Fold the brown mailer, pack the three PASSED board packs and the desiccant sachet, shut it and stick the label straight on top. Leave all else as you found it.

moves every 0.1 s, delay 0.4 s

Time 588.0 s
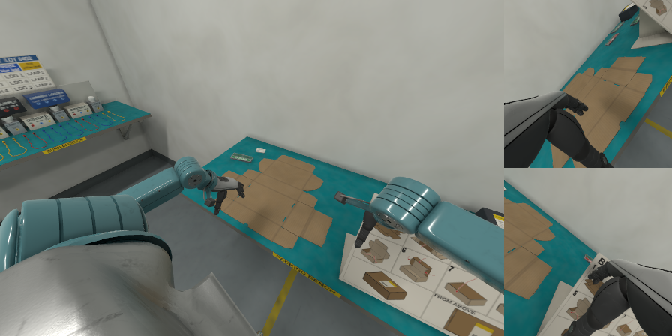C538 R578602318500600500572500569096t515488623i521606624m504606625e598553237 L482624357500600500428500430096t515512623i521394624m504394625e406584299 E546538

hold
B500503501
B499510503
B498519506
B496529508
B495538511
B495546513
B494552515
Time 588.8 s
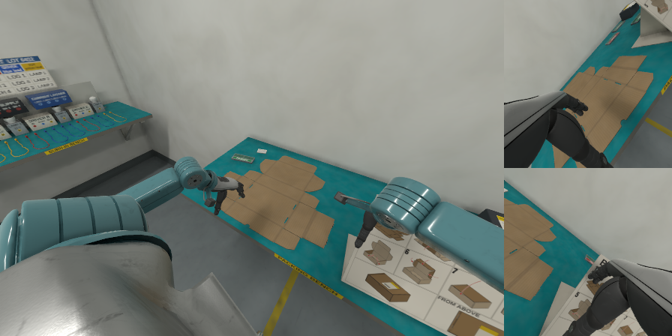C538 R578602318500600500572500569096t515488623i521606624m504606625e599553237 L482623358500600500428500430096t515512623i521394624m504394625e407584299 E546539

B493558517
B492562518
B492565519
B492566520
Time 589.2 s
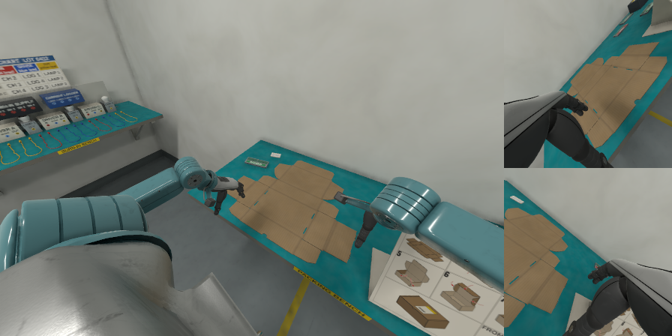C538 R578602318500600500572500570096t515488623i521606624m504606625e601553235 L482623358500600500428500430096t515512623i521394624m504394625e409584298 E546538

B492566520
B492565519
B492562518
B492558517
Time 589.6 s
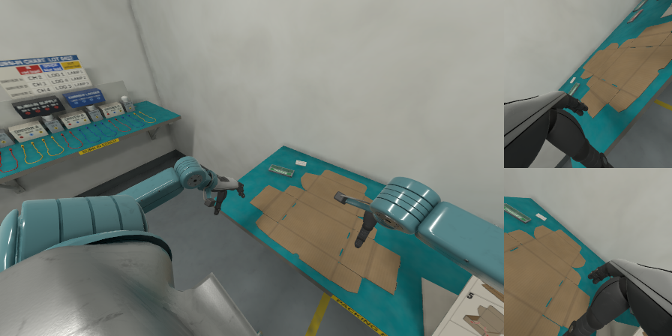C538 R578602318500600500572500569096t515488623i521606624m504606625e601553234 L482624357500600500428500430096t515512623i521394624m504394625e410584297 E546538

B493552515
B495546513
B496538511
B497530509
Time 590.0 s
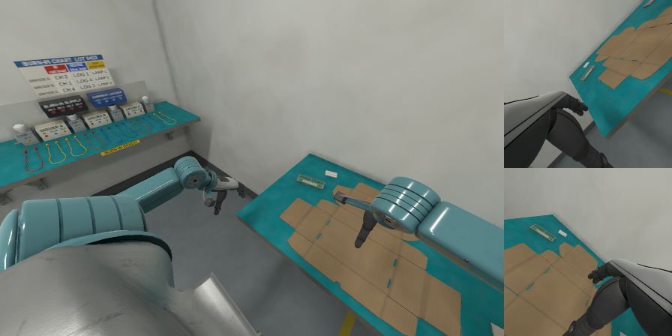C538 R578602318500600500572500569096t515488623i521606624m504606625e601553234 L482624357500600500428500431096t515512623i521394624m504394625e410584297 E546538

B497521507
B498511504
hold
hold
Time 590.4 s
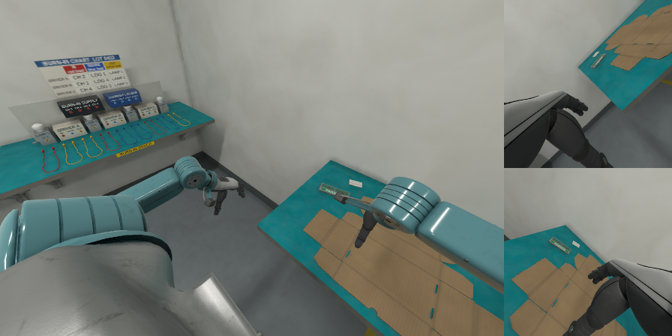C538 R578602317500600500572500569096t515488623i521606624m504606625e600553235 L482624357500600500428500431096t515512623i521394624m504394625e408584298 E546538

hold
hold
hold
hold
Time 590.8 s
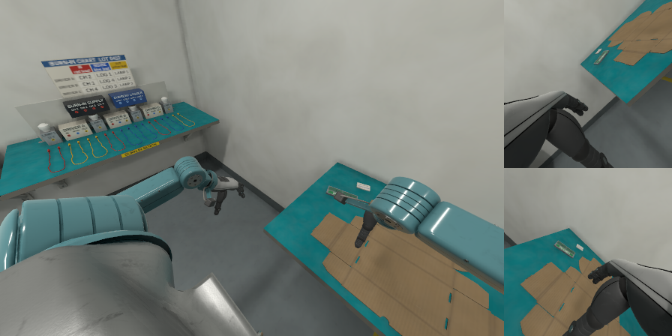C538 R578602318500600500572500569096t515488623i521606624m504606625e598553237 L482624357500600500428500431096t515512623i521394624m504394625e406584299 E546538

hold
E494502
E472508
E440517
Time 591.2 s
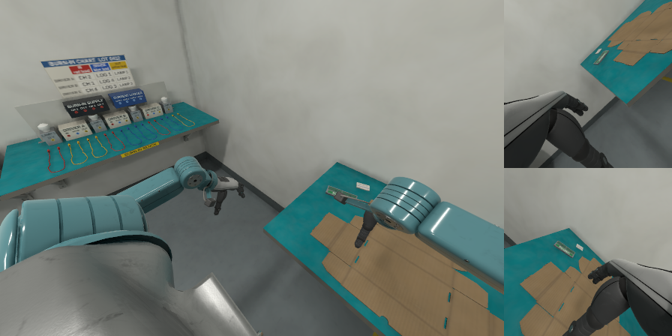C538 R578602318500600500572500569096t515488623i521606624m504606625e599553237 L482624357500600500428500430096t515512623i521394624m504394625e407584299 E546538

E407527
E384534
E377536
E386534
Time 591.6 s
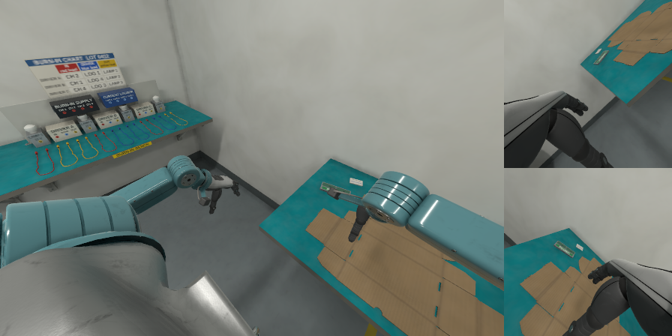C539 R572602322500600500567500574096t515488623i521606624m504606625e598553243 L474623356500600500433500426096t515512623i521394624m504394625e402584293 E543540

E410526
E445516
hold
hold
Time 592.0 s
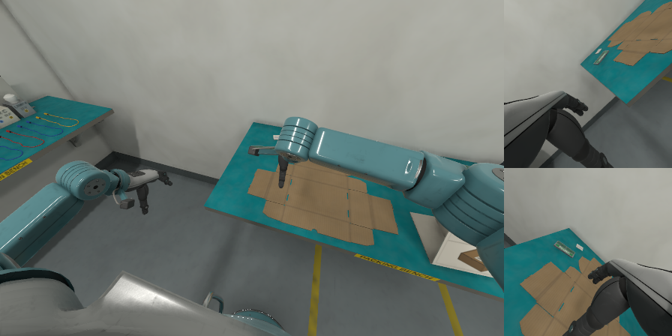C547 R520599346500600500525500597096t515488623i521606624m504606625e580550288 L418620330500600500475500403096t515512623i521394624m504394625e384581240 E515548

hold
hold
hold
hold
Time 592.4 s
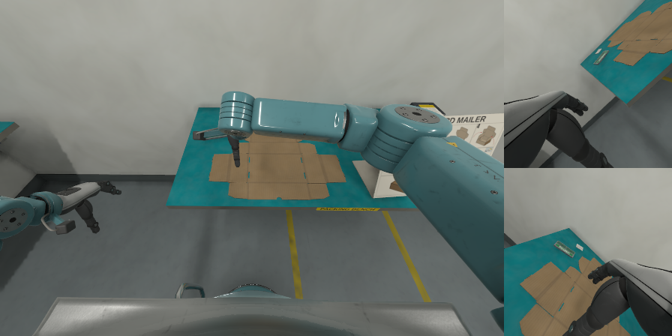C551 R491597348500600500500500600096t515488623i521606624m504606625e563548306 L396619307500600500500500400096t515512623i521394624m504394625e385580212 E500552

R500501500 L500501500
R500506500e499523497 L500506500e501506500
R500515500e496549494 L500514500e501514501
R500523500e493562492 L500521500e502521501
R500525501e491561491 L500524501e502523500
R500523500e489557490 L500523500e502523500
R500517499e487551490 L500517499e501520500
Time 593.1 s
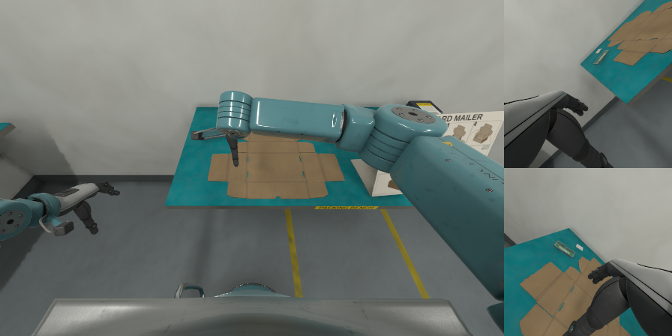C551 R491597348500600500500500600096t515488623i521606624m504606625e563551306 L395619306500600500500500400096t515512623i521394624m504394625e385580211 E500552

Re486538488 L500508499e501512500
hold
hold
Re498502498
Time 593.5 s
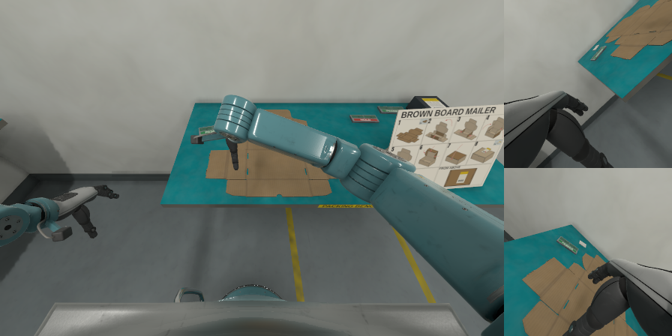C551 R491598345500600500500500600096t515488623i521606624m504606625e559568300 L395620304500600500500500400096t515512623i521394624m504394625e386580208 E500552

hold
L501501502
L514502514
R502501500 L530505529499500501500
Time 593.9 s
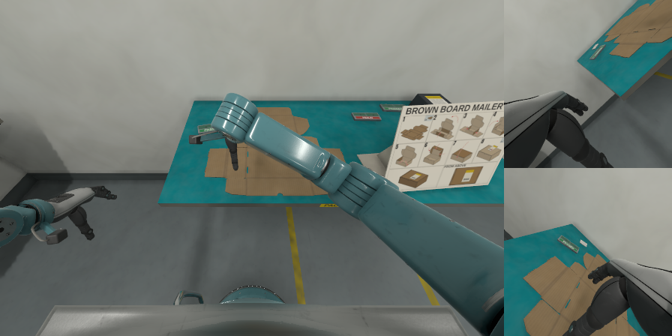C551 R491597344500600500500500600096t515488623i521606624m504606625e556574296 L395618303500600500500500400096t515512623i521394624m504394625e386580207 E500552

R519507508 L539507539498500502500
R540515516498500499500 L542507542498500501500e509520556
R552519520 L542506541498500501500e519523555
R554520520498500499500 L542506540499500501500
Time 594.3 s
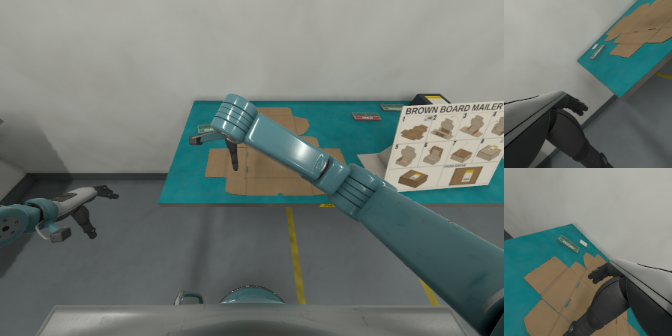C551 R491597344500600500500500600096t515488623i521606624m504606625e555575296 L398619305500600500500500400096t515512623i521394624m504394625e386581210 E500552

R554521520498500498500 L541507541499500501500
R555521521498500498500 L542507542499501501500
R556521522498500498500 L543507542499501502500
R556521522 L543507541499500502500
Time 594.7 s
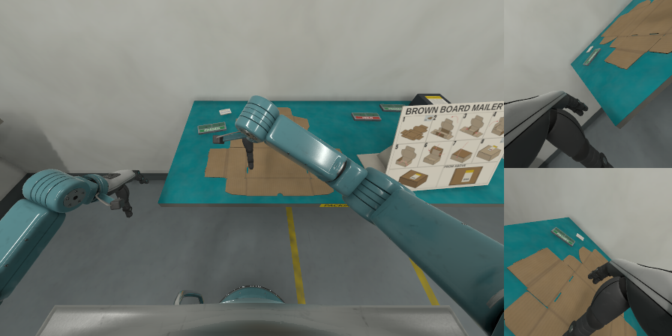C551 R504602350501600498500502600096t515488623i521606624m504606625e566577294 L414622321498600496500496400096t515512623i521394624m504394625e389589233 E500552

R555520521499500499500e529496493 L543506541499500501500
R555520520498500498500 L542505541499500501500
R556518521498500498500 L542504541
R556517522498499499500 L542502541500500501500
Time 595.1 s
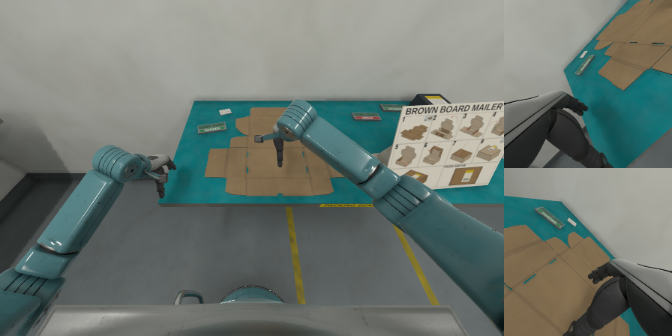C551 R528611358504600495500505600096t515488623i521606624m504606625e581578290 L432625339496600494500494400096t515512623i521394624m504394625e403595255 E500552

R556516522499500499500 L542502541499501501500
R555516521499500499500 L541503540499501501500
R548517518499500499500 L535506533
R539519514 L527509526500500500500
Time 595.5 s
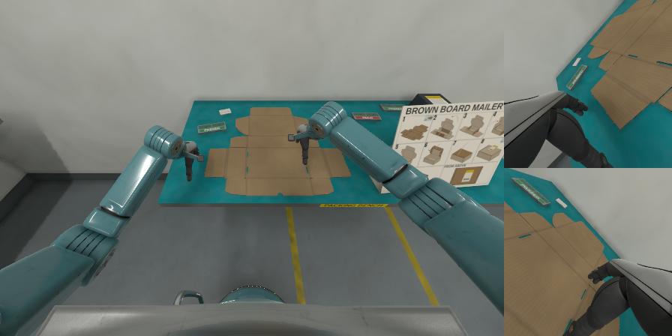C552 R551619367506600492500508600096t515488623i521606624m504606625e592576288 L450627357494599492501492400096t515512623i521394624m504394625e420594273 E500552

R527521510500500499500 L518515519
R517522506 L512519513
R508520504500500499500 L507519507
R504516502 L503516502
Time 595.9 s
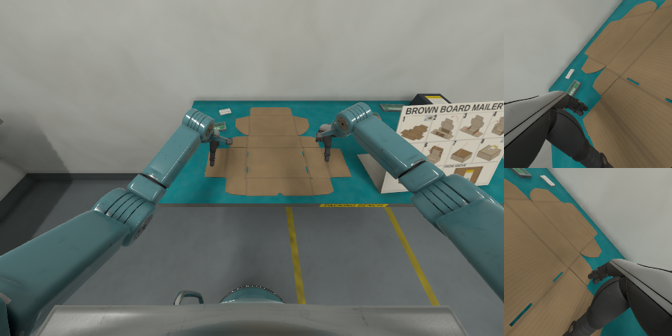C552 R574626376507599490499510599096t515488623i521606624m504606625e595573288 L467628373491599489500489401096t515512623i521394624m504394625e438584288 E500552

R501509501 L500510501
R500506499 L500506500
hold
L500505499
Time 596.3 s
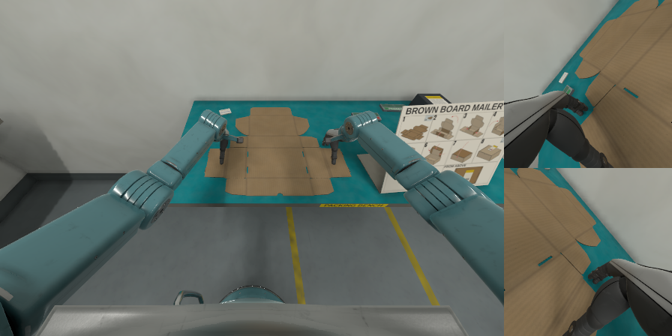C552 R583635379508599489499511599096t515488623i521606624m504606625e592573290 L473635379491599489500489401096t515512623i521394624m504394625e448578293 E500552

R500505498m500502500 Lm501498500
R498503494m500503500 L502503495498499500500e496503499
R494502489 L505502489m501497500e493508495
R492501484m501501501 L505501484
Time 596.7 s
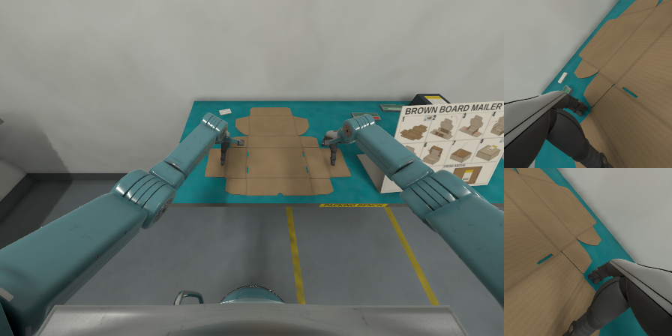C551 R583637380509599491499509600096t515488623i521606624m504605625e591574291 L473637380491599491500491400096t515512623i521394624m504395625e449578294 E500552

R491500479m502498501 L502500481m501501501
R491500475498501500500e518505484 L498500479499501500500
R491501472499502500500m501497501 L494501477499502500500m500502501
R491501470m501496501 L491502475m500503501
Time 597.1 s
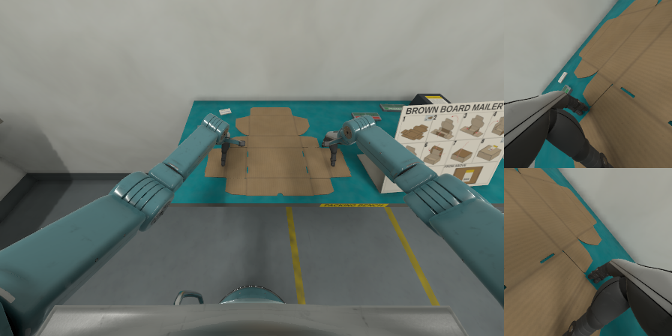C551 R582636378509599491500509600096t515488623i521606624m503609624e593575288 L474636378491599491501491400096t515512623i521394624m503392625e447579292 E500552

R490501469498501501500m501495501 L490501475498501500500m500504500
R490502470498501500500i500499500m500495501 L489502475498501500500m500504500
R489502471499501500500m500495501 L489502474m500505500
R487502471m500494501 L487502474499501500500
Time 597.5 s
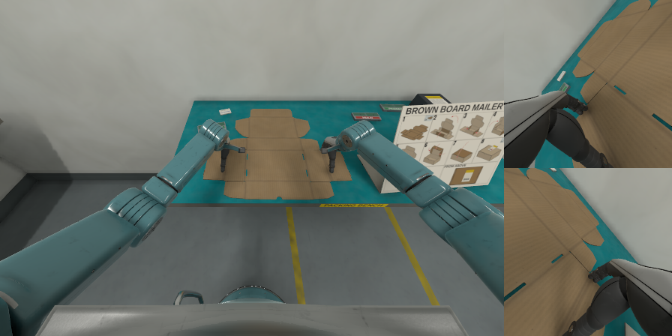C551 R579636369509599491501509600096t515488623i521606624m504610625e600578281 L474636370491599491499491400096t515512623i521394624m504391625e441587286 E500552

R486502471 L486501474
R484501474i500501500 L484501474m500504501
R483501476m501495501 L482502475499499500500
R481502478 L481502476
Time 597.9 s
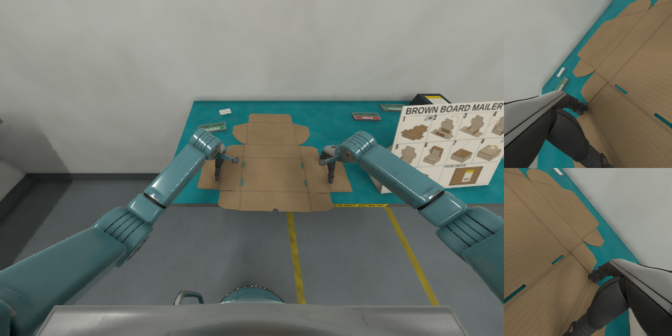C551 R574636357509599491502509600096t515488623i521605624m504608625e606580274 L470636359491599490498490401096t515512623i521394624m504392625e434593279 E500552

R480502480498499500500 L480501477499498500500
R479502482498498500500 L479501478
R479502483m501498500 L479502479
R480502484499498501500m501498500 L481502481499499500500
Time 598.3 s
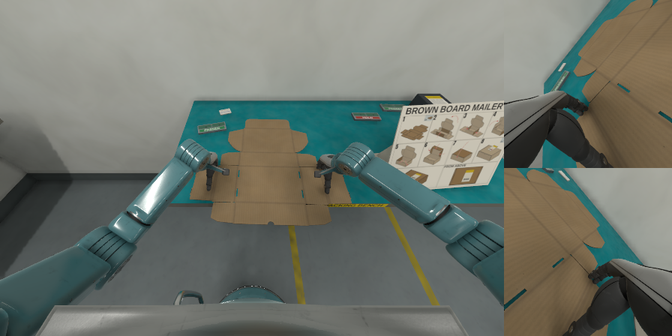C551 R568636346509599491503509600096t515488623i521606624m504606626e608583268 L463636349491599491497490400096t515512623i521394624m504394625e425598270 E500552

R482502487 L484501484499498500500
R488501492 L490501490m500502501
Rm502499500
Lm500501501
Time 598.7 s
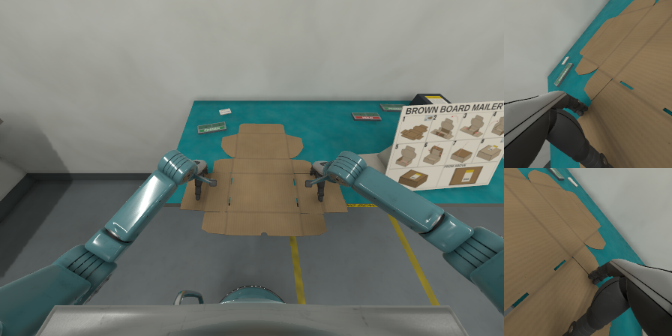C551 R560636339509599490501509600096t515488623i521606624m503605626e607585267 L455636340491599491499491400096t515512623i521394624m504394625e417600261 E500552

Ri501499500m503500500
hold
R498494501 L499495501
R498486503e502493507 L501487503m500501500
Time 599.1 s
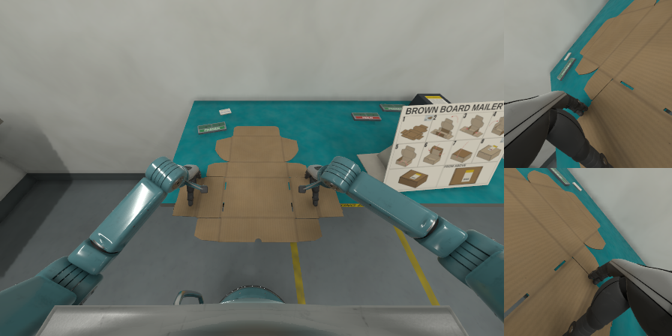C551 R556636335509599490500510600096t515488623i521606624m503605625e606587266 L450636335491599491500491400096t515512623i521394624m504394626e413600257 E500552

R503481508496503509500 L516483502500502499500m500500499
R510482511492508519500i500501500m499501500 L536487497501504498500m500499499
R514488512489511526500 L551493493503505497500e523506508
R515493513488513529500m498501500 L558498492504506497500m500499500e527507506
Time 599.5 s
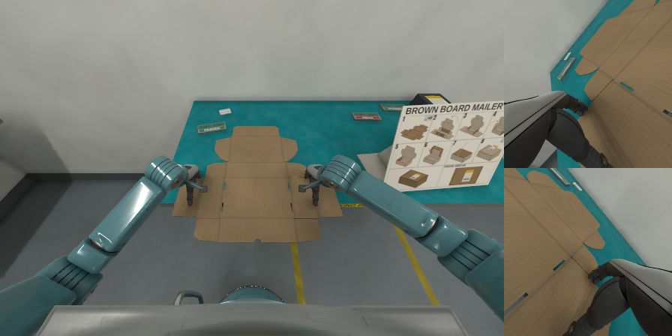C551 R555635335508599490500510599096t515488623i522605624m505605625e606587266 L450634335491599490501490401096t515512623i521394624m504395626e413600257 E500552

R514495514488513529500 L559499492504506497500m500499500
R514494514488512529500 L559498493503506497500
R513495513488512530500 L559495492503506497500e527498513
R513495512488513530500 L558493492503506497500e525495516
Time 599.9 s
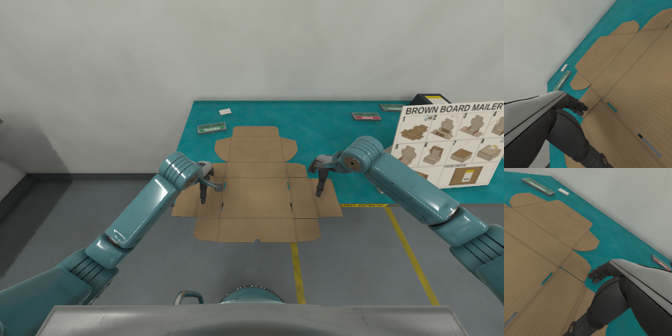C551 R558628339479595478507524597096t515488623i522606624m505606625e609583267 L466630334494600493494493400096t515512623i521394624m504394625e419600261 E500552

R513494511489513530500 L550498493502505497500
R513492511489512529500 L543507494501505497500
R511498511489511527500 L529516496501504498500
R506505510490510523500 L516522497
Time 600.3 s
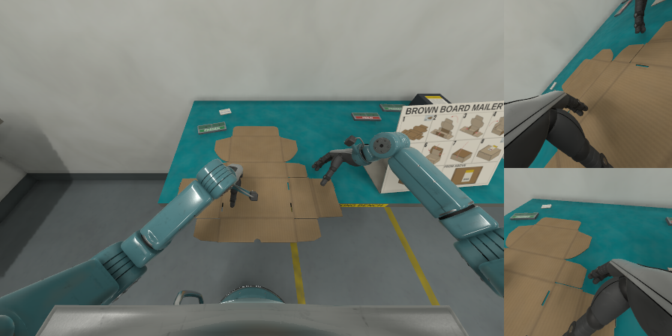C551 R562625345437572471509545589096t515488623i522606624m504606625e610582267 L492629331497600499485498401096t515512623i521394624m504394625e432602264 E500552

R502507506494507515500 L506522499
R500503502 L502517499501500500500
R500501500 L500510498505500500500
L500505497510500500500
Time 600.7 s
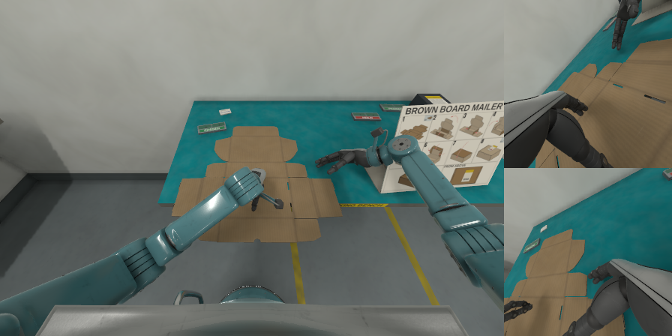C551 R566622350410535475502561579096t515488623i522606624m504606625e606584269 L508632329500600500479500402096t515512623i521394624m504394625e442602267 E500552

L499502496514500500500
L499502495517500500500
L499502494518500500500
R499500500 L499503495517501500500e489505486
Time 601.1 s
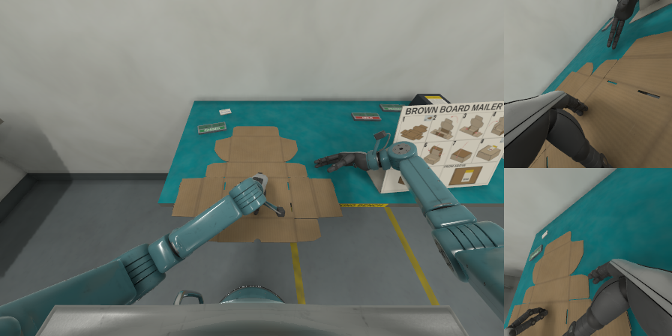C551 R566623351406526478499564577096t515488623i522606624m504606625e604585271 L509637329500600506480506402096t515513623i521394624m504394625e443603264 E500552

R489501501 L499503496512501500500t502498501
R475501501
R468500500 Lm501501501
R470498499
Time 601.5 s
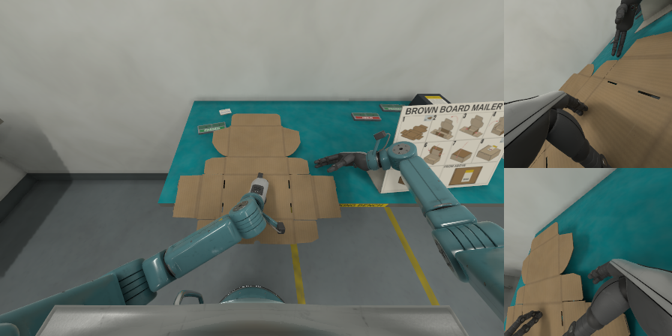C551 R566623351406526478500564577096t515488623i522606624m504606625e604585271 L509636328500596529479529406096t514513623i521394624m504393625e439606258 E500552

R482491497501499499500
R493484494502497499500
R499478491505495497500i499499500 Lt503499501m501502500
R497474490509492495500
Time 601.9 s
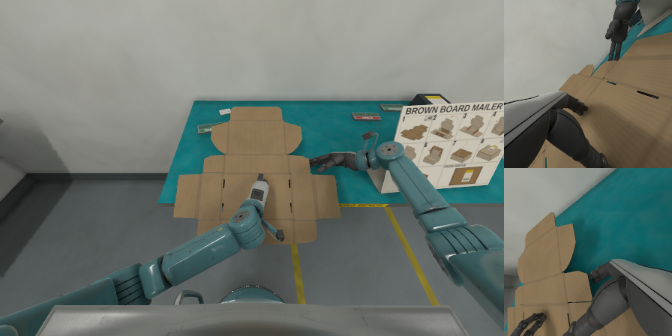C551 R556623351406526478500564577096t515488623i522606624m504606625e602587270 L509636327501593536479535409096t514512623i521394624m504393625e437607255 E500552

R490478491512490494500 L498505502497499500500
R482485493514490494500 L499505503493499500500
R475498499516490493500i501499501 L499506504488500501500
R470509504517490493500i501498501 L499506505485500501500
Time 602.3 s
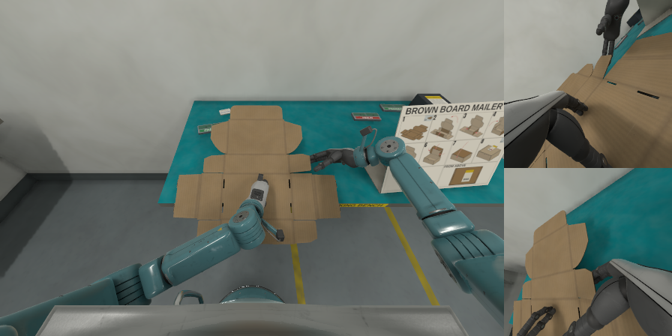C551 R553616348408531475498560580096t515488623i521606624m504606625e604587268 L509636327501593536479536409096t515513623i521394624m504393625e437607255 E500552

R467521507518490493500 L499507505483500500500t503498501
R467531507518491493500 L499507504483500500500m500502501
R472533505514494495500i501498500 L498507503486500500500t503497501
R479528503508497497500 L499506501490500500500
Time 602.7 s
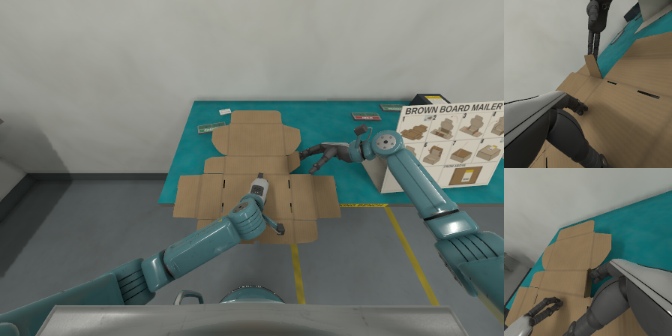C551 R545612346416546470491542590096t515488623i520607623m504606625e605587267 L509637328500597525479525405096t515513623i521394624m505393625e439606258 E500552

R487520502504499499500i500501500 Lm500502500
R492514501m500501500 L499506499
R495507501
R499502500 Lt501498501
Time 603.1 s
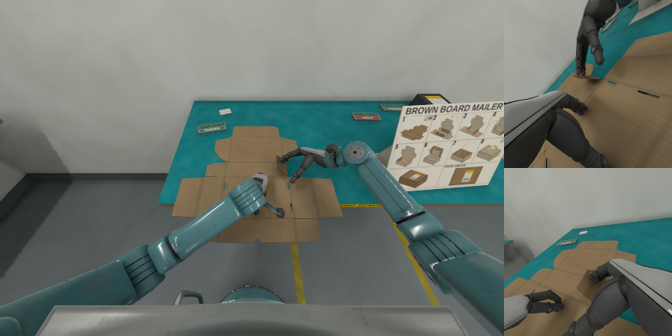C551 R533625348424559473483522596096t515488623i521604624m504606625e596592269 L509637329500600504479504402096t515513623i521394624m505394625e442603264 E500552

R512491500498502502500m500501500
R528480501495504504500m500501500 Lt500498501m500502501
R537473499493505506500m500501500
R538473496492506507500
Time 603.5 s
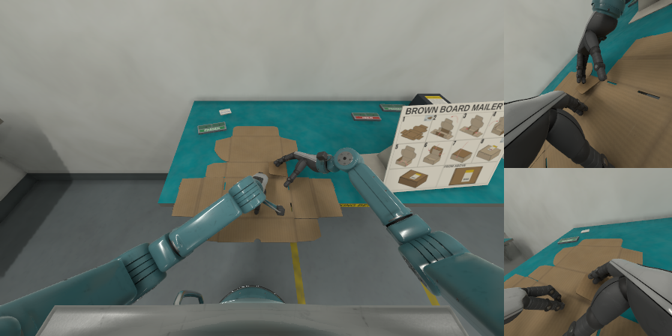C551 R529629348425560474483520596096t515488623i521606624m504606625e592594269 L509637329500600503479503402096t517512623i521394624m504393625e443603264 E500552

R535477485494505506500 Lt500498500
R532480474496503504500m500499500 Lt499499500
R521488478e523493479
R508495491499500501500 Lm500502502
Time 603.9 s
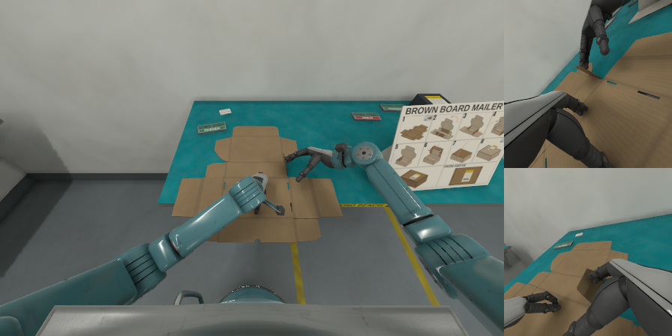C551 R541621348419553475487526596096t515488623i521606624m504607625e598592267 L509637329501600503479503402096t516512623i521394624m504394625e443603264 E500552

hold
hold
Lm500502501
Lt499500500
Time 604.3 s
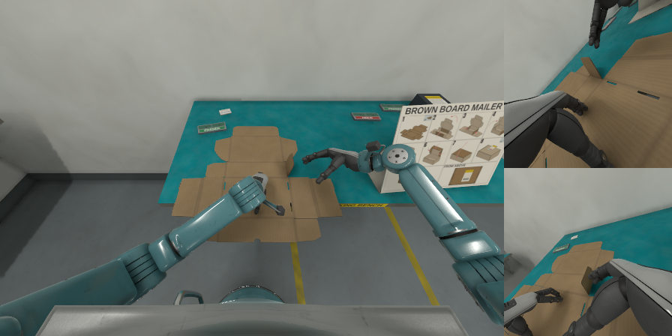C551 R552613340416549476490530595096t515488623i521606624m504606625e609589258 L509637329501600503479503402096t516511623i521394624m504393625e443603264 E500552

R500501501
Lt499500500
R501501501 L498506499m500502500
Lt499500499
Lt499501499
Lt498502499
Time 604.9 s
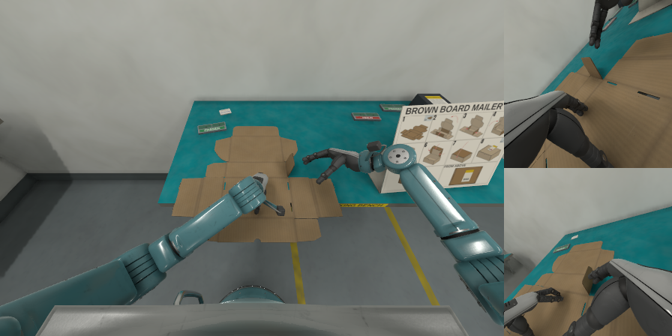C551 R552613340416548476490530595096t515488623i521606624m504606625e609589258 L509637329501600503479503402096t516512623i521394624m504394626e443603264 E500552

R494504494503500497500t500504501i500496501m500495500 L497503500497499499500t498504498
R481514479511501491500t500510501i500490501m500490500 L495496503497498497500t498505498
R470523466520500485500t500511501i500488501m500488500 L492491508498497492500t499503499m500501501e489498502
R465525461525496482500t500513500i500488500m500488500 L487491516499494482500t501498501e480500498
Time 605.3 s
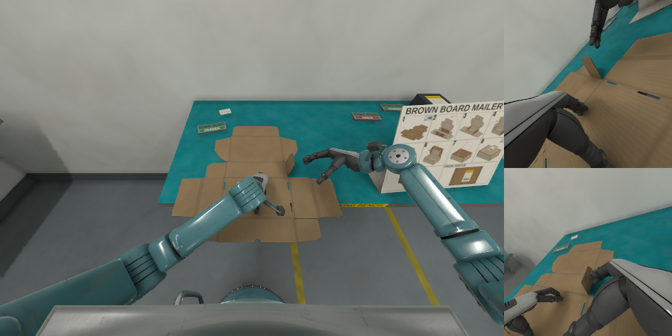C551 R552614340416548476490530595096t515488623i521606624m504606625e609589258 L509637329501600503479503402096t515512622i521394624m504394625e443603264 E500552

R465525462527493481500t500504500i500499500m500499500 L482496521499492475500t502496502m500499500e472501494
R465527465528491481500t500515501i500492501m500495500 L480500523499491472500m500499499e472502490
R466526465529490482500t500503500i500497500 L482501522499491474500
R468522461529490483500t500511500i500494500 L486506517499493479500
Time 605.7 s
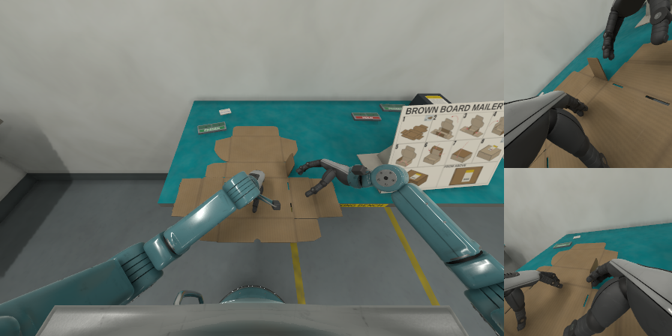C551 R543621331425565487492512599082t515498624i521594626m504596625e611591248 L507635331510600501482503402096t514516621i521394624m504395626e441603264 E500552

R472512454527491483500t500497499i500503499m500499500 L491511511500495486500m500499500
R479499446523492482500i500501500m500499500 L495513505
R483497447517493483500t500493500m500499500 L498511501
R481510463511495487500i500499500 L499510499
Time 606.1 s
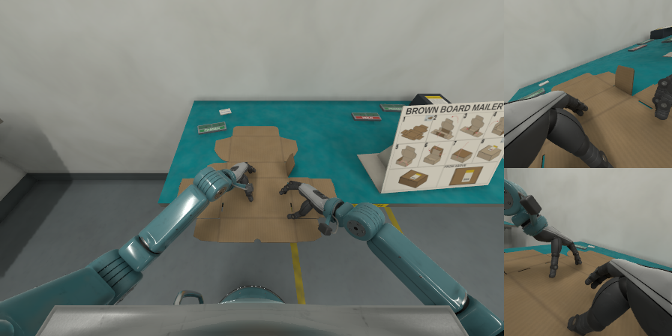C551 R530632316445583510478474594066t515508625i521587626m504590625e605597232 L501635340546589503497505400096t516512623i521394624m504394625e431604261 E500552

R480522483506497491500t500499500
R483521502 Lt499500500m497498500
R489514513 Lm496498501
R494507515 Lt498500500m496497501
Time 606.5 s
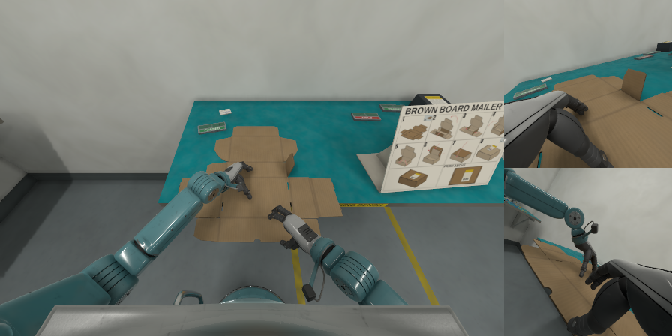C551 R521633296464588531459455579068t515506624i521589626m504589625e597599209 L500637343554584506500507400096t516512623i521394624m507395625e429604259 E500552

R497500511 Lt498499500m495497501
R499491508498500499500
R500483507496499499500 Lt498499500m494496500
R501477508494499500500 Lt498499500m494496500
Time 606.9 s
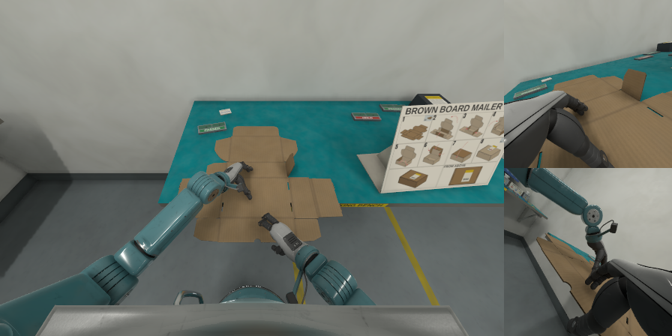C551 R515641296468589534455455577068t515505624i521588626m504589625e588602206 L500637343554584507500508400096t516513623i521394624m507395625e429604258 E500552

R501474511493499500500 Lt498500499m494496500
R500473517493499500500t498503500 Lt497501499
R501475522491499499500t498505501 Lt496502498
R505479529489502496500t497507501 Lt495504498
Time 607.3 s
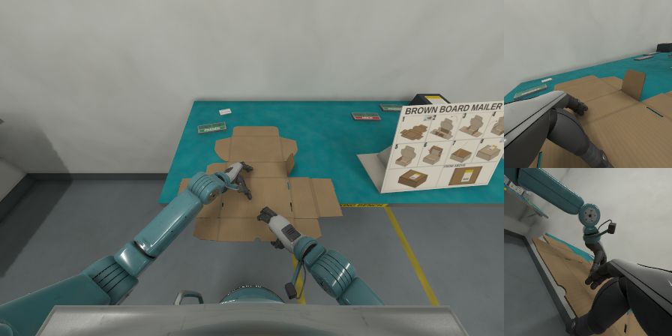C551 R515636299469590530454458578070t516504624i521588626m504588625e588603211 L500637343554584507500508400096t516512622i521394624m506395625e429604258 E500552

R506484535488504494500t496509501 Lt494505498m497502501
R504489537489504494500t496511501 Lm497504501
R502495537492503495500t496511500 Lm497506501
R501502536493502496500t496510500 Lm497507501
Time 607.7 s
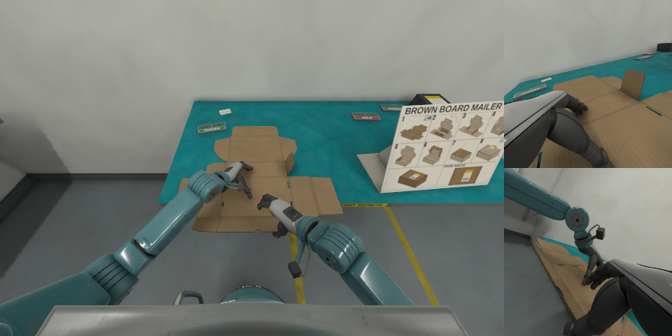C551 R515626305470593518453469583074t517499624i521588626m504588625e589605222 L500637344554584506500507400096t517512622i521394624m503389625e429604259 E500552

R500506532494502497500 Lm497508501
R500509527495502498500 Lm497509502
R501510520497501498500t496507500 Lm498510502
Lm498511502
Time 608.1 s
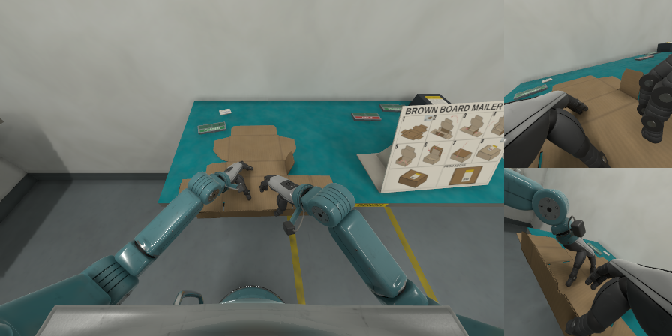C551 R517623319478597506456484589069t516504625i521588626m504588625e583607242 L500637343554584507501508400096t514516621i521394624m503388624e429604258 E500552

R503501498501500501500t496505500
R509494481505499502500 Lm498512503
R517493469507498503500t497503500 Lt498499500m498513503
R523499465507498503500t498501500 Lm498514503
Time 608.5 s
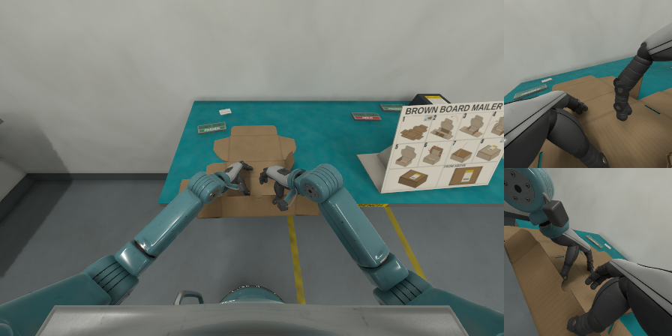C551 R517626328481598500457492590066t515507625i521588626m504588625e579606253 L500637343554584507501508400096t514517620i521394624m504389624e429604258 E500552

R527506468506498503500t498499500
R531510474506499503500t499498499 Lt498499500m498515503
R534511482506501503500t501497500 Lm498515503
R537511492506505503500t502496500 Lt498500500m498516502
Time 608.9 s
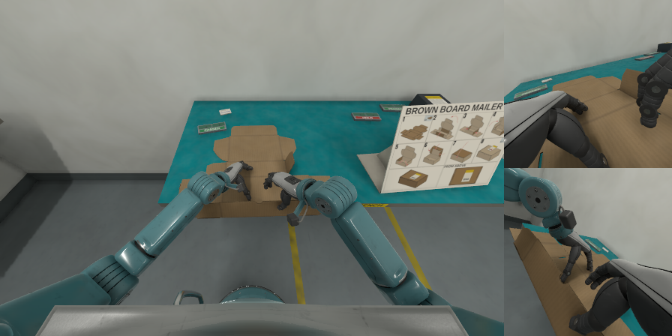C551 R521624319478597506456484589063t513510625i521588626m504588625e584606245 L500637344554584507501508400096t514517620i521394624m504390624e429604258 E500552

R538511500506507503500t503497500e519484469
R539511503506507503500t502498500e515485474 Lm497516502
R533509502505506502500e512487480 Lm497515502
R518505501503504500500e506493490 Lt498499500m497515502
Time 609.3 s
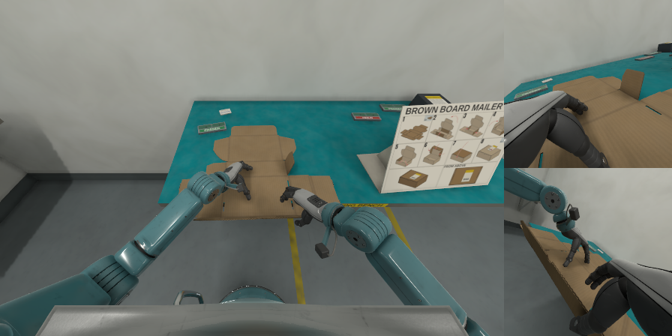C551 R534627309474595515458474587065t513508624i521588626m504588625e599601226 L500637344554584508501509400096t514517620i521394624m504391625e429604258 E500552

R505502501e501499497 Lt499499500
Re499501499
hold
R501499505500499500500 Lt499499500m497515502
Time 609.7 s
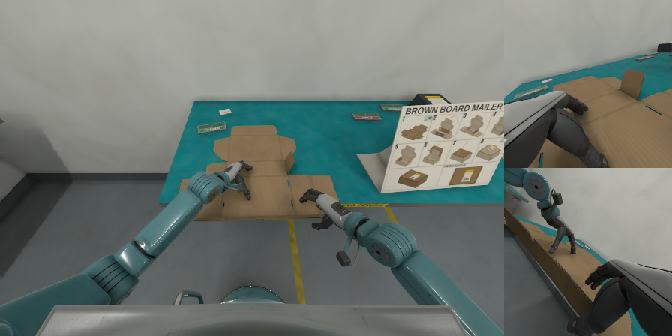C551 R549631310472593525467466588067t515506624i521588626m504588625e606595215 L500637344554584508501509400096t514518620i521394624m504393625e429604258 E500552

R503497515499497501500
R504494525498496501500
R501491531496496501500
R494490531494496502500
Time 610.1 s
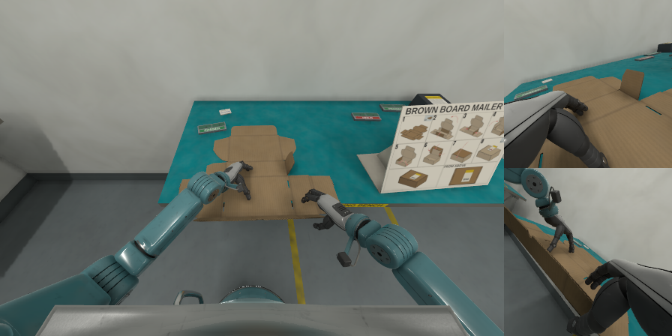C551 R549631311473593526467466588067t515506624i521588626m504588625e606594214 L500637344554584508501509400096t514518620i521394624m504393625e429604258 E500552

R486490530493496502500
R479490526492496502500 Lt500499500
R472491520492496502500
R468494512492496502500t500502500 Lm497514502
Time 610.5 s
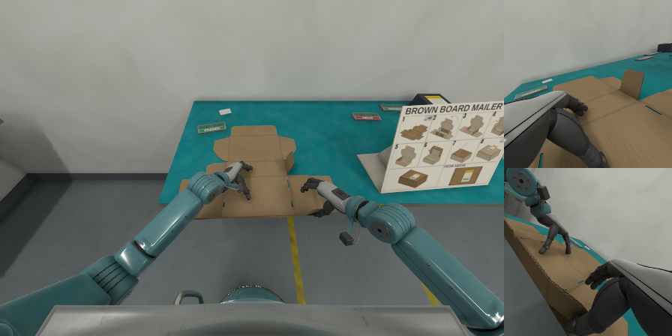C551 R550629321470593520463469588068t515505624i521588626m504588625e611593226 L500637344554584508501509400096t514517620i521394624m504394625e429604258 E500552

R466498503492496502500 Lt500499501
R467501496493497502500t500503500 Lm497513502
R471503489494498502500t501503500
R476505485496499501500
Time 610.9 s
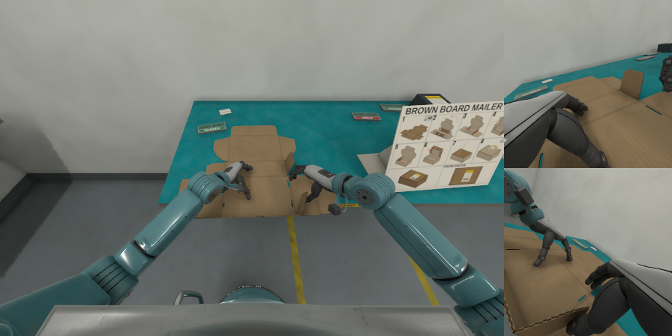C551 R540625330466594508459478588069t515504624i521588626m504588625e607595244 L500637344553584508501509400096t514517619i521394624m504394625e429604258 E500552

R482507484
R488507487t502501500
R495504493
R503500501t502500500 Lm497513501
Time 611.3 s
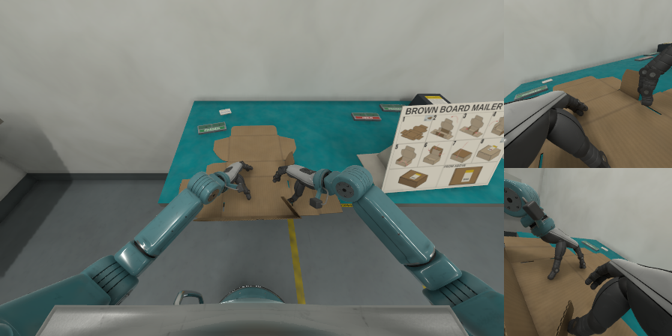C551 R527625327464593497455486588067t514506624i521588626m504588625e599599251 L500637344554584508500509400096t514517620i521394624m504394625e429604258 E500552

R516495512502500500500t502499500
R527492518504501499500
R532493515505502499500t501498500
R534496508505503499500t500498500 Lm497512502
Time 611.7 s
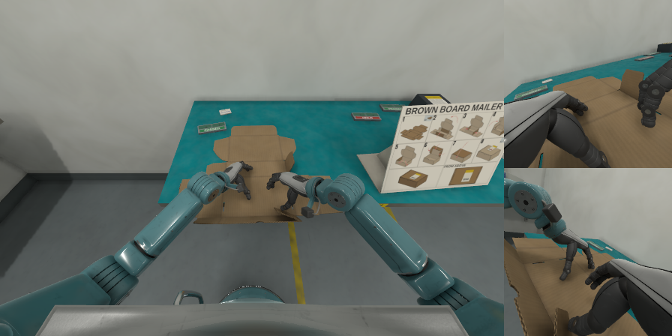C551 R523627323464593496455486588066t515507624i521588626m504588625e596601248 L500637344554584508500509400096t514517620i521394624m504394626e429604258 E500552

R536499500506503499500t499499500 Lt500499500
R540502492508501500500
R546505483510496503500e539472463
R545506478512493505500
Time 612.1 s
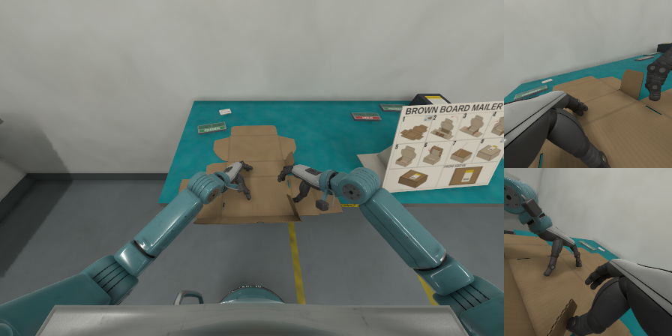C551 R534625329465594502457482588067t516506624i521588626m504588625e602597249 L500637344554584508500509400096t514517620i521394624m504394625e429604258 E500552

R532507480513495505500
R519509483512497505500e519477480
R513510484511498504500e506492478
R513511485511499503500e489511468
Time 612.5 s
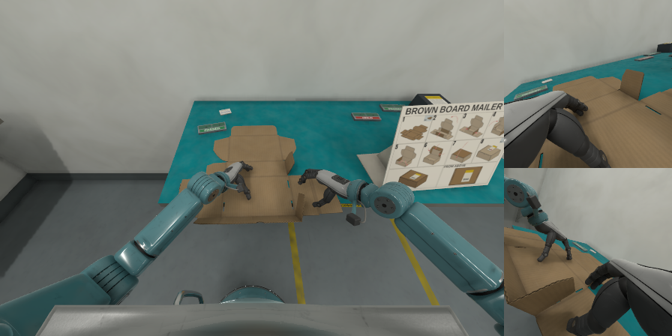C551 R552626324463592513455470584067t516506624i521588626m504588625e615590238 L500637344554584508500509400096t515516620i521394624m504394625e429604258 E500552

R513511485512499503500e470528459
R517514479516499504500 Lt501500500m497512501
R523519471521500505500
R526524465524503505500
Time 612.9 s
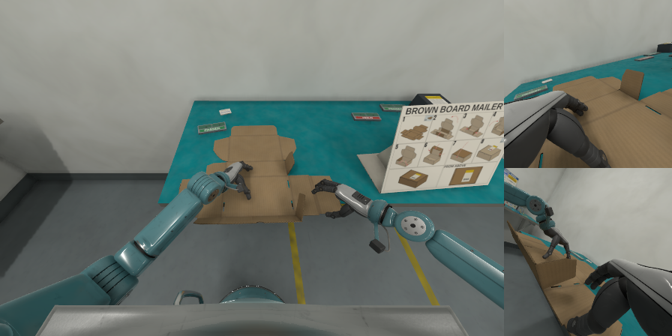C551 R560629317456586527454453575067t516506624i521588626m504588625e624579227 L500637344554584508500509400096t515516620i521394624m504394625e429604258 E500552

R525531464523505505500 Lm497511502
R520537467519505504500
R511541482511503502500
R502540501 Lt500498502
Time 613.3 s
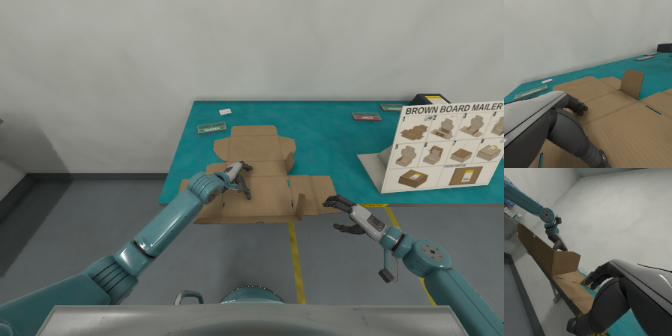C551 R568635308451573548459432561067t516506624i521588626m504588625e605593207 L500637344554584508500509400096t515516620i521394624m504394625e429604258 E500552

R498529521500499500500 Lt500497503
R498514532 Lt500496503
R499499532
R500487525499498499500
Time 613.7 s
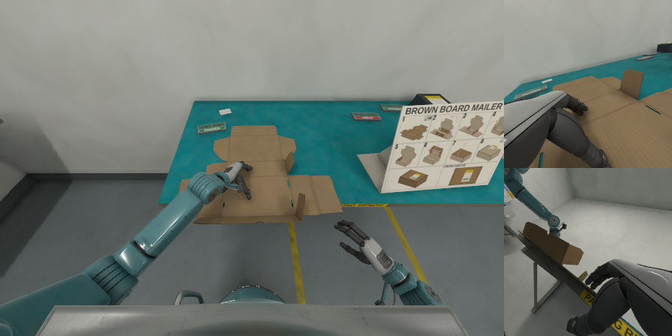C551 R576650298451557566466418546067t516506624i521588626m504588625e585602204 L500637344554584508500509400096t515516620i521394624m504393625e429604258 E500552

R500474515500496499500 Lt499495502
R499465508499492499500 Lt499494502
R496459506496485496500e533486497
R493457509494479493500e545480510 Lt498494501
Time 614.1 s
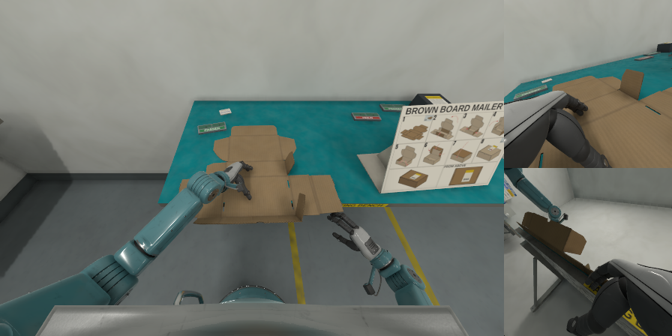C551 R575654309450557565466418546067t516506624i521588626m504588625e585606217 L500637344554584507500508400096t516516622i521394624m504394625e429604258 E500552

R491458512493474491500e549477525
R488460515491472488500 Lt498494501
R485464520490474483500 Lt498493502
R482468523491476481500
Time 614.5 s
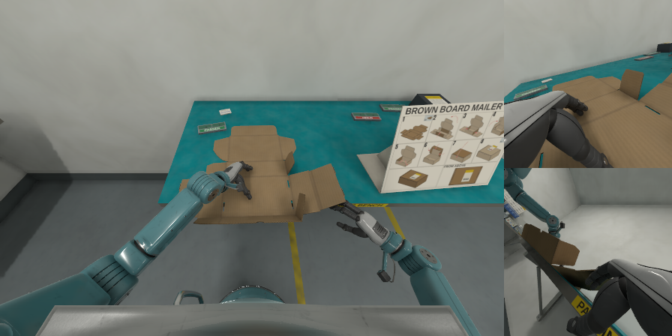C551 R574639312443562554454421542067t515506624i521588626m504588625e593603216 L500637344554584507500508400096t516514622i521394624m504394625e429604259 E500552

R481473524493480481500 Lt497494502
R480478522495483481500 Lm497511501
R481482520497485483500 Lt497494502
R485487515498489487500m499502500
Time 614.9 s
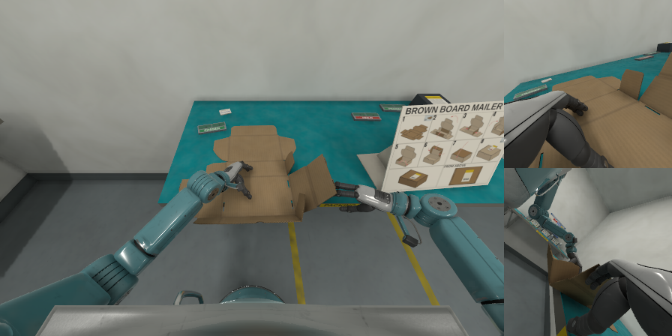C551 R568623318443579523426439528067t515506624i521588626m504588625e612592231 L500637344554584507500508400096t516513622i521394624m504394625e428604259 E500552

R497498504500499498500 Lt496494501
R511511491502508509500
R523522479504516518500 Lt496495501
R527529473506521522500m501501500 Lm497510502
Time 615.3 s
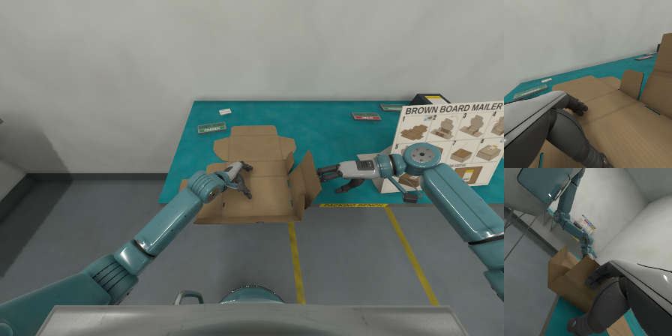C551 R561615326463593505408462511067t515506624i521588626m504587625e616584254 L500637344554584507500508400096t516512623i521394624m504394625e429604259 E500552

R526536468508524522500
R523541466509525519500m501500500 Lt496497501
R520545464509527517500 Lt495497500
R517542466508525514500m500499500 Lt494497500m498509501
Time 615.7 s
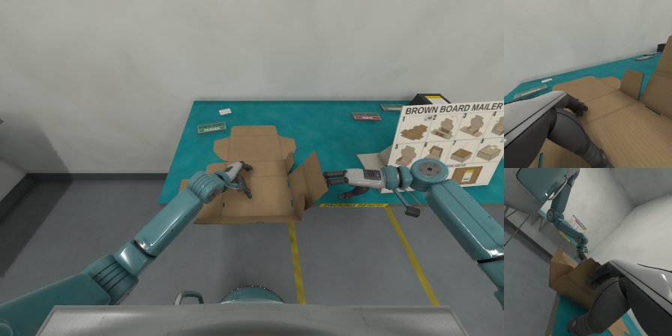C551 R566620321450586514417448522068t515506624i521588626m503589625e617586246 L500637344554584507501508400096t515510623i521394624m504394625e429604258 E500552

R509526478505515508500 Lt496497500
R503510493 Lt496498500
R500502501500501500500
Lt497498500
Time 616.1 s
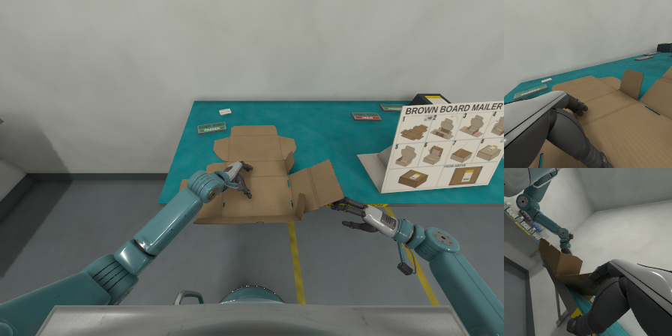C551 R575636308440566545447425539068t515506624i521588626m504589625e606596219 L500636344554584507500508400096t515511623i521394624m503394626e429604259 E500552

Lm498507501
hold
hold
Lm498506502
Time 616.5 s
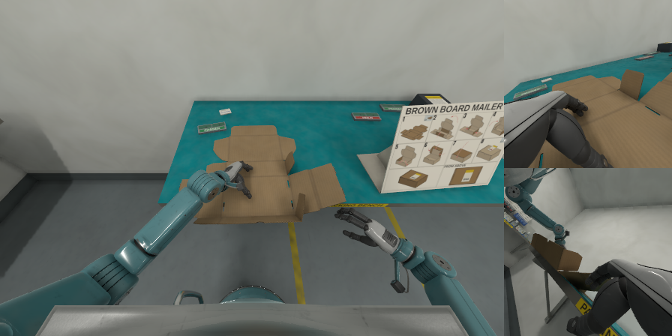C551 R576640304441562552454421541067t515506624i521588626m504588625e598599213 L500636344554584506500507400096t515512623i521394624m504395625e429604259 E500552

hold
Lt496498500
Lm498506501
Lt496499500
Lm498505501
R499495496t500496500i500504500m500503500 L500508497t496499499
R497481480499498500500t500490500i500509500m500509500e506488475 L499498497
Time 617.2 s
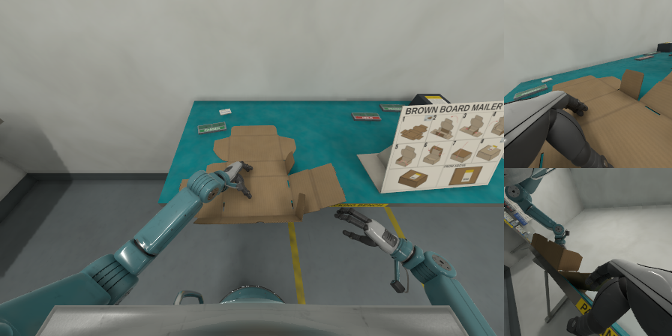C551 R576640305441562552454422541067t515506624i521588626m504588625e598599213 L500636344554584507500507400096t515511623i521394624m504395626e429604259 E500552

R492470466497496499500t500486500i500511500m500514500e510478461 L492487498496500499500t496498499
R478470462493494499500t500485499i500513499m500515500e511473459 L475478501492498494500t499499500m499504500
R465472471488494498500i500510499e514472470 L458478505487496489500t501501501m501497499
R456472496482496497500e526475493 L447485509481494483500t502502501m502495499
R456472517481499497500e539477519 L447491510478494480500m502495499
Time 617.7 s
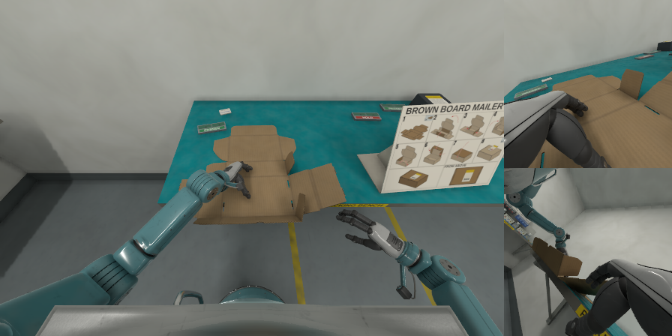C552 R575635299441563550452422541079t515500624i521594626m504594625e599597208 L499635342553584505500506400096t512510622i521394624m503398626e428604258 E500552

R464476525483502497500e544478536 L455495509480495482500t503501500
R471480525486503497500 L463494507484495485500
R473482525488503497500 L467495506485495486500m500499500
R476485522489503497500e529477556 L469495505487496488500
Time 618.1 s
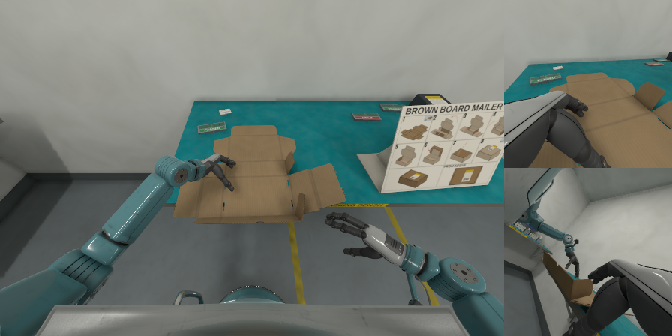C551 R560623291441574532446434553096t515488623i521605624m504606625e607586197 L482627345569572493506484402096t513511623i521394624m504396626e417600261 E500552

R479488520491503497500e506500537 L472495505489497490500
R480490519492504496500e485526521 L474495504490497490500
R480492518492504496500e477535518 L474495503490496490500
R474495521490505494500e468541528 L474499504489496491500
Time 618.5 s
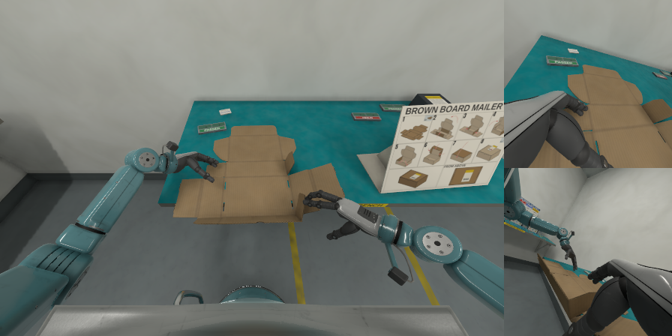C551 R547615300446582518446450567096t515488623i521605625m504606625e625575216 L466624347584552483507459409096t515512623i521394624m504394625e409595262 E500552

R460498528487507491500e450549546 L474506505488496490500
R449503532486511489500 L478509505490496491500
R445510530488513488500 L488506503
R446518526490515489500
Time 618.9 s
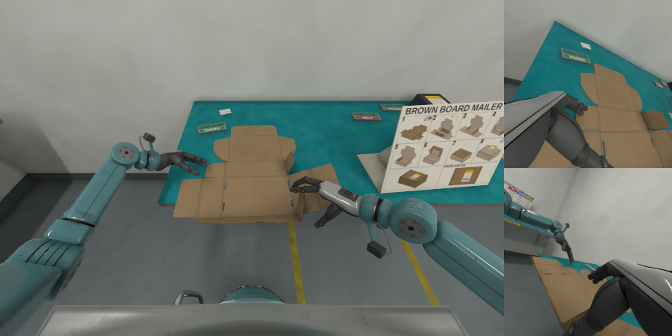C551 R539612308451587510446462575096t515488623i521605625m504606625e622582228 L455621349591536481504445417096t515512623i521394624m504394625e406592264 E500552

R449524523492515490500
R456529520494514492500
R466534515497511495500e466502514
R477535510498508497500e489497513
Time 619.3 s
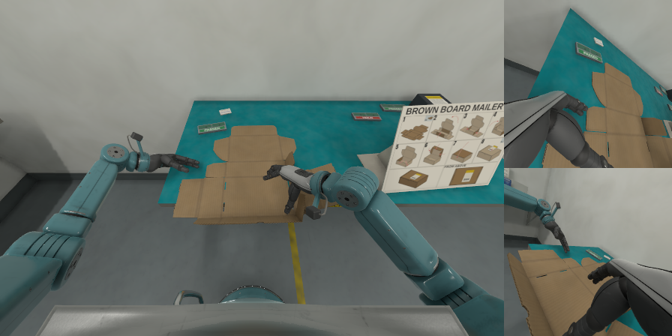C552 R518615320466594499455485588096t515488623i521605625m504606625e597600249 L448623350595525481501436423096t515512623i521394624m504394625e406590268 E500552

R487533506499505498500e500496510
R494529503500503499500e503498504
R498524501500502500500e502500499
R500516499502501500500
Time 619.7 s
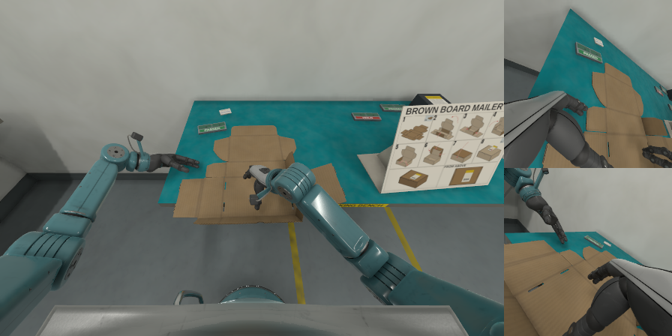C551 R501627327475597497472496596096t515488623i521605625m504606625e574604260 L448623350595525481502436423096t515512623i521394624m504394625e406590268 E500552

R501507497508500500500
R501504495512500500500
R501504494516500500500
R501504494518500500500
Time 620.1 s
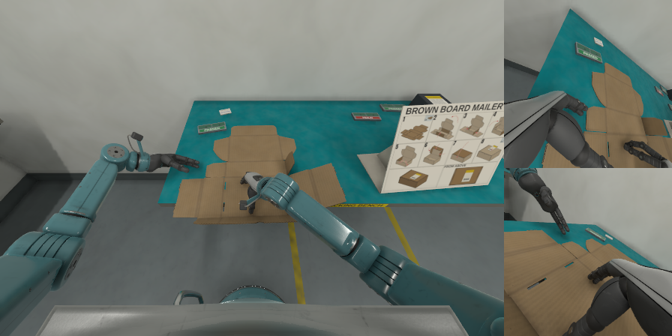C551 R498637329476597498476496597096t515488623i521605625m504606625e574603263 L448623350595525481502436423096t515512623i521394624m504394625e406590268 E500552

R501504494518500500500
R501505495514500499500t499501500 L507500501
R501505497507500499500 L520501501
R501506499t499502500 L530501501
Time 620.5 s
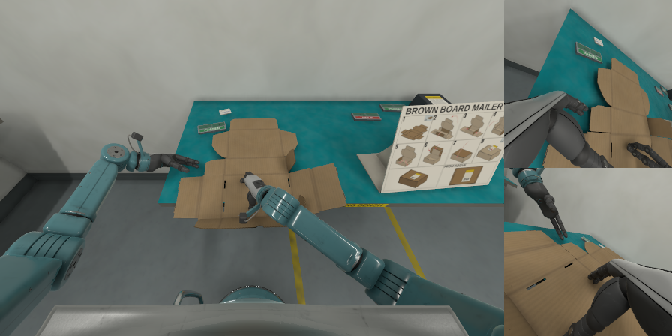C551 R498636329475595517476477594096t516487623i521605625m504606625e575605257 L448623350595525481502436423096t515512623i521394624m504394625e406590268 E500552

L531498501
L524494499500501500500
L510487495501502501500
L503480492504504503500
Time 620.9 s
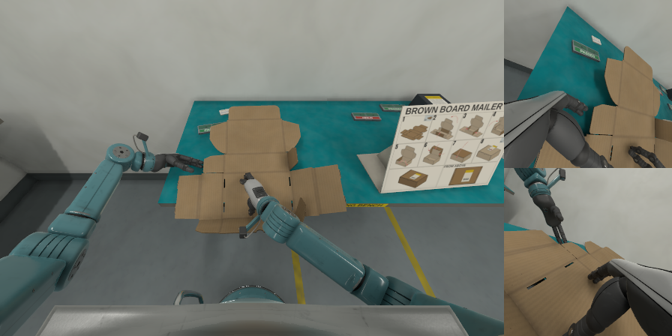C551 R498635328476592531476463590096t515487623i521605625m504607625e576607250 L453624351595525481502436423096t515512623i521394624m504394625e407591268 E500552

Rt500502500 L502476490507507505500
R501506501499500500500t500503501 L507477490510509506500
R501507502495500500500t500504501 L514482493514510506500
R501507504490500500500t500506502m500498501 L522492497516510507500
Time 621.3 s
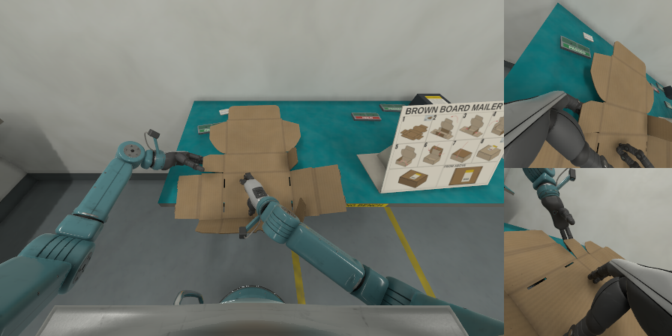C551 R498635327476592531476463590096t515487622i521605625m504607625e576607249 L461619349594527480501437422096t515512623i521394624m504394625e409593267 E500552

R502508505486500500500 L529504503517510508500i501502501
R502508505484499500500t501506501 L533516507517510508500
R501509505483499500500t501505501 L534528509517509508500
R501509504485500500500 L530533507515507507500
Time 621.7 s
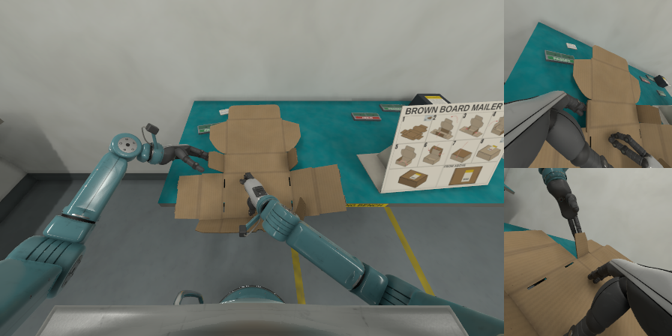C551 R498636328476593528476467591096t515487622i521605625m504607625e576607250 L465612345588539474496451413096t515512623i521393624m504394625e406592266 E500552

R501508503489500500500m500498501 L523530505511504504500
R501507501493500500500t500505501 L516524503506502502500
Rm500497501 L511517501i500499500
Rt499500500 L506510501
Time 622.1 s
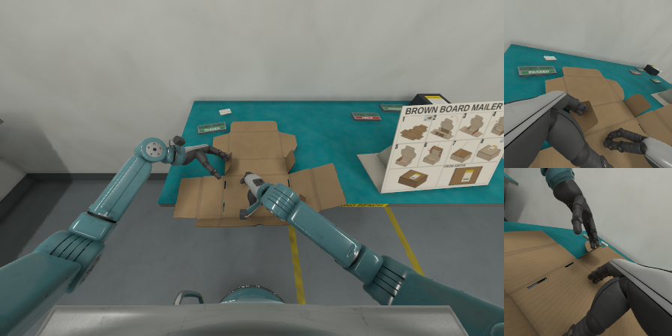C551 R498637329476597505476489596096t516488622i521605625m504607625e574605259 L478620348579556474488473405096t515512623i521395624m504394625e413594268 E500552

Rt499499500m499498500
Rt499498500 L495497501499499499500
R501508498 L485486503498498498500
Rt499498499 L476482506497497497500
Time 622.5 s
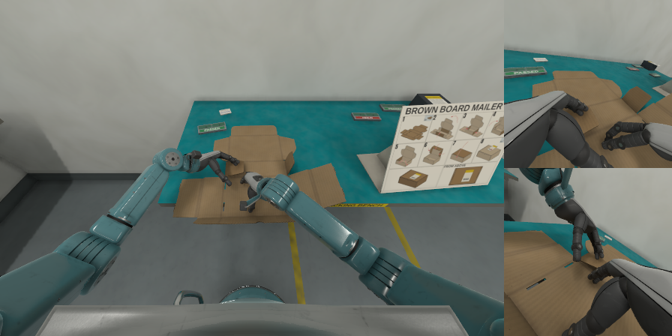C551 R498637329475597499476495597096t516491623i521605625m504606625e573603262 L485629349576560476486480403096t515512623i522395625m504394625e419597269 E500552

L473485510495496495500
Rt499499499 L480494515494491490500
R502509498m500499501 L495502520496482484500
Rt500502500 L509508519499476480500
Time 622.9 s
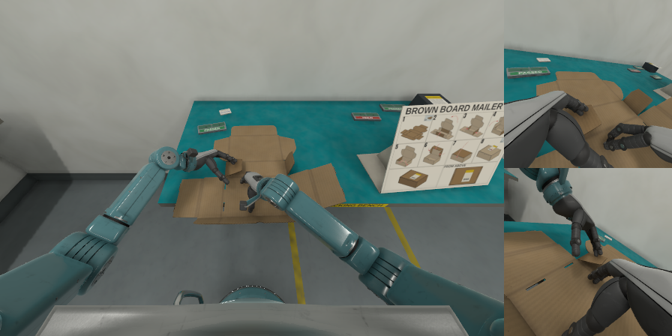C551 R498637330475597499476495597096t516490623i521605625m504606625e573603262 L481626350578559477487479403096t515512623i522396625m505394625e418596268 E500552

Rt500503501 L516509514500473478500
L514507509501478482500
Rm499500502 L508504504501488491500
R501509498m499500501
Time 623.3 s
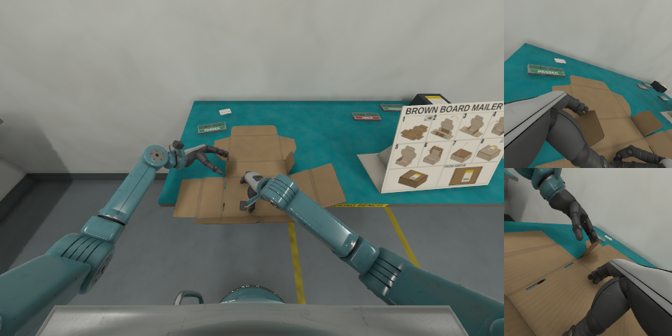C551 R498637330475597499476495597096t516489622i521605625m504605625e573603262 L476623357590542489501474404096t515512623i522396625m504394625e417596268 E500552

Re503499501
hold
Rt499502500
Rt499503501
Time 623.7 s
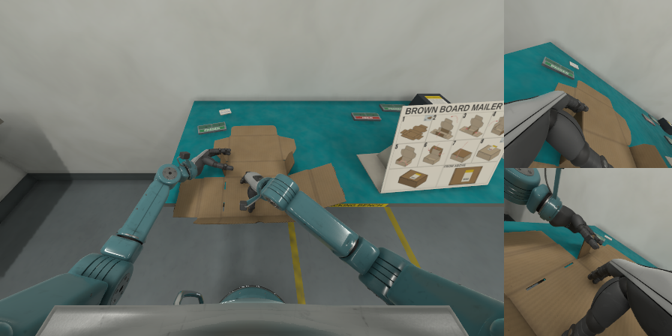C551 R498637330475597499476495597096t516490623i521605625m504606625e573603262 L481625361596523513519473406096t515512623i522396625m504394625e426603260 E500552

hold
hold
Rt499503500 L500501502
Rt499502500
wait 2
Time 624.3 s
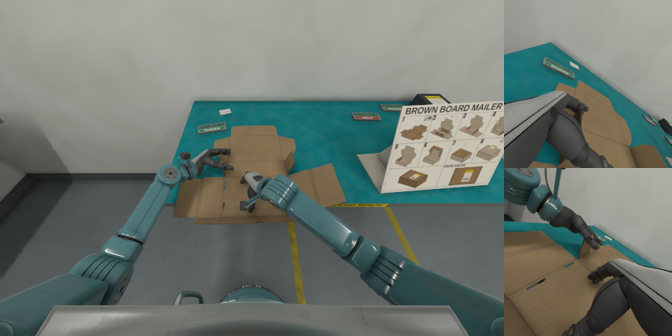C551 R498637330475597499476495597096t516490623i521605625m504606625e574603263 L481625361596524513520473406096t515512623i522396625m504394625e426603260 E500552

hold
hold
Rm500501500
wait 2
L500498495500499499500
L500495489
L500491486501499498500
L501488486501499498500
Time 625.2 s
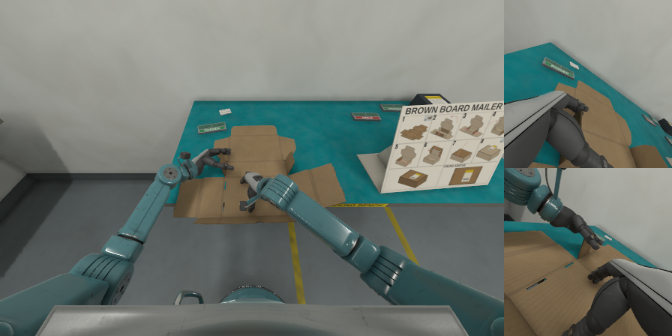C551 R498637330475597499476495597096t516490623i521605625m504606625e574603263 L481625361596524513520473406096t515512623i522396625m504394625e427603260 E500552

L502487484501498498500
Rm499501501 L501488482502498497500i499499500
L501489479502498497500
L502491477501498497500m499505501
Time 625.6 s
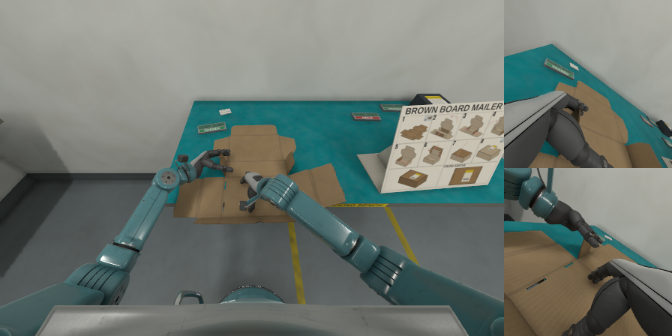C551 R498637330475597499476495597096t516490623i521605625m504606625e574603263 L481622357597521515521473406096t515512623i522395624m504394625e425604256 E500552

L502494476501498497500
L501498475501498497500m497508501
L501502474501497497500m497508501
L502506474500497497500m496509502
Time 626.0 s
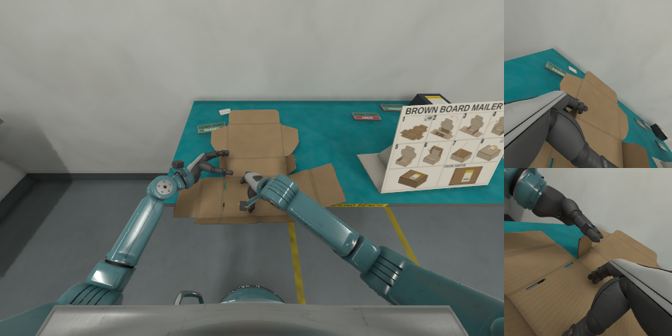C551 R498637329475597499476495597096t516490623i521605625m504606625e574603263 L481616349597518519523475406096t515512623i521394624m506389624e424607248 E500552

L502509476499498497500
L502511480499499497500m495507502
L501511487
hold
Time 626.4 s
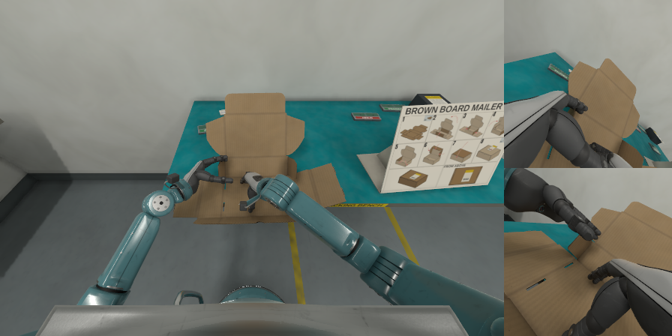C551 R498637330475597499476495597096t516490623i521605625m504606625e574603263 L482614339596513523525479406096t515512623i521394624m507392624e424608237 E500552

Lm494500500
Lm494498500
Lm493497500
Lm493496499
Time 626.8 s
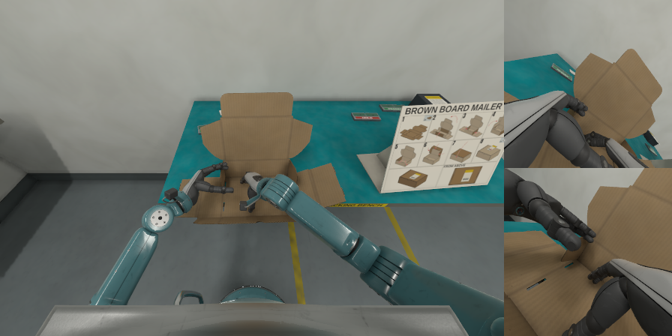C551 R498637330475597499476495597096t516491623i521605625m504607626e574603263 L482615333596510525527480406096t515512623i521394624m508399626e424608228 E500552

Rm499501500 Lm492496499
Lm491496499
Lm491496499
Rt499502500 Lm490496499
R504495499 L501508500496500499500m490496499
R508473498498500500500 Lm489496499
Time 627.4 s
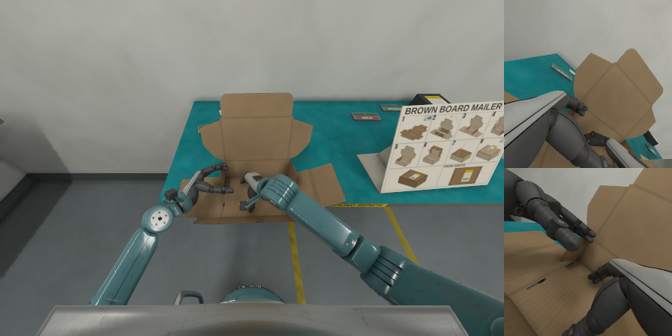C551 R498637330475597499476495597096t516491623i521605625m504607625e574603263 L482614333596510525527481406096t515512623i521394624m507397626e424608228 E500552

R514453499498501502500t500499501m500499500
R522448497497502503500t500497501
R534456494495504506500t501497500m501499500 L500510499m489498498
R546468492494505509500t501497500
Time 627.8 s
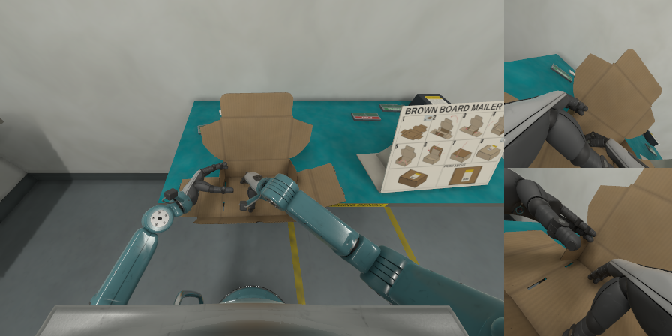C551 R499636329476597498476496597096t515492623i521605625m504608625e574603263 L482614333596510525527481406096t515512623i521394624m506395626e424608228 E500552

R555482490493506510500
R559493489493506511500t500499500
R560498489493506513500
R560498490493505513500
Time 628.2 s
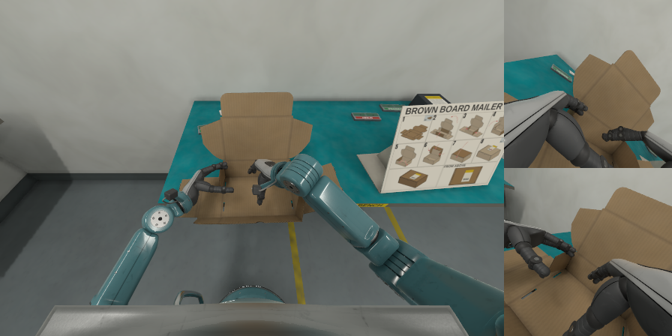C551 R507617327471595495480499598096t515489623i521605625m504607625e581600266 L482614333596510526527481406096t515512623i521394624m505393625e424608228 E500552

R560497491493505513500
R560496492493506513500 Lm489498500
R560495492492506513500
R560495492491507513500
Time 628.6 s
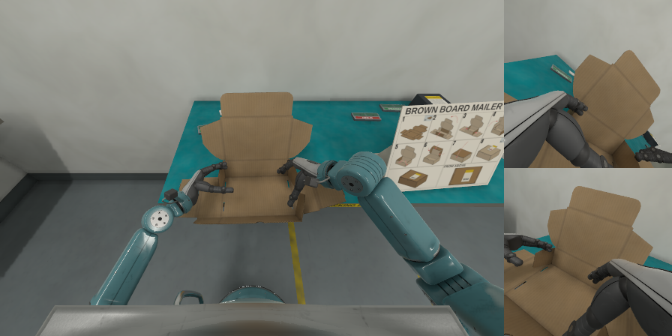C551 R531611323454588490488505599096t515488623i521605625m504607625e600597253 L482614333596510526527482406096t515512623i521394624m504394625e424608228 E500552

R559500490490508513500
R558508488488509514500e508490474 Lm490499499
R548522485485507517500e499500483
R533537483482503519500e492508494
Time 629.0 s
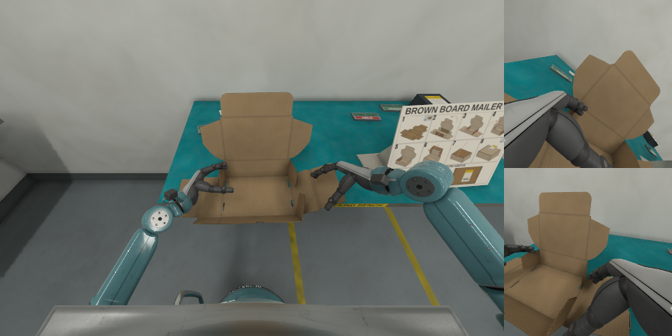C551 R556609319437577486494514599096t515488623i521605625m504607625e617588237 L482614333596510526527482406096t515512623i521394624m504393625e424608228 E500552

R508540485485500516500e489513501
R482531490490499510500
R471512497497498503500
R475491502504496497500
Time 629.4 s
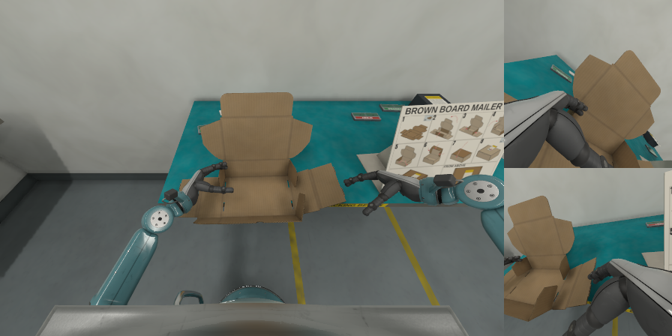C551 R579611313421558483501530595096t515488623i521605625m504607625e621583226 L482614333596510526527482406096t515512623i521394624m504393626e424608228 E500552

R479480504510493492500
R478478506515490489500
R473482508520490484500 L501511499
R468487509526490480500 L501512497m490498498
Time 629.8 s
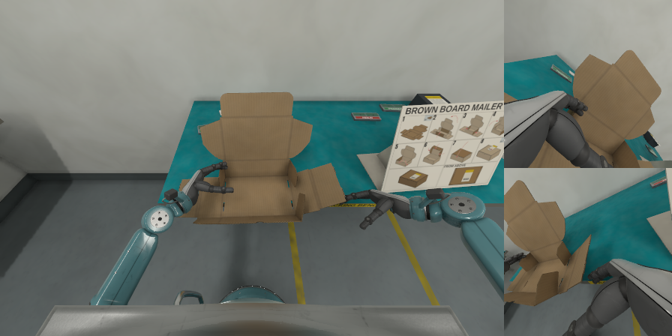C551 R576622308413541474494544590096t515488623i521605625m504607625e616588226 L482614333596510526527482406096t515512623i521394624m504394626e424608228 E500552

R467493508528492479500 L502513495
R470498508528495481500 L502513494
R473503507527498484500i501502499 L502514495
R475506506526500486500i501503499 L502514495
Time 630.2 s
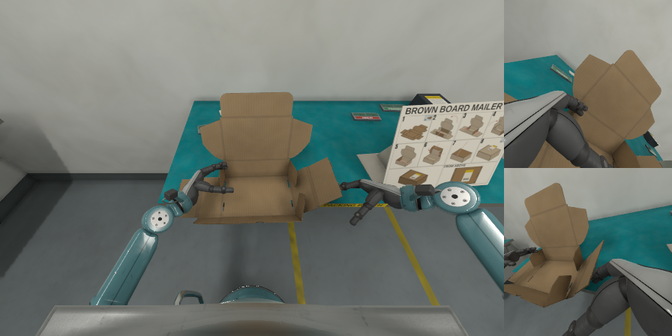C551 R566615310424560475488525596096t515488623i521605625m504607625e618587228 L482614333596510526527482406096t515512623i521394624m504394626e424608228 E500552

R478508504524501488500e469521478 L501514496m489495499
R481508504520502490500 L501513497
R488506504514502493500i501503499 Lm489493498
R495503503 L500512500m489492498
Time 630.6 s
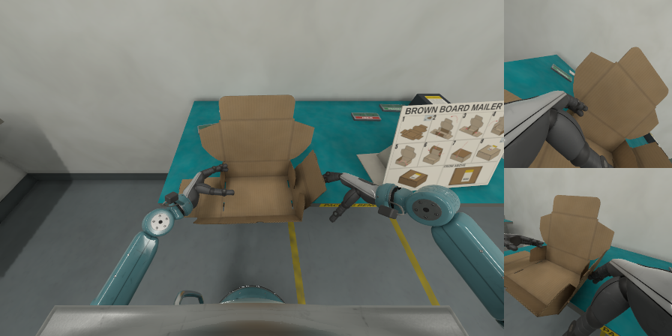C551 R554614314447585500483489598096t515488623i521604625m504607625e613591226 L483615331596510526527482406096t515512623i521394624m504396625e424608226 E500552

Lm489491497
Lm489490497
hold
Ri501500500 Lm489490497
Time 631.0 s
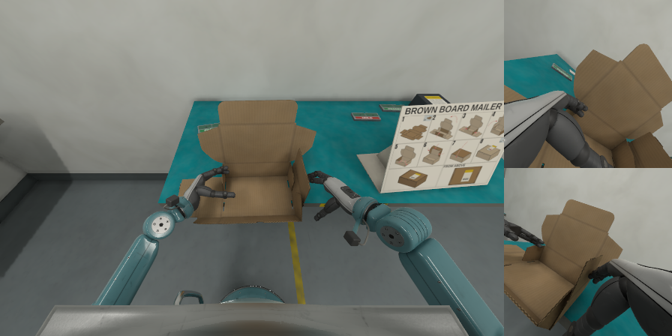C551 R547617317460588527481464591096t515488623i521606624m504607625e602598218 L483615330596510526527482406096t515512623i521394624m504397626e424608225 E500552

Lm489489496
R499502502
Lm488489496
Ri501499500 Lm488489496
Lm488489497
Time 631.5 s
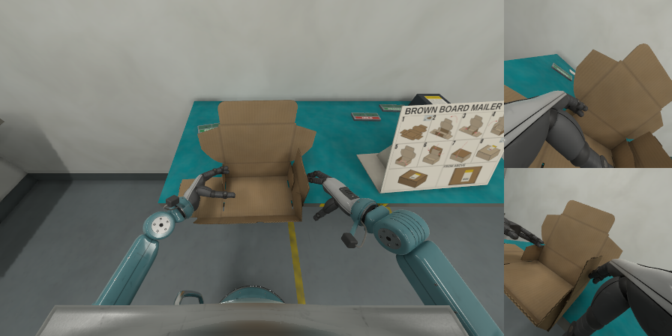C551 R547617317460587528481463591096t515488623i521607624m504607625e601599218 L483615330596510526527482406096t515512623i521394624m504396626e424608225 E500552

Ri501499501
hold
hold
Ri500499501
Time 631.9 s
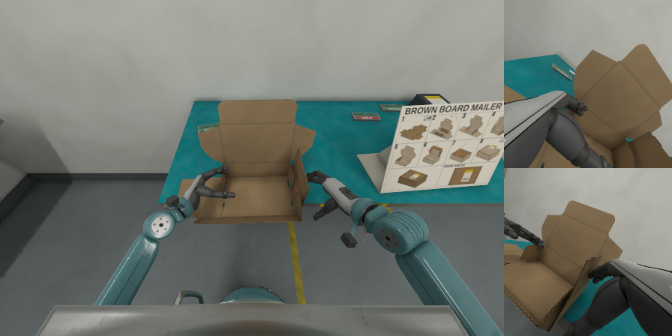C551 R547618317460587528481463591096t515488623i521607624m504607625e601599218 L483615330596510526527482405096t515512623i521394624m504394625e424608225 E500552

Lm488493496
hold
Ri500499500e510495504
Re524486509 Lm488492497
Re531480513
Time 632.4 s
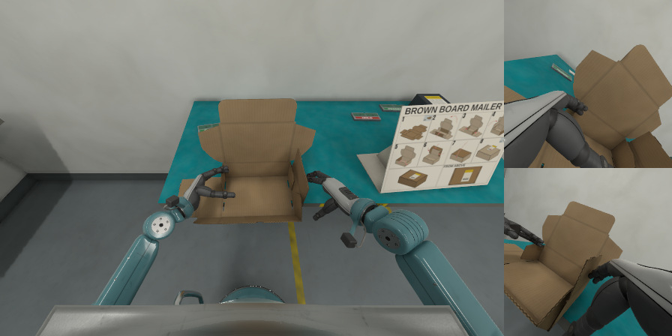C551 R547618317460587528481463591096t515488623i522606624m504607625e601599218 L483615330596510526527482405096t515512623i521394624m504392626e424608225 E500552

R500501502i501504499e530478515
Ri501505498e528478516 Lm488493497
Ri501506498e525478517 Lm488493498
Ri501505498e522479517
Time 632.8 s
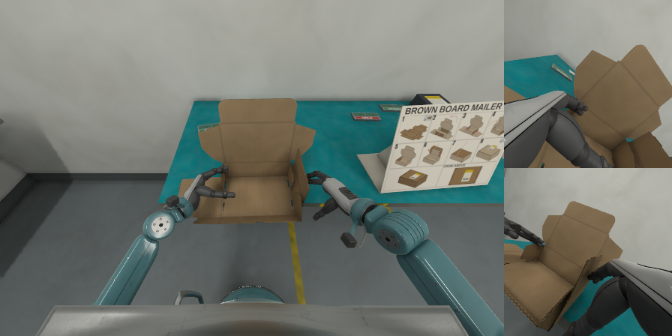C551 R547618317460587528481463591096t515488623i521602625m504607625e606596219 L483615330596510526527483405096t515512623i521394624m504393625e424608225 E500552

Ri501506498e520479517
R498501500501500500500e513485512 Lm487494497
R493503491508505498500i501505498e490510483 Lm487494497
R488505483515512495500e460535450
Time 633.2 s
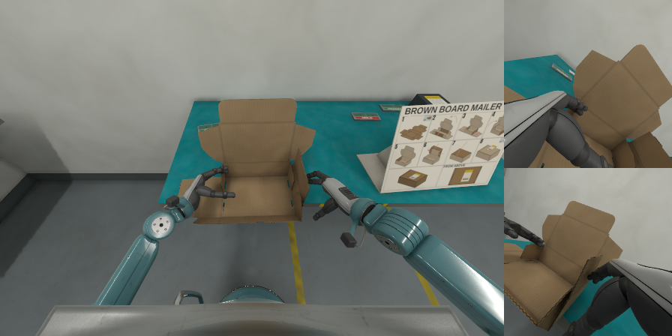C551 R547618317460588528481463591096t515488623i521603625m504607625e617587226 L483615330596510526528483405096t515512623i521394624m504393625e424608225 E500552

R485506484515519494500
R484505492511524494500i501501500
R482504501506525494500i501501500
R482502506502522494500i501500500e422525484
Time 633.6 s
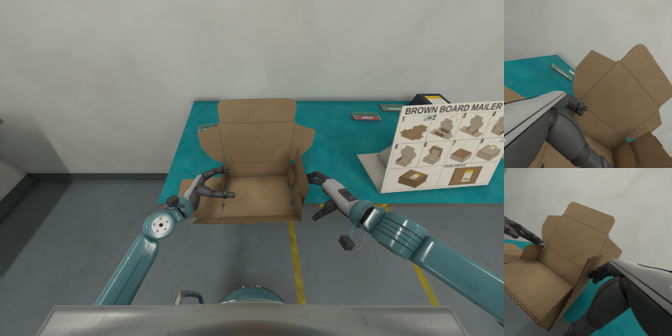C551 R546618315462586533483459590096t515488623i521608623m504607625e620583227 L483615330596510526527482405096t515512623i521394624m504394625e424608225 E500552

R488501506500514496500e455513498 Lm487492497
Ri501499500
hold
hold
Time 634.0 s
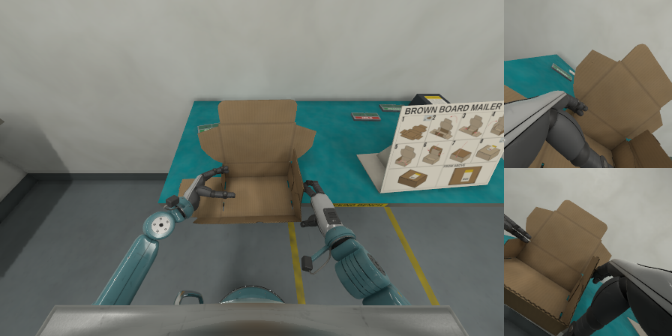C551 R540620312483581556506444583096t515488623i521608623m504607625e588601206 L483615330596510526527482405096t515512623i521394624m504394625e424608225 E500552

hold
hold
hold
Ri501503499
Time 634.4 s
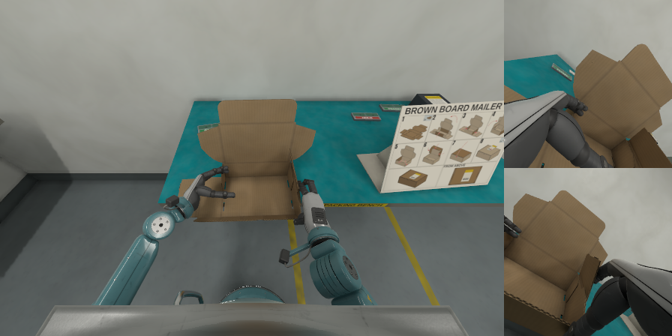C551 R538619313492581558515444581096t515487623i521605624m504607625e577604205 L483615330596510526527482405096t515512623i521394624m504394625e424608225 E500552

Rt501501500 Lm487491497
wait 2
Rt499499500
Lm487492497
hold
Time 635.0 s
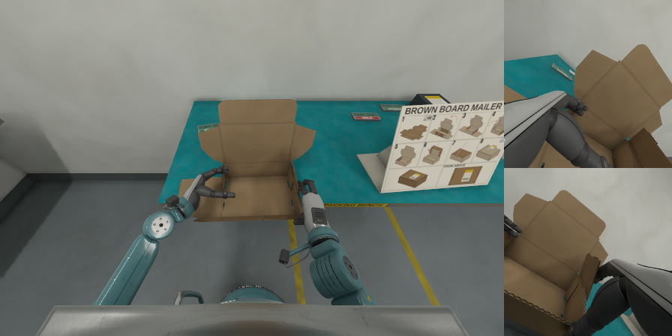C551 R538620313492581558515444581096t516488623i521606624m504607625e577604205 L483615330596510526527482405096t515512623i521394624m504394626e424608225 E500552

hold
hold
hold
hold
hold
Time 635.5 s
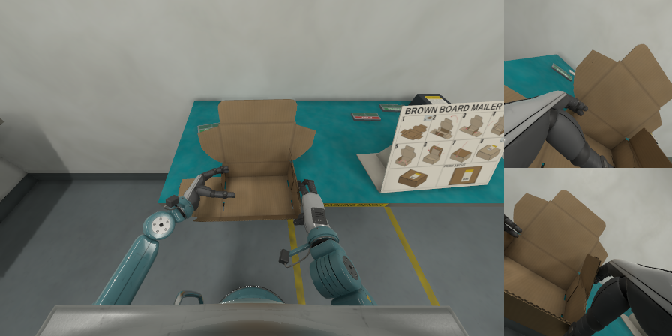C551 R538619313492581558515444581096t515487623i521606624m504607625e577604205 L483615330596510526527482405096t515512623i521394624m504394626e424608225 E500552

Ri502500500
Lm487493497
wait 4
Ri501501499
hold
hold
hold
Ri501502499
Lm487493496
hold
hold
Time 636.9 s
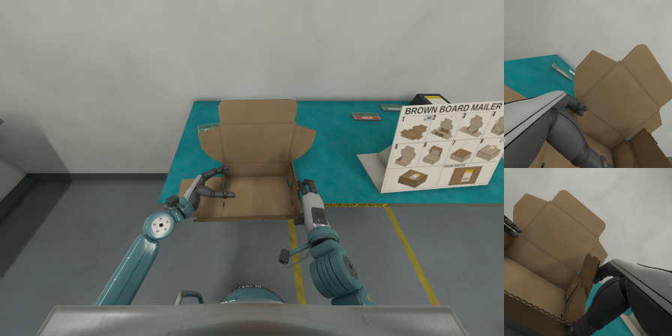C551 R538619313492581558515444581096t515487623i521605624m504607625e577604205 L483615330596510526527482405096t515512623i521394624m504395625e424608225 E500552

R499500504t500506502i500494501m500494500 L499512500
R498499506498500500500t500511502i500488501m500489500
R497499507498501500500t500501500m500488500 L499512499m487492497
R497500507498501500500t500497499m500488500
R497499507498501499500i501490500m500488500e498504510 L500513498m487492498
R497499507498502498500i501488500m500488500e499504512 Lm487493498
R496500507i501488500m500494500
R496500507500500499500i501490500m500495500 Lm487496498
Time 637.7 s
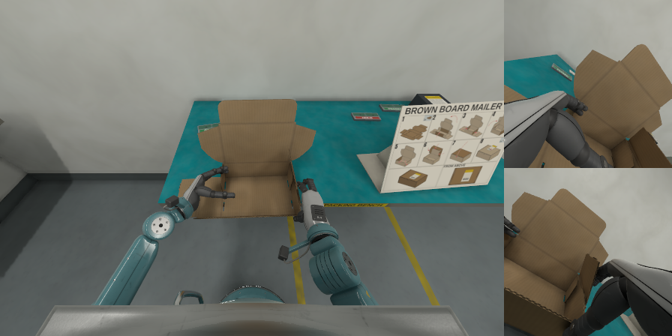C551 R537619315493582557516445582088t515494624i520597626m504597625e576605207 L483615329596510526527482405096t515512623i521394624m504394625e424608224 E500552

R496501506501499499500i501494501m500497500
R495501506502498498500i501494501m500497500 L499512500m487497498
R495502505501494498500t501513503i501496500
R494502504499489498500t501528505i501488499m500494499
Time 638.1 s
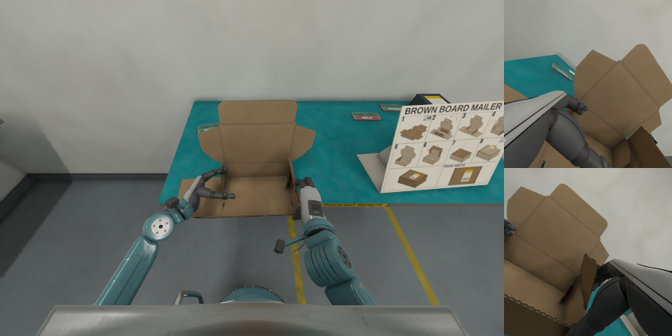C551 R537618317495583556517446582084t514487623i520588625m504584625e575607211 L483615329596510526527483405096t515512623i521394624m504391625e423608224 E500552

R493502503496485498500t502542503i501480496m500490497 Lm487497498
R492503503493483497500t502540500i501478496m500490497 Lm487498499
R492504503490482496500t502530497m500492498
R493505503488481496500t502514497i500492499m500496500
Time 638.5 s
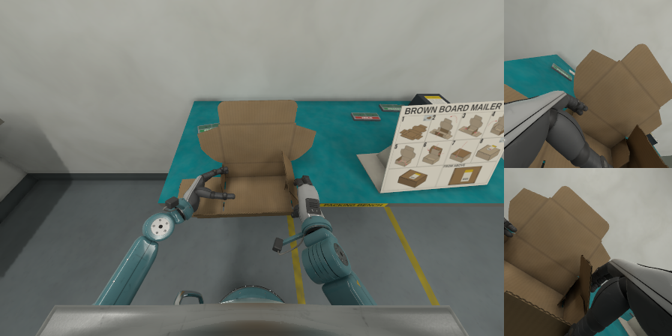C551 R536618319495582557513443582079t514488623i520582626m504581625e576607212 L483615329596510526527483405096t515512623i521394624m504392625e423608224 E500552

R493506503486483494500t503518493i500482498m500482500 Lm489494498
R492506503485485492500t503510495i500487499m500485500 Lm490493497
R491508503481486491500t502504498i500493501m500488501
R492509504477488490500t501497500i500504502m500494500 Lm490492497
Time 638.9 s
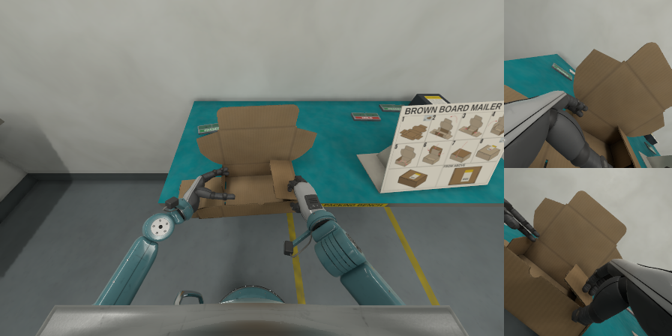C551 R533619319487587548491451587030t514523626i521565623m504570623e590605222 L483616329596510526527482405096t515512623i521394624m502395626e423608224 E500552

R494508504474490488500t501497501 Lm491492497
R495507502475491487500t500501501i500500501m500497501
R497504501483494491500t500493501i500515502m500515503 Lm491491497
Rt500499501i500514501m500516502 Lm491490497
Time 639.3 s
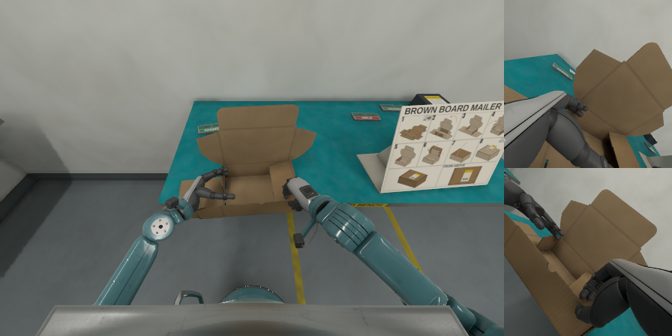C551 R530621318489596525467472590012t515528623i521551622m504558624e598601240 L483616329596510526527482406096t515512623i521394624m503396626e424608224 E500552

Rt500493501i500518501m500524501
Rt500491500i500515500m500525499 Lm491490497
Rm500521499 Lm491490497
Rm500515499 L500501502500500500500
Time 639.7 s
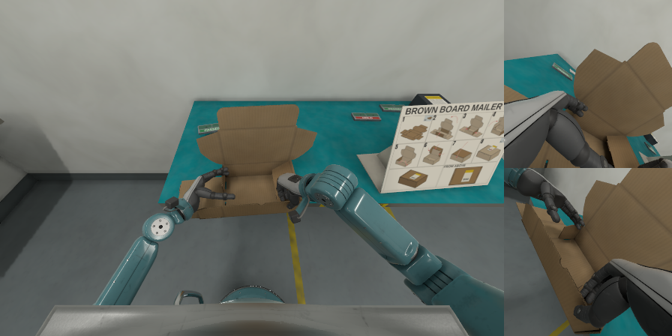C551 R529623317504600494455507589016t515525624i521557625m504556624e593599259 L483616328596510526527482406096t515512623i521394624m503396626e424608224 E500552

R500501501
Rm500503500 Lm493493497
Rm500499501 L500505500m494497498
Rm499497501 Lm495498499
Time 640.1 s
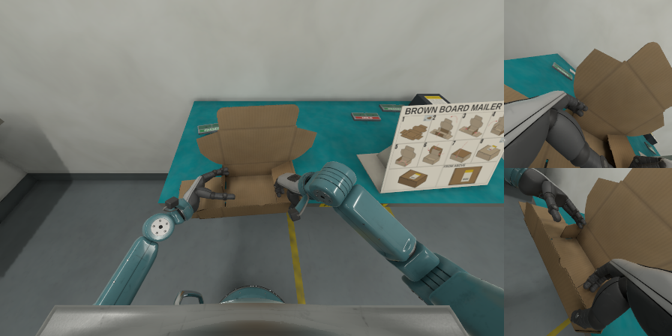C551 R529623317504600493454508589050t515516625i521578626m504584624e593599259 L483616328596510526527481406096t515512623i521394624m504395626e424608224 E500552

Rm499495502 Lm495500499
Rm499493501 Lm496501500
Rm500492501 Lm497502500
Rm500492500 Lm497502501
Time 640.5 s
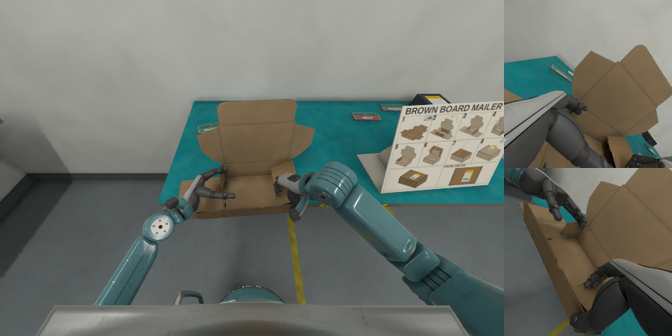C551 R529623317504600493454508589057t515514624i521580626m505590624e593599259 L483614329596510526528484405096t515512623i521394624m500388624e424608223 E500552

Rm500492500 Lm498502501
Rm500493500
R500501501498501499500 Lm499501500
R497499504492503496500 Lm499501500
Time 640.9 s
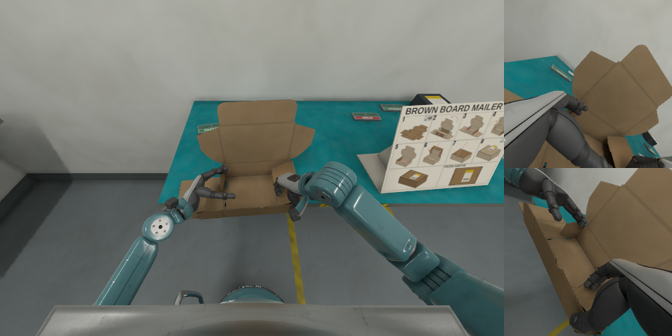C551 R529623317504600493454508589054t515513624i521580626m504586625e593599259 L483615328596510526528484405096t515512623i521394624m501390624e424608223 E500552

R495498507485505493500 Lm499501500
R495496508479501489500 Lm499501500
R497495508476494488500m499500500e475480545 Lm499501500
R500495507482483490500m499501500e494471542
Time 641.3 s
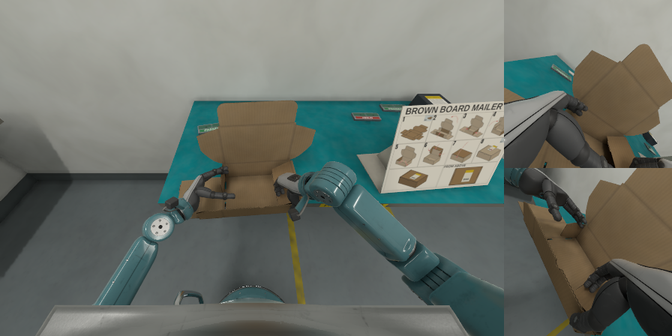C551 R529623317504600492455509589051t515513624i521580626m504579625e592599259 L483615328596510526527483405096t515512623i521394624m502392625e424608223 E500552

R504498506490473494500m499502500e508471531 Lm499501500
R508500506497464498500m500503501
R509501506500458501500m500504501
R509501507502457504500m500505501
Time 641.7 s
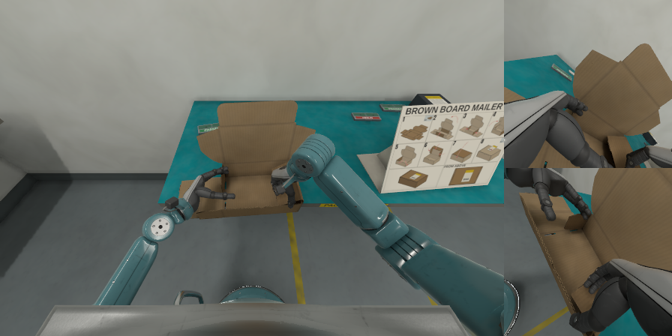C551 R527621319518592466458539582050t515513624i521580626m504577625e582594274 L483615328596510526527483405096t515512623i521394624m503393625e424608223 E500552

R510502507503458507500
R512504507504462516500m500505501
R514507507504468524500
R514508506503478529500
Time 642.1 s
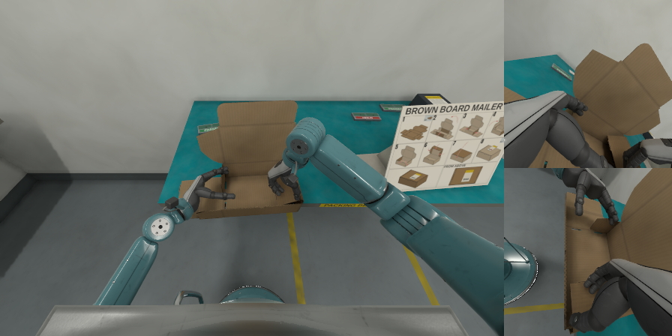C551 R530620321539588473428548550050t515513624i521580626m504577625e585585284 L483615328596510526527483405096t515512623i521394624m504394625e424608223 E500552

R512508505501486529500
R507506503500493519500m499500500
Lm499500501
Rm499498499
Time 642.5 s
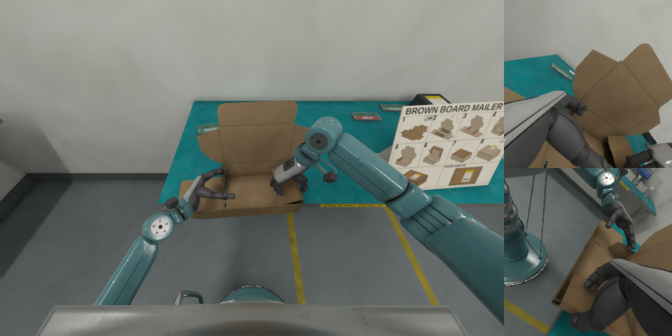C551 R535621325528596498404528504052t515513624i521580626m504582626e594583281 L483615328596510526527482405096t515512623i521394624m504394625e424608223 E500552

R500501501500501500500m500498499
Rm500497499
R500502500t500503500m501500500
R500507501t500505500 Lm498501500
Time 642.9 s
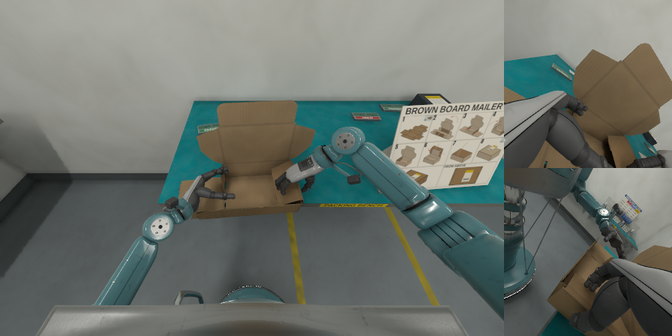C551 R536623326500600500400500491053t515513624i521580625m504583626e600585275 L483615328596510526527482405096t515512623i521394624m504394625e424608223 E500552

R500512501
R501514501t500504500
R501514501t500504500 Lm498501499
R503514501
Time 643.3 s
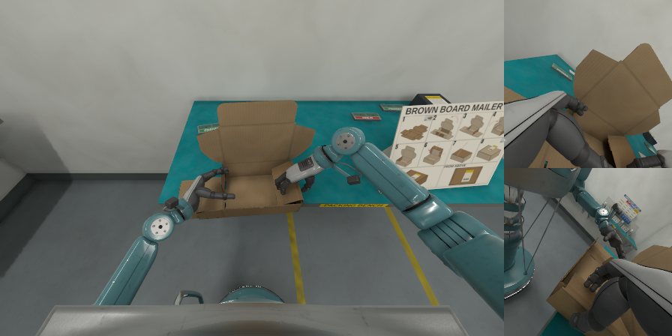C551 R536624327500600500400500492052t515514624i521580625m503582625e600585274 L483615328596510526527482405096t515512623i521394624m505393626e424608223 E500552

R504513501t500503500
R505510501t500503500
R504508500t500503500i501500500
R503506500t500503500
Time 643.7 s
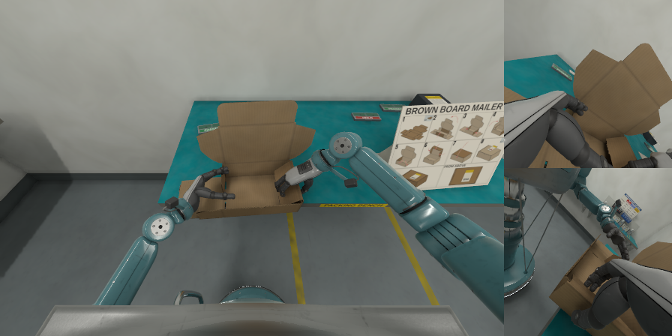C551 R537628327500600500400500492048t515519624i521581625m504583625e599586274 L483615328596510526527482405096t515512623i521394624m504394626e424608223 E500552

R503504500t499503500 L500501500
R503503500t499503500 L500493498
R503503500t500503500i499500500 L502484497500501501500
R503504500t500503500 L509478497503507508500m499500501
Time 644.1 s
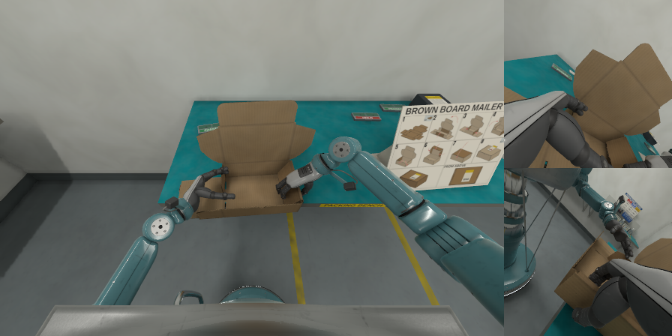C551 R538632327500600500400500492045t516522624i521581625m504583625e599587273 L483615328596510526527482405096t515512623i521394624m504394625e424608223 E500552

R503504500t500503500 L515479500507513515500m501500500
Rt500503500 L520490504511518520500
R502503500t500503500 L523501508513520522500
R503503500t500503500 L523506510515521522500
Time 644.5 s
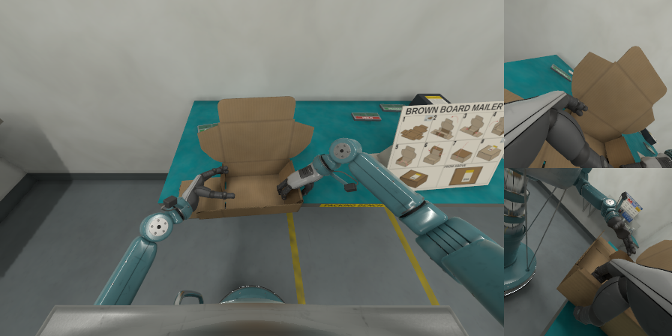C551 R539633327500600500400500492042t515526624i522582625m504583625e599587272 L484612327596511525527482405096t515512623i521394624m503394625e425608222 E500552

R503503500i501500500 L523506510517522520500
R503503500t500502500 L522505510518522519500
R503503500t500502500m500499500 L522503510519521519500
R504502500m500499500 L523503510519521518500
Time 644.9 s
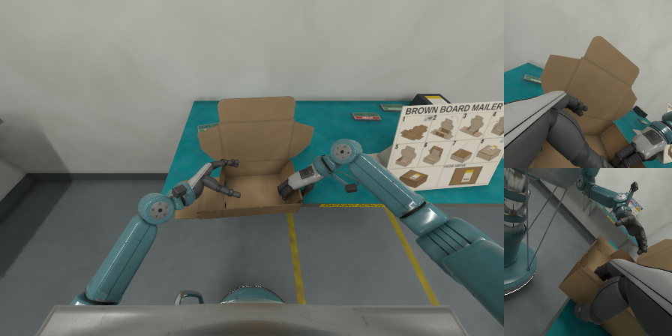C551 R540634327500600500400500492039t515529624i521583625m504583625e599587272 L492608328594534506506501400096t515512623i521394624m504394625e419607236 E500552

Rt500502500m500499500 L523503510519521517500
R503501501t500502500m500499500 L523503510520521517500
R503500501t500502500m499500500 L524502510520521517500
R503499501t499502500m499500500 L524502510519521517500
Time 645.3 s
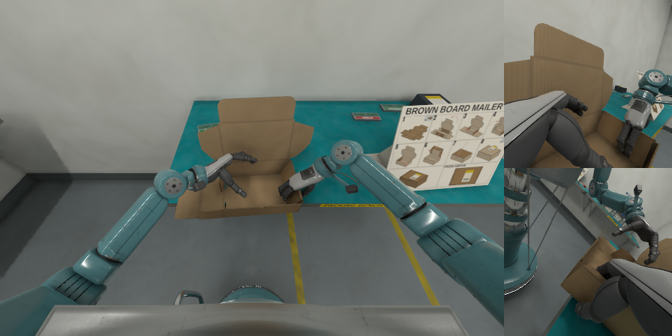C551 R541635327500600500400500492037t515532624i521584625m504584625e600587272 L501611332579561491471523407096t515512623i521394624m504394625e416602255 E500552

Rt499502500i499500500m500499500 L525502512519521517500
R501499500t500503500m501500500 L526503514519522518500
Rt501506498i499494500m501497500 L525505514518521517500
Rt502519492i500484499m500492499 L520513511515516514500
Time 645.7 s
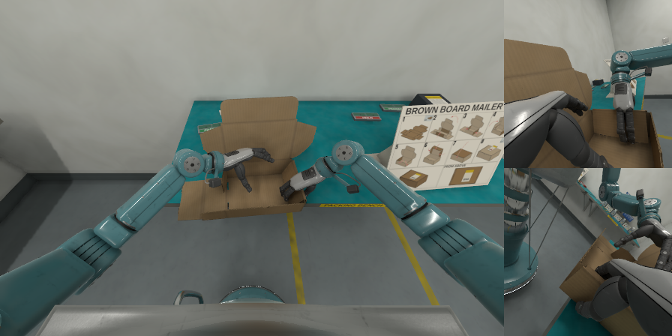C551 R542636327500600500400500492035t516534624i522584625m504584625e600587272 L510613336558581490438536430096t515512623i521394624m504394625e420595271 E500552

R500500500t504530485i500476497m500487498 L513518508510511510500
Rt504528485i500478496 L506513504505506505500
Rt503521490i499480495m500491498
Rt502518491i499480494m500493498
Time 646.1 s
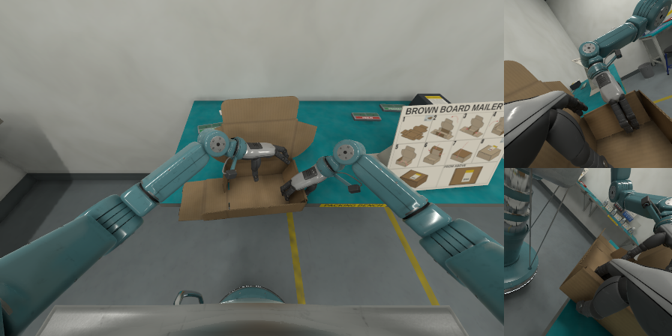C551 R542635327501600500400501492034t515535625i521584625m504585625e600587271 L520616342533594500412531464096t515512623i521394624m504394625e431586286 E500552

Rm500493498 Lm501498500
Rt502519490i499480494m500492498 Li501500500
hold
R499499499 Lm501498500
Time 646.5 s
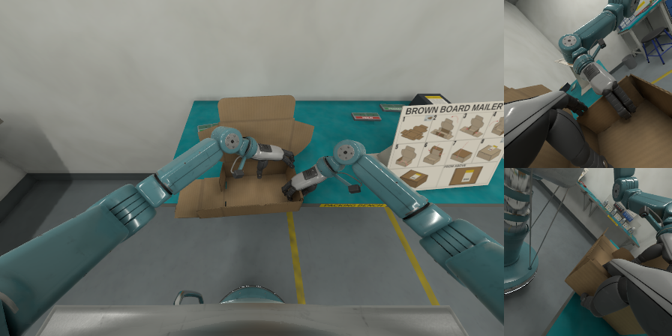C551 R543635327500600500400500492010t517549619i521573625m504574624e600587271 L523621344525597506406525477096t515512623i521394624m503395625e437584288 E500552

L501500499
R500499499 Lm500499501
hold
hold
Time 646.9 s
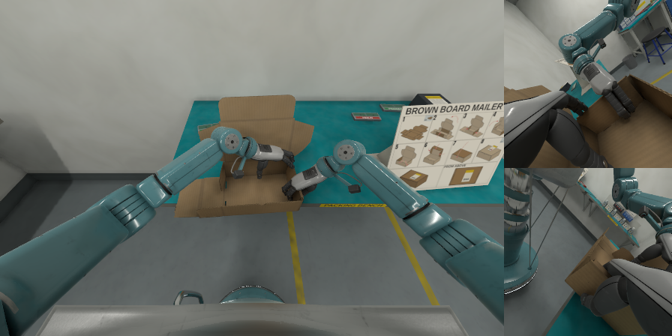C551 R543635327500600500400500492008t516549620i521572625m504573624e600587271 L523621344525597506406525476096t515512623i521394624m504394625e437584288 E500552

Rt502519491i500479494
hold
hold
Rt501520490m501492498 Lm500499499
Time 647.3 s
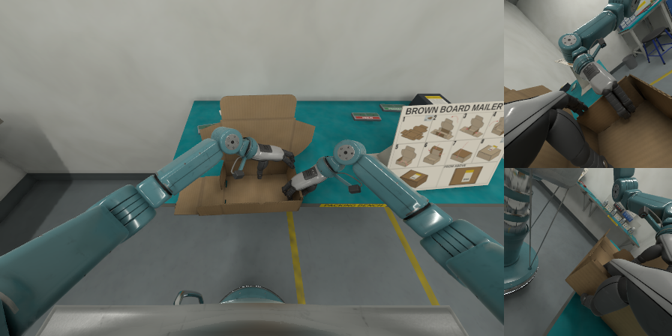C551 R542635327500600500400500492008t516549620i520572625m504572624e601587271 L523621344525597506406525476096t515512623i522394624m504394626e437584288 E500552

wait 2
Ri499478493m500491497 L501504501500503500500
R500499500 L502508502501505500500m500499500
L501510501501504500500
R500498500 L499512500
L498511499
Lm500505502
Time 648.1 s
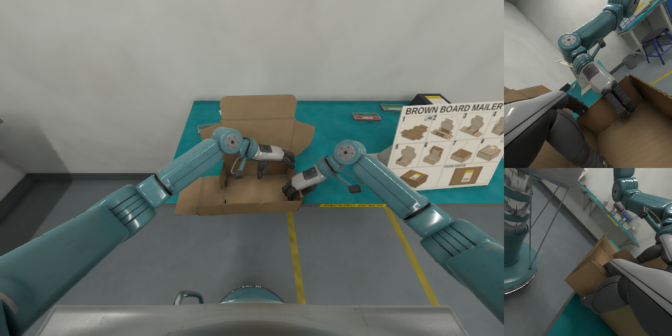C551 R542635327501600500400501492007t516549621i521572625m504572624e601587271 L523621344525597505406526478096t515512623i522394624m504394625e437584289 E500552

Rt501523488i500478493m501491497 Li499503501m500507502
Lm500510503
Li500501500m500511503
Rt500516493i500486496m500494498 Lm500513503
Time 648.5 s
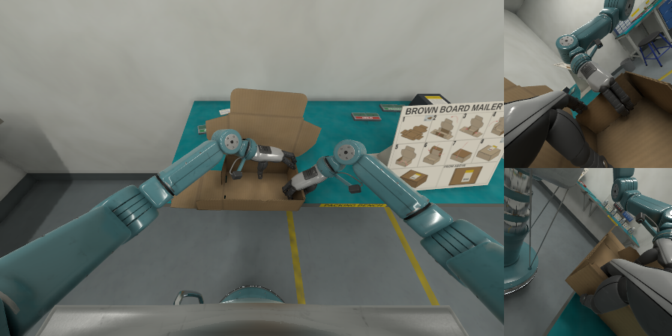C551 R542635327501600500400501492008t516548622i520571625m504571624e601587271 L523622345528596506406529481096t515512623i522392623m504388623e438585288 E500552

Rt500504498i500497499m500499499 Lm500514503
Rt500499500i500501500m500501500 Li500499500m500515503
Li500500501m500515504
Li500499500m500515503
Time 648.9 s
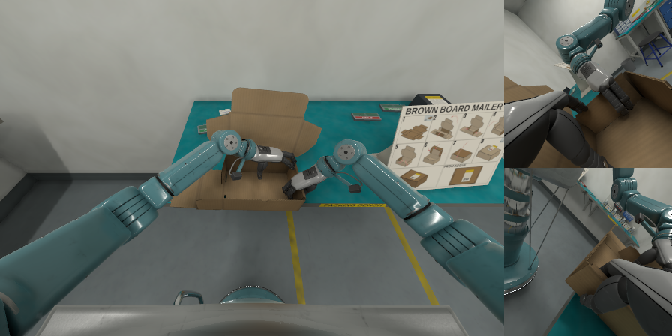C551 R542635327500600500400500492008t516548622i521571625m504571624e601587271 L523623345528596507406529481096t515512623i521395624m504387623e438585288 E500552

L498508501498500504500m499514503
Rt500502499 Lm498512503
L499510501m497511503
Rt500502499
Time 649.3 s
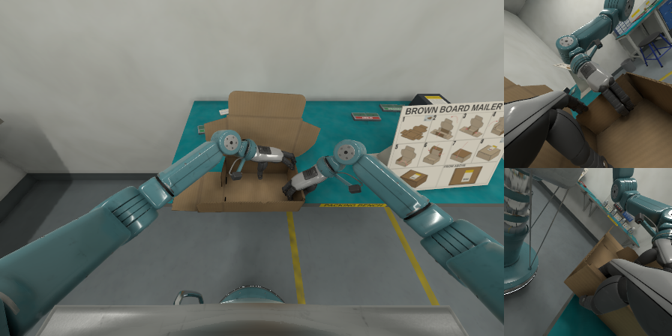C551 R542635327500600500400500492012t515545623i521572625m504572624e601587271 L524622344529596507406529482096t515512623i521395624m505390624e438585288 E500552

hold
Rt500503499 Lm497509502
Ri499499500
Lm496508502
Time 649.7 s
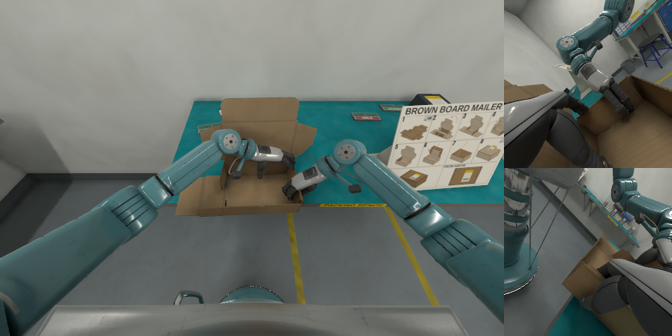C551 R542634327501600500400501492011t515545623i521572625m504572624e601587272 L524622345529595506406530482096t515512623i521396625m506395625e438585288 E500552

R501501502
Lm496507502
Rt501503499
Ri500498500m499499500 Lm497507502
Lm497507502
hold
Lm497506501
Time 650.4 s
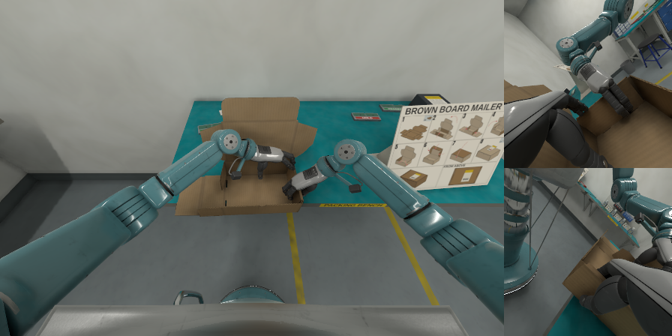C551 R543634327500600500400500492011t515546622i520572625m504572624e601587272 L524622344529595506406530483096t515512623i521396625m504395626e438585288 E500552

Rt500503498i501498499
hold
Rt500504498m501499500 Lm496507502
hold
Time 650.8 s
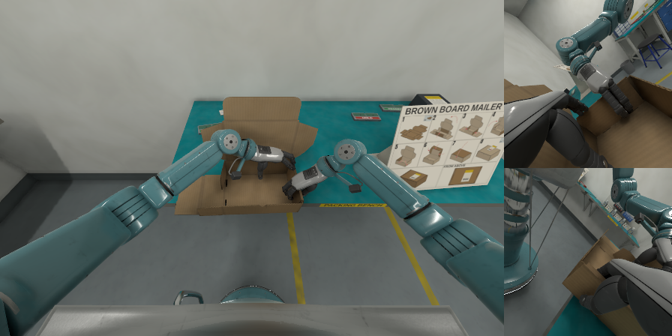C551 R543634328500600500400500492011t516546622i520572625m503572624e601587272 L524622344529595506406530483096t515512623i521396625m504394626e438585288 E500552

Rt500495501i500500501m501501501
Rt500498500i500498500m500500501
Rt500501499i500496499m500499500
Rt500496500 Lm497508502
Rt500504499i500497500
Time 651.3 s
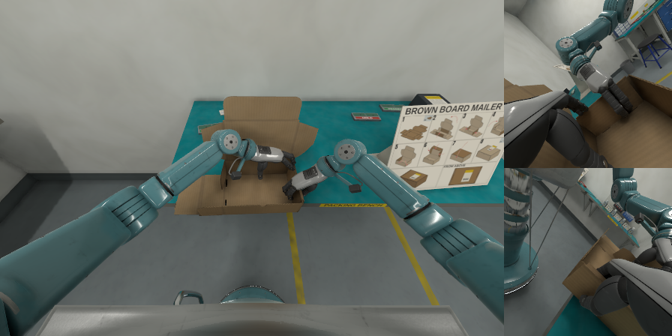C551 R543634328500600500400500492010t516546622i521572624m504572624e601587272 L524622344529595506406530483096t515512623i521396625m504393625e438585288 E500552

Rt500505499m500499500
Rt501510497i500495500m500498500 Lm497509502
Ri500494499
Rt500505499i500495499
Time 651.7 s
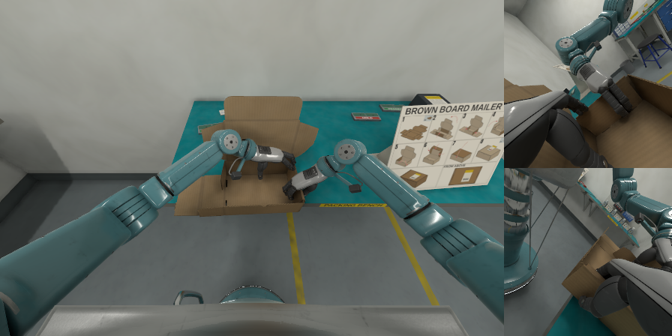C551 R543634328500600500400501492012t516543622i521570624m504571625e601587272 L524622344529596506406530483096t515512623i521396625m504393625e438585288 E500552

Rt500502500i500498499
Rt500500501i500499499m500501500
Rt500499500i500501500
Rt500499500
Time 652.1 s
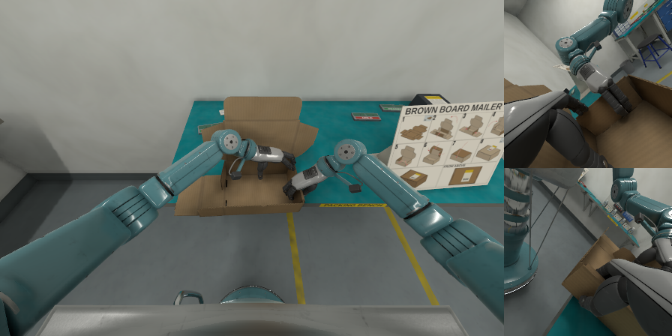C551 R543634328500600500400500492010t516545622i521569625m504570625e601587272 L524622344529596506406530483096t515512623i521396625m504393625e438585288 E500552

Rt500498500
Ri500501500
Rt500491501
Rt500487501i500494500m500493500
Rm500493501
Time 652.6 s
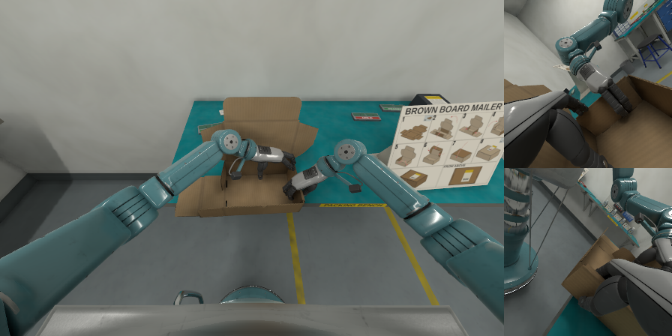C551 R543634328500600500400501492013t516543623i521570625m504571625e601587272 L524622344529596506406530483096t515512623i521396625m504393625e438585288 E500552

Lm498509502
hold
Lm498509502
Lm498509503
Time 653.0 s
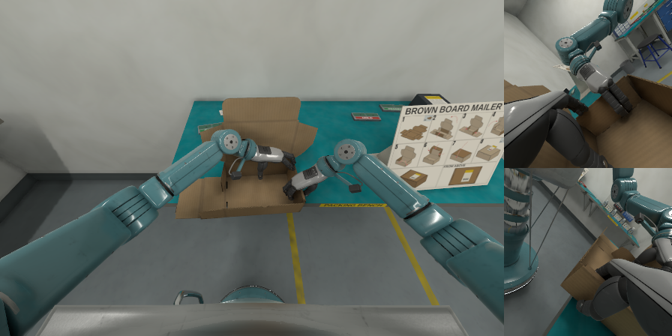C551 R543634328501600500400501492020t516534624i521568625m504568625e601587272 L524622344529596506406530483096t515512623i521396625m504393625e438585288 E500552

hold
hold
Lm498510502
hold
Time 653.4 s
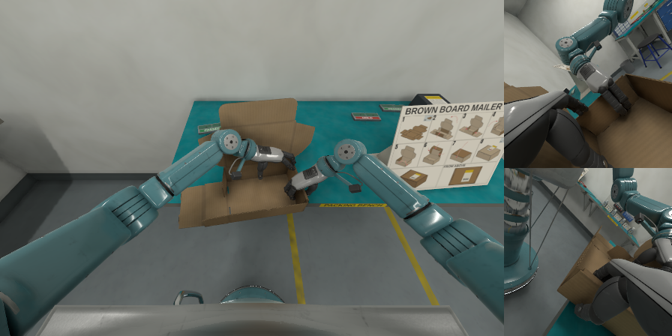C551 R543634328500600500400501492020t515529624i521564625m504564626e601587272 L524622344529596506406530483096t515512623i521396625m504393625e438585288 E500552

Lm498511502
Rt500496500i500504501m500505500 L499507500498497505500
Rt500490500i500510501m500510500 L502497497498492505500
R502499501500498500500t500485500i500515500m500515499 L498488492499487503500
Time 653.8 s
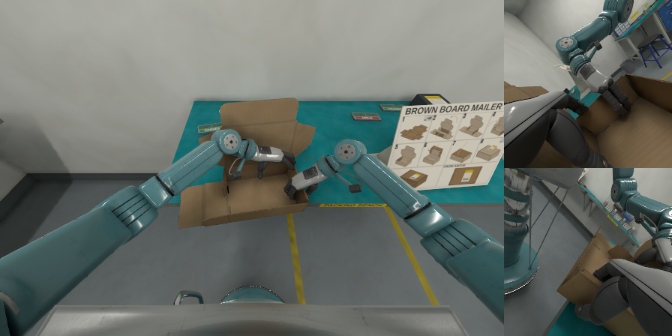C551 R543634328501600500400501492020t515529624i521564625m504564626e601587272 L524622344529596506406530483096t515512623i521396625m504393626e438585288 E500552

R507493501500492500500t500482500i500518500m500517500 L481481484500486497500
R510485501500489500500t500481500i500518500m500518500 L464480476501487491500m501495498
R507476501500493500500t500481500i500518500m500519500 L451485469501487486500m502491498
R503468500t500483500i500518500m500519500 L446488464501488484500
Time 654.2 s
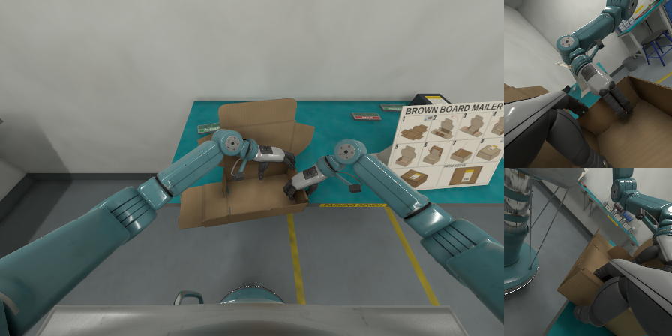C551 R543635327500600500400500492032t515523624i521570626m504571626e601587271 L524621343526596507407527476096t515512623i521396625m502400627e437585288 E500552

R501461500t500484499i500514499m500520499 L446487462500491482500
R494461501500500499500i500509498m500512499 L448486462499493481500
R477473505500501497500i500504499m500504500 L451488463499496481500e446483445
R460486508500503496500m500499500 L455492464499496482500e457482444
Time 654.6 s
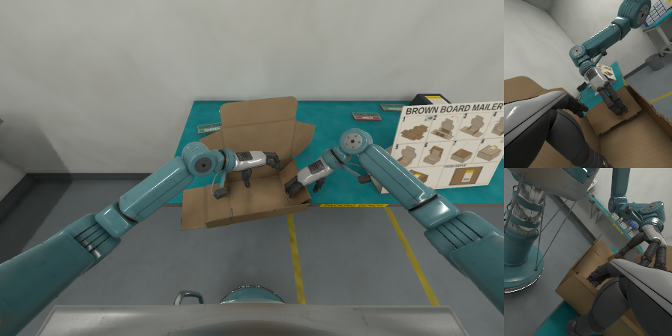C552 R546627328500600500402500481078t515501625i521594626m504594626e602584274 L508613332538591514419541459096t515512623i521396625m503397626e419591275 E500552

R454496509500504497500 L463501467499489484500e472487440
R454502510501506499500m500499500 L472510468498482485500e486493436
R458510511501507501500 L479519475498478488500e508506432
R465523514500509504500 L483531490498477491500e538525432
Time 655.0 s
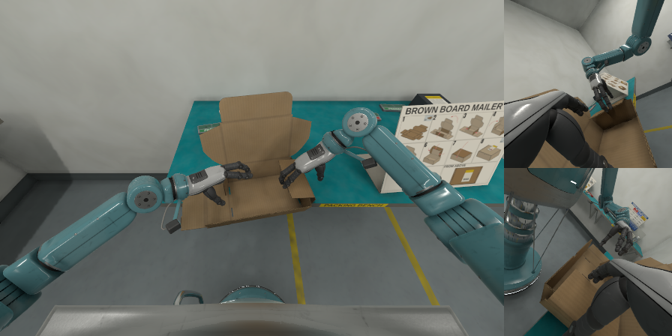C551 R539613329503600501402503482096t515488623i521606624m504608625e601580279 L488607316559578518436560452096t515512623i521396625m504394626e394590251 E500552

R477535516500510505500 L488534501499481495500e551530445
R496545514500508504500 L494522503499489498500
R511551511500504502500t493504501
R519558507499501502500
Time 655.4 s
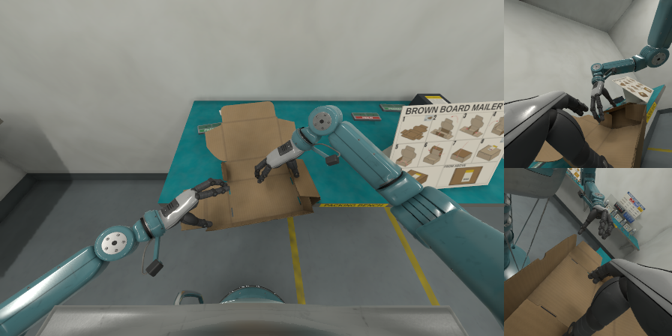C551 R521615334504600501400504491096t516486623i521606624m504607625e588581286 L477612305567566533463569437096t515512623i521396625m504394626e388587224 E500552

R503501503499499502500t488508503 L504501504
Rt487509503 L504499503500501500500t501501500
R500501501t484508502 L501499501
Rt488508501 L499500499500500500500
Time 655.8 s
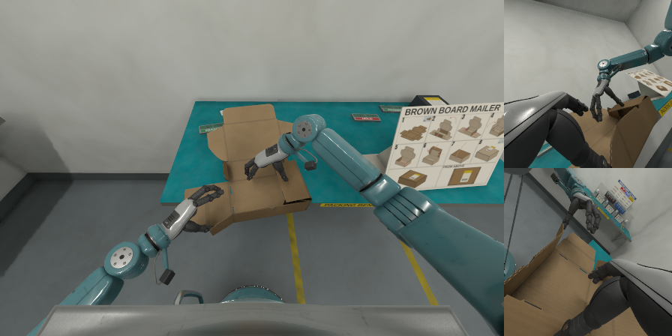C551 R515621339506600501400506503096t525483621i521606624m504607625e582583288 L475619307565564542475570433096t515511623i521396625m504394626e404596211 E500552

Rt488507501 Lt501501499
R502504501t490508501
R502503500
R502502500 Lt502500500
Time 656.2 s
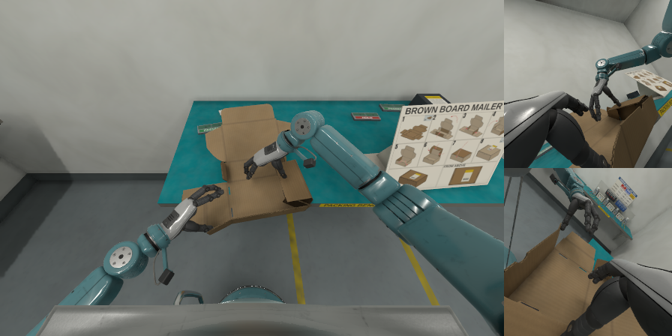C551 R514620339505600500400505502096t517486623i521606624m504607625e581582288 L475618307565564542474570433096t515511623i521396625m504394626e402596210 E500552

R502502500 Lt502498501
R502501499t496506501 Lt502497501
Rt498505501 Lt502495501
R501501499t500504501
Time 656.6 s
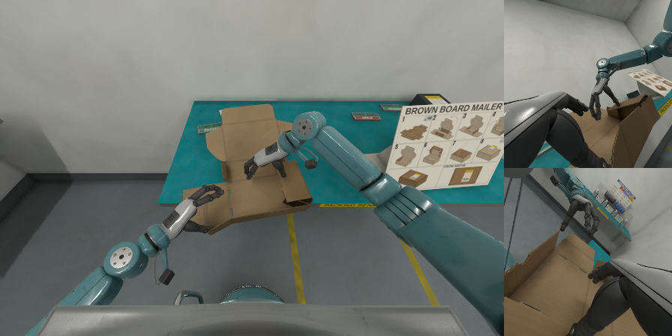C551 R514620338504600501400504502096t511488623i521606624m504607625e581583287 L475619307565564542474569433096t515512622i521396625m504394626e402595210 E500552

Rt501504501
Rt502503501
Rt504503501
Rt505502501
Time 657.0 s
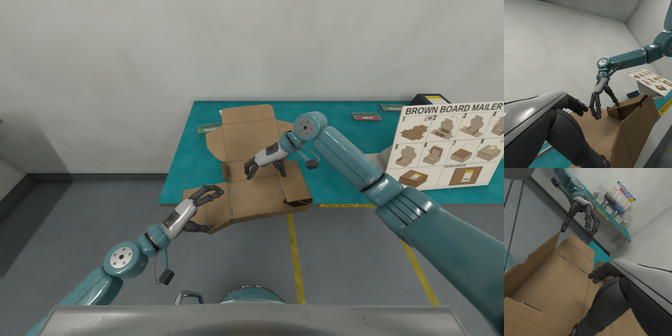C551 R514619338503600501400503502096t509490623i521606624m504607625e582583287 L475619307565564542474569433096t516508623i521396625m504394626e402595210 E500552

R501502500t506502501 Lt500501500
Rt507502501
Rt507502501 L500500500
Rt507502500
Rt507502500
hold
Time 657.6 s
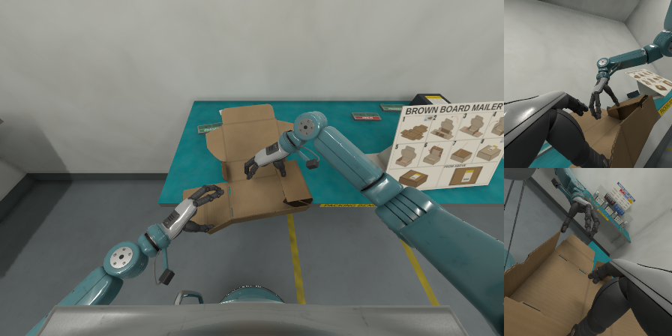C551 R514619338503600501400503501096t511489623i521606624m504607625e582583287 L475619306565564542474569433096t517506623i521396625m504394626e402595210 E500552

Rt505503501
Rt504503501
hold
Lt499500500
Rt503503501
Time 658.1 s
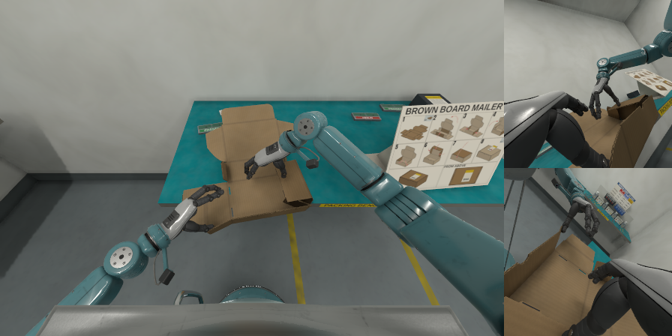C551 R514619338503600501400503501096t516490623i521606624m504607625e582583287 L475619307565564542474569433096t516507624i521396625m504394626e402595210 E500552

hold
hold
Rt502503501
Lt501500500
Rt502503500
Rt502502500
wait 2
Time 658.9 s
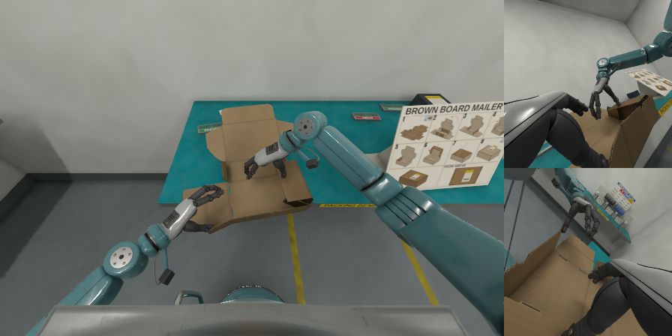C551 R514619338503600501400503501096t516490623i521606624m504607625e581583287 L475619307565564542474569433096t515506624i521396625m504394626e402595210 E500552

hold
Rt501502501
Lt501501500
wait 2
Lt502500500
Rt501503500
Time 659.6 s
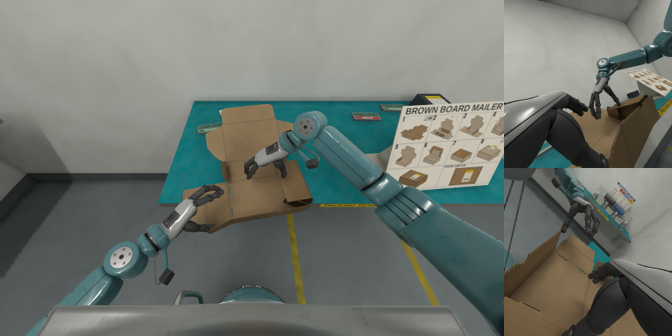C551 R514619338503600501400503501096t516490622i521606624m504607625e582583287 L475619307565564542474569433096t515506624i521396625m504394626e402595210 E500552

hold
Rt501503501
Rt501502500
Lt501501500
hold
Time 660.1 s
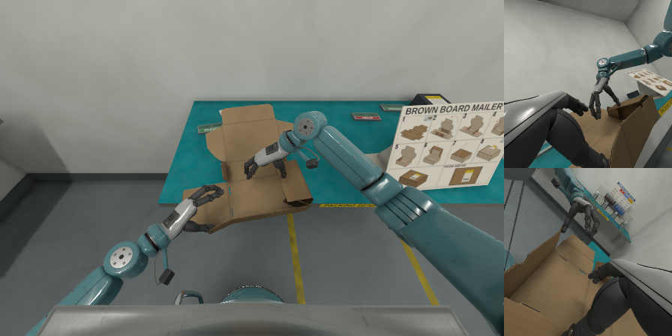C551 R514619338503600501400503501096t516490623i521606624m504607625e582583287 L475619307565564542474569433096t516506624i521396625m504394626e402595210 E500552

Rt501503501
hold
hold
Lt500500499
hold
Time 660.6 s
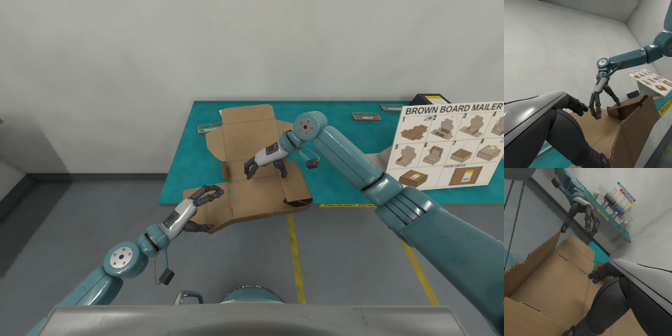C551 R514619338503600501400503501096t516490622i521606624m504607625e582583287 L475619307565564542474569433096t517506624i521396625m504394626e402595210 E500552

Rt500503501
Lt500501500
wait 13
Rt500503500
hold
hold
hold
L498501501498497503500t499497502i500502501m500501500
L497499501497494504500t499490502i500507501m500507500
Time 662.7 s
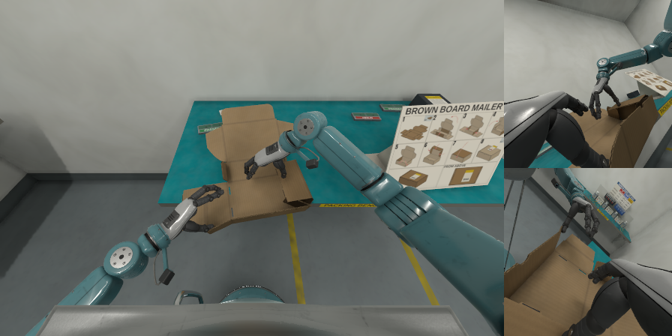C551 R514619338503600501400503501096t516490623i521606624m504607625e582583287 L475619307565564542474569433096t516506623i521396625m504394626e402595210 E500552

L489500500496492506500t499492501i500512501m500511500e444454556
L484506499493491508500t500492500i500511500m500511500e466464539
L486506499493491508500t500500499i500509499m500511500e483478522
L486506499492488509500t500499499i500502499m500505499
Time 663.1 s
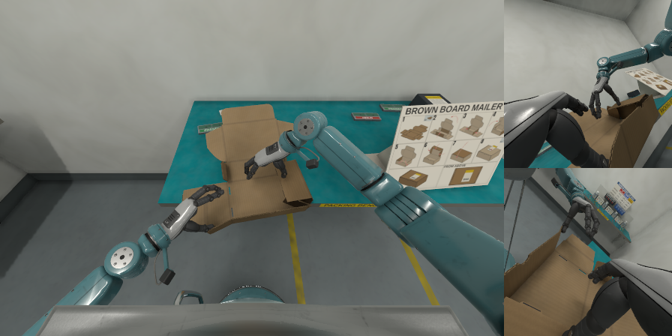C551 R514619338503600501400503501096t515490622i521606624m504607625e581583287 L475619307563566542474568431096t516506624i521396625m504394626e397593214 E500552

L482510500489483514500t500498500i500502500m500505500
L481517497486480517500t500496500i500502500m500501500
L485523494485479518500t500489500i500507500m500503500
L489525495487481516500t500498500i500502500m500501500
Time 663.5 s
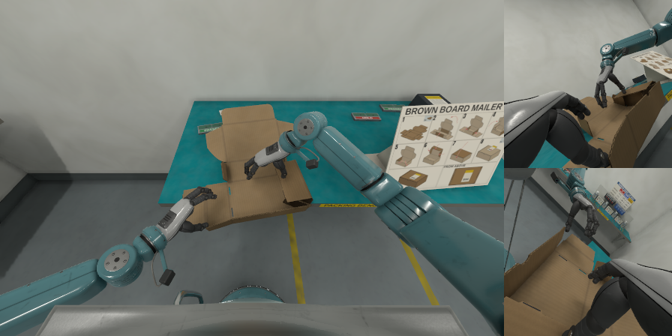C551 R514619338503600501400503501096t516490622i521606624m504607625e581583287 L469620307551574543477560423073t515497625i521410626m504407626e380578231 E500552

L492524498489484514500t500502500i500498500m500501500
L494520504492488510500t500505500
L497514510495493507500i500498500
L497508515
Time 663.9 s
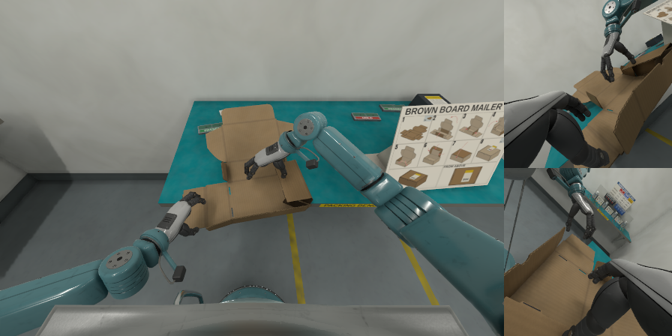C551 R514619338503600501400503501096t516490622i521606624m504607625e582583287 L461628305521590538489541409066t515493625i521413625m504411625e382580235 E500552

L495503517499500501500
L493501518500502500500
L493500519500503500500t500499500
L493500519500503500500
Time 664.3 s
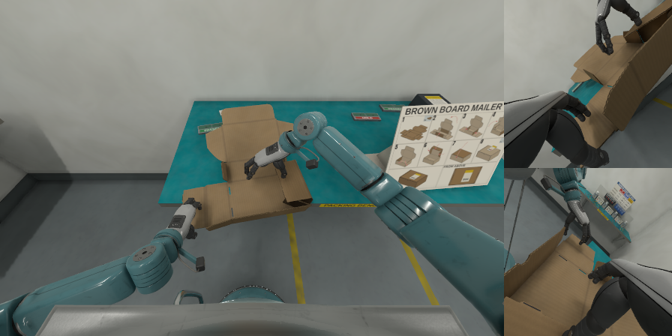C551 R514619338503600501400503501096t516490622i521606624m504607625e581583287 L458636306501596528500528404067t515494625i521412625m504412625e390589238 E500552

L494499518501503500500t500498500
R502499499 L496499511501504499500
R502493499t502501501 L500498501501505498500
R501487500 L504496489501507496500t500498500
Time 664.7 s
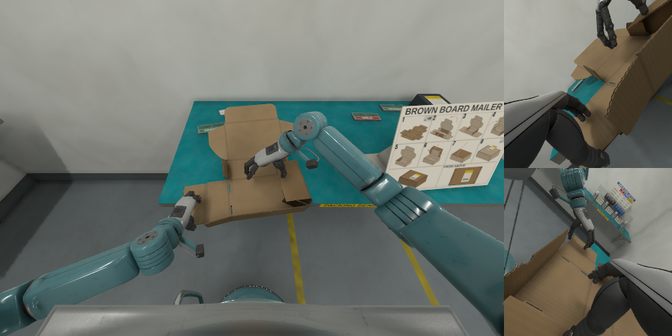C551 R514619338503600501400503501096t515491622i521606624m504607625e581583287 L455638313500596527498527404069t515496624i521412625m504412625e390588242 E500552

R501483500 L508495478502510493500
R500482500 L508495480502509493500
R500481500t500497500 L505498490t500501500
R500482500 L502500498
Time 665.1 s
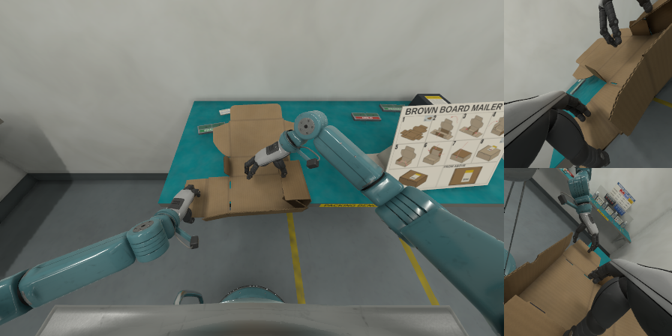C551 R514618338503600501400503501096t515491622i521606624m504607625e582583287 L454637318503596528493528404068t515495624i521412625m504412625e387585244 E500552

R501485500t499496500
R501490500
R500495500
hold
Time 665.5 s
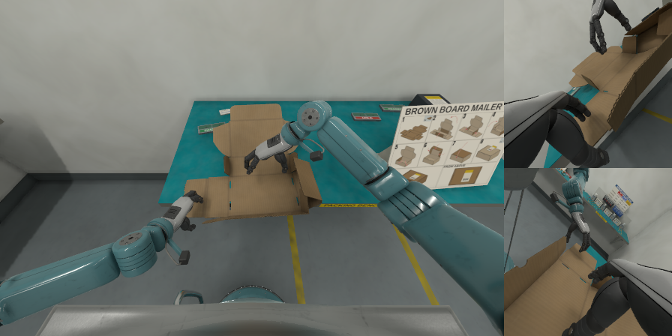C551 R514610338502600501400502501096t516492623i521606624m504607625e582580289 L457635311513595530485531406067t515494624i521412625m504412625e383581240 E500552

hold
hold
hold
L499500500
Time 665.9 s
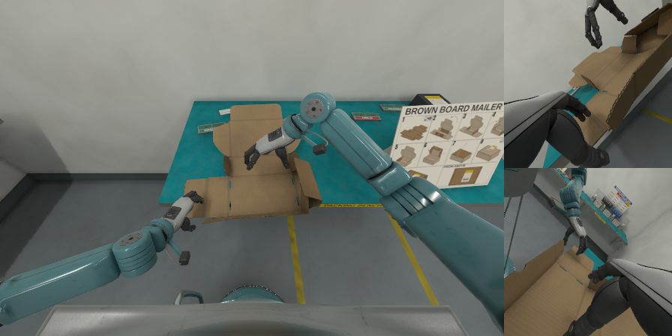C551 R515606338502600501400502501096t515487623i521606624m504607625e583579290 L457635311514595529485531406068t515495624i521412625m504412625e383581240 E500552

R499500500
L499500500
R499500500
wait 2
R499506501500501501500 L498492499
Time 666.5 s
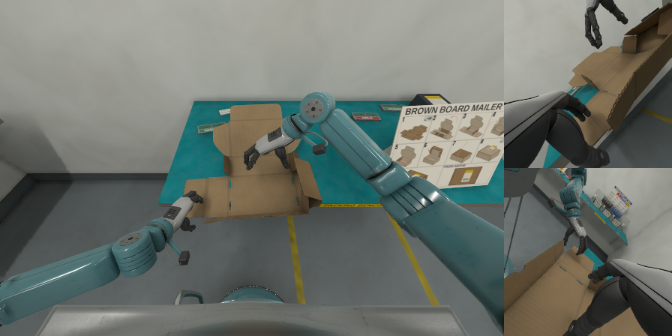C551 R514606338502600501400502501096t515488623i521606624m504607625e583579290 L457635311514595529485531406068t515495624i521412625m504412625e383581240 E500552

R498515502500503501500 L496484498
R497533503500505501500 L495480497
R497549504500505501500 L495480497e489482507
R498552504500504501500 L496483497500501500500e488477515
R498546503500503501500 L496486498e490477517
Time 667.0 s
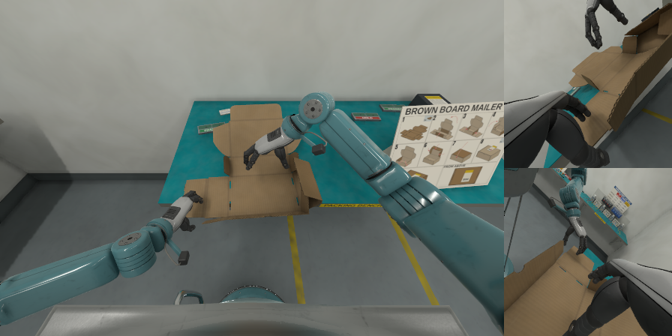C551 R514607338501600501400501502096t515488623i521606624m504607625e582579290 L456634311514595529485531406068t515495624i521412625m504412625e382580240 E500552

R498537502500502501500 L497492499e494485511
R499528500
R500521500
R500517500
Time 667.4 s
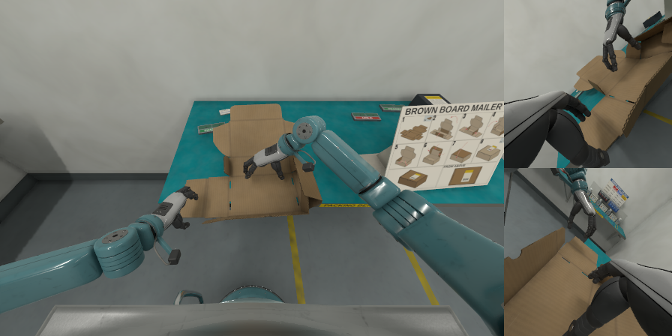C551 R513624339500600500400500508096t515488623i521606624m504607625e580585285 L454626309514595529484531406068t515495624i521412625m504412625e378573243 E500552

R500509500
R501507499
hold
Rm499501501
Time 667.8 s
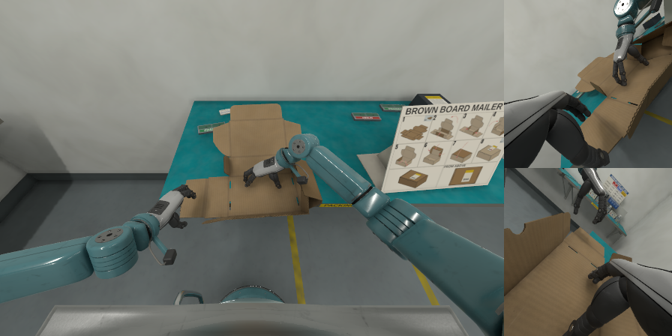C551 R512637340499600500400499510096t515488623i521606624m504607625e578588283 L454624309514595529484531406068t515495624i521412625m504412625e376569246 E500552

hold
L502499502500500499500
Rm499502501 L506496504502500497500
Rt501502500 L512491507504502493500
L519486509507504490500
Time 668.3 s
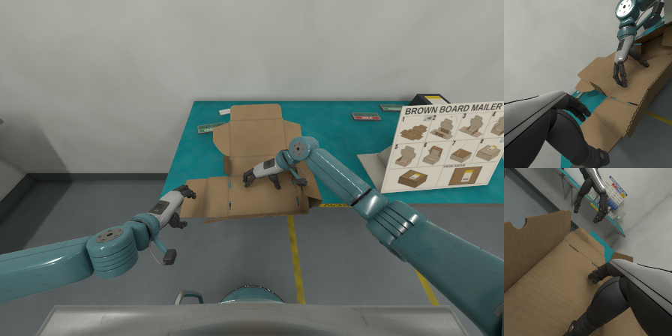C551 R512638340497600501401497510096t515487623i521606624m505606625e578589282 L454624309514595529484531406068t515495624i521412625m504412625e376569246 E500552

Rt501502501 L525481510509505486500
Rm498502501 L531476509511507483500
L534470507512509481500e508514495
Rt501501500m498502501 L537466504513511480500e509517493
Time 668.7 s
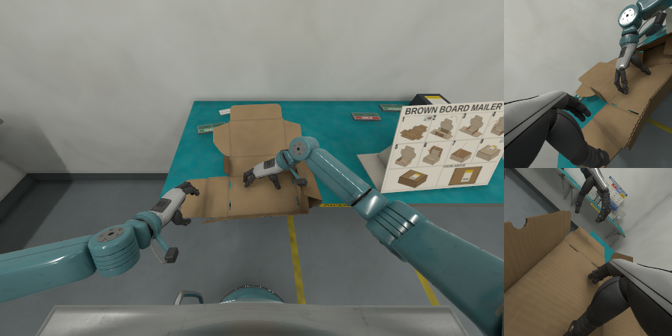C551 R512638340497600501401497510096t515487623i521606624m505606625e578589282 L458621311521592533485536408068t515495624i521412625m504412625e377570246 E500552

L537465499513514479500e510517493
R500507500499501498500m498503501 L535465493512516480500e510517493
L533468487511517483500
Rm498503500 L530474482510518487500
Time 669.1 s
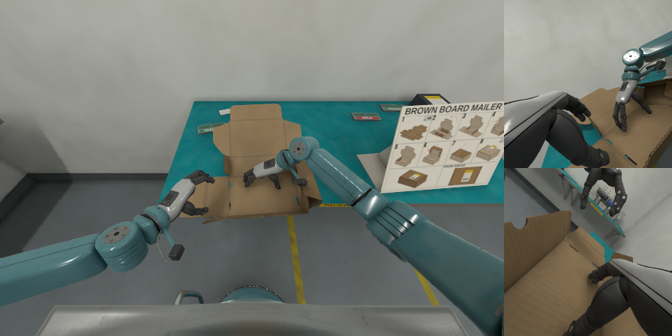C551 R512638340497600501401497510096t515488623i521606624m505606625e578589282 L472609315546577543486554417068t515495624i521412625m504412625e379574246 E500552

Rt500502501 L526482479508518490500e513518488
L521491478506517495500e513516487
Rt500503501m497503500 L518499479505515499500e514516486
L514506481503513503500e514515485
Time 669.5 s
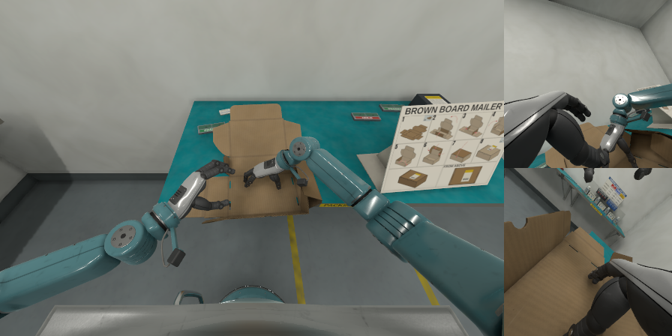C551 R512638340497600501401496510096t515487622i521606624m505606626e578589282 L488594311574554540485571432068t515495624i521412625m504412625e383581243 E500552

L511514483501510506500e513513484
L507520487499506509500e512511484
Rt501503501 L503524491498503511500e511510485
L499527496497500513500e511509485
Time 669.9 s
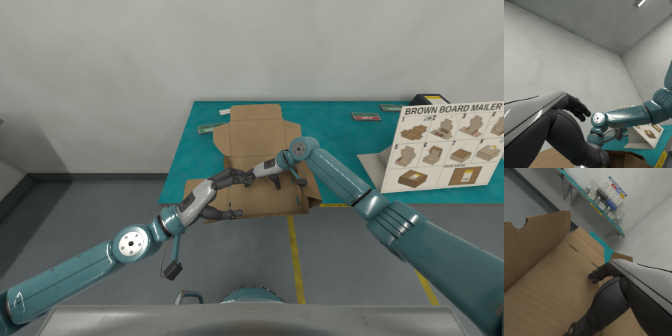C551 R512638340497600501401497510096t515487623i521606624m504606625e578589282 L497591301585547526474578443068t515495624i521412625m504412625e389588238 E500552

L495529500496497514500e511508484
Rm498502500 L490531503494494515500e511507483
L486531506494491515500e511507483
L483530509494489514500e511506484
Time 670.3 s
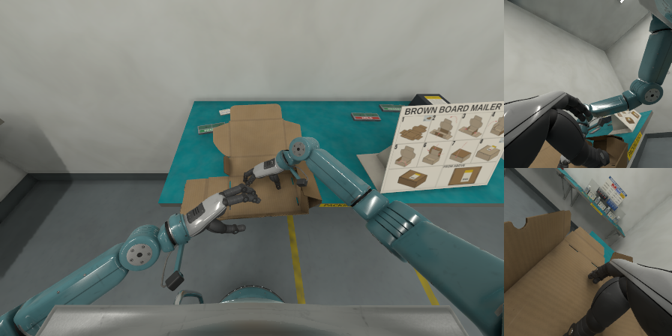C551 R512638340497600501401497510096t515487623i521606624m504607625e578589282 L500600295579559518459572444068t515495624i521412625m504412625e394593231 E500552

L480529510494487513500e511505484
Rm498501500 L477526511494486513500e511504485
L476523511494485512500e510504486
Rt501504501m498501501 L475520510495485510500e509503487
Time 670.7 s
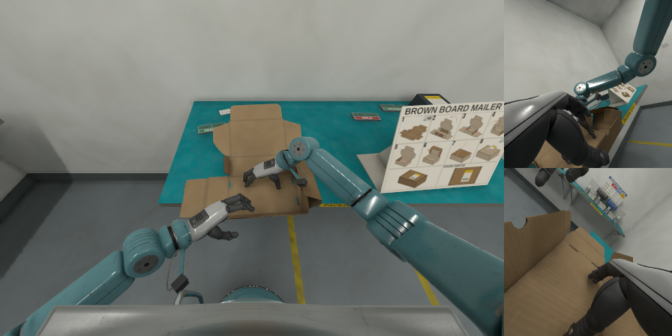C551 R512638340497600501401497510096t515487623i521606624m504607625e578589282 L495613296563575520451558434068t515495624i521412625m504412625e398596224 E500552

L476517509496485509500e508502488
Rt501505501m498501501 L477513508497486508500e507502489
L480511506498488506500e506502491
Rt501505501 L483508505498491505500e505502492
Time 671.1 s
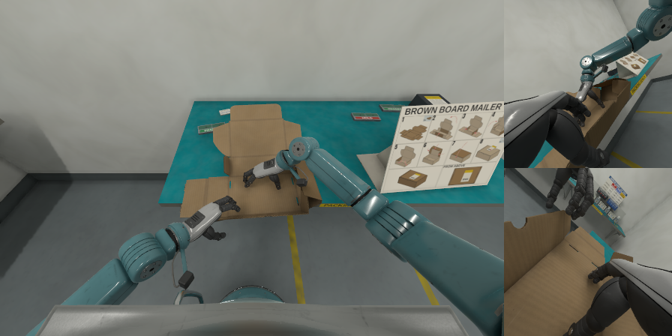C551 R512638340497600501401497510096t515487623i521606624m504607625e578589282 L484625301544586523458543420068t515495624i521412625m504412625e402598218 E500552

Rm498500501 L487506504499493504500e504501495
Rt501506501 L491504503499495503500e503500496
Le502500498
Rt501503500 L498501501
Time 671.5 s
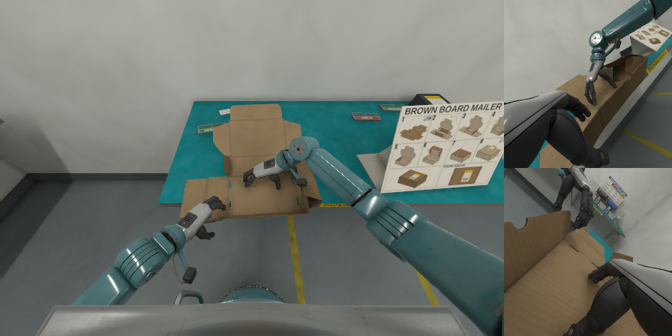C551 R512638340497600501401497510096t515488623i521606624m504607625e578589282 L474630303531591527470536412068t515495624i521412625m504412625e405598214 E500552

Rm499499500
hold
Rt500503501
hold
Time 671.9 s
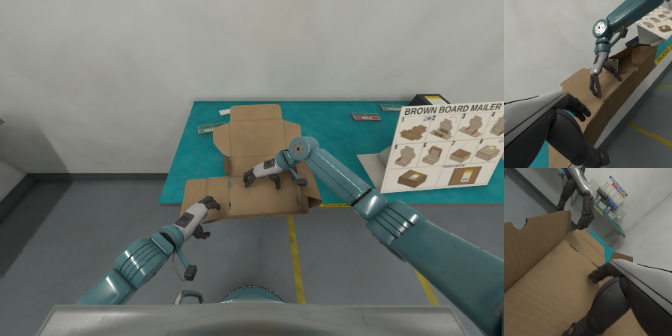C551 R512638340498600501401497510096t516491623i521606624m504607625e578589283 L471632304526593527474534410068t515495624i521412625m504412625e406599213 E500552

hold
hold
Rm499500501
hold
Rt500503500
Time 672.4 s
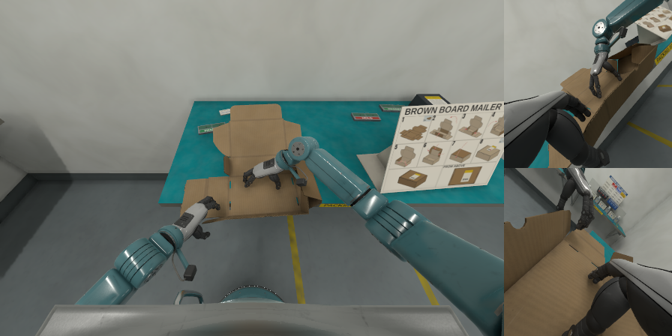C551 R512638340498600501401498510096t516490623i521606624m504606625e578589283 L471632304526593527474534410068t515495624i521412625m504412625e406599213 E500552

hold
hold
Rt500504501
hold
Rm499499501
Rt500504501
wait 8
Rm498499502
hold
hold
hold
Rm498499500
hold
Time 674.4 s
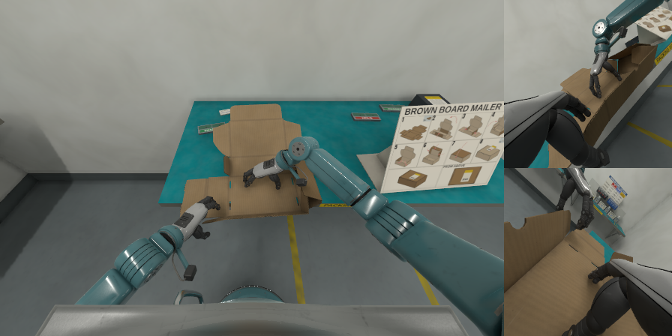C551 R512638340498600501401497510096t516490623i521606624m504606625e578589283 L471632304526593527474534410068t515495624i521412625m504412625e406599213 E500552

hold
Rm499500500 L502500516500499500500
L504499530
L502497530
L499494521
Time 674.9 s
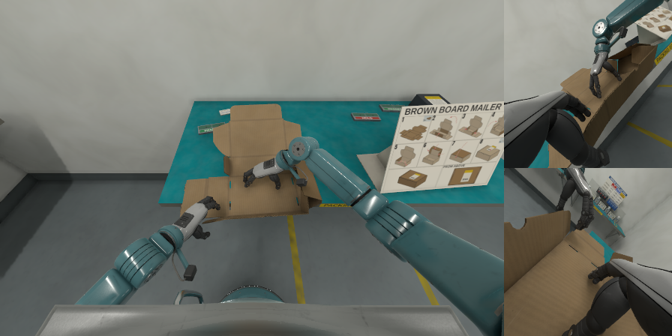C551 R512638340497600501401497510096t516490623i521606624m504606626e578589283 L471632304526593527474534410068t515495624i521412625m504412625e406599213 E500552

L499492521498500498500
L502491526497499497500t499499500
L508490530496499496500
L515490528496499495500
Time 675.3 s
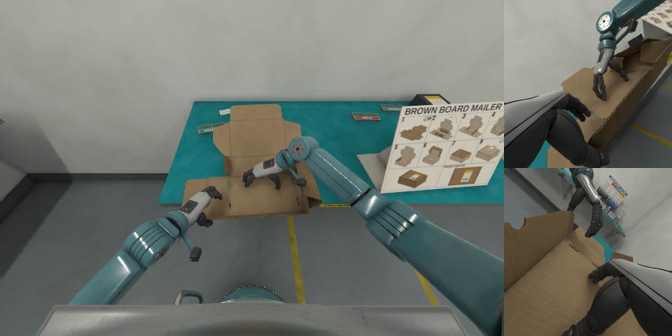C551 R512638340498600501401498510096t516490623i521606624m504606625e578589282 L472631314526593527474534409068t515495624i521412625m504412625e408602221 E500552

L521491522497499495500
L526493515498498495500t500497500
L528495507500497495500
L529498499500496496500
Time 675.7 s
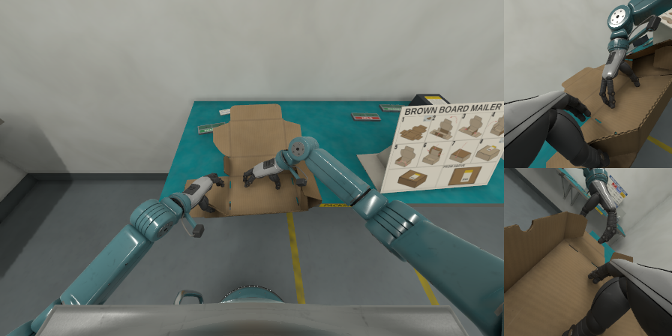C551 R512638340498600501401498510096t515490623i521606624m504606625e578589283 L474627324530592523477531408069t515496624i521412625m504412625e409603232 E500552

L527502492500497496500t502498500
Rm499500501 L524505488500498497500t502498500
L519507487
L514507487t502499500
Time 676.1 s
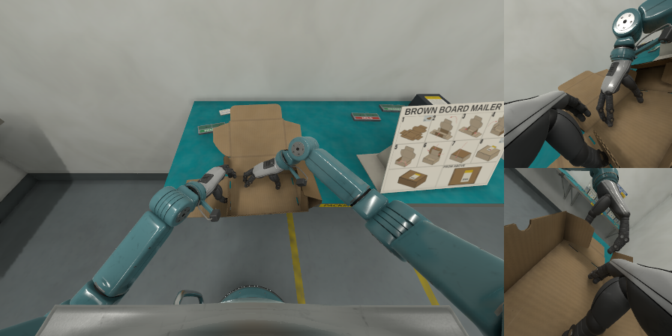C551 R512638340498600501401498510096t516490623i521606624m504606625e578589283 L485624329536591523482531406068t514495624i521412625m504412625e419607240 E500552

L507505492
L500502499t502501501
L483496511499501501500e481497513
L466494518497503501500t502502500
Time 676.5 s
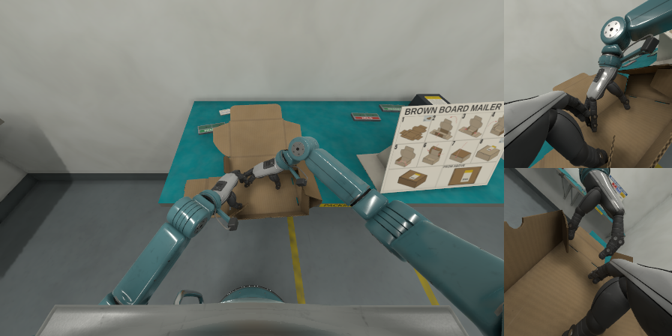C551 R512638340498600501401498510096t516490623i521606624m504606625e578589283 L495626324538589524485531406066t514493624i521412625m504412625e429609235 E500552

Rt500503501 L456498513492508497500t501502500
L455503504488513493500t499501500
L463504497487516489500
L472503493489517485500
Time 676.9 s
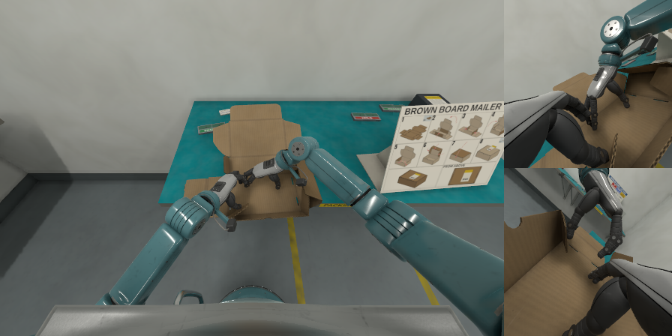C551 R512638340498600501401498510096t515490623i521606624m504607625e577589283 L491625325537590522484530406066t516493625i521412625m504412625e427609235 E500552

L476504490491517484500e467475505
L475504485496518483500e483488493
L474504479505519482500e493498481
L474505471520514485500e500506460
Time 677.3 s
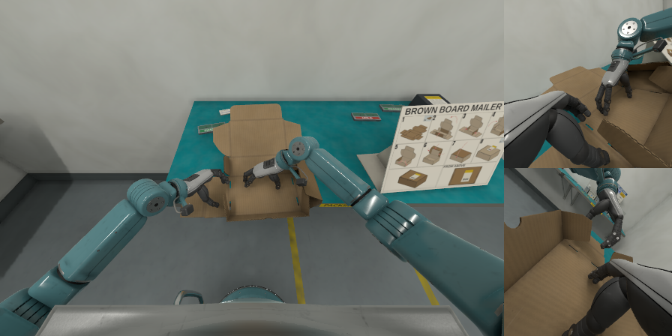C551 R512638340498600501401497510096t516490623i521606624m504606625e578589283 L475626325550587500468518407067t516494625i521412625m504412625e404599244 E500552

L475508466533505490500e512512440
L478515462537495497500
Rt499502500 L480523463535487502500
L483530464531478506500
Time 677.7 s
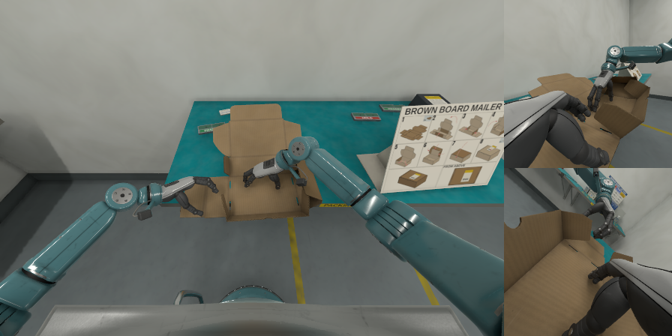C551 R512638340498600501401497510096t516490623i521606624m504606625e578589283 L465627317567573486451529418067t515494625i521412625m504412625e394592241 E500552

Rt500503500 L484536465528473508500e574508435
Rt500503501 L487541469523474507500e566504459
L491543478518479506500e551505485
L495538495510487504500e530510508
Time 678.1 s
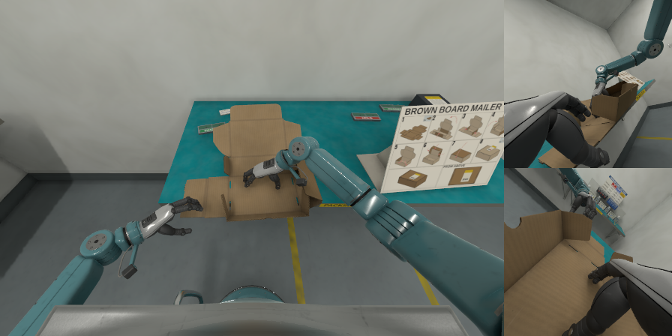C551 R512638340498600501401497510096t515490623i521606624m504606625e578589283 L455633303567568530459568439067t515494625i521412625m504412625e404598213 E500552

L498530513
L499516528
L499501534
Rt500502500 L498485526500502500500
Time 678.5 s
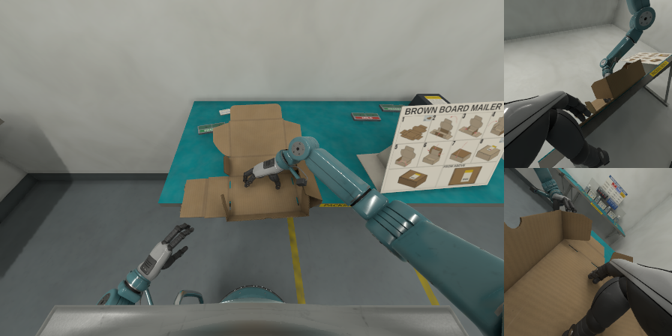C551 R512638340498600501401498510096t515490623i521606624m504606625e578589283 L449650294544557569471582450067t515494625i521412625m504412625e430600195 E500552

L498473514500504501500
L500464508498509502500
Rt500503500 L503459507496515503500
Rt500503501 L506457510493522506500
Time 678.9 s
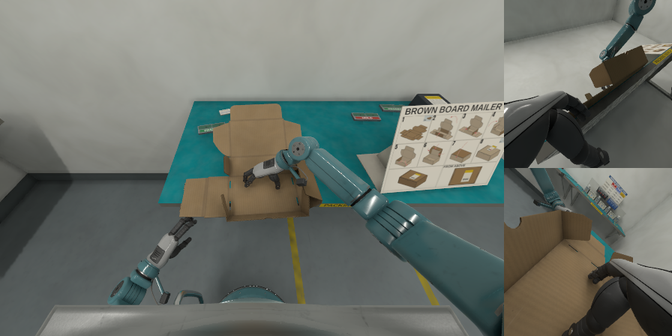C551 R512638340498600501401498510096t516491623i521606624m504606625e578589283 L448654305542557571471582451067t515494625i521412625m504412625e433605205 E500552

L509457514491527509500
Rm500499501 L512459519489528513500
L514463523488527516500
L516469525489524518500m500499500
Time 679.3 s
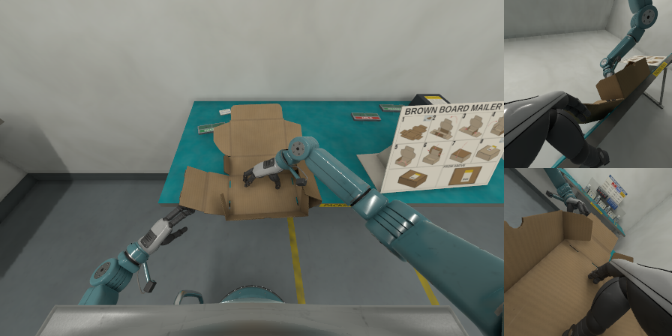C551 R512638340498600501401498511096t515491623i521606624m503607625e578589283 L449638308551561561460579454067t515494625i521412625m504412625e422603205 E500552

Rm501499500 L517474525491520519500
Rt500502500 L518478524493517519500m500498500
L516482522495514516500
hold
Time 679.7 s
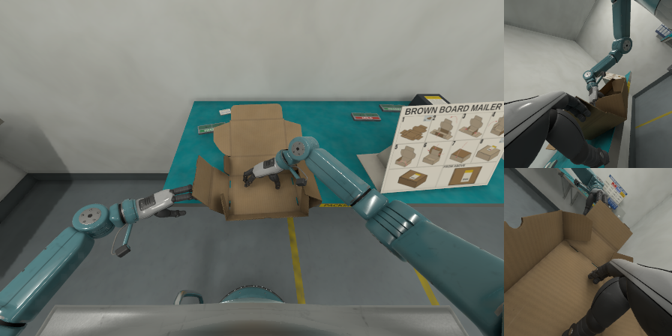C551 R512638340498600501401498511096t515491623i521606624m503607625e578589283 L455622315554579528429561465067t515494625i521412625m504412625e394592224 E500552

Rt500502500 L498501500500499499500
L488514485504490489500
Rm501498501 L480523476506484482500
L477529471508480480500
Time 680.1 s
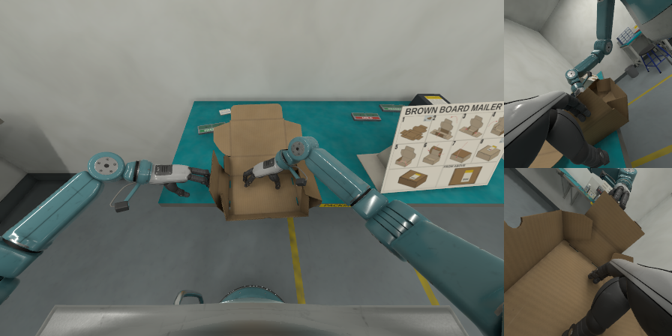C551 R512638340498600501401498511096t516491623i521606624m504607625e578589282 L461615323537593509410538480067t515494625i521412625m504412625e389584252 E500552

L479536468510476481500
L482542464511474483500
R502507498m500498502 L483545462511473484500
L487540467509476488500m500501500
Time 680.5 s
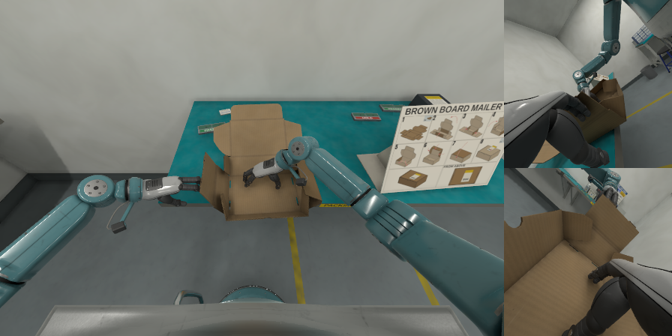C551 R512638340498600501401498511096t516491622i521606624m504607625e578589283 L456621316550584521422554469068t515494625i521412625m504411625e387586240 E500552

Rm501497502 L493523481505486494500
L498508494
Rt500502500 L499502500500499500500
hold
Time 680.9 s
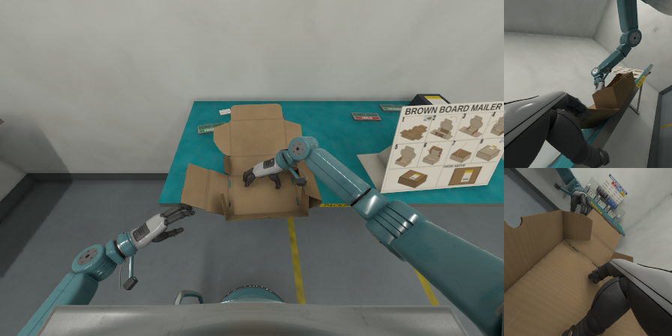C551 R512638340498600501401498511096t516491622i521606624m504607625e578589283 L448637303555565552453576456068t515494625i521412625m504411625e406597207 E500552

L500500501
hold
Rm500496500
hold
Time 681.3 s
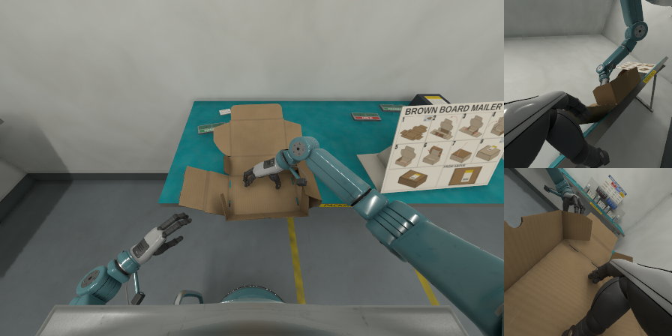C551 R512638340497600501401497511096t516491622i521606624m504607626e578589282 L447640300553561559459579454067t515494625i521412625m504412625e417599200 E500552

hold
Rt499502501m501496501
hold
hold
Rm501496501
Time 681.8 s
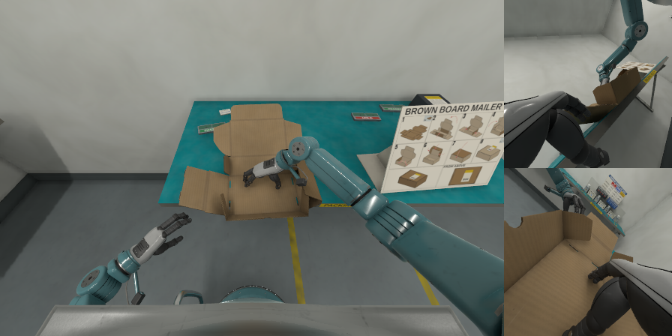C551 R512638340498600501401498511096t516491622i521606624m504607625e578589282 L447640300553562559459579454067t515494625i521412625m504412625e417599200 E500552

hold
hold
hold
Rm501496502
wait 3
Rt499502500
hold
hold
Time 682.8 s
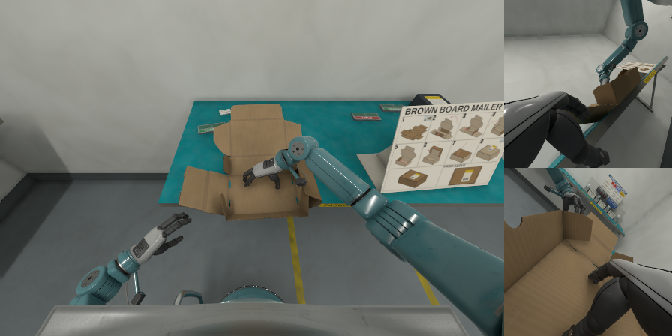C551 R512638340498600501401497511096t516490623i521606624m504607625e578589283 L447640300553562559459579454067t515494625i521412625m504412625e417599200 E500552

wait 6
Rm502495500
hold
hold
Rm501495501
hold
L501498499t500504500i500497500m500497500
Rm501495502 L506485492499501500500t500509500i500491500m500491500
L511469484496503499500t500514499i500486500m500486500e484482479
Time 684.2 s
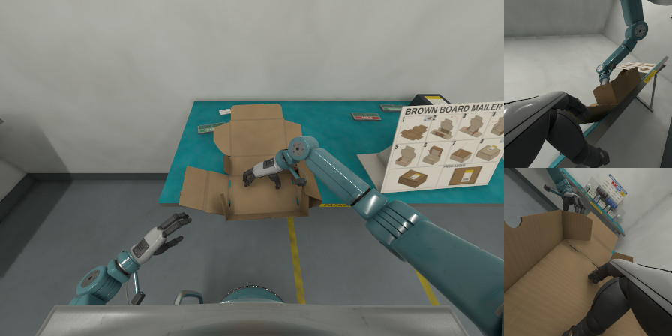C551 R512638340498600501401498511096t516490622i521606624m505606625e578589282 L447640300553562559459579454067t515494625i521412625m504412625e417599200 E500552

L520461487489509497500t500515498i500488500m500485500e463476491
L529460496482516495500t500510498i500492499e443475517
L536461505476521494500i500496499e432475550
R502506498 L540464510473523494500e437476574
R502497498 L537470515473517498500
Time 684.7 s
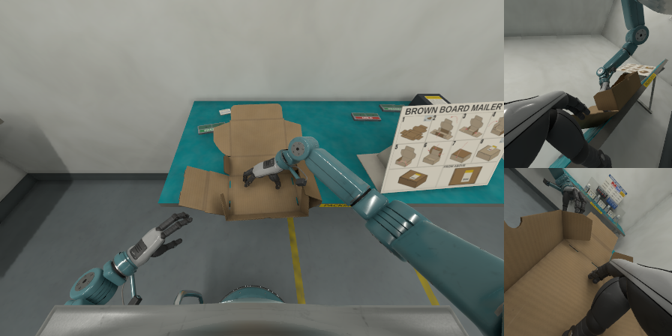C551 R512638340498600501401498511096t516490622i521606624m504606625e578589282 L449634296554563556458578453084t515502625i521403626m504404626e414595195 E500552

R503485498 L532477518476508503500e472478574
R503476500t500498501m500497501 L528482520480502506500e489487560
R503475500500500500500t500496500m499503499 L523487520484497509500e500496547
R504479500500501501500m499504499 L519491521487493511500e511509534
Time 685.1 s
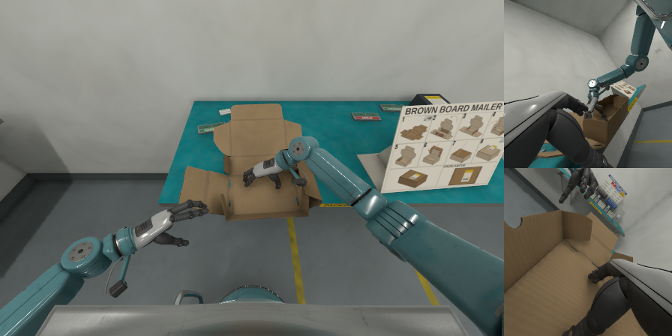C551 R512638340498600501401498511096t515491622i521606624m504606625e578589282 L465617295569570517449564443096t515512623i521395625m504394625e388585213 E500552

R505481500500502501500m499504499 L518493522489490511500e520519527
R505480500500503501500 L519494523489489513500e528523530
R509472500500504502500 L525498527490484519500e544528542
R514464501500506504500 L532501533492478526500
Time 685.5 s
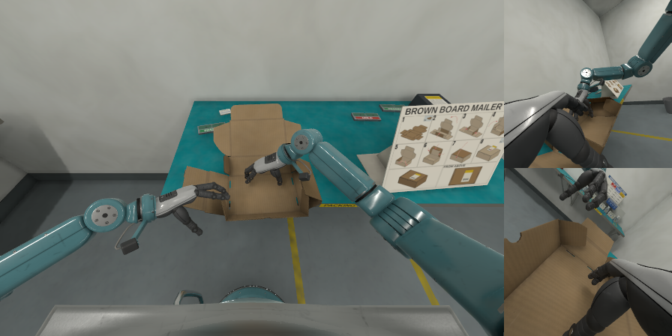C551 R513630340499600501401499511096t515490623i521606624m505602626e580587283 L477610301564576490441540430096t515512623i521395625m504394625e381579239 E500552

R519466501500508505500 L535506534498474530500
R522474501500510505500 L534511531503474531500
R526485501499511506500 L532518526506478526500
R527493502499511506500 L529525523505484519500e554499524
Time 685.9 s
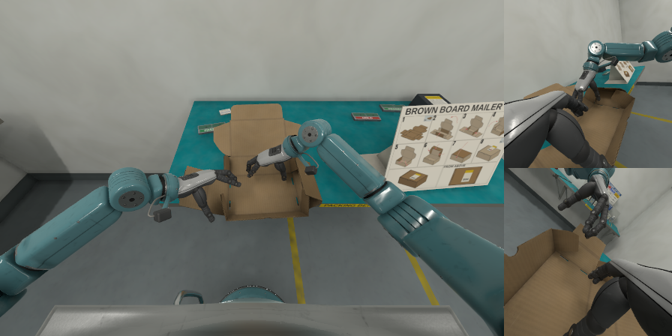C551 R516620340497600501401496515096t515488623i521606624m504606626e584585284 L485609311548586486448516416096t515512623i521395625m504394625e394588253 E500552

R518498502499507504500 L523535518503492511500e533499512
L517542514e518503501
L510544508500500501500e508507493
R502500500 L504540503e503507490
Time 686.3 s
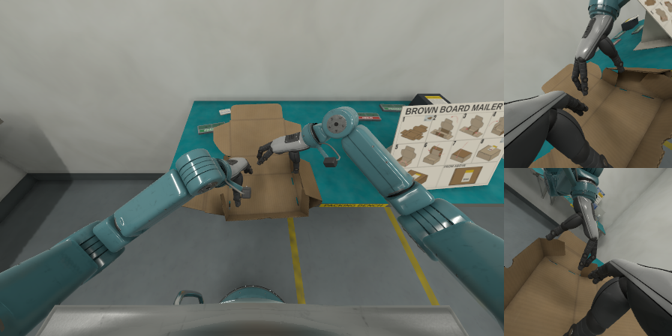C551 R524609340489599502405489529096t515488623i521606624m504606626e593584280 L497613325513599498478501402096t515512623i521395625m504394625e424595274 E500552

R515500500499501502500 L502532500e500506491
R528502501498503504500 L500524499
R534504501497504505500 L500514499
R536505502497505505500
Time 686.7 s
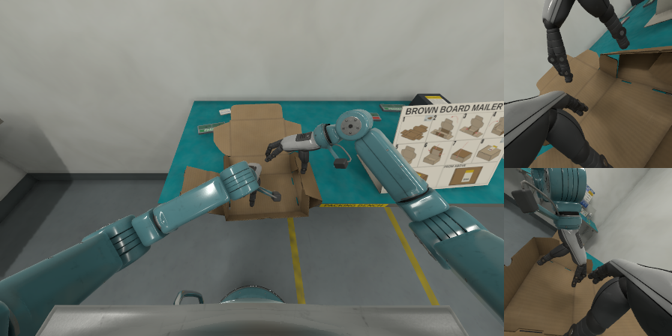C552 R529608341486599502407486535096t515488623i521606624m504606626e596585277 L505629331503600501486501401096t515512623i521395625m504394625e434595276 E500552

R537509503497506507500
R537513503497508508500
R535516504496509509500
R532518505496510509500 Lm501499501
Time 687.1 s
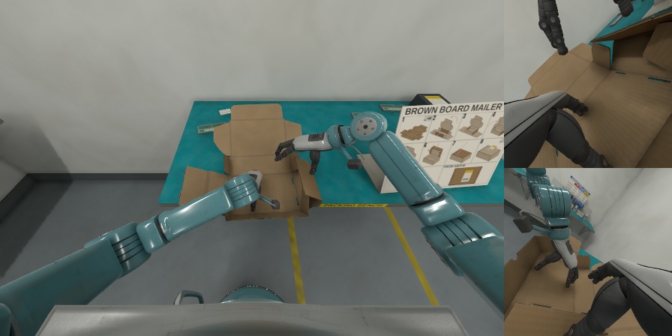C551 R538609341481598500409482538096t515488623i521606624m504606626e601585274 L505638332504600502486503401096t515512623i521395625m503394625e434597274 E500552

R528519506495511508500
R524517507493513508500 Lm501498501
R517505512486516509500 Lt500499501
R510492517478519510500 Lm502498500
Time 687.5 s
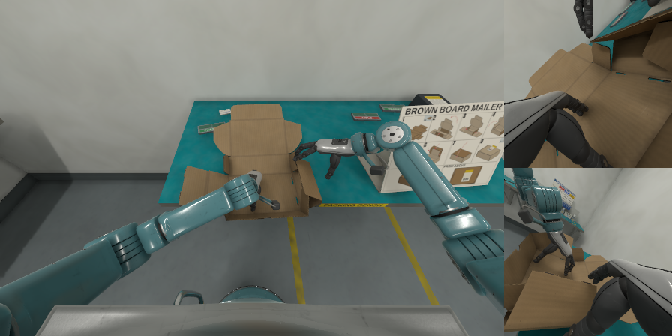C551 R553613342470595498416475549096t515488623i521606624m504606626e607585266 L505638332504600503486503401096t515513623i521395625m503394625e434597274 E500552

R504483520473521510500 Lt501499500
R500482521472521512500
R495488520475522516500
R489495518479523520500 Lm501498501
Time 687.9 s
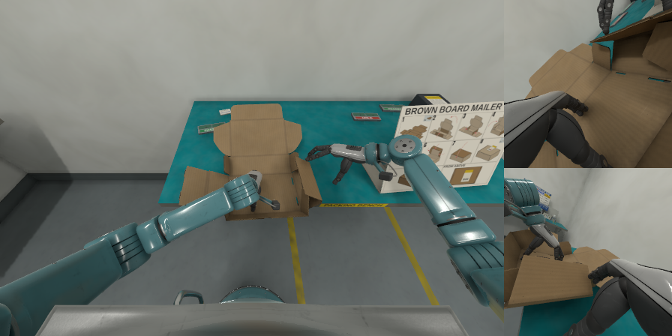C551 R563619345457590494431472567096t515488623i521606624m504606626e608587264 L505638332504600503486503401096t515513623i521395625m503394625e434597274 E500552

R485500516482524523500
R482503515483525525500 Lt500498500
R481505515483526526500
R480505514484525524500 Lt501497500
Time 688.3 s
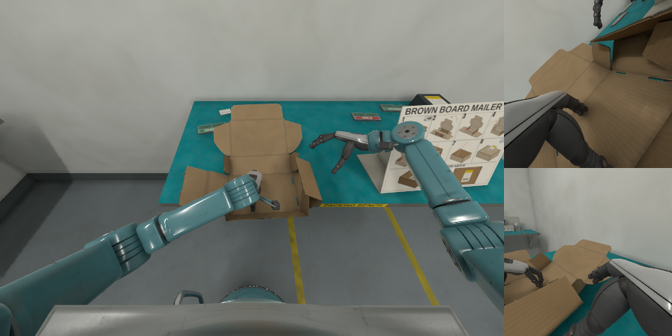C551 R562612353436574478460493591096t515488623i521606624m504606625e605583271 L505638332504600503486503401096t515513623i521395625m504394625e434597274 E500552

R479506510487520520500 Lt501497501
R477509506491515515500 Lt501495501m502498500
R475511500495508508500e489511490 Lt501494502
R474512495 Lt501495501
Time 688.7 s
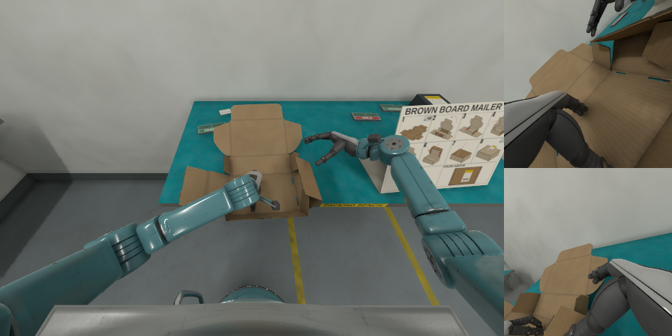C551 R554611360409541491495511599096t515488623i521606624m504606625e599590268 L505638332504600503486504401096t515512622i521395625m504394625e434597274 E500552

R477512493
R482511493
R490506496
hold
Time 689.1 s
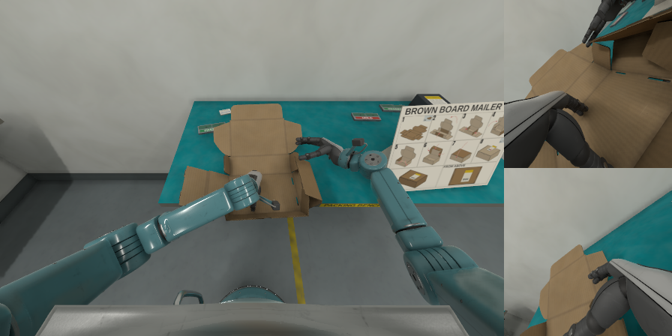C551 R544613362402520507512526596096t515488623i521606624m504606625e593597263 L505638332503600503486503401096t516511622i521395625m504393625e434597274 E500552

Lm501499501
hold
hold
Lt500497501
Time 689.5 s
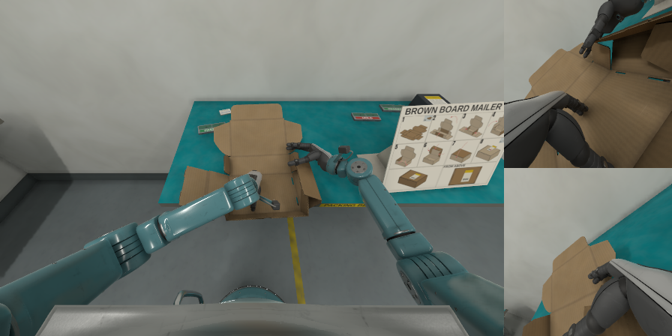C551 R536617360402520508513526596096t515488623i521606624m504606625e590599261 L505638332503600502486503401096t516510623i521395625m504393625e434597274 E500552

hold
R501502502
Rt500500499 Lm501498500
R500501501
Rt499501499
Rt499503501
Rt499505502
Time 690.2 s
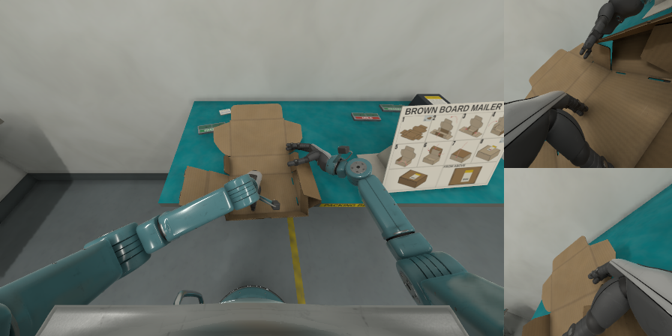C551 R536617360402520507512526596096t516488623i521606624m504606625e590599261 L505638332503600503486503401096t516510623i521395625m504394626e434597274 E500552

hold
Rt499504501
hold
hold
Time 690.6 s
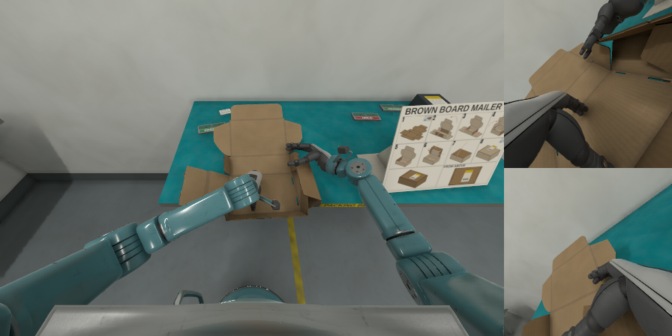C551 R536617360402520507512526596096t516489622i521606624m504606625e590599261 L505638332503600503486503401096t516510623i521395625m504394625e434597274 E500552

hold
hold
Rt498501500 Lt500498500
hold
Lt500497500
Lt500497501
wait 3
Rt498502500
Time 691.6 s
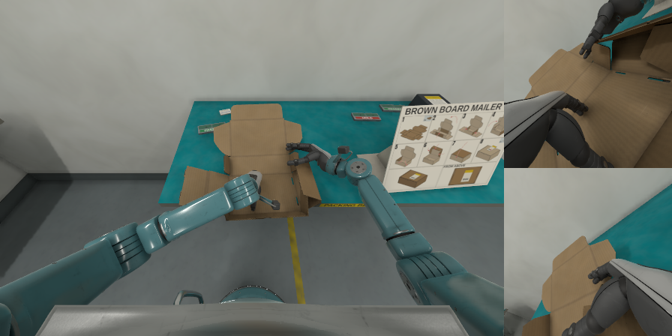C551 R536617360402520507512526596096t516492623i521606624m504606625e590599261 L505638332503600502486503401096t516510623i521395625m504393625e434597274 E500552

hold
hold
Lt500498500
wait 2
Lt500497501
hold
Rt497501501
hold
Lt500497500
Rt498502500 Lt500498500
Rt498501500
Rt498501499 Lt500497501
hold
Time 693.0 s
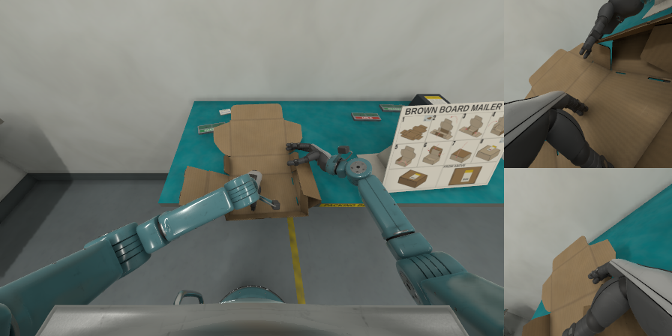C551 R536617360402520507512526596096t515492624i521606624m504606625e590599261 L505638332503600502486503401096t516509623i521395625m504393625e434597274 E500552

hold
Rt499501500
hold
hold
Rt498500500 Lt500497500
hold
hold
Lm502499500
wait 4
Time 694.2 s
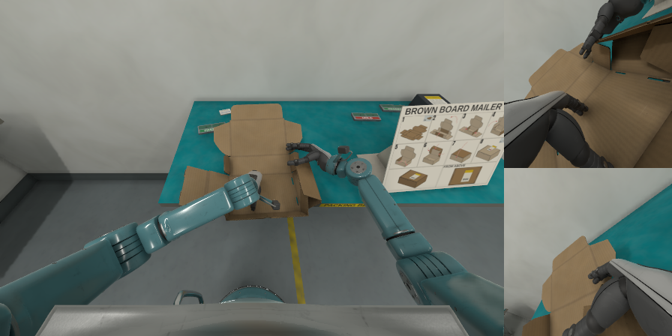C551 R536617360402520507512526596096t516492623i521606624m504606625e590599261 L505638332503600502486503401096t516509622i521395625m504393625e434597274 E500552

hold
hold
hold
hold
hold
hold
Rt499500500 Lm501500501
Lt499497501
hold
hold
hold
hold
Lm501499501
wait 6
Rt498501500
hold
Lt500497501m502499500
Rt498500500
R499498501502499496500
R497492501507496484500 Lt500497500
R494486500511494474500
R493483500513492471500t500499500 Lt500498500
R492484500513492471500t501496500
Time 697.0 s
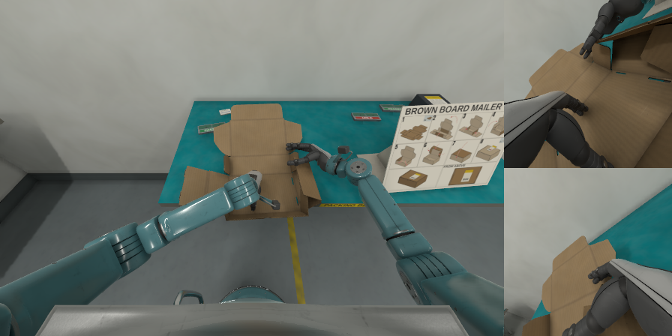C551 R536617360402520507512526596096t516492623i521606624m504606625e590599261 L505638332504600503486503401096t516510623i521395625m504394625e434597274 E500552

R493486499514494470500
R493490496514496470500t501497500
R493494494514498470500
R493496494515499470500
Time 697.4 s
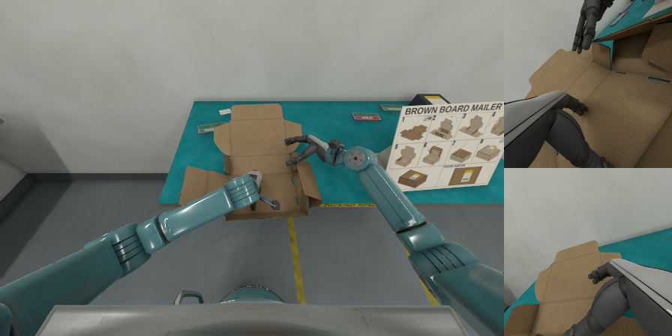C551 R534612359415553504509506599096t514492623i521606624m504606625e596595264 L505638332503600502486503401096t516509623i521395625m504393625e434597274 E500552

R493499493515500471500
R496503492514502472500
R501510491512504476500
R507512492509504481500 Lm501498500
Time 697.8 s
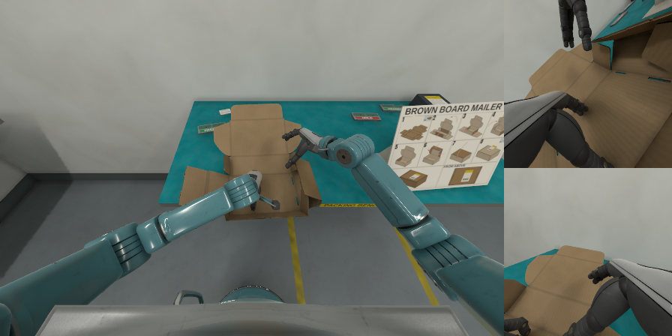C551 R532609357445582515501482598096t515488623i521606624m504606625e597593267 L505638332503600503486503401096t516510622i521395625m504394625e434597274 E500552

R514509495505503489500
R521504498502502495500
R526502499
R530504499 Lm501499501
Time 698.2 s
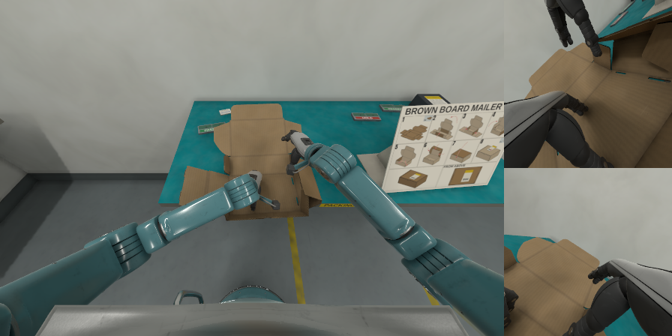C551 R533612354480592534495465593096t515488623i521606624m504606625e593596265 L505638332504600502486503401096t516510622i521395625m504394625e434597274 E500552

R532507499
R533509500499500501500
R533512500499499502500
R534513502499499503500
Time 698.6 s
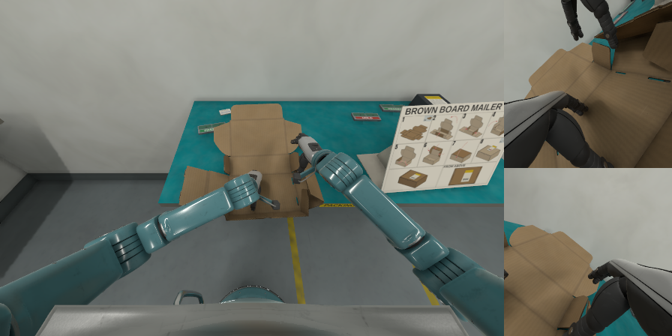C551 R542613353487592537494462592096t515488623i521606624m504606625e597596261 L505638332504600502486503401096t516510623i521395625m504394625e434597274 E500552

R534514502497498504500
R533513503496498505500
R532514503496498505500
R528513503496498505500 Lm501498500
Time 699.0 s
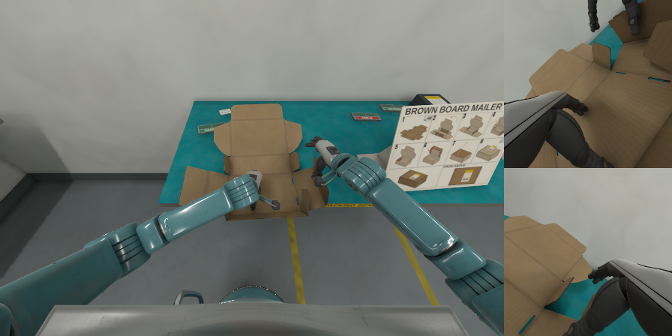C551 R556618353485592536494463593096t515488623i521606624m504606625e607592255 L505638332504600503486503401096t516510623i521395625m504394625e434597274 E500552

R521510503497498504500t498500500
R513501504496499507500e513481506
R503482508490499516500t497499499e514473516
R494468510485499524500
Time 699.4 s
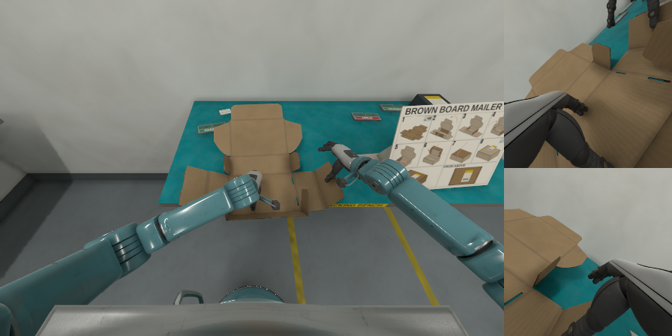C551 R569623353478593531494467594096t517488623i521606624m504606625e616585252 L505638332504600503486503401096t516510623i521395625m504394625e434597274 E500552

R484469510484500528500
R477477510484501530500t500500501
R471485509484502530500t501500501
R468490508486504530500
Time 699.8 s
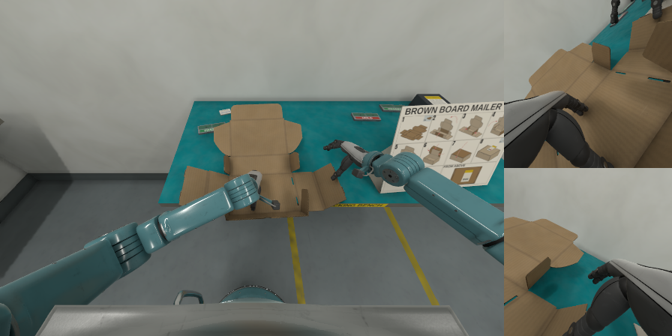C551 R573619355462590521497476597096t515488623i521606624m504606625e622576255 L505638332503600502486503401096t516509623i521395625m504394625e434597274 E500552

R465498507487506530500
R463506506488508530500
R460514505490509529500
R462519503492508525500
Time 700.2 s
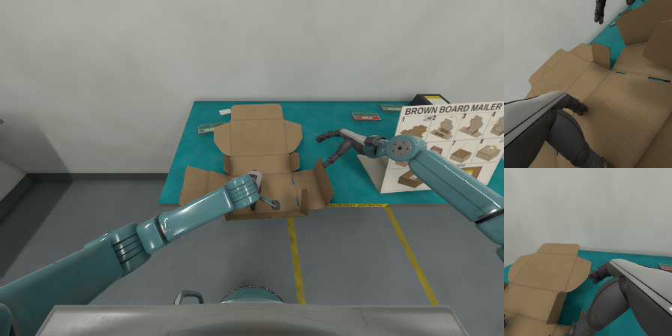C551 R561610358427569503504500600096t515487623i521606624m504606625e619574263 L505638332503600502486503401096t516509623i521395625m504394625e434597274 E500552

R469523501494506518500
R478521499496504511500
R489512499
R497505500
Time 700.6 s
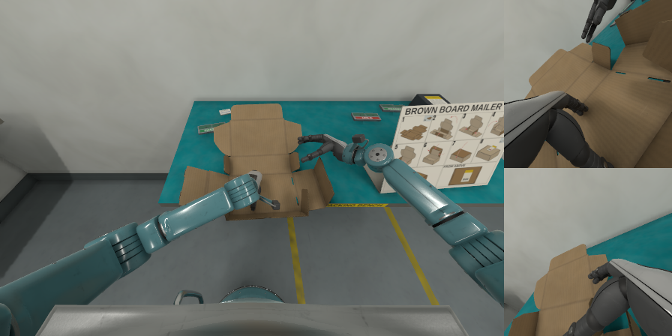C551 R544611360406533504511520597096t515488623i521606624m504606625e609584265 L505638332503600502486503401096t516509623i521395625m504394625e434597274 E500552

hold
hold
hold
hold
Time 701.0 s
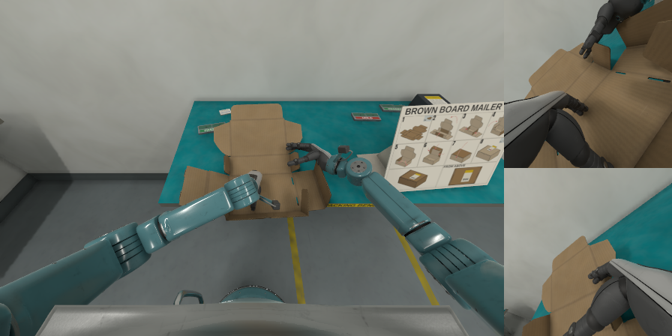C551 R536617360402520507512526596096t515488623i521606624m504606625e600592264 L505638332504600502486503401096t516509623i521395625m504394625e434597274 E500552

hold
hold
Lm501499501
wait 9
Lm501498500
hold
hold
hold
hold
Lt500498500
hold
hold
hold
hold
Lm502499500
hold
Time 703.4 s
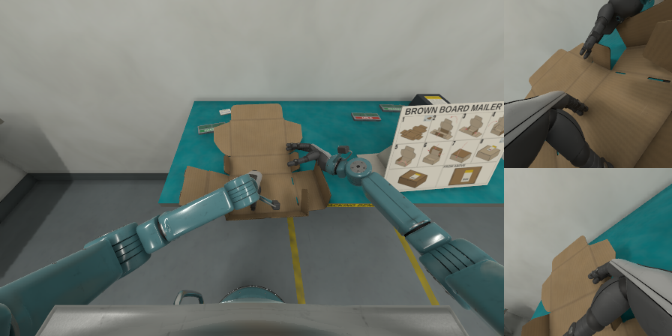C551 R536617360402520507512526596096t515488623i521606624m504606625e600592264 L505638332503600502486503401096t516509622i521395625m504393625e434597274 E500552

hold
hold
hold
hold
hold
hold
hold
Lm501500501
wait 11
R501501495
R501501488500501500500
R502498483501501499500
R501495480501501499500
R501495477501501499500
R501497475501501499500e520491482
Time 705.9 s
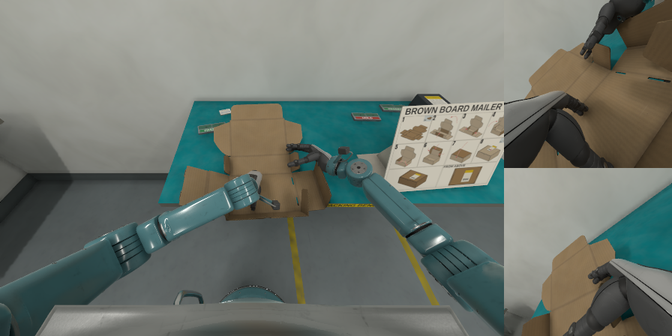C551 R537617358402520507513526596096t515488623i521606624m504606625e600592263 L505638332504600503486503401096t516509622i521395625m504394625e434597274 E500552

R500500474500501499500e519490483
R500503475500501499500m498498500
R500506476
R500509479499501499500
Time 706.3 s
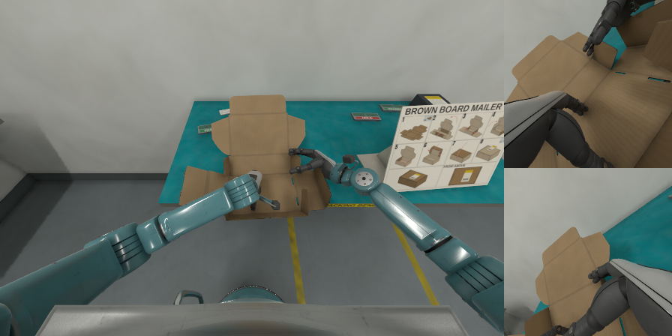C551 R537615350403522510515524596096t515488623i521606624m505608625e607591256 L505638332504600503486503401096t516509622i521395625m504394625e434597274 E500552

R500508487m496498500
Lm500500501
hold
Rm495500501
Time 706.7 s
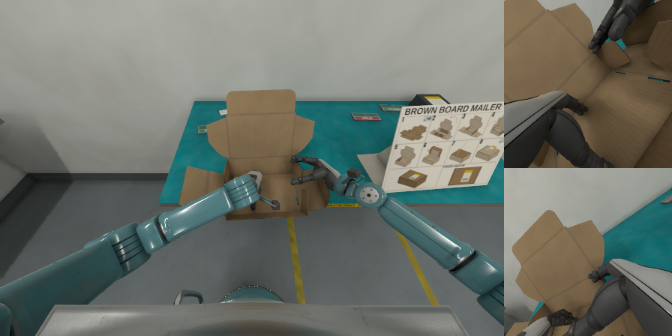C551 R537615340404523512517521596096t515488623i521606624m507607625e614588249 L505638332504600503486503401096t516509622i521395625m504393625e434597274 E500552

Rm494500501 Lm501500500
hold
Rm493500500
Rm493501500
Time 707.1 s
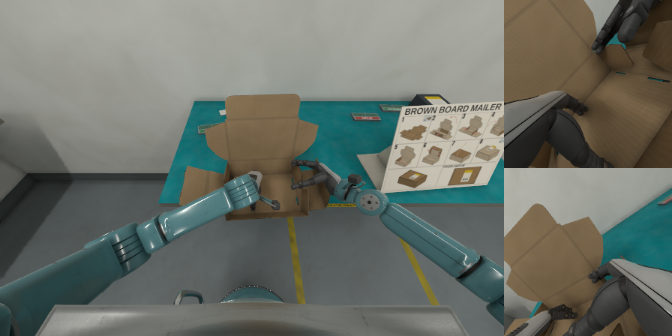C551 R537616337404524513518520596096t515488623i521606624m507605625e615587247 L506638332504600503486503401096t515509622i521395625m504393626e434597274 E500552

Rm493501499
Rm493501499
Rm493502499e496505498 Lm501501501
Re489513492
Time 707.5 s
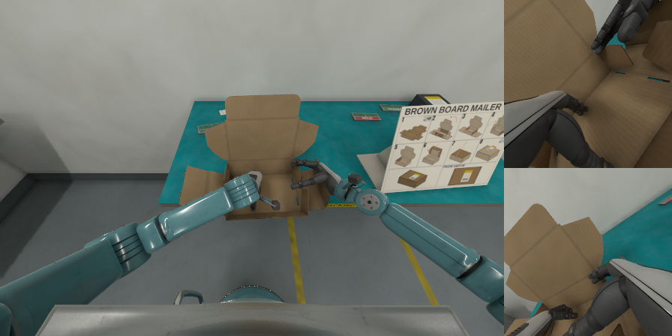C551 R537616337404524513518520596096t515488623i521606624m506605626e615587247 L505638332504600502486503401096t515509622i521395625m504393625e434597274 E500552

Re482520488
Re478522487
Rm494502500e475522487
Re472521488
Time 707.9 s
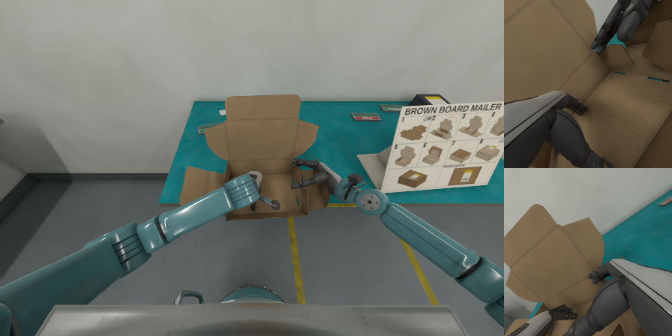C551 R537615338404524513518520596096t515488623i521606624m504605625e615588247 L505638332504600502486503401096t515509622i521395625m504393625e434597274 E500552

Rm494502500e470520490
Re477514493
hold
hold
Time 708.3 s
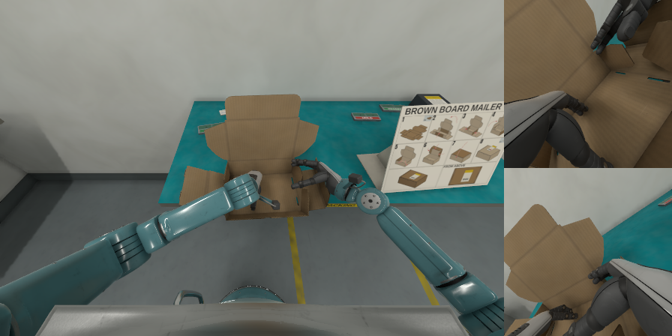C551 R537615337404524513518520596096t515488623i521606624m504606625e607596241 L505638332504600502486503401096t515509622i521395625m504393625e434597274 E500552

hold
Rm494502499
L499503499
L496484499498500500500
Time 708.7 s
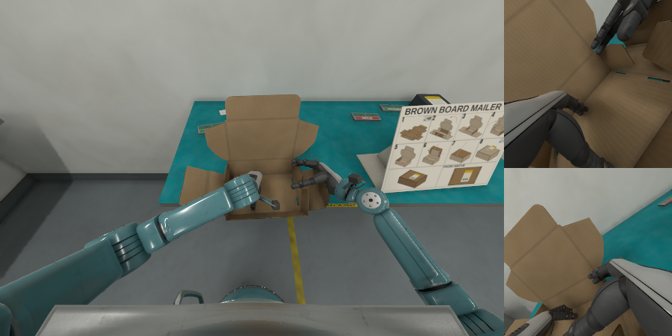C551 R537615338404524513518520596096t515488623i521606624m504606626e599602238 L505638332504600502486503401096t516509622i521395625m504393625e434597274 E500552

R500507500 L491462499498499499500t500501501m501502501
L483448499498498497500t500503501
L476449497496496495500t500504500m499500499e480490508
L465459494495494492500m499499499e471493500
L456470492494492489500t500501500e462497489
L447482489493491486500e454500476
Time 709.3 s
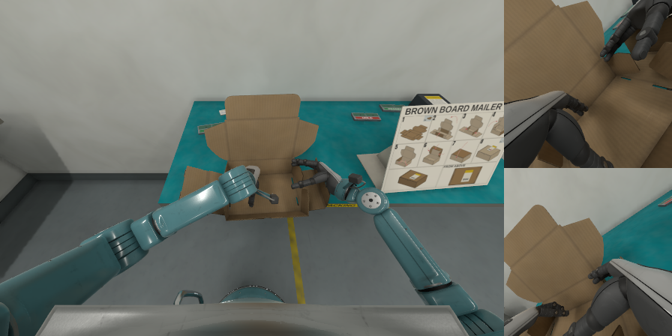C551 R537615337404524513518519596096t515488623i521606624m504607625e598602238 L503627331505600501487502401096t516509623i521395625m505394626e433596275 E500552

Rm495501499 L443491487492490484500e448499465
L441496486492489482500
L440497485493490481500
L440499482493490480500
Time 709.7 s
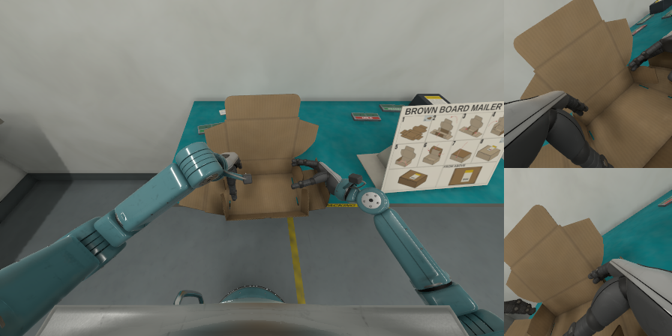C551 R537615337404524513518519596096t515488623i521606624m504607625e598601238 L488611328519598496496496400096t516512623i521395625m504394625e421593275 E500552

L442501481492490478500
L447506479491491475500
L453514478489493472500e477477440
L466527475488495472500e496493450
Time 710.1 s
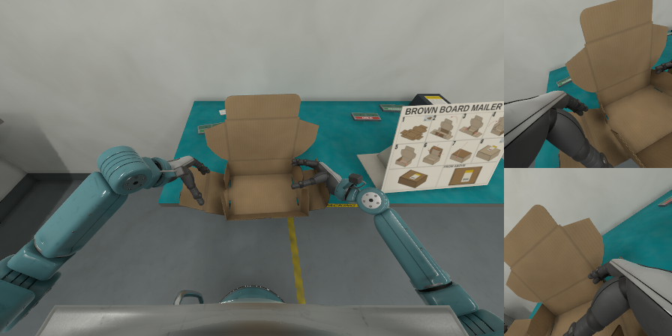C551 R537615337404524513518519596096t515488623i521606624m504606625e598601237 L463608321545589491509485402096t515512623i521395625m504394625e399591256 E500552

L481537474489497473500
Rm494501500 L506534481492499481500
L525522491496500491500
L529501500501503500500
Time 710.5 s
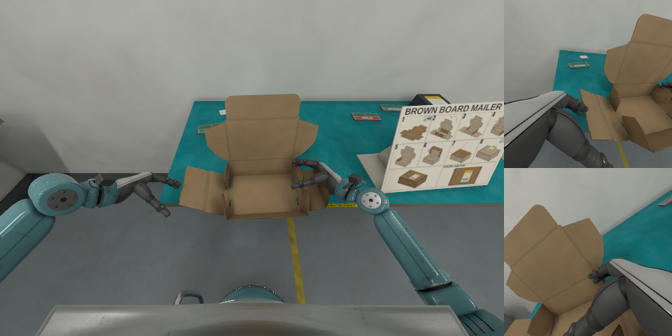C551 R537615337404524513518520596096t515488623i521606624m504606625e599602238 L443612311576564487511467406096t515512623i521395625m504394625e382581230 E500552

Rm494501500 L523485504506506505500
L520479506511508510500
L523482508515509514500
R500508499 L527486510521510519500
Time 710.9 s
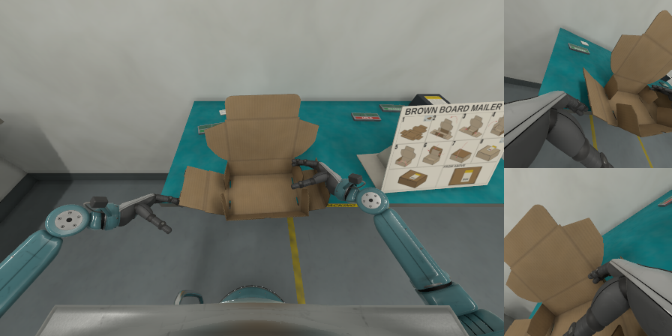C551 R537615337404524513518520596096t515488623i521606624m504606625e598601238 L448622304588543483503457410096t515512623i521395625m504394625e388586220 E500552

R500508498 L530491511525509522500
R499509496 L530496510525506521500
R499509496m494502500 L528500510525503520500i500498499
R499509496 L525503509525501518500
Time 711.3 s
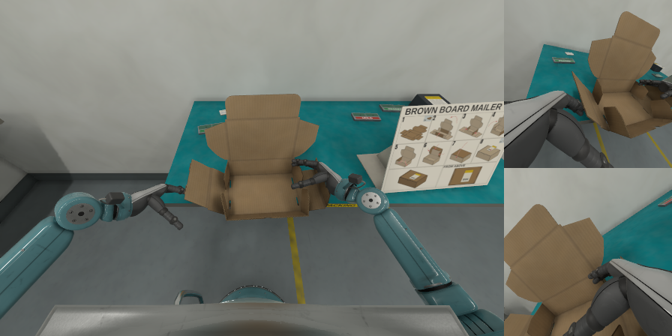C551 R537615337404524513518519596096t515488623i521606624m504606625e598602238 L457615307577561482498475403096t515512623i521395625m504394625e387586225 E500552

R499510496 L523506507525500516500i501497499
L520508505522499513500i501495498
R499509498 L516507505517498511500
L509505504510498507500i501496498
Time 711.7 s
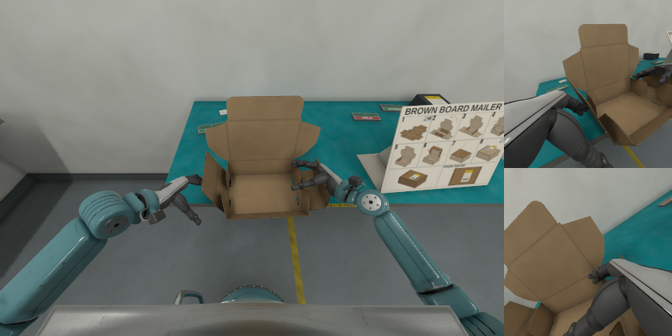C551 R537616336404524514518519596096t515488623i521606624m505606626e599602237 L468615312554584504493510401096t515512623i520396625m504394625e394593230 E500552

hold
Rm492503499 Li502494498
hold
Rm492503498
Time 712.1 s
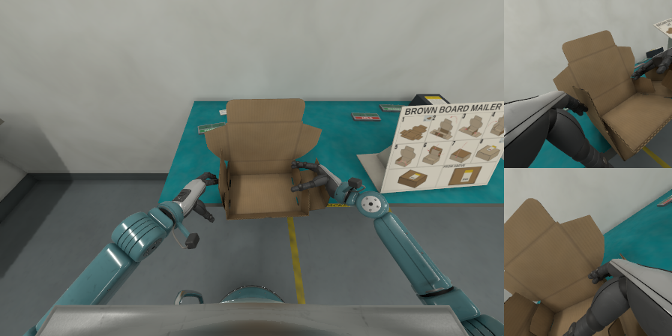C551 R537616336404524514518519596096t515488623i521606624m505606626e598602236 L475617315538588530490536407096t516512623i521396625m504394625e408602224 E500552

hold
L500501502
Rm492504499
L501501502i500501500
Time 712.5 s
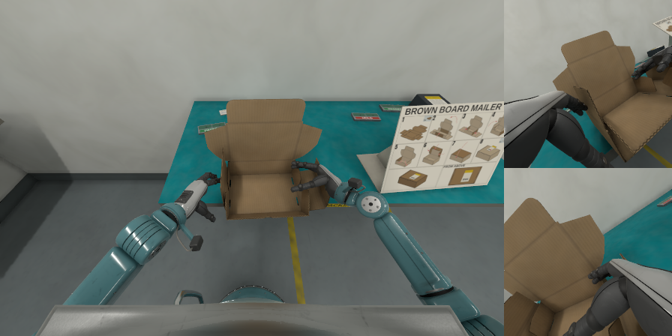C551 R537616336404524514519519596096t515488623i521606624m505605626e598602236 L475618315537587532491537408096t516512623i522392623m504394625e410603223 E500552

Rm491504499
Rm491504499
Li500501501
hold
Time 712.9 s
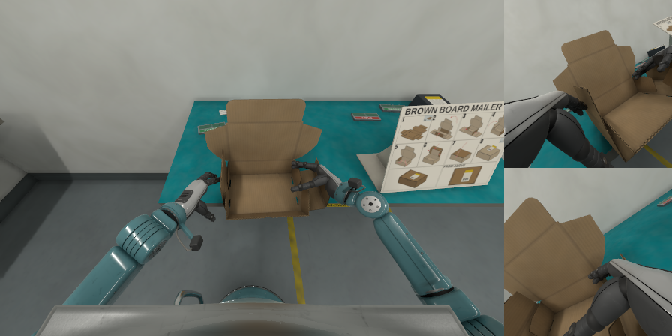C551 R537616335404524514518519596096t515488623i521606624m505605625e598602236 L475618315537587532491537408096t516512623i522391623m504394625e410603223 E500552

Rm491504499 Le492497505
Li501502501e479491514
Le472486521
Le471483523
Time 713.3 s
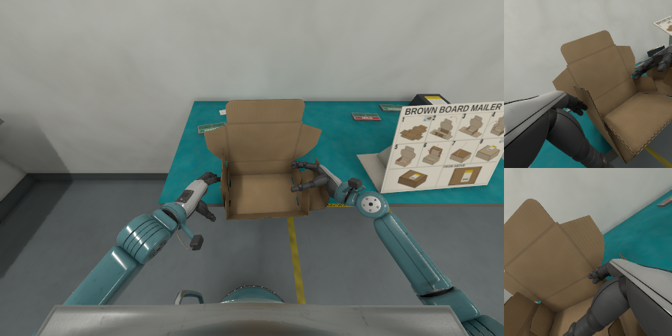C551 R537616335404524514519519596096t515488623i521606624m504606625e598602236 L475618316537587532491537408096t516512623i521392623m504394625e410603223 E500552

Le473482525
Le476482524
L505503495505496502500e497498504
R500509499 L513505488513490506500e527519475
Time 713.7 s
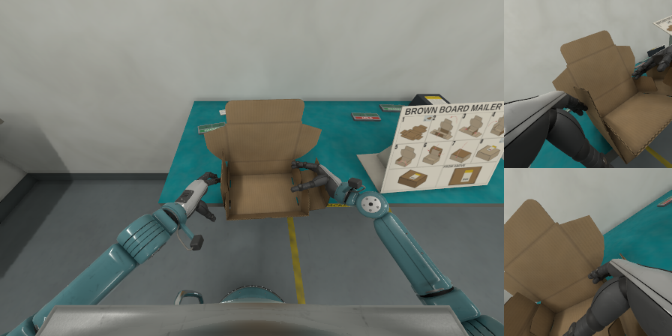C551 R537616335404524514519519596096t515488623i521606624m504606625e599602236 L475618316537587532491537408096t516512623i521394624m504394625e403600228 E500552

R500509497 L518505486514483508500e551532462
L519504492510478507500
L518503501506476506500
R500508500 L518502507503477506500e565519494
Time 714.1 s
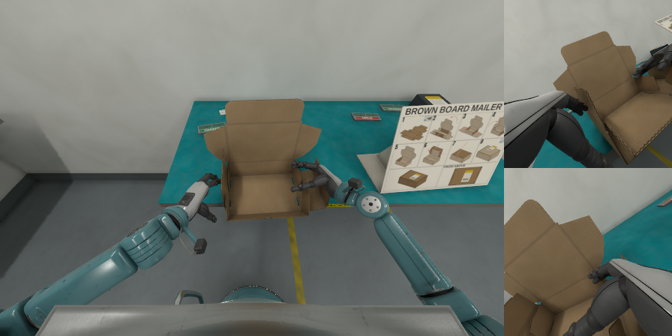C551 R537616335404524514519518597096t515488623i521606624m504606625e599602235 L476618314533586538494542410096t516512623i521394624m504394625e396594235 E500552

L514501507501485504500e543511505
L508501505500494502500e519504505
Le505501502
Lt502499500
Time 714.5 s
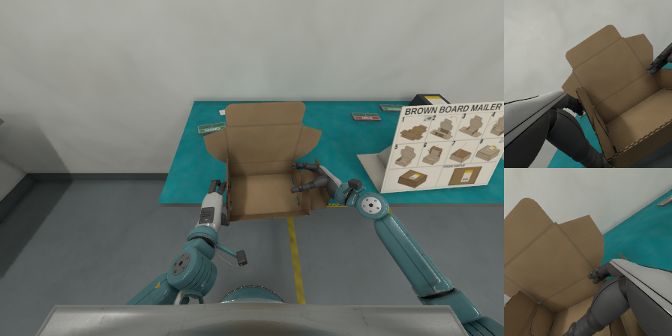C551 R537616335404524514519519596096t515488623i521606624m504606626e599602235 L482620313510582556516554418096t514512623i521395624m504394625e420607223 E500552

Rm492504498
Li501502501m500502500
Lt499500500i500507501m500508500
L501501501499499500500i500512501m500512500
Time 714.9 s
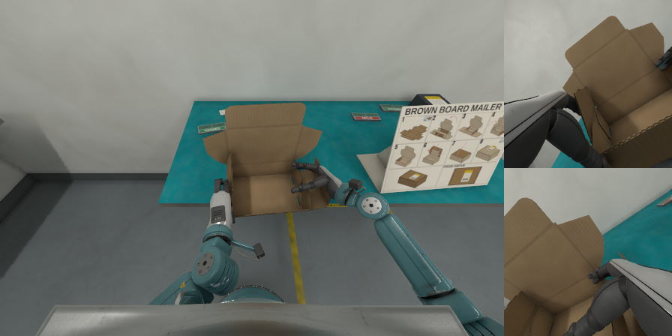C551 R537616335404524514519519596096t515488623i521606624m504606626e599602235 L485619314503582557522556420096t515513623i521394624m504394625e431609224 E500552

Lt499500500i501513501m500512500
Rm492504499 Li501514500m500512500
L501501501i501514500m500512500
Li501514500m500512500
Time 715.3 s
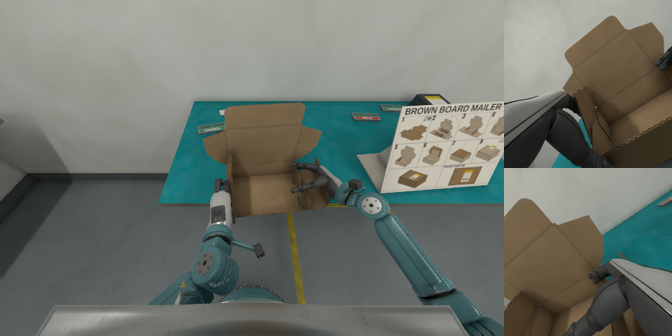C551 R537616335404524514518519596096t515488623i521606624m504606625e599602235 L485619314502582557522555420096t516512623i520397625m504398625e431609224 E500552

Lt500488503i501504501m500499500
Lt500486503i501503501m500497500
Lt500484503i501506501m500498500
Lt500487502m500502500
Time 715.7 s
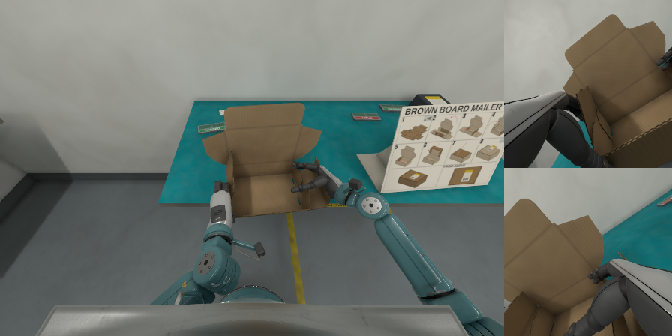C551 R537616335404524514518519596096t515488623i521606624m504606625e599602235 L485619314502582557523555420087t515513622i520409625m504414625e432610224 E500552

Lt500490501i501508501m500503500
Rm493504499 Li501507500
hold
hold
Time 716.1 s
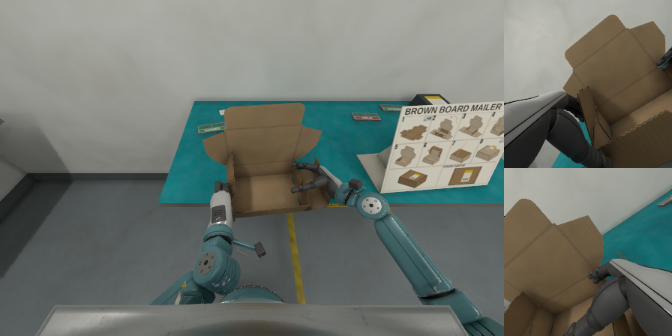C551 R537616335404524514518519596096t515488623i521606624m504606625e599602235 L485619314502582557523555420075t516502625i520410625m504414625e432610224 E500552

L502501500502501498500t500497500i501505500
L503500499505503496500
L504499500504507495500
L505499503502511495500t500496500i501505500
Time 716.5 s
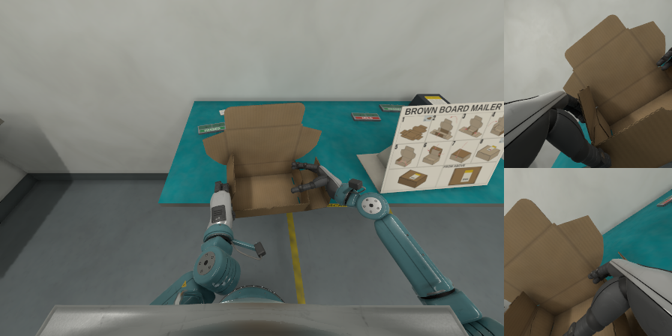C551 R537616335404524514518519596096t515488623i521606624m504607625e599602235 L485619314502582557523555420069t516498626i520412625m504416625e432610224 E500552

L505499503501515497500
L506500502500518500500
Rm493503500 L508501502499521504500t500496500i502506500m500502500
L508502502497524507500e462487530
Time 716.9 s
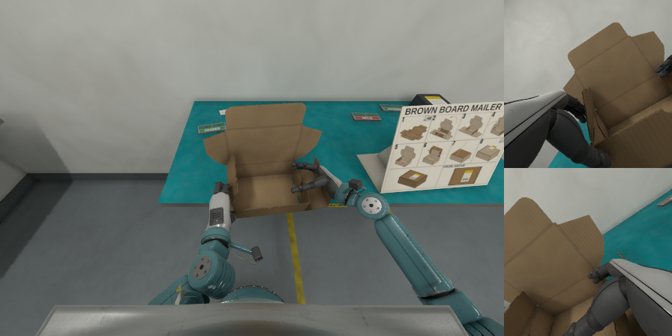C551 R537616335404524514519519596096t515488623i521606624m504607625e599602235 L486619314510579561522558421069t515498625i519412625m504416625e429609223 E500552

L508504502494526509500e461482541
L507505503490525510500t501495500i501505500m500502500
L507505504487522512500t501495500m500502500
Rm493503498 L508506504485518515500t500495500i501504500m500503500
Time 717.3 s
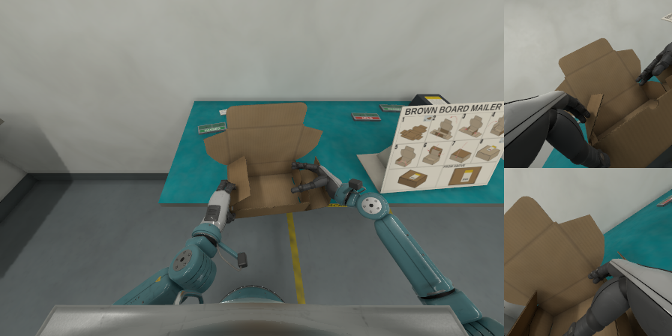C551 R537616335404524514519519596096t515488623i521606624m504607626e599602235 L488618314524580556500557418067t514497625i519414625m504417625e417606227 E500552

L508506506481513518500t500494500i500504500m500504500
L508507506476510520500t500492500i500504500m500505500
L507506506474507520500t500491500i500505500
L506504505476504518500t500489500i500505500m500505500
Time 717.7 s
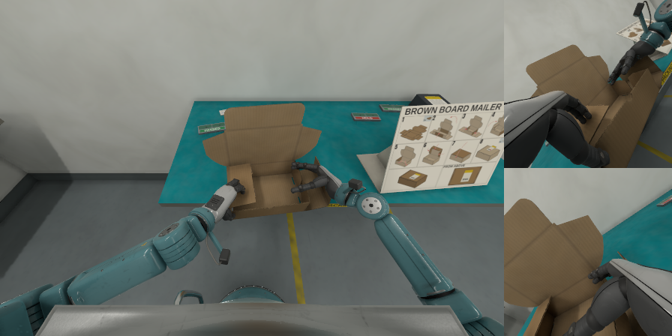C551 R537616335404524514518519596096t515488623i521606624m504607626e599602235 L491620314525590535464542417061t516495625i521420625m504418625e404599245 E500552

L503502503484502511500t499489499i500506499m500506499
L501501502493501505500t499488498i500506499m500506499
Lt499487498i500507499m500508499
Lt500487498i500507499m500508499
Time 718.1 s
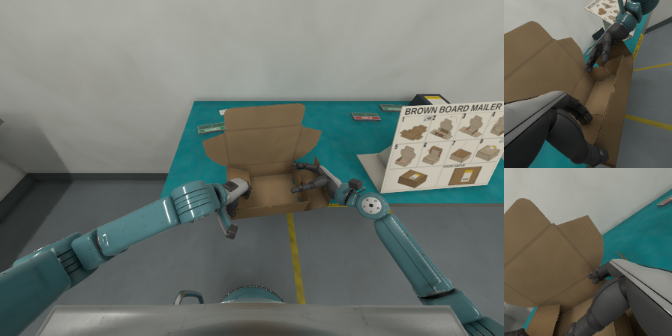C551 R537616335404524514518519596096t515488623i521606624m504606625e599602235 L493623314502600502448502415052t516491625i521424625m504422625e411594267 E500552

Lt499492499i500504500m500506500
Lt499495500i500501501m500505501
Rm493504499 L500501502498499501500t499498500i500498501m500503501
L501499501492497504500t499499500i500497501m500502501
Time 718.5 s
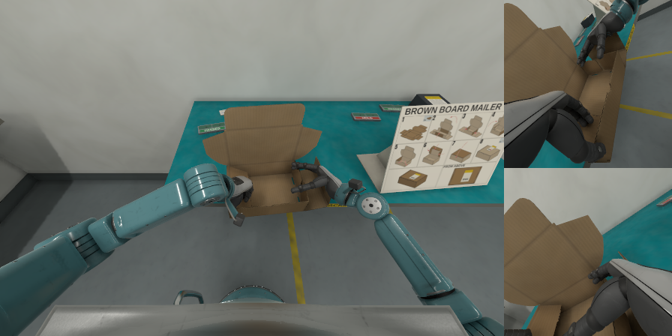C551 R537616335404524514518519596096t515488623i521606624m504606625e599602235 L494623314495600492447491416039t516483624i521432624m504427624e417592274 E500552

L501498501486496508500t499500500m500501500
Rm493505499 L502496504480500512500t499498500i500500501m500504500
L502496506477505514500t499499500i500501500
L501496506483514512500
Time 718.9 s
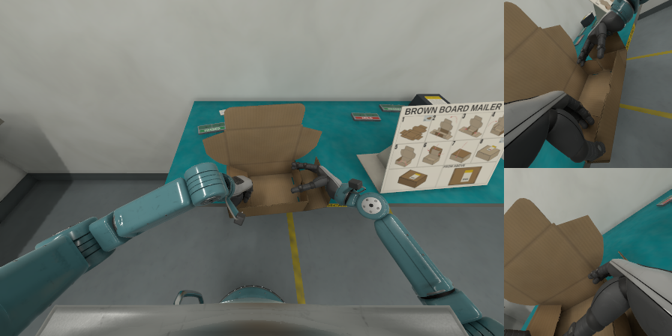C551 R537616335404524514518519596096t515488623i521606624m504606625e599602235 L494623314494599490448488416035t516482624i521434625m504430625e417592274 E500552

L498498505491522507500i500493500m500493500
L495500506497529502500t500505500i500487500m500485500
L494502507501532499500t500506500i500488500m500482500
L493503507502533496500m500483500
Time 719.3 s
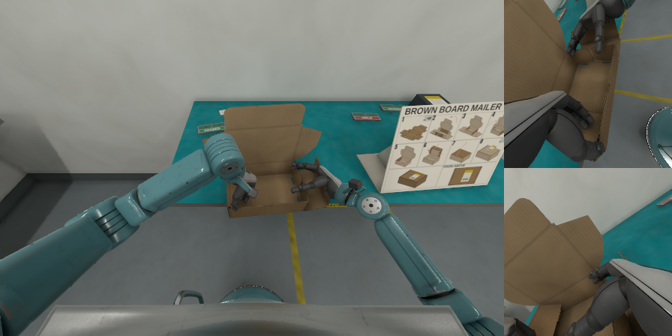C551 R537616335404524514518519596096t515488623i521606624m504606626e599602235 L494621315476590464450457425033t515481624i521433625m504433625e428588284 E500552

L493503506504532492500m500487501
L491505505506528484500m499491501
Rm494504498 L490507504507523476500
L489509503506517472500m499499501
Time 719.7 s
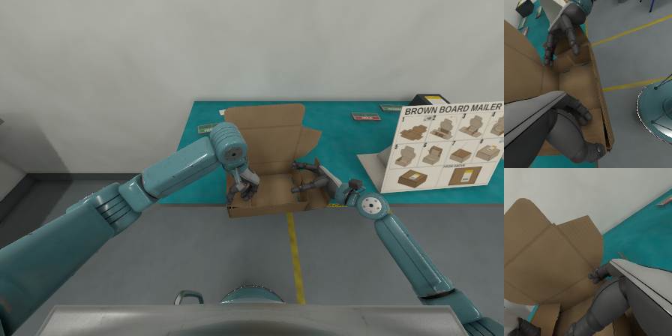C551 R537616335404524514518519596096t515488623i521606624m504606626e599602235 L491620317460588475425453453049t515485624i521421625m504422624e430582289 E500552

L491508503504511473500m500502501
L495506502502505483500m500507500
L498503502m501507500
Rm493504499 L500502501501499499500
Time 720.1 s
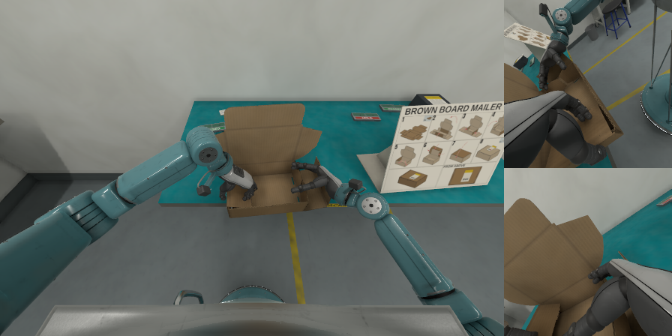C551 R537616335404524514518519596096t515488623i521606624m504606625e599602235 L489622320479598496404479484057t515487624i521420625m504411625e418583285 E500552

Lm500504500
Rm493505499 L499501501500500500500m500504500
Li501501501
Lm500505499
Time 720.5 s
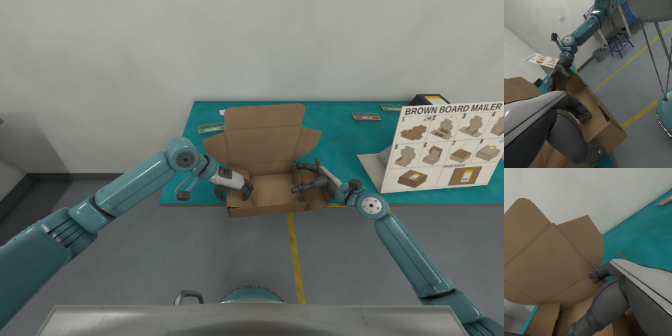C551 R537616335404524514518519596096t515488623i521606624m505606625e599602235 L488624320499600500400499490054t515487624i521419625m504416625e409586277 E500552

L500503501t500497500i500503500
Rm492504499 L499507502t500495500i500506499m500506499
L499512502m500505500
L498514503t500496500i500501500m500499501
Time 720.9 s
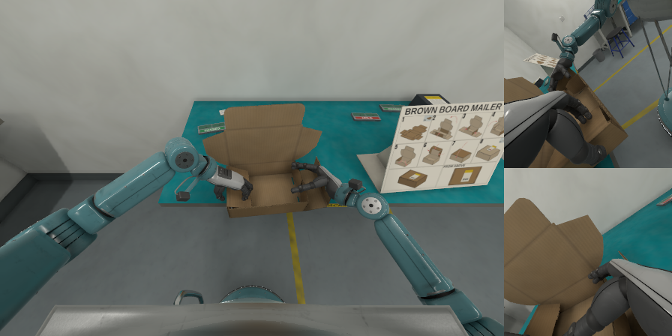C551 R537616335404524514518519596096t515488623i521606624m505606625e599602235 L488624320500600500400500490053t515487624i521420626m504418626e409586276 E500552

L498514503t500496500i500499500
L497514502
L496513501t500496500m500499500
L495511500t500496500
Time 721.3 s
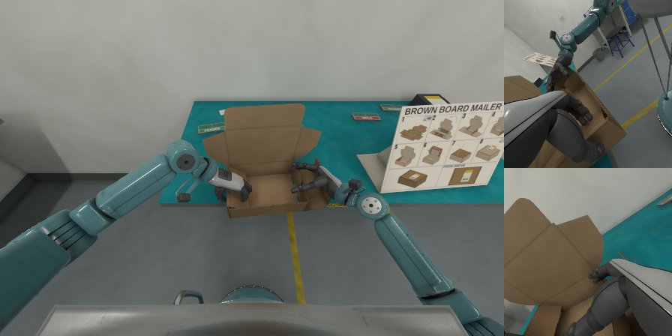C551 R537616335404524514518519596096t515488623i521606624m504607625e599602235 L487627321500600500400500490044t515483624i522424625m504423625e409587276 E500552

L496509500i499500500
L497506500t500497500
L498504501t500497500
L498503501i500500501
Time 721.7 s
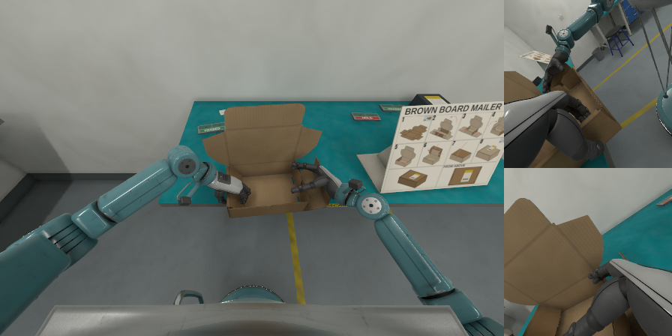C551 R537616335404524514518519596096t515488623i521606624m504606625e599602235 L486632321500600500400500490043t515479624i522422625m504420626e409588274 E500552

L498503501t500497500
L498503501
L497503501t499497500i500501500
L497503501
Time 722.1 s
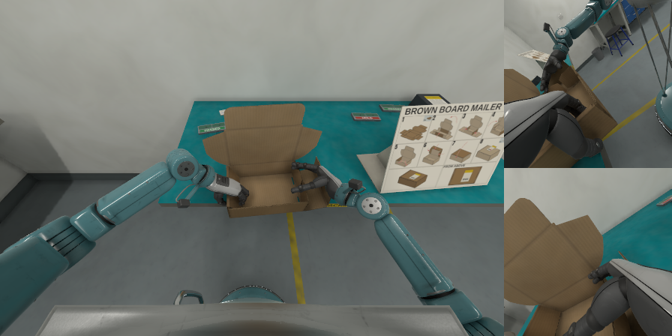C551 R537616335404524514518519596096t515488623i521606624m504606625e599602235 L485634321500600500400500490040t516475624i521421625m504420626e409588273 E500552

L498504500t500497500
L498504500
Rm491504499 L497504501t500497500
L497503501
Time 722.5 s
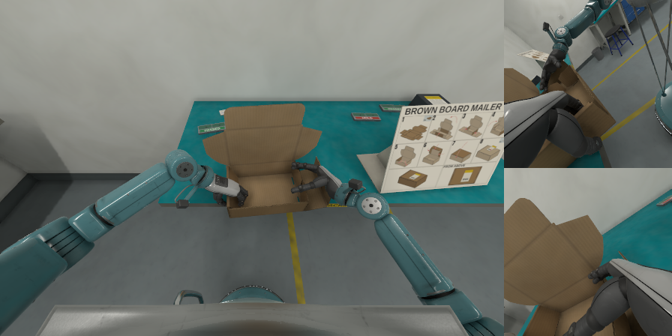C551 R537616335404524514518519596096t515488623i521606624m504606625e599602235 L484634321500600500400500490038t515472624i521420626m504419626e408588273 E500552

L498503501t500498500
L498503500t500498500i500500499
L497502500
L496501500t500498500
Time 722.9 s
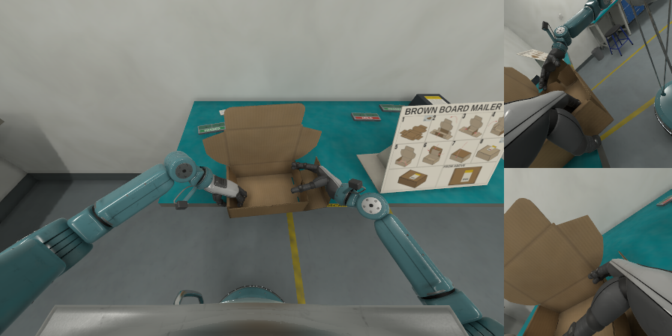C551 R537616335404524514518519596096t515488623i521606624m504606626e599602235 L483635320500600500400500490035t515470624i521419626m504419626e408589272 E500552

Lt500498500i500501500m500501500
L497501501t500498500i500501500m500501499
Rm492504498 L497501501t500498500i500501500
L497501501i500501500m500501499
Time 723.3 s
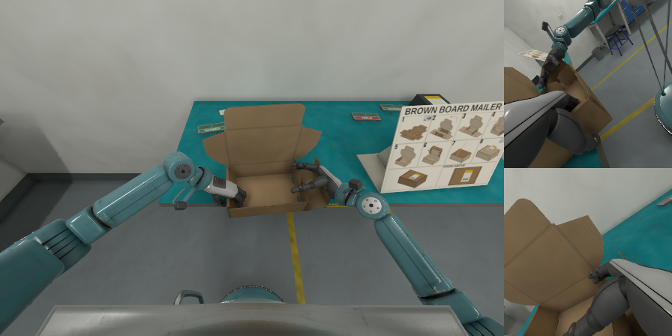C551 R537616335404524514518519596096t515488623i521606624m504606626e599602235 L482636320500600500400500490035t515467624i521417625m504417626e407589272 E500552

Lt500498500i500501500m500501500
Rm492504498 Lm500500501
Li500501500m500500501
Lt499498500
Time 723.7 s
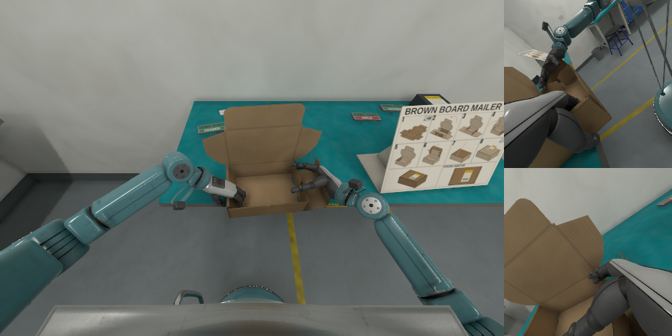C551 R537616335404524514518519596096t515488623i521606624m504606625e599602235 L482635320500600500400500490035t516465624i521415625m504415625e406588271 E500552

Rm492504499 Lm500500499
hold
Lt500498500
Lt500498500
hold
Lt500498500
Lt500498500
Lt500498500
Rm492505499 Lt500498500
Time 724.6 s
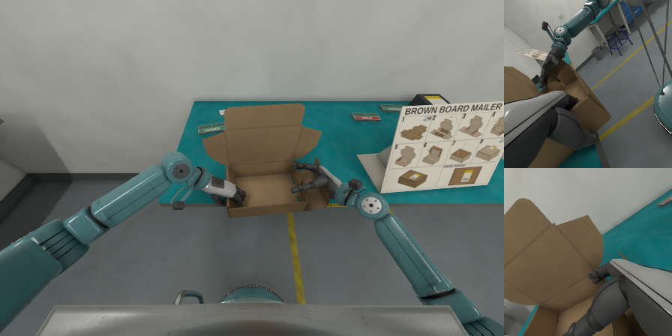C551 R537616335404524513518519596096t515488623i521606624m504606625e599602235 L481636320500600500400500490033t515461624i521413625m504412625e406588271 E500552

Lt500499500i500503501
Lt501491496i500510500m500505500
Lt502480491i500518499m500509500
Lt504470483i500526496m500514498
Li499526496
Rm493504499
Lt504474485
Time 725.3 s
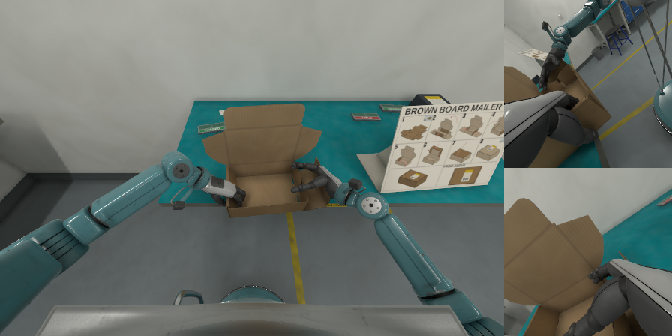C551 R537616335404524513518519596096t515488623i521606624m504607625e599602235 L481635320500600500400500490029t515457624i521413625m504413625e406588271 E500552

Lt504474485i500519496m500506499
Lt503475486m500505499
Lt503475487i500516497m500505500
Rm493503499 Lt502476488i499516496m500505499
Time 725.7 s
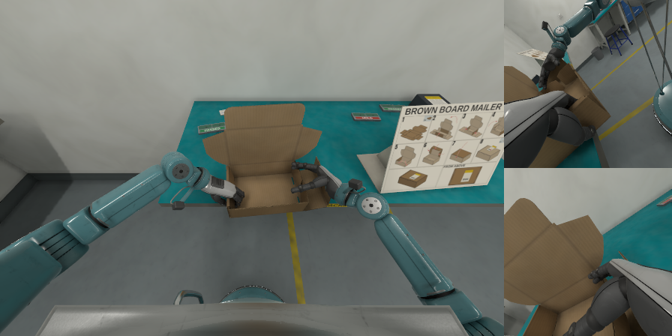C551 R537616335404524514518519596096t515488623i521606624m504607625e599602235 L481636320500600500401500490013t516450621i521423625m504421624e406588271 E500552

hold
R500501500 Lt502475487i499517496
R500489498 Lt502475486m501505499
R496480497501495498500m494501500
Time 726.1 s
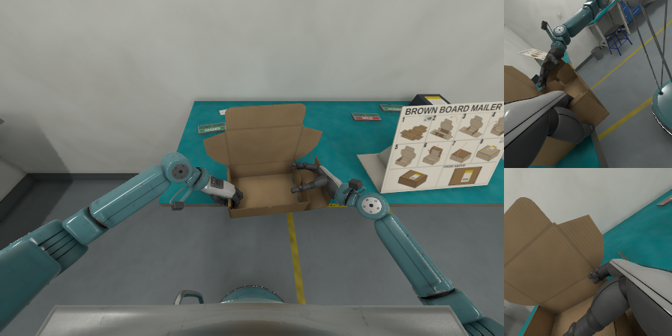C551 R537616335404524514518519596096t515488623i521606624m504607625e599602235 L480636320499600500400499490004t517446620i521427624m504426623e406588271 E500552

R489476496508488494500m496499500 Lt502477486i500519495m501507498
R482484498514483490500m505497501
R478497502518480488500m507497500
R477504504521478487500
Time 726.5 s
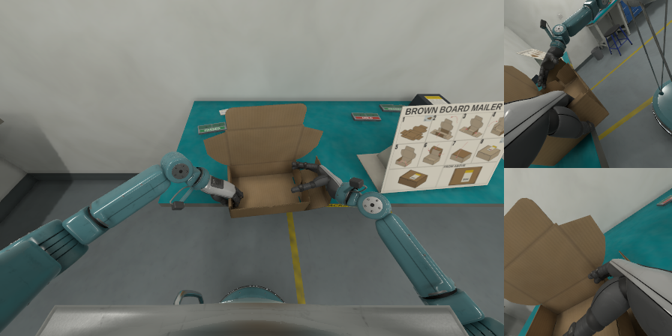C551 R537614334404525513518521596096t515488623i521606624m499610625e600601234 L481636320499600500400499490003t516444621i520426625m504425624e406588271 E500552

R476505504522478486500m503499500
R477504503522478485500
R477503503522479485500 Lt502478487
R478502503522479485500
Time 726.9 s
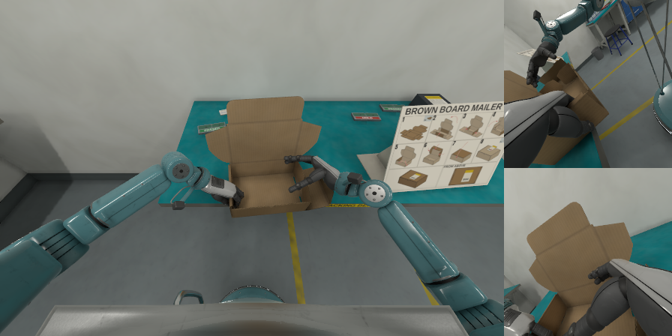C551 R530609332407536497498501600096t515487623i521606624m501608625e602599242 L481636320500600500401500490003t516444621i521426625m504425624e406588271 E500552

R478502502522479485500
R477502502522480484500
R476502503521479483500
R476502504520479483500
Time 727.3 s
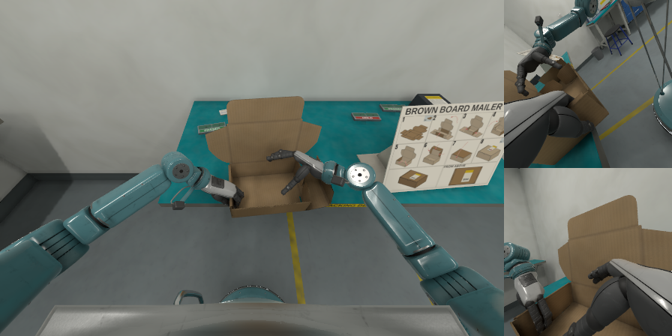C551 R521611333420558485464474590096t515487623i521606624m504607625e598598255 L481636320500600500401500490003t516444621i521426625m504425624e406588271 E500552

R476501505520479484500 Lt502479487m500508497
R475501506520478485500
R474502507519476485500
R476508507516479487500
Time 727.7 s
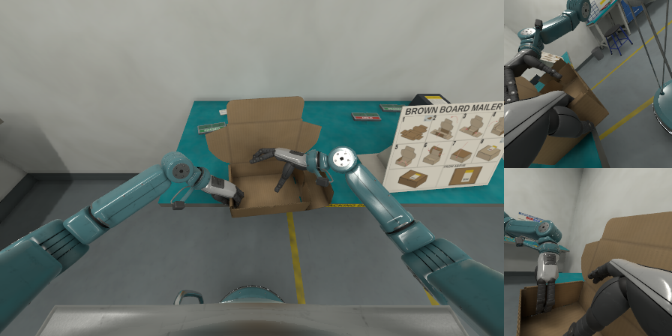C551 R512613334441579485432462562096t515487623i521606624m504607625e592595267 L481636320500600500401500490003t516444621i521426625m504425624e406588271 E500552

R482516506513484490500
R489516503508490494500 Lt501480488
R496508501
Lt501478488i500521494m500509497
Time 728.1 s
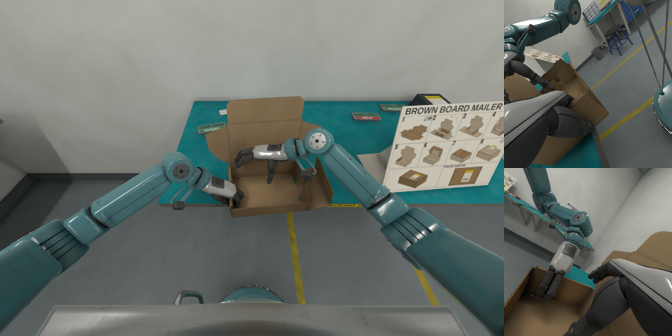C551 R502614337465593495409467525096t515488623i521606624m504607625e583589280 L481636320500600500401500490003t516444621i521426625m504425624e406588271 E500552

hold
Li499522494m500511497
hold
hold
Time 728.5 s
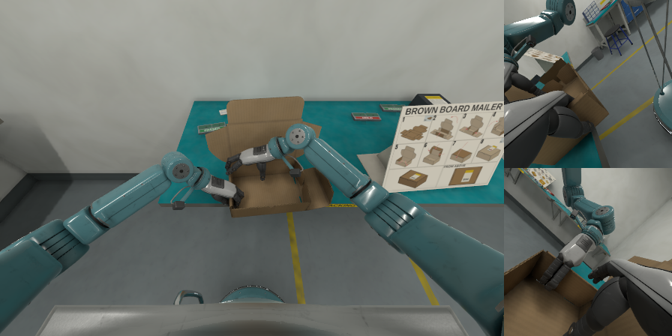C551 R497620339474597502403474505096t515487623i521606624m504607625e577586285 L481636320500600500401500490004t516444621i521426625m504425624e406588271 E500552

R500499499 Lt502477487
hold
hold
R500501500
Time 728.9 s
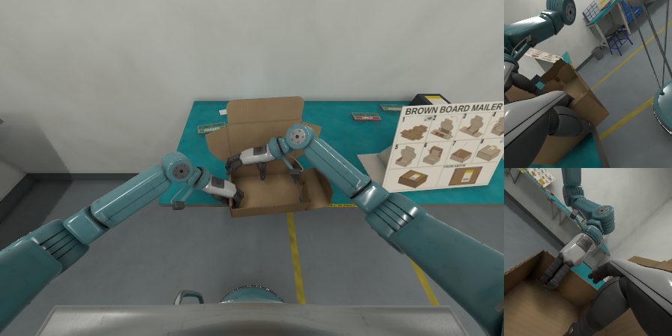C551 R497620339474597502404474506096t515487623i521606624m504607625e577586285 L481636320500600500401500490003t516445622i520427625m504426624e406588271 E500552

R502503501
R504506502500501500500 L500499500
R504508502
R503509501
R502508500
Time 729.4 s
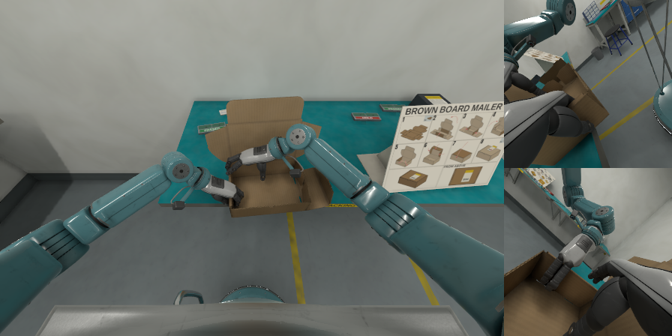C551 R497620339474597502404474506096t515487623i521606624m504607625e577586285 L481636320500600500400500490003t516445622i520427625m503426624e406588271 E500552

R503509500 L500499500
R502509500m500497501
Ri500497501 L500499500
R501507500m500494502
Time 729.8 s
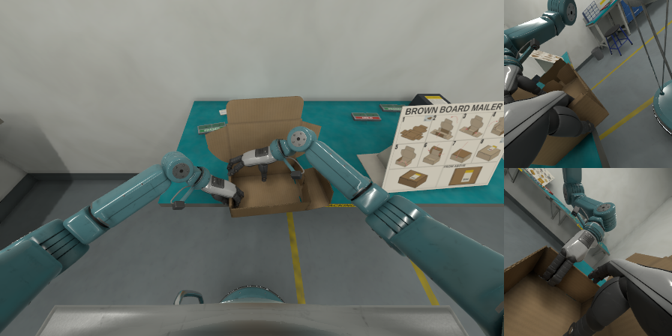C551 R498622340474596502404474506096t515487623i521607624m504608625e577587284 L481635320500600500400500490003t516445622i520427625m503426624e406588271 E500552

hold
Ri500495502m500493502 Lt501483491i500516496m501508497
Ri499495502m499492502 Lt500494497i500506499m500503499
Ri499494502 Lt500501500i500499500m500499500
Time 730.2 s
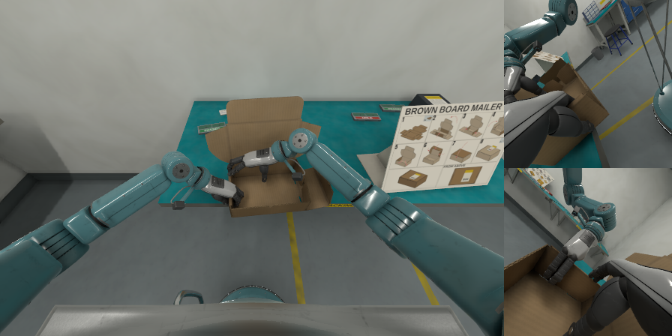C551 R499623340472596503404472506096t515487623i521608623m504610624e578588284 L481635320499600500401499490003t516445622i520427625m503426624e406588271 E500552

Rm499491502 Lt500501500i500499500m500499500
Lt500502500i500498500m500498500
Rm499491502 Lm500498500
Ri499495501 Lt500501499i500499500
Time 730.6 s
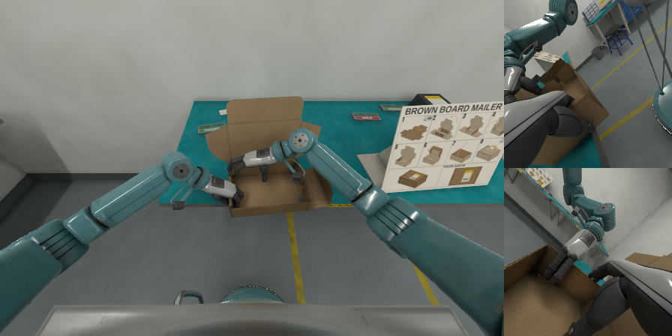C551 R499623340472596503404471506096t515487623i522608624m505609624e578588284 L481635320499600500401499490005t515446622i520426625m504426624e406588271 E500552

hold
Rm499490503 Lm500501500
Lm500502500
Lm500504500
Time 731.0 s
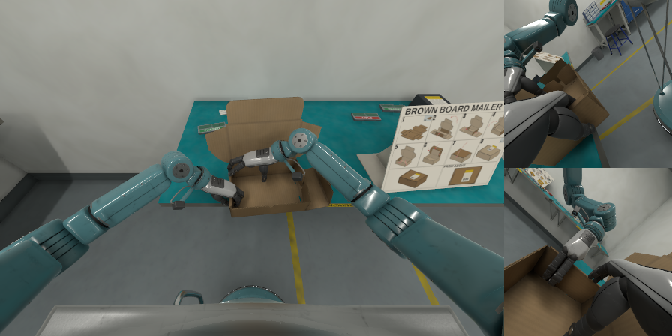C551 R499623340472596503404471506096t515488623i521606624m504608625e578588284 L481635320500600500400500490010t515448622i520424625m503423624e406588271 E500552

Ri500497501m499490502
hold
Li500502500
Ri501496501m499489502 Li500503500m500503499
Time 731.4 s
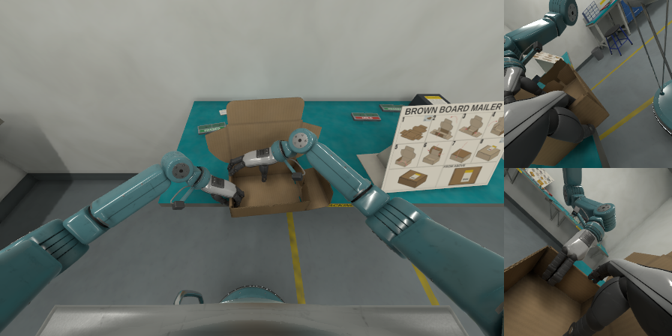C551 R499623340471596503404471506096t515488623i521604624m504608625e578588284 L481635320500600500400500490010t515448621i520423625m503424624e406588271 E500552

Ri501495501 Li500504500
Ri500494501 Li500504500
Ri500493502m499489501 Lm500503499
Rm499488501 Li500504499
Ri500494502
Ri500493502 Li500504499
hold
Ri500493501 Lm500503499
Li500505499
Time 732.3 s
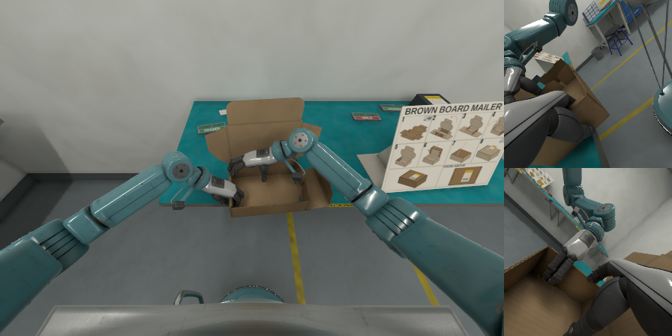C551 R498622340471596503404471506096t515488623i521600626m504607625e578588284 L481635320500600500400500490008t515449621i520426625m503426624e406588271 E500552

Ri500494501
Lm501503500
Ri500493501 Li500505500
Rm500491501
hold
Ri500492502 Lt501499500i500506499
Ri500491502
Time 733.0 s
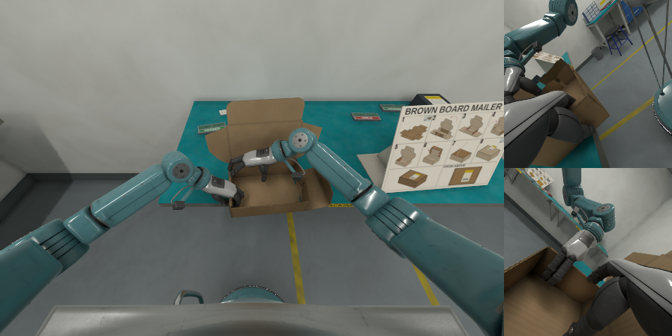C551 R498622340471596503405471506096t515488623i521599626m504606625e578588284 L481635320500600500400500490007t515449622i520427625m504426624e406588271 E500552

hold
Ri499491502 Lm499502499
Rm499492502
hold
Lt500498500
Ri500492501
Rm500493501 Lt500497499
Ri500493501
Li500506498m501502499
Rm500494501
hold
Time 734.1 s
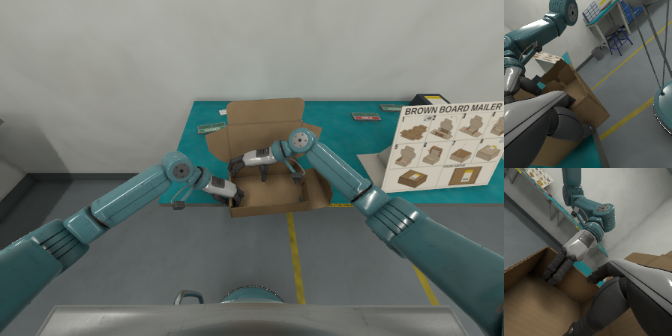C551 R498622340471596503405471506096t515488623i521598626m504605626e578588284 L481635320500600500400500490007t515449622i520427625m503427624e406588271 E500552

Lt500497498
Rm500494501 Li499507499
Ri499492501 L500500501t500508499i499501499m500496500
Rm500495501 L503499501t500521500i500493500m500487500
Ri499491502 L505498501t501532501i501491500m500485501
Ri499490502 L507498501t500528503i501490501m500491502
R503506500i499491502 L507498501t499517502i501495501m500500501
R502501500 L506498501i501500501m500504501
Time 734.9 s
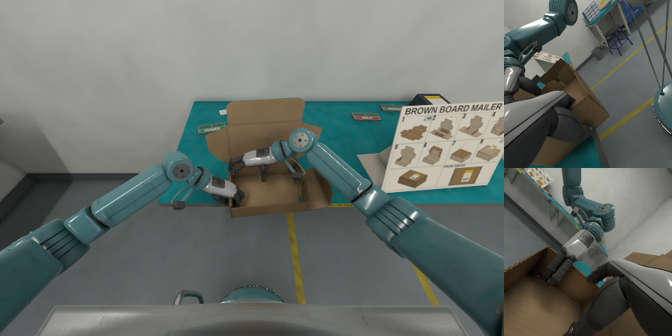C551 R498622340471596503405471506096t515488623i521599626m504605625e578588284 L482635320499600500400500490010t515451621i520427624m504425624e406588271 E500552

R503495499 L505496501i500503500m500505500
R504488498 L504495501t500500501i500504500m500505500
R502487499i500506499m500501500 Li500504500m500505500
Ri501513497m500504499 L500499500i500504500m500505500
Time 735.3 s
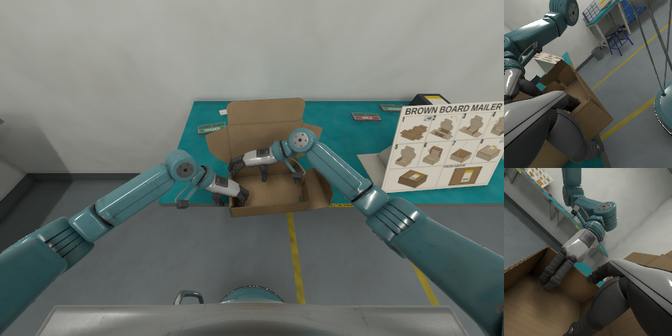C551 R499622340472596503404471506096t515488623i521598626m504605626e578588284 L484634320499600500400499490050t515481624i521417625m504414625e408588272 E500552

Ri501514497m500505499 Li500504500m500505500
R500500500 L500500500
hold
hold
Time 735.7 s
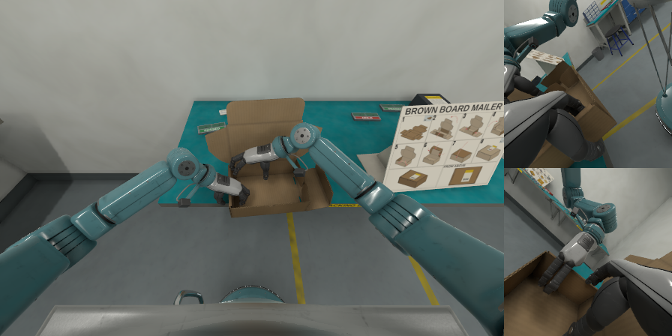C551 R500618339474597502404474507095t515488623i520594627m504602626e579586284 L485633321499600500400500490045t515481625i521422626m504420625e409588273 E500552

hold
L500500499
hold
hold
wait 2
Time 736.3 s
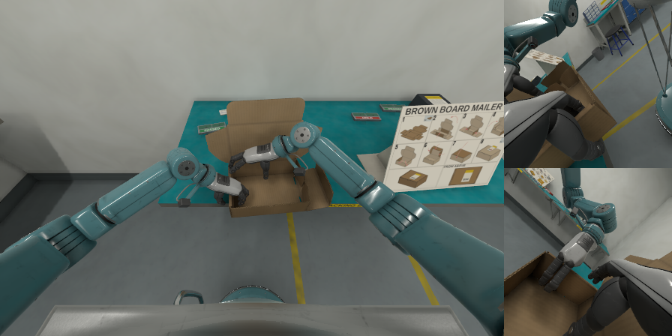C551 R500618339474597502404474507096t515488623i521605624m504606625e579586285 L485633320500600500400500490042t515481625i521425626m504425625e409588273 E500552

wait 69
R521488500500501501500t500510502i500492501m500495500 Lt500505500i500495500m500495500
R543477499501502502500t500515502i500487501m500490500 L500497500t500511500i500490500m500490500
R556475498502503503500t500516501i500486501m500488500 L500485500t500516500i500485500m500485500
R557479498503505504500t500511500i500489500m500488500 L500472500t500518500i500483500m500483500
R558484497504507506500t500509500i500489500m500488500 L500463500t500518500i500482500m500482500
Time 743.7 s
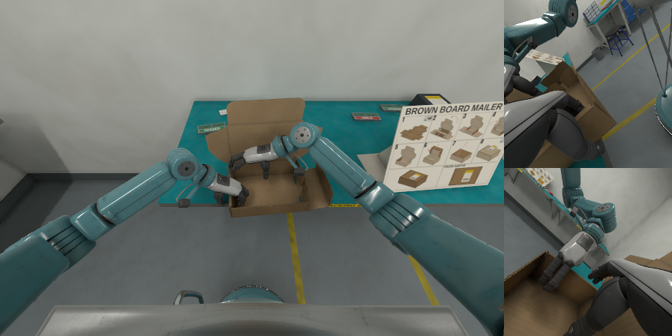C551 R500618339474597502404474507096t515488623i521605624m504606625e579586285 L485633320500600500400500490042t515481625i521425626m504424625e409588273 E500552

R559488496504509507500t500505500i500490500m500488500 L503460501t500516498i500487499m500484499
R559490497504511508500t500505500i500496500m500494500 L518467510499498501500i500491498
R559491498503511508500i500497500m500495500 L535479519499496502500i500496499
R560497497503510509500t500503500m500497500 L545493527500496502500m500498500
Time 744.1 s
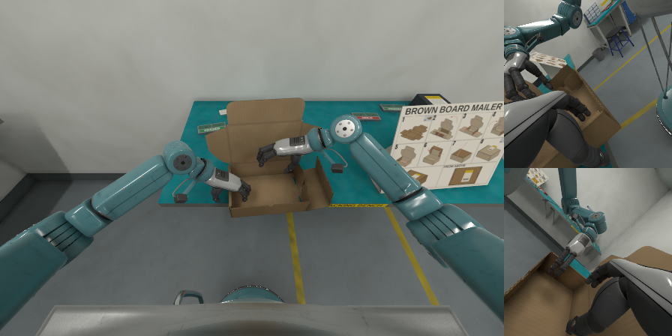C551 R523608339469595508406469512070t515505625i521589626m504592625e595585278 L485625320500600500400500490077t515499625i521407626m504407626e408587274 E500552

R560505495503509512500t500499500i500499500m500499500 L546505530501496502500t500501500
R557516489503509514500t500506500i500495500m500498500 L534521529501493499500
R552525485503510515500t500501500i500499500 L518534525501491496500
R542535483502512513500t500504500i500497500m500498500 L503541517501492496500
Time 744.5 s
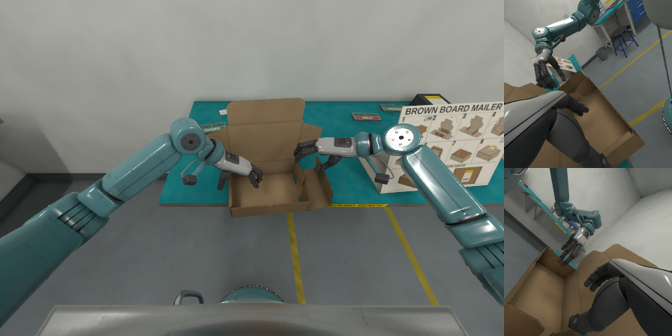C551 R548603338461590519413457524057t515510625i521582626m504583625e611584263 L495613326498600500401498486096t515511623i521397625m504394625e414582283 E500552

R532541484501512511500t500500499i500502500m500499500 L495539510501495498500
R517538489501508507500 L494535505
R504531496500504503500t500499500 L496530502501499500500
R496523499 L498523501
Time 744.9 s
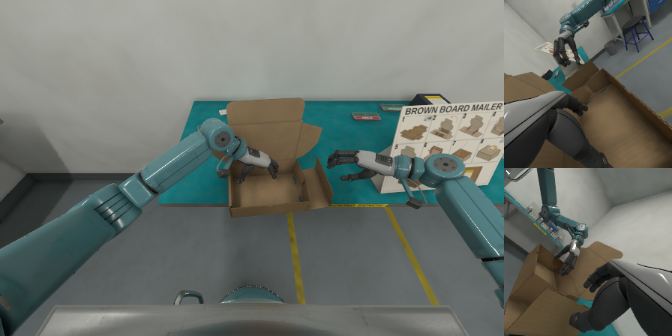C551 R571610334447579530428439533051t515513625i521579626m504581626e617586246 L507623337500600499403500477096t515512623i521394624m504394625e429583288 E500552

R494516499 L499517500
R492510499500501500500 L500509500
R491505500
R489500501500498500500
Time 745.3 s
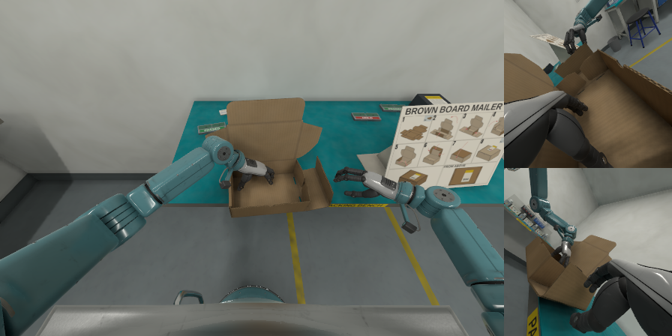C551 R577624330443574536437433539052t515513624i521580626m504580626e611593238 L505636339501600500404501473096t515512623i521394624m504394625e431587285 E500552

R487496501501496501500 Lm500498501
R485494501502494504500
R484493501503493506500 Lm500497501
R483493502503491505500
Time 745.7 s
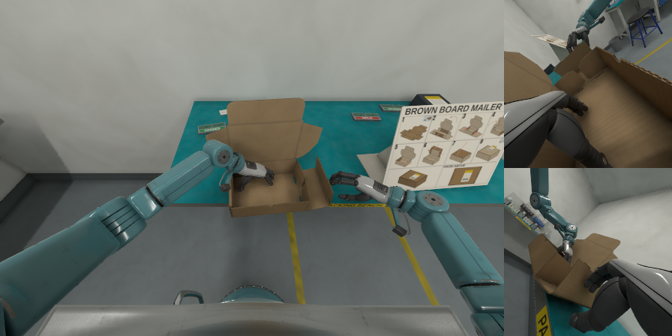C551 R574628330443574536438433540052t515513625i521580626m504580626e609595238 L506638340502600501404503473096t515513623i521394624m504395624e432588284 E500552

R483494502502489505500 Lm499497501
R481495504502485505500
R477497504502482506500 Lt500498500m499496501
R474497505501481505500
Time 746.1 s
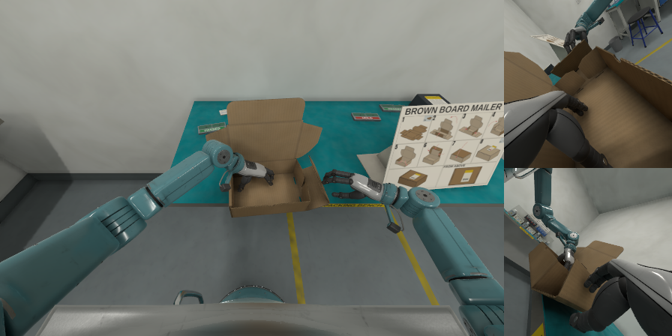C551 R567625330436569533438428531052t515513625i521580626m504580626e606596241 L506638340503600502404503473096t515513623i521394624m505395625e431588284 E500552

R473497504500481501500
R475496504498482489500t500501500e499487530 Lt500498501
R476495504498484476500 Lm499496501
R478495504499486471500t500502500
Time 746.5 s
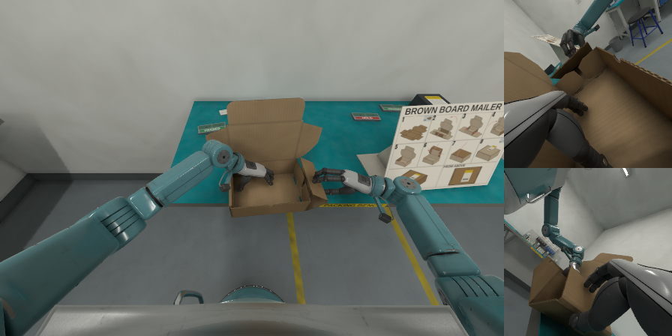C551 R558623330425563520439422515053t515513625i521580626m504580626e602596252 L506638340503600502404503473096t515513623i521394624m505395625e431588284 E500552

R480497503501488472500 Lm498495500
R482500502501493474500t499503500 Lm498494500
R485503501502498476500 Lm498494499
R490506501502500483500
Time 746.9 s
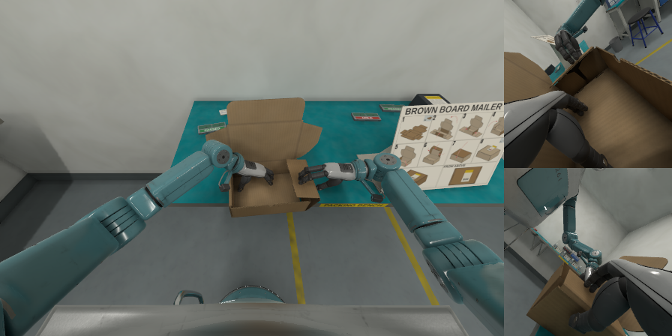C551 R548621331438578500422438499053t516512625i521580626m504580626e601592265 L506638340503600502404503473096t515512623i521394624m505395626e431588284 E500552

R495509501501500491500t499504499
R499513501500500499500 Lt501499500
R501514500499500503500m500501500
R501510500 Lm499498500
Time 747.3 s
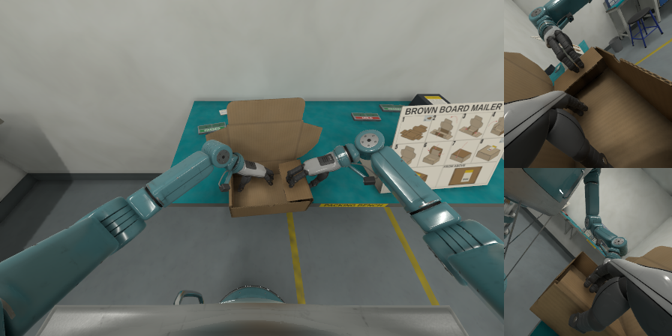C551 R542622331470595498405470490053t516512625i521580626m504580626e601586272 L506638340503600502404503473096t515512623i521394624m504393626e431588284 E500552

R500504501500500502500t500501500
Lm500499500
Lm500500501
hold
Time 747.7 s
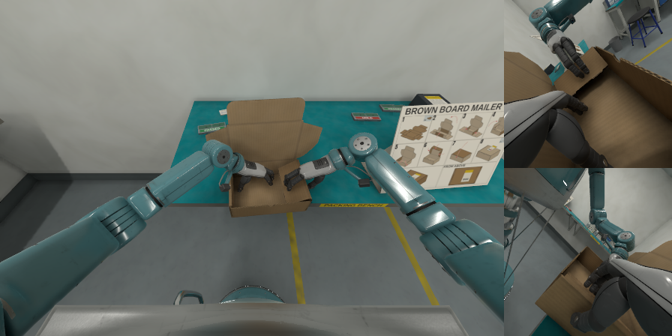C551 R541627331473596497404472491051t515515624i521580626m504580626e600587272 L506638340503600502404503473096t515513623i521394624m504391625e431588284 E500552

Rt500500501m500499500 Lt500497500m500501501
hold
Lt500496501m500501501
Lt501495502m500502501
Lt501494502
Ri501500500 Lt501493502m500503501
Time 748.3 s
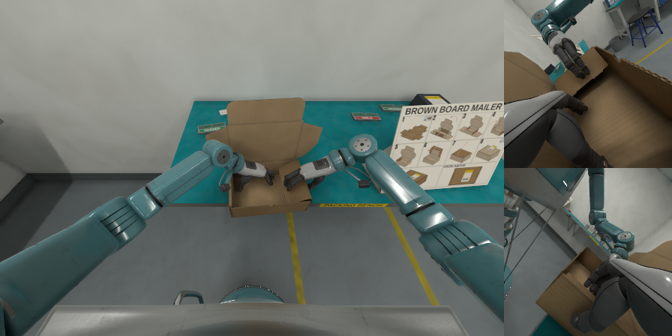C551 R541627331471596498405471491052t515514624i521580626m504581625e600587272 L506638340503600502404503473096t515513622i521394624m504391625e431588284 E500552

Lt501494501
Ri501500499 Lm500504501
Rt501501499 Lt500496500
Ri499500500 Lm500505501
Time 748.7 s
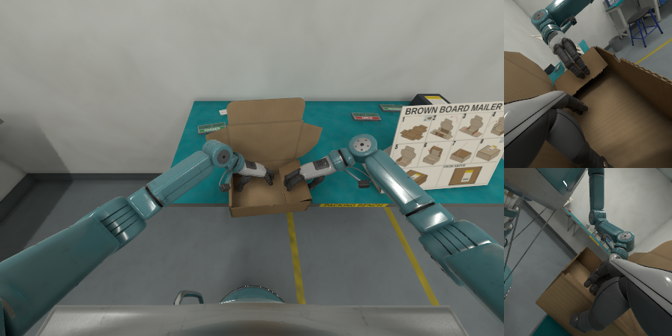C551 R541627331471596498405471491052t515513625i521580626m504580626e600587272 L506638340502600502404503473096t515512623i521394624m504391625e431588284 E500552

hold
R500501500t501502500 Lt500496501m500505502
Rm500500499 Lm500506502
hold
Lt500496501
hold
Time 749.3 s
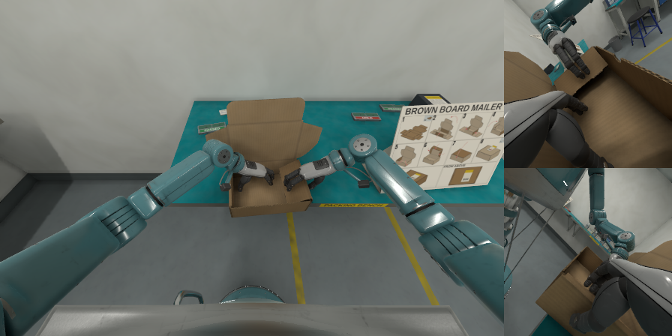C551 R541627331471596498405471491053t515513624i521581625m504580625e600587272 L506638340502600501404502473096t516510622i521394624m504392625e431588284 E500552

Rm500500501 Lm501506501
hold
Ri501499500
Lm500507502
Rt501503500
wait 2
Lm501507502
hold
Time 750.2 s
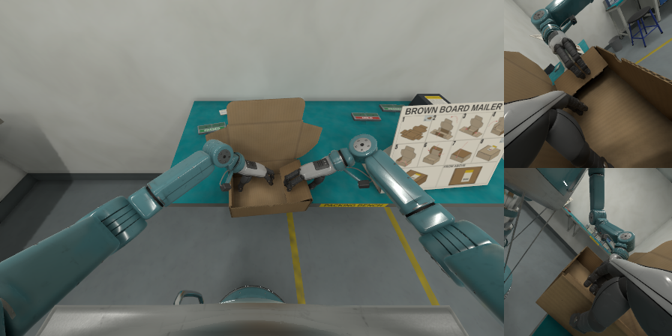C551 R541627331471596498405471490052t515513624i522580625m504580625e600587271 L506638340502600502404503473096t516511622i521394624m504393625e432588284 E500552

R500501500501500493500t500501500i499495500m500495500 Lm501508502
R500503500502500481500
R501505501502500477500i499500500m500495500
R504507501501500483500t500506500i500497500m500498500
R505509501501500491500t500507499i500496499m500498499
R505510501t500507499i500495499m500498499
R504509501t500505499i500495499m500497499 Lm500508501
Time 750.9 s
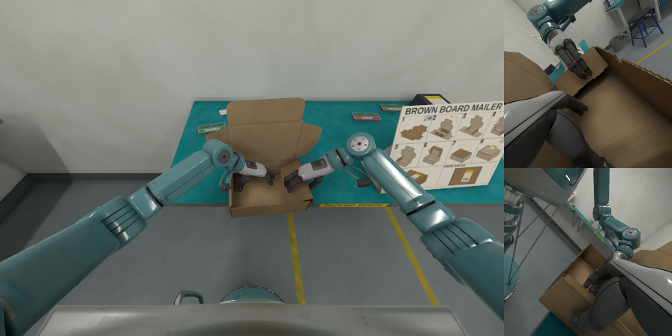C551 R542628331483599499402483490049t515513624i521577625m504577626e601586273 L506638340503600502404503473096t516511623i521394624m504393625e431588284 E500552

R504507501t500504500i500496500m500497500
R503504501
R503503501t500503500i500497500m500498500 Lm501509501
R502503500t500504500i500496500m500497500
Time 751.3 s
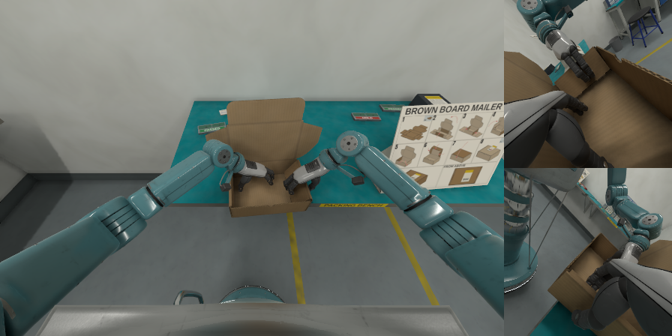C551 R544631331500600501401500490040t515520624i521575625m504575625e600585274 L506638340503600502404503473096t516510623i521394624m504393625e432588284 E500552

R502503500t500505500i500495500m500496500
R502503501t500506499i500494499
R503503501t500506499i500493499m500496500
Rt500507499i500493499m500495500 Lm500508502
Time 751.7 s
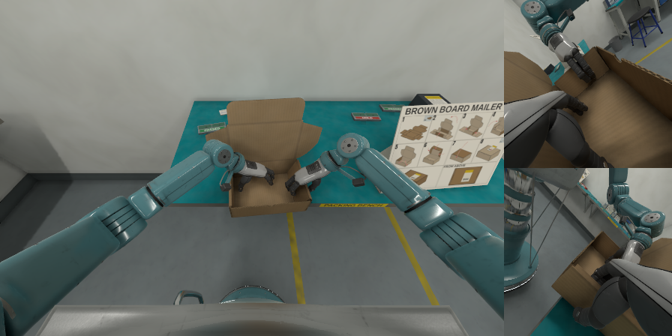C551 R545633331500600501401500490034t515523624i521572625m504573625e601585274 L506638340502600502404503473096t515510623i521394624m504393625e432588284 E500552

R502502501t501506499i500493499m500495499
R502503501t501507499i500493499m500495499
R503503500t501507498i500492498m500495499
R503503500t500507498i500492498m500496499 L498503498
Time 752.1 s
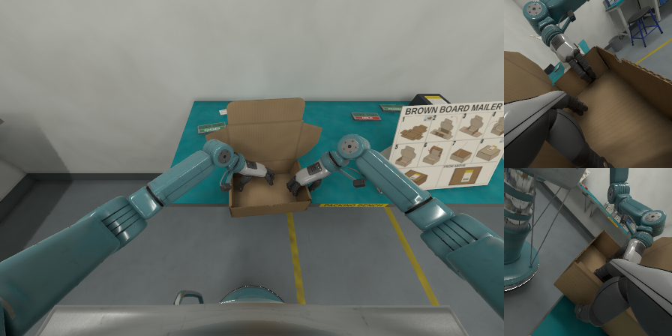C551 R546634331500600501401500490023t516530623i521567624m504569625e601585274 L506638340502600502404503473096t516510623i521394624m504394625e432588284 E500552

Rt500507498i500492498m500496499 L498495496e495495503
R503502501t500506498i500491498m500496499 L500480497499500501500t500497501e494492506
R504502500t500507498m500496499 L505461500499500499500t500503500m501500500
R504502500t501509497i499491497m500496499 L518460503500500496500t500504500m500494499
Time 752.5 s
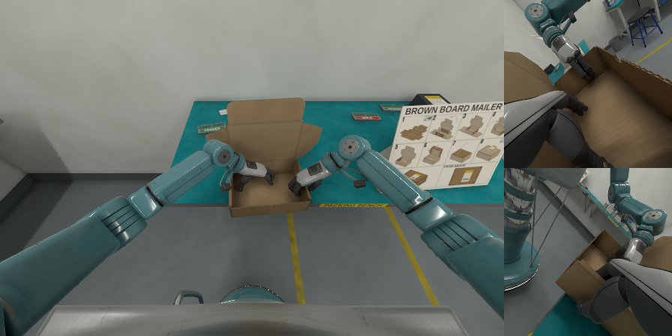C551 R547635331500600501401500490009t516537622i521561624m504562624e601585273 L506638340502600502404503473096t515510623i521394624m504394625e432588284 E500552

R503502500t501511496i499490497m500495499 L535471506502501491500t500505500m500493499
R504501500t501512496i499489497m500494499 L544480508503501488500
R504501500t501513495i499488496 L542481508504501487500
R503501500t502515494i499487495m500493498 L533488507503501489500
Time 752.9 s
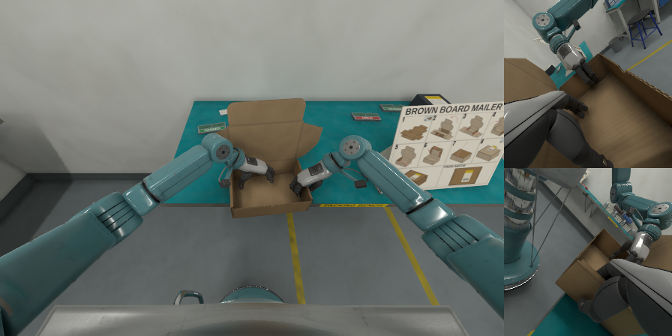C551 R548635331499600501401500490005t516539621i521559624m504560624e601585273 L506629339502600501404502473095t516507624i521394624m504401627e430586286 E500552

Rt502517493i499486495m501492497 L523501505502500492500
Rt502518493i500485495 L513508503
Rt503520492i500485494 L505507500501500498500
L501502500
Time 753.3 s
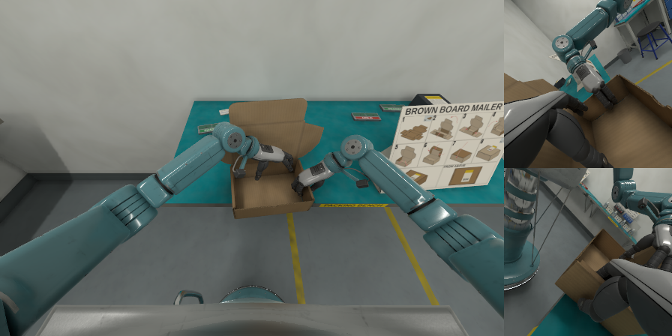C551 R549635331499600501401500490004t516539622i521558624m504559625e602585273 L523619342517598504405518475096t516512623i521394624m504394626e439584289 E500552

Rt503521490i499483493m500491496
Rt503522489
hold
Rt503524489i499482492
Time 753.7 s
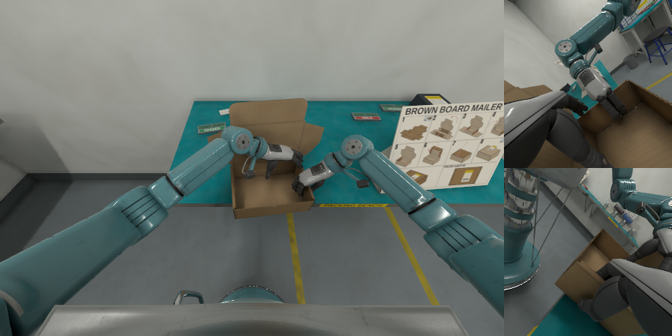C551 R549635331499600501401500490004t516539622i521558625m505559625e602585273 L530620343525597506406525476096t516512623i521394624m504394626e443585288 E500552

hold
Rt503525487i498480491m500490495
Rt503526486
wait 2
L504503500500498500500
L507506499500497500500
L506508499
R500501500 L502509500
L499510500
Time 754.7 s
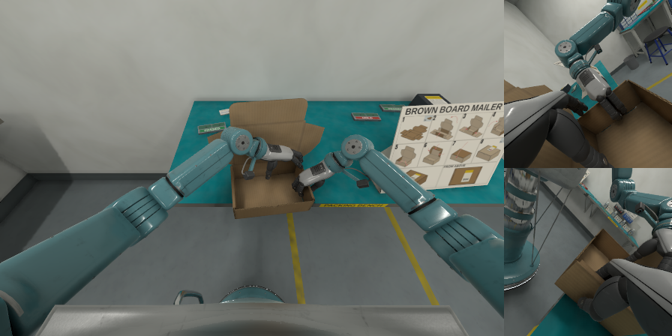C551 R549635331499600501401500490003t517540622i522558625m504559625e602585273 L530620343525597506407526476096t516512623i521394624m504394626e443585288 E500552

L498512500m499499500
R500500500 L498511500
Rt504527486i498480490 Lm499502501
hold
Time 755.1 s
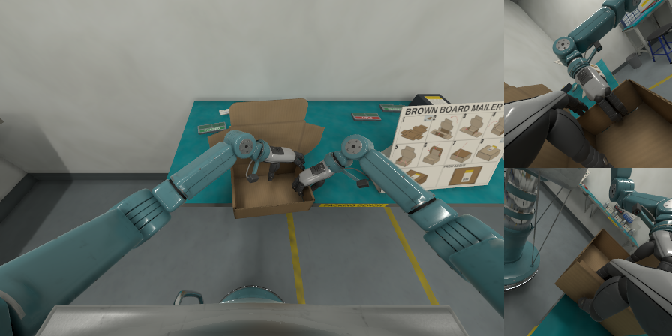C551 R549635331500600501401500490003t516540622i522558625m504559625e602585273 L532622343526596508407527474096t516512623i521394624m505394625e445586287 E500552

Lm499505502
Li500502501
Rt502519492i498487495m500494498 Lm499506502
Rt500505499i499497499m500498500
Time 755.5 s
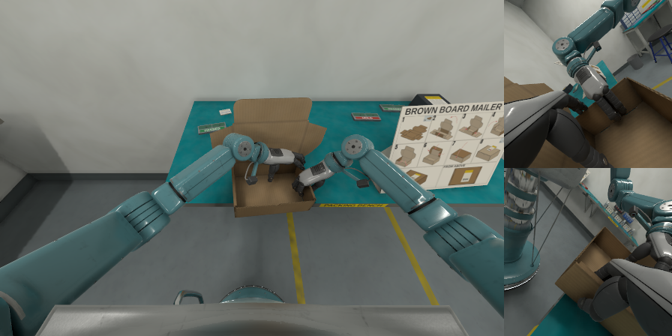C551 R549635331500600501401500490003t516539622i522557625m504558624e602585273 L532623343528596508408529474096t516512623i521393624m505390624e444587286 E500552

Rt500499500i500501500m500501500 Lm498507503
Rt500499500i500501500m500502500 Lm498507503
Rt500499499i501502499m500502499 Lm498508503
Rt500498500i500502500m500503500 Lm498509502
Ri500503500 Li500499500m498510502
Rt501498499i500502500 Lm499510502
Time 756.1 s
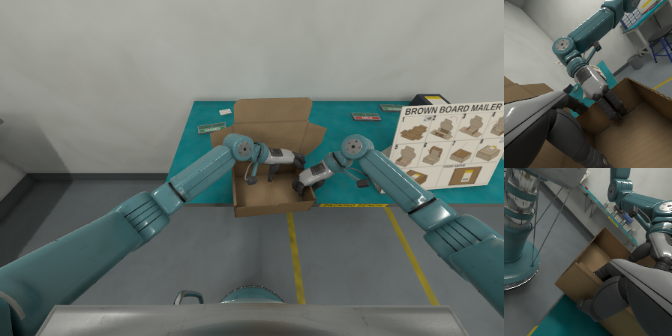C551 R549635331500600501401500490007t516537623i522558625m504559625e602585273 L532623343528596508408529474096t515512623i521395624m505390625e444587286 E500552

R501501501t501498500 Lm499510502
Rt500497501i499501500m500501500 Li500498499m499510502
R502500501t499496502i499502501 Lm499510502
R502500501 L498509500498499504500m499510502
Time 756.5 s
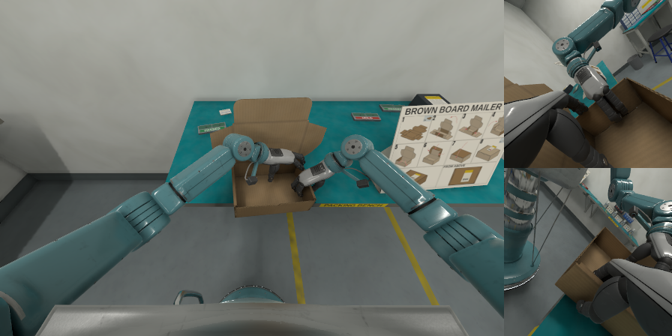C551 R549635331500600501401500490012t516535623i523561625m504562625e602585273 L532622343528596508408529474096t515512623i521396625m504391625e444587286 E500552

R502500501t499498501m500501501
Lm499510503
Rm500501500
hold
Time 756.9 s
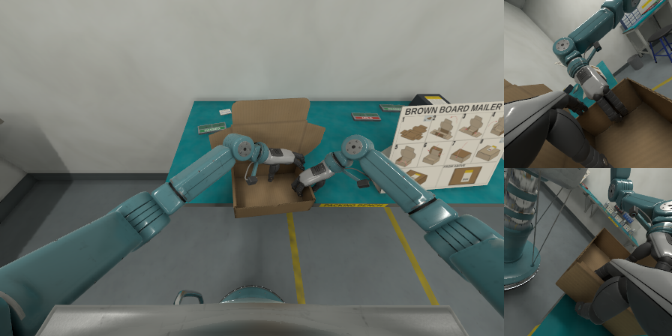C551 R549635331500600501401500490017t516531624i522563625m504563625e602585273 L532622343528596509408529474096t515512623i521395624m504393625e444587286 E500552

Lm500509502
Li500501501
Ri499500500
R501501502
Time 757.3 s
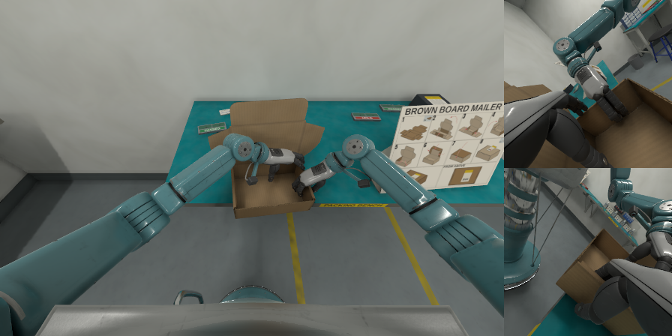C551 R550635331500600501401500490019t515530624i522564625m504564625e602585273 L532622343528596509408529474096t515512623i521394624m504394626e444587286 E500552

Lm500508502
hold
L498510500
hold
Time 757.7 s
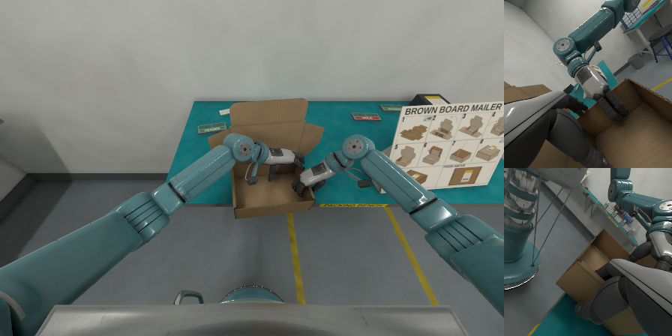C551 R550635331500600501401500490019t515530624i521564625m504564625e602585273 L532622343528596509408529474096t515512623i521394624m504394626e444587286 E500552

Lm500508501
Rt500498500i500502500m500501500
Rt500492500i500507500m500507500
R499500500t500489500i500511500m500511500
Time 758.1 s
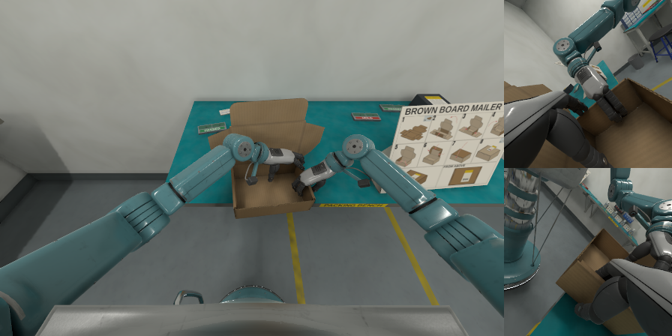C551 R550635332500600501401500490019t515530624i521564625m504564625e602585273 L532622343528596509408529474096t515512623i521395624m504394626e444587286 E500552

R498499500 L498508500
R498499501 L498506500i500499500
R498498501 L498502500
R498497500 L498497500
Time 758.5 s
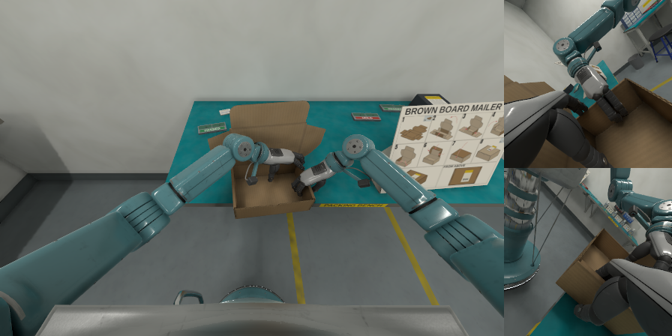C551 R550635332500600501401500490027t515526624i521568625m504568625e602585273 L532622343528596509408529473096t515512623i521395624m504394625e444587286 E500552

R499496500 L497491499
R500495500 L497487498
L498489499i500499500m500496500
Lm500493499
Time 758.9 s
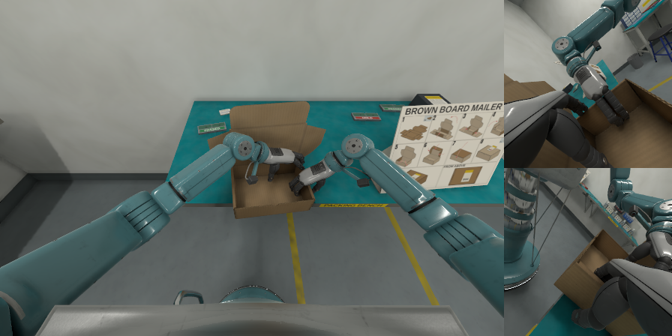C551 R549634331500600501401500490041t515519624i521575625m504575625e602585273 L532622343527596508408528473096t516512623i521395624m504395625e444587286 E500552

hold
Lm500496499
L500500499
hold
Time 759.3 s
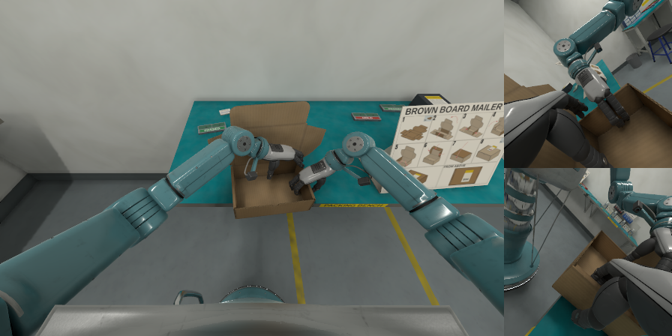C551 R549632331500600501401500490042t515519624i521575625m504576625e602584273 L530618342525597507407526473096t516512623i521395624m504399627e443586287 E500552

hold
R500500499
hold
hold
hold
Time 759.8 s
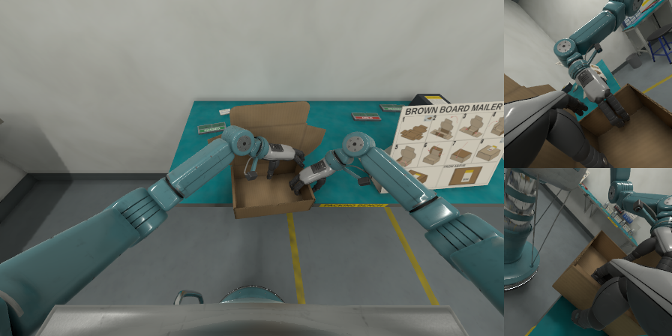C551 R549632331500600501401500490042t515519624i521575625m504576625e602584273 L530618342525597507407526473096t516512623i521394624m504394625e443586287 E500552

R499485492500507500500t500495500i500504500m500504500 L481489495500498500500t500496501i500508501m500504500
R498469486500513500500t500490500i500510500m500510500 L462478489500495501500t500491501i500509501m500510500
R498458489500510500500t500485500i500515500m500514500 L450478485500492502500m500512500
R496459494t500483500i500517500m500517500 L448484485499489502500t500494500i500505500m500505500
R484468490503496499500t500483500i500518500m500518500 L446490485499487502500t499495500i500504500m500504500
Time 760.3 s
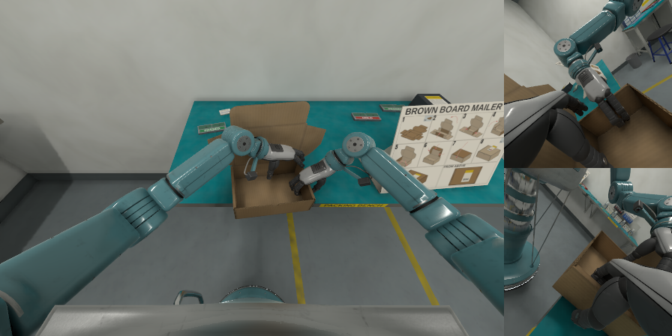C551 R549632331500600501401500490042t515519624i521575625m504576625e602584273 L530618342525597507407526473096t516512623i521394624m504394625e443586287 E500552

R469479479506490498500t500483498i500516498m500517500 L445493485499485502500t500492501i500506501
R458490473505486500500 L443494485499484502500t500498500i500501500m500502500
R456498472504486503500 L443494486499483502500m500501500
R460503466507492504500 L442494488498482502500m500501500
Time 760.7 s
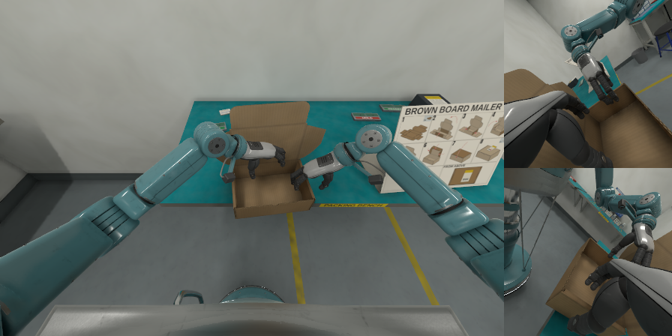C551 R548617327500600501400500503069t515505625i521590626m504589625e608581270 L512610337522597510410524463084t516503624i521404625m504404625e425588282 E500552

R467507458512500503500t500499500 L442494489498482501500
R473518458515505502500 L442495490498482501500
R477530466514507502500 L442496492497481500500
R484538481510506501500 L442497495496480500500
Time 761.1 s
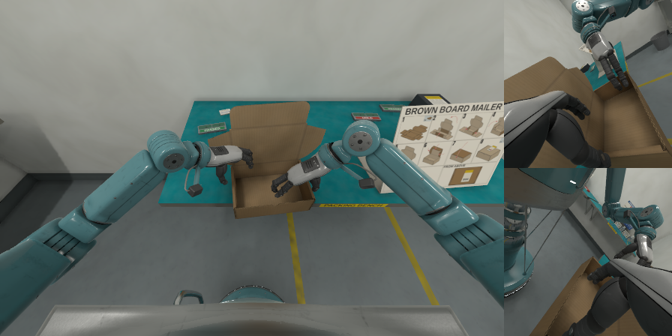C551 R532612317499600509401501485096t515489623i521602625m504606625e604583272 L488607331517598513421522443077t516499624i521407625m504406625e407589270 E500552

R491540495507503501500 L442497497496480500500
R497535504 L443496497496479501500
R499526507501501500500 L444495496497478502500
R500514510 L446494495499477503500
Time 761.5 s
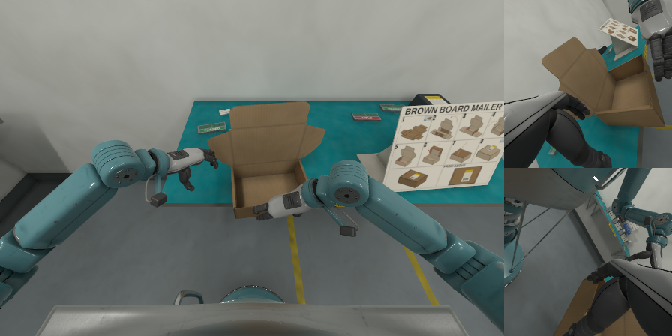C551 R520619302497596528401500490096t515488623i521602626m504606625e604592260 L463604327513598514439519423079t516500624i521406625m504407625e390584256 E500552

R500505513 L451494494500477503500
R500500516 L470496495500485502500
R500500517 L489499498500494502500
R501500520
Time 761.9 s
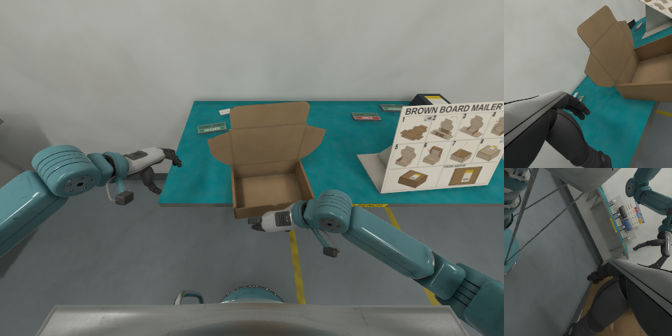C551 R517633302498594534400500493096t515488623i521602626m504606625e603596253 L439603325508599512466514407079t516500624i521406625m504407625e378573243 E500552

R501499524
R500500526
R500500527
R500500528
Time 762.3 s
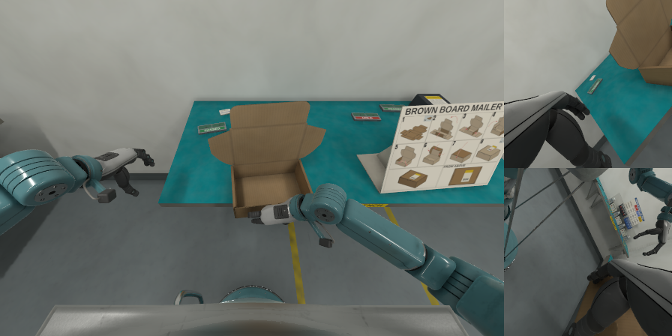C551 R517634308498594533400500493096t515488623i521602626m504606625e601595257 L425601323502599514487514402079t516500624i521406625m504407625e374567237 E500552

R500500528
R500500525
R500499522
R501500519
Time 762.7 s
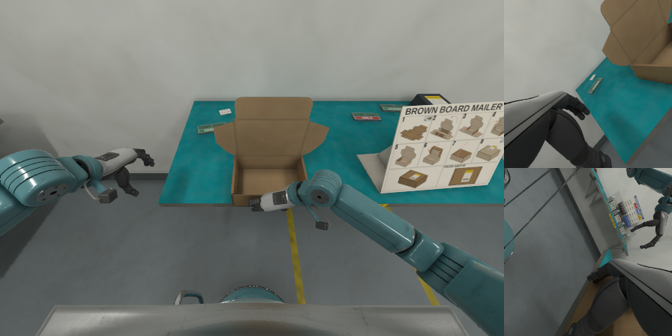C551 R517634318498594533400500493096t515488623i521602626m504607625e598594263 L425601323502599514487514402079t516500624i521406625m504407625e374567237 E500552

R500500515
R500500508
R500500503
hold
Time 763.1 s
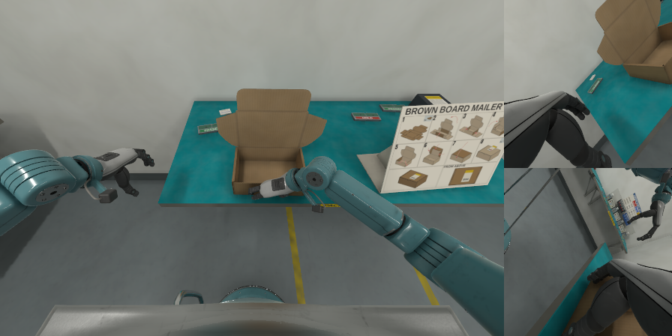C551 R517634329498594533400500493096t516488623i521602626m504607625e594592269 L425601323502599514486514402079t516500624i521406625m504407625e374567237 E500552

R500500500
hold
hold
hold
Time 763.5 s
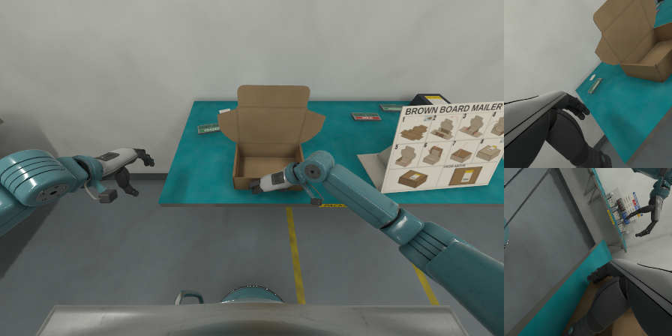C551 R517634333498594534400500493096t516488623i521602626m504606625e593592272 L425601323502599514486514402079t516500624i521406625m504407625e374567237 E500552

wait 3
R501478492t500505502i500501500m500498500
R503455485500501500500t500506502i500502500m500499500
R508445484499504500500t500511503i500498501m500498501
R513446489497507499500t500501500i501500500m500498500
R522449500495512499500t500502500
R530454510493516499500t500507501i500497501m500497500
R537463519492519498500t500498500i499500500
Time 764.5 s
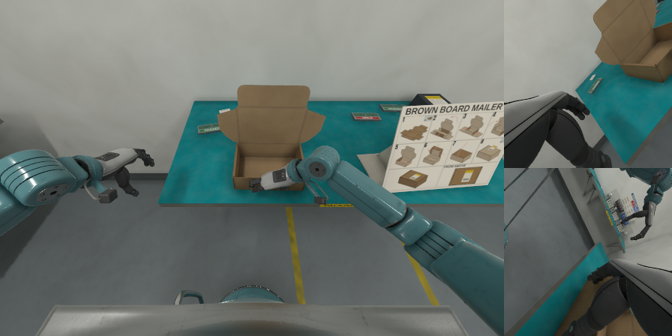C551 R518625330498594534400500494096t516491624i521602625m504605625e596590272 L425601323502599514486514402079t516500624i521406625m504407625e374567237 E500552

R540469526491520498500m500498500
R542470529490521498500
R542468528490521498500i500501499
R542467527490520498500i501500500
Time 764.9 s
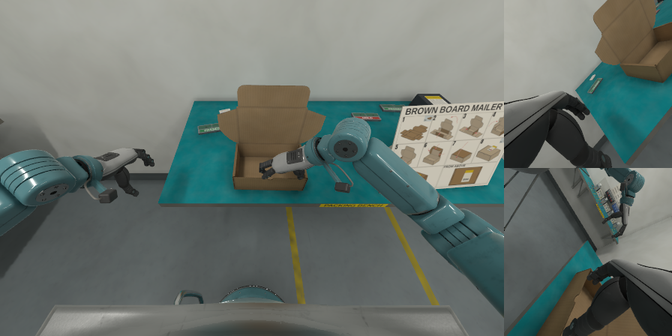C551 R527604329504596528401501510091t516496625i521601626m504603625e602583276 L425601323502599514486514402079t516500624i521406625m504407625e374567237 E500552

R542466526489520498500t500499500
R542465525489521498500
R541466525489522497500
R540467524490521497500i500502499
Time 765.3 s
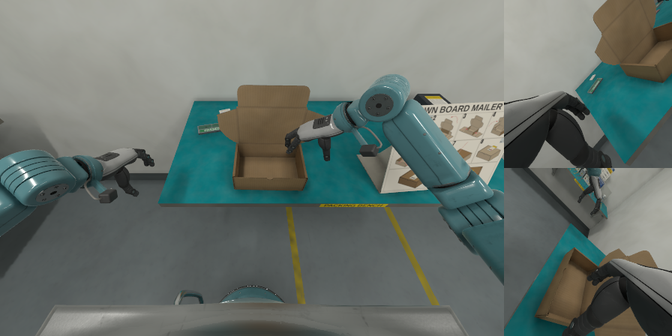C551 R545591340513599512408507539093t515493625i520601626m504601625e605573281 L425601323502599514486514402079t516500624i521406625m504407625e374567237 E500552

R535471522491519498500
R522482513495512499500
R508494505
hold
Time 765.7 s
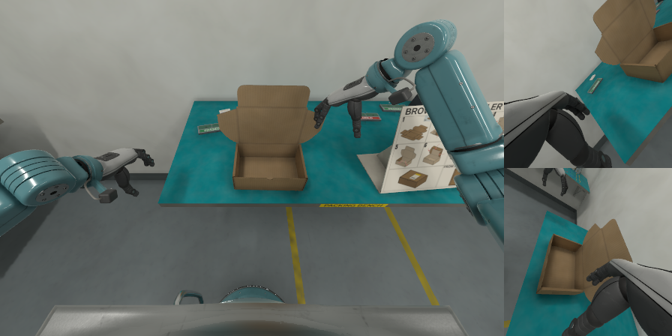C551 R563576350516598491424518563093t515492624i521599626m504601625e605561289 L425601323502599514486514402079t516500624i521406625m504407625e374567237 E500552

hold
hold
hold
B500497502
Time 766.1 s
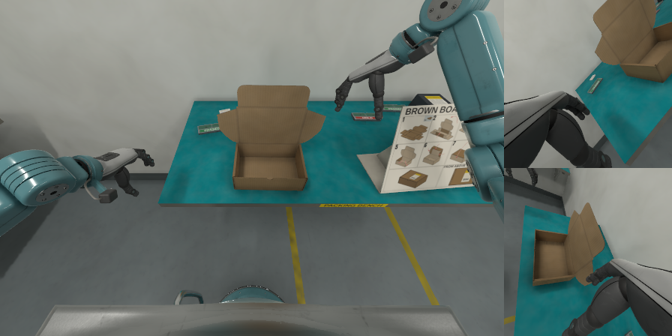C551 R573568355514597479437525574092t515492624i521597627m504601625e604552293 L425601323502599514486514402079t516500624i521406625m504407625e374567237 E500552

B501489507
B502477514
L502499500500500500500 B504465520
B505454525
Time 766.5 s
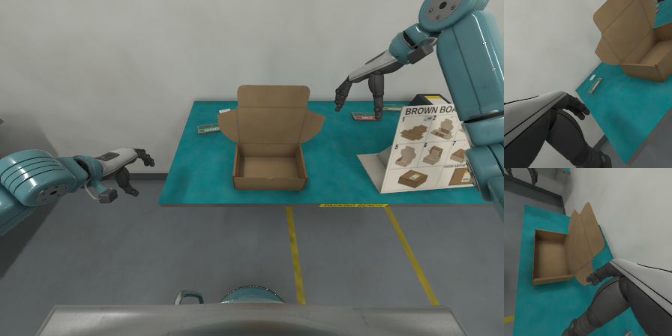C551 R573568355515597480437525574091t515492624i521597627m504601625e604552293 L425601323502599514486514402079t516500624i521406625m504407625e374567237 E500552

B506446530
B507441533
B507438535
B507438535
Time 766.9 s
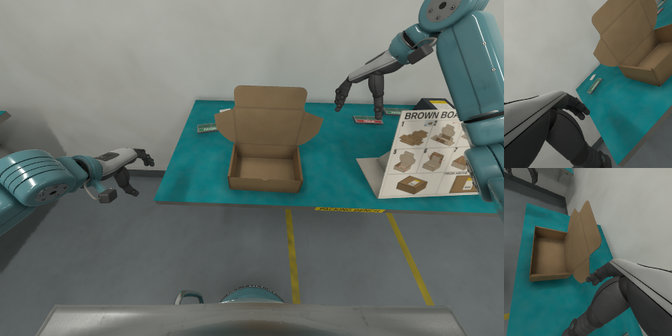C551 R573568355515597480437525574091t515492624i521597627m504601625e602552292 L425601323502599514486514402079t516500624i521406625m504407625e372567238 E500552

B507440534
B507444532
B506451528
B505460523
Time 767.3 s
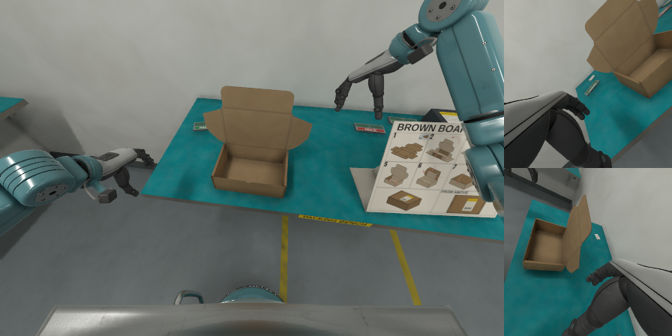C551 R572568355515597480437525574091t515492624i521597627m504601625e601552291 L425601323502599514486514402079t516500624i521406625m504407625e371567238 E500552

B503470517
B502482511
B500492505
B499493504
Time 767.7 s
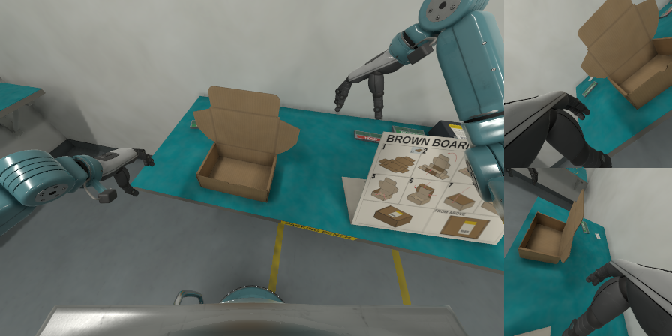C552 R572568355515597480437525574091t515492624i521597627m504601625e601552292 L425601323502599514486514402079t516500624i521406625m504407625e372567237 E500552

B497483509
B495470516
B493458522
B493449527
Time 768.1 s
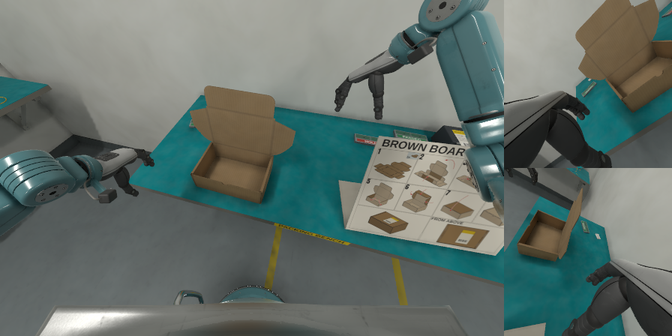C552 R572568355515597480437525574091t515492624i521597627m504601625e603552293 L425601323502599514486514402079t516500624i521406625m504407625e374567237 E500552

B492442531
B491438534
L501500500 B491437534
B492439533
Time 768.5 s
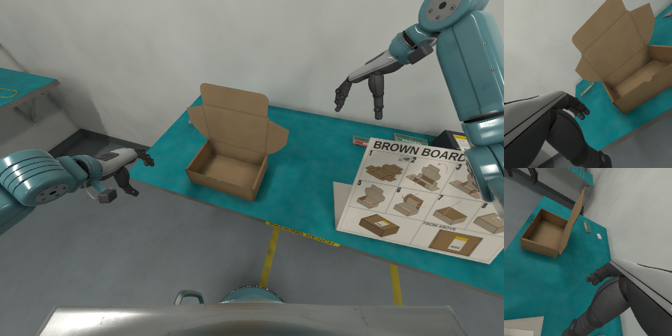C551 R573568355515597480437525574091t515492624i521597627m504601625e602552292 L425601323502599514486514402079t516500624i521406625m504407625e372567239 E500552

B492442532
B493448529
B494456524
B495466518
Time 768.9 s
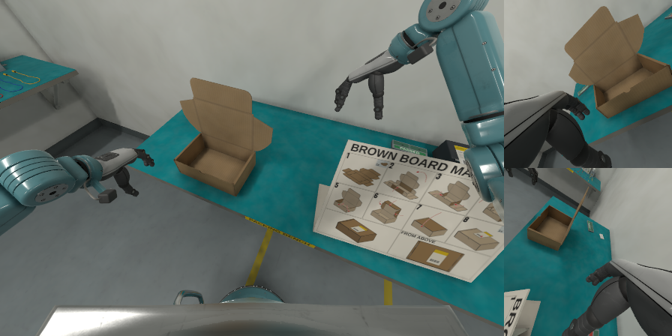C551 R572568356515597480437525574092t515492624i521597627m504601625e601552292 L425601323502599514486514402079t516500624i521406625m504407625e371567239 E500552

B496478512
B498490506
B498494504
B494488507
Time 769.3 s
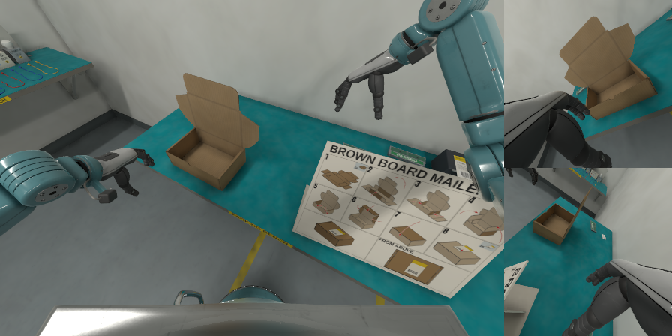C551 R572568356515597480437525574092t515492624i521597627m504601625e602552293 L425601323502599514486514402079t516500624i521406625m504407625e372567238 E500552

B489477514
B484465520
B481456525
B478449529
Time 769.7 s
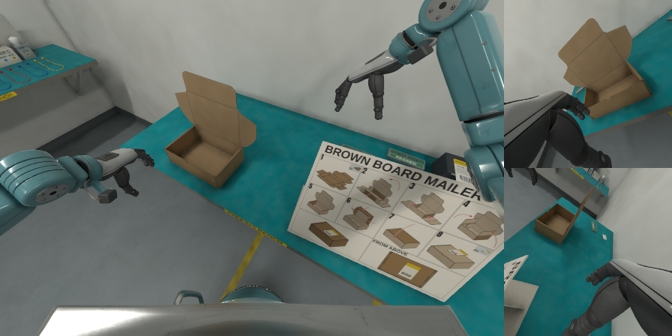C552 R573568355515597480437525574092t515492624i521597627m504601625e604552292 L425601323502599514487514402079t516500624i521406625m504407625e374567237 E500552

B476445532
B475442533
B475442533
B476445532
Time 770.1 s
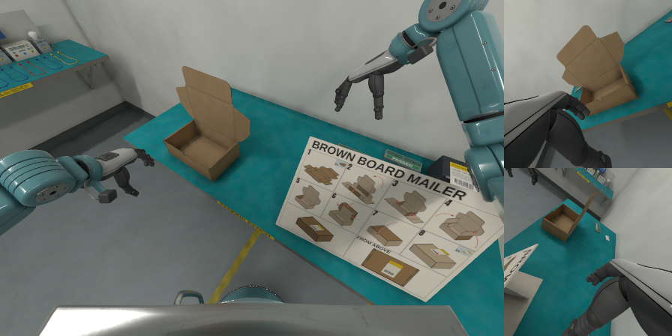C551 R573568355515597480437525574092t515492624i521597627m504601625e602552293 L425601323502599514486514402079t516500624i521406625m504407625e372567239 E500552

B478450530
B481457526
B485466520
B489476514
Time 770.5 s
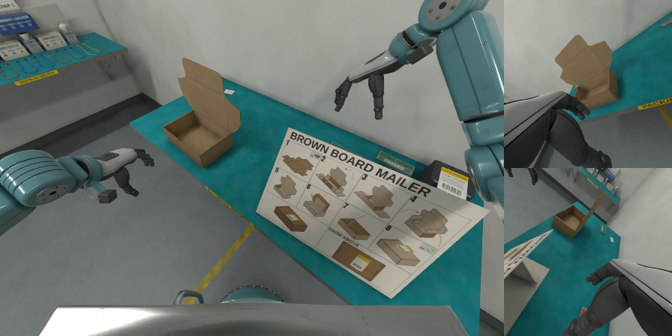C551 R572568356515597480437525574092t515492624i521597627m504601625e601552293 L425601323502599514486514402079t516500624i521406625m504407625e371567240 E500552

B494487508
hold
hold
hold
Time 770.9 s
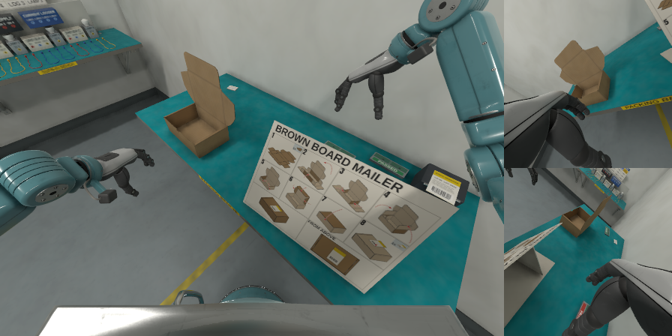C551 R572568356515597480437525574092t515492624i521597627m504601625e602552293 L425601323502599514486514402079t516500624i521406625m504407625e372567238 E500552

hold
hold
hold
hold
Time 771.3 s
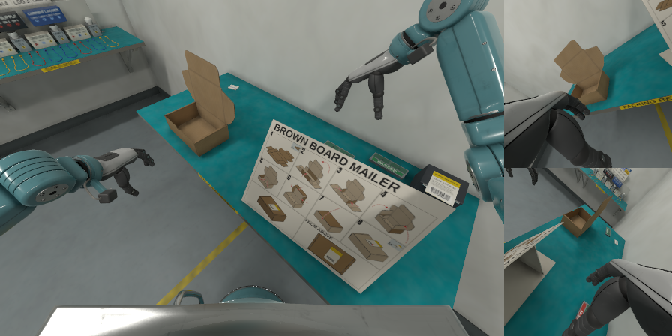C552 R573568355515597480437525574092t515492624i521597627m504601625e604552292 L425601323502599514486514402079t516500624i521406625m504407625e375567236 E500552

R525501499497507501500
R550503498494515502500
R562507497495520503500
R562512497499523503500
R559520498504527504500
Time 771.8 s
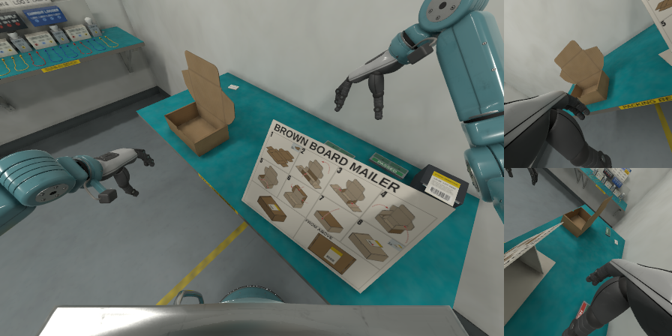C551 R572568355515597480437525574092t515492624i521597627m504601625e604552293 L425601323502599514486514402079t516500624i521406625m504407625e374567237 E500552

R556528499509530504500
R552534500513532505500
R548536501515532505500
R544538503515531505500
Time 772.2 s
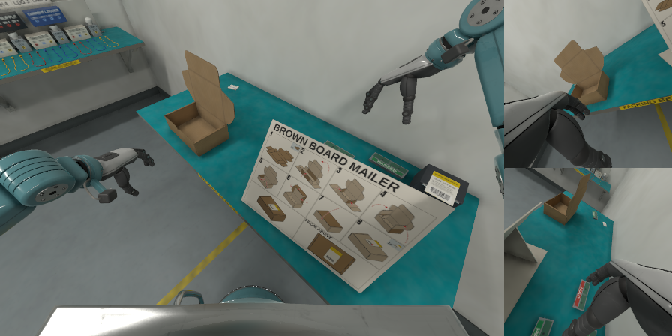C551 R595571354504596472458527586092t515492624i521597627m504601625e612552286 L425601323502599514486514402079t516500624i521406625m504407625e374567237 E500552

R541538504514531504500
R539538506512533504500
R538538508510534505500
R536539509507534505500
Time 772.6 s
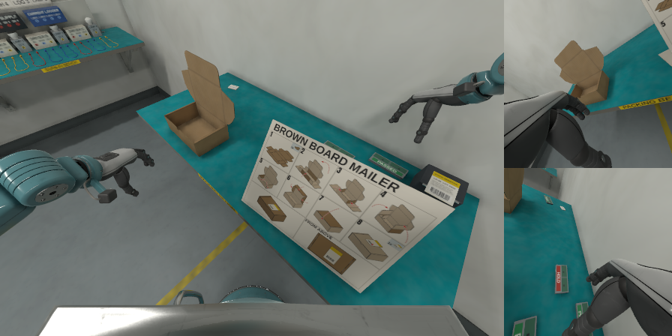C551 R617585355487599490500510600092t515492624i521598627m504601625e623560269 L425601323502599514486514402079t516500624i521406625m504407625e374567237 E500552

R531538509505531504500
R521535507503523502500
R512530504501514501500
R505519502500507501500
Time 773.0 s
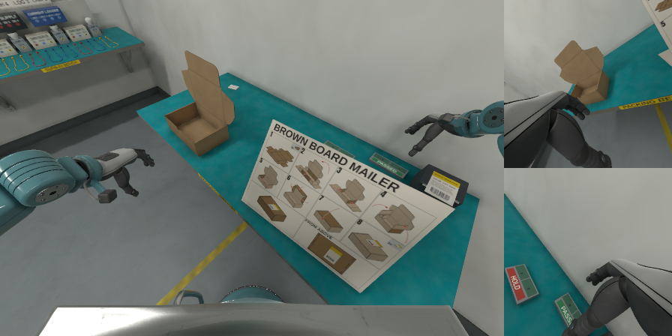C551 R634600359482597515545495589092t515492624i521598627m504601625e625568258 L425601323502599514486514402079t516500624i521406625m504407625e374567237 E500552

R501507501500502500500
hold
hold
R501518500500499500500t500505500i500502499m500495500
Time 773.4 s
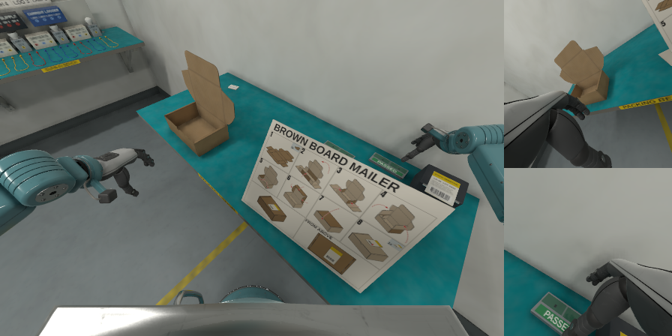C551 R644615361484595526573494568092t515492624i521598627m504601625e620575260 L425601323502599514486514402079t516500624i521406625m504407625e374567237 E500552

R502536499500498500500
R501543499500498500500i500502499m500495500
R500538500t500504500m500495500
R499529500t500504500i500504498m500495500
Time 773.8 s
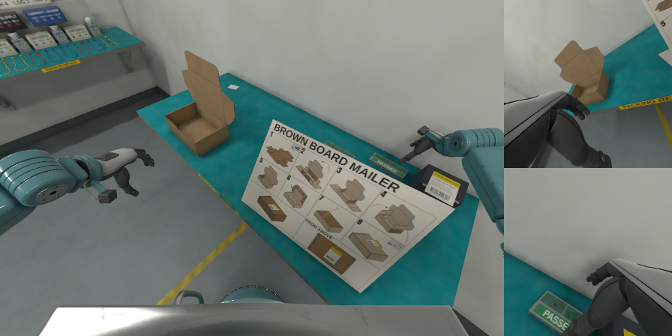C551 R645616362484595526574494567092t515492624i521598627m504601625e619576261 L425601323502599514486514402079t516500624i521406625m504407625e374567237 E500552

R500520500t500505500i500505498m500495500
R500511500t500504500i500509498m500495500
Rt500504500m500495500
Rt500505500m500495500
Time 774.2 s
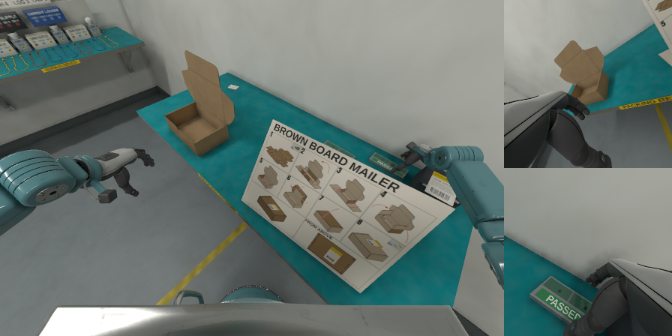C551 R645632361484595526573494569082t515498625i521595627m504595625e615580262 L425601323502599514486514402079t516500624i521406625m504407625e374567237 E500552

Rm500495500
Rt499505500m500495500
Rt499505500m500495500
Rm500495500
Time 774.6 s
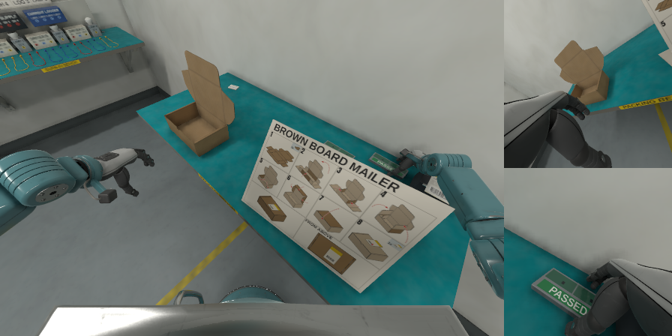C551 R645637362484595526573494569078t516502624i521600626m504589625e613581264 L425601323502599514486514402079t516500624i521406625m504407625e374567237 E500552

Rt499505500m500495500
Rm500495500
Rt500505500m500495500
Rm500495500
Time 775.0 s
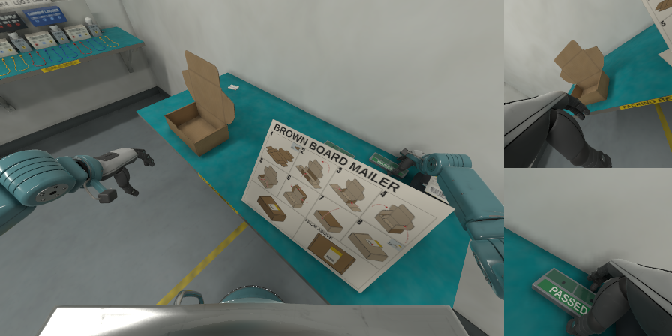C551 R645637361484595526573494568073t516505624i521602625m504583625e613581264 L425601323502599514486514402079t516500624i521406625m504407625e374567237 E500552

Rt500505500m500495500
Rt500504500i500499500m500499499
Rt500511500i500494502m500497499
Rt500519498i500490502m500494498
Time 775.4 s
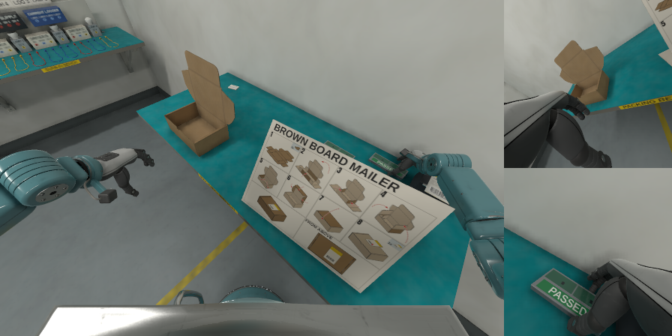C551 R645637361484595526573494568067t515508624i521602625m504577625e613581264 L425601323502599514486514402079t516500624i521406625m504407625e374567237 E500552

Rt500520498i500491502m500493498
R501500501t500519498i500492501m500490498
Ri500494501m501487498
Rt499515498i500496500m501486497
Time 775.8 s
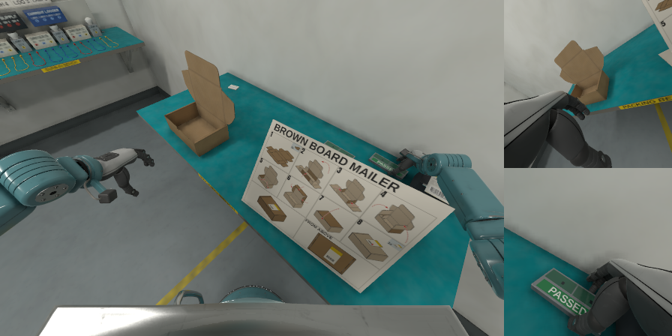C551 R645637361484595526573494568062t516510624i521597627m504577625e613581264 L425601323502599514486514402079t516500624i521406625m504407625e374567237 E500552

Rm501485497
Rt498515497
hold
hold
R499496500t498519497i500497500m501483496
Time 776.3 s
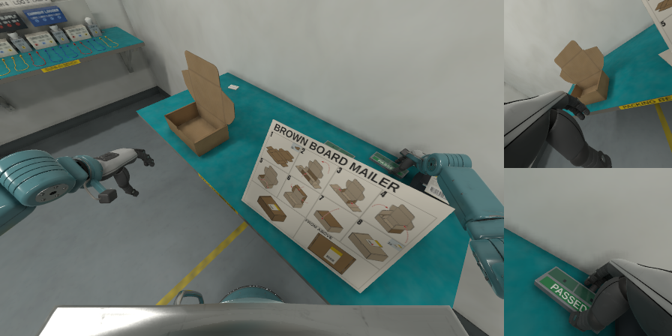C551 R645637362484595526573494568053t517514624i521586628m504579626e613581264 L425601323502599514486514402079t516500624i521406625m504407625e374567237 E500552

R499490500
R499476500t499520497i500496500e511492493
R498462500500499500500t499520497m501482496
R494452500500497500500
R489447500500496500500m500480495
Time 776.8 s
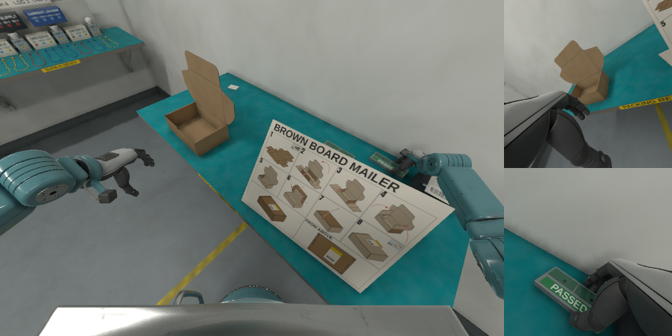C551 R645637362484595526573494568053t517515624i521586628m504579626e613581263 L425601323502599514486514402079t516500624i521406625m504407625e374567237 E500552

R482446499500496499500
R477446498500496499500
R474448494500499499500
R474449490499504500500
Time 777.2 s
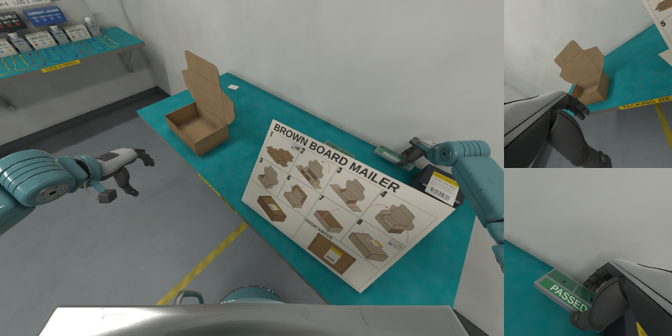C551 R644622362484595526571493570051t516515624i521583628m504580627e619577260 L425601323502599514486514402079t516500624i521406625m504407625e374567237 E500552

R477449485496511500500
R481448484494516500500t498520496m502481494
R478450491493515498500
R473455501492513495500
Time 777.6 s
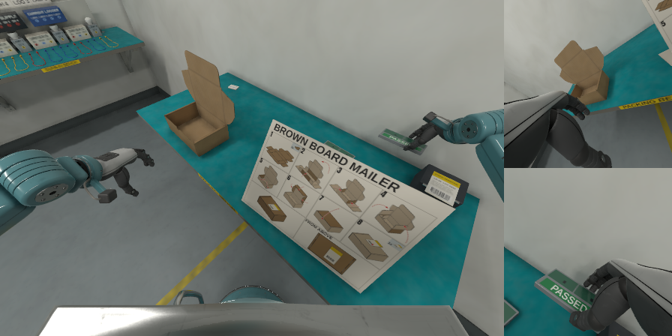C551 R635600360485596525568492572051t516515624i521583628m503579627e623571258 L425601323502599514486514402079t516500624i521406625m504407625e374567237 E500552

R471471519496517493500
R473487533501521491500
R482496526502515493500
hold
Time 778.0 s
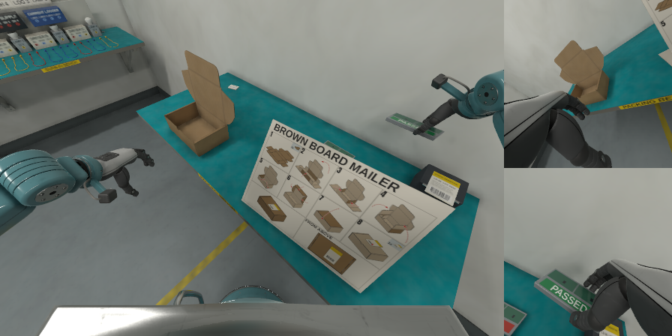C551 R626579354490597521581495559051t516515624i521583628m504579627e623566265 L425601323502599514486514402079t516500624i521406625m504407625e374567237 E500552

R500500501
R500500500501500500500
hold
hold
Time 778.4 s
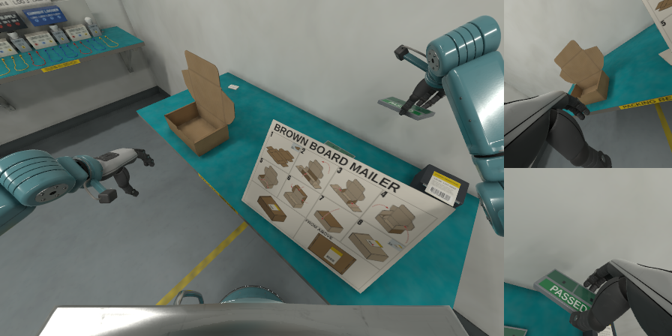C552 R616571363506598520592487538051t516515624i521583628m504579626e611562283 L425601323502599514487514402079t516500624i521406625m504407625e374567236 E500552

Re503496499
Re508489498
Re513483496
Rt497521496e514481495
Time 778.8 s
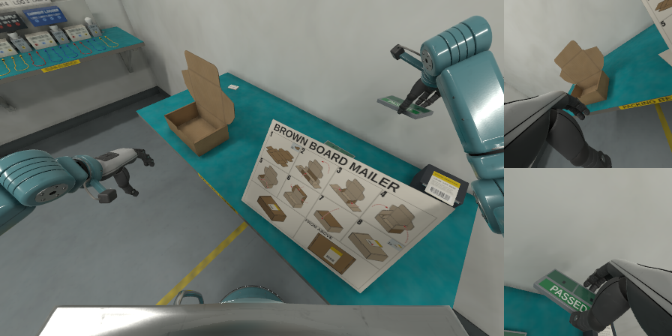C552 R616571364506598521592486537051t516515624i521583628m504579626e610562284 L425601323502599514486514402079t516500624i521406625m504407625e374567237 E500552

Re513480495
Re511479496
Re510479496
Re509479496
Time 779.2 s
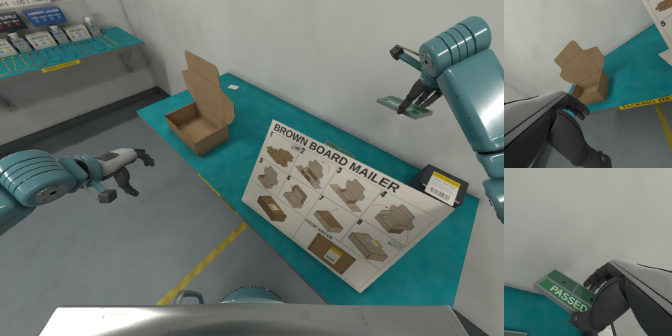C551 R616571364507598521592486537051t516515624i521583628m504579626e613559283 L425601323502599514486514402079t516500624i521406625m504407625e374567237 E500552

Re507483497
hold
hold
hold
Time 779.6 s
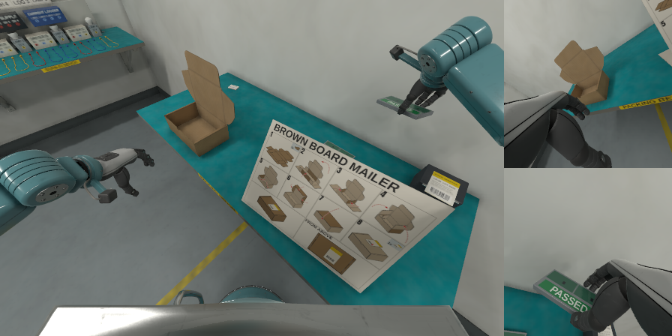C551 R616571364507598521592486537051t515515624i521583628m504579626e618550281 L425601323502599514486514402079t516500624i521406625m504407625e374567237 E500552

R500500500 B501503501
B505510506
Rt499520497m501480494 B511520512
B516530518
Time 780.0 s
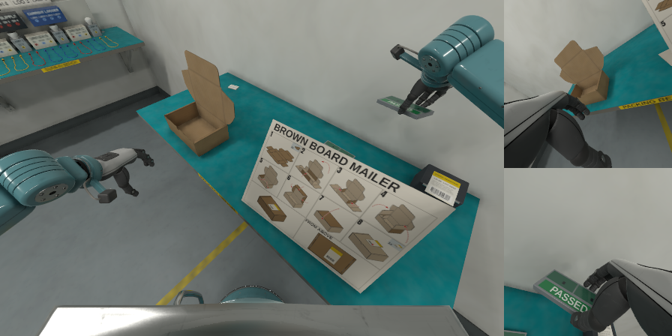C551 R616570364506598521592486537051t515515624i521583628m504579626e620545280 L425601323502599514486514402079t516500624i521406625m504407625e374567237 E500552

B520539523
B523547527
B525553530
B527556532
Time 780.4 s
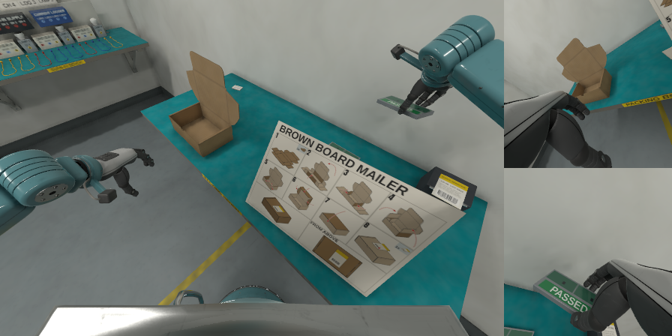C551 R616571364506598521592487537051t515515624i521583628m504579626e619546280 L425600323502599514486514402079t516500624i521406625m504407625e373567237 E500552

B528557533
B528556533
Rt500520496m500481494 B527554532
B524550530
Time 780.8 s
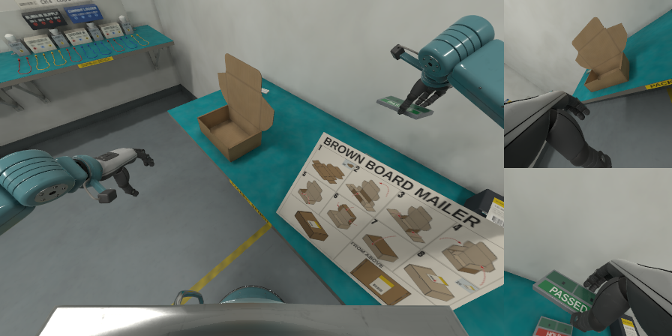C551 R616571364506598521592486537051t515515624i521582628m505579626e619546280 L425601323502599514486514402079t516500624i521406625m504407625e374567237 E500552

B521544526
B518536521
B514526515
B508516510
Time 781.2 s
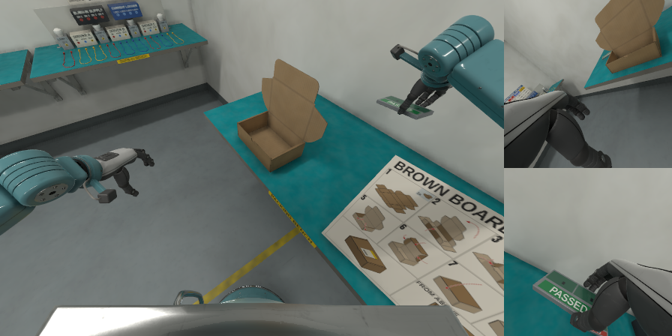C552 R616571364506598520592486537051t515515624i521582628m505579626e620546280 L425601323502599514486514402079t516500624i521406625m504407625e374567237 E500552

B503506504
hold
hold
hold
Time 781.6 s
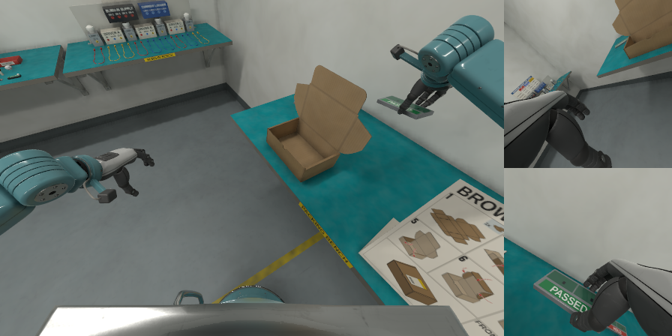C552 R616570364507598520592486537051t515515624i521582628m504579626e620546280 L425601323502599514486514402079t516500624i521406625m504407625e375567236 E500552

hold
hold
hold
hold
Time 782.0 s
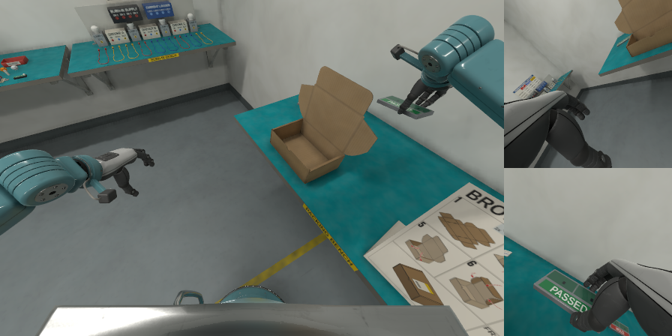C551 R616571364506598521592486537051t515515624i521582628m504579626e619546280 L425601323502599514486514402079t516500624i521406625m504407625e374567237 E500552

hold
R490482508501496502500
R479464516502492503500
R469456520503490504500
R462459519503488504500
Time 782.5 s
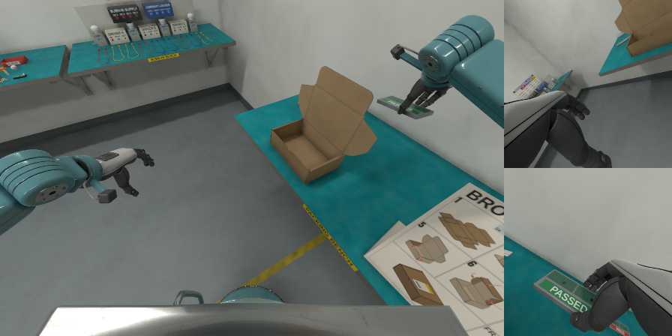C551 R616571364506598521592486537051t515515624i521582628m504579626e620546280 L425601323502599514486514402079t516500624i521406625m504407625e374567237 E500552

R456466516503486504500
R451476512503485504500e484491514
R446488509503485504500e485495512
R443499506503486503500e485501511
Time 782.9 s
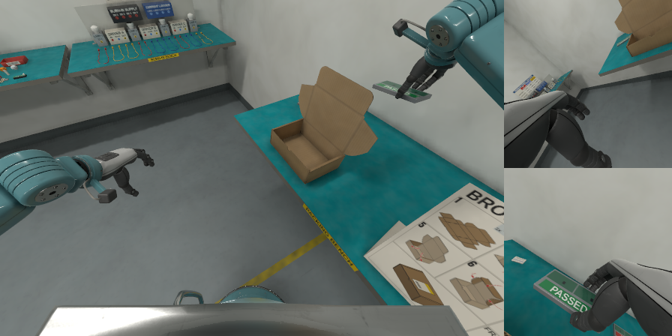C551 R608559369500597523588489545051t515515624i521582628m504579626e616541285 L425601323502599514486514402079t516500624i521406625m504407625e374567237 E500552

R446515501502490503500
R451529498500494503500
R459540497500499503500
R467548497500502502500
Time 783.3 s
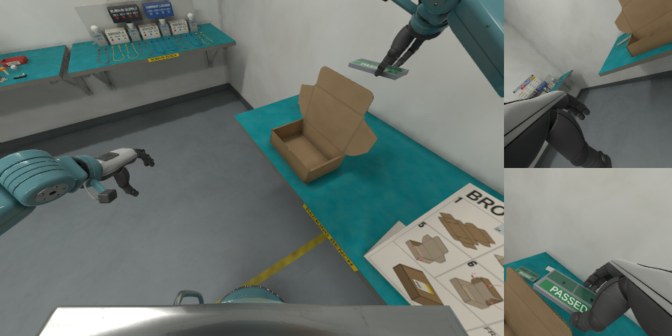C551 R587548375490596526578491563051t515515624i521582628m504579626e608538292 L425601323502599514486514402079t516500624i521406625m504407625e374567237 E500552

R476553497499505501500
R484556498499507501500e490524501
R491558501500509500500e490524499
R496560502500510500500e488526498
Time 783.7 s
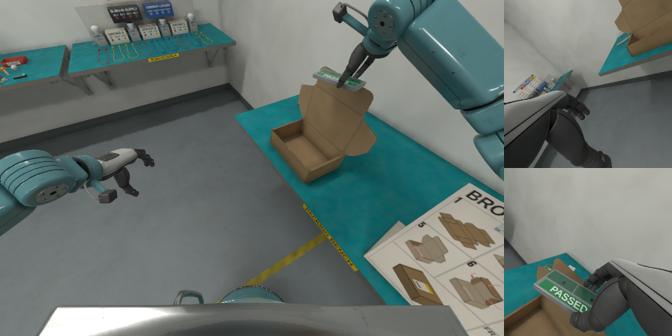C551 R566559375484595526572493569051t515515624i521582628m504579626e602544296 L425601323502599514486514402079t516500624i521406625m504407625e374567237 E500552

R499559503500510500500e487526497
R501558503500509500500e487524497
R502558503500507499500e486523496
R502558503500506499500e485523495
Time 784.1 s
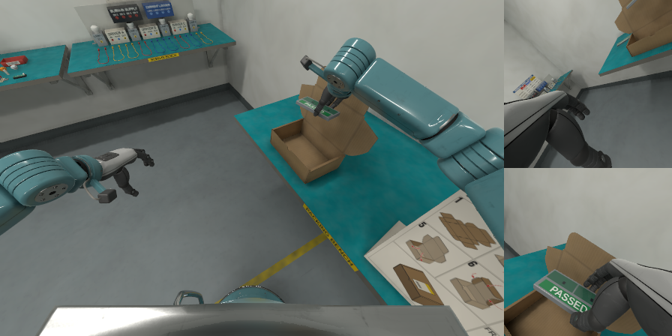C551 R558582374485595527578495562051t515515624i521582628m504579626e597555296 L425601323502599514486514402079t516500624i521406625m504407625e374567237 E500552

R502555502501505500500e485521495
R502549501501503500500e487518496
R501540500
R501532500500501500500
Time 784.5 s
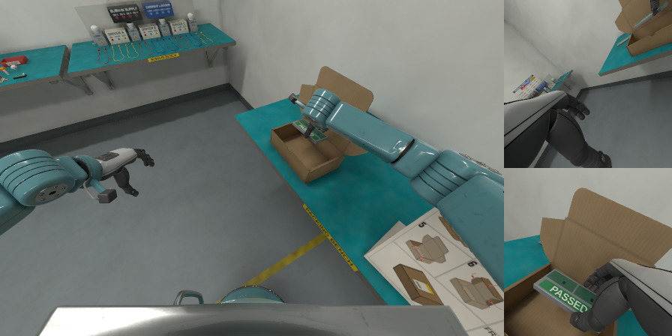C552 R558607376489595528585494552051t515515624i521582628m504579626e591565295 L425601323502599514486514402079t516500624i521406625m504407625e374567237 E500552

R501523500
R500516500
R500509500
hold
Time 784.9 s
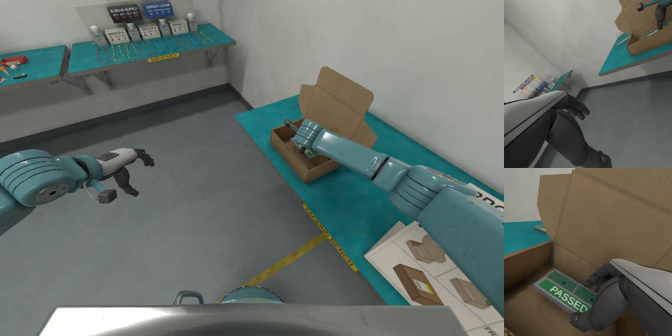C551 R559628376491595529588494547051t515515624i521582628m504579626e585573293 L425601323502599514486514402079t516500624i521406625m504407625e374567237 E500552

hold
hold
Rt500521497m501480494
hold
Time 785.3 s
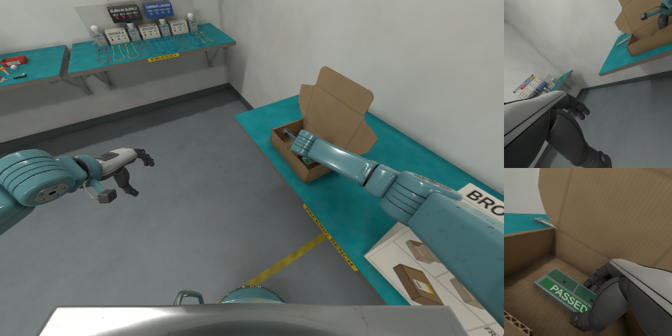C551 R559636376491595529588494547051t515515624i521582628m504579626e582576292 L425601323502599514486514402079t516500624i521406625m504407625e374567237 E500552

R501499500
hold
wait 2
Rt499511499m501490498
Rt499500500m500499500
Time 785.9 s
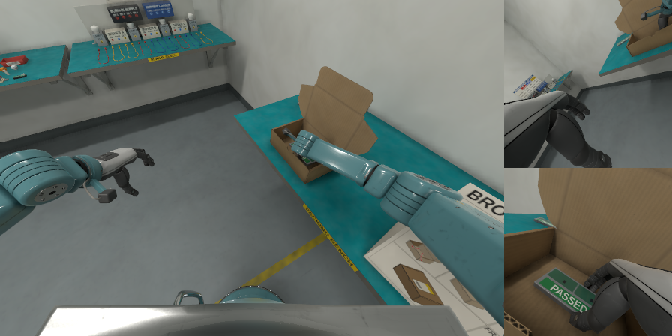C551 R559636376491595529588494547051t516515624i521582628m504579626e583576292 L425601323502599514486514402079t516500624i521406625m504407625e374567237 E500552

Rt500499500i500501500m500501500
Rt500499500i500502501m500502500
Rt500499500i500503501m500502500
Rt500498500i500503500m500502500
Rt500487499i500510498m500512499
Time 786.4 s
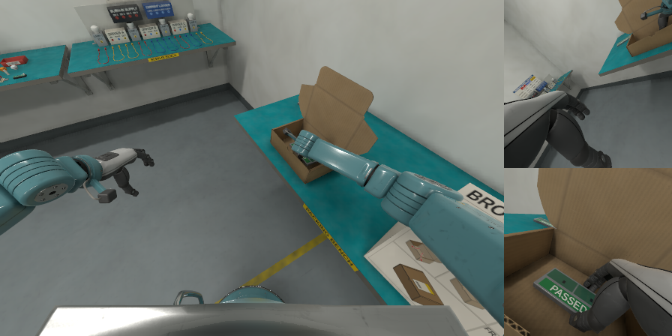C551 R559636376491595529588494547053t516513625i521582628m504580627e583576292 L425601323502599514486514402079t516500624i521406625m504407625e374567237 E500552

Rt500485500i500515497m500515499
Rt500488500i500518496m500512499
Ri500514496
Ri500509498
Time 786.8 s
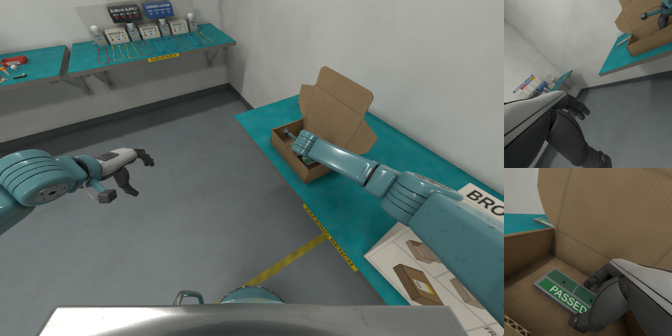C551 R559636376491595529588494547057t516511625i521585629m504582626e583576292 L425601323502599514486514402079t516500624i521406625m504407625e374567237 E500552

hold
R500494500i501504499
R500482500i501500500
R500468500500499499500i500497501
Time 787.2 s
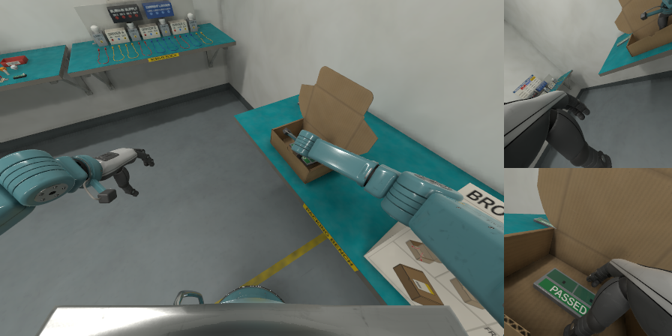C551 R559636376491595529588494547085t516497625i521599626m504596625e583576292 L425601323502599514486514402079t516500624i521406625m504407625e374567237 E500552

R499459498i500496501e514484504
R498453497500498500500i500496501e516481505
R497449496500496500500i500496500e516480504
R497446493499494500500i500496500
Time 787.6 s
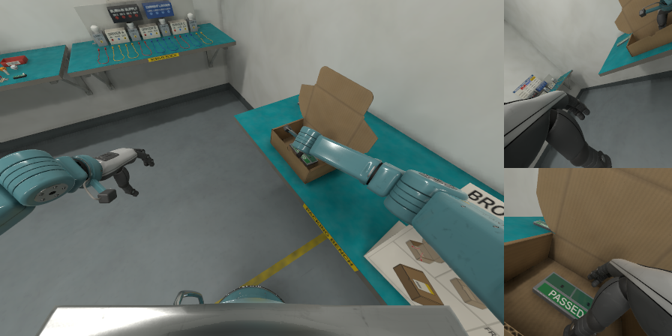C551 R559631376491595529588494547088t516497625i521604625m504596625e584575292 L425601323502599514486514402079t516500624i521406625m504407625e374567237 E500552

R497445490499492500500
R498446487500490500500
R501448484500489500500t499500500i500499500e523479497
R508453478499490500500e527479492
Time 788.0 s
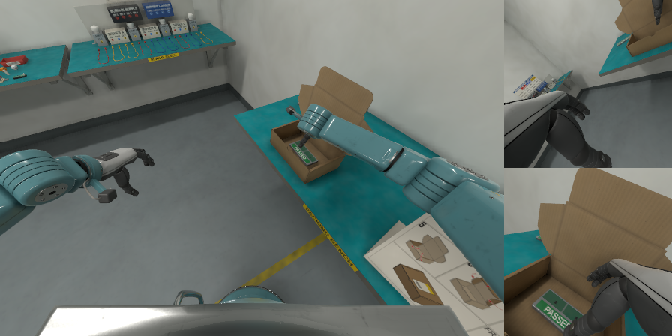C551 R559610375490595529586493551085t516497625i521598626m504596625e590568294 L425601323502599514486514402079t516500624i521406625m504407625e374567237 E500552

R518460472499491500500e533482484
R526466467500492501500
R530470463499493501500
R534474464499493500500
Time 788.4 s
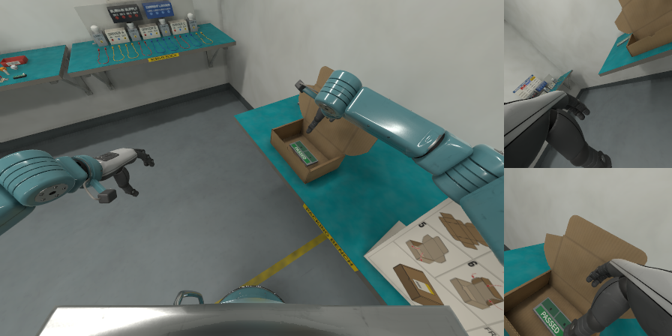C551 R558587368486595528578493562084t515497625i521596626m504596625e599559293 L425601323502599514486514402079t516500624i521406625m504407625e374567237 E500552

R537477468499494500500
R543483474499496500500
R548491481
R552496486
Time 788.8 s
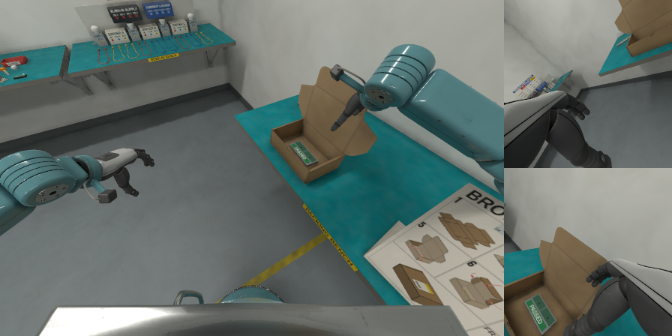C551 R569573354483595526570493571084t515497625i521596626m504596625e614553284 L425601323502599514486514402079t516500624i521406625m504407625e374567237 E500552

R554497488
R543497491
R521499496
R505500500
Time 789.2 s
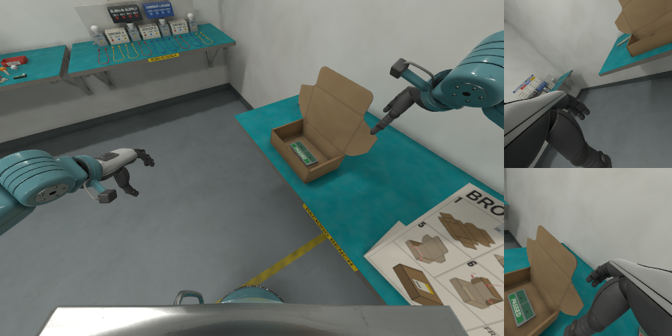C551 R588567344482595524566494574084t515497625i521596626m504596625e628547267 L425601323502599514486514402079t516500624i521406625m504407625e374567237 E500552

hold
hold
B499498499
B495492496
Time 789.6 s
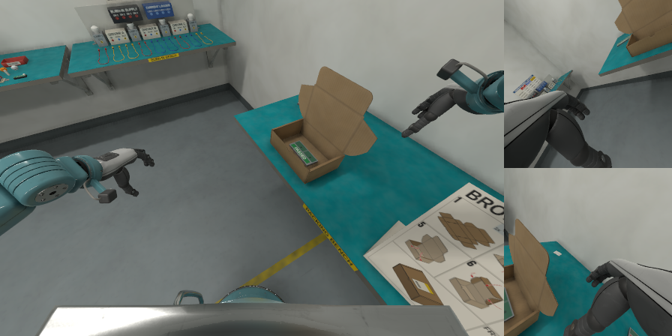C551 R602567341482595524566494574084t515497625i521596626m504596625e635542253 L425601323502599514486514402079t516500624i521406625m504407625e374567237 E500552

B489485492
B483477488
B478469484
B473462481
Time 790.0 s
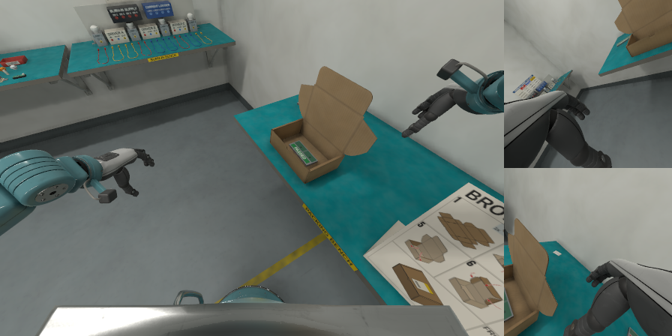C552 R602567341482595524567494574084t515497625i521596626m504596625e635542253 L425601323502599514486514402079t516500624i521406625m504407625e374567237 E500552

B469457478
B466453476
B463450474
B461448472
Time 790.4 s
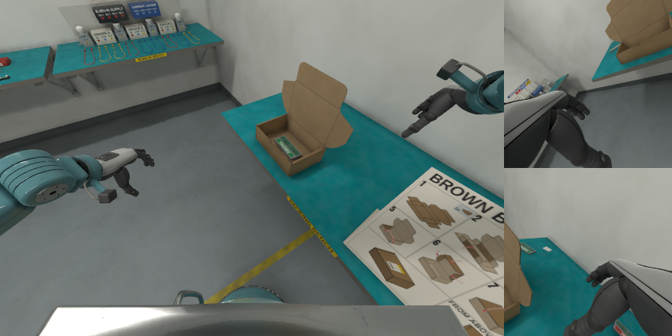C552 R602566341482595524567494574084t515497625i521596626m504596625e633542255 L425601323502599514486514402079t516500624i521406625m504407625e372567237 E500552

B460447472
B460446472
B462447472
B464450473
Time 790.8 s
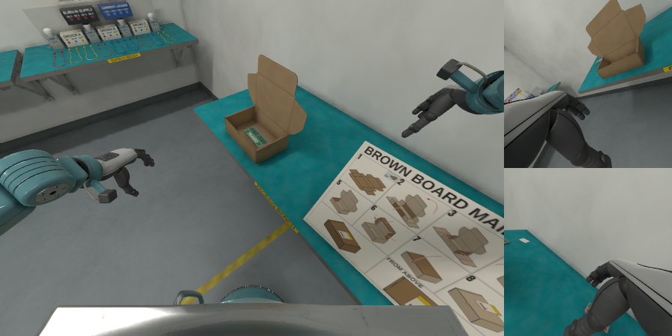C552 R602567341482595524567494574084t515497625i521596626m504596625e632542256 L425601323502599514486514402079t516500624i521406625m504407625e371567237 E500552

B466454476
B469458478
B473463481
B478469484
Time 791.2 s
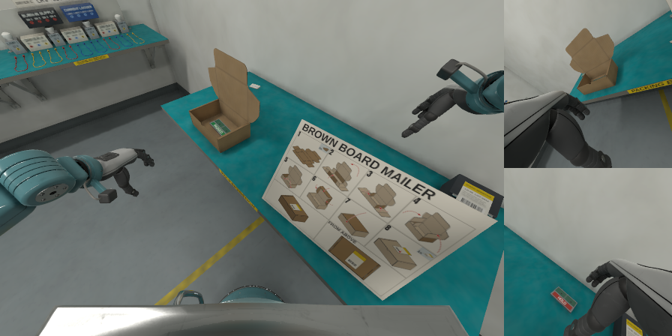C551 R602567341482595524567494574084t515497625i521596626m504596625e632542256 L425601323502599514486514402079t516500624i521406625m504407625e371567237 E500552

B483477488
B489485492
B495492496
hold
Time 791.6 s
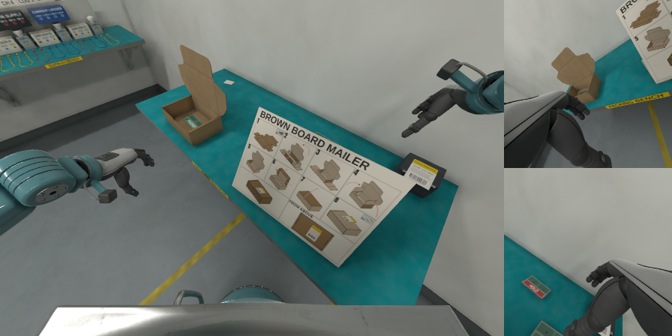C551 R602567341482595524567494574084t515497625i521596626m504596625e633542255 L425601323502599514486514402079t516500624i521406625m504407625e372567237 E500552

hold
hold
hold
hold
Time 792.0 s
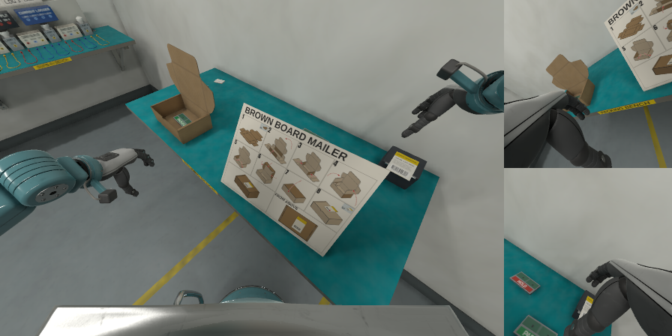C551 R602567341482595524567494574084t515497625i521596626m504596625e635542253 L425601323502599514486514402079t516500624i521406625m504407625e374567237 E500552

hold
hold
R504522506t500496500i500505500m500504500
R507544513500499500500t500495500m500505500
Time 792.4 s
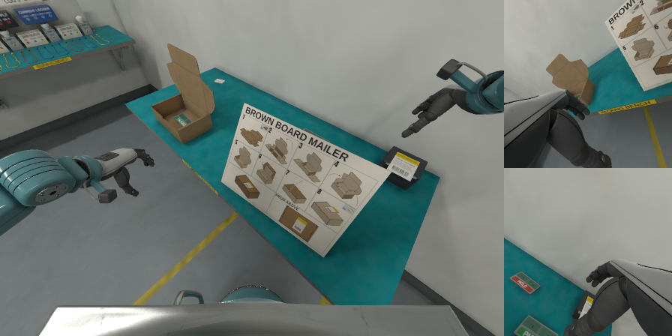C551 R602567341482595524567494574084t515497625i521596626m504596625e635542253 L425601323502599514486514402079t516500624i521406625m504407625e374567237 E500552

R509554516i500504500
R508553515501499500500
R505551512501499500500
R502549509
R498546506
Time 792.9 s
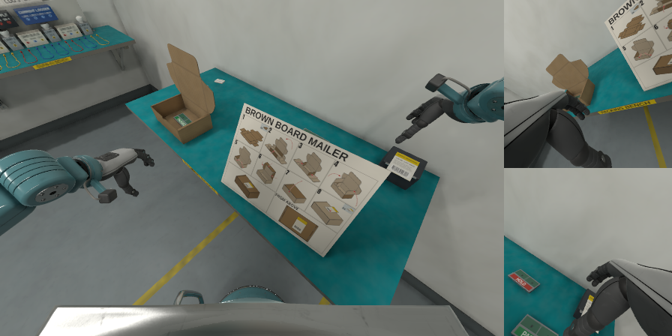C551 R604576344482595524566494575091t515494625i521600626m504599626e635544252 L425601323502599514486514402079t516500624i521406625m504407625e374567237 E500552

R494544503
R492543502
R492540501e493515506
R495525500
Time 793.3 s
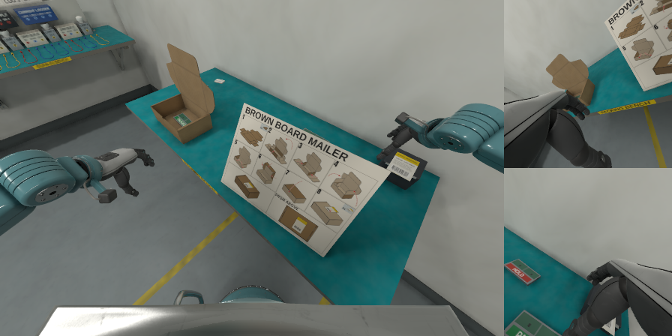C551 R606597349481595524565494576094t515492624i521601626m504601625e633551254 L425601323502599514486514402079t516500624i521406625m504407625e374567237 E500552

hold
hold
R500500500
R499502500t500502500i500499500m500498500
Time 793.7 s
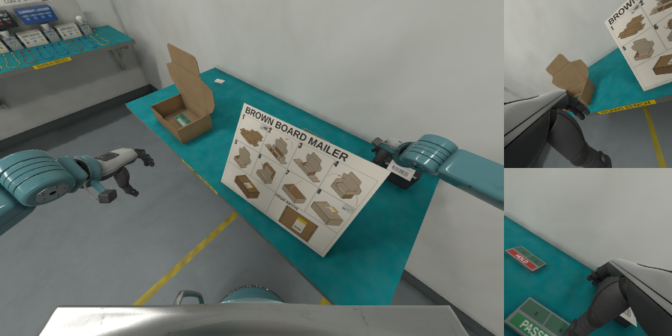C551 R603616350481595524565494576094t515492624i521601626m504601625e630558256 L425601323502599514486514402079t516500624i521406625m504407625e374567237 E500552

R493512498t500504500i500497500m500495500
R487523497t500504500i500497500
R485528496t500504500i500497500m500495500
R486528496t500504500i500497500m500495500
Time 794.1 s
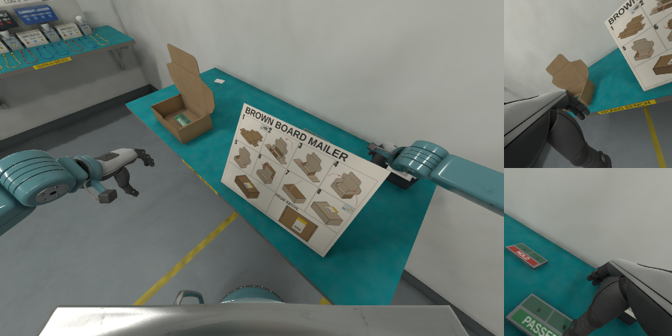C551 R602618350481595524565493576094t515492624i521601626m504601625e630559257 L425601323502599514486514402079t516500624i521406625m504407625e374567237 E500552

R488526496t500504500m500495500
R490524497t500504500i500498500m500495500
R495520498t500504500i500498500m500495500
R498515499t500504500i500498500m500495500
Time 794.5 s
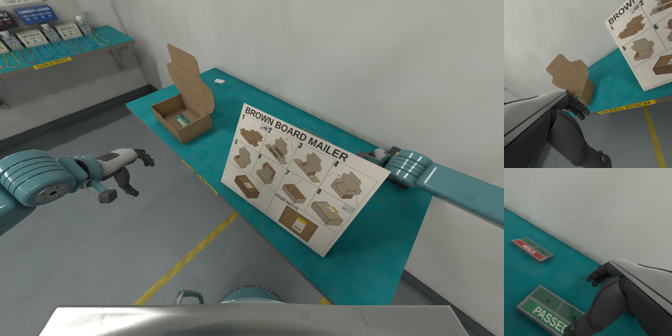C551 R598625349481595524565494576085t515497625i521597626m504596625e628564258 L425601323502599514486514402079t516500624i521406625m504407625e374567237 E500552

R500507500t500504500i500498500m500495500
R500502500t500504500i500498500m500495500
Rt500504500i500498499m500495500
Rt500504500m500495500
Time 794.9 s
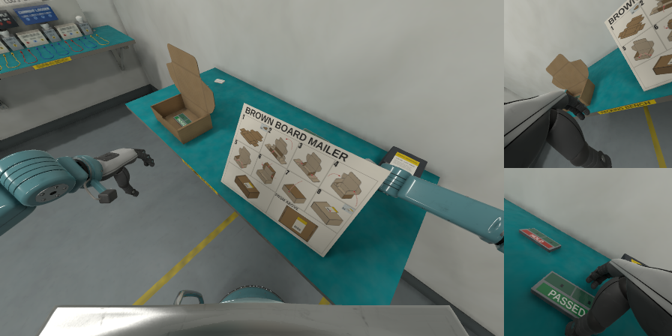C551 R594636348481595524565494576075t515502625i521594626m504590625e624570258 L425601323502599514486514402079t516500624i521406625m504407625e374567237 E500552

Rt500505500i500497500m500495500
Ri500495500m500495500
Rt500505500i500494500m500495500
Rt500505500m500495500
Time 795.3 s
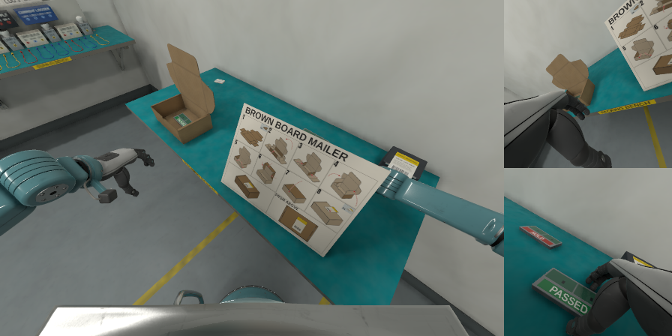C551 R594637348481595524565494576069t515504624i521591626m504584625e624570258 L425601323502599514486514402079t516500624i521406625m504407625e374567237 E500552

Rt500505500i500495500m500495500
Rt499505500i500495500m500495500
Rt499500500i500495500m500500499
R500501500i500495500
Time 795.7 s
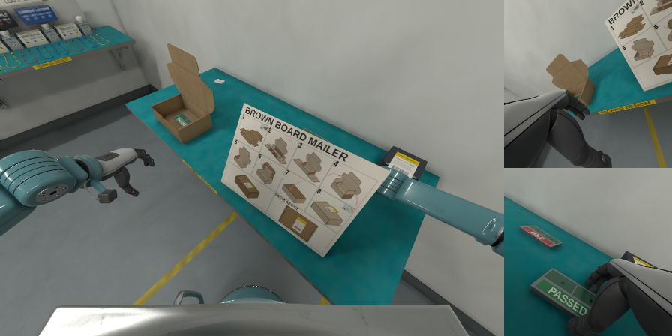C551 R594637348481595524565494576061t516506624i521586625m504578626e624570258 L425601323502599514486514402079t516500624i521406625m504407625e374567237 E500552

Ri500495500
R500500500i500495500
Ri500495500
R500499500t500505500i500498500
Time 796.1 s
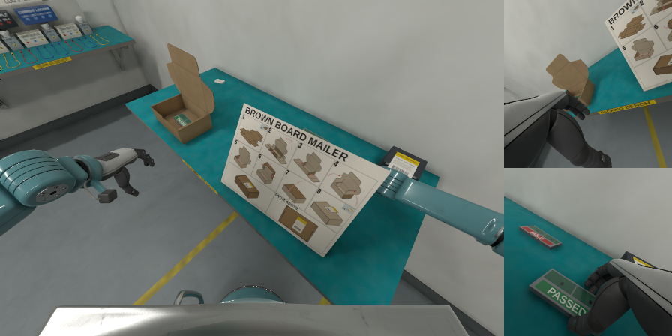C551 R594637348481595524565494576055t516508624i521581625m504576626e624570258 L425601323502599514486514402079t516500624i521406625m504407625e374567237 E500552

Rt500514499i500494499m500497500
Rt501523498i500489498m500494499
Rt501525497i500485497m500492499
Rt502526496i499484496m500489497
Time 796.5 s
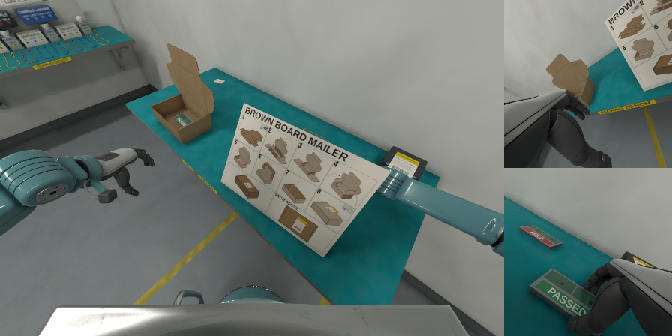C551 R594637348481595524565494576054t516507624i521576625m504577625e624570258 L425601323502599514486514402079t516500624i521406625m504407625e374567237 E500552

Rt502525496i499487498m501487497
hold
R501498500
R501493501
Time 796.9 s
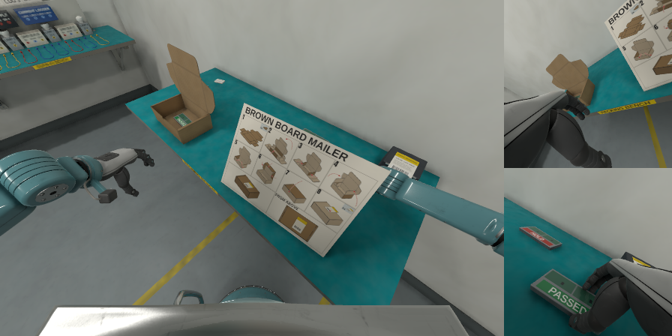C551 R594637348481595525565493576048t515512624i521572625m504577626e624570258 L425601323502599514486514402079t516500624i521406625m504407625e374567237 E500552

R504487502
R507484502
R506488502
hold
hold
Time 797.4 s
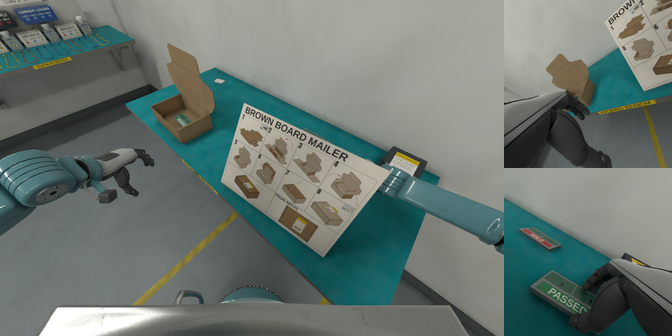C551 R594635348481595524565494576047t515512624i521572626m504577626e624570258 L425601323502599514486514402079t516500624i521406625m504407625e374567237 E500552

hold
hold
hold
R499500500
hold
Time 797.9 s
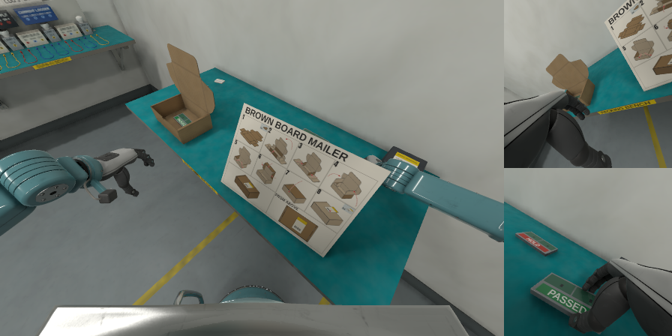C551 R596631349481595524565493576047t516512624i521571626m504577626e626567258 L425601323502599514486514402079t516500624i521406625m504407625e374567237 E500552

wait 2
R505486502 L482502500499494500500
R511470504 L464504500498489499500
R514461505 L454505500498486499500
R512460504500499500500e510477498 L453505500497484499500
R510455503500498500500 L452505501497483500500
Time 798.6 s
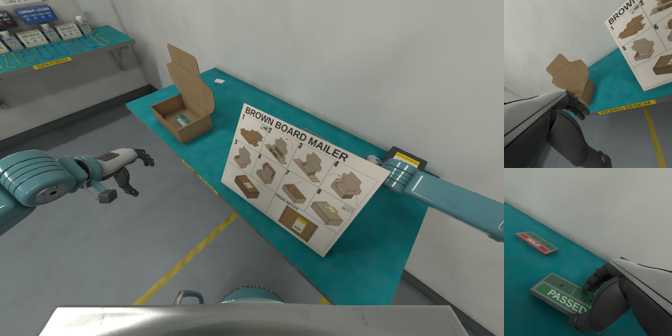C551 R596631349481595524565494576047t516512624i521571626m504577626e626567258 L424601323502599514487514402079t516500624i521406625m504407625e374567237 E500552

R508450501499497500500 L453505501497484500500
R506447499499496500500m500486496 L453505500497484500500
R505445498500495500500 L453504500497484500500
R502445497500495500500 L454504500497484500500
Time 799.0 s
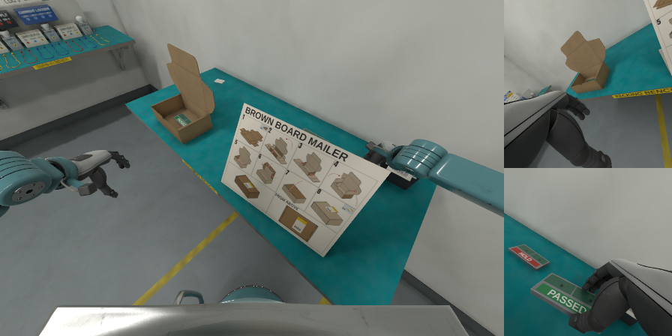C551 R601614351481595524565493576047t516512624i521571626m504577626e630560257 L405603323501599510509510401079t516500624i521406625m504407625e372562230 E500552

R499445497500494500500 L459505500498486500500
R496446497500493500500 L475503500499491500500
R495446496500493500500 L491501500
R494446495500494500500
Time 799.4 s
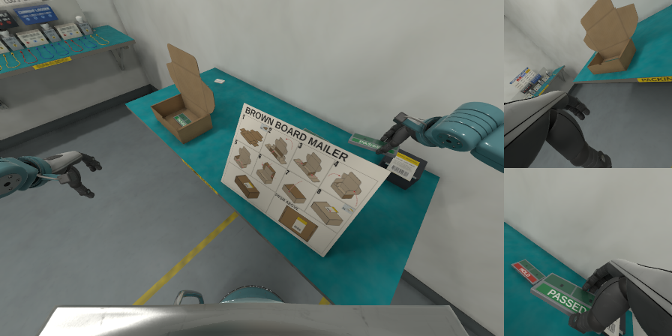C551 R604591350480595523560493580047t516512624i521571626m504577626e633550254 L385605323500600506532505405079t516500624i521406625m504407625e372563227 E500552

R494449496500494500500
R496468498e499491506
R499488499e500495502
hold
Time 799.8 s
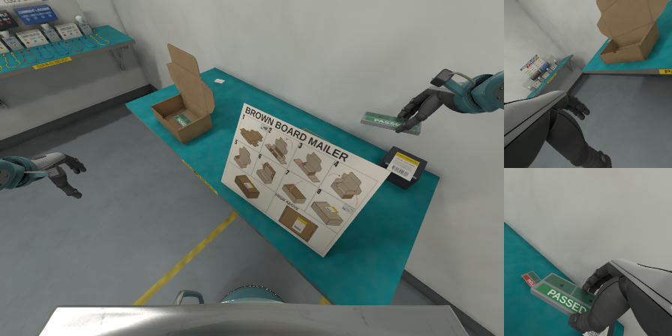C551 R602568348478595521552493585047t516512624i521571626m504577626e634544254 L376606323500600504542504409079t516500624i521406625m504407625e373564227 E500552

hold
hold
hold
B502503498
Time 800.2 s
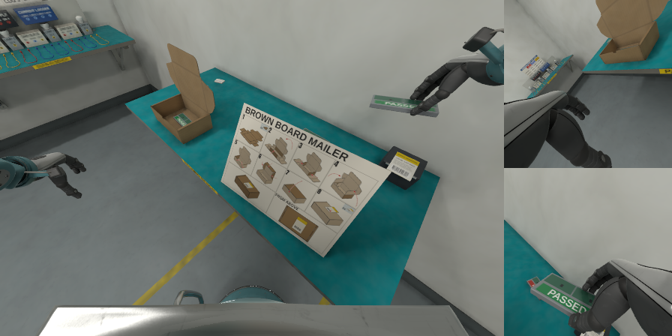C551 R601557347477595520548493587047t516512624i521571626m504577626e634540257 L376606323500600504542504409079t516500624i521406625m504407625e373564227 E500552

B507510491
Rt500525496i500488497 B515520481
B523530471
B529538463
B534544457
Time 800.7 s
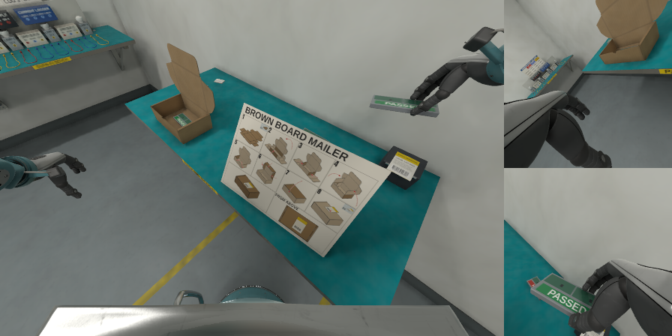C551 R601557347477595520548493587047t516512624i521571626m504577626e634541257 L376606323500600504542504409079t516500624i521406625m504407625e372564227 E500552

B537547454
B538548453
B537547454
B534543458
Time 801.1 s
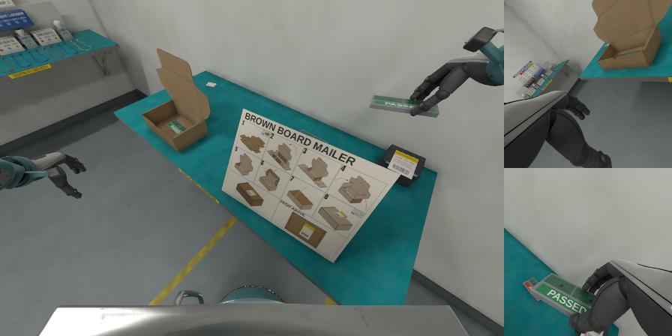C551 R601557347477595520548493587047t516512624i521571626m504577626e634541257 L376606323500600504542504409079t516500624i521406625m504407625e372564227 E500552

R501500500 B529537464
B523529471
B515520479
B507510489
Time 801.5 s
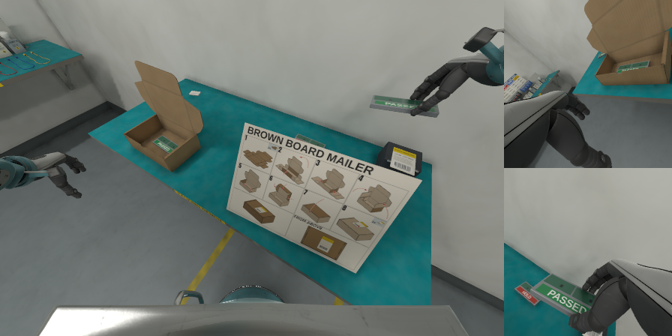C552 R601557347477595520548493587047t516512624i521571626m504577626e634541256 L376606323500600504542504409079t516500624i521406625m504407625e373563227 E500552

B503506495
B504512491
B507525481
R496500502500499500500 B512537471
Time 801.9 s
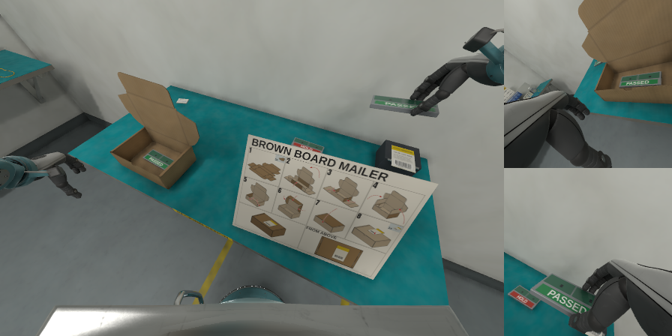C552 R601557347477595520548493587047t516512624i521571626m504577626e634541256 L376606323500600504542504409079t516500624i521406625m504407625e373563226 E500552

B516547464
B518554458
B520558455
B521559454
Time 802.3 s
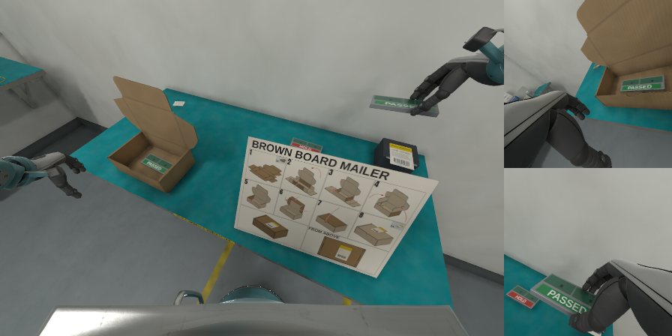C551 R601557347477595520548493587047t516512624i521571626m504577626e633541257 L376605323499600504542504409079t516500624i521406625m504407625e371564227 E500552

B520557455
B518552458
B515544464
R502500499 B512535472
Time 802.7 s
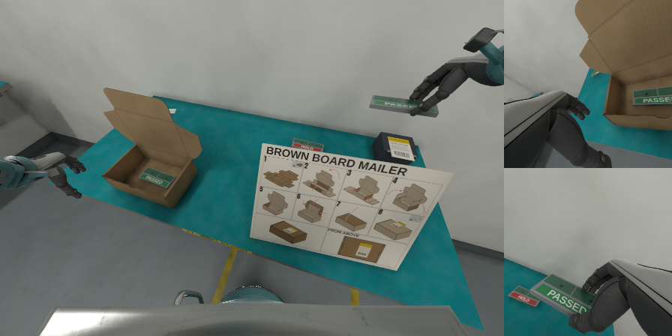C551 R601557347477595520548493588047t516512624i521571626m504577626e634541257 L376606323499600504542504409079t516500624i521406625m504407625e372564227 E500552

B508525481
B504512490
B501506494
B499512490
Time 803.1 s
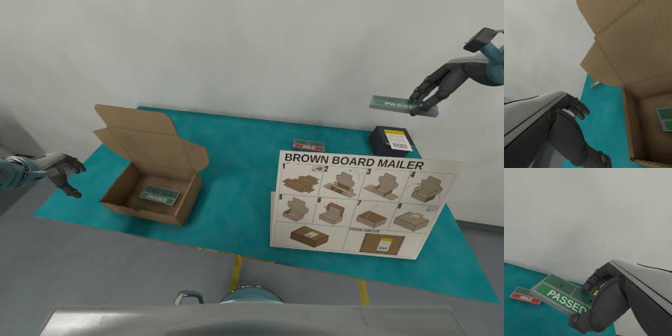C552 R601557347477595520548493588047t516512624i521571626m504577626e634541256 L376606323500600504542504409079t516500624i521406625m504407625e373563227 E500552

B499526480
B500539470
Ri500489497m501486495 B500550462
B500557456
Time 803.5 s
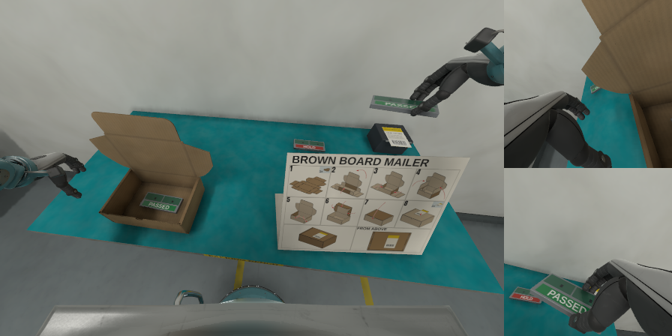C551 R601557347477595520548493588047t516512624i521571626m504577626e634541256 L376606323500600504542504409079t516500624i521406625m504407625e372564227 E500552

B501560453
B501561452
B501559454
B500554458
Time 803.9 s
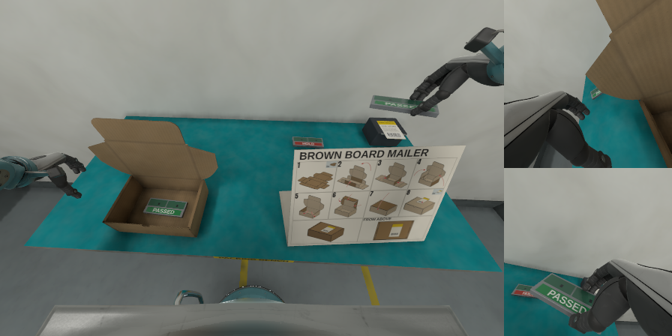C551 R601557347477595520548493588047t516512624i521571626m504577626e634541256 L376606323500600504542504409079t516500624i521406625m504407625e372564227 E500552

B500547463
B500537471
B500524480
B500511491
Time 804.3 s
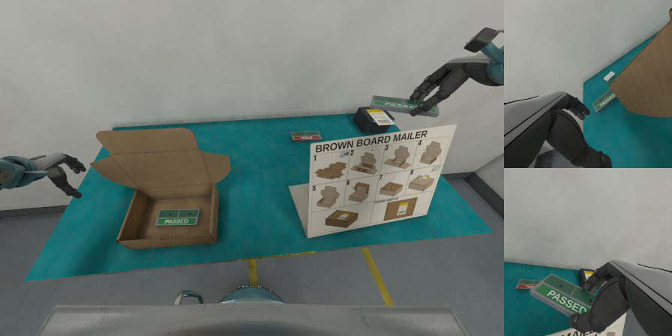C551 R601557347477595520548493588047t516512625i521571625m504577626e634541256 L376606323500600504542504409079t516500624i521406625m504407625e373563227 E500552

B499506495
B495512491
B491525481
B487538472
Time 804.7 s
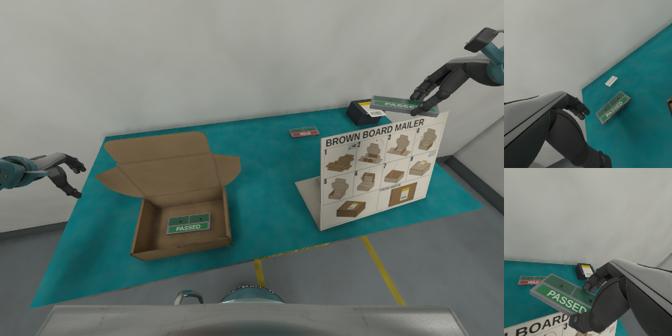C551 R601557347477595520548493588047t516512625i521571625m504577626e635541256 L376606323500600504542504409079t516500624i521406625m504407625e373563227 E500552

B485548465
B483554461
B482558458
B481559456
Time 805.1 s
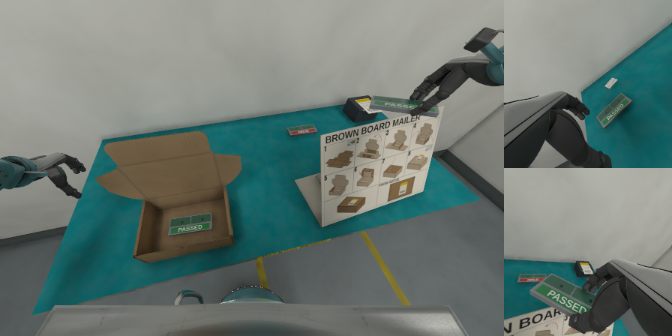C552 R601557347476595520548494588047t516512625i521571625m504577626e633541256 L376605323499600504542504409079t516500624i521406625m504407625e372564226 E500552

B482558457
B483553461
B485546466
B488537472
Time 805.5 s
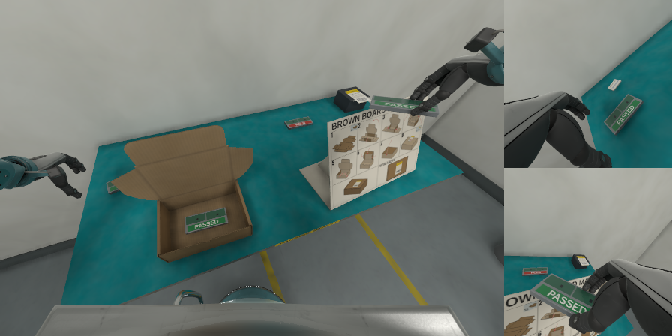C551 R601557347477595520548493588047t516512625i521571625m504577626e634541256 L376606323499600504542504409079t516500624i521406625m504407625e372564227 E500552

B492526480
B495514489
hold
hold
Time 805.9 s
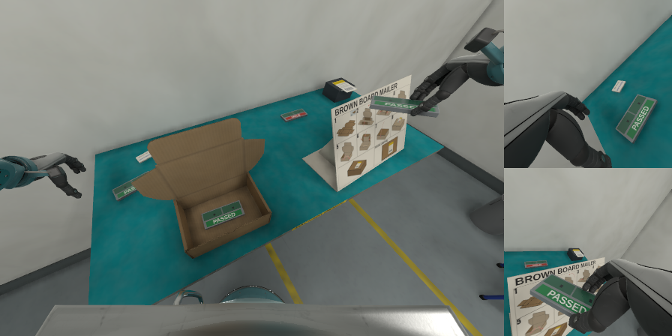C551 R601557347477595520548493588047t516512625i521571625m504577626e634541256 L376606323500600504542504409079t516500624i521406625m504407625e373564227 E500552

hold
hold
hold
hold
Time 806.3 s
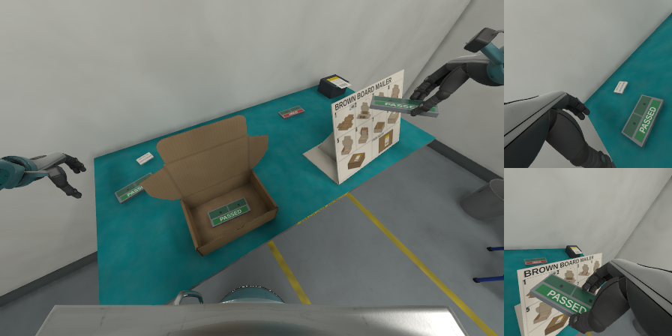C551 R601557347477595520548493588047t516512625i521571625m504577626e634541256 L376606323500600504542504409079t516500624i521406625m504407625e373564227 E500552

hold
R481511493500495501500 L509504507500496500500t500504500i500496500m500495500
R462523486500490501500 L517508514499491500500t500507500i500493500m500492500
R454529484501486502500 L520509517499489500500i500493500
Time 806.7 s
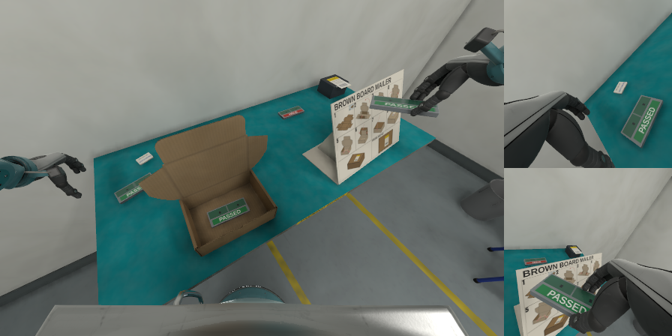C551 R601557347477595520548493588047t516512625i521571625m504577626e634541256 L376606323500600504542504409079t516500624i521406625m504407625e373564227 E500552

R453528485501485503500 L520508517500489500500
R452528485500483503500 L521508517500490500500
R451528486500482504500 L521508517499490500500
R450529486500481504500t502525496m500486495 L522507518499490500500
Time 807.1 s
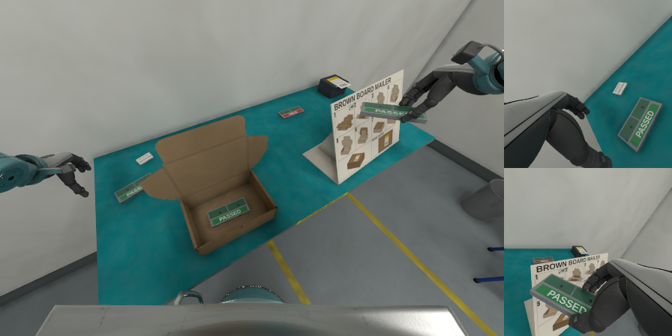C551 R593562344475595518542493591047t516512625i521571625m504577625e634542255 L380608326499600504547503412086t515504624i521403625m504403626e372563231 E500552

R450529486500481504500 L522507517499491500500
R450527485501482504500 L517511512499493500500
R450527483501483504500e491518512 L510514507500496500500
R450526482501484503500 L504510503500498500500
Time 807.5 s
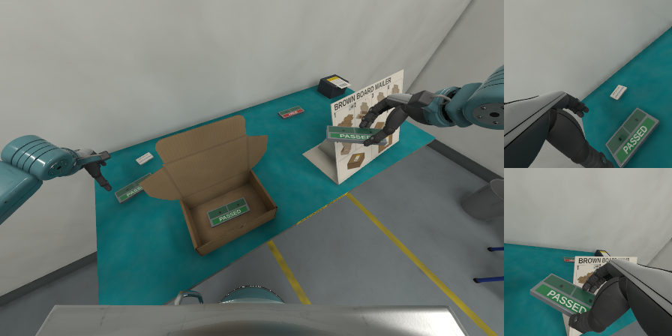C551 R572574338467594512519494598047t516512625i521571625m504577625e634546256 L388611333499600502561503421093t515507624i521399625m504399625e378572243 E500552

R450524482501485503500 L501504501
R449523484501487503500
R447521486501488502500
R446519487501489502500
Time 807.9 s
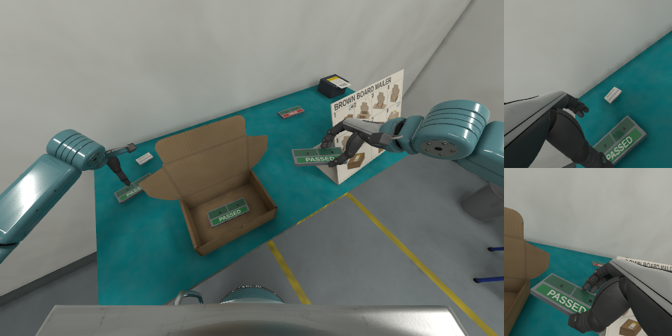C552 R551586331460592503493493600047t517512625i521571625m504576625e630554261 L395615338499600501569502427094t515507624i521399625m504399625e385580252 E500552

R445519489501490502500
R445522491501491502500e462527521
R445525493501491502500e460525519
R450531494501493502500e462525512
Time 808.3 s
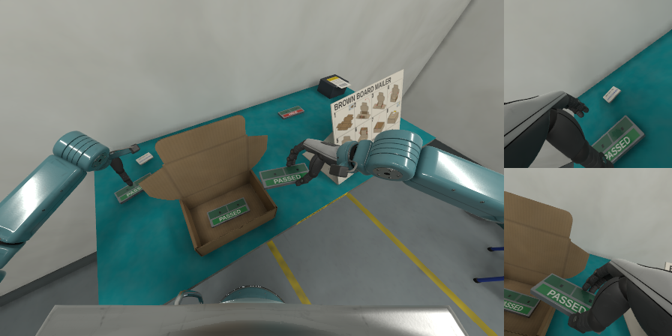C551 R529596324457590496473491596047t517512625i521571625m504576625e621565269 L396616338499600501569502428094t515507624i521399625m504399625e386580253 E500552

R457537495500494501500t500526496e465524504
R469540497500496501500e473521498
R480540498500497501500
R489536499
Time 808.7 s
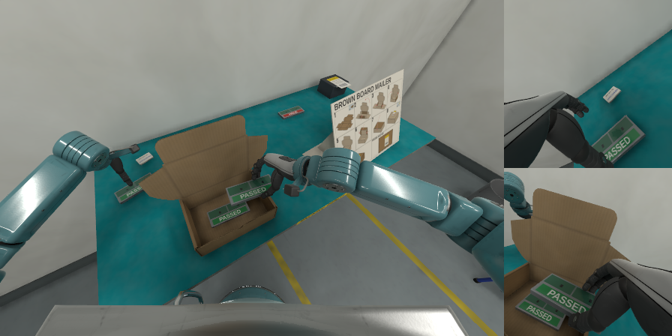C551 R505605319456589491460489591047t517512625i521571625m504576625e605577278 L396616338499600501569502428094t515507624i521399625m504399625e386580253 E500552

R495528500
R498524500501500500500
R499521500
R500512500
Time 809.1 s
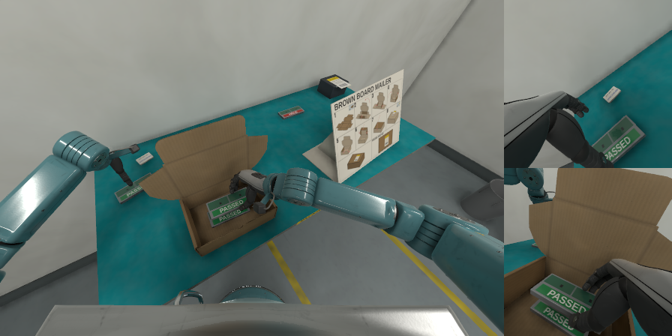C551 R491621317456589488454489588047t516512625i521571625m504576625e593586278 L396616338499600501569502428094t515507624i521399625m504399625e386580253 E500552

R500504500
hold
hold
hold
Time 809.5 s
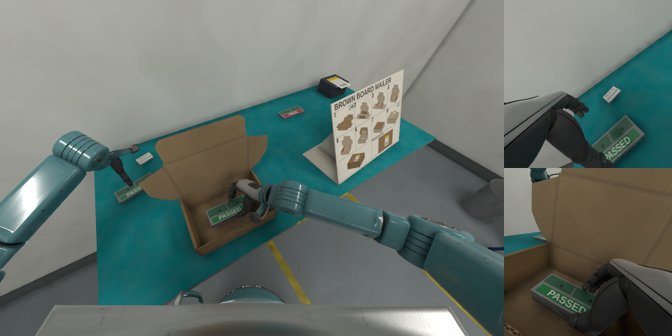C551 R489632317455589488453488588047t516512625i521571625m504576625e590590275 L396616338499600501569502428094t515507624i521399625m504399625e386580253 E500552

hold
R501500500t499526496 L501500500
hold
L501500501
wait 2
Rt500519497i500492498m500489496 L499518500t500496500i500503500m500502500
Rt500507500i500497500m500496499 L499536501500501500500t500494500i500506500m500505500
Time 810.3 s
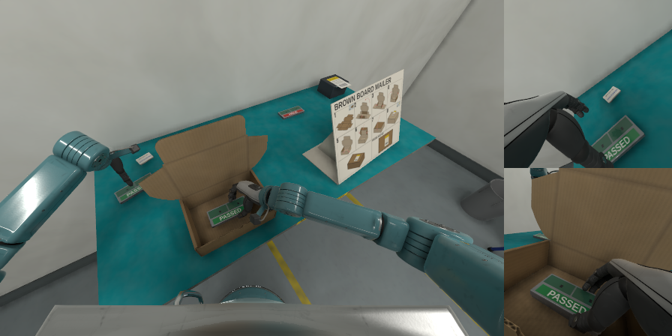C551 R489633317455589488453488588047t515511625i521571625m504576625e590591275 L396616338499600501569502428094t515507624i521399625m504399625e386580253 E500552

R500500501t500499500i500501500m500501500 L500543500
R500498501t500499500i500502500m500501500 L500538500t499495500i500505500m500505500
R501489500t500498500i500503500m500502500 L500530500501500500500t499494500i500505500m500505500
R501477499t500498500i500503500m500502500 L500521500t500494500i500505500m500505500e503504498
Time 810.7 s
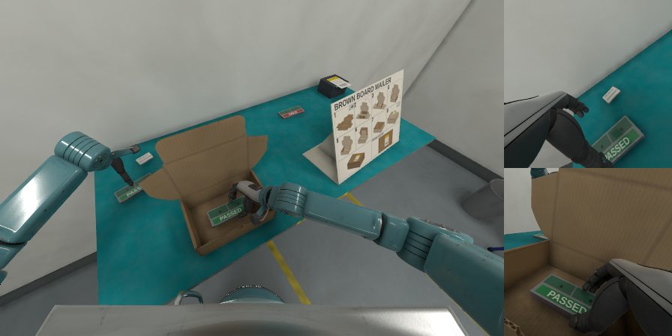C551 R489633317455589488453488588047t515511625i521571625m504576625e590591275 L396619339499600501569502428092t516506624i521399625m504399625e387581252 E500552

R502466499501499500500t500495500i500507500m500505500 L500511500t500494500i500505500m500505500
R504460499502498499500t500491500i500515500m500510500e509483514 Lt500495500i500505500m500505500
R508457499503496499500t500490500i500518500m500513500 Lt500495500i500505500m500505500
R513457500504495498500t500494500 Lt500495500i500505500m500505500
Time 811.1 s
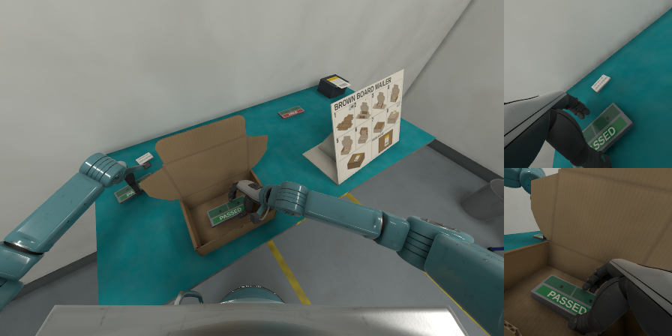C551 R489631317455589488453488588051t515509625i521573625m504579625e591590275 L396635339499600501569501427078t515499624i521407625m504405625e390586250 E500552

R523459502506492497500t500499500 Lt500495500i500505500m500505500
R532461504509488497500 Lt500495500i500505500m500505500
R537463505511486497500 Lt500495500i500505500m500505500
R539466506512486496500 Lt500496500i500505500m500505500
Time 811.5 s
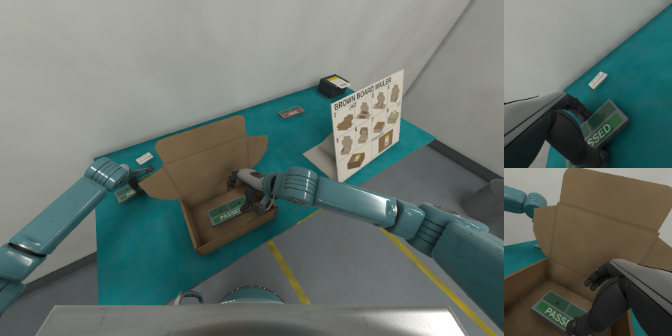C551 R491615317456589490451486586071t515501625i521587626m504588625e594583280 L396637339499600501569502427066t515494624i521413625m504411625e390586250 E500552

R538470510513484495500 Lt500496500i500501500m500505500
R537475515514482495500 Lt500501500i500499500m500505500
R536482521517480494500 Lt500497500i500502500m500501500
R535487525519478494500 Lt500489499i500508499m500503499
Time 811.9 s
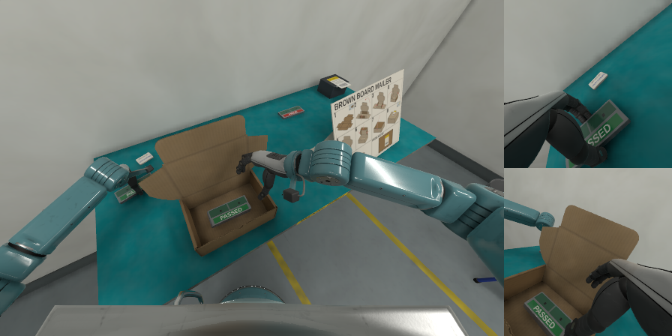C551 R504598319462592495438478575078t515500625i521593625m504593625e607570282 L396637339499600501569502427056t515489624i521419625m504417625e390586250 E500552

R535488526520476493500 Lt501480498i500513499m500505499
R535488526520476493500 Lt501479497i500513498m500506498
R534489526520476493500 Lt501478497i500513498m500508498
R534490526520476493500 Li500514498
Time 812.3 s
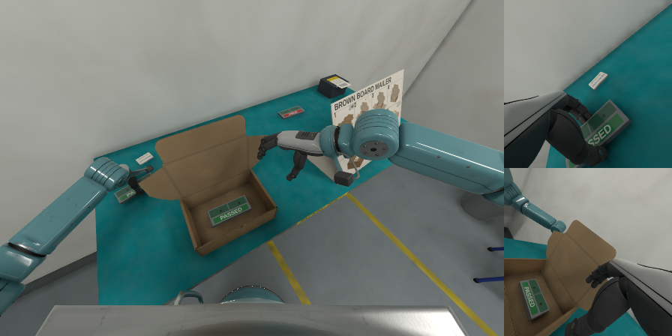C551 R520588325469595507419470551078t515500625i521593625m504593625e619556278 L396637339499600501569502427054t515489624i521419625m504421626e390586250 E500552

R534490526520476493500
R532491524519478494500
R520494515512486496500
R507498505505495498500
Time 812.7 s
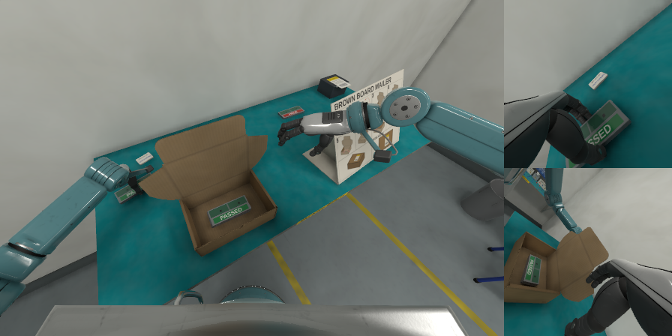C551 R535582337472593524406469511078t515500625i521593625m504593625e622552276 L396637339499600501569502427051t515487624i521421625m504421625e390586250 E500552

hold
R500500500
L500497499
L501482495499502499500
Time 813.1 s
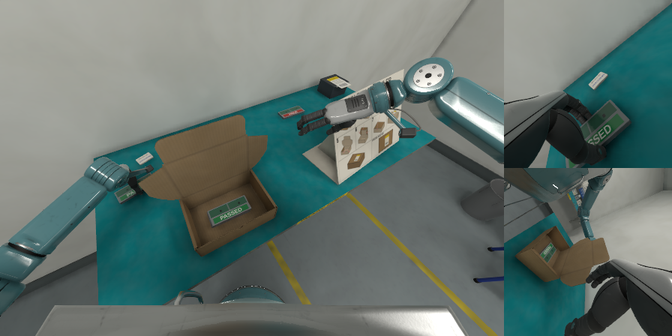C551 R547579347470587538405478477078t515500625i521593625m504593625e620552278 L396637339499600501569502427051t515487624i521422625m504421625e390586250 E500552

L502464489497505497500
L506455478494510495500
L509455467491514492500
L512461458489518490500t503478497i499513498m500507499
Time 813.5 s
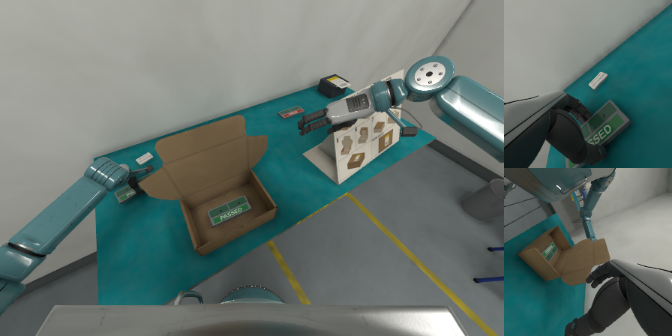C551 R547578347470587539405479476078t515500625i521593625m504593625e620552278 L396637339499600501569502427051t515487624i521422625m504421625e390586250 E500552

L515467453488521489500
L518472451490522488500
L521476452492522487500
L527479452495523486500e496490464
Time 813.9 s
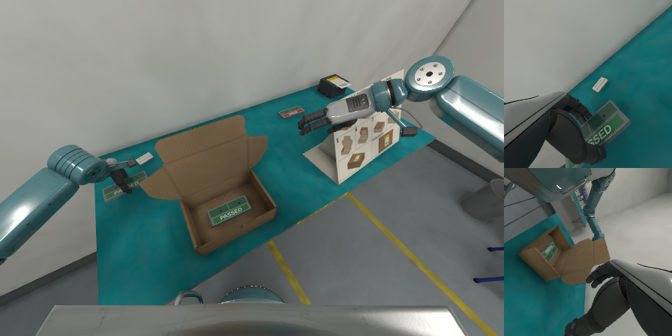C551 R547579347470587539405479476078t515500625i521593625m504593625e620552278 L398620330506600494558492419051t515487624i521422625m504421625e381577245 E500552

L531481452498525485500e509517461
L536485456502526485500e514524463
L543490463505528484500e515522472
L550495475506530485500e510516489
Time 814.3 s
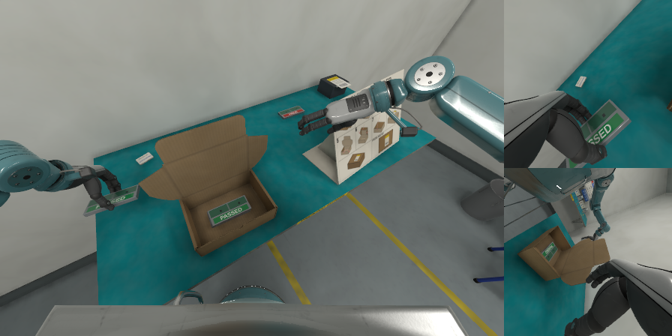C551 R547579347470587539405479476078t515500625i521593625m504593625e620552278 L406608309517596477528473408051t516487625i521422625m504421625e371560232 E500552

L555499487508531486500e504509507
L559503499509531487500t500478496e498504526
L561506507508529489500e499508542
L560508514508523492500e511522549
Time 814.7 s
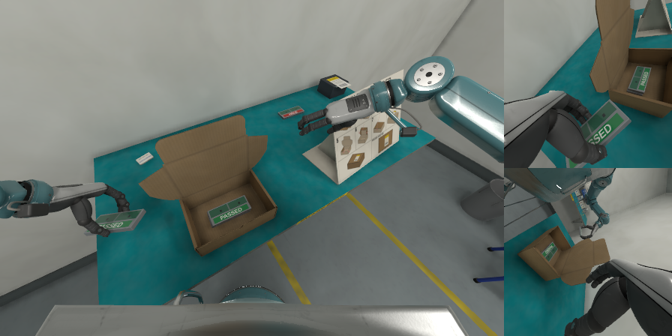C551 R547579347470587539405479476078t515500625i521593625m504593625e620552278 L422602291526592471486474404051t516487625i521422625m504421625e376569218 E500552

L558508519508516495500e525536548
L557509523508503500500e537543543
L555510527508489505500e546543538
L545509525507477508500e549538530
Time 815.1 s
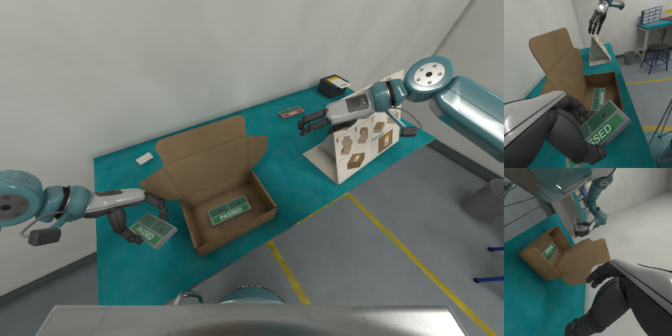C551 R547579347471587539405479476078t515500625i521593625m504593625e620552278 L446603289529591469443491419050t515487625i521422625m504421625e376572227 E500552

L533507522505470510500e549533523
L523506518504467510500
L517506516503466510500
L513509514503466510500
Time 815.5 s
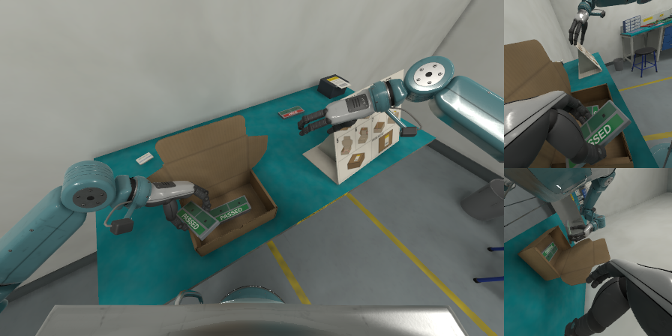C551 R547579347471587539405479476078t515500625i521593625m504593625e620552278 L469607298526594477437498422050t515487624i521422625m504421625e391588246 E500552

L512512513502466510500
L511518511502466510500
L509523511502467510500
L507527508502473508500
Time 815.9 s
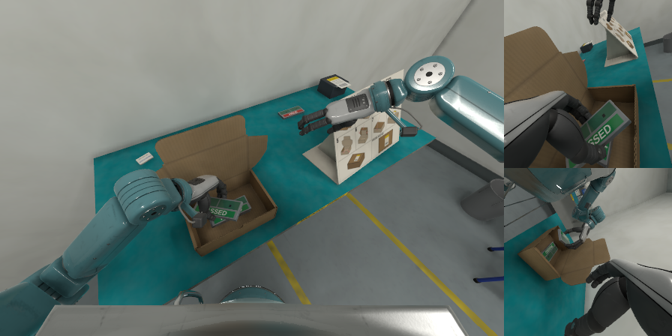C551 R547579347471587539405479476078t515500625i521593625m504593625e620552278 L479611307518598492478496403050t515487624i521422625m504421625e411600254 E500552

L504529506501481506500
L502527503500489504500
L501523502e501501496
L501514500501499500500
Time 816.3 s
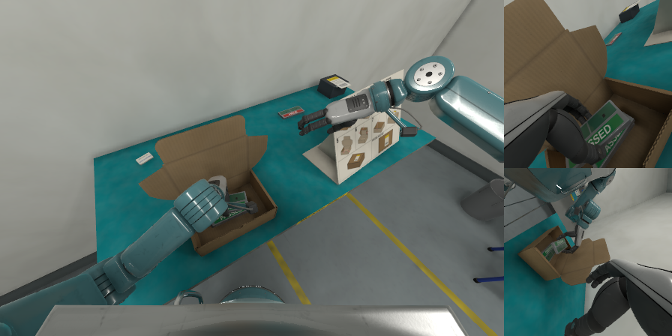C551 R547579347471587539405479476078t515500625i521593625m504593625e620552278 L483618312506600500527499404050t515487624i521422625m504421625e430605258 E500552

L500506500
hold
hold
Lt502482498i500511499m500506499
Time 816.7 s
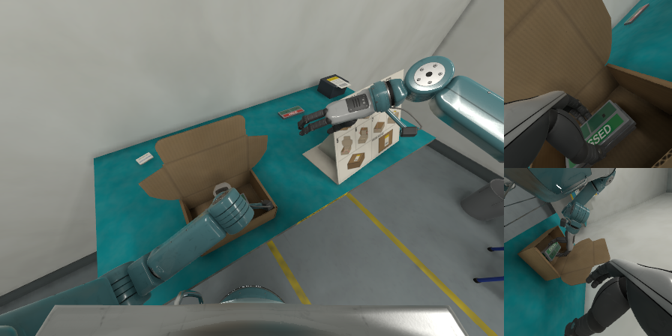C551 R547579347470587539405479476078t515500625i521593625m504593625e620552278 L484629314499600501544501410050t515487624i521422625m504421625e436606256 E500552

Lt501492500i500505500m500503500
Lt500501500i500499500m500499500
Lm500499500
Lt500501500i500498500m500498500
Lt500502500i500498500m500498500
Lt500504500i500496500m500495500
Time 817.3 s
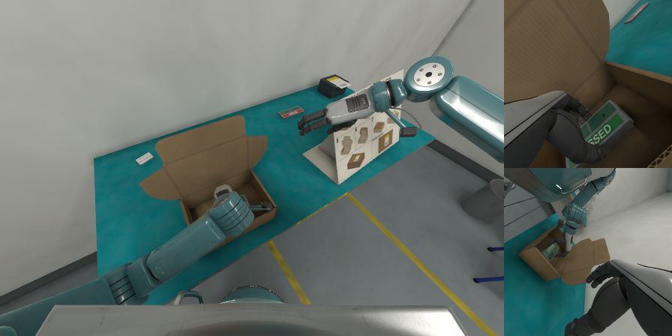C551 R547579347470587539405479476078t515500625i521593625m504593625e620552278 L484631314500600502545502410052t515488625i521421626m504420626e435606255 E500552

Lt500509500i500491500m500491500
Lt500510500i500489500m500489500
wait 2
Lt500501500
hold
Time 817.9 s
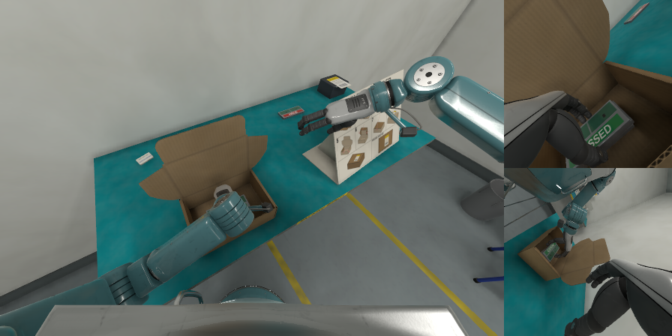C551 R547579347470587539405479476078t515500625i521593625m504593625e620552278 L484631314500600502545502410063t515493625i521415626m504415626e435606255 E500552

hold
L500499500
L500492500
L500483500
L500475498500505499500
L498470496499511497500
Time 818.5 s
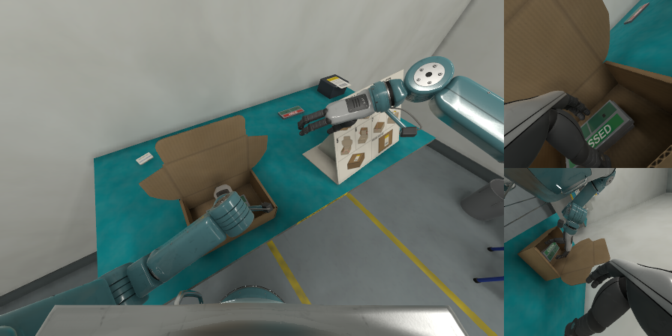C551 R547579347470587539405479476078t515500625i521593625m504593625e620552278 L484631314500600502545502410078t515500625i521407626m504407626e435606255 E500552

L496470494499520494500
L493472491499528492500e466494501
L492478489499532491500e457492497
L491483489498533490500
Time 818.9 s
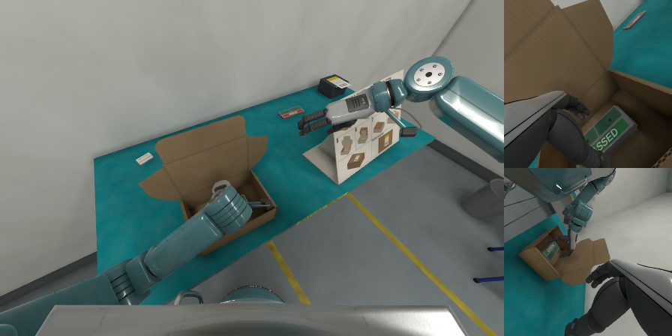C551 R547579347470587539405479476078t515500625i521593625m504593625e620552278 L484623313501600502540501408078t515500625i521407626m504407626e436606257 E500552

L489488488498533490500
L488490487498532490500
L491494491499522492500
hold
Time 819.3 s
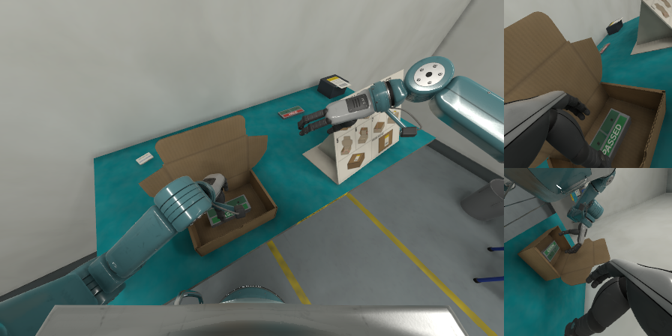C551 R547579347470587539405479476078t515500625i521593625m504593625e620552278 L482612309512599498500498400078t515500625i521407626m504407626e423603257 E500552

hold
hold
hold
Lt500501500i499498500m500503499
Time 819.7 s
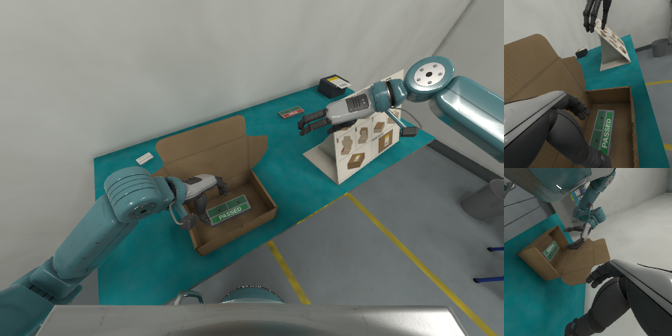C551 R547579347470587539405479476078t515500625i521593625m504593625e620552278 L478608305522597490463499407078t515500625i521407626m504407626e406598253 E500552

L500500500t500504500i498494500m500522493
Lt500508499i496491499m501540477
Lt500510498i495490498m502542459
Lt500509498m502528457
hold
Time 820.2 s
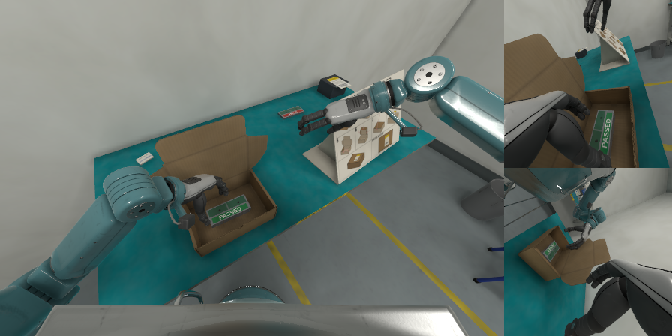C551 R547579347470587539405479476078t515500625i521593625m504593625e620552278 L478608305522597489463498407078t515500625i521407626m504407626e405597252 E500552

hold
Lm500501496
hold
hold
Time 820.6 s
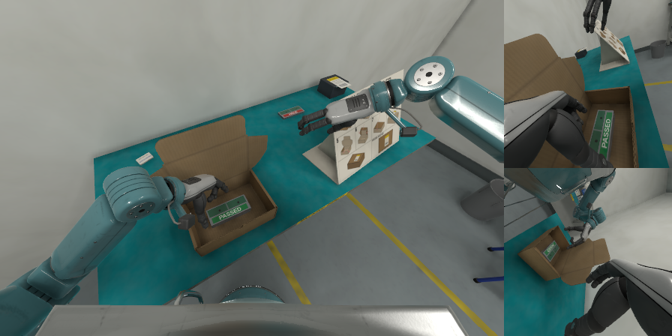C551 R547579347470587539405479476078t515500625i521593625m504593625e620552278 L478608305522597489463498407070t515510623i516396624m506453587e405597252 E500552

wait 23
L486500492493509498500t500490502i500510502
L472500483486518496500t500484502i500515501
L460502478484521495500t500484499i500516497
L456503476487519494500t500487494i500512491
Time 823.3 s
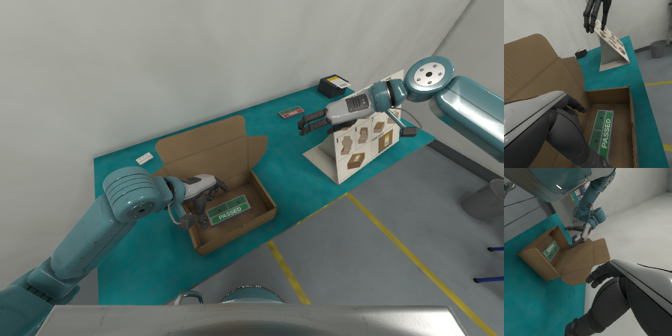C551 R547579347470587539405479476078t515500625i521593625m504593625e620552278 L478608305522597489463498407072t515513623i515395624m506457574e405597252 E500552

L457503477494509494500t500489487i500507491
L459502479501499495500t500495492i500504492
L462503481504494496500t500498495i500504493
L464503486506491497500t500498497i500502498e489480444
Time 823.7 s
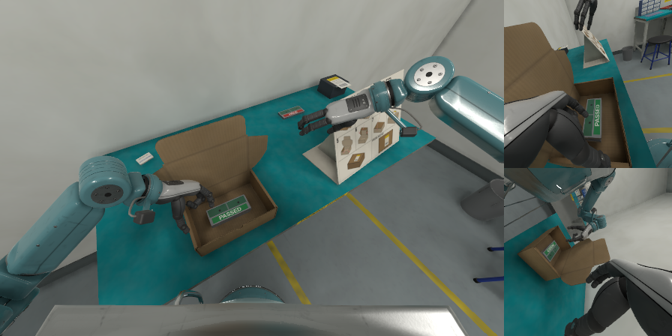C552 R547579347470587539405479476078t515500625i521593625m504593625e620552278 L466609297522592468442485420048t515497624i515412623m506457574e394590249 E500552

L464504490506488497500t500494496i500504499m500500499e509500440
L462505492506485498500t500498495i500500498m500500499e520509441
L455507501507480499500t500498501i500503499
L449509514507475500500t501496501i501505498m500500497
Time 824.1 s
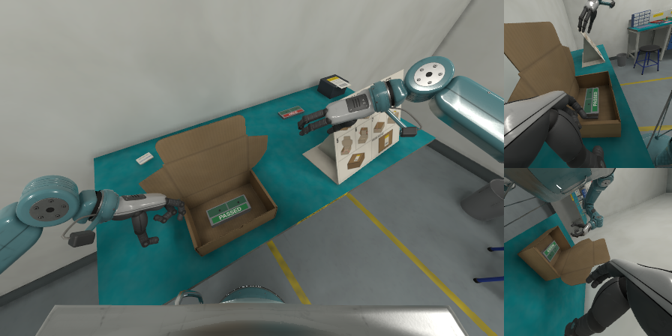C551 R547579347470587539405479476078t515500625i521593625m504593625e620552278 L449610289529591470442491419037t515489614i515419612m506457574e379577230 E500552

L451510528504474502500t500501499i500499499m500500501
L458510540501476504500
L466509548499478505500m500500502
L472507552498479505500
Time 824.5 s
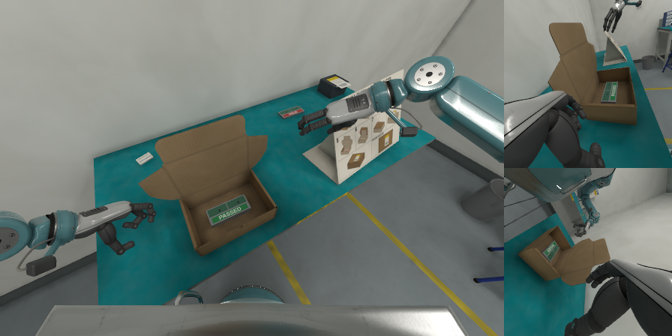C551 R547578347470587539405479476078t515500625i521593625m504593625e620552278 L432611288538592488464502407032t515486611i515421611m506457574e385577205 E500552

L476505553498479505500e498513545
L478504553498479505500
L480503555498479505500
L480502558498479505500
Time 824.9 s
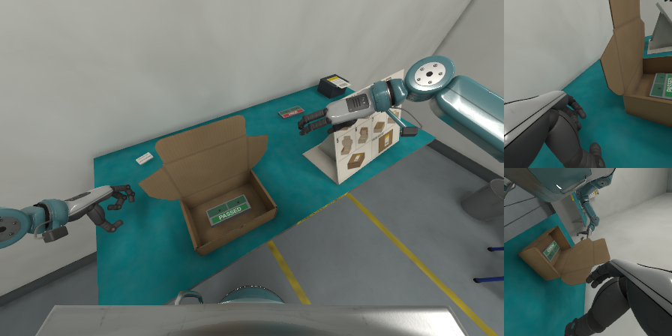C551 R547578347471587539405479476078t515500625i521593625m504593625e620552278 L415615306535594501497502400033t515486609i515420610m506457574e387581208 E500552

L482500558499478505500
L483499557499478505500
L484500558499478505500
L484500560499478504500
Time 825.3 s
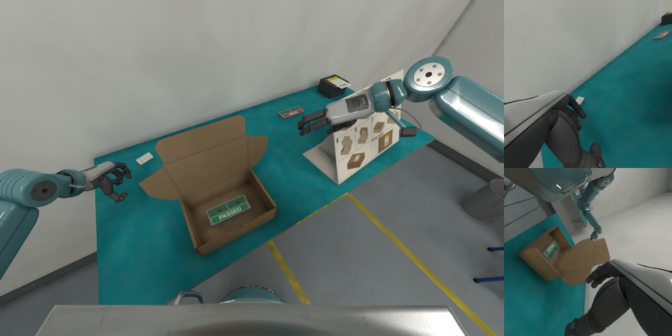C551 R547579347471587539405479476078t515500625i521593625m504593625e620552278 L405617328527596507526500403034t515487609i515420610m506457574e387586228 E500552

L485501556500479504500
L487502550500481504500
L490506541500486504500
L493508531500490503500
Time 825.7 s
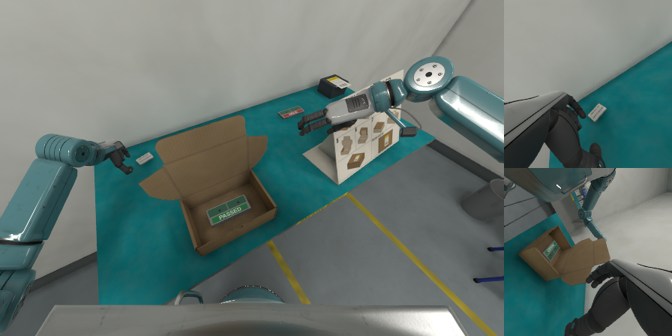C551 R547579347471587539405479476078t515500625i521593625m504593625e620552278 L396618353518598512555500416034t515487609i515420610m506457574e393589252 E500552

L497506518
L500501508
hold
hold
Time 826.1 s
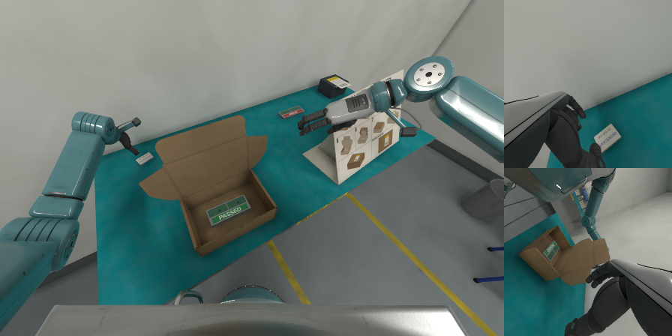C551 R547579347471587539405479476078t515500625i521593625m504593625e620552278 L390620371512598514573501431034t515487609i515420610m506457574e404585273 E500552

hold
hold
L501518501
L501536501499500499500
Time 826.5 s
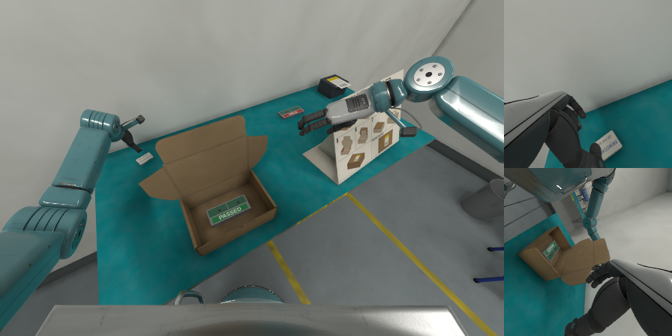C551 R547579347470587539405479476078t515500625i521593625m504593625e620552278 L389621375510598515575502434034t515487609i515420610m506457574e407583278 E500552

L500542501
L499537501
L501530500
L500521500
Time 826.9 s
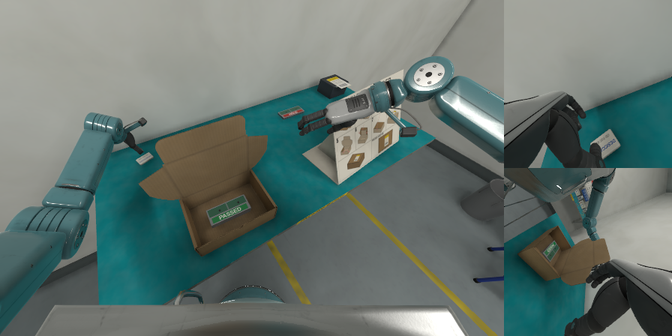C551 R547579347470587539405479476078t515500625i521593625m504593625e620552278 L390626375510598514575502434034t515487609i515420610m506457574e408583278 E500552

L500511500
hold
hold
Lt500500501
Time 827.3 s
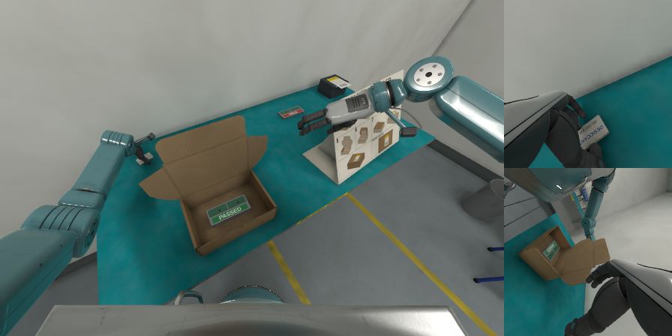C551 R547579347470587539405479476078t515500625i521593625m504593625e620552278 L390640375511598514575501433034t515487609i515420610m506457574e412584279 E500552

Lt501496498i500503497
Lt501494498i501505497
Lt501495498i501505498
Lt501496499i501504500
Lt501495500i501505500
Li501505500
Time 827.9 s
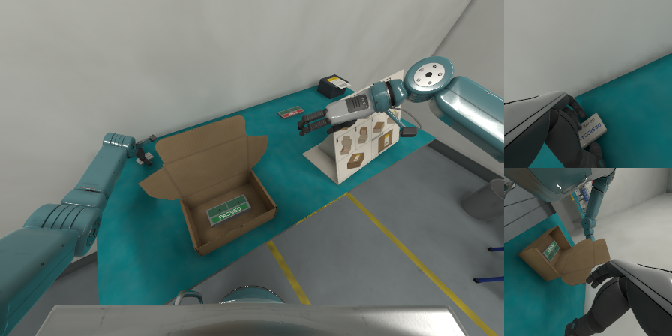C551 R547579347470587539405479476078t515500625i521593625m504593625e620552278 L390642375511598514575501433033t515486608i515420610m506457574e412584280 E500552

Li500505500
Lt500501499i500501499
Lt500499499i500503499m500500497
hold
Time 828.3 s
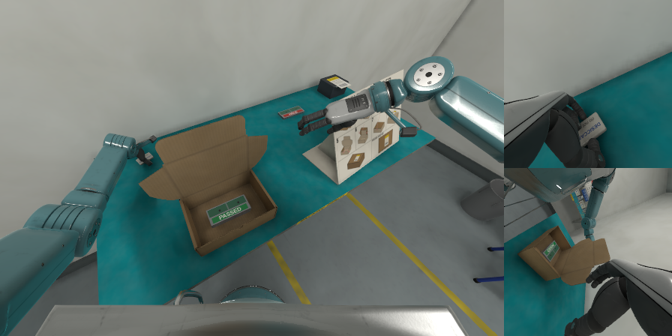C551 R547579347470587539405479476078t515500625i521593625m504593625e620552278 L390642375511598514575501434024t516480606i517426608m506457574e413584280 E500552

Lt500497499m500500497
Lt500496499i501504499m500500497
Lm500500497
Lm500500497
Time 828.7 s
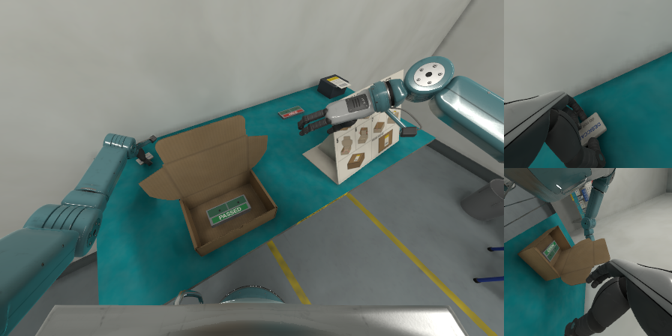C551 R547579347470587539405479476078t515500625i521593625m504593625e620552278 L390642375511598514575501434023t517480606i517428607m506456574e412584280 E500552

Lm500500497
hold
Lm500500497
hold
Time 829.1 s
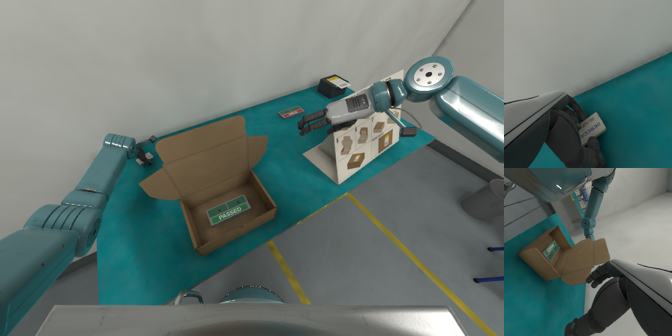C551 R547579347470587539405479476078t515500625i521593625m504593625e620552278 L390642375511598514575501434021t517478606i517429608m506456570e412584280 E500552

hold
L500496500
L500491500
L501484497500501500500
L502477492500503499500
L506473480499506497500
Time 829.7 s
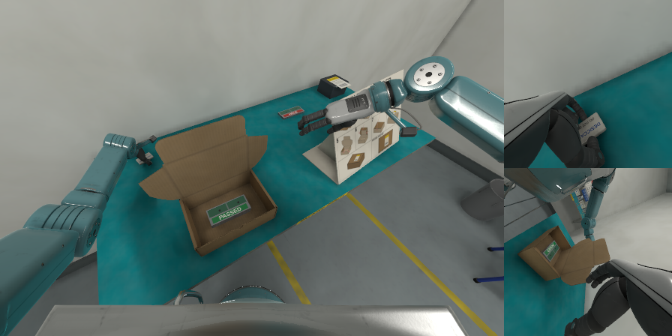C551 R547579347470587539405479476078t515500625i521593625m504593625e620552278 L390642375511598514575501434020t517478606i517429608m506456565e413584280 E500552

L510472467498509496500
L514476455498513495500
L517482447498516494500e469507451
L519488445498517494500
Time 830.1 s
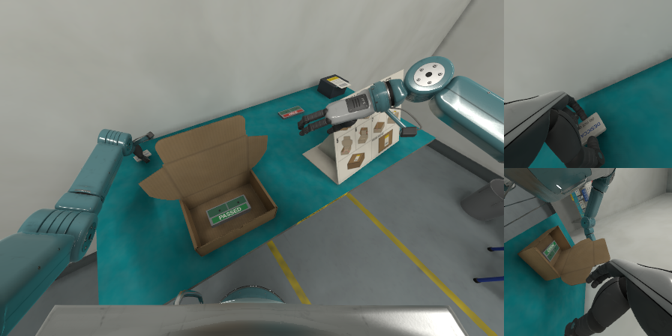C552 R547579347470587539405479476078t515500625i521593625m504593625e620552278 L390636373511598514573501432020t517478606i517429608m506456565e410586277 E500552

L520491445498517493500
L521493443498517492500
L522494441499518492500
L523494442500518492500
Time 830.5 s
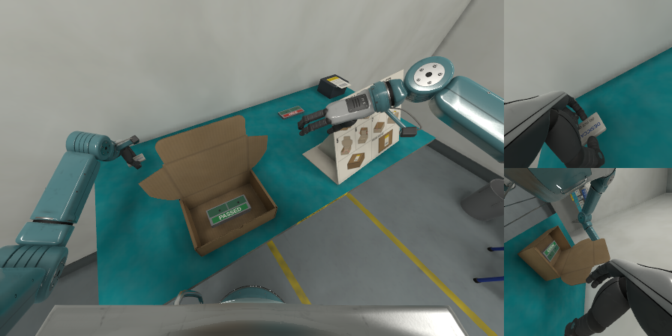C551 R547579347470587539405479476078t515500625i521593625m504593625e620552278 L396625356519598509561496421020t517478606i517429608m506456565e399590259 E500552

L523493444500518492500
L524492447501518492500
L527491449501518492500
L530490450501518492500
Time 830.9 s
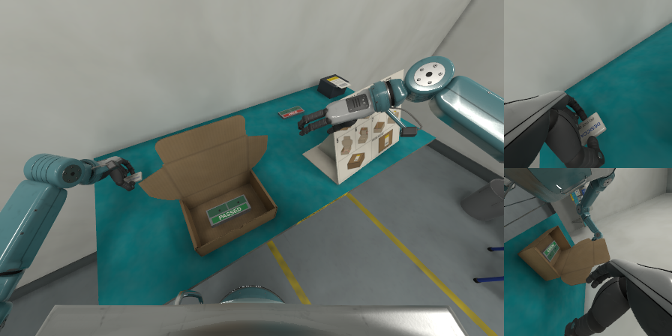C551 R547579347470587539405479476078t515500625i521593625m504593625e620552278 L405622332530595502539490408020t517478606i517429608m506456565e390589237 E500552

L533490453502519492500
L539489458501521492500
L545488465500524493500
L552489476497525495500e492499515
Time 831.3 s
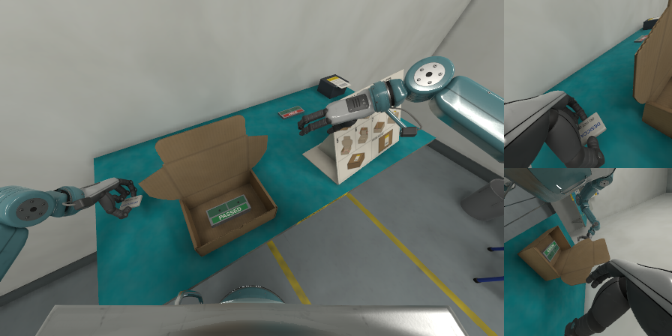C551 R547579347470587539405479476078t515500625i521593625m504593625e620552278 L416618309539592495513489401020t517478606i517429608m506456565e387585217 E500552

L557491488495525497500e488504540
L557493501494521499500e491509560
L554495510494516502500e507519569
L553497519496506505500e526530567
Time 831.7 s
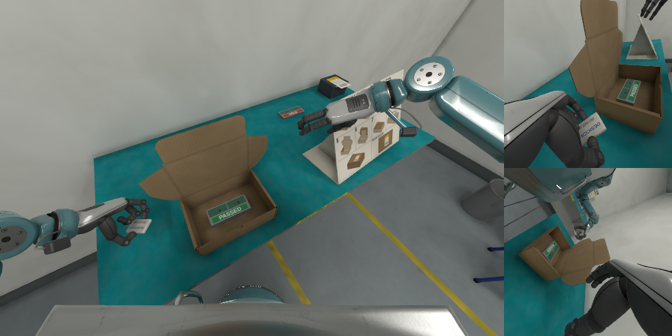C551 R547579347470587539405479476078t515500625i521593625m504593625e620552278 L433613290545588484481492402020t517478606i517429608m506456565e388581206 E500552

L552498527499496507500e540532562
L546500530503485510500e545528549
L537503530507475512500e547524535
L528506527510470512500
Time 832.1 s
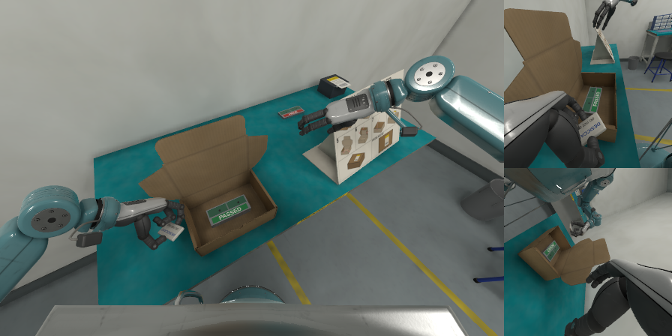C551 R547579347471587539405479476078t515500625i521593625m504593625e620552278 L456610288537586464453484413020t517478606i517429608m506456565e386586227 E500552

L521511524511469511500
L516520521511470510500
L513529519511471510500e540517490
L509532514509478508500
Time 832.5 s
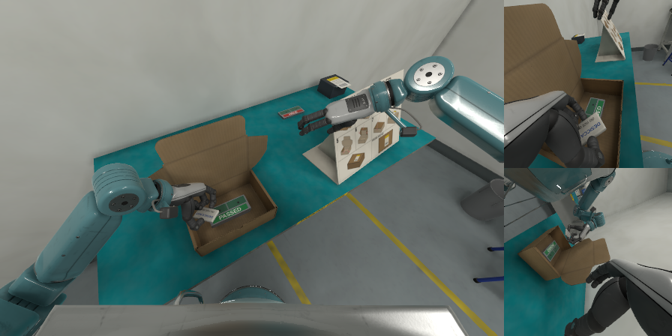C552 R547579347471587539405479476078t515500625i521593625m504593625e620552278 L475611300530591472472481406020t517478606i517429608m506456565e404598249 E500552

L505530507506487506500
L501527503503493503500
L500524501
L500516501501499500500
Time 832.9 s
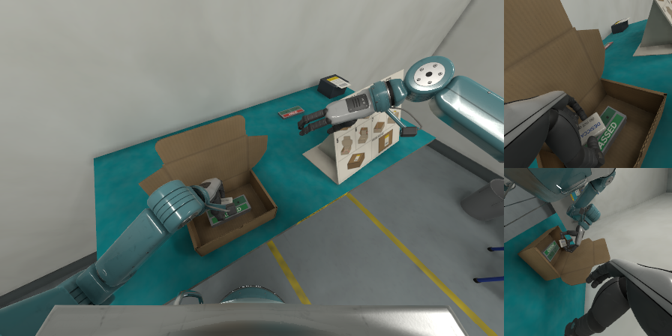C551 R547579347471587539405479476078t515500625i521593625m504593625e620552278 L482619311522597498517494402020t517478606i517429608m506456565e422605251 E500552

hold
hold
hold
Lt500498500i500503500m500499500
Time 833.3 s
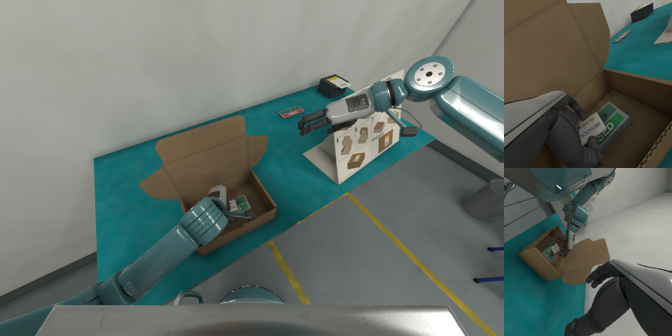C551 R547579347470587539405479476078t515500625i521593625m504593625e620552278 L484630313517598506530501405020t517478606i517429608m506456565e426607246 E500552

Lt500499500i500501500m500499500
Lt500501500i500499500m500501500
Lt500502500i500498500m500501500
Lt500503500
Lt500503500i500498500
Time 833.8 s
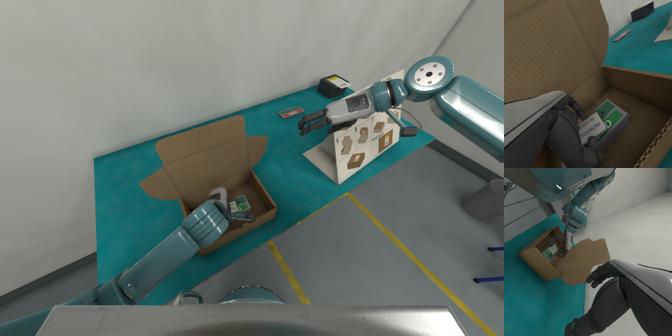C551 R547579347470587539405479476078t515500625i521593625m504593625e620552278 L483632313517598507530501405020t517478606i517429608m506456565e426607245 E500552

Lt499507502i499493501m500500502
Lt499506503i499493502m500500506
Li499495502m500500506
Li499498501m500500506
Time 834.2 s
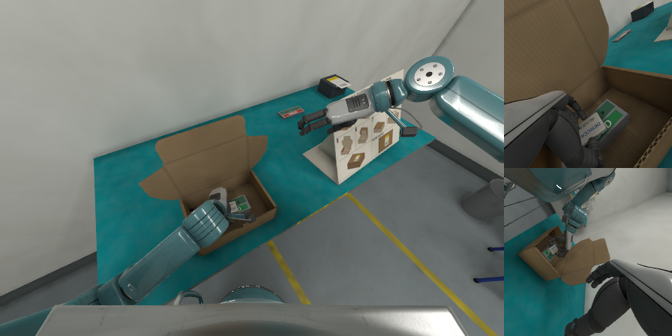C551 R547579347470587539405479476078t515500625i521593625m504593625e620552278 L483632313517598507530501405023t517480606i517427608m506457565e426607245 E500552

Lt499501501m500500504
hold
L500498500t499502501
L500487500500501501500
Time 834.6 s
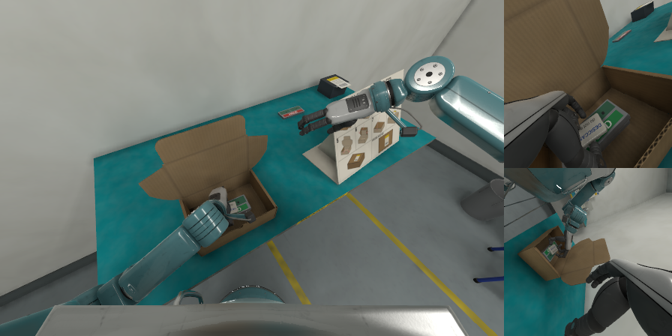C551 R547579347470587539405479476078t515500625i521593625m504593625e620552278 L483632313517598507530501405032t516486609i516420610m506457570e426607245 E500552

L500475500500503501500
L501465500500508501500t500500499
L501462500501514502500e495492522
L502464501502520504500e490489525
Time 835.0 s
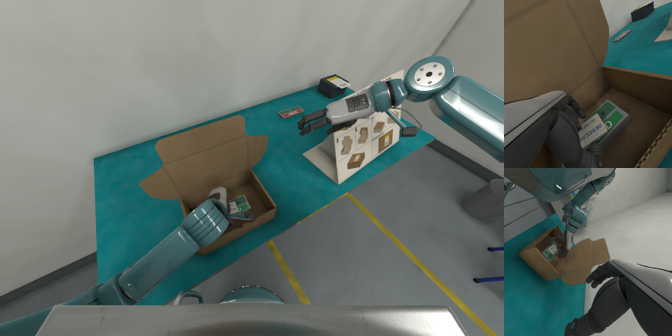C551 R547579347470587539405479476078t515500625i521593625m504593625e620552278 L483631313517598506530501405033t515486609i515420610m506457573e426607246 E500552

L504468501502525505500e488488526
L505472502502528505500e487487526
L505474502502530505500e486485525
L505475503502531505500e486483525
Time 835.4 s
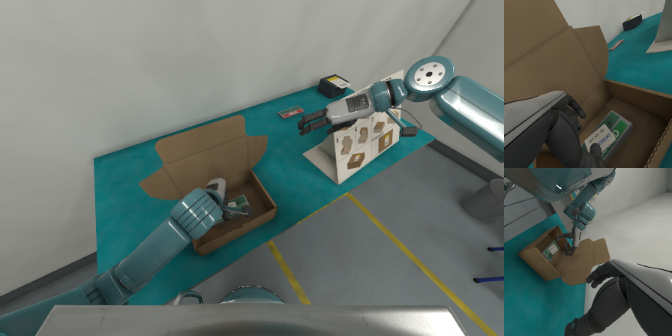C551 R547579347470587539405479476078t515500625i521593625m504593625e620552278 L484618313516599505519502402034t515487609i515420610m506457574e426606252 E500552

L506475503502531505500
L506475503502531505500
L505478502501527504500
L502487501500515502500
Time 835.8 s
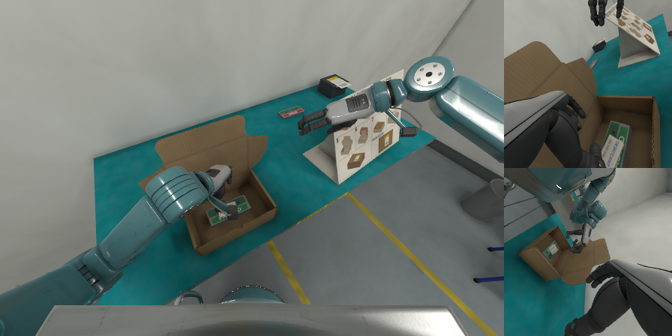C551 R547579347470587539405479476078t515500625i521593625m504593625e620552278 L485606314509599504479506402034t515487609i515420610m506457574e420600263 E500552

L501496500500505500500
hold
hold
Lt500500501i500500501m500499501
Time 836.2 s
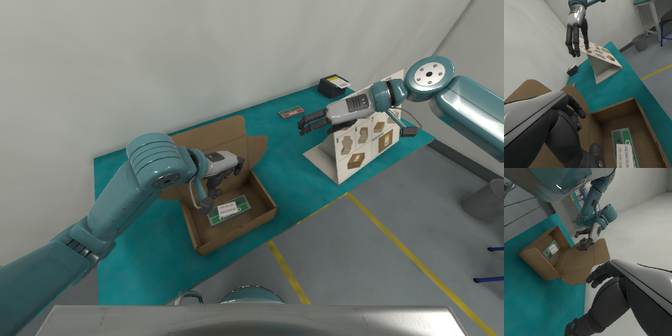C551 R547579347470587539405479476078t515500625i521593625m504593625e620552278 L487595315503600504439505421034t515487609i515420610m506457574e416592273 E500552

Lt501502505i500496506m500499507
Lt502509512i501487513m499492527
Lt500518514i503479513m498467546
Lt498521509i505483508m498445543
Lt500516503i505490502m499449525
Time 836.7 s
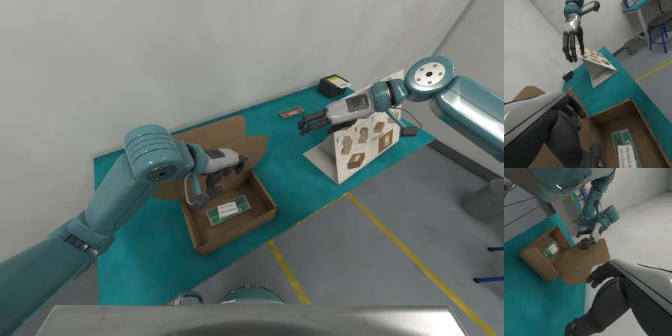C551 R547579347470587539405479476078t515500625i521593625m504593625e620552278 L488594315504600504435505424034t515487609i515419611m506457574e416591274 E500552

Lt500508500i503496500m499467507
Lt500504499m500484499
Lm500492499
hold
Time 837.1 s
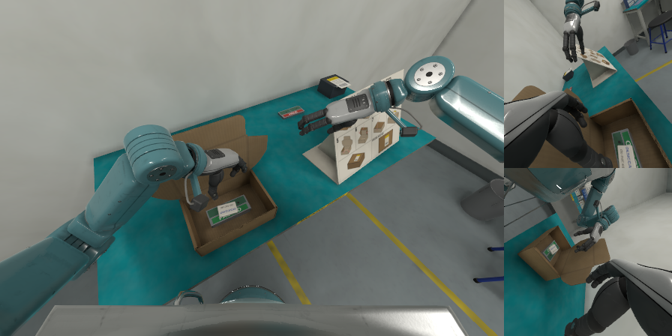C551 R547579347470587539405479476078t515500625i521593625m504593625e620552278 L488594315504600504435505424084t515507624i519397625m504418624e416591274 E500552

hold
hold
hold
hold
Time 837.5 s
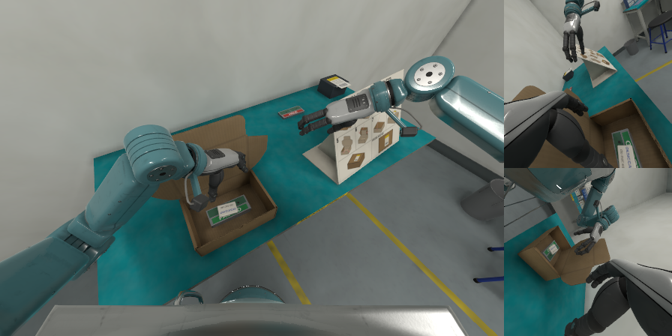C551 R547579347470587539405479476078t515500625i521593625m504593625e620552278 L488594315504600504435505424096t515512623i521396625m504394625e416591274 E500552

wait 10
B498495508
B493486524
B488476541
B484469553
B482466558
B483467556
B487473546
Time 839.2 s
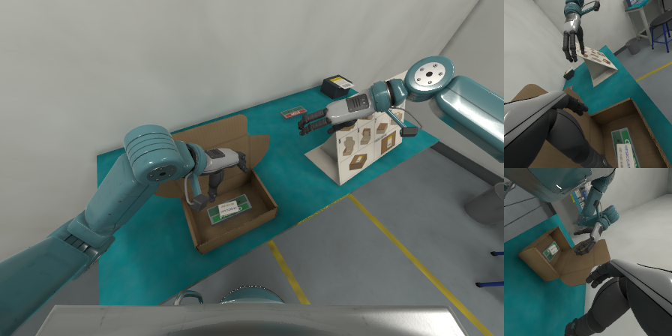C552 R547579347471587539405479476078t515500625i521593625m504593625e621552277 L488595315504600504435505424096t515513623i521396625m504394625e417591274 E500552

B492483529
B496493513
B495494513
B488487527
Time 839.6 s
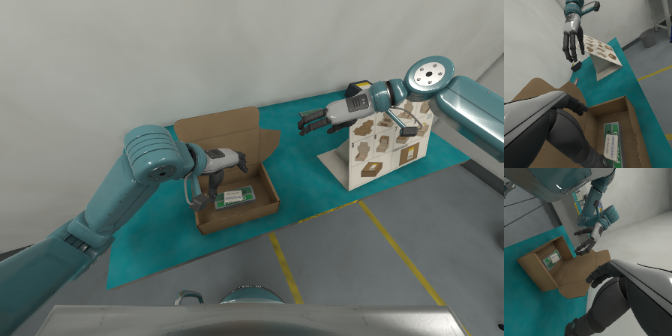C551 R547579347470587539405479476078t515500625i521593625m504593625e620552278 L488594315504600504435506424096t515513623i521396625m504394625e416591274 E500552

B481477545
B476471556
B475469558
B478472551
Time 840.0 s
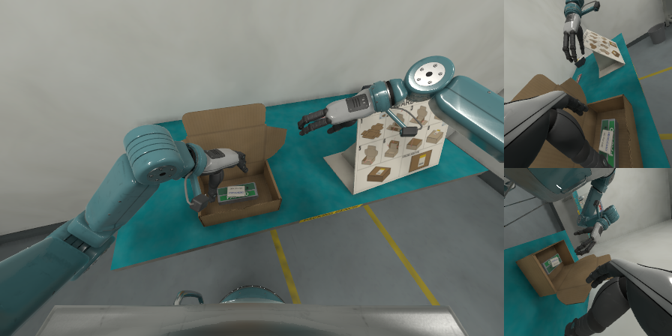C552 R547579347471587539405479476078t515500625i521593625m504593625e621552277 L488594315504600504435505424096t515513623i521396625m504394625e417591274 E500552

B484480538
B492490521
hold
hold
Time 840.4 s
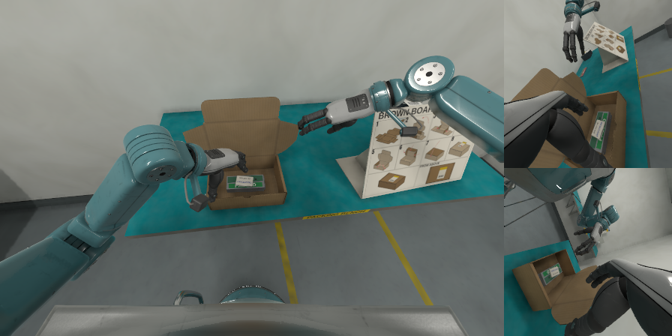C551 R547579347470587539405479476078t515500625i521593625m504593625e620552278 L488594315504600504435506424096t515513623i521396625m504394625e416591274 E500552

hold
hold
hold
hold
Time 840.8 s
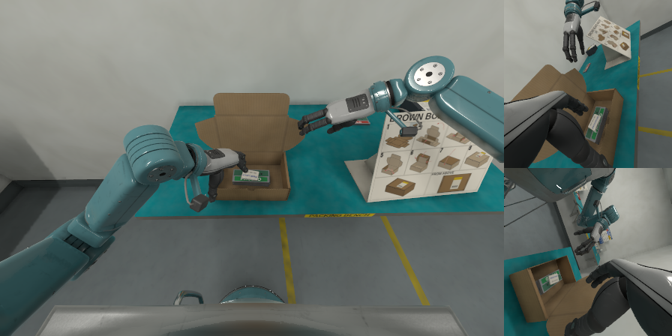C551 R547579347470587539405479476078t515500625i521593625m504593625e620552278 L488594315504600504435506424096t515513623i521396625m504394625e416591274 E500552

hold
hold
hold
hold
hold
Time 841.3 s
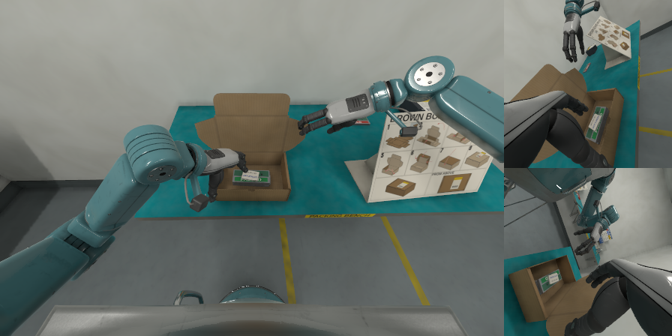C551 R547579347470587539405479476078t515500625i521593625m504593625e620552278 L488594315504600504435505424096t515513623i521396625m504394625e416591274 E500552

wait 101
Re498505500
Re495514501
Re492520501
Re490522501
Re488522502
Re487522502
Re486522502
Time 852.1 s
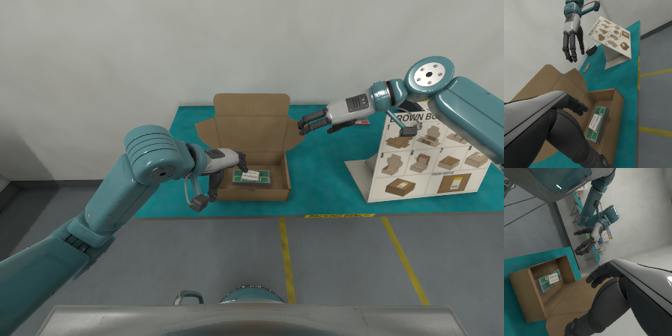C551 R547579347470587539405479476078t515500625i521593625m504593625e619555278 L488594315504600504435505424096t515513623i521396625m504394625e416591274 E500552

Re484521503
hold
hold
hold
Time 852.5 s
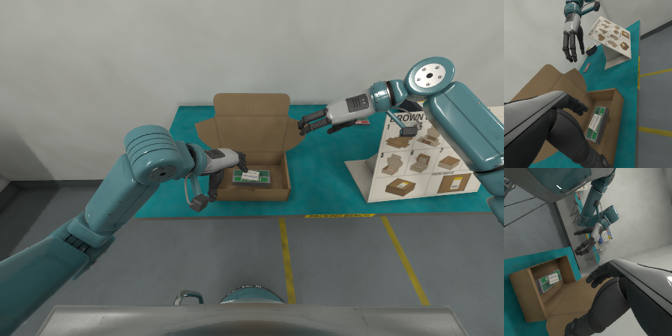C551 R547579347470587539405479476078t515500625i521593625m504593625e614564278 L488594315504600504435505424096t515513623i521396625m504394625e416591274 E500552

hold
hold
hold
hold
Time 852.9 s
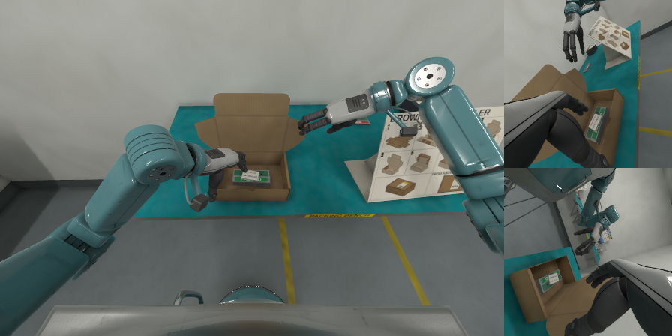C551 R547579347470587539405479476078t515500625i521593625m504593625e610569279 L488594315504600504435505424096t515513623i521396625m504394625e416591274 E500552

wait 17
Rt500501500i500497500m500497500 L492494517506512502500t500492501i500503500m500503500
R500500501t500503500i500495500m500495500 L484488533512524504500t500487501i500508500m500509500
R497498509503497499500 L480487540515530504500t500484501i500511500m500513500
R494497516506493498500t500503500i500496500m500496500 L481488539516531503500t500487500m500513500
R493495521507492497500t500503500 L481488539516532502500t500494500i500508499m500512500
R493495522508492497500t500503500 L480488539516532501500t500496500m500505500
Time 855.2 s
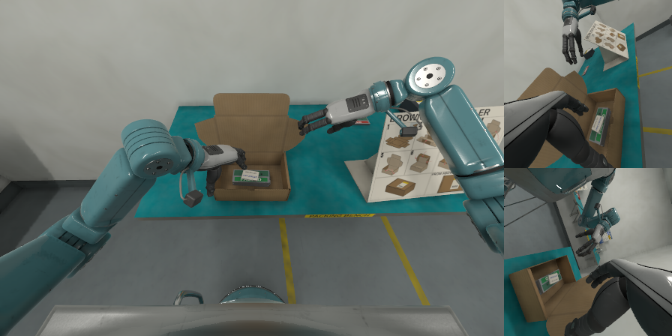C551 R547579347470587539405479476076t515501625i521592625m504592625e610569279 L485593320502600509427508432096t515509624i521399626m504395625e414590275 E500552

R493495522508491497500t500501500i500499500 L478486541517532501500t500498500i500501500m500500501
R493496522508491498500t500506500i500495500m500497500 L477483543518532502500t500499500i500502500m500502500e503482517
R492498521507492498500t500499500i500499500m501500500 L477481544518532502500
R491502518506494497500t500506500i500497500m500498500 L479483542517531502500
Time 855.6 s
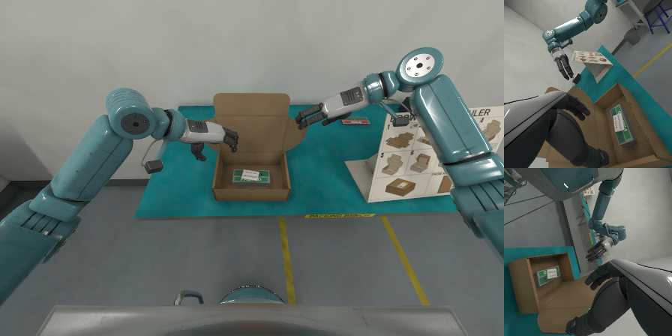C551 R545577354469585543407484466068t515504625i521587625m504587625e606568284 L478587337507595530404515475069t515495624i521410625m504411625e404580278 E500552

R490508512505496498500t500499500i500503500m500501500 L484492536515527502500m500501500
R490513506 L492502529512522502500
R494510502 L498505517507513501500
L500502506503505501500
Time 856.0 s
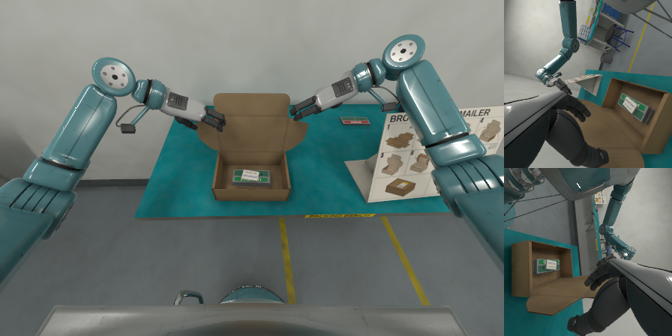C551 R542576363466581548412491453063t515507625i521584625m504586625e598563292 L468580356523586546404513524066t515493624i521413625m504413625e405572285 E500552

hold
L499500500
hold
R500501500 L500502501
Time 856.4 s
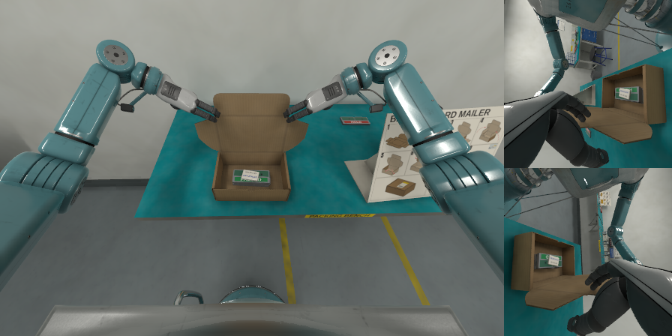C552 R538580366466580550413494450064t515507625i521587625m504586625e594564294 L466579366535580549414507550065t515493624i521413625m504413625e412564293 E500552

R496508500 L503509500
R491516500 L507518500
R489520501499500500500 L508521501499500500500
R490518502497500501500 L506518501496499499500
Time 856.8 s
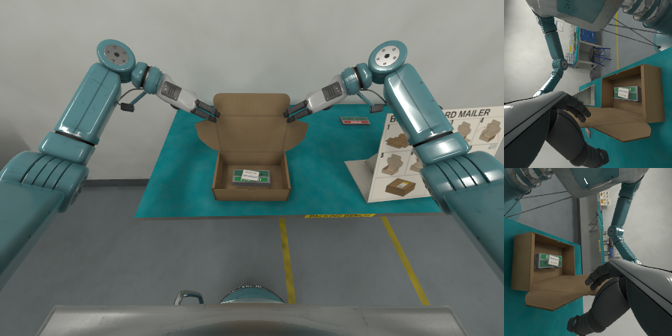C551 R538580366466580550413494451065t515507625i521587625m504586625e594564294 L466579366535580550414506551065t515493624i521413625m504413625e412564294 E500552

R494510502490502504500 L504508502488497496500
R498501502482504507500 L501499503480496493500
R500494503477505508500 L500493503477495491500
R501493503476506509500 L499494502476493491500
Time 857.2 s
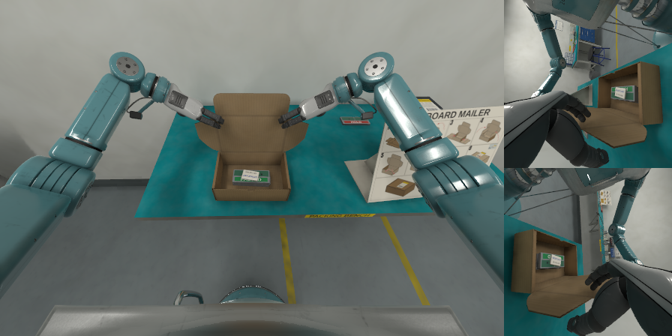C551 R535586366466580549413493451065t515507625i521587625m504586625e593566293 L468586366535580549414507550065t515493624i521413625m504413625e413567293 E500552

R500494499480511510500 L499496498480488490500
R500497495485517511500 L500497495486482490500
R501500492490522511500 L500499491491478489500
R500500491493524512500 L500500490494476488500
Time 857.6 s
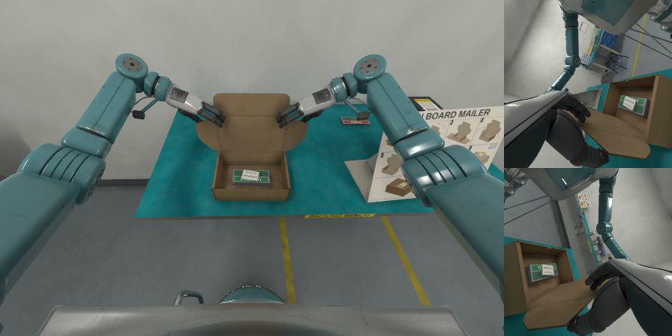C552 R534587366459587528412472460065t515507625i521587625m504586625e587563297 L469586366541587527413529539065t515493624i521413625m504413625e419563297 E500552

R499502490495525513500 L501502490496475487500t502499501
R497503491497525514500t504500500 L502502491497475485500t503499501e481535461
R496503491497524516500 L504502492496476484500t504499501
R495502492496523518500t504502500i500498500 L505502493495478483500t505499500
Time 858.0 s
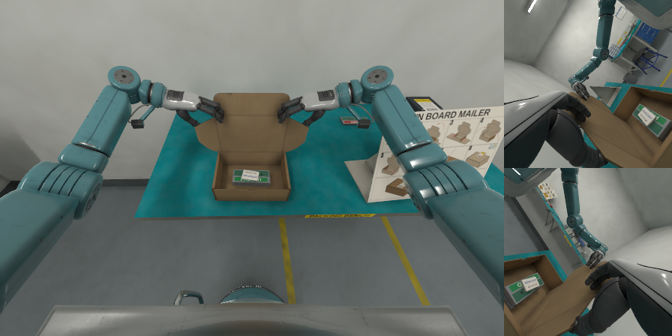C551 R533585364452585522412453491065t513507625i521587625m505587625e590569293 L469585364549585522413548509066t513494624i521413625m505413625e416569293 E500552

R495502493495521519500t503507500i500495500m499498500e504526466 L506503493495480481500m499500500
R494502494495519520500t503506500i500496500 L507503494494482479500t506500500
R494503495494516523500t503504500i500499500 L506504495494485477500m498500500
R495503496494512525500t503500500m499500500 L504504497494488475500
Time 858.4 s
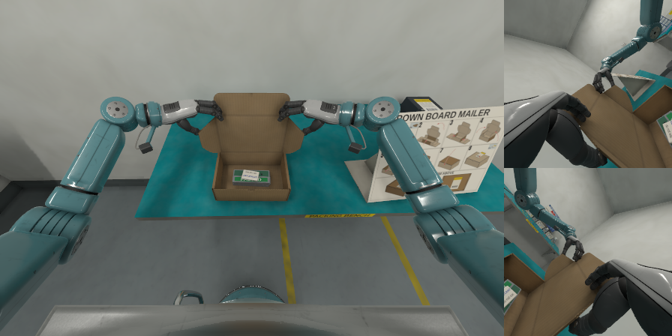C551 R532586361445576535426436523065t512507624i521587625m505587625e597583278 L471585361555576536427564476065t512493625i521413625m505413625e408584277 E500552

R501503496496510526500t503498500i500502500m500501500 L499504497496490474500t504501500m499499500
R506503497497509527500 L493503498497491473500
R510503497498509527500i500502500m500501500 L489503497498491473500t503501500
R511503497498509527500t503497500i500502500m500502500e464519477 L489503498498491474500e532516479
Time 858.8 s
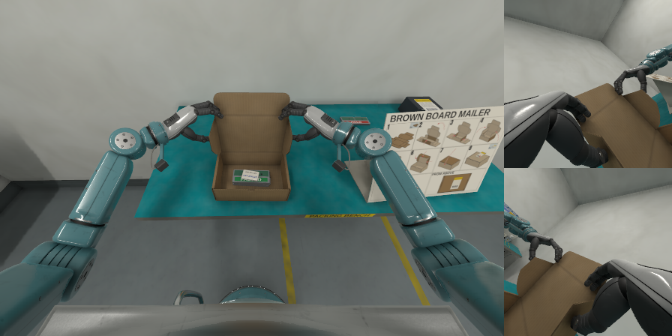C551 R530586359434561544457421544057t512512624i521583625m504585625e597594265 L473586359567560544458579456064t515492624i521413625m504414625e410595264 E500552

R509504500495506524500t503497501i500502500e478510486 L491504502493495477500m501500500e517508489
R506504505490501521500t504497501e490503497 L494505506488500480500e505501499
R503505511484495517500t504497501e502497508 L497506511483505483500t501499500e495496509
R501506514480491514500e515491516 L499507514480509486500
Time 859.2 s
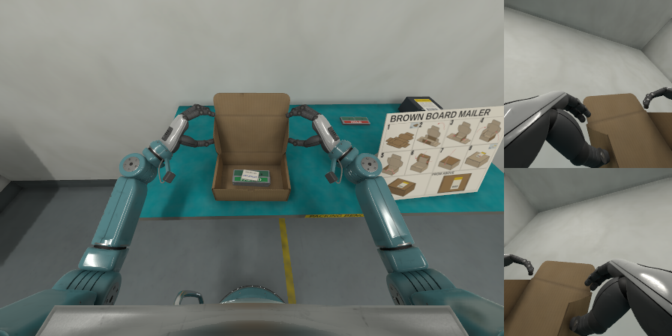C551 R532586357422535552496414551061t513509624i521585625m504586625e585604254 L470585357579534552497586449066t517494624i521413625m503413625e422604254 E500552

R501507515478489513500t503499500 L500506515479512488500t500498500
R500506514479487511500 L501506515479513490500t499498500
R496503511483484504500 L504503511483516497500
R493500508488480497500t501501499 L507501507489520504500t499498500
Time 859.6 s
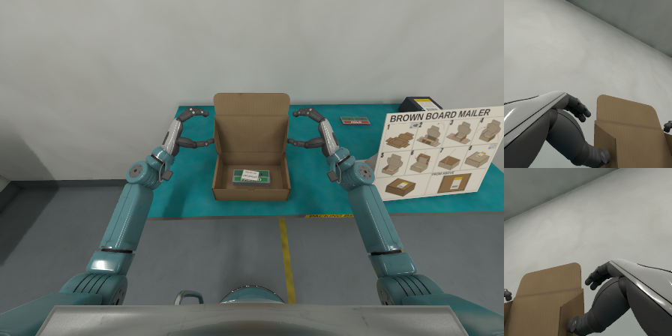C551 R535587360413520546518427566066t515506625i521587625m504587625e580606253 L468587360587520545518572433066t517494624i521413625m504413625e425605253 E500552

R491499505493478492500 L509499504494522509500
R490499501497477490500 L510498500497522509500t499499501
R492499492505481494500t500502500 L508499492505518505500
R494500483512486500500 L506500483512514500500
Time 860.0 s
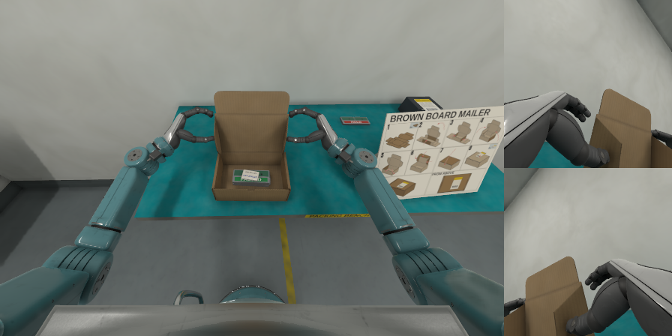C551 R533589364404520520508450586067t516505625i521587625m504587625e589599263 L469589365596521519506550413065t516493624i521413625m504413625e417599263 E500552

R496504477515492502500 L504504477515508498500
R498507476515496503500t501502501 L502507476515504497500t501500500
R499509476515498503500 L501510475515502497500
R499510476515498502500t500501500e498512483 L500511476515502497500
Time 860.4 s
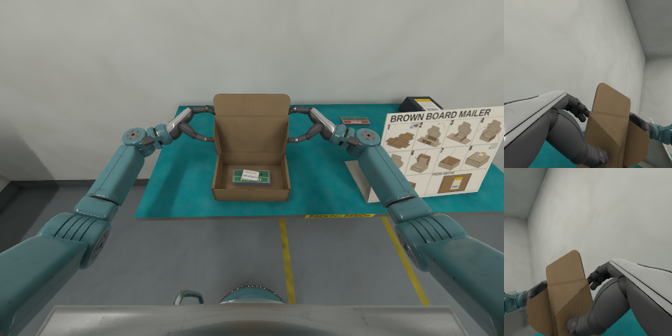C552 R530589362405530492477450583066t516506624i521587625m504587625e591589276 L473589362595530491476550417064t514493625i521413625m504413625e415589276 E500552

R499512476517501500500e500513480 L501512476517499500500i500503501m500501500
R499514477518504497500 L501514477518496503500t501496500i500506501m500502500
R499515477519505494500t500499500 L501515477518495506500i500506500
R499515478517505492500 L500515478517496508500m500502500e494509476
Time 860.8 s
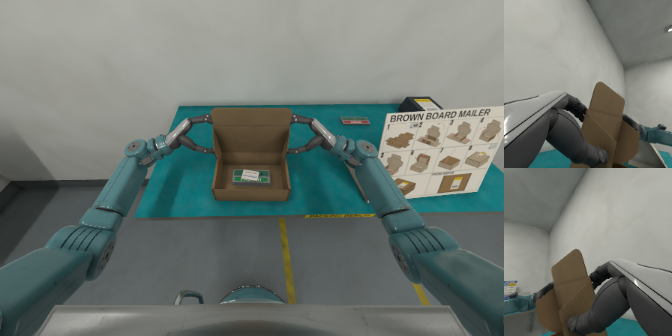C551 R529592352404528492474432568064t516508625i521587625m504587625e588594272 L473592352596528492474568432064t514492625i521413625m504413625e418594272 E500552

R500514481510500487500 L499514481510501513500i500505500m500502500
R501512483502494481500t501499500 L499513483502506519500t501499500
R502511484497491477500 L499513484497509523500t501501500i500503500
R502509486496491478500 L499512485496509522500
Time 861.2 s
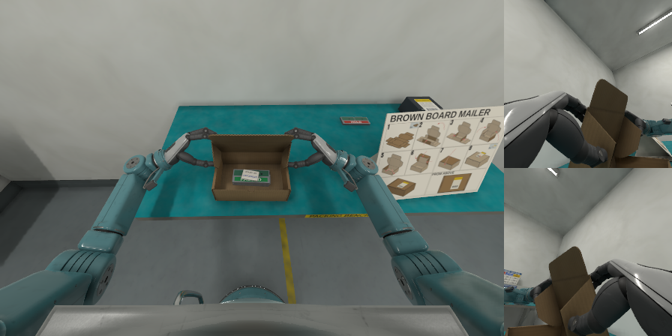C551 R529598342406535505472418549064t515508624i521587625m504587625e588599262 L473598343594534505472582451061t514490625i521415625m504415625e418600262 E500552

R503495493499493485500 L498507491497506514500t500504499i501496500m500497500
R501480499503495491500 L499502497499502506500i501495500
R490471497511492489500t499500500 Li501496500
R477467491519488484500 Lt500501500
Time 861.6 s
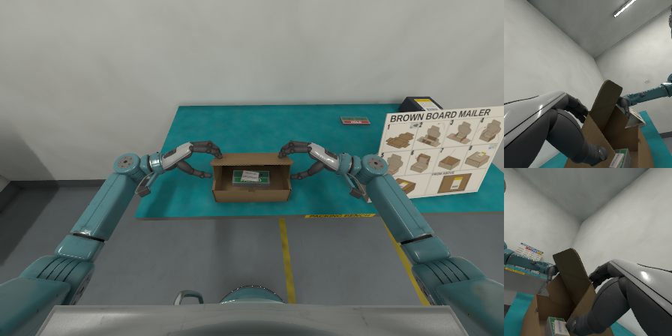C551 R530604335419559500447427543065t516507624i521587625m504587625e596598258 L472604335581559499446573457058t515489625i521417625m504416625e410598258 E500552

R469465487524485481500 L500500500
R466466486525484480500
R466468485525484480500
R468471485523486482500 Li500502500
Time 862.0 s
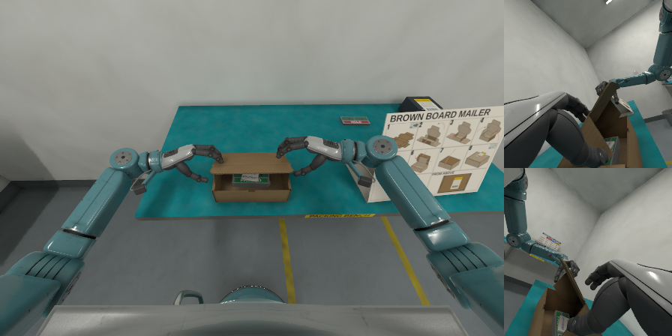C551 R528596333432573499430435529065t515507624i521587625m504587625e602592263 L472606333575566495439567457065t515493624i521412625m504414625e406595259 E500552

R472484484516490488500t500504500 Li500504500
R476497484508494494500 Li500505501
R478507484503497498500t499508501 Li500505501
R480511485t499509501
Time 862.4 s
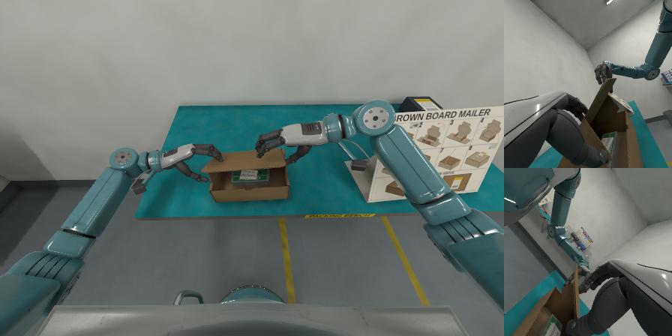C551 R515583327455588516411456491069t516503624i521587625m504587625e601583276 L471605334575565496439567457067t515493624i521409625m504413625e406595259 E500552

R487508491t499510501 Lt501496500i501504500
R495504496t499509500 Li501504500
hold
Rt498507500 Lt502495500
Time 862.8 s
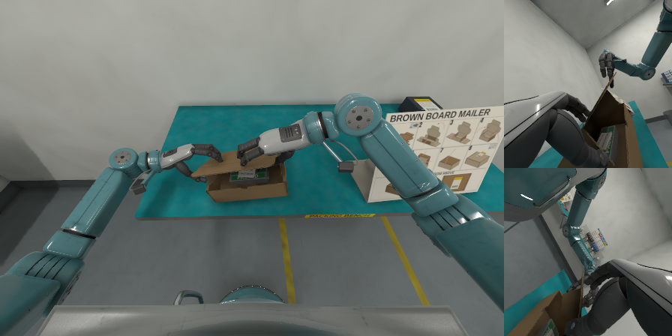C551 R506583321462590523408467479069t516502624i521587625m504587625e597580282 L471605334576565496439567457068t514496624i521412625m504413625e406595259 E500552

Lt502494501
hold
Ri501499500 Lt502494501
Rt497505500
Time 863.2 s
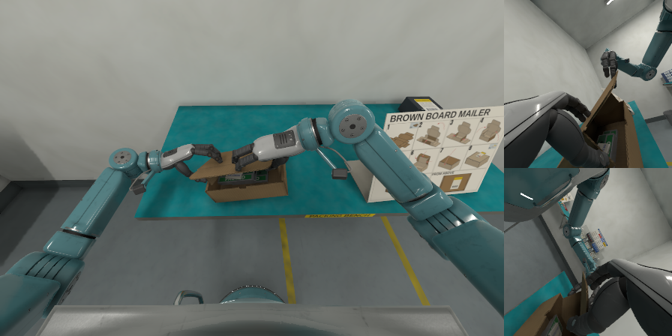C551 R504584319462589523408466479065t516507624i521587625m504587625e595582281 L471605334575565496439567457067t514496624i521414625m504413625e406595259 E500552

Lt501495500i500502501
Rt497504500 Lt501495500
Li500501501
hold
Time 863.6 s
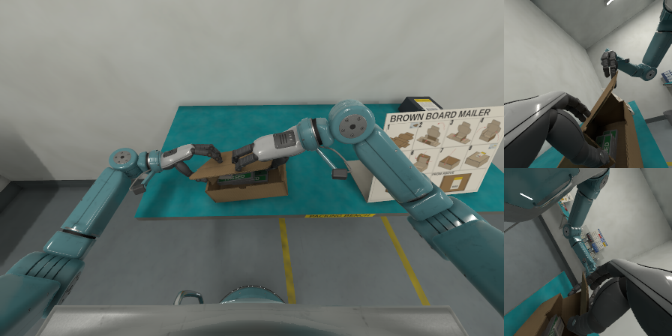C551 R504584319461589523408466479064t516508624i521587625m504587625e595582281 L471605334576565496439567457065t515494625i521414625m504413625e406595259 E500552

R501503501 L503501499i501501500
R505505501500500502500 L506501499500501503500
R510508500500500505500 L509501499500501505500t501496499
R514511500500499507500t497504501 L512501499500500508500
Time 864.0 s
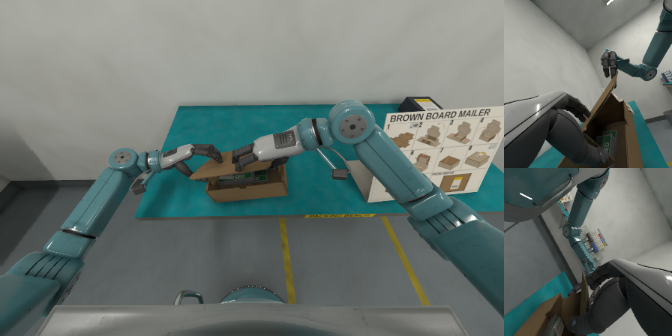C551 R504584319461589523408466479064t516507624i521587625m504587625e595582281 L471605334576565496439567457065t515493625i521414626m504413625e406595259 E500552

R516513500500499509500 L513501498500500509500
R517514500500500510500 L514501498501501510500
R518516500500500510500t497505500 L515502498501501510500
R517516500500499509500 L515503498500501510500
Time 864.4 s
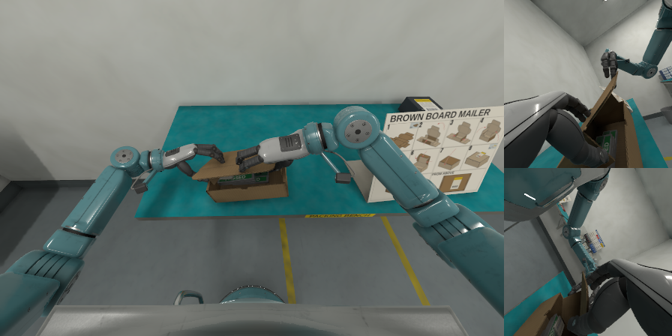C551 R507586319457587524410462479065t515507624i521587625m504587625e598583278 L473606334573569496436564458064t515493624i521413626m504413625e406595260 E500552

R515516500500499508500 L513503499500500509500
R512513500500500508500 L511502499500500508500t501497501
R510511501500500506500e504504487 L509502499501500506500
R507509501500500504500 L507502499500501505500t500497501
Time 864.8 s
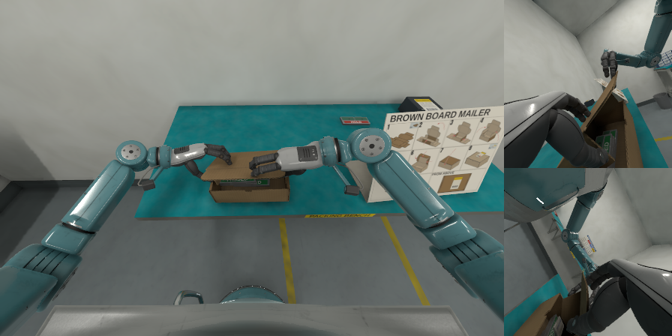C551 R514591319446580525416450479066t515506625i521587625m504587625e603588267 L478606333563578496428556458064t515493624i521413625m504413625e405593262 E500552

R504507501499500503500i501498500 L505502499
R502504501 L504502499500501502500
Rt498504499
R500501501i500498500
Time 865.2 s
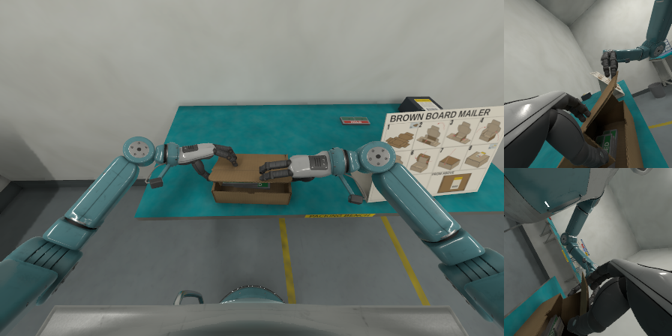C551 R518595319438575525421442478065t515507625i521587625m504587625e606591260 L481607333555584497423549458065t515493624i521413626m504413625e404591264 E500552

L502501499500500500500
Li500501500
Rt498502500 Lt501497500
L499500499t501500500i500498500m500497500
Rt498501501 L491495500i501497500
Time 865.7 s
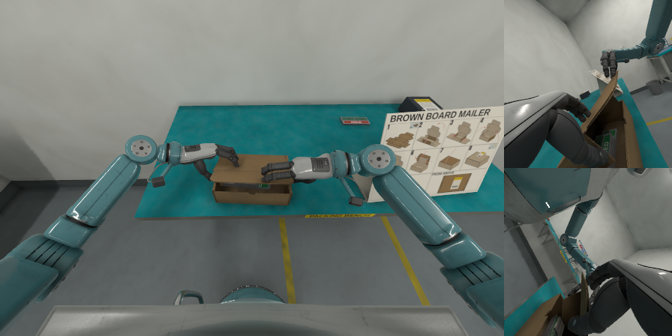C551 R519596318437574524422441479064t515508624i522587625m504587625e606591258 L482607333553585497422547459065t515493625i521414626m504413625e405591265 E500552

Ri500499501 L480491501500500500500t501501500
L468489500500498500500i500499500
Rt499501500 L461491498500497500500t500501500
L457493496500495500500
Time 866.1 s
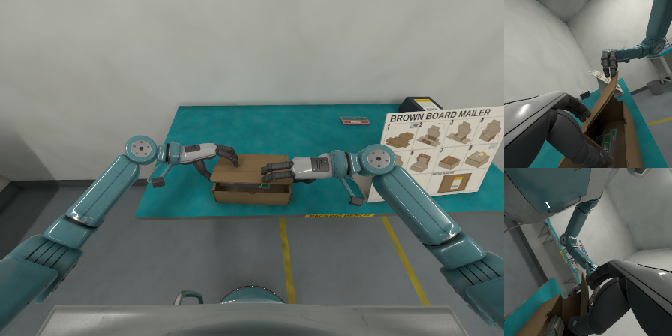C551 R519596318437574524423441479063t515508624i521587625m504587625e606591258 L481607333553585497422547458065t515493625i521413625m504413625e404591265 E500552

R500500501499500500500t500501500 L461496489500493500500t499501500e473489474
R500495504496500500500 L474500477499489500500
R500489508493499500500i500498499 L490503467499486501500
R500484512490499500500 L506506461499483501500t500501500
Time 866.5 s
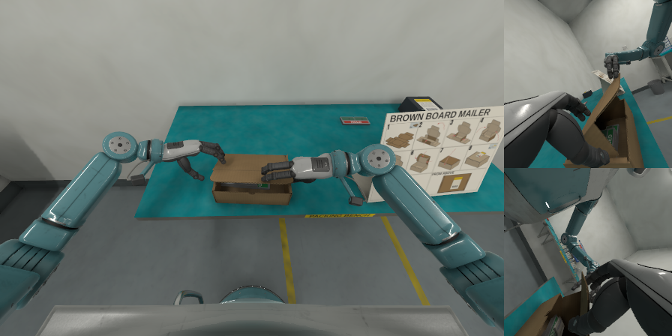C551 R519596319437573524423440479064t514508625i521587626m504587625e606591258 L469603333553585498423547457069t516494625i521411625m504410625e398588262 E500552

R500481516487500500500t501500500 L518506464500481500500
R501480518485500500500 L530505477500482500500e508512473
R501481519485500501500i500499500 L538503493500484500500e533536488
R501484518487500501500 L543503505500484500500
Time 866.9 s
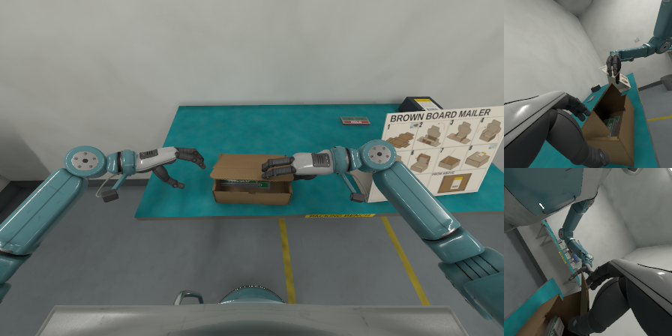C551 R519594320436575520423439482064t514508625i521587626m504587625e605590261 L458603324552585506430546445070t515495625i521410625m504410625e386584246 E500552

R501486517488500500500 L545503509500483500500
R500488515490500500500i500501500 L546503511500483500500
R500491512492500500500 L539502510500486501500
R500494508495500501500 L521501505500492501500
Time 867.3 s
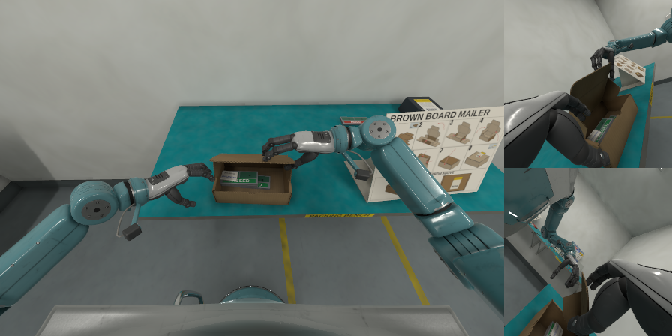C551 R519586327436577504423436495064t515507625i521586625m504587625e603586271 L469605315548586518447545429070t515496625i521410625m504410625e390589234 E500552

R500496505497500500500 L506500501
R500498503t499500499
hold
R500500500500500500500
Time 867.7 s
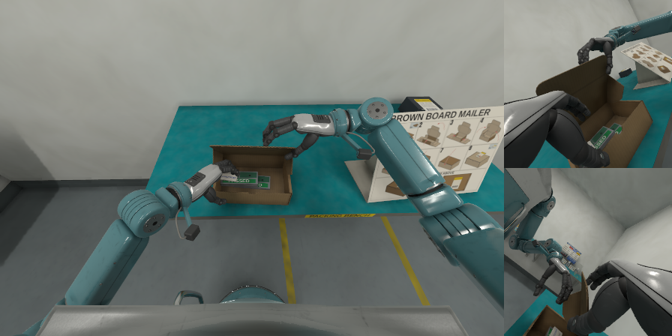C551 R519581332436576492423436505064t515507625i521586625m504587625e599582278 L487606319543586528464545418070t515496625i521410625m504410625e418607234 E500552

hold
L501501505499495499500
Rt500500501 L504505515496482496500
L508508524492471493500e554510497
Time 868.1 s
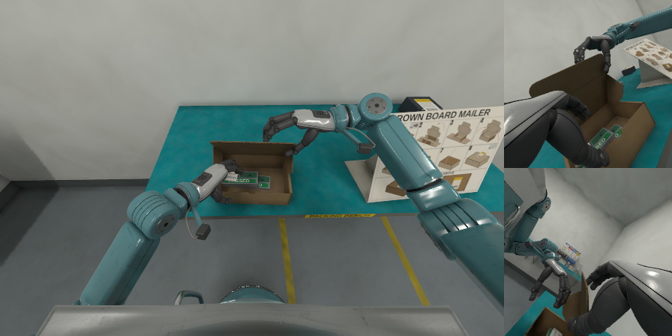C551 R520580334436576490424436506065t515507624i521587625m504587625e598581280 L489606319542586530466545417070t515496625i521410625m504410625e421608233 E500552

L510512527490469492500e545505509
L509514528491474493500e531501519
L508517526492480495500e518499523
L507520524493487498500e506497527
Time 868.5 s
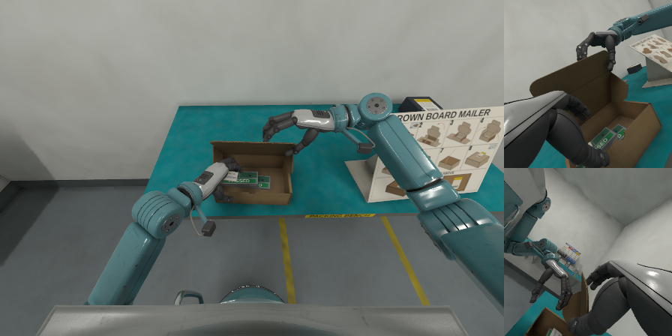C551 R520580334436576490424436506065t515507624i521587625m504587625e599581280 L490607322541585532477544413070t515496625i521410625m504410625e429609232 E500552

L506524522493494502500e494495531
L506526519493500506500e487493535
L506526515492506510500e486491536
L505524511491509511500e486489534
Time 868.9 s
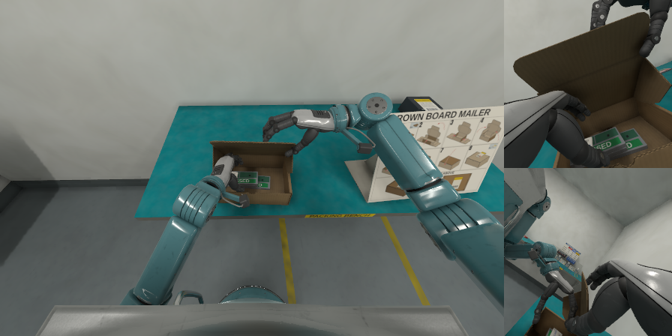C551 R520580334436576490424436506066t515506625i521587625m504587625e598581280 L493613334537586535515531406070t515496625i521410625m504410625e443610238 E500552

L503521508492509511500e487487532
L502518506493509510500e490488527
L503515504493509509500e496490521
L503512503495507507500
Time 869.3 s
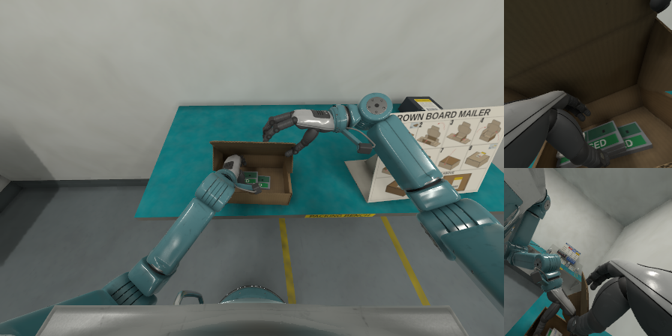C551 R520580334436576490424436506066t515506625i521587625m504587625e598581280 L496624342529592526515523404070t515496625i521410625m504410625e439607253 E500552

Rt501501499 L502506502498504504500
L501501500499501501500
L500499500
hold
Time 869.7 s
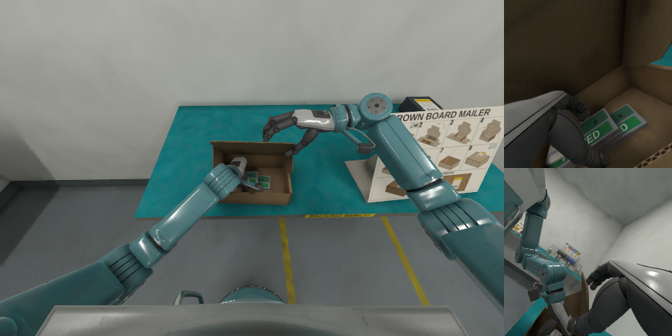C551 R520580334436576490424436506066t515506625i521587625m504587625e598581280 L497632344517598512499513401070t515496625i521410625m504410625e435603264 E500552

Rt499500501 Lt500497500i500504500m500504500
L500499500i500505500m500505500
Lt500497500m500505500
Lt500497500i500505500m500505500
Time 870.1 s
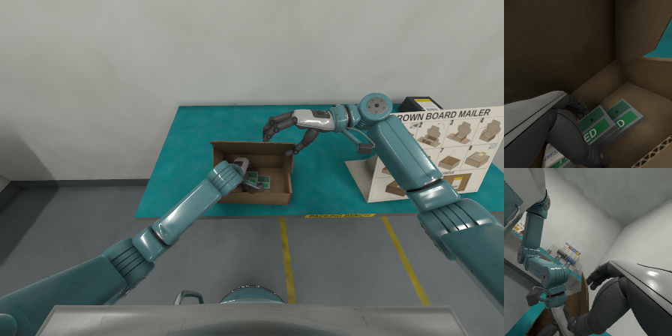C551 R520580334436576490424436506065t516507624i521587625m504587625e598581280 L497634344514598510496510401070t515496625i521410625m504410625e436602266 E500552

Lt500497500i500505500m500505500
Lt500497500i500505500m500505500
Lt500497500i500505500m500505500
Lt500496500i500505500m500505500
Li500505500m499500500
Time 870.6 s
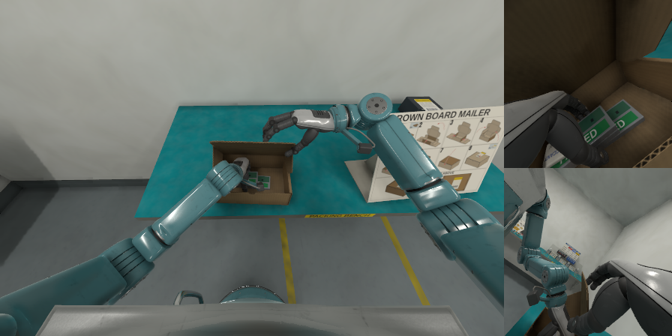C551 R520580334436576490424436506065t515507625i521587625m504587625e598581280 L497634344514598510496510401062t515493625i521416625m504416625e436602266 E500552

Lt500499500i500501500m500501500
Rt500500499 L501500500t500493499i500503499m500502499
L503500500t500488499i500506499m500504499
L507500500t501487499i500508499m500505499
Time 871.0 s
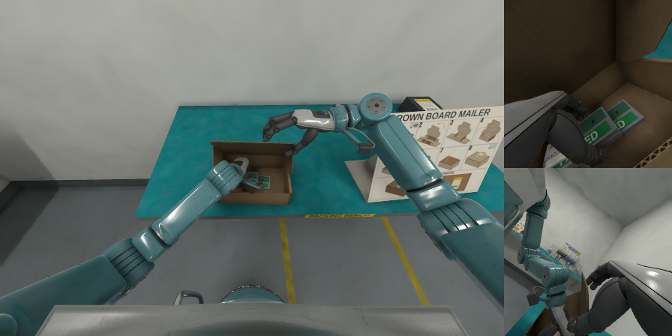C551 R520580334436576490424436506065t515507625i521587625m504587625e598581280 L497633344514598510496510401054t515490625i521422626m504421625e436602266 E500552

L511499500t501486499i500510499m500506499
Rt500500501 L514499499
L515500499
L514500499
L513500499
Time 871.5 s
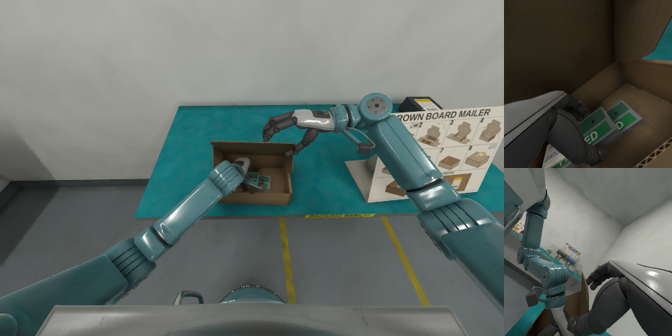C551 R520580334436576490424436506065t515507624i521587625m504587625e598581280 L499634344514598510496510401052t515489624i521422625m504421625e437602266 E500552

Rt500501500 L511500499
L509500500
L506500500
hold
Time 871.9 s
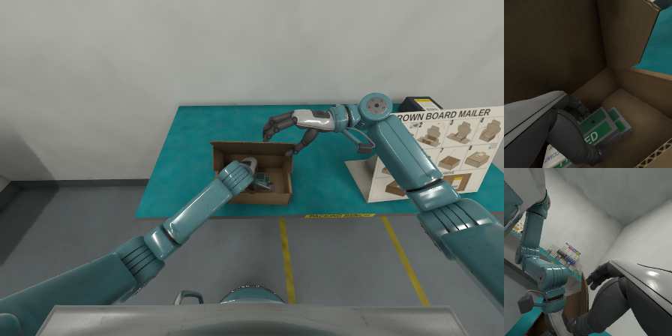C551 R520580334436576490424436506066t515506625i521587625m504587625e598581280 L505633344514598510496510401051t515489624i521423625m504422625e442601267 E500552

hold
hold
Rt500501499 Lt501491499i499505499m500503499
Lt500499500i500501500m500501500
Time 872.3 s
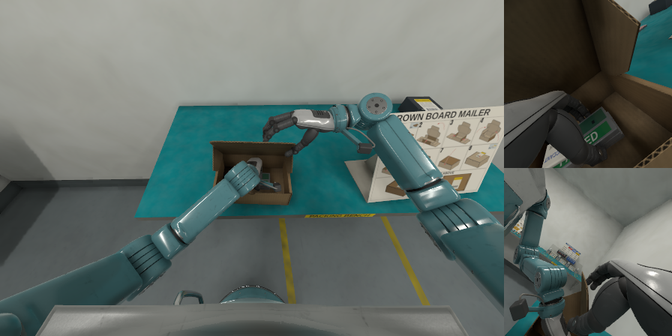C551 R520580334436576490424436506065t515507625i521587625m504587625e598581280 L508633344514599510496510401051t515489624i521423625m504422625e445601268 E500552

Lt500501500i500499500m500499500
Lt500501500i500498500m500498500
Rt500499500 Lt500502500i500498500m500497500
Rt500499501 Lt500502500i500497500m500497500
Lt500506500i500492500m500493500
Lt500504500
Lt500501500m500495500
hold
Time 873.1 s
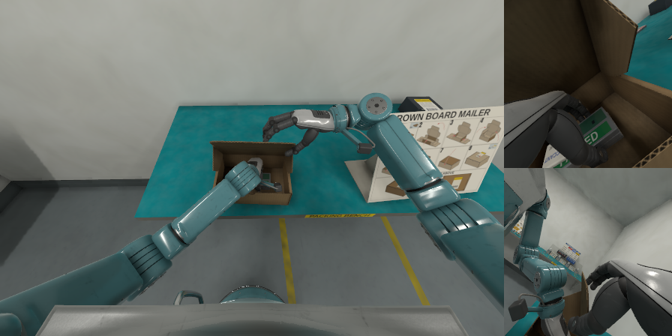C551 R520580334436576490424436506065t515507624i521587625m504587625e598581280 L509633344514598510496510401057t515492624i521421625m504420625e445601268 E500552

Rt500501500
Lt500499500
L499498500502499499500
L495492498506496496500
L491486496510494493500
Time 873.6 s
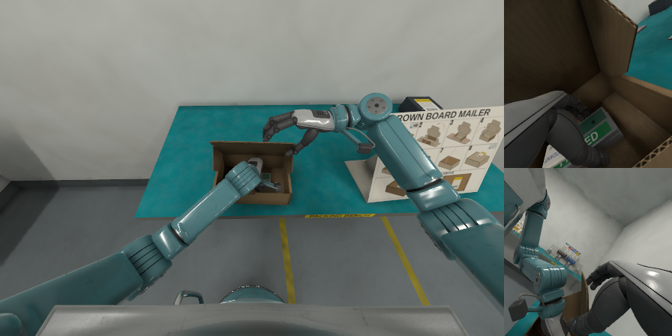C551 R520580334436576490424436506066t515506625i521587625m504587625e598581280 L509633344514598510496510401067t515495624i521413625m504413625e445601268 E500552

L489481494512494492500
L489478492511495492500e483507483
L489476489508498492500e477503490
Rt499501499 L489475486505503495500e473500494
L489476482503509499500e471497498
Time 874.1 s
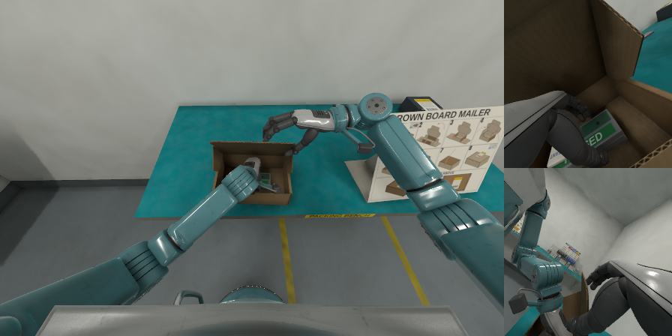C551 R520580334436576490424436506065t515506625i521587625m504587625e598581280 L507630343519596518502518402066t515494624i521413625m504413625e443603264 E500552

L489478479502515503500
L490479477502518507500
L489482477501522509500
Rt500500501 L485486478499528507500
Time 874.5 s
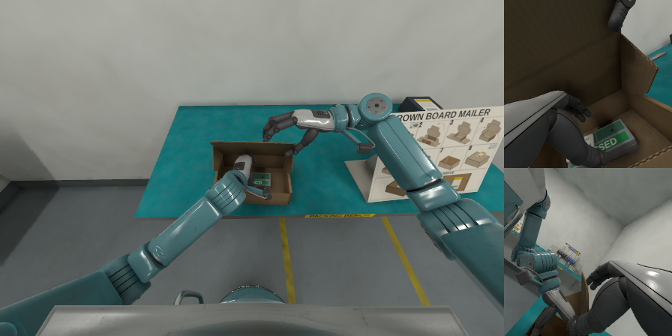C551 R520580334435576490424436506065t515507624i521587625m504587625e598581280 L502620339528591531507530405066t515494624i521413625m504413625e434605259 E500552

L484489482497527504500
L490494490498516502500
L497498497
hold
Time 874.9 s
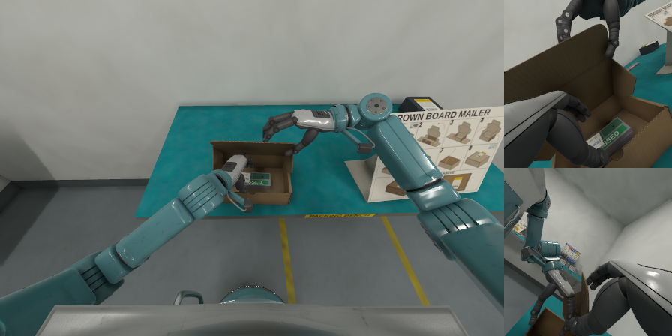C551 R520580334435576490424436506065t515507624i521587625m504587625e598581280 L497610328528593525475532409066t515494624i521413625m504413625e414598261 E500552

hold
hold
L485498488499503502500t500501500i500498500m500498500
Rt501500500i500499501 L470497477498505504500t500507500i500492500m500493500
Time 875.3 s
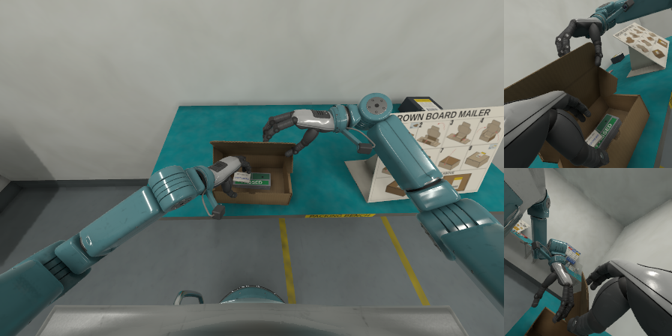C551 R520580334436576490424436506065t515507625i521587625m504587625e598581280 L494608324530594517456529415066t515494624i521413625m504413625e408594263 E500552

R499500500 L461496475498506506500t500512500i500488500m500487500
L458496479498508507500t500516499i500487500m500484500
L454496487498509509500t500512499i500491500m500487500
Ri500500499 L450495496498510510500i500493499
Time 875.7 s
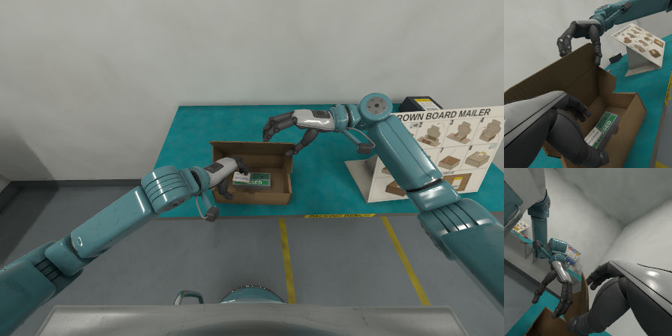C552 R519580334435576490424436506065t515507625i521587625m504587625e598581280 L489608321528595516453528416067t515494624i521412625m504412625e405593262 E500552

R500502497502500500500 L452494508498511511500
R500504494504500500500t499501499 L458493520497510513500t500501500
R500509489507500500500 L467491535496509516500
R500512484511500499500t499500500 L477489546495508518500
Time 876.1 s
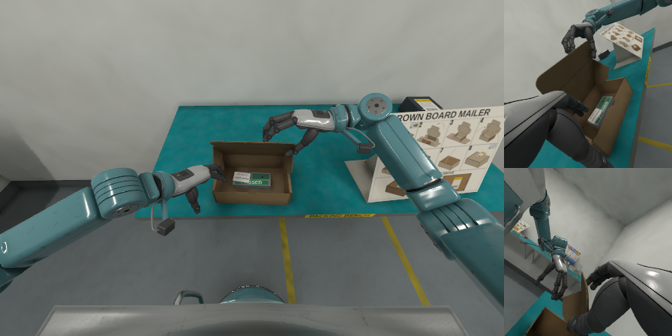C551 R520580334435576490424436506065t516506625i521587626m504587625e598581280 L471606313519598511441520421096t515511623i521397625m504395625e387580255 E500552

R499518480514500499500 L488490549495508518500
R499521478517500500500 L499493547495507518500
R499525477519500500500 L517500542496504517500
R499527477519500499500 L535505537497502516500
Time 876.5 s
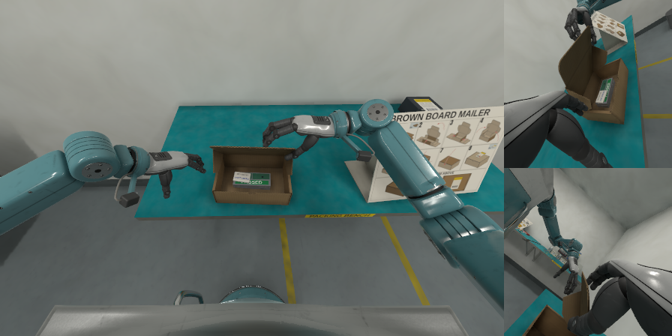C551 R520583331436576496424436501065t515507624i521587625m504587625e600583277 L454603324499600505428503430096t515512623i521394624m504394625e379567258 E500552

R500528480518500499500i501500501 L546509534497500515500
R500528483517500499500e506509472 L550511533498500514500
R499524487515500499500i501499501 L550513532498500514500
R499519490512499499500 L549513530498500513500
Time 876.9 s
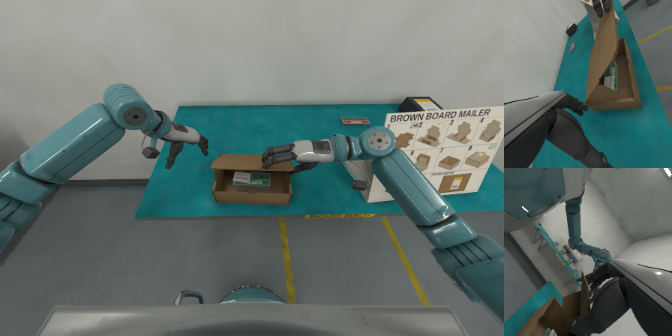C551 R519592322436575516423438486065t515507624i521587625m504587625e604589265 L455601342475597498425479437096t515512623i521394624m504393625e394566280 E500552

R500511495 L544515522500501509500
R500504498502500500500 L538518513502502504500
L530521504504504499500
L524522497505505496500
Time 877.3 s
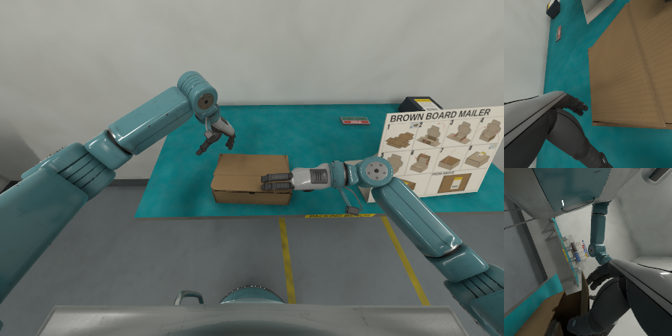C551 R519602316437570533422444471065t515507624i521587626m504587625e606593253 L475605356456589493431461439096t515512623i521394624m504393625e422564298 E500552

Ri500499499 L515520494506506493500e491514494
R502500500 L508515493506507492500
R512499499 L503508495503505494500
R522497499499500499500
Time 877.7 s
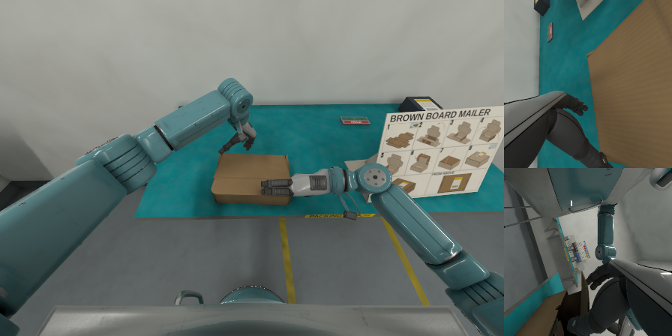C551 R519604315437569536422445469065t515507624i521587626m504587625e606594250 L489612361451587496430459442096t515512623i521394624m504393625e442562302 E500552

R523487499498501496500
R516476500496501492500
R502470500493502489500
R488471499492503488500i500501500
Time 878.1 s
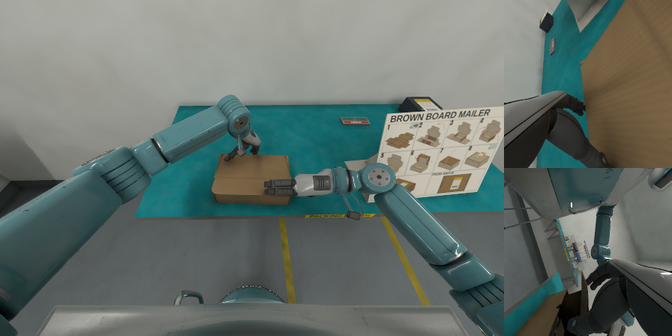C551 R522604315437569536422445469065t515507624i521586625m504587625e607594250 L493618359459591505423468445096t515512623i521394624m504393625e438567300 E500552

R473477497492503487500 Lt502499500
R462485495492502488500
R461495494494502491500
R466504494496501495500
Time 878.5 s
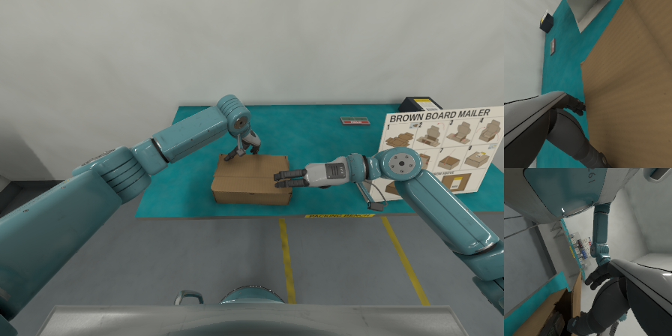C551 R527594315447579532415453475065t515507624i521586625m504587625e614586253 L493618359459591505423468445096t514513623i521394624m504393625e438567300 E500552

R471511493
R476514493
R485510495
Lt502499500
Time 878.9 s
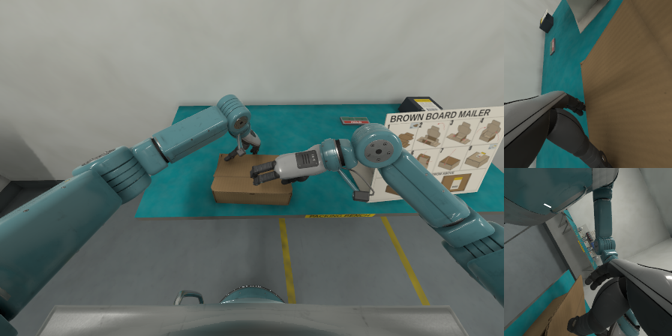C552 R513590312462589525408465482065t515507624i521587625m504587625e607583269 L493618359459591505423468445096t515512622i521394624m504393625e438567299 E500552

Rt501500500
Lt502500499
Lt501502499
Rt502500500 Lt501504498
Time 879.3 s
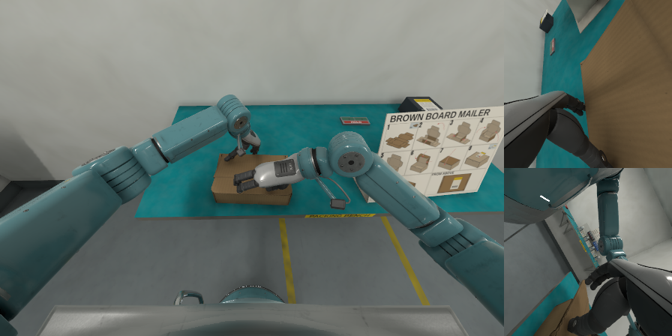C551 R504594310462589524408466482065t514507624i521587625m504587625e600587272 L493618359459591505423468445096t515512623i521394624m504393625e438567300 E500552

Lt500505498
R500502499 Lt500502500
R500508497 L499500500501499499500t499498502
R500515495t502500500 L498501500501498498500
R500519494 L498501499501498498500t499497502
R500521494t502500500 L500501499502499497500
R500521494 L500502499502499496500
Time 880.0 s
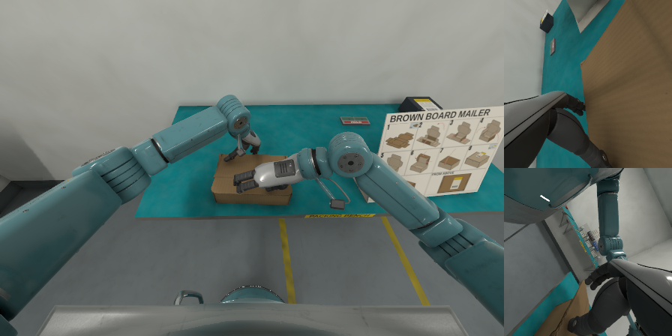C551 R504595310462589524408466482065t514507624i521587625m504587625e600587271 L493618359459591505423468445096t516516620i521394624m504393625e438567299 E500552

R500521495 L498502499502498495500
R499522496 L499502499502498495500
R500522497 L499503499502499495500
R500520498 L499502499502499496500
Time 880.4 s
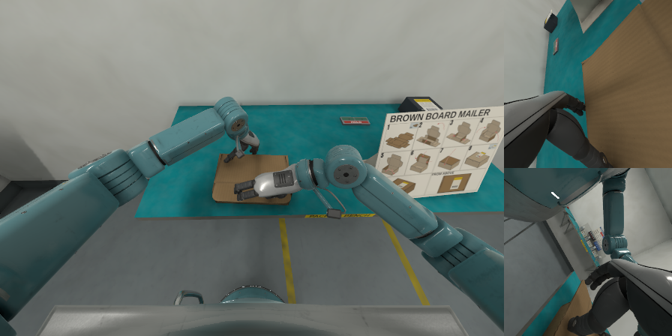C551 R504602308462589524408466482065t515507624i521587625m504587625e601590267 L492618359462592506423472443096t515512623i521394624m504393625e435568299 E500552

R500520499 L499502499502499497500
R500519500t502499500
R500520501
R500522503501500500500
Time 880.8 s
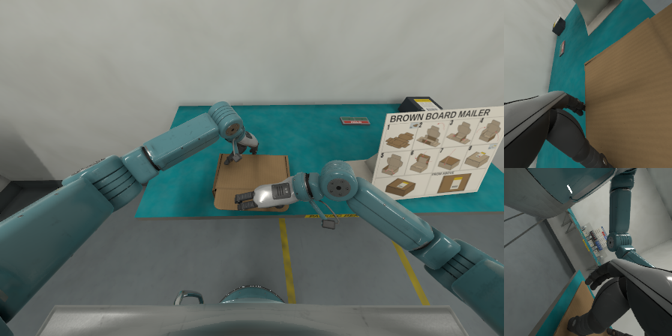C551 R504611306462589524408465482065t515507624i521587625m504587625e601592263 L492619358469595508423479440096t515512623i521394624m504393625e432571297 E500552

R500524505502501500500
R500524500t502498501
R500521495501501501500t501496501
R500515497
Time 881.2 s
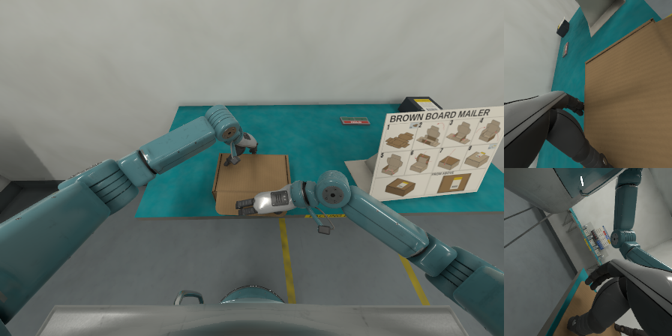C551 R504619306462589524408466482064t516508624i521587625m504587625e601594260 L492620358471595509423483439096t515512623i521394624m504393625e430572296 E500552

R500507501500500500500t499496500
R500494505496498499500 L501498501498501503500
R500485507492496499500t498498499 L502497502496502507500i500501500
R500478509490496499500t496499499 L503496502496503508500
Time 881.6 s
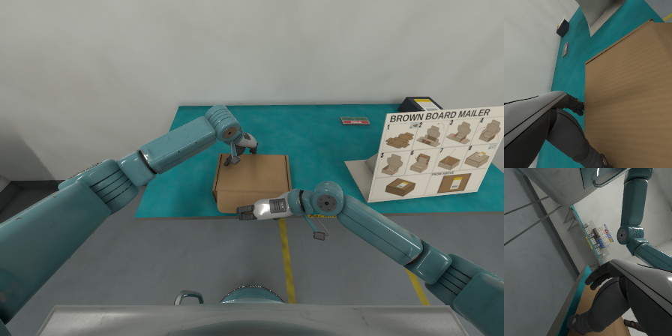C551 R504627306462589527408466482063t517509625i521587625m504587625e601595257 L492620358471595509423482439096t515512623i521394624m504393625e430572296 E500552

R500476510491496498500 L503497501496504508500
R499477512492496498500t493501499 L502497500496504508500i503501501
R499478513492496499500t492502500 L503497500497505508500i503502501
R500479516491496499500t491502500 L504497500497506507500i504503501
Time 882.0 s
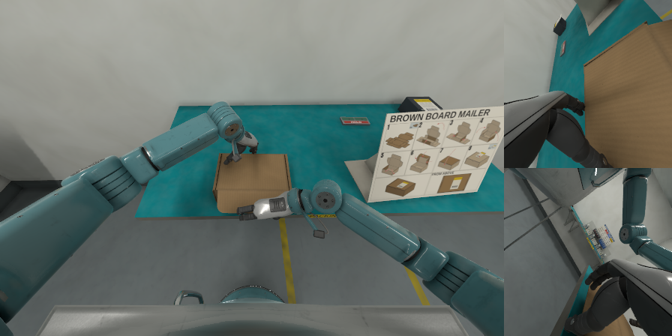C551 R504627306463590521408466482067t519505625i521587625m504587625e600595260 L492619359467594507423477440096t515512623i520393624m504393625e433570297 E500552

R500481519492496499500t490503500 L503498500497506507500i504504501
R500485521495497499500t489503499 L503498500497506506500i505503501
R500489521497498499500 L503498500498505505500i505503501
R500493522500499500500t492502499 Li505504502
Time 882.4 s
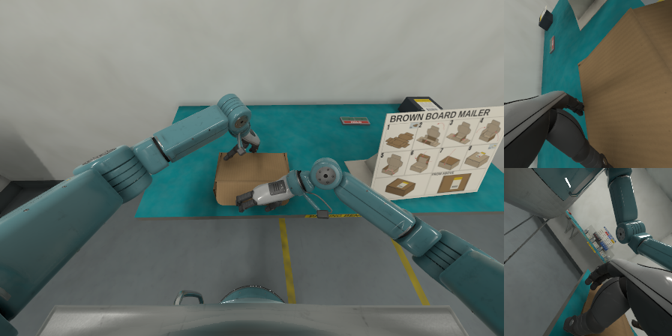C551 R504618309464593507408466482068t520504624i521587625m504587625e597591269 L492617360456590505424466445096t515512623i518392623m504393625e439566300 E500552

R500496524503500501500 L502500498499502501500i505506502
R501497522508502502500t495501500 Li504507502
R501497519511503502500t496501500 Lt501500500i504507502
R501498514510503502500t497501500 Li502507502
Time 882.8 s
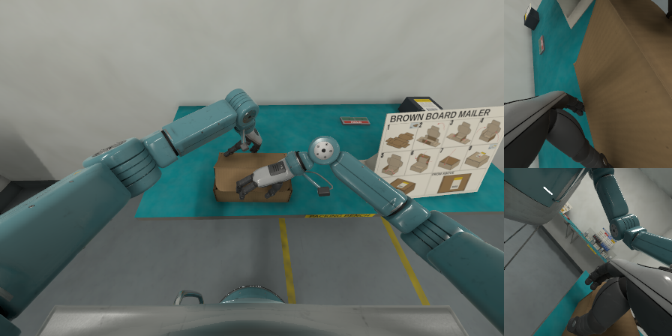C551 R505612317466594497408466483065t514507624i521587625m504587625e593587277 L492616361448586505424457451096t515512623i520394624m504393625e445563301 E500552

R501498510508503501500t498500500 Li502507502
hold
R500500501502503500500t499499500 Lt502498501i501505501
R498501495500512500500 Li500504501
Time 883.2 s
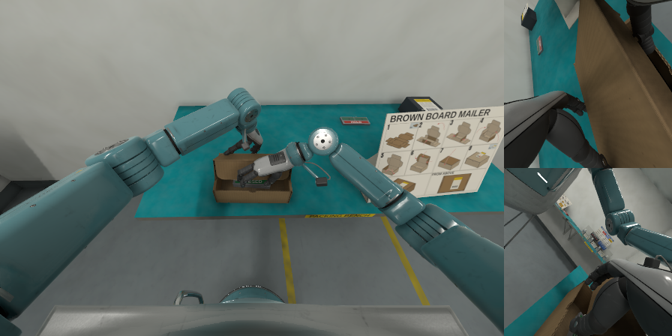C551 R505611326464593506408466482064t512508624i521587625m504587625e591586279 L493616361448585505424456452096t514513623i522398625m504393625e445562301 E500552

R497502489500521500500t500499500 L499502498500500499500
R497503486500524500500t502499500 L499502497500499497500i499503501
R497504485500522500500t503499500m499499500 L498502497501497496500
R497507488500515501500 L498503497501496495500i500503500
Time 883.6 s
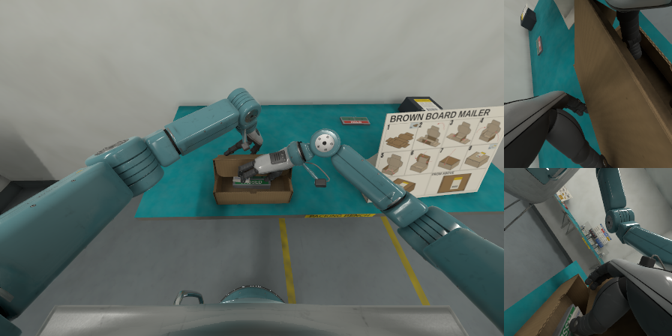C551 R505611328464592515407466484064t512508624i521587625m504587625e592587278 L493616361448585505424456452096t515513623i523403626m504393625e445563301 E500552

R498511492501509501500t502500500 L498504497501496494500t503499501
R499513495501506500500 L498505497502496493500i500501500
R499514496 L498505496502497494500i500501501
R499513496m498499500 L497505497502497494500t504498501i501500500
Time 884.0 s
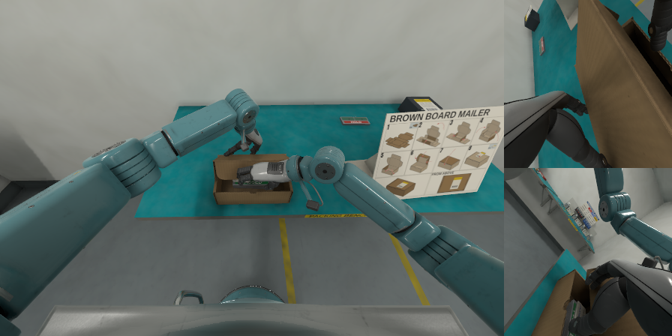C551 R504612323470592525407466513066t513507624i521587625m505588625e596592268 L493616360450587505424459450096t514512623i521403627m504393625e443564301 E500552

R500512497 L498505497502498495500t505498501i501501500
R500509497 L498506497502498495500
R500506498m499501500 L498506498501498495500i501500500
R500503499 L498505498t505498501
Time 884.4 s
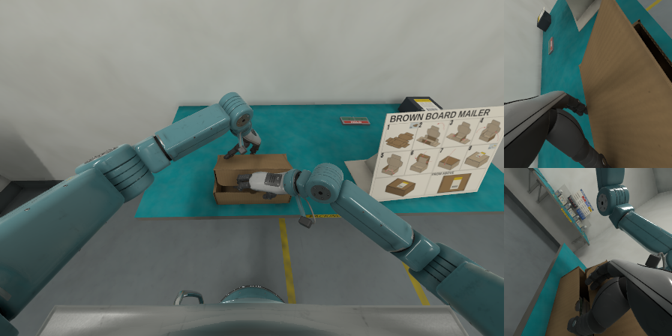C551 R504617321472592529409466522065t515507624i521587625m505586625e596596262 L493617359457590505423467445096t514512623i521403626m504393625e439566300 E500552

Rm499502500
Lt506498501
R500499501500501500500m499503500
hold
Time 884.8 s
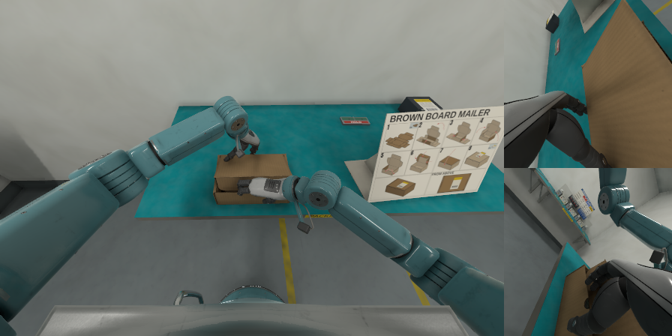C551 R504621319472592528409466522064t515507624i521587625m504585625e596597260 L493618359463593506423473442096t514513623i521403626m504393625e436569299 E500552

Lt506498501
R500498499 L498504498501499499500i500501500
R502496490m499503500 L497505497501497498500
R506491481500500501500 L496505496501495498500
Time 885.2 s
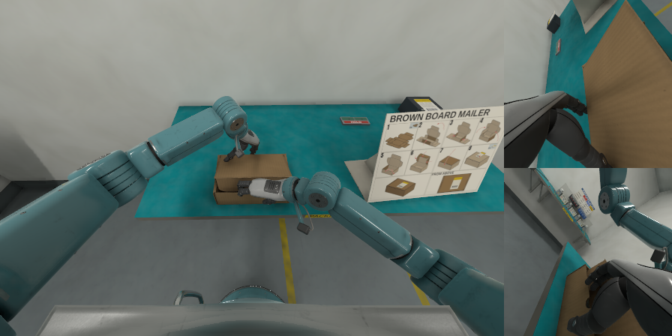C551 R504622319473592528409466522064t515507624i521587625m504586625e596597260 L492618359463593506423473442096t514512623i521403626m504393625e435569299 E500552

R516480482499501503500e518496485 L496504497501495498500t506499501
R527471490498502505500m501499500 L498501498501497497500i500502501
R534463500497504508500 L499492499
R537458509495507511500 L501482498501500496500i500501500
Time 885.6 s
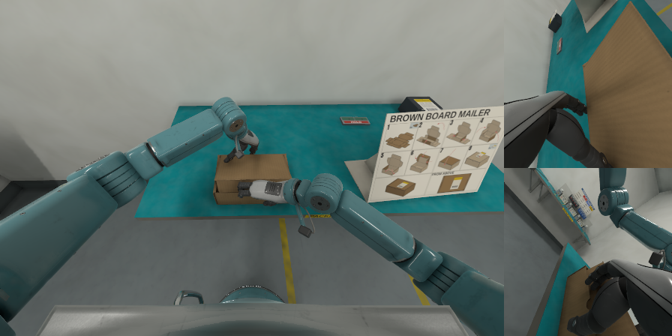C552 R504620316473592529409466522065t515507624i521587625m503588625e597597258 L492618359464593506425474440096t515511623i521402626m504393625e435569298 E500552

R538458518492511510500 L506477490504502491500t501501500
R537461525489514507500 L510478478507504486500t496502499i500493498
R535464530487517502500 L512479469508505482500i500491498e467514484
R535467533486520498500 L513482467508505481500t496501500i500491498e469516481
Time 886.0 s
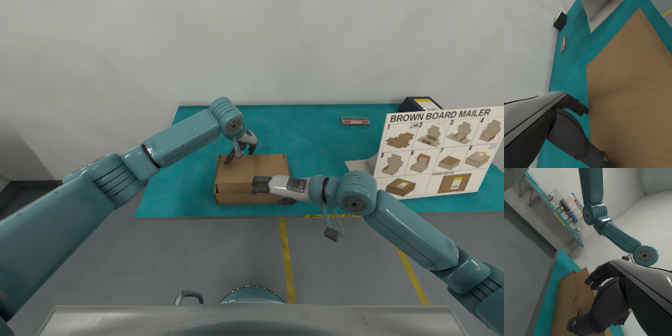C552 R516607313466590527413458528065t515507624i521587625m504588625e607592253 L492616358466594505426477437096t519510624i521404627m504393625e433570298 E500552

R536469536487523495500 L511492472506504484500e477516481
R536470538489526492500 L508504479504502489500
R534472538492528491500 L504515486502501495500
R532474537496530490500 L501521492
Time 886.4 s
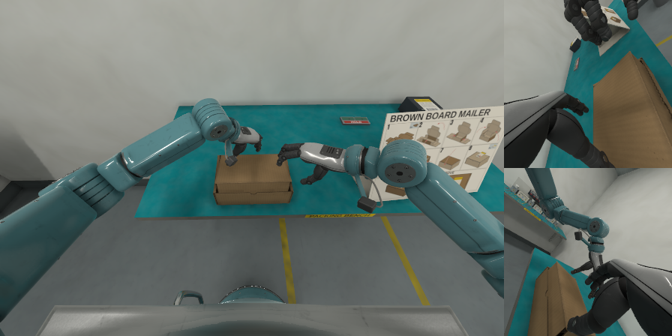C551 R531590324464591521426459553065t515507624i521587625m504587625e616583256 L497606349488598517420500441096t517512623i521397625m504393625e423573294 E500552

R531476536501531490500 L500521495
R530477536506532491500 L500520496
R529479535510531492500 L500515498
R530480535513530493500 L500511499
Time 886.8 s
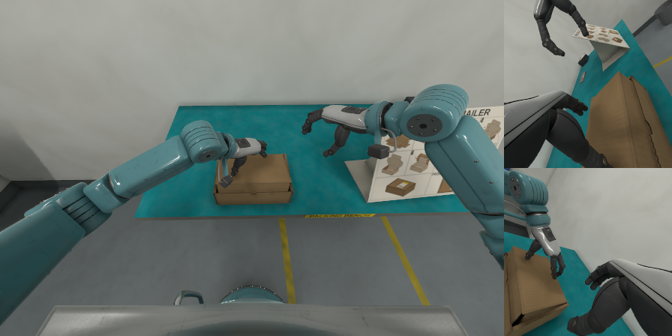C551 R547578340481597517449476582065t515507624i521587625m504587625e616575268 L500608341501597522419514443096t515512623i521394624m504393625e416579287 E500552

R532481536517527494500 L500506499t502500500
R533482537521523495500
R536484536525517497500
R538485536528511498500 L500498500
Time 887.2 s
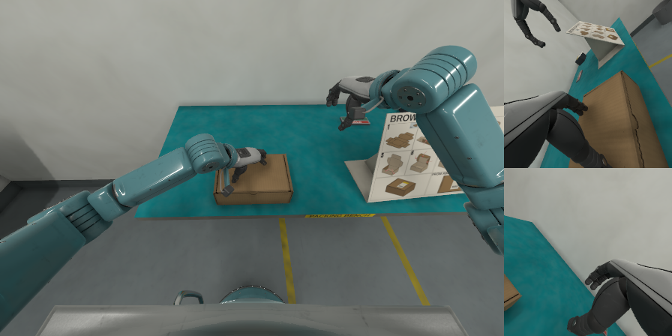C551 R561569355503596529487471595065t515507624i521587625m504587625e611570278 L500616340501598522419513443096t514512623i521394624m504393625e416582284 E500552

R540488535530504500500 L500485498500501500500t503501500
R535491530528499501500 L499471494500503501500
R521496516517498500500 L499465482499507503500t499500500
R506500505 L498465470498512505500
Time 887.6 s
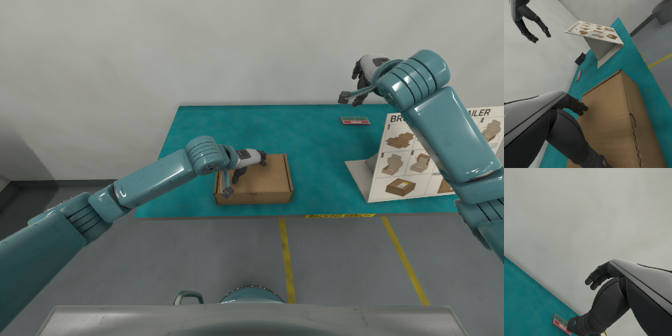C551 R576560371519582554514443581065t515507624i521587625m504587625e608570281 L500616339501598522419513443096t514512623i521394624m504393625e416583283 E500552

R499501501502499499500 L497466463497515507500
L497466460496517508500
L497466459496517508500
L497469462497516508500
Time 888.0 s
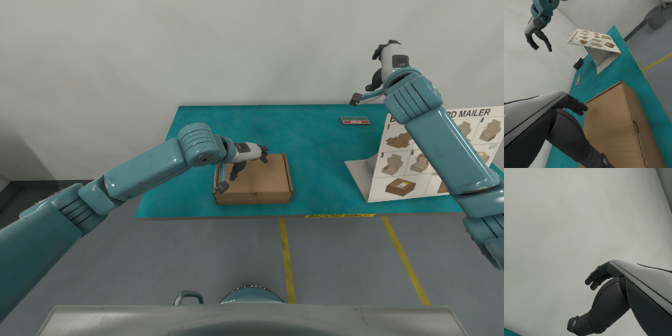C551 R588555382519562576516422560065t515507624i521587625m504587625e611574274 L500605334500598521414511449096t516513623i521394624m504393625e414579286 E500552

L498481477498510505500
L499493492
hold
hold
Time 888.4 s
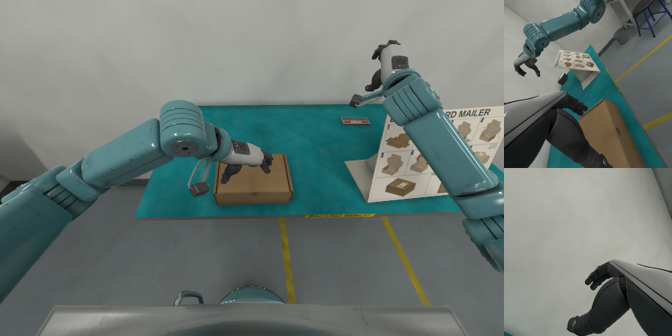C551 R588556382519561577515421560065t515507624i521587625m504587625e611575274 L498591317494598518404499471096t515512623i521394624m504393625e412571291 E500552

hold
hold
B500499500
B500494501
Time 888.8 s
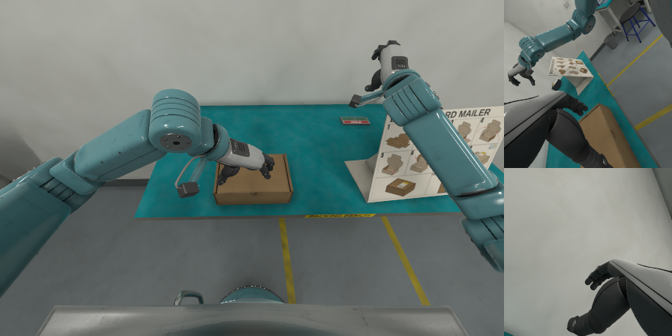C551 R588556382519561577515421560065t515507624i521587625m504587625e611575274 L498587313492598517403496477096t515512623i521394624m504393625e413568293 E500552

B500488502
L502500500 B500481504
B500475505
B500470506
B500465507
B501460508
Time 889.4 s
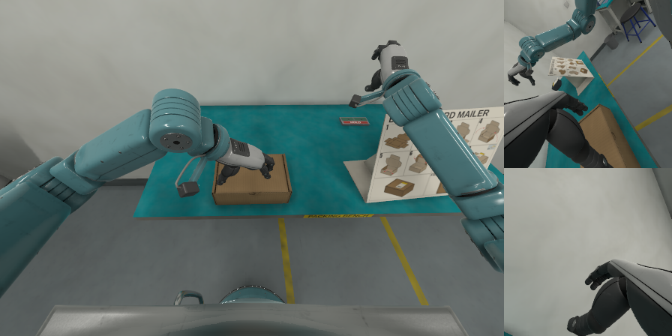C551 R588556382519561577515421560065t515507624i521587625m504587625e612575274 L498587313492598517403496477096t515512623i521394624m504393625e413568293 E500552

B501455509
B500450510
B500445511
B500442512
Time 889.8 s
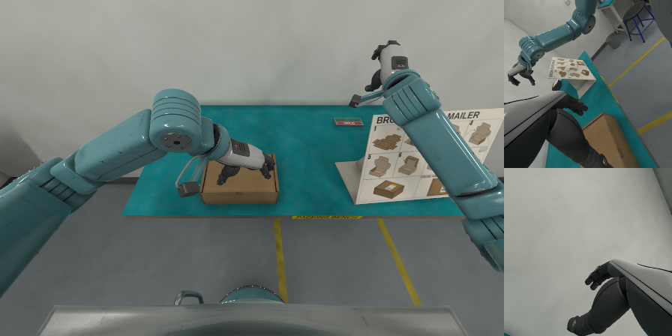C551 R588556382519561577515421560065t515507624i521587625m504587625e611575274 L498587313492598517403496477096t515512623i521394624m504393625e413568293 E500552

B501439513
B501436513
B501433513
B500431514
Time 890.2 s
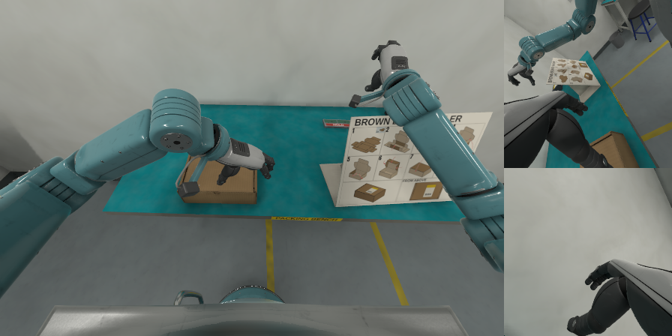C551 R588556382519561577515421560065t515507624i521587625m504587625e611575274 L498587313492598517403496477096t515512623i521394624m504393625e413568293 E500552

B500429514
B501429514
B501428515
B501428515
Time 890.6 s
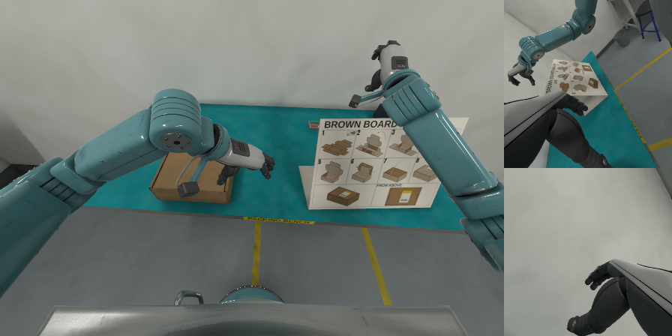C551 R588556382519561577515421560065t515507624i521587625m504587625e611575274 L498587313492598517403496477096t515512623i521394624m504393625e413568293 E500552

B501429514
B501430514
B501431514
B500433514
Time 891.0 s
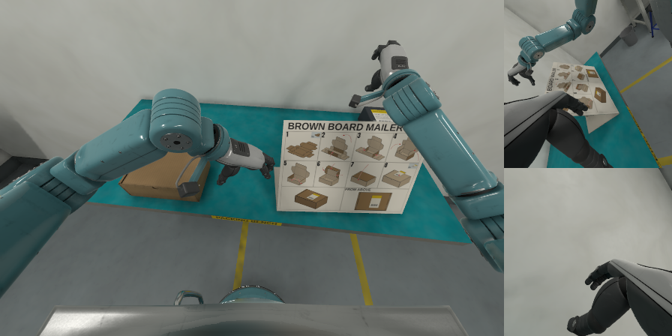C551 R588556382519561577515421560065t515507624i521587625m504587625e611575274 L498587313492598517403496477096t515512623i521394624m504393625e413568293 E500552

B500436513
B501439512
B501442512
B500446511
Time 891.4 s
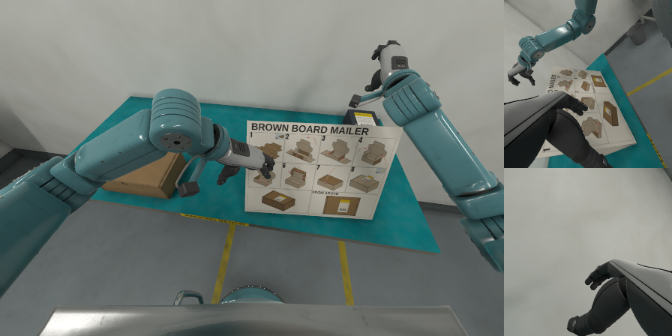C551 R588556382519561577515421560065t515507624i521587625m504587625e611575274 L498587313492598517403496477096t515512623i521394624m504393625e413568293 E500552

B500451510
B500455509
B500460508
B500465507
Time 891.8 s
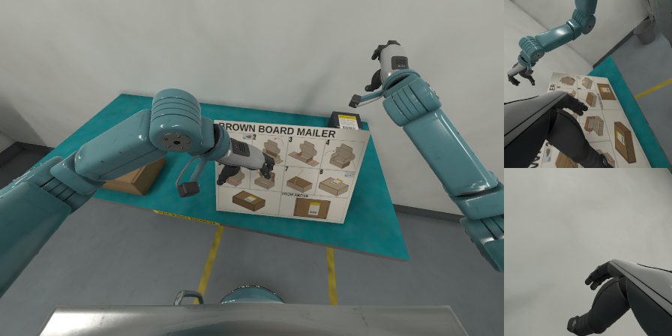C552 R588556382519561577515421560065t515507624i521587625m504587625e611575274 L498587313492598517403496477096t515512623i521394624m504393625e413568293 E500552

B500471506
B500476505
B500482504
B500488502
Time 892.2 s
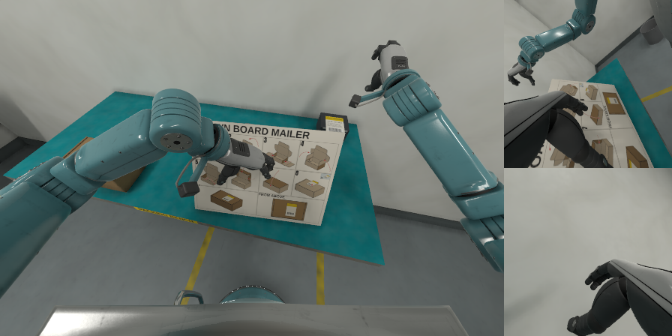C552 R588556382519561577515421560065t515507624i521587625m504587625e611575274 L498587313492598517403496477096t515512623i521394624m504393625e413568293 E500552

B500494501
hold
hold
hold
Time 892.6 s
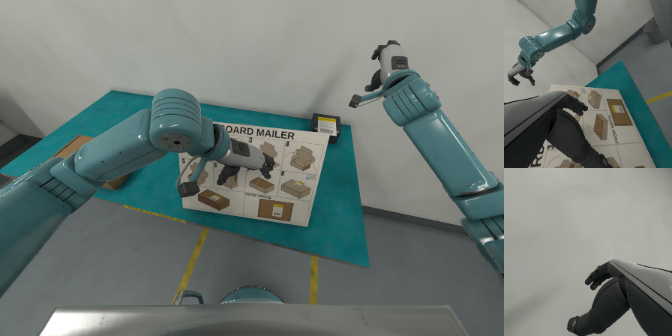C551 R588556382519561577515421560065t515507624i521587625m504587625e611575274 L498587313492598517403496477096t515512623i521394624m504393625e413568293 E500552

hold
R501503502500501500500t500501500i500498500
R505520514502505500500t500507500i500493500m500494500
R508539524503509500500t500512500i500487500m500488500
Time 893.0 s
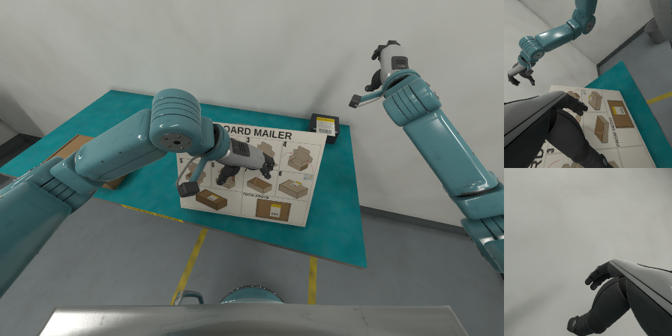C551 R588556382519561577515421560065t515507624i521587625m504587625e611575274 L498587313492598517403496477096t515512623i521394624m504393625e413568293 E500552

R505553520504508498500t500512500i500487500m500488500
R500560510504505496500t500511500i500488500m500488500e477526493
R494562499504502497500t500509500i500496500m500495500e481526486
R488561493504499499500t500502500i500496500m500495500e481526482
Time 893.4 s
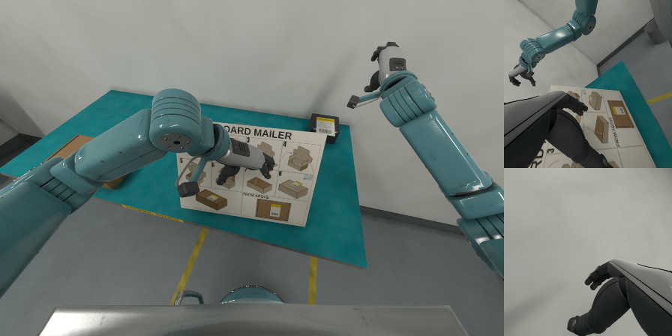C551 R589559385521561577516420558062t515508624i521585625m504586625e609577274 L498587313492598517403496477096t515512623i521394624m504393625e413568293 E500552

R483560488504496501500t500503500m500497500e483524480
R480557484503494501500t500501500i500499500m500499500
R479552483501493500500t500508498i500495499m500497499
R480547485500494500500t500501500i500499500m500499500
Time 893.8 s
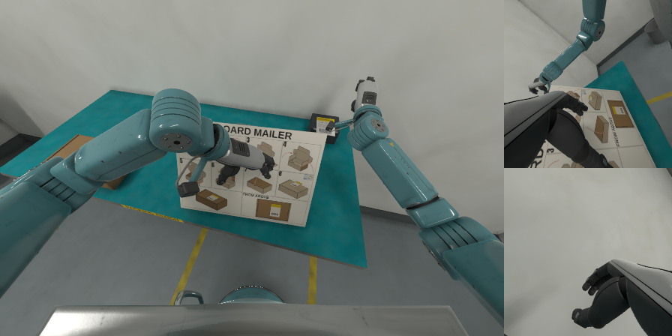C551 R590583390529556578518417553035t515522624i521571625m504572625e598588272 L498587313492598517403496477096t515512623i521394624m504393625e413567293 E500552

R486540493500495500500t500507498i500496499m500497499
R493532501500497499500t500497501i500503501m500501501
R498518503t500498501i500502501m500500501
R500506502i500502501m500501501
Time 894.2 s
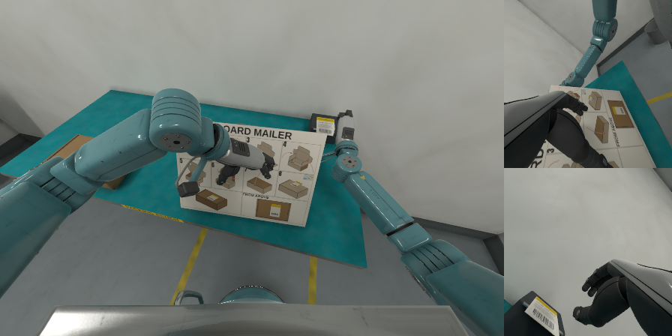C551 R581607384523553582515415551029t515525624i521569625m504570625e592597264 L498587313492598517403496477096t515512623i521394624m504393625e413567293 E500552

hold
R500500500
R500500502
R501501510
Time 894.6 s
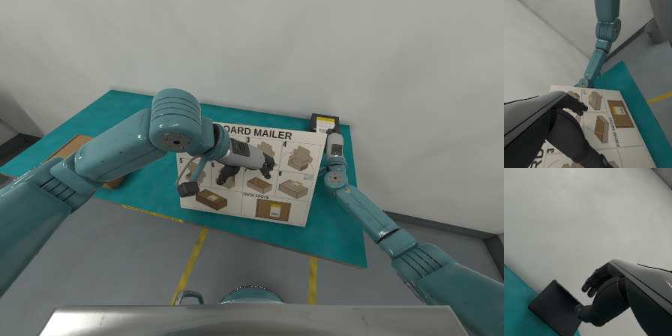C552 R577620382519553583512415551027t515527624i521568625m504569625e589598263 L498587313492598517403496477096t515512623i521394624m504393625e413567293 E500552

R503503519
R503503522
R503503521499499500500
R503502517
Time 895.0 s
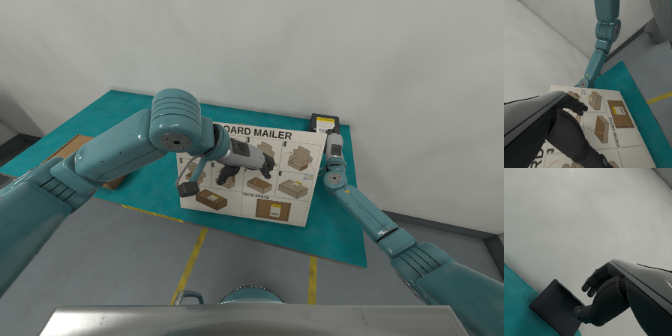C551 R577620383519553583512415551029t515525625i521569625m504569626e588598264 L498587313492598517403496477096t515512623i521394624m504393625e413567293 E500552

R503501512
R501500506
hold
R500500500
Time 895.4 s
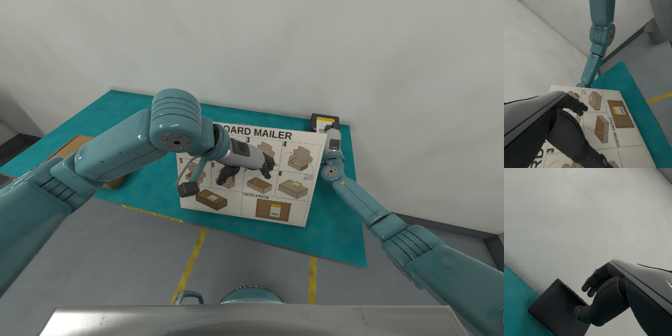C551 R578622391519553583511415552029t515525625i521569625m504569626e585594272 L498587313492598517403496477096t515512623i521394624m504393625e413567293 E500552

hold
hold
hold
hold
R499500499
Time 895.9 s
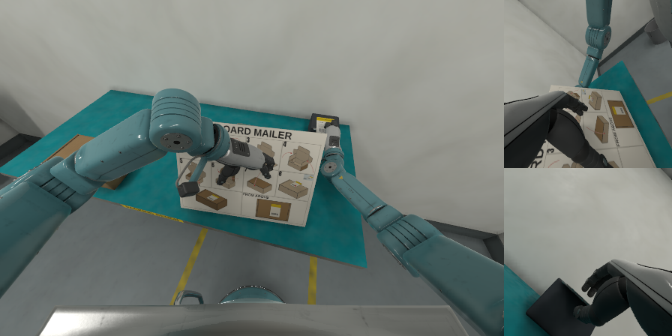C551 R579622395519553583511415552029t515525625i521569625m504569626e583592276 L498587313492598517403496477096t515512623i521394624m504393625e413567293 E500552

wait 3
Rt500506500i500495500m500494500
hold
Rt500506500i500494500m500494500
Rt500505500i500494500m500494500
Rt500505500i500494500m500494500
Rt500505500i500494500m500494500
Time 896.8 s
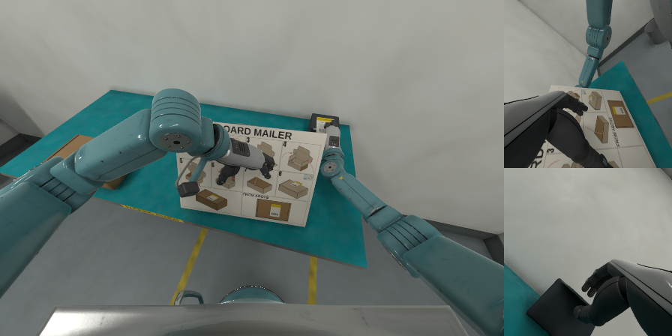C551 R579622394519553583511415552027t515526625i521568626m504568626e583593276 L498587313492598517403496477096t515512623i521394624m504393625e413567293 E500552

Rt500505500i500494500m500494500
Rt500505500i500494500m500494500
Rt500505499i500494499m500498499
Rt500507499i500499499
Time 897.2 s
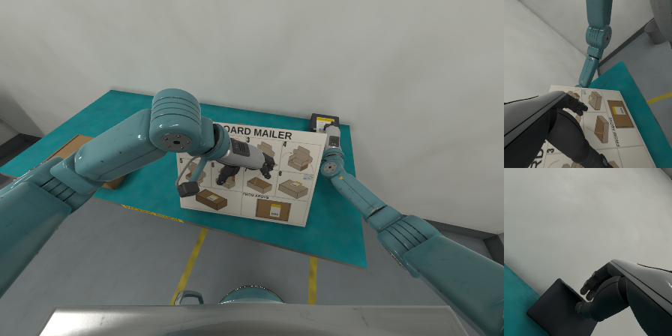C551 R579622394519553583511415552012t515533625i521560626m504560626e583593276 L498587313492598517403496477096t515512623i521394624m504393625e413567293 E500552

Rt500505498i499495498m500496498
Rt501510497i499491497m500493498
Rt501514494i499486495m500491496
Rt502515494i499487495
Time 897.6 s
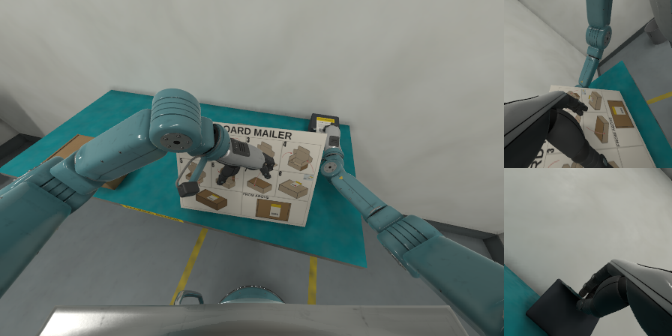C551 R579621394519553583511415552004t515537625i522555626m504556627e584593276 L498587313492598517403496477096t515512623i521394624m504393625e413567293 E500552

Rm501492496
Rt501513495
hold
Rt501512496
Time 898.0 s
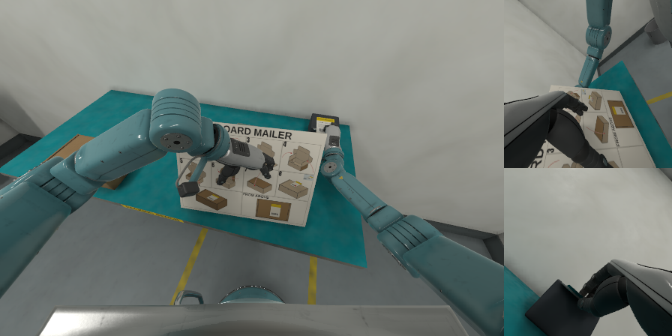C551 R579621394519553583511415551000t515540624i522554626m504555626e584593276 L498587313492598517403496477096t515512623i521394624m504393625e413568293 E500552

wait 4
R500499501
R500495501
R500490502
R501486502
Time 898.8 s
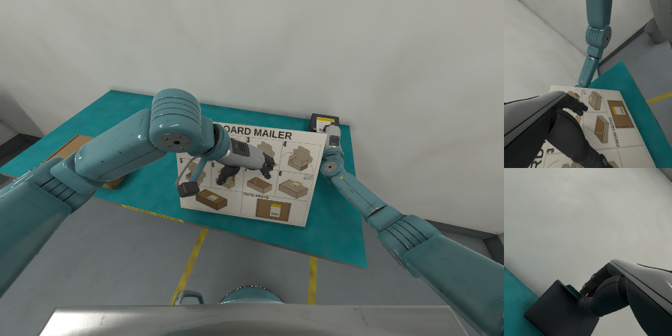C551 R579621395519552583511415551000t515541624i522554626m505554626e584592276 L498587313492598517403496477096t515512623i521394624m504393625e413568293 E500552

R500482502
R500480502
R501477502
R501475501
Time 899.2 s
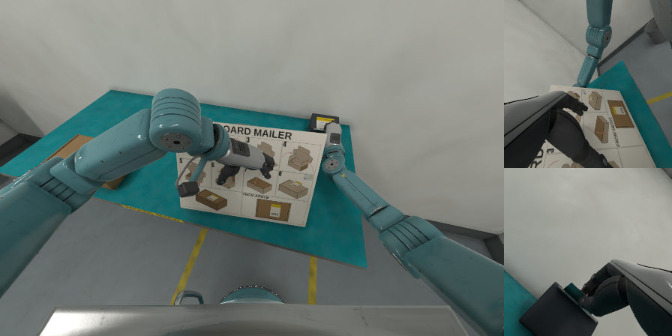C552 R579618395519553583511415552000t515542624i521552625m505553625e584593275 L498587313492598517403496477096t515512623i521394624m504393625e413567293 E500552

R500473500
R500470500e509496499
R502463502500499500500e514492502
R503455504500498500500e518486506
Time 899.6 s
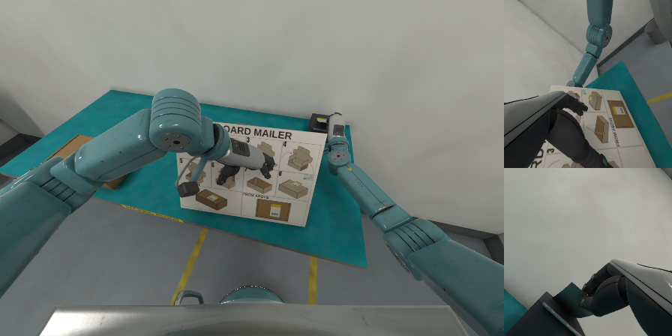C551 R579609396519553583511415552000t515542624i521552625m505552625e586593274 L498587313492598517403496477096t515512623i521394624m504393625e413567293 E500552

R506448508498496499500e525477511
R508443510497494499500e530467515
R502443502496494500500e531465511
R492447490496494502500e529469505
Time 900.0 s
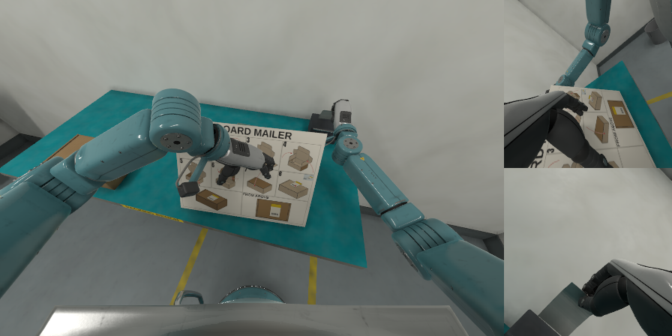C551 R580595396518553583511415552000t515542624i521552625m505552625e590591274 L498587313492598517403496477096t515512623i521394624m504393625e413567293 E500552

R481455476498494504500e525479497
R474463466500493505500
R469472460501494503500
R465479458501496501500
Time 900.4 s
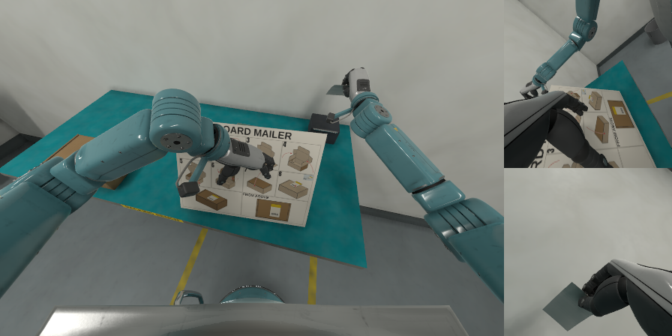C552 R581572398512557581506418556000t515542624i521552625m505552625e601579279 L498587313492598517403496477096t515512623i521394624m504393625e413568293 E500552

R462488459501501499500m500495498
R463495464501505497500
R476499478501505498500
R492499492e495502503
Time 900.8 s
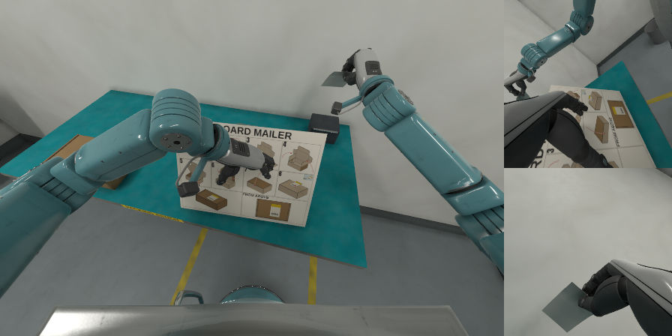C551 R569557383503557582505418557000t515542624i521552625m505552625e610574276 L498587313492598517403496477096t515512623i521394624m504393625e413568293 E500552

hold
hold
hold
B500504499
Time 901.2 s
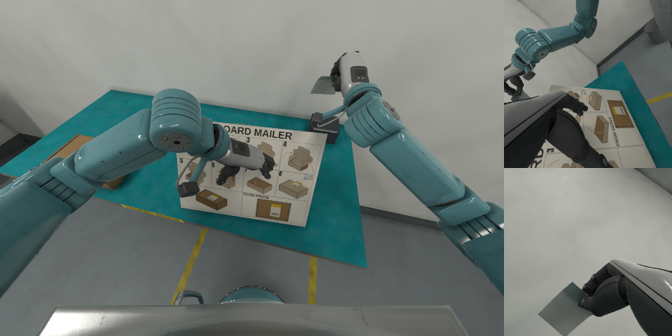C551 R557554371508556583505417556000t515542624i521552625m504552625e606578276 L498587313492598517403496477096t515512623i521394624m504393625e413568293 E500552

B500509498
R498500500 B500515497
R498500500 B500521496
B500527495
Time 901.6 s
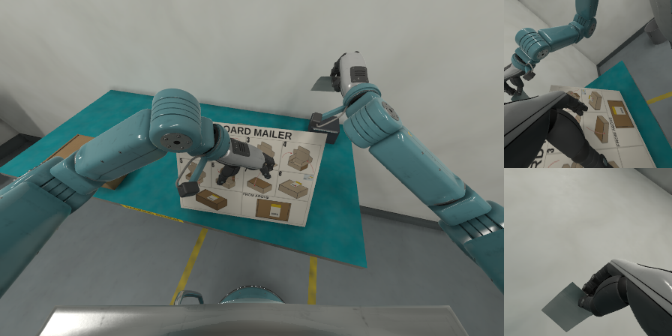C551 R557554371508556583506417556000t515542624i521552625m504552625e606578277 L498587313492598517403496477096t515512623i521394624m504393625e413568293 E500552

B501533494
B501538493
B501543492
B501548491
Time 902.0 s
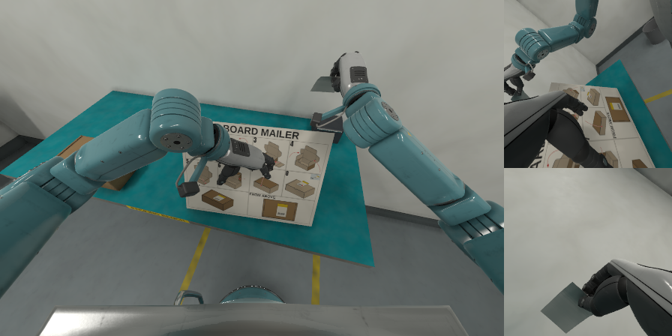C551 R557554371508556583506417555000t515542624i521552625m504552625e607578277 L498587313492598517403496477096t515512623i521394624m504393625e414567293 E500552

B501552490
B501556489
B501560488
B501563487
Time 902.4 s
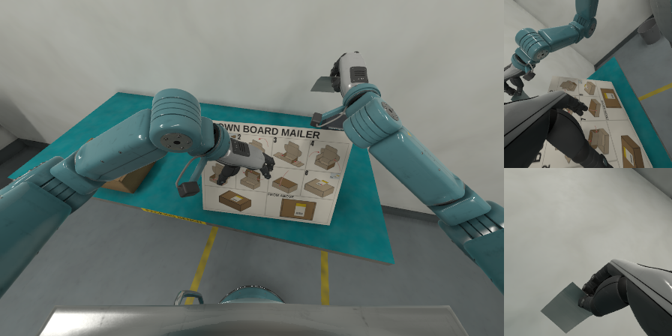C551 R557554371508556583506417555000t515542624i521552625m504552625e608578277 L498587313492598517403496477096t515512623i521394624m504393625e415567292 E500552

B501566487
B501568487
B502570487
B502571486
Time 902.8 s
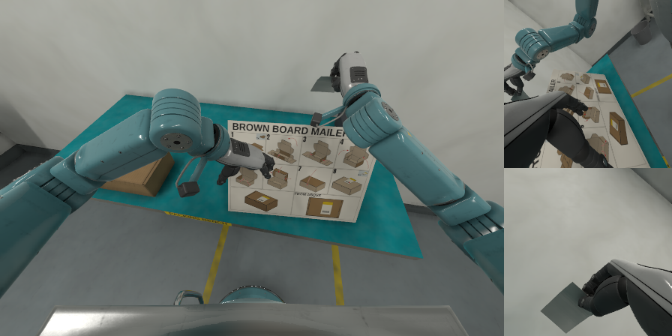C551 R557554371508556583506417555000t515542624i521552625m504552625e609578277 L498587313492598517403496477096t515512623i521394624m504393625e416567292 E500552

B502572486
B501572486
B501571486
B501570486
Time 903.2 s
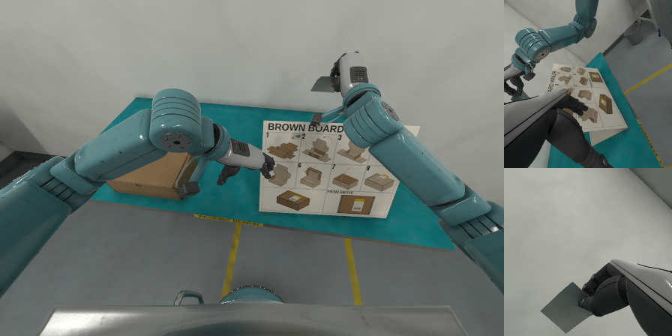C551 R557554371508556583506417555000t515542624i521552625m504552625e609578277 L498587313492598517403496477096t515512623i521394624m504393625e417567292 E500552

B502569487
B502567487
B501565487
B501562488
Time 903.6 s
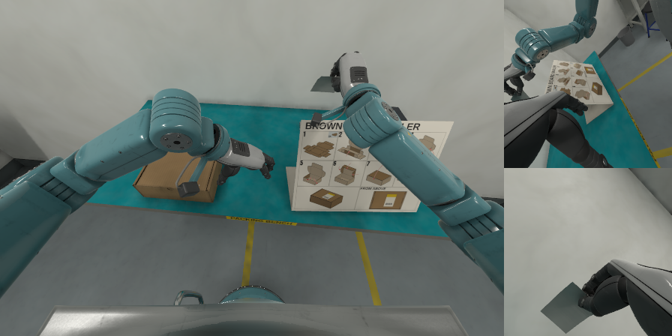C551 R557554371508556583506417555000t515542624i521552625m504552625e609578277 L498587313492598517403496477096t515512623i521394624m504393625e417568292 E500552

B501559489
B501555489
B501551490
B501546491
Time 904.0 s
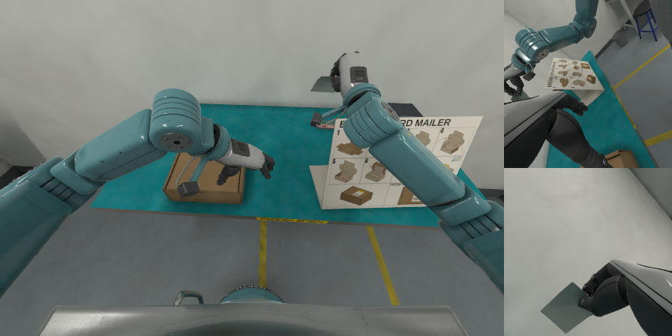C551 R557554371508556583506417555000t515542624i521552625m504552625e609578277 L498587313492598517403496477096t515512623i521394624m504393625e416567292 E500552

B501541492
B500536493
B500530494
B500524495
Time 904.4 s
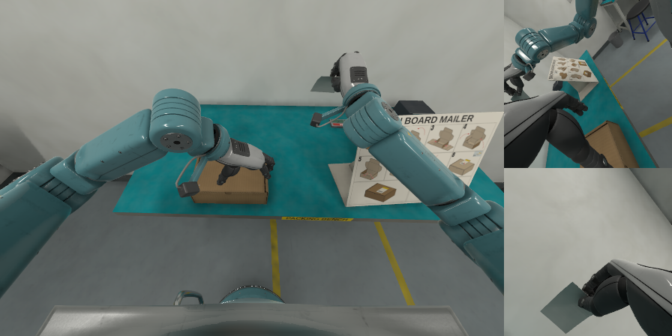C551 R557554371508556583506417555000t515542624i521552625m504552625e608578277 L498587313492598517403496477096t515512623i521394624m504393625e416568293 E500552

B501519497
B500513498
B500507499
hold
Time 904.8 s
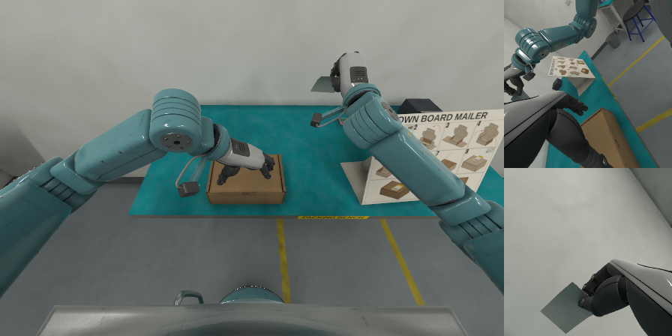C551 R557554371508556583506417555000t515542624i521552625m504552625e607578277 L498587313492598517403496477096t515512623i521394624m504393625e415568293 E500552

hold
hold
Rt502511496i499489495
hold
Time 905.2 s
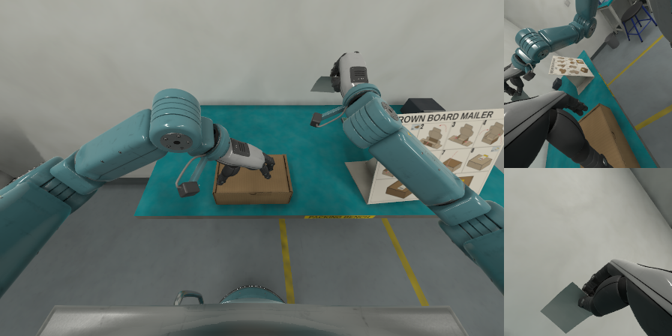C551 R557554371508556583506417555000t515542624i521552625m504552625e606578277 L498587313492598517403496477096t515512623i521394624m504393625e413568293 E500552

hold
R484509489 L486505513499501499500t500493502i500503501m500503500
R467519478501500500500 L472510526498501498500t500487501i500508501m500509500
R457526472502501500500 L464512531498501497500t500484501i500511501m500512500
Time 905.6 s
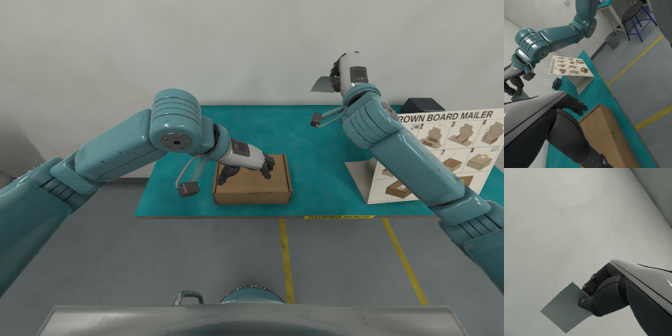C551 R557554371508556583506417555000t515542624i522552625m504552625e606578277 L498587313492598517403496477096t515512623i521394624m504393625e413568293 E500552

R457528471e471527493 L466512531498502497500i500513500m500512500
R460531470502501500500e472525490 L469512532498502498500t500490500i500511500m500512500
R461532470502501500500e472524487 L473512533499501498500t500488500i500512500m500512500
R460531470503500500500e473522485 L478513533499501498500t500493500i500512500m500512500
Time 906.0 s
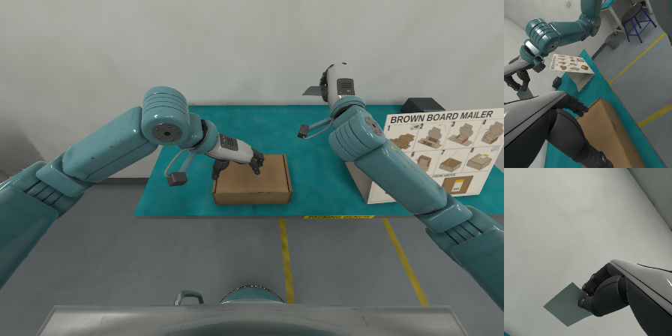C551 R548559365508555583506416555000t515541624i522551625m504553626e602582276 L491590320494599515403497478089t515503625i521400625m504399625e408568290 E500552

R460531471503498499500 L483514534499501498500t500495500i500505500m500510500
R460530471503496499500 L486513535499501498500t500497500i500505500m500505500
R461528470502495499500 L488512532499501498500m500503500
R461527469502495500500e482512485 L492507520t500501500i500501500m500501500
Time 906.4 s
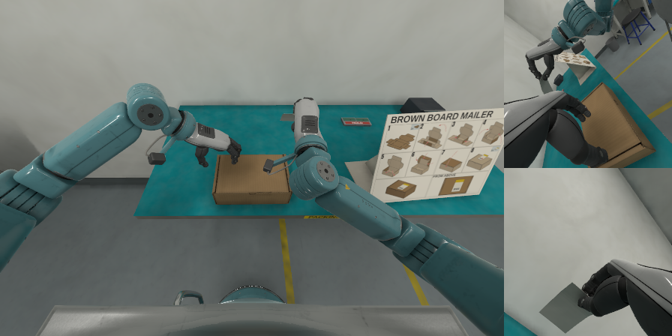C551 R531572352509552585507415552000t515541624i522551625m504553626e590593271 L478595334498599513402500480060t515489625i521415625m504414625e400567285 E500552

R463527469502494500500e484510486 L497502507500500500500t500497500i500503500m500503500
R471527474501495500500e488508487 Lt500499500i500501500m500501500
R479525482500496500500 Lt500496500i500503500m500501500
R489516491500498500500 Lt500499500i501500500m500499500
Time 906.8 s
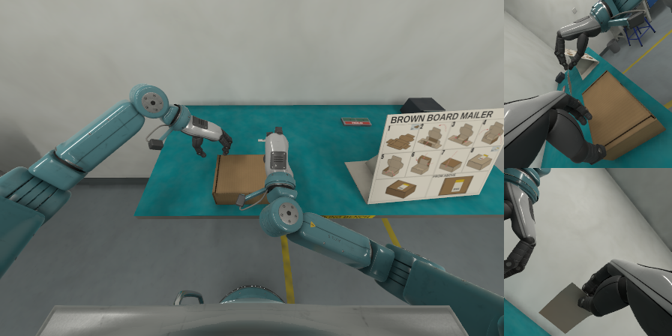C552 R514584339505549587503413549000t515541624i522551625m504553626e580601264 L472601347501599511402503482050t515486625i521421625m504421625e403568287 E500552

L500501500
R500501500 Li500499500
hold
hold
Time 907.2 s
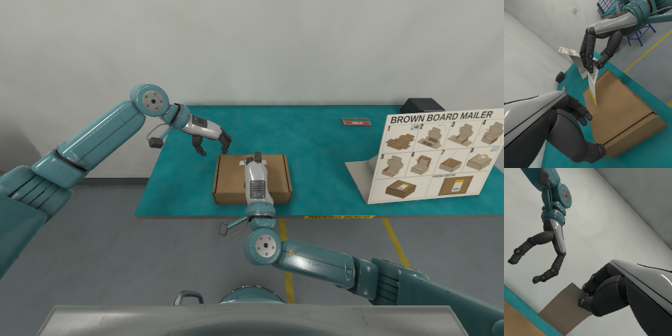C551 R503595330499547588500412547000t515541624i522551625m504553626e574605259 L472601348501599511402503482046t515484625i521423625m504423625e404568287 E500552

hold
R501500500
hold
hold
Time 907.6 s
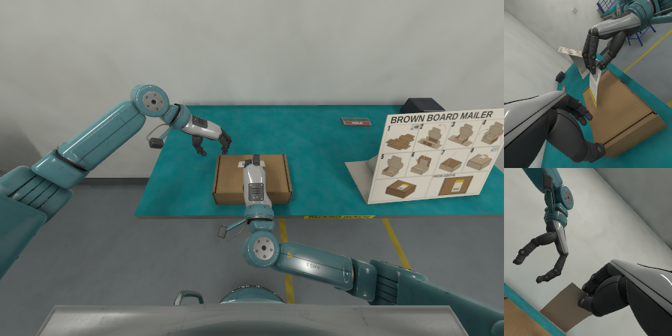C551 R502596329499547588500412547000t515541624i522551625m504553626e574605258 L472601348501599511402503482047t515484625i521422625m504422625e404568287 E500552

hold
R501504508500501501500
R501508516
R501510519500501501500
R500510518500501502500
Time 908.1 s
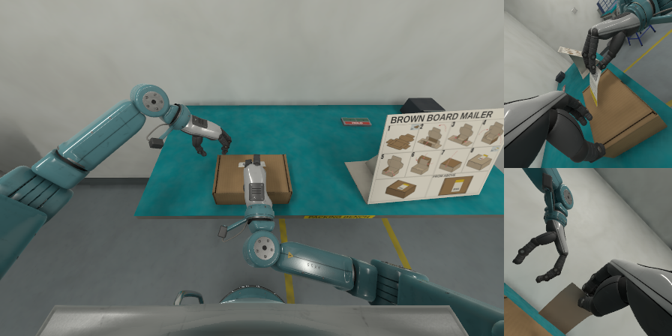C551 R503596329499547588500412547000t515541624i522551625m504553626e574605258 L472601348501599511402503482047t515484625i521422625m504422625e404568287 E500552

R500510516500501502500
R500510512500501501500 L503501501
R501511505498501501500 L518505505
R501512498497500500500 L534510508
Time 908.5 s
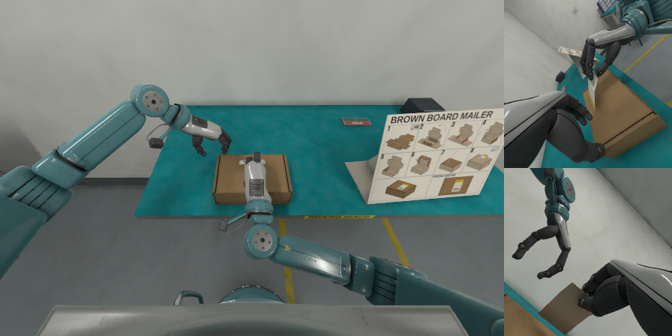C551 R503598335500547588501412547000t515541624i522551625m504553626e573604260 L472601348501599511402503482047t515484625i521422625m504422625e404568287 E500552

R501513493495500500500 L543513510
R500513491494500500500 L543514510
R499512492494500500500e501502496 L538515509
R500513493494500500500e502501497 L533516507
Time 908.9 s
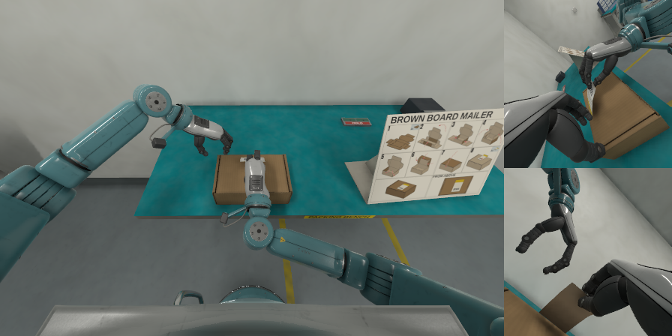C551 R503603340500548588504412548000t515541624i522551625m504553626e572604261 L475602349501599511402503482047t515484625i521422625m504422625e406568289 E500552

R500514494494500500500 L527518504
R500514495494500500500 L520519501
R500512498492500500500 L512518499
R500510501491500500500 L507515499
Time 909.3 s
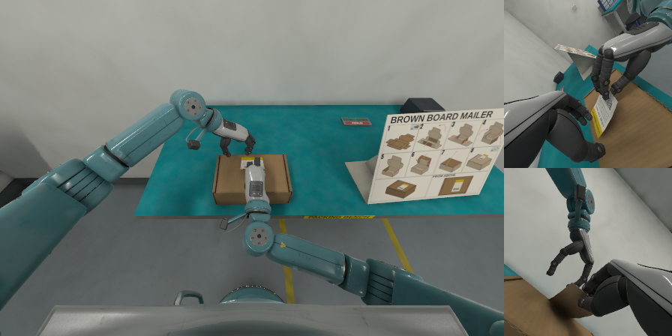C551 R503608336500554584504416554000t515541624i522551625m504553626e572605258 L492608353501599510402503482047t515484625i521422625m504422625e420570294 E500552

R500506501494500500500 L503510495
L501505490
L500505485
L499505484t503500500
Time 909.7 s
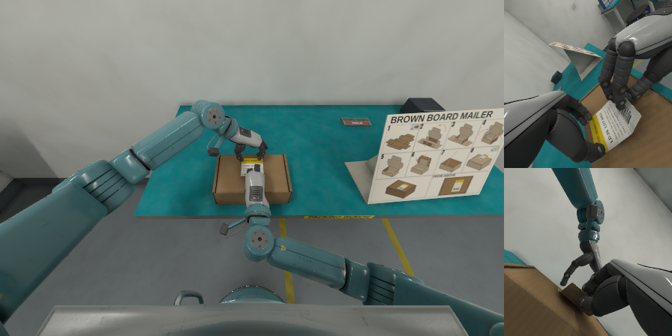C551 R503614334500562578504422562000t515541624i522551625m504553626e572606257 L501615354501599510402503482047t515484625i521422625m504422625e428573295 E500552

L499505484t505500500
L499506485
L499507488t506501501
L499508491t506501501
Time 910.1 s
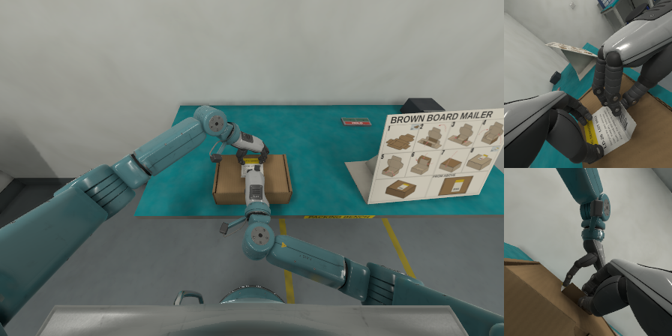C551 R503616334500566575504425566000t515541624i522551625m504553626e571606257 L502617351501599511402503482047t512484624i521422625m504422625e427575294 E500552

L499509494t507501501
Lt509501501i501500500
hold
Lt510502501
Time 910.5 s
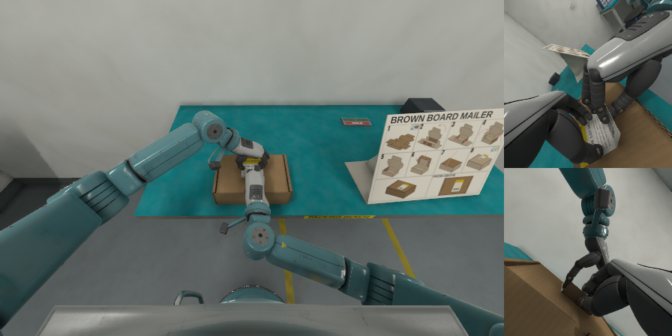C551 R503616334500566575504425566000t516541624i522551625m504553626e571606257 L502618346501599512402503482046t512483624i521422625m504422625e424576292 E500552

Rt502509497i498492497m500496498 Lt511502501
R500498500t501503499i499497499m500499499 Lt511502501
R500497500t500499500i500501500m500501500 Lt512502500
R500497500t500499500i501501500m500501500 Lt512502500
R500497500t500499500i501502500m500502500 Lt512502500
R500497499t500498500i501503500m500503500
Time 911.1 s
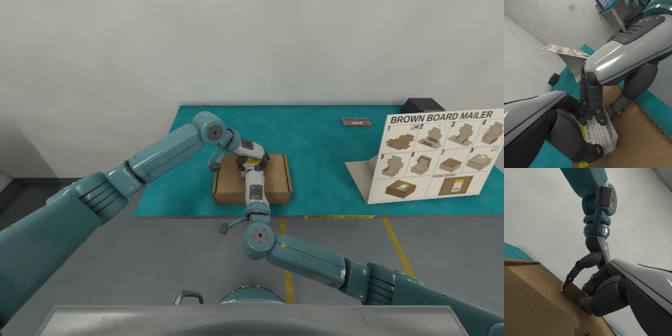C551 R503616334500566575504425566000t516541624i521551625m504553626e571606257 L502618345500599512402503482046t512483624i522422625m504422625e424577292 E500552

R500497499t500495499i500507500m500507500 Li499500500
R500497499t500488499i500512500m500512500
R500496499t500486499i499513501m500512500
Rt499487499m500509500 Lt508501501
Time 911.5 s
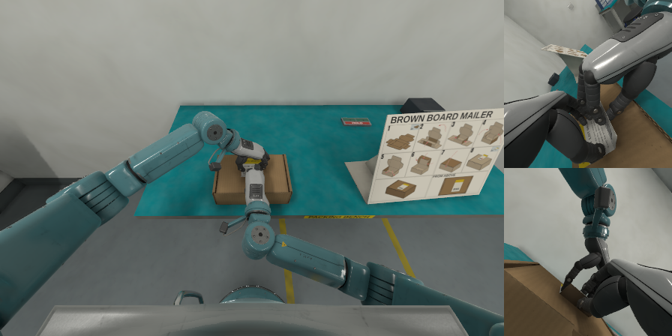C551 R503615335500566575504425566001t516538625i522553625m504554625e571606257 L502618345500599512402502482047t516484624i522422625m504422625e424577292 E500552

R500497498t499491499i499505500
R499497496 Lt504501501
R499497494t499497499 Lt503501501
R499497491t499499499i500501500 Lt502501501
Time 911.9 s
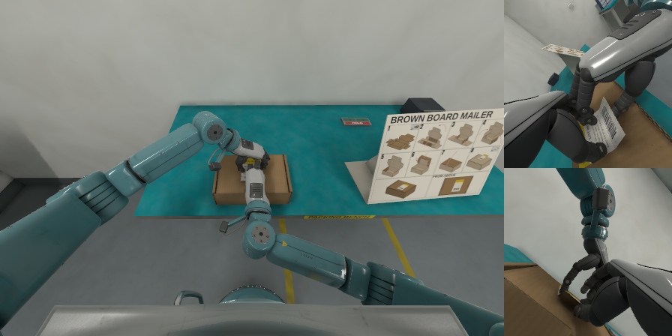C551 R503614335500566575504425566026t516524624i522565625m504566625e571606257 L502618345500599511402502482047t519485624i521422625m504422625e424576292 E500552

R500497490t499501500 Lt500500501
R500497490t499502500
R499497490t499504500
R499497488t499504500 Lt496500500
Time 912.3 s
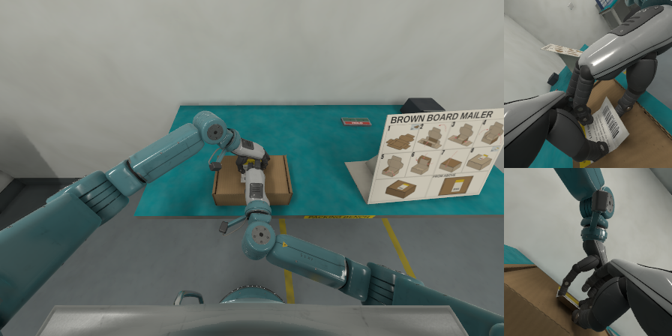C551 R503613334500566575504425566035t515519624i521568625m504569625e571606256 L503617344500599511402502482048t521485625i521422625m504422625e424576292 E500552

R499496487t499504500 Lt495500500
R500498492t500503500 Lt494499500
Rt500502500 Lt492499500
Lt491499500
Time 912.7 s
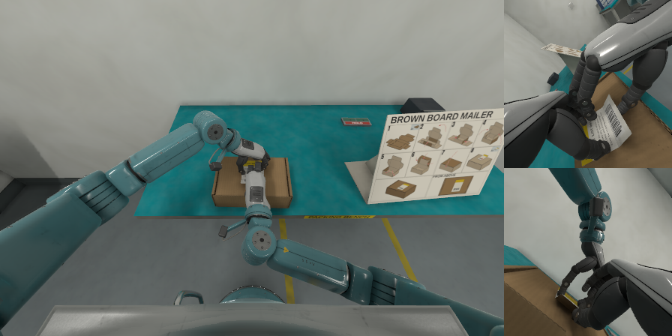C551 R503613331501566575504425566033t516521624i521569625m504569625e572606255 L503617344500599510402502482048t524485625i521422625m504422625e424576292 E500552

Lt490499500
Lt489498499
Lt488498499
R500502502e501499504 L497509503501500499500t488498499
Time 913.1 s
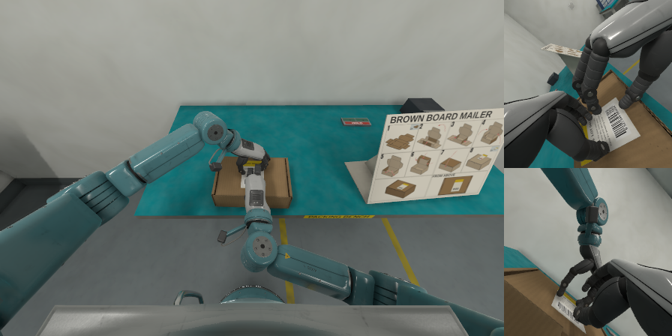C551 R503612328500566575504425566030t515524624i521569625m504569625e572607253 L503618344500599510402502482048t522485625i521422625m504422625e424577292 E500552

R499502503 L497509503t489498500
hold
Lt495499500
Lt496499500i501500500
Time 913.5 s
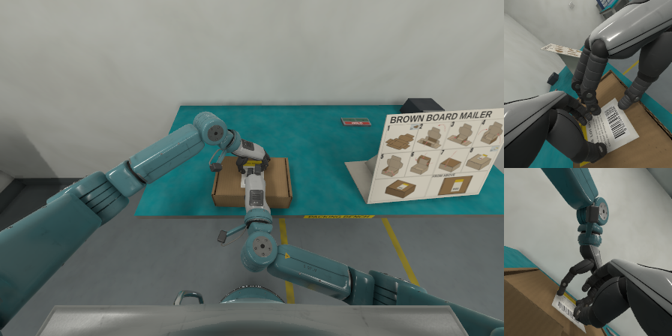C551 R503612328500566575504425566029t515524624i521569625m504569625e572607254 L503618344500599510402502481047t516484624i521422625m504422625e424577292 E500552

Lt497500500
R507496497500495500500t500494500i500507500m500507500 L497508500500501499500t498500500
R518487490500487500500t500488500i500512500m500512500 L498507497500503499500
R532482487500482500500t500483500i500517500m500517500 L499505494500503500500t499501500
R543481490500483500500t500486500i500514500m500514500 L500504493500503500500t501502500
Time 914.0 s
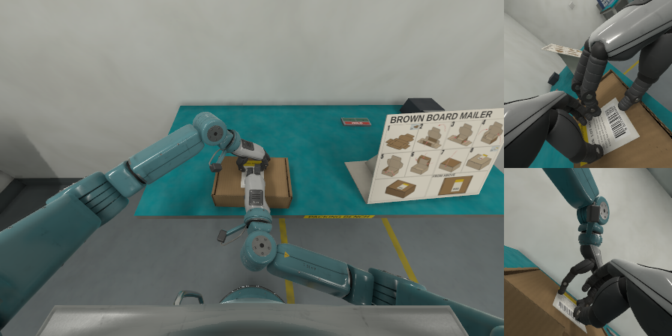C551 R503612328500566575504425566029t515524624i521569625m504569625e572607255 L503618344500599511402502481046t512483624i521422625m504422625e424577292 E500552

R549482492500484500500e576460496 L499503493t503502500
R551482493500485500500e575448493 L499503493499502500500t504501501
R552482494500485500500e570438486 L499503489499501500500t506501501
R552482494500485500500e561431480 L499503481t506501501
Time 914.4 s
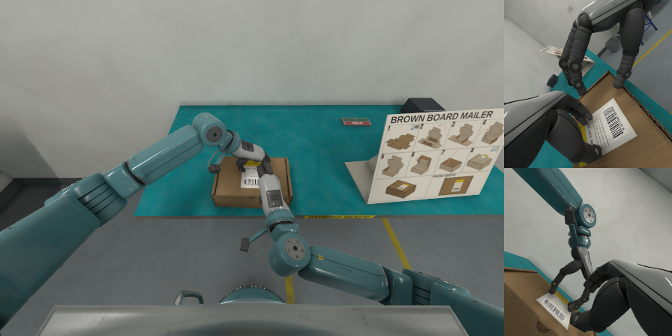C551 R512606324486566574491425566056t515512624i521582625m504583626e587603253 L503618342501599511401502484046t509483624i521422625m504422625e423577291 E500552

R540486494500489500500e542442482 L498503476t507501500i499500500e486504492
R520494497500495500500e518470490 L498503475499499500500t506501500
Re504493497 L498503480499493499500t506500500
L499503488500482499500
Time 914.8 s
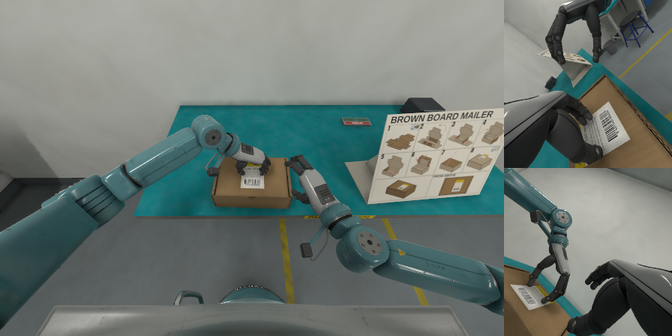C551 R533598321470566569477425562067t515506624i521588625m504588626e619582249 L503618339501599511401503486047t511484624i522422625m504422625e422578290 E500552

L499502498500473500500
L500502506499468500500
R500500500 L500501514500470499500
L501501521500479499500t501499500
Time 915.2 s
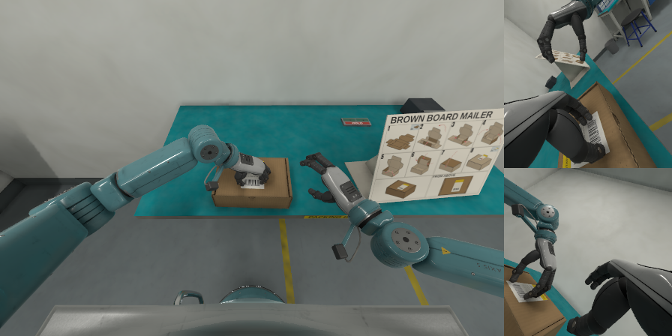C551 R540596319465566566472425560067t515506624i521588625m504588626e630567245 L502618330500599511402503479047t515484624i521422625m504422625e417579287 E500552

L500501526500488500500t500498500
L500502528t498497500
L500500527501498500500t497497500
L499497525t497497500
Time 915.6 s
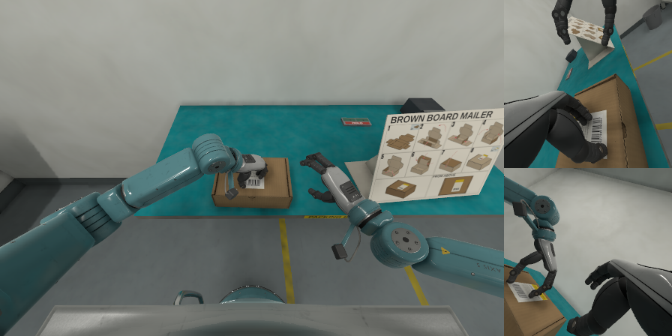C551 R540596319465566566473425560067t515506624i521588625m504588626e630567245 L502618334496599510419503441049t519486624i521422625m504422625e420584284 E500552

L500496519t497497500i501500500
L500497509t498499500
Lt499500500
Lt500501500
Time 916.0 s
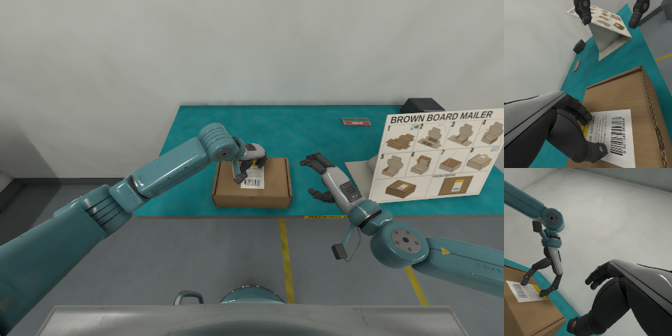C551 R540596319465566567473425560067t515506624i521588625m504588626e630567245 L503617345495599509424502436047t517485625i521423625m504422625e425582287 E500552

hold
hold
hold
R500500499
hold
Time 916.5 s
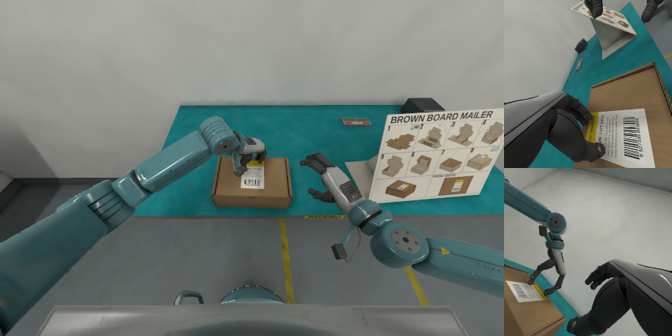C551 R540596319465566566473425560067t515506624i521588625m504588626e630567245 L503616348495599510424503436046t515483625i522423625m504422625e426581289 E500552

R500500499
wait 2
L492490498500499500500t500503500i499497500m500498500
L482480494500498500500t500509500i499491500m500492500
L469475487500496500500t500511500i500490500m500490500
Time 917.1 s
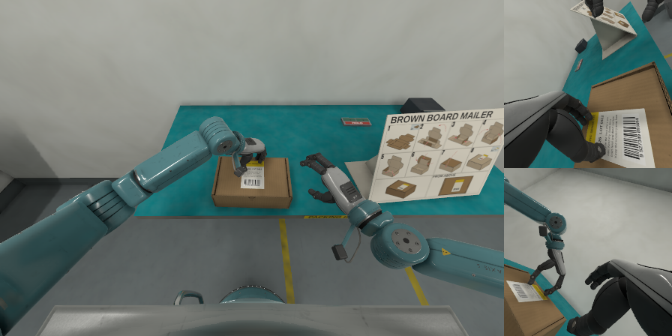C551 R540596319465566566473425560067t515506624i521588625m504588626e630567245 L503616348495599510424503436046t515484624i522423625m504422625e426581289 E500552

L460476479499495500500t500508500i500492500
L455476476499495500500
L454477475499495500500
L454477475499494501500
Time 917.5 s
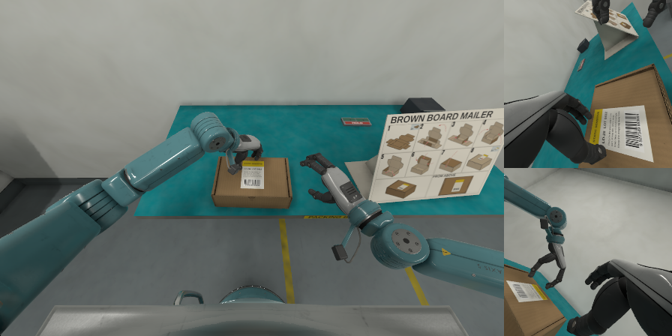C551 R540596319465566566473425560067t515506624i521588625m504588626e630567244 L497611346495599510425503434056t515488625i521417625m504418626e423580289 E500552

L458479477499495501500
L474486485499497500500
L490495494
hold
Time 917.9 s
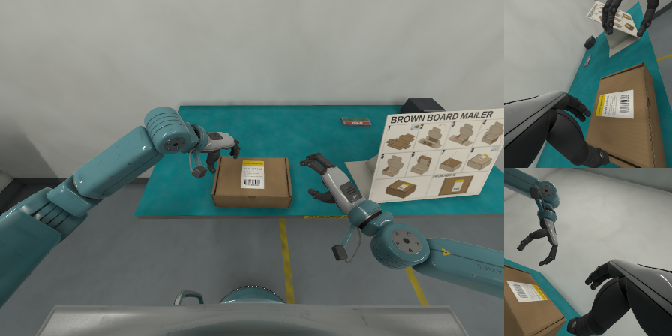C551 R540596319465566566473425560067t515506624i521588625m504588626e630567245 L479601336495599510430504428067t515494625i521412625m504412625e406578282 E500552

L500501501500500501500
hold
hold
hold
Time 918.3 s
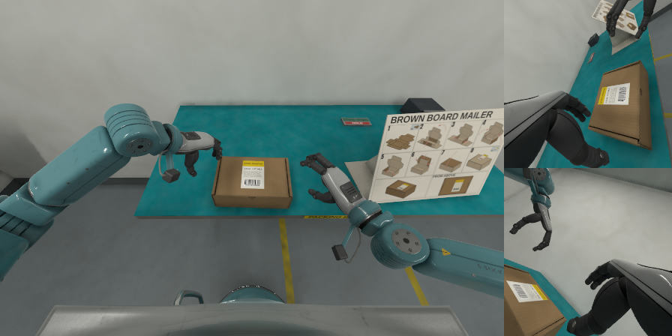C551 R540596319465566566473425560067t515506624i521588625m504588626e630567245 L469596331495599509433503426067t515494625i521412625m504412625e396574276 E500552

hold
hold
hold
hold
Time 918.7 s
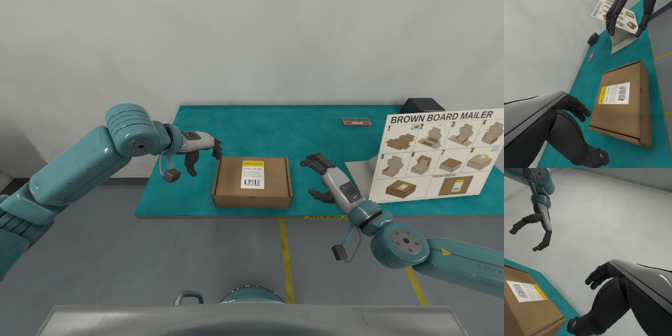C551 R540596319465566566473425560067t515506624i521588625m504588626e630567245 L469596331494599509433503426067t515494625i521412625m504412625e396574277 E500552

hold
hold
hold
hold
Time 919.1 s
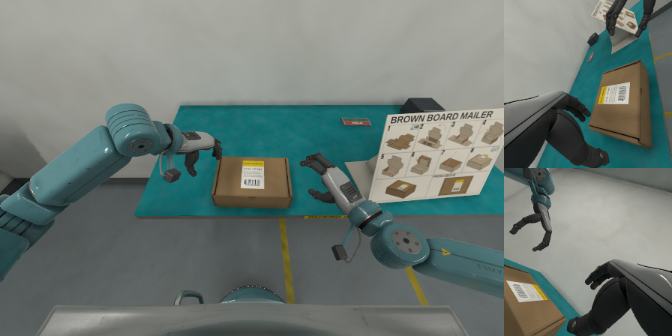C551 R540596319465566566473425560067t515506624i521588625m504588626e630567245 L469596331494599509433503426067t515494625i521412625m504412625e396574277 E500552

hold
hold
hold
hold
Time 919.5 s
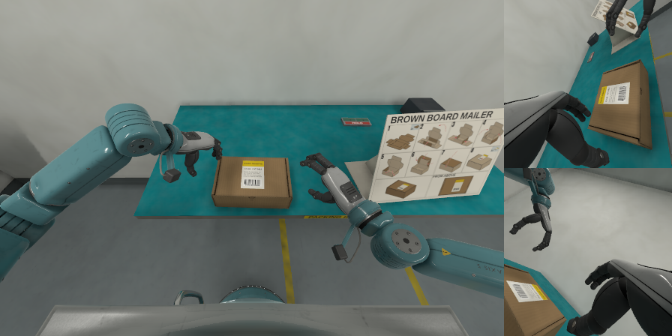C551 R540596319465566566473425560067t515506624i521588625m504588626e630567245 L469596331494599509433503426067t515494625i521412625m504412625e396574277 E500552

done
